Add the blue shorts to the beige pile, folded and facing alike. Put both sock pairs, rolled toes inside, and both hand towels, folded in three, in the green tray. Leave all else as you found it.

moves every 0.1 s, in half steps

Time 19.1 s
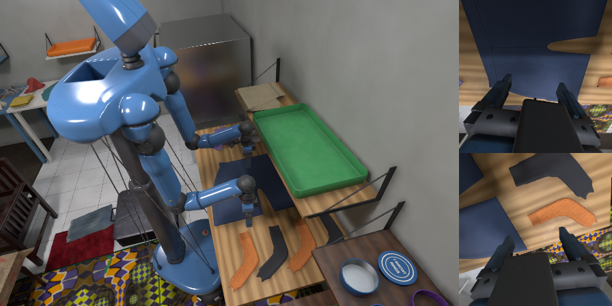C542 R501759424500600500502500400094e424722421 L505754515500600500503500400094e430721527

hold
R502504499500496500500 L500504500500504500500
R505510497499492498496 L500512500502510499496
R509518495496486497500 L503524501503518496500
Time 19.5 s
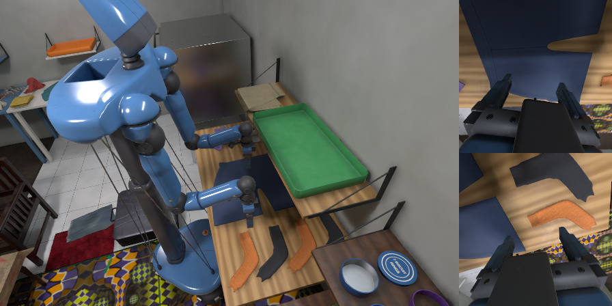C542 R502761424501600499507499400094e424722421 L505756515501600501497501400094e430721527

R512524494496480496493 L503532501504526496493
R517526494496476496500 L503534501504528496500
R519528493496476496500 L504534500504530494497
R519528493496476496500 L507534501504530494500
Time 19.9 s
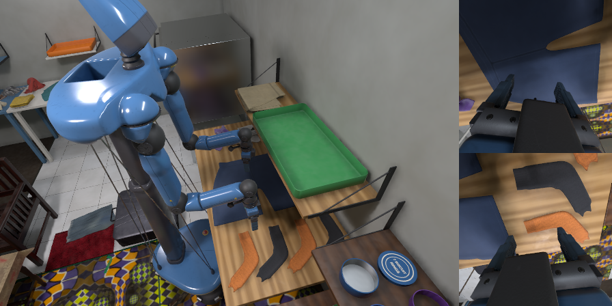C542 R506767422504600496524495403087e424722421 L506764515505600503475504403085e427722527

R518526491495476494495 L509534500505530493500
R518524491495476494500 L509532500506530495500
R518524491494478496497 L509530500504528496495
R521524492494478496500 L511528499504528494500
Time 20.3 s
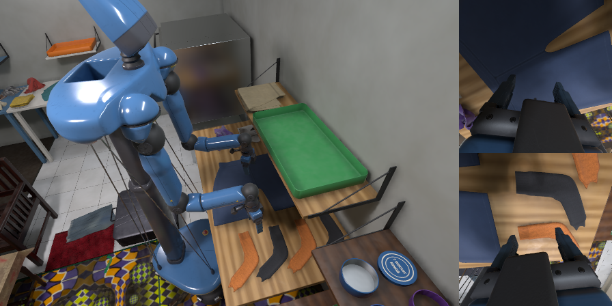C542 R510773420508599493541490409079e425722421 L509771515510599505455509411080e425722527

R521524492496476496500 L512528501504530494497
R520522490496476496500 L513528500504530496500
R520520490496476496495 L515526499504530496500
R522520491495476494500 L515524499505530493500
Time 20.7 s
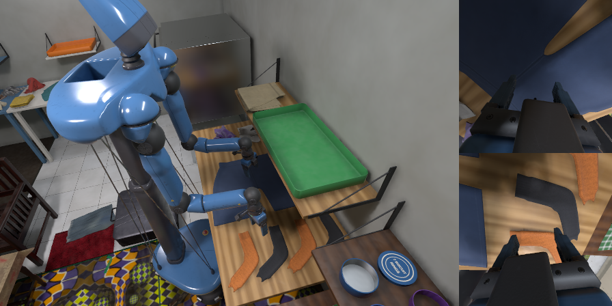C542 R514778418513599492557486419074e427722421 L512777515515599506436514425077e425722527

R522520491495476494497 L515522499505530493495
R522518491496476496500 L514522497504530494500
R522518491496476496497 L517520498504528494496
R522518491496476496500 L515520499504528496500
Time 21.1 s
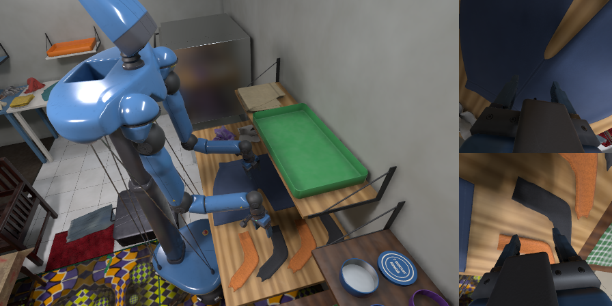C542 R519782416518598491569481430068e429722421 L515782515520598505423519439068e424722527

R522516491496476496496 L517518498504530496496
R524514490495476494500 L520516499504530494500
R524516490495478494496 L521516498504530494496
R524516490496478496500 L525514496506530495500
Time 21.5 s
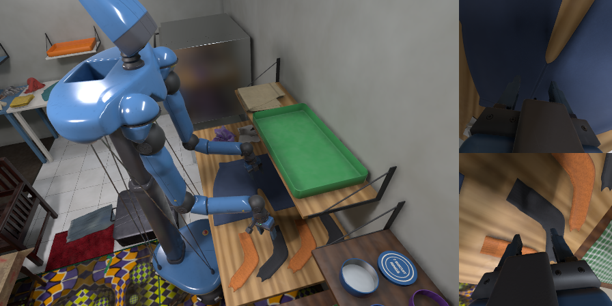C542 R525786414523597491581476446060e431721421 L520786514525597503411524462060e426722527

R524514490496476496495 L529514496506528495496
R526512489496476496500 L533514494504528494500
R528512488496476496496 L534514496504530494496
R528512488496476496500 L537512497504530496500
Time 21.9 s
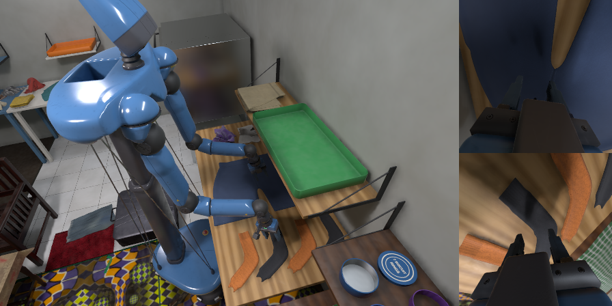C542 R531789412528596493588472463051e435721420 L527790513530595500406529484052e431721526

R528512488495476494496 L538510494504530496496
R528510488495476494500 L541508493504530494500
R528508488494476496500 L542508494504528494500
R526506489496480496500 L536506495504524496500
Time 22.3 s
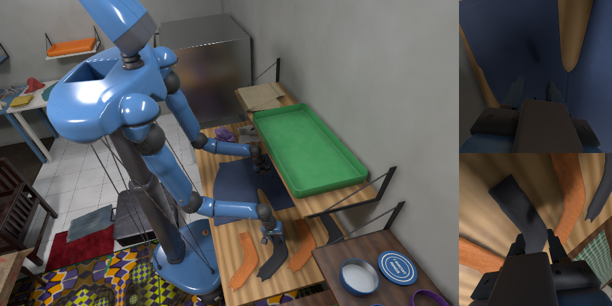C542 R537792409532594494592467481047e440720419 L536792512533594496406533506048e439719525

R518506491496486497500 L528504497504520496500
R511504495497492499500 L517502498501512497500
R504500498499496498497 L506500499500504500497
R498500501500498500497
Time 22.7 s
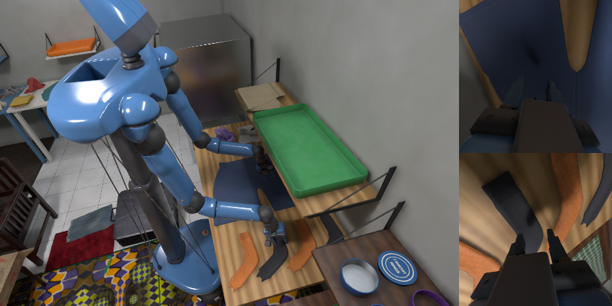C542 R539792408534594495593466487047e442719419 L540792512534594495407534514048e443718525

R497498499500500500497
R500498500500500500497
hold
R500500500
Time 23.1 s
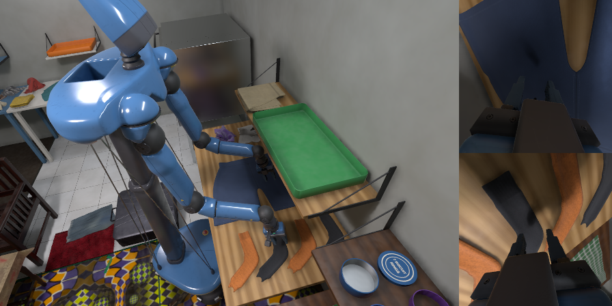C542 R539792408534594495593466487044e442719419 L539792512534594495407534514045e443718525

hold
hold
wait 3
Re496512500 Le496512500
hold
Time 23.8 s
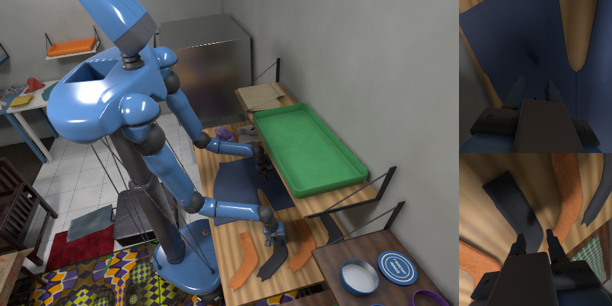C542 R539792408534594495593466487044e442720419 L539792512534594495407534514045e442719525

R500498500e496520500 L498498501e494520501
Re496524500 Le494524501
Re494528501 Le494528501
Re496526500 Le496526500
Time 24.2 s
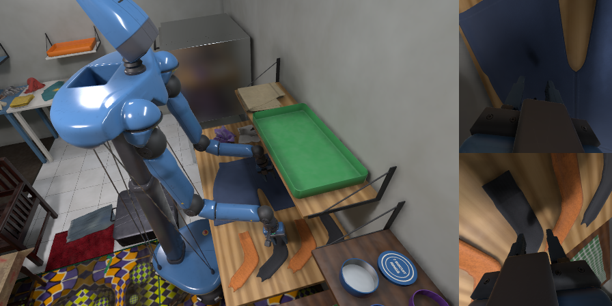C542 R539792408534594495593466487044e441725419 L539792512534594495407534514045e441724525

R500498500e496530500 Le496530500
Re496532500 L502498499e496534500
Re498534501 Le497536499
Re498536501 Le497536499
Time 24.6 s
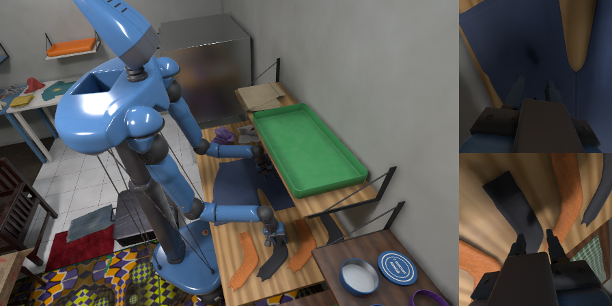C542 R539792408534594495593466487044e440732419 L539792512534594495407534514045e440731525

Re498538501 Le498538501
Re500540500 L500498500e500540500
Re502540499 Le500542500
Re503540501 Le502540499
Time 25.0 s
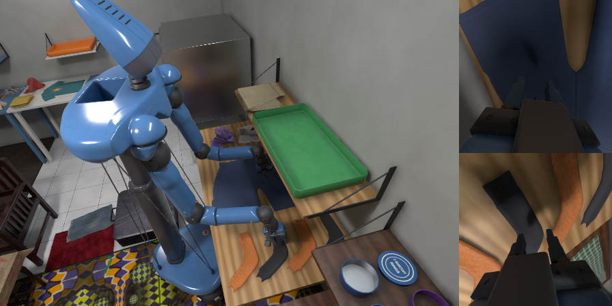C542 R539792408534594495593466487044e440741419 L539792512534594495407534514045e440740525

Re504540500 Le502540499
Re504540500 Le504540500
Re506540499 Le506540499
Re506540499 Le506540499
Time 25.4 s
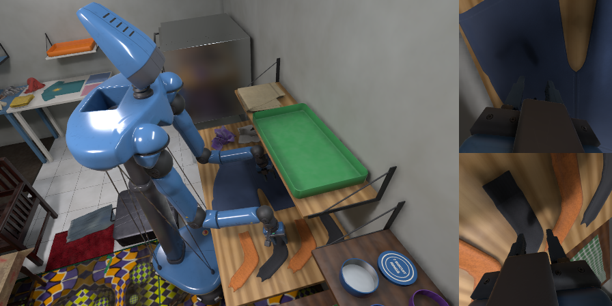C542 R539792408534594495593466487044e441750419 L539792512534594495407534514045e441749525

Re509540500 Le506540499
Re509538500 Le508538498
Re511538499 Le508536498
Re511538499 Le510538497
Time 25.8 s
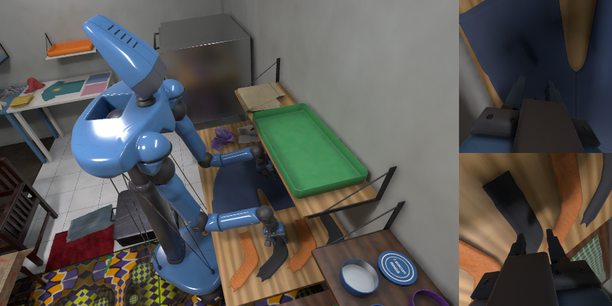C542 R539792408534594495593466487044e443758419 L539792512534594495407534514045e443758525

Re513538498 L500500500e511538499
Re513536498 Le513536498
Re513536498 Le513536498
Re515536499 Le513536498
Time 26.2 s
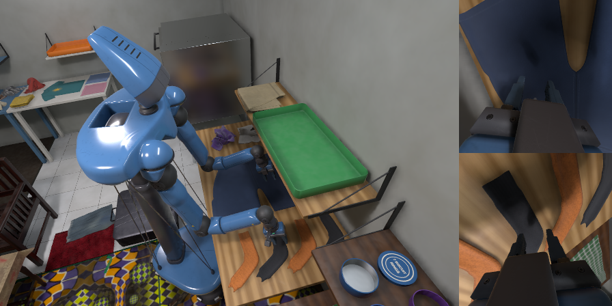C542 R539792408534594495593466487044e445767418 L539792512534594495407534514045e446766525

Re515536499 Le514536497
Re517534498 L500500500e514534497
Re515528499 Le513528498
R500500500e511522499 Le511522499
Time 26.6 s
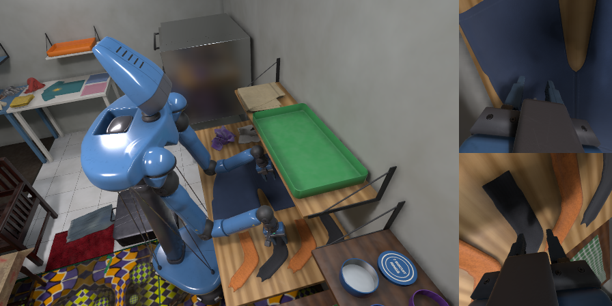C542 R539792408534594495593466487044e449774418 L539792512534594495407534514045e449773524

Re509518500 Le510518497
R500502500e508516498 Le508516498
Re506514499 Le506514499
L500502500
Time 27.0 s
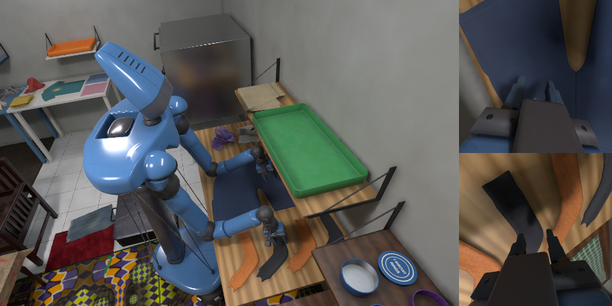C542 R539792408534594495593466487044e451778418 L539792512534594495407534514045e451776524

Re503508501 Le502508499
hold
hold
hold
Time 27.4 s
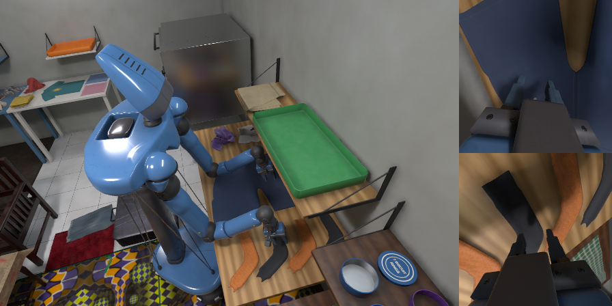C542 R539792408534594495593466487044e451778418 L539792512534594495407534514045e451777524

hold
B500500503
B502502513
B506505528
B509507544
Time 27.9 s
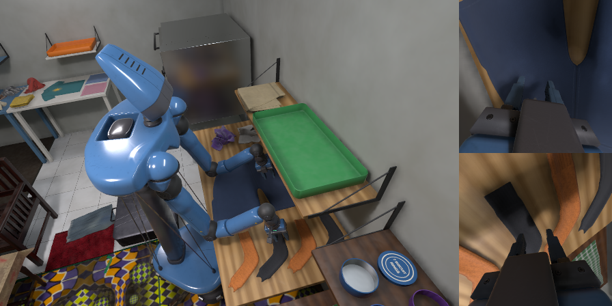C542 R543792415534594497593466491044e455778421 L538792518534594497407534510045e450777527

B510508556
B511510563
B512511565
B511510563
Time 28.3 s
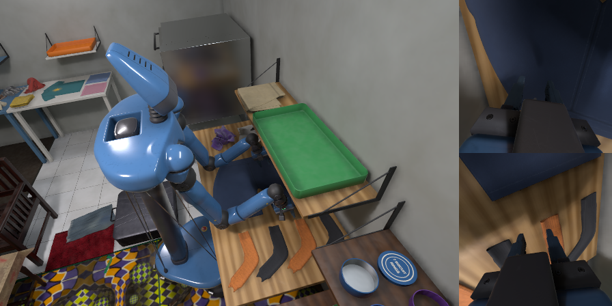C542 R556792448534594503594466508044e468778437 L533792549534594503406534492045e444777541

B510508556
B508506545
R499500498 B506504530
B502502514
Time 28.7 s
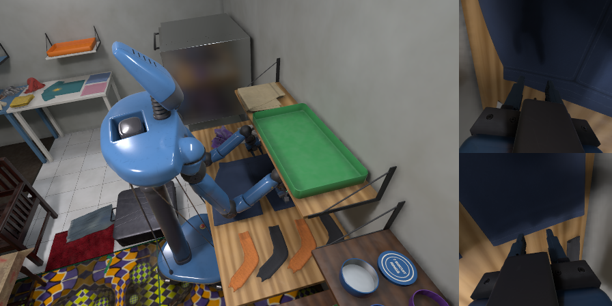C542 R562792472533594507592466520044e476778450 L525793569533594507408534480045e438777549

hold
hold
hold
hold
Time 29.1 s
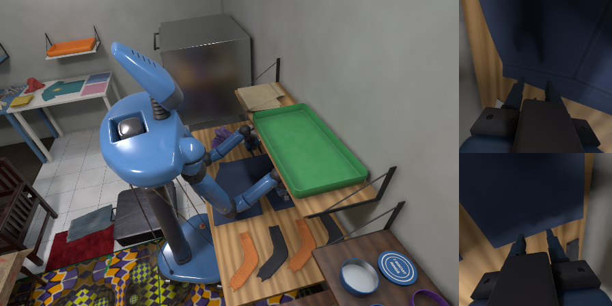C542 R562792474533594508592466521044e476778451 L524792570533594508408534479045e437777550

hold
R513500504499500503500 L508500503499500503500
R530500505498500505500 L518500504498500505500
R546500511499500507500 L530500505499500507500
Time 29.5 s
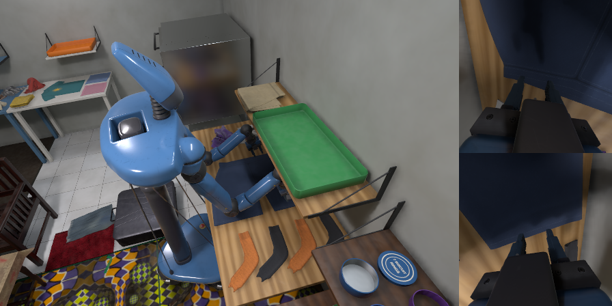C542 R564792475532595507592467522044e480777452 L525792571532595507408533479045e440776550

R556502514498500510500 L536502509498500510500
R558502513498500510500 L536504509498500510500
R554502513498500510500 L534504510498500510500
R548502511498500510500 L530504507498500510500
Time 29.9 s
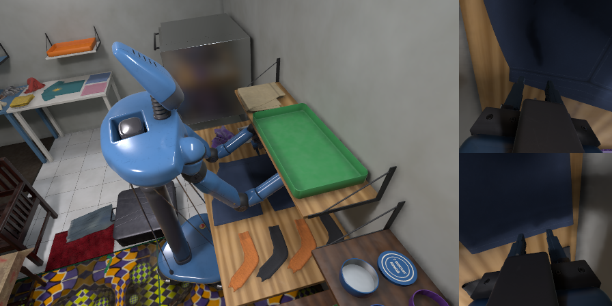C542 R577793478524597506594476522044e493770455 L534793573524597506405524478045e450771553

R546504511497500508500 L529504508498500510500
R543506510497500508500 L526506507498500510500
R539506510498500510500 L525506505497500508500
R536506509498500510500 L522506504497500508500
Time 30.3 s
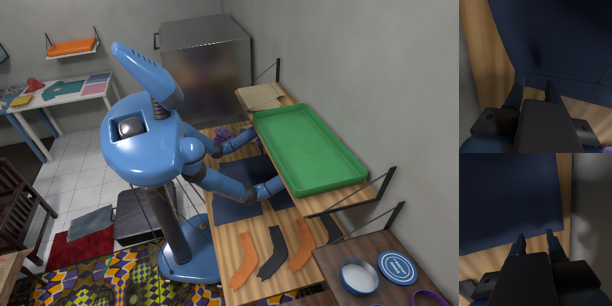C542 R586794480517598504596482522044e504761458 L539795574517598504404518478045e458765554

R533508508498500510500 L521508505496500511500
R528508506498500510500 L518508504496500511500
R523508506497500508500 L515510504498500510500
R522510504497500508500 L513512503498500510500
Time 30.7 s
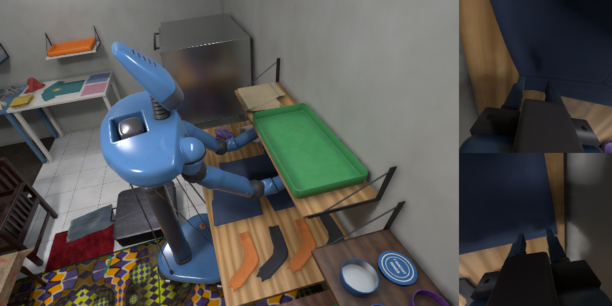C542 R593797482508600502597491523044e512752460 L544797575508600502403508478045e464759556

R518512504498500510500 L510510502498500510500
R515512504498500510500 L508512503498500510500
R511514504497500508500 L505516502497500508500
R507524501498500505500 L505524502498500505500
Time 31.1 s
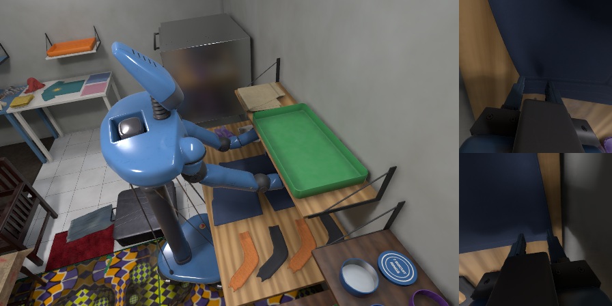C542 R597800482501600500597499523044e519742462 L546800576501600500403501478045e469754557

R505534502 L503534501
R503530501 L502530499
R500520500 L500522500
R500512500 L500512500
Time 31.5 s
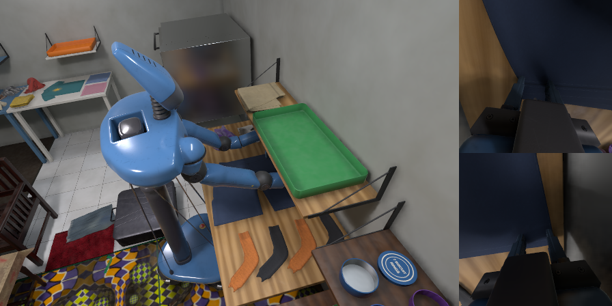C542 R598805483500600500597500523044e521739462 L547805576500600500403500478045e470753557

hold
hold
R500512500500500500494 L499512498500500500493
hold
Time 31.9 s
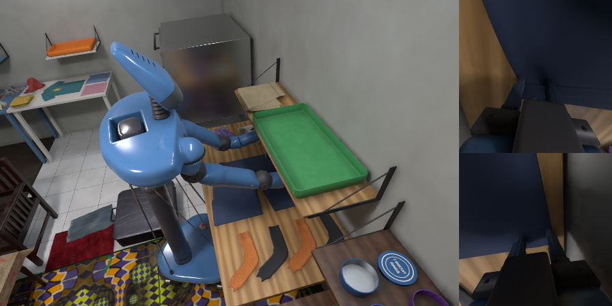C542 R598805483500600500597500523044e521739462 L547805576500600500403500478044e470753557

hold
L500512500498500501504
hold
L500512500500500500500
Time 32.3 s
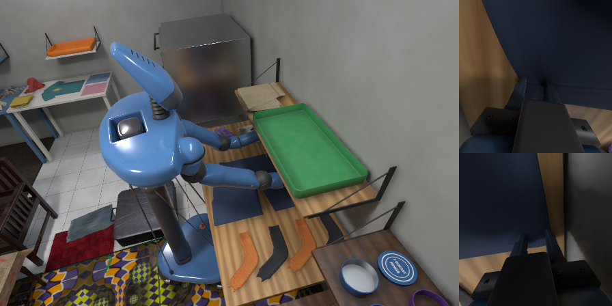C542 R597805483500600500597500523039e521739462 L546805576500600500403500478038e470753557

R500512500501500502495 L500512500500500500495
hold
hold
hold
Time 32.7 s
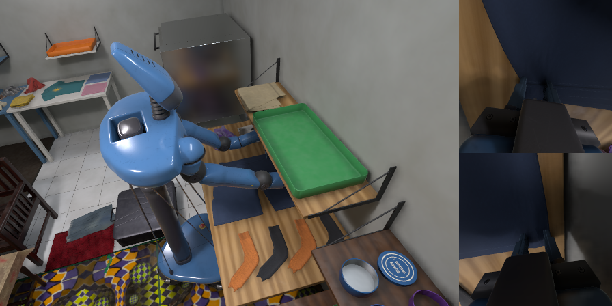C542 R597805483500600500597500523034e521739462 L546805576500600500403500478034e469754557

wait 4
R502512499500500500493 L501512502500500500493
hold
R502510499498502501493
hold
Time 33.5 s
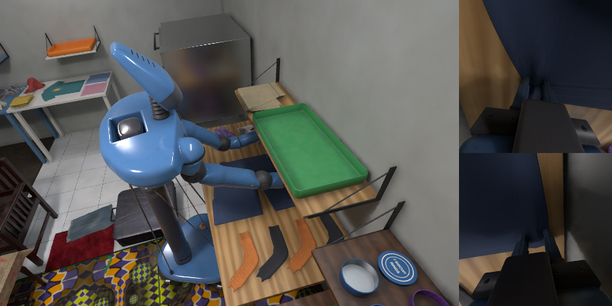C542 R598805483500600500597500522030e521739462 L546805576500600500403500478027e469754557

R500510500500500500490
R500510500
R500510500500500500503 L501512502500500500494
hold
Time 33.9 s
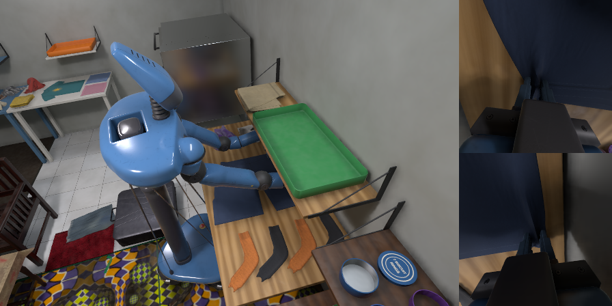C542 R598805483500600500598499522020e521739462 L546805576500600500403500478022e469754557

hold
L500512500
R500510500499500503490 L500512500500500500494
R500510500499500503490
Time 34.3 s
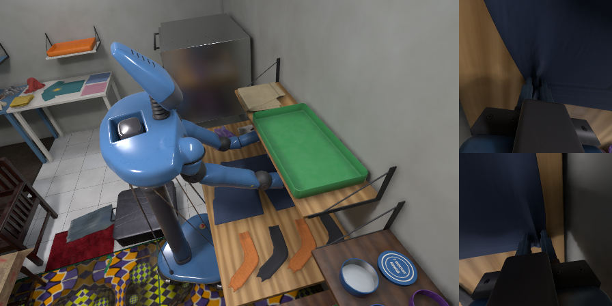C542 R598805483500600500598500522023e521739462 L546805576500600500403500478016e469754557

R500510500500500500490
R500510500500500500491
R502510499500500500503
hold
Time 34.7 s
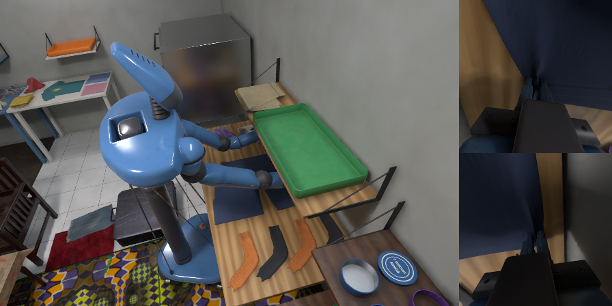C542 R598805483500600500598500522010e521739462 L546805576500600500403500478016e469754557

hold
hold
R499510498500498500491 L501512502498500501493
R499510498500498500491
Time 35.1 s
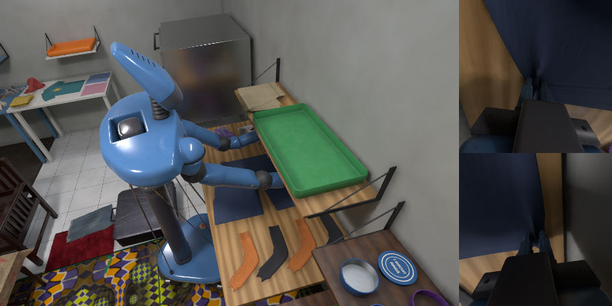C542 R598805483501600500597499523018e521739462 L546805576500600500403500478016e469754557

R499510498499500503491
L501510502500500500504
hold
R500510500500500500503
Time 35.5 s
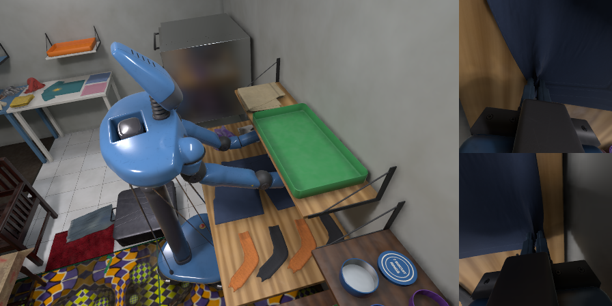C542 R598805483500600500597500522009e521738462 L547805576500600500403500478010e469754557

R500510500500500500497 L498510501501500502496
hold
hold
hold
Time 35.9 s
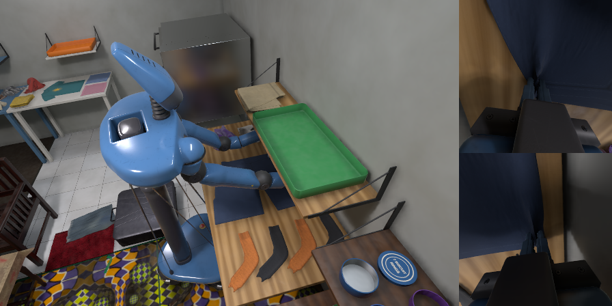C542 R598805483500600500597500522011e521739462 L547805576500600500402500478011e470754557

R499508498 L498510501500500500504
L498510501500500500507
hold
R499508498500500500490 L499510503501500502490
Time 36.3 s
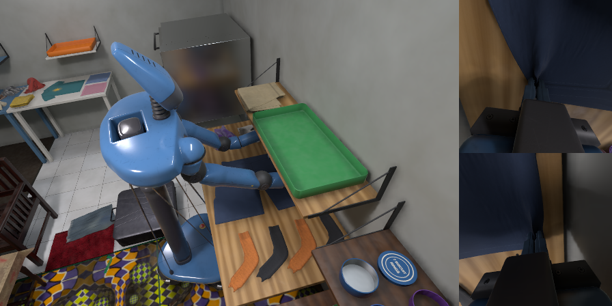C542 R598805483500600500597500522006e521739462 L547805576500600500402500478008e469754557

hold
hold
hold
hold
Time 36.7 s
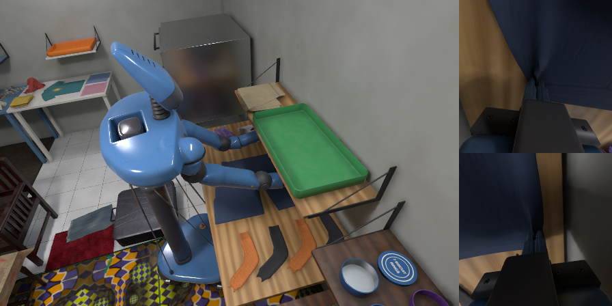C542 R598805483501600500597499522005e521740462 L547805576500600500402500478006e469754557

L499510503500500500500
hold
hold
R499502498501500497500 L498504501501500497500
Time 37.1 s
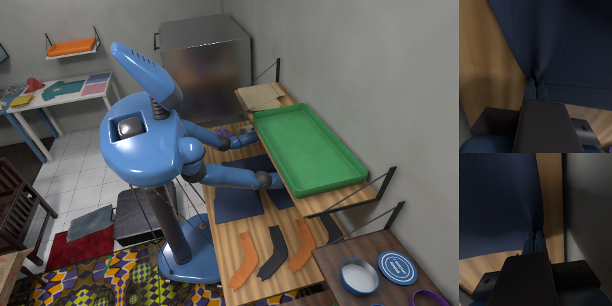C542 R598805483501600501597499522005e521740462 L547805576501600500402501478006e469754557

R494492496500500491500 L496498500503500492500
R488478495502500486500 L494488501505500484500
R484468495503500480500 L489478501505500479500
R481464494504500478500 L489472501504500478500
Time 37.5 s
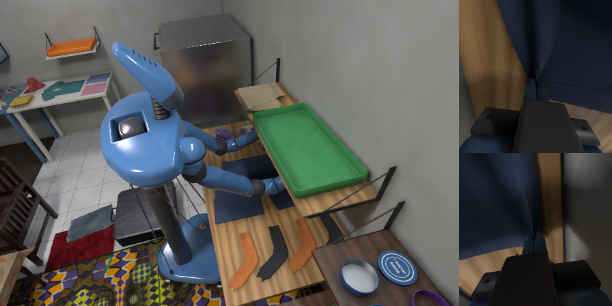C542 R595800482513599503597486522005e512752460 L545802576513599503403513478005e463761556

R479464495504500478500 L489472501504500478500
R479466495504500478500 L488474499507500478500
R479468495504500478500 L488476499505500479500
R479470495504500478500 L488478499503500480500
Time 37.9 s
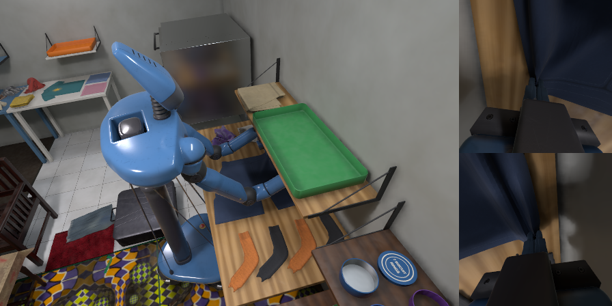C542 R591794481528596506593471521005e502763458 L543797575527596506406528479005e454768554

R479470495504500478500 L488478499503500480500
R477468494504500478500 L488480499504500482500
R477468494504500478500 L488480499504498482500
R477470494504500478500 L487480497506498481500
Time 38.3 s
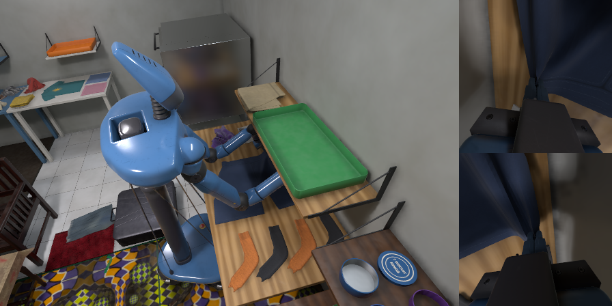C542 R586786480546588510586453520005e492770455 L540791575542590510412543479005e447773552

R474470493504500478500 L487480497506500481500
R472470494506500477500 L487482497504500482500
R472472494506500477500 L488482499503500480500
R472474494504500478500 L487484497503500480500
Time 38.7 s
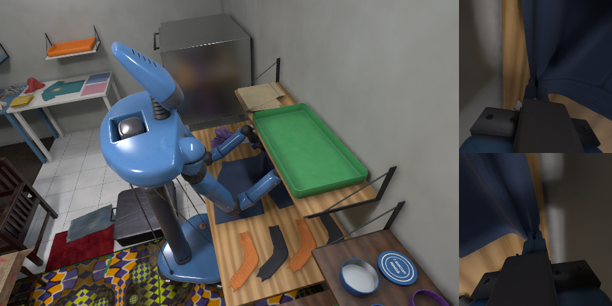C542 R580780478560579514577438518005e481776452 L538787574554583512419556481005e439777550

R472474494505500479500 L487484497504500482500
R477478494504500482500 L490488498504500485500
R484484495503500487500 L493492499504500489500
R492492497501500493500 L496496500502500495500
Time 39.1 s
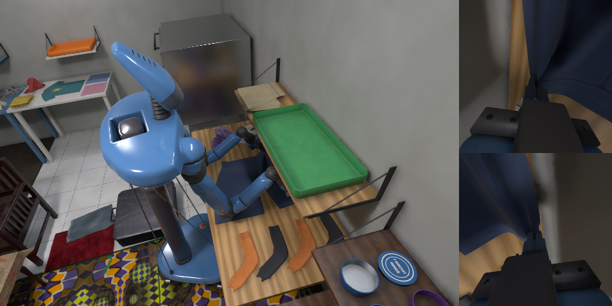C542 R575776477568571516570430516005e473780450 L536785574562577514425563483005e432779549

hold
hold
hold
L500498500
B499500500
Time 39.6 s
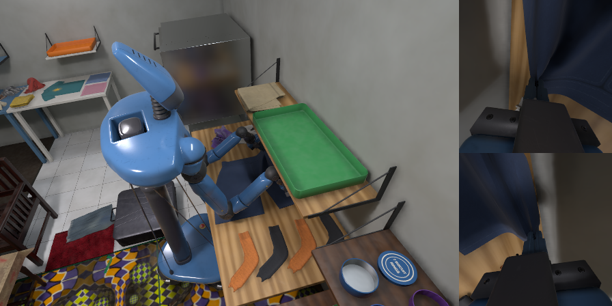C542 R575775477569571516569429516005e472780450 L536785574562577514425564483005e432780549

B492501500
B479503500
B466506500
B454508501
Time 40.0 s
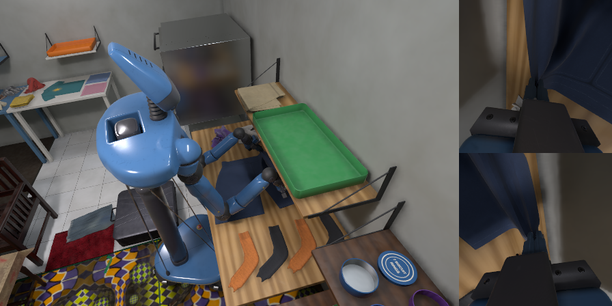C542 R568776476568571516569430516005e464780448 L529786572562577514425563483005e424780547

B446509501
B443509500
B445509500
B450509500
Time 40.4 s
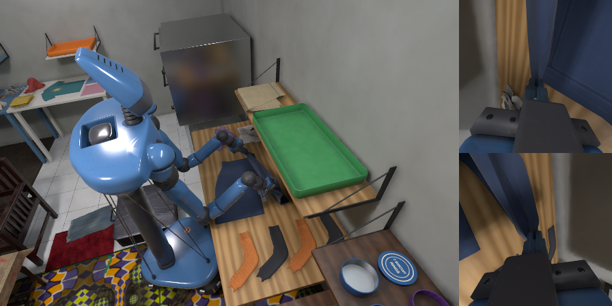C542 R542775470569571516569429516005e440780442 L503785566562577514425564483005e400780541

B458507500
B470505500
B484503500
hold
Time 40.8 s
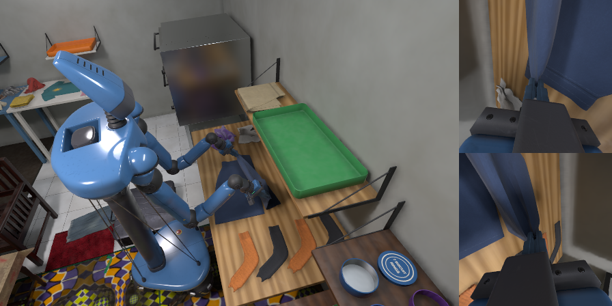C542 R528774466569570516568429516005e426780439 L489784563563577515425564483005e386780538

hold
hold
hold
hold
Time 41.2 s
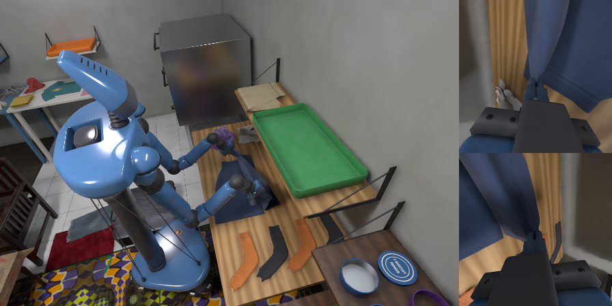C542 R530776467569571516569430516005e426780439 L491786564562577514425564483005e386780538

hold
hold
hold
hold
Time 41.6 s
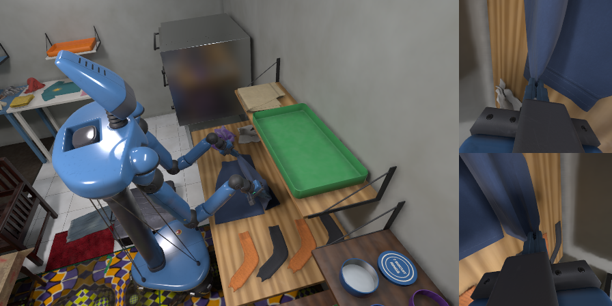C542 R529775467569571516569429516005e426780439 L490785563562577514425564483005e386780538

hold
hold
R485498496500500500500 L497498499
R472500494499500503500 L497500499
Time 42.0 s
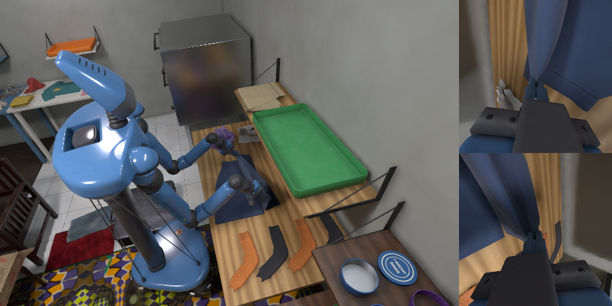C542 R529775467569571516569429516005e425780439 L490785563562577514425564483005e386780538

R457500490500500504500 L495500498
R446500487498500505500 L492498497501500497500
R440500488498500505500 L489498496
R440500488498500505500 L487500497501500497500
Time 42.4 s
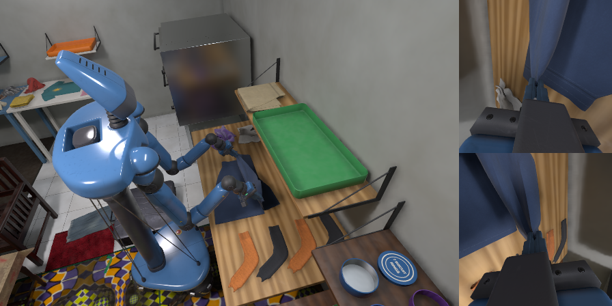C542 R517776464566574515572432517005e419782437 L488785563563576515426565483005e384780537

R442502487498500505500 L490500498
R444502488498500505500 L490502498
R444504488499500507500 L487504497501500497500
R444508488497500508500 L487504497
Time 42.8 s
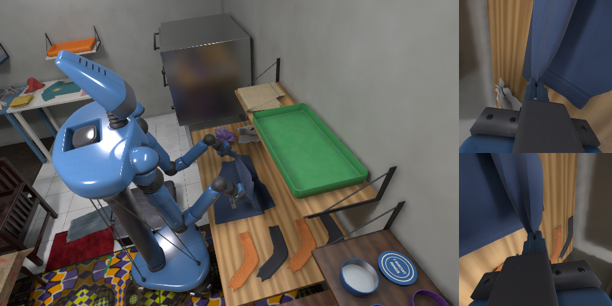C542 R505776461563577515575436517005e410784435 L486786562564575515426566483005e381781536

R443516489497500508500 L485506496
R444522490499500507500 L484510495
R445526490499500507500 L485512496501500497500
R447530489497500508500 L485514496
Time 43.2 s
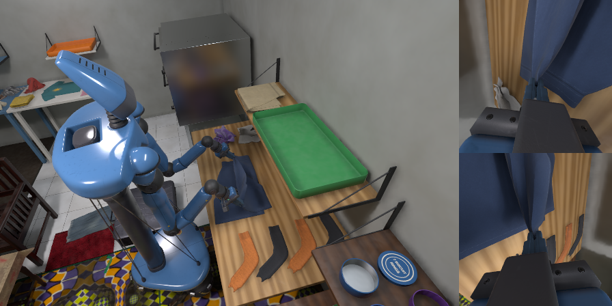C542 R494780459559580514578440518005e399785431 L483788561564575515427566483005e377782535

R448530490497500508500 L485516496
R449530492499500507500 L487516497
R451532491499500507500 L487518497
R451534491499500507500 L487518497
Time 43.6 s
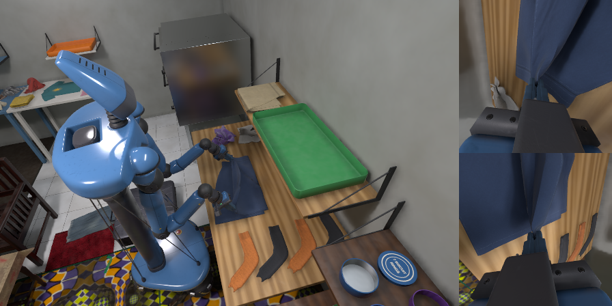C542 R481788457554584513581445519005e387784427 L480792561565575515427567484005e372783534

R452536493499502507500 L487520497
R456538493498500505500 L488522499
R465532493498500505500 L493518499
R475522495 L495512498
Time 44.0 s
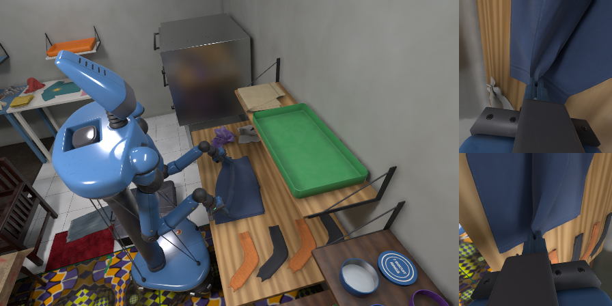C542 R472795455550586512583448519005e376781422 L478796560565575515427567484005e368784533

R486512498499500503500 L497506499
hold
hold
hold
hold
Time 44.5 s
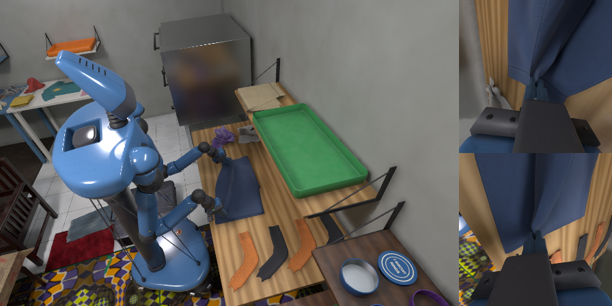C542 R470797455549586512584450519005e374780421 L477797560565575515427567484005e367784533

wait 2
R500502496498500501500 L498502501
R500506491499500503500
R496508488500500504500 L498504501
R495506489498500505516 L496502502499500498515
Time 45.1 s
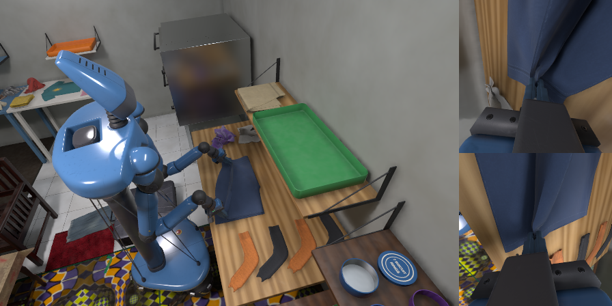C542 R470798454548587512585451520005e373780422 L477798560565575515427567484005e367784533

R491502491496502506500 L494498501
R490498494498502505532 L491496500500498500532
R489496496498500505500 L488496499
R487496496498500505540 L486494498502500499540
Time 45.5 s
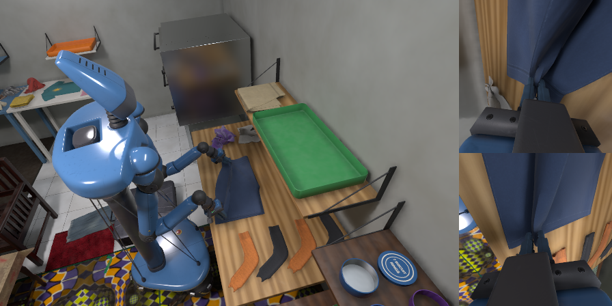C542 R468798452544589510587455520020e374781422 L475797560565574515428567483017e365784533

R490496498498500505500 L487494497
R493498499 L492496497
R496498500
hold
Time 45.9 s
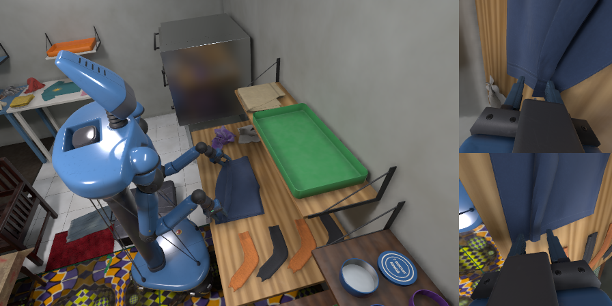C542 R466798452542590510588457520045e374781422 L473797559565574515428567484045e364784532

hold
L498498501
hold
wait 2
L500502500
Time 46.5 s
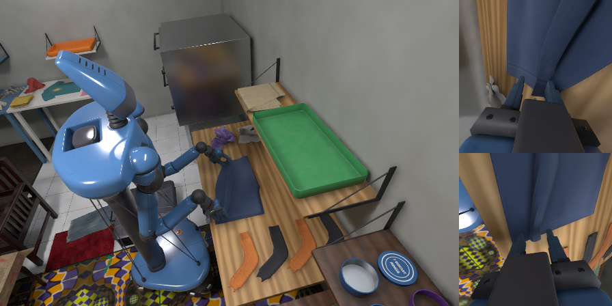C542 R466798452542590510588457520045e374781422 L473796559565574515428567484045e363784532

R500502500e497490499 Le497492499
Re492480497 Le495482498
Re489472496 Le492476497
Re487468496 Le490472498
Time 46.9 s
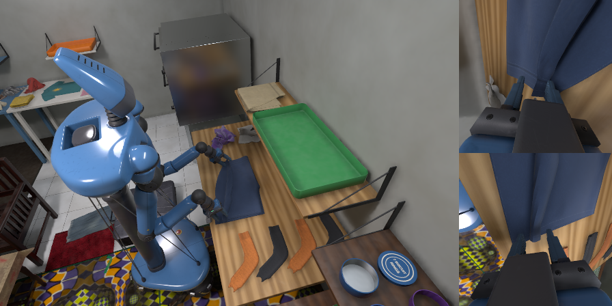C542 R466798452541591510588458520045e373777422 L473797559565574515428567484045e362781532

R500500500e487462496 Le489468496
Re487458496 Le489464496
Re487456496 L499502498e489462496
Re487456496 Le489460496
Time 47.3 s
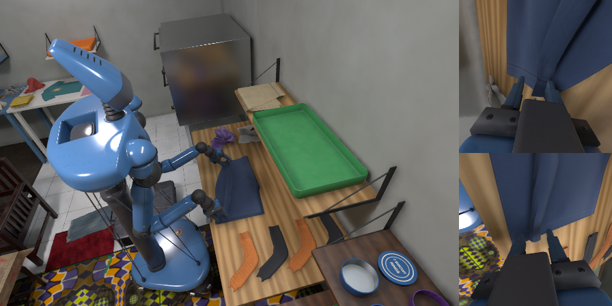C542 R466798452541591510588457520045e370768421 L473797559565574515428567484045e360774531

Re489456496 Le492460497
Re489456496 Le493460499
Re492456497 Le495460498
Re492458497 Le495460498
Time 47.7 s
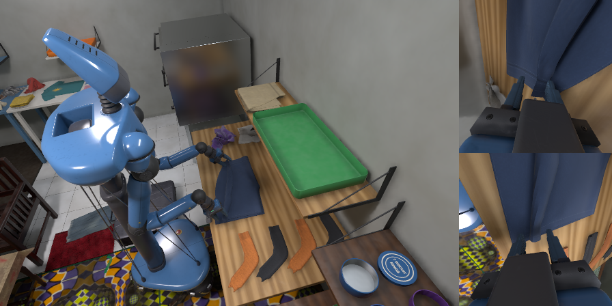C542 R466798452541590510588457520045e367759420 L473797559565574515428567484045e358765531

Re495462498 L500498500e496464500
R500498500e497470499 Le497472499
Re498478501 Le497478499
hold
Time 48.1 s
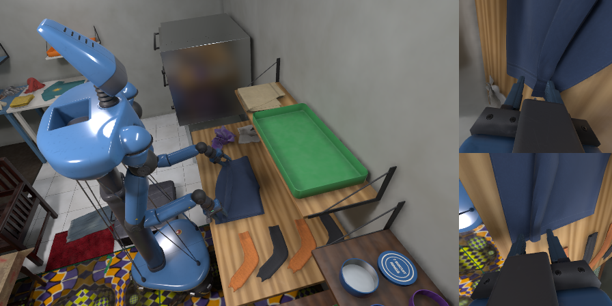C542 R466798452541590510588457520045e367752420 L473797559565574515428567484045e357758531

Re500490500 Le500490500
hold
hold
hold
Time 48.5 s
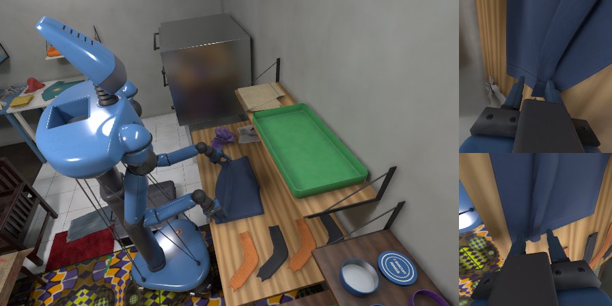C542 R466798452542590510588457520045e367750420 L473797559565574515428567484045e357757531

hold
R499496498499500503500 L501498502499500507503
R497494499499500503503 L502500504496500515508
R498492501500500504500 L504502504495500521500
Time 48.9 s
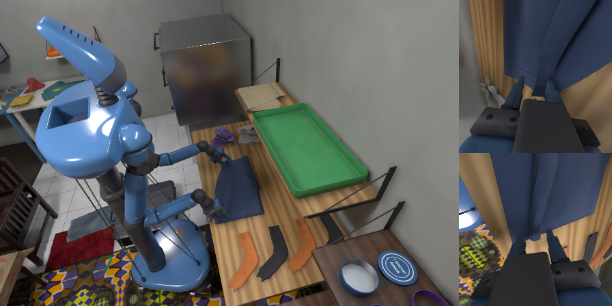C542 R466797452540591509589459520045e367750420 L473797560560579514423561482045e360757531

R497490499499500507504 L504504504493500526514
R499488498498500505500 L504504504493500530500
R500488500498500505500 L503502505493500530508
R498486501499500507500 L502502504493500530500
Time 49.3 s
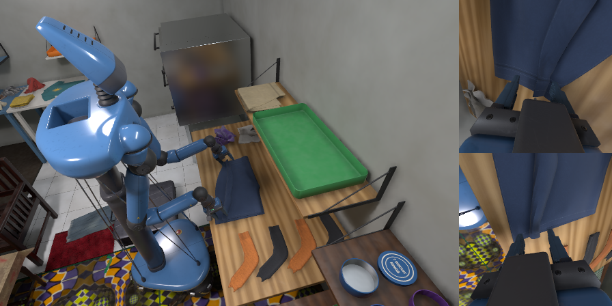C542 R465795452536593508591463521049e369751421 L474798561541591509412542480064e372756534

R498486501499502507500 L501502502493500530500
R498486501500508509500 L500502500493500530500
R498482501503516510500 L500504500493500530500
R502480504505520509500 L500504500495500530500
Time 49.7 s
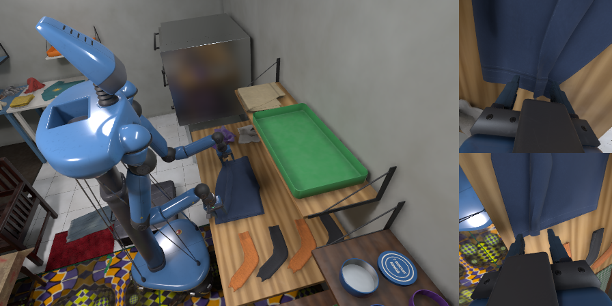C542 R465791452530595507594469512049e373753422 L474799561519598504404520478064e385752538

R503480505505522509500 L498506501495500530500
R502478508505522509500 L497506499493500530500
R502480508505522509500 L497506499493500530500
R504482507506522508500 L495504498495500525500
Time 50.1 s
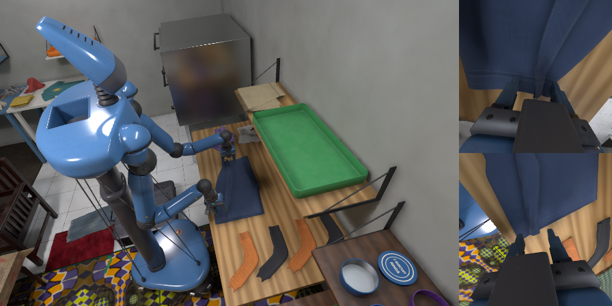C542 R466787453526596505597474497049e379755424 L474800561499600500403499478064e397747541

R504484507506522508500 L490502498497500520500
R504484507504522507500 L479500495497500513500
R504486507503524505500 L469500491498500505500
R504490507504524504500 L460500491499500503500
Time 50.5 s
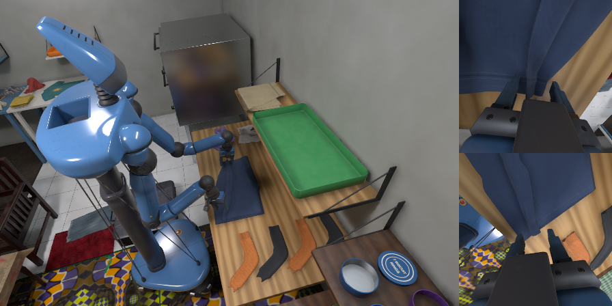C542 R467784455522598505596480479049e384756425 L470801560489599498403488478064e399746541

R503494505504524504500 L460500491
R503496505504522504500 L460500491
R503498505505520502500 L462500492
R503500505504520500500 L465498493
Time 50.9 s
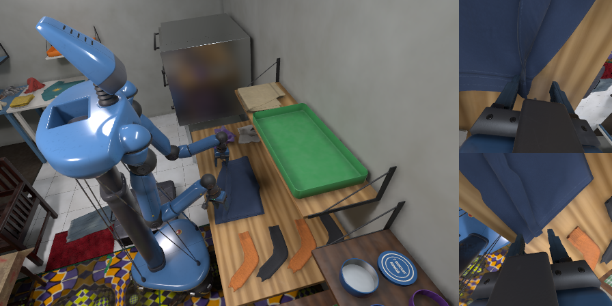C542 R467783456520598505590483461049e387756426 L460800558488599497403488478064e391750539

R503500505504520500500 L467496492
R502500504504520500500 L470494493
R502500504503518501500 L475490495501500497500
R502500504504518503500 L480482497501500493500
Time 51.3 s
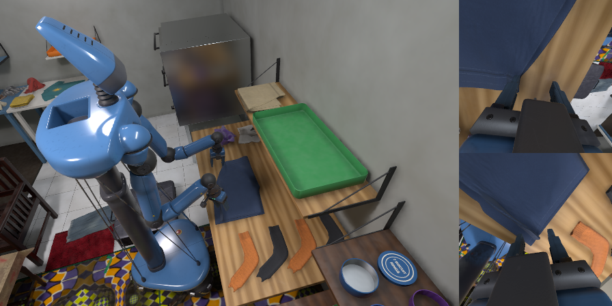C542 R468783457520598504584485447049e387756426 L454799556490599498403490478064e384753538

R502500504505516502500 L485474496501500493500
R501498502503512501500 L489472496502500495500
R500498500502510499500 L492478497502500495500
L496488500
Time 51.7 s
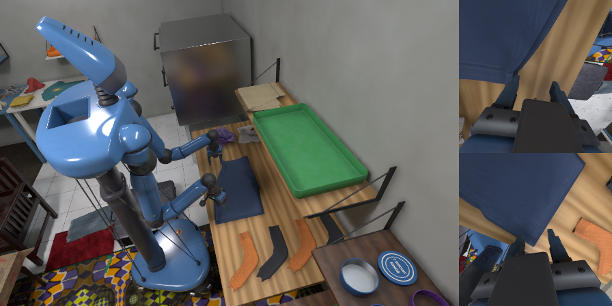C542 R468783458520598505578487439049e388756427 L452793556495600499403495478064e380754536

R500500500
hold
hold
R500500500501502502500 L507498501500506500500
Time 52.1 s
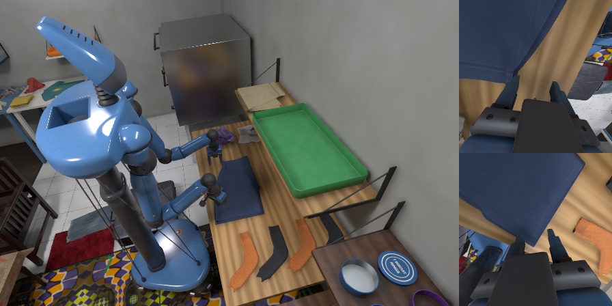C542 R468783458520598505578487439049e388756427 L452793556495600499403495478064e380754536

R498502501501506502500 L517494503499512498497
R497504499501510502500 L528490506501520497500
R496504500501510502500 L533488508501526497500
R496502500501512502500 L536488509500528496500
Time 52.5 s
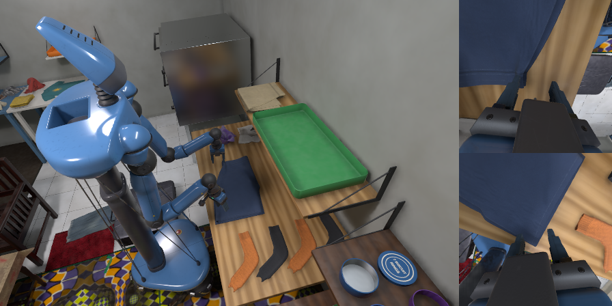C542 R468784458519598504574488434049e388756427 L458791557496600500400496495061e384753538

R496502502501512502500 L538488508502528495497
R498504501504512503500 L538490508502530495500
R497504499504512503500 L539490510500530496500
R496504500501512502500 L539492510500528496500
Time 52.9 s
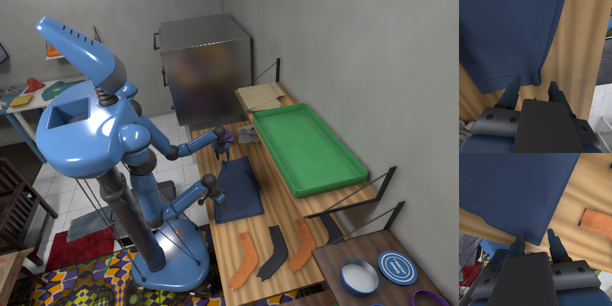C542 R467785458518598504568491427049e388756427 L466789559500600501401500517058e391750539

R496504502501512502500 L538494508500528496497
R498504501503512501500 L539494507500528496500
R498502501504512503500 L540496509502528495500
R496504500502512504500 L540498509503528496500
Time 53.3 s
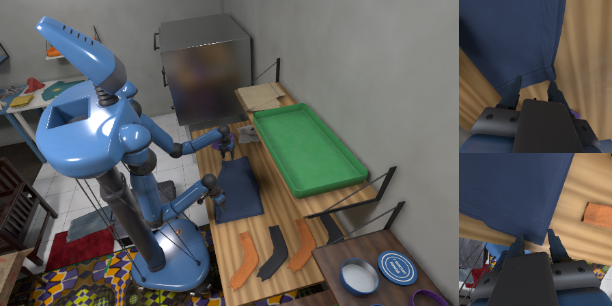C542 R466786458517599504561493421049e388756426 L475789561503600501408503538055e397747541

R496504500501512502500 L540498509503528496500
R496504502501512502500 L540498509503530496500
R498504501501512502500 L540500509502530499497
R498504501501512502500 L540500509502528499500
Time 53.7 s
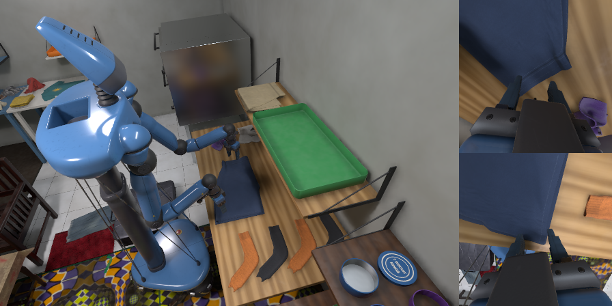C542 R466787458516599503553494415049e388756426 L484789563504600502419503558055e404743543

R498502501501512502500 L540500509503528496500
R496502502504512503500 L540500509503528496496
R496504502504512503500 L543500510503528496496
R498504501501512502500 L543502510503528496500
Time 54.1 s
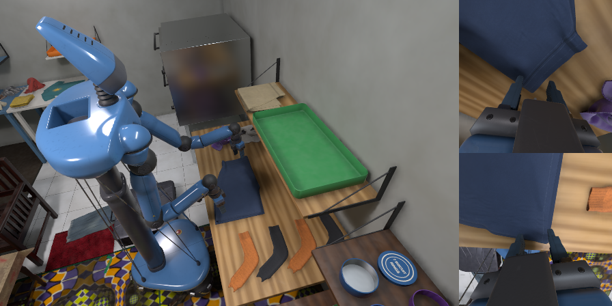C542 R465788459514599504545497411049e388756426 L494789565507600502433503574050e411738544

R499502503501512502500 L540502509503528496500
R499502503501510502500 L533502508502522499500
R498502501501506502500 L525502505502516499500
L513500503
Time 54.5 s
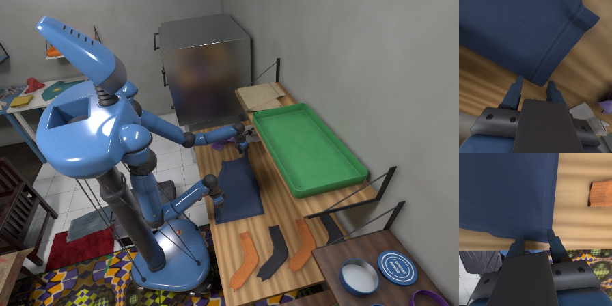C542 R465788459513599503539498408049e388756426 L500790567508600502445502583050e418732546

hold
hold
hold
L500500500
L501500497 B501502500
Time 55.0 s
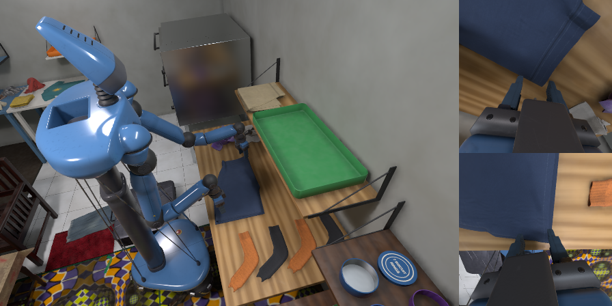C542 R465788459513599503539498408049e388756426 L500790567508600502445503584050e418732546

L499500494 B501504499
L499500494 B502505498
L498500496
hold
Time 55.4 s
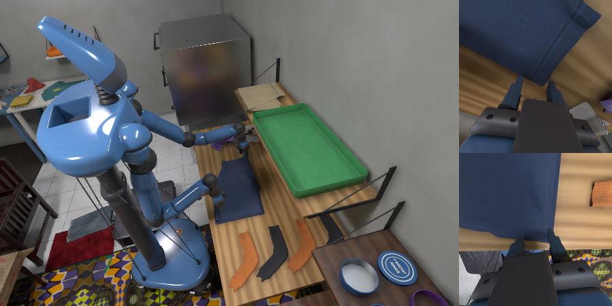C542 R465788461513599503539498408049e388756428 L501790567508600502445503584050e418732547

hold
hold
hold
hold
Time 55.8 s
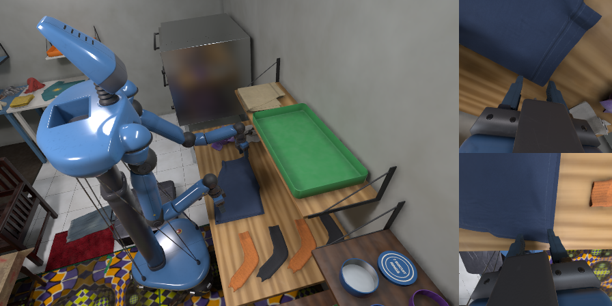C542 R465788460513599503539498408049e388756428 L501790567508600503445502584050e418732547

hold
hold
hold
hold
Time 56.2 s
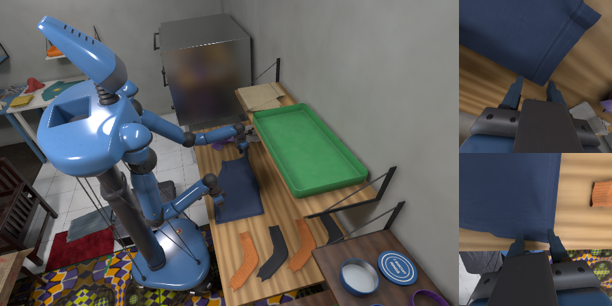C542 R465788460513599503539498408049e388756428 L501790567508600502445503584050e418732547

hold
hold
hold
hold
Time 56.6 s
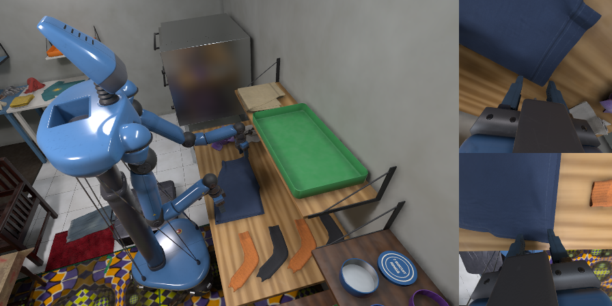C542 R465788460513599503539498408049e388756428 L501790567508600502445503584050e418732547

hold
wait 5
L496500500 B502500500
L490500498 B504499500
L487500497 B506499500
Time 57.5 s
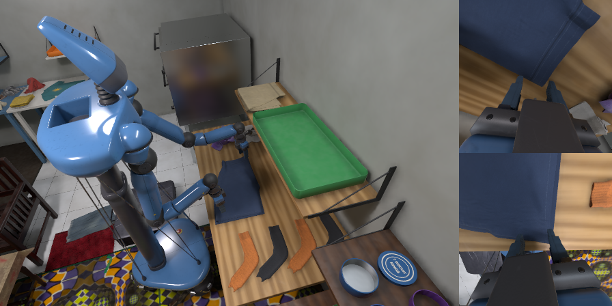C542 R465788460513599503539498408049e389756428 L500789567508600502445503584050e418733547

L487500497 B507498500
L483500497 B509498500
L479500497 B511498500
L475500495 B512498500
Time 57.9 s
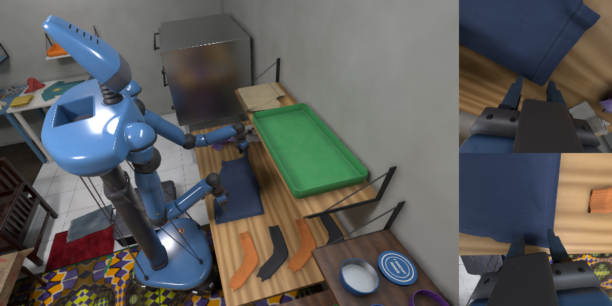C542 R470788461513599503539498408049e393756429 L500789567508600503445503584050e418737547

L475500495 B513497500
L472502494 B514497500
L470500495 B515497500
L469500496 B515496500
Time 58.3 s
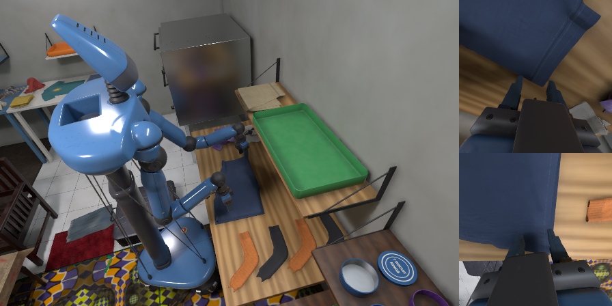C542 R476788462513599503539498408049e399756430 L500790567509600503445503584050e418741547

L470500495 B515496500
L470500493 B515497500
L470500493 B515497500
L470500495 B514497500
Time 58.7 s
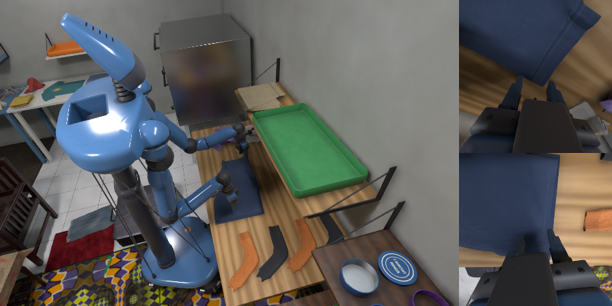C542 R482788463513599503539498408049e406756431 L500790567509600503445503584050e419745546

L473500496 B513497500
L475500495 B513498500
L478498496 B511498500
L480500497 B509498500
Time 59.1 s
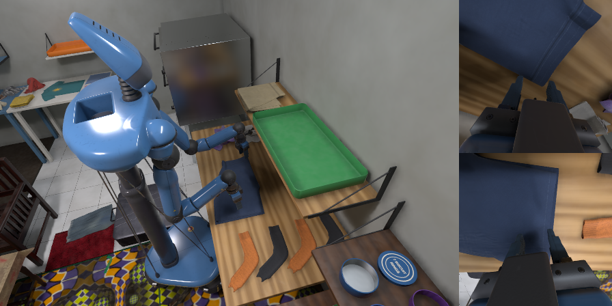C542 R488788465513599503539498408049e411756432 L500790567509600503445503584050e420748546

L483500497 B508498500
L487498497 B507498500
L493500499 B504499500
L496500500
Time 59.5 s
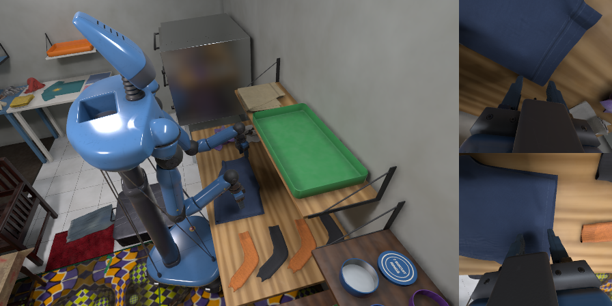C542 R491788465513599503539498408049e414756433 L501790567508600502445503584050e420749546

L497498499 B501500500
L498498496 B501500501
L500500491500502500500 B502501503
L501500488 B503501505
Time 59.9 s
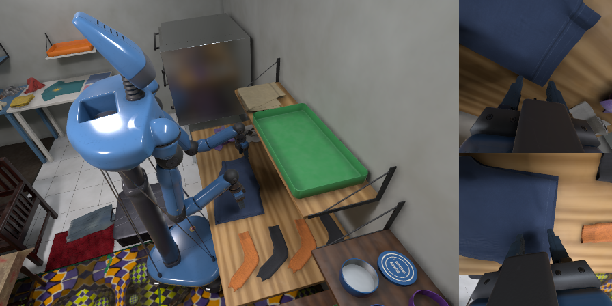C542 R491788466513599504539498408049e415756433 L500790567508600502445503584050e420749546

L502500486500502500500 B504501506
L502500481500504500500 B505502507
L502500477500504500500 B506502509
L501500475500504500500 B506502510
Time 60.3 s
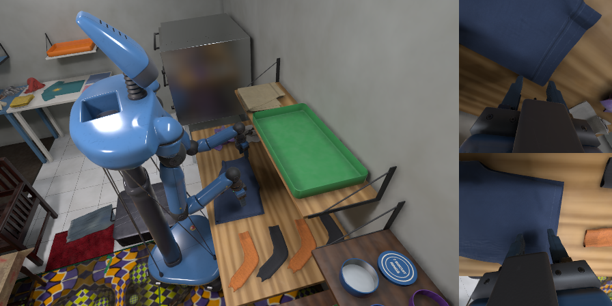C542 R493788470513599504541498409049e417756435 L501790567508600503446502584050e420749547

L502500472500504500500 B507502511
L502500468500504500500 B508503513
L501500466500506500500 B508503514
L501500466500506500500 B509503514
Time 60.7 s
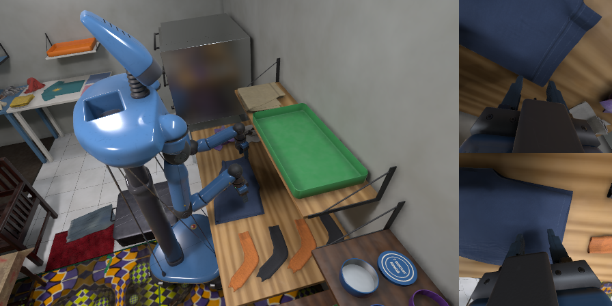C542 R496788476513599504545498411049e422756439 L500790566508600503445502584050e419750549

L502498463498506501500 B509503514
L503498462498506501500 B510504515
L502500461500506500500 B510504516
L502500461500506500500 B510503516
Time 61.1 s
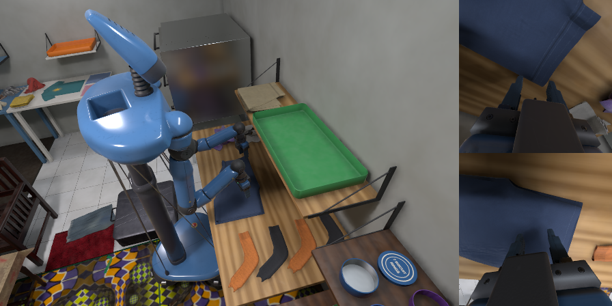C542 R500788484513599505549498413049e427756444 L500789566508600503445502584050e419750551

L502500461500506500500 B509503516
L502498461500506500500 B510503516
L501500462500506500500 B510504515
L502500463500506500500 B509503515
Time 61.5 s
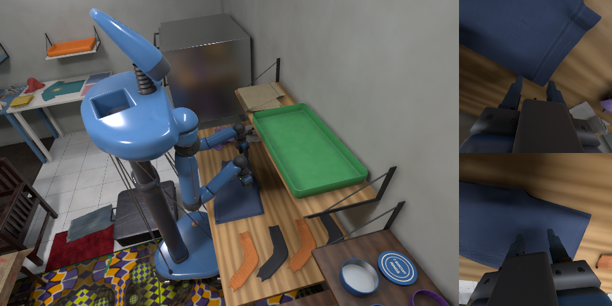C542 R502788492513599505553498415049e432756449 L500789566508600503445502584050e419750552

L502500468499506498500 B509503514
L502500468499506498500 B509503514
L502500468500506500500 B508503513
L501500470 B507502512
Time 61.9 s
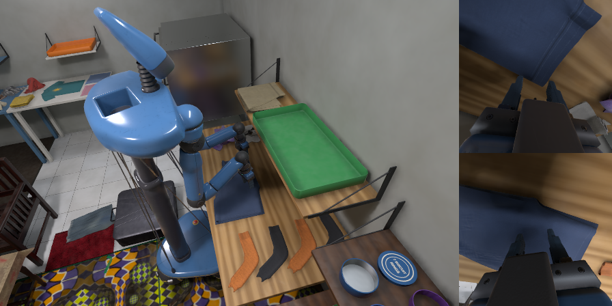C542 R505788501512599506557498418049e436756454 L500790567509600503446502584050e418751554

L500498473498504501500 B507502510
L502498477 B506502509
L502500481500504500500 B505502508
L501500484 B504502506
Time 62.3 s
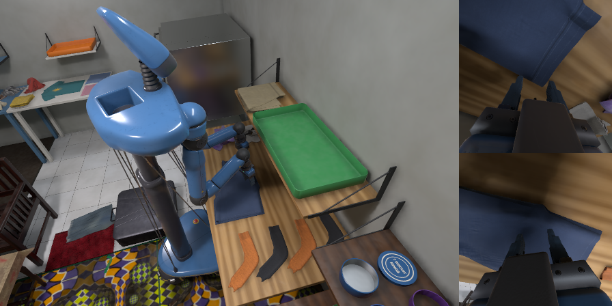C542 R506788505512599506559498419049e439756457 L500790567508600502445503583050e419751555

L501498488500502500500 B503501505
L501498493 B502501504
L500500496
hold
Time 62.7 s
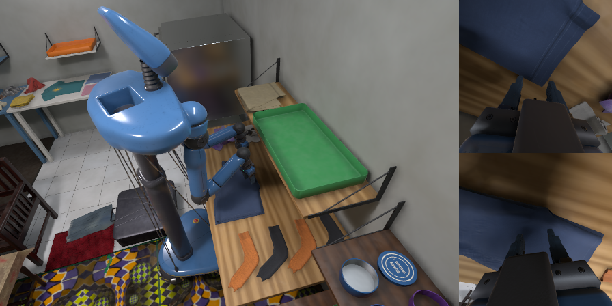C542 R507788508512599506560498420049e440756458 L500790567508600502445502584050e419751556

hold
hold
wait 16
R500500500 L500500500
Re496488497 Le497490499
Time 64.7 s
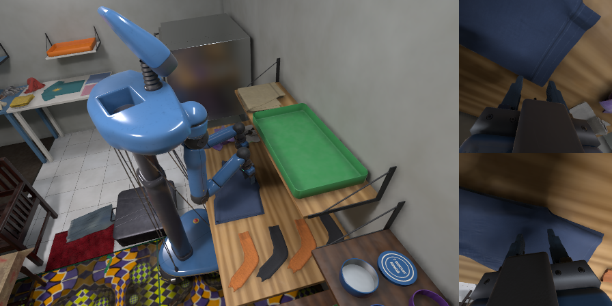C542 R507788508512599506560498420049e440756458 L500790567508600502445503584050e418751556

Re494480496 Le496482500
Re493476495 Le495480498
R500502500e493474495 L500502500e495478498
Re493470495 Le493474499
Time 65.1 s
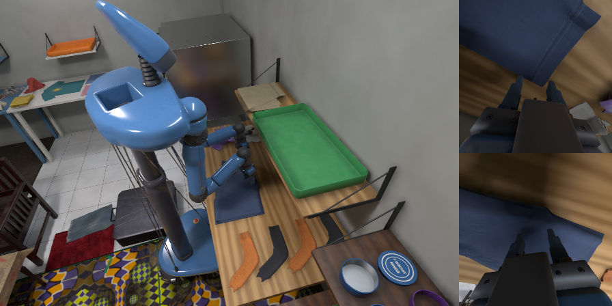C542 R507789508512599506560498420049e439751457 L500790567508600502445502584050e418746556

Re492466493 Le493470499
Re492462493 Le493466499
Re493458495 Le493462499
Re493458495 Le495460498
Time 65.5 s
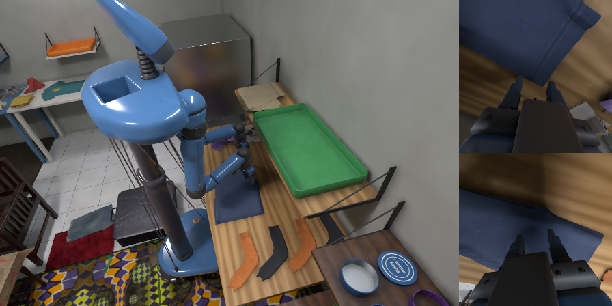C542 R507789508512599506560498420049e437743456 L500790567508600502445502584050e417739556

Re494458496 Le496460500
Re496458496 Le497460499
Re496458497 Le497460499
Re496458497 Le500460500
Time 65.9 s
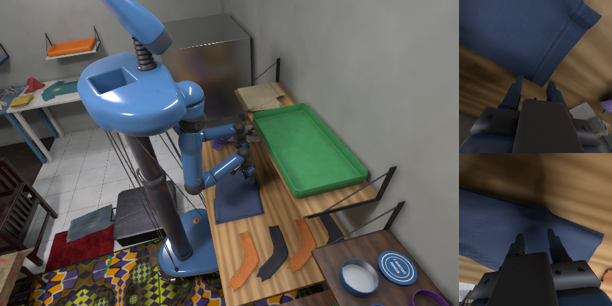C542 R507789508512599506560498420049e437734456 L500790567508600502445502584050e416730556

Re497458499 Le500460500
Re499460498 Le502458499
Re500460500 Le503458501
Re500464500 Le503462501
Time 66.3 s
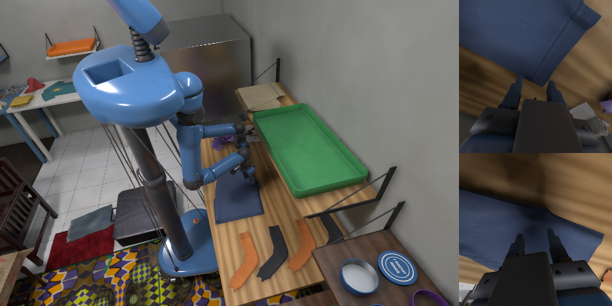C542 R507789508512599506560498420049e437725456 L500790567508600502445502584050e417720556

R499498498e501468502 L500498500e503466501
Re501474502 Le503472501
Re501478502 Le503476501
hold
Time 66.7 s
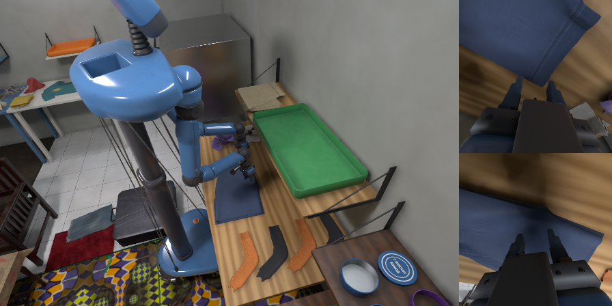C542 R507789508512599506560498420049e437719456 L500790567508600502445502584050e418714556

Re501488502 L500496500e502488499
R498496501 Le500490500
hold
R500500500
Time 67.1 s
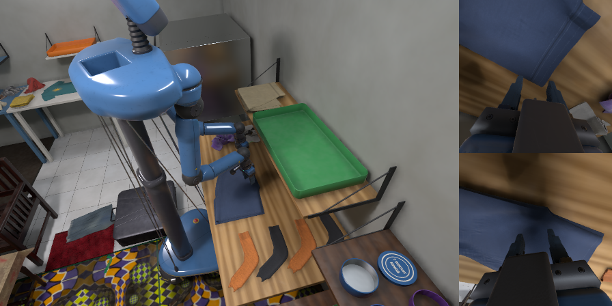C542 R507788508512599506560498420049e437717456 L500790567508600502445502584050e418712556

hold
hold
R488498506501502497500 L502502499500502500500
R472498512503504496500 L504504498501504502500
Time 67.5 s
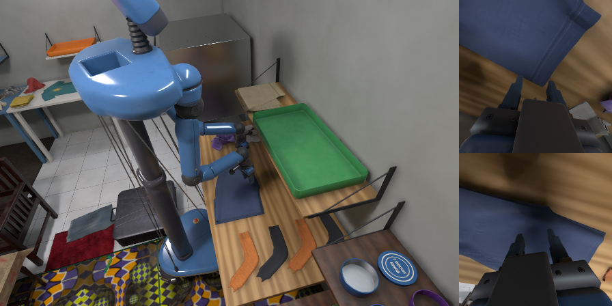C542 R505788509513599507559498419049e437717455 L501790567508600502446502584050e419712556

R457500517505506493500 L505504497499506503500
R449502523507510492500 L506506495499506503500
R446502527507510492500 L509508495499506503500
R448502531506510490500 L509508495499508503500
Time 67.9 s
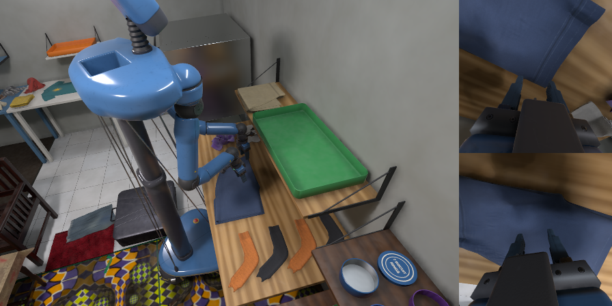C542 R494789514520597510553498415049e434715447 L502792566506600501450502587050e422710556

R451504532506510490500 L507508496499508503500
R455504532507510492500 L505508497499508503500
R459504534507510492500 L505508497499508503500
R463504537507508492500 L505508497501508502500
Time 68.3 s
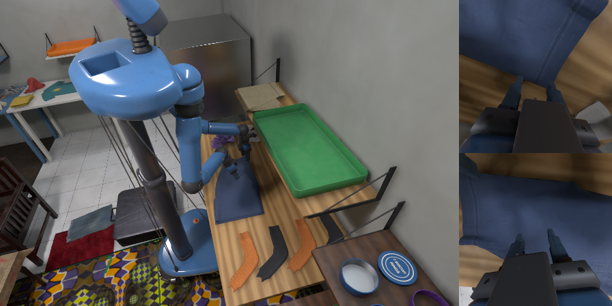C542 R484790522528595513546498411049e439715442 L504794565504600501455501590050e426709557

R469504540507508492500 L504508498501508502500
R474504542507510492500 L502508499499506503500
R480504544505510493500 L502508499499506503500
R483504547504506496500 L503510501499506503500
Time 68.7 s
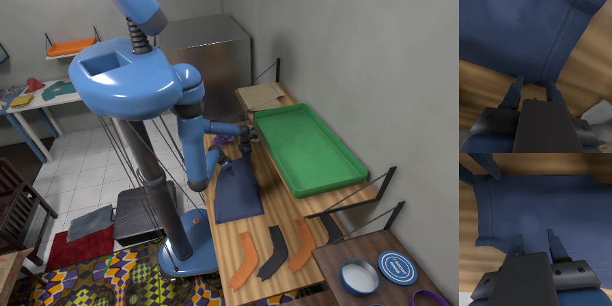C542 R479791531535592515540499408049e446716445 L504796565502600501460500592050e429707557

R486506547503502496500 L500510500499506503500
R486506552 L498508501
R485506555501498502500 L500506500500504500500
R486506556501496502500 L500508500500506500500
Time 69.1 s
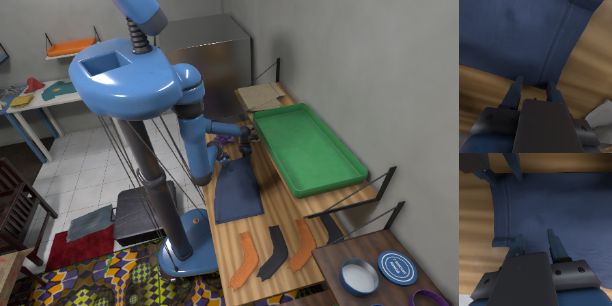C542 R476793543536592516540500408049e448718455 L504798565501600500464500593050e431706557

R486508556 L500508500
R487510554500498500500 L500510500500504500500
R487514549 L500512500500504500500
R489516546500498500500 L499514498499504503500
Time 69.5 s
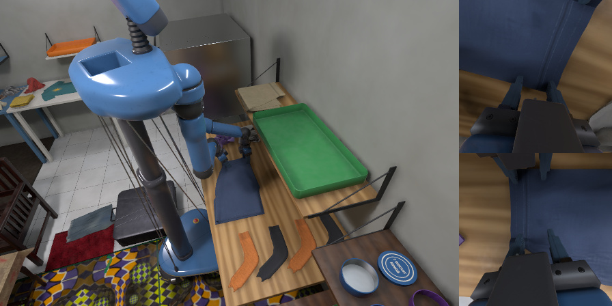C542 R473795553536592516541500409049e449718467 L504800565501600500466500594050e433705557

R492526538 L500518500
R492536529 L500520500
R496536515 L500518500
R498528505 L500512500
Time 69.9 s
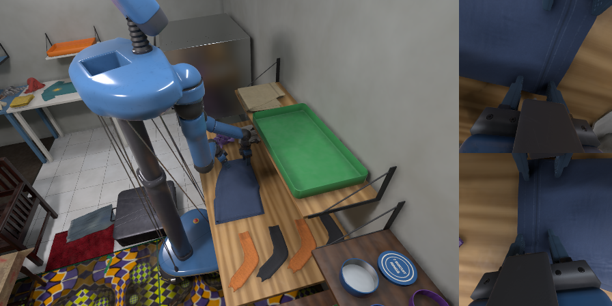C542 R472803560536592516542500409049e450718476 L504804565500600500467500595050e438701558

R499516498 L499506498
R499504498 L497504499
hold
hold
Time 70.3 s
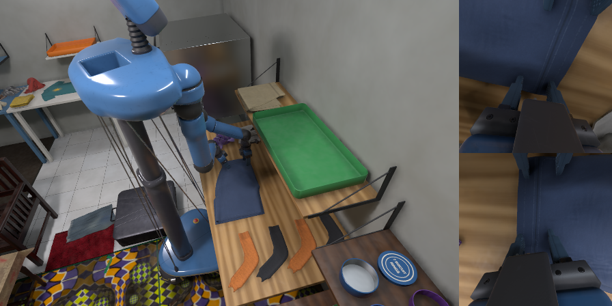C542 R472803560536592517542500409049e450718477 L504805565500600500467500595050e439700558

hold
R501504497498500501493 L497504499500500500490
L497504499500500500490
R501504497498500501493 L497504499500500500490
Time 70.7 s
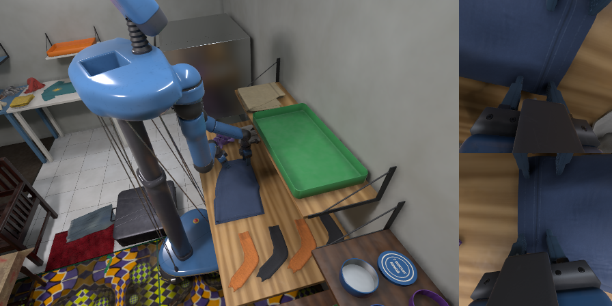C542 R471803560535592517542500409042e450718477 L504805565500600500467500594049e439701558

R501504497
L498504501
L498504501498500501503
R501504497500500500494 L498504501498500501496
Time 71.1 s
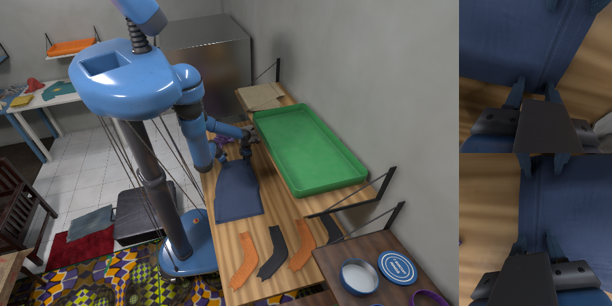C542 R471803560535592517542501409042e450718477 L504805565500600500467500594044e439700558

L498504501500500500500
hold
hold
hold
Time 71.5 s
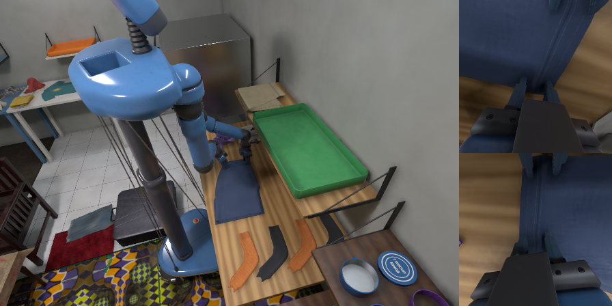C542 R471803560535592518542501409036e450718476 L504805565500600500467500594037e439701558

hold
R503504496497500499493 L497504499500500500492
hold
hold
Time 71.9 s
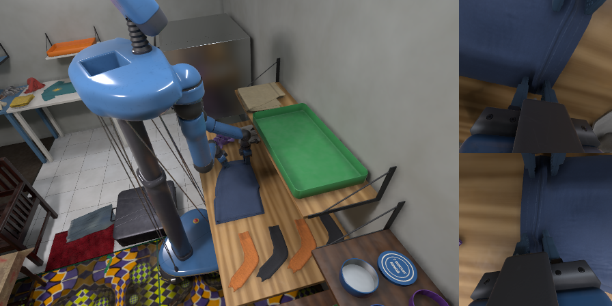C542 R471803560536592517542501409030e450718476 L504805565501600500467500594030e438701558

hold
R501504497498500501494 L497504499498500501494
hold
hold
hold
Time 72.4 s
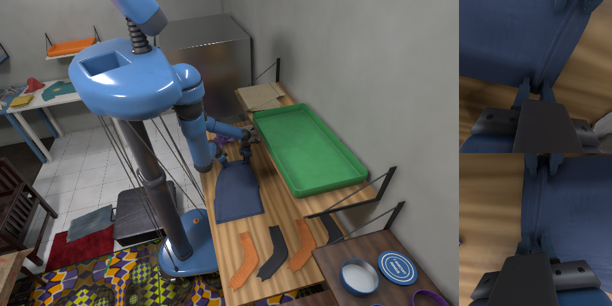C542 R471803560535592517542501409024e450718477 L504805565500600500467500595025e438701558

R503504496500500500494 L498504501501500502492
hold
hold
R501504497497500499500
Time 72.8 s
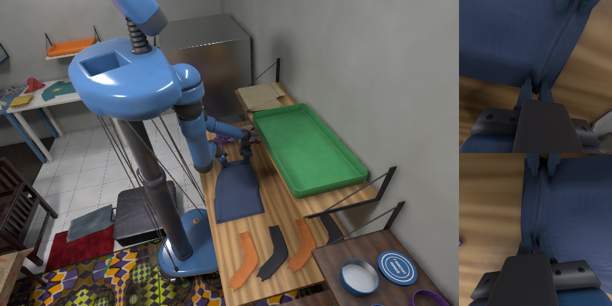C542 R472803560535592518542501409019e450718476 L504804565500600500467500595018e439700558

R501504497497500499493 L498504501500500500493
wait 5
R501504497498500501494 L498506501500500500493
R501504497498500501494 L498506501500500500493
R501504497498500501494 L498504501498500501493
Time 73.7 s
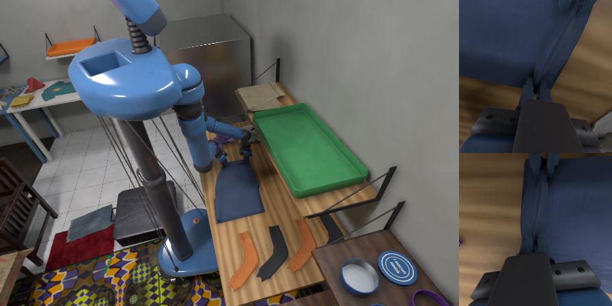C542 R472803560536592517542500409013e450718477 L504804565500600500468500595014e439701558

hold
R501504497500500500495
L498506501500498500495
L498506501500498500495
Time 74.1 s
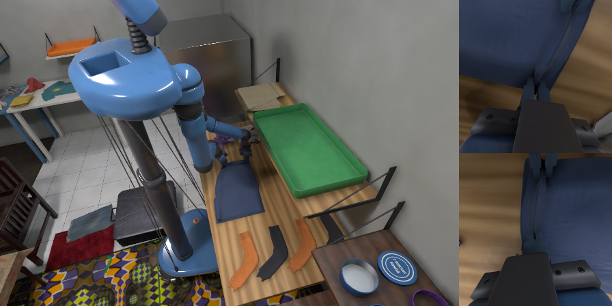C542 R472803560536592517542500409005e450718476 L504804565500600500468500595011e439701558

L498504501500500500495
hold
R499504498499500503490 L498506501
hold
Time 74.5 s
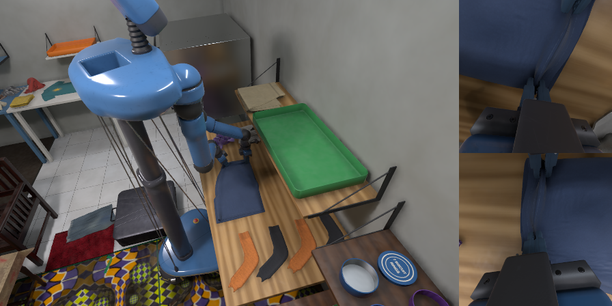C542 R472803560536592517542500409004e450718476 L504804565500600500468501595010e438701558

hold
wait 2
R501500497
R501496497
R500492496
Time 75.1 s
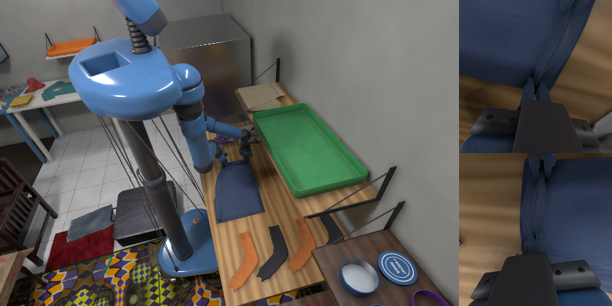C542 R472803559536592517542501409004e450718476 L504804565500600500468501595010e438701558

R501490493
R503494487
R503498483498500501510
R501498488498502501506
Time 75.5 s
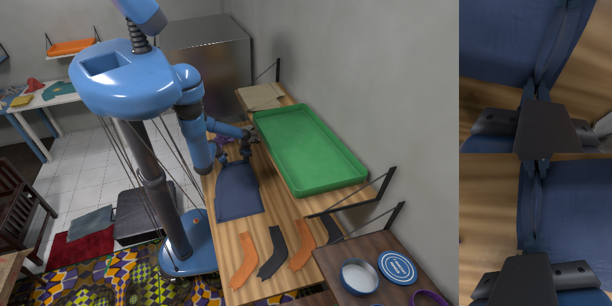C542 R472801557535592516542500409004e450718473 L504804565500600499468501595010e438701558

R499498498499504503523
R495500507498506505500
R495500516496508506535
R497500520496508504500
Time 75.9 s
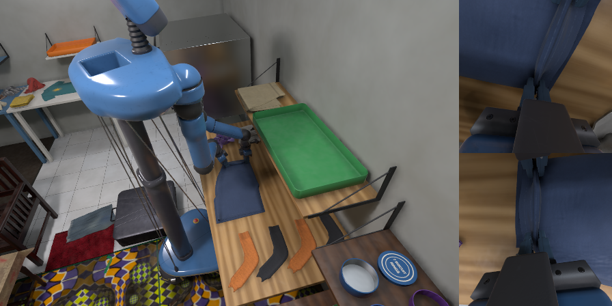C542 R471801558533593514538500407024e450718475 L504804565500600500468501595010e438701558

R496498518496504502532
R495498516496502502500
R496498513496500500510
R496498511
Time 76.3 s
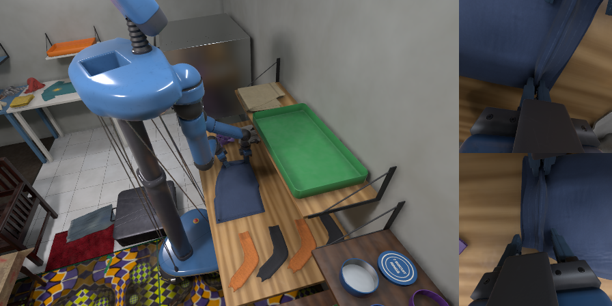C542 R470801561533594510536498407062e450717481 L504804565500600500468501595010e438701558

R497498508497500499500
hold
hold
hold
R501500502
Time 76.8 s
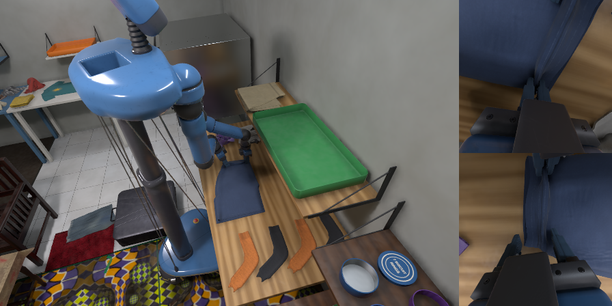C542 R470800562533594509536496407062e450717482 L504804565500600500468501595010e438701558

hold
R502502504
R504504504497500499500
R507506505495500498500
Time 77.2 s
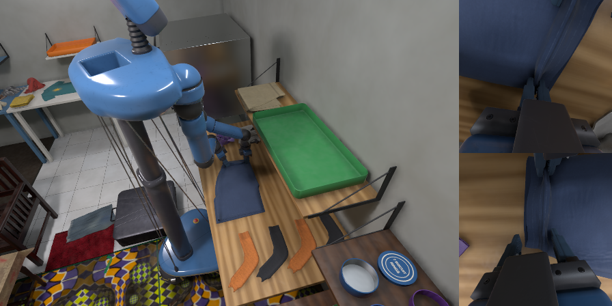C542 R470801563534594508536495407062e450717484 L504804565500600500468501595010e438701558

R507510505494500496500
R505510506494500496500
R504510503493500499500
R503510501496500500500
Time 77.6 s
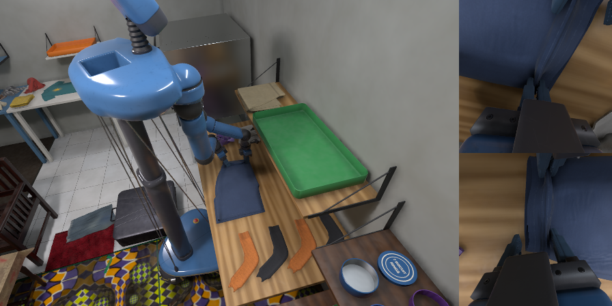C542 R471803564535594503536490407062e450715489 L504804565500600500468501595010e438701558

R502512499497500499500
R500510500
R500510500
hold
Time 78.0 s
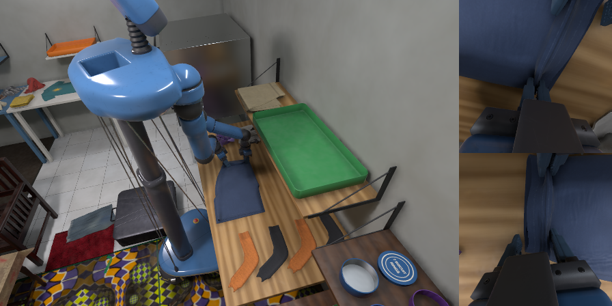C542 R471804564536593503535490407062e450715490 L504804565501600500468500595010e438701558

hold
R501510497496500500495
R503510496496500500490
R504510494495500498500
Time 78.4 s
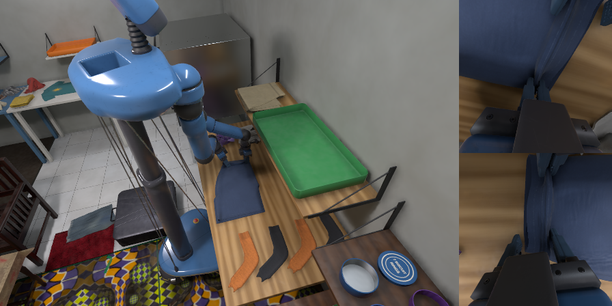C542 R471804564536593503535489407062e450715490 L504804565501600500468500595010e438701558

R504510491495500498484
R505510488
R505510484492500497490
R507510483492500497490
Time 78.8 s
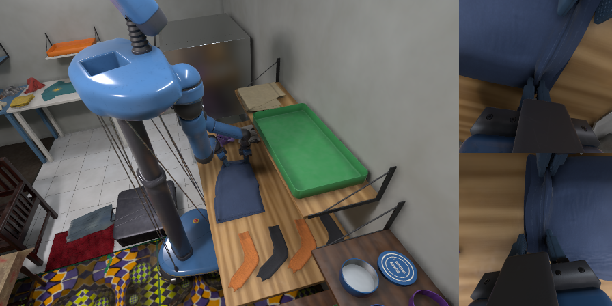C542 R471804564537593502536488407038e450715490 L504804565501600499468501595010e438701558

R508510480490500498490
R508508480490500498500
R509508482489500496490
R509510482489500496490
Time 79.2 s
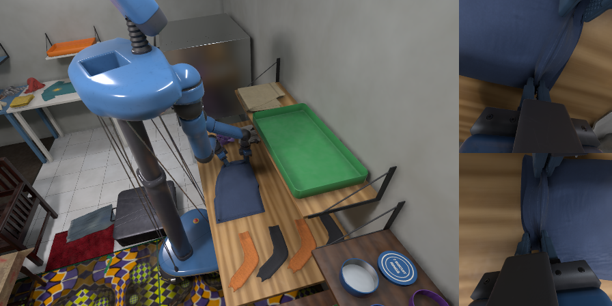C542 R472804562537593498536484408025e450715491 L504804565501600499468501595010e438701558

R507508483491500496491
R507508483489502496500
R506508486490500498495
R506508486
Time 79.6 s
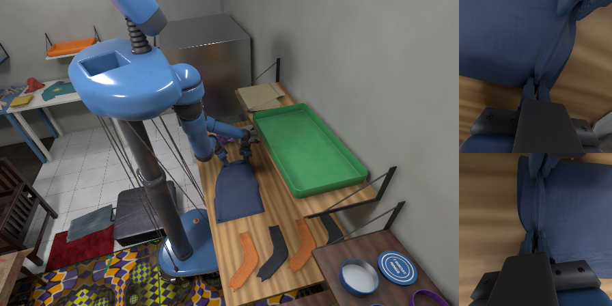C542 R473804560539592493535478409014e449714493 L504804565501600500468501595010e438701558

R504508487495500498500
R505508488
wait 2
R504508491498502501493
R504508491498502501493
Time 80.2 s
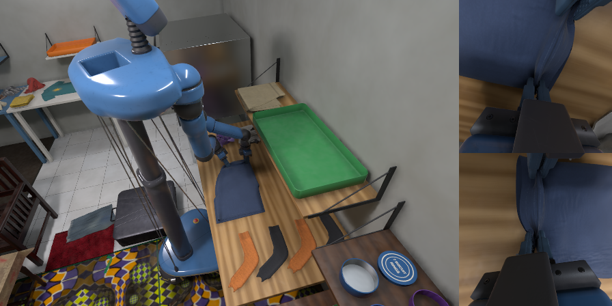C542 R473804559540591492535477409014e449714493 L504804565501600499468501595010e438701558

R504508491497500499493
hold
R502508495
hold
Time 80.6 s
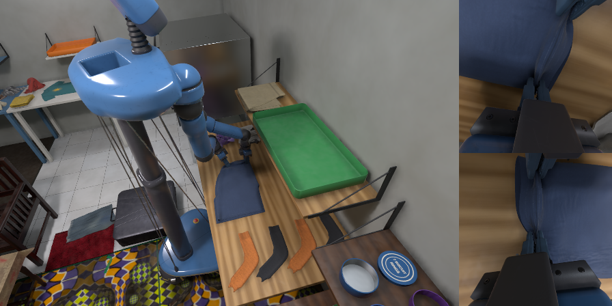C542 R473804559540591492535476409008e449714493 L504804565501600500468501595010e438701558

hold
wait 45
R501506493501496502500 L497504504501496502500
R501504488502492504500 L496504506501490502500
R502502486504486504500 L493500508501486502500
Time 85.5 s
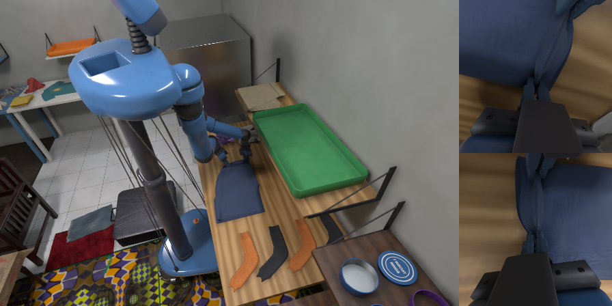C542 R473804559540591493537477410008e449715490 L504804565500600500466500594010e438701558

R499498485506480504500 L490498512500482500500
R498496483506480504500 L490494512500482500500
R499492485507480505500 L488492511500482500500
R500490487507478505500 L488490513500480500500
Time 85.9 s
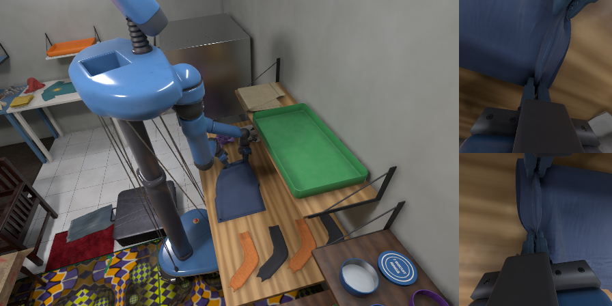C542 R473802555537593504551483416008e450717479 L502803567500600499453501588010e433704558

R498488487506478504500 L490488512501480502500
R498486487506480504500 L491484509501482502500
R501484488506480504500 L490484507502482499500
R503482487504478503500 L489484505499480498500
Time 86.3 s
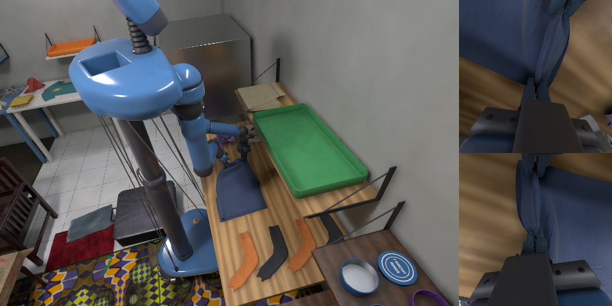C542 R473799553533593515565489424008e450718469 L500800569500600500441500580010e428707559

R502482486501478502500 L487482505496478497500
R502480486498480501500 L485480505497478495500
R504478485497480499500 L483478506497478495500
R503474483499478498500 L482476505496478497500
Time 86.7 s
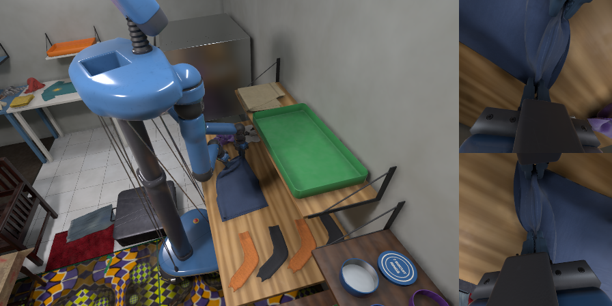C542 R473795550530594519575490434008e449718462 L497796570503600498430503571010e420711558

R503474483499478498500 L483474502496480497500
R504472485500478500500 L483472502496480497500
R504470485498480501500 L484470504496478497500
R502470486497480499500 L482468505498478496500
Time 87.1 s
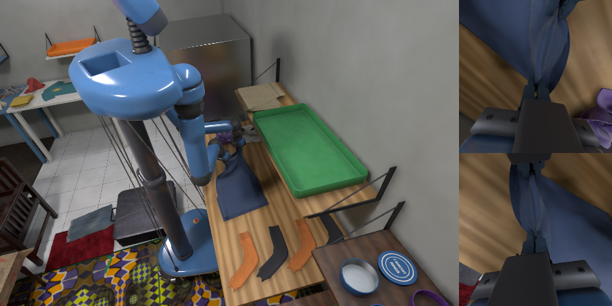C542 R474788546526594523586489449008e448718455 L493789571506600496418508557009e413714558

R502468490499478498500 L482468505498478496500
R501466493500478500500 L486466503496478497500
R501464493498480501500 L488464504496480496500
R502462495497480495500 L491464505496480493500
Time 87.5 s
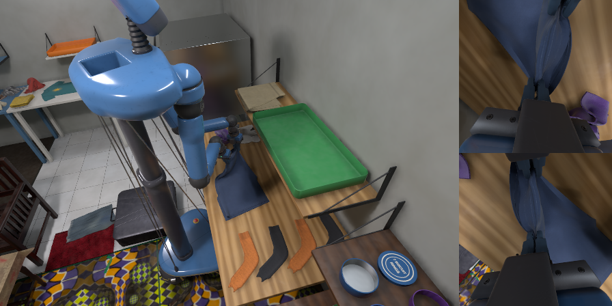C542 R474781544522594526593488464008e446717450 L490781572510599494410512542009e406716557

R504460498497480490500 L495460507497482490500
R506458499496482488500 L495456507496482488500
R509454500496484488500 L495452507496482488500
R513450503495484487500 L495450507496484488500
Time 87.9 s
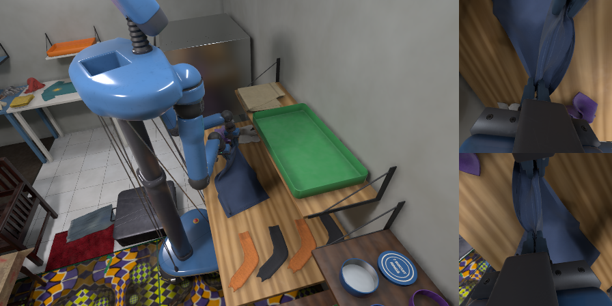C542 R476773544525593528595481476008e446717449 L489773573518598494407519530009e400717556

R514450502495484487500 L496450506496486488500
R509468500498490492500 L497470504498490492500
L500490500
hold
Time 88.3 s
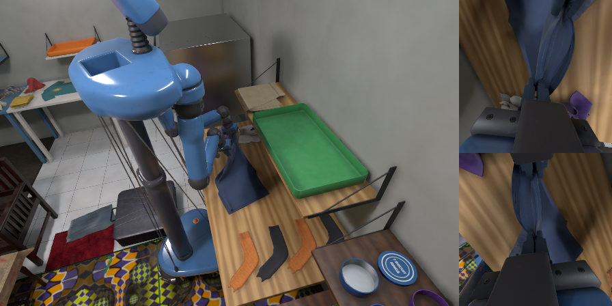C542 R478764544529591528595474485008e446717449 L488765574526596494406526521009e397718555

R501500502
hold
R500494500499498498500 L498496501
R505474502497492495500 L497474504499494494500
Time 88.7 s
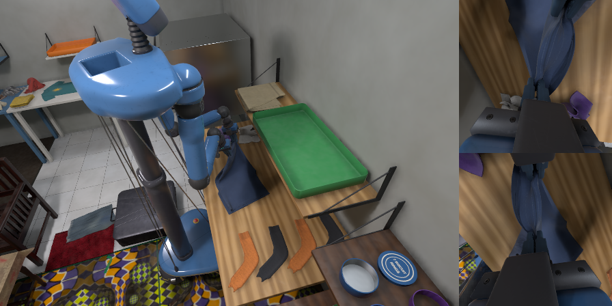C542 R478764544530591528595473486008e446717449 L488765574526596494406526521009e397718555

R513452503496486488500 L496450506496486488500
R517440503495484487500 L497438508495482487500
R520438503495482487500 L497438508495482487500
R520438503495482487500 L498440510498482487500
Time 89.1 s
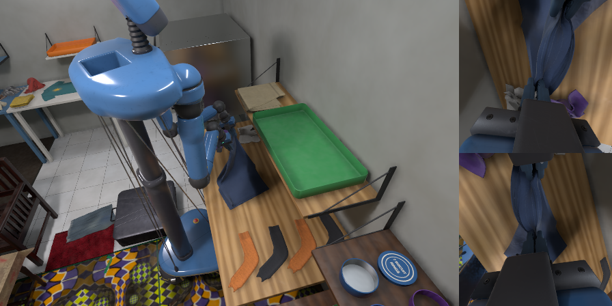C542 R482752545534589530594465498008e446717451 L487752575536593495407536509009e393718555

R520438503497484486500 L499440512498484487500
R521440505497486486500 L501438511497484486500
R519440506497486486500 L502440513497486486500
R519438511499486485500 L501440515499488485500
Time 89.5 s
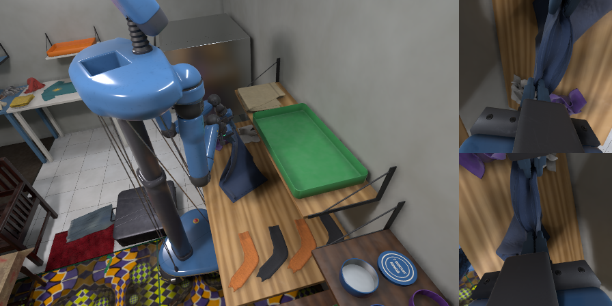C542 R486739546540586532589455510008e447718454 L487739578545589498411545497009e391718554

R519438515500488482500 L503438519500488482500
R518438518502488481500 L504438521500488482500
R518436522502488481500 L504436521503488483500
R517436525500490482500 L503436523503488483500
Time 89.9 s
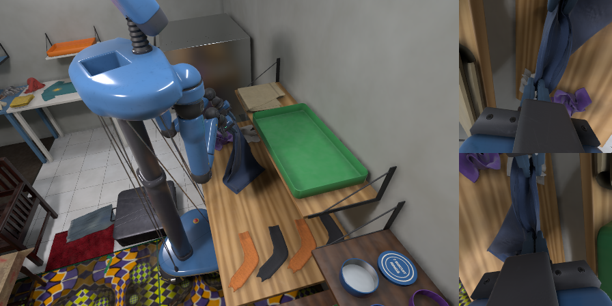C542 R490725550547580538581444518008e448718460 L488725582557582503418557490009e391718555

R518436527500490482500 L504436525501488484500
R517436529500488482500 L505436527500488482500
R513436529502488481500 L505436527502488481500
R510436529502490481500 L505436527503490483500
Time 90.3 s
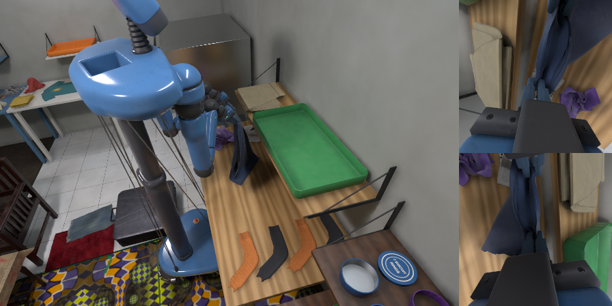C542 R493712555553574541572435523008e450718470 L489713587565575509427566483009e393718556

R509436527503492483500 L502436526501492484500
R509438527504494485500 L500438527502494486500
R508440529502496486500 L501440529504496485500
R506438530502498486500 L502440530504498485500
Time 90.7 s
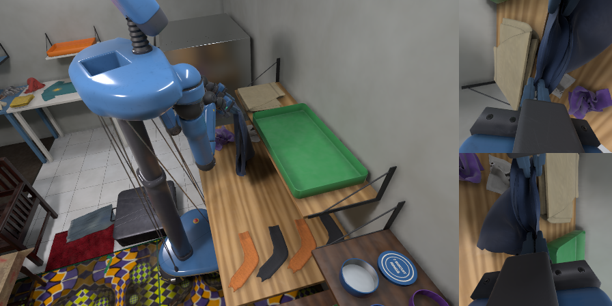C542 R495699562559566546562426526008e452717481 L489699593573567514436574481009e398717559

R505438531504498485500 L501440533504498485500
R504440534504498485500 L499440534504498485500
R502440535504498485500 L499440534504496485500
R500440536503496483500 L500438536504496485500
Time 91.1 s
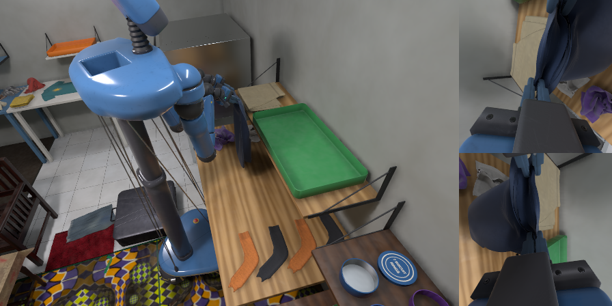C542 R496686569565558548554419525008e452714493 L489686601580558517445582482009e403716564

R499442534504496485500 L499442534503498487500
R498452528503498487500 L498454528504498489500
R497466521502500490500 L499466521502498490500
R498482510 L499480512
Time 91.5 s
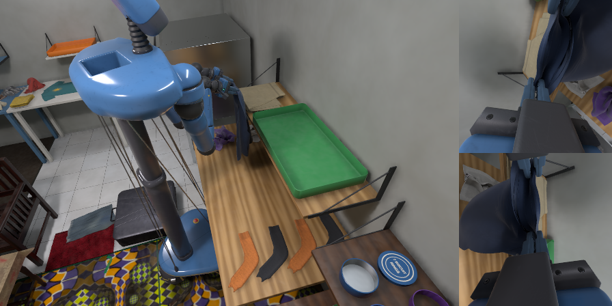C542 R496674577570550550544414524008e452711502 L489674608585549519454587482009e407714570

R499492503
hold
R501498497
hold
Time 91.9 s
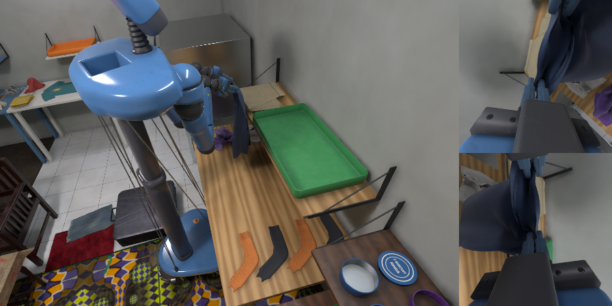C542 R496673577570550551544413524008e452710503 L489674608585549519454587482009e408714571

hold
hold
hold
hold
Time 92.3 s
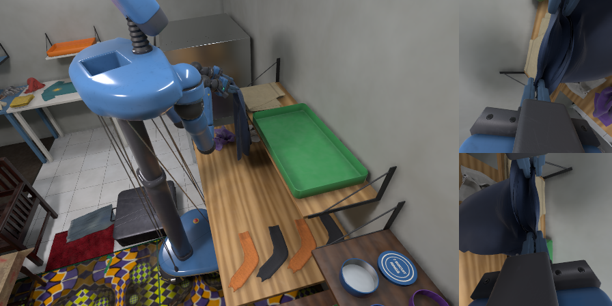C542 R496673577570550551544413524008e452710503 L489674608585549519454587482009e408714571

hold
hold
hold
hold
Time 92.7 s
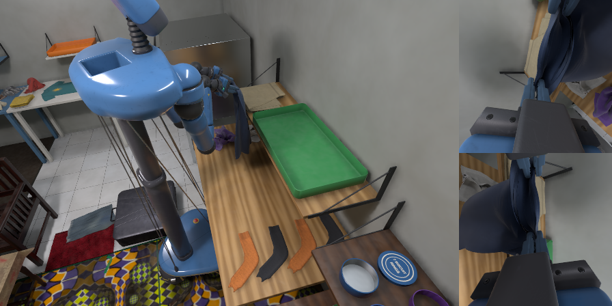C542 R496673577570550551544413524008e452710503 L489674608585549519454587482009e408714571

hold
hold
hold
hold
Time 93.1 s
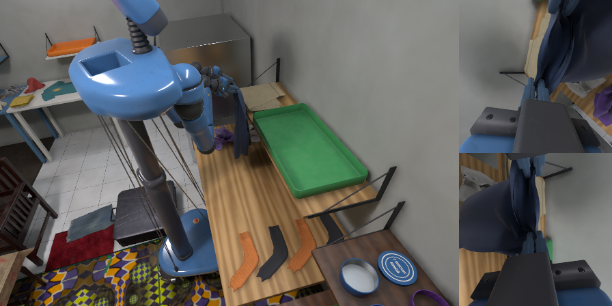C542 R496673577570550551544413524008e452710503 L489674608585549519454587482009e408714571

hold
hold
hold
hold
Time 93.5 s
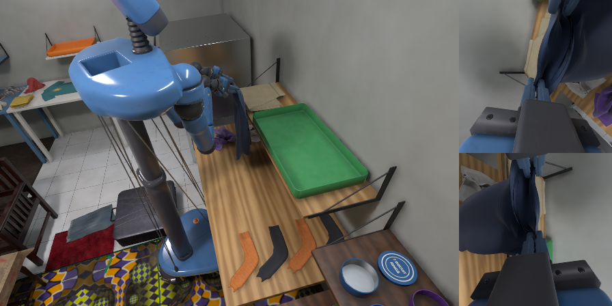C542 R496673577570550551544413524008e452710503 L489674608585549519454587482009e408714571

hold
hold
hold
hold
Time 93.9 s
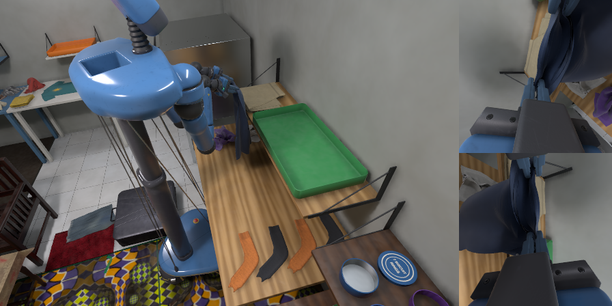C542 R496673577570550551544413524008e452710503 L489674608585549519454587482009e408714571

hold
hold
hold
hold
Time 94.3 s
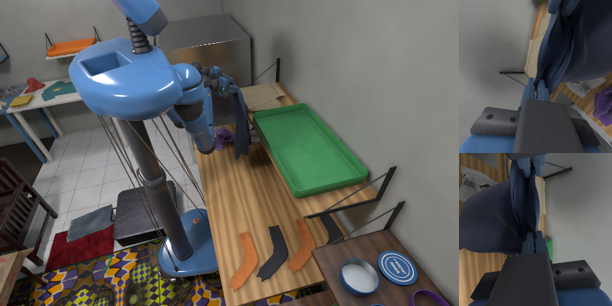C542 R496673577570550551544413524008e452710503 L489674608585549519454587482009e408714571

hold
hold
hold
hold
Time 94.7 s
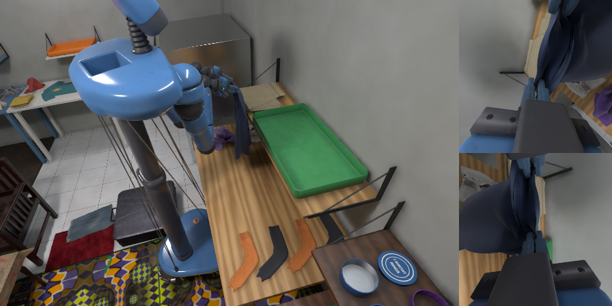C542 R496673577570550551544413524008e452710503 L489674608585549519454587482009e408714571

hold
hold
hold
hold
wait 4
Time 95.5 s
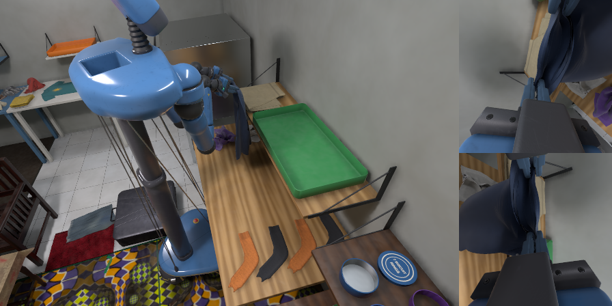C542 R496673577570550551544413524008e452710503 L489674608585549519454587482009e408714571

hold
hold
hold
hold
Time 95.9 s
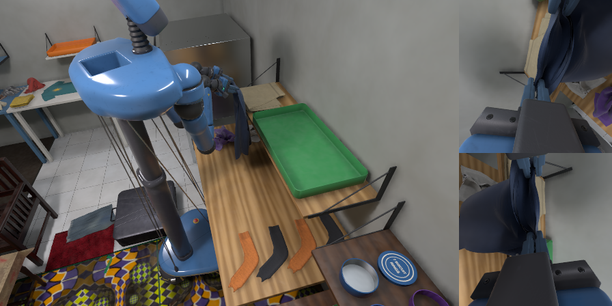C542 R496673577570550551544413524008e452710503 L489674608585549519454587482009e408714571

hold
hold
hold
hold
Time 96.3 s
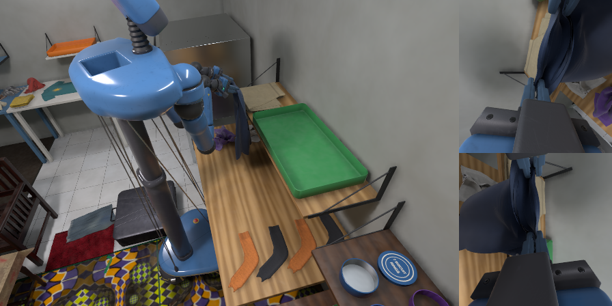C542 R496673577570550551544413524008e452710503 L489674608585549519454587482009e408714571

hold
hold
hold
hold
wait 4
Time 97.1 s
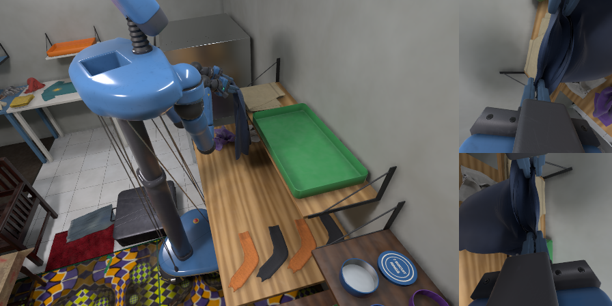C542 R496673577570550551544413524008e452710503 L489674608585549519454587482009e408714571

R496488506501500497500 L496488506504500498500
R494476514504500496500 L494474514504500496500
R489464523507500492500 L491458522505500493500
R488456529506500490500 L490448530507500492500
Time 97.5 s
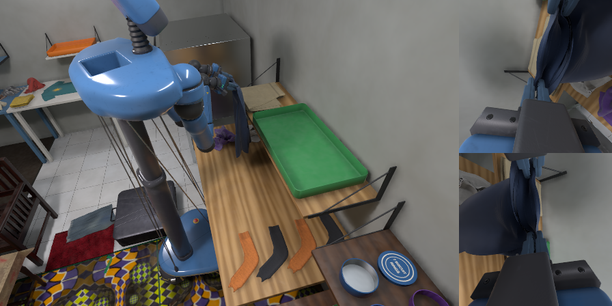C542 R495669580572546552541411521008e451709506 L488668611587545521457589485009e410712574

R489450530506500490500 L489444530509500491500
R489448528508500489500 L489442528508500489500
R492448524509500491500 L490440525508500489500
R493448522509500491500 L491440522508500489500
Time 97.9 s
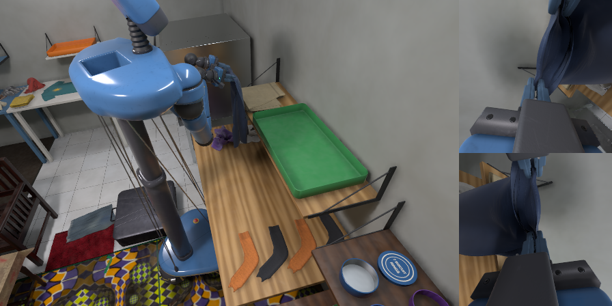C542 R493658586575538554535408517008e449704514 L486656618590538523463593490009e414708583

R491444518510500488500 L494440519509500491500
R492444515508500489500 L495440516509502491500
R494444514506502490500 L494438514508502489500
R496444513508502489500 L494438514506500490500
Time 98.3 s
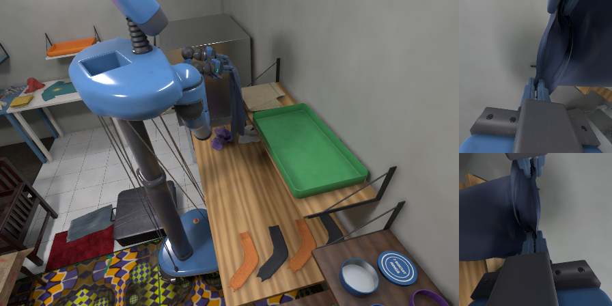C542 R491646590578529556528405511008e447699521 L485643621592530524470595497009e418703592

R495442512508502489500 L495436512506500490500
R495440512506500490500 L496436511506502490500
R497448508504500491500 L497436508506502490500
R499472503 L495440507504502491500
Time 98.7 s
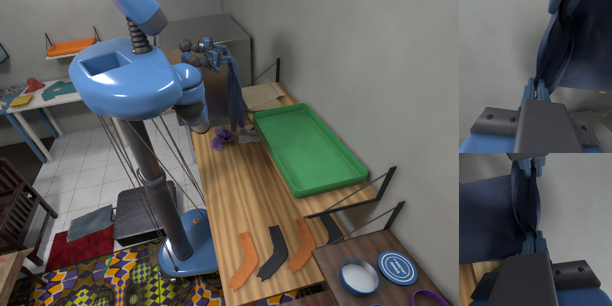C542 R491634593580521556522403506007e446694527 L484629624594522525477597501009e422695601

L497462504504502494500
L498486501
hold
hold
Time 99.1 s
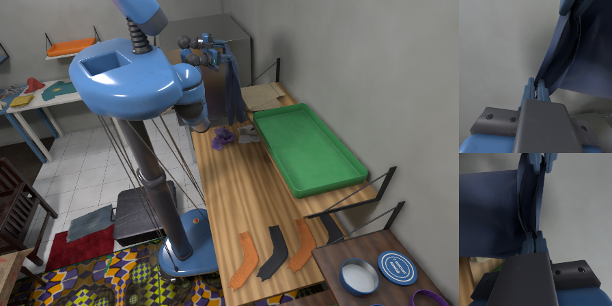C542 R491633593580521557521402506008e446694528 L484624625595520524479598503009e423692604

hold
R512482494502502499500 L513480498
R527464491501504497500 L527464495501500497500
R533468490 L535466494
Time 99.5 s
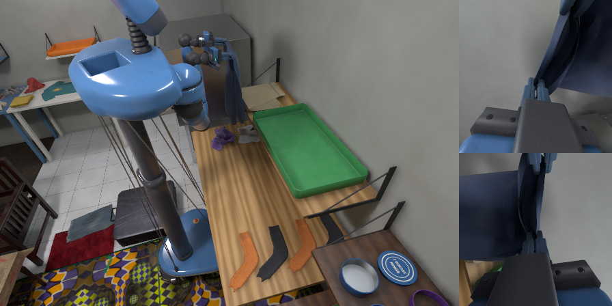C542 R493629593581519556520402505008e447691530 L486620624595519524480598503009e427689605

R536480491500502500500 L538478494500502500500
R540486491501504502500 L542484494501502502500
R545490491500504504500 L546488494500502504500
R549492491498504505500 L552490496
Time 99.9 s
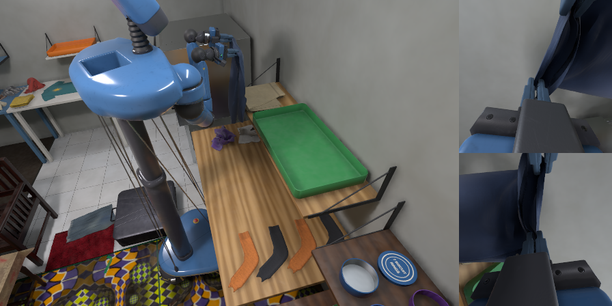C542 R502625592581521555522403505008e452688533 L496617623595521522478597504009e434684604

R555492493498502505500 L556494496499500503500
R562494493500502504500 L563494497500502504500
R566496493500504504500 L568494497500502504500
R567496495500504504500 L569496499500502504500
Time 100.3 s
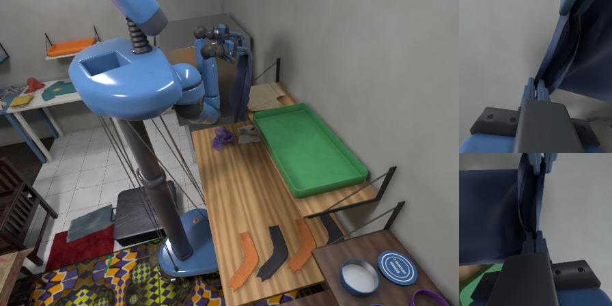C542 R514624591581524553526403505008e462685534 L509615622595524520475597503009e442680600

R565498496500502504500 L567498500500502504500
R563498497498502505500 L565496501499500503500
R563498500498504505500 L564498503499500503500
R561500501500504504500 L563498504500502504500
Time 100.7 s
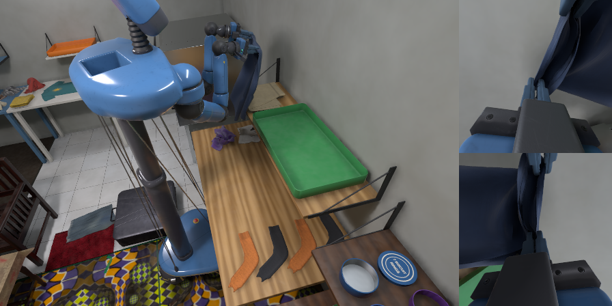C542 R528624591581528551530405505008e472682535 L524615623594528519471596503009e448675597

R557502502500502504500 L559502506500502504500
R557504502500502504500 L557504507500500504500
R557508502500502504500 L557506507500500504500
R557510502498502505500 L559508506
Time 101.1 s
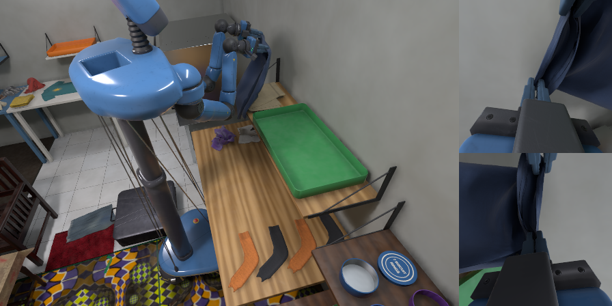C542 R541625593581531550533406505008e480680533 L538616624593532517467594503009e453669595

R556512505498502505500 L558510509500500504500
R556514505500502504500 L558512509500502504500
R556516505500502504500 L558514509500502504500
R556518505500502504500 L556518510500500504500
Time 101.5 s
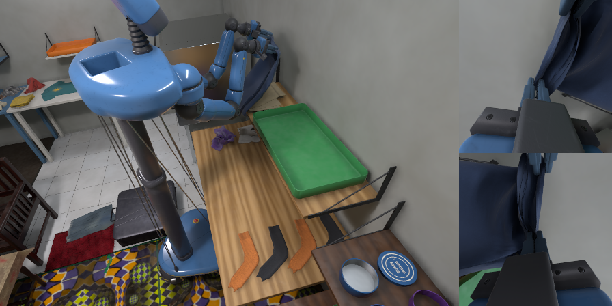C542 R552627594580534549536407505008e487677532 L549619626593535515464593503009e457664594

R555518506500502504500 L555516510502500504500
R545514504500502504500 L545514509501500502500
R533510503499502503500 L532510506501500502500
R516506501 L515506504
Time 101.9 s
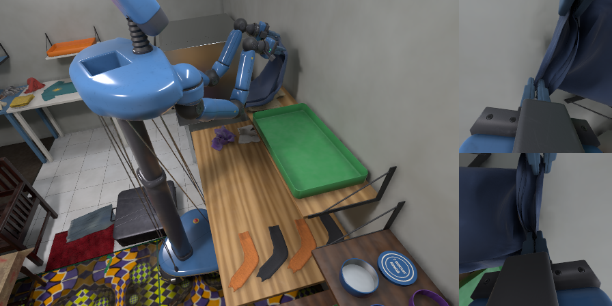C542 R563631596580537548539408505007e492675530 L561623628591538515461592504009e460659593

L501500502
hold
hold
hold
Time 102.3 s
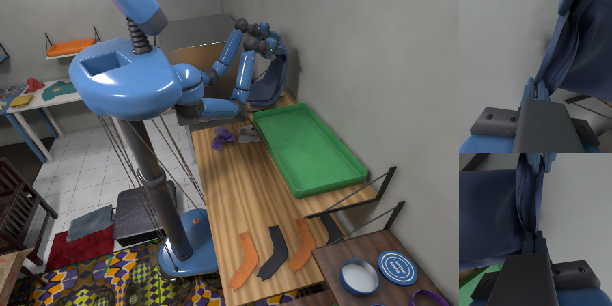C542 R564631596580537548539408505007e492675530 L561623628591538515461592504009e460659593

hold
hold
hold
hold
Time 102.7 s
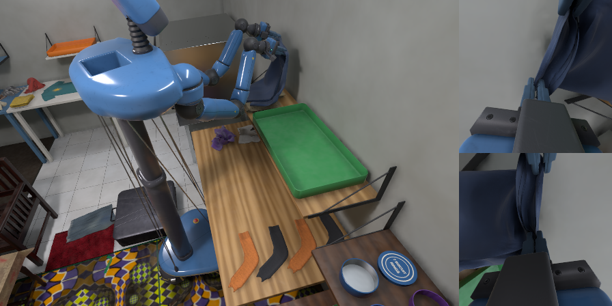C542 R564631596580537548539408505007e492675530 L561623628591538515461592504009e460659593

hold
hold
hold
L500496500
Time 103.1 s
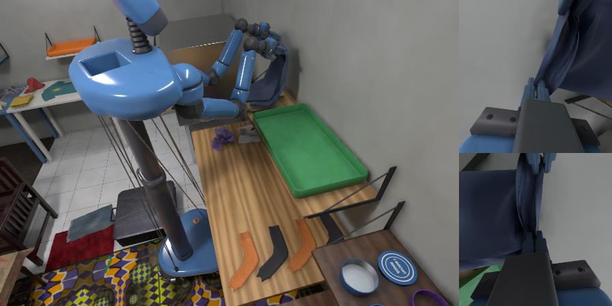C542 R564631596580536548539408505007e492675530 L561623628591538515461592504009e460659593

R501490497 L500488500499500498500
R504476498501502497500 L502476499501500497500
R505460497502502495500 L503464501502500495500
R505450497504502494500 L504454500504502494500
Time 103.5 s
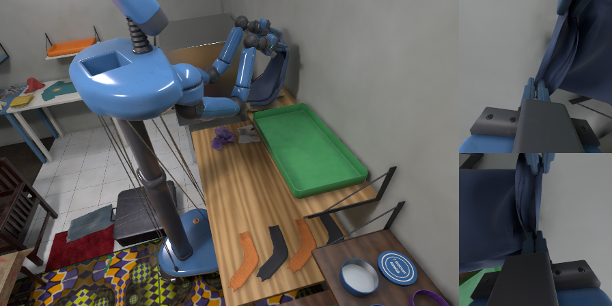C542 R565625596581534548537407503007e493673531 L562617628592536515463593504009e461656593

R505446497504504494500 L506450499504502494500
R505444497503504492500 L505450497503502492500
R506444499503502492500 L505450497503502492500
R508446498504502494500 L508450498502502495500
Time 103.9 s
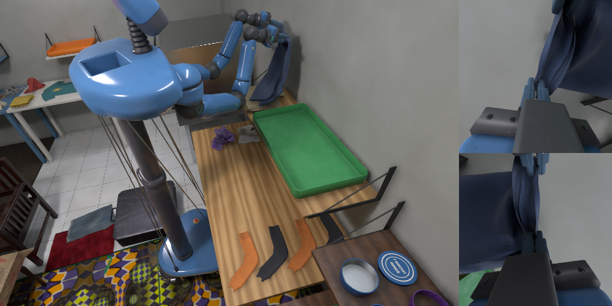C542 R566613596583529547532405500007e495666534 L564607628594531514468595507009e462650595

R508446498505502493500 L508448498502502495500
R508444498504502491500 L508450498504502494500
R507446496502502495500 L508450498502500495500
R505446497501502497500 L507448496501500497500
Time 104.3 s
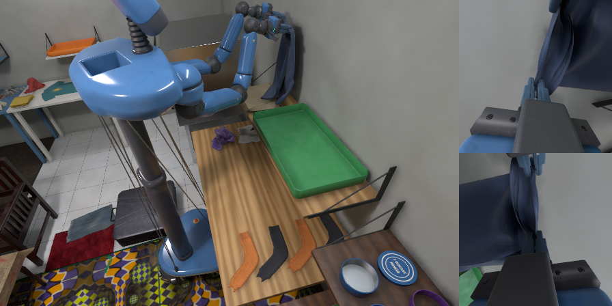C542 R569602596585524546529404498007e497658537 L566596628595527513471595508009e464641595

R506446499 L507446496
R508448498500502500500 L508446498500502500500
R507448496 L510448497
R507450496 L510450497
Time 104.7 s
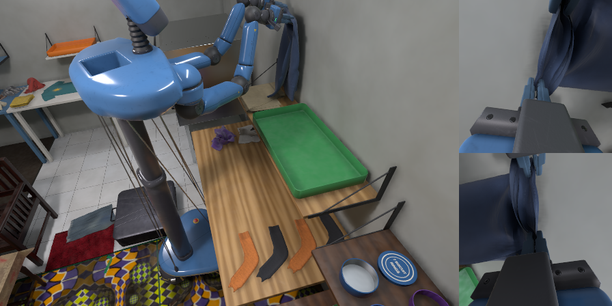C542 R571590596586524545529404498007e499648539 L569585628595527512471595509009e465629595

R505458497 L507458496
R505470497 L504468498501502497500
R501484497501502497500 L502482499
R499494498 L500494500500500500500
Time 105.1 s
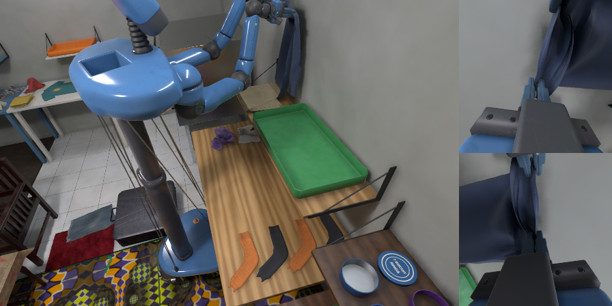C542 R572585596586524545528404497007e500642539 L570579628596527512472596509009e465622595

R498498501500500500500 L497498499
hold
hold
R498498496
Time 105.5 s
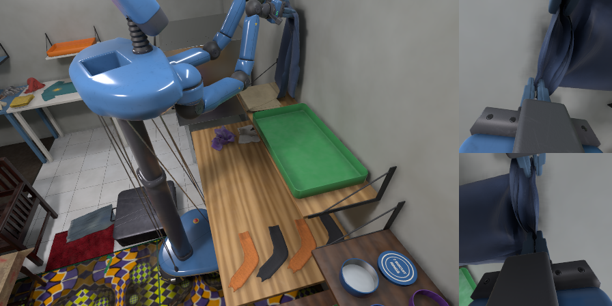C542 R572585596586524545528404498007e500642539 L570579628596527512472595509009e465621595

hold
hold
hold
hold
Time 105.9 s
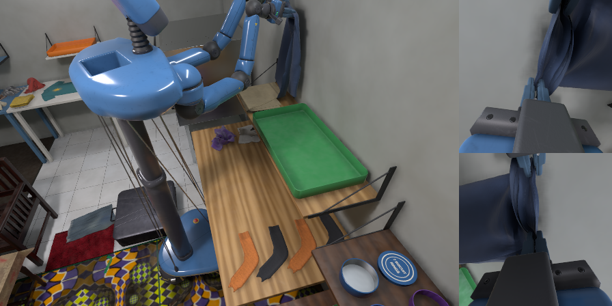C542 R572585596586524545528404498007e500642539 L570579628596527512472595509009e465622595

hold
hold
hold
hold
hold
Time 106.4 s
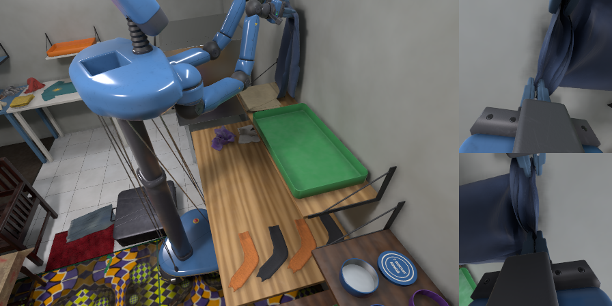C542 R572585596586524545528404498007e500642539 L570579628596527512472595509009e465622595

hold
hold
hold
hold
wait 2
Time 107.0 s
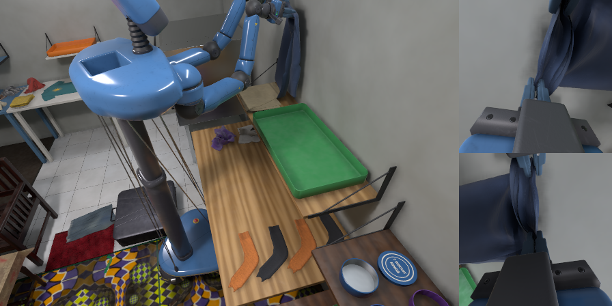C542 R572585596586524545528404498007e500642539 L570579628596527512472595509009e465622595

hold
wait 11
R497484499 L499484498
R497472499501500497500 L499472498501500497500
R496468497 L497466499
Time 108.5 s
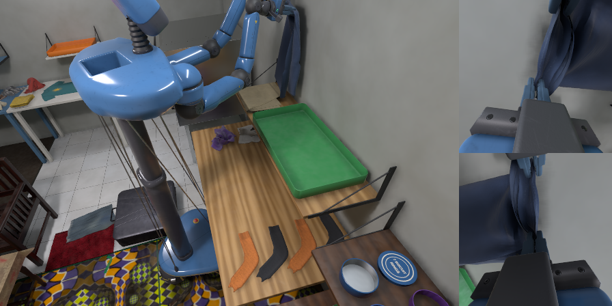C542 R572582596586523545528404497007e501640540 L570576628596526512473596509009e465619595

R496470497501502497500 L497470499501500497500
R498478496 L496478497
L497492499
R500498500
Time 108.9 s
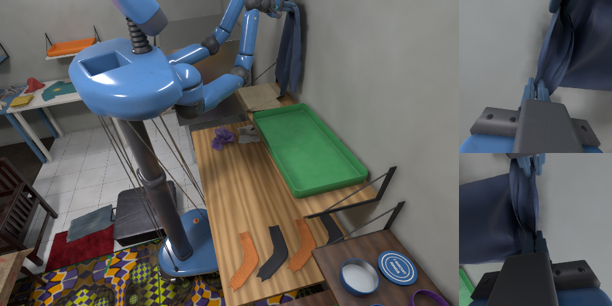C542 R572578596587523544527404497007e501637540 L570572628596525512473596510009e465615595

hold
hold
hold
hold
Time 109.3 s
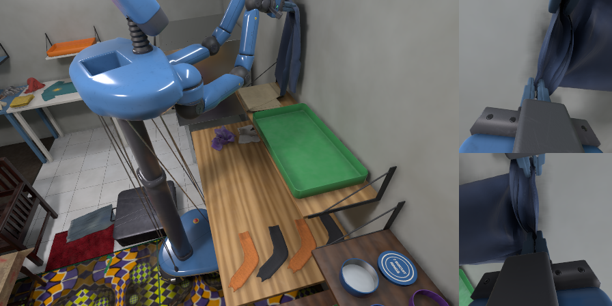C542 R572578596587523544527404497007e500636540 L570573628596526512473596510009e465615595

hold
hold
hold
hold
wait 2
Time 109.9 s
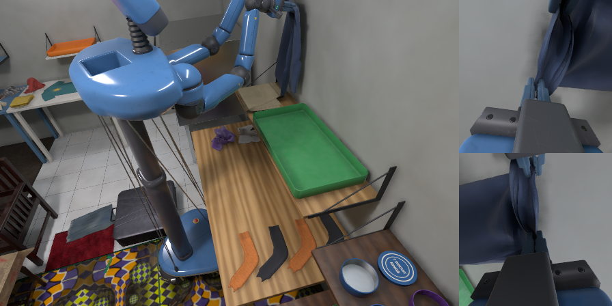C542 R572578596587523544527404497007e500637540 L570573628596525512473596510009e465615595

hold
hold
hold
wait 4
R503498483 L503498483
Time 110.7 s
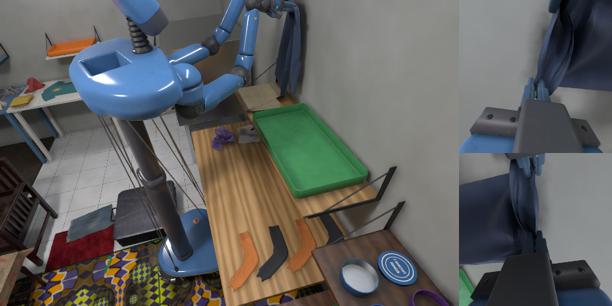C542 R572578596587523544527404497007e500637540 L570573628596525512473596510009e465615595

R508498467 L508498467
R513500451 L514500453
R516500443 L517500444
R515502445 L515500445
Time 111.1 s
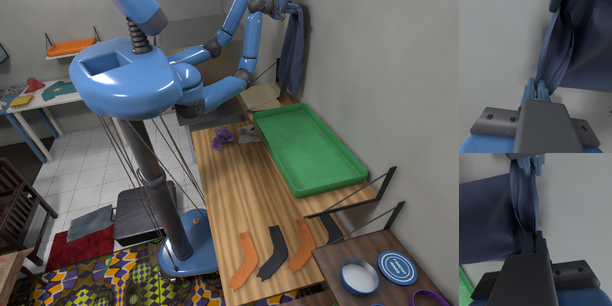C542 R574579587587523544527404497007e505639537 L573573619596525512473596510009e468617589

R511504456 L510502457
R507506474 L503506474
R501510488 L499512489
R495526498498500501500 L496524500498500501500
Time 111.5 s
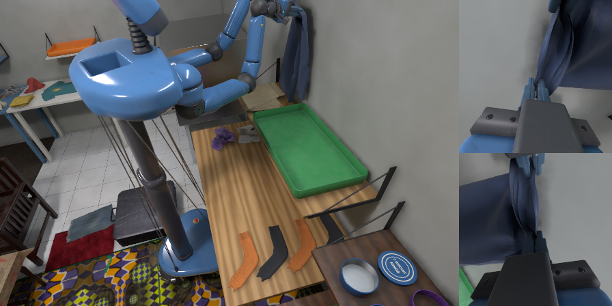C542 R577581580587523544527404497007e508642534 L575575612596526512473596510009e469620586

R492540502 L493538504
R491544505499500503500 L492544502501500502500
R490538503 L490540503501500502500
R486528507 L486530507
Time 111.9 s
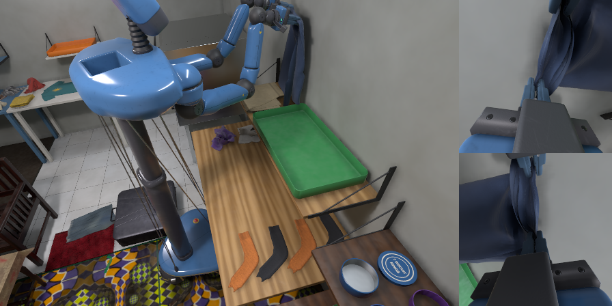C542 R575591581586524545528404498007e506650533 L573585613596527512472596509009e469629586

R479518515500500500500 L480520517498500501500
R471510526 L472512528
R466510535498500501500 L466510535
R464510540 L463508541498500501500
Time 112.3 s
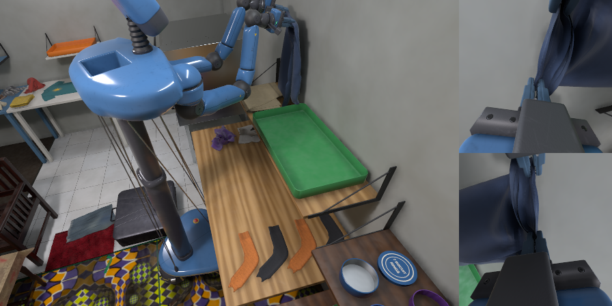C542 R569594587586525544529404498007e501653536 L567588619595528512471595508009e467635590

R463508541498500501500 L463508541
R463510534 L466512535
R466510526498500501500 L467514528
R470514520499498503500 L468516521499498503500
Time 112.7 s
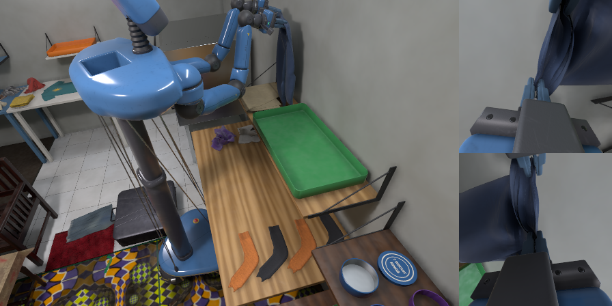C542 R561596595586527544530405500007e495653540 L559591627595528512471595507009e464639596

R471516517499498503500 L469518518497498504500
R470520515499498503500 L467520514497498504500
R467522514496498502500 L466524517
R467524514496498502500 L465526515499498503500
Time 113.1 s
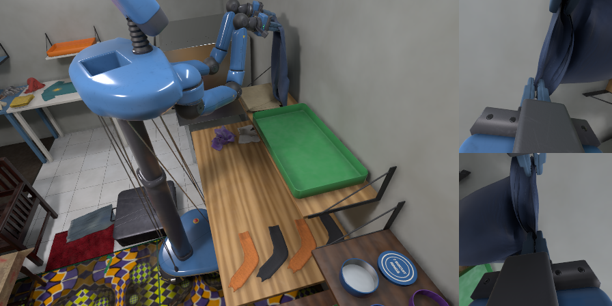C542 R555601599584529545532405502007e490656542 L553596631594531513468595505009e461644600

R467526514499496503500 L466528513497496504500
R468528512499496503500 L465528511
R470528506497498504500 L468530507499498503500
R475522504 L475526504497498504500
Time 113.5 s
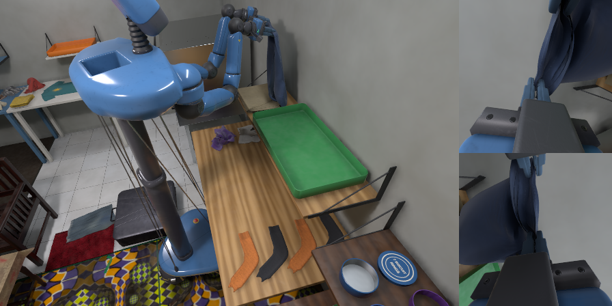C542 R548607601582532547534406504007e485660542 L545603633593533514466594503009e458652601

R483516502498500501500 L481518503
R491508500 L489508501
hold
hold
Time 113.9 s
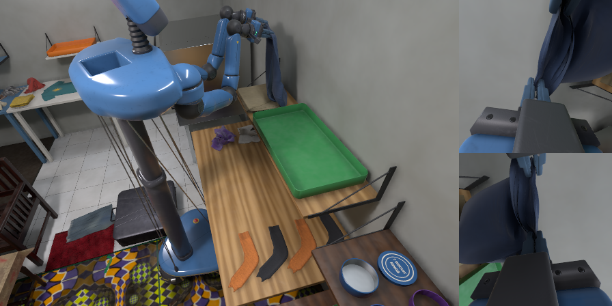C542 R546609601582532547534406504007e484662542 L544605633593534514466594502009e456654602

hold
hold
hold
R496496497
L496496497
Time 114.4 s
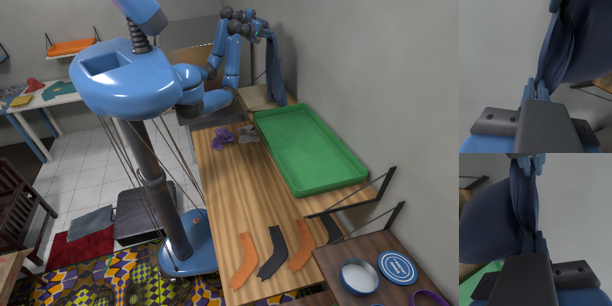C542 R546609601582532547534406504007e484662542 L544605633593534514465594502009e456654602

hold
hold
hold
hold
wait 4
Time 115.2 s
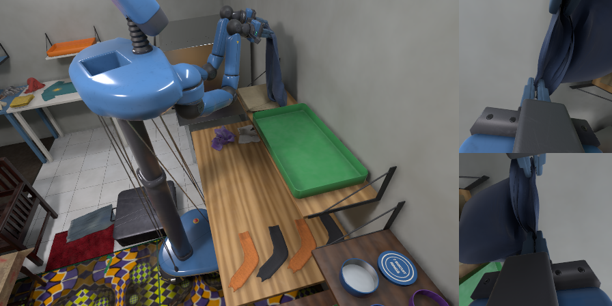C542 R546609601582532547534406504007e484662542 L544605633593534514465594502009e456654602

R491504500500498500500 L489504501
R480510501 L479510504500498500500
R471516504498498501500 L469518505498498501500
R462520506496498502500 L462522506496498502500
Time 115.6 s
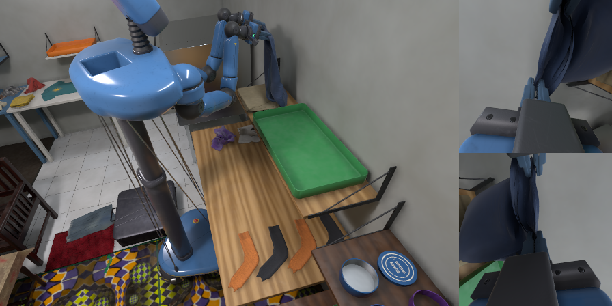C542 R542612602581533548535406506007e482664542 L539608634593535515465594501009e455657603

R461522506496498502500 L459526507
R462524506 L459526507498498501500
R464524505498498501500 L462526506496496502500
R465524502497498504500 L463528503
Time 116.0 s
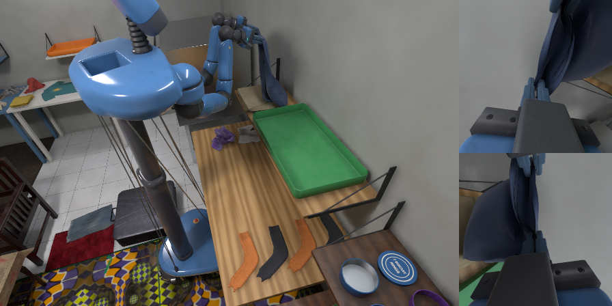C542 R534617603580535548536407508007e476668542 L530614635592536516464593498009e450664604

R467526501497498504500 L464528500499498503500
R467526501498498501500 L464530500497498504500
R465526502496496502500 L465530502497498504500
R467528501 L463530503496498502500
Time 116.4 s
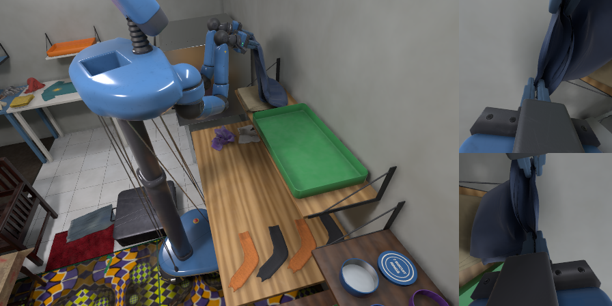C542 R527624604578538549538408511007e471673541 L522621636591538517462592496009e445671604

R469528500496498502500 L464530500496496502500
R469530500496496502500 L466532499497496504500
R468530498496496502500 L466534499497498504500
R470530497497498504500 L468534498496498502500
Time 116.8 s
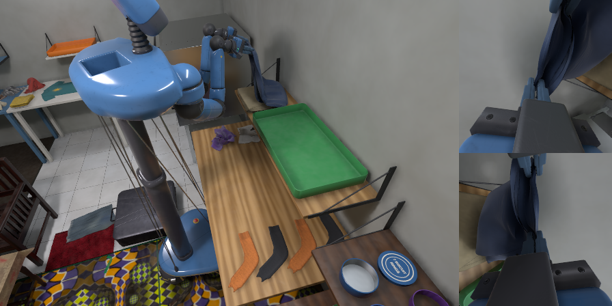C542 R520631604577540550539409514007e467678539 L515628636590540518461592493009e440678604

R470530499497498504500 L468534498496496502500
R472530498496496502500 L468534498497496504500
R477526498496498502500 L475528499
R483518497496498502500 L483520497498500501500
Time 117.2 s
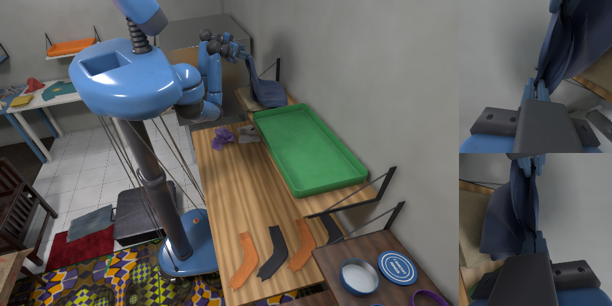C542 R514637604575543551540410517007e463682537 L509635636589542519460591490009e435684602

R492508497 L490510498
R499502498500500500500 L497502499
hold
hold
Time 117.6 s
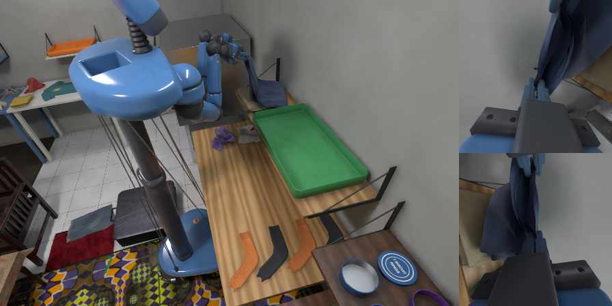C542 R514638604575543551540410517007e463683536 L508636636589542519459591490009e434685602

hold
hold
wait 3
R493498499499500498500 L493500499500498500500
R484498499498498496500 L482502500499498498500
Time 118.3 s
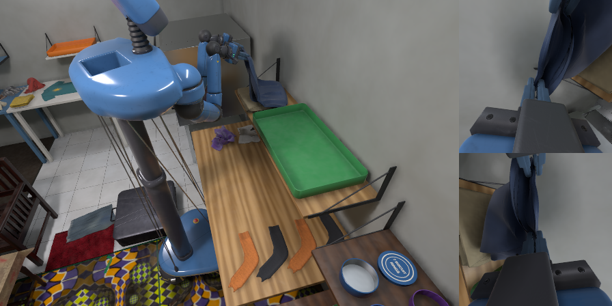C542 R513638604575543551540410517007e462683537 L508636635589542520459591489009e434685602

R475500499498498496500 L470502499498498496500
R468500498497498495500 L465504497497498495500
R465500497499496494500 L462506497497496495500
R464502496499496494500 L462504497497496495500
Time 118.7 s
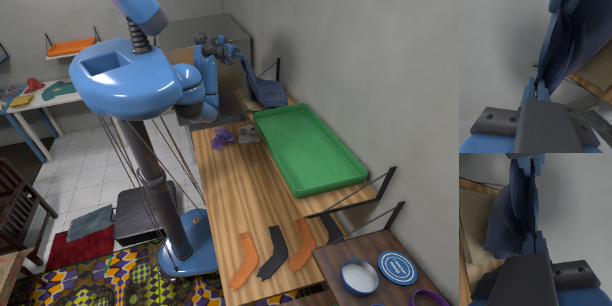C542 R508638604575541552537409519007e458685536 L502637635590540520462592487009e430689602

R463504494497498495500 L462506495499498494500
R461504493497500495500 L461508493500500496500
R461504493 L460508491498500496500
R461506493498500496500 L461508493498500496500
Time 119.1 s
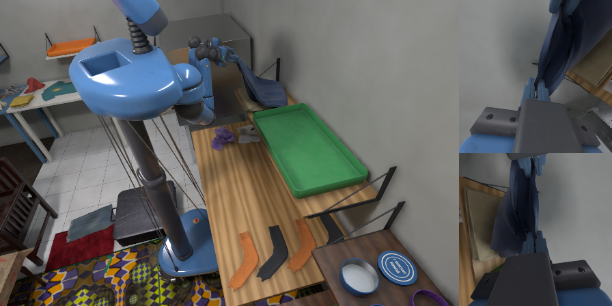C542 R500639603576539552533408521007e452687534 L493639634591536521466593486009e423694601

R470510495 L470512495
R485514496499500498500 L485514496
R496518497500500500500 L497522499498500501500
R506526499499500503500 L504528500499500503500
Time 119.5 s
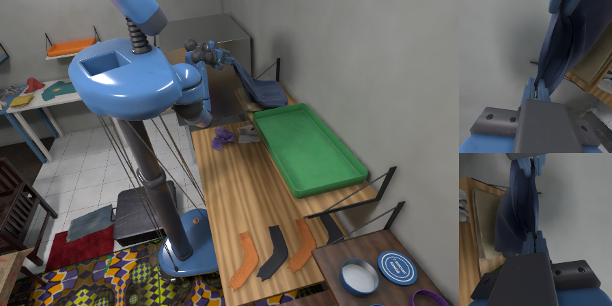C542 R495642602577538552531408521007e450689532 L488642633591535521468593485009e419697599

R512534501498500505500 L513534503500500504500
R517538503498500505500 L517536503498500505500
R517534503 L517532503
R514524502499500503500 L515524504501500502500
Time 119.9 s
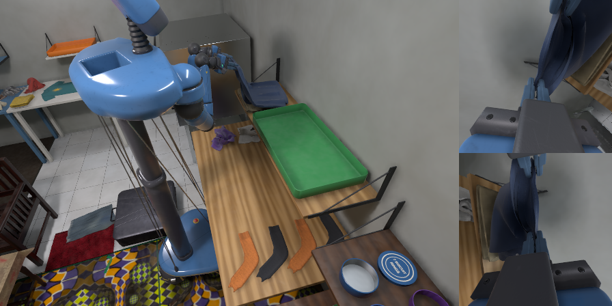C542 R498650602575541552535409522007e452693529 L491650634590538520465592484009e418700595

R507510501 L507512501501500502500
hold
R499500498
hold
L500500500
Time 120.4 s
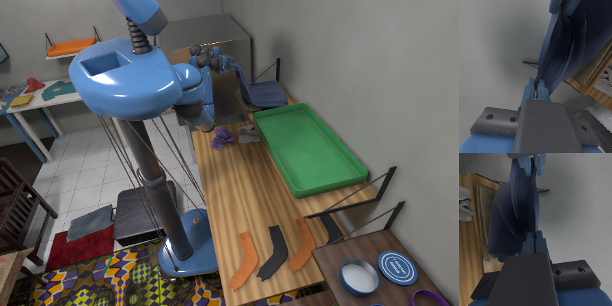C542 R499652603575542551536409522007e453694528 L492652634590539520464592484009e418701594

hold
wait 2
R499490498 L499490498
R499480498501500497500 L499480498
R499470498 L499470498501500497500
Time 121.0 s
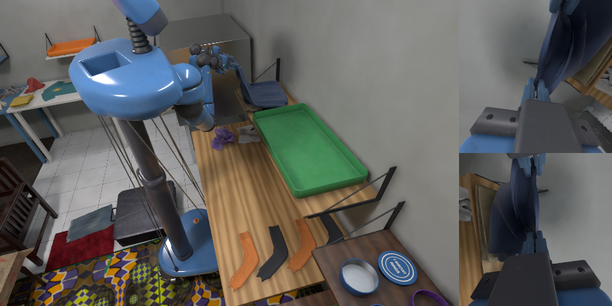C542 R499650602575542551535409522007e453693529 L493651634590539521464592484009e419700596

R499462498501500497500 L499464498
R499458498501500497500 L499460498501500497500
R499460498500500496500 L499460498501500497500
R501460497 L499460498501500497500
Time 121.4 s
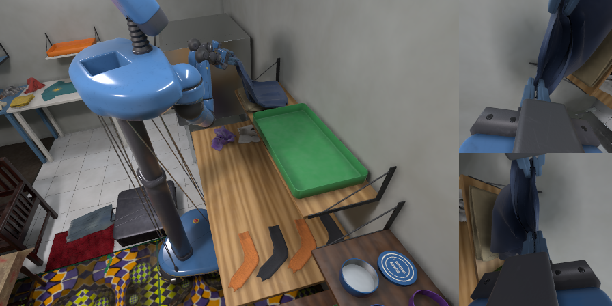C542 R499642602576540552533408522007e453688533 L493642634591537521466593485009e422695600

R501458497501500497500 L499458498500500496500
R498458496502500495500 L499458498500500496500
R498460496 L498460496502500495500
R496460497502500495500 L496458497
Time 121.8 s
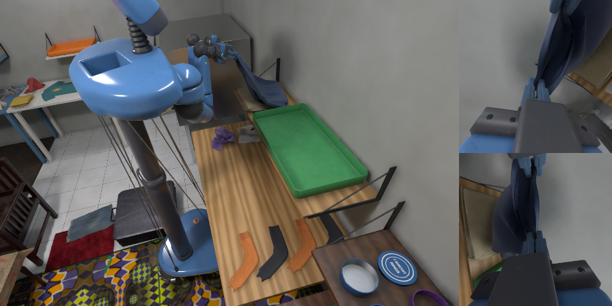C542 R499633602577537552531407521007e453683537 L493633634592534521469594485009e425690604

R496460497502500495500 L496460497502500495500
R496468496500500496500 L496468497
R498476496 L496476497501500497500
R499488498501500497500
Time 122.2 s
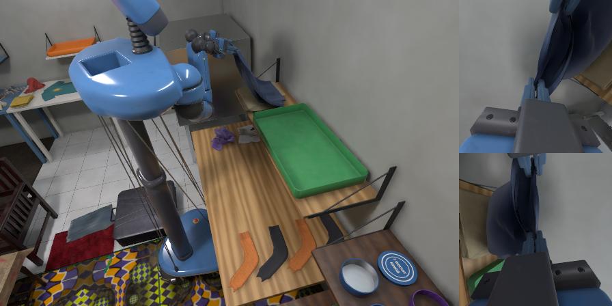C542 R499626602578535552528406521007e452679540 L492626633593531521471595486009e427686607

hold
R499498498 L500498500
hold
L499498498
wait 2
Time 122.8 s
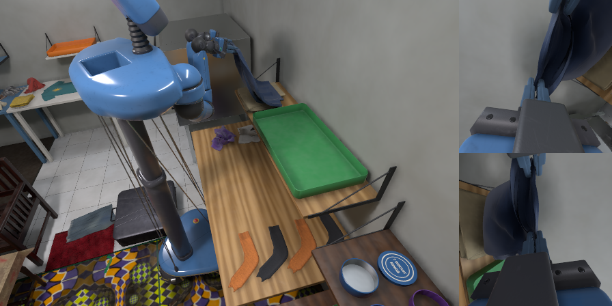C542 R499626602578534553527406520007e452679540 L492626633593531521471595486009e428686608

hold
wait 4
R497510499 L497512499
R497526499499500503500 L498526501499500503500
R498540501 L498540501
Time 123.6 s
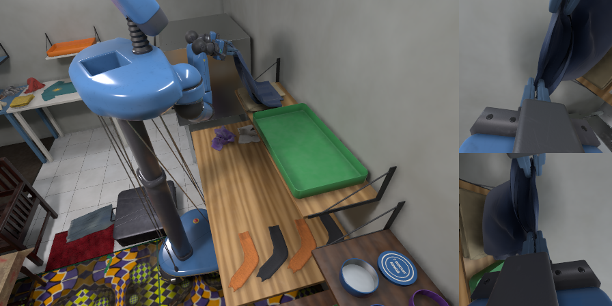C542 R499629602578535552529406521007e452681539 L492630633592532521470594486009e426688606

R500550500498500505500 L500550500500500504500
R500552500498500505500 L500552500498500505500
R499550498500500504500 L500550500498500505500
R499548498498500505500 L498548501498500505500
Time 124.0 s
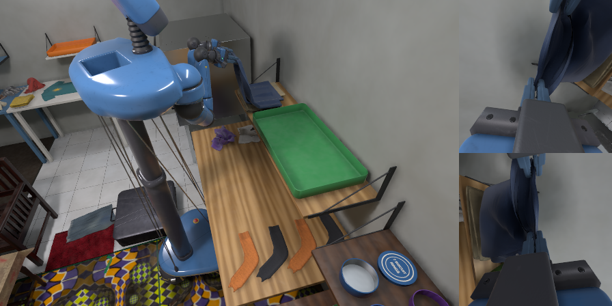C542 R499641602576539552532408521007e452688534 L492641634591536520467593485009e422695601

R500546500498500505500 L500546500498500505500
R510546502497500508500 L508546503499498507500
R520544503498500510500 L520544503498500510500
R530540505498500510500 L531540504499500512500
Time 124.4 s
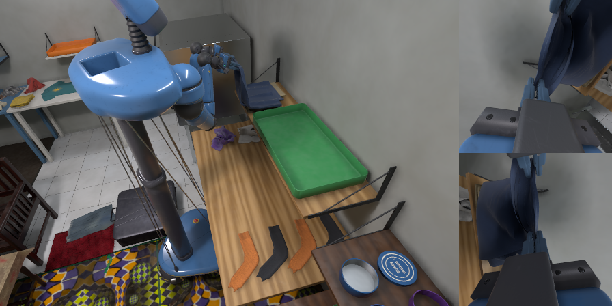C542 R501651603573544552538410523007e454692529 L495651634589542520461591483009e421699596

R539538507496500511500 L539538507499500512500
R542534508496500511500 L542534508498500510500
R542530508498500510500 L540530509496500511500
R540526509498500510500 L540526509496498511500
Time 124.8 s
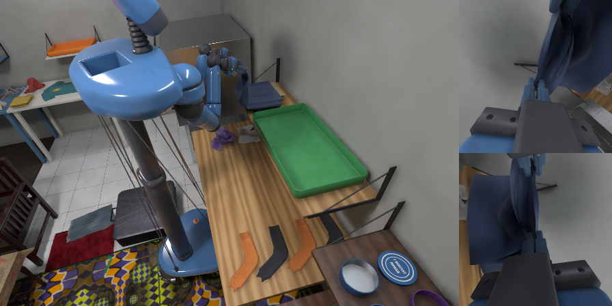C542 R510658604570550551544414524007e460693528 L503658636585548519455587482009e424698594

R542522508496500511500 L542522508499498512500
R544520507497500513500 L544520507499500512500
R547518508497500513500 L545518509498500510500
R547520508498500510500 L547518508498500510500
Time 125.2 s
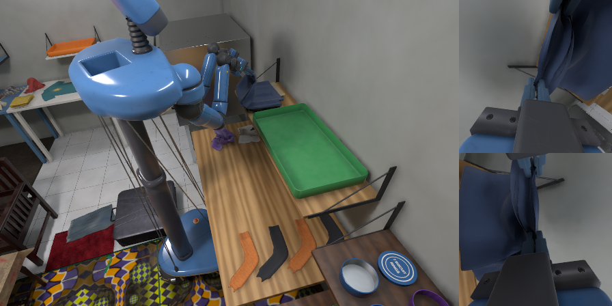C542 R521663607565558549553419526007e467691529 L514664638580557519447582480009e430694594

R545520509498500510500 L545520509496500511500
R542522508497500513500 L542522508497500513500
R541524506497500513500 L539524507497500513500
R538528505497500513500 L538528505497500513500
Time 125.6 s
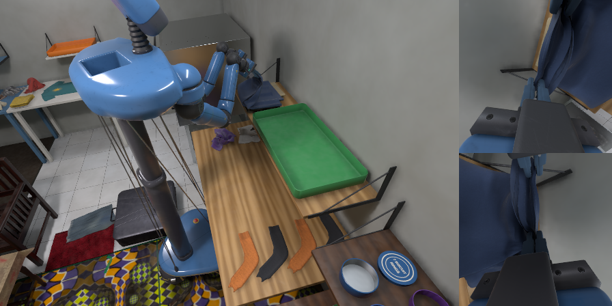C542 R529668609560564548559424527007e474688529 L523668640575564517440577479009e436689595

R538528505497500513500 L538528508499500512500
R538530505497500513500 L538530508499500512500
R537532506497498513500 L537532506497498513500
R537532506497498513500 L537532506497498513500
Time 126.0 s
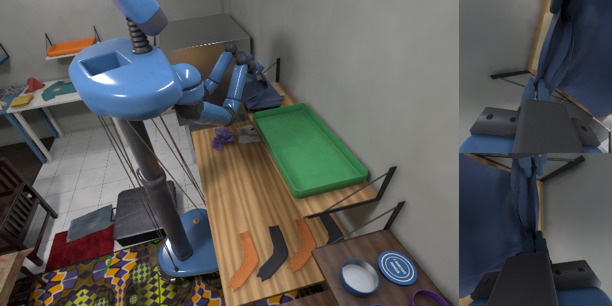C542 R539676610553571546567432530007e480686528 L532677642568572516432569477009e442684595

R537532506497500513500 L535534507497500513500
R534534505497500513500 L534534505497500513500
R531536504496500515500 L532534506496500515500
R531536504497500517500 L532534506497500517500
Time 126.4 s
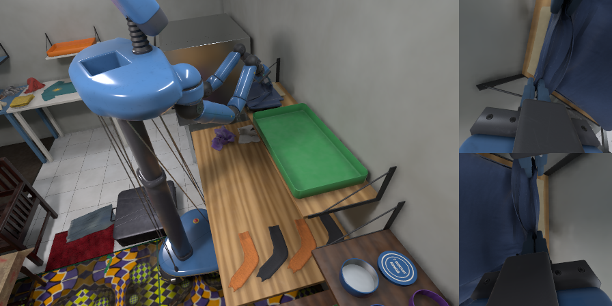C542 R547684612544578544574440531007e486683528 L540684644559579513425561475009e447678596

R531536504497500517500 L530536505497500517500
R524530503496500513500 L524530503497500513500
R514520502498500510500 L515520504498500510500
R507510501500500504500 L505510502
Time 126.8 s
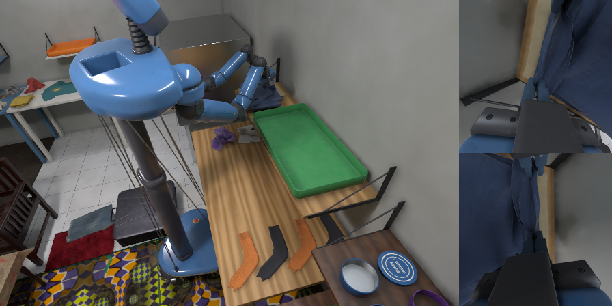C542 R552690613537582543579448532007e490679528 L545691645551585512419553474009e452670596

hold
hold
hold
R499500498
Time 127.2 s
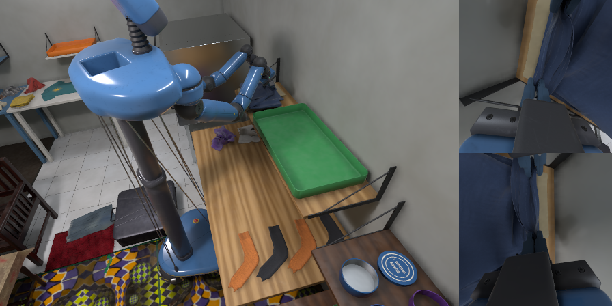C542 R551690613537582543579448532007e491679528 L545691645552585512419553474009e452670596

hold
L503500501
L503502501
hold
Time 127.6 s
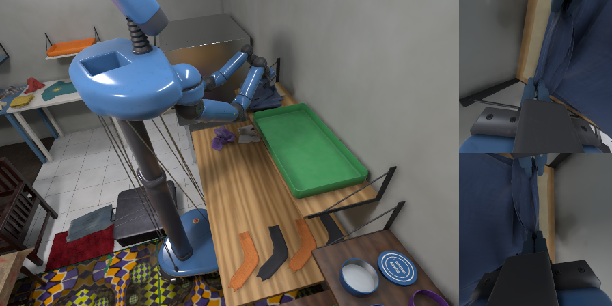C542 R552690613537582543579448532007e491679528 L545691645552585512419553474009e452670596

hold
hold
R504504500 L503504501
R508508503500500500507 L507508501500500500510
R507508501 L507506501500500500505
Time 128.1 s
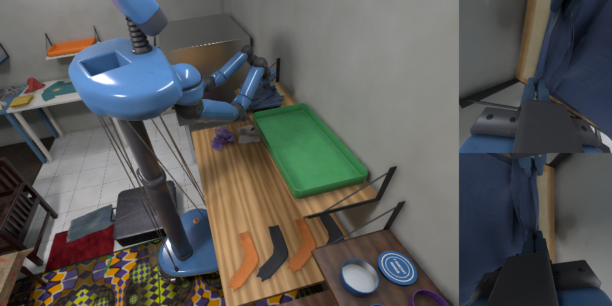C542 R552691613537582543579448532007e491679528 L546692645552585512419553474009e453669596

L505502502
hold
hold
hold
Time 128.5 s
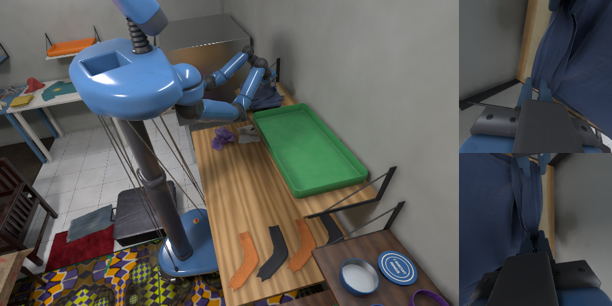C542 R553692613537582543579448532014e491679528 L546692645552585512419553474014e453669597

hold
L499500498
hold
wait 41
R500498500500500500524 L498498501500500500524
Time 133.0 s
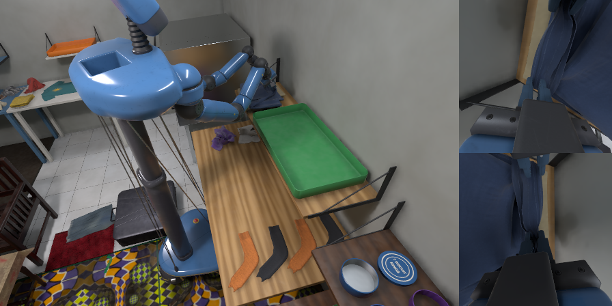C542 R553692613537582543579448532014e491679528 L546693645552585512419553474014e453669597

R497496499 L496496500
R493492499500500500540 L494490496500500500540
R490488498500500500540 L491488496500500500540
R489486496500500500540 L489486496500500500540
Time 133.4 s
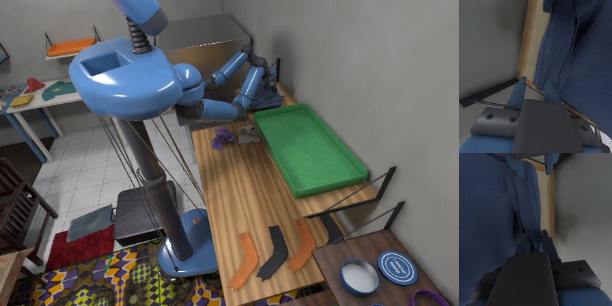C542 R552691613537582543579448532027e491679528 L545691645552585512419553474039e452670596

R489488496500500500540 L490490498500500500529
R492490497500500500527 L493490499
hold
hold
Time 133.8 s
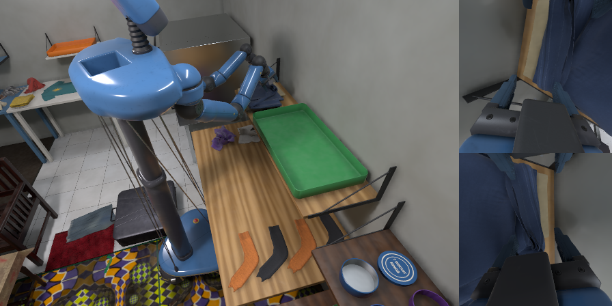C542 R550688612537582543579448532076e490679528 L544689644552585512419553474075e452670597

hold
hold
hold
R500500500 L497498499
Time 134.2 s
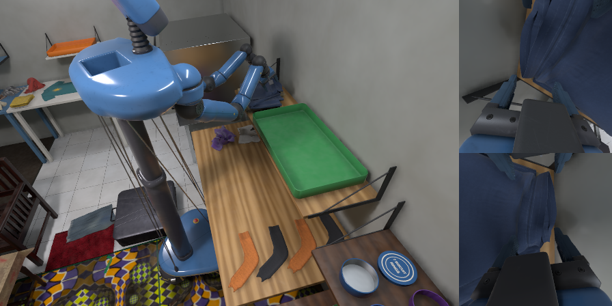C542 R550688612537582543579448532076e490679529 L544689644552585512419553474075e452670597

hold
L497498499
hold
hold
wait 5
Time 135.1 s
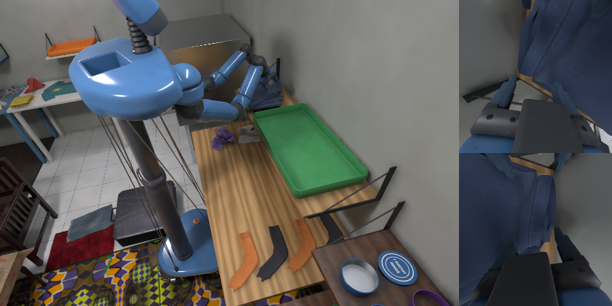C542 R550689612537582543579448532076e490679529 L543689644552585512419553474075e452671597

R495486498 L496486500
R488472495499500498500 L489472501501500497500
R482458491500500496500 L480458501500500496500
R475452486502500495500 L470452499500500496500
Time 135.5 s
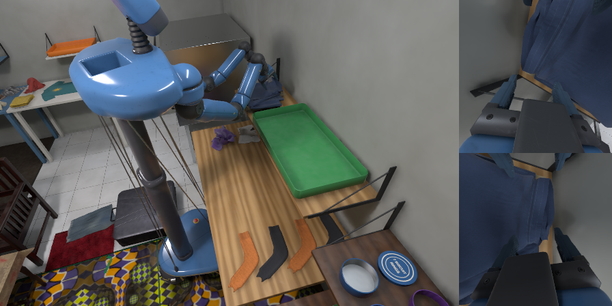C542 R548683611538582543578447532076e490678529 L541684644553584512420554474075e451671597

R470452484502500495500 L466452499501500493500
R468456480501500493500 L466456499503500492500
R469458478502500490500 L465460497503500492500
R469462475502500490500 L462462497502500490500
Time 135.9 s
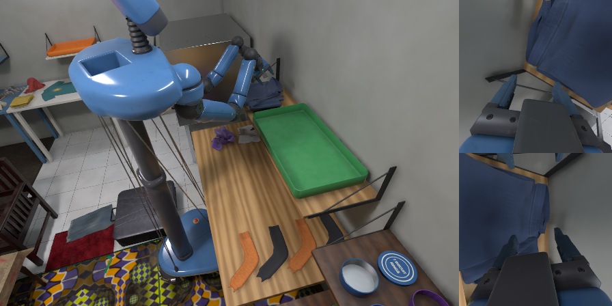C542 R541673607543579544575442531076e486680530 L534674644558580513423559475075e448674598

R465466471502500490500 L461464498502500490500
R463466467502500490500 L457466495502500490500
R460468464502500490500 L454470494502500490500
R460474464502500490500 L454474494502500490500
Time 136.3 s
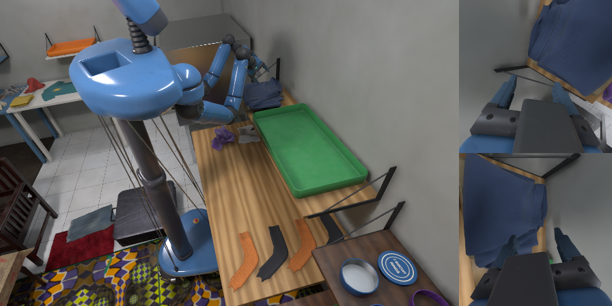C542 R533666600549574546570435530076e482684529 L524666643564575515429566476075e443679599

R467480470502500490500 L461480493502500490500
R475488477 L470488495
R488494486499502498500 L486494498501500497500
hold
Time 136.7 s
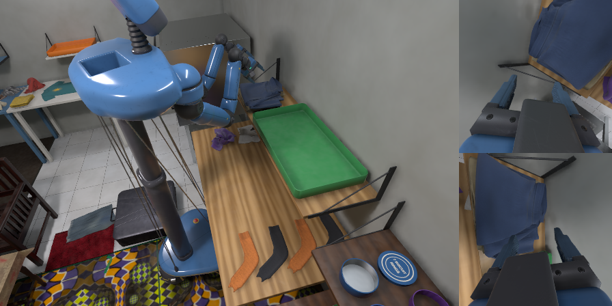C542 R528663595552572546567432529076e478687528 L517663642568572516432570477075e440683599

R503500501500500500500
R501500502
L502500499500500500495
R497500495503502501500 L508504498
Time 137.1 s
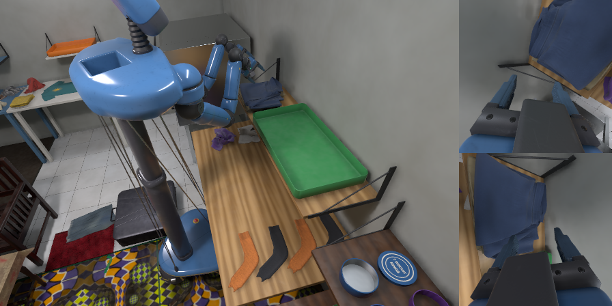C542 R528663595552572546567432529076e478687528 L518664642568572516432570477075e440683599

R499498489505506502497 L519510497500502500484
R503498483507510501500 L532520497502502499500
R504500478510514502500 L544526498504502498473
R503502476511514504500 L547530499504502498500
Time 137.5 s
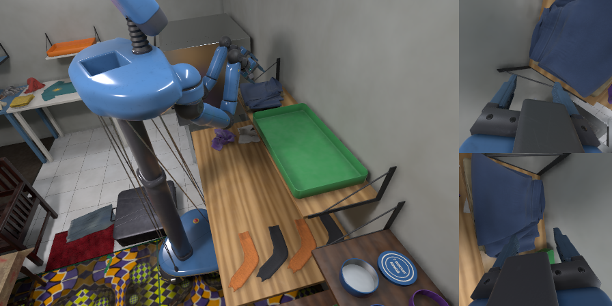C542 R528663592555570547570431521073e478689526 L525668642568571516432570478075e441683598

R503502476511514504500 L544530498504502498463
R503500476511514504500 L540532500504502498500
R503500476511514504500 L538534501504502498472
R503502476511514504500 L538534501504502498500
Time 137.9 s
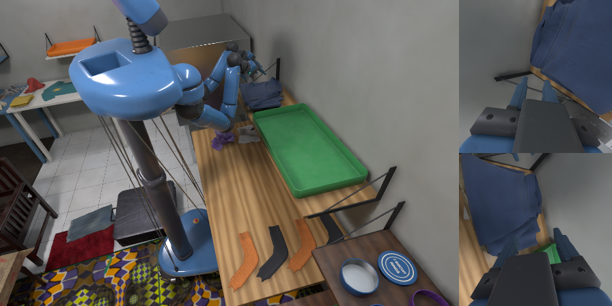C542 R529663586558567546573432507073e477692523 L534675642569570516432571481027e443683595

R503502476513514503496 L537534502504502498492
R503502476511514504500 L535534503
R505502475510512502492 L535536503502502499497
R505502475510512502500 L533538503501502497500
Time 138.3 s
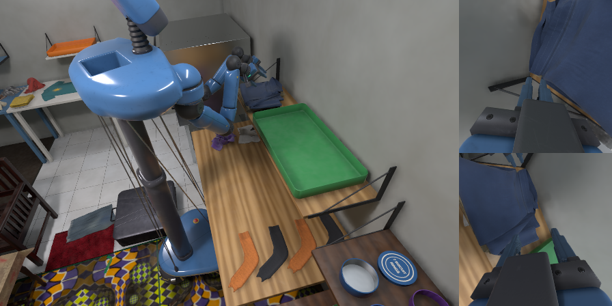C542 R530664581561564546575434494065e477696519 L543683643570569516432572484016e445682594

R505504475511512504496 L531540504502500495496
R504504473511512504500 L530542505
R506504472508512503494 L532542506501500497500
R506506472511512504500 L538542508502500495500
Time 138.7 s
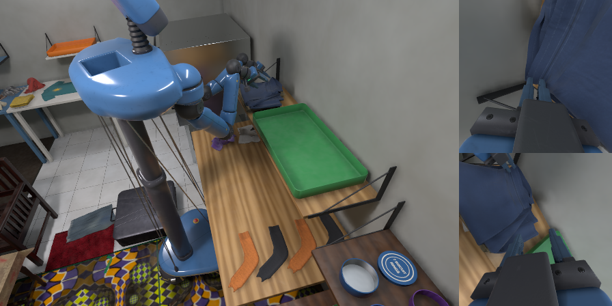C542 R532665575564562545575436482055e476698516 L550693644572568516434574484012e446682593

R505508470512510505496 L538542508502500495500
R506506472512510505500 L530530505502500495500
R506502477512510505500 L517514503502500495503
R503504480512510505500 L499496498
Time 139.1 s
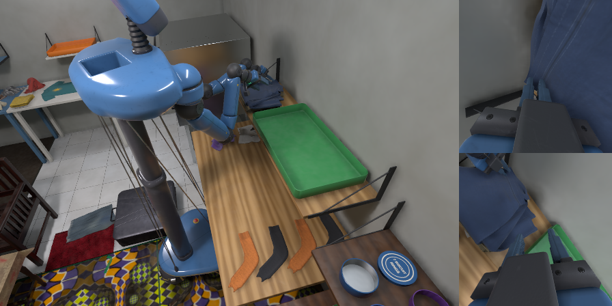C542 R533666569565561546576442470051e476701511 L556698646575564517437577486012e447680593

R504502482512510505497 L486478498499500503505
R505502484510510506500 L479460499
R504504482510508506500 L476446497499500503508
R503504479512508505500 L472446494499500503500
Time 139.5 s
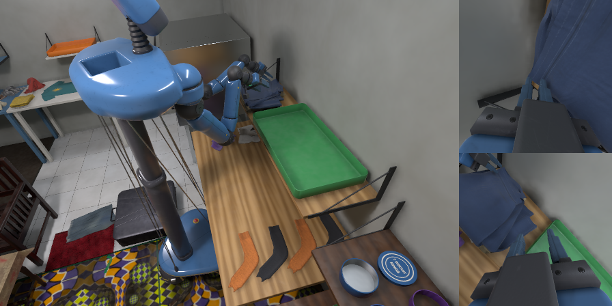C542 R534667565565560546576448460048e476703508 L552691645574566517436575485020e447680593

R504502478512510505497 L470448493499500503503
R504502478510510506500 L467454492496496502500
R503502480510508506500 L468462494493492499504
R504502482512508505500 L465468493492488497500
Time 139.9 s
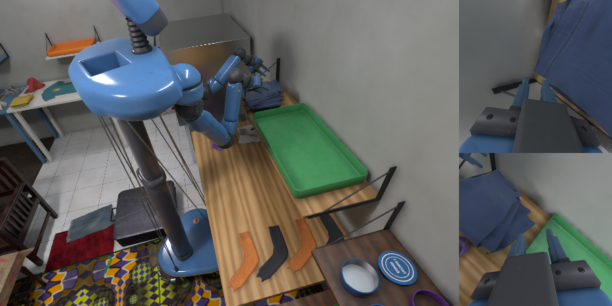C542 R535667561566559546575454452045e477705505 L546682643573567517436575482027e445681594

R506502481512510505500 L462468492491488496504
R507502478512510505500 L461470489491488496500
R505502479512508505497 L458472488491488496503
R504502478512508505500 L454472485491488496500
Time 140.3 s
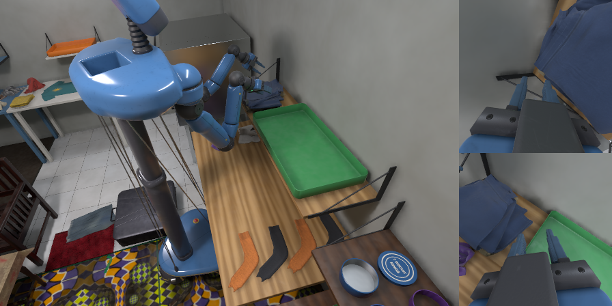C542 R536668556567557547573463442045e477706501 L537674641573565520441575470034e442685593

R506502477510510506500 L452474484489488496504
R507502478511510508500 L450478485489488496500
R508502480512508505500 L450484485492488497500
R505500484509506504500 L458488488494490496500
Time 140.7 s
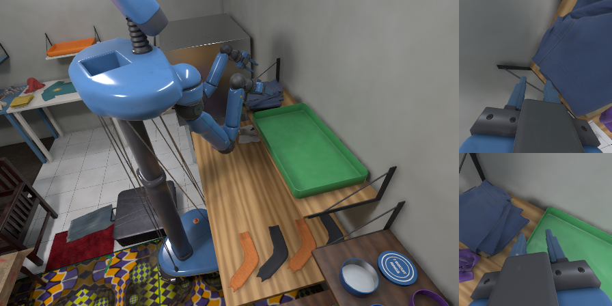C542 R538668552567557548570472434042e477708498 L526669638573564523447575460038e438690592

R504500489506506504500 L470492489495492498500
R504500494 L483494493
L495500498498500501503
hold
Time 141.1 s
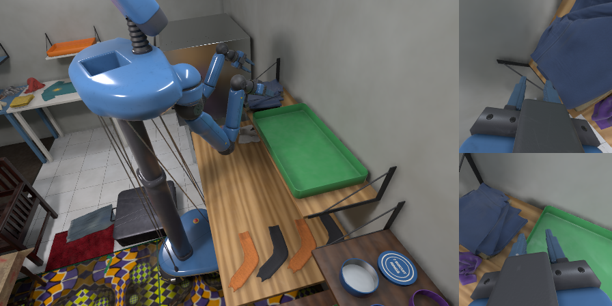C542 R539669550568556548569475432042e477708497 L521668636573564524449574456038e437691591

hold
L502498499
hold
hold
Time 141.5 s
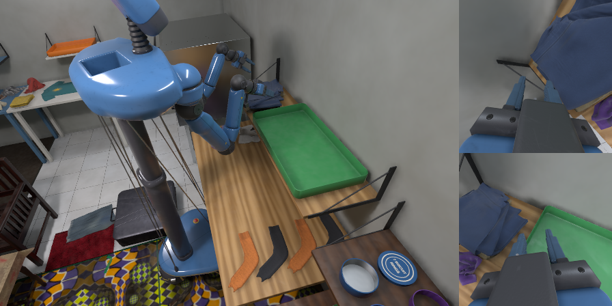C542 R539669550568556548569475432042e477708497 L522668636573564523449574456041e437691591

hold
B500498498
B498494493
B496488486
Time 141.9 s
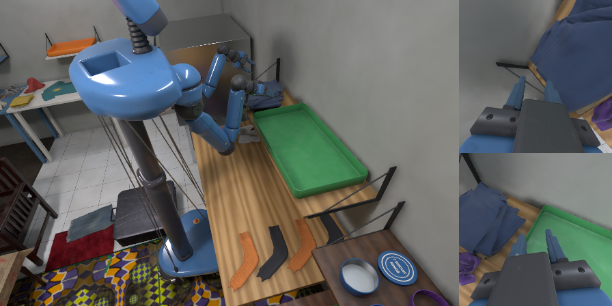C542 R539669549568556547568475431042e477708495 L523669635573564523449574456041e438691590

L501498493 B494481479
B492474472
B489468465
B487463459
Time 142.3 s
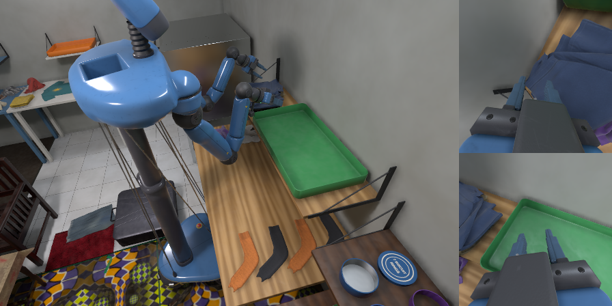C542 R547669526572556541562475426042e480708478 L537669613575564516445574461041e449691576

B486459454
B485456450
B483453447
B482450444
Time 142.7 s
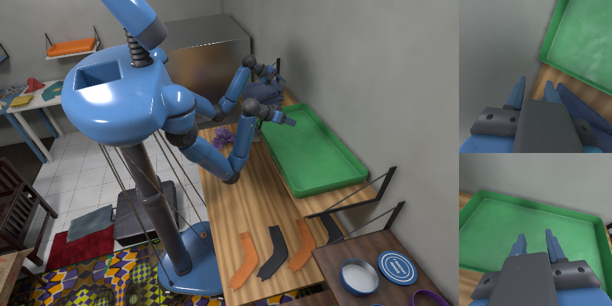C542 R556669478578557528549475416042e482708447 L562669565576565503439574471041e466691548

B482449442
B482449442
B482449443
B482450444
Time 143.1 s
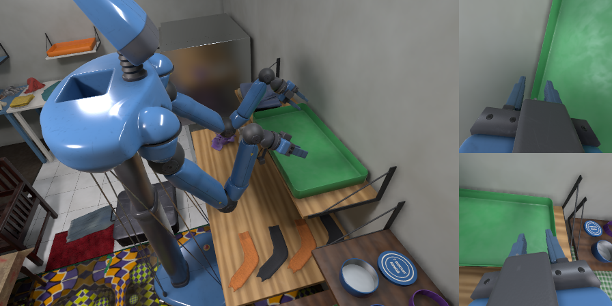C542 R557669432581556516535475410042e478708410 L576669518576565492435574481041e480691512

B483452446
B484455449
B486459454
B488464459
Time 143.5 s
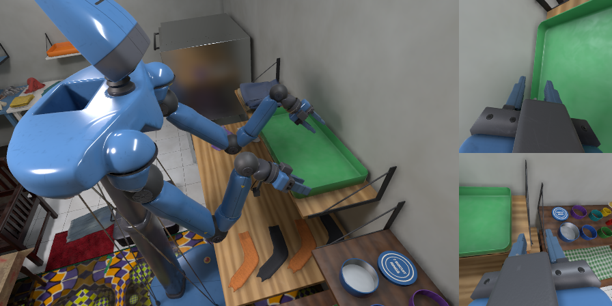C542 R549669384583556502519475405042e469708378 L583668465573564479433574492041e487691479

B490469464
B491474470
B493480478
R499498507 B496487485
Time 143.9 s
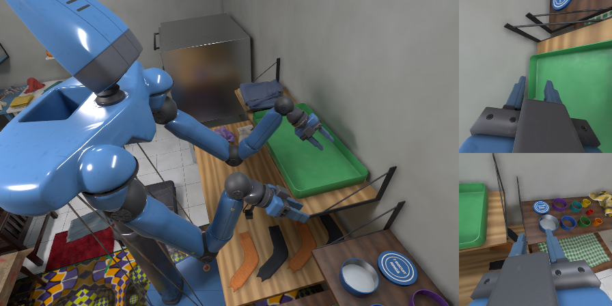C542 R542669361582556495511475404042e462708361 L583668439571564473433574498041e489691459

B498493492
hold
hold
hold
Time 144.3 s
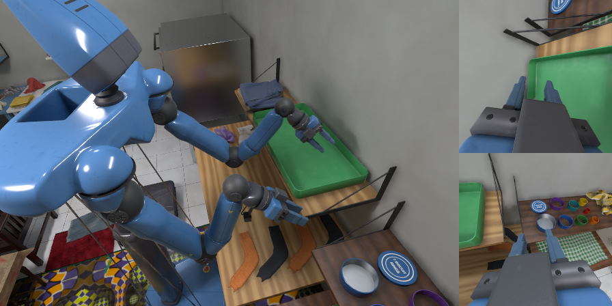C542 R542668360582556494510475404042e460708358 L583668437571564472433574498041e489691456

hold
hold
L495498494
R496504497501500502500 L478498488495496503500
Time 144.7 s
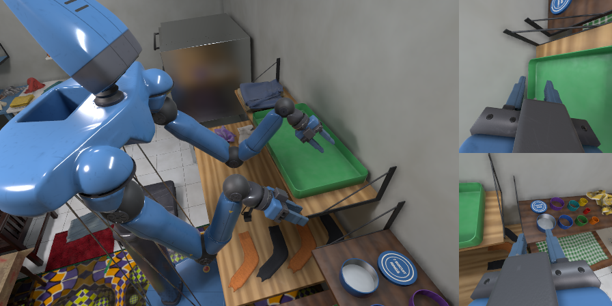C542 R542669360582556494510475404042e461708358 L583668437571564472433574498041e489691456

R496508502 L458500483489494505500
R496516502502500504500 L436504476484490508500
R494520501503500505500 L421508468479486511500
R493522499503498505500 L415510465475486513500
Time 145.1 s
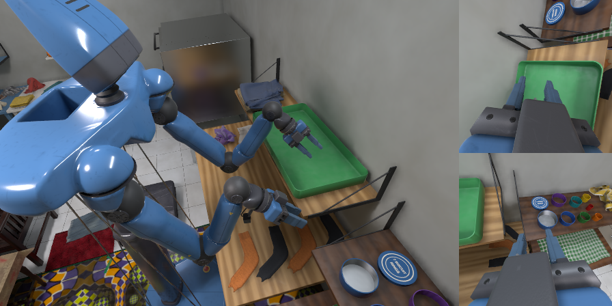C542 R541672360580559495511477403042e459709358 L568670431570565469429568482041e483697454

R493524499503498505500 L418512466475486513500
R495528498504500507500 L423514467476486514500
R496528500504500507500 L430518473476486514500
R496528500503498505500 L436522476475486513500
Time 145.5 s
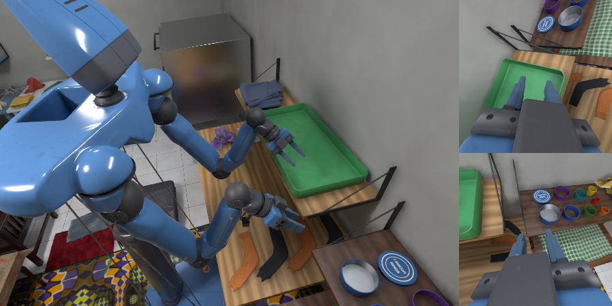C542 R540679360578563497513480403042e455711356 L551673424567565464426555462041e474703452

R494530501503498505500 L443522480475486513500
R494532501501500506500 L449522483476486514500
R494532501501500506500 L455522487478484514500
R495534503504498507500 L462526492481482512500
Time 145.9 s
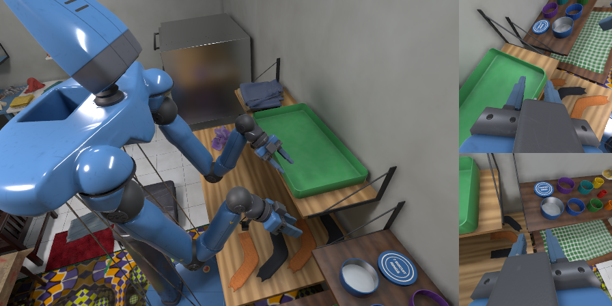C542 R539686360575567499514482403042e451713355 L540678421566565461427540444041e464709451

R496536504504498507500 L470530497486478512500
R495538507504500507500 L473538500488476513500
R494540510505498509500 L473544505489476514500
R491542513505498509500 L473550509489474514500
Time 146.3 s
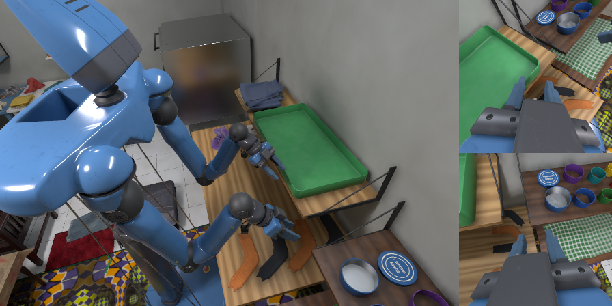C542 R538693362571571501516485402042e446714355 L535686421566567466434529430041e454713452

R493544517504498507500 L474554511491474513500
R492546520504498507500 L477558512491474513500
R489546519505498509500 L479558513491474513500
R489546519505498509500 L480560514491474513500
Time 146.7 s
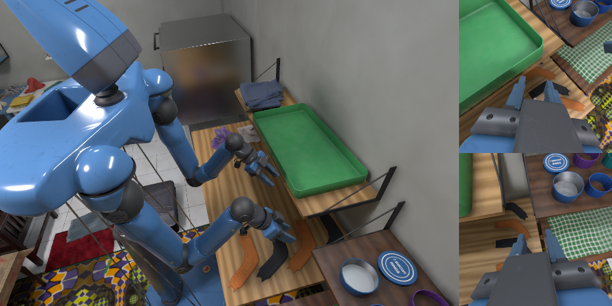C542 R535705366565575505519490402042e441716355 L529700424564572475450516415041e442717454

R491544518505498509500 L484558513491476513500
R493544517505498509500 L488554513491474513500
R492542515504498507500 L493550513490474512500
R491540513504498504500 L496548513494472510500
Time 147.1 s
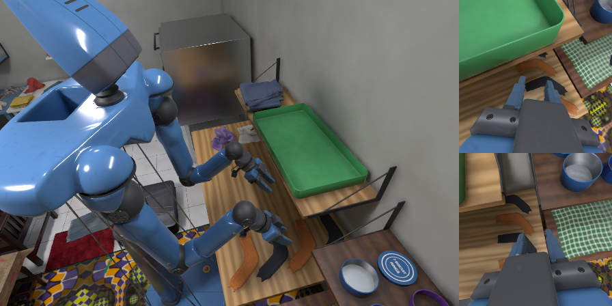C542 R534715370561579508521494402042e436717354 L527712427561577482467505406041e433718456

R490538512504498504500 L496546513497470508500
R492536511504500504500 L497544513496470506500
R491536509503500505500 L500542513496470506500
R491536509504498504500 L500542513499472507500
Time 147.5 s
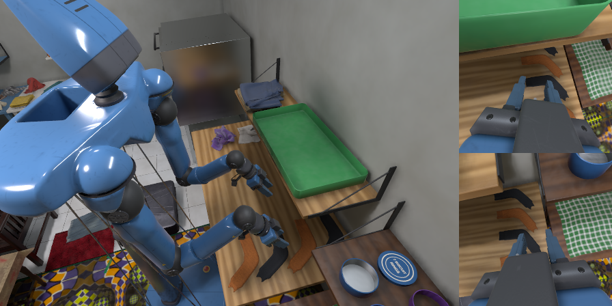C542 R532723372558581511521498402042e432718354 L527722430560580495489502401041e429718457

R492536511504498504500 L501540511498472505500
R493528508 L503532510497476504500
R494518505501500502500 L501522506497484504500
R495508503 L500510504499492503500
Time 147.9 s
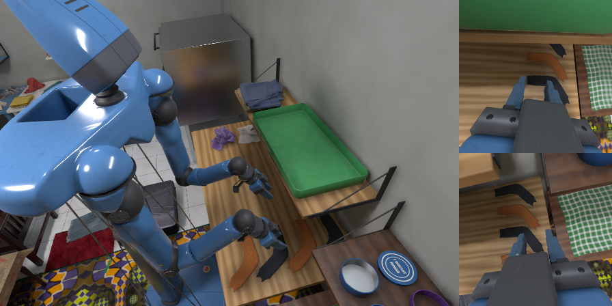C542 R530728374556582512522500402042e428718353 L527728432557582503505500400041e428718457

R498502501
R500500500
hold
L499500498
R500504500 L499506498
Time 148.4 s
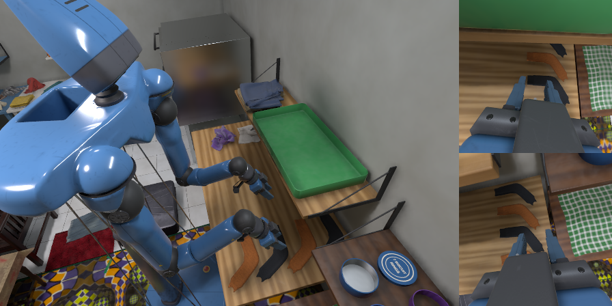C542 R530729374556582512522500402042e428718353 L527729432557582503505500400041e429718457

R500514500e500514500 L500514500e500514500
R498524501e502528499 L500524500e502528499
R500532500e503538501 L500532500e502538499
R500540500e500540500 L500540500e500540500
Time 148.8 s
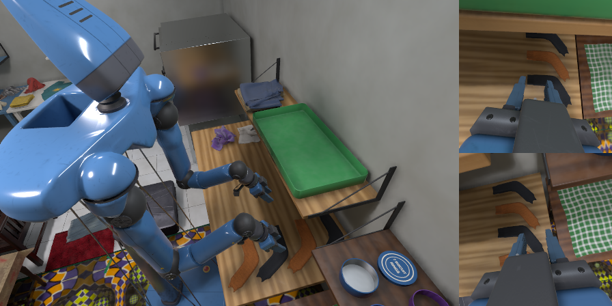C542 R530735374556582512522500402042e428723353 L527735432557582503505500400041e429723457

R500550500e497542499 L500550500e496542502
R500552500e496542500 L500552500e495542503
R500544500e499542498 L498544501e498542501
R500542500e500542500 L498542501e500542500
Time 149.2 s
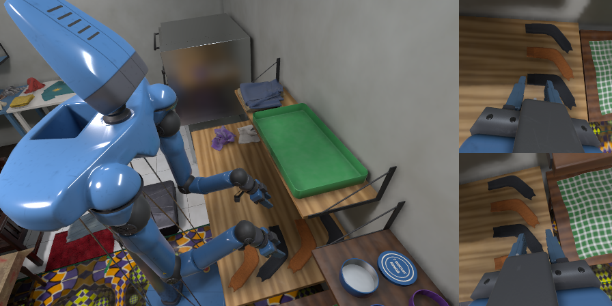C542 R530746374556582512522500402042e427732353 L527746432557582503505500400041e428733457

R500542500e500542500 L500542500e500542500
R500538500e502540499 L500540500e502540499
R500538500e500540500 L500538500e500540500
R500538500e500540500 L500538500e502540499
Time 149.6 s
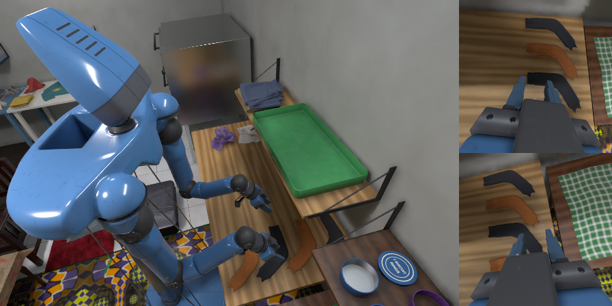C542 R530755374556582512522500402042e427742353 L527755432557582503505500400041e428742457

R497540499e500540500 L500540500e500540500
R500538500e502540499 L500538500e500540500
R500540500e500540500 L498540501e500540500
R500540500e500540500 L500540500e500540500
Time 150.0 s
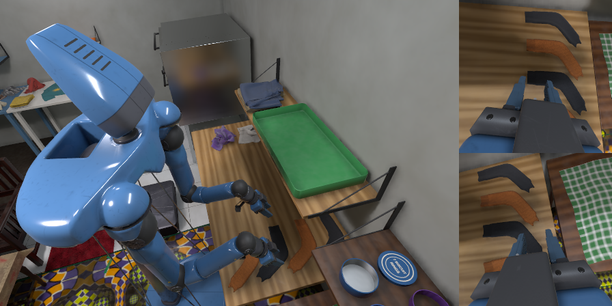C542 R530763374556582512522500402042e427751353 L527763432557582503505500400041e428751457

R500538500e502540499 L500538500e502540499
R500540500e500540500 L500540500e500540500
R500540500e500540500 L500540500e500540500
R500540500e500540500 L500540500e500540500
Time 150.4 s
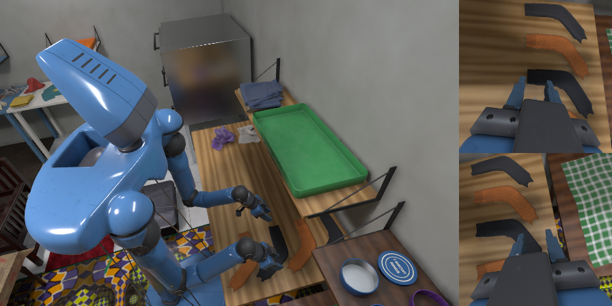C542 R530772374556582512522500402042e427759353 L527772432557582503505500400041e428760457

R500538500e502540499 L500538500e500540500
R500538500e500540500 L500538500e500540500
R498538501e500540500 L500538500e500540500
R498536501e502540499 L500536500e502540499
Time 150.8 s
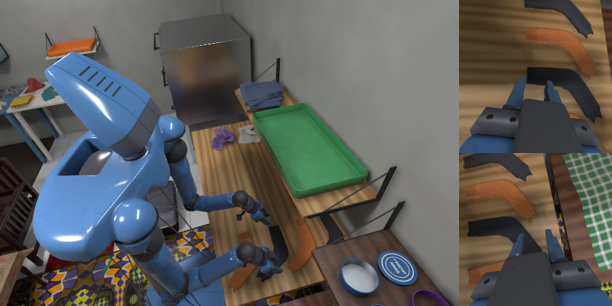C542 R530780374556582512522500402042e427768353 L527780432557582503505500400041e428769457

R500528500e507540501 L497528499e505540497
R500516500e507528501 L497516499e505528497
R499506498 L500506500
hold
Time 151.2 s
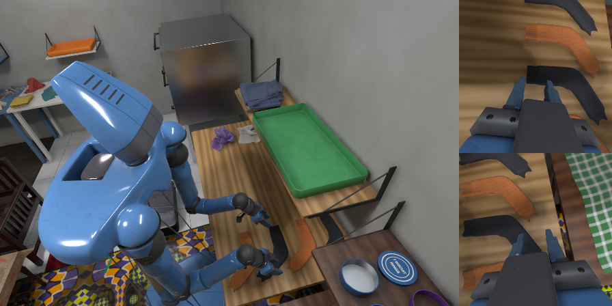C542 R530784374556582512522500402042e428774353 L527784432557582503505500400041e429775457

hold
hold
hold
R509502504501498502500 L514502502499498503500
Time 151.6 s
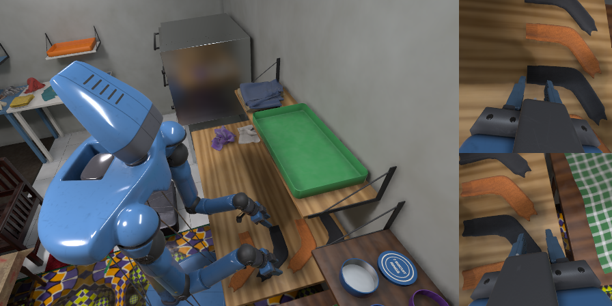C542 R530785374556582512522500402042e428774353 L527784432557582503505500400041e429774457

R518502509500498504500 L531502504500496504500
R527502513499500507500 L547502508500496504500
R533504517499500507500 L556504510499494507500
R536508518497500508500 L559508510497494508500
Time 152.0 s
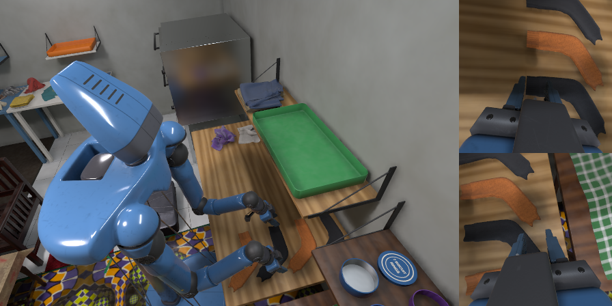C542 R537786377552585512523500403042e436773355 L538785434553585505509500400041e438773454

R535508516497500508500 L557508511497494508500
R532508515497500508500 L555508510500492509500
R530510516499500507500 L554510509500492509500
R530514514499500507500 L551514508499494507500
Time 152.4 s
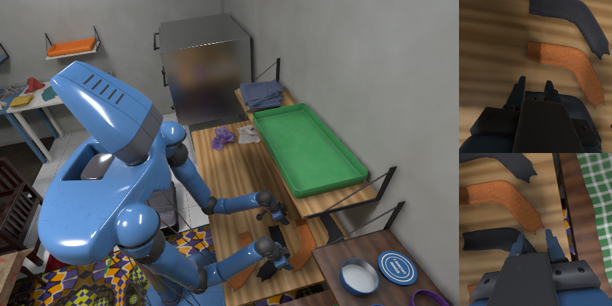C542 R544788380547588511523500403042e445770357 L551788436547588507514500401041e452770451

R529516512498500510500 L549514509499494507500
R527516513498500510500 L545514509499494507500
R527516513499500507500 L544516507499494507500
R526516512499500507500 L542518508497494508500
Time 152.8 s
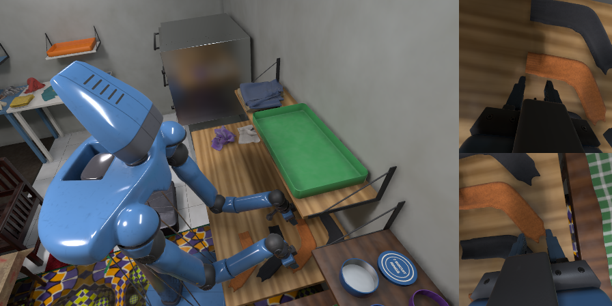C542 R550792383540591510522501403042e453768359 L561792438541591508519500402041e462766450

R523518511497500508500 L542520508497494508500
R523522511498500505500 L542522508498494505500
R525526510500500504500 L539524507500496504500
R522534509 L534534505
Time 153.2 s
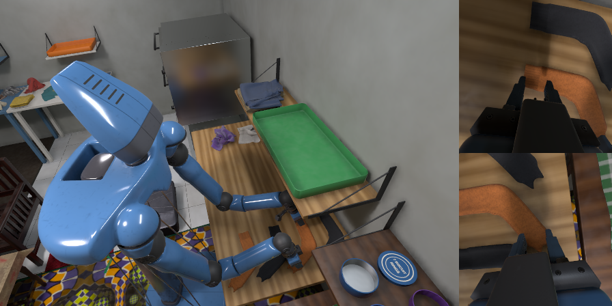C542 R556797385536593509522501403042e459765361 L570797440536593508523500403041e471761450

R517540507 L527542504
R509538504 L514538502
R503528501 L503528501
R497516499500500500497 L498514501
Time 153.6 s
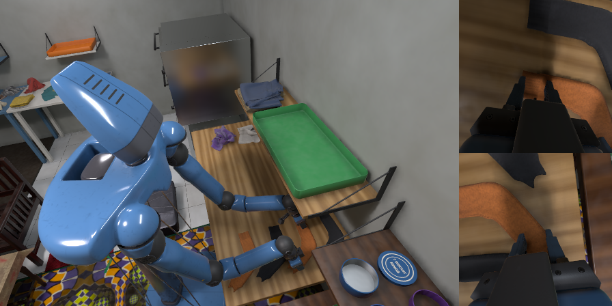C542 R558804386536593509522501403042e460764362 L573804440536593508522500403041e473760450

R497506499500500500496 L498504501500500500497
R500506500500500500508 L500506500500500500496
L500506500500500500509
hold
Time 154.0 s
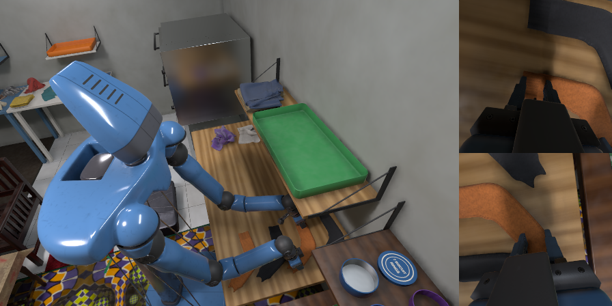C542 R558804386537593509522500403039e460764362 L573804440537593509522500403038e473760450

hold
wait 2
R499506498500500500493 L500506500498500501492
hold
hold
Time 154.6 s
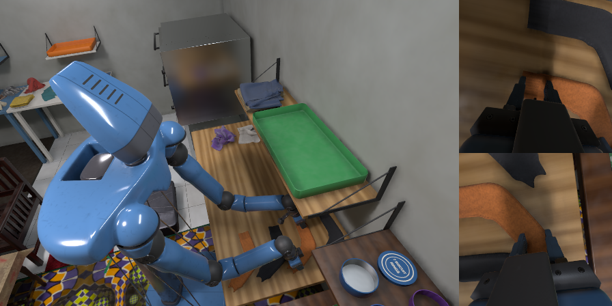C542 R558804386537592509523500403040e460764362 L573804440537593508522500403040e473760450

R500506500499500503500 L498506501501500502500
L498506501501500502504
L500506500500500500503
R500506500500500500495 L500506500500500500496
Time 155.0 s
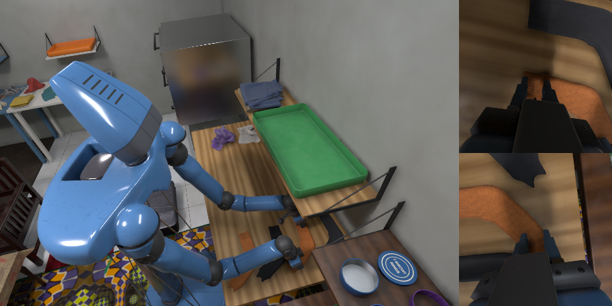C542 R558804386536593509523500403033e460764362 L573804440537593509522500403032e473760450

hold
hold
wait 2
L500506500498500501490
hold
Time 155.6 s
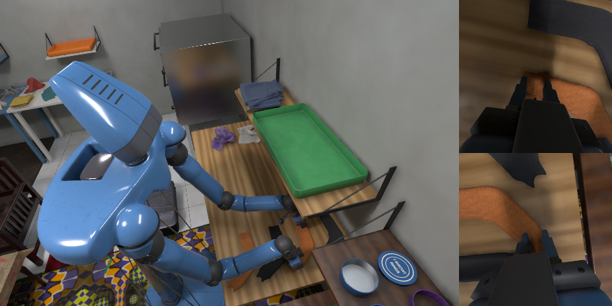C542 R558804386537593509523500403028e460764362 L573804440537593508522500403029e473760450

L500506500501500502490
L500506500501500502504
hold
hold
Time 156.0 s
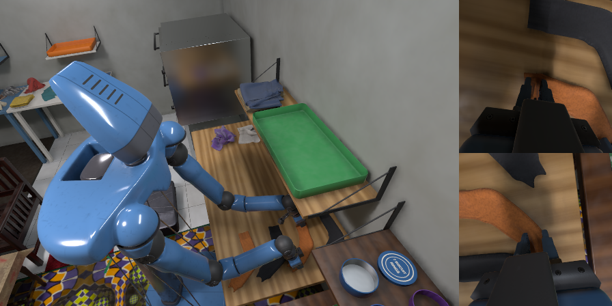C542 R558804386537593509523500403028e460764362 L573804440536593509522500403020e474759450

hold
hold
hold
R499506498501500502494 L498506501500500500492
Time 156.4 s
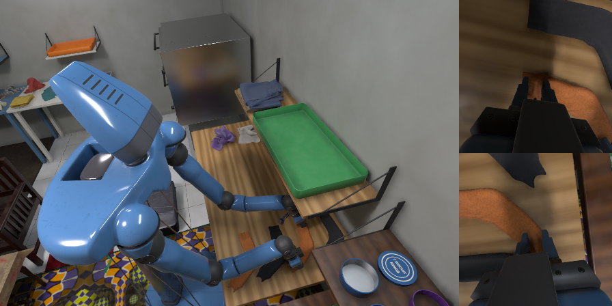C542 R558804386537593509523500403028e460764362 L573804440536593509522500403029e474759450

hold
hold
hold
hold
hold
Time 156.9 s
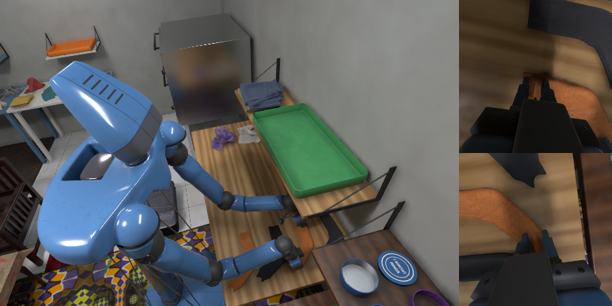C542 R558804386536593509523501403028e460764362 L573804440537593509522500403021e473760450

L500506500498500501503
hold
hold
R500506500500500500495 L500506500501500502496
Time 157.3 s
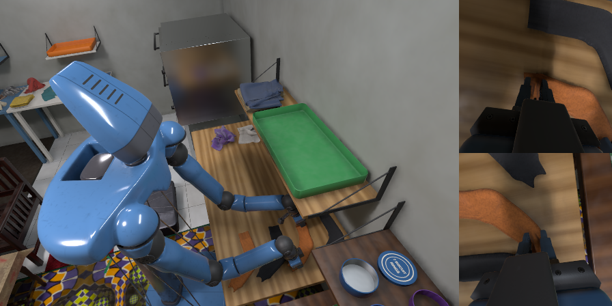C542 R558804386536593509523501403022e460764362 L573804440537593508522499403024e473760450

hold
hold
hold
R500506500498500501494 L498506501500500500493
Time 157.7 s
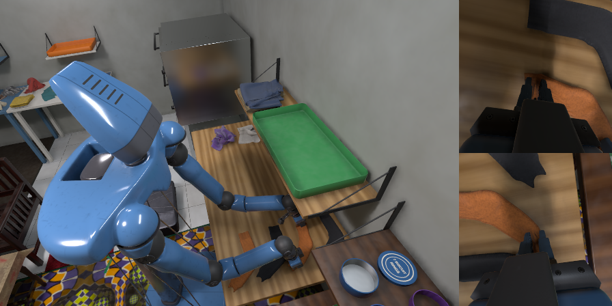C542 R558804386537593509523501403017e460764362 L573804440536593508522500403017e474759450

hold
hold
R499506498501500502500
hold
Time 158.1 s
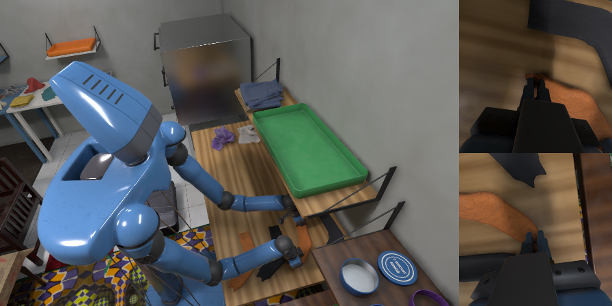C542 R558804386537593509523500403012e460764362 L573804440537593508522500403011e473760450

hold
R499506498500500500494 L500506500500500500495
R499506498500500500494 L500506500500500500495
R499506498498500501494 L500506500501500502495
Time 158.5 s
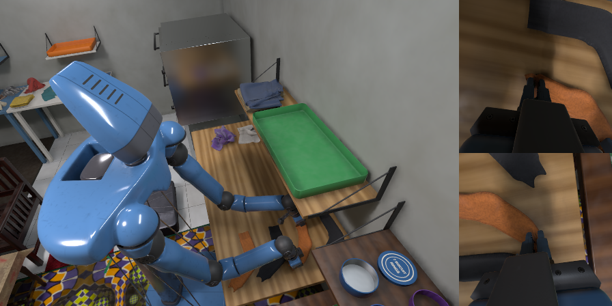C542 R558804386537593509523500403006e460764362 L573804440537593509522500403007e473760450

hold
hold
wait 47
R495494503 L496492497499500498500
R488480504 L491478491501500493500
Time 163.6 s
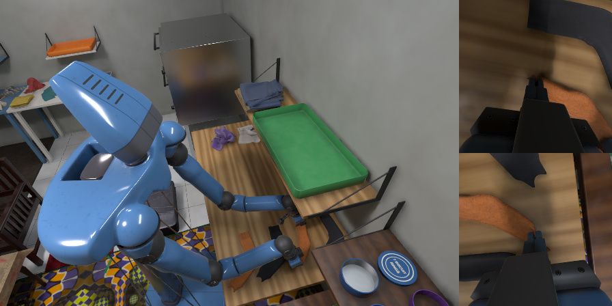C542 R557804387536593509523500403004e460764362 L572804440537593508522500403004e473760450

R480462505 L484460486502498490500
R472450507 L478448482503498487500
R467448506 L472446485503500487500
R465452502 L466452486504500489500
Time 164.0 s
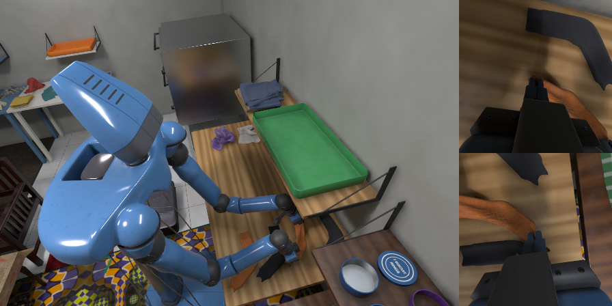C542 R552794388537593508523500403004e457765362 L568794436545589510523500403004e467763448

R462454501 L461456486503500492500
R459456498 L457456486501500493500
R455462496 L453460486501500493500
R450468494 L448466486502500495500
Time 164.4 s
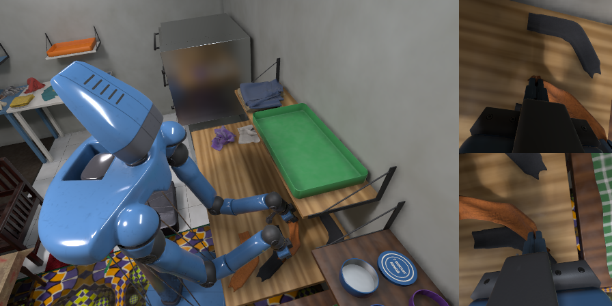C542 R543785387537593508523500403004e453767362 L558784433550586511523499403004e459767448

R449476492 L446476487503500496500
R449484492 L447486489501500497500
R446492491502500499500 L444492488
R444494488 L440494488499500503500
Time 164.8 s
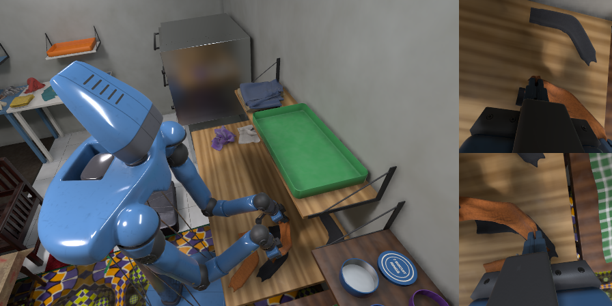C542 R531781385537592509523500403004e446770360 L546780430552584512523500403004e451770449

R441496485 L438496489500500504500
R439496486501500497500 L438496489500500504500
R438498489 L436498490
R440498488499500498500 L436500490500500504500
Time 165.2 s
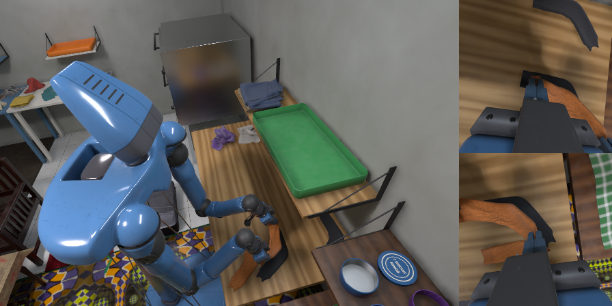C542 R518780382539592510523501403004e434773356 L532779428550586512523500403004e442772450

R442500487 L438502489498500505500
R444504488500500500500 L443504489498500505500
R446514487 L444514490499500507500
R448524486 L442526491498500510500
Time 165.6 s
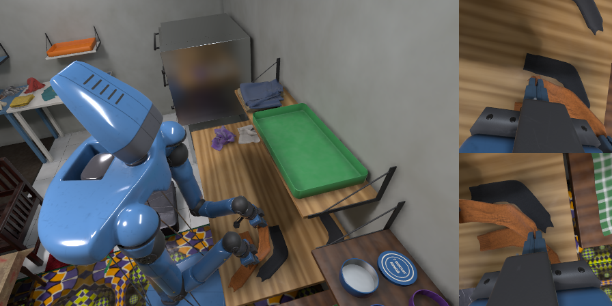C542 R507780380539591509523500403004e421774352 L521780425548587511523500403004e435774453

R450534485499500503500 L444534490497500508500
R453538486 L446538491497500508500
R455540487499500503500 L452540493497500508500
R458542488 L456542493499500507500
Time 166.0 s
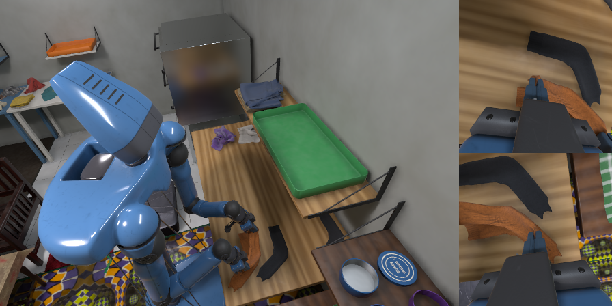C542 R495789376538592509523500403004e407774347 L507789423541591509523500403004e426775458

R461546489501500502500 L460548491499500507500
R463548489501500502500 L462548492499500507500
R471540492 L470540495498500505500
R481530494 L480530497497500504500
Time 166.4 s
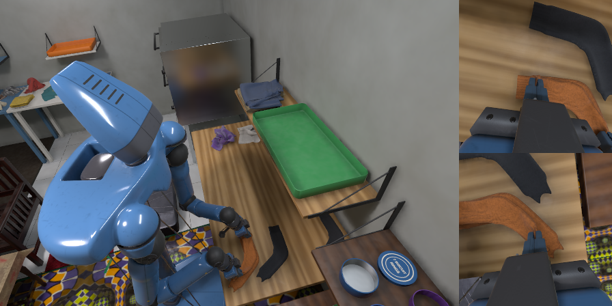C542 R487798374537593509523501403004e395771342 L500798422537592509523501403004e420774463

R492516497 L490516498
R497506499499500503500
R500500500
R500498500500500500500
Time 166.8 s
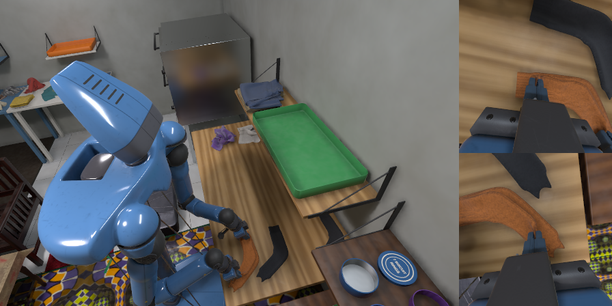C542 R486801373536593509523500403004e393770342 L498801421536593508523500403004e418774464

R500498500 L500500500
R500500500
hold
R502500499
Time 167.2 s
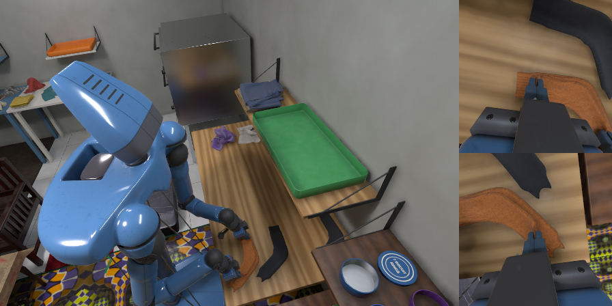C542 R486801373536593509523500403004e393770341 L498801421536593508523500403004e418774464

R503502496 L501502502
R504504491500500500503 L500504504500500500496
R505502488 L499504507
R506500486500500500523 L498502510500500500523
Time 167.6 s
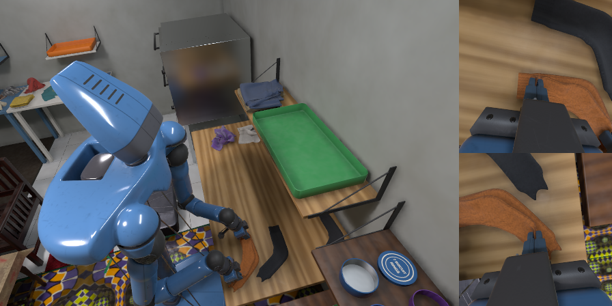C542 R487802372536593509523500403005e393770343 L498802422536593508523500403004e418774464

R505500484 L496500515
R504500485500500500521 L496498515500500500536
R502498490 L499496512
R503494496 L499496507
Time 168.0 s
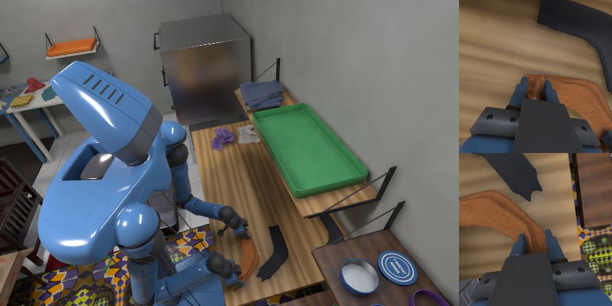C542 R488801369536593509523501403040e392770344 L498801425536593508523500403040e416774465

R504492498 L503494505
R506490499 L504490504
R507488501 L506486504
R507484501 L509484504
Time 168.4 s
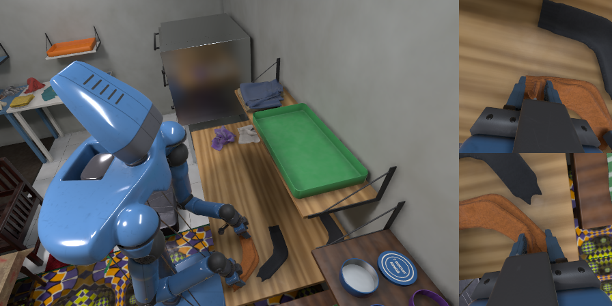C542 R489799369536593509523501403040e394771345 L499799426536593508523500403040e416774464

R510482502 L511482504
R510482502 L510482502
R510484502 L510484502
R505490502 L507490501
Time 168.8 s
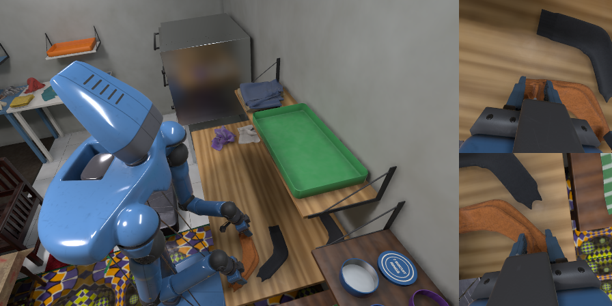C542 R491795369536593509523501403040e398772346 L501795427536593508523500403040e419774462

hold
hold
hold
R517496503 L517496503502500499500
R536494509499500498500 L537494506501500497500
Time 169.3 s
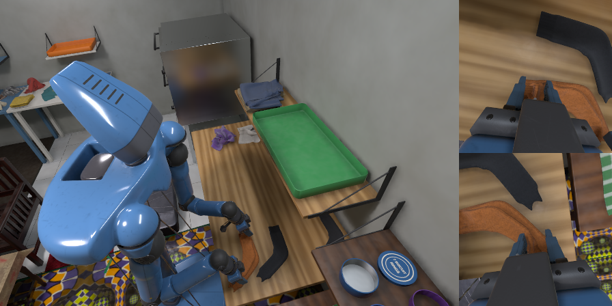C542 R492795369536593509523500403040e400772347 L502795427537593509523500403040e420774461

R556492514501500497500 L557492511500500496500
R572492518501500497500 L572490513502500495500
R577492519501500497500 L577490515502500495500
R577490519501500497500 L577492515501500493500
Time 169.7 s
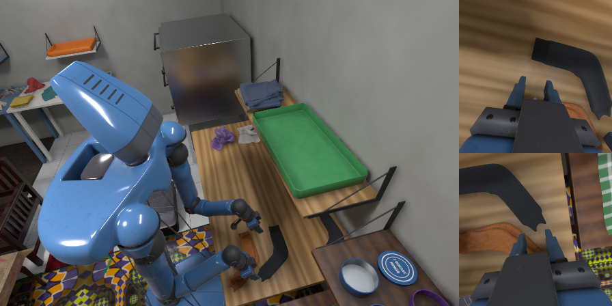C542 R507793373538592509523500403040e415774350 L517793430540591509523500403040e429774456

R576490518500500496500 L576492513503500492500
R576492518500500496500 L577492515503500492500
R576494518501500497500 L577492515501500493500
R577496519503500496500 L577494515501500493500
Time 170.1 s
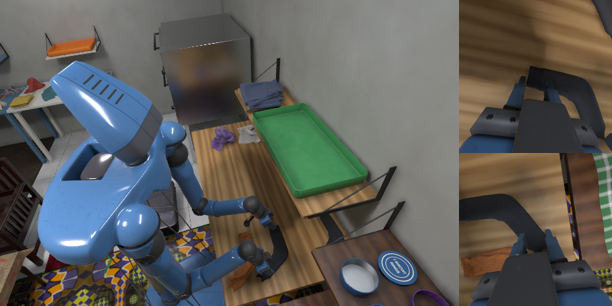C542 R522792377540591509523500403040e431774354 L532792433544589510523500403040e440773453

R577496519502500495500 L577496515501500493500
R576496518 L577498515501500493500
R576498518501500497500 L577498515502500495500
R578500517501500497500 L578498517502500495500
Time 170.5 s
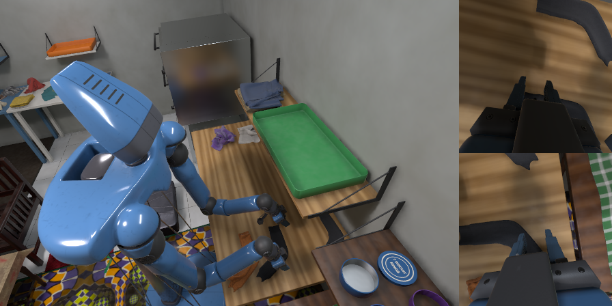C542 R541791381542590510523501403040e445770358 L551791437548587511523500403040e452770451

R581500518 L580498516
R583500518501500497500 L582500517500500496500
R586502519 L582502517
R583504518501500497500 L581504518501500497500
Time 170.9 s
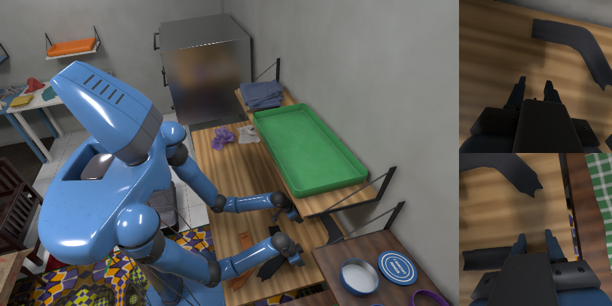C542 R560792386543590511523501403040e461764361 L570792441550586512523500403040e465764450

R581504519 L581504518500500496500
R581506519 L580506516500500496500
R579506518500500496500 L577508515
R573508517 L575508516501500497500
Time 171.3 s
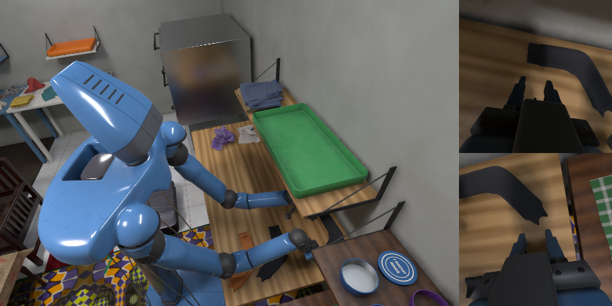C542 R576793389544589511522501403040e475754365 L585793444552585512523500403040e479756450

R568510515 L570510514500500496500
R563514513 L565514514500500496500
R554524513 L560524512
R546534511 L552534510501500497500
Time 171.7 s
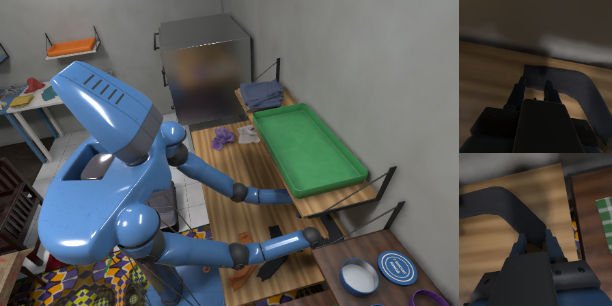C542 R592797393545589511522500403040e488740368 L602797448554583513523500403040e492744451

R528538506 L532538506
R510538502 L512536501
R498526501 L499524498
L497508499
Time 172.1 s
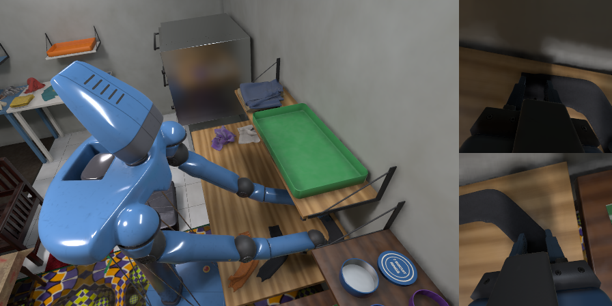C542 R596804394545589511522500403040e494731369 L607804449554583513523500403040e498737450

L497506499
R498506501500500500500
hold
hold
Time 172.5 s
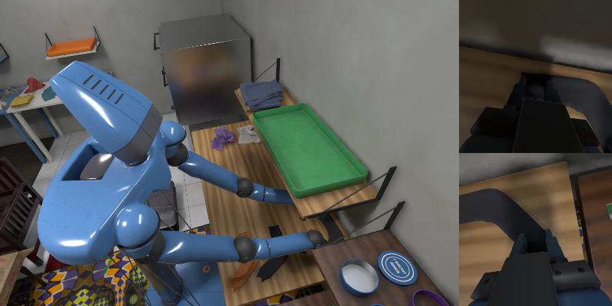C542 R596804394546588511522500403040e494732369 L607804449555583513523500403040e497737450

R500506500500500500491 L499506498498502501492
hold
L498506501501500502491
R497506499501500502503
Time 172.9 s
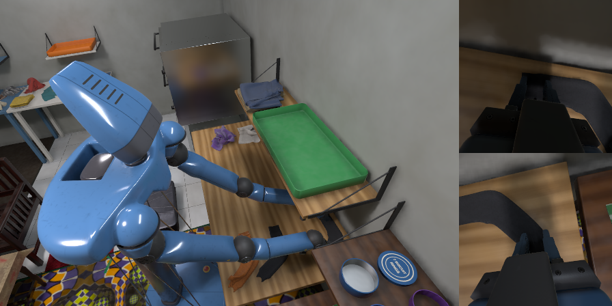C542 R596804394546588511522500403031e494732369 L607804449555583513522500403031e497737451

L499506498498500501503
hold
hold
R500506500500500500490 L500506500501500502497
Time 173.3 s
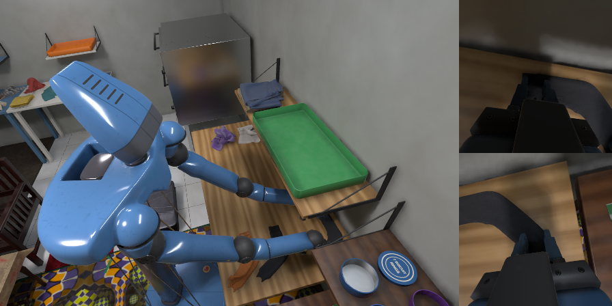C542 R596804394546588511522500403035e494733369 L607804449555583512522499403032e497737451

R500506500500500500490
R497506499498500501490
hold
R498506501501500502504 L497506499
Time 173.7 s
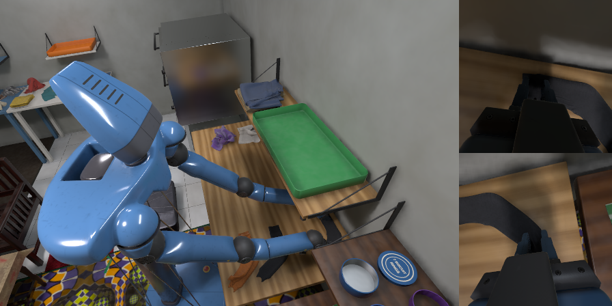C542 R596804394546588510522500403025e493733369 L607804449555583513522500403028e498736451

hold
hold
hold
hold
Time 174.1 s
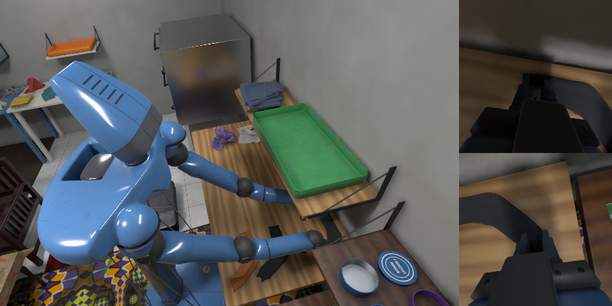C542 R596804394546588511522500403029e494733369 L607804449555583513522500403028e498737450

hold
R499506498500500500492 L498506501500500500493
hold
hold
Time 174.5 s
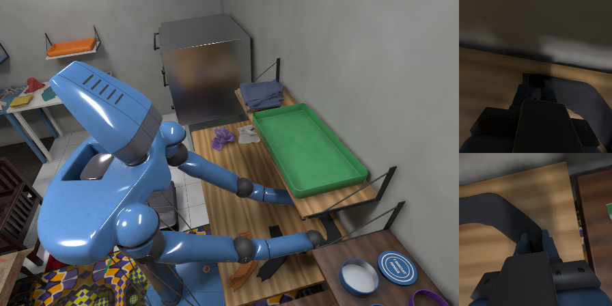C542 R596804394546588511522500403029e493733369 L607804449555582513522500402028e497737451

L497506499499498503504
hold
R498506501499500503503 L499506498
R498506501499500503496 L500506500500500500496
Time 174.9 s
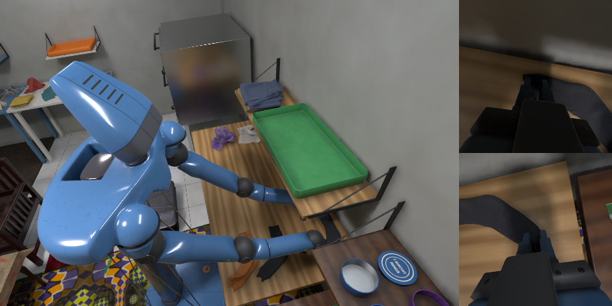C542 R596804394546588511522500403021e494732369 L607804449555583513523500403021e498737450

hold
L497506499501500502494
hold
hold
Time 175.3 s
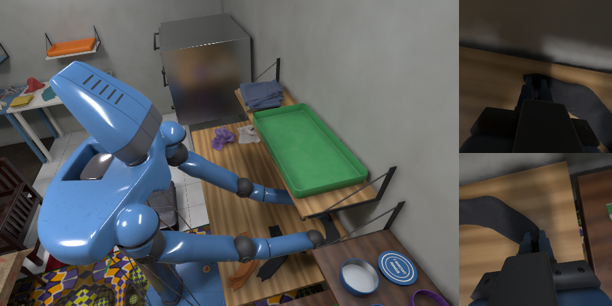C542 R596804394546588511522500403017e494732369 L607804449555583513523500403016e497737450

L500506500498500501500
R499506498500500500493 L500506500498500501495
hold
hold
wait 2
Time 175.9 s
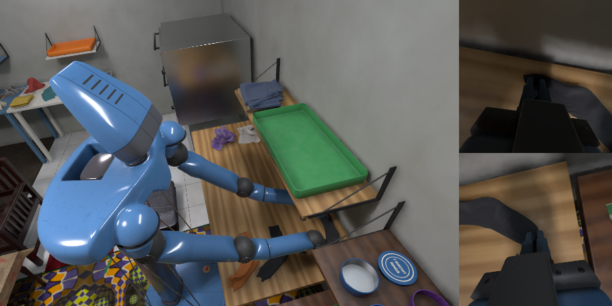C542 R596804394546588511522500403011e494732369 L607804449555583513523500403012e498737450

R500506500500500500495 L498506501501500502494
R500506500500500500495 L498506501501500502494
R497506499
hold
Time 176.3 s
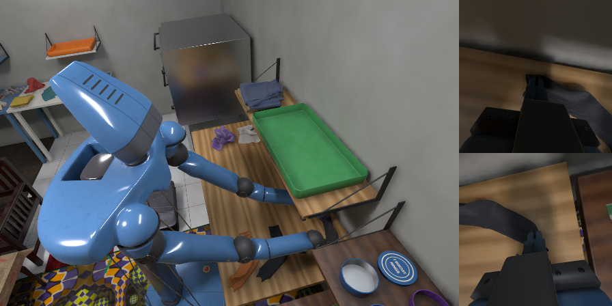C542 R596804394546588511522500403004e493733369 L607804449555583513523500403004e498737450

hold
hold
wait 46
R492494502 L495492494
R485480505 L487478488
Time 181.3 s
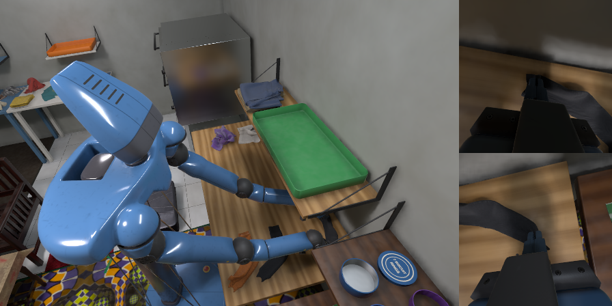C542 R595803394546588511522500403004e492735369 L606803448554583513523500403003e497738450

R475464508 L480462483
R463454507 L470456481
R453460501 L462460479
R449470497 L455470482
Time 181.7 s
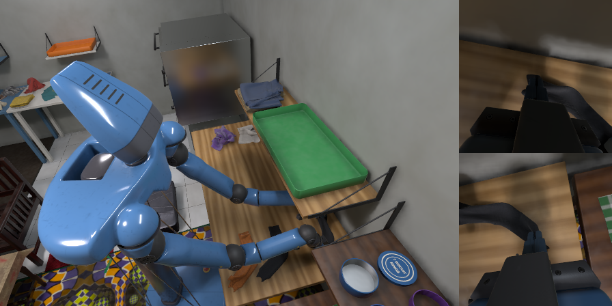C542 R586794395546588511522500403004e483745368 L599794444554583513523500403003e490746449

R444476495 L450476485
R440480492 L444480483500500500500
R435482490 L442482482
R434484489 L438486484
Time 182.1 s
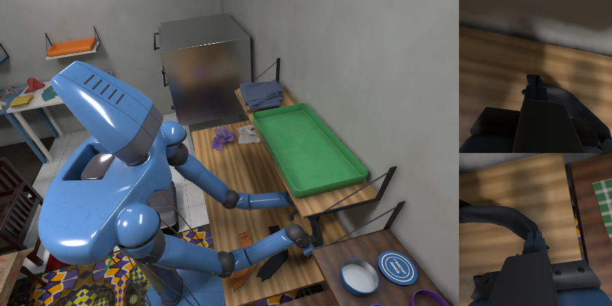C542 R573790393546588511522500403004e472756366 L587789440555583513523500403003e479755448

R433490487 L438490484
R435496486 L440494483
R435500486499500503500 L441500485499500503500
R436502485 L442504487
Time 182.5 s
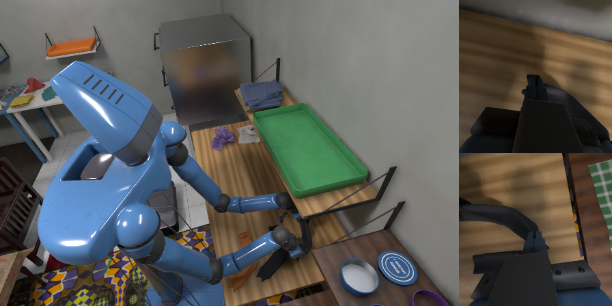C542 R558789390546588511522500403004e461763363 L573788437554583512523500403003e469762448

R436504485499500503500 L442504487500500504500
R435506486 L440506488498500505500
R435508486499500503500 L440508488498500505500
R436508485500500504500 L442508487500500504500
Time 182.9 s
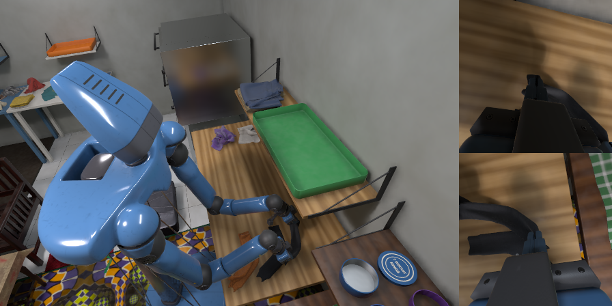C542 R546790387544589510522500403004e449769360 L562790434551585511523500403003e460767449

R439508486 L444508488500500504500
R439512486499500503500 L444512488500500504500
R442516487 L448516490498500505500
R444520488500500504500 L448520490499500507500
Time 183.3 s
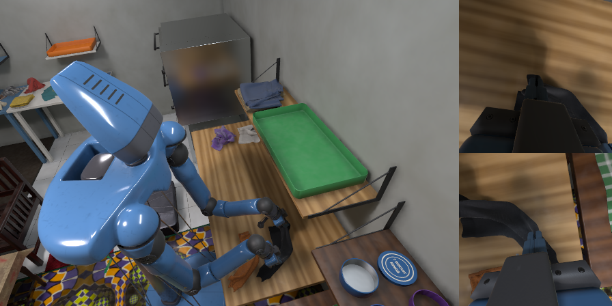C542 R531793384543590510522500403004e438772357 L548793432548587511522500403003e451770450

R446530487498500505500 L451528491499500507500
R451536487498500505500 L455536491497500508500
R461534489 L465536493497500508500
R473526491 L476528497
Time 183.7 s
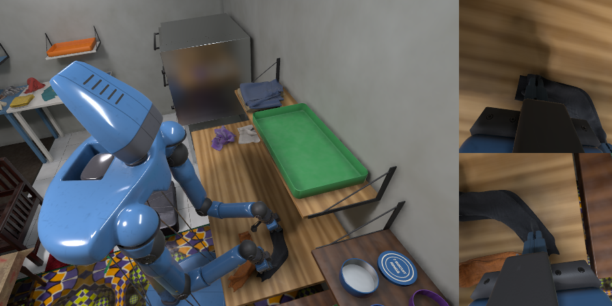C542 R521800381540591510522500403004e427774354 L540800430543590510523500403003e444772451

R487514496 L487514497499500503500
R496504500499500503500 L496504500
hold
hold
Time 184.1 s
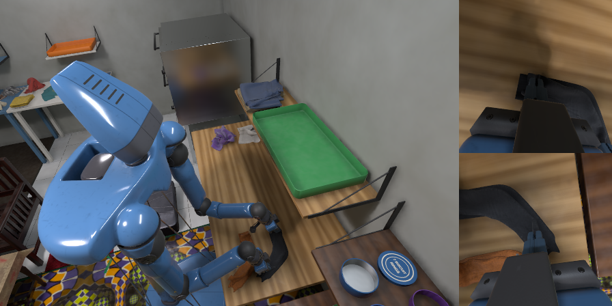C542 R520801381539592509522500403004e425774353 L538801430543590510523500403003e442772452

hold
hold
R502502499 L500502500501500502500
R502506499 L500506500500500504500
R504510498 L498510501498500505500
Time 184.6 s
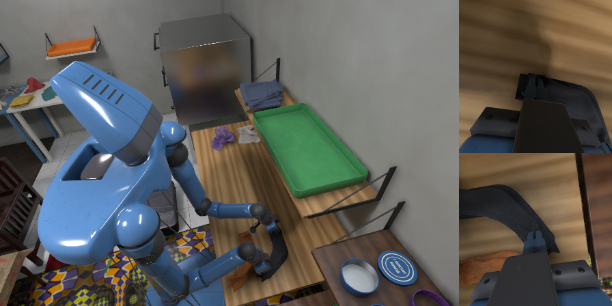C542 R520802381539592509522500403004e426774353 L538802430541591510523500403003e443772452

R504510498502500499503 L498510501499500507504
R503506496 L498506501499500507500
R501504493500500500512 L496504502498500505512
R502502490 L496502506
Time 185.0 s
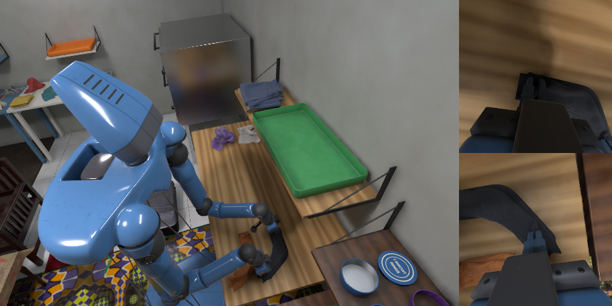C542 R521803380539591510522501403004e425774353 L538803430537592509523500403015e444772451

R504500489500500500523 L496500511499500503511
R504500489 L497500513
R504500489499500498509 L497500513500500500510
R501500488 L497500513
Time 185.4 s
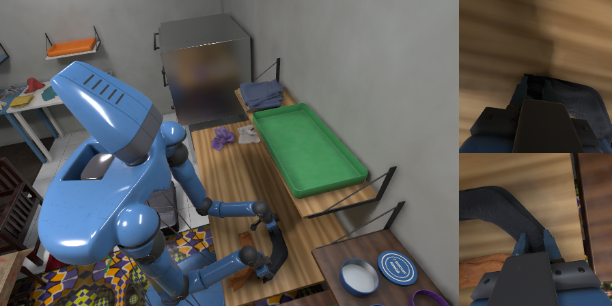C542 R522804377540591510523501403036e425774353 L537803432536593508523500403036e444772452

R502498490500500500500 L498500510500500500503
R501498493 L498500505
R502498495500500500503 L497498504500500504503
R502496495 L497498504499500507500
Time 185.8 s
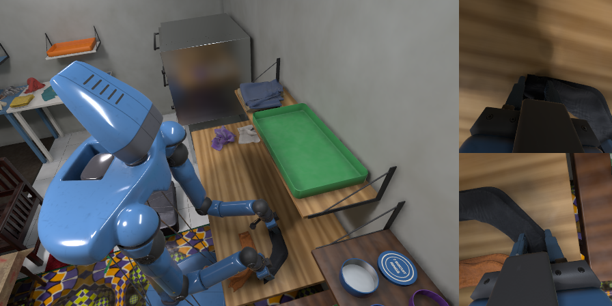C542 R522803375540591510522501403039e425774353 L537803434535593508522500403042e444772453

R500494496 L499498503498500505503
R500494496 L499498503498500505500
R501492497500500500503 L499496503498500505503
R501488497 L499494503500500504500
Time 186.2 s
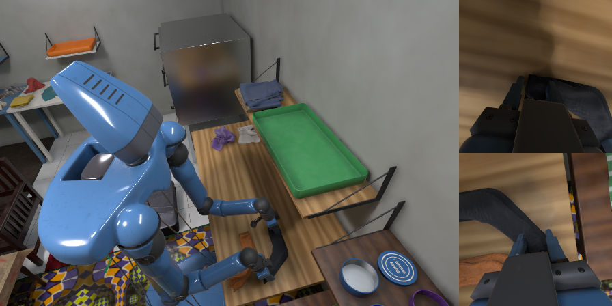C542 R522802375540591510523501403042e425774353 L537803435531595507522500403048e446772452

R501488497 L501494502500500504503
R501486497 L501494502498500505500
R501486497 L499494503498500505503
R501484497 L501494502499500507500
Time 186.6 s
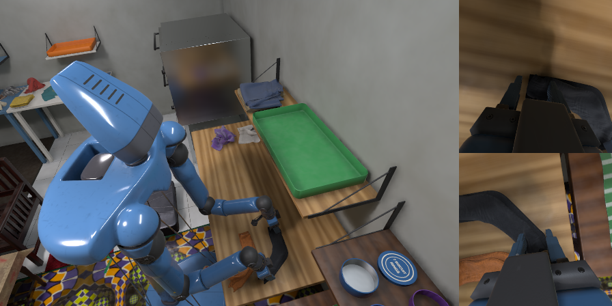C542 R523799374540591510523501403042e426774353 L537802435527596506522500403054e448771452

R499484498500500500503 L501492502
R500486500 L500492500500500504500
R500490500
R500494500 L500498500499500503500
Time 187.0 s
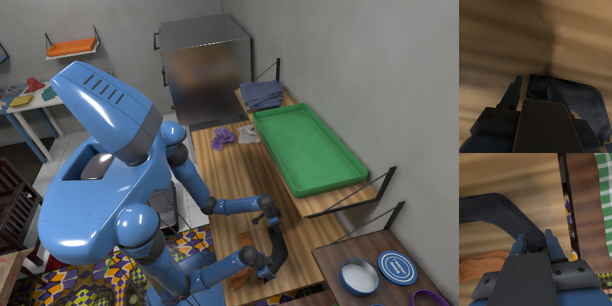C542 R523796374540591510523501403042e427774353 L537800435524597506522500403054e450770452

hold
hold
hold
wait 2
L497508490488502504503
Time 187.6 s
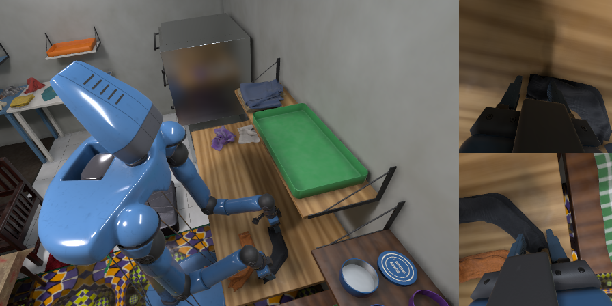C542 R523796374540591510523501403045e428774353 L537800435523597505522500403054e451770452

L494518483479504506500
L494524488483502506500
L496524496491502505500
L497514499
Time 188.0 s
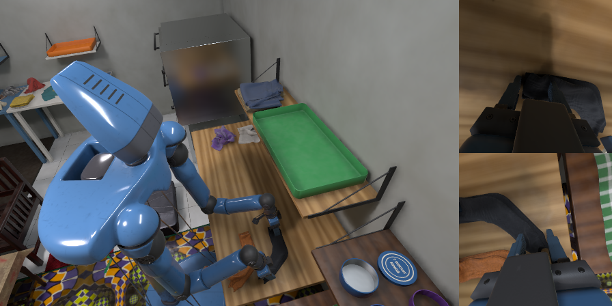C542 R523796374540591510523501403045e428774353 L536805433519598494521490403057e450771453

L498508501
hold
hold
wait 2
L501508497497500499493
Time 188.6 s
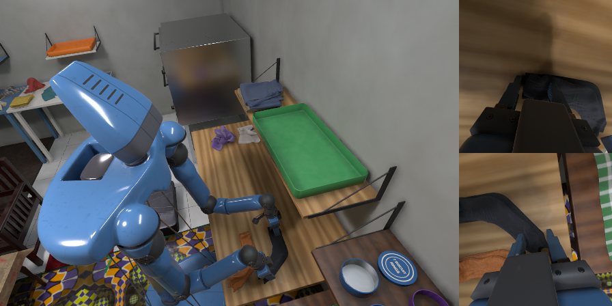C542 R522796374540591510523501403045e428774353 L536805433519598494520490403057e450771453

L502508495495500498486
L503508492493500499500
L503508487493500499484
L504508485493500499500
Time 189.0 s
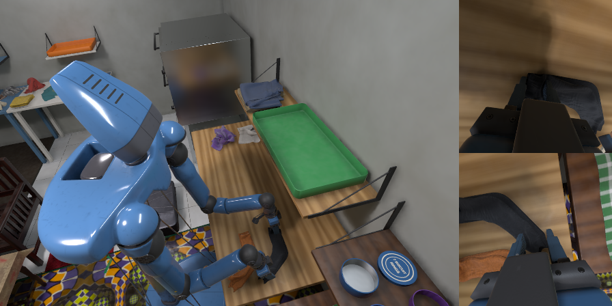C542 R522796374540591510523501403045e428774353 L536805432520598491521487403037e450771453

L503508483490502498490
L504508482489502496500
L504508485487502497490
L504508485487502497500
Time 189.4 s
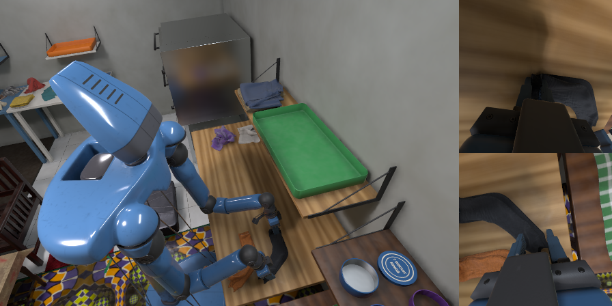C542 R522796374540591510523501403045e428774353 L536805430520597486519482404019e450771454

L505506484487502497492
hold
L505506488
hold
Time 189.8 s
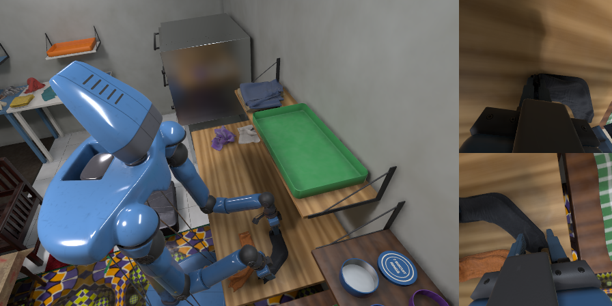C542 R522796374540591510523501403045e428774353 L537805428521596481518477404012e449771454

L504506494
hold
L502506495497500499503
hold
L502506495499500498494
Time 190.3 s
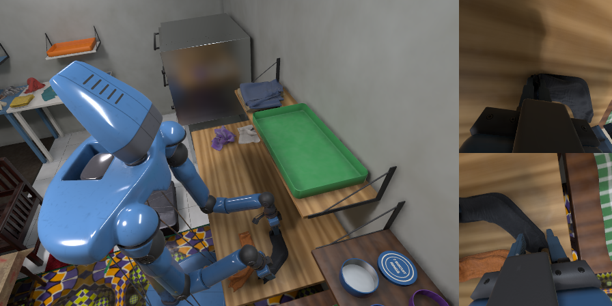C542 R522796374540591510523501403045e428774353 L537805428521596481518477404012e449771454

L502506495499500498494
L503506496499500498493
L502506499497500499492
L502506499497500499492
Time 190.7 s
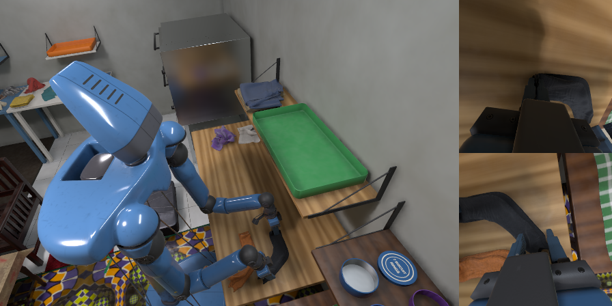C542 R522796374540591510523501403045e428774353 L537805428522596480518476405007e449771454

hold
L502506499
hold
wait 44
R496496488496494497503 L501496497
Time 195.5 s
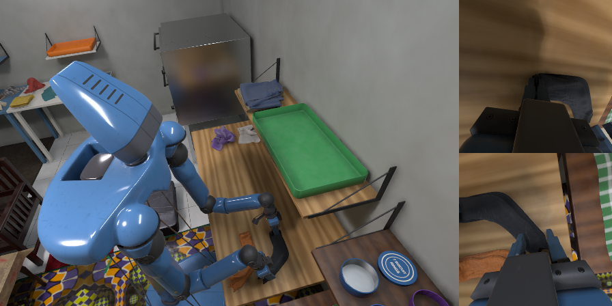C542 R522796374540591510523500403045e428774353 L537805428522596480518476405007e449771454

R492492475495488494509 L499486494497498499500
R486486464493484490500 L496470488495496498500
R482482455492478488515 L492458484493496499500
R483482457491476487500 L491454482493496499500
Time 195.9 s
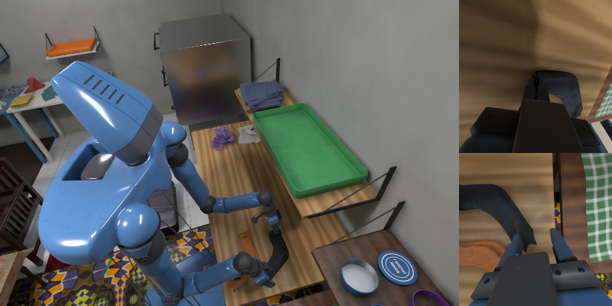C542 R519793365545589511537493407060e422775352 L536798425523594477520472406007e449771454

R488486459489476488503 L490458480493496499500
R493490463487478488500 L491460478488498499500
R496492466486478489503 L491460473485498496500
R498492470483478488500 L489460470485500496500
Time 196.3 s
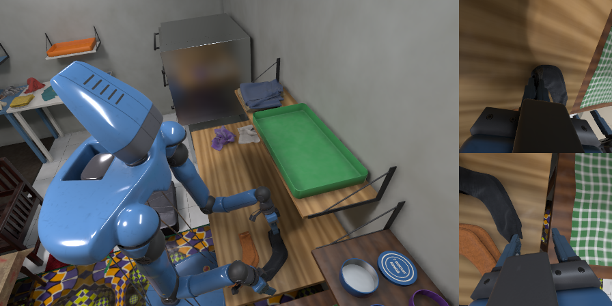C542 R518790357551585511551480417066e416774351 L534789419525592469521463410007e449771453

R497492472483478488503 L487462466485500496500
R498494474484478490500 L488462463485500496500
R500496478484480490500 L487464462485500496500
R503496483487484491500 L490470467487500497500
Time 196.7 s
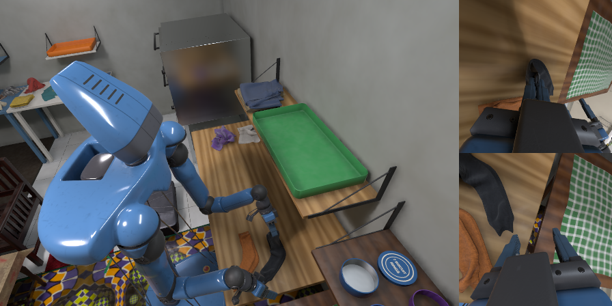C542 R518789352556582509562466429069e413774352 L531781411528587459520453414007e449771453

R504498489492488493500 L493480477490500498500
R502498495 L495488487
hold
hold
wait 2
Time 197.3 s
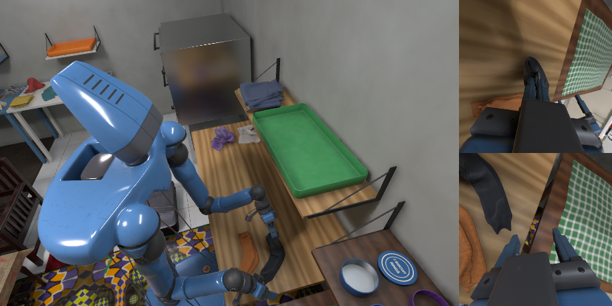C542 R518789351558581510563463432069e412774352 L530779409528585456520450416007e448771452

hold
R498500501 L503500501
R499502503
hold
R500500500
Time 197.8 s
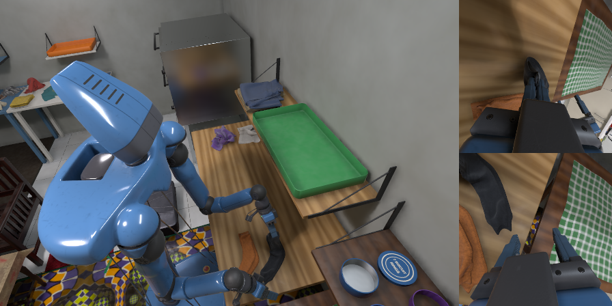C542 R518789351558581510563463432069e412774352 L531779409528585456520450416007e449771452

hold
hold
R500494500 L500494500
R500484500e500486500 L500486500e500486500
R500474500e498472501 L500474500e498472501
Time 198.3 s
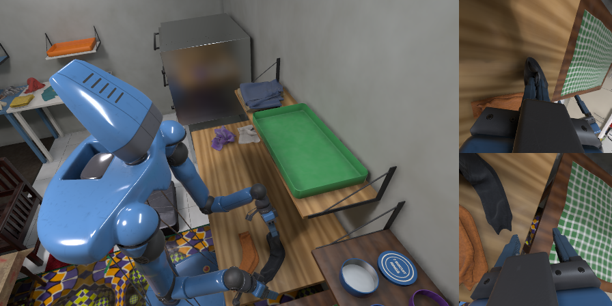C542 R518787351558581510563463432069e412773352 L531777409528585456520450416007e449770452

R500464500e498462501 L498464501e498462501
R498456501e500460500 L498458501e502460499
R500448500e504460500 L500448500e506458499
R500450500e504460500 L500450500e506458499
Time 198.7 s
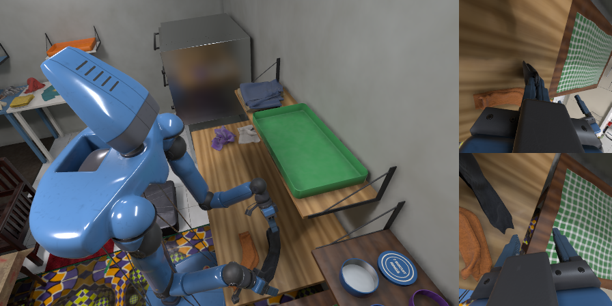C542 R518776351558581509563463432069e412765352 L531766409528585456520450416007e449761452

R500456500e502460499 L500456500e502458499
R500460500e500460500 L500460500e500460500
R500460500e500460500 L500460500e500460500
R500462500e498460501 L500462500e500460500
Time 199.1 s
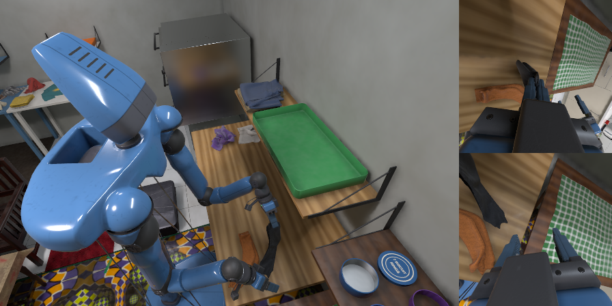C542 R518767351558581509563463432069e413756352 L531757409528585456520450416007e450752452

R500460500e498460501 L500460500e500460500
R500462500e498460501 L498460501e498460501
R500460500e498460501 L500458500e500460500
R498458501e500460500 L500458500e500460500
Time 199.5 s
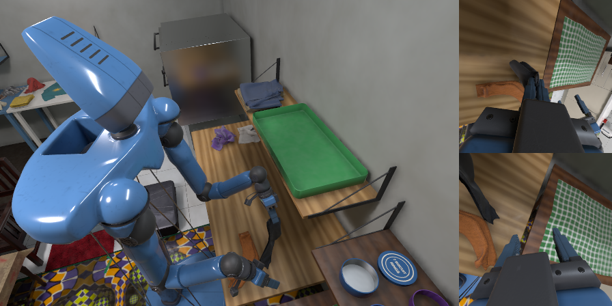C542 R518760351558581510563463432069e413747352 L531749409528585456520450416007e450743452

R498460501e498460501 L500462500e500460500
R500462500e498460501 L500462500e498460501
R500460500e500460500 L498458501e500460500
R500458500e500460500 L497458499e500460500
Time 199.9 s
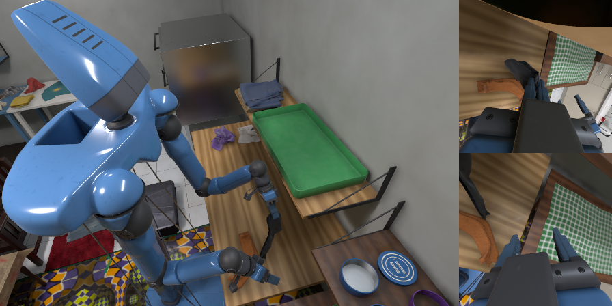C542 R518750351558581510563463432069e412738352 L531739409528585456520450416007e450734452

R500460500e500460500 L499460498e500460500
R500460500e500460500 L500460500e500460500
R500462500e498460501 L500462500e500460500
R500462500e498460501 L500462500e498460501
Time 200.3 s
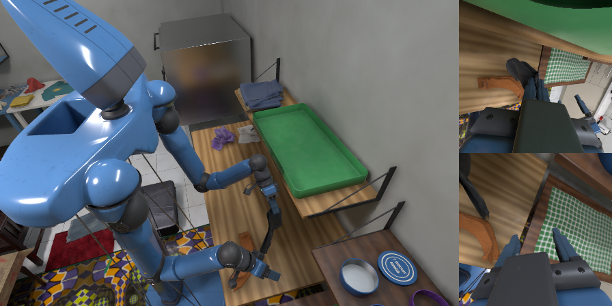C542 R518741351558581510563463432069e413729352 L531731409528585456520450416007e449725452

R500468500e496460500 L500468500e496460502
R500476500e494466501 L500476500e495468503
R499486498e496480500 L500488500e496482502
hold
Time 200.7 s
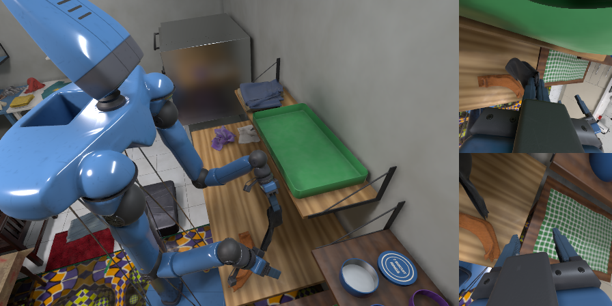C542 R518737351558581509563463432069e412722352 L531727409528585456520450416007e448719452

L500498500
hold
hold
hold
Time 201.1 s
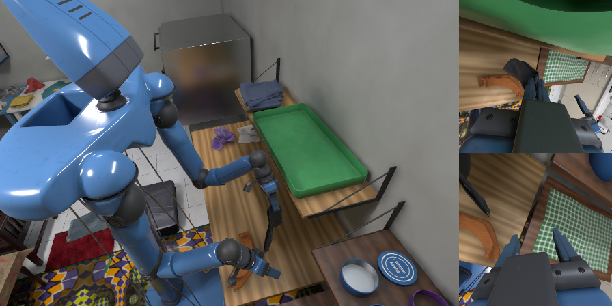C542 R518737351558581510563463432069e412722352 L531727409528585456520450416007e449719452

hold
hold
hold
R499500498495494498503 L500494496497500499500
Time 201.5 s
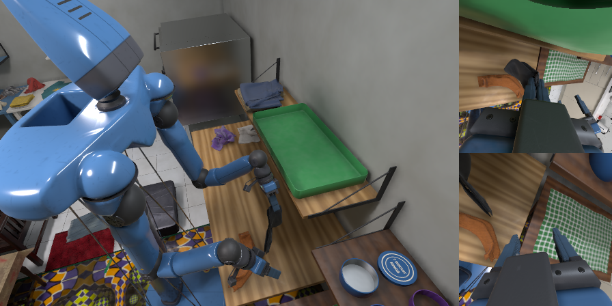C542 R518737351558581509564462433069e412722352 L531726409528585456520450416007e449719452

R498502496490490494504 L499490489495500498500
R495504494487486491500 L498484483490500498500
R494504492484482490500 L498480479488500499500
R495504491481480489500 L498476479487500497500
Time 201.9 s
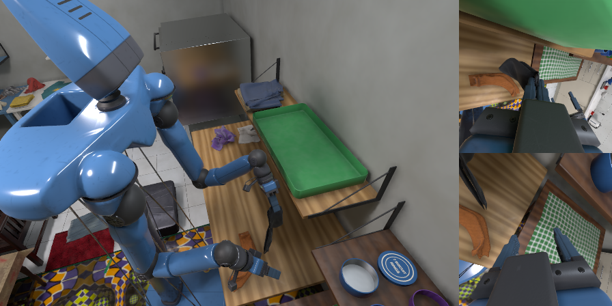C542 R517738350561579508568453443073e408722352 L531724406529582451519445419007e449719452

R494504492480478488503 L498476479487500497500
R495502494480478488500 L498478479489500496500
R496502496481480489500 L500476478489500496500
R496502497483480488500 L501476479487498497500
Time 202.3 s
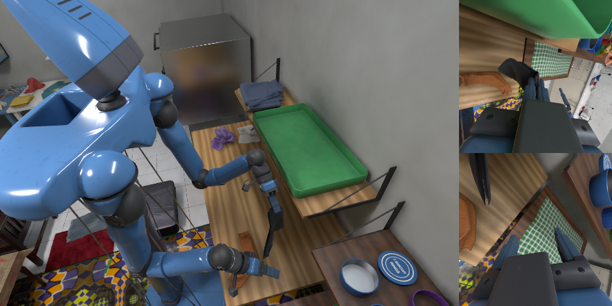C542 R516738348567573507571438465076e402721353 L530718400531576443518437425007e449719452

R495502498483480488503 L502474481487498497500
R495500498480480488500 L502474481487500497500
R495498498480480488500 L502474481487500497500
R495498498481480489500 L502474481487500497500
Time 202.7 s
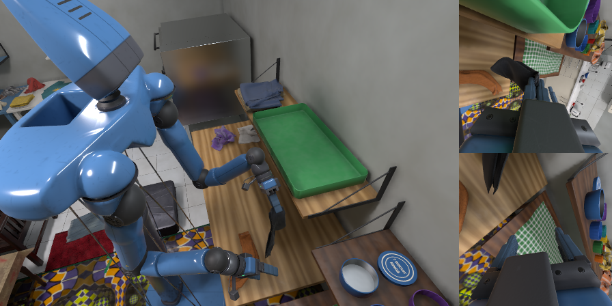C542 R515738348573568508569429486079e397719355 L531712396533570437517430431007e449718451

R496500500481480489500 L502474481489500496500
R495498503479480490500 L503474483489500496500
R493498504479482490500 L504472482490500498500
R493496504478482488500 L504472482490498498500
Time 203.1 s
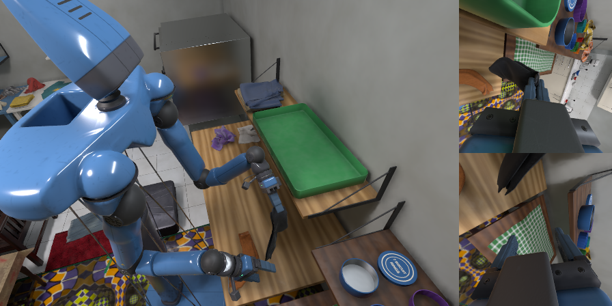C542 R514738348577564509563423508079e392718356 L532706392535564432516424437007e451718451

R494496505478482488500 L503472480489498496500
R493496508479482490500 L503470483489500496500
R494496510479482490500 L503468483490500498500
R493496513478480491500 L504470485490500498500
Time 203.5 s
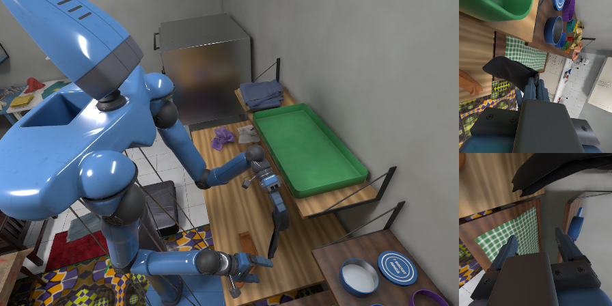C542 R513737350580559510554421529079e388717356 L532700388536558427515419443007e453717450

R493496513478480491500 L504470485489500496500
R494494514479482490500 L504470485489498496500
R494494514479482490500 L502470486490498498500
R496494513478482488500 L503470487490500498500
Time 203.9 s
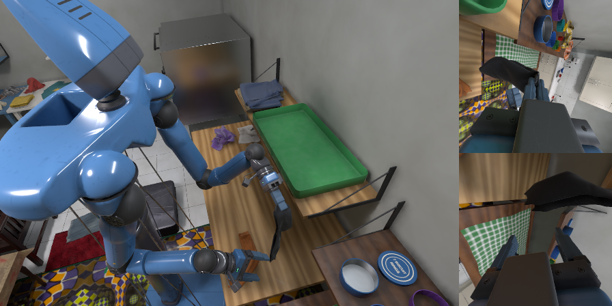C542 R511736353583555512543424549079e384715355 L533693385538552423514415449007e454717449

R496496515478482488503 L502472490490500498500
R495496516478482491500 L503474492492500497500
R495496516478482491500 L503474492494500496500
R496494518478482491500 L504474494495500498500
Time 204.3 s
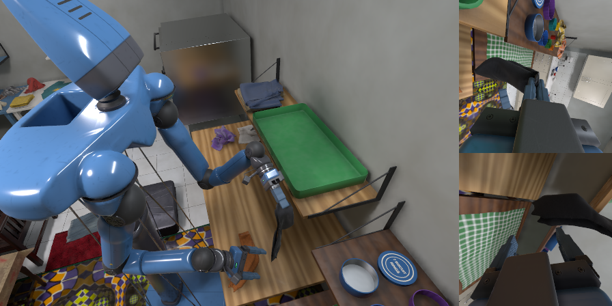C542 R510736356585551514531430565082e381714354 L534689383539547421512412453007e456716448

R495494521478482491500 L504474494495500498500
R496494522477484489500 L504474494495500498500
R495496525477484489500 L504474494495500498500
R493494526478482491500 L504474496495500498500
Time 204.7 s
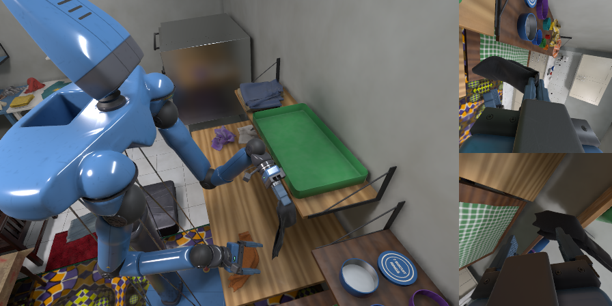C542 R509734362587547517515443581082e379713351 L535682382539543419511410457007e459715447

R493494526478482491503 L504476496493500499500
R494494528478482491500 L505476497
R493494530479482490500 L505476497495500498500
R493494530479484490500 L505476497495500498500
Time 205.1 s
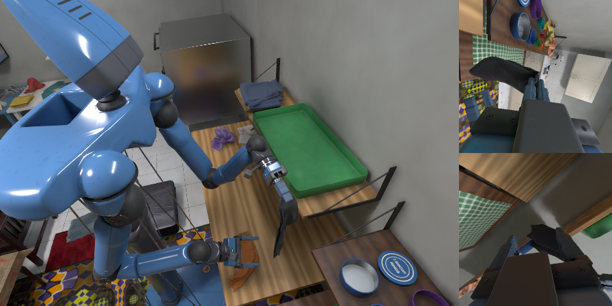C542 R508733368587544521500457591085e377712347 L536677381540539417510408461007e462713446

R495494530478484491500 L504478498495500498500
R495494525482486491500 L504482500495500498500
R496496518488490495500 L503486501
R498498510495494498500
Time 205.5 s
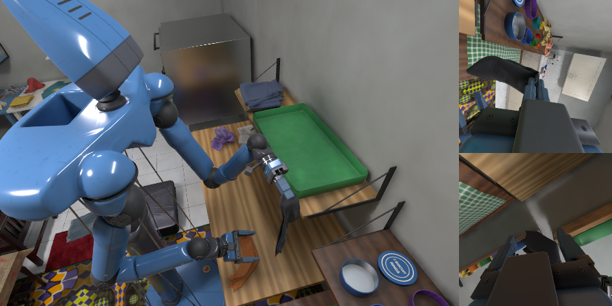C542 R507732373587542524490469594085e377712343 L537673381540537416509407464007e463712446

R500498504497498499500
hold
hold
hold
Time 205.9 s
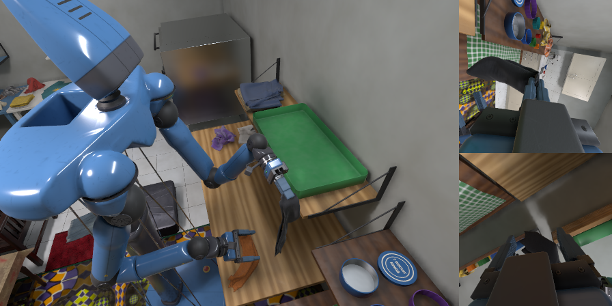C542 R507732373587542524489470595085e377712342 L537674381540537416509407464007e463712446

hold
hold
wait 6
R498498501 L500498500500504500500
R498496501 L500498500500510500500
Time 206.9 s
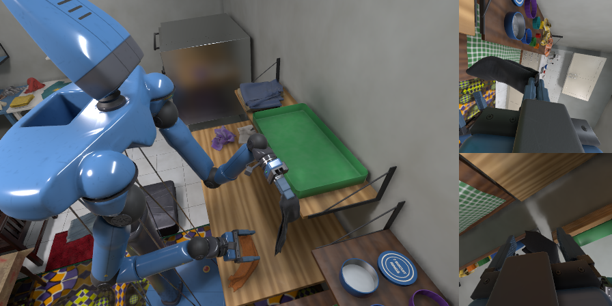C542 R507732373588542523489470595085e377712342 L537674381540537416509407464007e464712446

R498494501498498501500 L500500500498516501500
R496492502 L500500500498520501500
R496490502498498501500 L500498500500520500500
R497488504 L500498500500520500500
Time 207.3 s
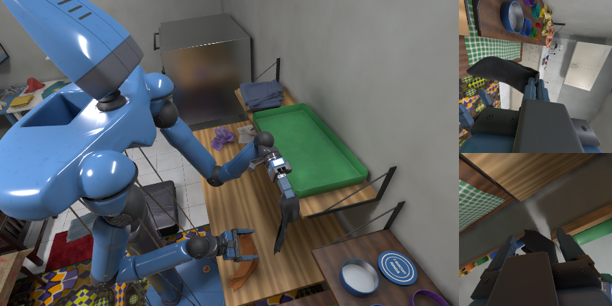C542 R506731373587543524488471595085e377711342 L537673381527537411504407463007e468710447

R499486503496500502500 L500500500500522500500
R498486501 L498500501500522500500
R498486501499498503500 L498500501500520500500
R500484500499498503500 L500500500500520500500
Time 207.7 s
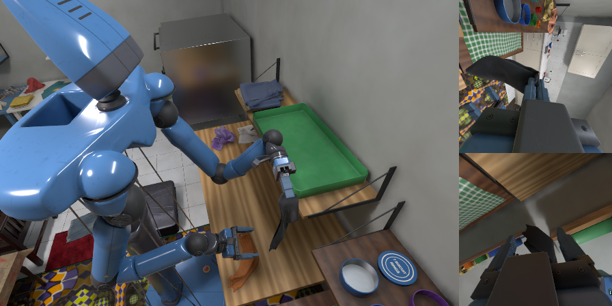C542 R506728373586545524488472595085e378712342 L537673381513536408498407463007e473707448

R501482502496498502500 L500500500500522500500
R501482502496498502497 L501498502500522500500
R503478501 L501498502500520500500
R504474500497498504500 L502500499500520500500
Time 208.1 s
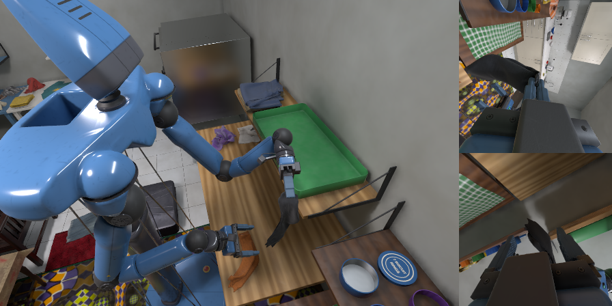C542 R506723374585546524487474596085e380713342 L537673381497536407492407464007e478704448

R506474499 L502500499500522500500
R507476501497498504500 L500500500502522499500
R508480503497498504500 L498498501502520499500
R510486502496498502494 L497498499500520500500
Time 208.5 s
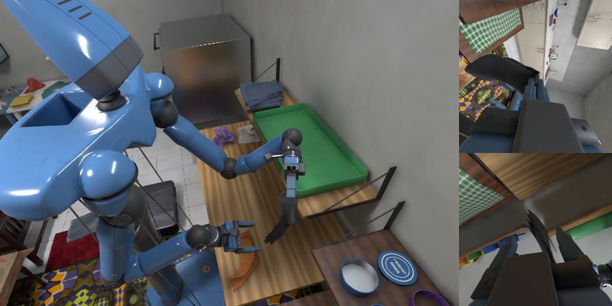C542 R507719374584549524487475596082e384715344 L537673381484537408487407465007e484699447

R513494503 L497500499500512500500
R515500504500500500496 L498500501500506500500
R521506505
R526512507500500500495
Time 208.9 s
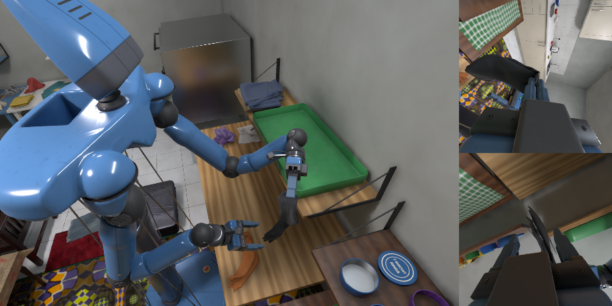C542 R511718375583550524486476596072e389717345 L537673381476537410484407466006e486697447

R534516510
R537522511500500500496
R542526512
R542528512500500500497
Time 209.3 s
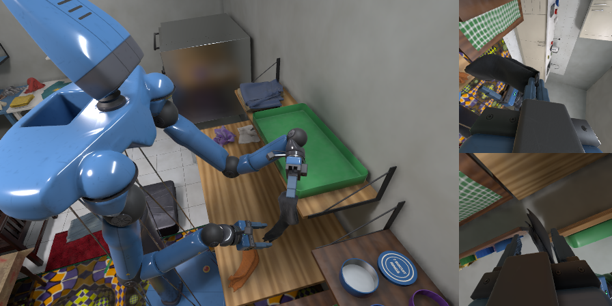C542 R518722377583550524486476596063e397719346 L537673381477537410484407466006e486697447

R535526511
R524522508
R513512504
hold
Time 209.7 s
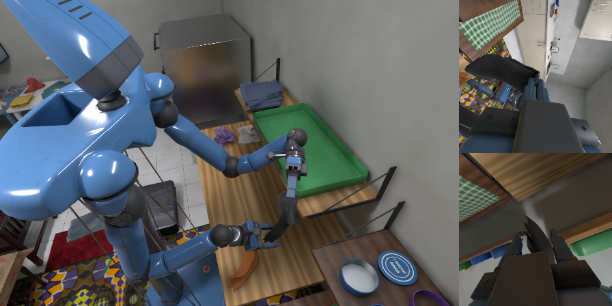C542 R526728379583550524486476596060e402720347 L537673381477537410484407466006e486697447

hold
hold
hold
hold
hold
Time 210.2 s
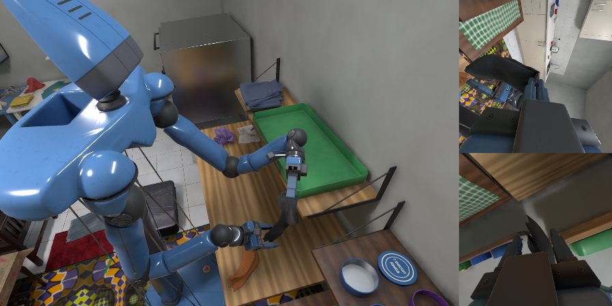C542 R526728379583550524486476596060e402720347 L537673381477537410484407466006e486697447

hold
R500500500500500500493
R500502500500500500479
R500504500
R499506498500500500465
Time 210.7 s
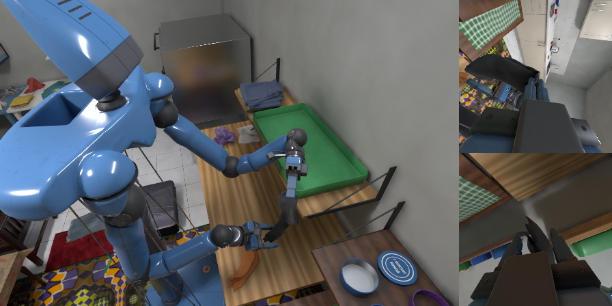C542 R526728379583550524486476596054e402720347 L537673381477537410484407466006e486697447

R499508498
R500508500500500500471
R500506500
hold
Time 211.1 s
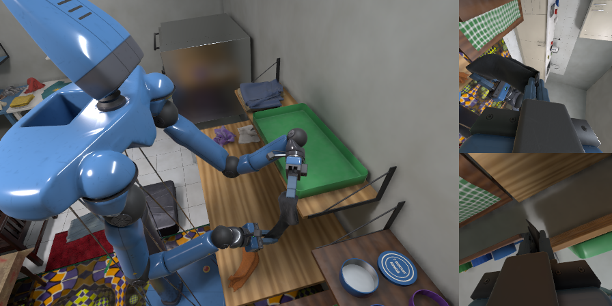C542 R526730379583550524486476596018e401720347 L537673381477537410484407466007e486697447

hold
R500500500
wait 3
R500498500500500500491
R500498500500500500491
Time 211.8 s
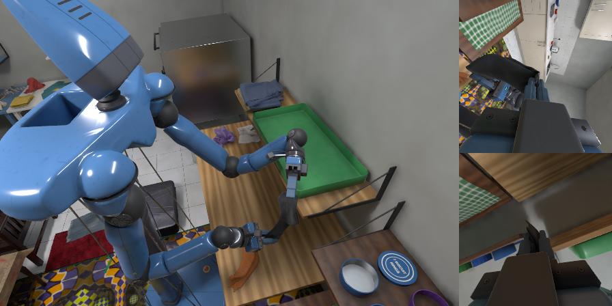C542 R526730379583550524486476596018e401720347 L537673381477537410484407466006e486697447

R498500501500500500491
R498500501500500500494
hold
hold
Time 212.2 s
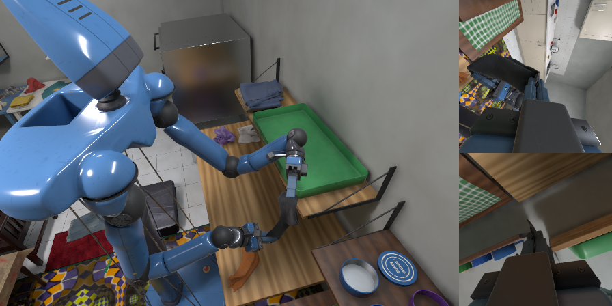C542 R526730379583550524486476596008e401720347 L537673381477537410484407466007e486697447

hold
hold
hold
hold
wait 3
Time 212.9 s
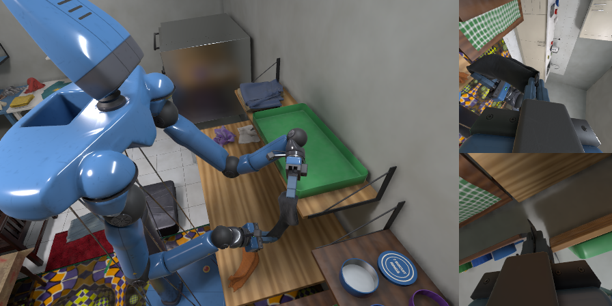C542 R526730379583550524486476596008e401720347 L537673381477537410484407466007e486697447

hold
hold
hold
hold
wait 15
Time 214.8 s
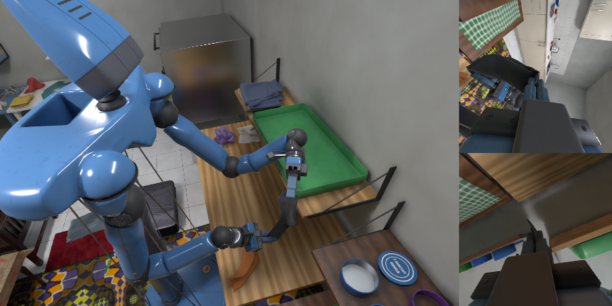C542 R526730379583550524486476596008e401720347 L537673381477537410484407466007e486697447

hold
hold
hold
hold
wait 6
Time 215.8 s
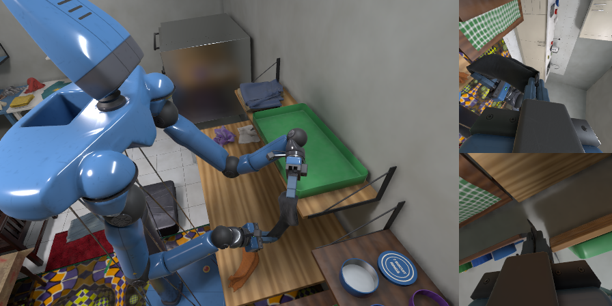C542 R526730379583550524486476596008e401720347 L537673381477537410484407466007e486697447

hold
hold
hold
hold
hold
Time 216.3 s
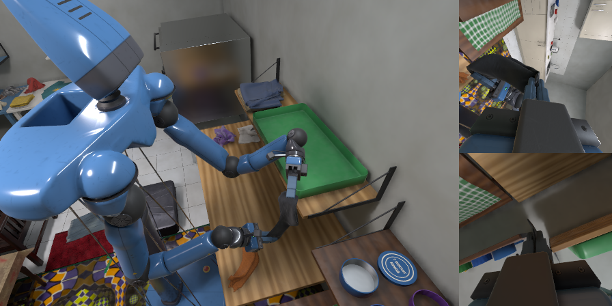C542 R526730379583550524486476596008e401720347 L537673381477537410484407466007e486697447

hold
hold
hold
hold
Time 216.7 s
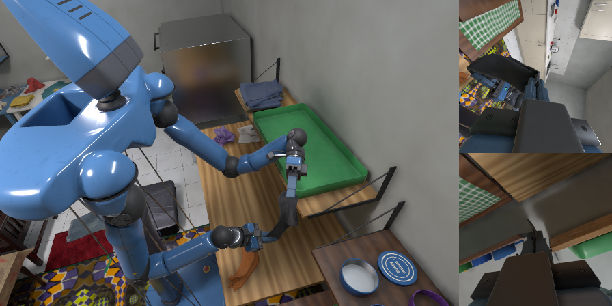C542 R526730379583550524486476596008e401720347 L537673381477537410484407466007e486697447

hold
hold
hold
hold
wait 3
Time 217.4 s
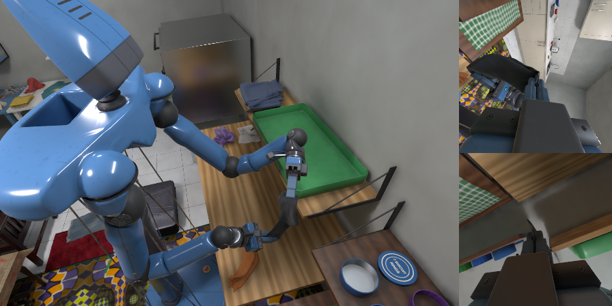C542 R526730379583550524486476596008e401720347 L537673381477537410484407466007e486697447

hold
hold
hold
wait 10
R502494499501500497500 L494498510500494500500
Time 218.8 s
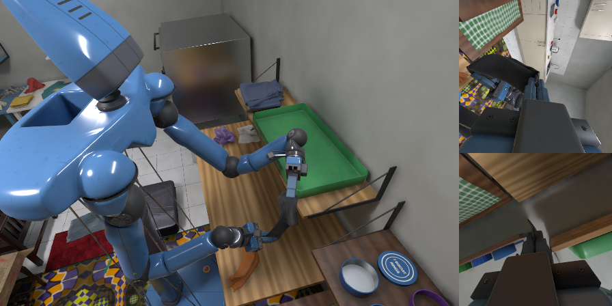C542 R526730379583550524486476596008e401720347 L537673381477537410484407466007e486697447

R503488501503500496500 L486496521500488500500
R504482503504502494500 L479494533500482500500
R504476503504502491500 L475494544500476500500
R504474503504500491500 L475496548500474500500
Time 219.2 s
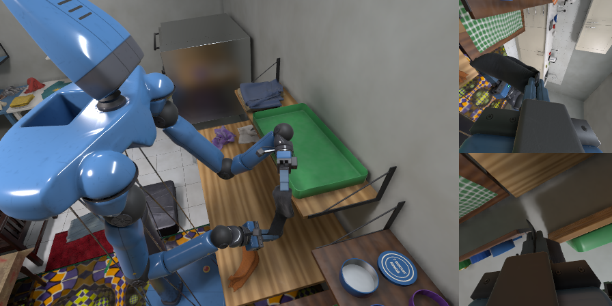C542 R527726379586544525486474595008e401720347 L532672389492537408490407464006e479703451

R505474502504500491500 L477496548498474501500
R507472501504502491500 L479498547498476501500
R509470500506502490500 L479500547500476500500
R509470500505502488500 L481504550502476499500
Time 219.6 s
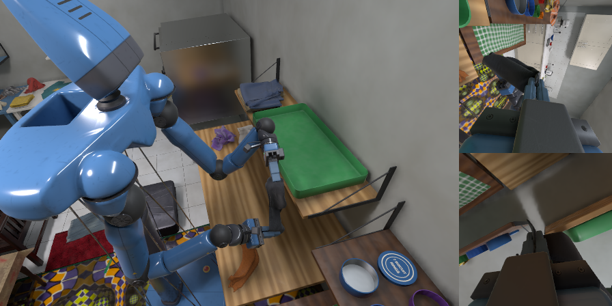C542 R528719379589537526484471594008e401720347 L527672400510537408497407463007e470710456

R507470501505502488500 L480508553504478500500
R505470502508502489500 L477514556505480502500
R508468503508504489500 L478520558505478502500
R510466502508504489500 L481526556504478500500
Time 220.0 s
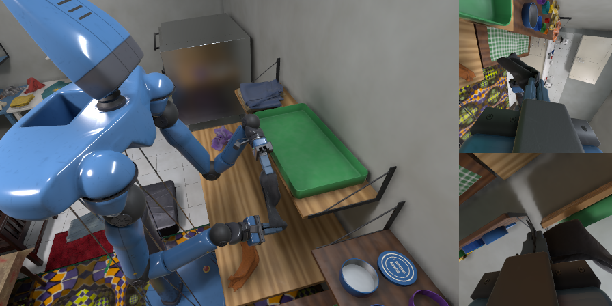C542 R530714380592529526484468593008e401720347 L523675411523540411503409460006e460715461

R510464502508502489500 L485528550504480500500
R509462500511502490500 L491532536507482501500
R510458502512504489500 L497538524510484502500
R513454503518504491500 L498548514515488504500
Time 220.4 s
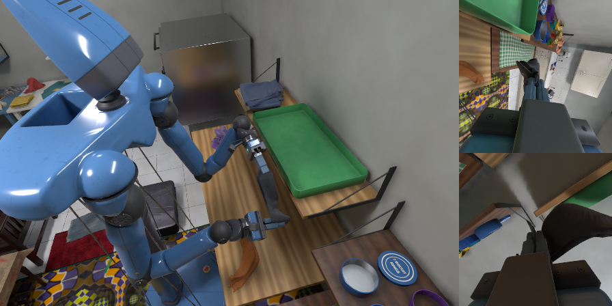C542 R532704380595519525483461590008e403721347 L521684420536546419510411455006e450718462

R514448502525502492500 L499560512520494503500
R514444502527502491500 L500564509521496505500
R513446503525504492500 L502562508521496505500
R511452504525504496500 L502550504518498504500
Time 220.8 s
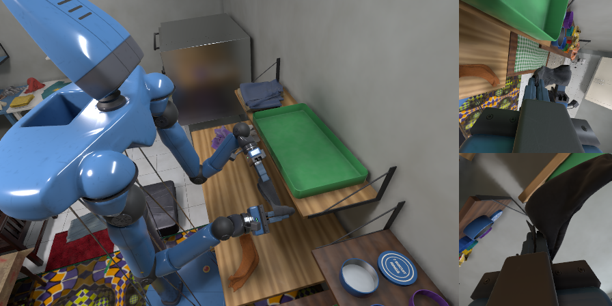C542 R535692381596508526483445581008e408722349 L521697422537559428515420443006e444720460

R508458503526502498500 L504536498513500504500
R507464501527500500500 L505528488511500504500
R507466501528500502500 L509524478510500502500
R505470502528502502500 L511522470510500502500
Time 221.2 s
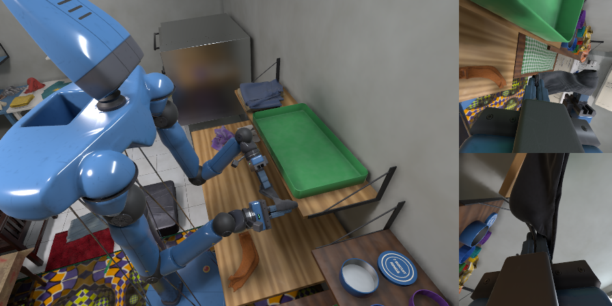C542 R537684381596503526484429568008e412722350 L523704418535565433517425436006e443720459

R505472502526502503500 L513518464508500503500
R504476500526500503500 L516516456508500503500
R504480500526500503500 L518512451507500501500
R502484499521500503500 L514506457507498501500
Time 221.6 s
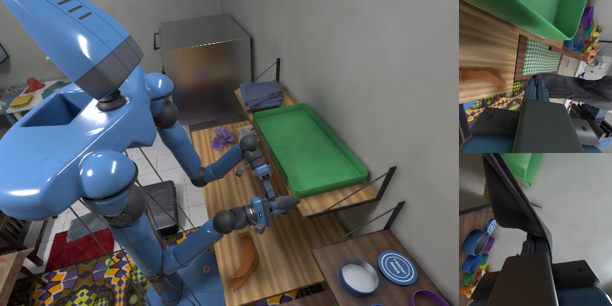C542 R538680381596500526486417553008e415722350 L526707409534570437518429432006e447719456

R500490500516500501500 L509502469
R498494501 L505500484503500501500
hold
hold
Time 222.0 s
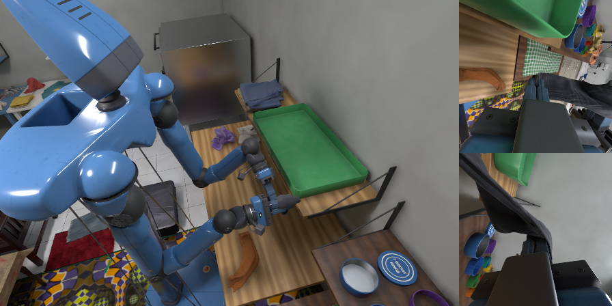C542 R538679381596499526486414549008e416722350 L527707405534571438519431430006e449719454

hold
hold
R502500499508500503500 L499498498
R502500499516500505500 L499496498497500499500
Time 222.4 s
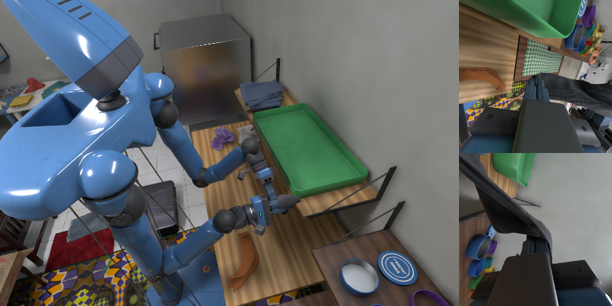C542 R538679381596499526487413547008e416722350 L527707406534571438519431431006e449719454

R499500498524500508500 L499494498
R498498501531500509500 L499494498497500499500
R498498501533500508500 L498492496497500499500
R500500500533500508500 L498492496497500499500
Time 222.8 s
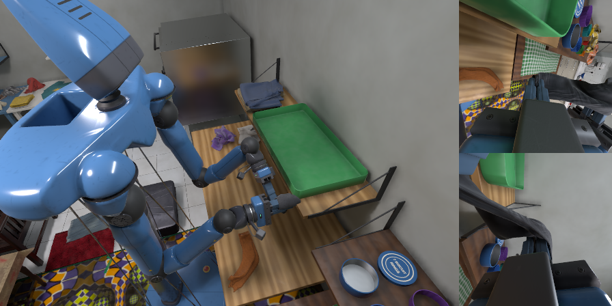C542 R538679381596500526493403524008e416722350 L527706405535569437518429432006e449719454

R500500500534500510500 L498492496497500499500
R500500500534500510500 L498492496497500499500
R500498500534502510500 L498494496497500499500
R500500500534502510500 L498494496497500499500
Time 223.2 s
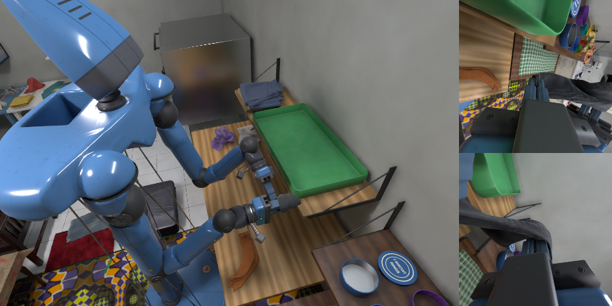C542 R538679381597500525501400498008e416722351 L527704404535567435518427434006e449719454

R498498501533500508500 L499492498497500499500
R500500500533500508500 L499492498497500499500
R499500498536500509500 L499492498497500499500
R500500500536500509500 L498492496497500499500
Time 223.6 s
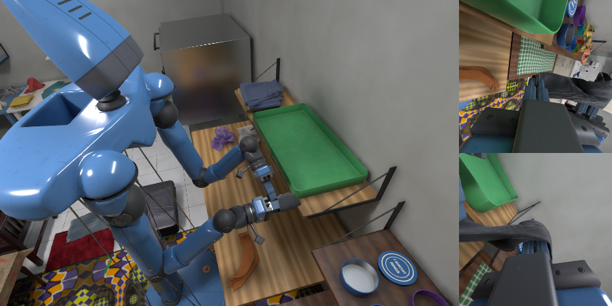C542 R538679381597500526507405471008e416722350 L527702404536566434517426435006e449719454

R500498500533500508500 L500492496497500499500
R500498500533500508500 L500492496496500500500
R500500500534500510500 L501494497
R498500501534500510500 L499494498497500499500
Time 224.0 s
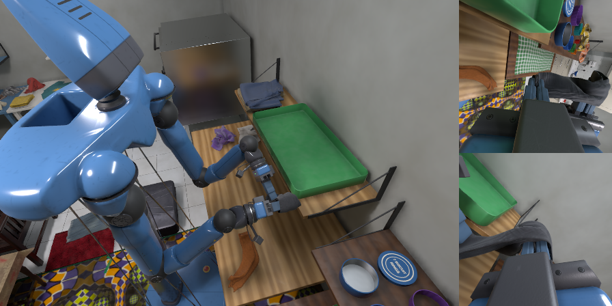C542 R538679381597500525514416448008e416722351 L527701403536564432517424437006e449719454

R498498501533500508500 L498492496497500499500
R500500500533500508500 L501492497497500499500
R500500500534500510500 L501492497497500499500
R499498498534500510500 L500494496497500499500
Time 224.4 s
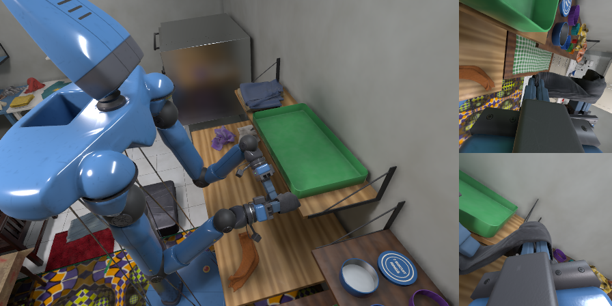C542 R538679381597500525519433428008e416722351 L527699402536562431516423439006e449719454

R500498500533500508500 L500494496497500499500
R500500500533500508500 L501494497497500499500
R500500500534500510500 L501492497497500499500
R500500500534500510500 L500492496497500499500
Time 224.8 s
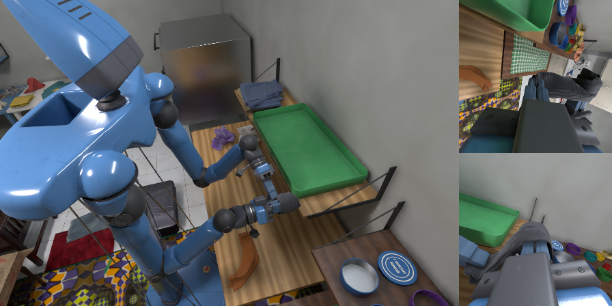C542 R538679381597500525523456413008e416722351 L527698401537561430516421440006e450718454

R500500500533500508500 L500494496495500498500
R500500500533500508500 L501494497
R498498501534500510500 L501494497497500499500
R498498501534500510500 L500492496
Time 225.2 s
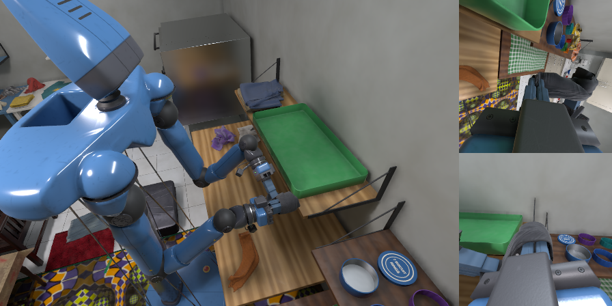C542 R538679381597500525525481405008e416722351 L527697401537559428515420443006e450718454

R500500500534500510500 L500492496497500499500
R500500500533500508500 L501494497
R500500500535500507500 L501494497497500499500
R500500500536500509500 L500492496496500500500
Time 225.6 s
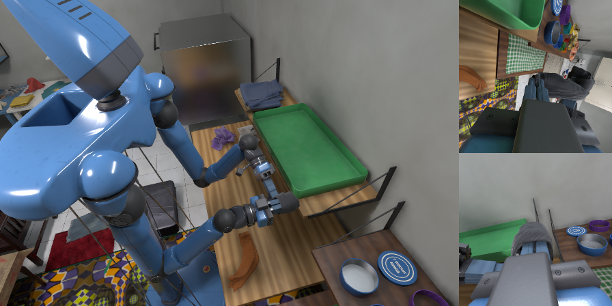C542 R538679381597500526525509404008e416722351 L527695400538557427515418444006e450718454

R499498498534500510500 L500492496496500500500
R499498498531500509500 L501494497497500499500
R500500500526500507500 L501496497
R498500501518500504500 L499496498497500499500
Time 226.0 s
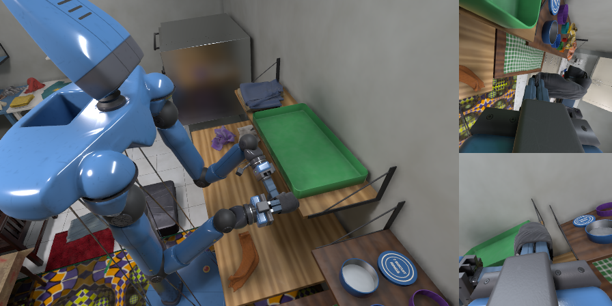C542 R538679381597500526524531408008e416722351 L528694399538555426515417446006e450718454

R498500501510500502500 L499498498
hold
hold
R500498500
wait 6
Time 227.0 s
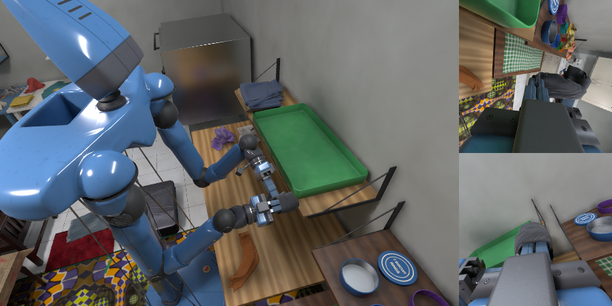C542 R538679381597500526524533409008e416722351 L528694399538555425514417446006e450718454

R500500500508500503500
R500500500516500505500 L502498499
R500500500525500505500 L503498496
R500500500530500507500 L504498496
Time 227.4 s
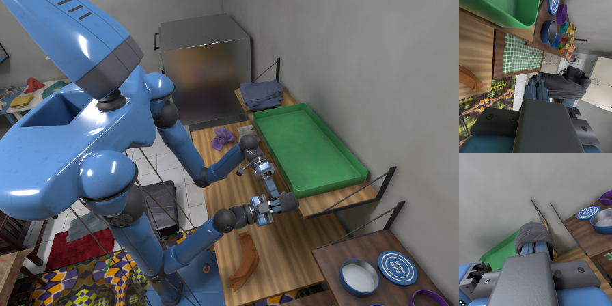C542 R538679381597500526523544413008e416722351 L528694399538555425514417446006e450718454

R500500500534500510500 L504498496
R500498500536500509500 L504496496499500498500
R500498500536500509500 L504496496
R498500501534500510500 L504498496
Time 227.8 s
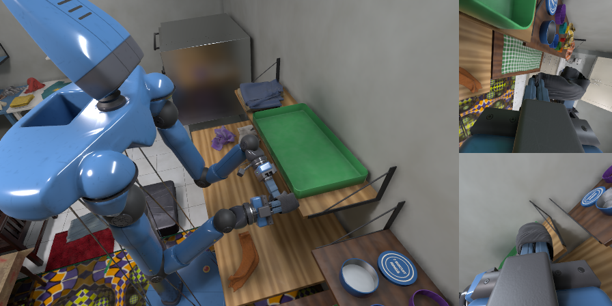C542 R538679381597500526518570430008e416722351 L529693397538554425514416447006e451718453

R498498501533500508500 L504498496498500501500
R500498500533500508500 L504498496
R500500500534500510500 L505498497
R500500500536500509500 L504498496499500498500
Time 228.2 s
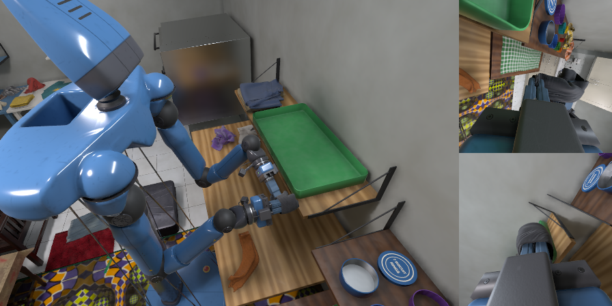C542 R538679381597500526513586451008e416722351 L530693396538553425514416448006e452718453

R500498500536500509500 L503498496
R500498500534500510500 L503500496
R497498499533500508500 L503498496498500501500
R497500499533500508500 L503498496
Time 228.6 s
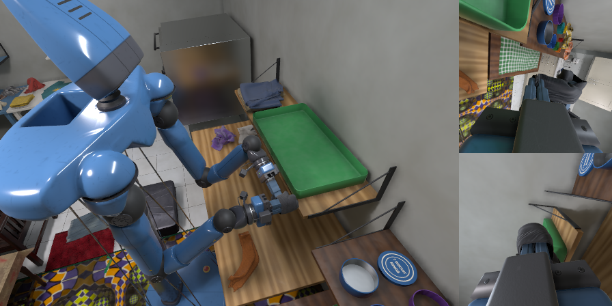C542 R538679381597500526506597475008e416722351 L531692395538552424514415449006e453717453

R500498500534500510500 L504498496
R500498500536500509500 L504500496
R500498500536500509500 L504500496499500498500
R500498500534500510500 L502500495
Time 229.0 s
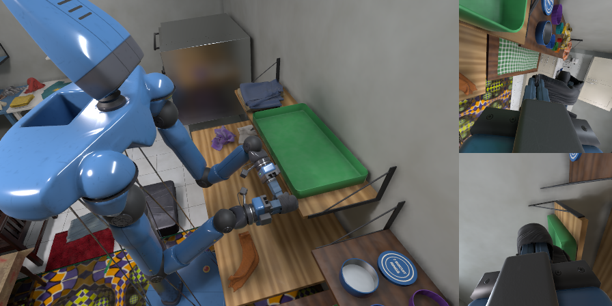C542 R538679381597500526500600498008e416722351 L532692395538552424513415449007e453717452

R500496500533500508500 L502500495
R500498500535500507500 L503500496500500500500
R499500498536500509500 L503500496498500501500
R497498499534500510500 L504500496
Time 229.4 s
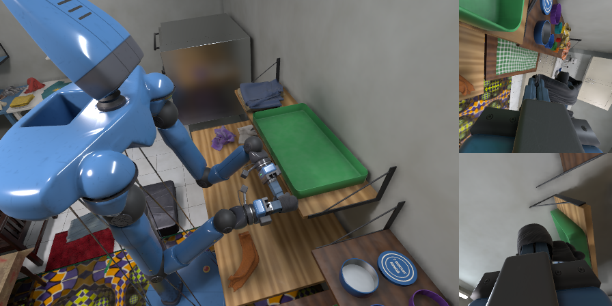C542 R538679381597500526493597524008e416722351 L532692393538551423513414450007e454717452

R498498501534500510500 L504500496499500498500
R500498500536500509500 L502500495499500498500
R500496500536500509500 L502500495
R500496500535500507500 L503500496500500500500
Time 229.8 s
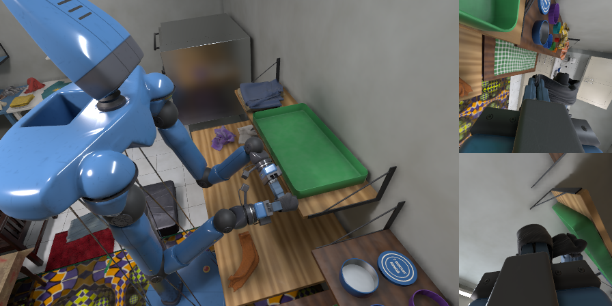C542 R538679381597500526487586549008e416722351 L533691392539550422513414451007e454717452

R500498500535500507500 L503500496498500501500
R497498499534500510500 L503502496
R497496499534500510500 L504502496500500500500
R500496500536500509500 L504502496
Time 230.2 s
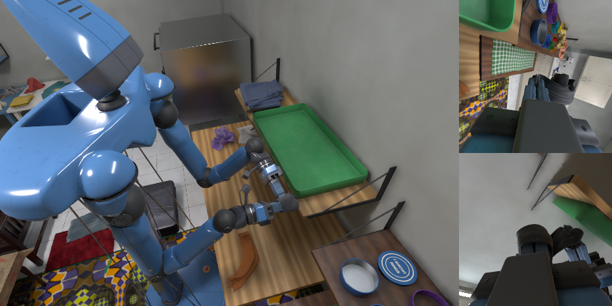C542 R538679381597500526481567571008e416722350 L534690391538548421512413453007e454717451

R500496500536500509500 L503504496500500500500
R498496501536500509500 L502504495
R498496501536500509500 L504506494500498500500
R498494501536500509500 L504506496
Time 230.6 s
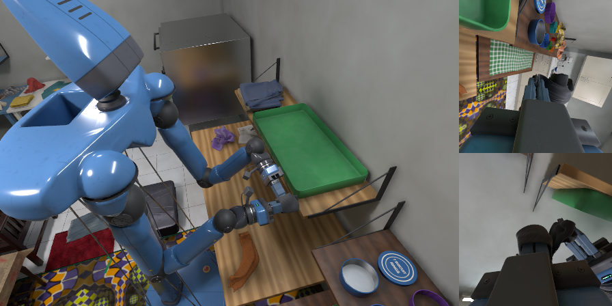C542 R538679381597501526477548585008e416722351 L535690390539546420512412455007e455717451

R497494499536500509500 L503508496500500500500
R497494499535498507500 L504506496
R498494501530498505500 L503508496
R498492501522500504500 L503510496
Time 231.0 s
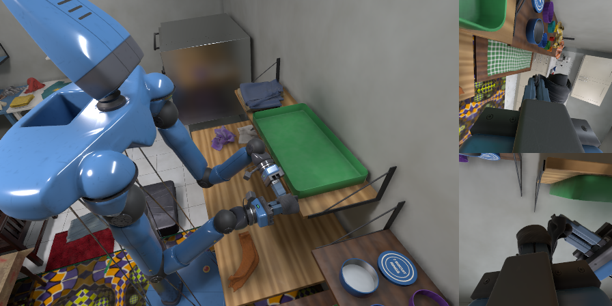C542 R538680381597501526475525593008e416722351 L535689389539545419511411456007e455717451

hold
R496490502506500499500
hold
hold
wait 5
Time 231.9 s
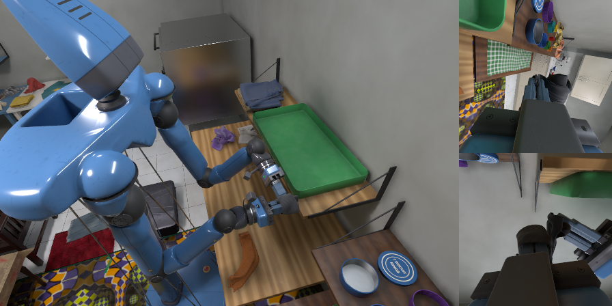C542 R538680381597501525475520595008e416722350 L535689389539544419511411456007e455717451

L500510500503498501504
L500508500503500501520
L500506504505500502500
L499498512506502504520
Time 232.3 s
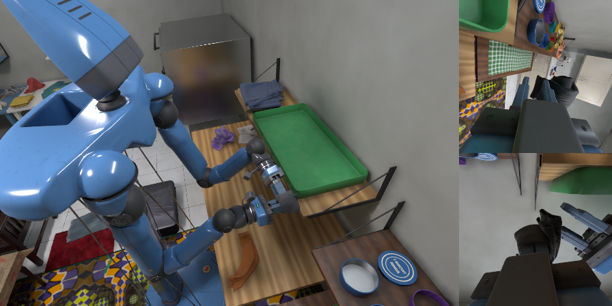C542 R538678381597499526475520595008e416722351 L535690390538546420512412455034e455717451

L492486529504504504500
L489482541504506503511
L492480533504506504500
L498478519504506504513
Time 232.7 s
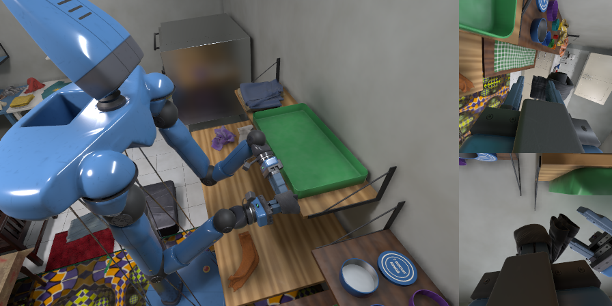C542 R538678381597500526475519595008e416722351 L533686397534549420513413452053e459715453

L504474507504506504500
L507474501505506506513
L512472494505508506500
L517468489504508507513
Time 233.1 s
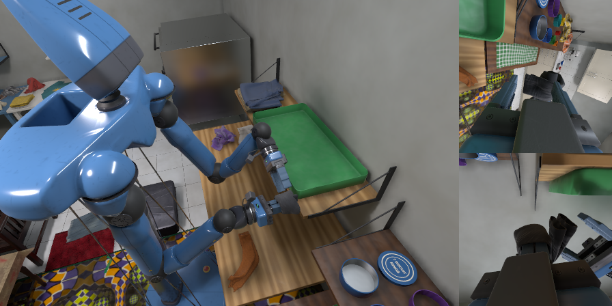C542 R538679381597500526475519595008e416722350 L536680397527554420514416448079e468711452

R500500500 L521464485503506505500
L523464479504506504507
L520470477504506504500
L516476478
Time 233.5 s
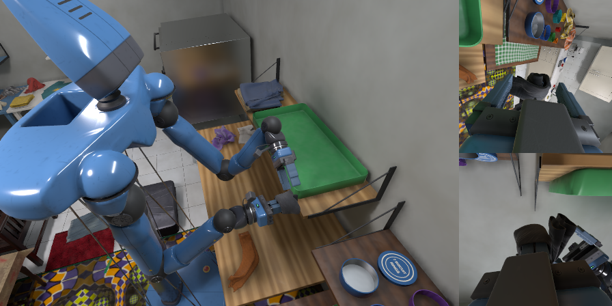C542 R538679381597500526475519595008e416722350 L540673392521557421514418445092e479703449

L508486489501502502500
L501496497
hold
hold
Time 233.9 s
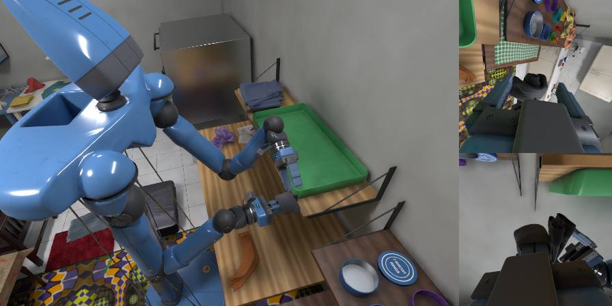C542 R538679381597500526475519595008e416722350 L541672391521557421515418445092e481702448

L500498500
hold
hold
L499498498
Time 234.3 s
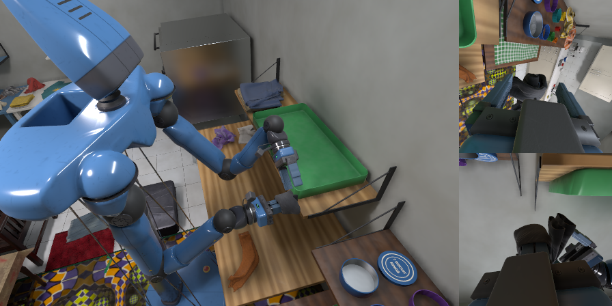C542 R538679381597500526475519595008e416722350 L541672391521557421515418445092e481702448

hold
hold
hold
L496502496
L493506490
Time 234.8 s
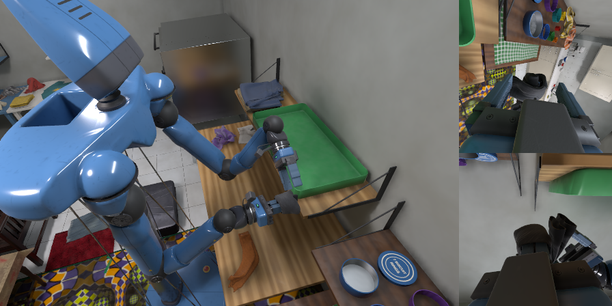C542 R538679381597500526475519595008e416722350 L540672390521557421515418445092e481702447

L490510485
L486510480
L487512479
L492514479
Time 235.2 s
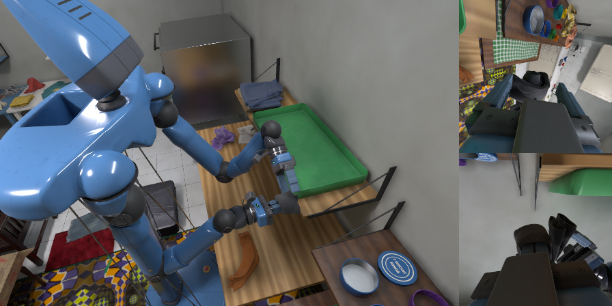C542 R538679381597500526475519595008e416722350 L538675386521557421515418445092e478703445

L496514479
L498514479
L500514478
L501514479
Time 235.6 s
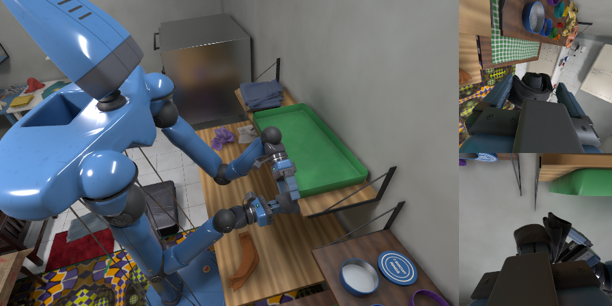C542 R538679381597500526475519595008e416722350 L538678381521557421515418445092e476705444

L503516479
L503516479
L502512481
L500508487
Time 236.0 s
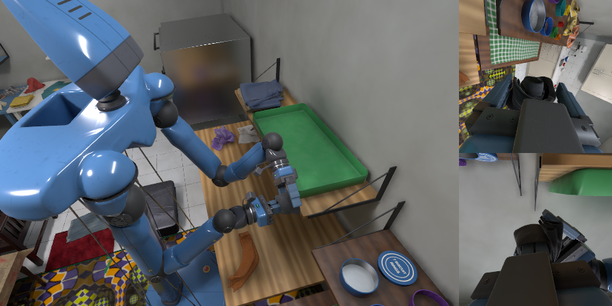C542 R538679381597500526475519595008e416722350 L538681377521557421515418445092e474705442

hold
L502500499
hold
hold
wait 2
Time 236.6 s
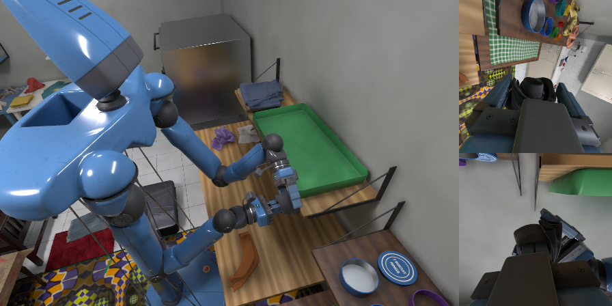C542 R538679381597500526475519595008e416722350 L539681377521557421515418445092e474705442

L498500501
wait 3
L498500501500500500497
L498500501500500500496
hold
L500498500
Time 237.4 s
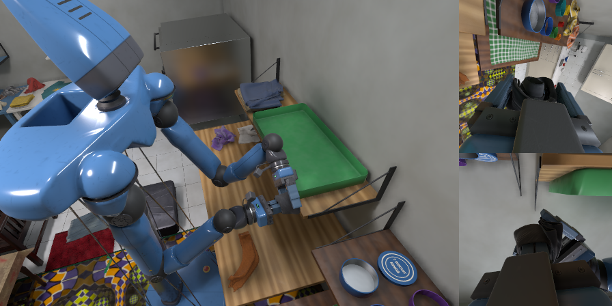C542 R538679381597500526475519595008e416722350 L538682377521557421515418445088e474706442

L500498500500500500497
hold
L500500500500500500497
hold
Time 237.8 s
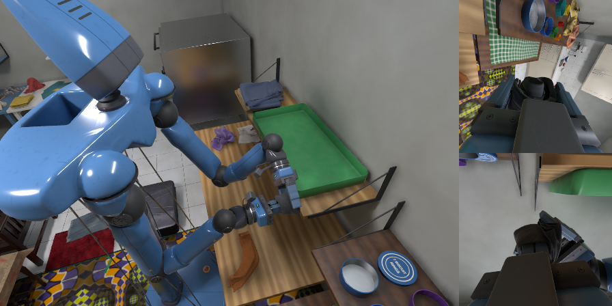C542 R538679381597500526475519595008e416722350 L539681377521557421515418445082e474705442

L500500500500500500497
hold
L500498500500500500497
hold
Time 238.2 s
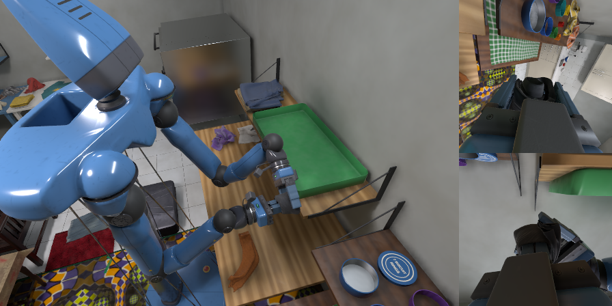C542 R538679381597500526475519595008e416722350 L539682377521557421515418445076e474705442

L497500499500500500497
hold
L500500500500500500497
hold
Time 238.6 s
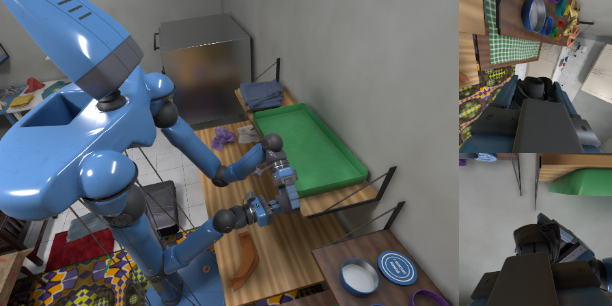C542 R538679381597500526475519595008e416722350 L538682377521557421515418445070e474705442

L500498500500500500497
hold
L500498500500500500497
hold
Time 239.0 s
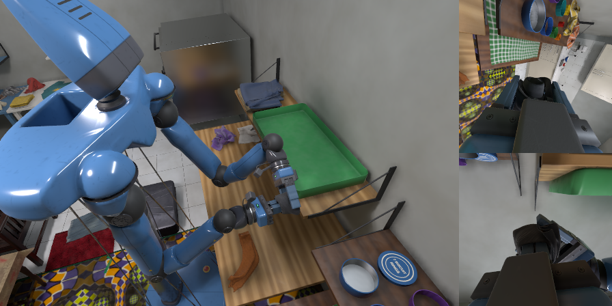C542 R538679381597500526475519595008e416722350 L539682377521557421515418445064e474705442

L500498500499500498497
hold
L498498501500500500497
hold
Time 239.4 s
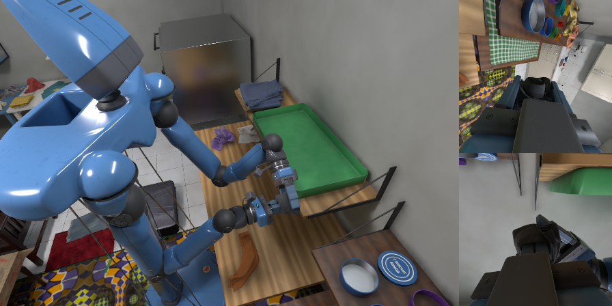C542 R538678381597500526475519595008e416722351 L539682377521557421514418445059e474706442

L499498498
hold
hold
L500498500
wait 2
R501502502498500501505
hold
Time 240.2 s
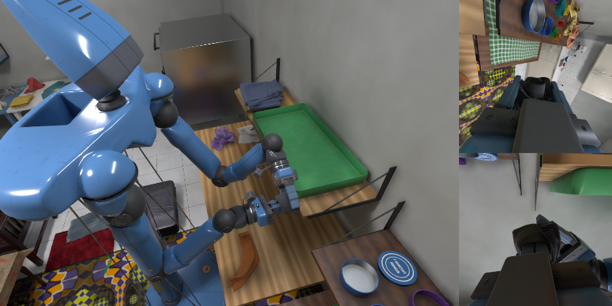C542 R538678381597500526475520595010e416722351 L539682377521557421514418445060e474706442

R498502501
hold
L499498498
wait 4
R496502502
R491502500
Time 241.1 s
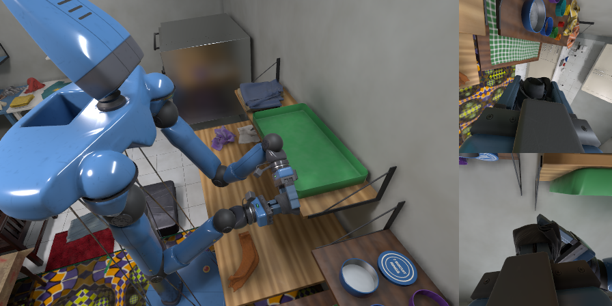C542 R538678381597500525475520595012e416722350 L539682377521557421514418445060e474706442

R488502499
R488502499
R488502499
R489502501
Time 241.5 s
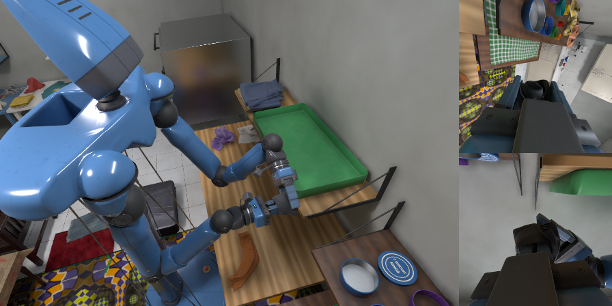C542 R536678380597500525475520595012e414722350 L538682377521557421514418445059e474706442

R491502500
R490502498
R488502499
R488500499 L500498500500500500497
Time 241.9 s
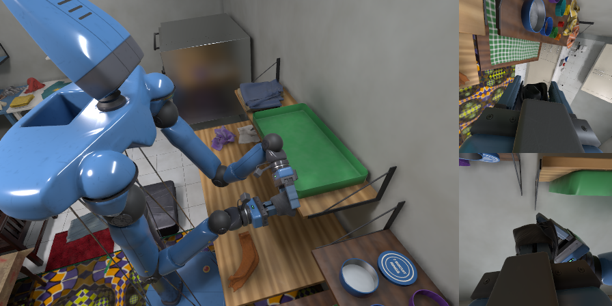C542 R534679380597500525475520595012e412722349 L539682377521557421514418445059e474706442

R490500498 L500498500500500500496
R490500498 L500500500500498500509
R490500498 L500500500500498500497
R490500498 L499500498500500500500
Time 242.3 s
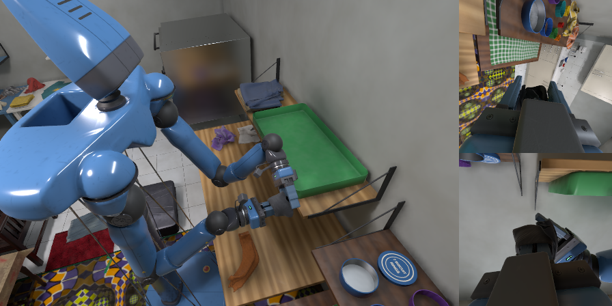C542 R532679380597500526475520595012e410722349 L539681377521557421515418445057e474706442

R485498496
R479498495
R477500494
R479498495 L498500501500500500497
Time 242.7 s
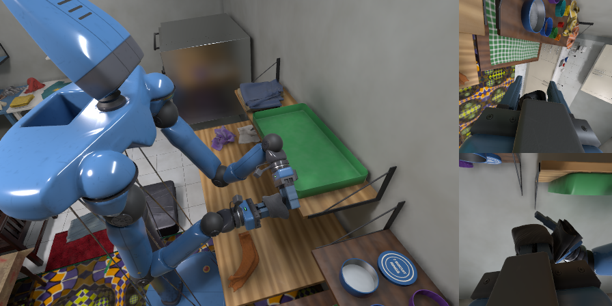C542 R527679378597500526475520595012e405721348 L539682377521557421515418445051e474706442

hold
L501500502500500500497
hold
L500500500500500500497
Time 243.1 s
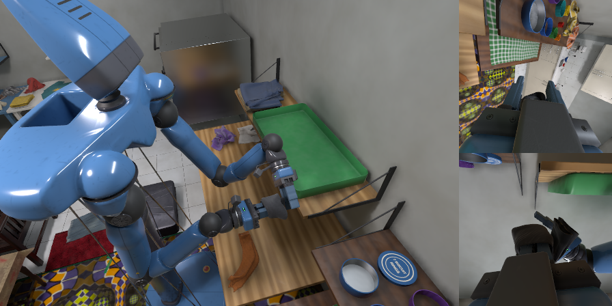C542 R527679378597500526475520595012e404721348 L539682377521557421515418445045e474706442

hold
L497500499500500500497
hold
L500498500500500500497
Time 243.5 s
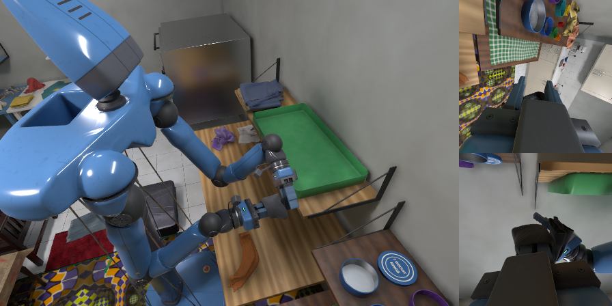C542 R527678378597500526475520595012e404721348 L538682377521557421515418445039e474706442

hold
L500500500500500500497
L500500500
L500500500500500500497
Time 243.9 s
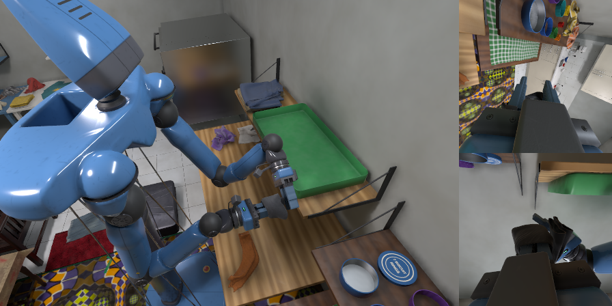C542 R527679378597500526475520595012e404721348 L539682377521557421515418445033e474706442

hold
L498498501500500500497
hold
L500500500500500500497
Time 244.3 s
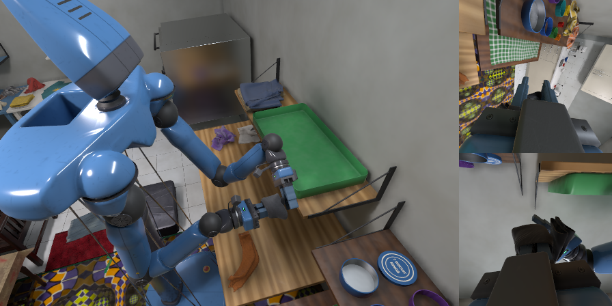C542 R527678378597500526475520595012e404721348 L538682377521557421515418445027e474706442

hold
L500500500500500500497
hold
L500498500500500500497
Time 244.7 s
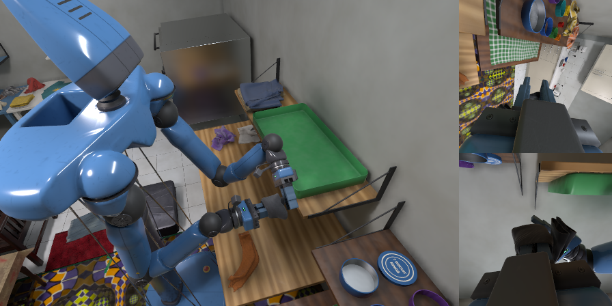C542 R527678378597500526475520595012e404721348 L539682377521557421515418445021e474706442

hold
L498500501500500500497
hold
L500500500500500500497
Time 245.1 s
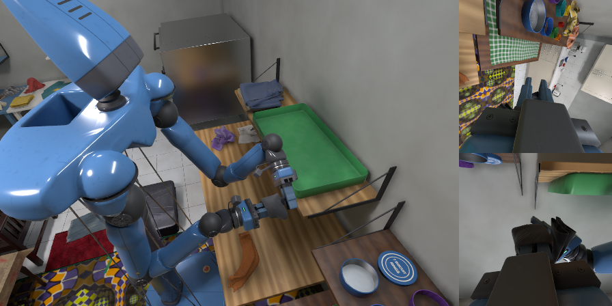C542 R527678378597500526475520595012e404721348 L538682377521557421515418445018e474706442

hold
L500498500500500500497
hold
L500500500500500500497
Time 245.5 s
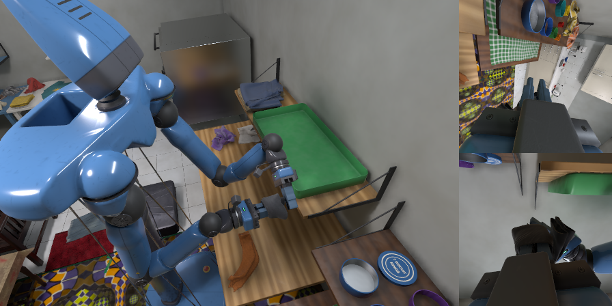C542 R527678378597500526475520595012e404721348 L539682377521557421515418445007e474706442

hold
L498500501500500500497
hold
L499498503500500500537
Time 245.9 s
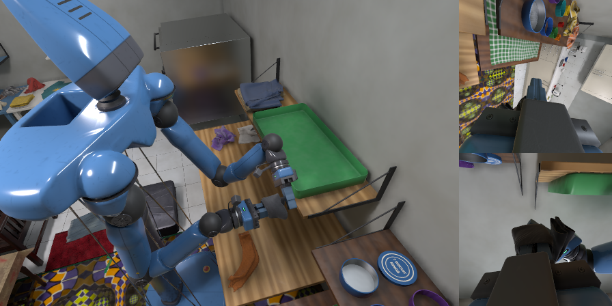C542 R527678378597500526475520595012e404721348 L538682377521557421515418445000e474706442

L498490510
L496482522500500500540
L494476532500500500540
R501500502 L492474538500500500540
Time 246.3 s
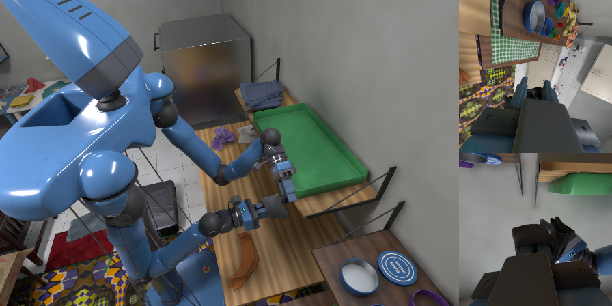C542 R527679378597500526475520595012e404721348 L537678382521557421515418445040e475705443

R504500503 L494476537500500500533
R504500503 L495480530500500500533
R505500502 L497484520
R507500501503500501500 L498488514500500500512
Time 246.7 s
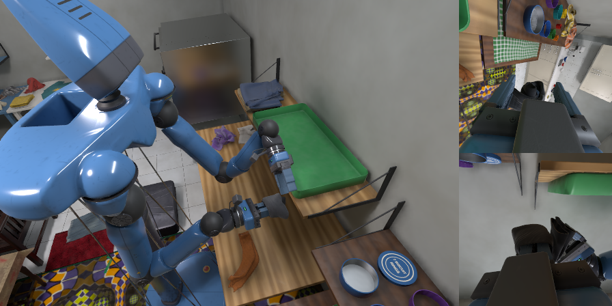C542 R528679379597500526475520595012e405721348 L536674388521557421515418445087e477704446

R510500502
R515500504
R526500507 L500502496
R530498507 L503506492
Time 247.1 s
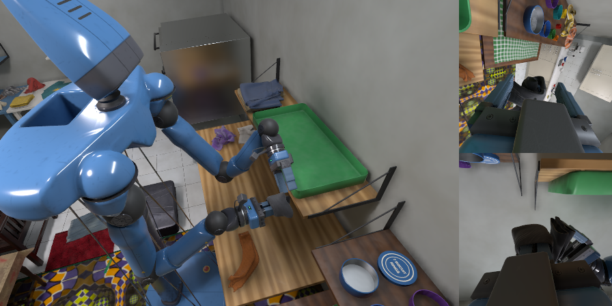C542 R531679380597500526475519595012e409722349 L536673388521557421515418445088e478704446

R520500503 L504510489
L504512485500500500497
L503512479
L503516474500500500496
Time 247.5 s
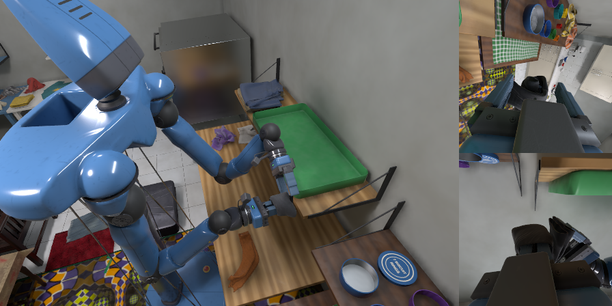C542 R534679380597500526475519595012e412722350 L538676384521557421515418445084e476704445

L503520471
L507522470
L507518474
L506514481
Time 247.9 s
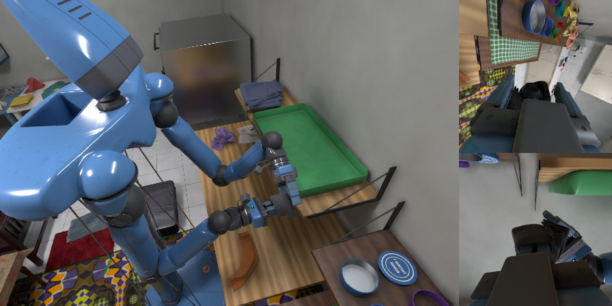C542 R534679380597500526475519595012e412722349 L539681378521557421515418445084e475705442

L502506490
hold
hold
hold
L500500500500500500495
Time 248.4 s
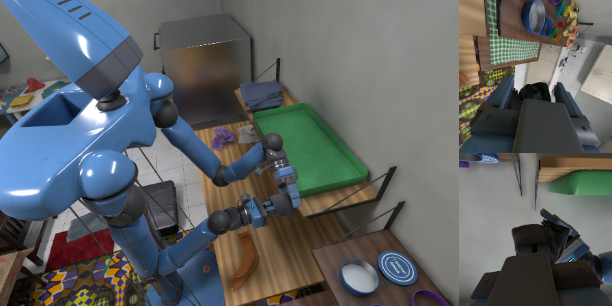C542 R534679380597500526475519595012e412722349 L539681378521557421515418445084e474705442

hold
hold
hold
L498500501500500500495
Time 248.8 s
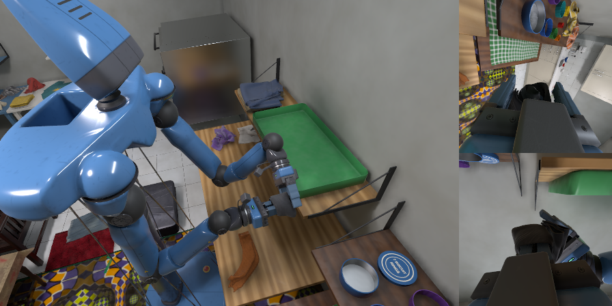C542 R534679380597500526475519595012e412722349 L539681377521557421515418445074e474705442

hold
L500498500500500500495
hold
L500500500500500500495
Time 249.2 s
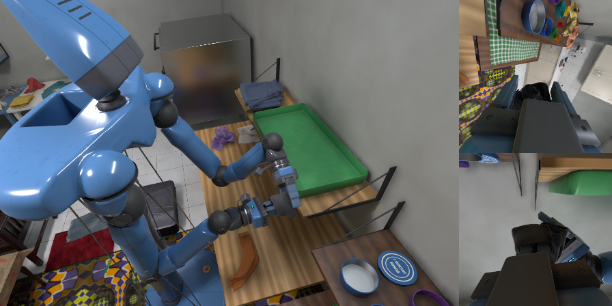C542 R534679380597500526475519595012e412722349 L539681377521557421515418445064e474705442

hold
L500500500500500500495
hold
L500498500500500500495
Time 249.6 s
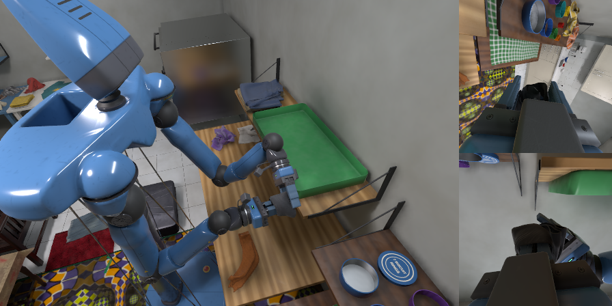C542 R534679380597500526475519595012e412722349 L539681378521557421515418445054e474705442

hold
L500498500500500500495
hold
L497498499500500500495
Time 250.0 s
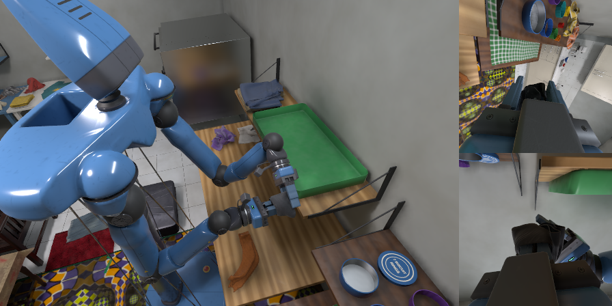C542 R534678380597500526475519595012e412722349 L539681378521557421515418445045e474705442

hold
L499498498500500500495
hold
L499496498500500500495
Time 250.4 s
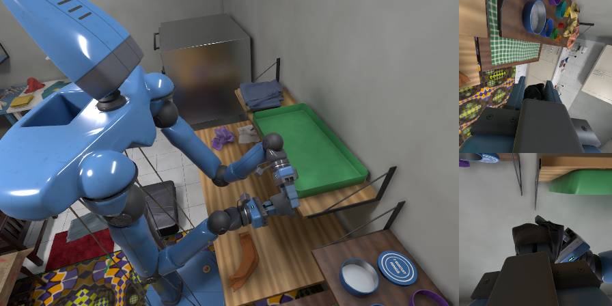C542 R534678380597500526475519595012e412722349 L539682378521558421515418444037e474705442

hold
L496498497498500501495
hold
L496498497498500501495
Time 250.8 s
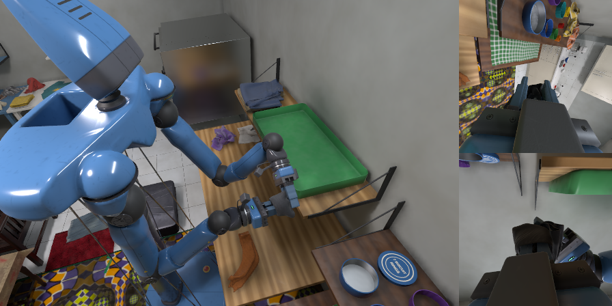C542 R534678380597500526475519595012e411722349 L539682378521557421515418444032e474705442

hold
L496496497500500500495
hold
L496498497498500501495
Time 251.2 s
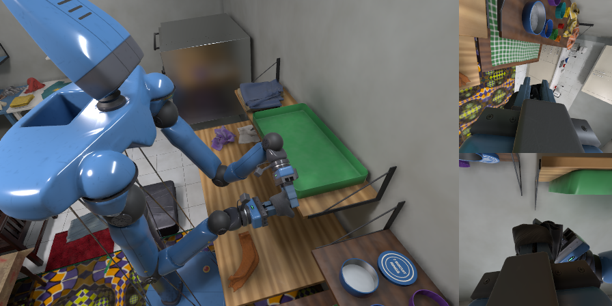C542 R534678380597500526475519595012e411722349 L539681378522558421515418444019e474705442

hold
L496498497500500500495
hold
L496498497499502503495
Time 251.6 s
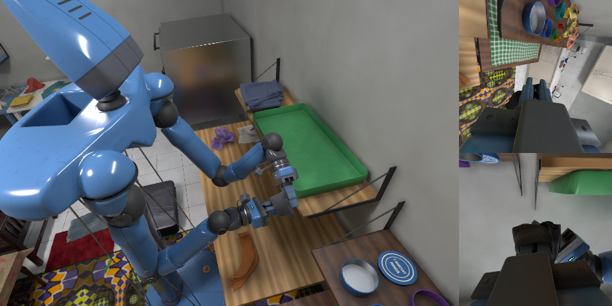C542 R534678380597500526475519595012e411722349 L539681378522558421514418444010e474705442

hold
L496498497500500500497
hold
hold
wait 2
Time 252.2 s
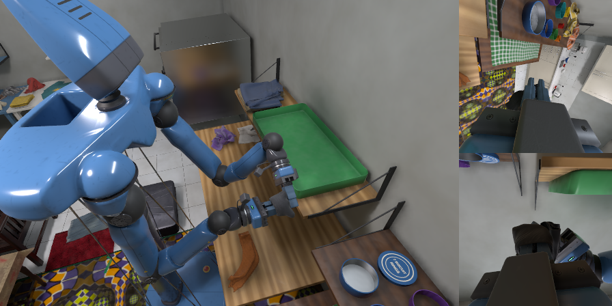C542 R534678380597500526475519595012e411722349 L539681378522558421514418444008e474705442

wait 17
L499498498
L502498499
L504498500
L509498500
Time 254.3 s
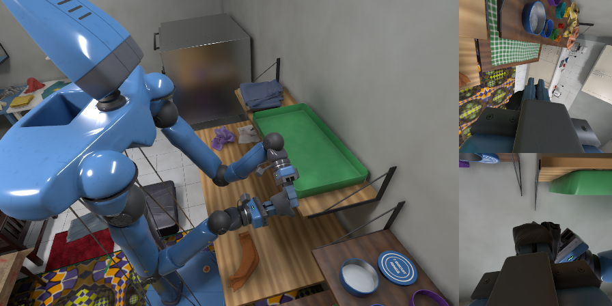C542 R534679380597500526475519595012e412722349 L540681378521558421514418444008e475705442

L510498502
L510498502498500501497
L510500502
L511500504
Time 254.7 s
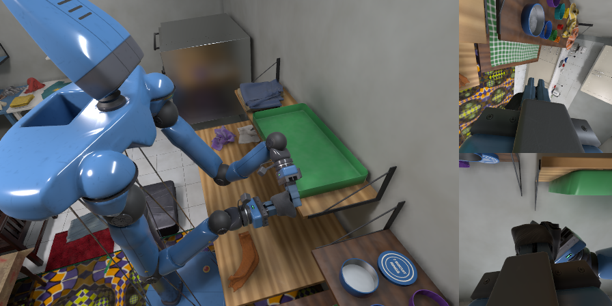C542 R534679380597500526475519595012e412722350 L542681378521557421515418445008e476704442

L511500504
L511498504
L510498502
L510500502
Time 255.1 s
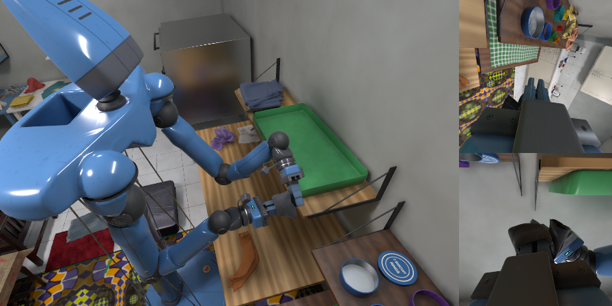C542 R534679380597500526475519595013e412722350 L545681379521557421515418445008e477703442

L510500502
L507498501
L503498501
hold
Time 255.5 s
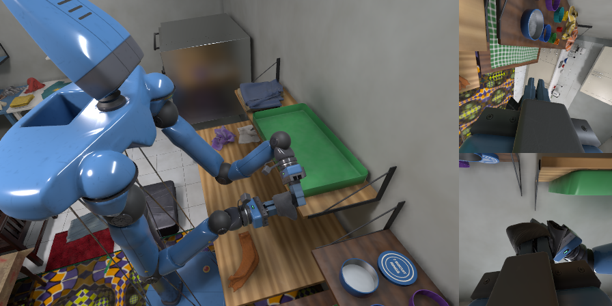C542 R534679380597500526475519595013e412722350 L546681379521557421515418445008e478703442

hold
hold
hold
hold
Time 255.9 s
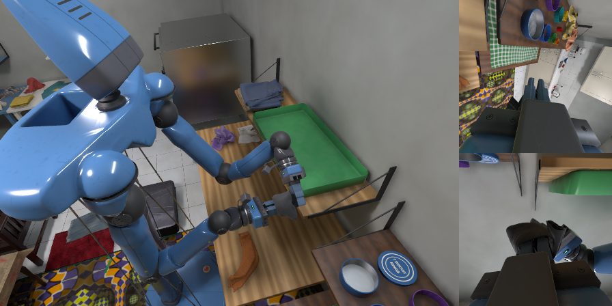C542 R534679380597500526475519595013e412722350 L546681379521557421515418445008e478703443

hold
hold
hold
hold
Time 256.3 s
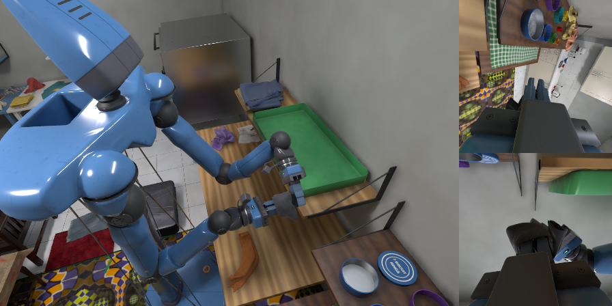C542 R534679380597500526475519595013e412722350 L546681379521557421515418445008e478703443

hold
hold
hold
hold
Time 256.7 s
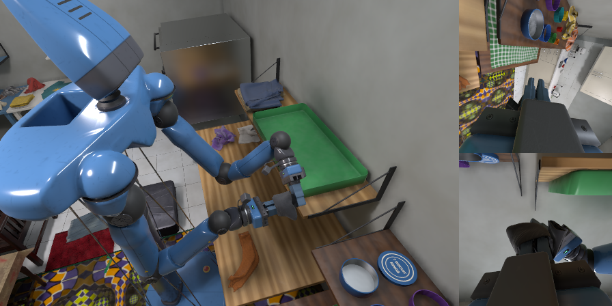C542 R534679380597500526475519595013e412722350 L546681379521557421515418445008e478703443

hold
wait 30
L496498500
L490498498
L489500496
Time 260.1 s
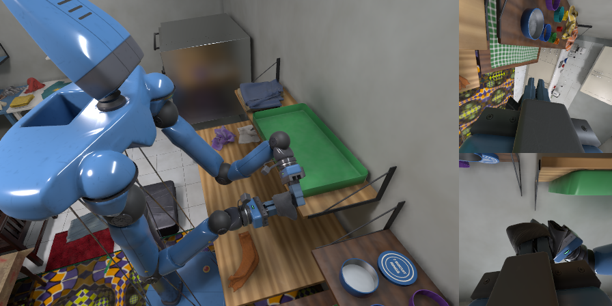C542 R534679380597500526475519595013e412722350 L545681379521557421515418445008e478703442

L490500498
hold
hold
L500500500
hold
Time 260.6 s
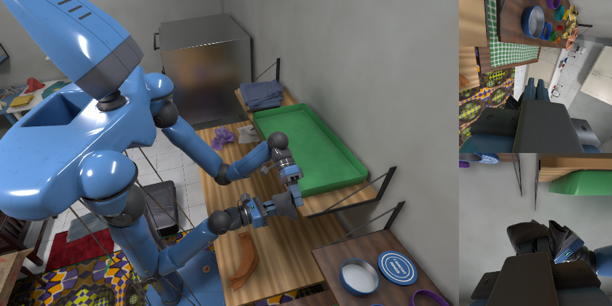C542 R534679380597500526475519595013e412722349 L544681379521557421515418445008e477704442

R500500500500500500494
R498498501500500500494
R498498501500500500494
hold
R500500500
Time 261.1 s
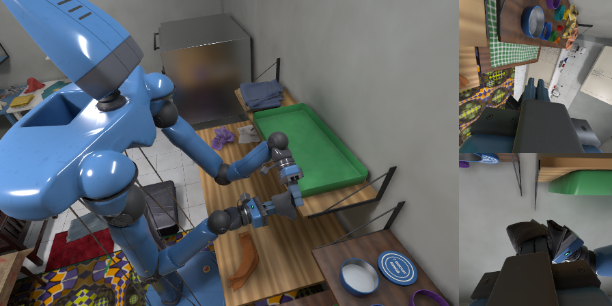C542 R534679380597500526475519595007e412722349 L544681379521557421515418445008e477704442

hold
hold
hold
hold
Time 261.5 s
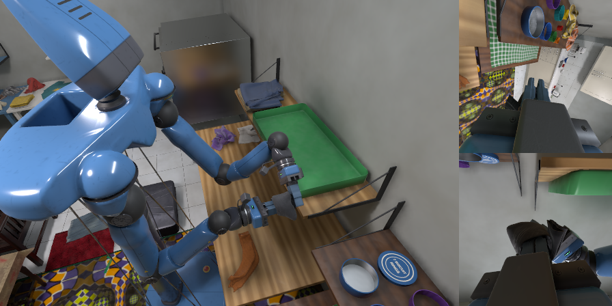C542 R534679380597500526475519595007e412722349 L544681379521557421515418445008e477704442

hold
hold
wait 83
L500498500500500500504
L501498502500500500527
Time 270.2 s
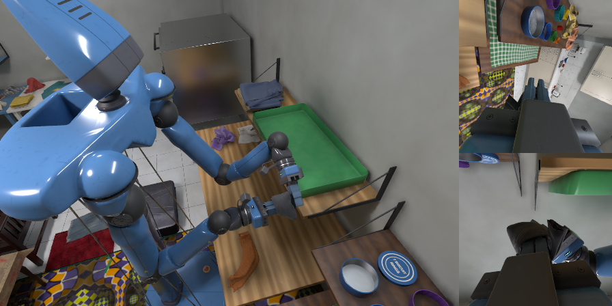C542 R534679380597500526475519595007e412722349 L544681379521557421515418445008e477704442

L500498504
L500496509500500500533
L496490515
L493484522500500500517
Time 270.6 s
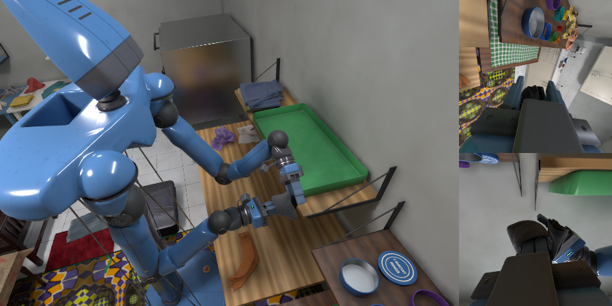C542 R534679380597500526475519595007e412722349 L544680381521557421515418445048e477703443

L491478527
L489474532500500500510
L488476533
L486482530497500499500
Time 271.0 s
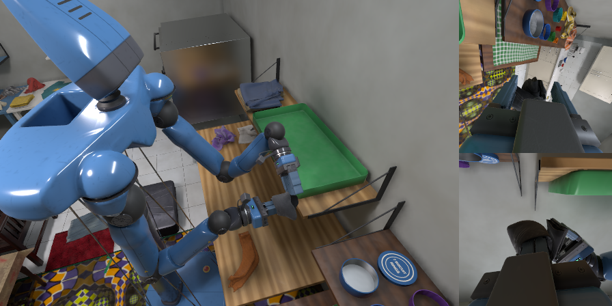C542 R534679380597500526475519595007e412722349 L542676386521557421515418445071e479703446

L479484524495500498500
L470486520495500498503
L463488516493500499500
L460492509493502499500
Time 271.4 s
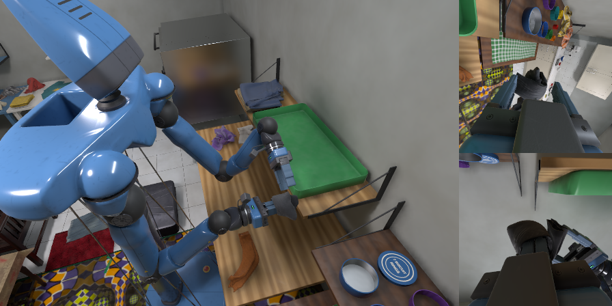C542 R534679380597500526475519595007e412722349 L537672392522554419514416448074e476705449

L461494502495502498500
L462498495495500498500
L461500489
L457502486500500500497
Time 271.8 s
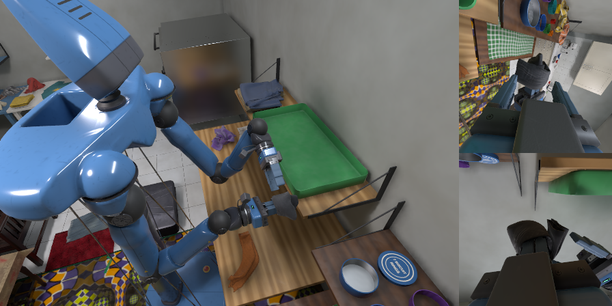C542 R534679380597500526475519595007e412722349 L527672391523550416513413452074e470709449

L459502485
L463502485500500500496
L471504483
L482506482
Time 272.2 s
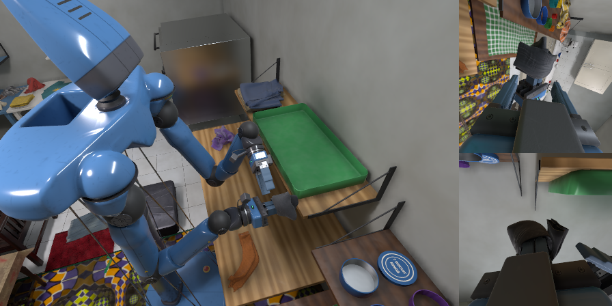C542 R534679380597500526475519595007e412722349 L519672388523550416513413452070e466711448

L492512475
L500518469500500500497
L505520466
L508518467
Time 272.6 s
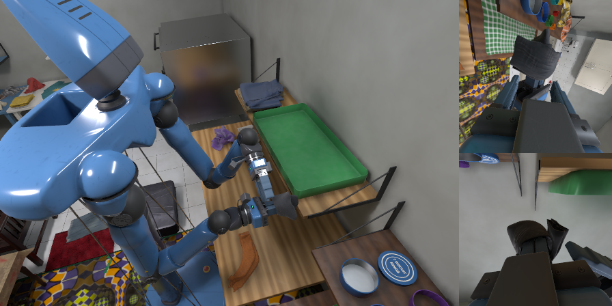C542 R534679380597500526475519595007e412722349 L518676381523550416513413452067e463713445

L506518468
L507518470500500500497
L506514477
L505510484
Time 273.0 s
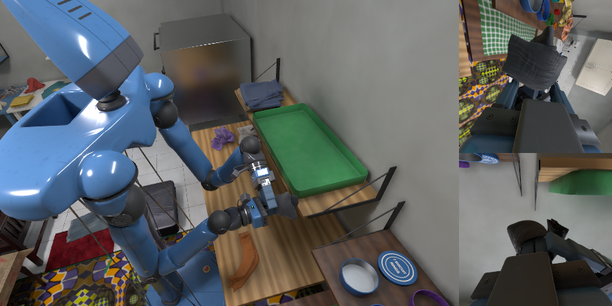C542 R534679380597500526475519595007e412722349 L520680375523550416513413452064e461713443

L503504492
hold
hold
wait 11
L499502498500500500489
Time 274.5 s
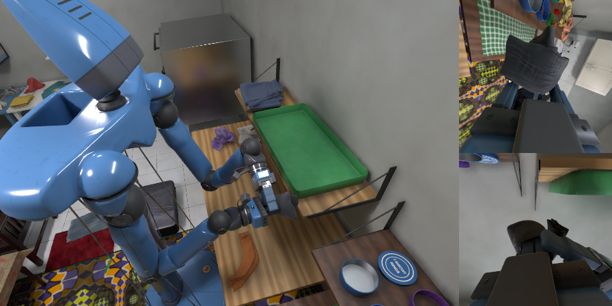C542 R534679380597500526475519595007e412722349 L520680374523550416513413452064e461713443

L501502497500500500487
hold
hold
hold
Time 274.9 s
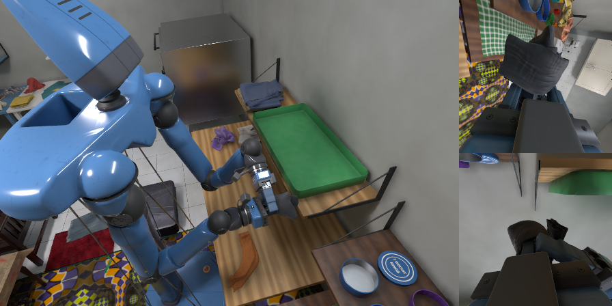C542 R534679380597500526475519595007e412722349 L521680373523550416513413452051e461713443

L500500500
L503500501
L505500502
L508500503
L508500503
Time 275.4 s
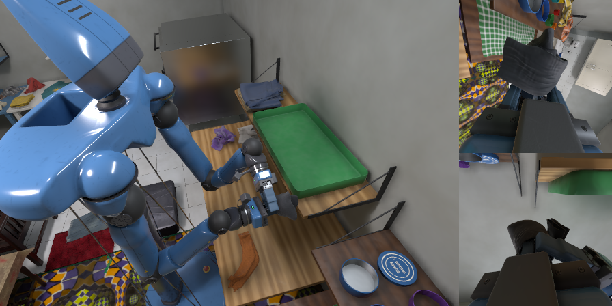C542 R534679380597500526475519595007e412722349 L522680373523550416513413452051e462713443

L511500504
L511500504500500500497
L513500504501500502497
L513500504
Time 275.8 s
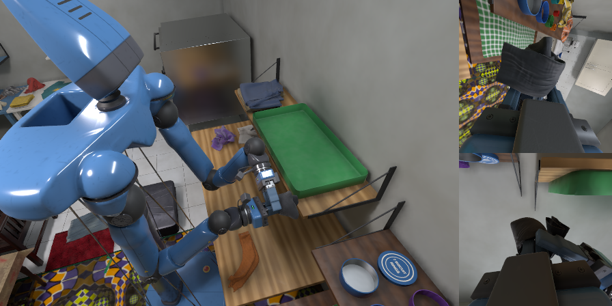C542 R534679380597500526475519595007e412722350 L524680374522550416513413452050e463712443

L515500504
L513500504
hold
L506500504
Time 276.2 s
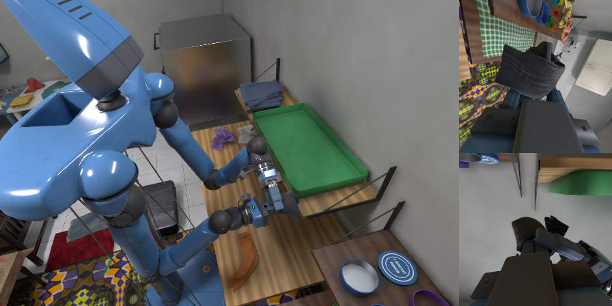C542 R534679380597500526475519595007e412722350 L526680374522550416513413452050e464711443

hold
hold
hold
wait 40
L496500502500498500512
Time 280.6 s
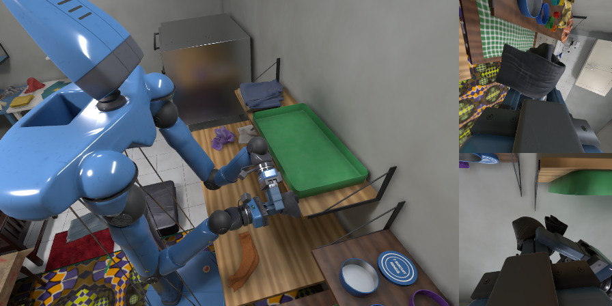C542 R534679380597500526475519595007e412722350 L526680375522550416513413452050e464711443

L490498503500498500521
L487492509
L487488518500500500519
L488482526
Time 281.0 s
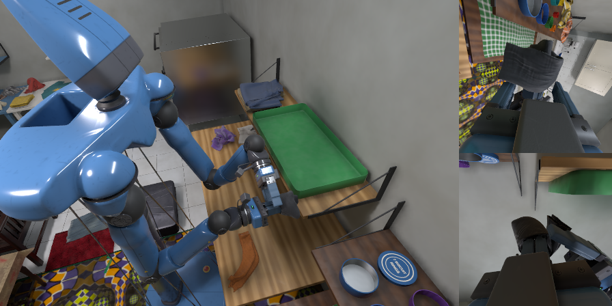C542 R534679380597500526475519595007e412722349 L524679377523550416513413452076e464712444

L489478535500500500505
L489478537
L493480535500500500506
L502482535
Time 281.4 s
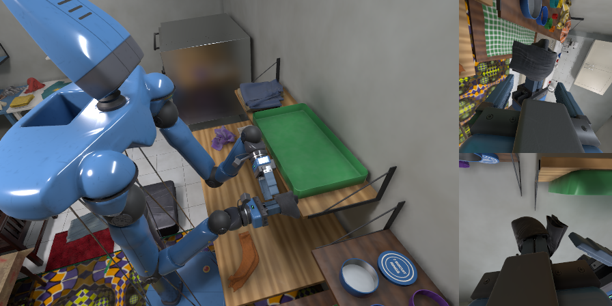C542 R534679380597500526475519595007e412722349 L522674385523550416513413452087e465711446

L512482532500502500505
L522486529
L531490525
L538494517505500502500
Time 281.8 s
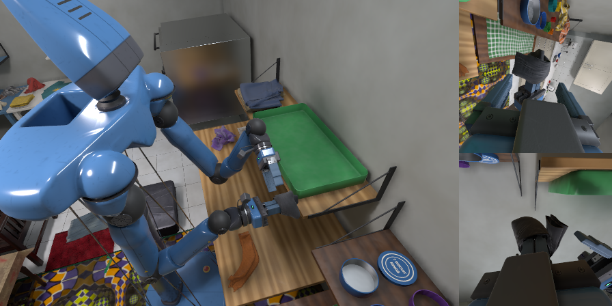C542 R534679380597500526475519595007e412722349 L527671392522550416513414451092e470709449

L542498508508498503500
L542500499510500502500
L537502493510500502500
L524506486507500501500
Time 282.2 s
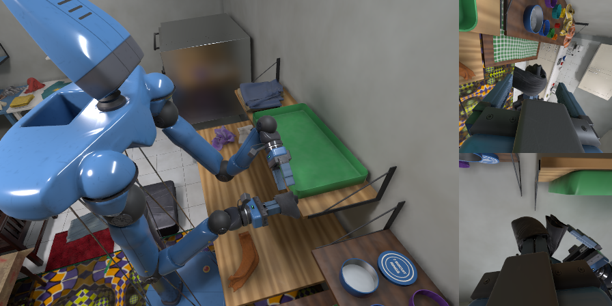C542 R534679380597500526475519595007e412722349 L536672391521556420514417446092e478704448

L512510478
L508518471
L509524469500498500500
L508526467
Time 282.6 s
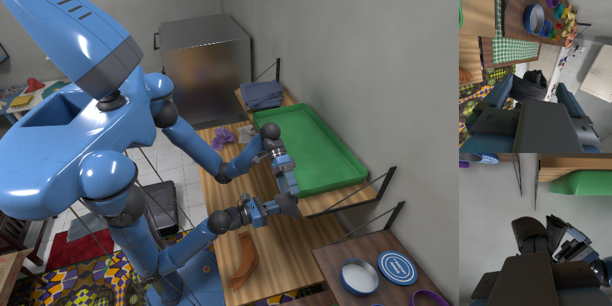C542 R534679380597500526475519595007e412722349 L538676385521557421515418445092e477704445

L508524467
L509524469
L508522471
L504516478
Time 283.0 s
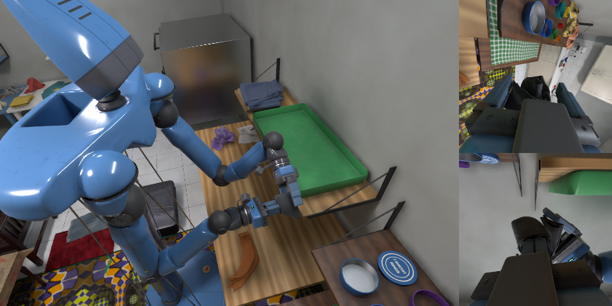C542 R534679380597500526475519595007e412722349 L540681378521557421515418445092e475705442

L503510483
L502506490
hold
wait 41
L498498501500500500496
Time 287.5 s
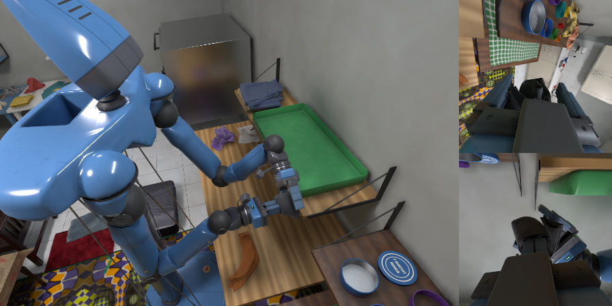C542 R534679380597500526475519595007e412722349 L540682376521557421515418445092e474705441

L497498499
L497500499
L497500499500500500496
hold
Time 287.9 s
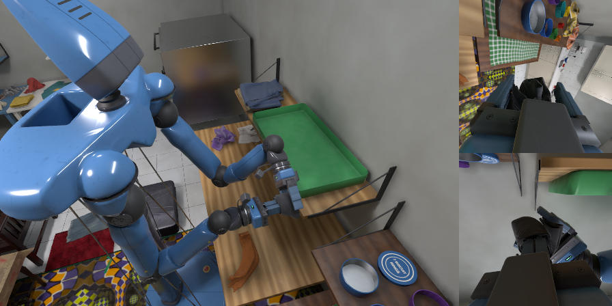C542 R534679380597500526475519595007e412722349 L540682376521557421515418445084e474705441

L498500501500500500496
L498500501
L500500500500500500496
hold
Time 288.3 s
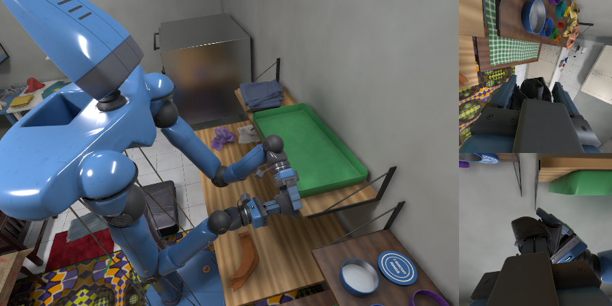C542 R534679380597500526475519595007e412722349 L540682376521557421515418445076e474706441

L500498500500500500496
hold
L498498501500500500496
hold
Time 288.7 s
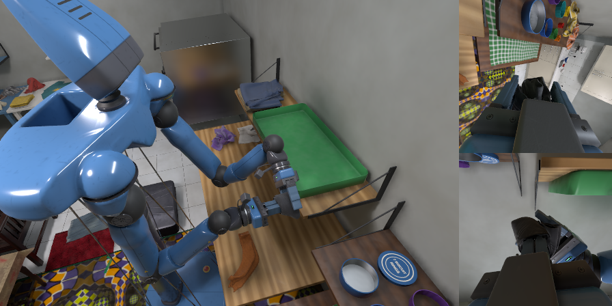C542 R534679380597500526475519595007e412722349 L540682376521557421515418445068e474705441

L500500500500500500496
hold
L500500500500500500496
hold
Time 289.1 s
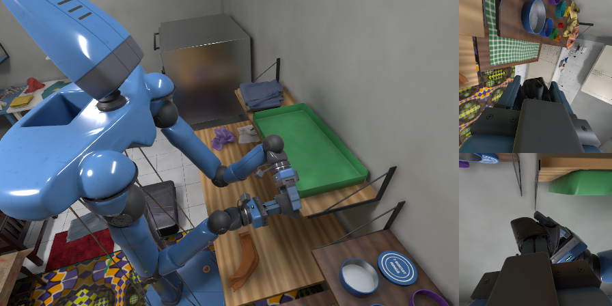C542 R534679380597500526475519595007e412722349 L540682376521557421515418445060e474705441

L499500498500500500496
hold
L498498501500500500496
hold
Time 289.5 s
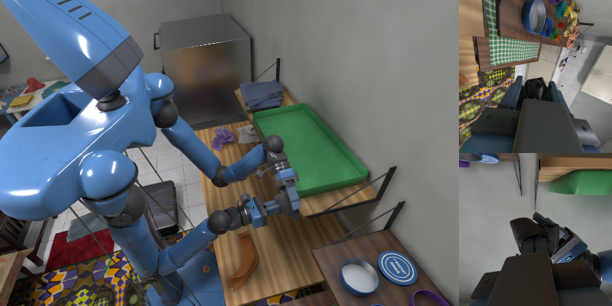C542 R534679380597500526475519595007e412722349 L539682376521557421515418445053e474705441

L500498500500500500496
hold
L499498498500500500496
hold
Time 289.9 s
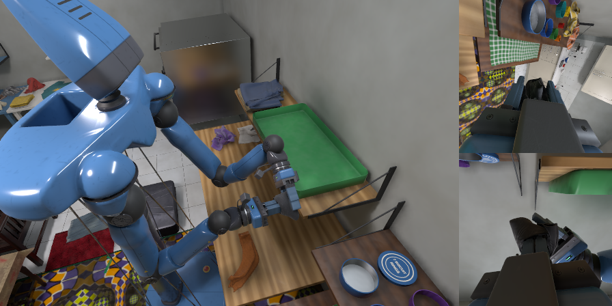C542 R534678380597500526475519595007e412722349 L540683376521557421515418445046e474705441

L499498498500500500496
hold
L497498499500500500496
hold
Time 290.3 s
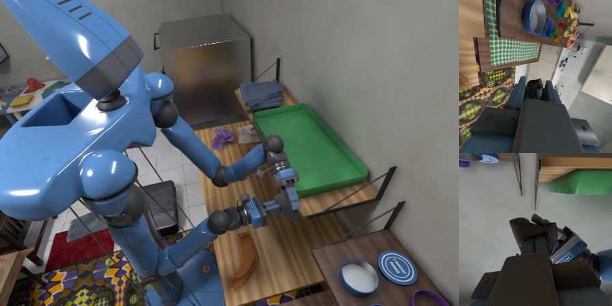C542 R534678380597500526475519595007e411722349 L540683376522558421515418444040e474705441

L497498499500500500496
hold
L496498497498500501496
hold
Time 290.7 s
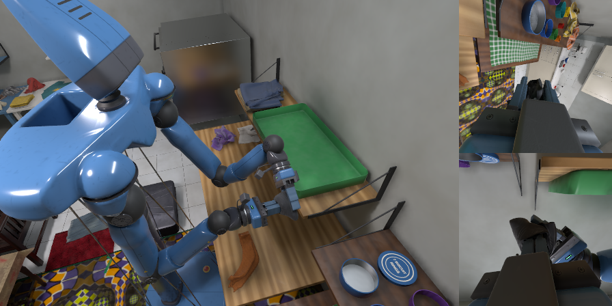C542 R533678380597500526475519595007e411722349 L540683376522557421515418445034e474705441

L497498499500500500496
hold
L496498497501500502496
hold
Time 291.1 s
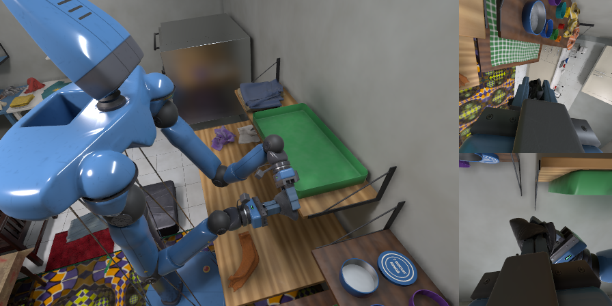C542 R533679380597500526475519595007e411722349 L540682376522558421515418444028e474705441

L496498497498502501496
hold
L495498498500500500496
hold
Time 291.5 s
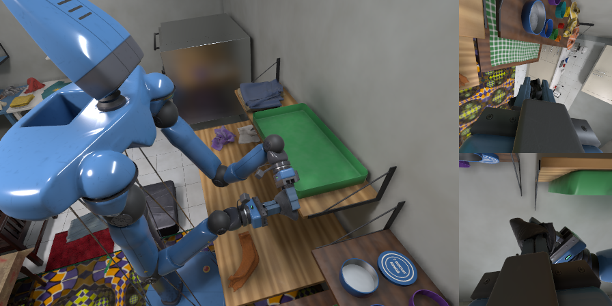C542 R533679380597500526475519595007e411722349 L540682376521558421515418444023e474705441

L495498498498500501496
hold
L496500497500500500496
hold
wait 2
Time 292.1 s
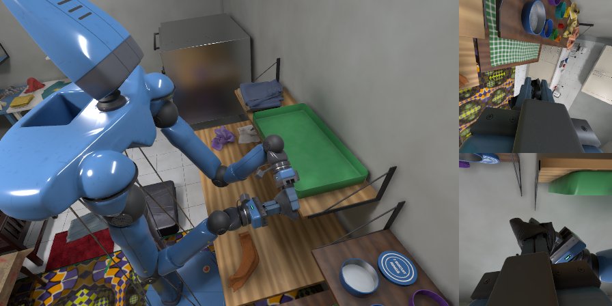C542 R533679380597500526475519595007e411722349 L540682376522557421515418444020e474705441

L495498498498502501496
hold
L495500498500500500506
hold
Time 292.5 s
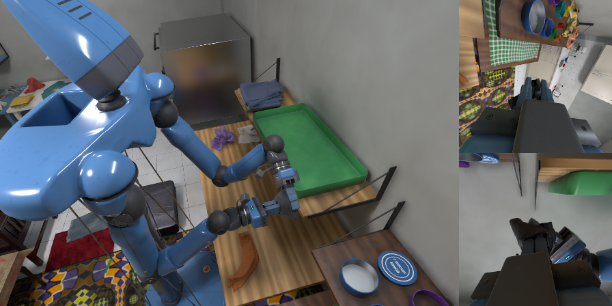C542 R533679380597500526475519595007e411722349 L540682376521557421514418445019e474705441

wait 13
R505498502500500500506
hold
hold
hold
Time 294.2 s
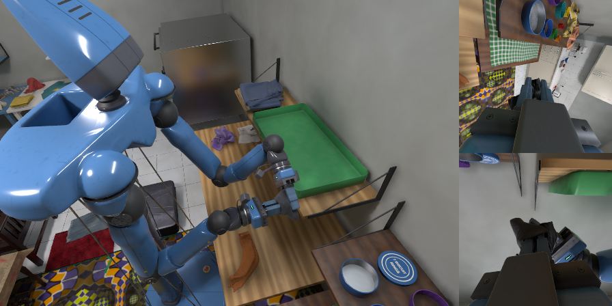C542 R533679380597501526475519595012e411722349 L540682376522557421514418444018e474705441

L496498497499500503506
hold
L496500496500500500500
hold
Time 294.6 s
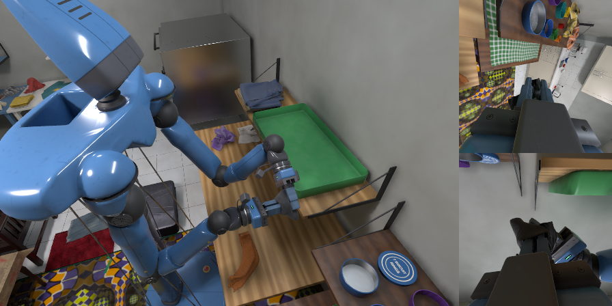C542 R533679380597500526475519595012e411722349 L540682376522557421515418445018e474705441

R503500501
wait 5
R501500502 L497498499
R499500503 L500498500
R496500502 L504500500500500500506
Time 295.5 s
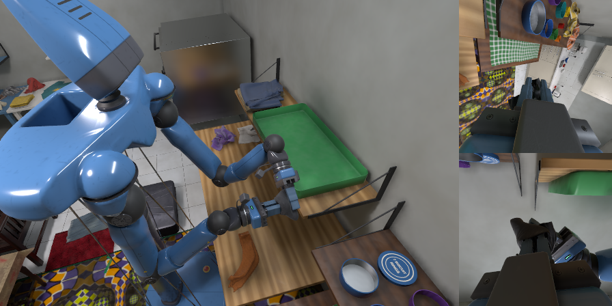C542 R533679380597500526475519595012e411722349 L540682376521558421515418444017e474705441

R493500499 L510500502
R489498496 L513500503500500500506
R489498496 L513498503
R489498496 L513498503500500500506
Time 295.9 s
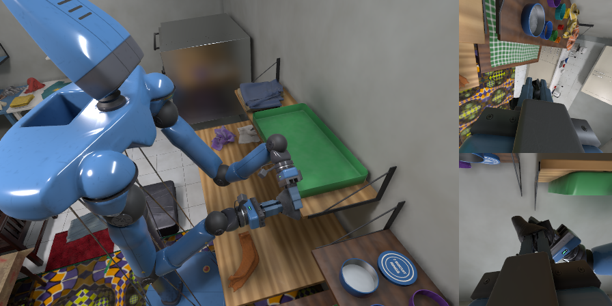C542 R531679379597500526474519595013e409722349 L543682377521557421515418444016e476704442

R490500498 L511500504
R490500498 L511500504
R490500498 L511500504
R492502497 L511500504
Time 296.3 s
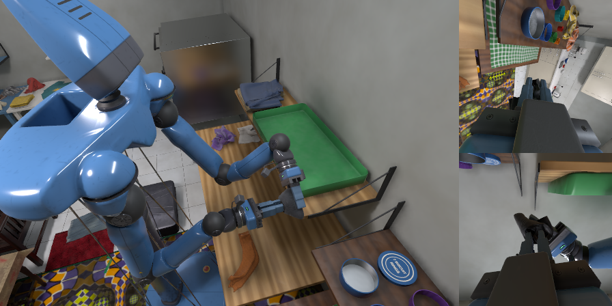C542 R529679379597500526475519595013e407721348 L545682378521557421515418445016e477703442

R492504497 L513498503
R493504499 L511498504
R495502498 L506500504
hold
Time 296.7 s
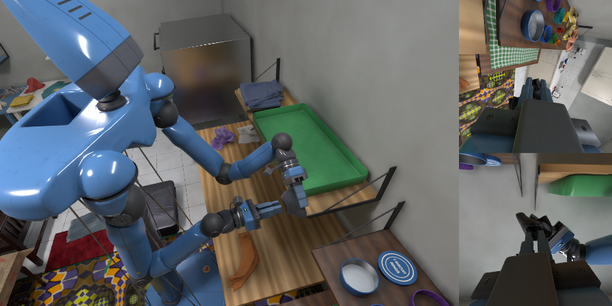C542 R528680379597500526475519595013e405721348 L547682378521557421515418444016e478702442

hold
hold
R500500500492500497500 L503494505500498500500
R500502500485500496503 L506486512500494500500
R499504498475500495500 L512478523500490500500
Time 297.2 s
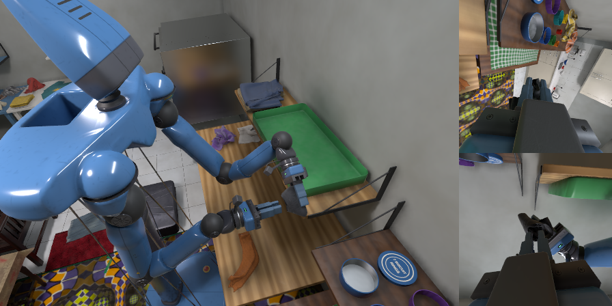C542 R528680378597500526475525594013e404721348 L548681379523557421516418445016e479702442

R499506498468500494504 L517474529500488500500
R499506498465498493500 L519474533500486500500
R499506498465498493503 L519476533500486500500
R498506496465500493500 L520482535500486500500
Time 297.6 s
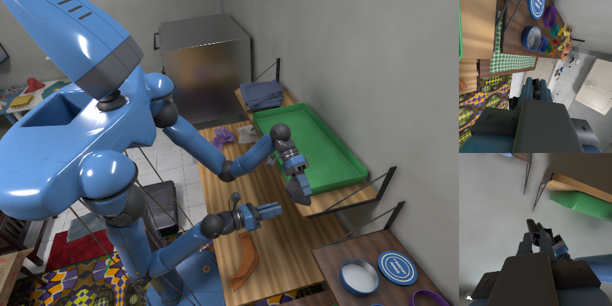C542 R528681378596502526476549584020e404721348 L552676386531557424521418447016e481700444

R498506496465500493500 L523486536500486500500
R499506498465500493500 L523490537500484500500
R499506498466498495503 L525494537500482500500
R499506498466498495500 L527498540501478502500
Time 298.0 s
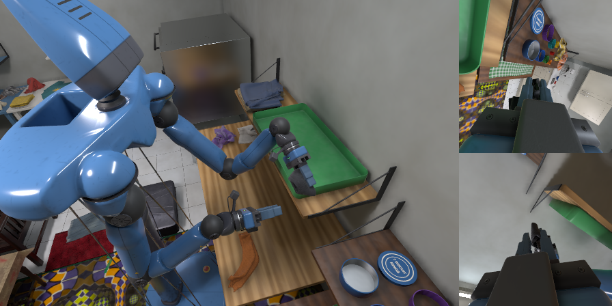C542 R528683377597504526479568570023e403721348 L557674394538558428527418449016e483700447

R498504496467498492500 L529500544501478502500
R498504496466498490500 L531500547503478501500
R498506496464498491503 L532500549503476501500
R497506499465498493500 L532498549503476501500
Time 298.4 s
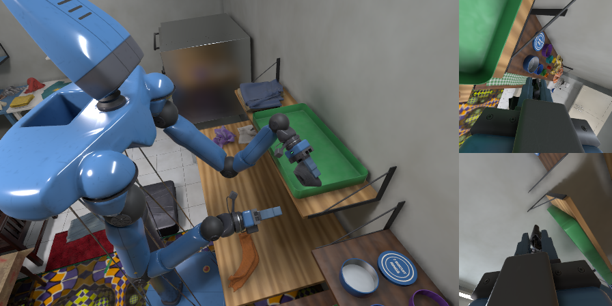C542 R527684377596504526483585549026e402721348 L563674404549559436536419454016e483700450

R497504499465498493500 L533498548501476502500
R499504498467498492500 L535500547501476502500
R498506496467498492504 L535500547503476501500
R498506496465498493500 L534500545503476501500
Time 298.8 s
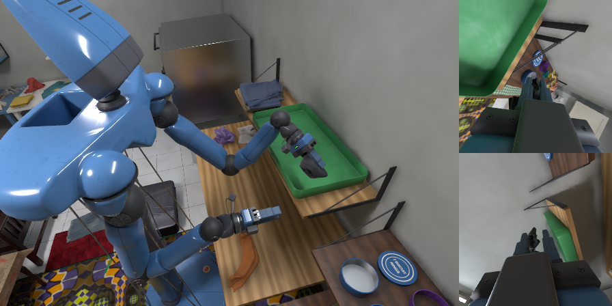C542 R527685376596506526488597521030e401720348 L572674416560560448546420461015e485699452

R497504499465498493500 L535500543501478502500
R497502499467498492500 L536500540501478502500
R497504499467498492503 L537500537501476502500
R497504499465498493500 L539506536502478499500
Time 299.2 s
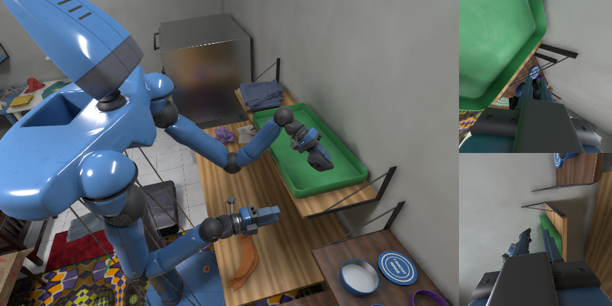C542 R526686376596507526494600495033e401720348 L580674425567562459553421469015e487697453

R497504499465498493500 L543512536502478499500
R497504499465498493500 L543518536500478500500
R497506499465496493504 L543522536500478500500
R497506499467496492500 L544526534500478500500
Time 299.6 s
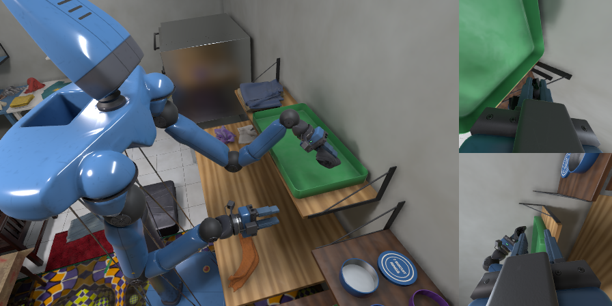C542 R526687376596509526500595468037e400720348 L589678433573562471558421477015e488696454

R497504499467496492500 L543528532499478498500
R497504499465498493500 L539530528499478498500
R497502499465498493504 L533532526500478500506
R498502501465496493500 L529532521500480500500
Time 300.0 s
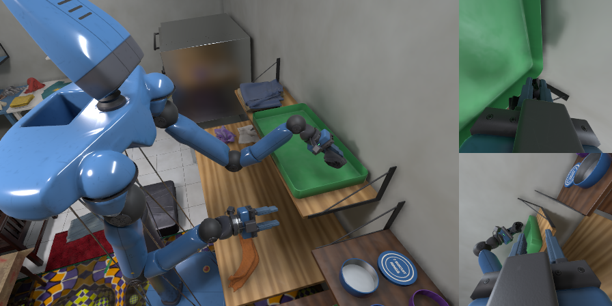C542 R525688376596510526506583444041e400720348 L598685439577562483560421487015e489695454

R498502501467496492500 L524532517500482500500
R500500500467496492500 L520532512500488500500
R500500500467496492500 L516532510
R500500500466498490500 L513534509
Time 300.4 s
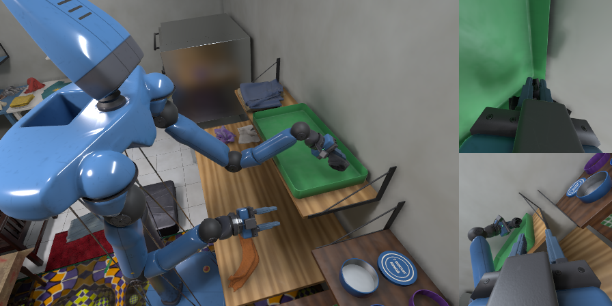C542 R525689376596510526513565425041e400720348 L603692442578562490561421492015e488696454

R498500501466498490504 L513534507
R498498501467496492500 L510536506
R500498500467496492500 L507536505
R499500498472498494500 L505530502
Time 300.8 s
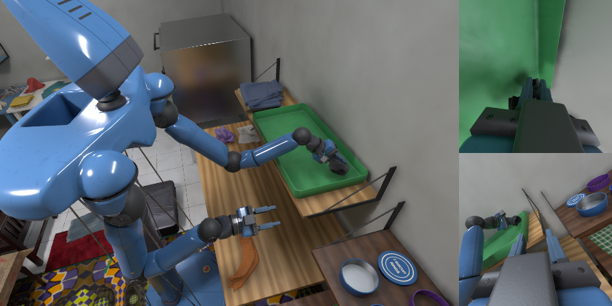C542 R525689376596510526519543412045e400720348 L606700444578562490561421493015e487697455

R499500498482498496500 L503522501
R500500500492498497500 L500512500
R500500500497500499500
hold
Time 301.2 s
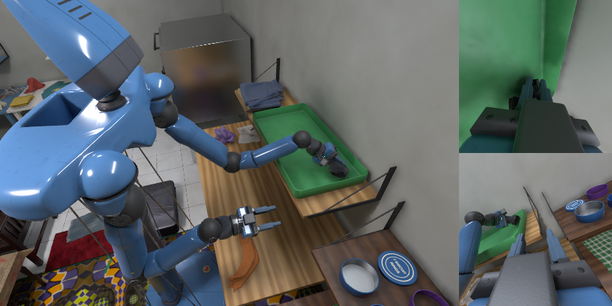C542 R525689376596511525521534408045e400720348 L606703444578562490561421492015e486698455

hold
hold
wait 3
L498504501
L497510499
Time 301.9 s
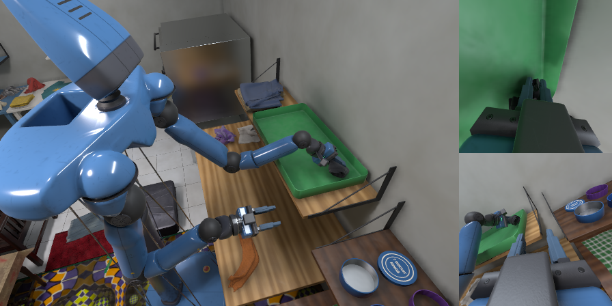C542 R525689376596511525520534408045e400720348 L606703444578562490561421492015e486698455

L497514499
L497510499500500500511
L502502499
L506492499500500500520
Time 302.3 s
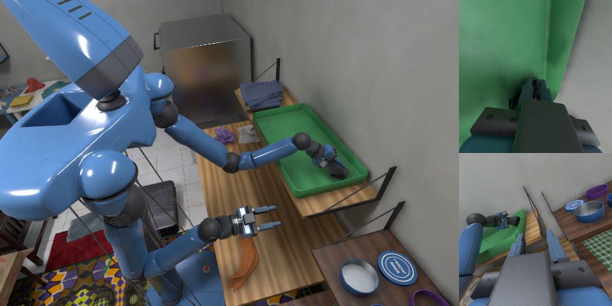C542 R525689376596511525520534408045e400720348 L606706444578562490561421492015e486698455

L508490503
L508492507500500500507
L508496516
L505498524
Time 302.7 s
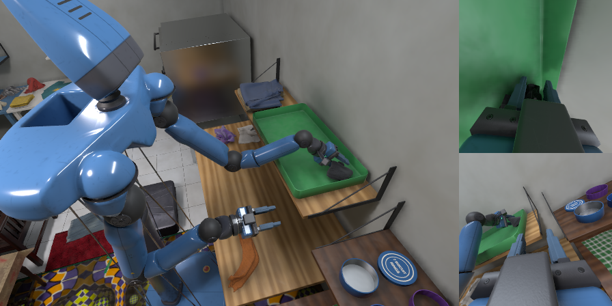C542 R525689376596511525520534408045e400720348 L608704446578562490561421492037e487697455

L503498528
L501496529500500500504
L500496527
L501494524501500502500
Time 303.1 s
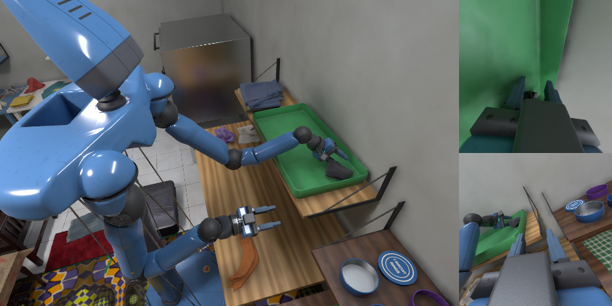C542 R525689376596511525520534408045e400720348 L608704452578562490562422492041e488696458

L500492522500500504500
L499492521
L498494519501500502500
L500494513501500502500
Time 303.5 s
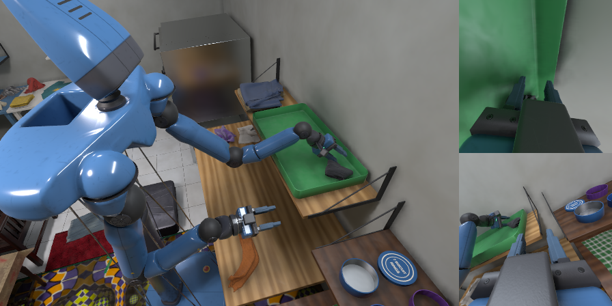C542 R525689376596511525520534408045e400720348 L608702457577564490563423492041e489695460

hold
L498500501
hold
hold
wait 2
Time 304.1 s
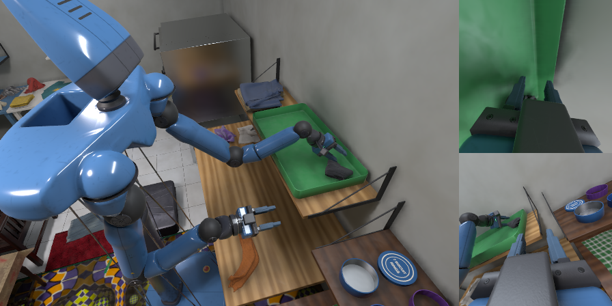C542 R525689376596511525520534408045e400720348 L608702457576564490563423492041e489695461

R497500499493498499500 L495488503501502502500
R497500499485498496503 L489476505501504502500
R498500496477498494500 L483464506503506501500
R497502495472496494505 L477460507504508503500
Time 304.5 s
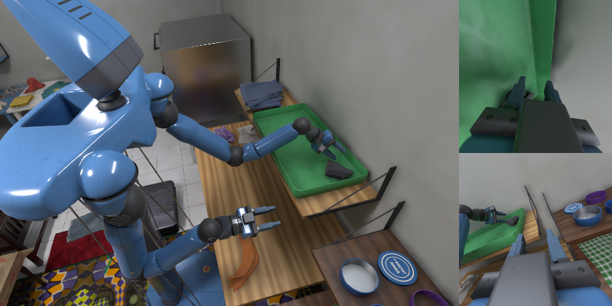C542 R525689375596511525522524405045e399720348 L606697458575565489564424489041e490694461

R496504496470496493500 L473458505504508503500
R496504496468496494500 L473458500504510503500
R496506496468496494500 L473462496506510504500
R496506496470496493500 L471466492509508504500
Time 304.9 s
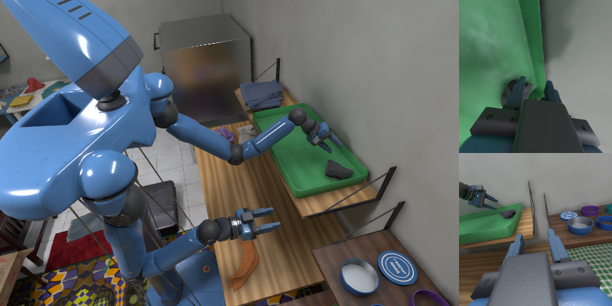C542 R524690374596512526526499403050e398720348 L600688458573567486565426482041e491693463

R496506496470496493500 L469468487511510504500
R496508496469496496504 L468468485512510505500
R496510496469496496500 L466470481512510505500
R496510496470496493505 L464472478511508504500
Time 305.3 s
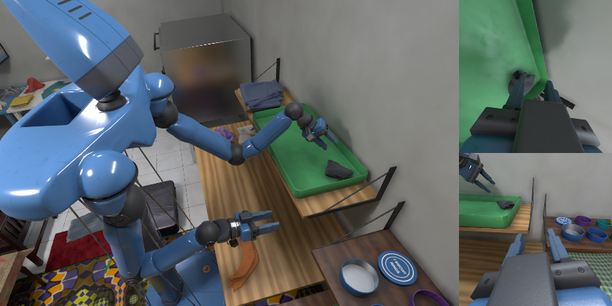C542 R523692373596514526529475407050e397719348 L593681455570570487565430471041e491693461

R496512496470496493500 L461476475512508505500
R494512496470496495500 L461478472512510505500
R495510498475496495500 L469482475511508504500
R497506499482498496500 L477488480508504503500
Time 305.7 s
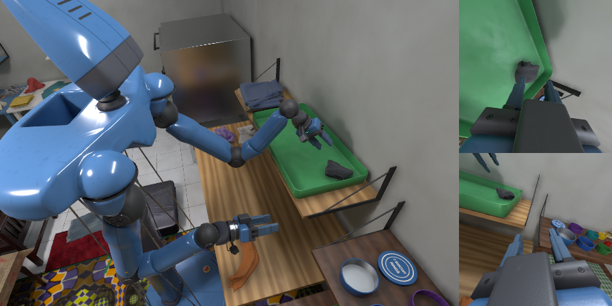C542 R522694373596515526530456415055e394719348 L585677450567573488565434462041e491693457

R499504498490498498500 L487494488
L498498496500502500500
hold
hold
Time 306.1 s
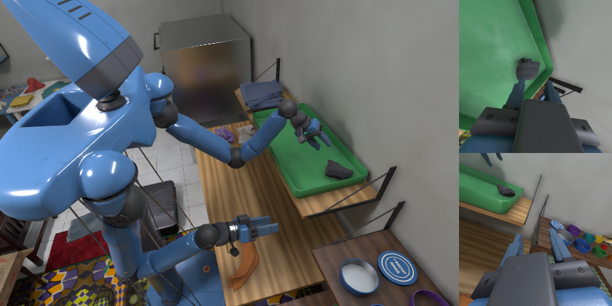C542 R522695372595515526530450419055e394719348 L583676448567574489565436459041e491693456

R498502501493500499500 L481500494502502499500
R497508499484498499504 L461500484504504496500
R495512498476496497500 L442500473509506491500
R495516498468494494507 L428500469510506488500
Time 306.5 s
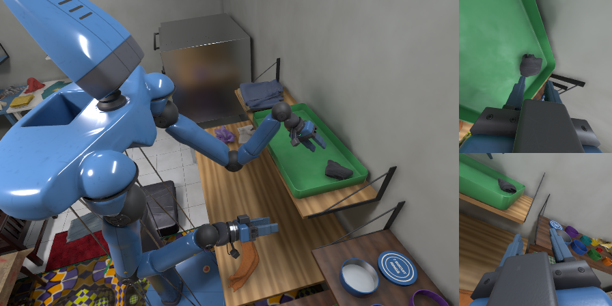C542 R522697372595517525530441425059e393718348 L576676445569572490561435455041e487697454

R493518499465492493500 L424502469510508488500
R493518499466494495500 L425506471510508488500
R493520499466494495500 L428508474512508487500
R495520498466494495505 L429510475512510487500
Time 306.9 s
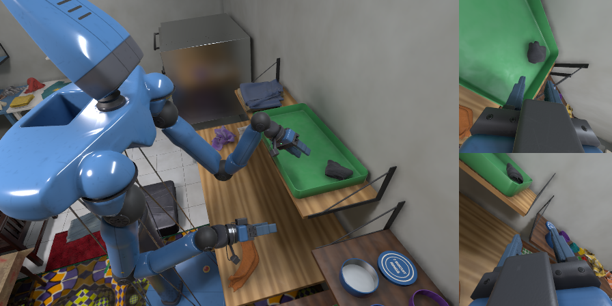C542 R521701372595519526531422445062e391718348 L559677438575566491552433447041e474707450

R495520498466492495500 L431512479511510490500
R493520499464492496500 L430516482512510494500
R490522498464492496500 L428528482515512499500
R487524497466492495505 L428540482517514503500
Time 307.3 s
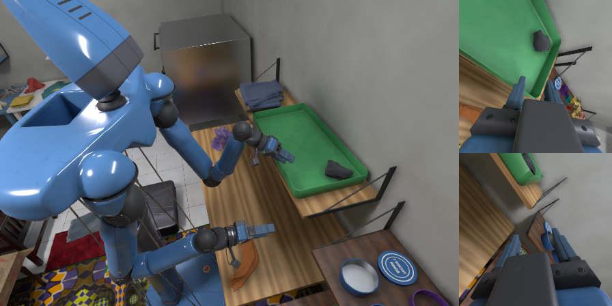C542 R519706372594523526530409470067e388717347 L544681434577563491544437436041e460714449

R487526497466492495500 L432550485518514504500
R487526497464492496503 L435558486518514504500
R487524497464492496500 L439564486518514504500
R487522497467490497500 L443566489516514505503
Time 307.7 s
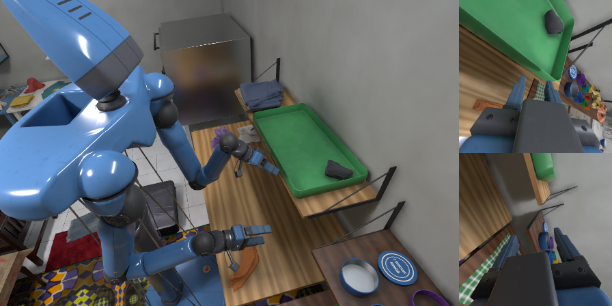C542 R517711371593525525528404494075e384715347 L531692431575566491538446425041e442720452

R487520497467490497500 L448568490515512508500
R487518497467490497500 L455572491515512512504
R488518499467490497500 L461576493514512515500
R491518500467490497504 L462582495514512518505
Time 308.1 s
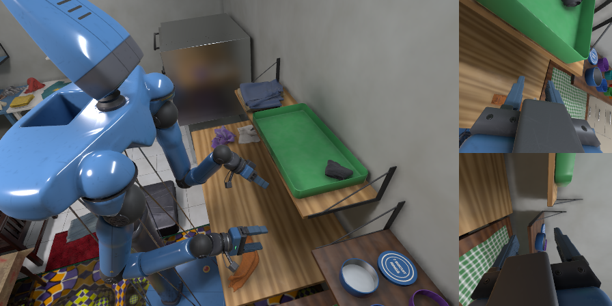C542 R514715371592529525524405521075e382714347 L520707428569572493534458416045e427722458

R489516501465488497500 L462586497514512520500
R489514501465488497505 L463590498514512520500
R489514501467488497500 L466590499514512518500
R487516502467488497500 L469590500514512518504
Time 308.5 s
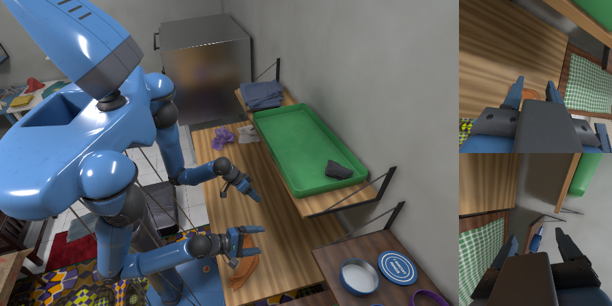C542 R512719371591533525519414547080e380713346 L512727428558581495531473409047e417722463

R487516500467488497500 L471590501512510519500
R489514501467488497500 L470588499511508521500
R489514501467488497500 L472588498509508522500
R489514501469486496504 L474588497506506521503
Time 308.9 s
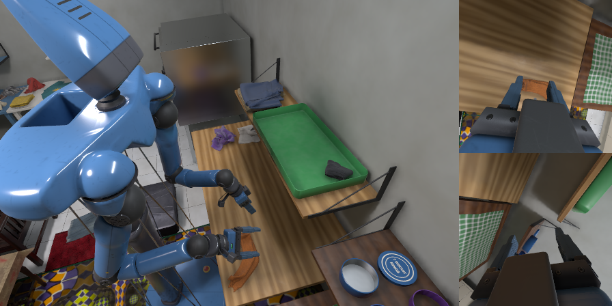C542 R509722371589538524510431571080e378712345 L505749427543590499527487405051e413721465

R489514501469486496500 L475590499505506522500
R487514502469486496505 L476588501505506522500
R486514503469486496500 L478588500505504524500
R487514502469488496500 L479586499506504521503
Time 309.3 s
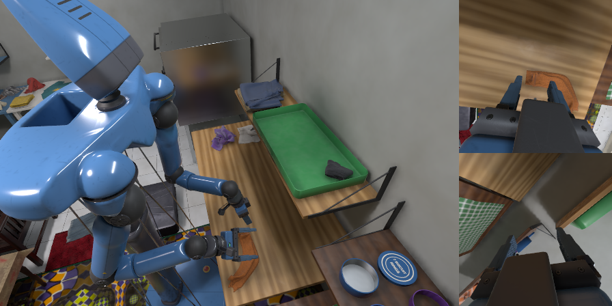C542 R506726371588540524499450586085e376711344 L499770427526596502525495403054e414721464

R492510502474490497500 L484568499505504518500
R495506503481492498500 L489548501502504513500
L496526500501502506500
R498500501
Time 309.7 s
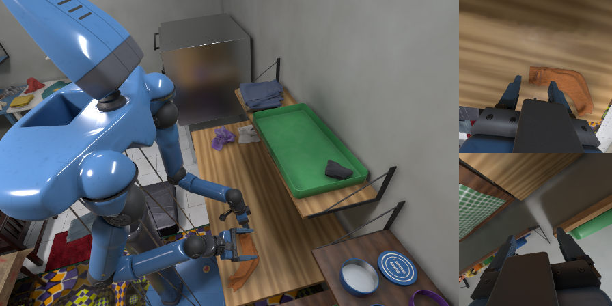C542 R505727372588542523493463593085e375710343 L497781427517598504522500403057e416722463

R500500500500500500500
hold
hold
L500504500
L499510498
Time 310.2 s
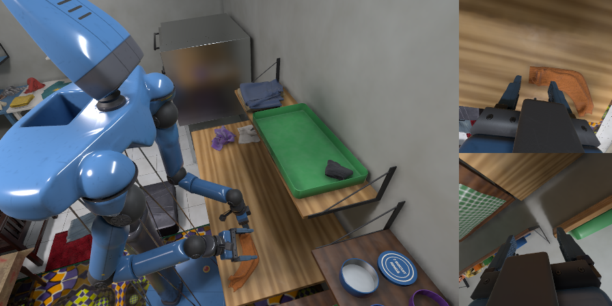C542 R505727372588542523493463593085e375710343 L497781427517598504523500403057e417722463

L496518497497500499500
L496522497
L496524497496502500500
L498522496
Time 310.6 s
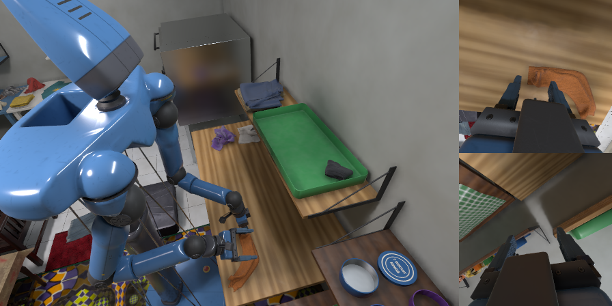C542 R505727372588542523493463593085e375710343 L496786427517598501522498402057e416722463

L496524497497500499500
L498524496496500497500
L498524496496500500500
L498522496496500500500
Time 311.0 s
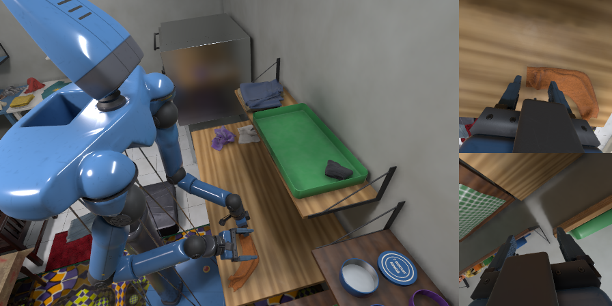C542 R505727372588542523493463593085e375710343 L496792426518598499522495403057e416722464

L498524496
L497524499496502497500
L497524499495502498500
L497524499
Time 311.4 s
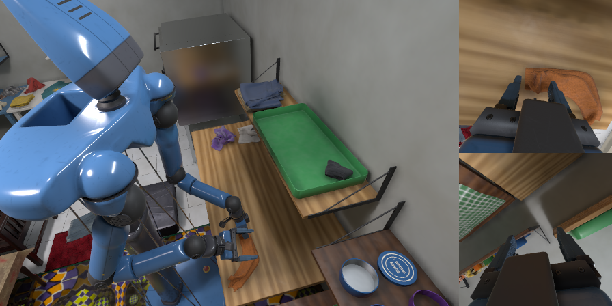C542 R505727372588542523493463593085e375710343 L495796426519598496521492403057e415722464

L499524498497500499500
L501522497497500499500
L499522498497500499500
L500522500497502499500
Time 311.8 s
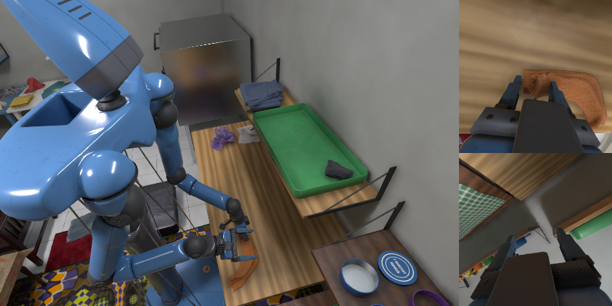C542 R505727372588542523493463593085e375710343 L495802425519598494521490403057e416722463

L500518500
L500514500498500501493
L501508497
R500500500 L501508493497500499486
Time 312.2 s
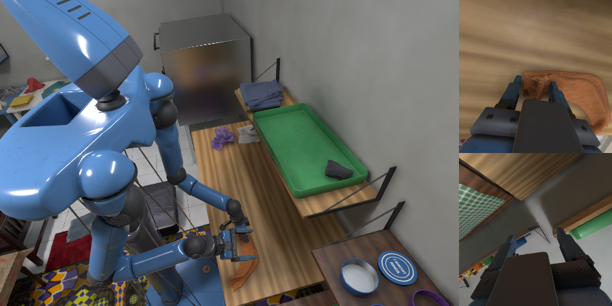C542 R504727372588542523493463593085e375710343 L495805425519598493520489403057e417722463

L502506490495500498500
L503506487492500497477
L506506486490500498500
L506506486490502498491
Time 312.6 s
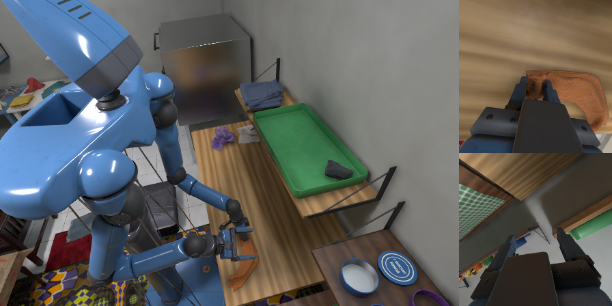C542 R504727372588542523493463593085e375710343 L495805424520598491520487403037e416722463

L506506481489502496500
L505506484487502497490
L505506484487502496491
L506504486487500496491
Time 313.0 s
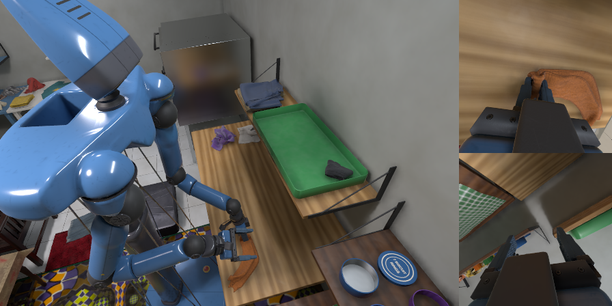C542 R504727372588542523493463593085e375710343 L496805422521597485518481404020e415722463

L505506484489500496490
L504506487
hold
L504504494498500501504
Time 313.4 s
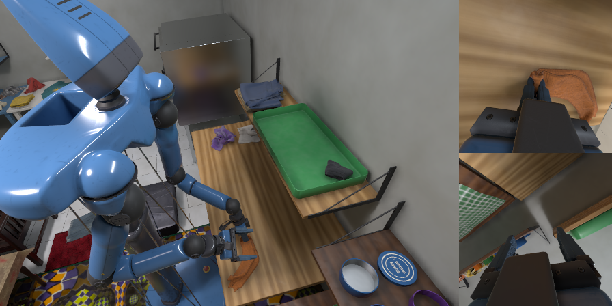C542 R504727372588542523493463593085e375710343 L496805420522596481518477404011e415722463

hold
hold
hold
hold
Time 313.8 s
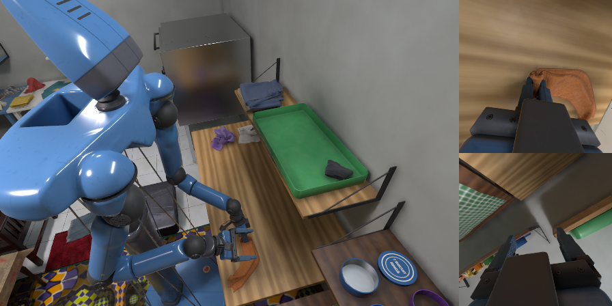C542 R504727371588542523493463593085e375710343 L496805419521596480518476404015e416722463

L500500500500500500500
hold
hold
hold
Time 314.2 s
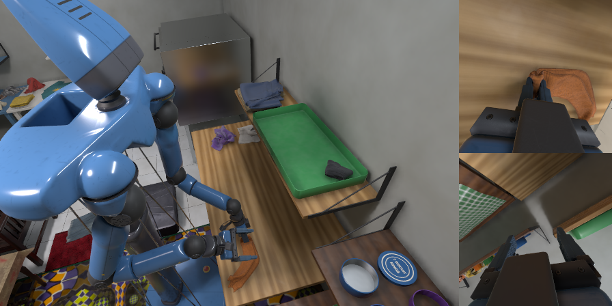C542 R505727372588542523493463593085e375710343 L496805419521596480518476404015e416722463

hold
L501504502500500500497
L501506502499500498500
hold
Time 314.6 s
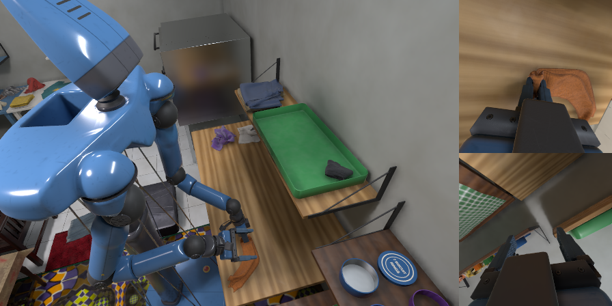C542 R504727372588542523493463593085e375710343 L496805420522595480518476405014e415722463

hold
hold
L501506502
hold
hold
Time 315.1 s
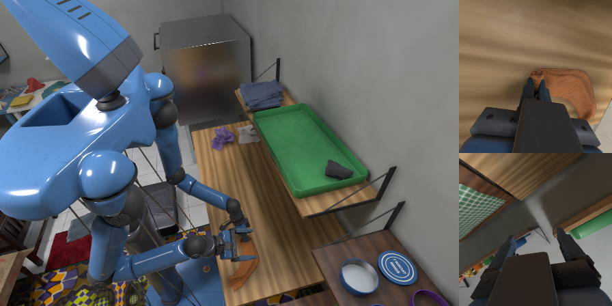C542 R504727372588542523493463593085e375710343 L496805420522595480518476405012e415722463

hold
L500506500500500500494
L500506500500500500494
L500506500500500500494
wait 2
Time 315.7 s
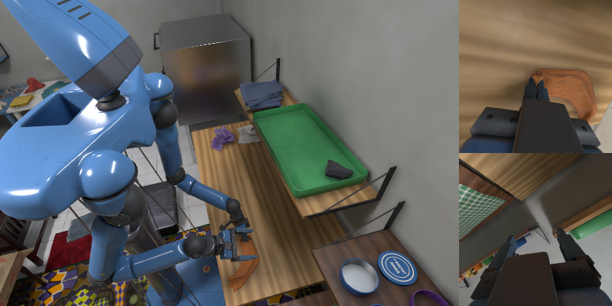C542 R504727372588542523493463593085e375710343 L496805420522596480518476405006e415722463

hold
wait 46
L501496497500498500500
L503486496497496499500
L504474494493494499490
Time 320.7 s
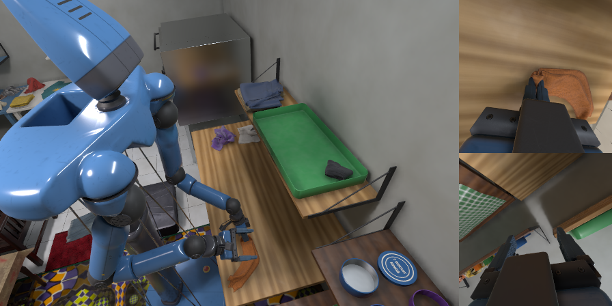C542 R505727372588542523493463593085e375710343 L497803419522595479519474405006e415722463

L504464491490494498500
L505460488488496499500
L506460486487498497500
L509460487487500497500
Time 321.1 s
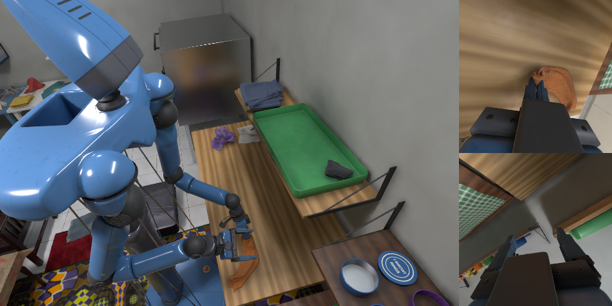C542 R504727372588542523493463593085e375710343 L498794417525593471521466408005e412721464

L509462487487500497500
L510462484486500498500
L512462483485500496500
L513462482487500496500
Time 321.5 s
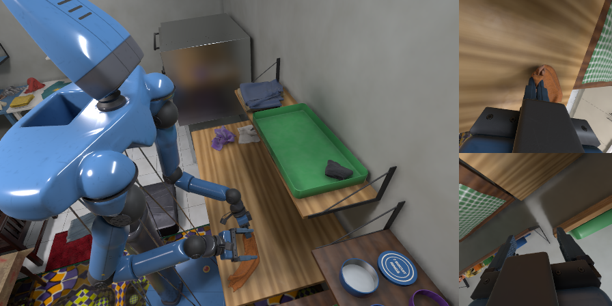C542 R505727372588542523493463593085e375710343 L500786413527589462520456412005e411721464

L513464482487500497500
L512472483490500498500
L507480487492500497500
L504490494
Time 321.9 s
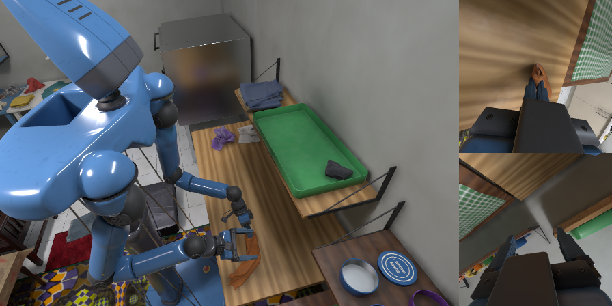C542 R504727372588542523493463593085e375710343 L502780410528586457519451415005e412721464

hold
hold
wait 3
L501500497
hold
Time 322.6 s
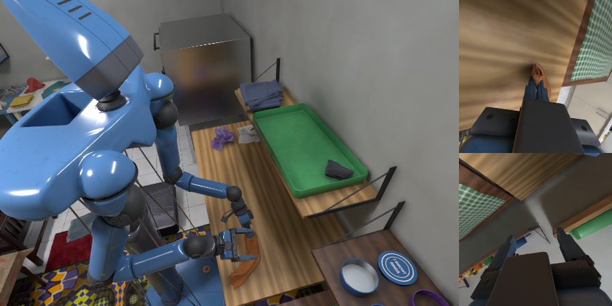C542 R504727372588542523493463593085e375710343 L503780410528585456519450415005e412721464

L500500500
hold
L500498500498500501500
L507488496496500500500
L517476494495500498500
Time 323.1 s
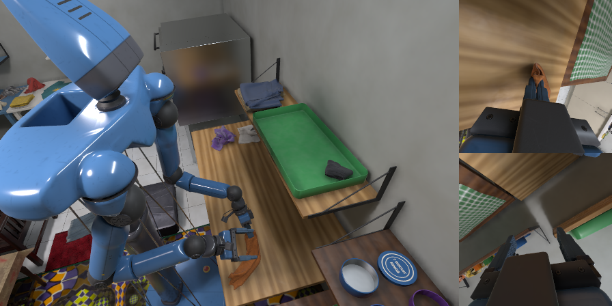C542 R504727372588542523493463593085e375710343 L503780410528585456519450416005e412721463

L526460489492500497500
L533450486490500498500
L535446485487500497500
L535444485487500497500
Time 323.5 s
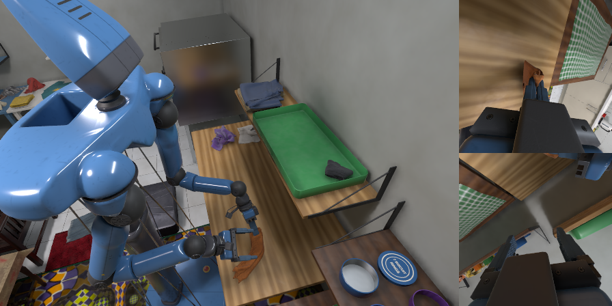C542 R504727372588542523493463593085e375710343 L509771407529582450519444419005e416722461

L532442484487500497500
L530442485487500497500
L530444485487500497500
L529442486487500497500
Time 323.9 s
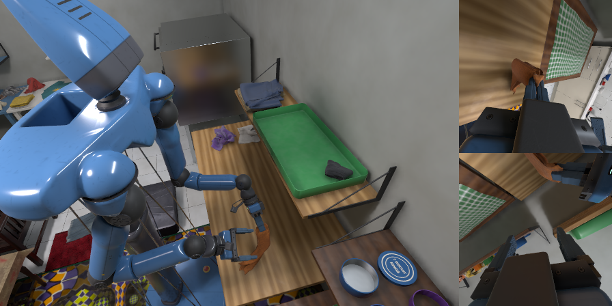C542 R504727372588542523493463593085e375710343 L517756404531575442517436425005e422722459

L527440486487502497500
L527442486487502497500
L526442485488504499500
L527440486487504497500
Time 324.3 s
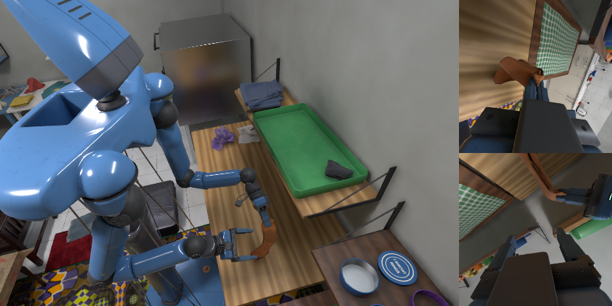C542 R504727372588542523493463593085e375710343 L523744400531570435515429431005e429722458

L525438487487504497500
L523438488487504497500
L525438487487506497500
L522438486488506499500
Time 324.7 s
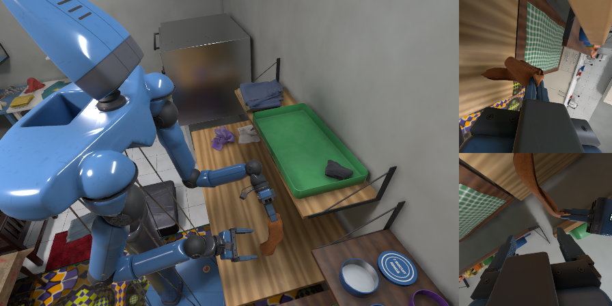C542 R505727372588542523493463593085e375710343 L527732398530564429512424436005e438721456

L521438487488504499500
L521438487487504497500
L517436485487504497500
L514436484487504497500
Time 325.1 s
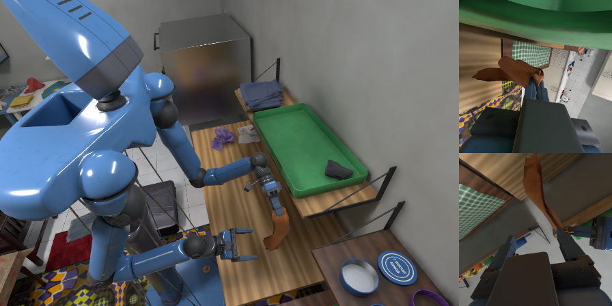C542 R505727372588542523493463593085e375710343 L533716395528556422508418444005e446719455

L513438482490506498500
L512438483490510498500
L511438481490512498500
L508438480491512500500
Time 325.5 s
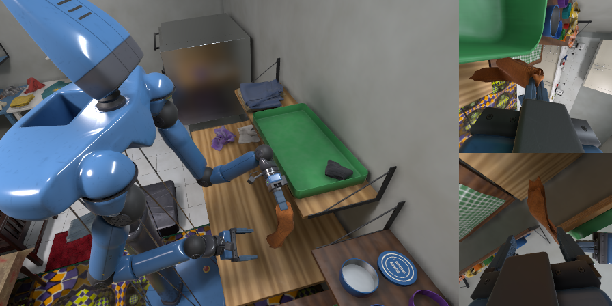C542 R504727372588542523493463593085e375710343 L535704392525551417504414449005e456716453

L508438480494512501500
L508438480493512499500
L507438478491512500500
L506438477491512500500
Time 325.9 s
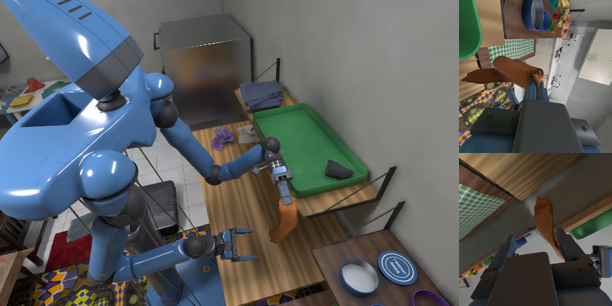C542 R505727372588542523493463593085e375710343 L537689386516545412500411454005e466712450

L504438478493514499500
L505438479493512499500
L504450482494510501500
L503466487496508500500
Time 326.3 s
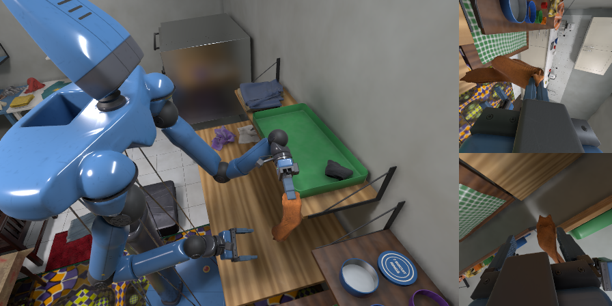C542 R505727372588542523493463593085e375710343 L538676382508541409496409458005e476705448

L499482494
hold
hold
hold
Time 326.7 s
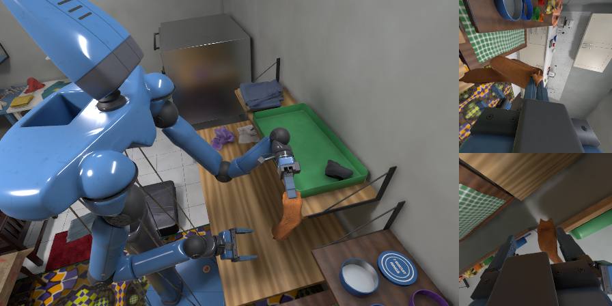C542 R504727372588542523493463593085e375710343 L538674381506540409495409459005e477704447

hold
hold
hold
hold
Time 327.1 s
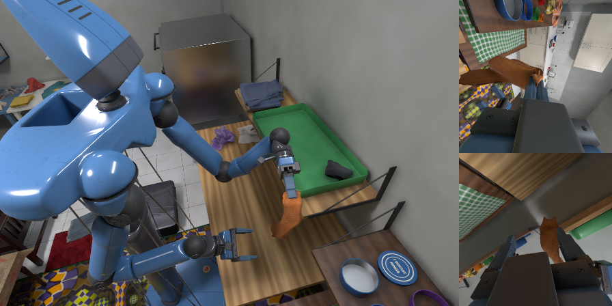C542 R505727372588542523493463593085e375710343 L538674381506540409495409459005e477704447

hold
hold
hold
hold
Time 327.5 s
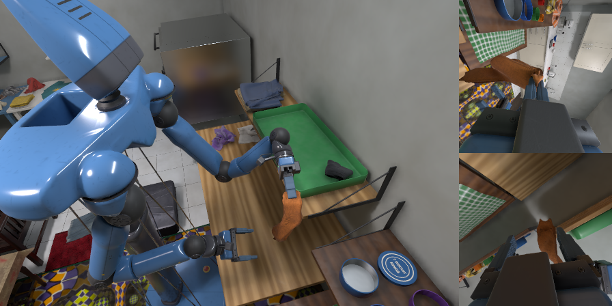C542 R504727372588542523493463593085e375710343 L538674381506540409495409459005e477704447

hold
hold
hold
L500498500
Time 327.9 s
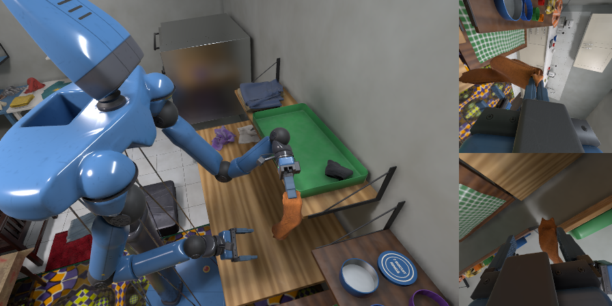C542 R505727372588542523493463593085e375710343 L538674381506540409495409459005e477704447

hold
hold
hold
hold
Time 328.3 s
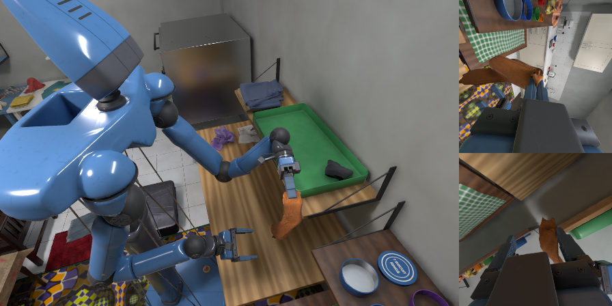C542 R505727372588542523493463593085e375710343 L538674381506540409495409459005e477704447

hold
hold
hold
hold
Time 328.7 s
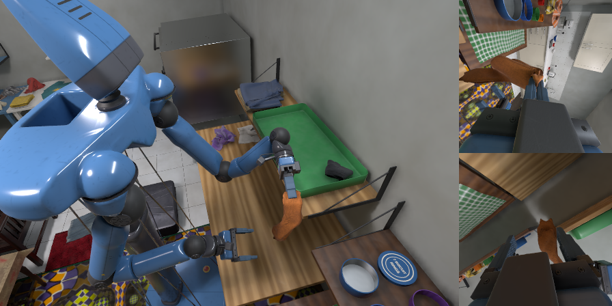C542 R505727372588542523493463593085e375710343 L538674381506540409495409459005e477704447

hold
hold
hold
hold
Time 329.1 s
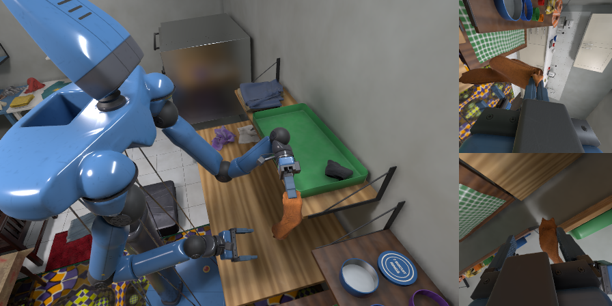C542 R505727372588542523493463593085e375710343 L538674381506540409495409459005e477704447

hold
hold
hold
hold
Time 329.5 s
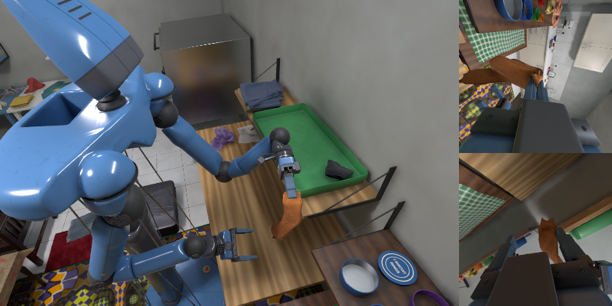C542 R505727372588542523493463593085e375710343 L538674381506540409495409459005e477704447

hold
hold
hold
hold
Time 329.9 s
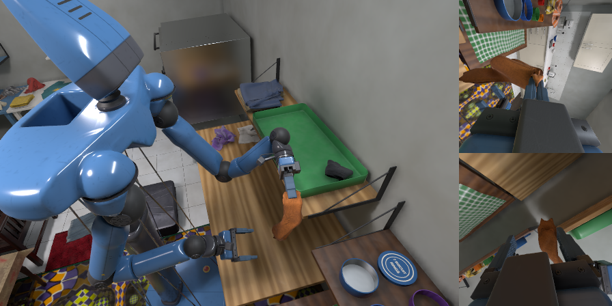C542 R505727372588542523493463593085e375710343 L538674381506540409495409459005e477704447

hold
hold
hold
hold
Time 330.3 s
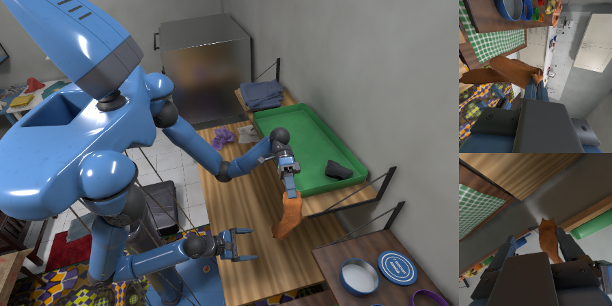C542 R505727372588542523493463593085e375710343 L538674381506540409495409459005e477704447

hold
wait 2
R500498500 L500500500500496500500
R500498500497500499500 L500500500499490498500
R501496497495500498500 L499500498497484499500
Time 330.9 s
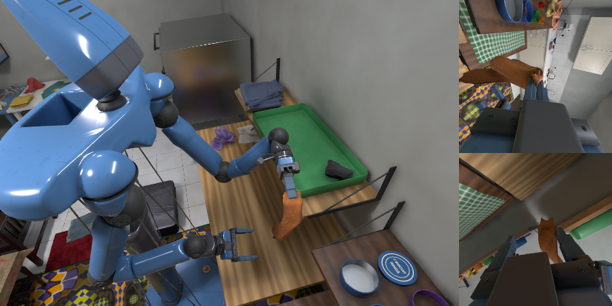C542 R505727372588542523493464593085e375710342 L539674381510540409496409459005e476705447

R501494497495500498500 L499498498498480501500
R501494497495500498500 L498498501500478500500
R501494497496502497500 L500500500500476500500
R502494499496502497500 L500500500500476500500
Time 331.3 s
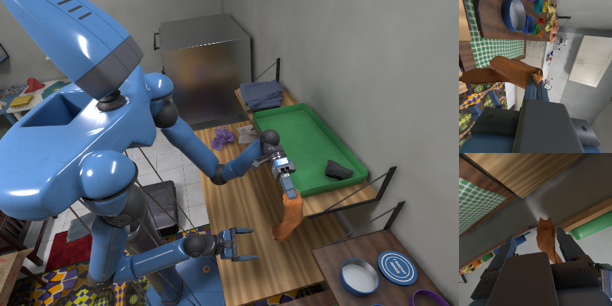C542 R505726371588542521493467594085e375711342 L539674381525540412503409459005e471708447

R502494499495500498500 L500500500499478498500
R503494496495500498500 L500500500497478499500
R503492496495500498500 L500500500498478501500
R504492498495500498500 L500500500500478500500
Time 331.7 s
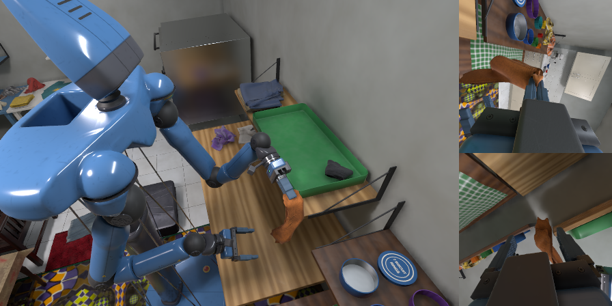C542 R505725370589541519493471595085e376711341 L538674381539540417510409461005e466711446

R504494498495500498500 L500498500500476500500
R503494496495502498500 L500498500500476500500
R503492496495502498500 L500500500500478500500
R505492497495500498500 L499500498500478500500
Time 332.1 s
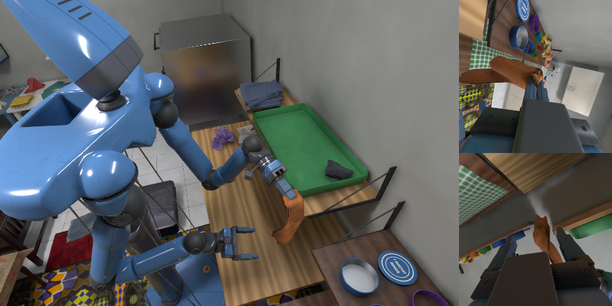C542 R506723370590541517493475597085e377711341 L539674381553540425517409463005e461713444

R508492498495500498500 L499500498500478500500
R511490499496500500500 L500500500498476501500
R513490498496500500500 L500500500498476501500
R513490498495502498500 L499498498500478500500
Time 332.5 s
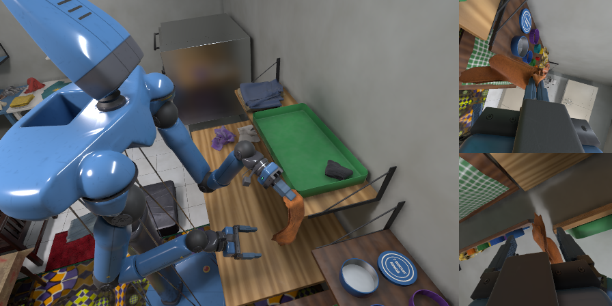C542 R508722370590541516493479597085e380713341 L539674381564540434522409466005e457714441

R514490497495502498500 L499500498500478500500
R517490498496500500500 L499500498500478500500
R518490500496500500497 L497500499500476500500
R518492500494500501500 L500498500500476500500
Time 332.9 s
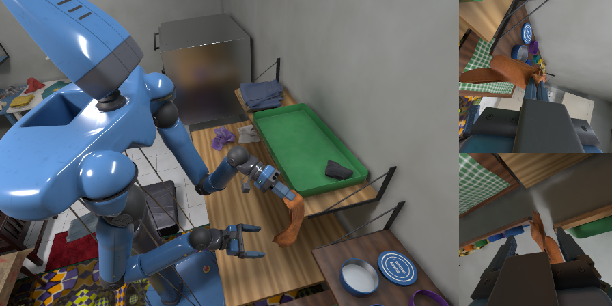C542 R512719369590541513493482598085e384715342 L538674380574540446528409470005e454715438

R518494500493500499500 L501500502500478500500
R520496499 L501500502500480500500
R521498501497500499496 L501500502500482500500
R521502503
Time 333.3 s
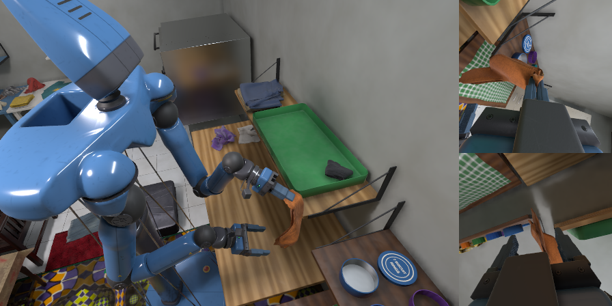C542 R516718369590541512493487599078e389717344 L539674381583540460532409476005e453714435

R523504502497500499497
R528508502
R531510504500500500497
R531514504
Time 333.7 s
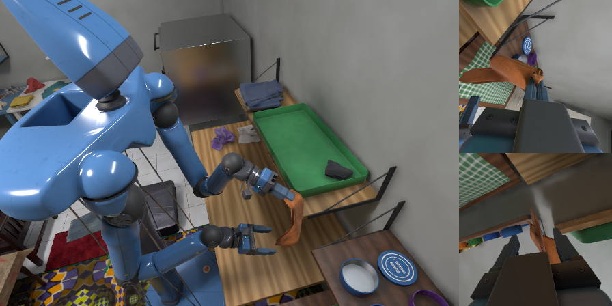C542 R523720370591541511493488599072e395719345 L539674381583540461532409476005e453714435

R533516503500500500496
R536518504
R534518505 L498500501498498501500
R530516505
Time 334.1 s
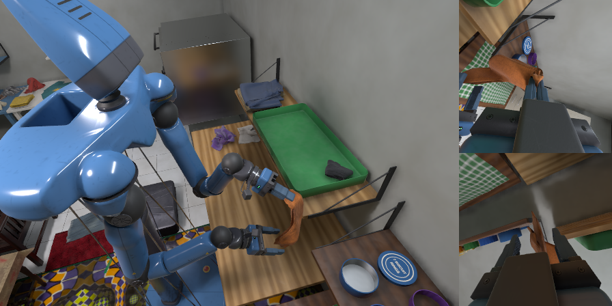C542 R529724371591541511493488599068e402720347 L539674381583540461533409476005e453714435

R521512503
R510506502 L500498500
hold
hold
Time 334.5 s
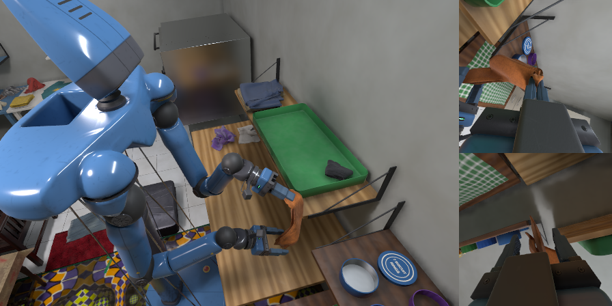C542 R533726371591541511493488599068e404721348 L539674381583540461533409477005e453714435

hold
R500500500
hold
R502500499
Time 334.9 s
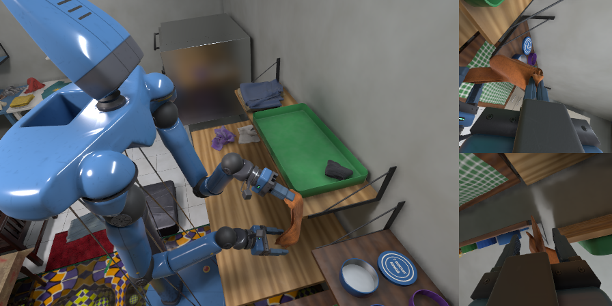C542 R533726371591541511493488599068e404721348 L539674381583540461533409476005e453714435

hold
hold
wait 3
R499502498500500500475
R499506498500500500460
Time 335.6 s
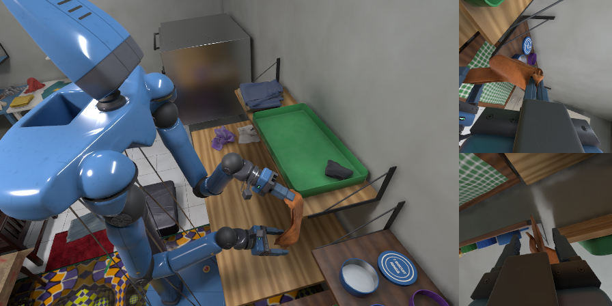C542 R533726371591541511493488599068e404721348 L539674381583540461533409476005e453714435

R499508498500500500460
R499506498500500500460
R499504498500500500463
hold
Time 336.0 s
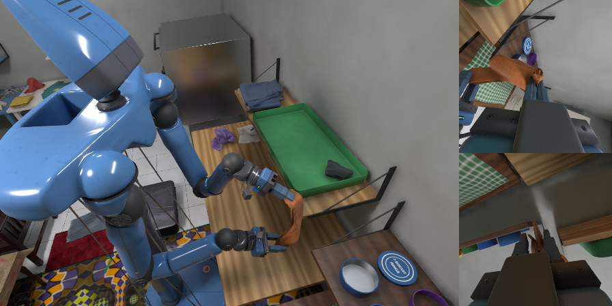C542 R533728371591541511493488599028e404721348 L539674381583540461533409476005e453714435

hold
hold
hold
hold
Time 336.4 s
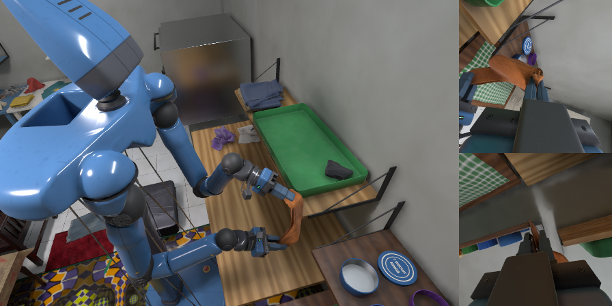C542 R533728371591541511493488599018e404721348 L539674381583540461533409476005e453714435

hold
R500498500500500500482
hold
hold
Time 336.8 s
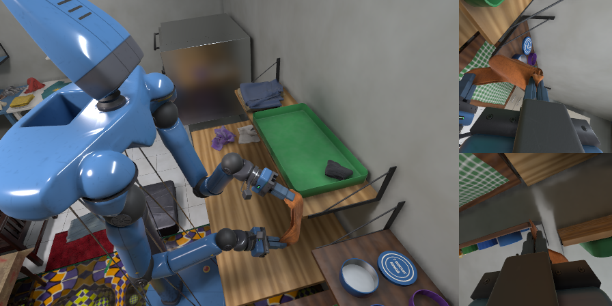C542 R533728371591541511493488599007e404721348 L539674381583540461533409476005e453714435

hold
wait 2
R501496502502500499500 L497498508500506500500
R503490501503500496500 L495498516500512500500
R505482502504500494500 L491496527500518500500
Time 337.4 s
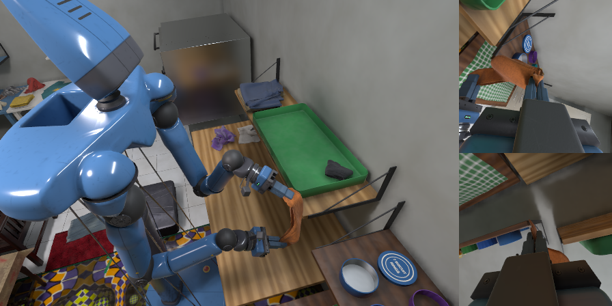C542 R534726371591539512493486599007e404721348 L538674383581540456531409474005e453715437

R508478503503498492500 L489494535500524500500
R509476504503498492500 L488496538500526500500
R509476504503498492500 L486498539501524502500
R508474503504498494500 L485498537501524502500
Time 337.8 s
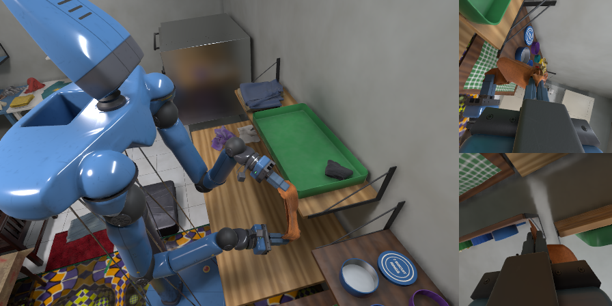C542 R536721372593533514490485598007e405721348 L535673391571540442526409468005e454716444

R508474503505500493500 L486500539500524500500
R508474503504500491500 L482504545501522502500
R507472505504498491500 L478510549504520503500
R507472505506498490500 L477516552504520503500
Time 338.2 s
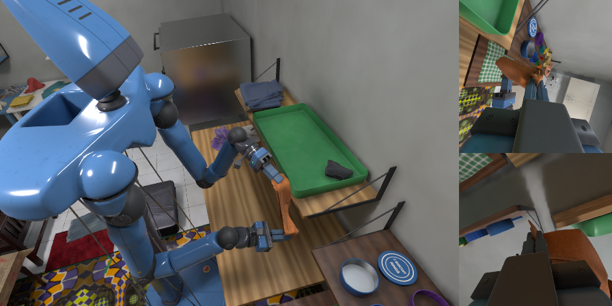C542 R538715372595527516488481598007e406721349 L530675401560542432521410463005e454717451

R507472505507500492500 L475520553504520503500
R509470504507500492500 L475524548505518502500
R509468504506498490500 L476528541505518502500
R506468504507498492500 L480530528505518502500
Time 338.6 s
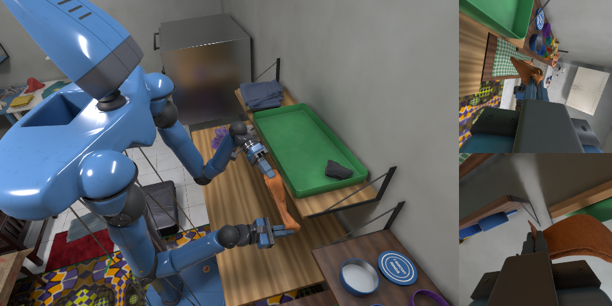C542 R539708373596520518486477596007e408722349 L525680412549545425517411458005e450718457

R506466504512498494500 L483532515506516504500
R507464505518498495500 L486536507509512504500
R507460505522498495500 L488540504513506504500
R507456505525498496500 L489546501515506504500
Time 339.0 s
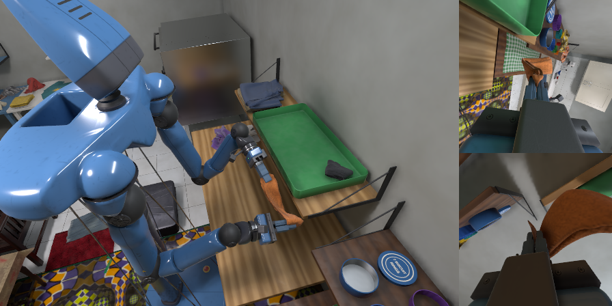C542 R541700375597513522484464592007e410722350 L522689413542552426516415450005e447719458

R504456504525498496500 L489546501513506504500
R504458504526498498500 L490542503513506504500
R504462504526498498500 L492538502513504504500
R503466505525496501500 L497530499513502503500
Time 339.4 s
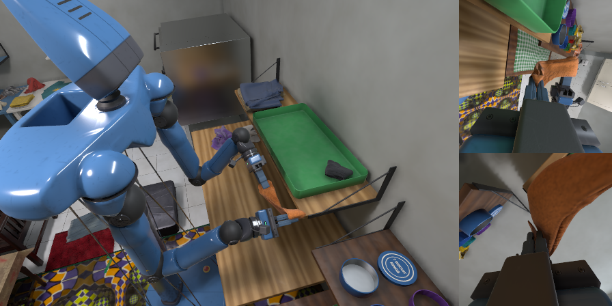C542 R542691376596508526482447583007e414722350 L520698413537560429517421441005e444720458

R502470504525496501500 L501524497510500502500
R501472502526498503500 L503522492508496503500
R500474504525498505500 L504520485507496501500
R500476504525498505500 L504518482507496501500
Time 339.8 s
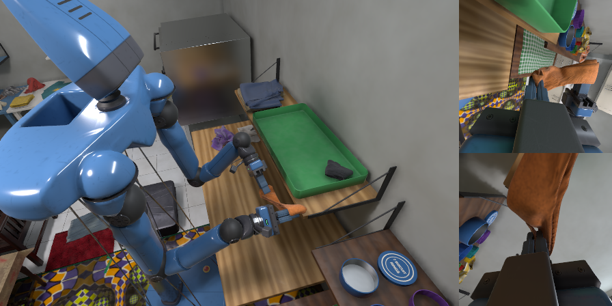C542 R542686376596505529482433572007e417722351 L521702412538564433518424437005e442720457

R500476504524498503500 L505518479505496502500
R500478504524498503500 L507516474505498502500
R500480504524498503500 L509514469508498503500
R500482504527498504500 L511510465508496503500
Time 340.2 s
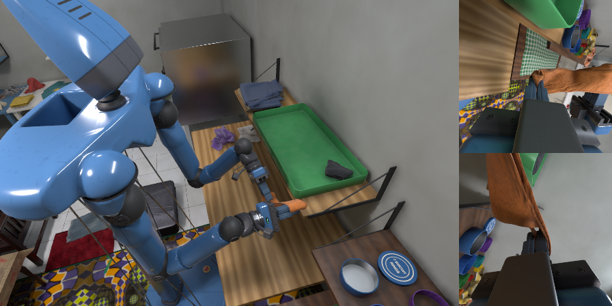C542 R542681377595503531483421558007e419722351 L523706406538568437521428434005e443720455

R499484503524496503500 L511506465505496502500
R499488503520498503500 L510504470504498500500
R499492503514498502500 L505502479504498500500
R499496503507500501500 L502500490
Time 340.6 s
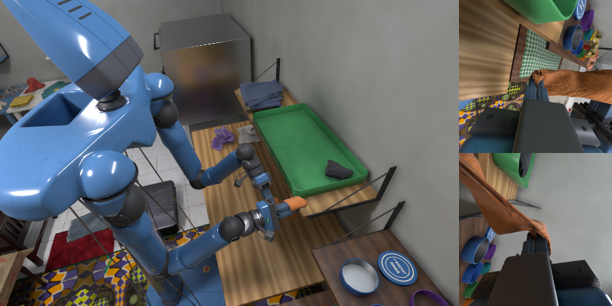C542 R542679378594500533485412545007e420722351 L525707399539571441523431432005e446719452

R500498500503500501500
hold
hold
hold
R498500501508500503500 L500498500
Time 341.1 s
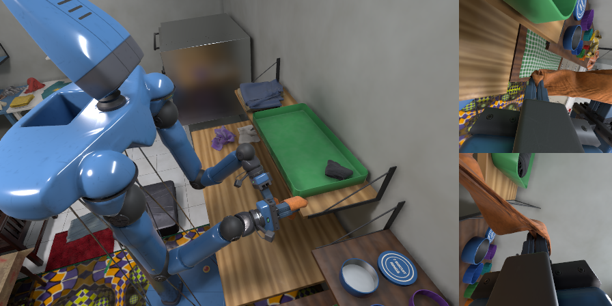C542 R542679378594500533485412544007e420722351 L525707399539571441523430432005e446719452

R498500501516500505500
R498500501522498509500 L499496498498498501500
R500500500528498511500 L499494498497498499500
R500498500531498513500 L499494498497498499500
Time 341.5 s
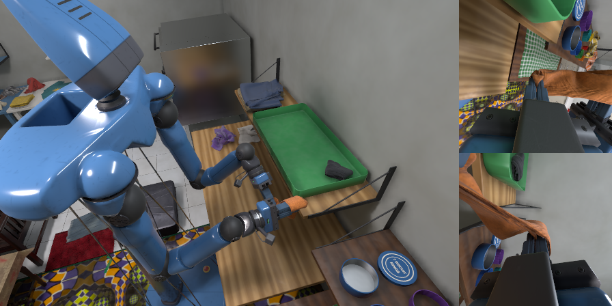C542 R542679378594501534489406532007e420722351 L525706399540570441524430433005e446719452

R498500501533498512500 L499494498497498499500
R498500501533498512500 L501494497497498499500
R499500503533498512500 L499492498497498499500
R499498503533498512500 L499492498499498498500
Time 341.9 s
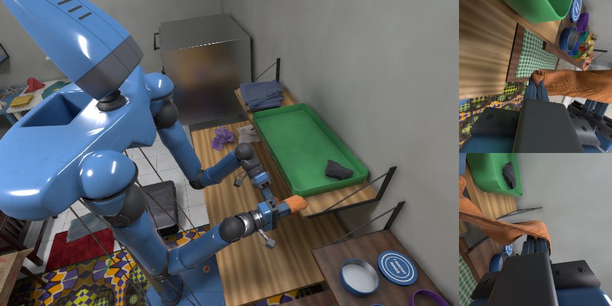C542 R542679379594501535500400504007e421722351 L525705398541568440524428435005e445719452

R498498501531498513500 L499494498499498498500
R500498500531498513500 L499494498497496499500
R500500500533498512500 L499494498
R498500501533498512500 L501494497497498499500
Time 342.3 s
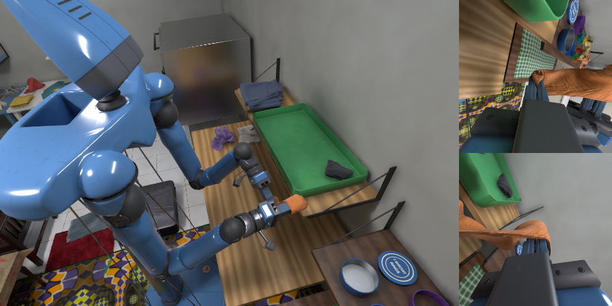C542 R542679379593502537510403480007e421722351 L525704398543567440525427437005e445720452

R498500501533498512500 L501494497497498499500
R498500501530498511500 L499494498497498499500
R498500501530498511500 L499494498497498499500
R499498503533498512500 L499494498497498499500
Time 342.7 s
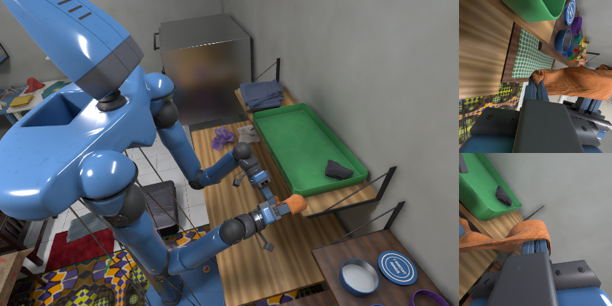C542 R542679379592501539519412457007e421722351 L525702397545565439525425439005e444720452

R501498502533498512500 L499494498497498499500
R500500500531498513500 L499494498497498499500
R498500501531498513500 L499494498497496499500
R498498501531498513500 L501494497
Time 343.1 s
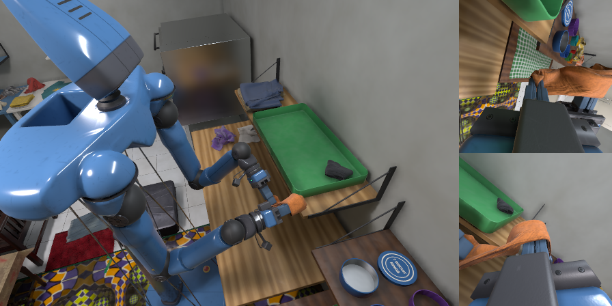C542 R542679379591500541528427437007e421722351 L525701397547563438526423441005e444720452

R498500501532498515500 L500494496499498498500
R498500501532498515500 L499494498497498499500
R500500500530498516500 L499494498497496499500
R500500500530498516500 L499494498
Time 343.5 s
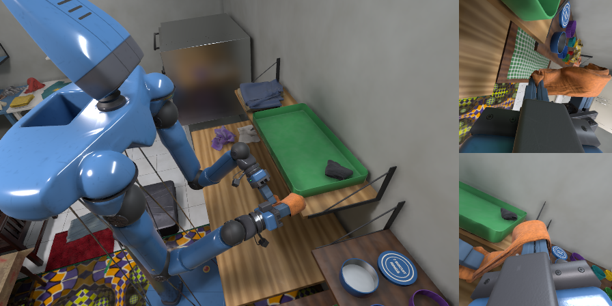C542 R541679379591501542537448423007e421722351 L525700396548562438526422443005e444720452

R498498501530498516500 L501494497497498499500
R498500501530498516500 L501494497497498499500
R498500501532498515500 L499494498497496499500
R498500501531498513500 L498494496
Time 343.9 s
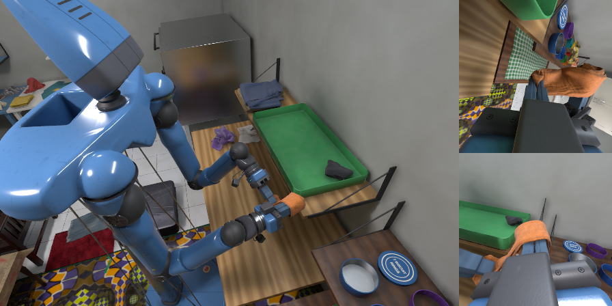C542 R541679379590502544543473414007e422722351 L525698396550560438527421445005e443720452

R498500501530498514500 L500494496497498499500
R498500501530498516500 L501492497497498499500
R498498501530498516500 L499494498497498499500
R498498501530498516500 L499494498497496499500
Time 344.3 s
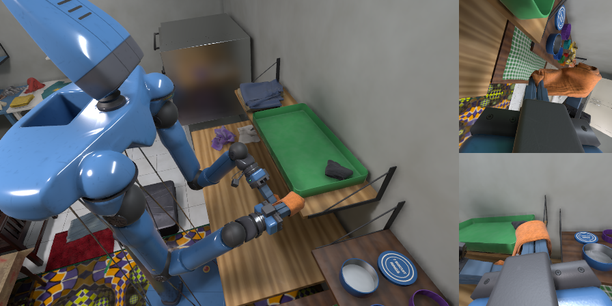C542 R541679380589502545545496411007e422722351 L525697395551559438527420447005e443720452

R498500501532496515500 L501494497
R498500501532498515500 L501494497499498498500
R498500501530498516500 L501494497496498497500
R499498503530498516500 L500494496497496499500
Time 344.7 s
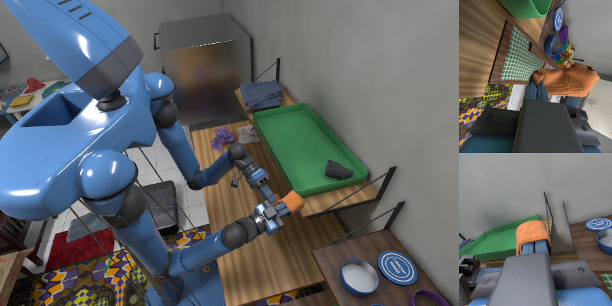C542 R540679380588501548546525415007e422722351 L525696395554557438527419449005e443720452

R499498503530498516500 L498494496497496499500
R498498501532498515500 L499494498
R498500501530498514500 L501494497497498499500
R500500500524498512500 L501494497
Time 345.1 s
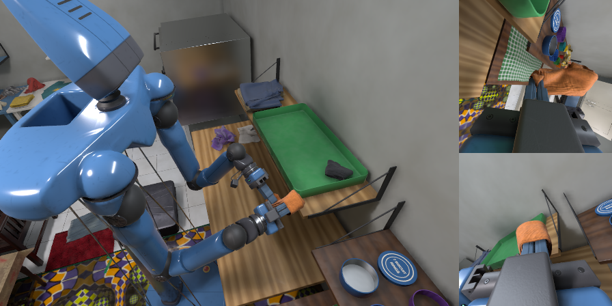C542 R540679380587500549543550424007e422722351 L525695394555556438528418451005e442720451

R500498500518498509500 L499496498497498499500
hold
R499500498503500501500
hold
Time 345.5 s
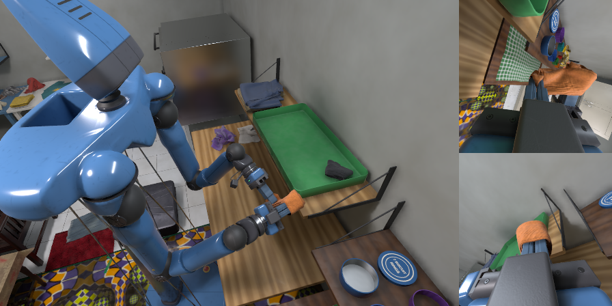C542 R540679380587500550541557429007e422722351 L525694394556555438528417452005e442720451

hold
hold
R498500501506500504500 L502498499
R498500501513500509500 L504498498500498500500
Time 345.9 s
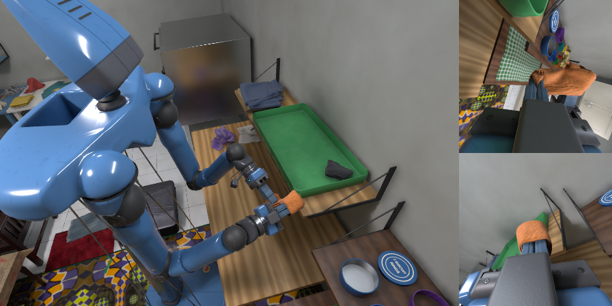C542 R540679380587500550540561431007e422722351 L526694394556555438528417452005e442720451

R498498501522498513500 L504496498
R498498501529498517500 L504496498500498500500
R498500501530498519500 L504496498
R499500503530498519500 L504496498497498499500
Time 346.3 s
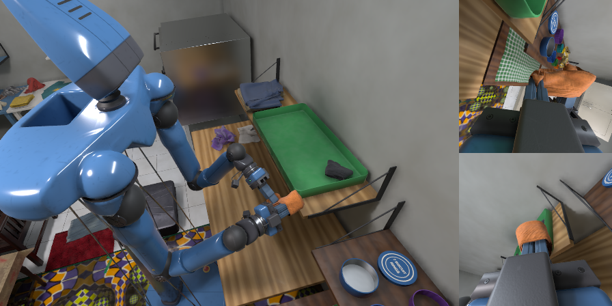C542 R540679380586501551532578446007e422722351 L526693393557555439528417452005e443720451

R499498503530498519500 L504496498497496499500
R498500501530498519500 L504496498
R498500501530498519500 L504496498500498500500
R498500501531498518500 L504496498499498498500
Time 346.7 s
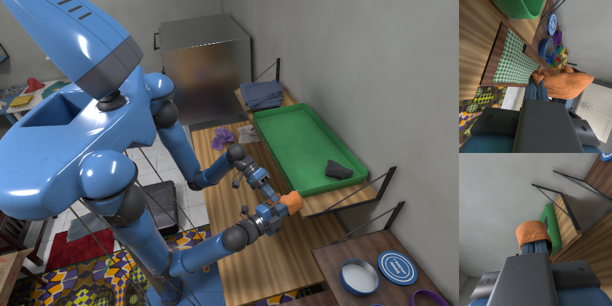C542 R540679381585501553520592466007e423722351 L527692393559554439529416454005e444720450

R498498501531498518500 L504496498499498498500
R498498501530498519500 L504496498498498501500
R498498501530498519500 L505496497498496501500
R498500501530498519500
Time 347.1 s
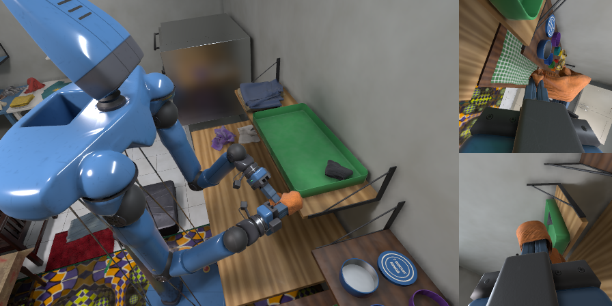C542 R539679381584501554506599489007e423722351 L528692392560553440529416455005e444720450

R498500501530498519500 L504496498499498498500
R498498501531498518500 L504496498499498498500
R498498501532498520500 L504496498
R498500501531498520500 L504498498498498501500
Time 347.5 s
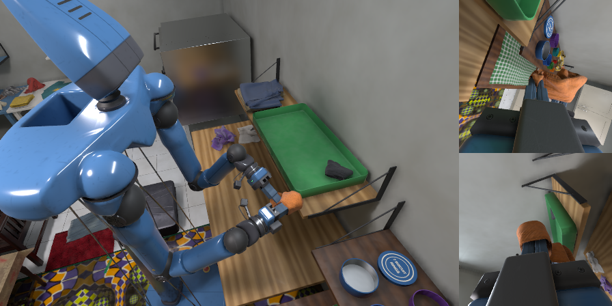C542 R539679381583500556492599512007e423722351 L529691392561552440529415456005e445719449

R498500501528498520500 L504498498498496501500
R498500501528498520500 L504498498
R498498501529498521500 L504496498499498498500
R498498501529498521500 L504496498499498498500
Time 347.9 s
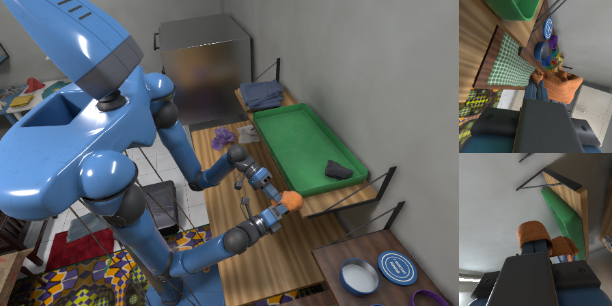C542 R539679381582501557476591533007e424722351 L530690391562551441530415457005e445719449

R499498503531498520500 L504498498500496500500
R499498503531498520500 L504498498
R498498501528498520500 L504498498500498500500
R498498501528498520500 L504498498499498498500
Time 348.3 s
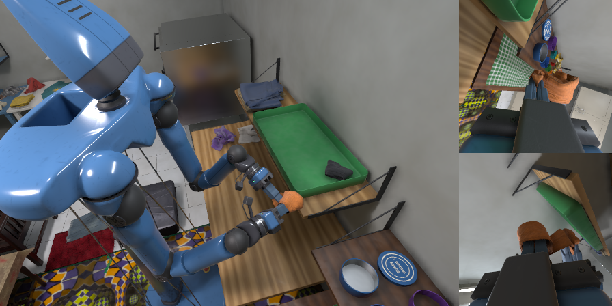C542 R538679382581501558462577551007e424722351 L531690391564551442530414458005e446719448

R498498501531498520500 L504498498
R498498501531498520500 L504500498498496501500
R498498501529498521500 L505500497
R498498501529496521500 L505500497500498500500
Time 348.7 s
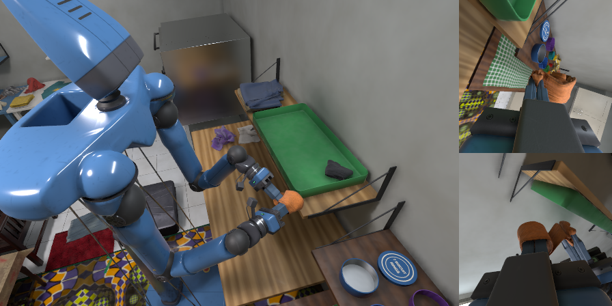C542 R538679382580501560452560564007e424722351 L532689390565550442530414460005e446719448

R498498501531496520500 L504500498500498500500
R498498501528498520500 L504502500500496500500
R497496499523500515500 L504502500
R496494500517498512500
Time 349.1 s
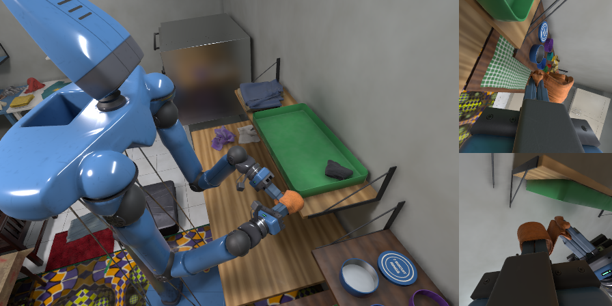C542 R538679382579500561443537573007e425722351 L533688390566548443530413461005e446719448

R498496501510498506500
L503506501
R497496499
R497496499
hold
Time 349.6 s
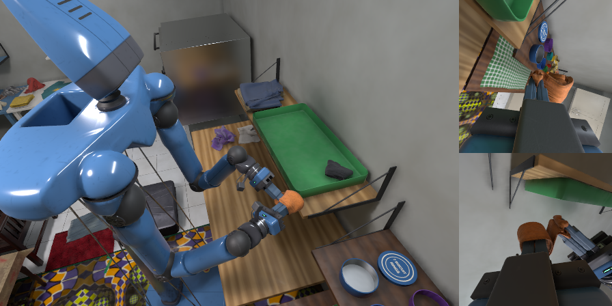C542 R538679382579500561442535574006e425722351 L533688390566548443530413461005e446719448

hold
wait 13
L501506502503498501510
L501506502503498501507
hold
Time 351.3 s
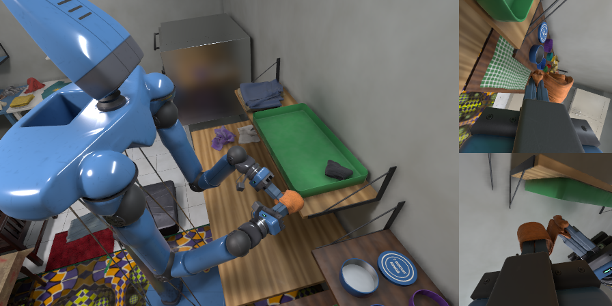C542 R538679382579500561442535574007e425722351 L533688390567548443530413461006e446719448

L502506499
L502504499501500502500
hold
hold
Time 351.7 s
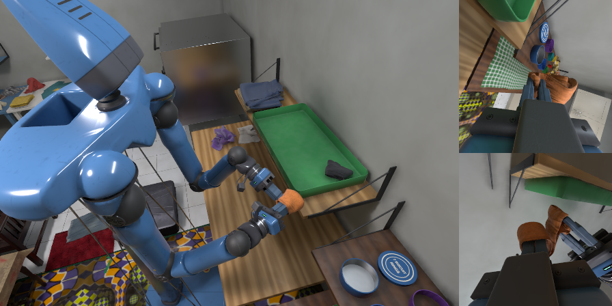C542 R538679382579500562442534574007e425722351 L533689390566549443531413461012e446719448

hold
R500500500504500504500 L497496504500500500516
R500500500511500508500 L492492511498502501500
R498500501515500512500 L486486521499504503527
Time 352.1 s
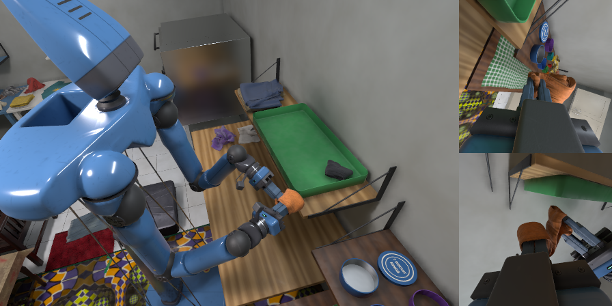C542 R538679382579500562441528576007e425722351 L532688391565549442531413461012e446719448

R498500501520498517500 L478480531499506503500
R500498500523498520500 L480478528497506504539
R500500500525500519500 L492478515497506504500
R500500500525500519500 L500476504499506503526
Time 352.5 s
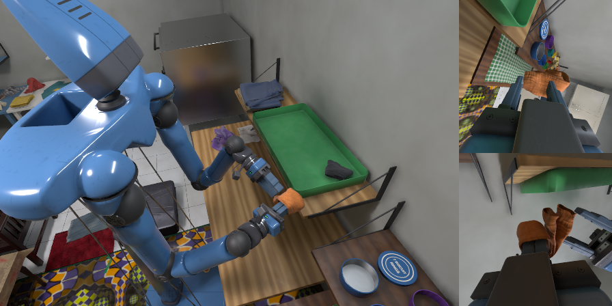C542 R538679382578500562438506578007e425722351 L529683396561550439531413461057e448718449

R500500500525500519500 L504476498499506503500
R502500499525500519500 L509476495497506504513
R500500500524498521500 L512476496497506504500
R498498501523498520500 L516474496497504504512
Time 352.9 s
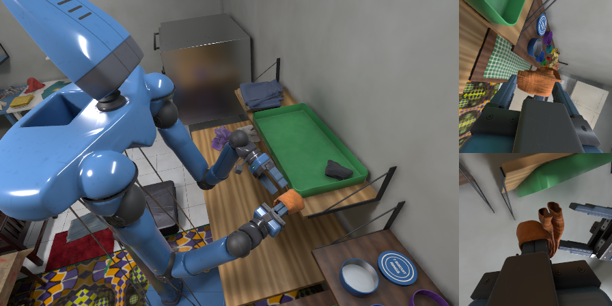C542 R538679382578501563438481576007e426722351 L531678395557550435531414461082e456716448

R498498501525500519500 L521474496497504504500
R500500500522500518500 L520476495498504501506
R500500500516500514500 L517480494498504501500
R500500500511500508500 L511488495
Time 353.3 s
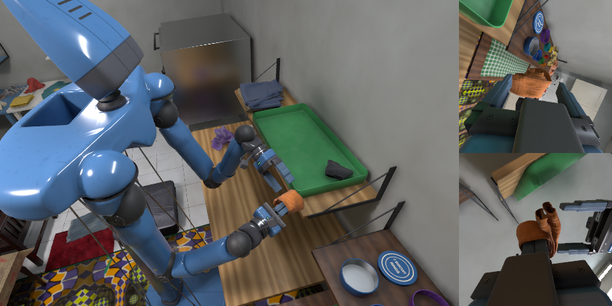C542 R538679382578500563442463572007e426722351 L535673394555550433531413461093e463712446

L506494499
hold
hold
hold
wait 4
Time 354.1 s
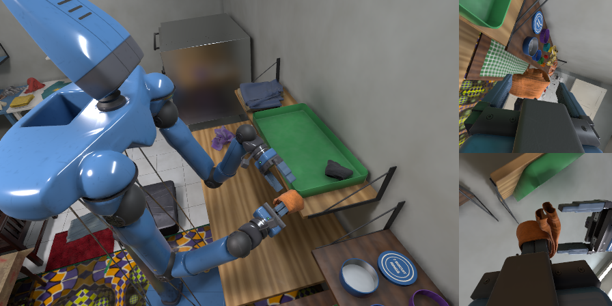C542 R538679382578500563442462572006e425722351 L535673394555550433531413461093e464712446

hold
hold
hold
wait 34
L502502495
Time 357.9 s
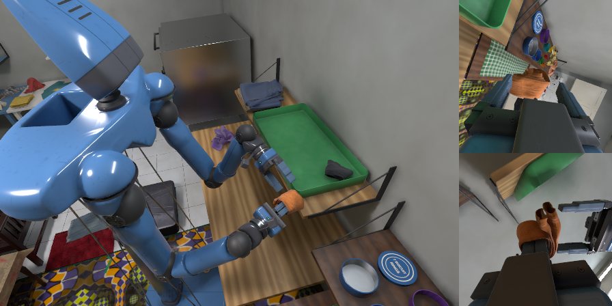C542 R538679382578500563442462572006e425722351 L535673394555550433531413461093e464712446

L506506490
L508510485
L511512481
L514514479
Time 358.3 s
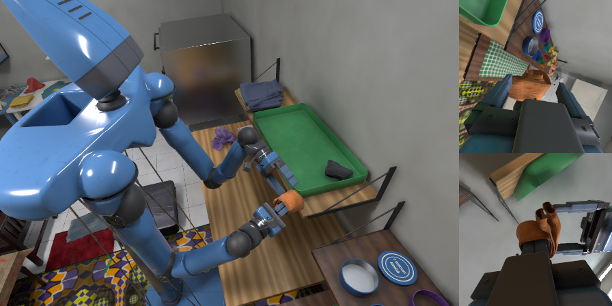C542 R538679382578500563442462572007e425722351 L537675391555550433531413461093e464712445

L514514479
L512514480
L512514480500500500496
L512512480
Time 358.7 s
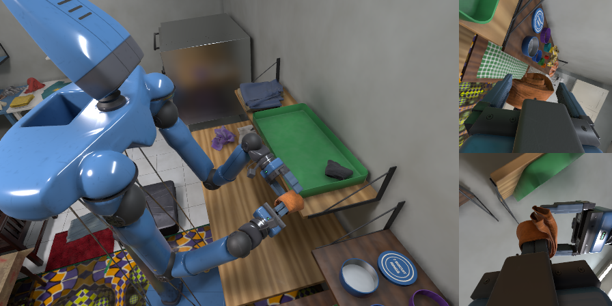C542 R538679382578500563442462572007e425722351 L540678387555550433531413461093e463712444

L513512482500500500493
L515514481
L513512482
L511510486
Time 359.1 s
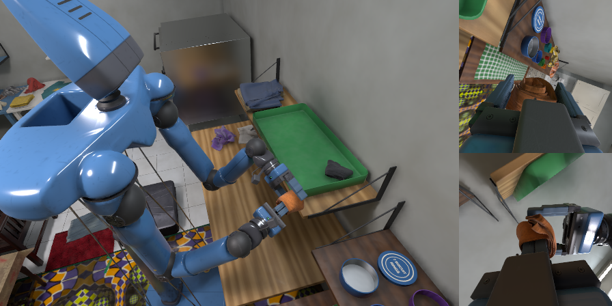C542 R538679382578500563442462572006e425722351 L544681382555550433531413461086e463712442

L508508489
hold
L500500500500500500497
hold
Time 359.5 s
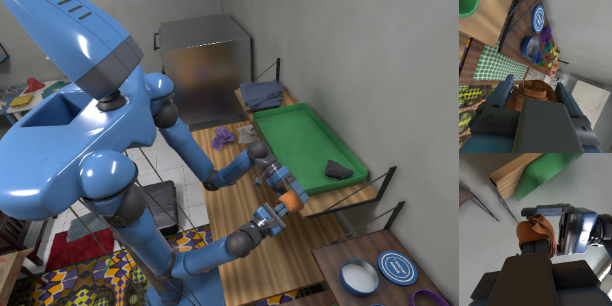C542 R538679382578500563442462572006e425722351 L545682381555550433531413461086e463712442

hold
hold
hold
hold
L499498498500500500496
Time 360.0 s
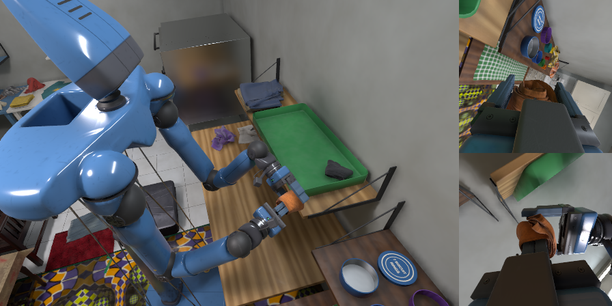C542 R538679382578500563442462572006e425722351 L545682381555550433532413461079e463712442

hold
L499500498500500500496
hold
L498500501500500500496
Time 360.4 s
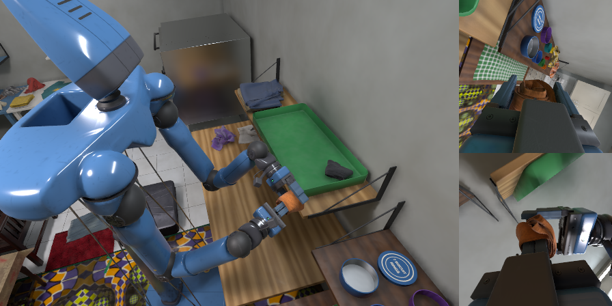C542 R538679382578500563442462572006e425722351 L545682381555550433532413461071e463712442

hold
L500498500500500500497
hold
hold
hold
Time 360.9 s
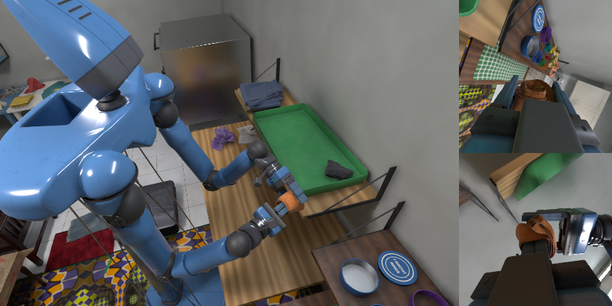C542 R538679382578500563442462572006e425722351 L545682381555550433532414461068e463712442

L500500500500500500496
L498500501
L497500499500500500496
hold
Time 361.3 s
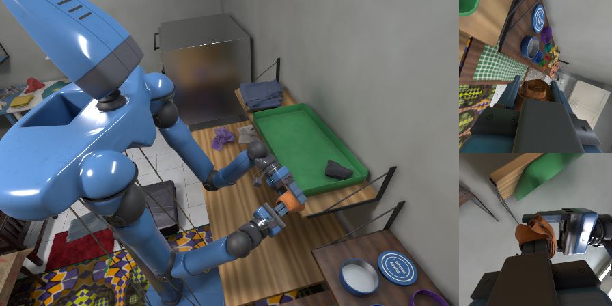C542 R538679382578500563442462572006e425722351 L545682381555550433532414461060e463712442

L500498500500500500496
hold
L500500500500500500497
hold
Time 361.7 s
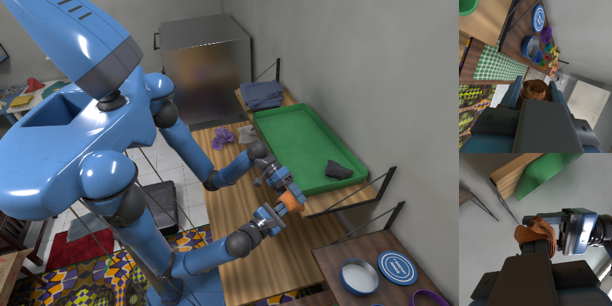C542 R538679382578500563442462572006e425722351 L545682381555550433532414461053e463712442

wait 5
L498498501500500500496
hold
hold
L500500500
L500500500500500500496
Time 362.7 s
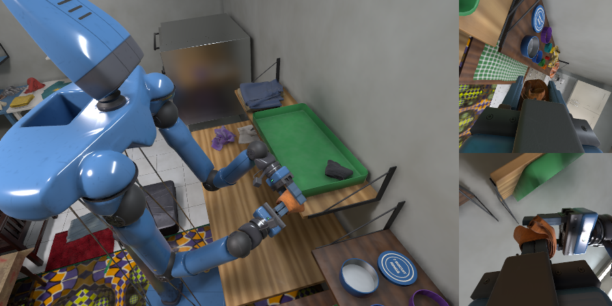C542 R538679382578500563442462572006e425722351 L545682381555550433532414461050e463712442

hold
L500498500500500500496
hold
L499498498500500500496
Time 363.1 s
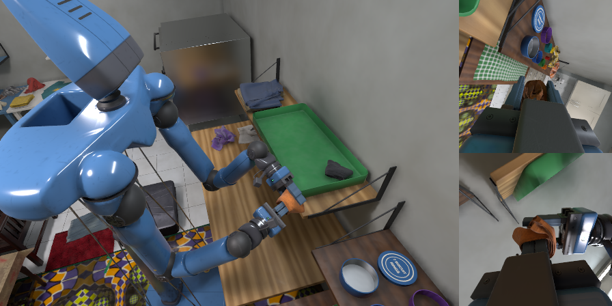C542 R538679382578500563442462572006e425722351 L545682381555550433532414461044e463712442

hold
L497498499499500498496
hold
hold
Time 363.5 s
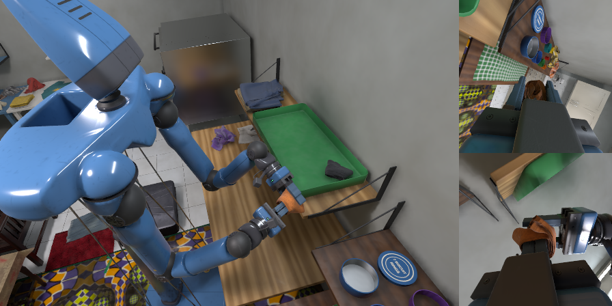C542 R538679382578500563442462572006e425722351 L545682381555550433531413461041e463712442

hold
L499498498500500500496
L500498500
R501500502 L500498500498502501506
L501500502
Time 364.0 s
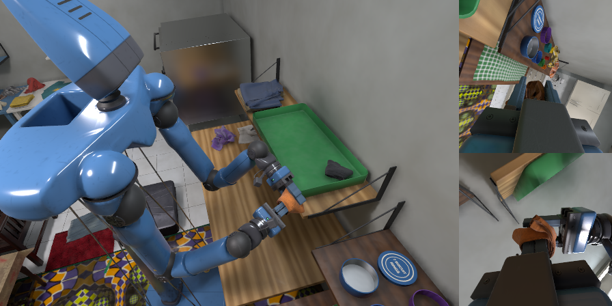C542 R538679382578500563442462572006e425722351 L545682381555550433531413461038e463712442

L501500502500500500506
L504500503
L503498501500500500506
L501498502
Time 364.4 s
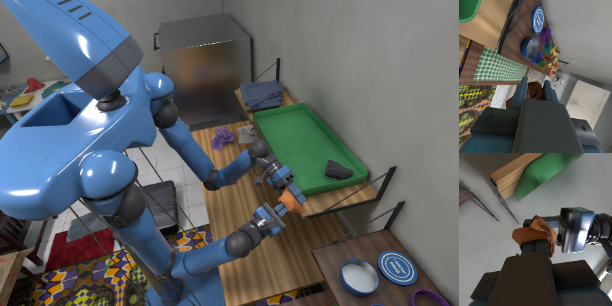C542 R538679382578500563442462572006e425722351 L546682381555550433531413461033e464711442

L501500502500500500506
hold
L497500499500500500506
hold
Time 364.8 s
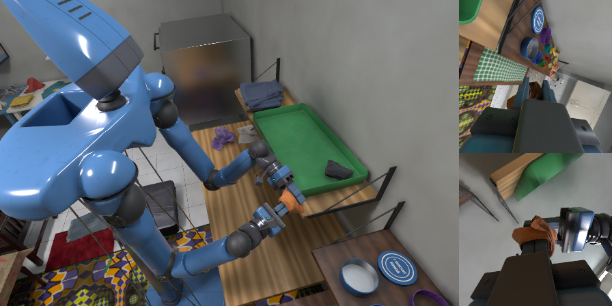C542 R538679382578500563442462572006e425722351 L546682382555550433531413461027e464711442

L497500499500500500506
hold
L499500498498500501506
hold
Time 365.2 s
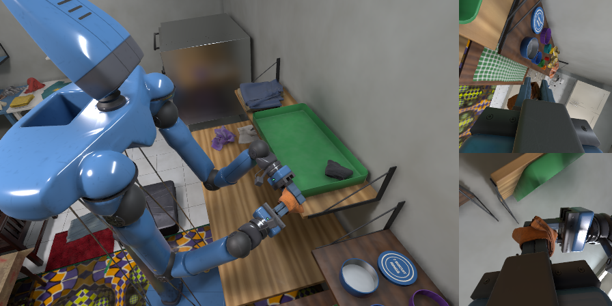C542 R538679382578500563442462572006e425722351 L546682382555550433531413461021e464711442

L497500499500500500506
hold
L497500499500500500506
hold
L497500499500500500506
hold
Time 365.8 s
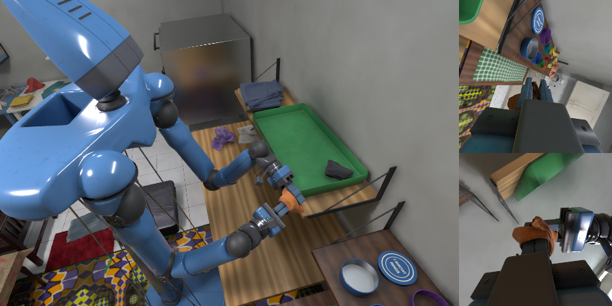C542 R538679382578500563442462572006e425722351 L546682382555550433531413461017e464711442

L497500499500502500506
hold
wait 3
R503498501500500500510
R503498501500500500507
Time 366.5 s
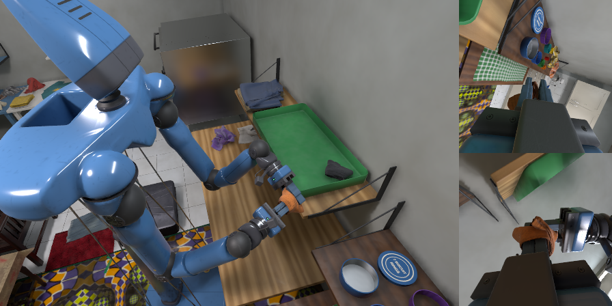C542 R538679382577500563442462572006e425722351 L546682382555550433531413461016e464711442

hold
hold
hold
R501498502 L497500499500500500506
hold
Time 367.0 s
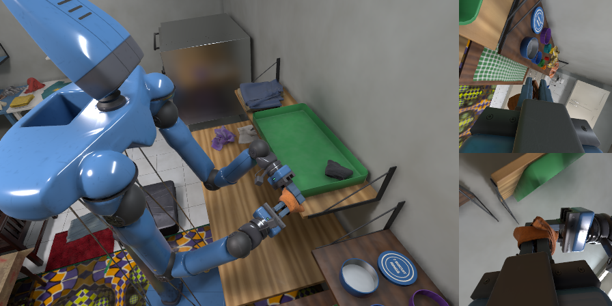C542 R538679382578500563442462572012e426722351 L546682382555550433531413461016e464711442

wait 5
R497498499 L500502500
R496498497 L503502501
R493498495 L504500504
R489498492 L508500507500500500506
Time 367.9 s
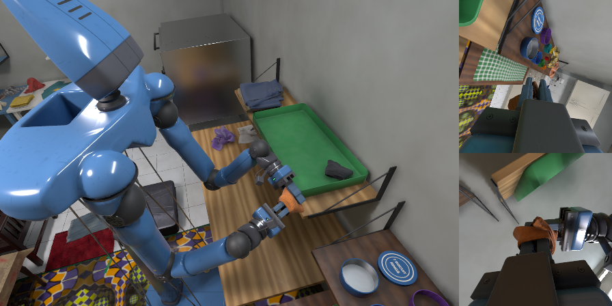C542 R537679381578500563442462572013e425722351 L547682382554550433531413461014e464711442

R488498490 L508500507500500500506
R489498492 L508498507500500500506
R489500492 L508498507
R489502492 L508500507500500500497
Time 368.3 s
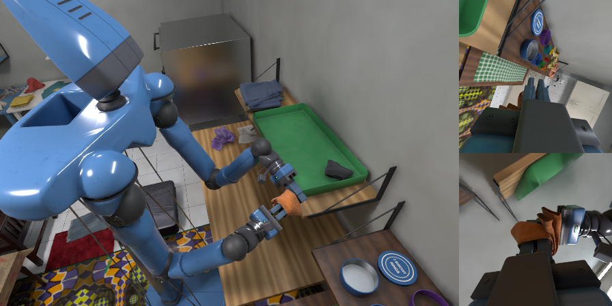C542 R535679379578500563442462572013e423722351 L549682384554550433531413461008e466711443

R492500493 L505500506
hold
L500500500
L500500500
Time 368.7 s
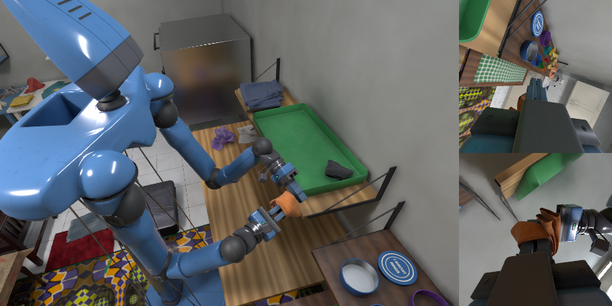C542 R534679379578500563442462572013e422722351 L549682385554550433531413461000e466711443

hold
hold
hold
hold
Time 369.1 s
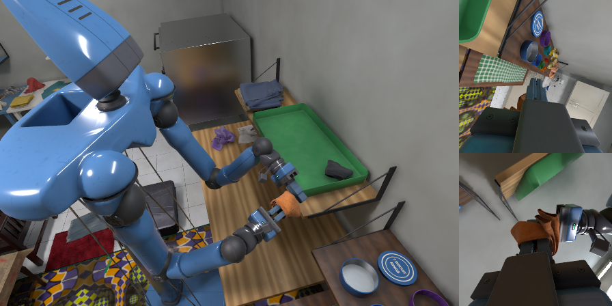C542 R534679379578500563442462572013e422722351 L549682385554550433531413461000e466711443

hold
hold
hold
hold
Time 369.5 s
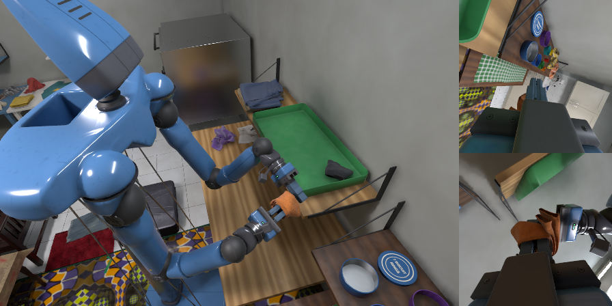C542 R534679379578500563442462572013e422722351 L549682385554550433531413461000e466711443

R500500500499500498500 L496496506500500500512
R500500500496500496500 L493492513500500500536
R500500500494500492500 L487488518
R500498500493500490500 L481484521500500500540
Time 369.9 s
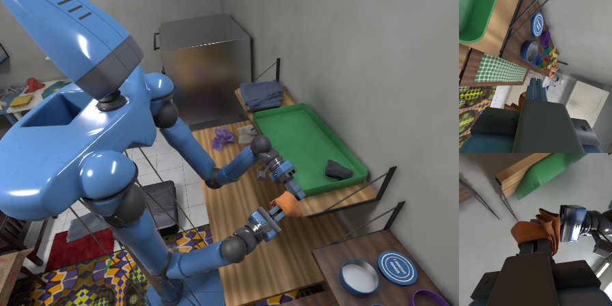C542 R534679379577499563440466573013e422722351 L548680387554550433531413461003e466711444

R500498500490502489500 L480482522500500500540
R501498502490502489500 L480480517501500502540
R501500502491500491500 L476478514504500503535
R501500502491500491500 L471478514504500503533
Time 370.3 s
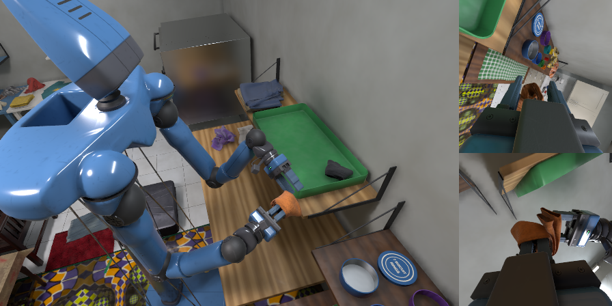C542 R534679379578498563439476575013e421722351 L543676391554551433532414460061e467711445

R503500501490500489500 L470478511504500504500
R501500502490500489500 L469480509504500504515
R500498500491500491500 L471484504504500503500
R500500500491500491500 L472490498504500503503
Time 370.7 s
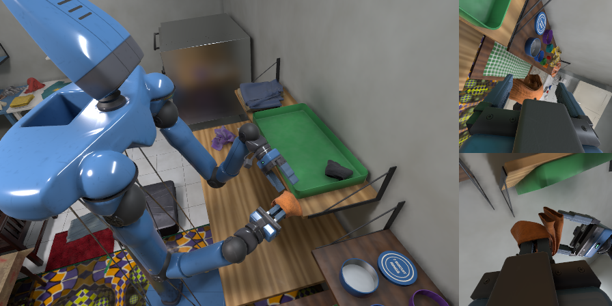C542 R534679379578497563437487577013e421722351 L536672393553554435535416458090e468710444

R500500500488500490500 L478498487
R500500500488500490500 L485508474
R500498500493502495500 L497514472
L510516475
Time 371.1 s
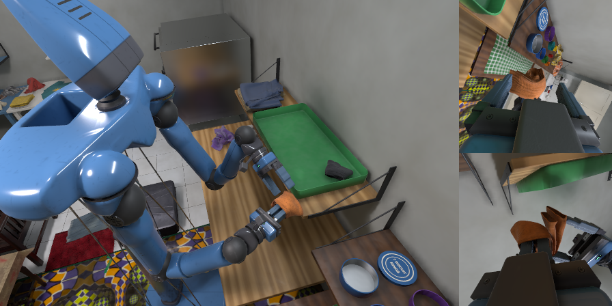C542 R535679379578496563437496577013e421722351 L533673389552556435535417457093e466710442

R498500501500500500500 L517518476
L520520478500500500497
L520522478
L518520478500500500494
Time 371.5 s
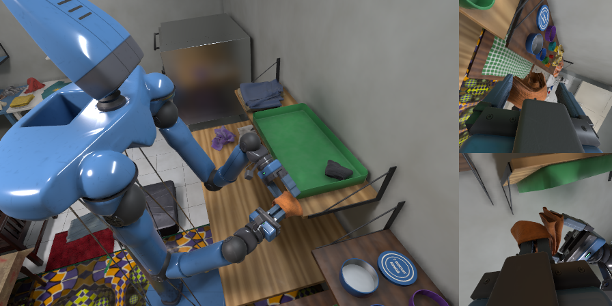C542 R534679379578497563437496578013e421722351 L538678383552556436535417457090e465710440

R500498500 L515518477
L516518478
L513514482
L510510488
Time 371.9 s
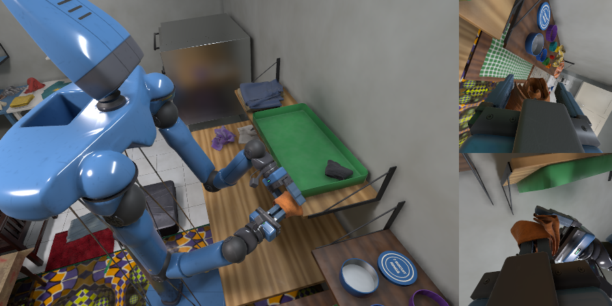C542 R534679379578497563437496578013e421722351 L541682379552556436535417457087e465710439

L504504494
L500502500500500500497
L498500501500500500497
L500498500500500500497
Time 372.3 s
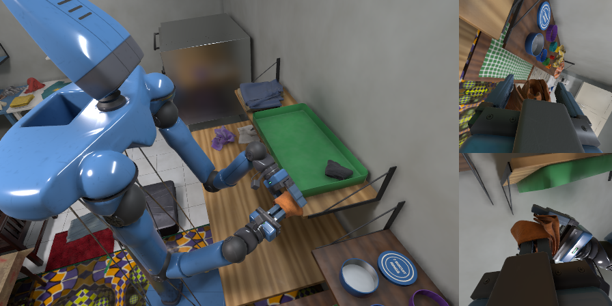C542 R535679379578497563437496578013e421722351 L542683378552556436535417457087e464710439

hold
L500500500
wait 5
L498498501
hold
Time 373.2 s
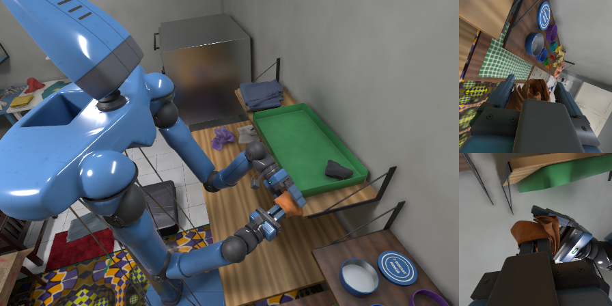C542 R534679379578497563437496578013e421722351 L542682378552556436535417457084e464710439

hold
hold
R498498501 L500500500500500500473
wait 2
R500500500
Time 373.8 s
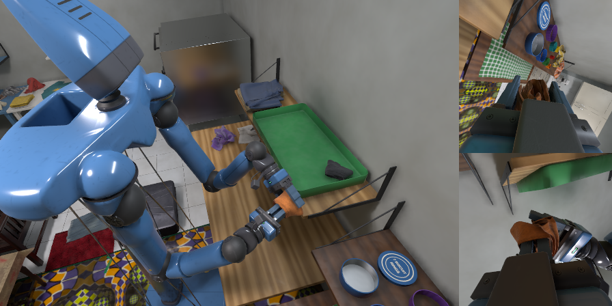C542 R534679379578497563437496578013e421722351 L542682378552556436535417457061e464710439

L500498500500500500493
L500498500500500500490
hold
L498498501500500500509
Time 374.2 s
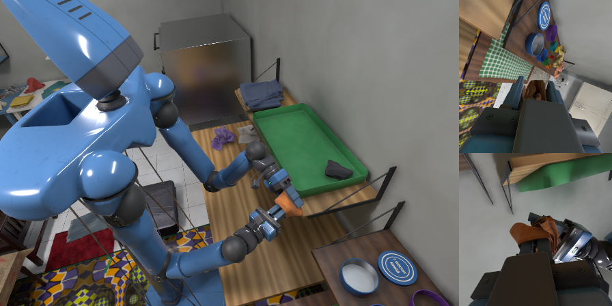C542 R534678379578496563437496578013e421722351 L542682378552556436535417457048e465710439

hold
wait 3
L500500500500500500490
L500500500500500500490
L500500500500500500490
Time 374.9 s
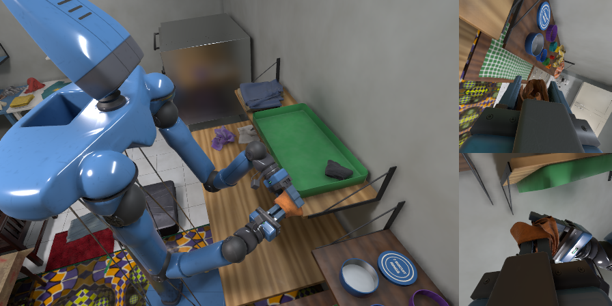C542 R534679379578497563437496578013e421722351 L542682378552556436535417457057e465710439

L500500500500500500490
L499498498500500500490
L499498498500500500490
L500498500500500500490
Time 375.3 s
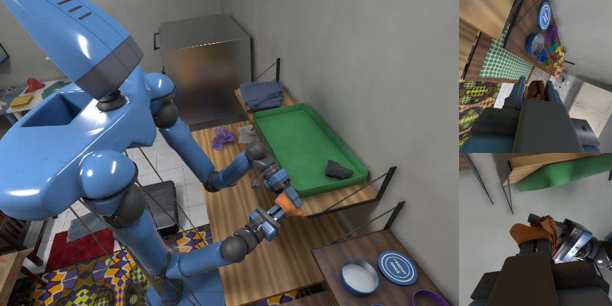C542 R534678379578496563437496578013e421722351 L542683378552556436535417456038e465710439

L499498498500500500490
hold
hold
hold
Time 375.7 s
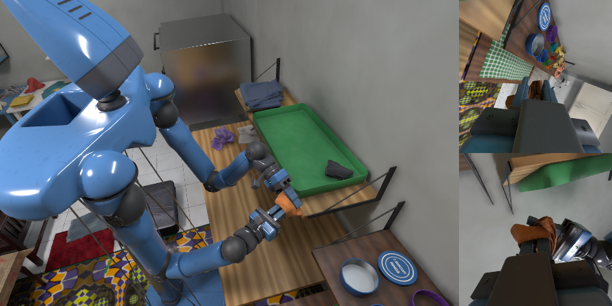C542 R534678379578496563437496578013e421722351 L542683378552556436535417456029e465710439

hold
L497498499498500501490
L497498499498500501490
L496498497500500500490
L496498497500500500490
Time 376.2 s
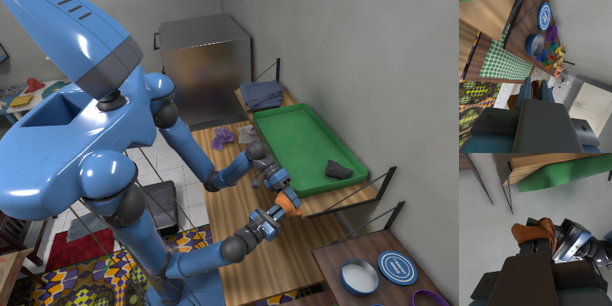C542 R534679379578496563437496578013e421722351 L542683379552556436535417456021e465710439

L496498497500500500490
hold
L496498496498502501492
L496498497498502501492
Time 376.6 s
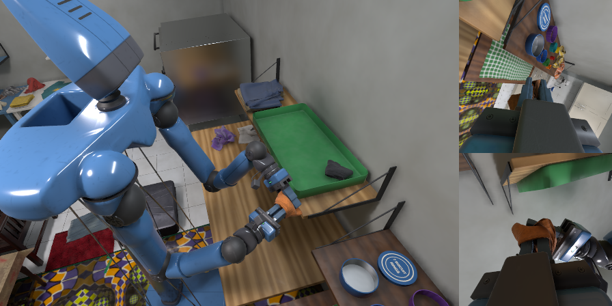C542 R534679379578496563437496578013e421722351 L542682379552556436535417456016e465710439

L496498497500500500492
hold
L496498497500500500493
L496498496498502501493
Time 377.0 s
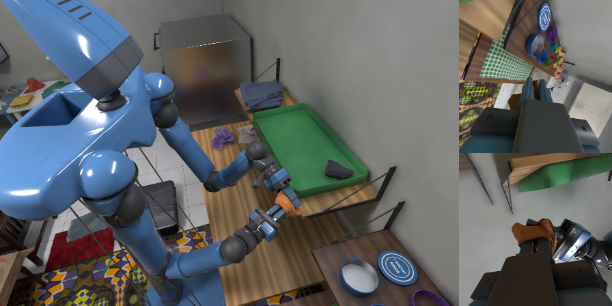C542 R534679379578496563437496578013e421722351 L542682379553556436535417456015e465710439

L496498496498502501493
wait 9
R502500504500500500496
hold
hold
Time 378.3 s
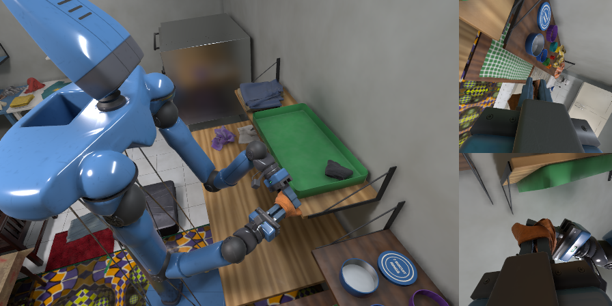C542 R534679379578496563437497578013e420722351 L542682378552556436536417456014e465710439

hold
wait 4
R504500503500500500504
hold
hold
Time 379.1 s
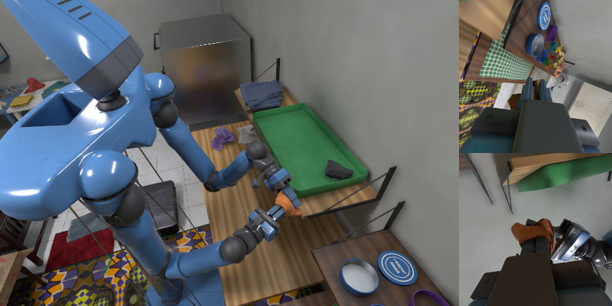C542 R534679379578496563437497578010e420722351 L542682378552556436536417456014e465710439

R503500501497500499500 L496500497
R500500500496500497497 L499500498
R500500500493500495500 L500498500
R497500499489500492500 L501498502
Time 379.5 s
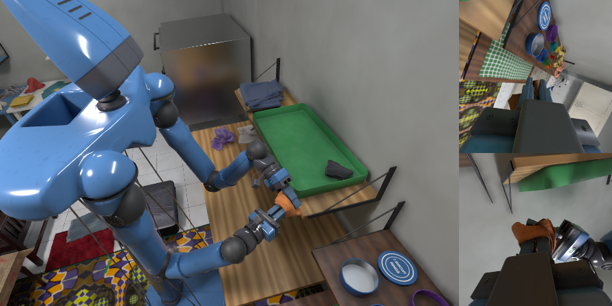C542 R534679379577497563437502578009e421722351 L542682379552556435535417457014e465710439

R496500497489502492500 L504498503
R496500496489502492500 L504500503
R494500496489500492500 L504500503
R494498496491500491500 L502500504
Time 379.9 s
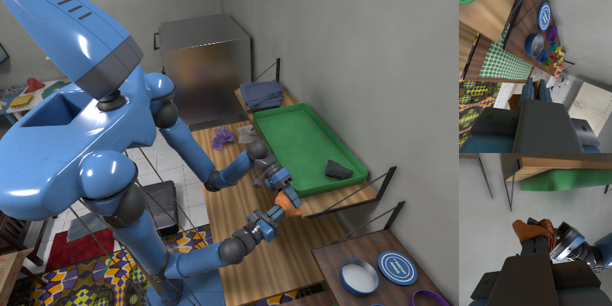C542 R533679378578497563438512577008e420722351 L543682379552556435535417457014e465710439

R496498496492500493500 L502498504
R496500497493500495505 L502498504
hold
L500500500
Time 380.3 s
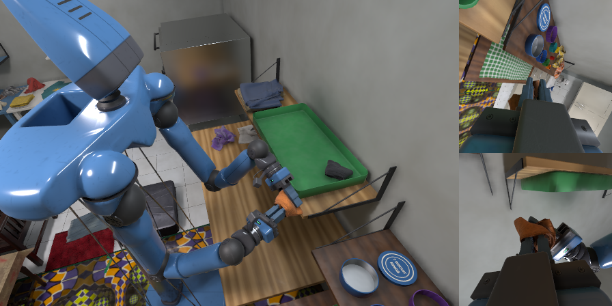C542 R532679378578497563438517577013e419722351 L543682380552556435535417457014e466710440

R499498498500500500497
hold
R500500500500500500497
R498500501500500500505
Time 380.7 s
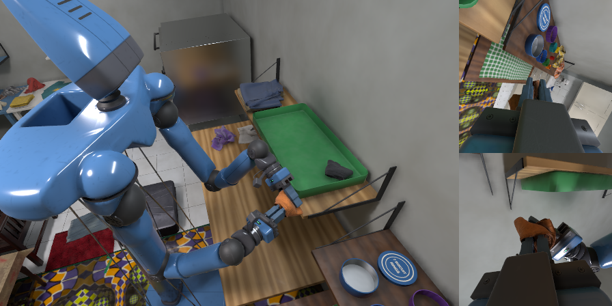C542 R532679377578497563438517577012e419722351 L543682379552556435535417457014e466710440

R498500501500500500507
hold
hold
hold
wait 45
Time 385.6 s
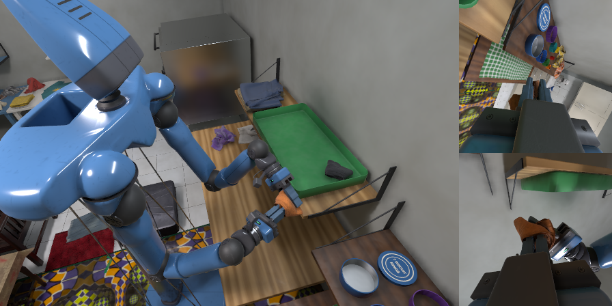C542 R532679378578497563438517577009e419722351 L543682379552556435535417457014e466710440

R496498497499500498500 L501498502
R496498496496500496500 L504498504
R492500493493500495500 L507500505
R489500492490500494500 L508500507
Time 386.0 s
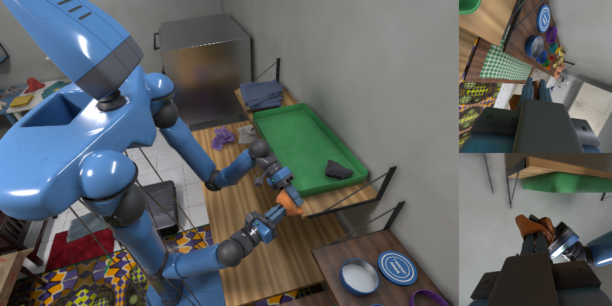C542 R531679377578497563439521576009e418722351 L544682380552556435535417456014e466710440

R487500491489500492500 L509498509
R488500490490500494500 L509498509
R489502492491502496500 L506498508
R489504492491500496500 L506498508
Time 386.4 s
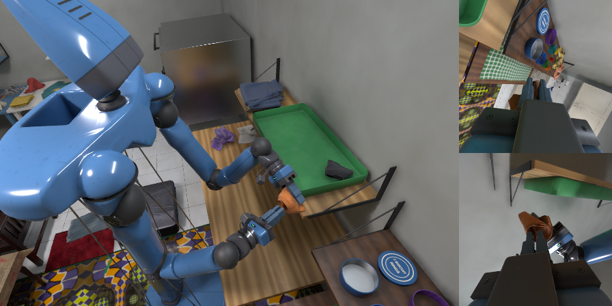C542 R528679374578498563441531574009e416722352 L547682382552556435535417457014e467709441

R489508492491500496500 L505498511
R489508492491500496500 L505496511
R492508493492500497500 L504496507
R496506496 L503498505
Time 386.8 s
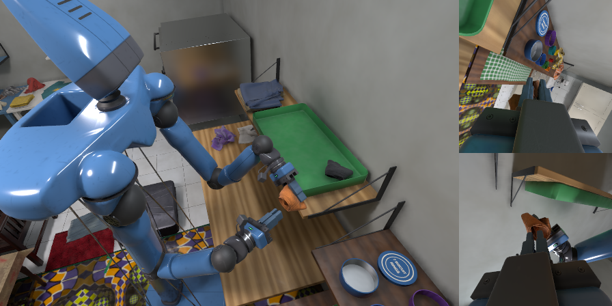C542 R526681373578500563441537572009e414722352 L548682384552556435535417457014e468709442

R497502499497500499500
hold
hold
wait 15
R499504498495502498505 L505492511
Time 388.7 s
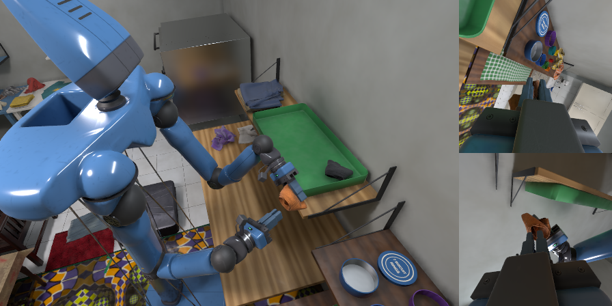C542 R526681373578500563442538572009e414722352 L548682385552556435535417457014e469709442

R497506495487504496504 L512486523502500499500
R496508496478506491500 L521480537503502501500
R495512494471508488506 L526478547
R496516496470508489500 L529482553503504501500
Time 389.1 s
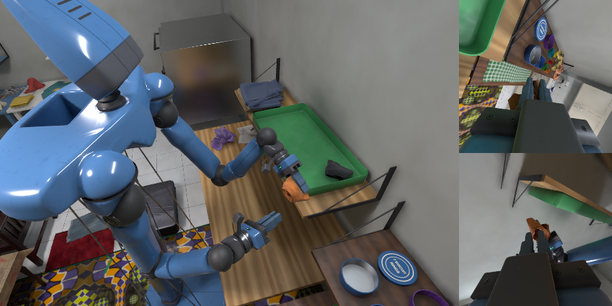C542 R526683372580504560446549568013e412722353 L551678391551557435535418455014e474706444

R496516496470508489505 L527488554504504503500
R496516496470506489500 L525494554504504503500
R497518495468506489504 L524498555
R496520497469506491500 L522504561501504502500
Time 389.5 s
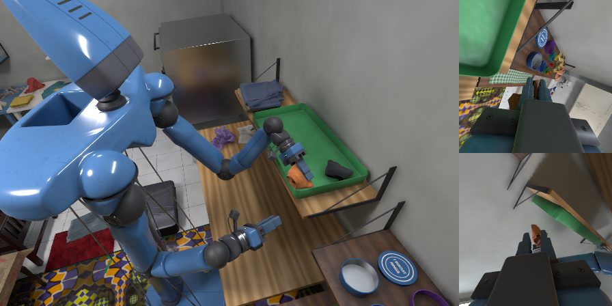C542 R525687370584511553456571555022e408722354 L558676404548559435535419453014e479703450

R496522500469504491503 L522508565503506501500
R497522499469504491500 L521512568503504501500
R498522501470504493504 L519516564501504502500
R496522502470504493500 L517518556501504502500
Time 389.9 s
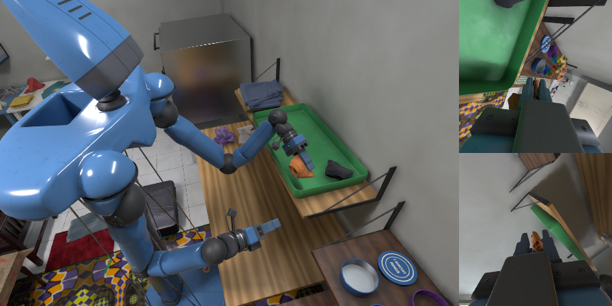C542 R524692370586516548462584540029e404721354 L562678417545560434534420450014e482702458

R496524500469504491504 L515520546503504501500
R496526500468502494500 L513524534
R496526500467502497503 L512528523
R496524502465502497500 L511540517
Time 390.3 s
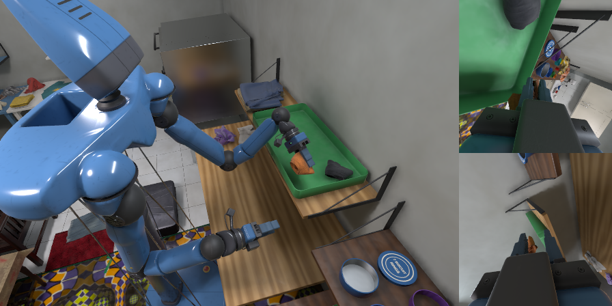C542 R523698370589524540468593516036e400720353 L566684427543561434533421449014e481702462

R496526504465500497503 L508550516
R495528507465500497500 L507560514
R493528508465500497500 L505564511
R495522507470500499500 L503556505
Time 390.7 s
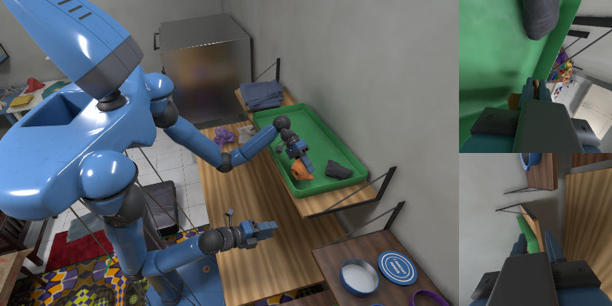C542 R523703372589530533470595493039e398720350 L567695430543561434533421449013e476706463

R496516504480500501500 L501540502
R498508501491500500500 L500522500
hold
hold
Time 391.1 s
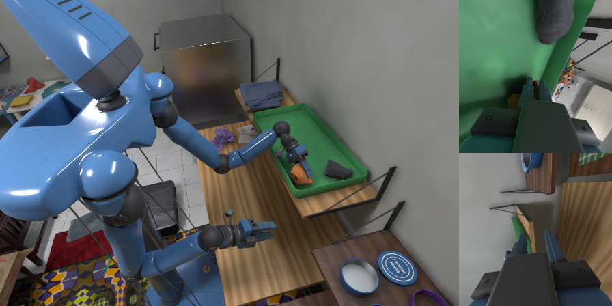C542 R522706372589534529470594481039e397720349 L568703430543561434533421449013e474708463

hold
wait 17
L500502500
L500506500
L500510500
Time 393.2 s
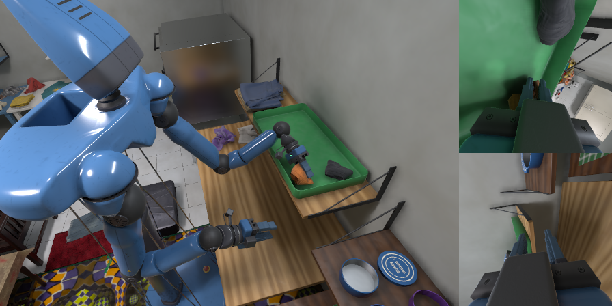C542 R522706372589534529470594482039e397720349 L568704430543561434533421449013e473708463

L500508500
L499508498
L499506498500500500513
L500498496
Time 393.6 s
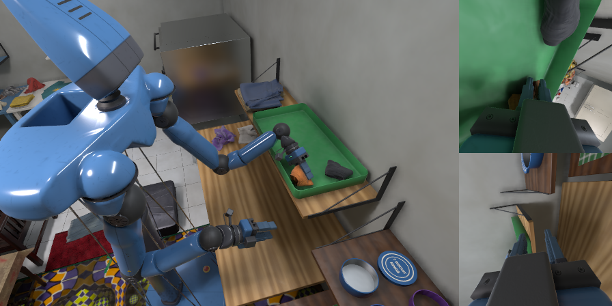C542 R522706372589534529470594482039e397720349 L568706430543561434534421449013e473708463

L504490494500500500521
L507490496
L513494503500500500510
L521496510
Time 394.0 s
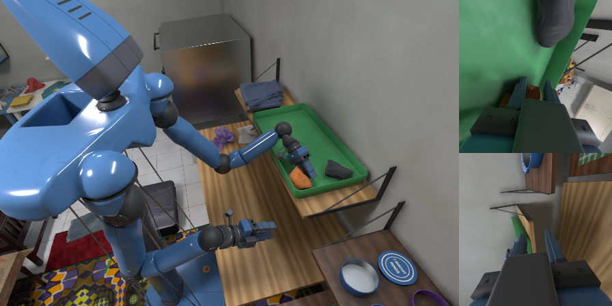C542 R522706372589534529470594482039e397720349 L570704430543561434533421449037e475707463

L525496514
L526496516503500501500
L524494517503500501503
L523490515503500501500
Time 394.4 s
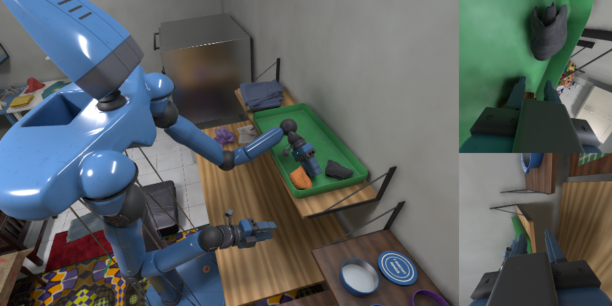C542 R522706372589534529470594482039e397720349 L576703434543562434534422448040e479703464

L519488515504500503500
L512486514504498503500
L505484513503498501500
L500484513504496500500
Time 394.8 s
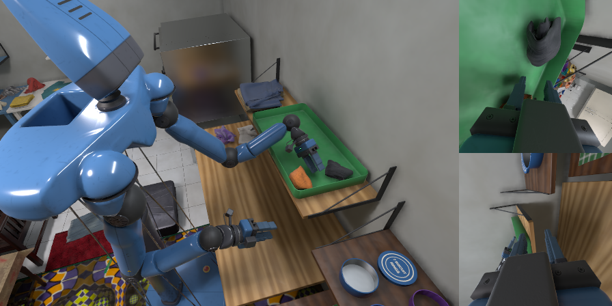C542 R522706372589534529470594482039e397720349 L578700437542565436536424446040e483700466

L497480513
L497478513504496498500
L498476514504494498500
L496474515503494501500
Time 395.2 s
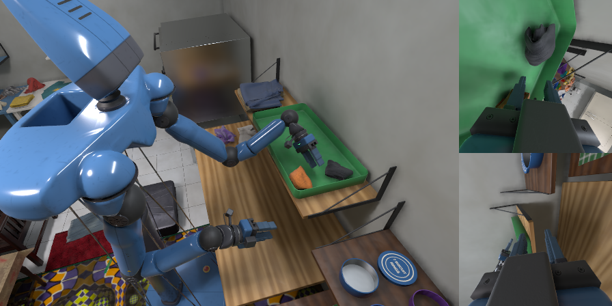C542 R522706372589534529470594482039e397720349 L577695440545566440537425446040e484700466

L496474515503496501500
L497478513502496499500
L499484507
L500492504
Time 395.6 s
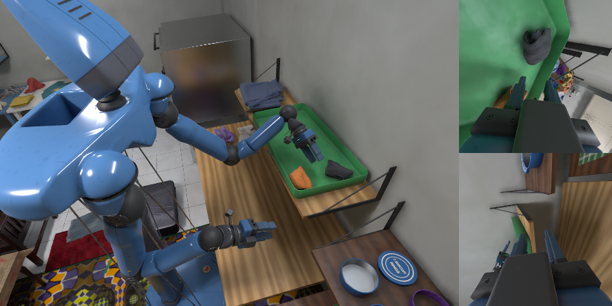C542 R522706372589534529470594482039e397720349 L577691442547566442538425446040e485698467

L499498503502500499500
L500500500
hold
hold
hold
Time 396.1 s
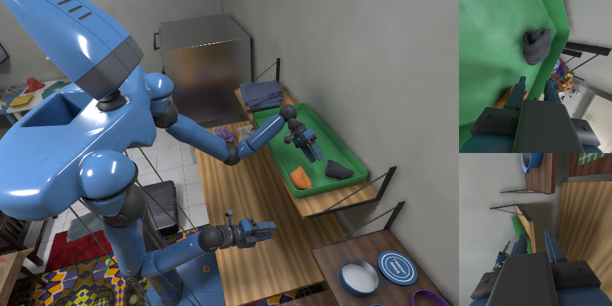C542 R522706372589534529470594482039e397720349 L577691442547567442538426445040e485698467

R497504499491498500503 L491486500502496499500
R496508500484494499507 L482474500504490496500
R493512499478490500500 L469464500508484494500
R489514496470488502511 L460458500511480490500
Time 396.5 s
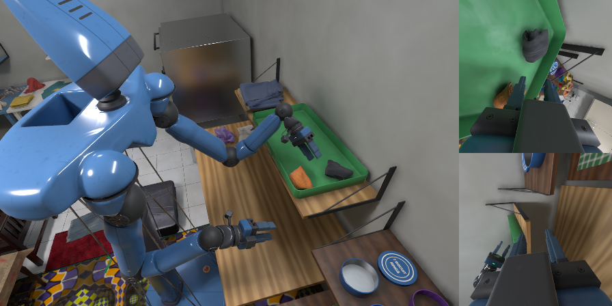C542 R521708372588537529471591470046e397720350 L573686442553567448540426445040e483700466

R489514496467486501500 L453460499512480489500
R492516497466486499503 L448474499512480489500
R493518499469486500500 L444486499513480491500
R491520500471486501503 L440496501514482493500
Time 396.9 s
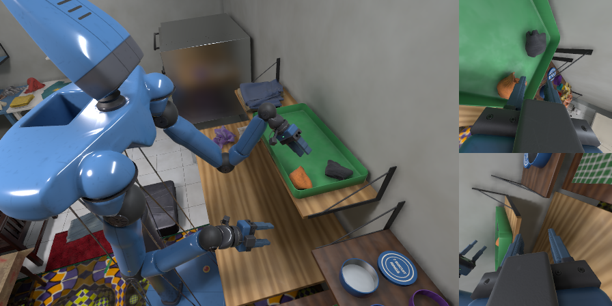C542 R519711372585544528476580445053e397720349 L562680442565567464543428445040e477705461

R493518499472486498500 L435502499515486495500
R493520499470484499503 L428504500517486494500
R492520497471484501500 L422506501516486492500
R494518496473486500500 L421510499514486493500
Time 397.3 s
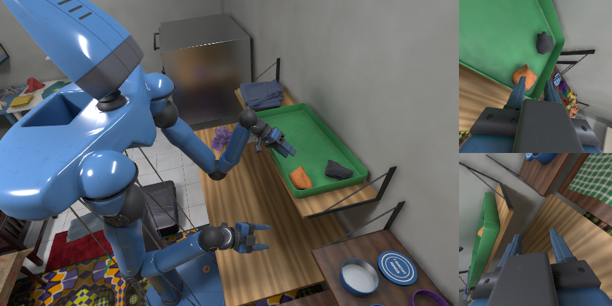C542 R518716371582550527484566427059e397720349 L546680442572566480545433441040e466712456

R495516498479490499500 L435510499513488495500
R496512500484492499500 L451510500510492497500
L475508499506496499500
hold
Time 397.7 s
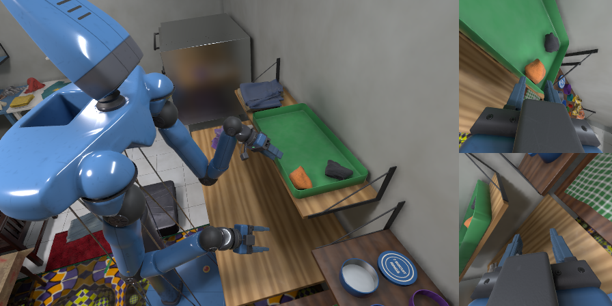C542 R517718371581553526489557418059e397719349 L535682442576565490547435440040e457716454

hold
hold
hold
hold
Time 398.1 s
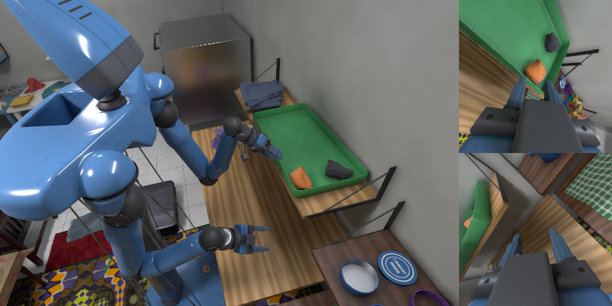C542 R517719371581553526489557418059e397719349 L536682442575565490547436440040e457716454

hold
hold
hold
hold
B499505503
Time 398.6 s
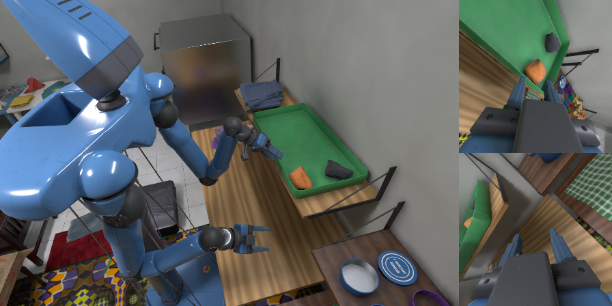C542 R517718371581553526489557419059e397719349 L536682442575565490547436440040e457716454

R500500500 B498513509
B497522515
B496530520
B495538524
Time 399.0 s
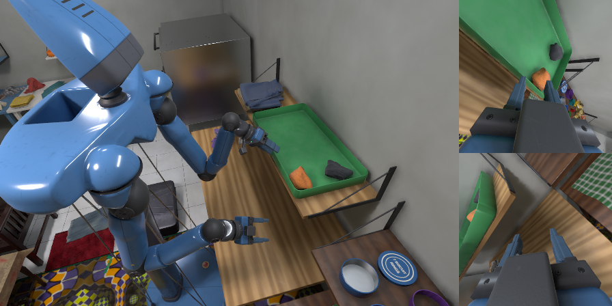C542 R518719384580553530492557418059e398719358 L533682455576565493550436441040e454716465

B494544528
B493548531
B493549533
B492550533
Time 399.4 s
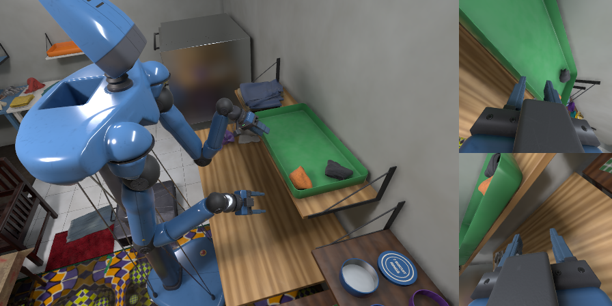C542 R517719417576553537500557418059e400719378 L526682490576565500555436446040e446716490

B492549533
B493546531
B494541528
B495536524
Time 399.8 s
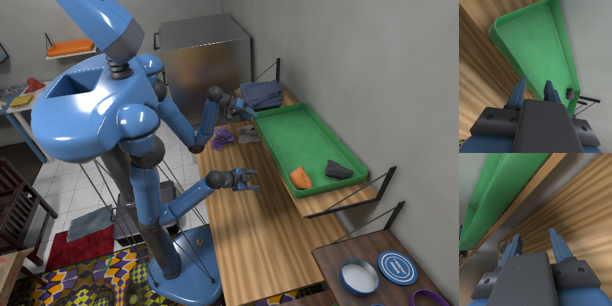C542 R513718445573553543507557418059e401719399 L516682519576565506559436451040e435716514

B496529519
B498520513
B499511507
hold
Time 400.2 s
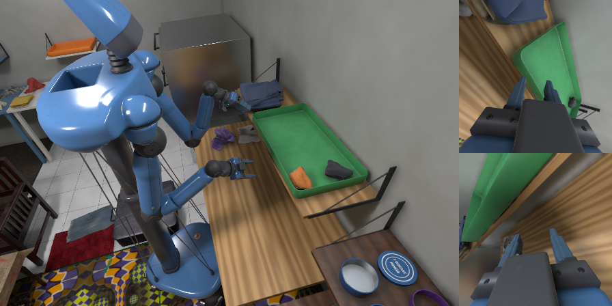C542 R510718463571553546511557418059e400719408 L508682536575565510562436455040e430716525

hold
hold
hold
hold
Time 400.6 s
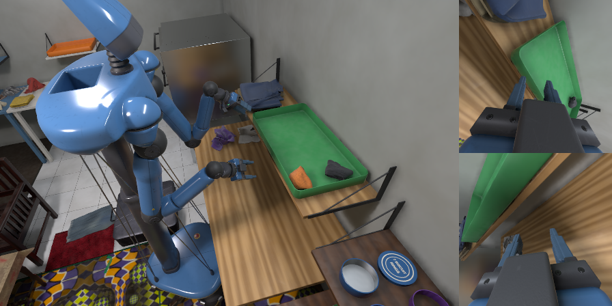C542 R510719462571553547511557419059e400719408 L509682535575565511562436454040e430716525

hold
hold
L501500497
hold
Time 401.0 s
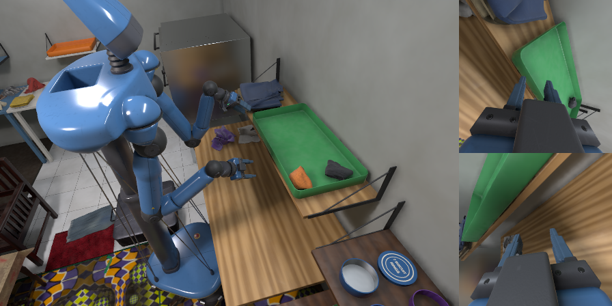C542 R510719463571553547511557418059e400719409 L509682536575565510562436455040e430716525

hold
L491512513504500503500
L481528530507502505500
L472544546513502509500
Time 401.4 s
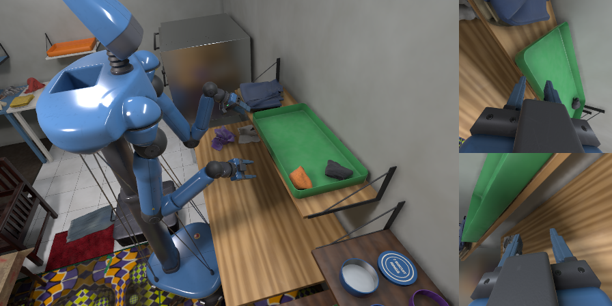C542 R510719462571553547511557419059e400719408 L507685538574566512563438452040e427717526

L464556554517502512500
L461560556518502513500
L459560557518502513500
L459560557518502513500
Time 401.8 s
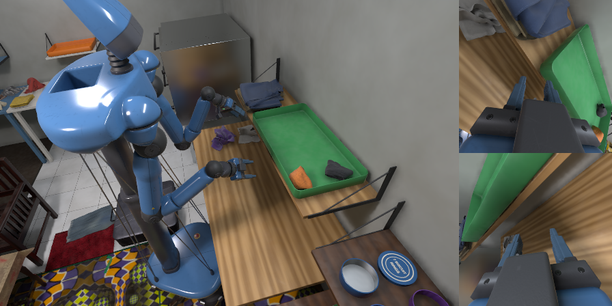C542 R510719462571553547511557419059e400719408 L499698551568571519567451444040e413721526

L458562555518502513500
L458562555518506513500
L457560553514508515503
L456560549511514517500
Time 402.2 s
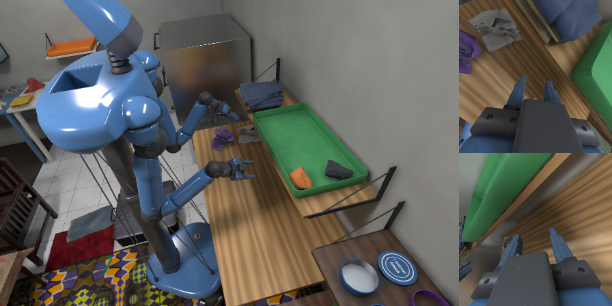C542 R510719462571553547511557419059e400719408 L489712563561575526569466436040e400722523

L455562548507520519505
L453562549505522520500
L452560547505524520500
L452560547505524520500
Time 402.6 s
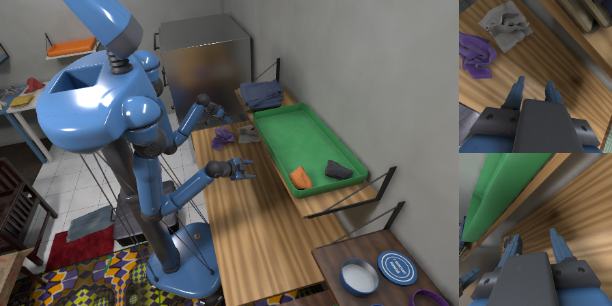C542 R510719462571553547511557419059e400719408 L479726573554582519560479423045e396722521

L451562545505522520504
L450564543506522521500
L452564542506524521500
L454564541505522520500
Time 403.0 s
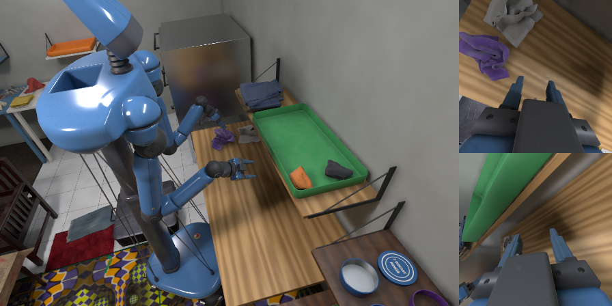C542 R510719462571553547511557419059e400719408 L468740583544589514547490413049e396722520

L454566541503520519503
L455568540501518520500
L456570538499514521500
L457570535499514521500
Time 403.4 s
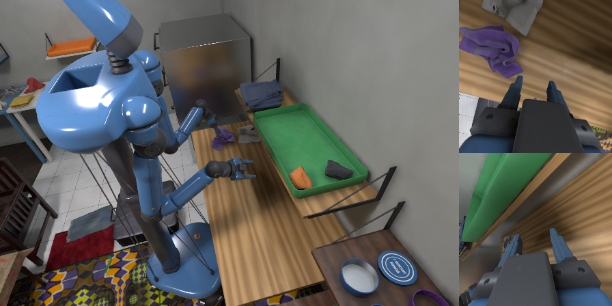C542 R510719462571553547511557419059e400719408 L458755592532594509536497407052e397722522

L459572534498514519503
L459574534498512519500
L463570532498512519500
L470558524499510516500
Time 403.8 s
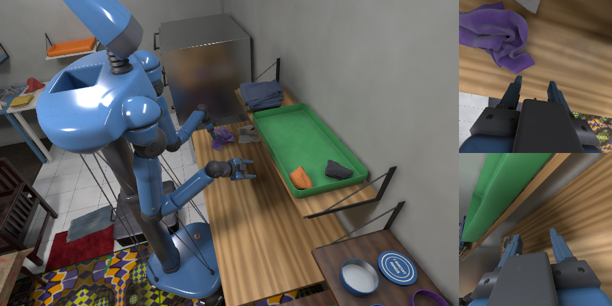C542 R510719462571553547511557419059e400719408 L449772599519598504526499403055e400722527

L478542518499508512500
L488522508
L496504502
hold
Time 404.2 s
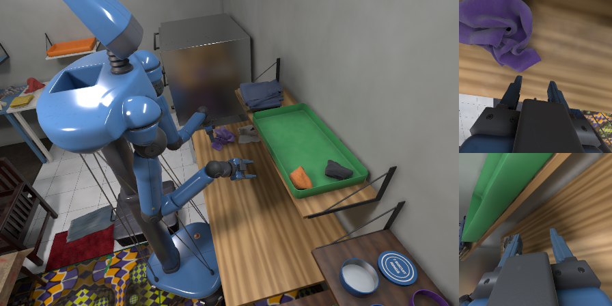C542 R510719462571553547511557419059e400719408 L446777601514599503522499403055e401722529

hold
L504506503
L509514504501502502500
L513522507501504502500
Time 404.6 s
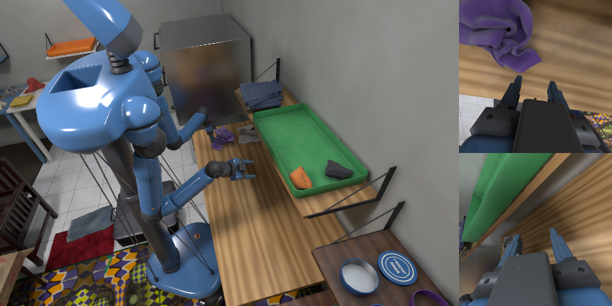C542 R510719462571553547511557419059e400719408 L447779602513599503522500402055e401722530

L514526506502506499500
L514530506
L514530506500504500500
L513530504500506500500
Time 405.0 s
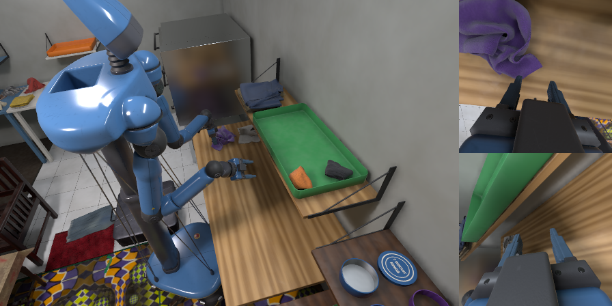C542 R510719462571553547511557419059e400719408 L450785603514599503518500402055e403721532

L513530503
L513532503502504499500
L513530503503504501500
L510530502503504501500
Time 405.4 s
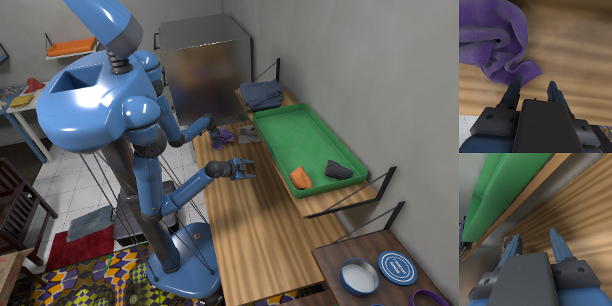C542 R510719462571553547511557419059e400719408 L453792604513599503515501401055e405721534

L509532500503502501500
L510532497504500500500
L509532495
L505534497504498500500
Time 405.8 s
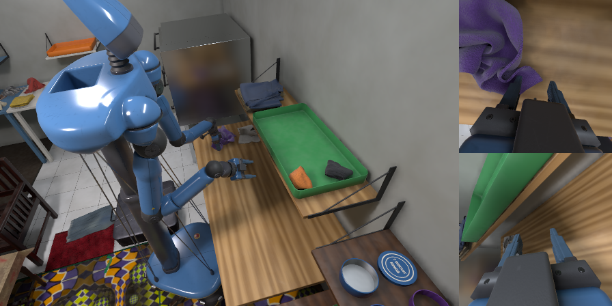C542 R510719462571553547511557419059e400719408 L455799604513599505514504401055e406721535

L504532500
L502524499503500501500
L500518500503500501493
L499510503502500499500
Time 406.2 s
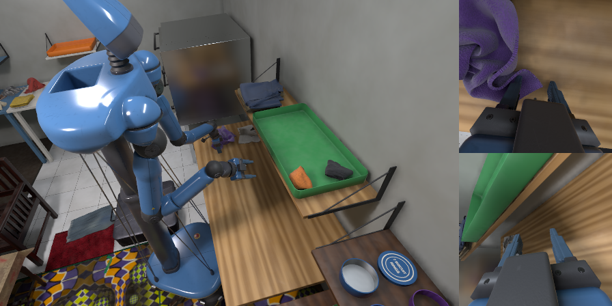C542 R510719462571553547511557419059e400719408 L456805604513599508515506401055e407720536

L498506505502500499487
L498506510
L498506510503500501490
L499506512503500501490
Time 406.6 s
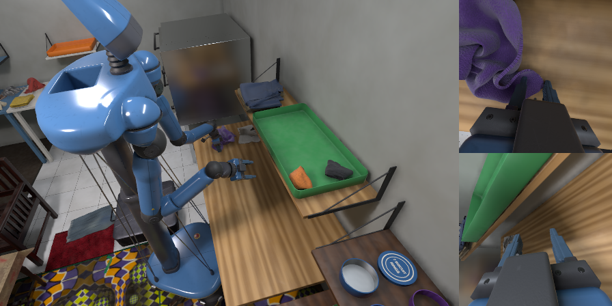C542 R510719462571553547511557419059e400719408 L456805605513599509515507401033e407720537

L498506510502500499494
L499506512504500500500
L499506512504500500490
L499506512504500500500
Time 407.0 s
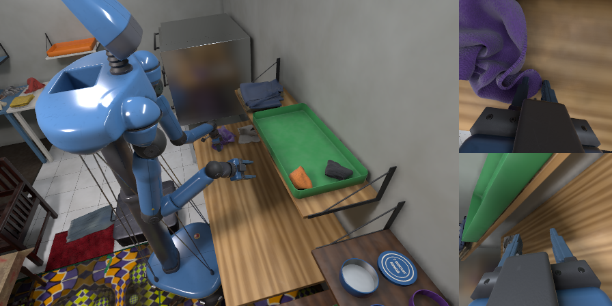C542 R510719462571553547511557419059e400719408 L456805605512599510515508401029e407720537

L499506512507498501490
L497506513507498501500
L497506508507500501500
L498506505
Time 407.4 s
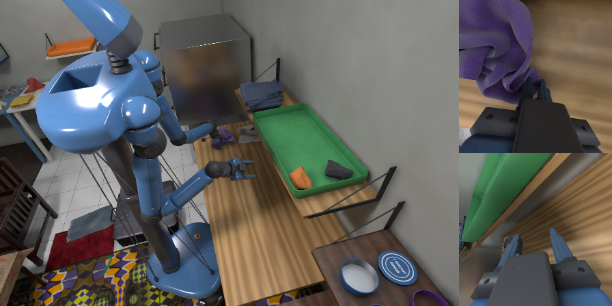C542 R510719462571553547511557419059e400719408 L455805608512598515516513402014e407720537

L499506503503500501500
hold
hold
L499506503502500499493
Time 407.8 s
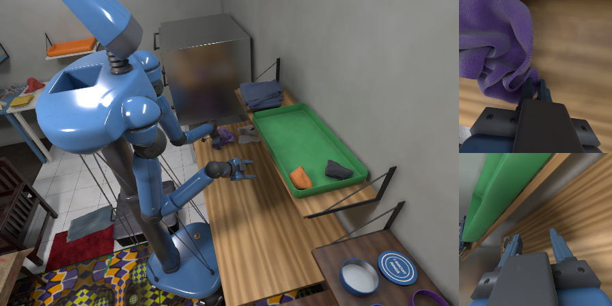C542 R510719462571553547511557419059e400719408 L455805608511598516516514402014e407720536

L499506503502500499493
L499506503500500500493
hold
hold
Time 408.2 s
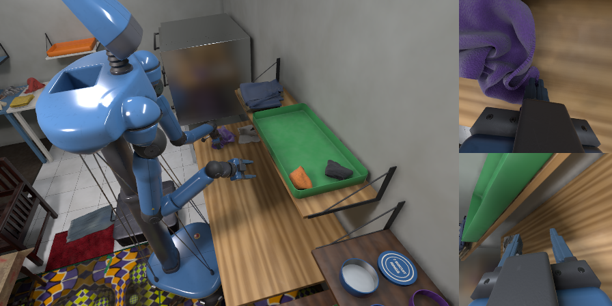C542 R510719462571553547511557419059e400719408 L455805608511598517516515402005e407720536

hold
hold
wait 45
L500494500496500497500
L503478501492500497500
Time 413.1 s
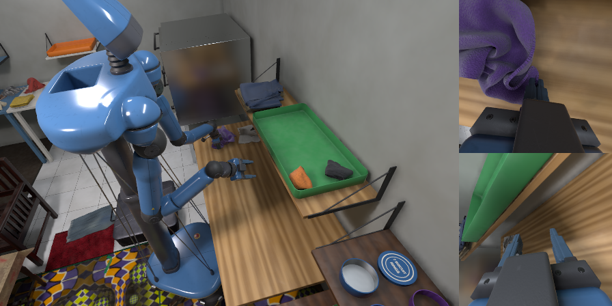C542 R510719462571553547511557419059e400719408 L455804608512598516516514402004e407721536

L505458502488498495495
L510440502486498494500
L511436499485496492500
L514436497486494489500
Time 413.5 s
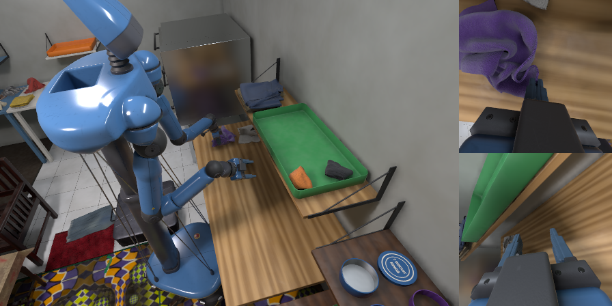C542 R510719462571553547511557419059e400719408 L457795609516598508517505402003e407720538

L517436498485492488500
L520438499487490487500
L521438498488488486500
L522440495486486485500
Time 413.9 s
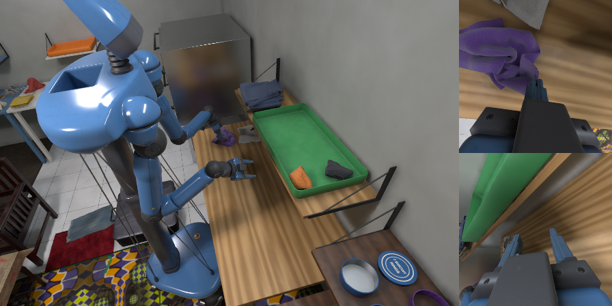C542 R510719462571553547511557419059e400719408 L461779608526596499525492404003e407720539

L524440495486486485500
L526438494487486484500
L528438493487486484500
L529440492487488484500
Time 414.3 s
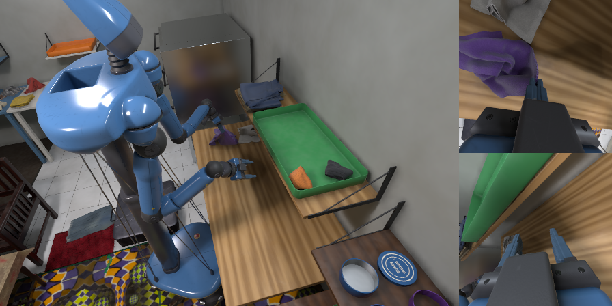C542 R510719462571553547511557419059e400719408 L467765607538592493534480408003e407720541

L532440493487488484500
L532442493488488486500
L528452493490490489500
L521466494491492491500
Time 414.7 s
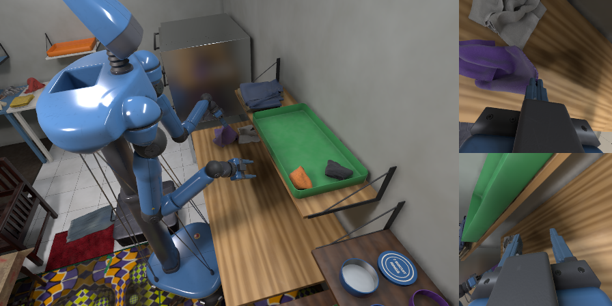C542 R510719462571553547511557419059e400719408 L473754605547588490538470413003e408719543

L512482496
hold
hold
hold
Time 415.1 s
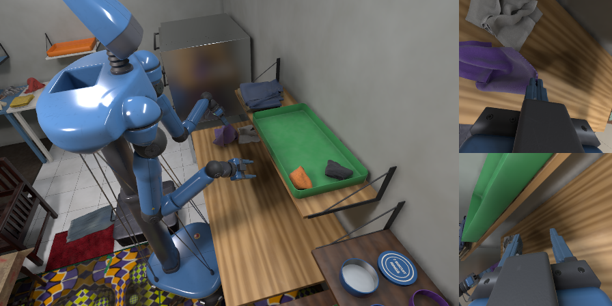C542 R510719462571553547511557419059e400719408 L475751605550586489539466415003e409719543

hold
hold
L498500501
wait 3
B496500500
B483498501
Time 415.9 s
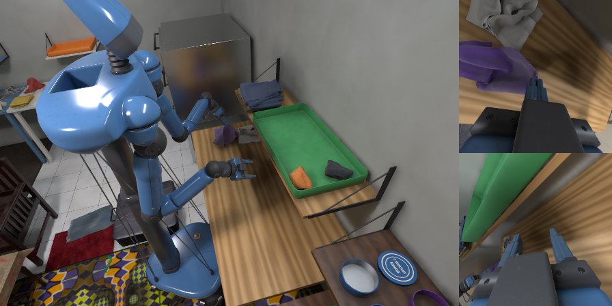C542 R510719462571553547511557419059e399719408 L475751605550586489540466415003e408719543

B468497501
B459496501
B458495501
B465496501
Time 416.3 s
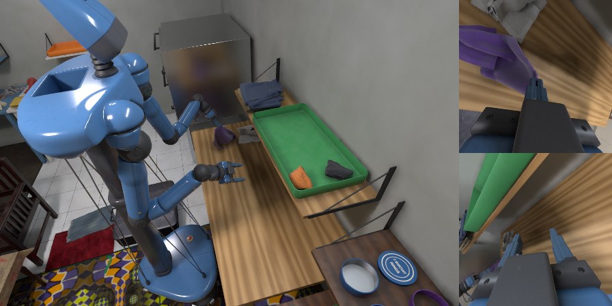C542 R497719458570553547511557419059e385719403 L462751601550586489540466415003e393719538

B480498500
hold
hold
hold
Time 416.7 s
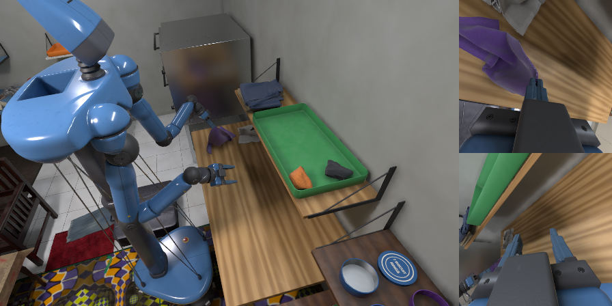C542 R488718455571552547512557419059e379719401 L452750598551586489540466415003e388719536

hold
hold
hold
hold
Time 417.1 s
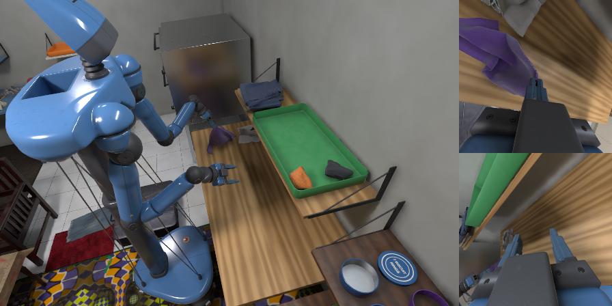C542 R489718456571553547512557419059e380719402 L454751598550586489540466415003e388719536

hold
hold
B500500500
hold
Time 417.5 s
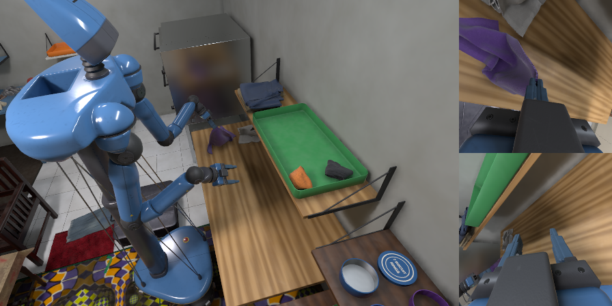C542 R490719456570553547511557419059e380719401 L455752598550586489540466415003e388719536

hold
hold
hold
hold
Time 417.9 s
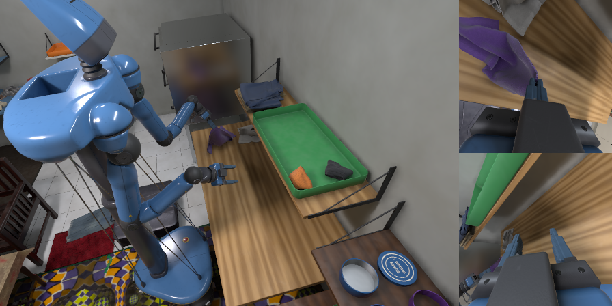C542 R489718455571553547512557419059e379719401 L453751598550586489540466415003e388719536

hold
hold
hold
hold
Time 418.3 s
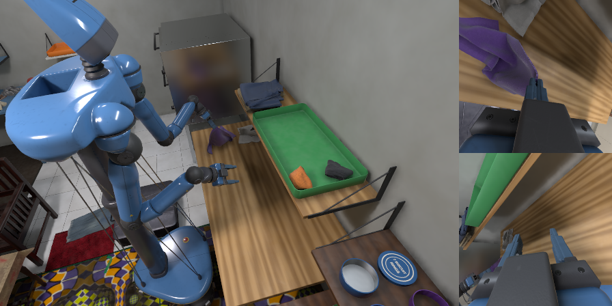C542 R490719456570553547512557419059e380719401 L454751598550586489540466415003e388719536

L504486491496498500500
L515472481492496497500
L524458472487494497500
L531448464483494497500
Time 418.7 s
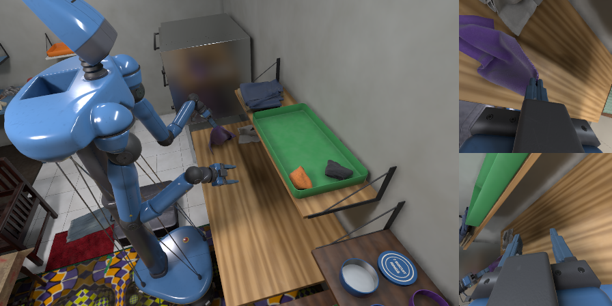C542 R489718456571553547512557419059e380719401 L457746595551585486542461418003e389719536

L531442460480494497500
L530442458480494497500
L528444457482494496500
L527444455482492496500
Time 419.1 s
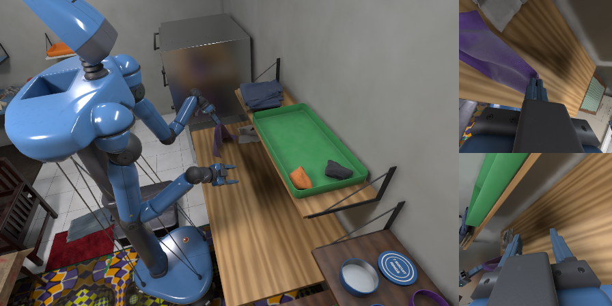C542 R489719456571553547512557419059e380719401 L464733586554581478545450426003e391718538

L526444453482492496500
L524444454482494496500
L523446452481496494500
L522446451481496494500
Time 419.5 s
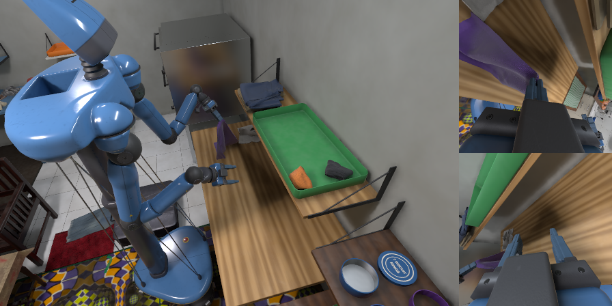C542 R489719456571553547512557419059e380719401 L469721575558576470546439436003e394717538

L522446451483496493500
L521446449483496493500
L521446449483496493500
L521448449483496493500
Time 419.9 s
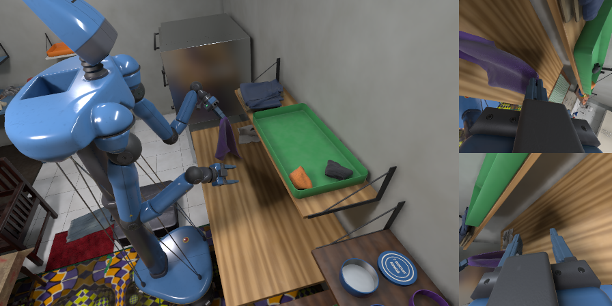C542 R489719456571553547512557419059e380719401 L474709564563569464546430445003e396717537

L520448447483496493500
L519448445483496493500
L519448444483496493500
L518450446485496492500
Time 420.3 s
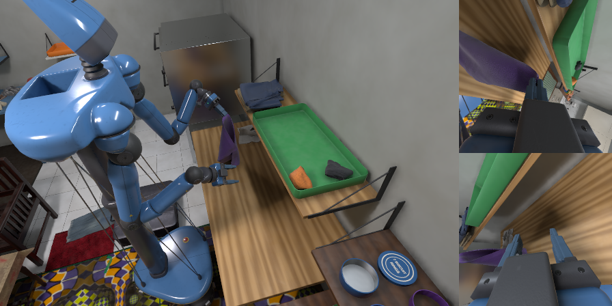C542 R489719456571553547512557419059e380719401 L479698552567561458544422456003e398717536

L511460456487496493500
L508472467488498495500
L504484482
hold
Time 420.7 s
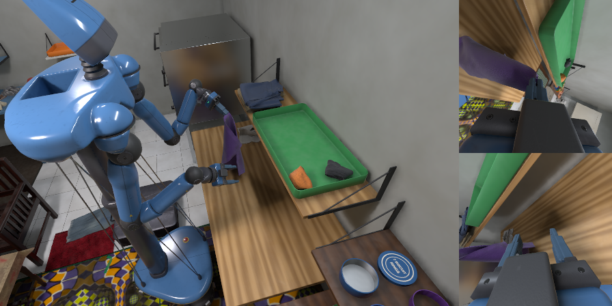C542 R489719455571553547512557419059e380719401 L481692545570555455542417463003e399717535

hold
hold
hold
hold
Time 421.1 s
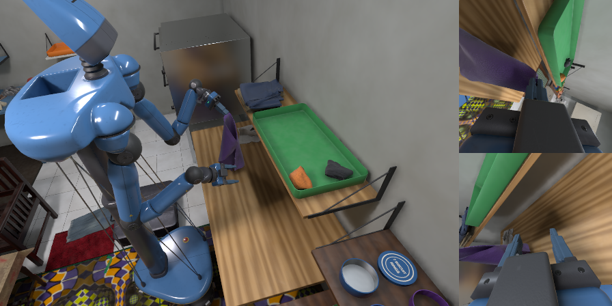C542 R489719456571553547512557419059e380719401 L481692545570555455541417463003e399717535

hold
hold
hold
hold
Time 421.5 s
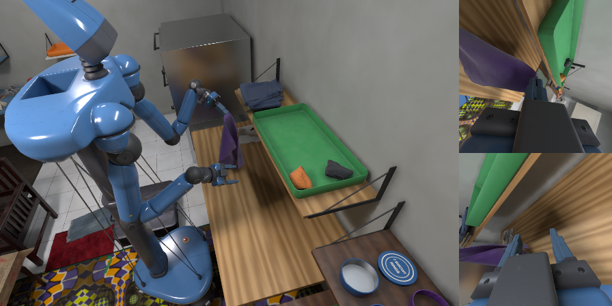C542 R489719456571553547512557419059e380719401 L481692545570555455541417463003e399717535

hold
hold
hold
hold
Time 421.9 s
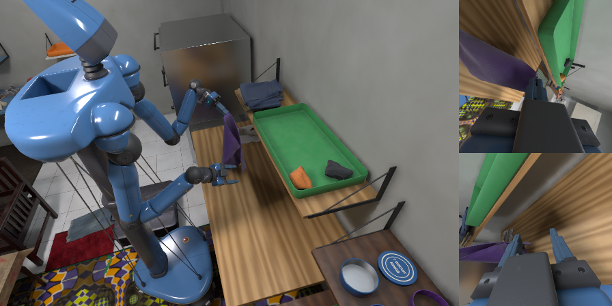C542 R489719456571553547512557419059e380719401 L481692545570555455541417463003e399717535

hold
hold
hold
hold
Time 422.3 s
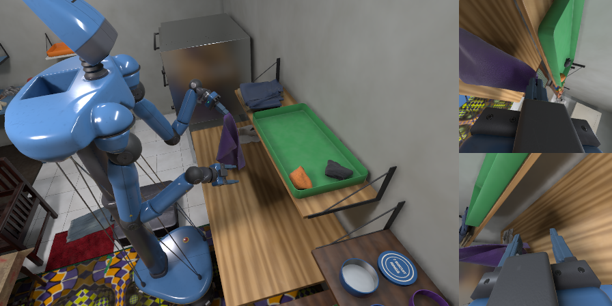C542 R489719456571553547512557419059e380719401 L481692545570555455541417463003e399717535

hold
hold
hold
hold
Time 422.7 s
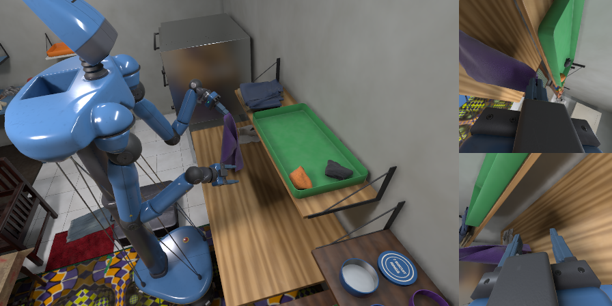C542 R489719456571553547512557419059e380719401 L481692545570555455541417463003e399717535

hold
hold
hold
hold
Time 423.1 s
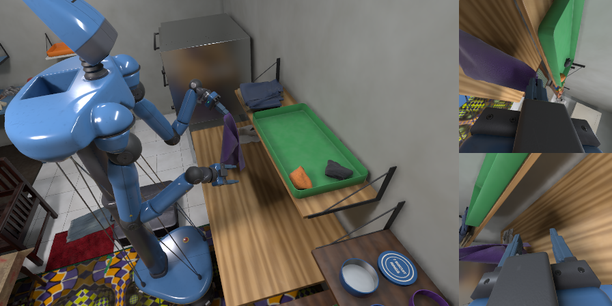C542 R489719456571553547512557419059e380719401 L481692545570555455541417463003e399717535

hold
hold
hold
hold
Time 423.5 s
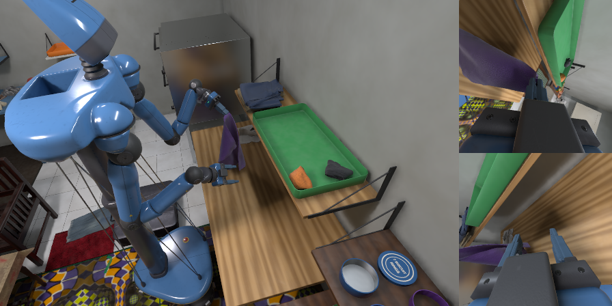C542 R489719456571553547512557419059e380719401 L481692545570555455541417463003e399717535

hold
hold
hold
hold
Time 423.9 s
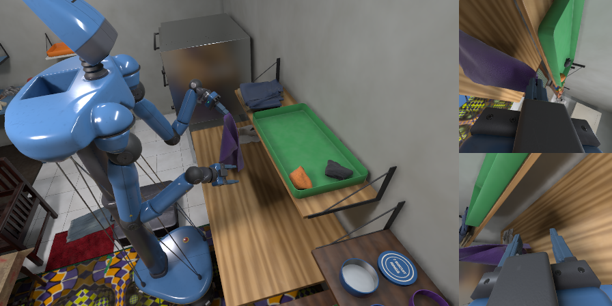C542 R489719456571553547512557419059e380719401 L481692545570555455541417463003e399717535

hold
hold
hold
hold
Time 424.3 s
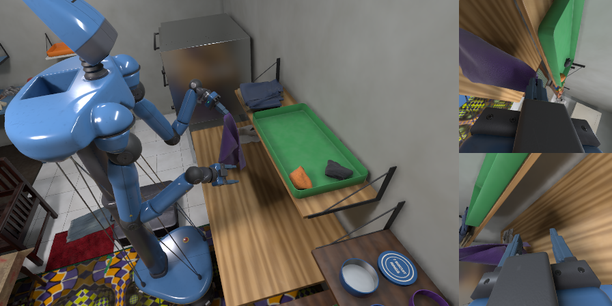C542 R489719456571553547512557419059e380719401 L481692545570555455541417463003e399717535

hold
hold
hold
hold
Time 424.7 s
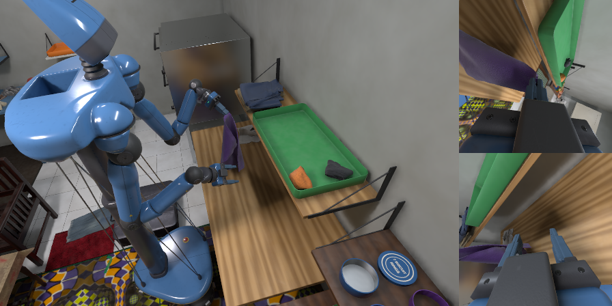C542 R489719456571553547512557419059e380719401 L481692545570555455541417463003e399717535

hold
hold
hold
hold
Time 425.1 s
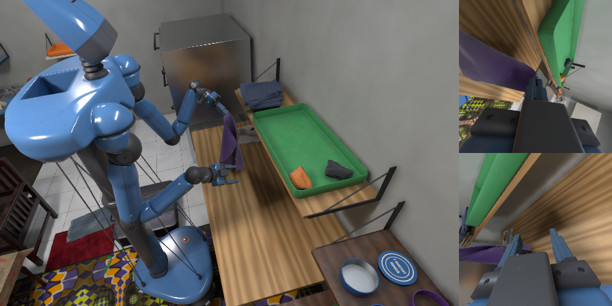C542 R489719456571553547512557419059e380719401 L481692545570555455541417463003e399717535

hold
hold
hold
hold
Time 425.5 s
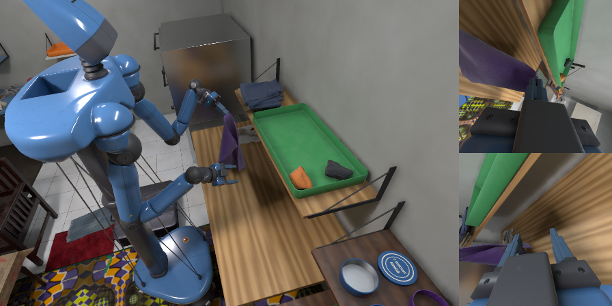C542 R489719456571553547512557419059e380719401 L481692545570555455541417463003e399717535

hold
hold
hold
hold
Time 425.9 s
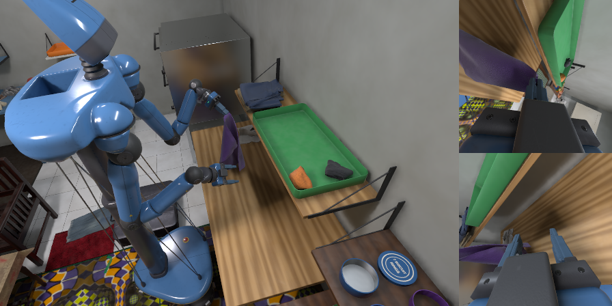C542 R489719456571553547512557419059e380719401 L481692545570555455541417463003e399717535

hold
hold
hold
hold
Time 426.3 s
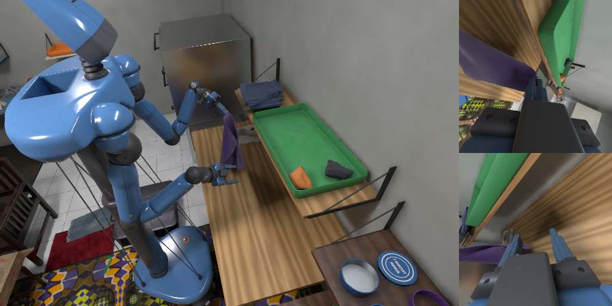C542 R489719456571553547512557419059e380719401 L481692545570555455541417463003e399717535

hold
hold
hold
hold
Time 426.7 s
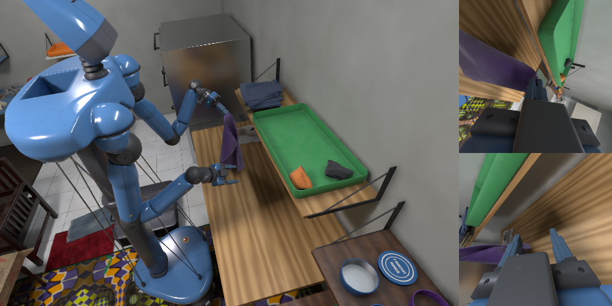C542 R489719456571553547512557419059e380719401 L481692545570555455541417463003e399717535

hold
hold
hold
hold
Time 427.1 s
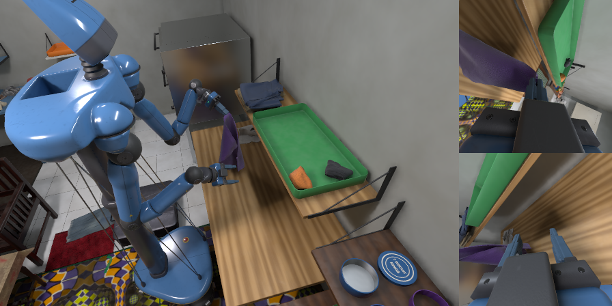C542 R489719456571553547512557419059e380719401 L481692545570555455541417463003e399717535

hold
hold
hold
hold
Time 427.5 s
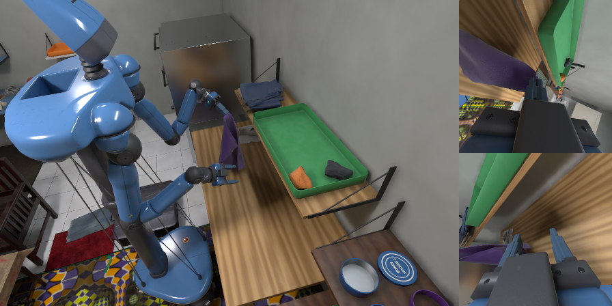C542 R489719456571553547512557419059e380719401 L481692545570555455541417463003e399717535

hold
hold
hold
hold
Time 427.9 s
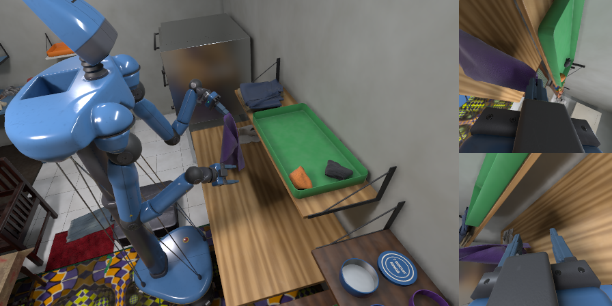C542 R489719456571553547512557419059e380719401 L481692545570555455541417463003e399717535

hold
hold
hold
hold
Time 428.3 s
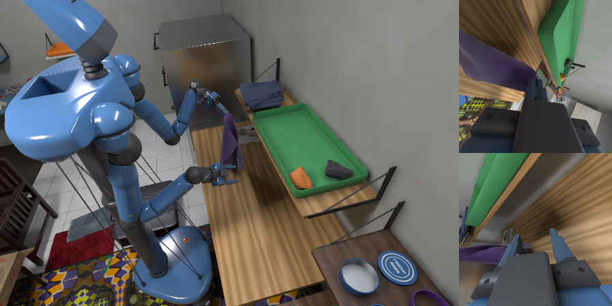C542 R489719456571553547512557419059e380719401 L481692545570555455541417463003e399717535

hold
hold
hold
hold
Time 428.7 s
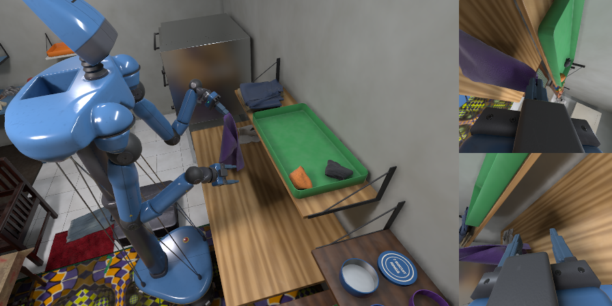C542 R489719456571553547512557419059e380719401 L481692545570555455541417463003e399717535

hold
hold
hold
hold
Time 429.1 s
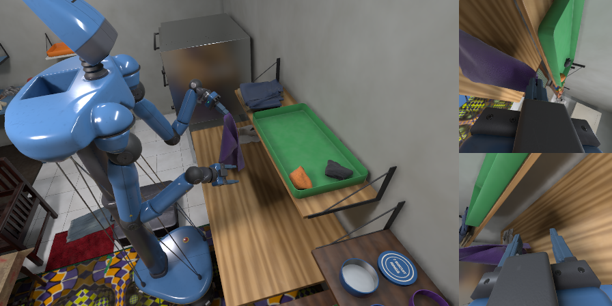C542 R489719456571553547512557419059e380719401 L481692545570555455541417463003e399717535

hold
hold
hold
hold
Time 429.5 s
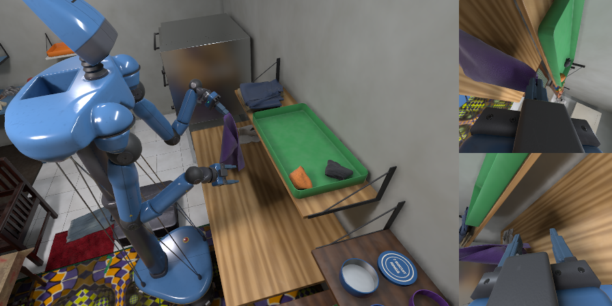C542 R489719456571553547512557419059e380719401 L481692545570555455541417463003e399717535

hold
hold
hold
hold
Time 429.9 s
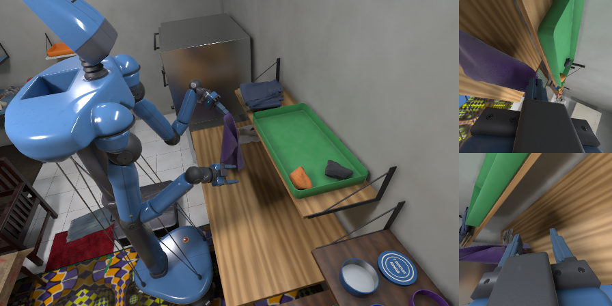C542 R489719456571553547512557419059e380719401 L481692545570555455541417463003e399717535

R503502496499496498500 L502498495500502500500
R508506494498492496500 L504496489499504498500
R513510491496486493500 L504496482497508499500
R516512487494482492500 L506496477497512499500
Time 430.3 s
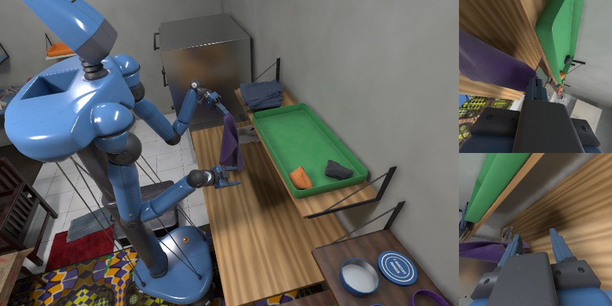C542 R491720454569552551518555419059e380720403 L481691543568555452540417462003e400717535

R516514487494480492500 L508494476498512501500
R516514487494480492500 L508494476498512501500
R516514487494482492500 L507494474499512498500
R514514488495482494500 L507494474499512498500
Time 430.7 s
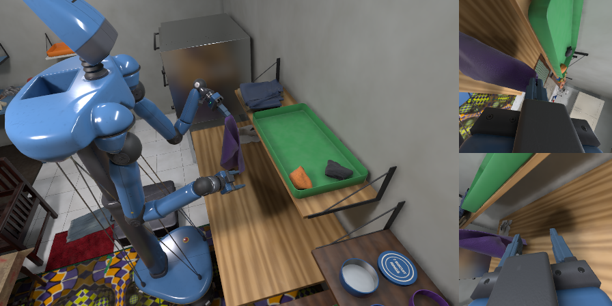C542 R495724451563550559535549420059e382720407 L483690536563555445536416458003e402716535

R512514487495480494500 L507494474497512499500
R512514487494480492500 L505494475497512499500
R512516489495482491500 L505494475497512499500
R512516489495482491500 L508494476497512499500
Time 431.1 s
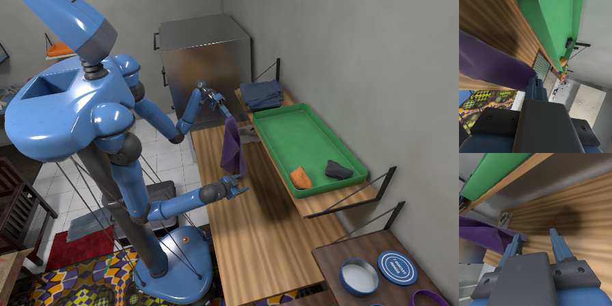C542 R497726449558549565548544424059e387721409 L485689532559554439532416457003e405715535

R508516489494480492500 L508494476499514498500
R508514489494480492500 L505494475499512498500
R509514491495482494500 L505496475497512499500
R507514492496482493500 L505496475497512499500
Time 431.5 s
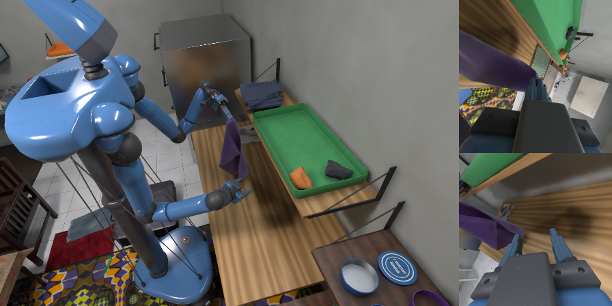C542 R500730447550548572563537432059e393722410 L487688525552552432527415455003e408714535

R504516491497480490500 L505494475497512499500
R506516490497480490500 L505494475497512499500
R504514491497482490500 L505496475497514499500
R504514491497482490500 L505496475497512499500
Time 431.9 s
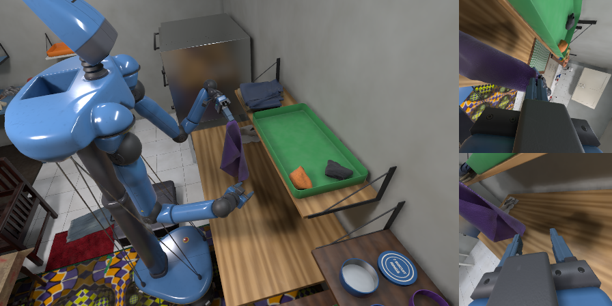C542 R501734445542546578575530441059e398722410 L488687520545551427522414454003e411713535

R505516493499482489500 L505494475497512499500
R505516493499482489500 L505494475497512499500
R503516492497480490500 L505496475496512497500
R503516492497480490500 L505498475496512497500
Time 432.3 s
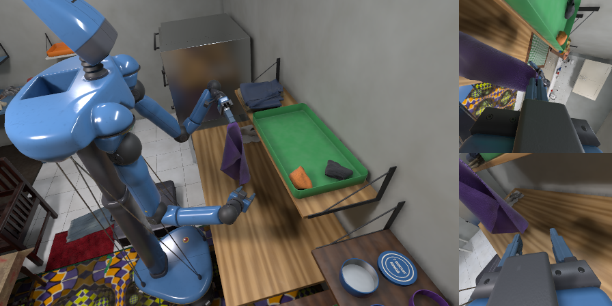C542 R502737443534544583585523453059e403722409 L489686514539549422518413454003e414712534

R503514492497482490500 L505496475497512499500
R501516493498482492500 L505496475497514499500
R501516493500480491500 L503496476499514498500
R499516494497482490500 L503496476499512498500
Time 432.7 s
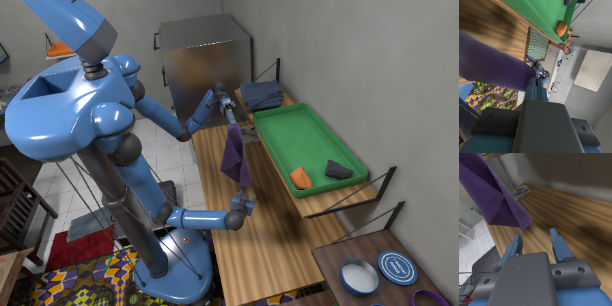C542 R502741442526542587592517464059e409722408 L490686509532548418513412454003e417711533

R500512496498486492500 L503498480497508499500
R498508496499490494500 L502498486497506499500
R499504498
R497502499500498500500
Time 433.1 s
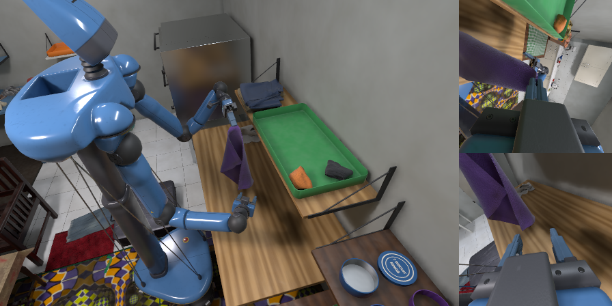C542 R502743441521542588595512471059e412721407 L491686506528547416511412454003e418710532

hold
hold
hold
hold
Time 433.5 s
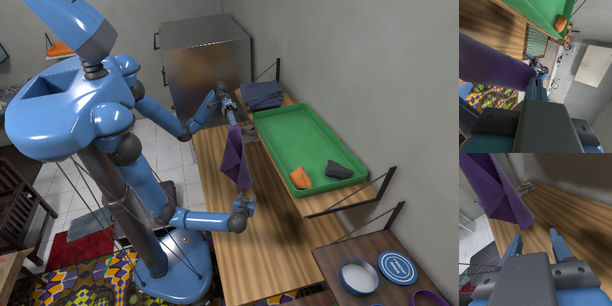C542 R502743441520542588595513472059e412721407 L491685506528547416511412454003e418710532

hold
hold
hold
hold
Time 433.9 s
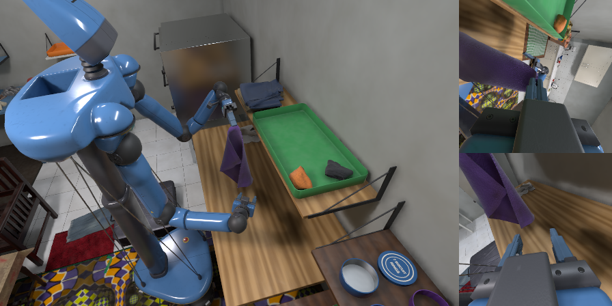C542 R502743441521542588595513472059e412721407 L491685506528547416511412454003e418710532

hold
hold
hold
hold
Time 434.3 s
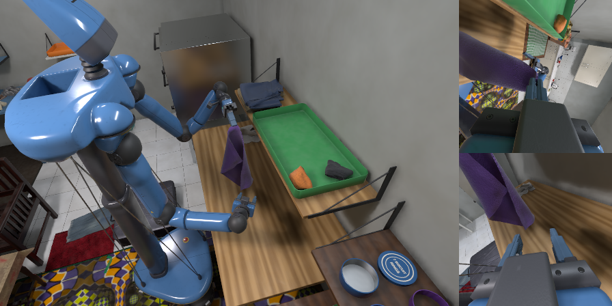C542 R502743441521542588595513472059e412721407 L491686506528547416511412454003e418710532

hold
hold
hold
hold
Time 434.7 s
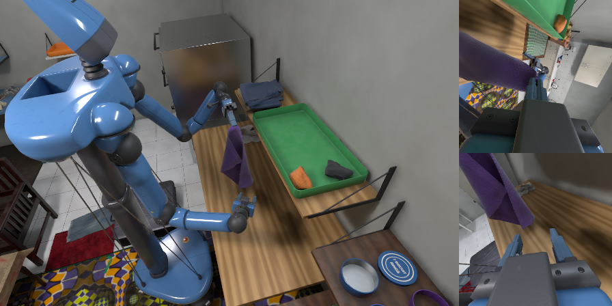C542 R502743441521542588595513472059e412721407 L491685506528547416511412454003e418710532

hold
hold
hold
hold
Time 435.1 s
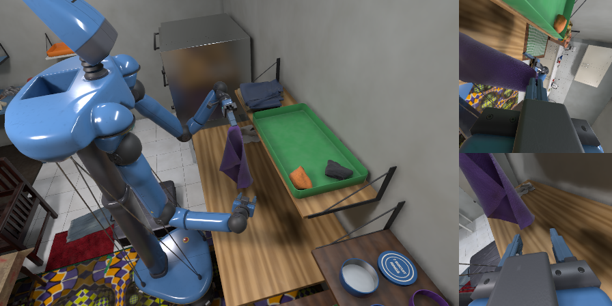C542 R502743441521542588595513472059e412721407 L491686506528547416511412454003e418710532

hold
hold
hold
hold
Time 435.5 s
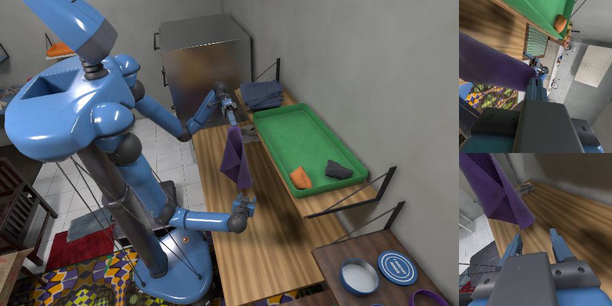C542 R502743441521542588595513472059e412721407 L491685506528547416511412454003e418710532

hold
hold
hold
hold
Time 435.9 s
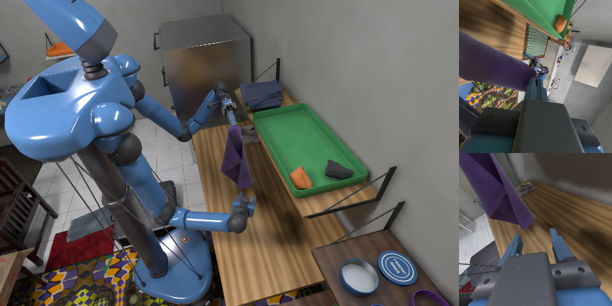C542 R502743441521542588595513472059e412721407 L491685506528547416511412454003e418710532

hold
hold
hold
hold
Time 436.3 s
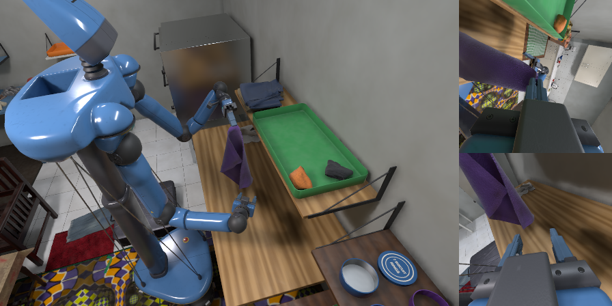C542 R502743441521542588595513472059e412721407 L491685506528547416511412454003e418710532

hold
L516500501
L534500501502502499500
L547504501503502501500
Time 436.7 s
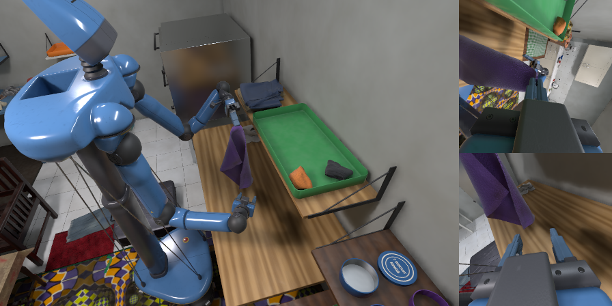C542 R502743441521542588595513472059e412721407 L494686506528547416510412454003e421708532

L555510502503500501500
L546512502504498500500
L530516501
L512522501504498500500
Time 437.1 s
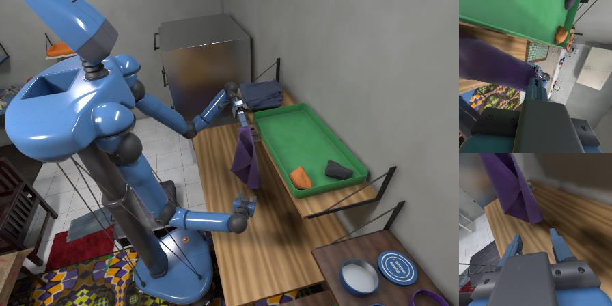C542 R502743441521542588595513472059e412721407 L504689507527549417511413452003e426705533

R498498501 L496528502507498501500
L487540502509498500500
L480550501509500500500
L478550500509500500500
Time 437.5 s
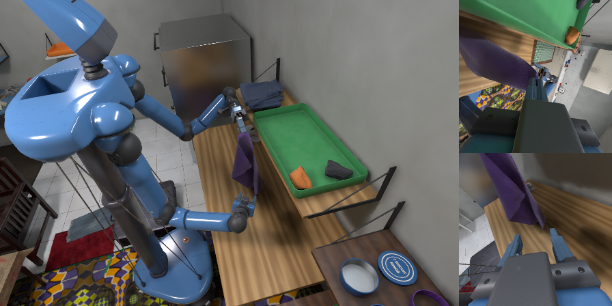C542 R502743441521542588595513472059e412721407 L502697507528554421512416447003e422708531

L476546501509498500500
L473542500509498500500
L471538501509498500500
L468534503509498500500
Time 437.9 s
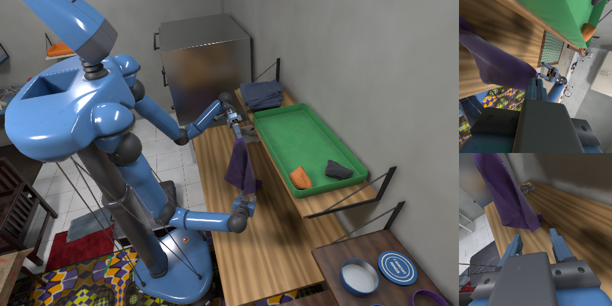C542 R502743441521542588595513472059e412721407 L496708507529560426513420441003e414713528

L465532502509498500500
L462530501507498501500
L461530502507498501500
L459530503509498500500
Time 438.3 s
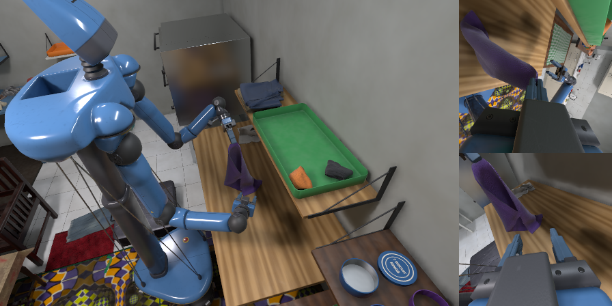C542 R502743441521542588595513472059e412721407 L487715508531564430515424437003e406717525

L459530503509498500500
L459530503508498498500
L460532505509498500500
L463532503507498501500
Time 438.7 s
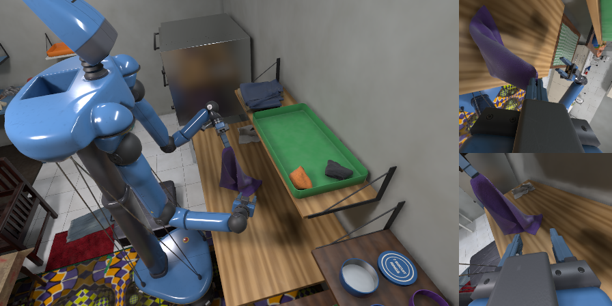C542 R502743441521542588595513472059e412721407 L480721508532568434515427433003e395720522

L465532502507496501500
L465534502509496500500
L463534503509496500500
L463532503509496500500
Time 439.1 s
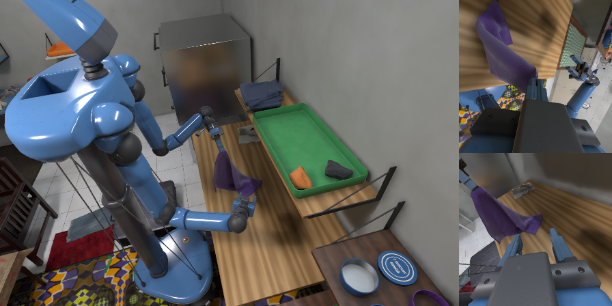C542 R502743441521542588595513472059e412721407 L471729509534572440518432429003e385722518

L465534502509494500500
L465534502509494500500
L465534502509496500500
L465534502509496500500
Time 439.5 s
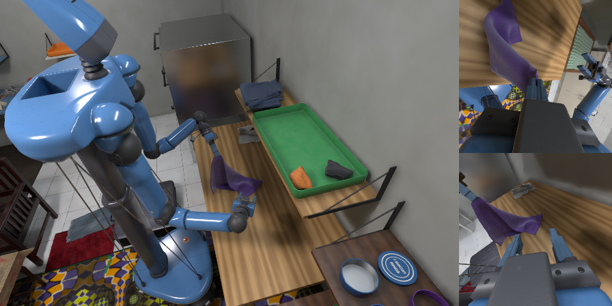C542 R502743441521542588595513472059e412721407 L463737509537576446520437425003e374722514

L467534501509494500500
L467534501509494500500
L466536499510496502500
L467536501510496502500
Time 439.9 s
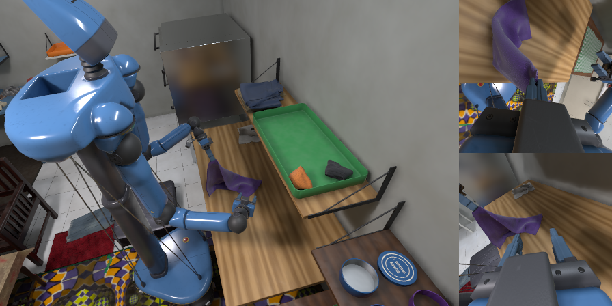C542 R502743441521542588595513472059e412721407 L456745509538579452523442422003e363721509

L467536501509494500500
L467536501511492499500
L469536500511492499500
L469538500509492500500
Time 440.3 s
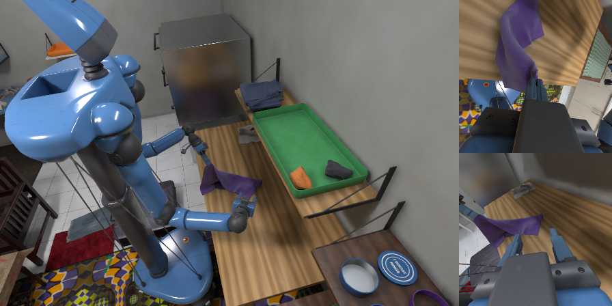C542 R502743441521542588595513472059e412721407 L450752509541582459527447420003e352719505

L469538500510492502500
L469538500512494501500
L470538502511494499500
L470538499509492500500
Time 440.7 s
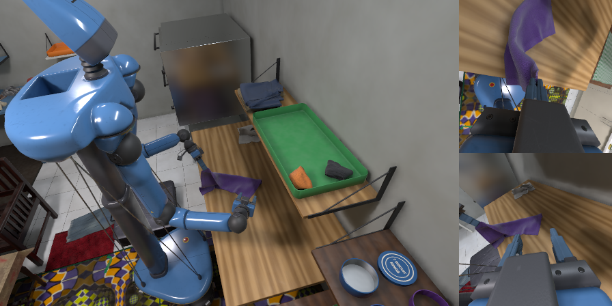C542 R502743441521542588595513472059e412721407 L443761509543585468531453417003e342715503

L472536498509492500500
L478530500509494500500
L483522502507496501500
L491510500
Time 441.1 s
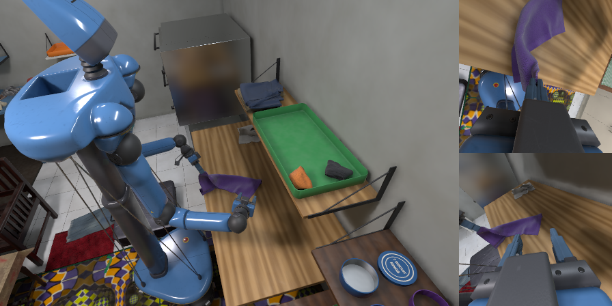C542 R502743441521542588595513472059e412721407 L438768509544586475535458416003e335712504

hold
L500500500
hold
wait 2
R496506504493496499500 L502498504
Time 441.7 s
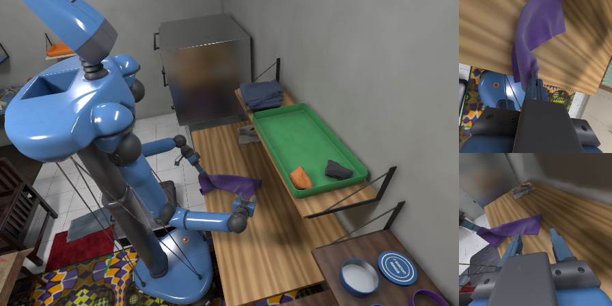C542 R502743441521542588595513472059e412721407 L438768509544586475535458416003e335712504

R489514510488494499500 L505498506
R484522517481490498500 L510498511
R478530522477488498500 L512498514
R477532525475486499500 L512498514
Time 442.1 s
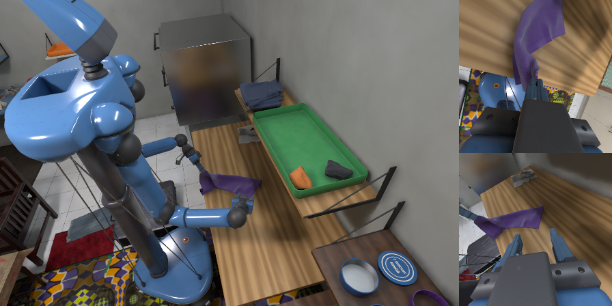C542 R499747444516552584597509476059e411722408 L439768511544586475535458416003e337713503

R476530523474486497500 L510498515
R477530521476486497500 L510498515
R477532521474486497500 L512498514
R476530523475486499500 L512496514
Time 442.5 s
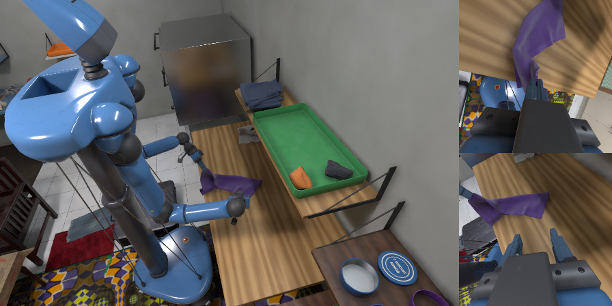C542 R494755449508569572599502487059e409722409 L442767515544586475535458416003e341714502

R478530522475486499497 L512496514
R477530521474486497497 L512498514
R477530521476486497500 L512498514
R477530521477486498500 L512496514500498500500
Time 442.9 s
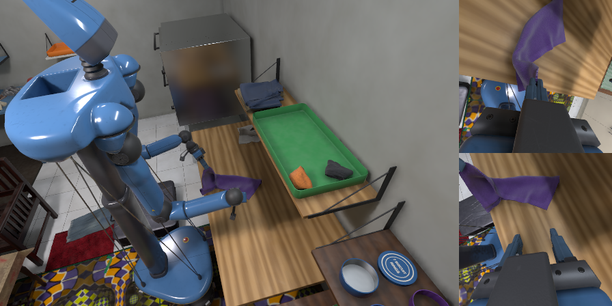C542 R488762454502581558600499497059e408722410 L445767518544586475535458416003e345716502

R479528520475486499500 L512496514
R479528520474488497500 L512498514
R480528522474488497500 L512498514
R480528522474486497500 L512498514
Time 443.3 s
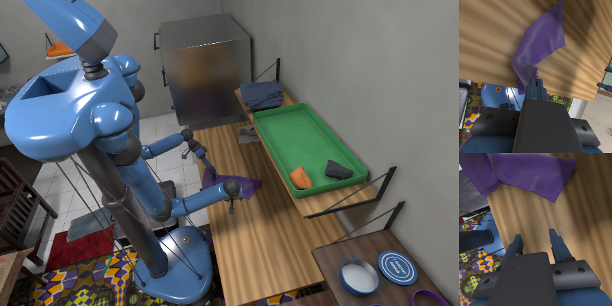C542 R484768459498591542600498508056e408722412 L447766521544586475536458417003e349717502

R479528520476486497500 L512498514
R477528521477486498500 L513496516
R478526518475486499500 L512496514
R483520515479488499500 L507498510
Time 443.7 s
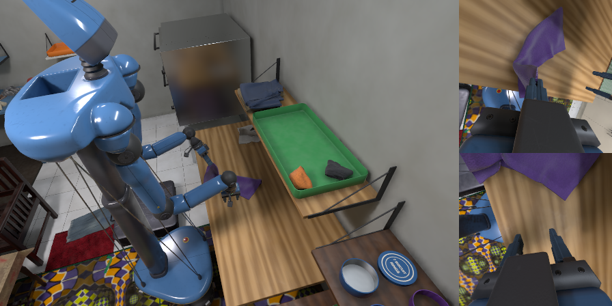C542 R479774463497597523598499519056e409722414 L450765524544586475536458417003e353718503

R489514510486492498500 L506500508
R496508504
hold
R500498500 L500498500
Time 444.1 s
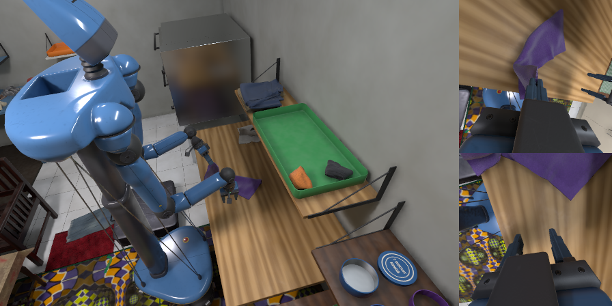C542 R477777465497599516597500522056e410722415 L451766525544586475536458417003e354719503

hold
hold
hold
hold
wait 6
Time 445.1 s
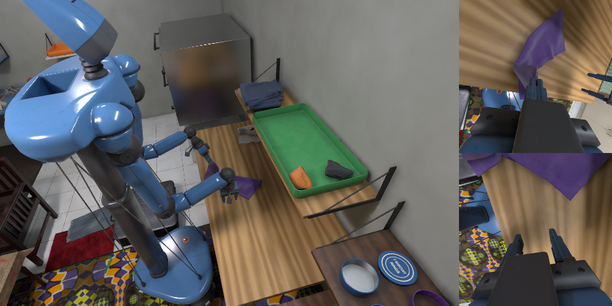C542 R477776465497599517597500522056e410722415 L451765525544586475536458417003e354719503

R491502509500494500500 L505502506501498502500
R482506518500488500500 L511504512501496502500
R473510527498482501500 L520504521501494502500
R466510535497476499500 L525506528502492504500
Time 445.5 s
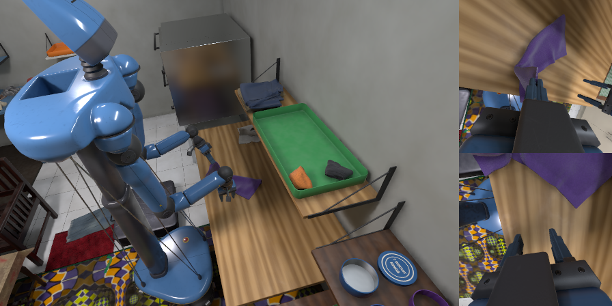C542 R473778469495599515594500533056e410722415 L454766529544587477539459418003e357720504

R464510539499474498500 L526508529504490503500
R464510539500474500500 L526508529504490503500
R463510537500474500500 L526508529502490504500
R463510537500474500500 L526508529502490504500
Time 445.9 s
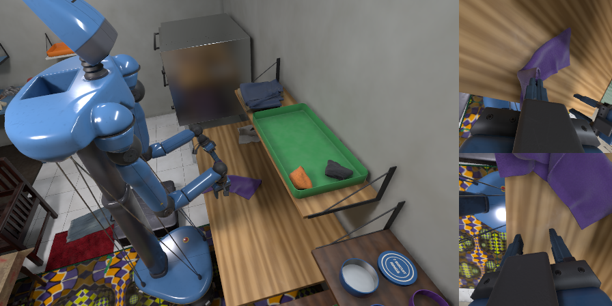C542 R465780478493599513586499551056e409722417 L460768535543588481546461420003e364721508

R463512537500474500500 L526506529504490503500
R464512539500474500500 L526506529504492503500
R464510539500476500500 L526508529502492504500
R464510539500476500500 L526508529502490504500
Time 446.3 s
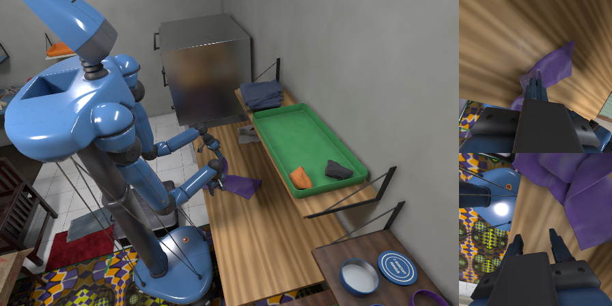C542 R456783486491599511575500567056e409721419 L466770542542590485552463423003e370722511

R464510539499474498500 L525506528502490504500
R464510536497474499500 L524506526502490504500
R472508528500480500500 L521506523502492504500
R479506520501486502500 L514504518
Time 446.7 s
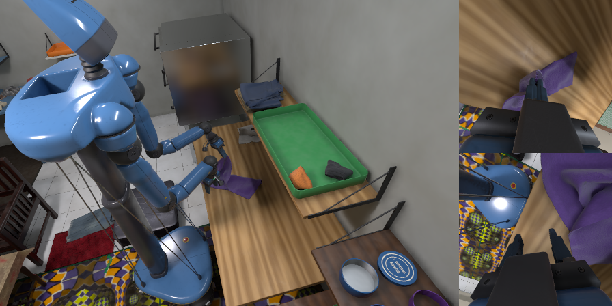C542 R450785493490599509563500578056e410721423 L470772547541591489557465426003e376722515

R490502512500492500500 L506500508503498501500
R497500504500498500500
hold
L500500500
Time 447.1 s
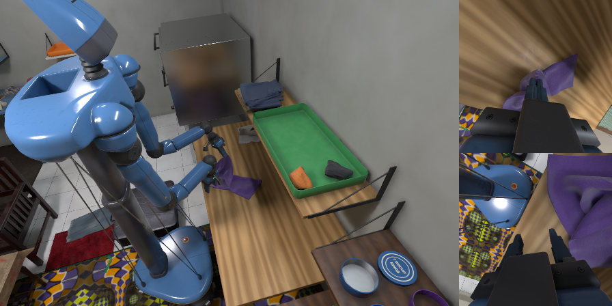C542 R449785494489599508560500580056e410721424 L471772548540591490558466426003e377722515

hold
hold
hold
hold
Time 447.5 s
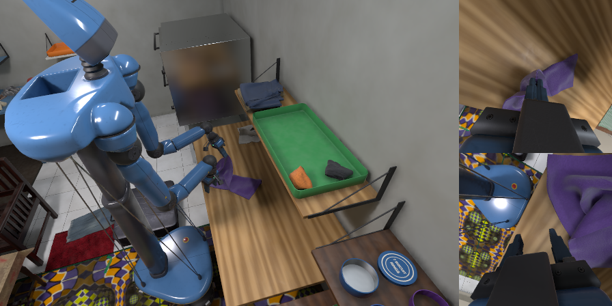C542 R449785494489599508560500580056e410721423 L471772548540591490558466426003e377722515

hold
hold
hold
hold
R502498499 L501500497 B500500501
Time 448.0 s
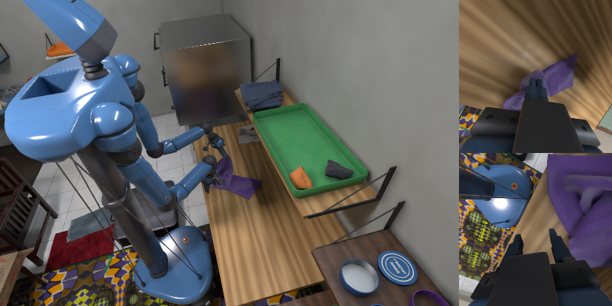C542 R449785494489599508560500580056e410721423 L471772548540591490558466426003e377722515

R503498496 L503500496 B500500503
R502500495500502500500 L505498493500502500500 B500500505
R502500490500504500500 L510498488 B500500507
R505500488500504500500 L512500485498504501500 B500500509
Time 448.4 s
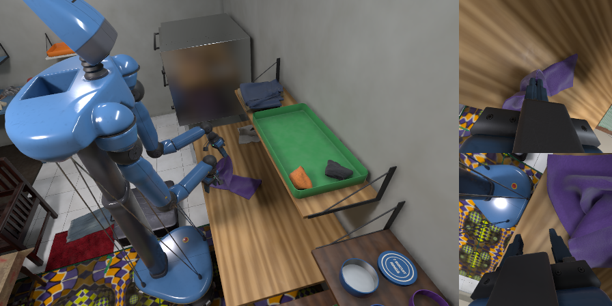C542 R449785494489599508560500580056e410721423 L471772548540591490558466426003e377722516

R506500486500504500500 L516500483498504501500 B500500512
R506500486500506500500 L517498480500506500500 B500500514
R507500483500508500500 L518498478500506500500 B500500515
R508500480500508500500 L520500474500506500500 B500500517
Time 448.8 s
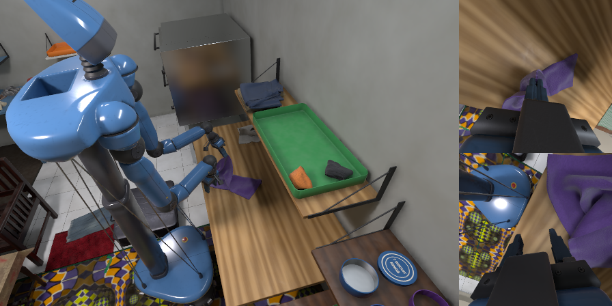C542 R449785494489599509561500579056e411721423 L471772548540591489558466426003e377722517

R509500478500506500500 L524500472500508500500 B500500519
R511498477500508500500 L526500471500508500500 B500500520
R510500475500508500500 L525498469500508500500 B500500521
R510500475499508498500 L526498467500508500500 B500500522
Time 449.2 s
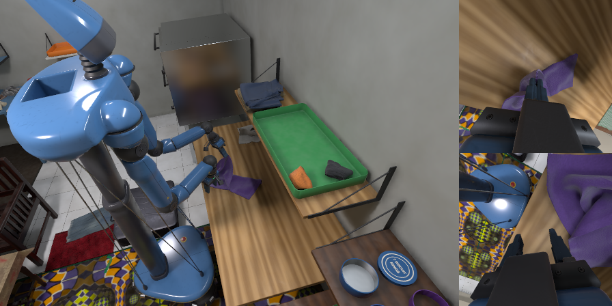C542 R449785494489599509561500579056e411722422 L472772547540591490558466426003e376722518

R512498474499510498500 L528500466500508500500 B500500523
R512500474500510500500 L528500466499510498500 B500500523
R510500475500510500500 L526498467499510498500 B500500523
R510500475500510500500 L528498466500508500500 B500500523
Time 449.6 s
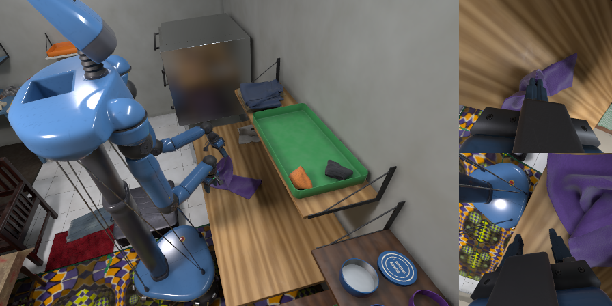C542 R449785494489599509561500579056e412722422 L471772547541591489557466426003e375722520

R511500472500508500500 L528500466500508500500 B500500523
R512500474500508500500 L527500469500510500500 B500500522
R511500477500508500500 L525500469500508500500 B500500522
R509500478500508500500 L526498471500508500500 B500500521
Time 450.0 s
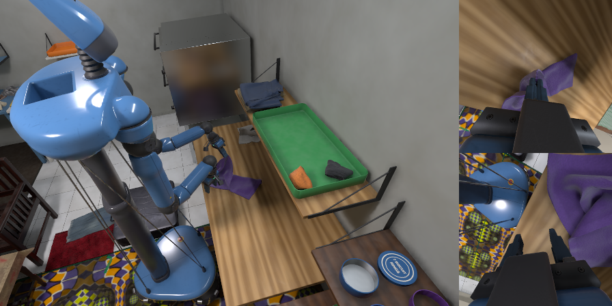C542 R449785494489599509561500580056e413722421 L472772547541591489557466426003e375721521

R508500480500508500500 L522498473500508500500 B500500519
R508500480500508500500 L520498474500506500500 B500500517
R508500480500506500500 L520500477500506500500 B500500516
R507500483499504498500 L517500480 B500500514
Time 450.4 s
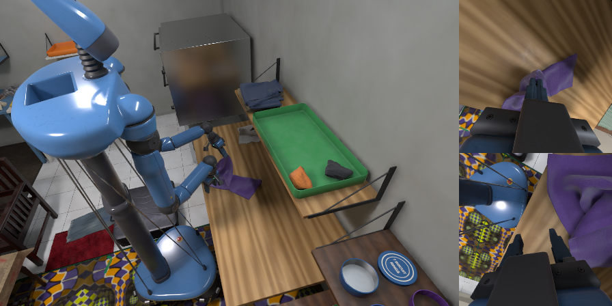C542 R449785494489599509561500580056e413722421 L471772548541591490557466426003e375720521

R505498488499504498500 L513500482500504500500 B500500512
R504498489500504500500 L511498486500504500500 B500500510
R504500489 L510498488 B500500508
R504500494498502501500 L507500492500502500500 B500500505
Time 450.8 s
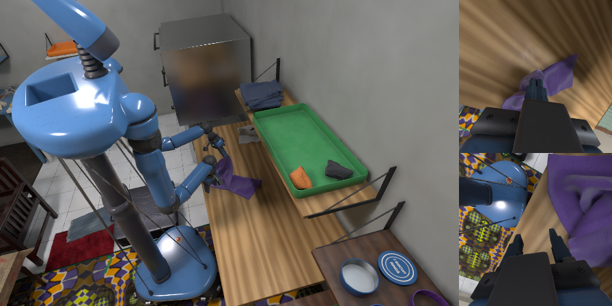C542 R449785494489599509560499580056e413722421 L471772548541591490558466426003e374720521

R501500497 L503500496 B500500503
hold
hold
hold
hold
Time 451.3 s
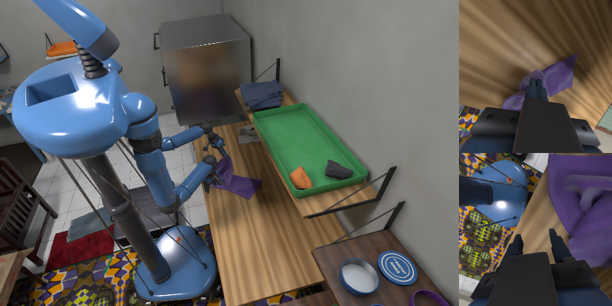C542 R449785494489599508560500580056e414722421 L471772548541591490558466426003e374720522

R495502507500506500500 L500500500497500499500
R490504516500514500500 L500500500495502498500
R485504528500522500500 L500498500492502497500
R480506535503528501500 L500498500490504494500
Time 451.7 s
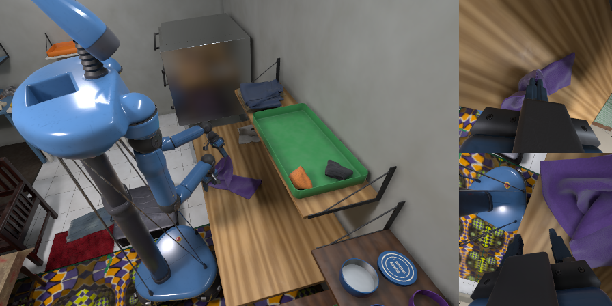C542 R446786498490599509570500572056e414722422 L471772548542589485556461427003e374720522

R478506536503530501500 L498498501488504495500
R478506536501530502500 L497500499488504495500
R478508536501530502500 L499500498488504495500
R478508536503530501500 L497500499488504495500
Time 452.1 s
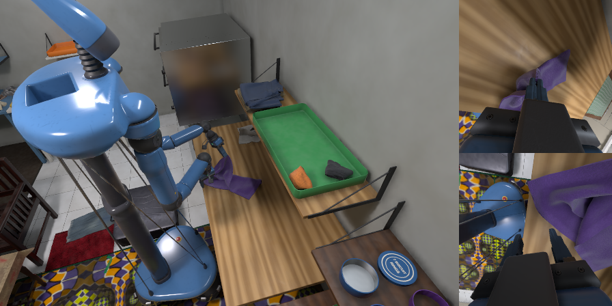C542 R441788506492599512585500553056e416722425 L471772548545586476551453429003e374720523

R479506538502530499500 L498498501488504495500
R480506537502528499500 L498498501487504496500
R480508535503528501500 L500498500487504496500
R478508536501530502500 L500498500488504495500
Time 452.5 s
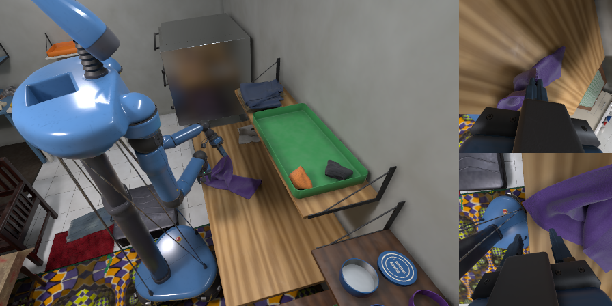C542 R437790514495599515594499533056e417722429 L471771548548581467547444432003e375720525

R478506536501530502500 L497498499488504495500
R480506535503530501500 L497498499487504493500
R480508535503530501500 L498500501488504495500
R479508533501528502500 L497500499488504495500
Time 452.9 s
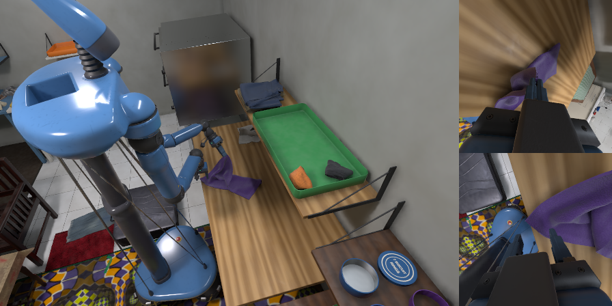C542 R432792522498599517599500510056e417722434 L470771548550576458543437436003e376719527

R483504529500522500500 L499498498491504496500
R488504520500516500500 L500498500494502496500
R494502510503510501500
R498500501 L500500500497500499500
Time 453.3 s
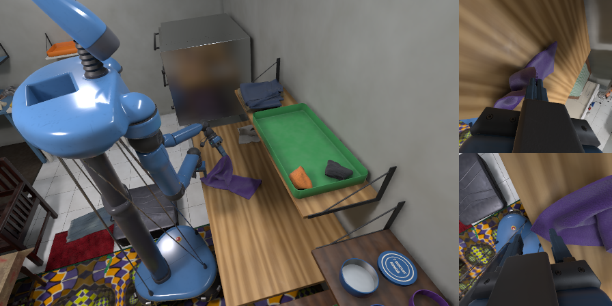C542 R430793526500598518600500499056e417721438 L470771548551573454541433438003e376719528

R499498498500500500500
hold
R500500500
R499506503
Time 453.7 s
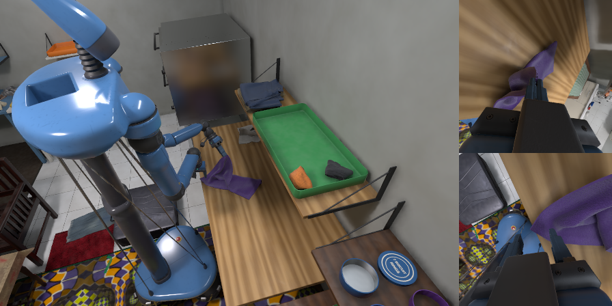C542 R430793526500598517600500500056e417721438 L470771548551573454541433438003e376719528

R500512504
R498520505
R499526507501500502500 L499498498
R499528507
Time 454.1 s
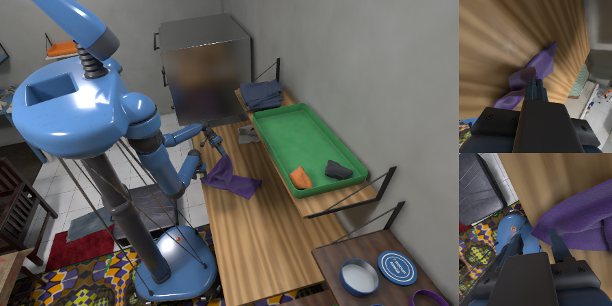C542 R429798527499598518600501500056e418721440 L470771548551573454541433438003e376719528

R498528505499500503500
R497528504
R499526503501500502500
R500520500
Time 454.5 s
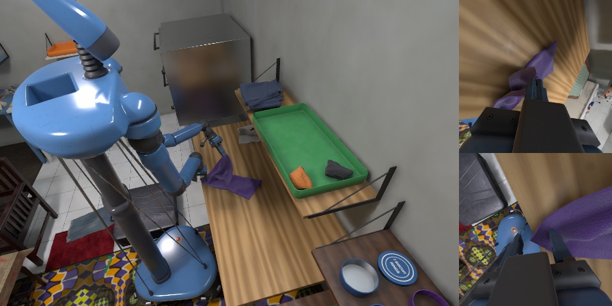C542 R429804528498598517600502500056e418720443 L470771548551573454541433438003e376719528

R501514497500500500492
R504508498
R506504499500498500487
R506504499
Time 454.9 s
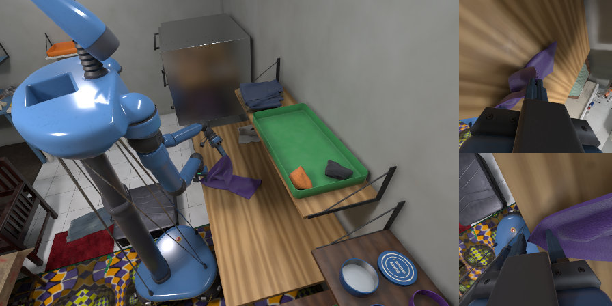C542 R430805528498598517600502501043e418720444 L470771547551573454540433438003e376719528

R506504499499500503494
R508504498
R506504499501500502490
R505504497501500502490
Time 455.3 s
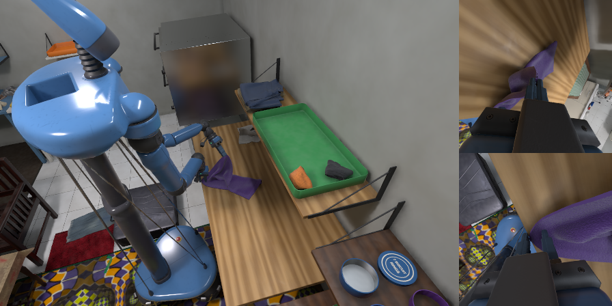C542 R431805528497598518600503500027e419720444 L470771547551573454541433438003e376719528

R505504497499500503497
R508504498
R508504498499500503494
R506504499
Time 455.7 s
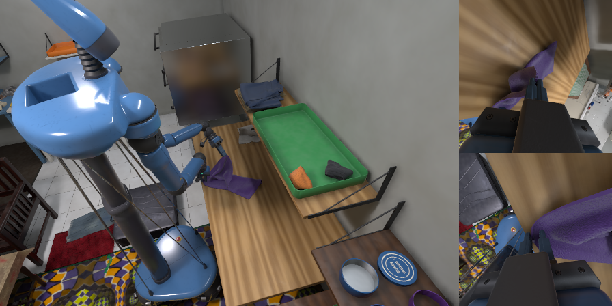C542 R433805528496598517600504500017e420720445 L470771547551573454540433438003e376719528

R505504497499500503495
R508504498500498504500
hold
R504504498
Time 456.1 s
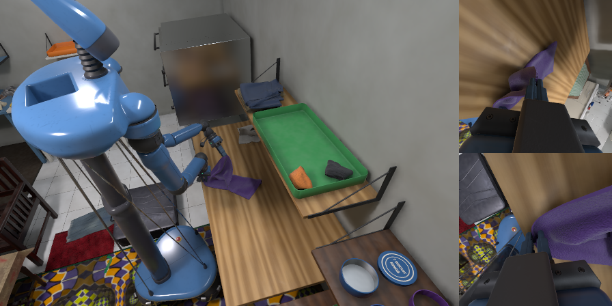C542 R434805528493598517600506501012e420719445 L470771547551573454540433438003e376719528

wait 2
R501504497500500500503
R501504497500500500503
R501504497500500500494
R501504497500500500494
hold
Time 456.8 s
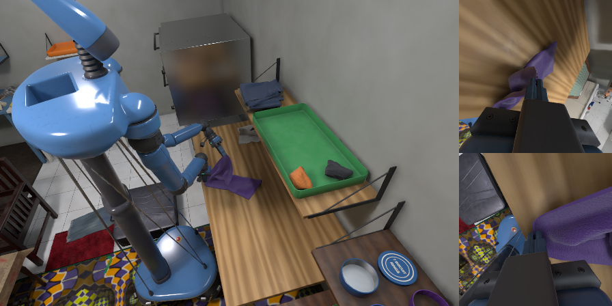C542 R434805528494598518600506501004e420719445 L470771547551573454541433438003e376719528

hold
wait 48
R502504495500498500500 L499500503496496502500
R502502490502496499500 L499500507494490505500
R504500485504492496500 L498498510488482508500
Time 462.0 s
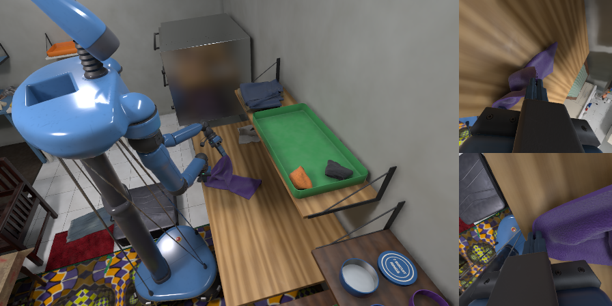C542 R434804528494598518600506502004e420720444 L470771548551573454544432441003e376719528

R508498480508490494500 L496498511485478510500
R510494479508490494500 L495496507486476512500
R508490480508490494500 L494496505486474512500
R509486482508492494500 L492496506484474513500
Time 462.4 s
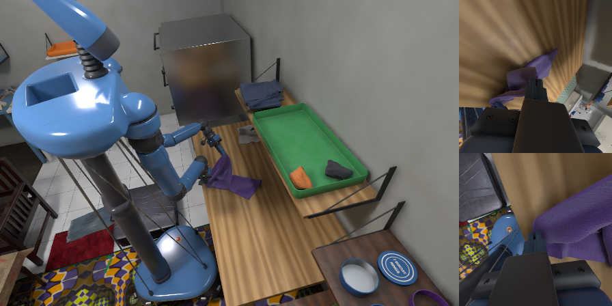C542 R436803524496597524599501510004e418721436 L469770550553572456559431458003e375719528

R511484481507492492500 L492494506483476511500
R512482480507490492500 L492494506485476510500
R512480480506490495500 L491494505486476512500
R512476480506490495500 L490492503484476513500
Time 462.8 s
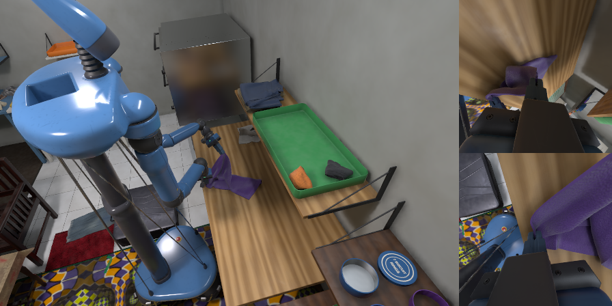C542 R439800520499596528599496516004e417722428 L467770551555572457569432476003e373720527

R512476480508490494500 L489492501484476513500
R513476482508490494500 L487492500486476512500
R513474482508492494500 L487490500486476512500
R515472481508492494500 L487490502483476511500
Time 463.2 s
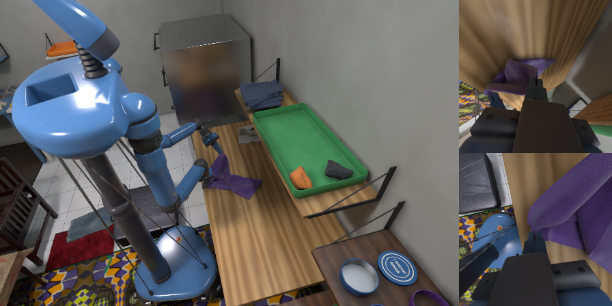C542 R442793515502594535597490524004e414722421 L464767552556572459579438500003e370720525

R515470481507490492500 L487490500483476511500
R515470481507490492500 L487490500486474512500
R517470480508490494500 L486488498486474512500
R517468480508490494500 L485488496486476512500
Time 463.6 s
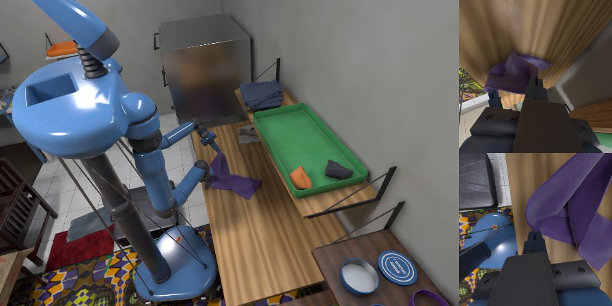C542 R445788511504592540594484529004e411722415 L462765552557572461582445519003e367721523

R516466478506492495500 L486488498486476512500
R517466480506492495500 L485488496483476511500
R518466482508490494500 L483488497483476511500
R517466480508490494500 L483486497487480509500
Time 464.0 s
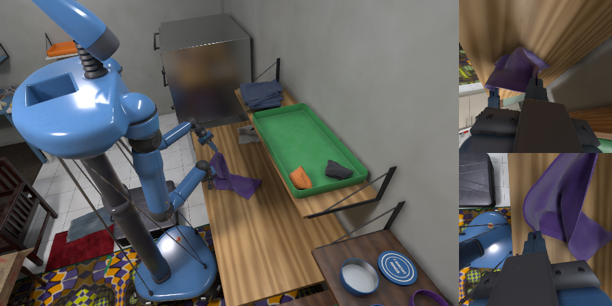C542 R449779506504589546591477536004e408721410 L458762551558573464580457543003e363722520

R517464480510490493500 L484484495490484507500
R520460477513488495500 L478482488494492501500
R524456477514488497500 L476478483498498496500
R528452475514488497500 L470472477500500496500
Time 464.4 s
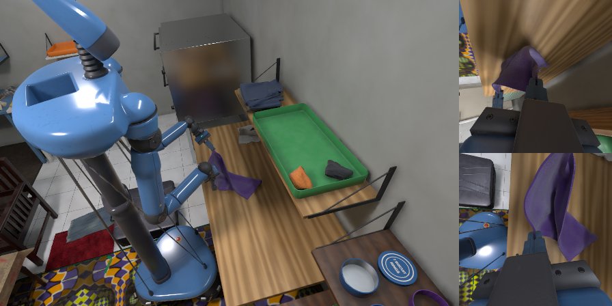C542 R454770502503584554586471541004e402720407 L453758549560572464577461550003e359722516

R529446474514488497500 L468468472500502496500
R532442475514488497500 L466466468499502494500
R532440475513488495500 L465464466499502494500
R531438477515488495500 L466460468500500496500
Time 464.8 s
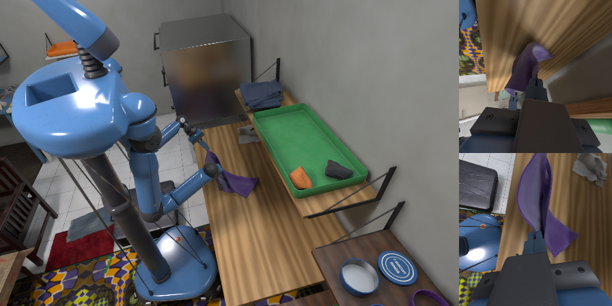C542 R461758496499578563582464545004e398720410 L446751542562569464576457549003e351722509

R528436479516488496500 L469458469500500496500
R524434481514488497500 L470456472499502494500
R520434486514488497500 L475456477499502494500
R513436491513490498500 L483454484
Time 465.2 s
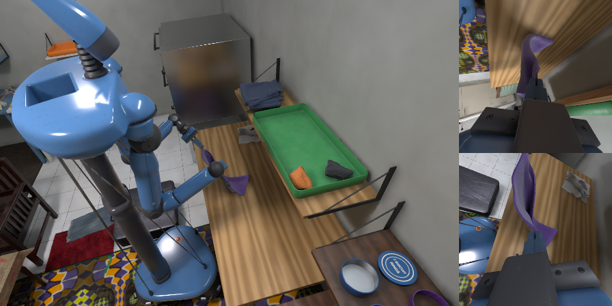C542 R466745492496571571577457547004e399720415 L440742537565567464575455549003e346721503

R508436494513490498500 L490452489499502494500
R503436496512492496500 L493450495498502492500
R502436499510496497500 L495446498498502492500
R500434500508496498500 L497440499500502491500
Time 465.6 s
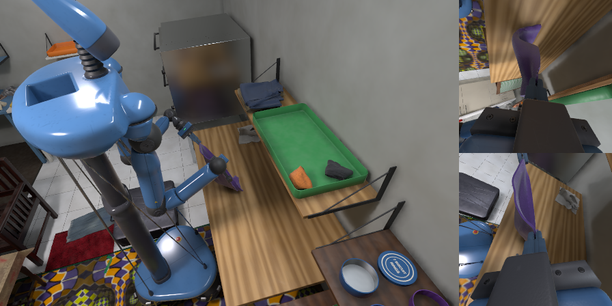C542 R467729490493563577573450548004e402721418 L437730534567564462573451548003e346721503

R499434498508496498500 L499436498500504491500
R499434498508498498500 L499434498500504491500
R498432501508498498500 L499430498498502492500
R496430502507496496500 L499426498498502492500
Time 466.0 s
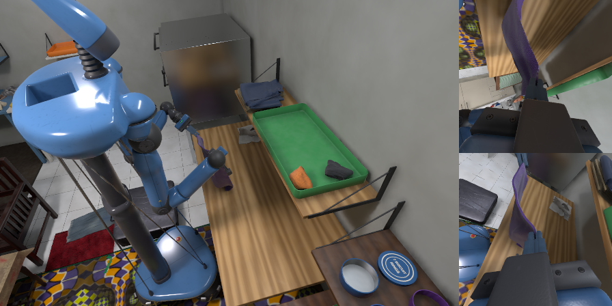C542 R467714490492559580571447546004e408722421 L437715534570559461571447547003e350722506

R496434500507496496500 L499428498500504491500
R497446499508498498500 L500440500500504491500
R497460499506498499500 L500456500499502494500
R497478499 L500476500
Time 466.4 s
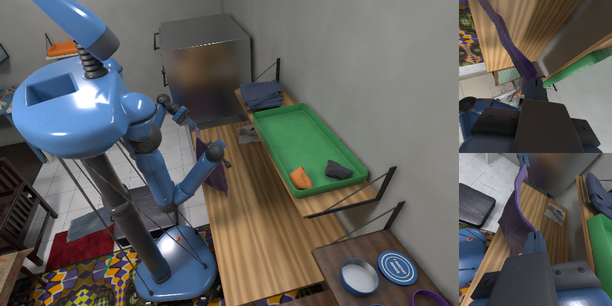C542 R466703490492555583569443545004e414722423 L437703534572556459569443545003e355722512

hold
hold
hold
hold
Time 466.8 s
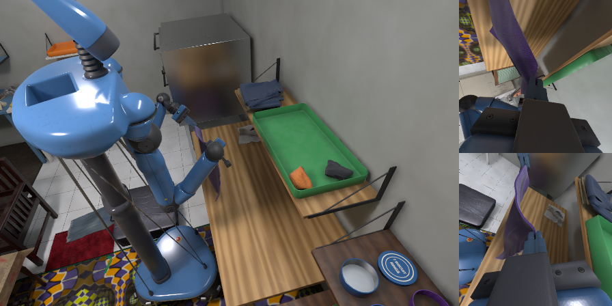C542 R466701490491555583569443545004e414722423 L437701534573555459569443545003e355722513

B500500497
B500500485
B500500469
L501498497 B500500454
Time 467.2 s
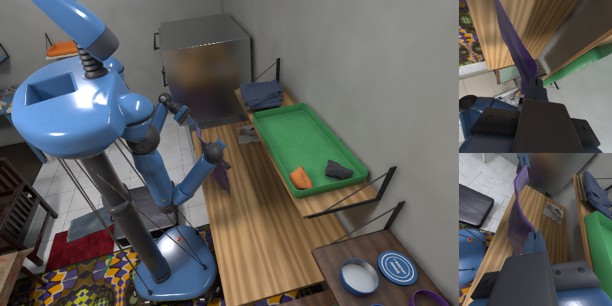C542 R467701486495555583571443542004e413722421 L440701531571555456571443542003e358722513

B500500443
B500500436
B500500435
B500500439
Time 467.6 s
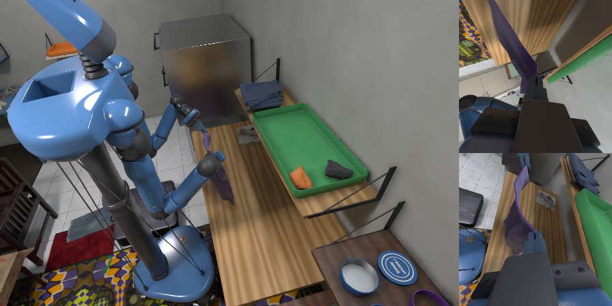C542 R471701469509555583577443530004e405722413 L452701518563555445576443530003e369722514

B500500449
B500500463
B500500479
hold
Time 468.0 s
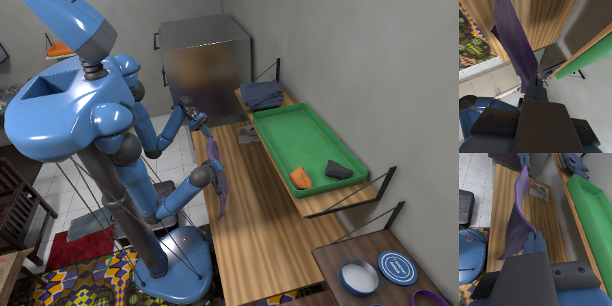C542 R471701454521555581580443518004e400722409 L459701505554555437580443519003e375722514

hold
hold
hold
hold
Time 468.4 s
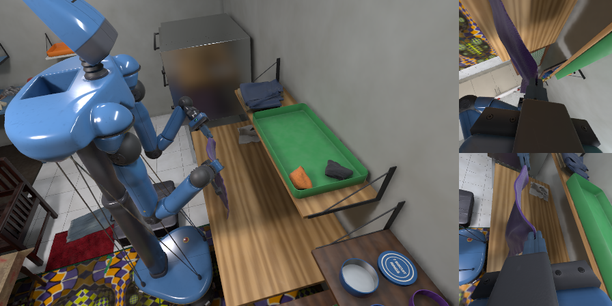C542 R471701454521555581580443518004e400722409 L459701506554555436580443519003e375722514

hold
hold
hold
hold
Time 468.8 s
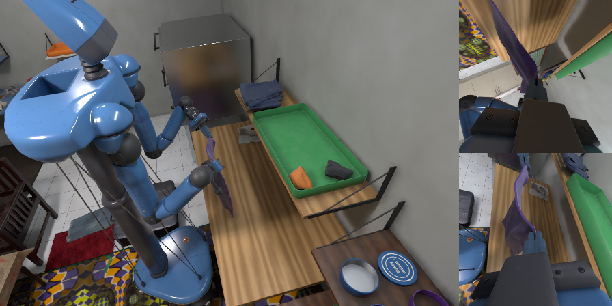C542 R471701454521555581580443518004e400722409 L459701505554555437580443519003e375722514

hold
hold
hold
hold
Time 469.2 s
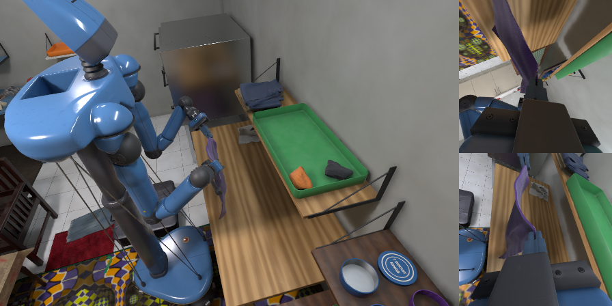C542 R471701454521555581580443518004e400722409 L459701506554555437580443519003e375722514

hold
hold
hold
hold
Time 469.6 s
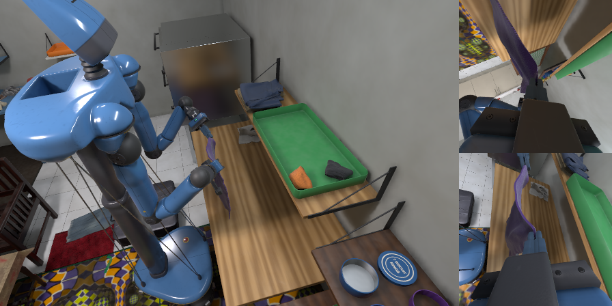C542 R471701454521555581580443518004e400722409 L459701506554555437580443519003e375722514

hold
hold
hold
hold
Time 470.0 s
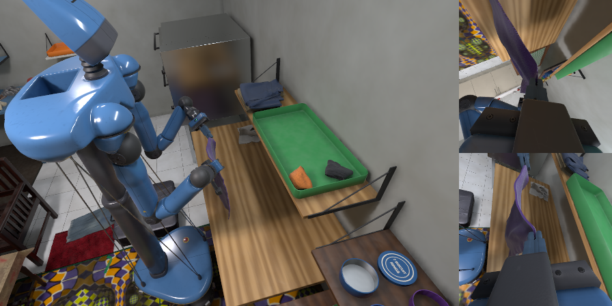C542 R471701454521555581580443518004e400722409 L459701505554555437580443519003e375722514

hold
hold
hold
hold
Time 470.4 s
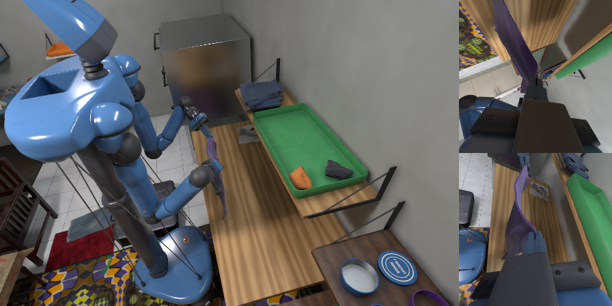C542 R471701454521555581580443518004e400722409 L459701506554555437580443519003e375722514

hold
hold
hold
hold
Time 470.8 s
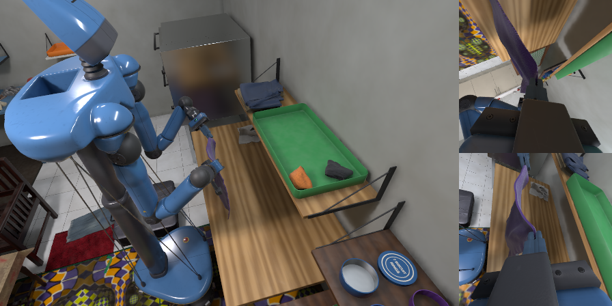C542 R471701454521555581580443518004e400722409 L459701506554555437580443519003e375722514

hold
hold
hold
hold
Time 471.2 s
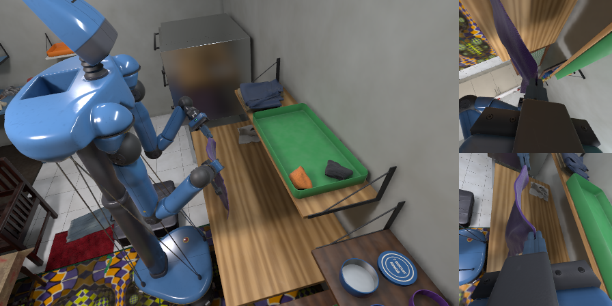C542 R471701454521555581580443518004e400722409 L459701506554555437580443519003e375722514

hold
hold
hold
hold
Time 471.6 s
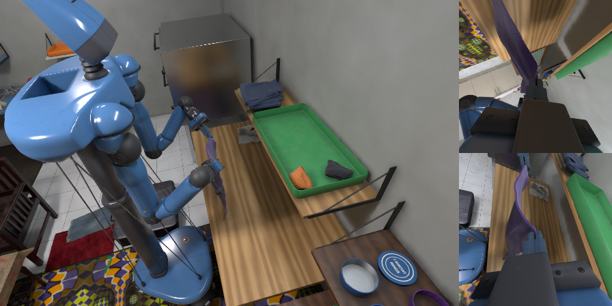C542 R471701454521555581580443518004e400722409 L459701506554555437580443519003e375722514

hold
hold
hold
hold
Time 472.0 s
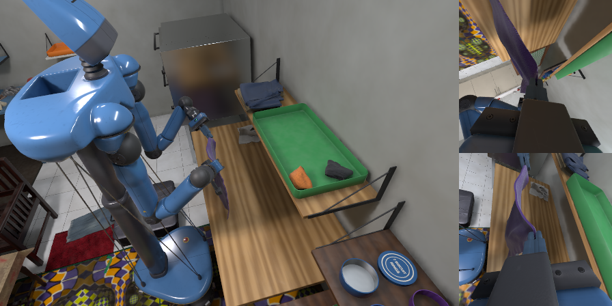C542 R471701454521555581580443518004e400722409 L459701506554555437580443519003e375722514

hold
hold
hold
hold
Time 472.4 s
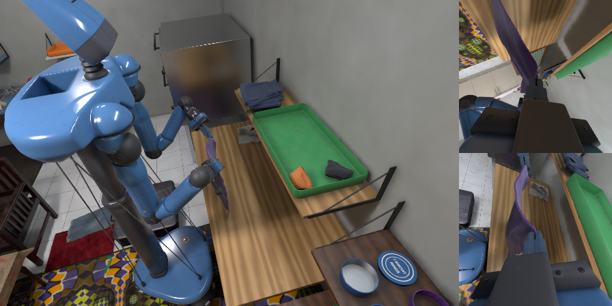C542 R471701454521555581580443518004e400722409 L459701506554555437580443519003e375722514

hold
hold
hold
hold
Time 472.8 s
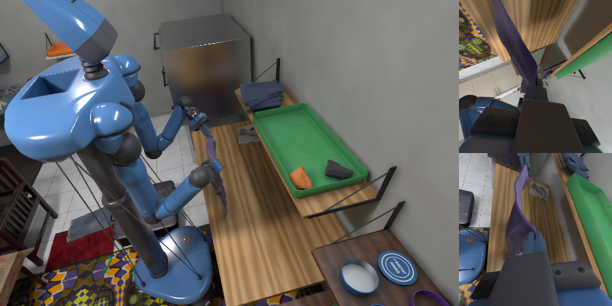C542 R471701454521555581580443518004e400722409 L459701506554555437580443519003e375722514

hold
R508504498 L509504504
R519510497497502499500 L518510509502500499500
R530516498 L527516513504498500500
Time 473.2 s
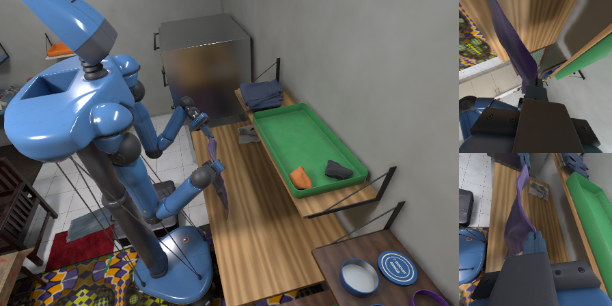C542 R473702454521555580580443518004e401722409 L461702506554555437580443519003e376722514

R538522499497502499500 L535522516
R539526502497502499500 L539526514503498501500
R538526505497502499500 L537526511504498500500
R535526507497504499500 L534526510504498500500
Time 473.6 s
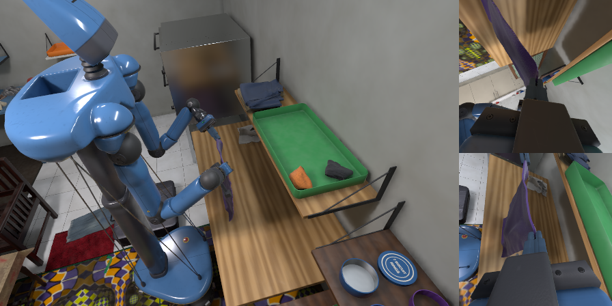C542 R482708455522557579580443519004e404722409 L469708509555557439580443518003e380722516

R534528505497504499500 L534528510504498500500
R534530505496502497500 L533530508504498500500
R533532508495502498500 L533532508503498501500
R533532508 L533532508503496501500
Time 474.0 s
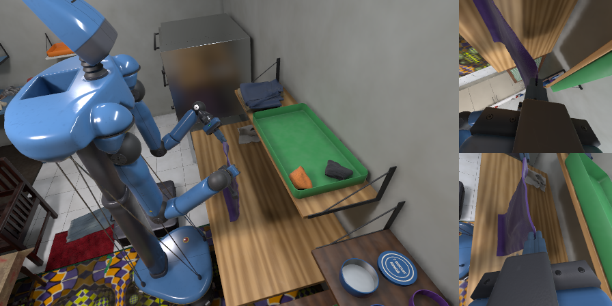C542 R489715456524559577580443519004e407722410 L477715511556559441580443518003e382722517

R535532507497504499500 L533532508
R532532506497504499500 L532532506504498500500
R532532506497504499500 L533532508504498500500
R532532506 L531532509504498500500
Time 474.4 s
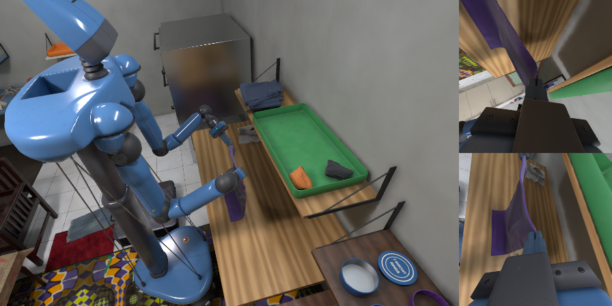C542 R497722458526560575580443518004e410722410 L484722513556560444580443518003e385722518

R532532506496502497500 L531532509504498500500
R533532508496502497500 L532532506504498498500
R533532508498504496500 L533532508504498498500
R532532506498504496500 L533532508504498498500
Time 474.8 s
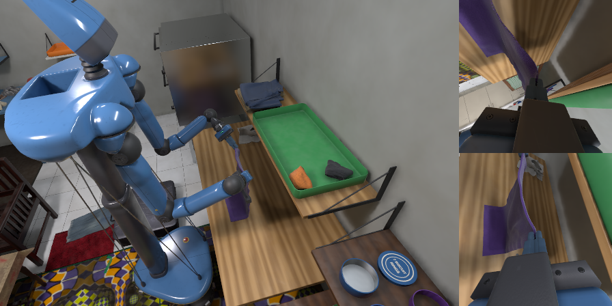C542 R503729460528561574579442518004e413721410 L491729514557561446579442518003e388721519

R532532506496502497500 L530532507504496498500
R532532506496502497500 L530532507505496497500
R532532506498504496500 L533532508
R530532507498504496500 L533532508504498498500
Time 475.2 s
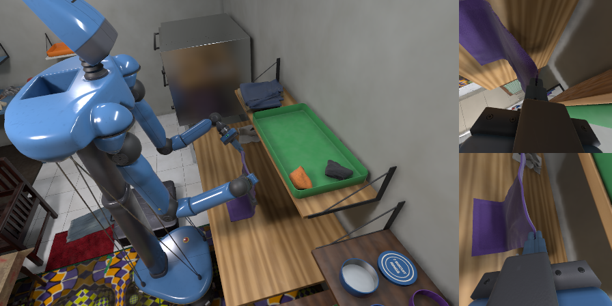C542 R512737461531562572578440518004e417721411 L499737516559562449578440518003e391721520

R533532508496502497500 L530532507504498498500
R532532506496502497500 L530532507504498498500
R530534507498502496500 L531534509504498498500
R530534507497504495500 L531534509505498497500
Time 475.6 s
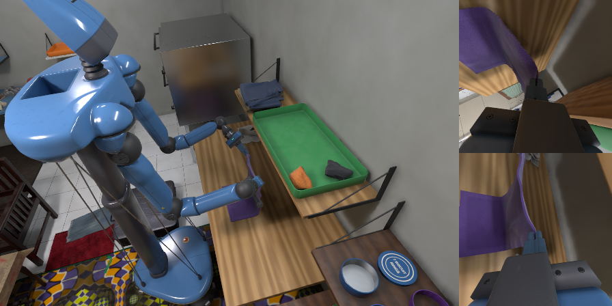C542 R519744463533563570577439518004e421720412 L506744518561563451577439518003e396720521

R530532507 L530532507505498497500
R532532506498502496500 L530532507504496496500
R532532506497502495500 L532532506
R530534507497504495500 L530534507504498498500
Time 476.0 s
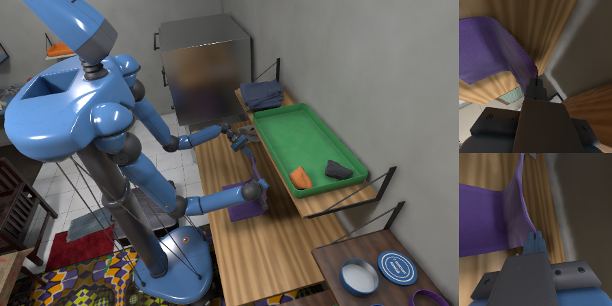C542 R526752465536563569575437518004e426719413 L513752520563563454575437518003e400719522

R532534506498504496500 L531532509505498497500
R530534505498502496500 L531534509504498496500
R530532507497502495500 L530532507504498496500
R530532507497504495500 L530534507504496496500
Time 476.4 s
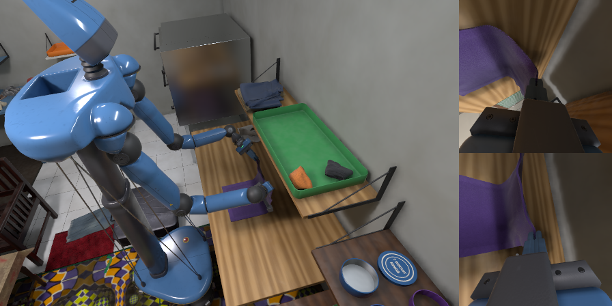C542 R533760466540563567574435517004e431717414 L520760521565563457574435517003e406717523

R530532507 L530532507
R530534505498502496500 L530534507504498498500
R530532505497502495500 L530532507505498497500
R525526505498504496500 L523526506505498497500
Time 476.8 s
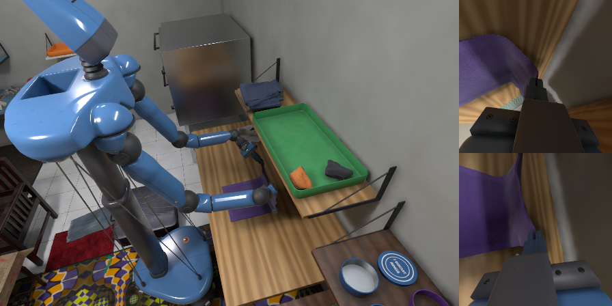C542 R540767468543562566572433517004e438714416 L527767523567562460572433516003e413714525

R517518503498502496500 L515518504
R507508501 L507508501501498497500
hold
L498498501
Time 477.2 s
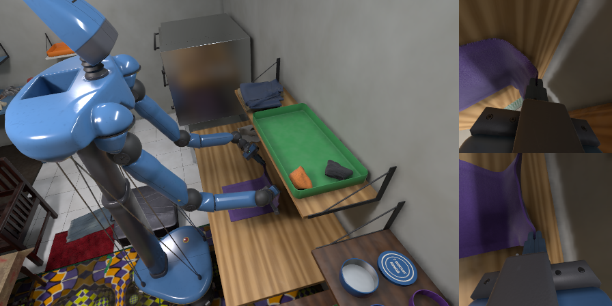C542 R542770469544562565571432517004e440713417 L530770523568562461571432517003e415713525

hold
hold
hold
hold
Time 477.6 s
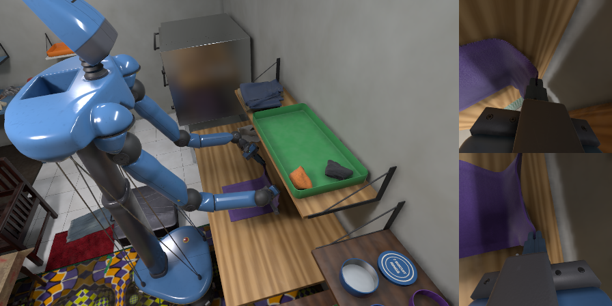C542 R542770468544562565571432517004e440713417 L530770524568562462571432516003e415713525

L502498499
hold
hold
hold
hold
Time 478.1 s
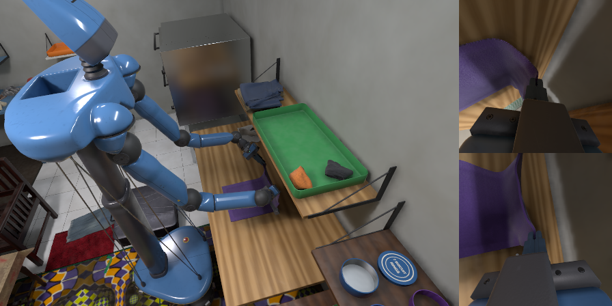C542 R542770468544562565571432517004e440713417 L530770523568562462571432517003e415713525

R492502497 L492502497
R483506493502500499500 L481504494501500497500
R471510488503500496500 L469510491
R462514488 L463514489500500496500
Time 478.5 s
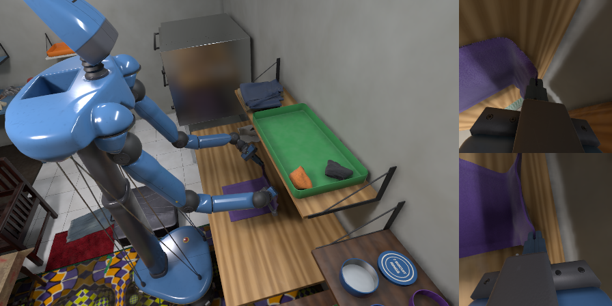C542 R539771467545561565570431516004e436715416 L526771522569562462571431516003e411715524

R461516489500502496500 L461516489500500496500
R463518489500500496500 L461518490502500495500
R464524491501500497500 L465522493
R467526492503500496500 L467526492500500496500
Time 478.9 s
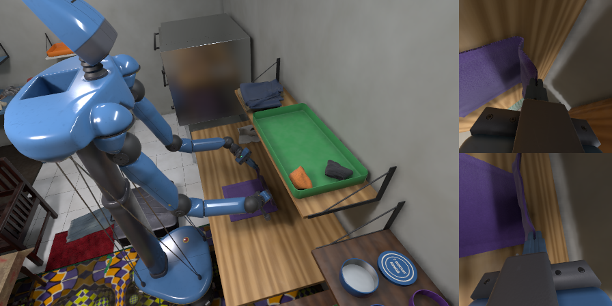C542 R531776465547560565569429516004e428718414 L518775520571560462568429516003e402718522

R468530494502500495500 L470530493
R470530493 L470532493501500497500
R472532494501500497500 L472530494503500496500
R472532494501500497500 L472532494502500495500
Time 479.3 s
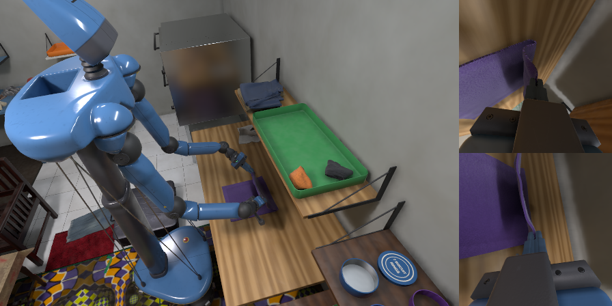C542 R524782463548558566567427515004e422720413 L511782519572558463567427515003e397720520

R475534495500500496500 L475536495
R478536496500500496500 L478538496500500496500
R479540495501500497500 L480538497
R482540496501500497500 L482538496501500497500
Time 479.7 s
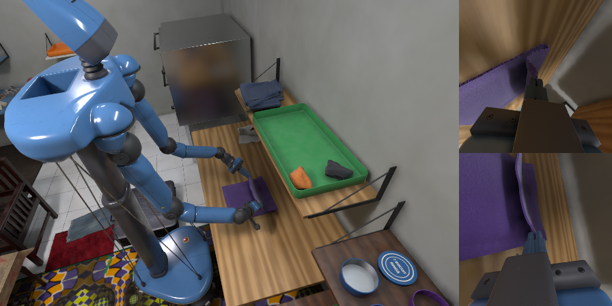C542 R519789462550556566565425515004e420720412 L507789518574556463565425515003e395720520

R487540497501500497500 L487538497503500496500
R489538496501500497500 L489540496
R492532497501500497500 L493534499501500497500
R496524497 L496524500
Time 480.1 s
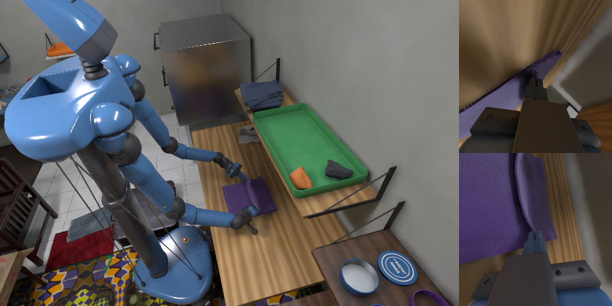C542 R516799461551555566563424514004e423719413 L504799517575555463563424514003e398719521

R498512501 L498510501
R498504501 L497504499
hold
hold
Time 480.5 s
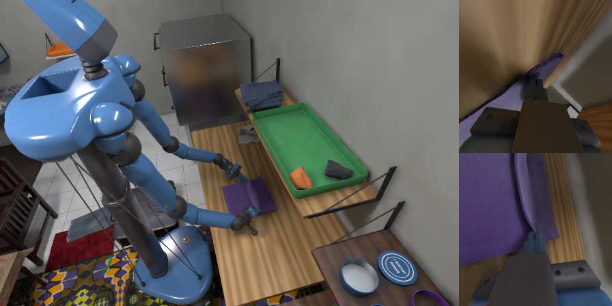C542 R516800461551554566563423514004e424719413 L504800517575555463563423514003e399719521

hold
hold
R500496500500500500515 L500496500500500500515
R500494500 L500492500
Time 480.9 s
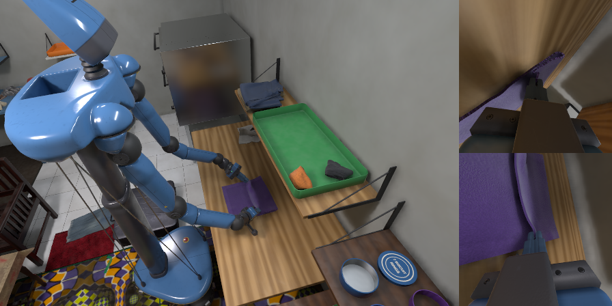C542 R516800461551554566563423514004e424719413 L504800517575555463563423514003e398719521

R500496500 L500494500
hold
R500498500
hold
hold
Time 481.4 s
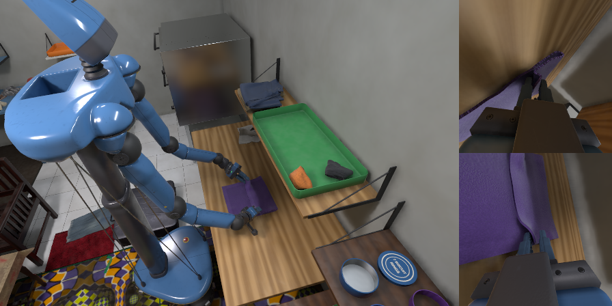C542 R516800461551555566563424514019e423719413 L504800517575555463563423514018e398719521

hold
R488494486498502501503 L484494508501498502504
R475488472496504504508 L467488514501496506509
R463482472493506508500 L454482510504496512500
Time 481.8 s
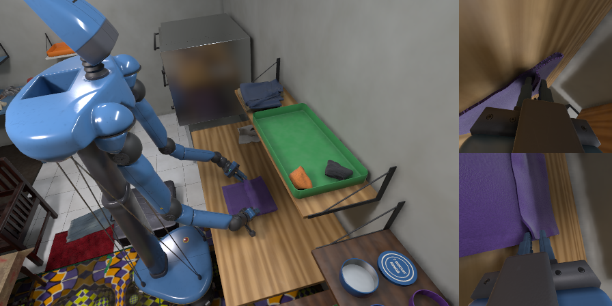C542 R513798457551557564565426515019e418721412 L499798519574558465565426515018e393721520

R459474476488506513513 L452474502504494516514
R461466484487506518500 L457466499504492521500
R467464488486508521504 L464464496505492522504
R470466490486510521500 L469466496505492524500
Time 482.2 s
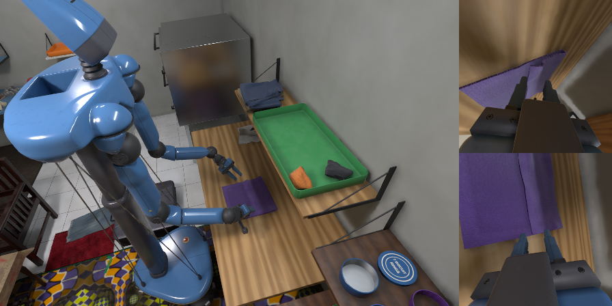C542 R504791454546570555575437518036e404722410 L490791518566570471575436516036e380722516

R470468490486508521505 L470468495504492525504
R468476489486508521500 L466476495504492525500
R462486488485508519500 L460486491505492524503
R453494488485506519500 L454494489507494523500
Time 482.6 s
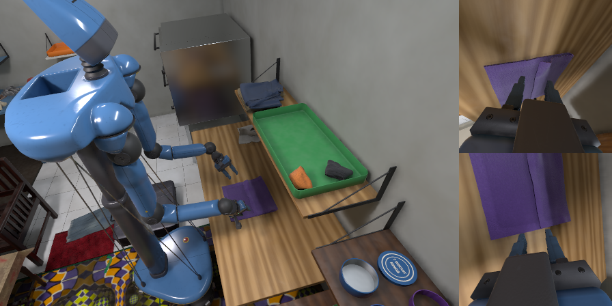C542 R498786451539581544584449520041e398722409 L483786517555581477584449519043e374722514

R449500488482504518504 L447500489507496523500
R443504489482504518500 L443504484507496523500
R436504490484504517500 L439504482510496524504
R430504490482502518500 L435504479510496524500
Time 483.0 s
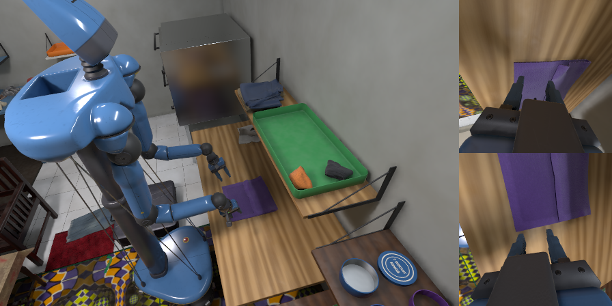C542 R485787449529590532590463522045e393722407 L470787514540590484591463519047e368722514

R428504491482502518504 L430504477507496523500
R424502491482504518500 L425502475507498523500
R415504491482504518500 L421502473507498523504
R411504491484502517500 L418504470507496523500
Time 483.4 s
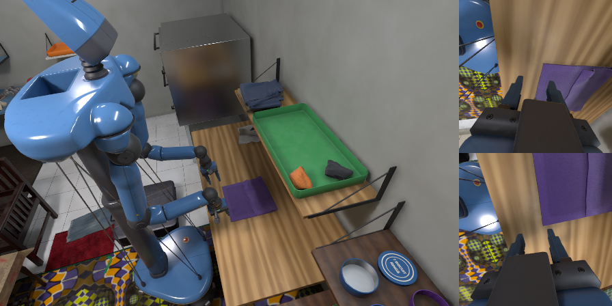C542 R468787447517597518595479524049e386721403 L454787508524597491596479520051e361721515

R409504492484502517504 L414504467510496524500
R404504492482504518500 L409504466510496524500
R404504492482504518500 L410504467507496523503
R419502494487502513500 L426504473505498518500
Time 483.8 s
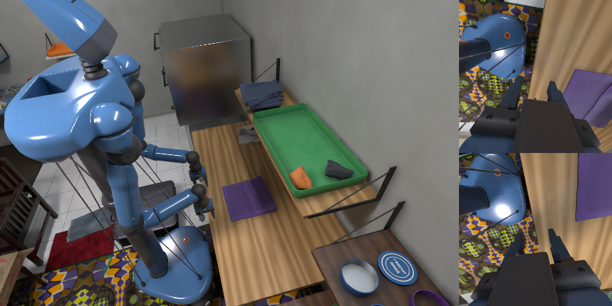C542 R445788444504600503597496523053e381719395 L432788500505600499597495522054e353719520

R442502496491502509500 L444502479503500514500
R470502497495500507500 L470502489502500508500
R491500500
L502500499
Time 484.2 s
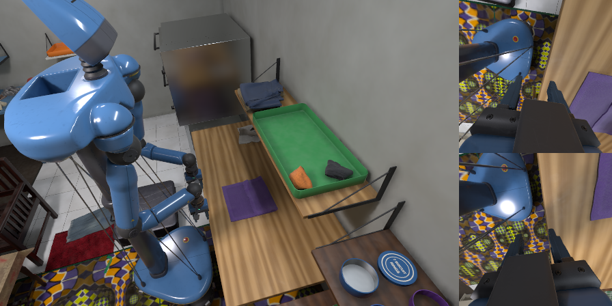C542 R439788444500600500597500523053e380718391 L427788498500600501597500522054e351718523

hold
hold
hold
hold
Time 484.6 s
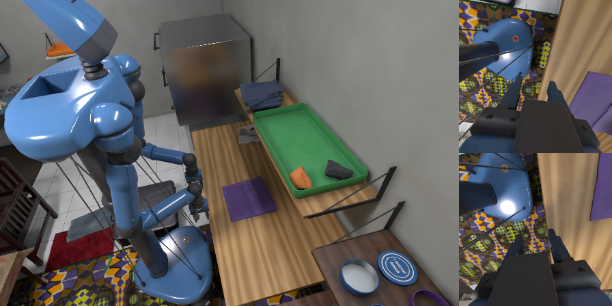C542 R439788444500600500597500523053e380718391 L427788498500600500597500522054e352718523

L499500498
hold
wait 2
B502500500
B508500500
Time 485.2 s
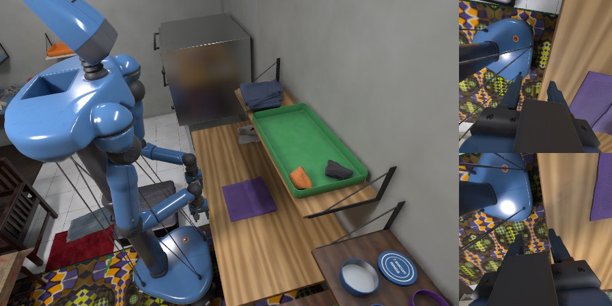C542 R439788444500600500597500523053e380718391 L427788498500600500597500522054e352718523

B515500500
B523500500
B530500500
B535500500
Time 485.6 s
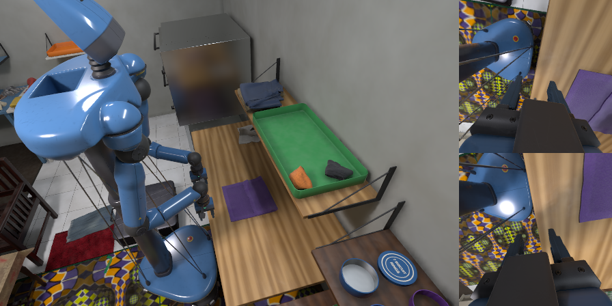C542 R448788446500600500597500523053e390718394 L436788500501600500597499522054e361718525

B537500500
B539500500
B538500500
B535500500
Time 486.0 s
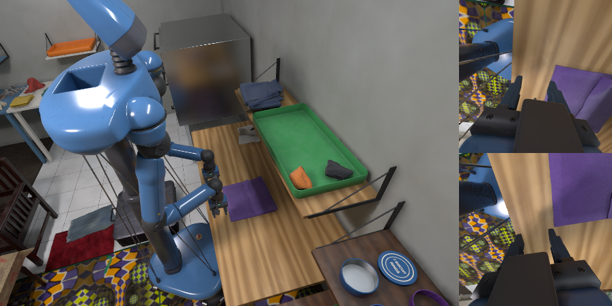C542 R465788450500600500597500523053e406718397 L453788504500600500597500522054e378718529

B531500500
B526500500
B519500500
B511500500
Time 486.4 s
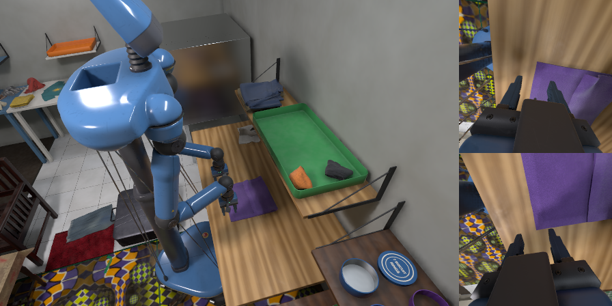C542 R477789453500600500597500523053e417718400 L465789507500600500597500522054e389718531

hold
hold
R495504498 L495504498 B500500500
R497514499 L497514499
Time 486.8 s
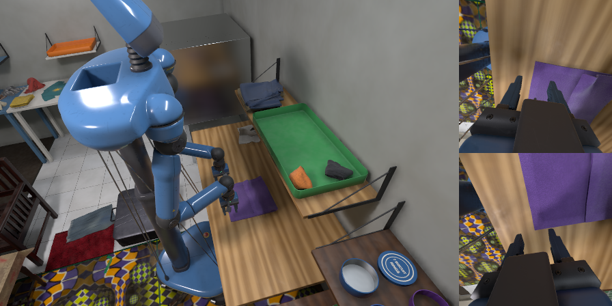C542 R477789453500600500597500523053e418718400 L465789506500600500597500522054e390718531

R501524502501500497500 L501524502501500497500
R501530502 L502530504
R498532501501500497500 L498532501501500497500
R498530501 L497530499500500496500
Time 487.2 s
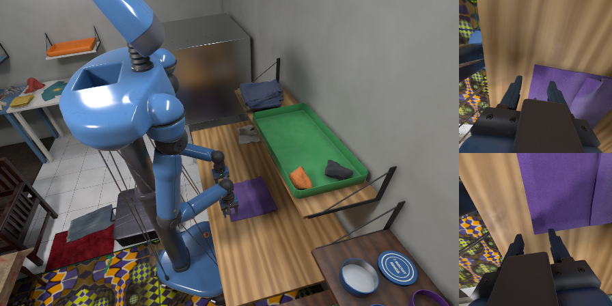C542 R477795453502600501597498523053e419718400 L465795507502600501597498522054e390718532

R496530500500500496500 L496530500500500496500
R497530499 L496532502
R500532500501500497500 L500532500501500497500
R503530501501500497500 L503530501
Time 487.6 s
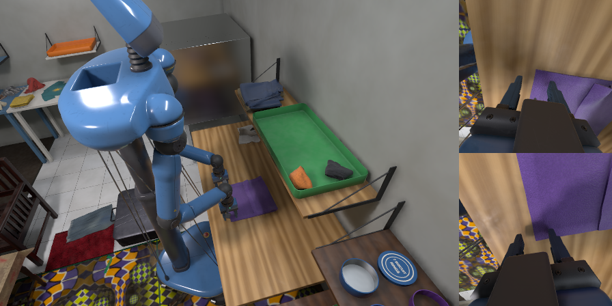C542 R476801453504600501597496523053e420718400 L464801507504600501597496522054e390719532

R500524500 L501524502499500498500
R500518500502500499495 L500516500499500498494
R503508501 L500508500
R504504500500500500489 L504504500500500500488
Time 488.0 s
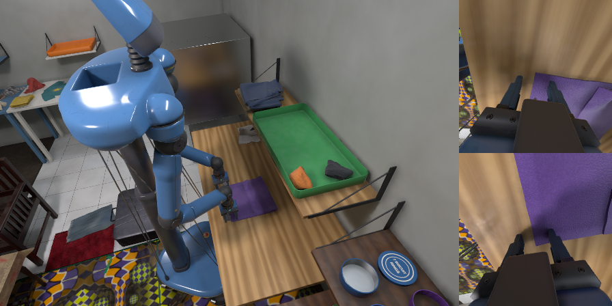C542 R477806453505600502597494523053e420718400 L465806507506600501597494522054e391719532

R507506501499500498500 L507504501500500500500
R510506502499500498483 L510504502501500497482
R513506503 L508506503
R510504502501500497489 L508504503500500500493
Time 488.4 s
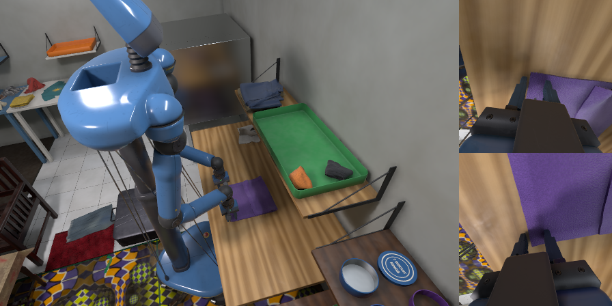C542 R478806453506600501597494523035e421719401 L466806507507600502597493522036e392719531

R509504500 L511504504501500497500
R506504499501500497490 L508504503501500497490
R507506501501500497490 L506504504501500497490
R507506501500500496490 L506504504502500495490
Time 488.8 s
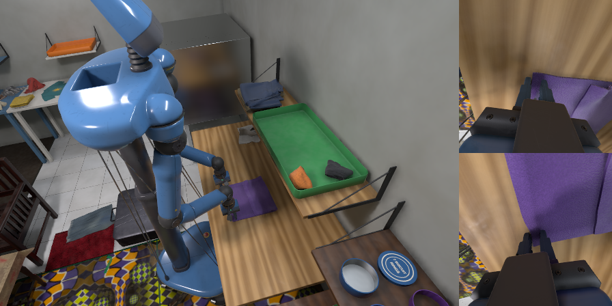C542 R480806454509600503597491523021e420719401 L468806508509600502597491522020e392719531

R510504502501500493490 L508506503502500495490
R509506500501500493500 L510504502501500493490
R506506499
L508506503
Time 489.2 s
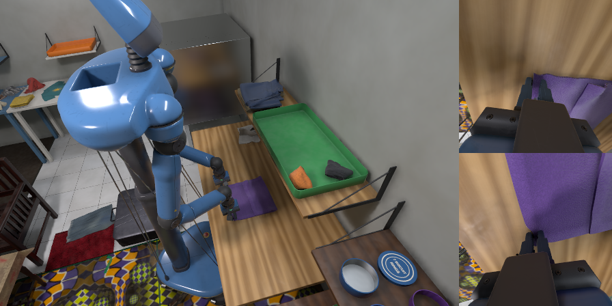C542 R481805454514599503596486522012e420719400 L468805508513599503597487522017e391719532

hold
R503500501500500500503 L503500501500500500504
hold
R502502499500500500503
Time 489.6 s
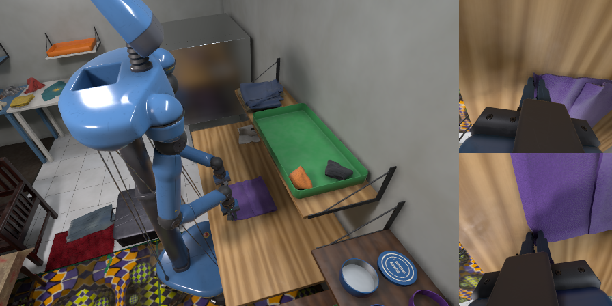C542 R481805454514599504596486522011e420719400 L469805508514599503596486522010e391719532

hold
L500502500
R500502500500500500497
R500502500498500501493
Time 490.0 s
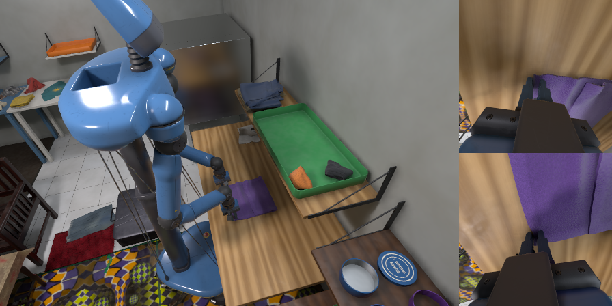C542 R481805454514599504596486522013e420718400 L469805508514599503596486522014e391719532

R499502498498500501506
R501502497 L503502501500500500504
R504502498500500500521 L503500501501500502514
R507500501 L505500502
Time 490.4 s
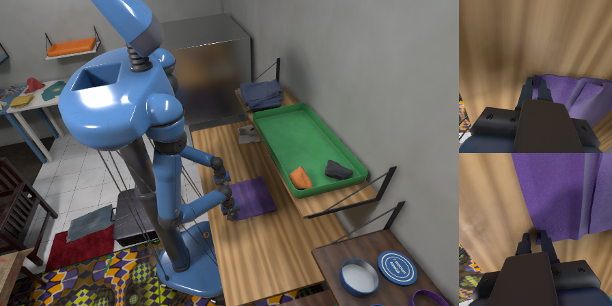C542 R482805454514599503596486522024e420719400 L469805508514599503596486522016e391719532

R507500501499500503510 L508498503500500500515
R510498502 L510498502500500500500
R507498501500500500504 L508498503500500500504
R507498501 L508496503
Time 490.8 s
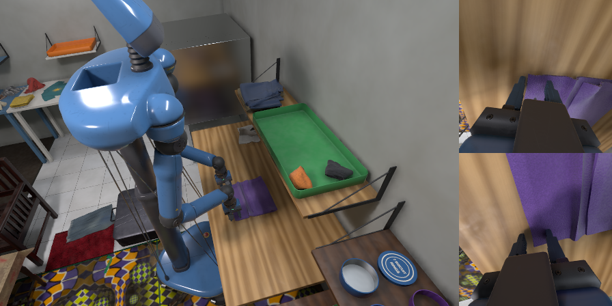C542 R483805455513599503597487522042e421719402 L471805508513599503597487522042e392719531

R507498501
R503498501498500501500 L503500501501500502500
R500500500497500504500 L503502501500500504500
R500502500498500505500 L502502499498500505500
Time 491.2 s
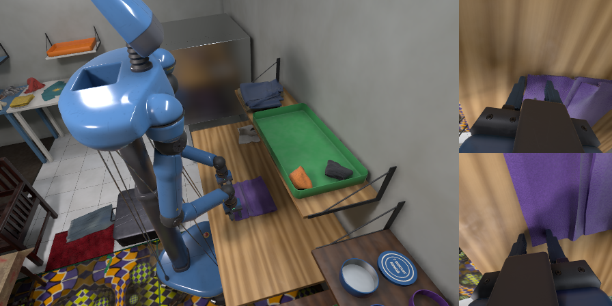C542 R484805455512599502597488523042e422719403 L472805509512599503597488522042e394720530

R502504499500500509500 L500504500497500508500
R500506500498500510500 L500504500498500510500
R500506500496500511500 L500504500498500510500
R500504500497500508500 L500504500498500510500
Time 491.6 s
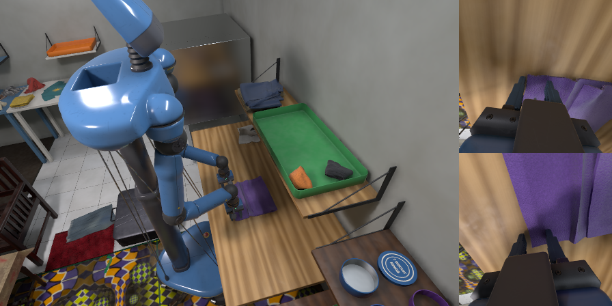C542 R484805455505600501597495523042e424720406 L472806509505600501597495522042e397720528

R500506500499500507491 L500506500499500507490
L497506499
R497506499499500503481 L497506499499500503490
R495508498 L495506498499500503490
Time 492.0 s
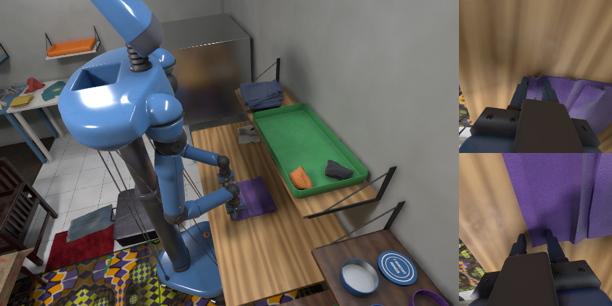C542 R484805455503600501597497523038e425720407 L472805508503600501597497522032e398720528

R492508497498500501476 L493506499499500503490
R489508496 L491506500500500500490
R489508496500500500500 L490506498500500500490
L491506500500500500490
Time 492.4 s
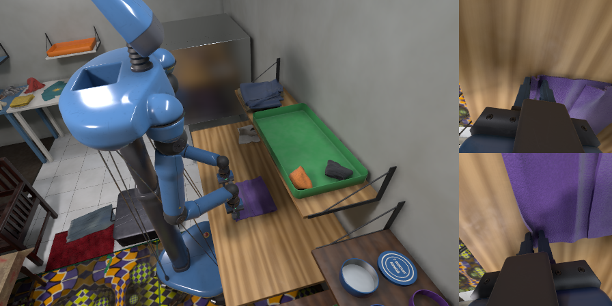C542 R484805455504600501597496523015e424720406 L472805508504600501597496523023e397720528

L494506501501500502490
L494506501501500502490
L496506500499500503490
L496506500499500503490
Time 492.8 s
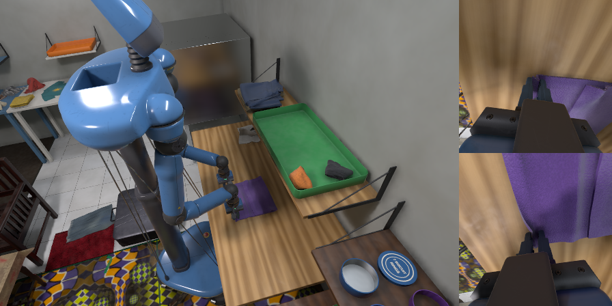C542 R484805455504600501597496523015e424720406 L471805508504600501597496523013e396720528

hold
hold
R496508496499500503493 L494508501501500502493
R496508496499500503493 L494506501501500502494
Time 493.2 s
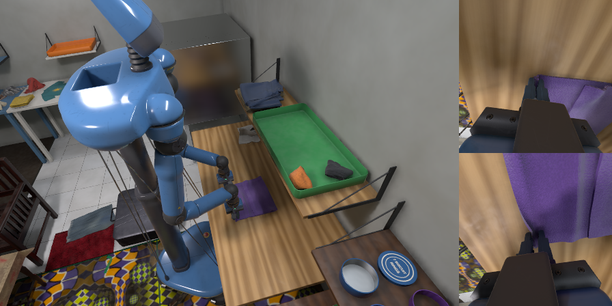C542 R484805455504600501597496523015e424720406 L471805508504600501597496523007e396720528

R496508496499500503493
L496508502499500503500
R494508496498500501495
hold
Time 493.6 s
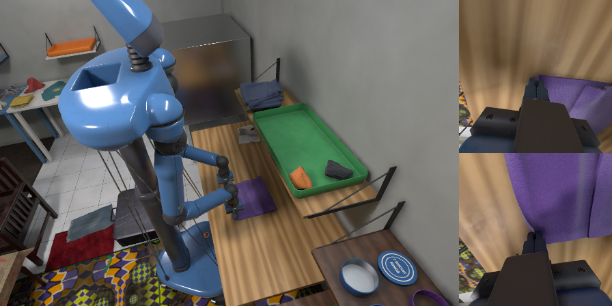C542 R483805455504600501597496523005e424720406 L471805508504600501597496523006e397720528

R496508496
hold
hold
R496508496499500503490
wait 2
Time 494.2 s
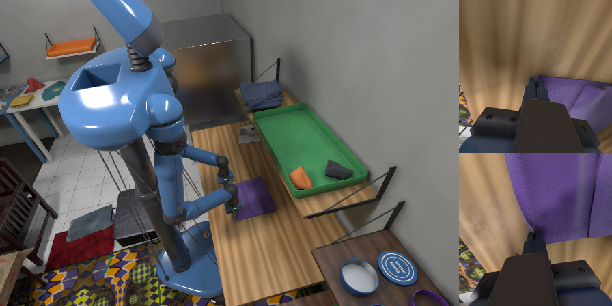C542 R483805455504600501597496523004e424720406 L471805508504600501597496523006e397720528

hold
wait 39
R498500496498500501500 L498498501
R501490497 L501490502502500499500
R504478500501500497500 L506478504501500497490
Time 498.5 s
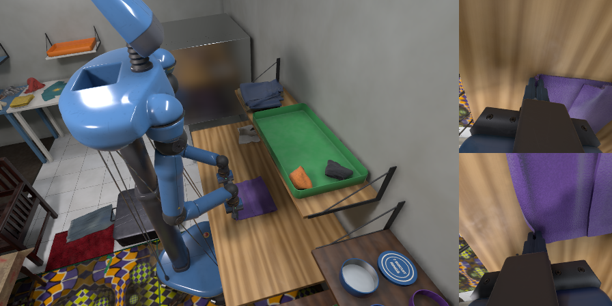C542 R484804455504600501597496523004e423720405 L471804508504600501597496523006e396720529

R510468502502500495500 L509466504502500495500
R513464503501500493500 L513464503502500495500
R517464503499500494500 L515464504501500493500
R520466503501500493500 L519466506503500492500
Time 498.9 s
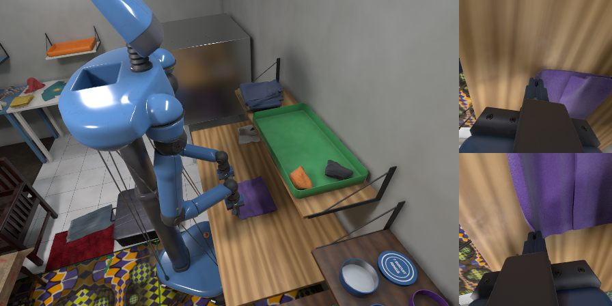C542 R487796455509600502597491523004e422720404 L474796509509600502597491523004e394720529

R522466504501500493500 L522468504503500492500
R524470503500500491500 L525468505503500492500
R528472506502500490500 L526470507503500492500
R528474506503500492500 L529476508503500492500
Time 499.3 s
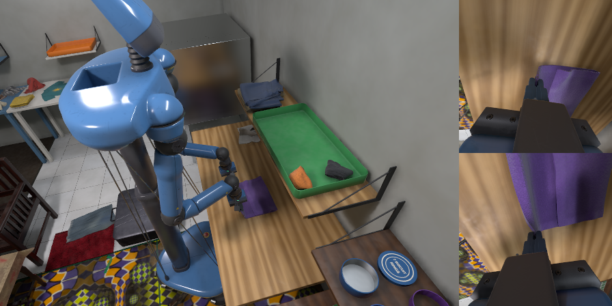C542 R492789457515599504596485523004e422720405 L480789510515599503596485522004e394720529

R530478505501500493500 L530480507501500493500
R533482508501500493500 L533480508501500493500
R536482509501500493500 L534482510503500492500
R538484508501500493500 L536484509503500492500
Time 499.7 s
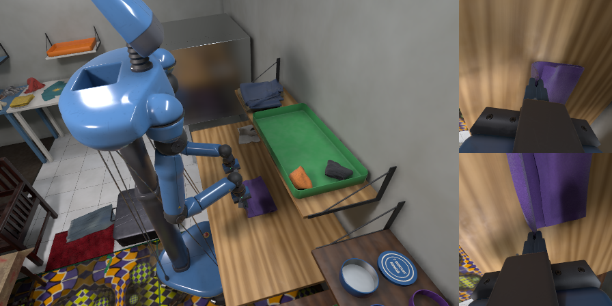C542 R500785459519598505595480522004e424720407 L487785512520598505595480522004e397720527

R538486508501500493500 L538486508501500493500
R531490504502500495500 L532490506502500495500
R524494503500500496500 L522494504503500496500
R513498503 L511496504
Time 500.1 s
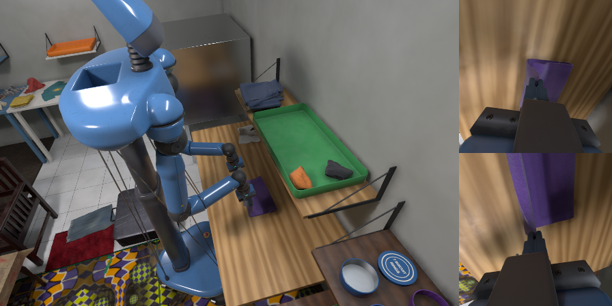C542 R506783460522597505595477522004e427721410 L493783513523597505595477522004e402721526

hold
hold
hold
L500500500
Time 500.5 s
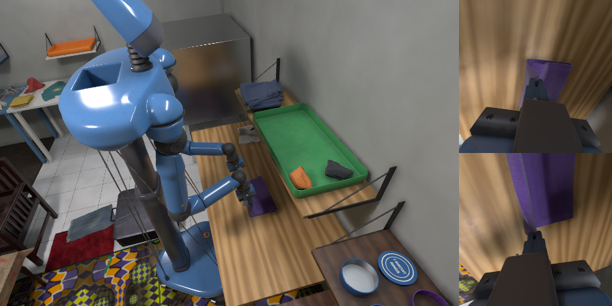C542 R506783460523597505595477522004e428721410 L493783513523597506595477522004e402721526

R502500499 L503500501
R509500500 L508500503
R517500503 L513502504
R527502504 L523502506
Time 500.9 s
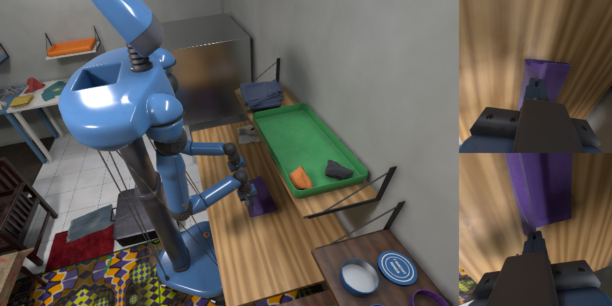C542 R508783460523597505595477522004e429721411 L496783514523597506595477522004e403721525

R535502507 L530502507
R537504506 L531504509
R537506506 L531504509
R535508507 L529506508500500500500
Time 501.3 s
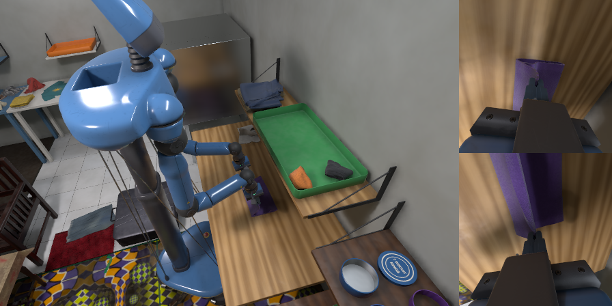C542 R516784462522597505595477522004e435722416 L503784516523597505595477522004e410722524

R532508506499502503500 L528508506499500503500
R532510506500502504500 L528512506500500504500
R532514506498500505500 L527516509500500504500
R530520505498500505500 L527518509498500505500
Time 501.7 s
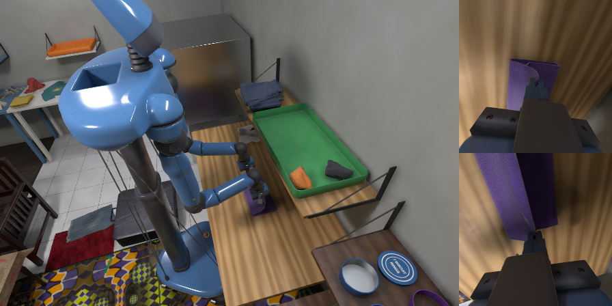C542 R523787464519598504596481522004e443722420 L509787517519598504596481522004e417722523

R528522506498500505500 L526520507498500505500
R527522504497500508500 L523522506499500507500
R526522503496500511500 L521524505499500512500
R524524503495500516500 L521524505497500517500
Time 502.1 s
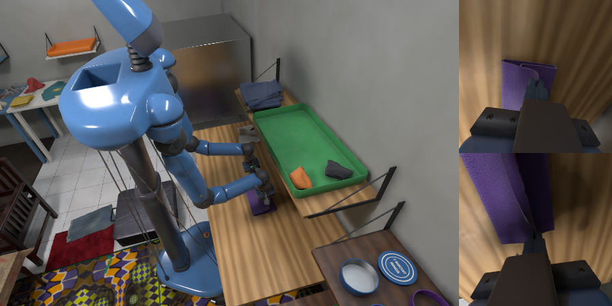C542 R529793465511599503597488522004e452721425 L514793518512599503597488522004e427721522

R520526503495500521500 L518526504496500522500
R520526503494500523500 L516526505495500525500
R517526503494500523500 L515526504495500525500
R513522503495500521500 L513522503497500520500
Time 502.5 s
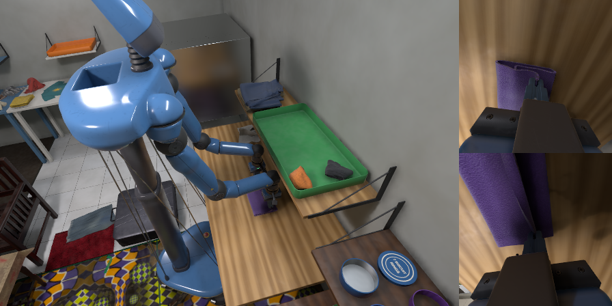C542 R533798466494600499597506523004e466717432 L518798519494600499597506523004e443718522

R509516500496500515500 L506516504496500513500
L501506502497500508500
R499500498
hold
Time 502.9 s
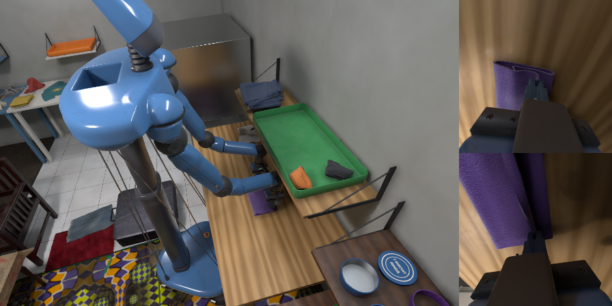C542 R534800466490599498597510523004e473714435 L519800519490599498597511522004e449715522

R497498499498500501500
hold
hold
R502500499500500500510 L498500501500500500510
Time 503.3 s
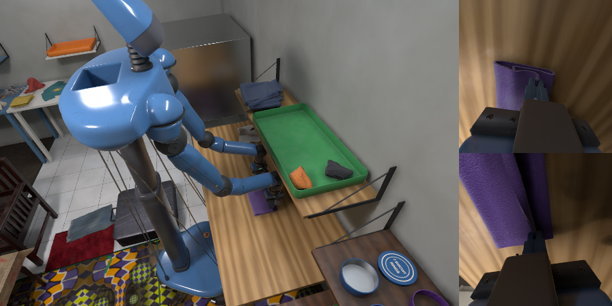C542 R534800466489599498597511523004e473714435 L519800519490599498597511522004e449715522

R501500497500500500507 L498500501500500500507
R499500498
hold
L499500498500500500496
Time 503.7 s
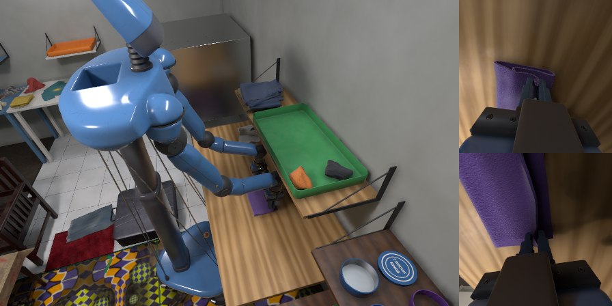C542 R534800466489599498597511523014e473714435 L519800520490599498597511522013e449716523

hold
hold
hold
R500498500500500500511 L498498501500500500512
hold
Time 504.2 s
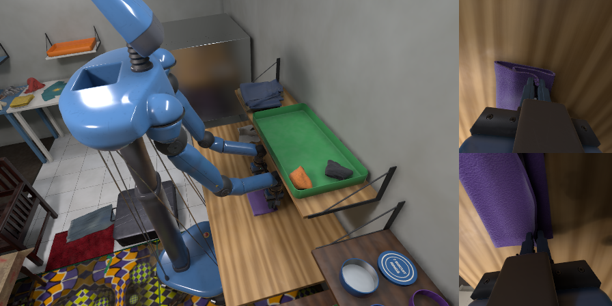C542 R534800466489599497597511523011e473714435 L518800519490599498597511522010e449716522

hold
hold
hold
hold
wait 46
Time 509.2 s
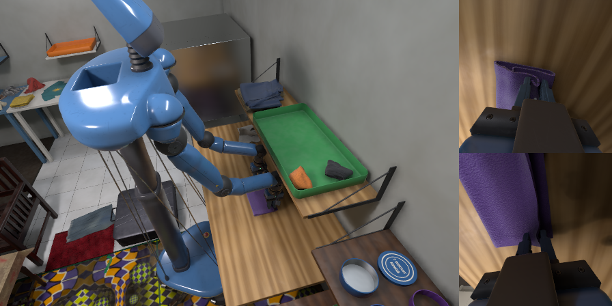C542 R534800466489599497597511523022e473714435 L518800520490599498597511522022e449716523

R505500502502500495500 L510500502502500495500
R513500504503500487503 L520500503504500489503
R521498505504500482500 L527498504504500482500
R525496505504500478509 L530494507504500478508
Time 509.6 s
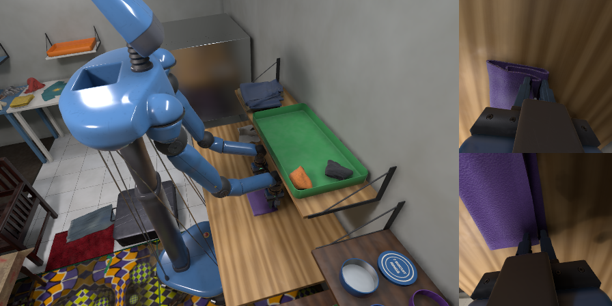C542 R537800467497600500597503523022e471715434 L522800520498600500597502523025e448716522

R524486503505502475500 L529486508505502475500
R520476503506506477511 L523478506506506477505
R507474501505516484500 L508476503507516483500
R496476496506526490504 L496476502506526490504
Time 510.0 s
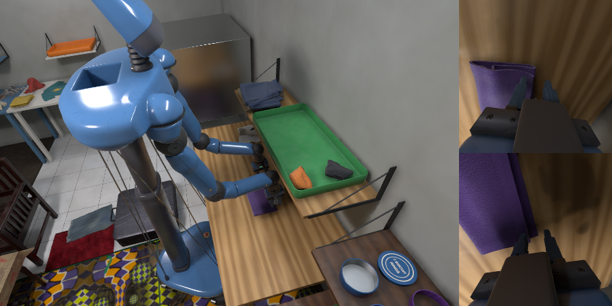C542 R541796467513599503598486516036e464718431 L527796521514599504598486516035e441718522

R489478492506532495500 L488478504506532495500
R486480489507532496504 L485480505507532496504
R484484490507532496500 L484482504507532496500
R482488491505532497500 L485486501505532497500
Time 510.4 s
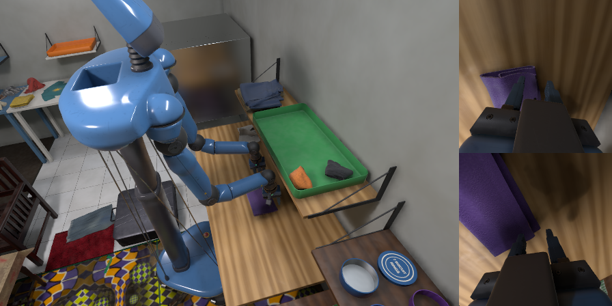C542 R539792466518598504598483495044e457720427 L524792522518598505598482495043e434720522

R485492492504532500500 L485492501504532500500
R486498494504532503504 L487496500505532502504
R488500495504532503500 L488500499504530504500
R488500495503530505500 L490502498503530505500
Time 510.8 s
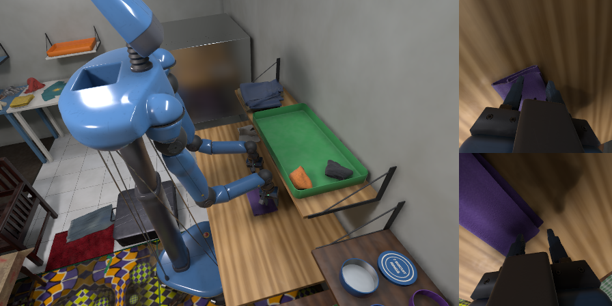C542 R535790464518598503593484467048e454721426 L521790522518598504593484467047e431721523

R487500496501530506500 L490500498501532506500
R487500497501532506500 L487500497501532506500
R487500497503532505500 L487500497503532505500
R488500495503532505503 L487502497503532505503
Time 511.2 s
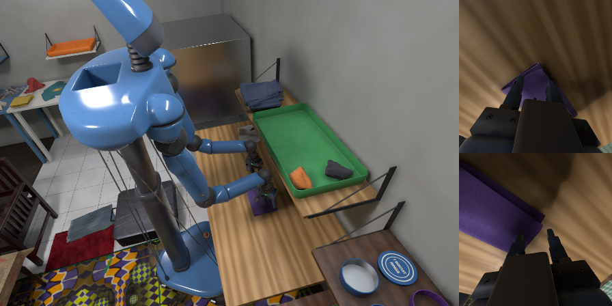C542 R532790463514599501583488445048e454721426 L518790522515599501583488445047e431721523

R488502495504532507500 L487500497501532506500
R489502496504532507504 L488500499502532508504
R489502496501532506500 L490502498503532505500
R489502496501532506500 L490504498503532505500
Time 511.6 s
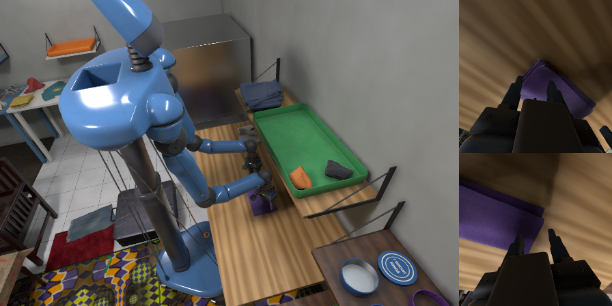C542 R530791462509600499567493426052e454721426 L516791521510599499567493426051e431721523

R490502498503532505500 L490502498503532505500
R489502496503532505503 L490502498501532506503
R487502497501532506500 L490502498502532508500
R490504498501532506500 L490502498503532505500
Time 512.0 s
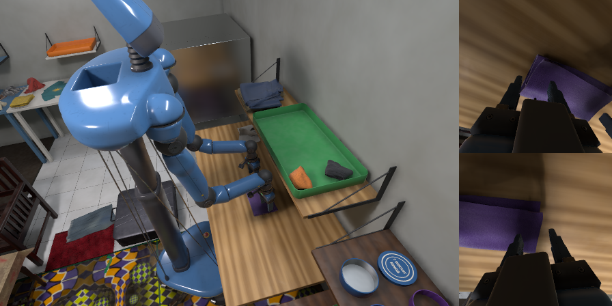C542 R527791461505600499547497412055e454721426 L514791521505600499547497412054e432721523

R493504499503530505500 L490504498503532505500
R493504499503530505500 L491506500503530505500
R493504499503526505500 L496504500503524505500
R496504500502518504500 L496504500502518504500
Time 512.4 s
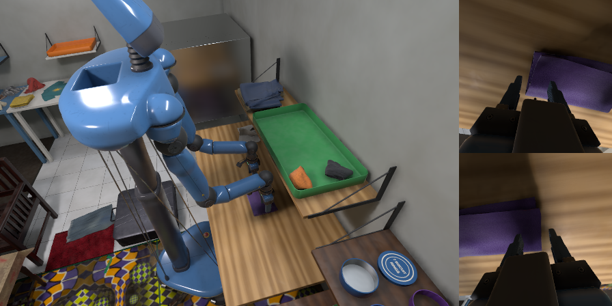C542 R526793461501600500526500404055e455720426 L512793521501600500526500404054e433720523

hold
R500500500500502500500
hold
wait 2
R500504500 L500504500498500501500
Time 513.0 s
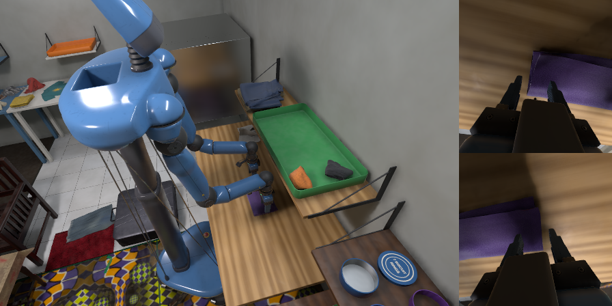C542 R526793461500600500523500403055e455720426 L512793521500600501523500403054e433720523

R500510500503500501500 L502510499
R502516499 L502516499497500499500
R501520497503500501500 L504520500495500498500
R502522499505500502500 L503522501
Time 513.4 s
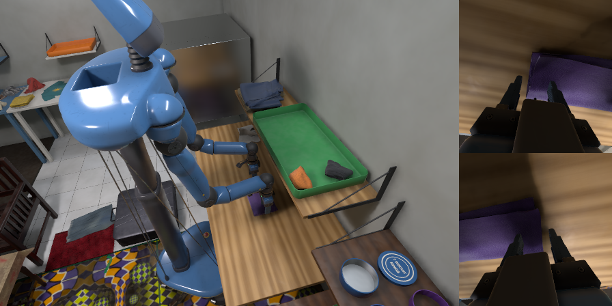C542 R526796461499600502523502403055e456720426 L512796521501600498523498403054e434720523

R502522499505500502500 L503522501497500499500
R501520502504500500500 L502522499495500498500
R500522500504500500500 L502522499
R500522500 L500522500497500499500
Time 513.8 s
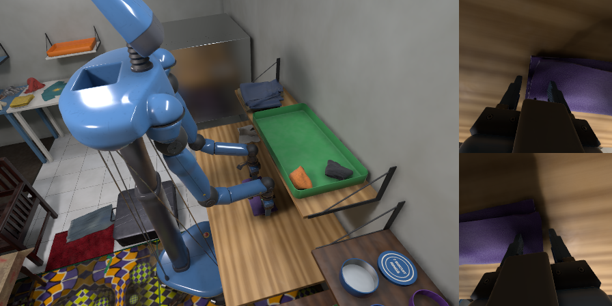C542 R526801461498600506523506403055e457720426 L513801521501600495523495403054e436720523

R500522500 L500520500
R498518501 L500516500
R500512500 L500514500
R499510498500500500503
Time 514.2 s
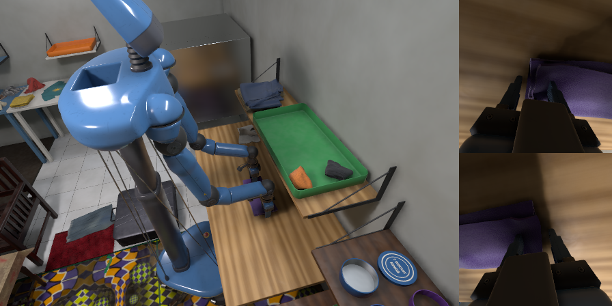C542 R526804461499600507523507403054e458720427 L513804521502600494523494403054e437719523

R498508501498500501503 L498508501
R498508501
R500508500498500501503
R499508498498500501503
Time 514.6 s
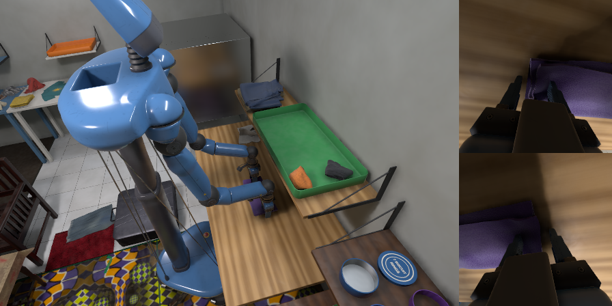C542 R526805461499600507522507403057e458720427 L513805521502600494523493403054e437719524

hold
hold
hold
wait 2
R498508501500500500500 L498508501500500500500
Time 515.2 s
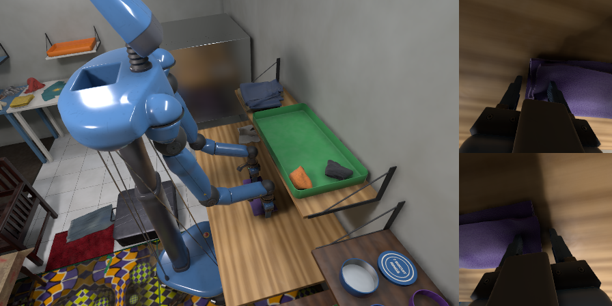C542 R526805461498600507522508403057e458720427 L513805521502600493523493403054e437719524

R498510501503500501500 L498510501498500501500
R498510501504500503500 L498510501496500502500
R498510501504500503494 L500510500496500500496
R499508503503500501500 L499510498
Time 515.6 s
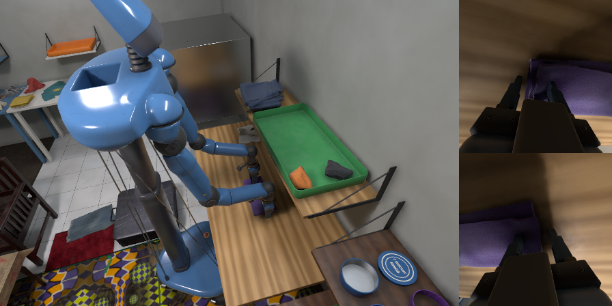C542 R526805461498599512522512403057e458720426 L513805521503599489523489403054e437720524

R498508505501500502488 L500508496498500501491
R496508506501500502500 L501508493
R497508504500500500494 L500508496500500500490
R497508504501500502500 L500508496498502501490
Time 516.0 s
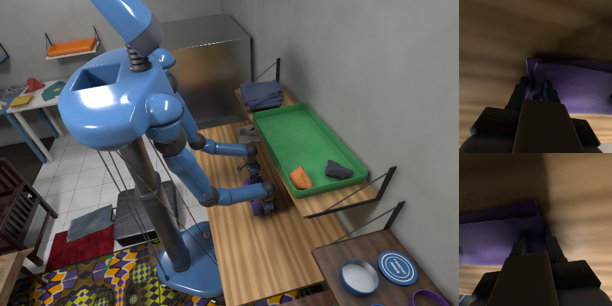C542 R526805463497599514522514404040e458720426 L514805519504599487523486404036e437720524

R497508504501500502490 L499508498498502501495
R496508506503500501490 L500508496498500501500
R497508504503500501495 L498508496498500501493
R497510504504500503500 L499508494496500500500
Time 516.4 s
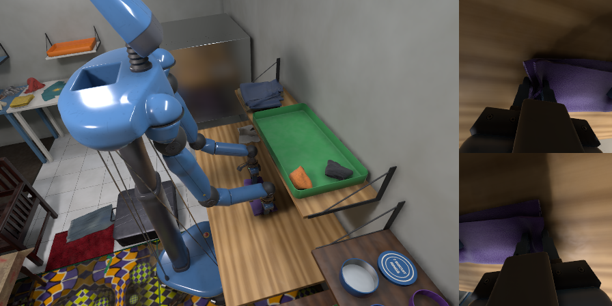C542 R526805464497598517522518404029e458720426 L514805518504599484522483404026e437719524

R497510504504500503493 L500510496496500500496
R496508506504500503500 L500508496496500500500
R496510506504500503494 L498508496496500500497
R498508505505500502500 L500508496496500500500
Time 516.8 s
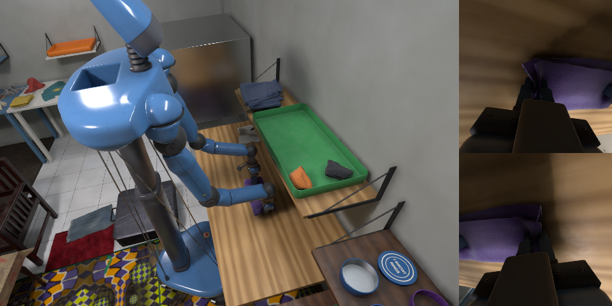C542 R525805465495598521522522405020e459720426 L514805517505598479522479405020e437720524

R497508504505500502500 L498508496496500500500
hold
L499508498
hold
hold
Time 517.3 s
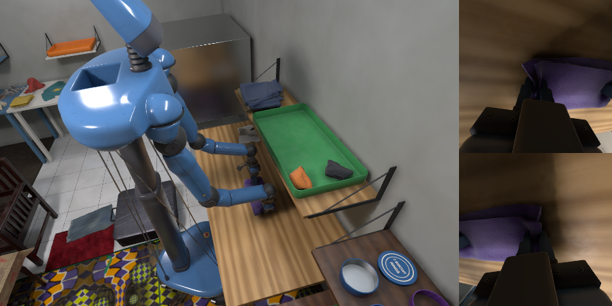C542 R525805466495597523522524405019e458720426 L514805517506597478522477405020e436720525

R503500501500500500500 L503500501500500500500
hold
R500504500 L502504499
hold
hold
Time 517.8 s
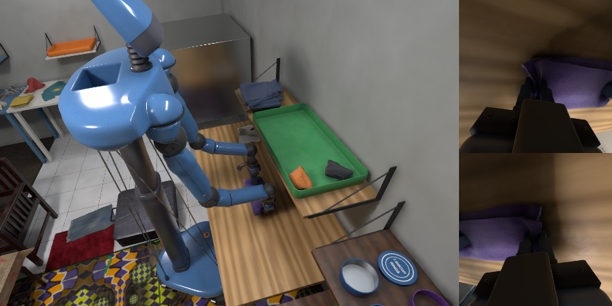C542 R526804466495597524522524405019e458720425 L514804517506597477522477405020e436720525

R500504500500500500491 L500502500500500500490
R500504500500500500491 L500504500500500500490
R500504500498500501491 L500504500500500500490
hold
R500504500500500500493
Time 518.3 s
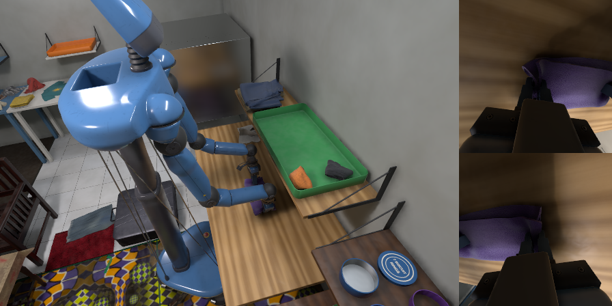C542 R526804466495597523522524405015e459720426 L514804516506597477522476405012e436720525

R500504500500500500493 L500504500503500501494
R497506499498500501493 L500504500503500501494
R497506499498500501493 L499504503501500502494
R499506498500500500493 L499504503
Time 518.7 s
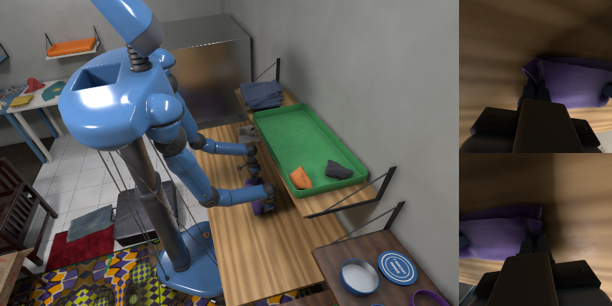C542 R526804466495597524522524406013e458720426 L514804516506597477522477405010e436720525

L499504503500500500495
L499504503502500499495
L499504503502500499495
hold
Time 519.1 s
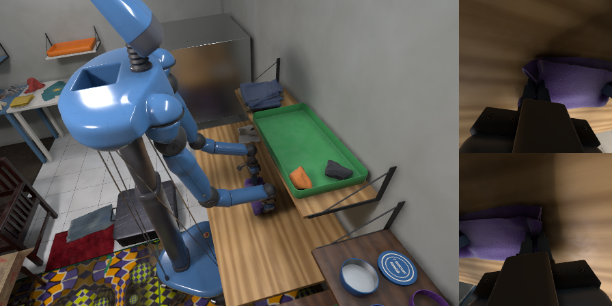C542 R526804466495597524522525406013e458720425 L514804516506597477522476405010e436720525

L499504503501500502500
hold
hold
hold
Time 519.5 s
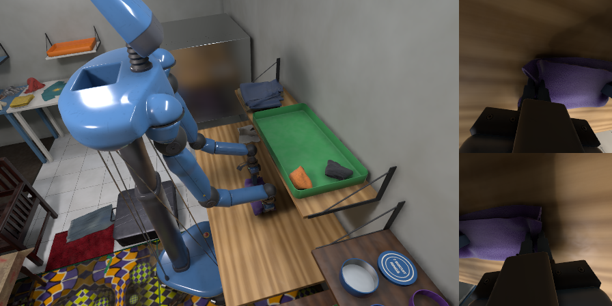C542 R526804466495597524522525406013e458720425 L514804516506597477522476405010e436720525

R496492500500500500500 L496490500499500498500
R494476501504500500500 L493474499496502496500
R488460499510500497500 L487456497491502491500
R486444498513500495500 L484442495487500488500
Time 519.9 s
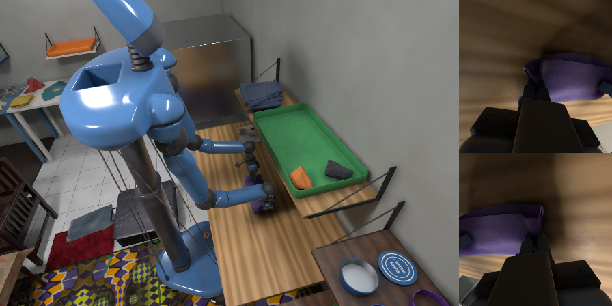C542 R524798466497596529523529407013e454721424 L513797516510596473520471406009e431721525

R478438496517500494500 L476438492486500489500
R472438494517498494500 L473440491485502488500
R470440495518498495500 L472440494485502488500
R474440493518498495500 L473440496485502488500
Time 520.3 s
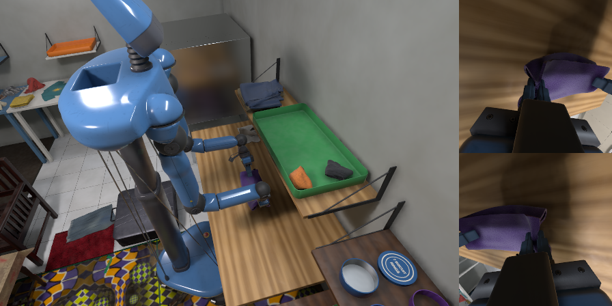C542 R519784464501591542525540412013e443722419 L507784515519591463516460410009e419722524

R477440494517498494500 L478440496487504487500
R479440495517498494500 L481438494487504487500
R482438496516496492500 L482436496488502486500
R483436497516496492500 L482436496488504486500
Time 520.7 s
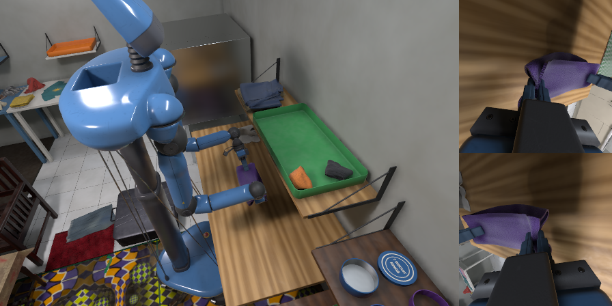C542 R514770463505585553529549418013e434722417 L503770514527585455510451413009e410722522

R483434497516496492500 L484434495487504484500
R485434496515498490500 L487434496487504484500
R487434497513498491500 L487434497488504486500
R490434498514496493500 L489434496490504485500
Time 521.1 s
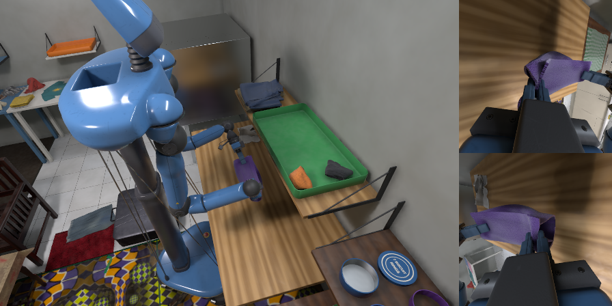C542 R511755463509578562535556425012e428722417 L500755513535578448502444417009e404722520

R493436499516496492500 L492434497490504485500
R497436499515496490500 L497434499488504486500
R499434498513496491500 L499434498491504487500
R500432500512496492500 L499434498492506488500
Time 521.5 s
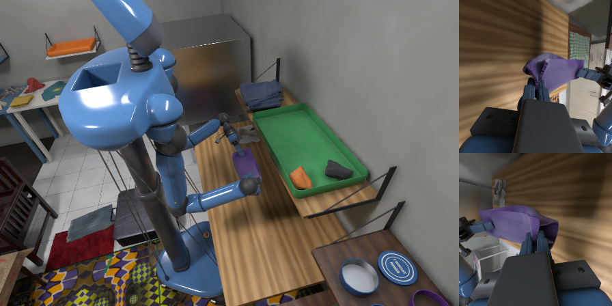C542 R510741462512570571541561433012e426721417 L499741513542570442493439421009e402721519

R500432500512496492500 L500434500492506488500
R500432500512496492500 L501432502491506487500
R500434500512496494500 L500432500491506487500
R500434500512494494500 L500432500494504488500
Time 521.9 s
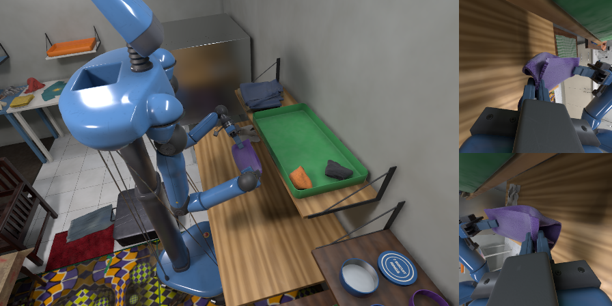C542 R510728462513563576546564439012e429722418 L499727513545564437486436425009e405722519

R500432500512494492500 L500432500494504488500
R500432500510496493500 L502432499491506487500
R503434501510496493500 L502434499492506488500
R505434502510496493500 L503434501495504489500
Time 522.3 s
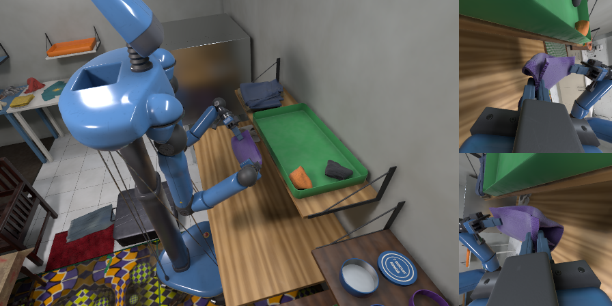C542 R511711462514555582553566447012e435722418 L499711513549556433477434429009e410722521

R508434503508496494500 L508434503495504489500
R513436503507496492500 L513434503495506489500
R515436504507496492500 L517434503495506489500
R517438503508496494500 L517438503495504491500
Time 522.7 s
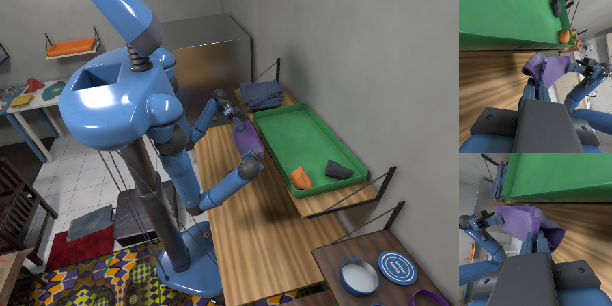C542 R513696463514550586558566452012e445722418 L502696513551550429470434432009e420722526

R514448502506498495500 L515448504496504493500
R510462502505498497500 L510462502496502493500
R505480502 L503480501
hold
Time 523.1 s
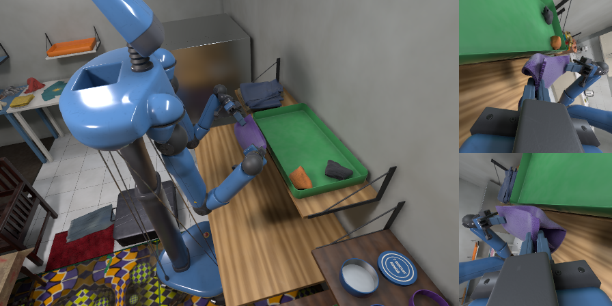C542 R516690464514547587560567455012e453721417 L504690514552547428467434433009e426721530

hold
hold
hold
L501500502500502500500
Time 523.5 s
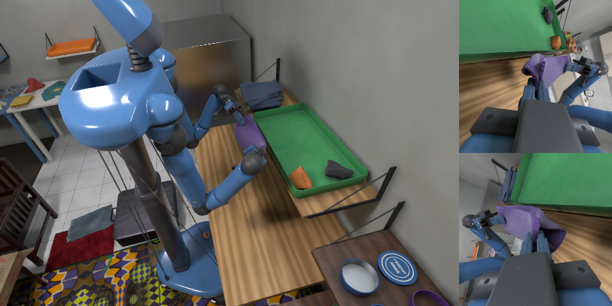C542 R515690464514546587560567455012e453721417 L504690514552547428467434433009e426721530

R500494500 L500496500
R499482498e500484500 L500482500499502498500e500484500
R499470498e496468500 L500470500e497468499
R497468499e494466501 L498468501e496466497
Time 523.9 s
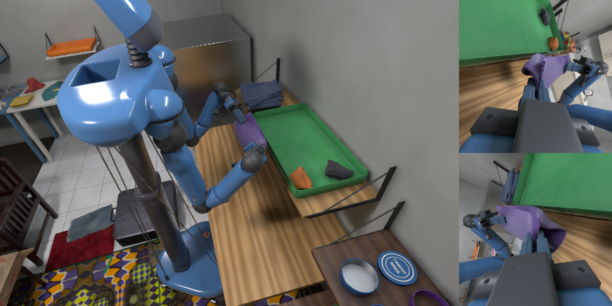C542 R516686464514546587560567455012e453718417 L504686514551546428466434433009e427718530

R497480499e496478500 L497478499e497478499
R500492500
hold
hold
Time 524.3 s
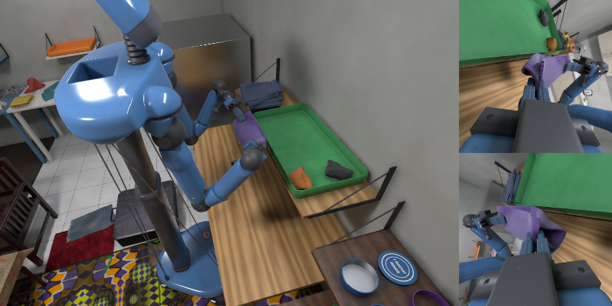C542 R515684464514546587560567455012e453715417 L504684514551546428466434433009e426715530

hold
hold
hold
R507490501498502496500 L508490503501500497500
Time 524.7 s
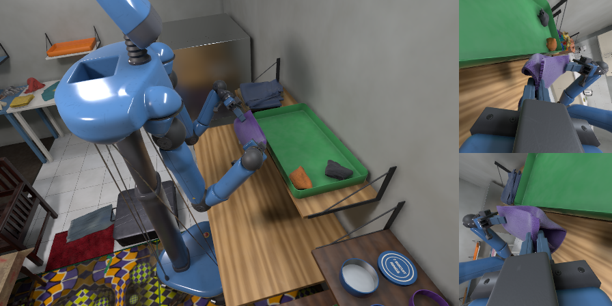C542 R516683464514547587560566455012e453715417 L504683514551546428466434433009e426715530

R519482502497502495500 L519480506504498496500
R533474503496504493500 L532472511506498495500
R546468506498504492500 L543470514505498493500
R551470508497504490500 L547472514505496493500
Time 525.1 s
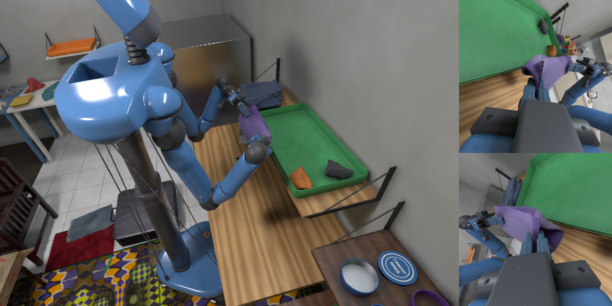C542 R522678465518547586562563453012e461713417 L510678516554547430465437430009e435713534

R551478508495506491500 L549476513507496492500
R548484507494508492500 L547484514510494493500
R548490507490510494500 L547492514510492497500
R551496508489510496500 L550496515512490501500
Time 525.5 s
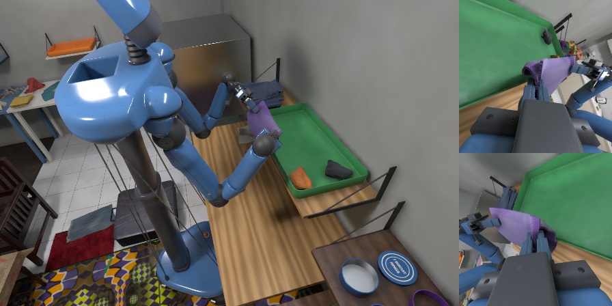C542 R534675467526551582562556446012e471710418 L523675519559550436467443425009e444710537

R555500510487512497500 L555498515514488502500
R557500511486512498500 L556500514515488504500
R557500511486512498500 L556500514513488504500
R556500510486512498500 L557500516513486504500
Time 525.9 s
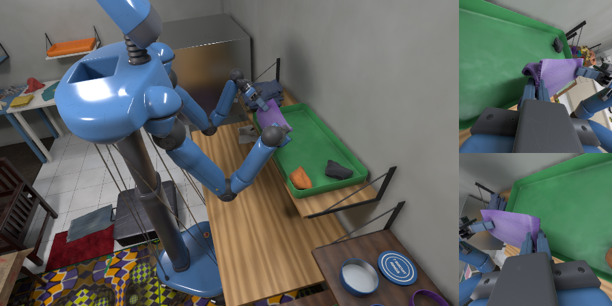C542 R547675470533558574558549435012e480706422 L535675521562558446475450417009e453706537

R555500510486512498500 L555500515513486504500
R553502511487510500500 L552502514512488505500
R552506510488510504500 L549506513511490508500
R552510510488510506500 L551510512510492511500
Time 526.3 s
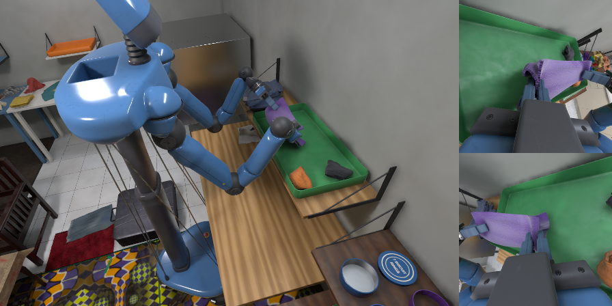C542 R557675473537564567554544428012e488701426 L545675524562564455482455412009e462701537

R552512510488508508500 L552512514509492513500
R552516510488506508500 L551514512509492513500
R550518510487508509500 L550518510508492512500
R548520511487508509500 L548520511508492512500
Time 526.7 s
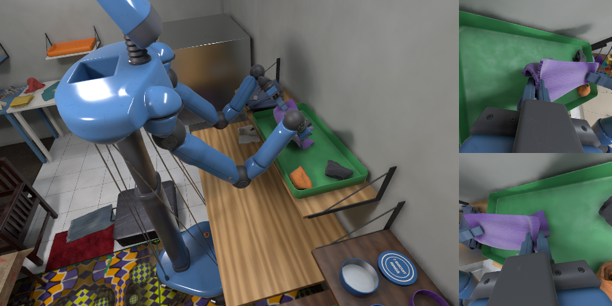C542 R570679476535574558546540421012e495695430 L558679527557573462492459409009e471695537

R547522510488506508500 L547522512509492513500
R545524509488506508500 L545522513507492514500
R545524509489506510500 L544522511505494513500
R542526508490506512500 L541526511505494513500
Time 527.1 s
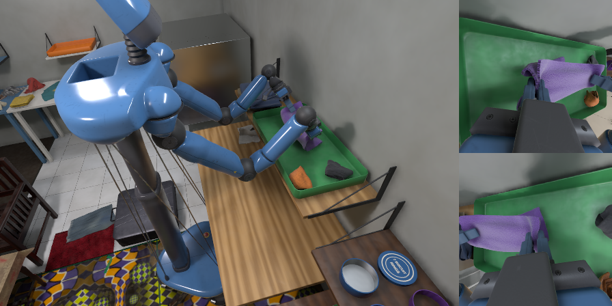C542 R580685478532581550540537416013e501689433 L568685529550580468500463407009e478689536

R542528508492504511500 L541530511503496514500
R539532507493502513500 L540532509503496514500
R537534506493502513500 L536532509503496514500
R530528505494502510500 L529528508502498513500
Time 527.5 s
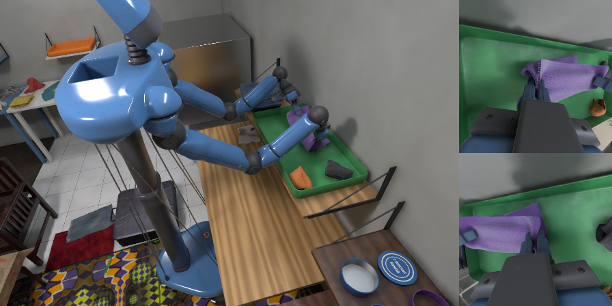C542 R588691479525585545535536413013e507682436 L576691531543585469505464407009e484683536

R520520503495502507500 L519520506502498508500
R508510503 L509510504
R500502500 L501500502501498502500
hold
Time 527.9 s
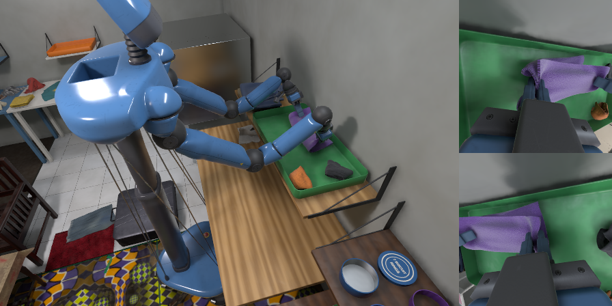C542 R591694480523587543533535412013e509680437 L579694532540587470507465407009e486680536

hold
hold
hold
R503506501498500501500 L501506502501498502500
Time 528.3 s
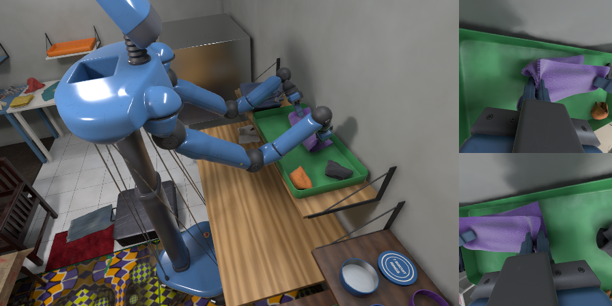C542 R591694480523587543533535412013e509680437 L579694532539587470507465407009e486680536

R503512501496502502500 L504514503502498504500
R504520500494502505500 L504522503504498507500
R505526502494502505500 L504524504505498509500
R507528501494502505500 L506528504505496509500
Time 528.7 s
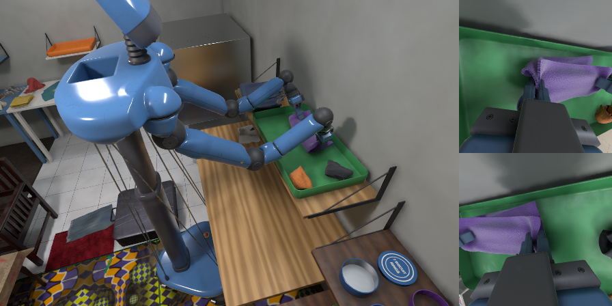C542 R592699481520590540531533411013e509679438 L580699532535589472510467406009e487678536

R507530501492502506500 L505528502505496509500
R504530500492502506500 L504530500505498509500
R500528500492502506500 L503528501505498509500
R500522500494500505500 L501522502504498507500
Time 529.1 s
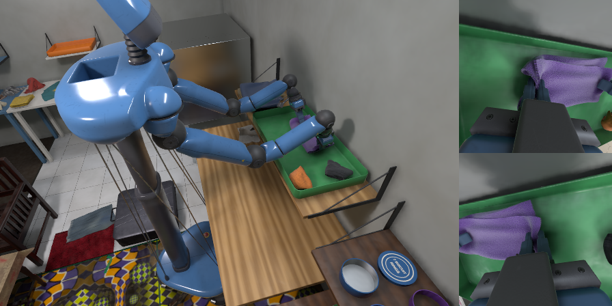C542 R593706481516593534529529409013e511677439 L581706532529592475513470406009e489676535

R500514500495500503500 L500516500503498505500
R500508500 L500508500504498504500
hold
hold
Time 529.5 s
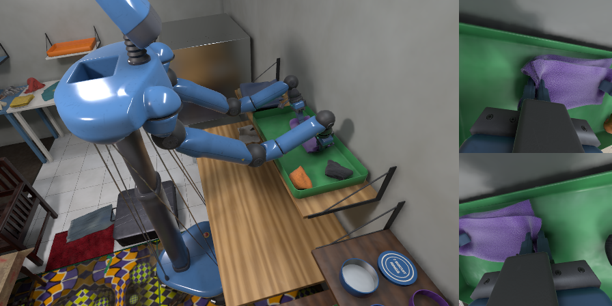C542 R593707481515593533528528408013e511676440 L581707532528593476514472405009e490675535

L500504500
R500502500498500501504 L500502500500500500509
R502500499496502500500 L499500503504498500500
R501498497493502499510 L500500504508496503510
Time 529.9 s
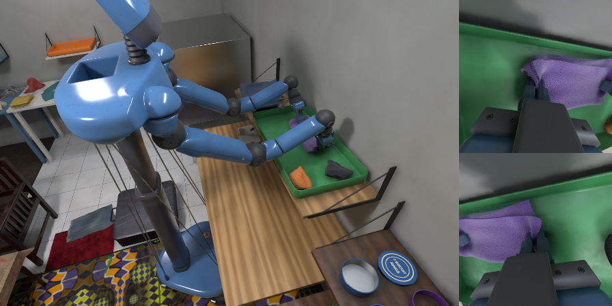C542 R593707481515594531528526408013e511675440 L581707533528594478515473405011e489675535

R502498495490502498504 L500500504511496504508
R502498495489504496508 L500498504513498503507
R502498495489504496500 L498498505513498503500
R502500495490502498512 L499498507510498502516
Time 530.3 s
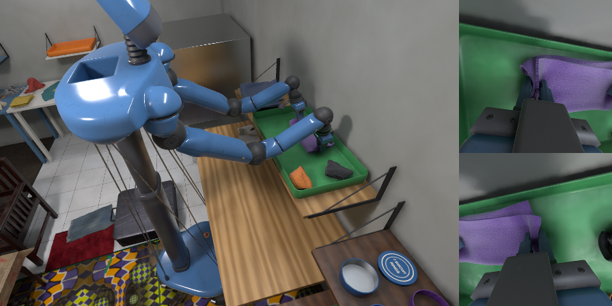C542 R594707480518595524526519405018e511675442 L581707534526596486517481403019e490675533

R501500493490502498500 L498498510508498503500
R501500493490502498512 L496500511508498503521
R502500490492502497500 L496500511510498502500
R503498487493502499500 L496500511507498501500
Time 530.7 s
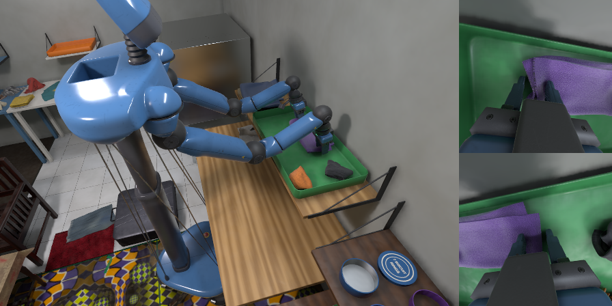C542 R594707478519597518525512404044e511675443 L581707536524597492519487403044e491674532

R504500485 L497498513504498500500
R504500485497500499500 L498498514
R504500485 L496500515
R504498485500500500503 L496500515501500502503
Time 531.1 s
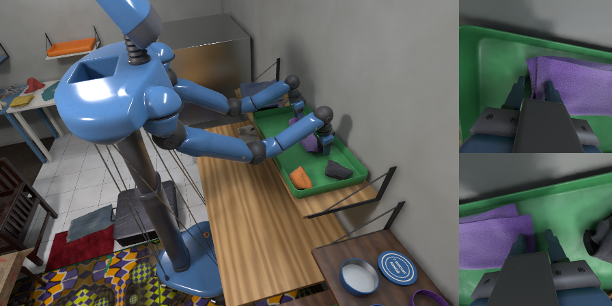C542 R595707474519597515525510404044e511675442 L580707539524597494520489403044e490675533

R503498487 L496498515
R502498490 L497498513
R502496490 L496496511499500498500
R500494491 L497494508
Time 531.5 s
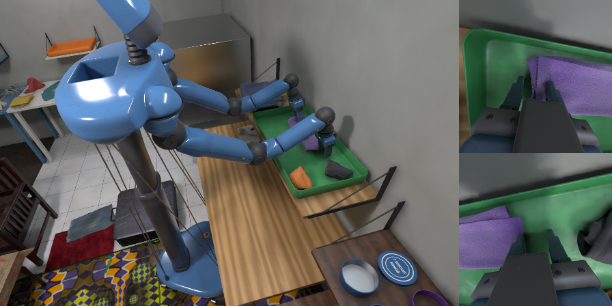C542 R595707472519597515525510404047e511675441 L580706542524597494520489403047e490675534

R501490493503500501500 L496492506497500499500
R501488493 L496488506
R501486493503498501500 L499486507497502499500
R500484496504498498500 L498484505
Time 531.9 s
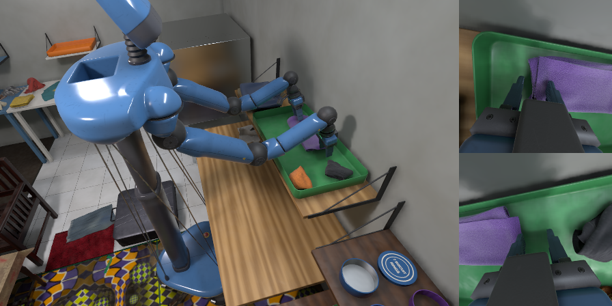C542 R596704470519597518525512404047e512674440 L579704543525597492519487403047e490674536

R496478497 L495478503498500496500
R492472497504500496503 L490470498499500494503
R485460496507498492500 L485460496497502490500
R479450495508498489500 L481450494495502487500
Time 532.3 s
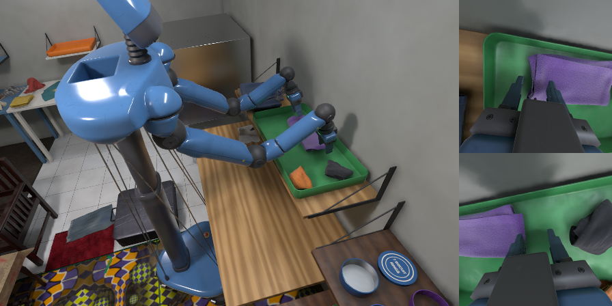C542 R594696470523595522527515405050e511676438 L577696543531595490517485403050e489676536

R479446495508498489500 L479446495497502486500
R481446494508498489500 L481446494498502487500
R485456496506500490500 L485458496497502490500
R490470498505500493500 L490470498498502492500
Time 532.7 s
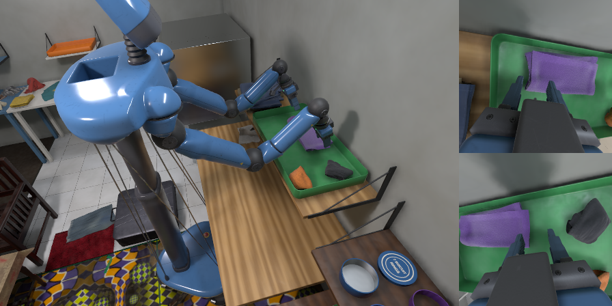C542 R590686469531591527529518406050e509679437 L573686542539591488514481403050e487679537

R496484500 L496484500
hold
hold
hold
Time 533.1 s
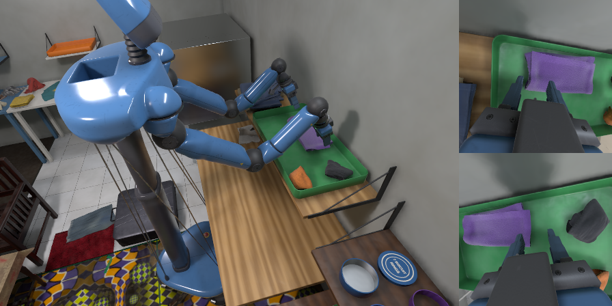C542 R590685469531591528529519406050e509679436 L573685542540591488514481403050e486679537

R482494496504496496500 L481494498496502493500
R461488490512494492500 L460488496493504486500
R440484483518492486500 L438484493492508479500
R427482479520490483500 L422480492489512474500
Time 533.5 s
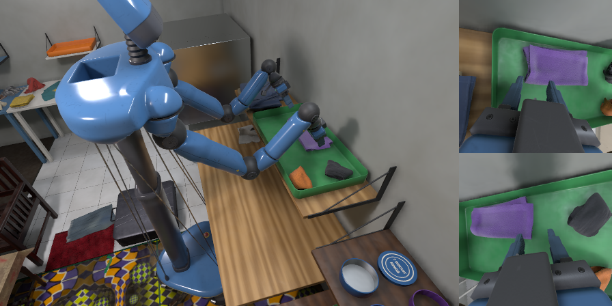C542 R583683467536586536534524409050e504686433 L566683541548586483509476403050e480687538

R418484476522488482500 L415484491488512472500
R418488479525488483500 L416488489487512471500
R420492480525488483500 L419492487486512471500
R427494481521488485500 L427494488487512475500
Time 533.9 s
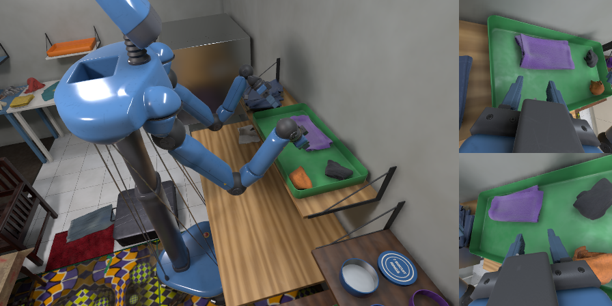C542 R563680461544571555547534419050e490700424 L545680539565569469492466406050e463700540

R456496489513492491500 L456496493492508484500
L486498498
R501502502
hold
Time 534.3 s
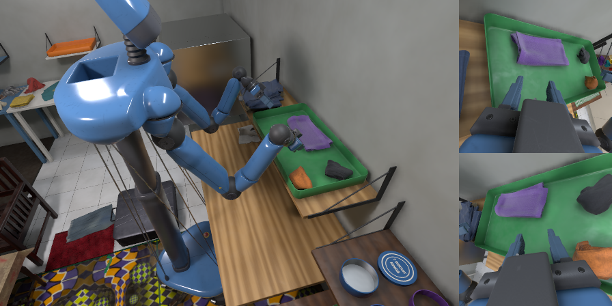C542 R559679460544567559550536421050e485703422 L541679538568565466488465407050e456704540

hold
R499498498
hold
hold
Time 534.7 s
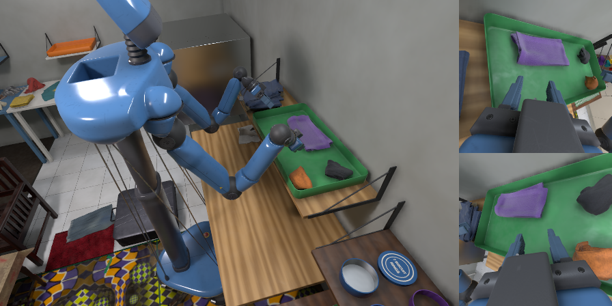C542 R559679460544568559550536421050e485703422 L541679538567566466488464407050e456704540

R499498498
hold
hold
hold
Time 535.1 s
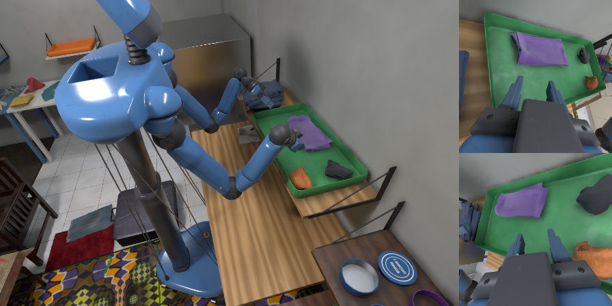C542 R559679460544568559550536421050e485703422 L541679538567566466488464407050e456704540

R461500490509492500500 L460502491491508496500
R421502482519484502500 L419504482485514492500
R401508476524482503500 L399508477483516493500
R396512476524480508503 L393514475479518495500
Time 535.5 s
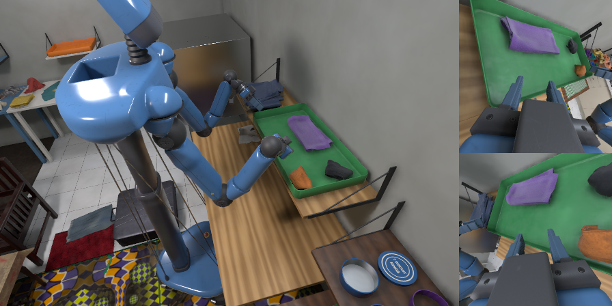C542 R543681456535559572557548433050e475708417 L525681534566558453478455413050e445709539

R402520478523480511500 L401522476479520497500
R412526482523480511500 L413528479480520497503
R430528486522480509500 L430532486481518498500
R443530489518482509500 L446534491483514502500
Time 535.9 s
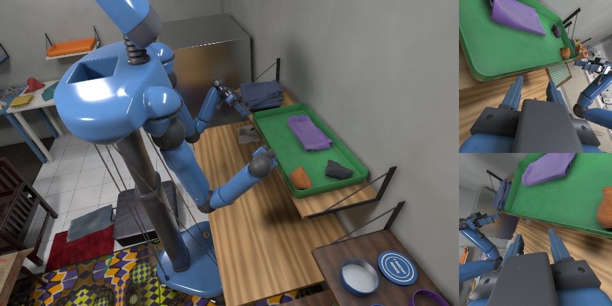C542 R527685452522549584561560449053e459713414 L508686531561550438467445423050e428714533

R455534491508490507500 L461540498489498510500
R466536495498500505500 L471544506496482518500
R470540497493504504500 L476548510500474522500
R472544498491504505500 L478552514501474524500
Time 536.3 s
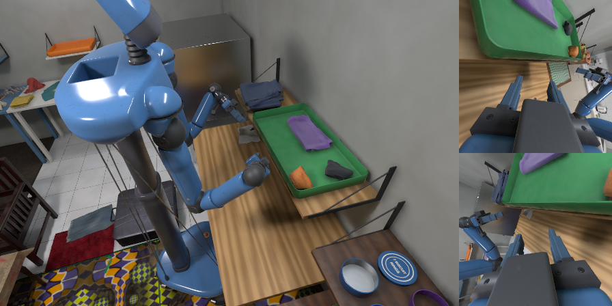C542 R518693451518549585560563451053e448715416 L502696532561553442481438424053e419716526

R475548499491504505500 L480556514501474524500
R480548501491504505500 L482560518501474524500
R483548502492506502500 L485560519501474524500
R485548501492506502500 L487560522503472523500
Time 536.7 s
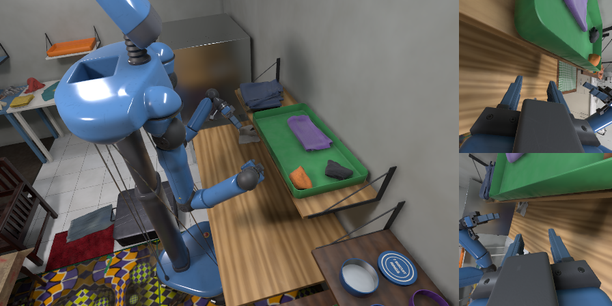C542 R514704451520555581556562445053e437716418 L497709535561565454508437422053e411716520

R487544502491504505500 L487558522502474521500
R490540503491504505500 L488554524500474522500
R493538504493504504500 L490550525499472521500
R496534502492504502500 L493546526499470516500
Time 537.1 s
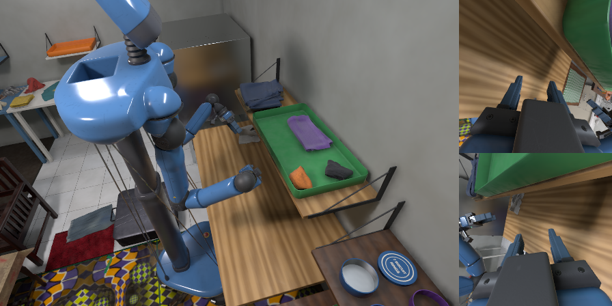C542 R511714452521561577552559439053e430715420 L495722541557575468536441428053e406715516

R496532502492504502500 L496544527498468514500
R496528502494504501500 L497542529496468515500
R496526502494504501500 L496542531496468513500
R496526502492504502500 L495540534497468513500
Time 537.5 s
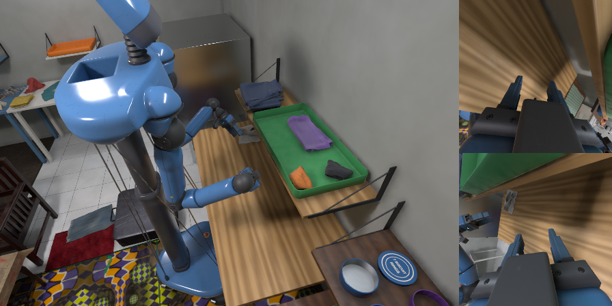C542 R511721452522565573550556434053e426715420 L494732548556581479559444441053e403715514

R496526502492504502500 L495538534496468513500
R498524501492504502500 L496536536496468513500
R499522503492504502500 L497538538497468513500
R499522503494504501500 L495538538498468514500
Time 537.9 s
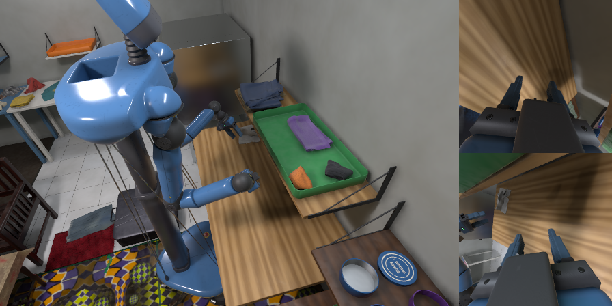C542 R510726453524569568547553429053e423714420 L493741556551586490576450460053e403715514

R498524501494504501500 L495536538498468514500
R498524501492504502500 L496536540496468513500
R498522501492504502500 L495538543496468513500
R499522503492504502500 L495538543497468513500
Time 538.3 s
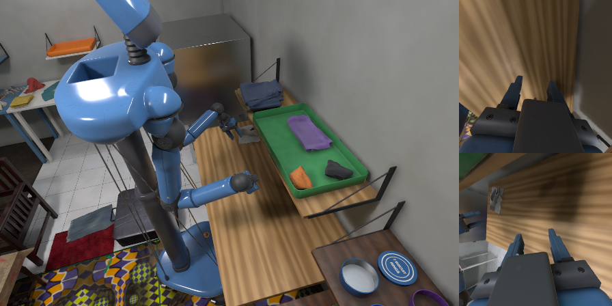C542 R510731453525573563544549425053e420714419 L492749565543590499589458481053e406715516

R499522503494504501500 L495540543497468513500
R496522502494504501500 L495540543496468513500
R496524502492504502500 L496540545496468513500
R499526503491502500500 L494542546497468513500
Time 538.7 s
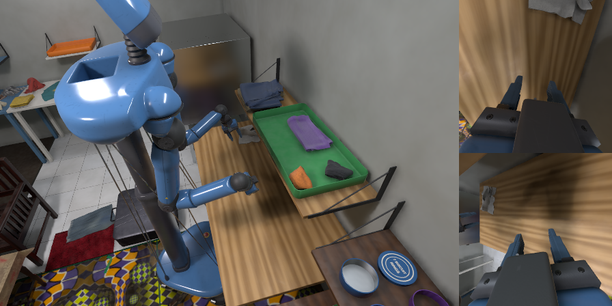C542 R509736453526577559542546422053e418713418 L491757574534594504594465502053e411716520

R500526504487496497500 L495544547497466513500
R499526503484488495500 L496546549495466512500
R499528503482484491500 L499548552494468510500
R497528504482482491500 L500548554494468510500
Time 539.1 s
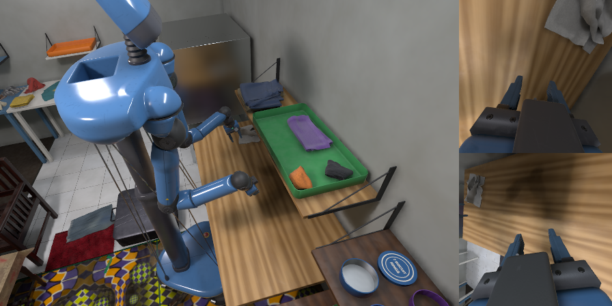C542 R509742454525582552549535421053e418713416 L490768584525597508593474528053e417716526

R497528504482480491500 L499548556494468510500
R500528504479482490500 L503550559494468510500
R500528504479482490500 L504552561494468510500
R500528504480482492500 L505552563494468510500
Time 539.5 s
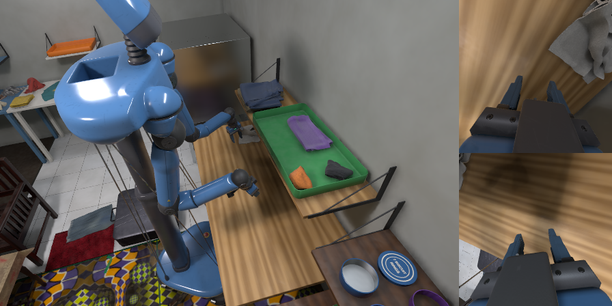C542 R509749455524588542564518425053e418714414 L490781599514599507583485554053e427714536

R500530504482482491500 L504552565494468510500
R498528505482482491500 L504550565494468510500
R497524504485484492500 L504542552496474509500
R499516503488488495500 L503530537498482505500
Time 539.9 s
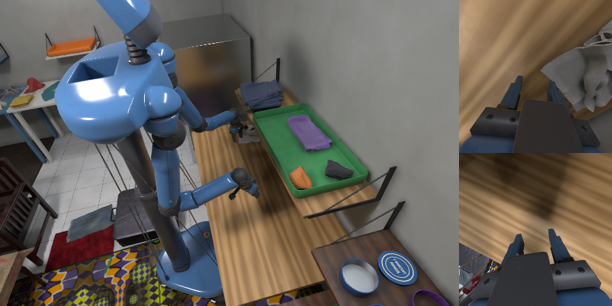C542 R509755456525591533574505433053e419714412 L491791612506600504570493571053e438709550

R500508500 L501514520499490503500
L500502504
hold
hold
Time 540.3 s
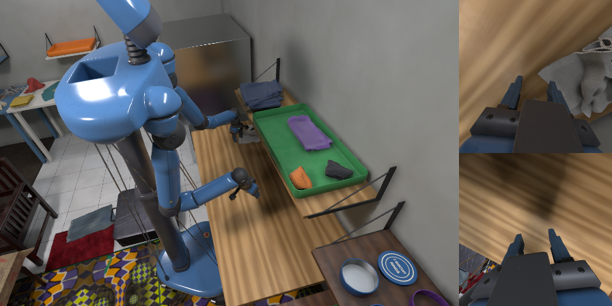C542 R509756456525591532575503434053e420714412 L491792614505600504568494573053e440707553

hold
hold
R501500502
R499500503
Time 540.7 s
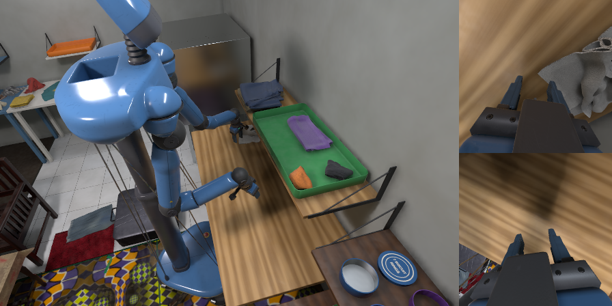C542 R509756456525591532575503434053e420714412 L491792613505600504568493573053e440707553

hold
R500500500
hold
hold
R500504500 L500506500
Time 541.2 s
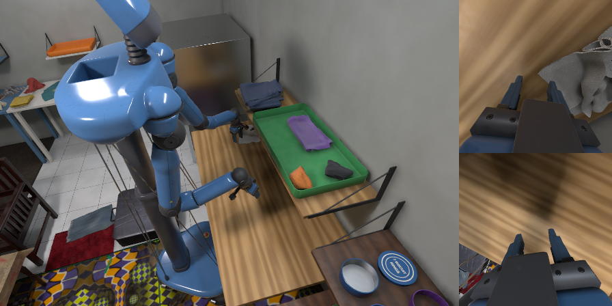C542 R509756457525591532575503434053e420714412 L491792613505600504568493573053e440707553

R500518500e499518498 L500518500e500518500
R500532500e499536498 L500532500e499538498
R500538500e500544500 L499538498e498546496
R500532500e500536500 L500532500e499536498
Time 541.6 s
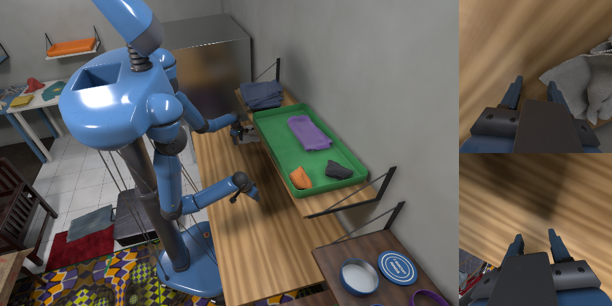C542 R509763457525591532575503434053e420720412 L491800613505600504568494573053e440713553

R500520500e499520498 L500520500e500520500
hold
hold
hold
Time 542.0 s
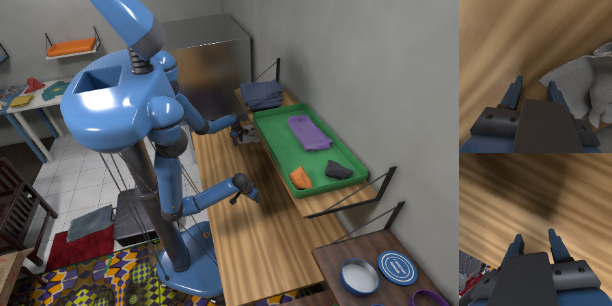C542 R509765457525591532575503434053e420722412 L491801613505600504568493573053e440716553

hold
L501500502
L504500507
L507500510498498501500
L512502514497496504500
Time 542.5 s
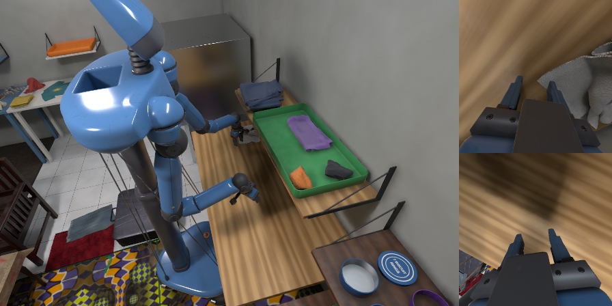C542 R509765457525591532575503434053e420722412 L492801615505600504568494573053e441715555

L514504518497494504500
L512508514499494503500
L507510510499494503500
L504512504
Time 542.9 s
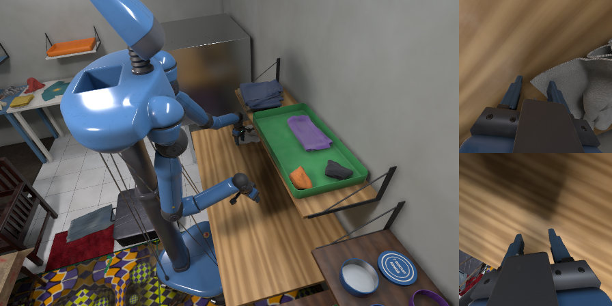C542 R509765457525591532575503434053e420722412 L495803618502600503565497576053e447710561

L501512502498498501500
L500514500
L500512500500500500496
L501506502
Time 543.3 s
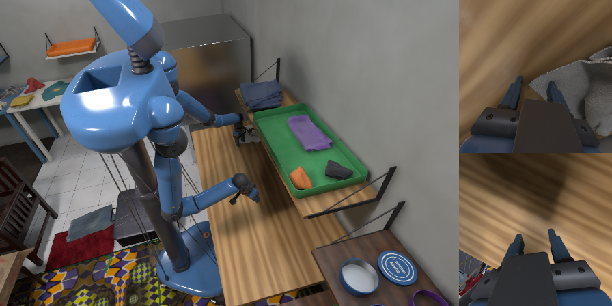C542 R509765457525591532575503434053e420722412 L495805618502600502564497577053e449707564

L502506504500500500490
L504506504
L504506503498500501490
L502504504
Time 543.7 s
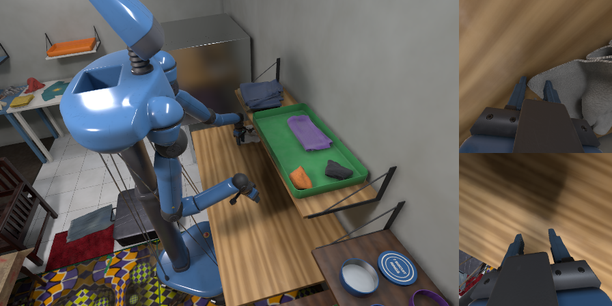C542 R509765456525591532575503434053e420722412 L496806619502600503564497577037e451706566

R500498500 L501504502500500500490
L502506504
L501506502500502500497
L504506503
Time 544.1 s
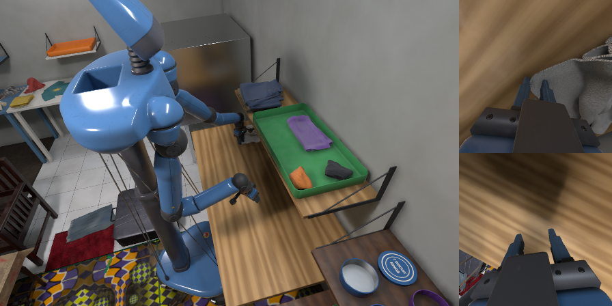C542 R509765456525591532575503434053e420722412 L497805620503600503564496576024e452705567

L504506503500500500493
L504506503
L501506502500500500495
L502506504501500497500
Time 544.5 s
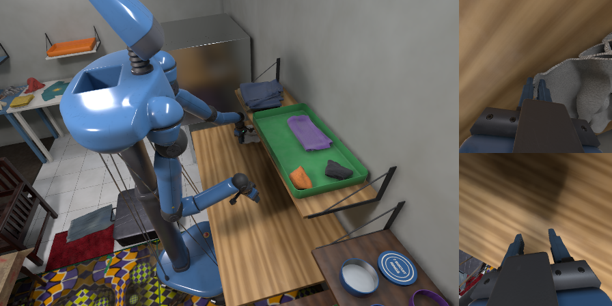C542 R509765456525591532575503434053e420722412 L498805621503600504564495576013e453703568

L502506504501500497500
hold
hold
L500506500
hold
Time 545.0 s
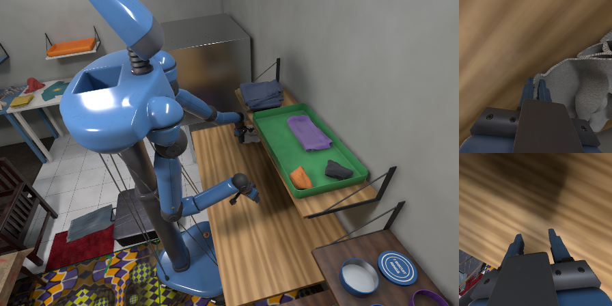C542 R509765456525591532575503434053e420722412 L498805622504600505564494576012e453703568

L500506500500500500494
L499506498500500500494
L499506498500500500494
hold
hold
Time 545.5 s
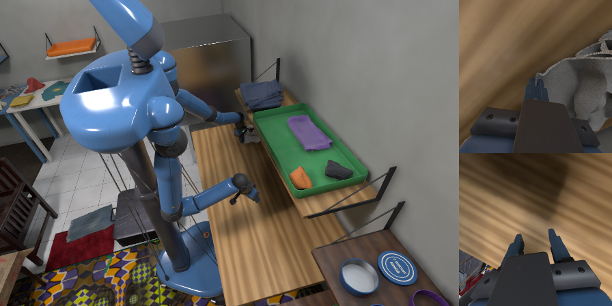C542 R509765456525591532575503434053e420722412 L498805622505600506564493576005e453703568

hold
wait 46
L494496488500498500500
L492482475500496500500
L490470462504494498500
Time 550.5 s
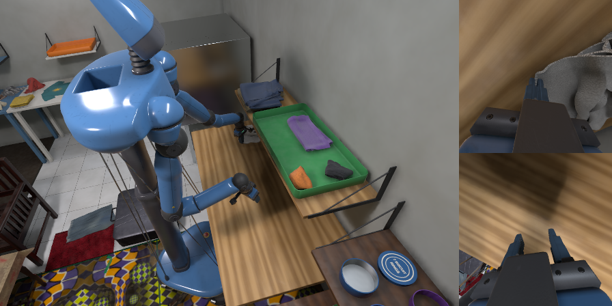C542 R509765457525591532575503434053e420723412 L498804620505600506563493577004e448709562

L492460453504494496500
L493468445504496496500
L496480444504498498500
L502490441502498499500
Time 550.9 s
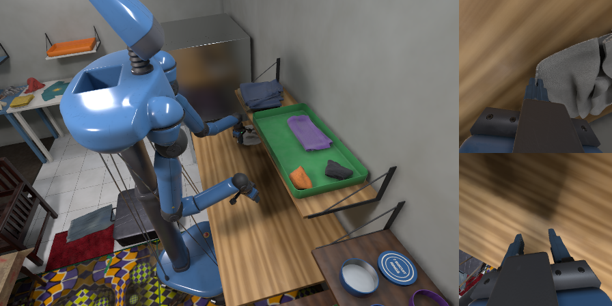C542 R509765456525591532575503434053e420722412 L496797610507599509560488579004e439718548

L505492439504498498500
L506492436504500498500
L507492434504500498500
L507492434504500498500
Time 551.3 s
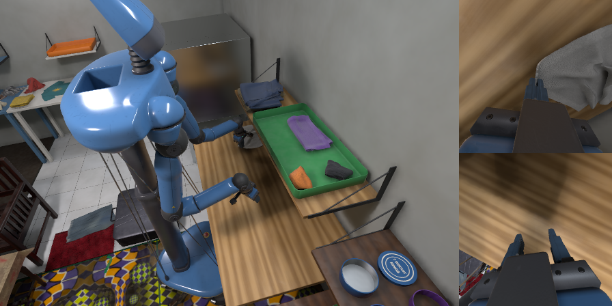C542 R509765457525591532575503434053e420722412 L498795595508599512560485579004e432722538

L508494431
L510494432502500499500
L510496432504500498500
L508498431504500498500
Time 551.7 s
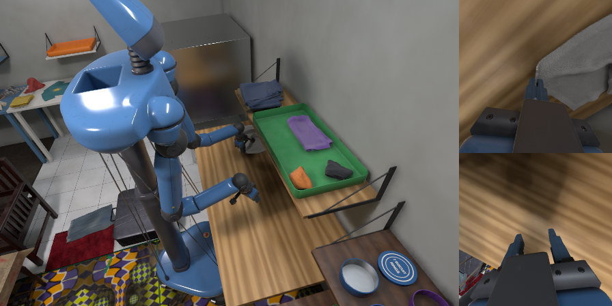C542 R509765456525591532575503434053e420722412 L500794580509598515559483579004e427724531

L506498432503500496500
L505498435503500496500
L503498436
L502498434501504497500
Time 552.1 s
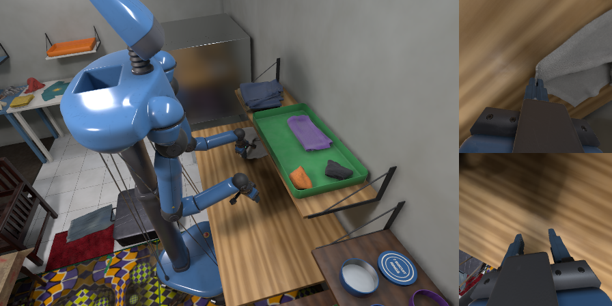C542 R509765456525591532575503434053e420722412 L501794565511598517559480578004e421724526

L501500432498508496500
L495502428498508496500
L494500427498510496500
L491498424496510496500
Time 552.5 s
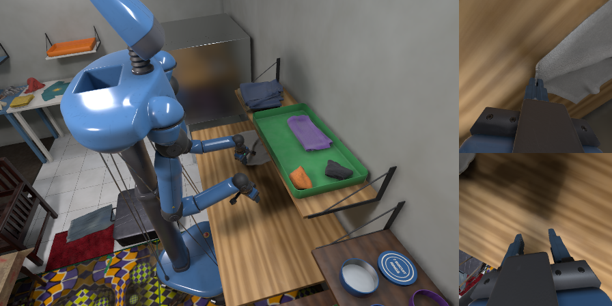C542 R509765457525591532575503434053e420722412 L501794549514598516563478574004e415725523

L488500423496510496500
L485500427498510496500
L483500430498510496500
L479500437496510496500
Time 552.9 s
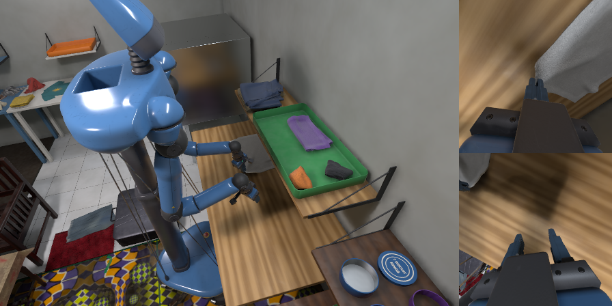C542 R509765456525591532575503434053e420722412 L498794533518597514568477570004e408724523

L476500443496512496500
L469500453496512497500
L467500461496510496500
L462500465491512496500
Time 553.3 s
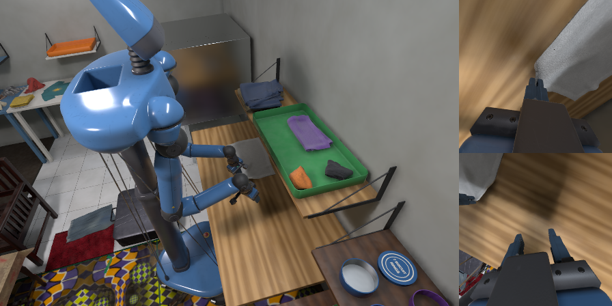C542 R509765456525591532575503434053e420722412 L492793522522597510573477564004e400723525

L456500466488514499500
L451500469488514499500
L446500469489514496500
L440500470487514497500
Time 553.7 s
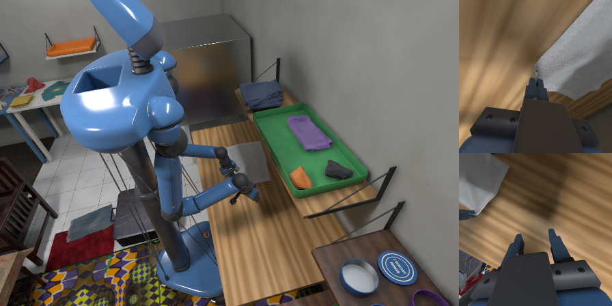C542 R509765456525591532575503434053e420722412 L481793515525597499579480558004e389721527

L436500472487514497500
L432500472487514497500
L431500474489514496500
L441500481490512498500
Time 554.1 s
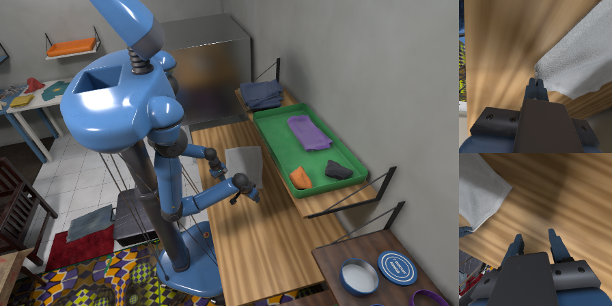C542 R509765456525591532575503434053e420722412 L466793509526596488584483551004e376715531

L457500486493508499500
L478500493
L495500498497502499500
L500500500
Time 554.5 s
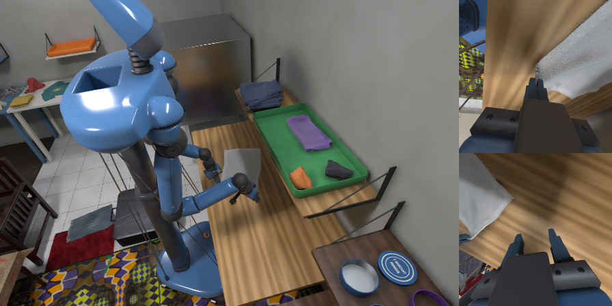C542 R509765457525591532575503434053e420722412 L460793507526595484586484548004e371713533

R500500500
hold
hold
R500506518498502501500
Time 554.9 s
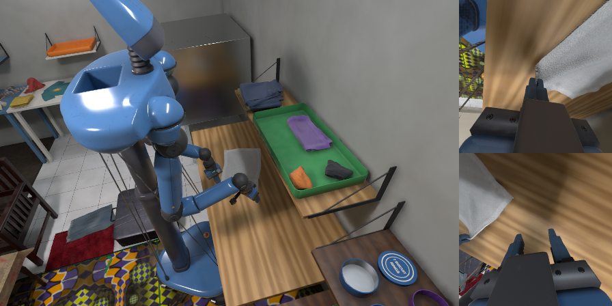C542 R509765457525591532575503433053e420722412 L460794507527595483586484548004e371713533

R502512539496504502500
R505520558495504503500
R508528570492506506500
R508534574492508506500
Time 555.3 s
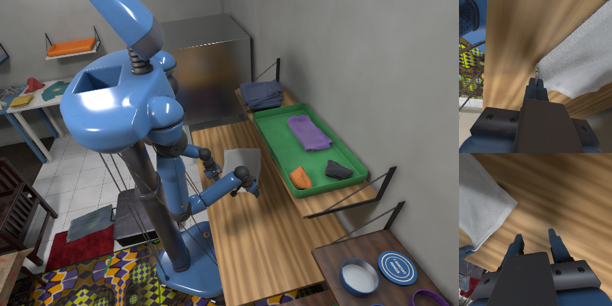C542 R510770470523594526572502430053e428724412 L460794507526595483586484548004e371713533

R509536572494506505500
R508540565494506505500
R508544561492508506500
R508546556492508506500
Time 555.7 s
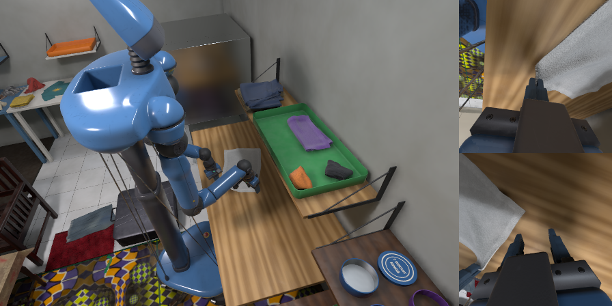C542 R512780485520596519567501426053e440725419 L460794507527595483586484548004e371713533

R509548554494506505500
R512550550495506507500
R512552546495508507500
R512556541496506506500
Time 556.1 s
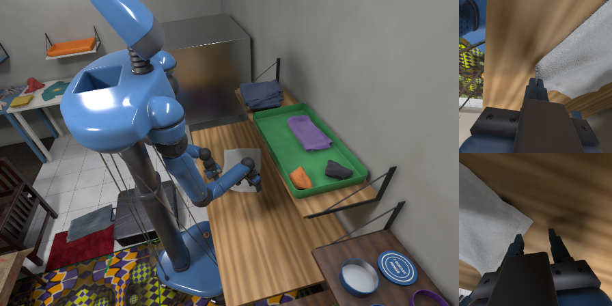C542 R515792496516598513563500422053e449723429 L460794507526595483586484548004e371713533

R510558538496504506500
R507550528498502505500
R506536517500500504500
R504522507
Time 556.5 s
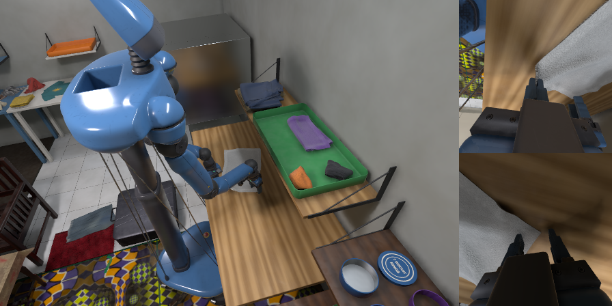C542 R516802501512599512562502422053e457721438 L460794507526595483586484548004e371713533

R501510502
R500506500
R500508500
R500510500
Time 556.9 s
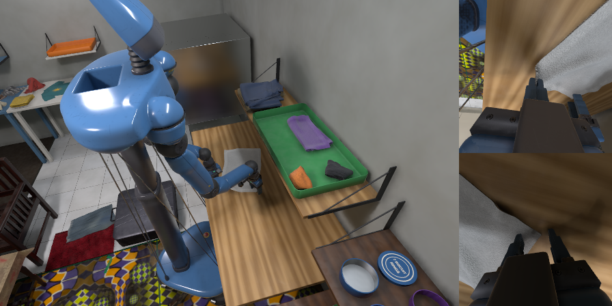C542 R516804501512598512562502422053e458720439 L460794507527595483586484548004e371713533

R500510500
R500508500
R500506500500502500496
R498506501
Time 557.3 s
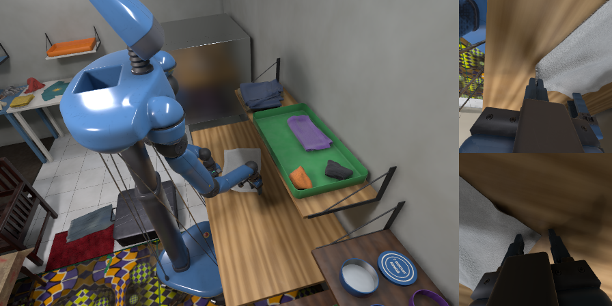C542 R516805501512598512562502421053e458720439 L460794507527595483586484548004e371713533

R497506504500500500490
R496506504
R496506504500500500489
R495506503
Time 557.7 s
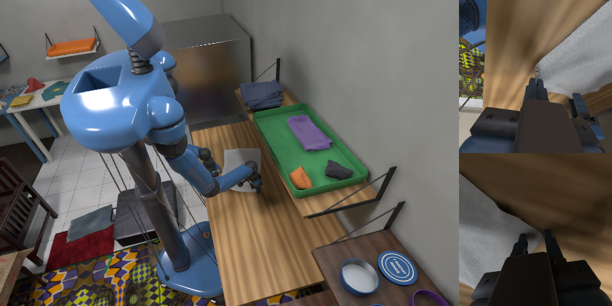C542 R516805502512598513562503421037e458720439 L460794507527595483586484548004e371713533

R495506503500500500490
R495506503
R495506503500500500497
R493506504501500502500
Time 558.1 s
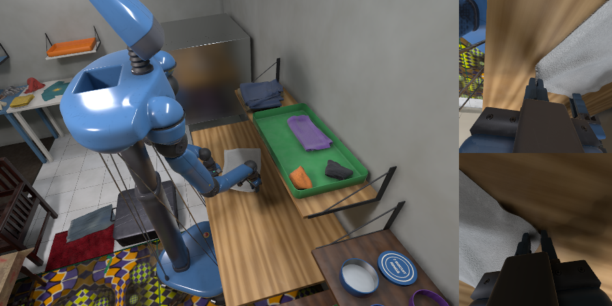C542 R515805504512598514562503422024e458720440 L460794507527595483586484548004e371713533

R495506503501500502494
R495506503
R495506503501498502493
R493506504
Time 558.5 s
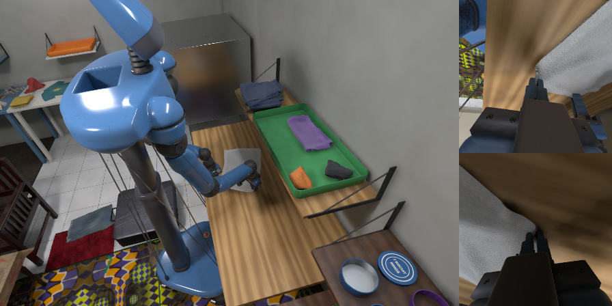C542 R514805505510598515562505422011e458720440 L460794507527595483586484548004e371713533

R495506503501500502503
hold
hold
hold
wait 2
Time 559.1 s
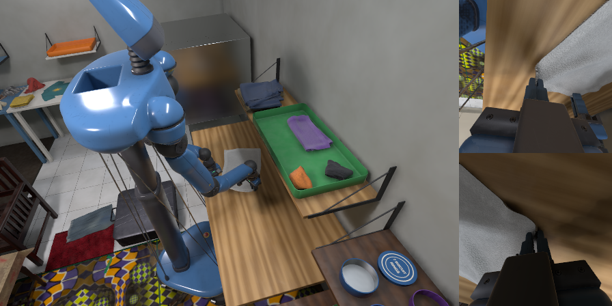C542 R514805505510598515562506422012e458720440 L460794507527595483586484548004e371713533

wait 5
R497506499500500500493
R497506499500500500493
R497506499500500500493
hold
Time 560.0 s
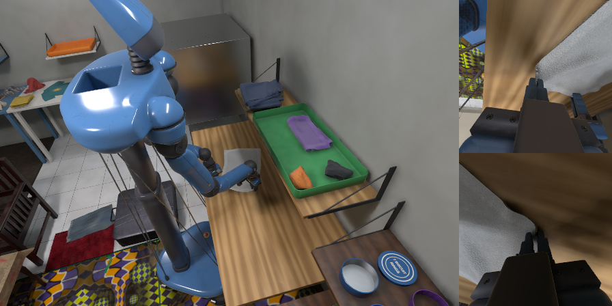C542 R514805505510598516562506422006e458720440 L460794507527595483586484548004e371713533

hold
hold
hold
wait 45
R495496491503506501500 L501494502
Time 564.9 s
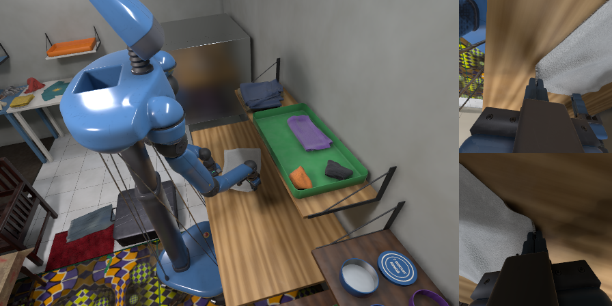C542 R514805505510598516562506422006e458720440 L460794507527595483586484548004e371713533

R494484483503512501500 L500486504
R493468477505520502500 L499478507497502499500
R493454472507526501500 L498472510496502500500
R491452469509530500500 L501468511496500500500
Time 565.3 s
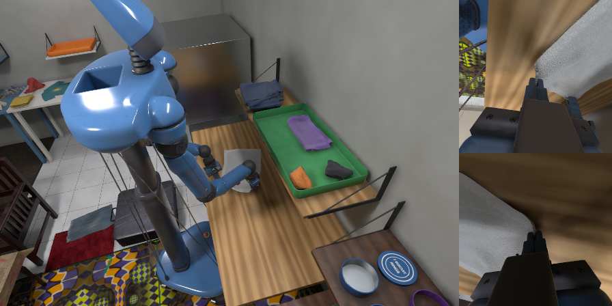C542 R512798501511598518550510414006e452722433 L460789509527595481587485548004e368712529

R491452469510530502500 L504468512495500498500
R494454470510528502500 L504470512495502498500
R494456471507528501500 L505470509
R494456471507530501500 L506468508497502499500
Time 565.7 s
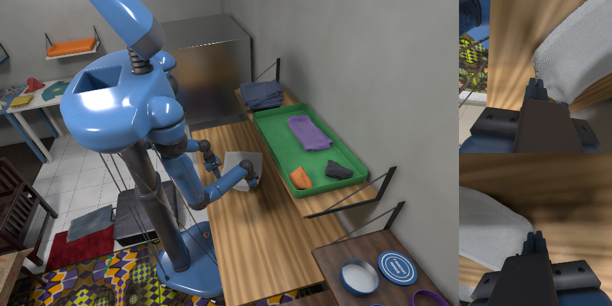C542 R511789495514596522533516407006e445724425 L461783511527594478587486548004e367711522

R495456473510530502500 L505470506495502498500
R495458473512528505500 L506470504495502498500
R495460473511524508500 L507468501496502496500
R495462476513520512500 L509468500496504493500
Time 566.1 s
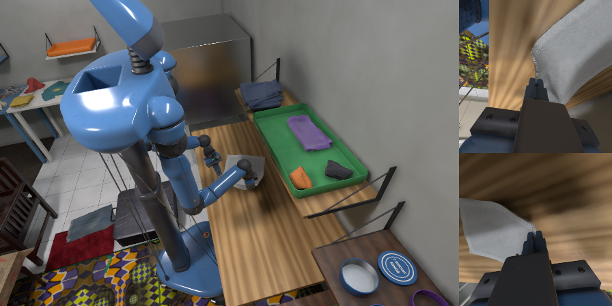C542 R509778488517595526509525404006e440725419 L463775512529592474587486547004e367711517

R495464476517518516500 L512470501495506491500
R494466474518518518500 L513470500495506491500
R494466474518518518500 L513470500495504491500
R494466474518516518500 L514470502494504492500
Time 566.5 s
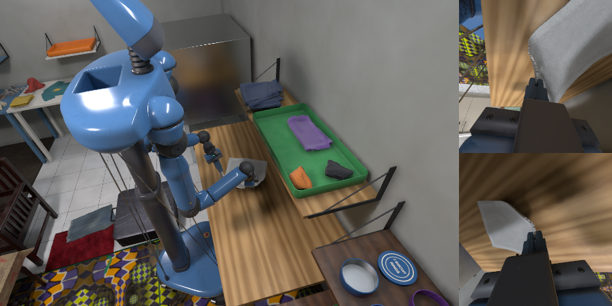C542 R508771482509592537492538408006e436725417 L465768512534589470588481544004e367711513

R492466475518516518500 L513470500494504492500
R495466476517518516500 L516470501495504489500
R495466478517518516500 L516470501495506489500
R495466478516516519500 L516468501495506491500
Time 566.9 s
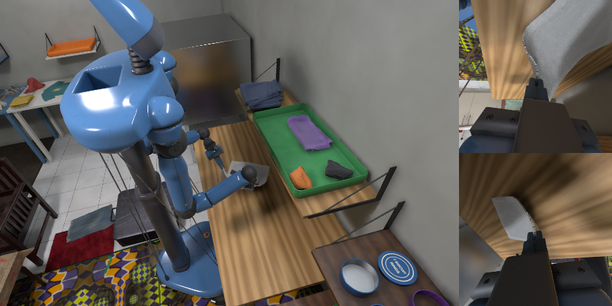C542 R507764477504588547477547415006e433724416 L468762512539585465588477542004e369711509

R497466477516516519500 L518468500495506491500
R498466479518516518500 L519468502495504489500
R497464481518516518500 L519466502493504490500
R499462480518518518500 L519464502494506492500
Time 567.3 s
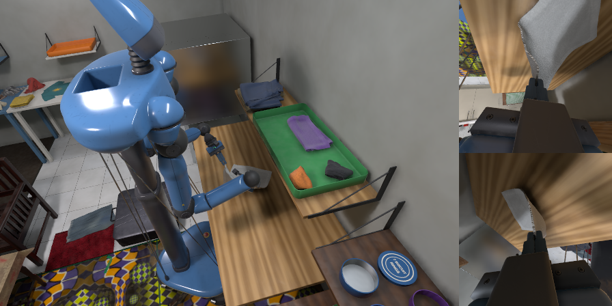C542 R506755472498580560458554427006e432724416 L473754513544580460587472540004e373713506

R500462482518518518500 L521464501495506491500
R499460485517518516500 L521462501495504489500
R501458488517516516500 L521460503495504489500
R501454488516516514500 L521458503495508489500
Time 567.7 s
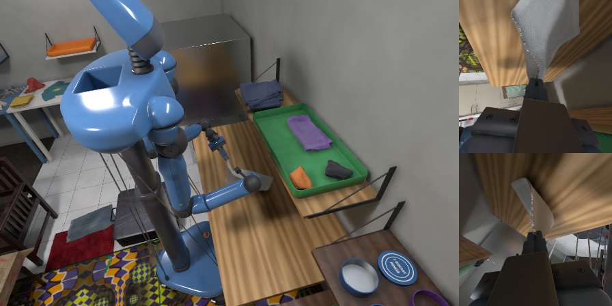C542 R506746468497571571442556441006e431724417 L477746513548575455587467537004e377715506

R505452488512516510500 L521454503496510488500
R506452490510514506500 L523452502496510488500
R504450491509514504500 L525450501496510488500
R504446491508514503500 L526446503496510488500
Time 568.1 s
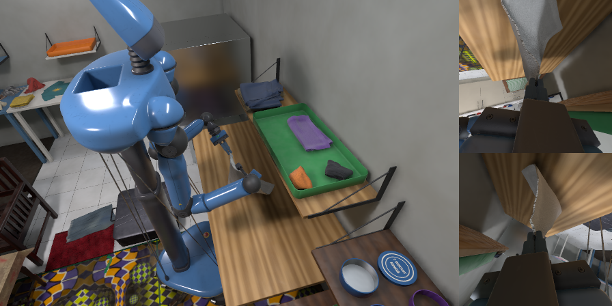C542 R507735466502565576432557453006e431724418 L482735513551570449586460532004e385718507

R506444490508516503500 L526444503495512487500
R506440490508516503500 L528442502495512487500
R505438493509514504500 L530440503496510488500
R505438493509514504500 L532436502496510488500
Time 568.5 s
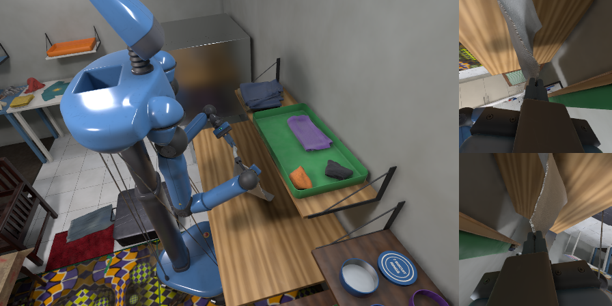C542 R508722464509560579426558465006e433724418 L488722514553563443584453526004e396722512

R505436493508514503500 L533434503495512487500
R506434495508514503500 L533434503495512487500
R505436497508514503500 L533436503495510487500
R505448497508512503500 L526446503497510490500
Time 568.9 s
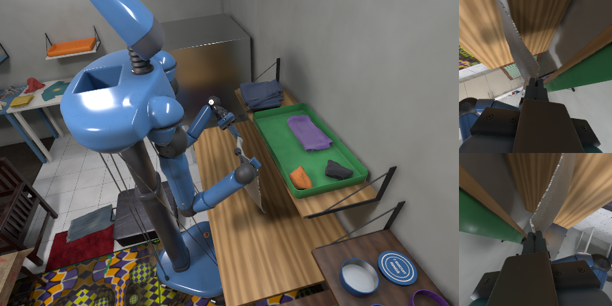C542 R510708463517556581422558477006e437725418 L496708515554556437581445520004e410724520

R504462498505508502500 L519460502498506492500
R502480499 L509478500
L502492499499502498500
R498498501
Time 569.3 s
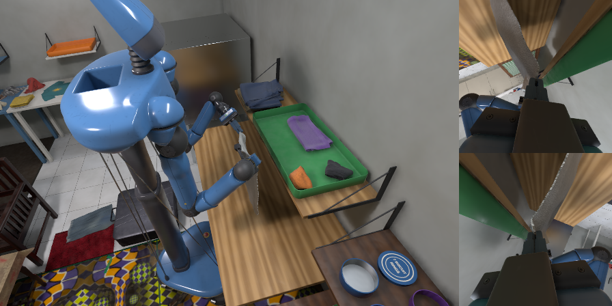C542 R510703462519554582420557481006e440725418 L498703515554554435580443518004e415725524

hold
hold
hold
hold
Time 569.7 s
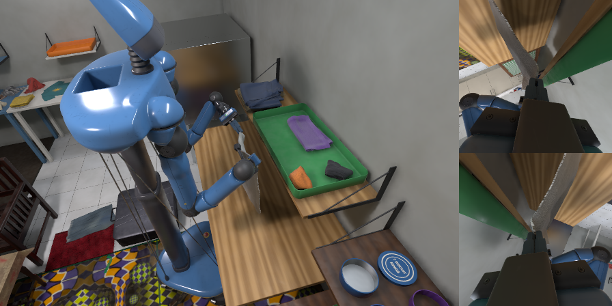C542 R510703463519554582420557481006e440725418 L498703515553554435580443518004e415725524

L500500500 B496500500
B485500500
B470500500
B457500500
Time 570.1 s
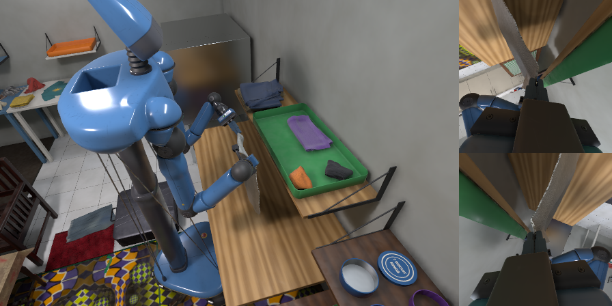C542 R508704462519554582420557481006e433725417 L496704514553554435580443518004e409725522

B448500501
B444500501
B447501500
B456501500
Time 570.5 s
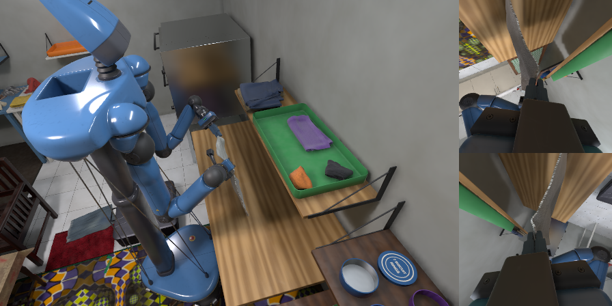C542 R479702456519554582421558481006e410725412 L467702508554554435580442518004e386725517

B469500500
B484500500
hold
hold
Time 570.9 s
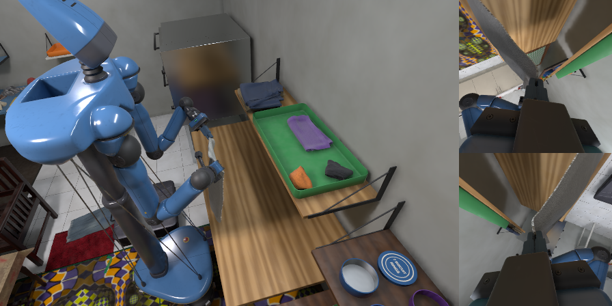C542 R471703454519554582421558481006e402725410 L460702507554554435580442518004e377725515

hold
hold
hold
hold
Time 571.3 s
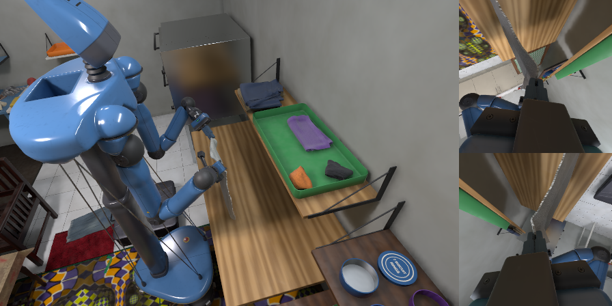C542 R473703454519554582420557481006e402725410 L461703507553554435580443518004e378725515

hold
hold
hold
hold
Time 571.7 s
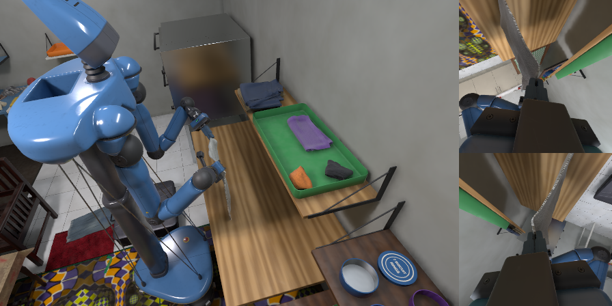C542 R473703454519554582420557481006e402725410 L461703507553554435580443518004e378725515

hold
hold
hold
hold
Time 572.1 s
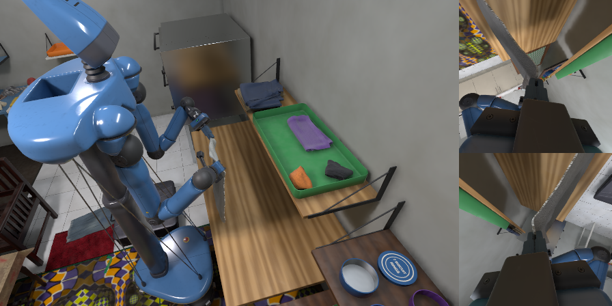C542 R472703454519554582420557481006e402725410 L460703507554554435580443518004e378725515

hold
hold
hold
R508504498 L508504503
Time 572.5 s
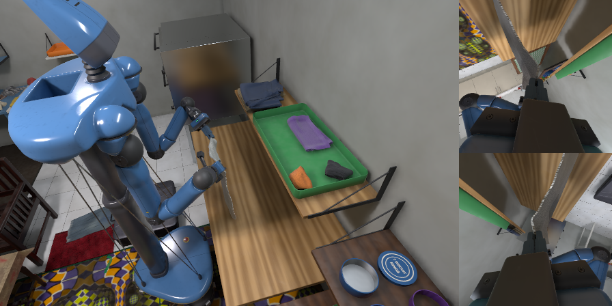C542 R473703454519554582420557481006e402725410 L461703507553554435580443518004e378725515

R519510497497502499500 L517510507503498501500
R532516497496506500500 L528518511505496502500
R542522499495506498500 L536522513505496502500
R542526503495504498500 L540526513505496502500
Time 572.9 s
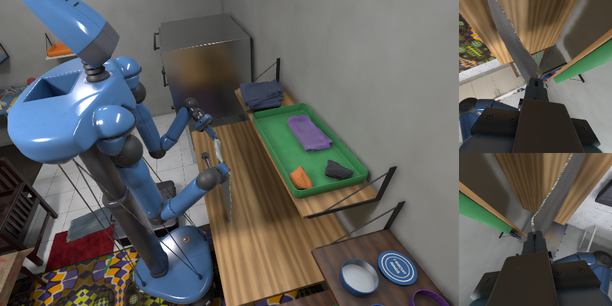C542 R479706454522556580420557481006e405725410 L466706509554556437580443518004e380725517

R538528505496504500500 L539528510504496500500
R537530506497504499500 L536528509504496500500
R535530507496504497500 L534530510
R533530508 L533532508504498500500
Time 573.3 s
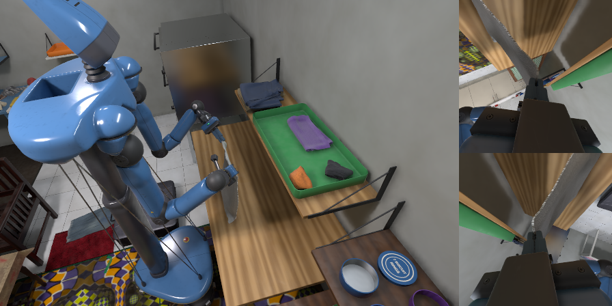C542 R488713456524558578420557482006e408724410 L475713511555558440580443518004e383724518

R535532507497502499500 L533532508504498500500
R535534507496504500500 L534532510503496501500
R535534507 L535534507503496501500
R533532508497502499500 L535534507504498500500
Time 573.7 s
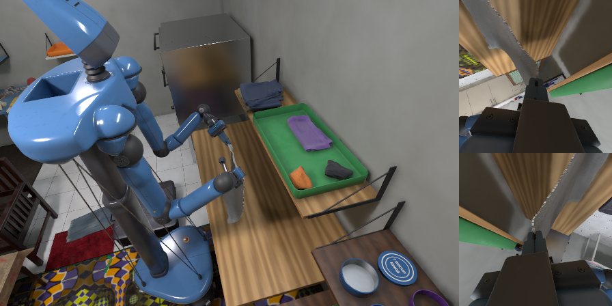C542 R495721457525560576420557482006e411724410 L482721513556560443580443519004e385724519

R533532508496504497500 L533532508504498500500
R535532507496504497500 L533532508504496498500
R534532505498502496500 L533532508
R532532506498502496500 L533532508504498498500
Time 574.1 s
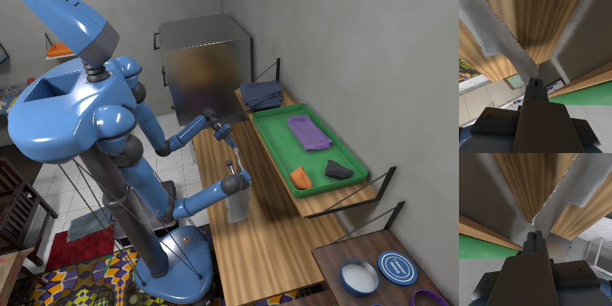C542 R503728459528561574421558482006e414724411 L490728515557561445579442518004e388724519

R533532508496504497500 L534532510505496497500
R535532507496504497500 L534532510
R535532507498502496500 L533532508504498498500
R533534508498502496500 L533534508504498498500
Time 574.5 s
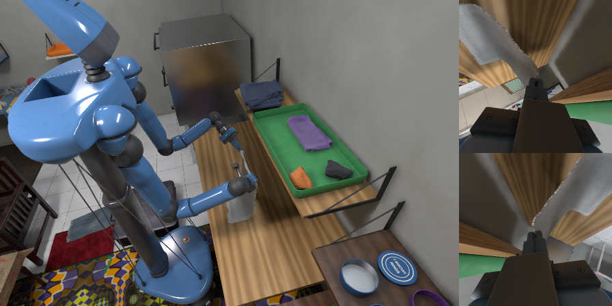C542 R511736461530562572422559482006e417723411 L498736517559562448578440518004e392723520

R532534506496504497500 L532534506504496498500
R532534506496504496500 L533532508505496497500
R532534506 L533534508
R532532506498502496500 L531534509504498498500
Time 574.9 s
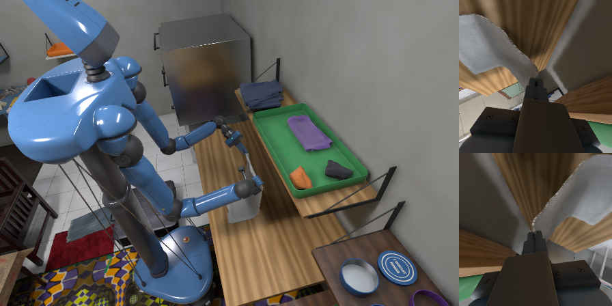C542 R518743463533563570423561482006e421722412 L505743518561563451577439518004e396722521

R533532508498504496500 L531534509504496498500
R533534508497504495500 L532534506505496497500
R532534506497502495500 L532534506
R530534505497502495500 L530534507504498496500
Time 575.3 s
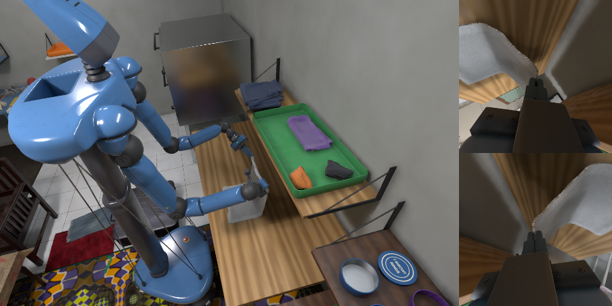C542 R525751464536563569424563482006e425721413 L513751520562563454576437517004e400721522

R532534506498504496500 L531534509504496496500
R532534506498504496500 L531534509504496496500
R530536507497504495500 L530534507
R530536507497504495500 L530534507504498498500
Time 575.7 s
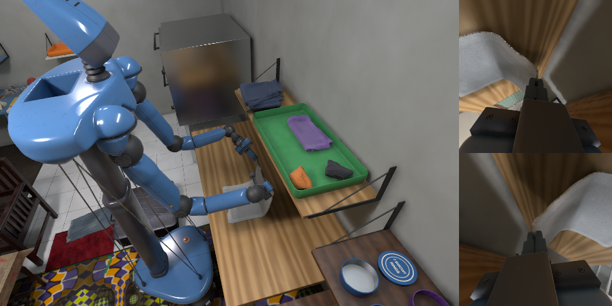C542 R533759466540563567426565483006e430720414 L520759521565562457574435517004e405720524

R530536507497502495500 L530536507505496497500
R530534507499502494500 L530536507504496496500
R528534506 L528534506503498496500
R524528503498502496500 L523526506504498498500
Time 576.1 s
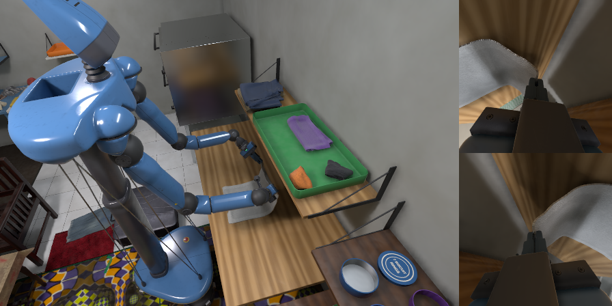C542 R538766468543562566428567483006e436717416 L526766523567562460572433517004e411717525

R517520503 L516520505504498498500
R507510501499502498500 L506510504
hold
hold
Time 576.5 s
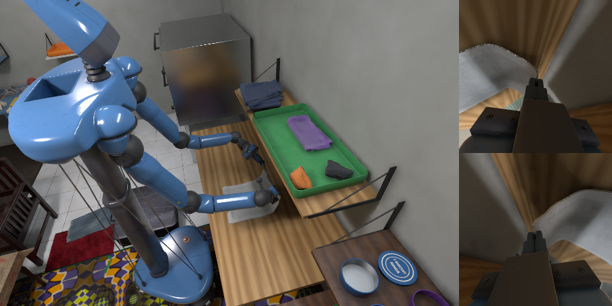C542 R542770468544562565429568483006e439716416 L529770524568562461571432516004e413716525

hold
hold
hold
hold
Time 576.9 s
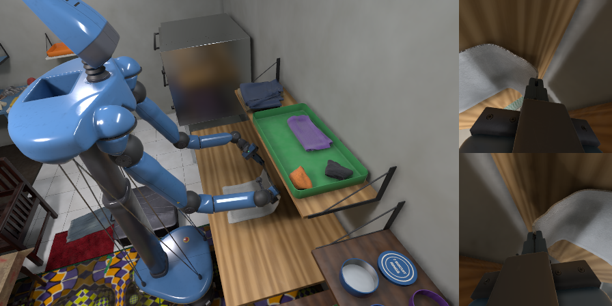C542 R542770468544562565429568484006e439716416 L529770524568562461571432516004e413716525

R492502497 L492504497
R481506494 L481506494499500498500
R472512489501500497500 L470510490500500496500
R464516487503498496500 L465516489500502496500
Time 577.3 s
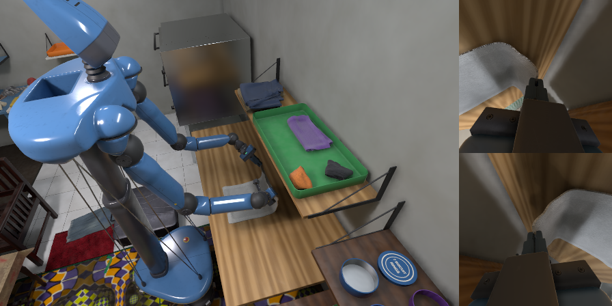C542 R537772466545561565430569484006e435718416 L524772522569561461570431516004e409718524

R463518485503498496500 L464520487498502496500
R464520487503500496500 L465520489
R468524489503500496500 L468524489501500497500
R470526489 L468526489500502496500
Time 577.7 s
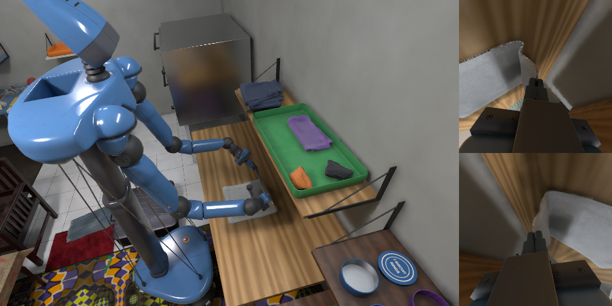C542 R530777464546559566431571485006e427721414 L517777520570559460569429516004e402721522

R470528489502498499500 L470528489
R470530489502498499500 L470530490
R472532489501498497500 L472530489499500498500
R473532491 L474532488499502498500
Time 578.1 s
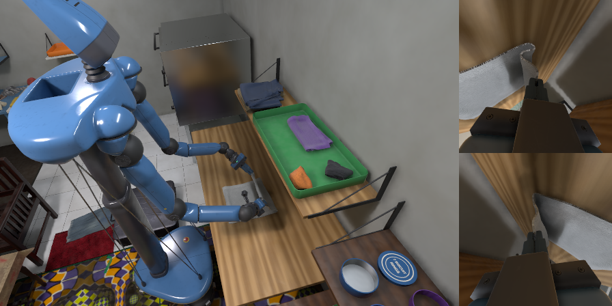C542 R523784461546558568432572484006e422722412 L510784517571558459568428516004e397722521

R477534489502500499500 L475534490499502498500
R478536491 L478536491501500497500
R478538493501500497500 L481538494
R483538493 L484538495501500497500
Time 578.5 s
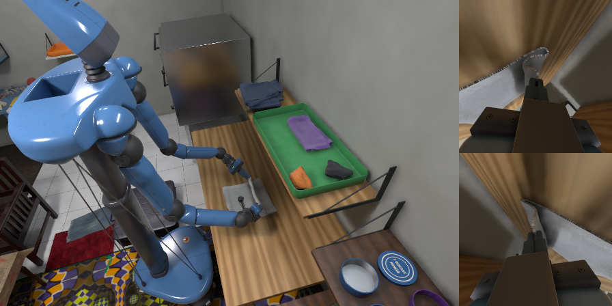C542 R518792459546557568433573485006e420723412 L506792515571557459567427515004e395723520

R487538496499500498500 L485538496
R489538496499500498500 L487538497501500497500
R490534498501500497500 L493532499
R495524498 L496524500
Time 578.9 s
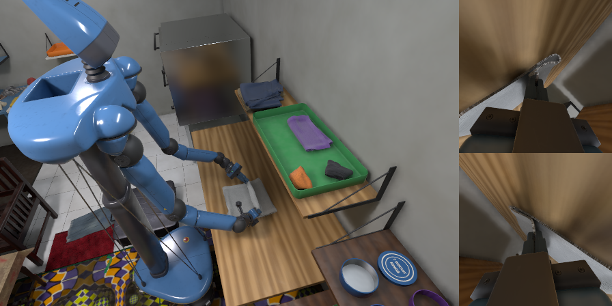C542 R516800459547556568434574485006e423722412 L504800515572556459565426515004e397722521

L497512499
R500502500
hold
hold
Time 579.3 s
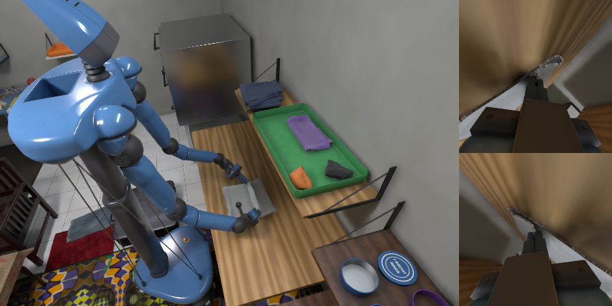C542 R516801459547556568435574485006e424722412 L503801515572556459566426515004e398722521

hold
R500496500500500500513 L500496500500500500514
R500492500 L500494500
hold
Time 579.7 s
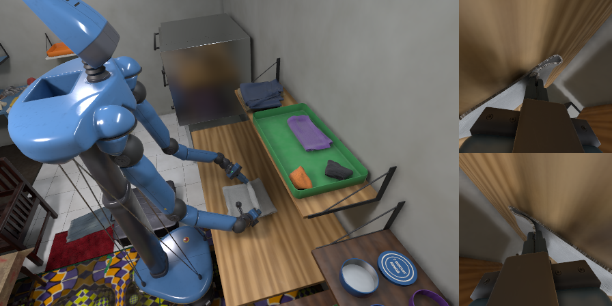C542 R516800459547556568434574485010e423722412 L503800515572556459566426515005e397722521

hold
L500498500
hold
hold
hold
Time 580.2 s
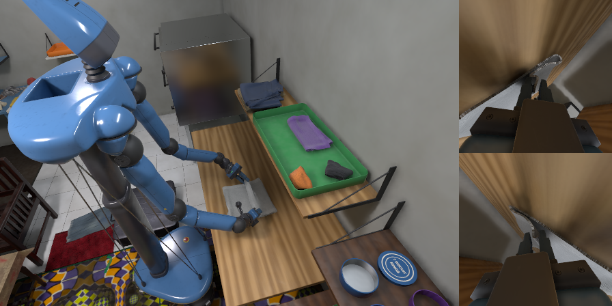C542 R516800459547556568434574485019e423722412 L503800515572556459566426515018e397722521

R488494486498502501503 L484494508501498502503
R478488473495504503508 L467490514503496505509
R465482471491506509500 L454482512503494510500
R459474476488506513508 L453472504504494516513
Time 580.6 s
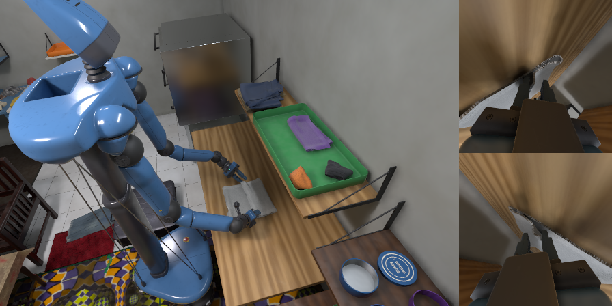C542 R512798454547560565432571484027e414724411 L497798517571560462568429516027e389724519

R460466482488508515500 L457464499505494520500
R465462489487508518505 L466462495506492521505
R470462493485508519500 L470464493505490524500
R470468493485508519504 L469468496505490524504
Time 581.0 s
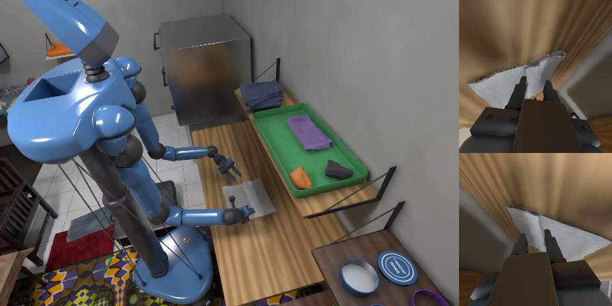C542 R504789451542572555422560481037e403725410 L489790516562572469578440517037e378725515

R466478490486508521500 L463478494505492524500
R459488489486506521500 L457488490503494523500
R452496489487504518500 L452496489502496521500
R445502490488504517504 L446502487502498521504
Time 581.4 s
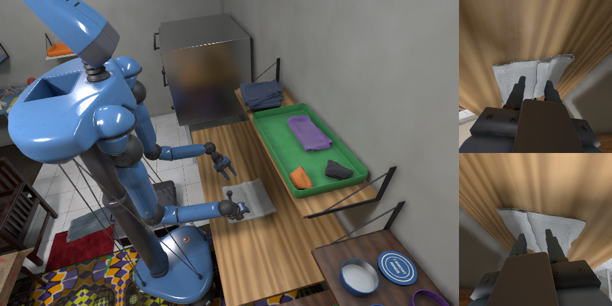C542 R496786449535582546414547480041e397725409 L481786515551582474586452520041e373725514

R440504492489502519500 L443502484502498521500
R436504492489500519500 L439502482502498521500
R432502490489502519500 L435504479502500521500
R428502490489502519504 L430504477502500521504
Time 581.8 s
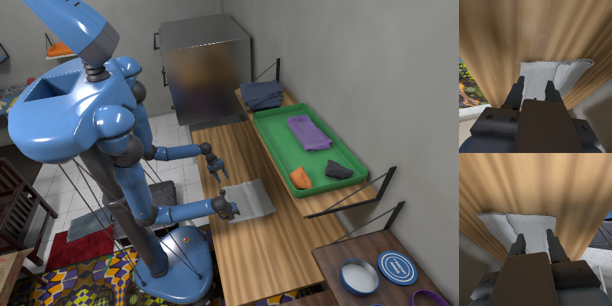C542 R481787446522590537408531478045e390724407 L466787510536590476593469520045e366724513

R422502492491500518500 L425502475502498521500
R417504491491502518500 L421502473502498521500
R414504490489502519500 L418504472502498521500
R411504491489500519504 L413504470502498521504
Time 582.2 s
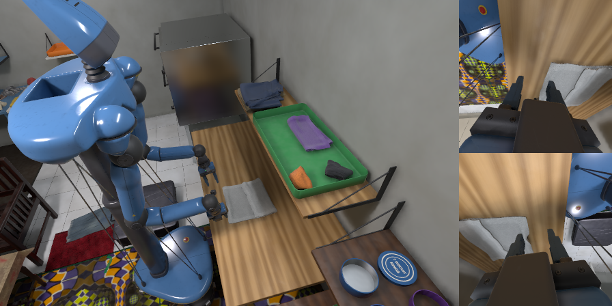C542 R463788444510595529404517477049e381722404 L449788504521595478596483522049e357722514

R405504490489500519500 L410504469502500521500
R405504490489502519500 L410504469501500520500
R421504491492502515500 L424504474501498515500
R443502493494500510500 L445502481500498513500
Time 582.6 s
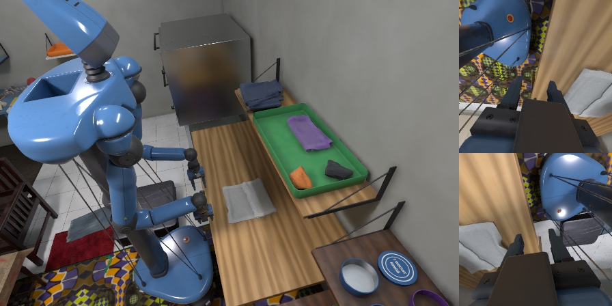C542 R443789442498598522403503478053e372719397 L430789498508598480597497522053e347719518

R470500497496500506500 L472502489
L494500496
hold
hold
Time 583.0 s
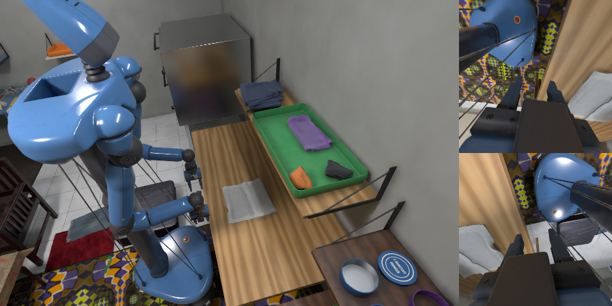C542 R439789441495598520403500478053e371718395 L426789496505598480597500523053e345719519

hold
B504500500
B512500500
B520499500
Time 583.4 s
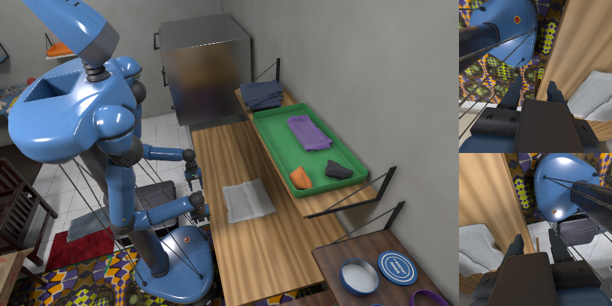C542 R441788442496598520403500478053e373718396 L428788497505598480597500523053e348719520

B528499499
B534499499
B538498499
B538498500
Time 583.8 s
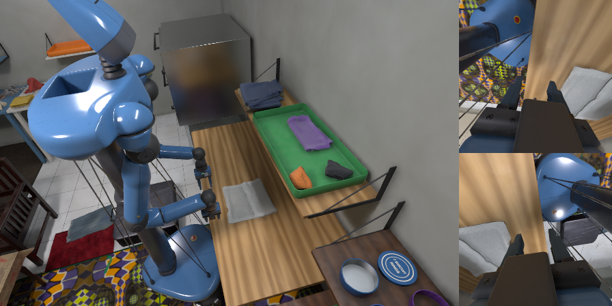C542 R456789444495598520402500478053e387718399 L443789499505598479597500523053e362719522

R497500499 B538499500
B536499499
B532498499
B527499500
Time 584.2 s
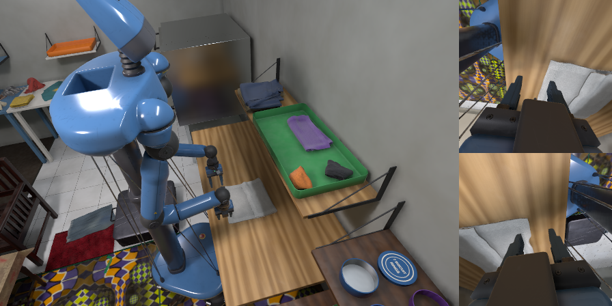C542 R471789447495598520402500478053e402718401 L458789502505598479597500522053e377719525

B520499500
B511500499
hold
hold
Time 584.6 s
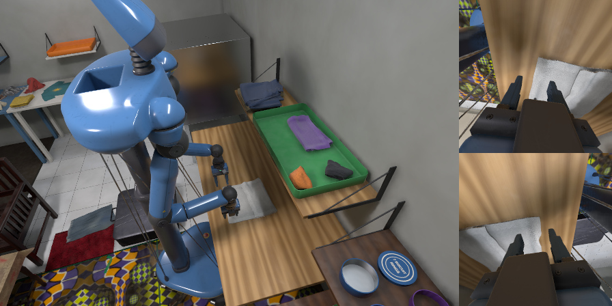C542 R477789448495598520402499478053e408718403 L465789503504598479597501522053e383719526

hold
hold
hold
hold
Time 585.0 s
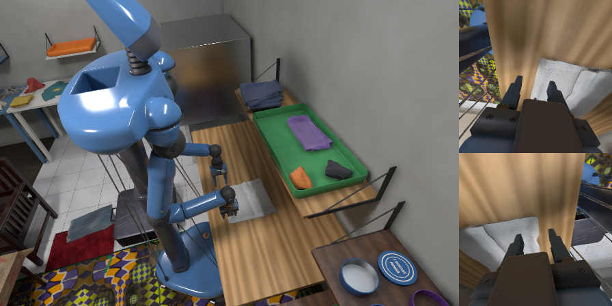C542 R476789448495598520402500478053e408718402 L463789503505598480597500522053e383719526

hold
hold
hold
R496506502 L501506502
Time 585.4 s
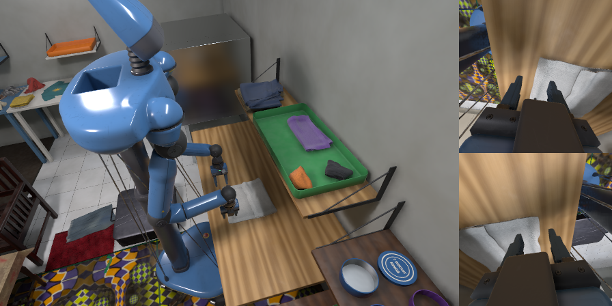C542 R476789448495598520402500478053e408718403 L464789503505598479597500522053e383719526

R497514504 L504514503
R497520508 L507520505
R497526508501500497500 L507526505501500497500
R496530506 L507530505
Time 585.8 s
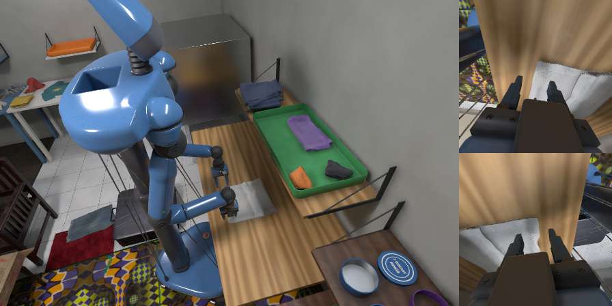C542 R476792449495598520402500478053e409718401 L465792504505598479597500522053e384719526

R494528505 L504530504
R496528506 L504528503
R497530504501500497500 L502530504501498497500
R499530503 L504530503
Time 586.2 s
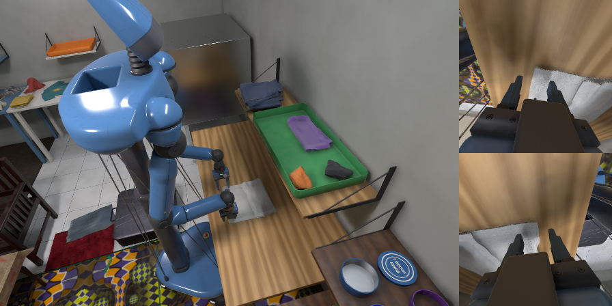C542 R475800451497598521402502478053e410719401 L466800505506598480597498523053e386720525

R499528503 L501528502
R501522502 L500522500
R500516500500500500495 L500516500500500500496
R502508499 L502508499
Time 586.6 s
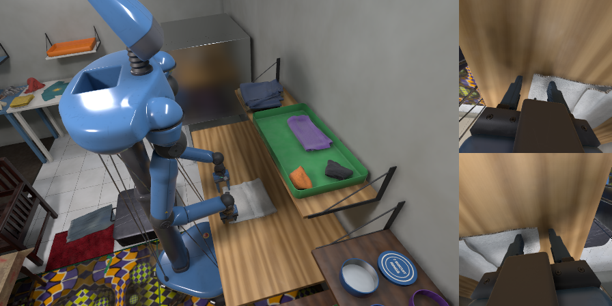C542 R475805451498598521402502478053e411719401 L466805505507598480597498523053e387720525

R504504500500500500490 L504504500500500500490
R507504501 L505504502
R507504501500500500489 L505504502501500502495
R504504500 L507504501500500500500
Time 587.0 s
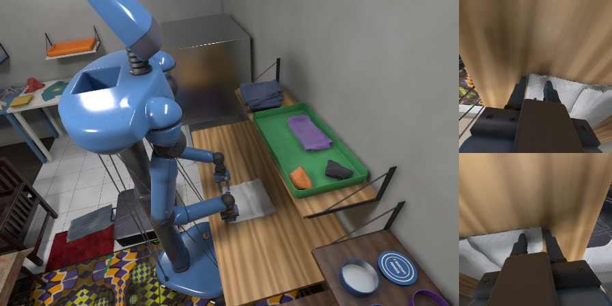C542 R476805451499598521402503478038e412720402 L467805505508598480597497523038e388721525

R504504500498500501494 L505504502500500500494
R507504501 L505504502
R506504499500500500490 L505504502498500501490
R507504501 L507504501
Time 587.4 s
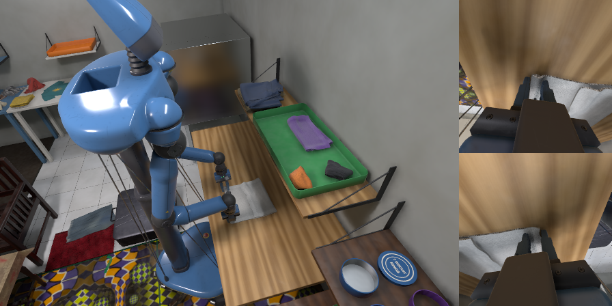C542 R478805451500598521402504478022e413720403 L469805506509598480597496523022e389721524

R504504500500500500497 L505504502500498500497
R507504501 L507504501
R505504502500500500492 L505504502502500499492
R507504501 L508504503
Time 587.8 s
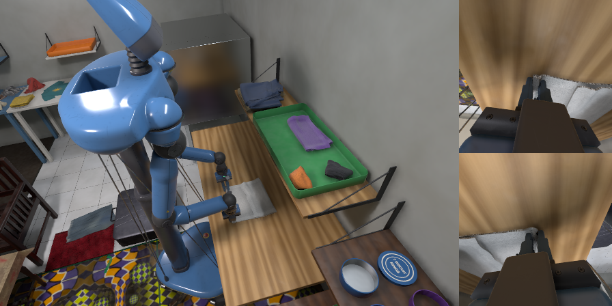C542 R479805452500598521402505478012e413720403 L470805506510598481597495523014e390721524

R504506500500500500500 L505506502500500500500
R504506500500500500503
R502506499500500500500
hold
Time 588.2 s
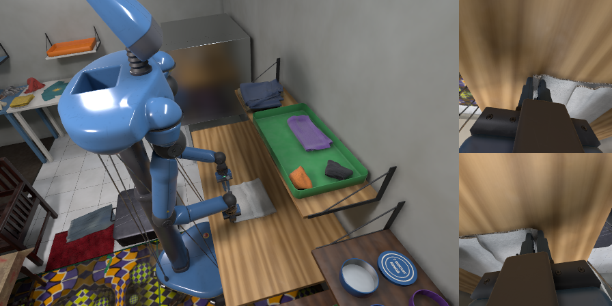C542 R480805452501598521402506479011e413720403 L471805506510598481597495523014e390721524

hold
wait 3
R503504501500500500493 L503506501500500500493
R503504501500500500493 L503506501500500500493
R500504500500500500493 L501506502500500500493
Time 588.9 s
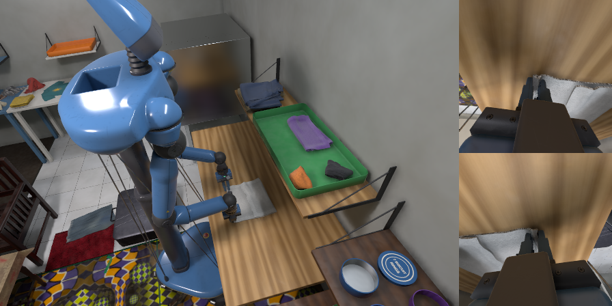C542 R480805452501598522402506479014e413720403 L471805506510598481597495523014e390721524

hold
R497506499
hold
L496508497
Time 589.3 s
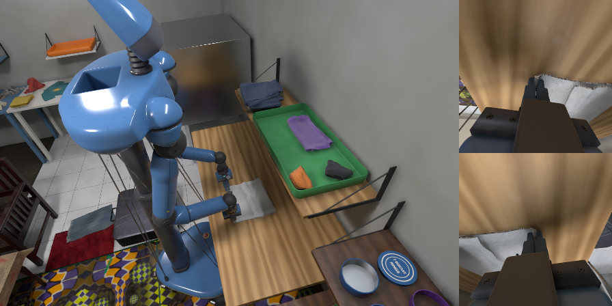C542 R480805452502598522402507479006e413720403 L471805506511597480597494523007e390721524

hold
hold
hold
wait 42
R497498499 L497498499
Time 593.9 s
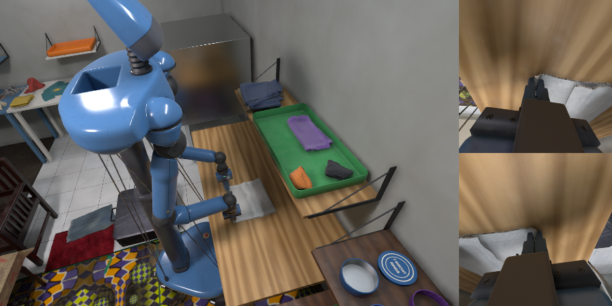C542 R480805452502598522403507479006e413720403 L471804506511598481597494523007e390721524

R500488500 L497490499500500500500
R505476502500498500500 L503478501
R508466503501498497500 L505468502501502497500
R513466503502500495500 L510466502502502495500
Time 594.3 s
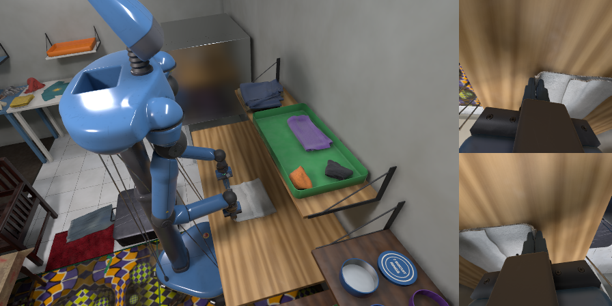C542 R481800452502598522403507478006e412720403 L472800506512597481597493523007e388721524

R515468504501500493500 L513468503502500495500
R521468505501500493500 L518468504502500495500
R525470505501500493500 L521470505503500492500
R530474505503500492500 L522474504503500492500
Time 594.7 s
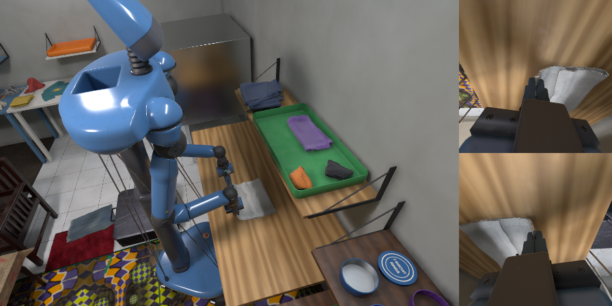C542 R485793453507597523403513478006e412720403 L476793507517597483597487522007e388721524

R530478507503500492500 L522478504501500493500
R530480507501500493500 L525480505501500493500
R530484507500500496500 L525482505502500495500
R532486506502500495500 L528484506502500495500
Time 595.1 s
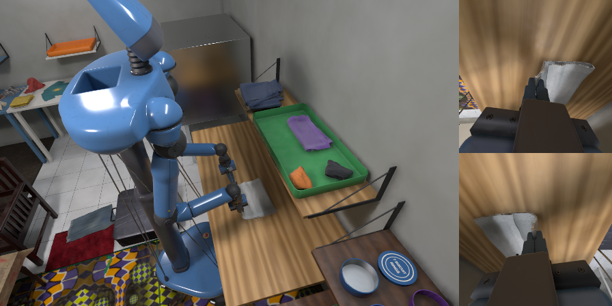C542 R493788455513596524404518478006e414721405 L482788508522596484596482522007e389721524

R535486507502500495500 L528488506502500495500
R536488509502500495500 L528490506502500495500
R536492509500500496500 L528490506500500496500
R530494507500500496500 L523494506500500496500
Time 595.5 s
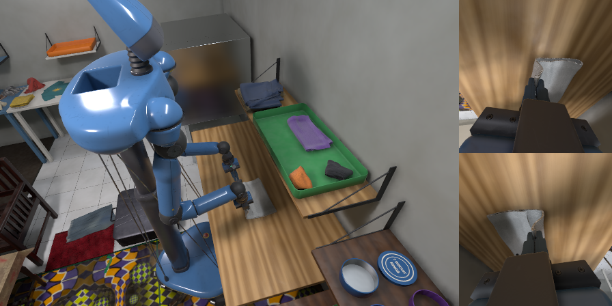C542 R501786457516596525405522478006e419722408 L488786510525595484595478522007e393722523

R522496504 L518498504
L510498502
R503500501 L503498501
hold
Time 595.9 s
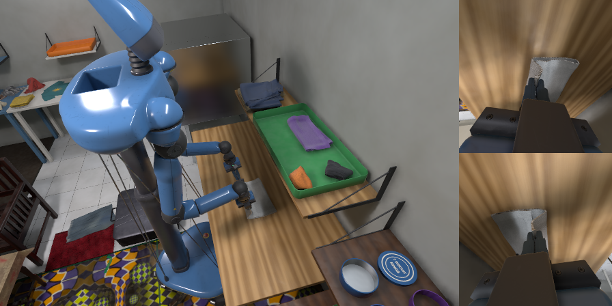C542 R503786457517595525405522478006e421723409 L490786510526595484595478522007e395722523

hold
hold
R507500501 L505500502
R515500504 L513500503
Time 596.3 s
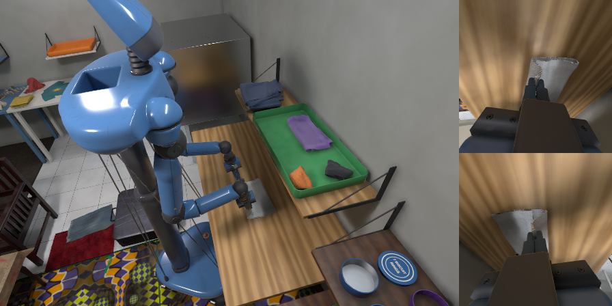C542 R504786457517595525405522478006e421723409 L490785511526595484595478522007e395723523

R526502507 L518502504
R533502508 L522504504501500502500
R535504507501500502500 L525504505
R533506508499500503500 L525504505499500503500
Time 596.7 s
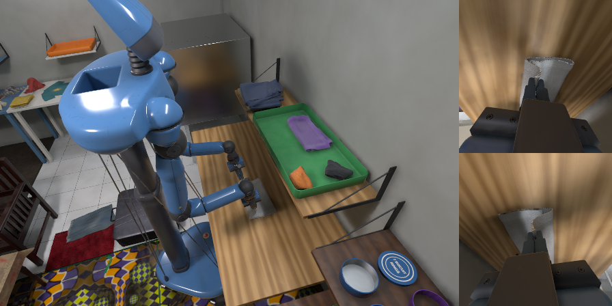C542 R511786459516595525405521478006e427724412 L495786512525596485595479522007e400724522

R533506508497500504500 L525506505498500505500
R530508507498500505500 L522510504498500505500
R530512505500500509500 L522514504499500507500
R530516505498500510500 L523516506498500510500
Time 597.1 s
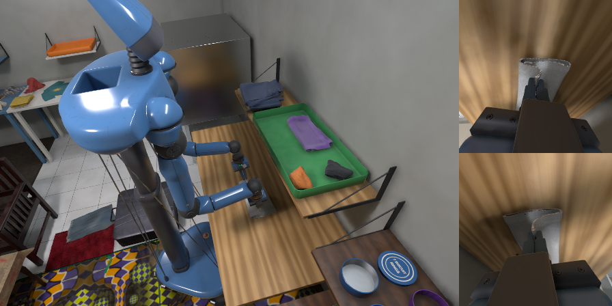C542 R518789461511596524404516478006e436725416 L500789513520597483596484522007e408724522

R528520506497500508500 L523518506498500510500
R526522507498500510500 L521520505498500510500
R523522506496500515500 L518522504496500515500
R521522505496500518500 L518524504496500518500
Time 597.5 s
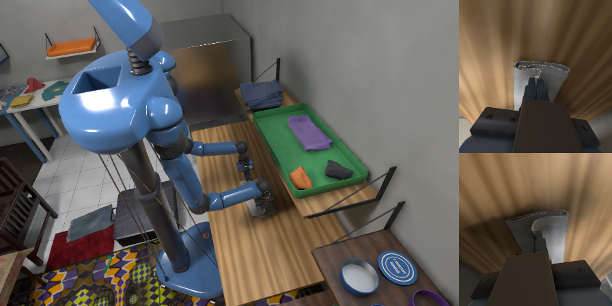C542 R523794462501598522403506478006e447724420 L505794514510598481597494522007e418725522

R520524503495500521500 L517524503495500521500
R517524503495500521500 L515524504495500521500
R514520502496500518500 L511520504497500517500
R509514500497500513500 L508514503497500513500
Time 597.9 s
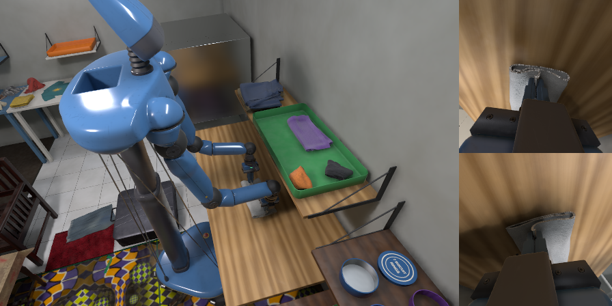C542 R527799463487597518403491478006e461721425 L508799515497597478597508522007e431723523

R503506501 L503508501499500507500
hold
hold
hold
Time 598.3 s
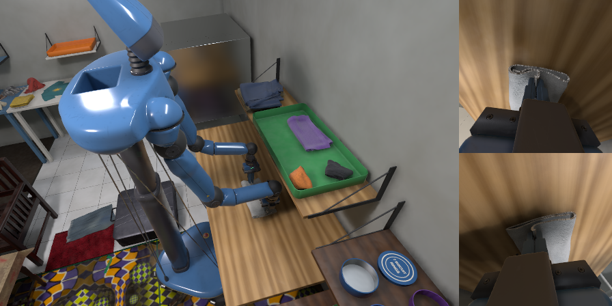C542 R527799463486597518403490478006e463721426 L508799515495597478597510522007e434722523

hold
R502500499500500500505 L500500500500500500505
hold
hold
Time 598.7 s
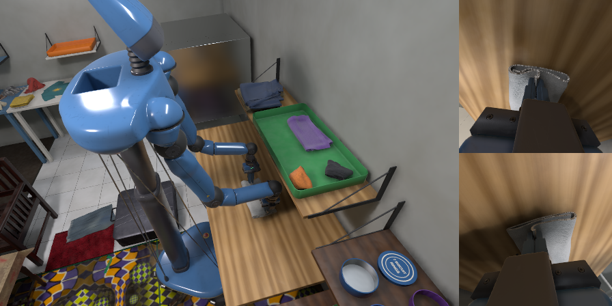C542 R527800463486597518403490478006e463721426 L508799515495597477597510522007e434723523

hold
hold
L500500500500500500497
hold
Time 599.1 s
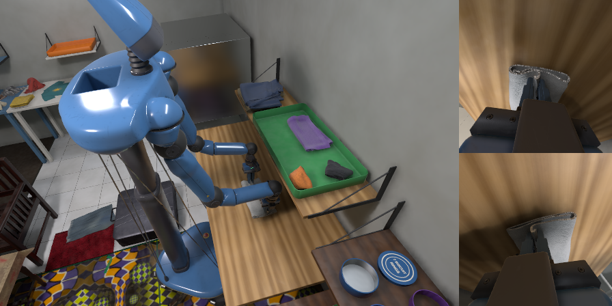C542 R527800463486597518403490478011e463721426 L508800515495597477597510522010e434723523

hold
L500500500500500500503
hold
R498500501500500500511 L500500500500500500514
hold
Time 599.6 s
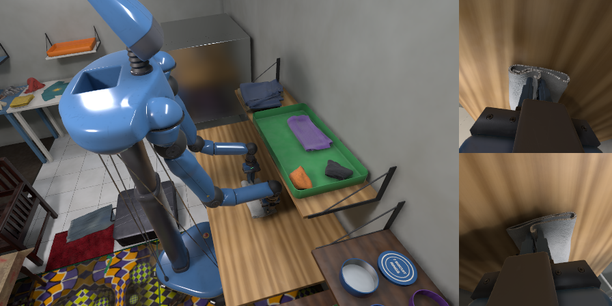C542 R527800463486597518403490478011e463721426 L508800515495597477597510522021e434723523

R500500500
hold
hold
hold
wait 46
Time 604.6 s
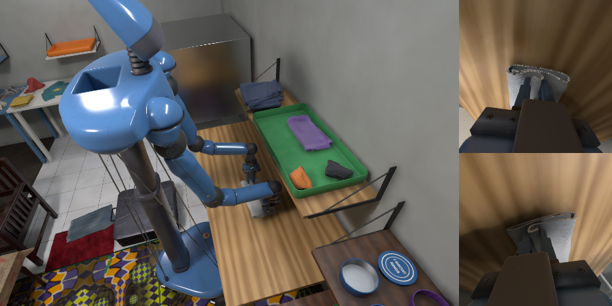C542 R527800463486597518403490478022e463721426 L508800515495597477597510522022e434723523

R503498501501500497500 L505500502500500496500
R508498503503500492503 L511500504502500490500
R515500504504500485500 L515500504504500485500
R518500504503500480500 L522498504504500482503
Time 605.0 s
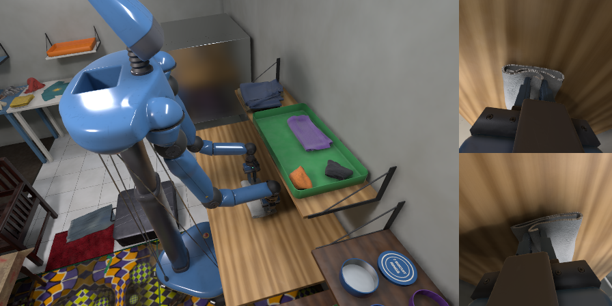C542 R529800463492598520403496478022e461721425 L511800515502598479597503522022e432723523

R521500505503500480500 L525500505505500479500
R521500505505500479504 L528500506505500479500
R520498503505500479500 L528498506503500480500
R520496503503500480500 L528496506503500480500
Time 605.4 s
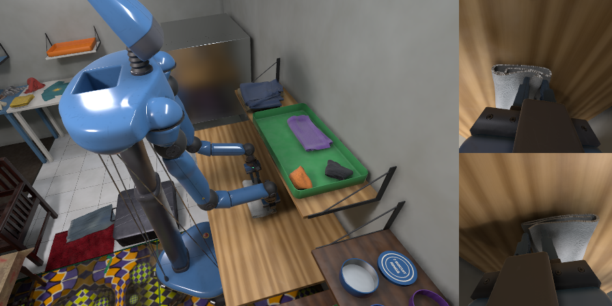C542 R534799464509597523404514478026e457722424 L517799517518597482597486522025e430723523

R517498503504500485500 L523498506504500485500
R513498503504500489500 L518498504504500489500
R507498501
R503500501499500498500
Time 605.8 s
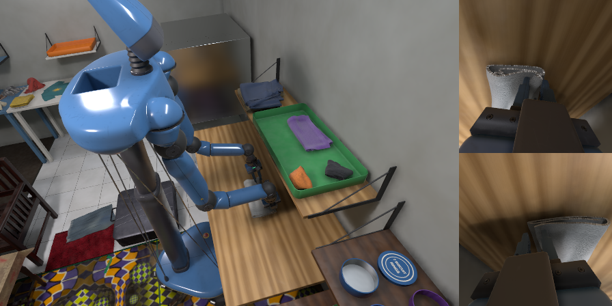C542 R536799465515596525405521478026e455723423 L520799517524596484595480522025e429724523

R500500500
hold
L500498500
L500494500
L500490500499500498507
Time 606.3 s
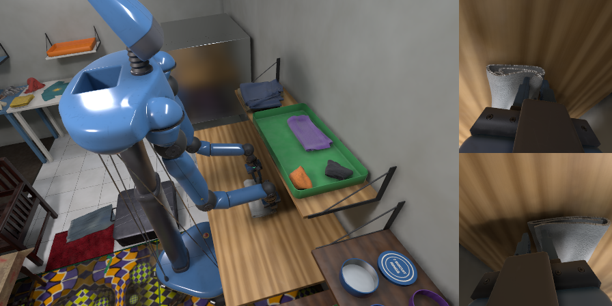C542 R536799465515596525405521478026e455723423 L520799517524596484595480522025e429724523

L497492499
L496494500500500500525
L496494500
L497494499
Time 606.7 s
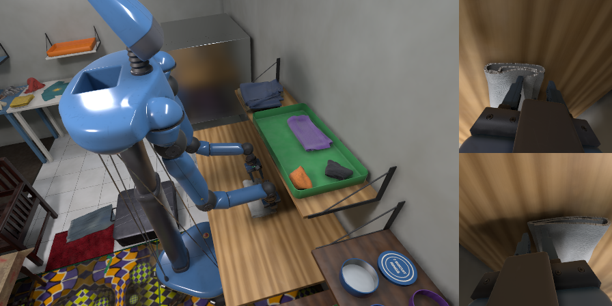C542 R536799465515596525405521478026e455723423 L520797517525596484595479522050e427724523

L497498499
hold
hold
hold
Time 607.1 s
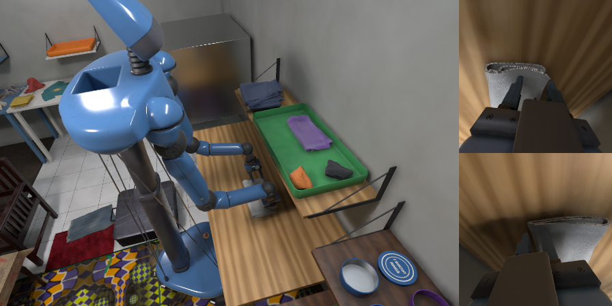C542 R536799465515596525405521478026e455723423 L519797517525596484595479522050e427724523

hold
hold
hold
L497496499504498498500
L493494499506498495500
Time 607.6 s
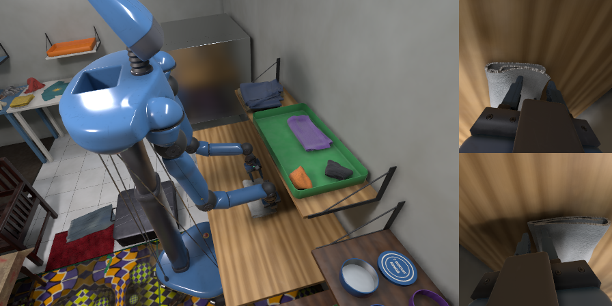C542 R536799465515596525405521478026e455723423 L519796517526596486595478522050e426724522

L488496499510498493500
L486496498512498489500
L484500499512498489500
L486502498512496492500
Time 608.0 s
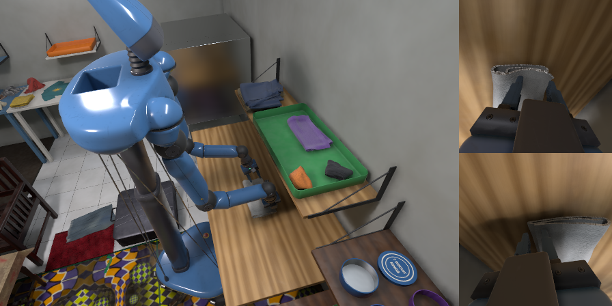C542 R536799465515596525405521478026e455723423 L516796517532595494593470521050e419725522

L488506499511496495500
L487512497509498495500
L487508496
L482504496502500499500
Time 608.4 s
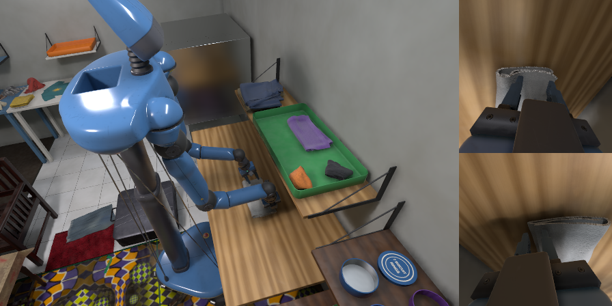C542 R536799465515596525405521478026e455723423 L513798516535594500592466521050e415725522

L479502495
L478500496
L482500496
L487500497
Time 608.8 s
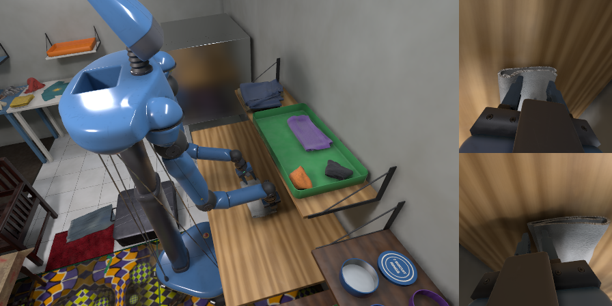C542 R536799465515596525405521478026e455723423 L509798515535594501591465521050e411725522

L493496499500500504500
L495492498499500507500
L497484499499500507500
L497480499499500507500
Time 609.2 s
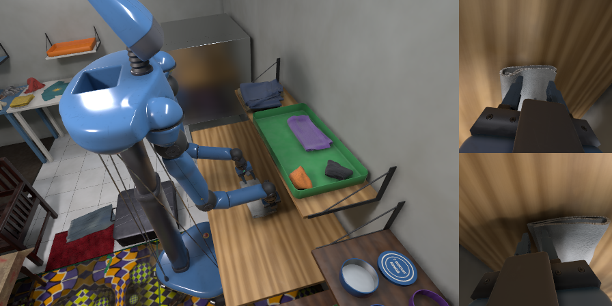C542 R536799465515596525405521478026e455723423 L508796515531595500593470521050e411725522

L497480499498500505500
L498486501497500504500
L500492500
hold
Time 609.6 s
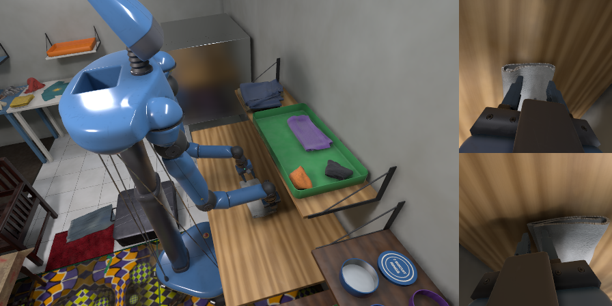C542 R536799465515596525405521478026e455723423 L508793515529596499594472522050e412725522

hold
hold
R497494499500496500500 L498498501502506504500
R496486497498492501505 L498496501504514507500
R496480496495488503500 L500492500507522510500
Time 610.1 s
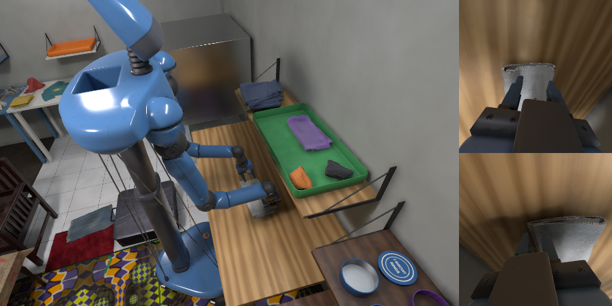C542 R536798465514596525405520475026e454723423 L507793515526597499595474516050e413725522

R496476496493482504508 L499490503509528513500
R494478496493480504500 L499492503509532513500
R494480496493482504503 L499494503507532514500
R493484495493480504500 L499494503507532514500
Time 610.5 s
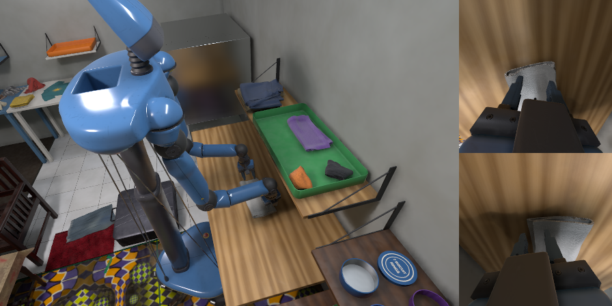C542 R534793464509597521409516461037e455723423 L507791516516599500598484492050e418725522

R493488495492478502503 L497496504509532513503
R491492496491474500500 L498498501507530510500
R489496496491468500503 L498498501503530505500
R489496496490466498500 L499498503500530504500
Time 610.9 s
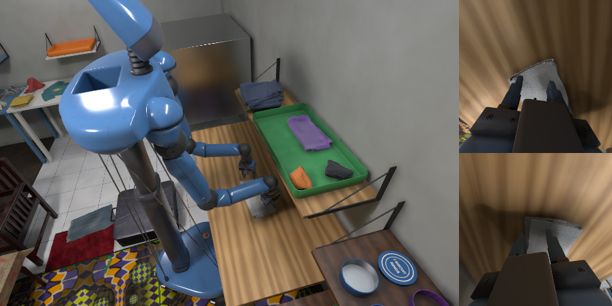C542 R533791463505599517417513445043e456722424 L507791516509600502595492471051e422724521

R489496496489466496503 L501500502500528504500
R488498495490466498500 L501500502502528504500
R490498494490466498504 L499500503502530504500
R488498495488466499500 L498500501502530504500
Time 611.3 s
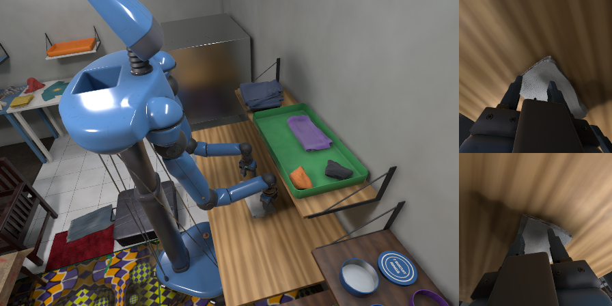C542 R530791462503600509437509423050e456723424 L507791517506600501585495448053e424724521

R488498495488466499503 L498500501502528504500
R490498494489466496500 L499498503502528504500
R488500495490466498500 L499498503500530504500
R489502496494466501500 L498500501499530503500
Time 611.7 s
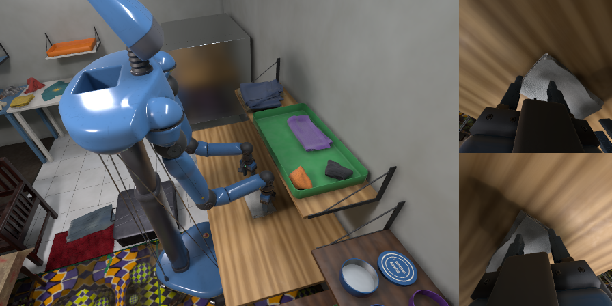C542 R528790460503600501460503408053e454723425 L507791517503600501571498430053e425724521

R492502497498466501500 L500502500501532502503
R491502496500464500500 L501502502501532502500
R491502496499464503503 L501502502501532502500
R491504496499466503500 L498504501501532502500
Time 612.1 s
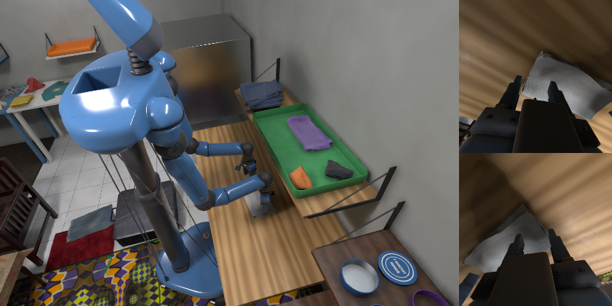C542 R526791459502600501486501401053e453723424 L507791517502600500552499415056e426724521

R491506496498466501500 L498506501499530503500
R491506496498464501500 L499506503499530503500
R492506497499466503500 L499506503501530502500
R494506496499472503500 L498506501501526502500
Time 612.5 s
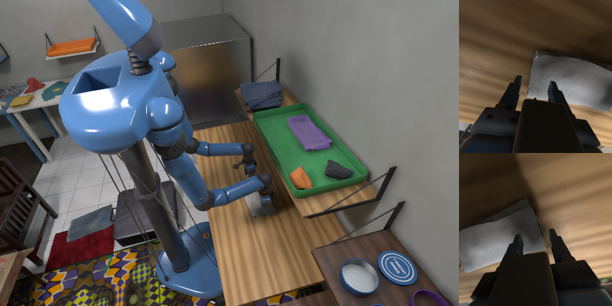C542 R524793459500600500513500401056e452723424 L507793518500600500531500405056e427724521

R496504496500480500500 L500504500500518500500
R496500497500490500500 L500500500500508500500
hold
L500500500
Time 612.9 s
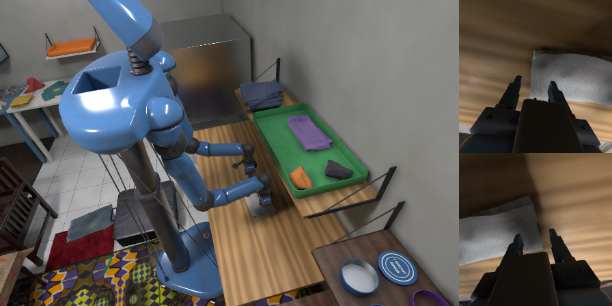C542 R523793458500600500522500403056e452723423 L506793518500600500523500403056e427724521

hold
R500502500
R500506500 L500504500
R500508500503500501500 L500508500497500499500
R500514500504500500500 L500514500496500500500
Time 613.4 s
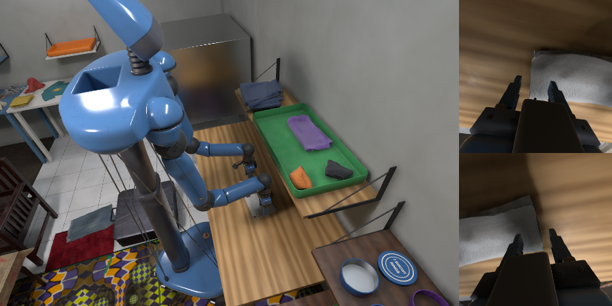C542 R523794458500600501522501403056e452723424 L507794518500600499523499403056e427724521

R502520499504500500500 L501520502496500500500
R500522500503500501500 L503522501496500497500
R501520502505500502500 L502520499496500497500
R501520502 L500520500496500500500
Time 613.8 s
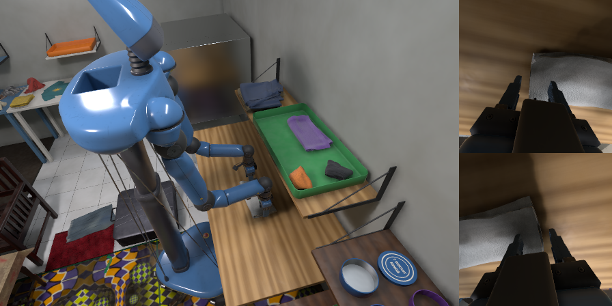C542 R523799458499600504522504403056e453723424 L507799518501600496523496403056e428724522

R500520500504500500500 L500520500496500500500
R500520500 L500520500
R499520498 L500520500
R500516500 L500516500
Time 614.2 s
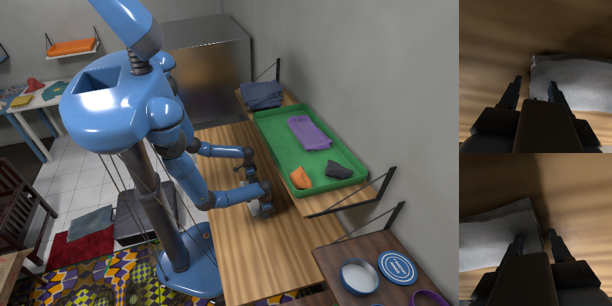C542 R524803458499600506522506403056e454723424 L507803518501600494523494403056e429723522

R498512501 L500512500
hold
R500506500 L500506500500500500500
hold
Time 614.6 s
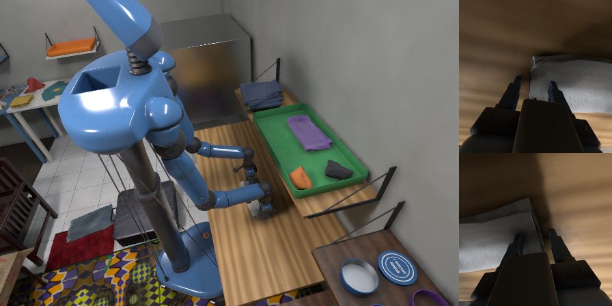C542 R524804458499600507522507403056e454723424 L507804518502600494523493403056e430723522

hold
R500506500501500502500 L500506500498500501497
R498506501504500503497 L499506498496500500496
R498506501505500502500 L501508497495500498500
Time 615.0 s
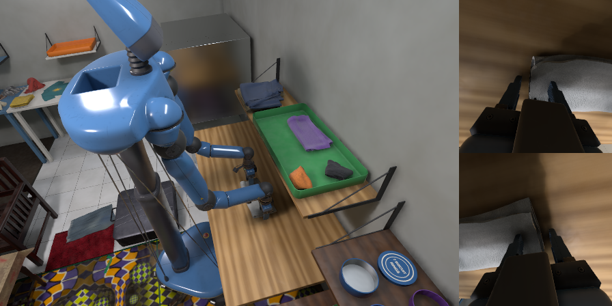C542 R524805458498600509522510403056e454723424 L507805518502600491522490403053e430723522

R499506503505500502494 L501508497495500498500
R499506503505500502500 L499506498496500500497
R498506501503500501495 L499506498496500500492
R497506504503500501500 L501506497496500500500
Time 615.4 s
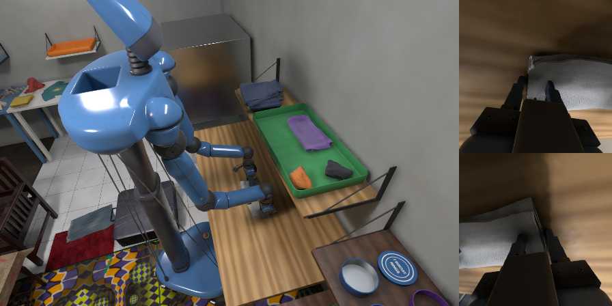C542 R523805459497599514522514404045e454723423 L507805517503599486522485404045e429723522

R497506504504500503500 L499506498497500499497
R499506503503500501500 L499506498499500498490
hold
L499506503501498502509
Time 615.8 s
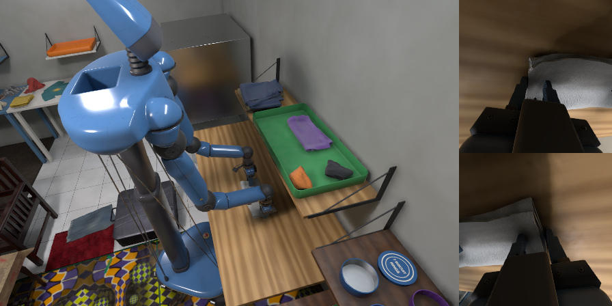C542 R523805460497599516522516404045e454723423 L508805516504599484522483404035e429723522

hold
hold
hold
hold
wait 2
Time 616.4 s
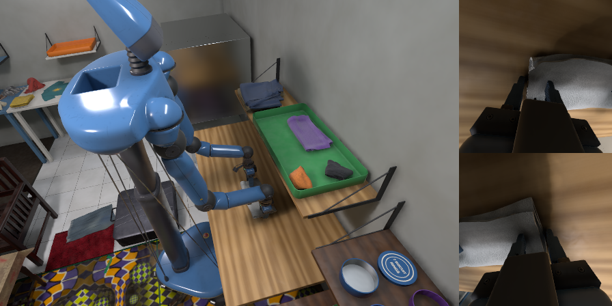C542 R523805460497599516522516404045e454723423 L508805516504599484523483404044e429723523

R497506504503500501495 L499506498500500500495
R498506505505500502490 L500506496496500500490
R497506508505500502500 L501506493493500499500
R497506508505500502485 L499506494496500500492
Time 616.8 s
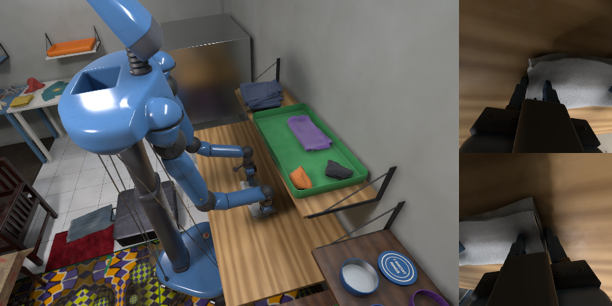C542 R523805460496598519522519404038e454723423 L508805515505598480522480405031e429723523

R496508511508500503500 L500506496496500500500
R497506508505500502490 L500506496495500498493
R498506505505500502493 L500506496495500498500
R499506503505500502504 L499506498496500500500
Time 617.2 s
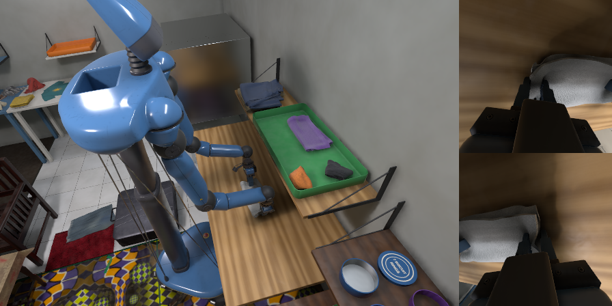C542 R523805462495597524522524406023e455723423 L508805514506597476522475406025e429724523

L499506498
hold
hold
L499506498500500500503
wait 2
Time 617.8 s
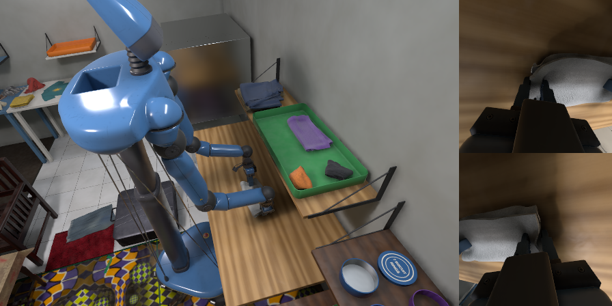C542 R523805462494597525522525406027e455723423 L508805514506597475522474406027e429724523

R498506501500500500494 L499508498501500502493
hold
R497506504501500502500 L500506496
R497506504501500502496 L500506496498500501496
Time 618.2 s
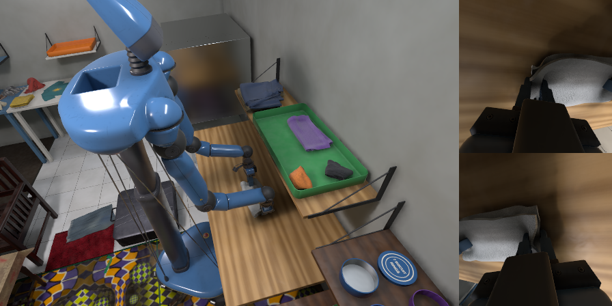C542 R523805463494597526522526406021e455723423 L508805514506597475522475406021e429723523

hold
hold
hold
hold
R498506501498500501490 L499506498500500500491
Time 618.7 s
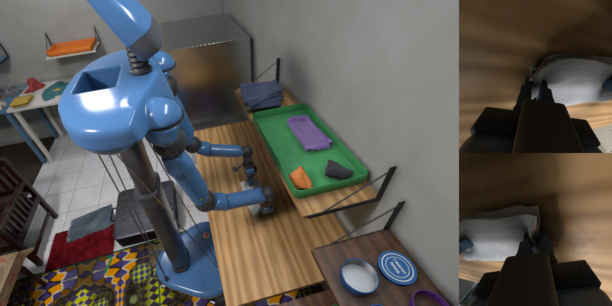C542 R523805463494596526522527406019e455723423 L508805514506596474522474406019e429723523

R498506501498500501490 L499506498500500500491
R499508498498500501494 L498508501503500501493
R499508498498500501494 L498508501503500501493
R498508496498500501494 L498508501501500502493
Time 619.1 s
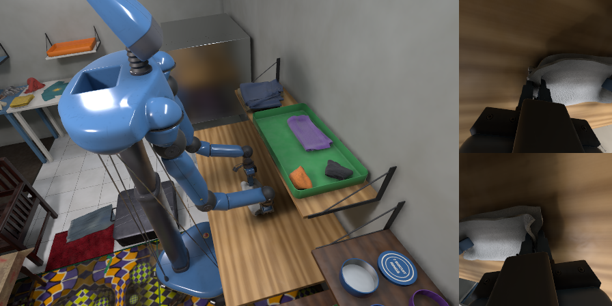C542 R523804463494596526522527406013e455723423 L508804513506596474521474406014e429723523

hold
R499508498498500501494
R499508498497500499494
R498508496497500499495
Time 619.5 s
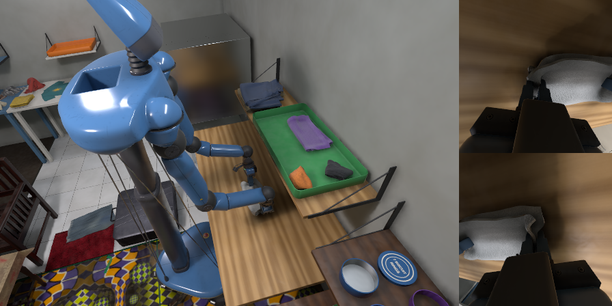C542 R523804463494596526522527406011e455723423 L508804513506596474521473406014e429723523

hold
hold
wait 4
R498502496 L498502501
R498490496e500482500 L498490501e497482499
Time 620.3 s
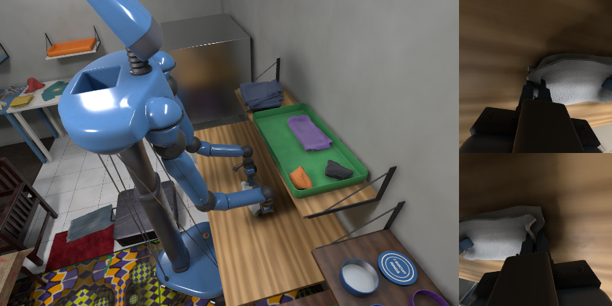C542 R523804463495596526522527406011e454723422 L508804513506596474521473406013e429723523

R499474498e503464501 L498474501e500464500
R499464498e503456501 L498464501e500456500
R499466498e503464501 L498466501e500464500
R497478499e500478500 L498480501e500478500
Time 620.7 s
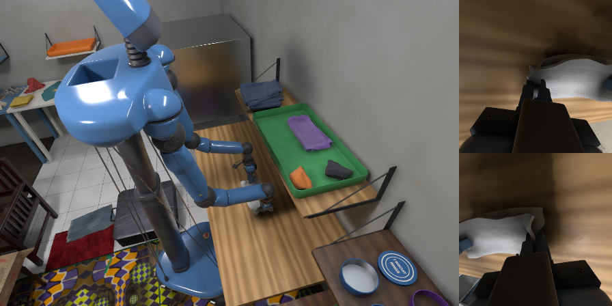C542 R523798463494597525522526406011e455715423 L508798513506596474521474406013e429716523

hold
hold
R502500499
hold
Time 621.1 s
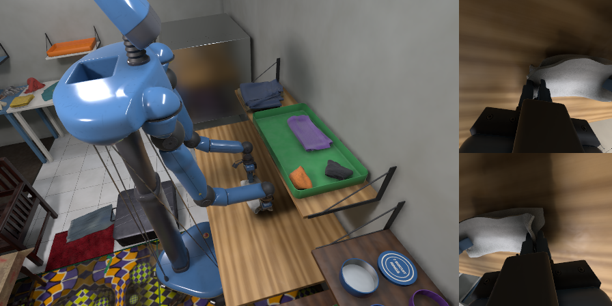C542 R522797463494597525522526406011e454714423 L508797513506596474521474406013e429715523

hold
R497494499502500499500 L496492500499500498500
R492484497506500499500 L491482500496500496500
R485470496512500496500 L486470498491500491500
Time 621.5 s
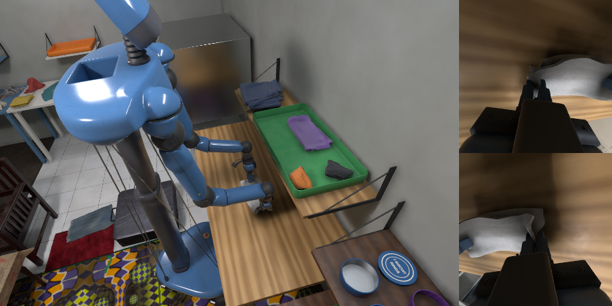C542 R522795463494596528522528407011e453715422 L507795513507596473521472406013e427715523

R481458498516500492500 L483458497489500488500
R480452497519498493500 L480450497488500486500
R480448497519498493500 L482448496486500485500
R484448499519500493500 L486448498486500485500
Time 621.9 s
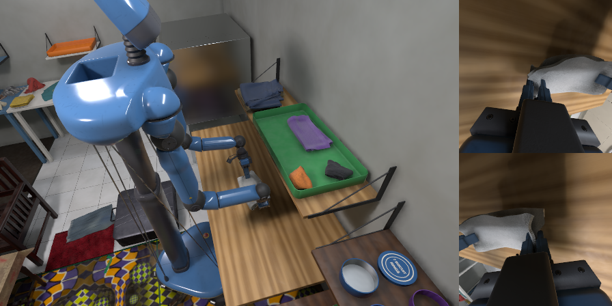C542 R518785462500592540525539411010e442716418 L503785512517592464517461409013e416716522

R485448501517498494500 L488446499488500486500
R488446499517498494500 L490446498488502486500
R488444499516498492500 L491444500488502486500
R488444499514498493500 L491444500489502488500
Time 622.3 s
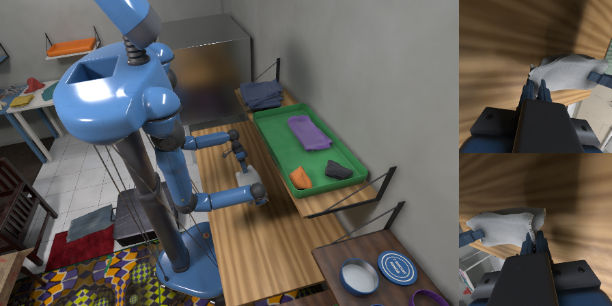C542 R515773462504586552528549417010e434716416 L501773512526586456511452413013e408716520

R488442499513496491500 L491442500491504487500
R488440499513496491500 L491440500491504487500
R491438500514496493500 L491438500491502487500
R491438500514498493500 L494438501491502487500
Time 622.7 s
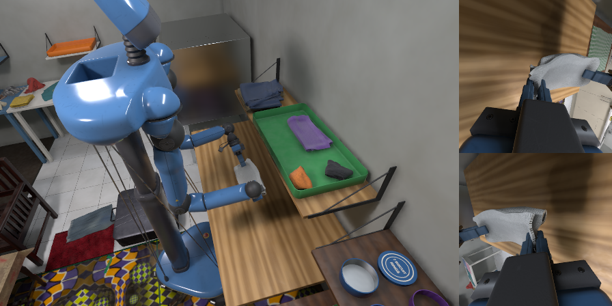C542 R512761462508580559533554423010e429715415 L499761512533580450504446416013e403715518

R494436501516498492500 L496436500491502487500
R496444500514496493500 L496444500492502488500
R497458499509498495500 L498458501493502490500
R498474501505500497500 L501474502
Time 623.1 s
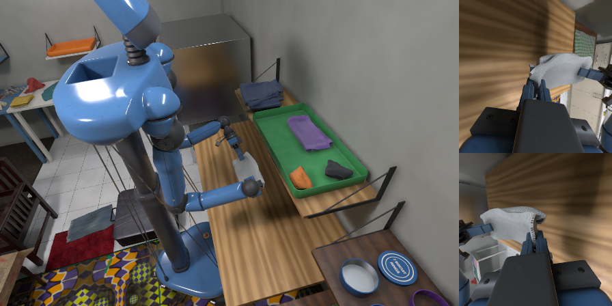C542 R511747462511573568538560430009e426715416 L498747512540573444497440420012e401715517

hold
L500498500
L500500500500500500500
hold
hold
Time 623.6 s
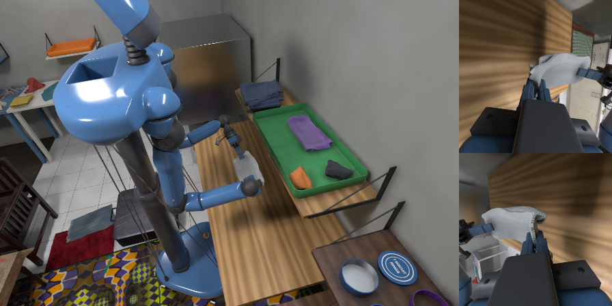C542 R511746462511572569538561430009e426715416 L498746512540572444496440420012e401715517

R500498500
L499500503
hold
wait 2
R499498498 L500496500
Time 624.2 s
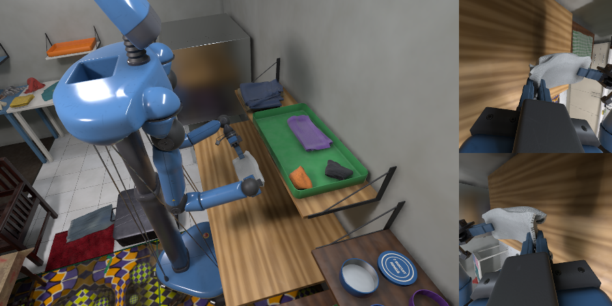C542 R511746462511572569538561430009e426715416 L498746513540572444496440420012e401715517

R499484498503498496500 L500484500498500496500
R497468499504498496500 L500468500496502493500
R497450499508496494500 L499450503495504491500
R498438501512496492500 L501436502493504490500
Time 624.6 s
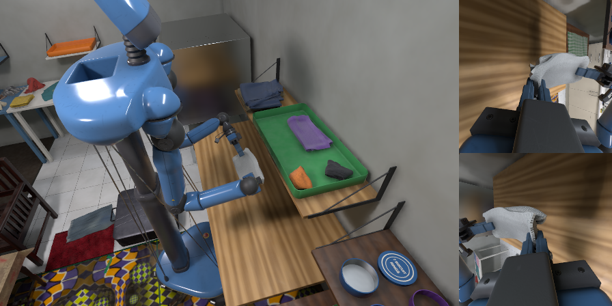C542 R511740462512569571541562433009e425715416 L498739513542569441492438422012e401715516

R498432501512496492500 L501432502492504488500
R498430501512494492500 L501432502492504488500
R500430500512494492500 L501432502494504488500
R500432500512496492500 L501432502494504488500
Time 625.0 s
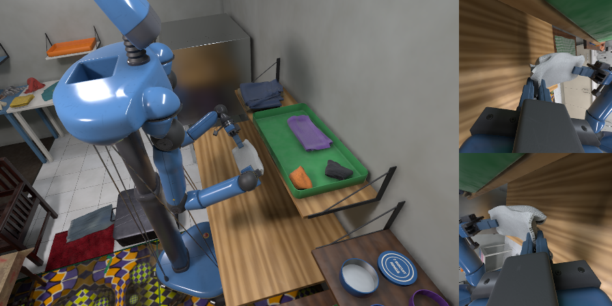C542 R510724462513562577547565440009e427715417 L498724513546562437484435425012e404715517

R501432502512496492500 L501432502492504488500
R501432502512496492500 L501432502492504488500
R503430501510496493500 L504430503496504488500
R505430502507496492500 L506430504496504488500
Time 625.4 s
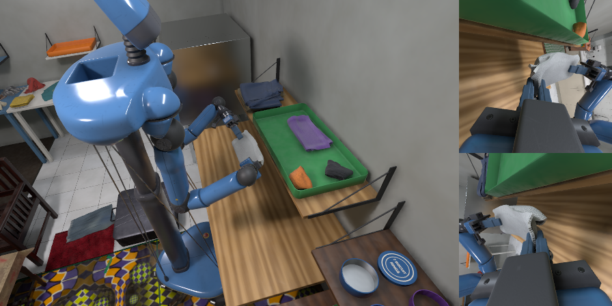C542 R511709462515555582553566447009e432716417 L499709514550555432476434429012e409716519

R513430503507496492500 L511432504497504490500
R515432504507496492500 L514432506497502490500
R518434504507496492500 L517434507497502490500
R518438504507496492500 L519436506497502490500
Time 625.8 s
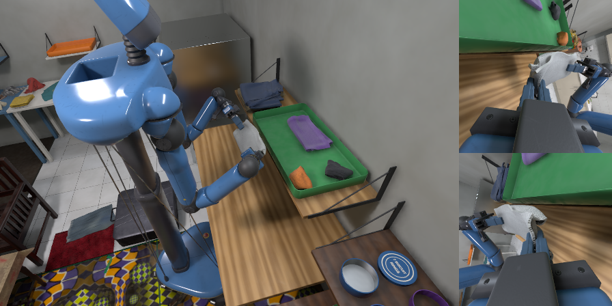C542 R514694463516550585558565451009e443716416 L502694515552549430469435431012e418716524

R525440505504498491500 L522438509500502491500
R530442507503502492500 L530442510503498492500
R540444509501502493500 L540444513504496494500
R549448509498502492500 L548448516504496494500
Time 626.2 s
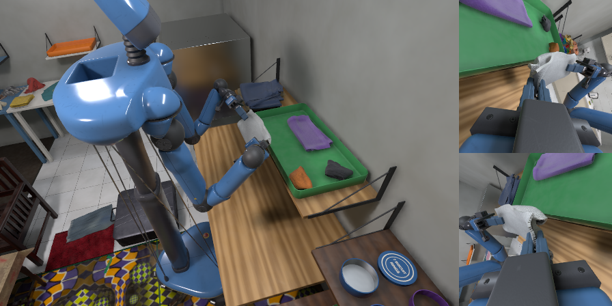C542 R520681465519547586562562452009e457714416 L508681517555547431466438430011e431714531

R556460512496504493500 L556460517506496495500
R558474513496506493500 L559474515507494496500
R564486512490510494500 L563486518511490499500
R570494514485512496500 L568494519514486502500
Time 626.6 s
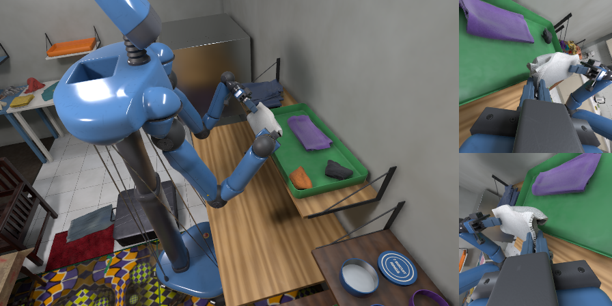C542 R533675468525550583562557447009e471710418 L521675520559550436467443425011e444710537

R573498515485514496500 L572498518515484504500
R573500515483516497500 L573502517516484505500
R564502512483516497500 L566502516516484505500
R555508510484514499500 L554506513517486507500
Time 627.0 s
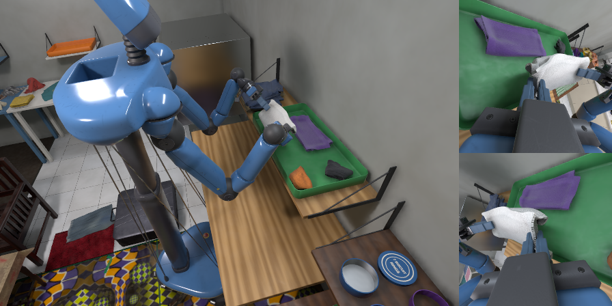C542 R547674471532558575558550436009e482704422 L535674523562558447476450417011e456705537

R540522509483514502500 L539522511516486510500
R527536504482514505500 L527536509513486512500
R516540501485512505500 L516538505510490511500
R509532500488508504500 L508532503508492507500
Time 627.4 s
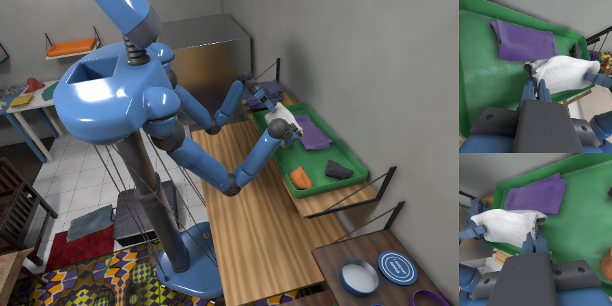C542 R555680473537567564550543425009e484703426 L543680525562567459488457410012e459703535

R504518500 L503518501
L500506500501498502500
hold
R499500498
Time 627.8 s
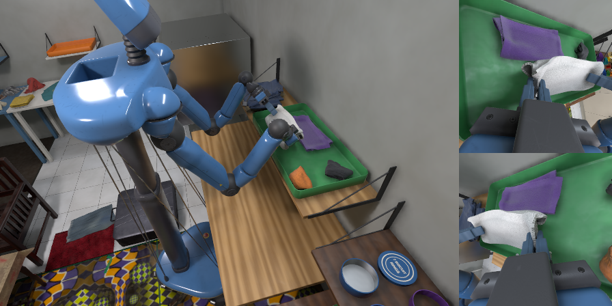C542 R556684473538570561548541423009e483703427 L544684525561570463491459409012e458704534

hold
R497500499498502501500 L498500501
R496506497496502502500 L496506500504498503500
R495514498493504504500 L494514501505496506500
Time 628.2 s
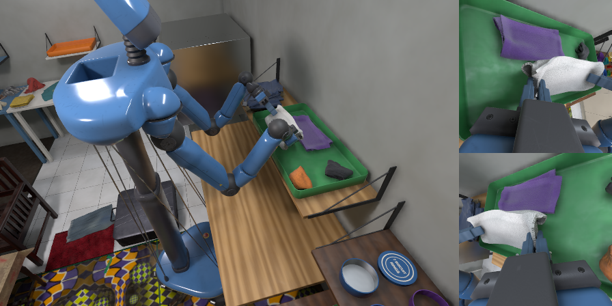C542 R556684473538571560548541422009e483703427 L544684525561571464492460409012e458704533

R492524497489506505500 L493524499506494508500
R492530497488508506500 L491532500508492512500
R495532498486508507500 L493534499509492513500
R496534497486508507500 L496534500508492512500
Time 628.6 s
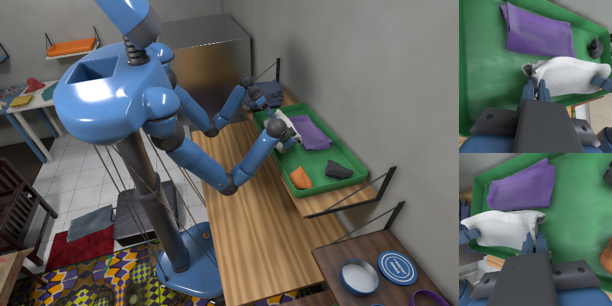C542 R555690473537576553543537417009e481704429 L543690525557576470498464407012e457705531

R499536498488506506500 L498534501508494512500
R503536501488506506500 L503534501508494512500
R507536501488506506500 L505534502508494512500
R507534501490506507500 L508536503505496511500
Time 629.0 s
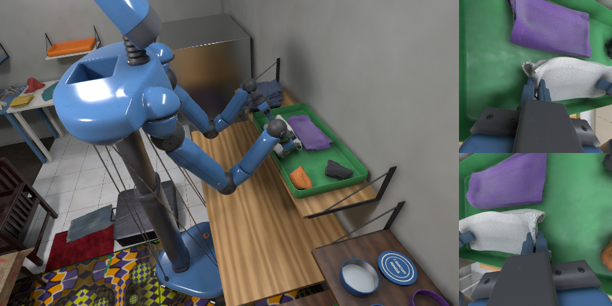C542 R555699473535583543537530412009e479705430 L543699525550583477506470405012e457705529

R507536501491504509500 L507536501504496512500
R507534501489504510500 L507534501505496513500
R505526502491504509500 L505528502504496512500
R503520501495502507500 L503518501502498508500
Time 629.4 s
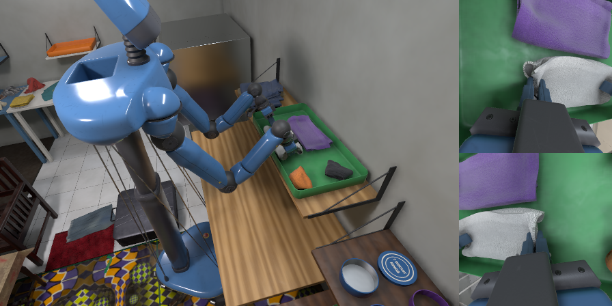C542 R557706474530588536532527409009e480704432 L545706525543588481511474404012e458704528

L500510500
L500506500501500502500
hold
hold
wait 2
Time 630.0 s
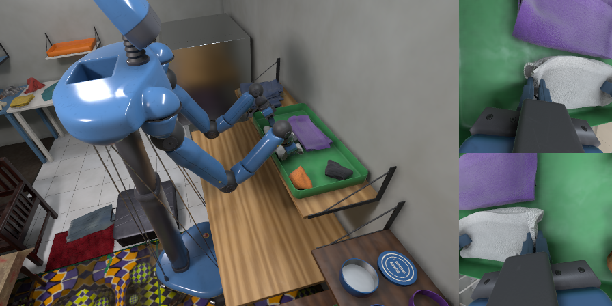C542 R557707474529589536532526409009e481704432 L545707525542589481512474404012e458704528

R503504496496502502505 L502502504502498504510
R504504494492502502512 L501502506504498504508
R505504493491502500500 L501502506506498504500
R504502494491504500510 L499502507509496504513
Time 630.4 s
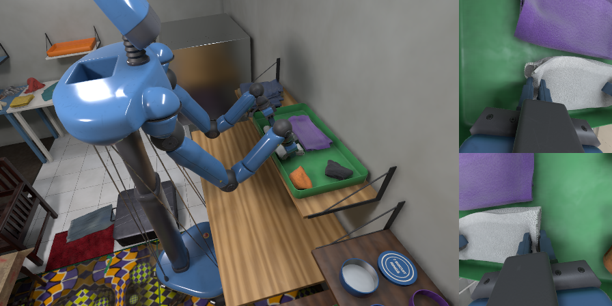C542 R557707473529590532530523408021e481703432 L545707526540590484513477404020e459704528

R502500495491504500500 L498500505509496504500
R500500496490504498505 L499500507510496502511
R500500496490504498500 L499500507510496502500
R500500496492504497509 L498500505508498503509
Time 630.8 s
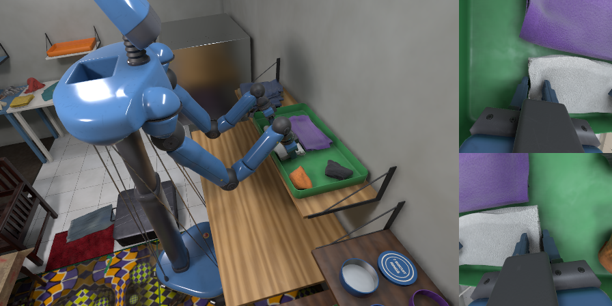C542 R558707471530592525528516405031e482703434 L544707528538592492517484403031e460703526

R503500492492502497500 L499500507507498501500
R502500490492502497508 L499500507507496501508
R502500490492504497500 L497500508508496503500
R502500490493504499500 L498500510508498503500
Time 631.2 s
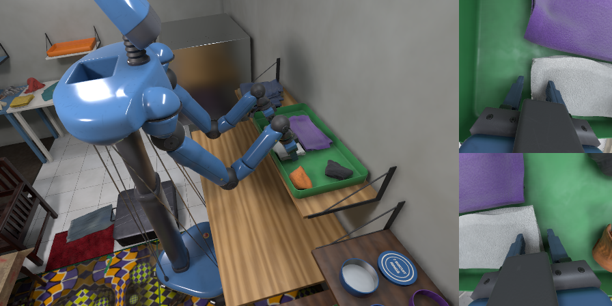C542 R558707470533593519526510404048e481703435 L544707529537593498519490402048e461703526

hold
R501502497497500499500 L499502503
hold
hold
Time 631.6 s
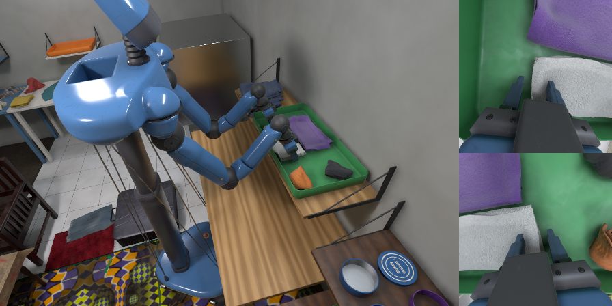C542 R558707469533593516525508404048e482703435 L544707530537593499519492402048e461703526

R500490500503498496500 L500490500499500494500
R502478499507498492504 L501478502497502490504
R502466499512496489500 L499464503495504485500
R499456498517494485512 L498454501492506479512
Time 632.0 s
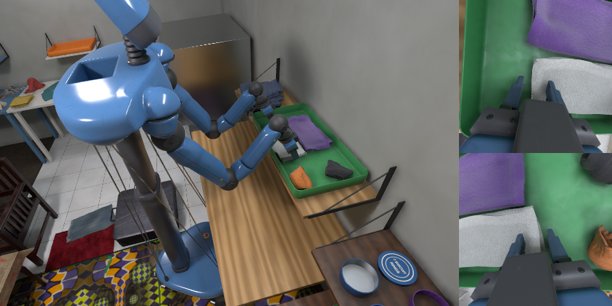C542 R558703469537590522527512405048e481703434 L544702530543590497517488402048e460703527

R496454500519492484500 L496454500491508478500
R493454499518490486509 L494456501489510479520
R495456498519490488500 L493458499487510479500
R493460499521490487508 L494458496488510481509
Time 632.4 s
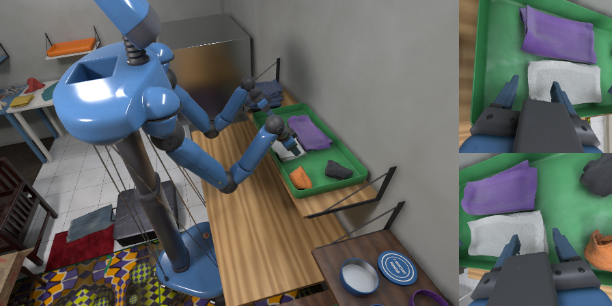C542 R557692468544581537536522409069e480704430 L543692530557581486508478403068e457705529

R490462498519490488500 L492460497488510481500
R489460496520488490509 L490462498486512482509
R487460497521486492500 L487462497486514485500
R485464496519486493505 L485464496486514485504
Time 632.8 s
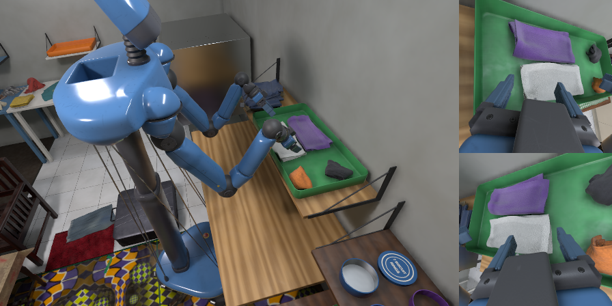C542 R555685468547572551544531416086e480705426 L541685530564572475497469405086e455705533

R487472497514490493500 L487472497489512488500
R490480498511492495500 L490480498491508491500
L495488498
R499498498503498501500
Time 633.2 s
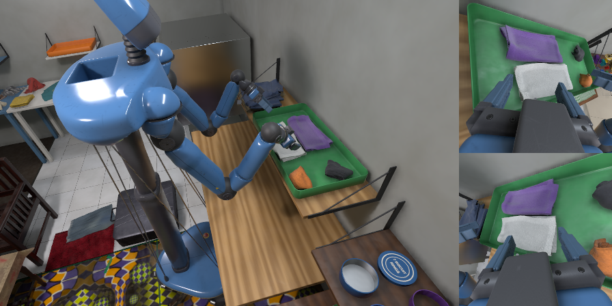C542 R553679467545565561552537423091e479706424 L538679529568564465487463408090e454706535

hold
hold
hold
hold
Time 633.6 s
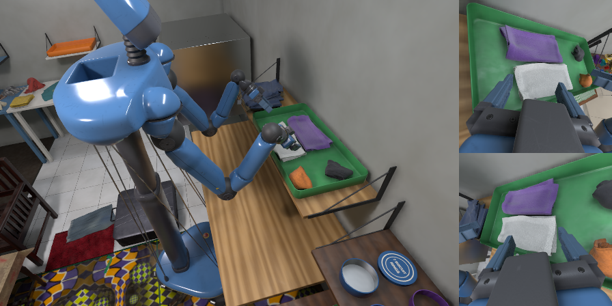C542 R553679467545565562552538423091e479706423 L539679529568564465487463408090e454706535

R486498498504496500500 L485500496496504497500
R470498493509492500500 L468500494492508497500
R452500489514488502500 L452498489487514496500
R438500484517484503503 L439498486482516496504
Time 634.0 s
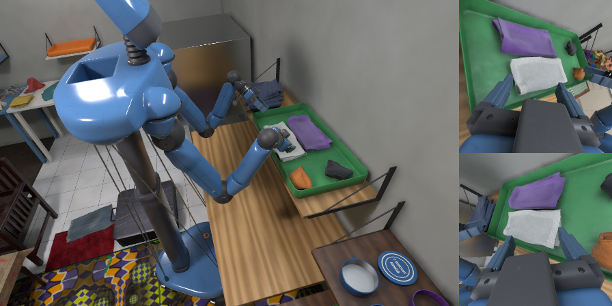C542 R545680466540560570557544430091e475708421 L531679527567559455479456412090e449708536

R436500483519482502500 L434500484481518494500
R436502485520482503500 L436504483481518494500
R438508484516484505500 L440508483483516497500
R440514483513488507500 L442514482487514500500
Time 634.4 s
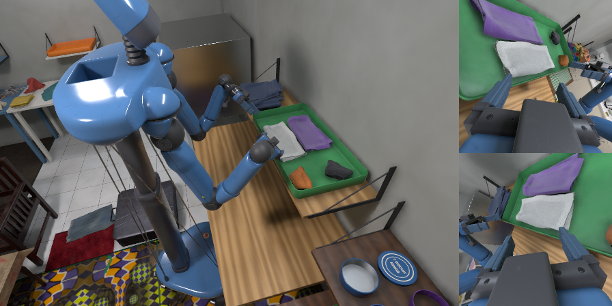C542 R531681462529551581563554444094e465712416 L517680524562550440468446422094e437712535

R443522484511490508500 L443524484487512502500
R444530486509490509500 L443530484488510504500
R453528488507492505500 L453526488491508505500
R467520492504494504500 L469520491493504504500
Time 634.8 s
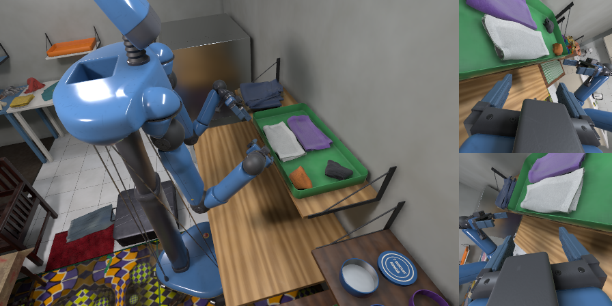C542 R521686459522547586563560451094e452715415 L507686521557547433464440428094e426715530

R485512496502496504500 L484512495496502502500
hold
hold
hold
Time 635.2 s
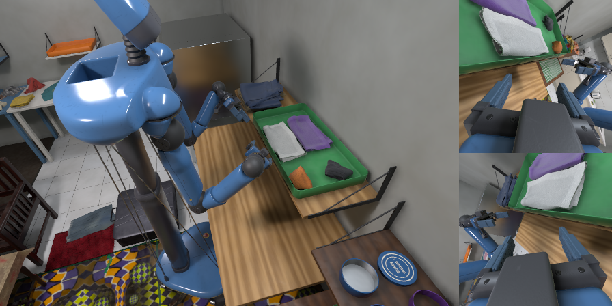C542 R519687458520546586563561453094e450715415 L505687520556546431464439430094e424715528

hold
hold
R497498499
R496500497
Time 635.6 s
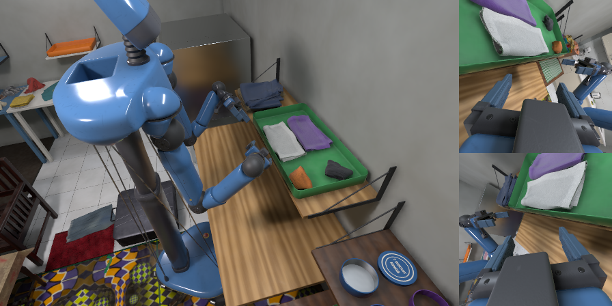C542 R519687458520546586563561453094e450715415 L505687520556546431464439430094e424715528

R499500498
hold
hold
hold
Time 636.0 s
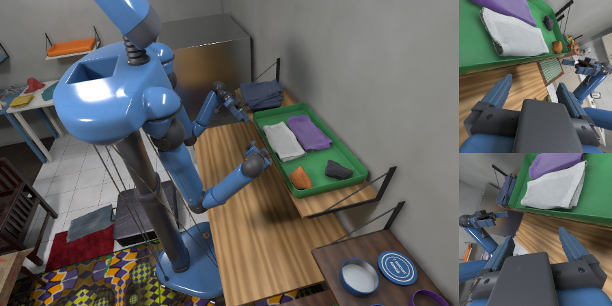C542 R519687458520546586563561453094e450715415 L505687520556546431464439430094e424715528

R492516497498502501500 L493518499502500504500
R487538496496504504500 L486538498504498507500
R480558492490506507500 L479558497505494509500
R474572488487506509500 L472572498506492512500
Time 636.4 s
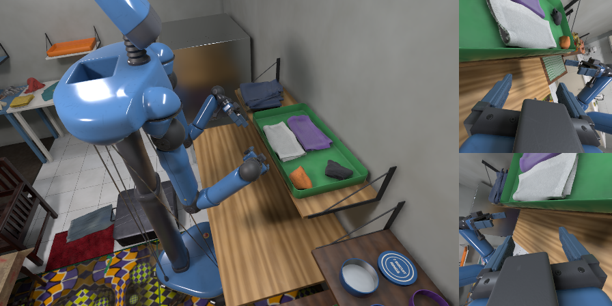C542 R517695457521550584560561449094e443716416 L502695520555550433468439428094e418716524

R471580488488506511500 L469580500507492514500
R473582487488508511500 L469582500508492516500
R475582486485508510500 L470582502511492517500
R474582484482508509500 L471582504511492517500
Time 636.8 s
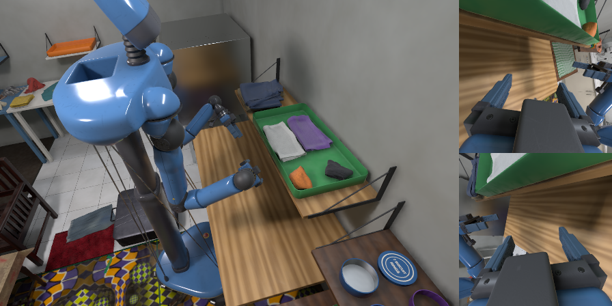C542 R510715454521562576551559438094e429715418 L495715520552562441482441421094e406715516

R474582484479510511500 L471582504514492518500
R473582482476510510500 L469582505516490519500
R474580480476510510500 L468580507519490520500
R474582480474510511500 L468580507519490520500
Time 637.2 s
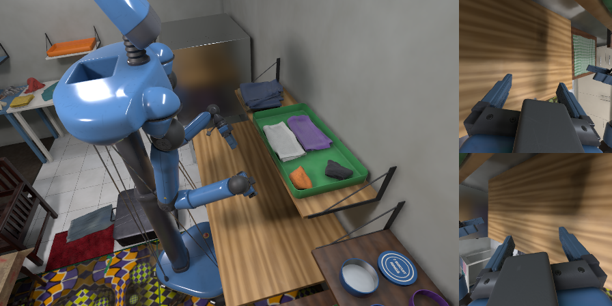C542 R504734450520575562542551425094e417713418 L488734521546575453495449414094e396713511

R475582477474510511500 L469582509519490520500
R475578477476510510500 L469578509519490520500
R479562481481508507500 L473564509515492517500
R487544487485506505500 L481544507510494511500
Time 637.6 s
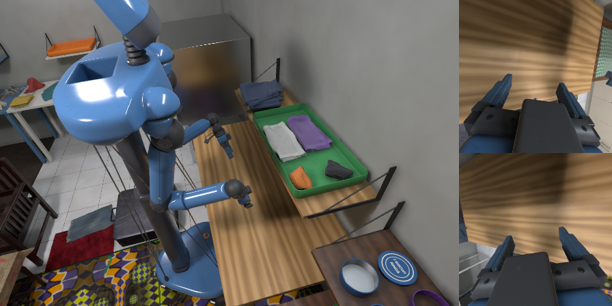C542 R499749445519586548534541415094e410711417 L482749523538586466507460409094e389711509

R492524493 L490522503
L496506502501500502500
L500500500501500502500
hold
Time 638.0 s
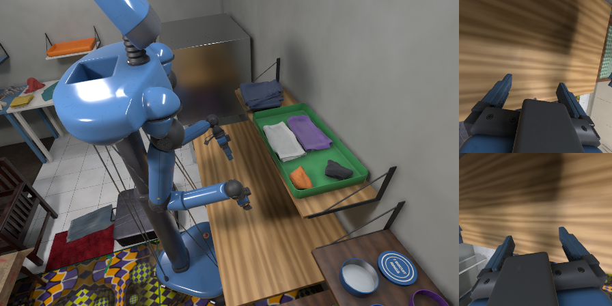C542 R499751445519587546533539414094e409711416 L481751523537587467509461408094e388711509

hold
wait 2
R501498502
R503500501
R503500501
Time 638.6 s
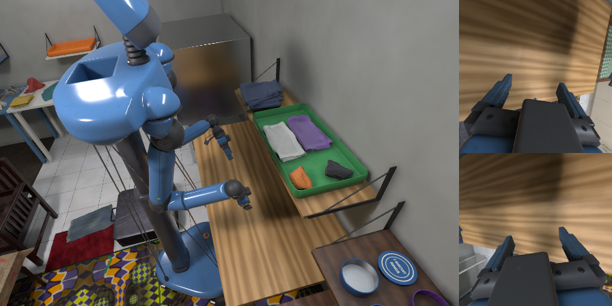C542 R499751445519587546533539414094e409711416 L481751523537587467509462408094e387711509

hold
hold
hold
hold
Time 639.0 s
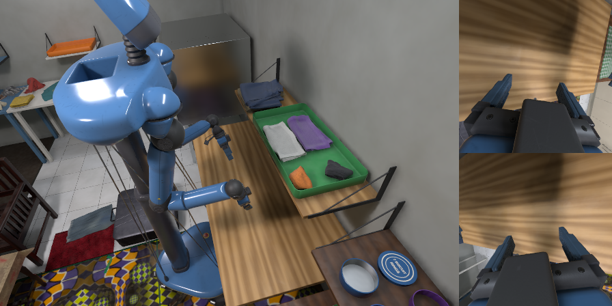C542 R499751445519587546533539414094e409711416 L481751523537587467509461408094e388711509

hold
hold
hold
hold
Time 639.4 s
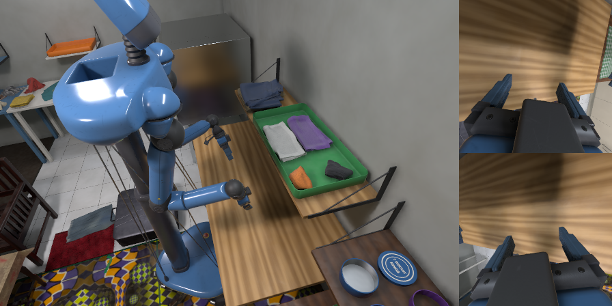C542 R499751445519587546533539414094e409711416 L481751523537587467509461408094e388711509

done
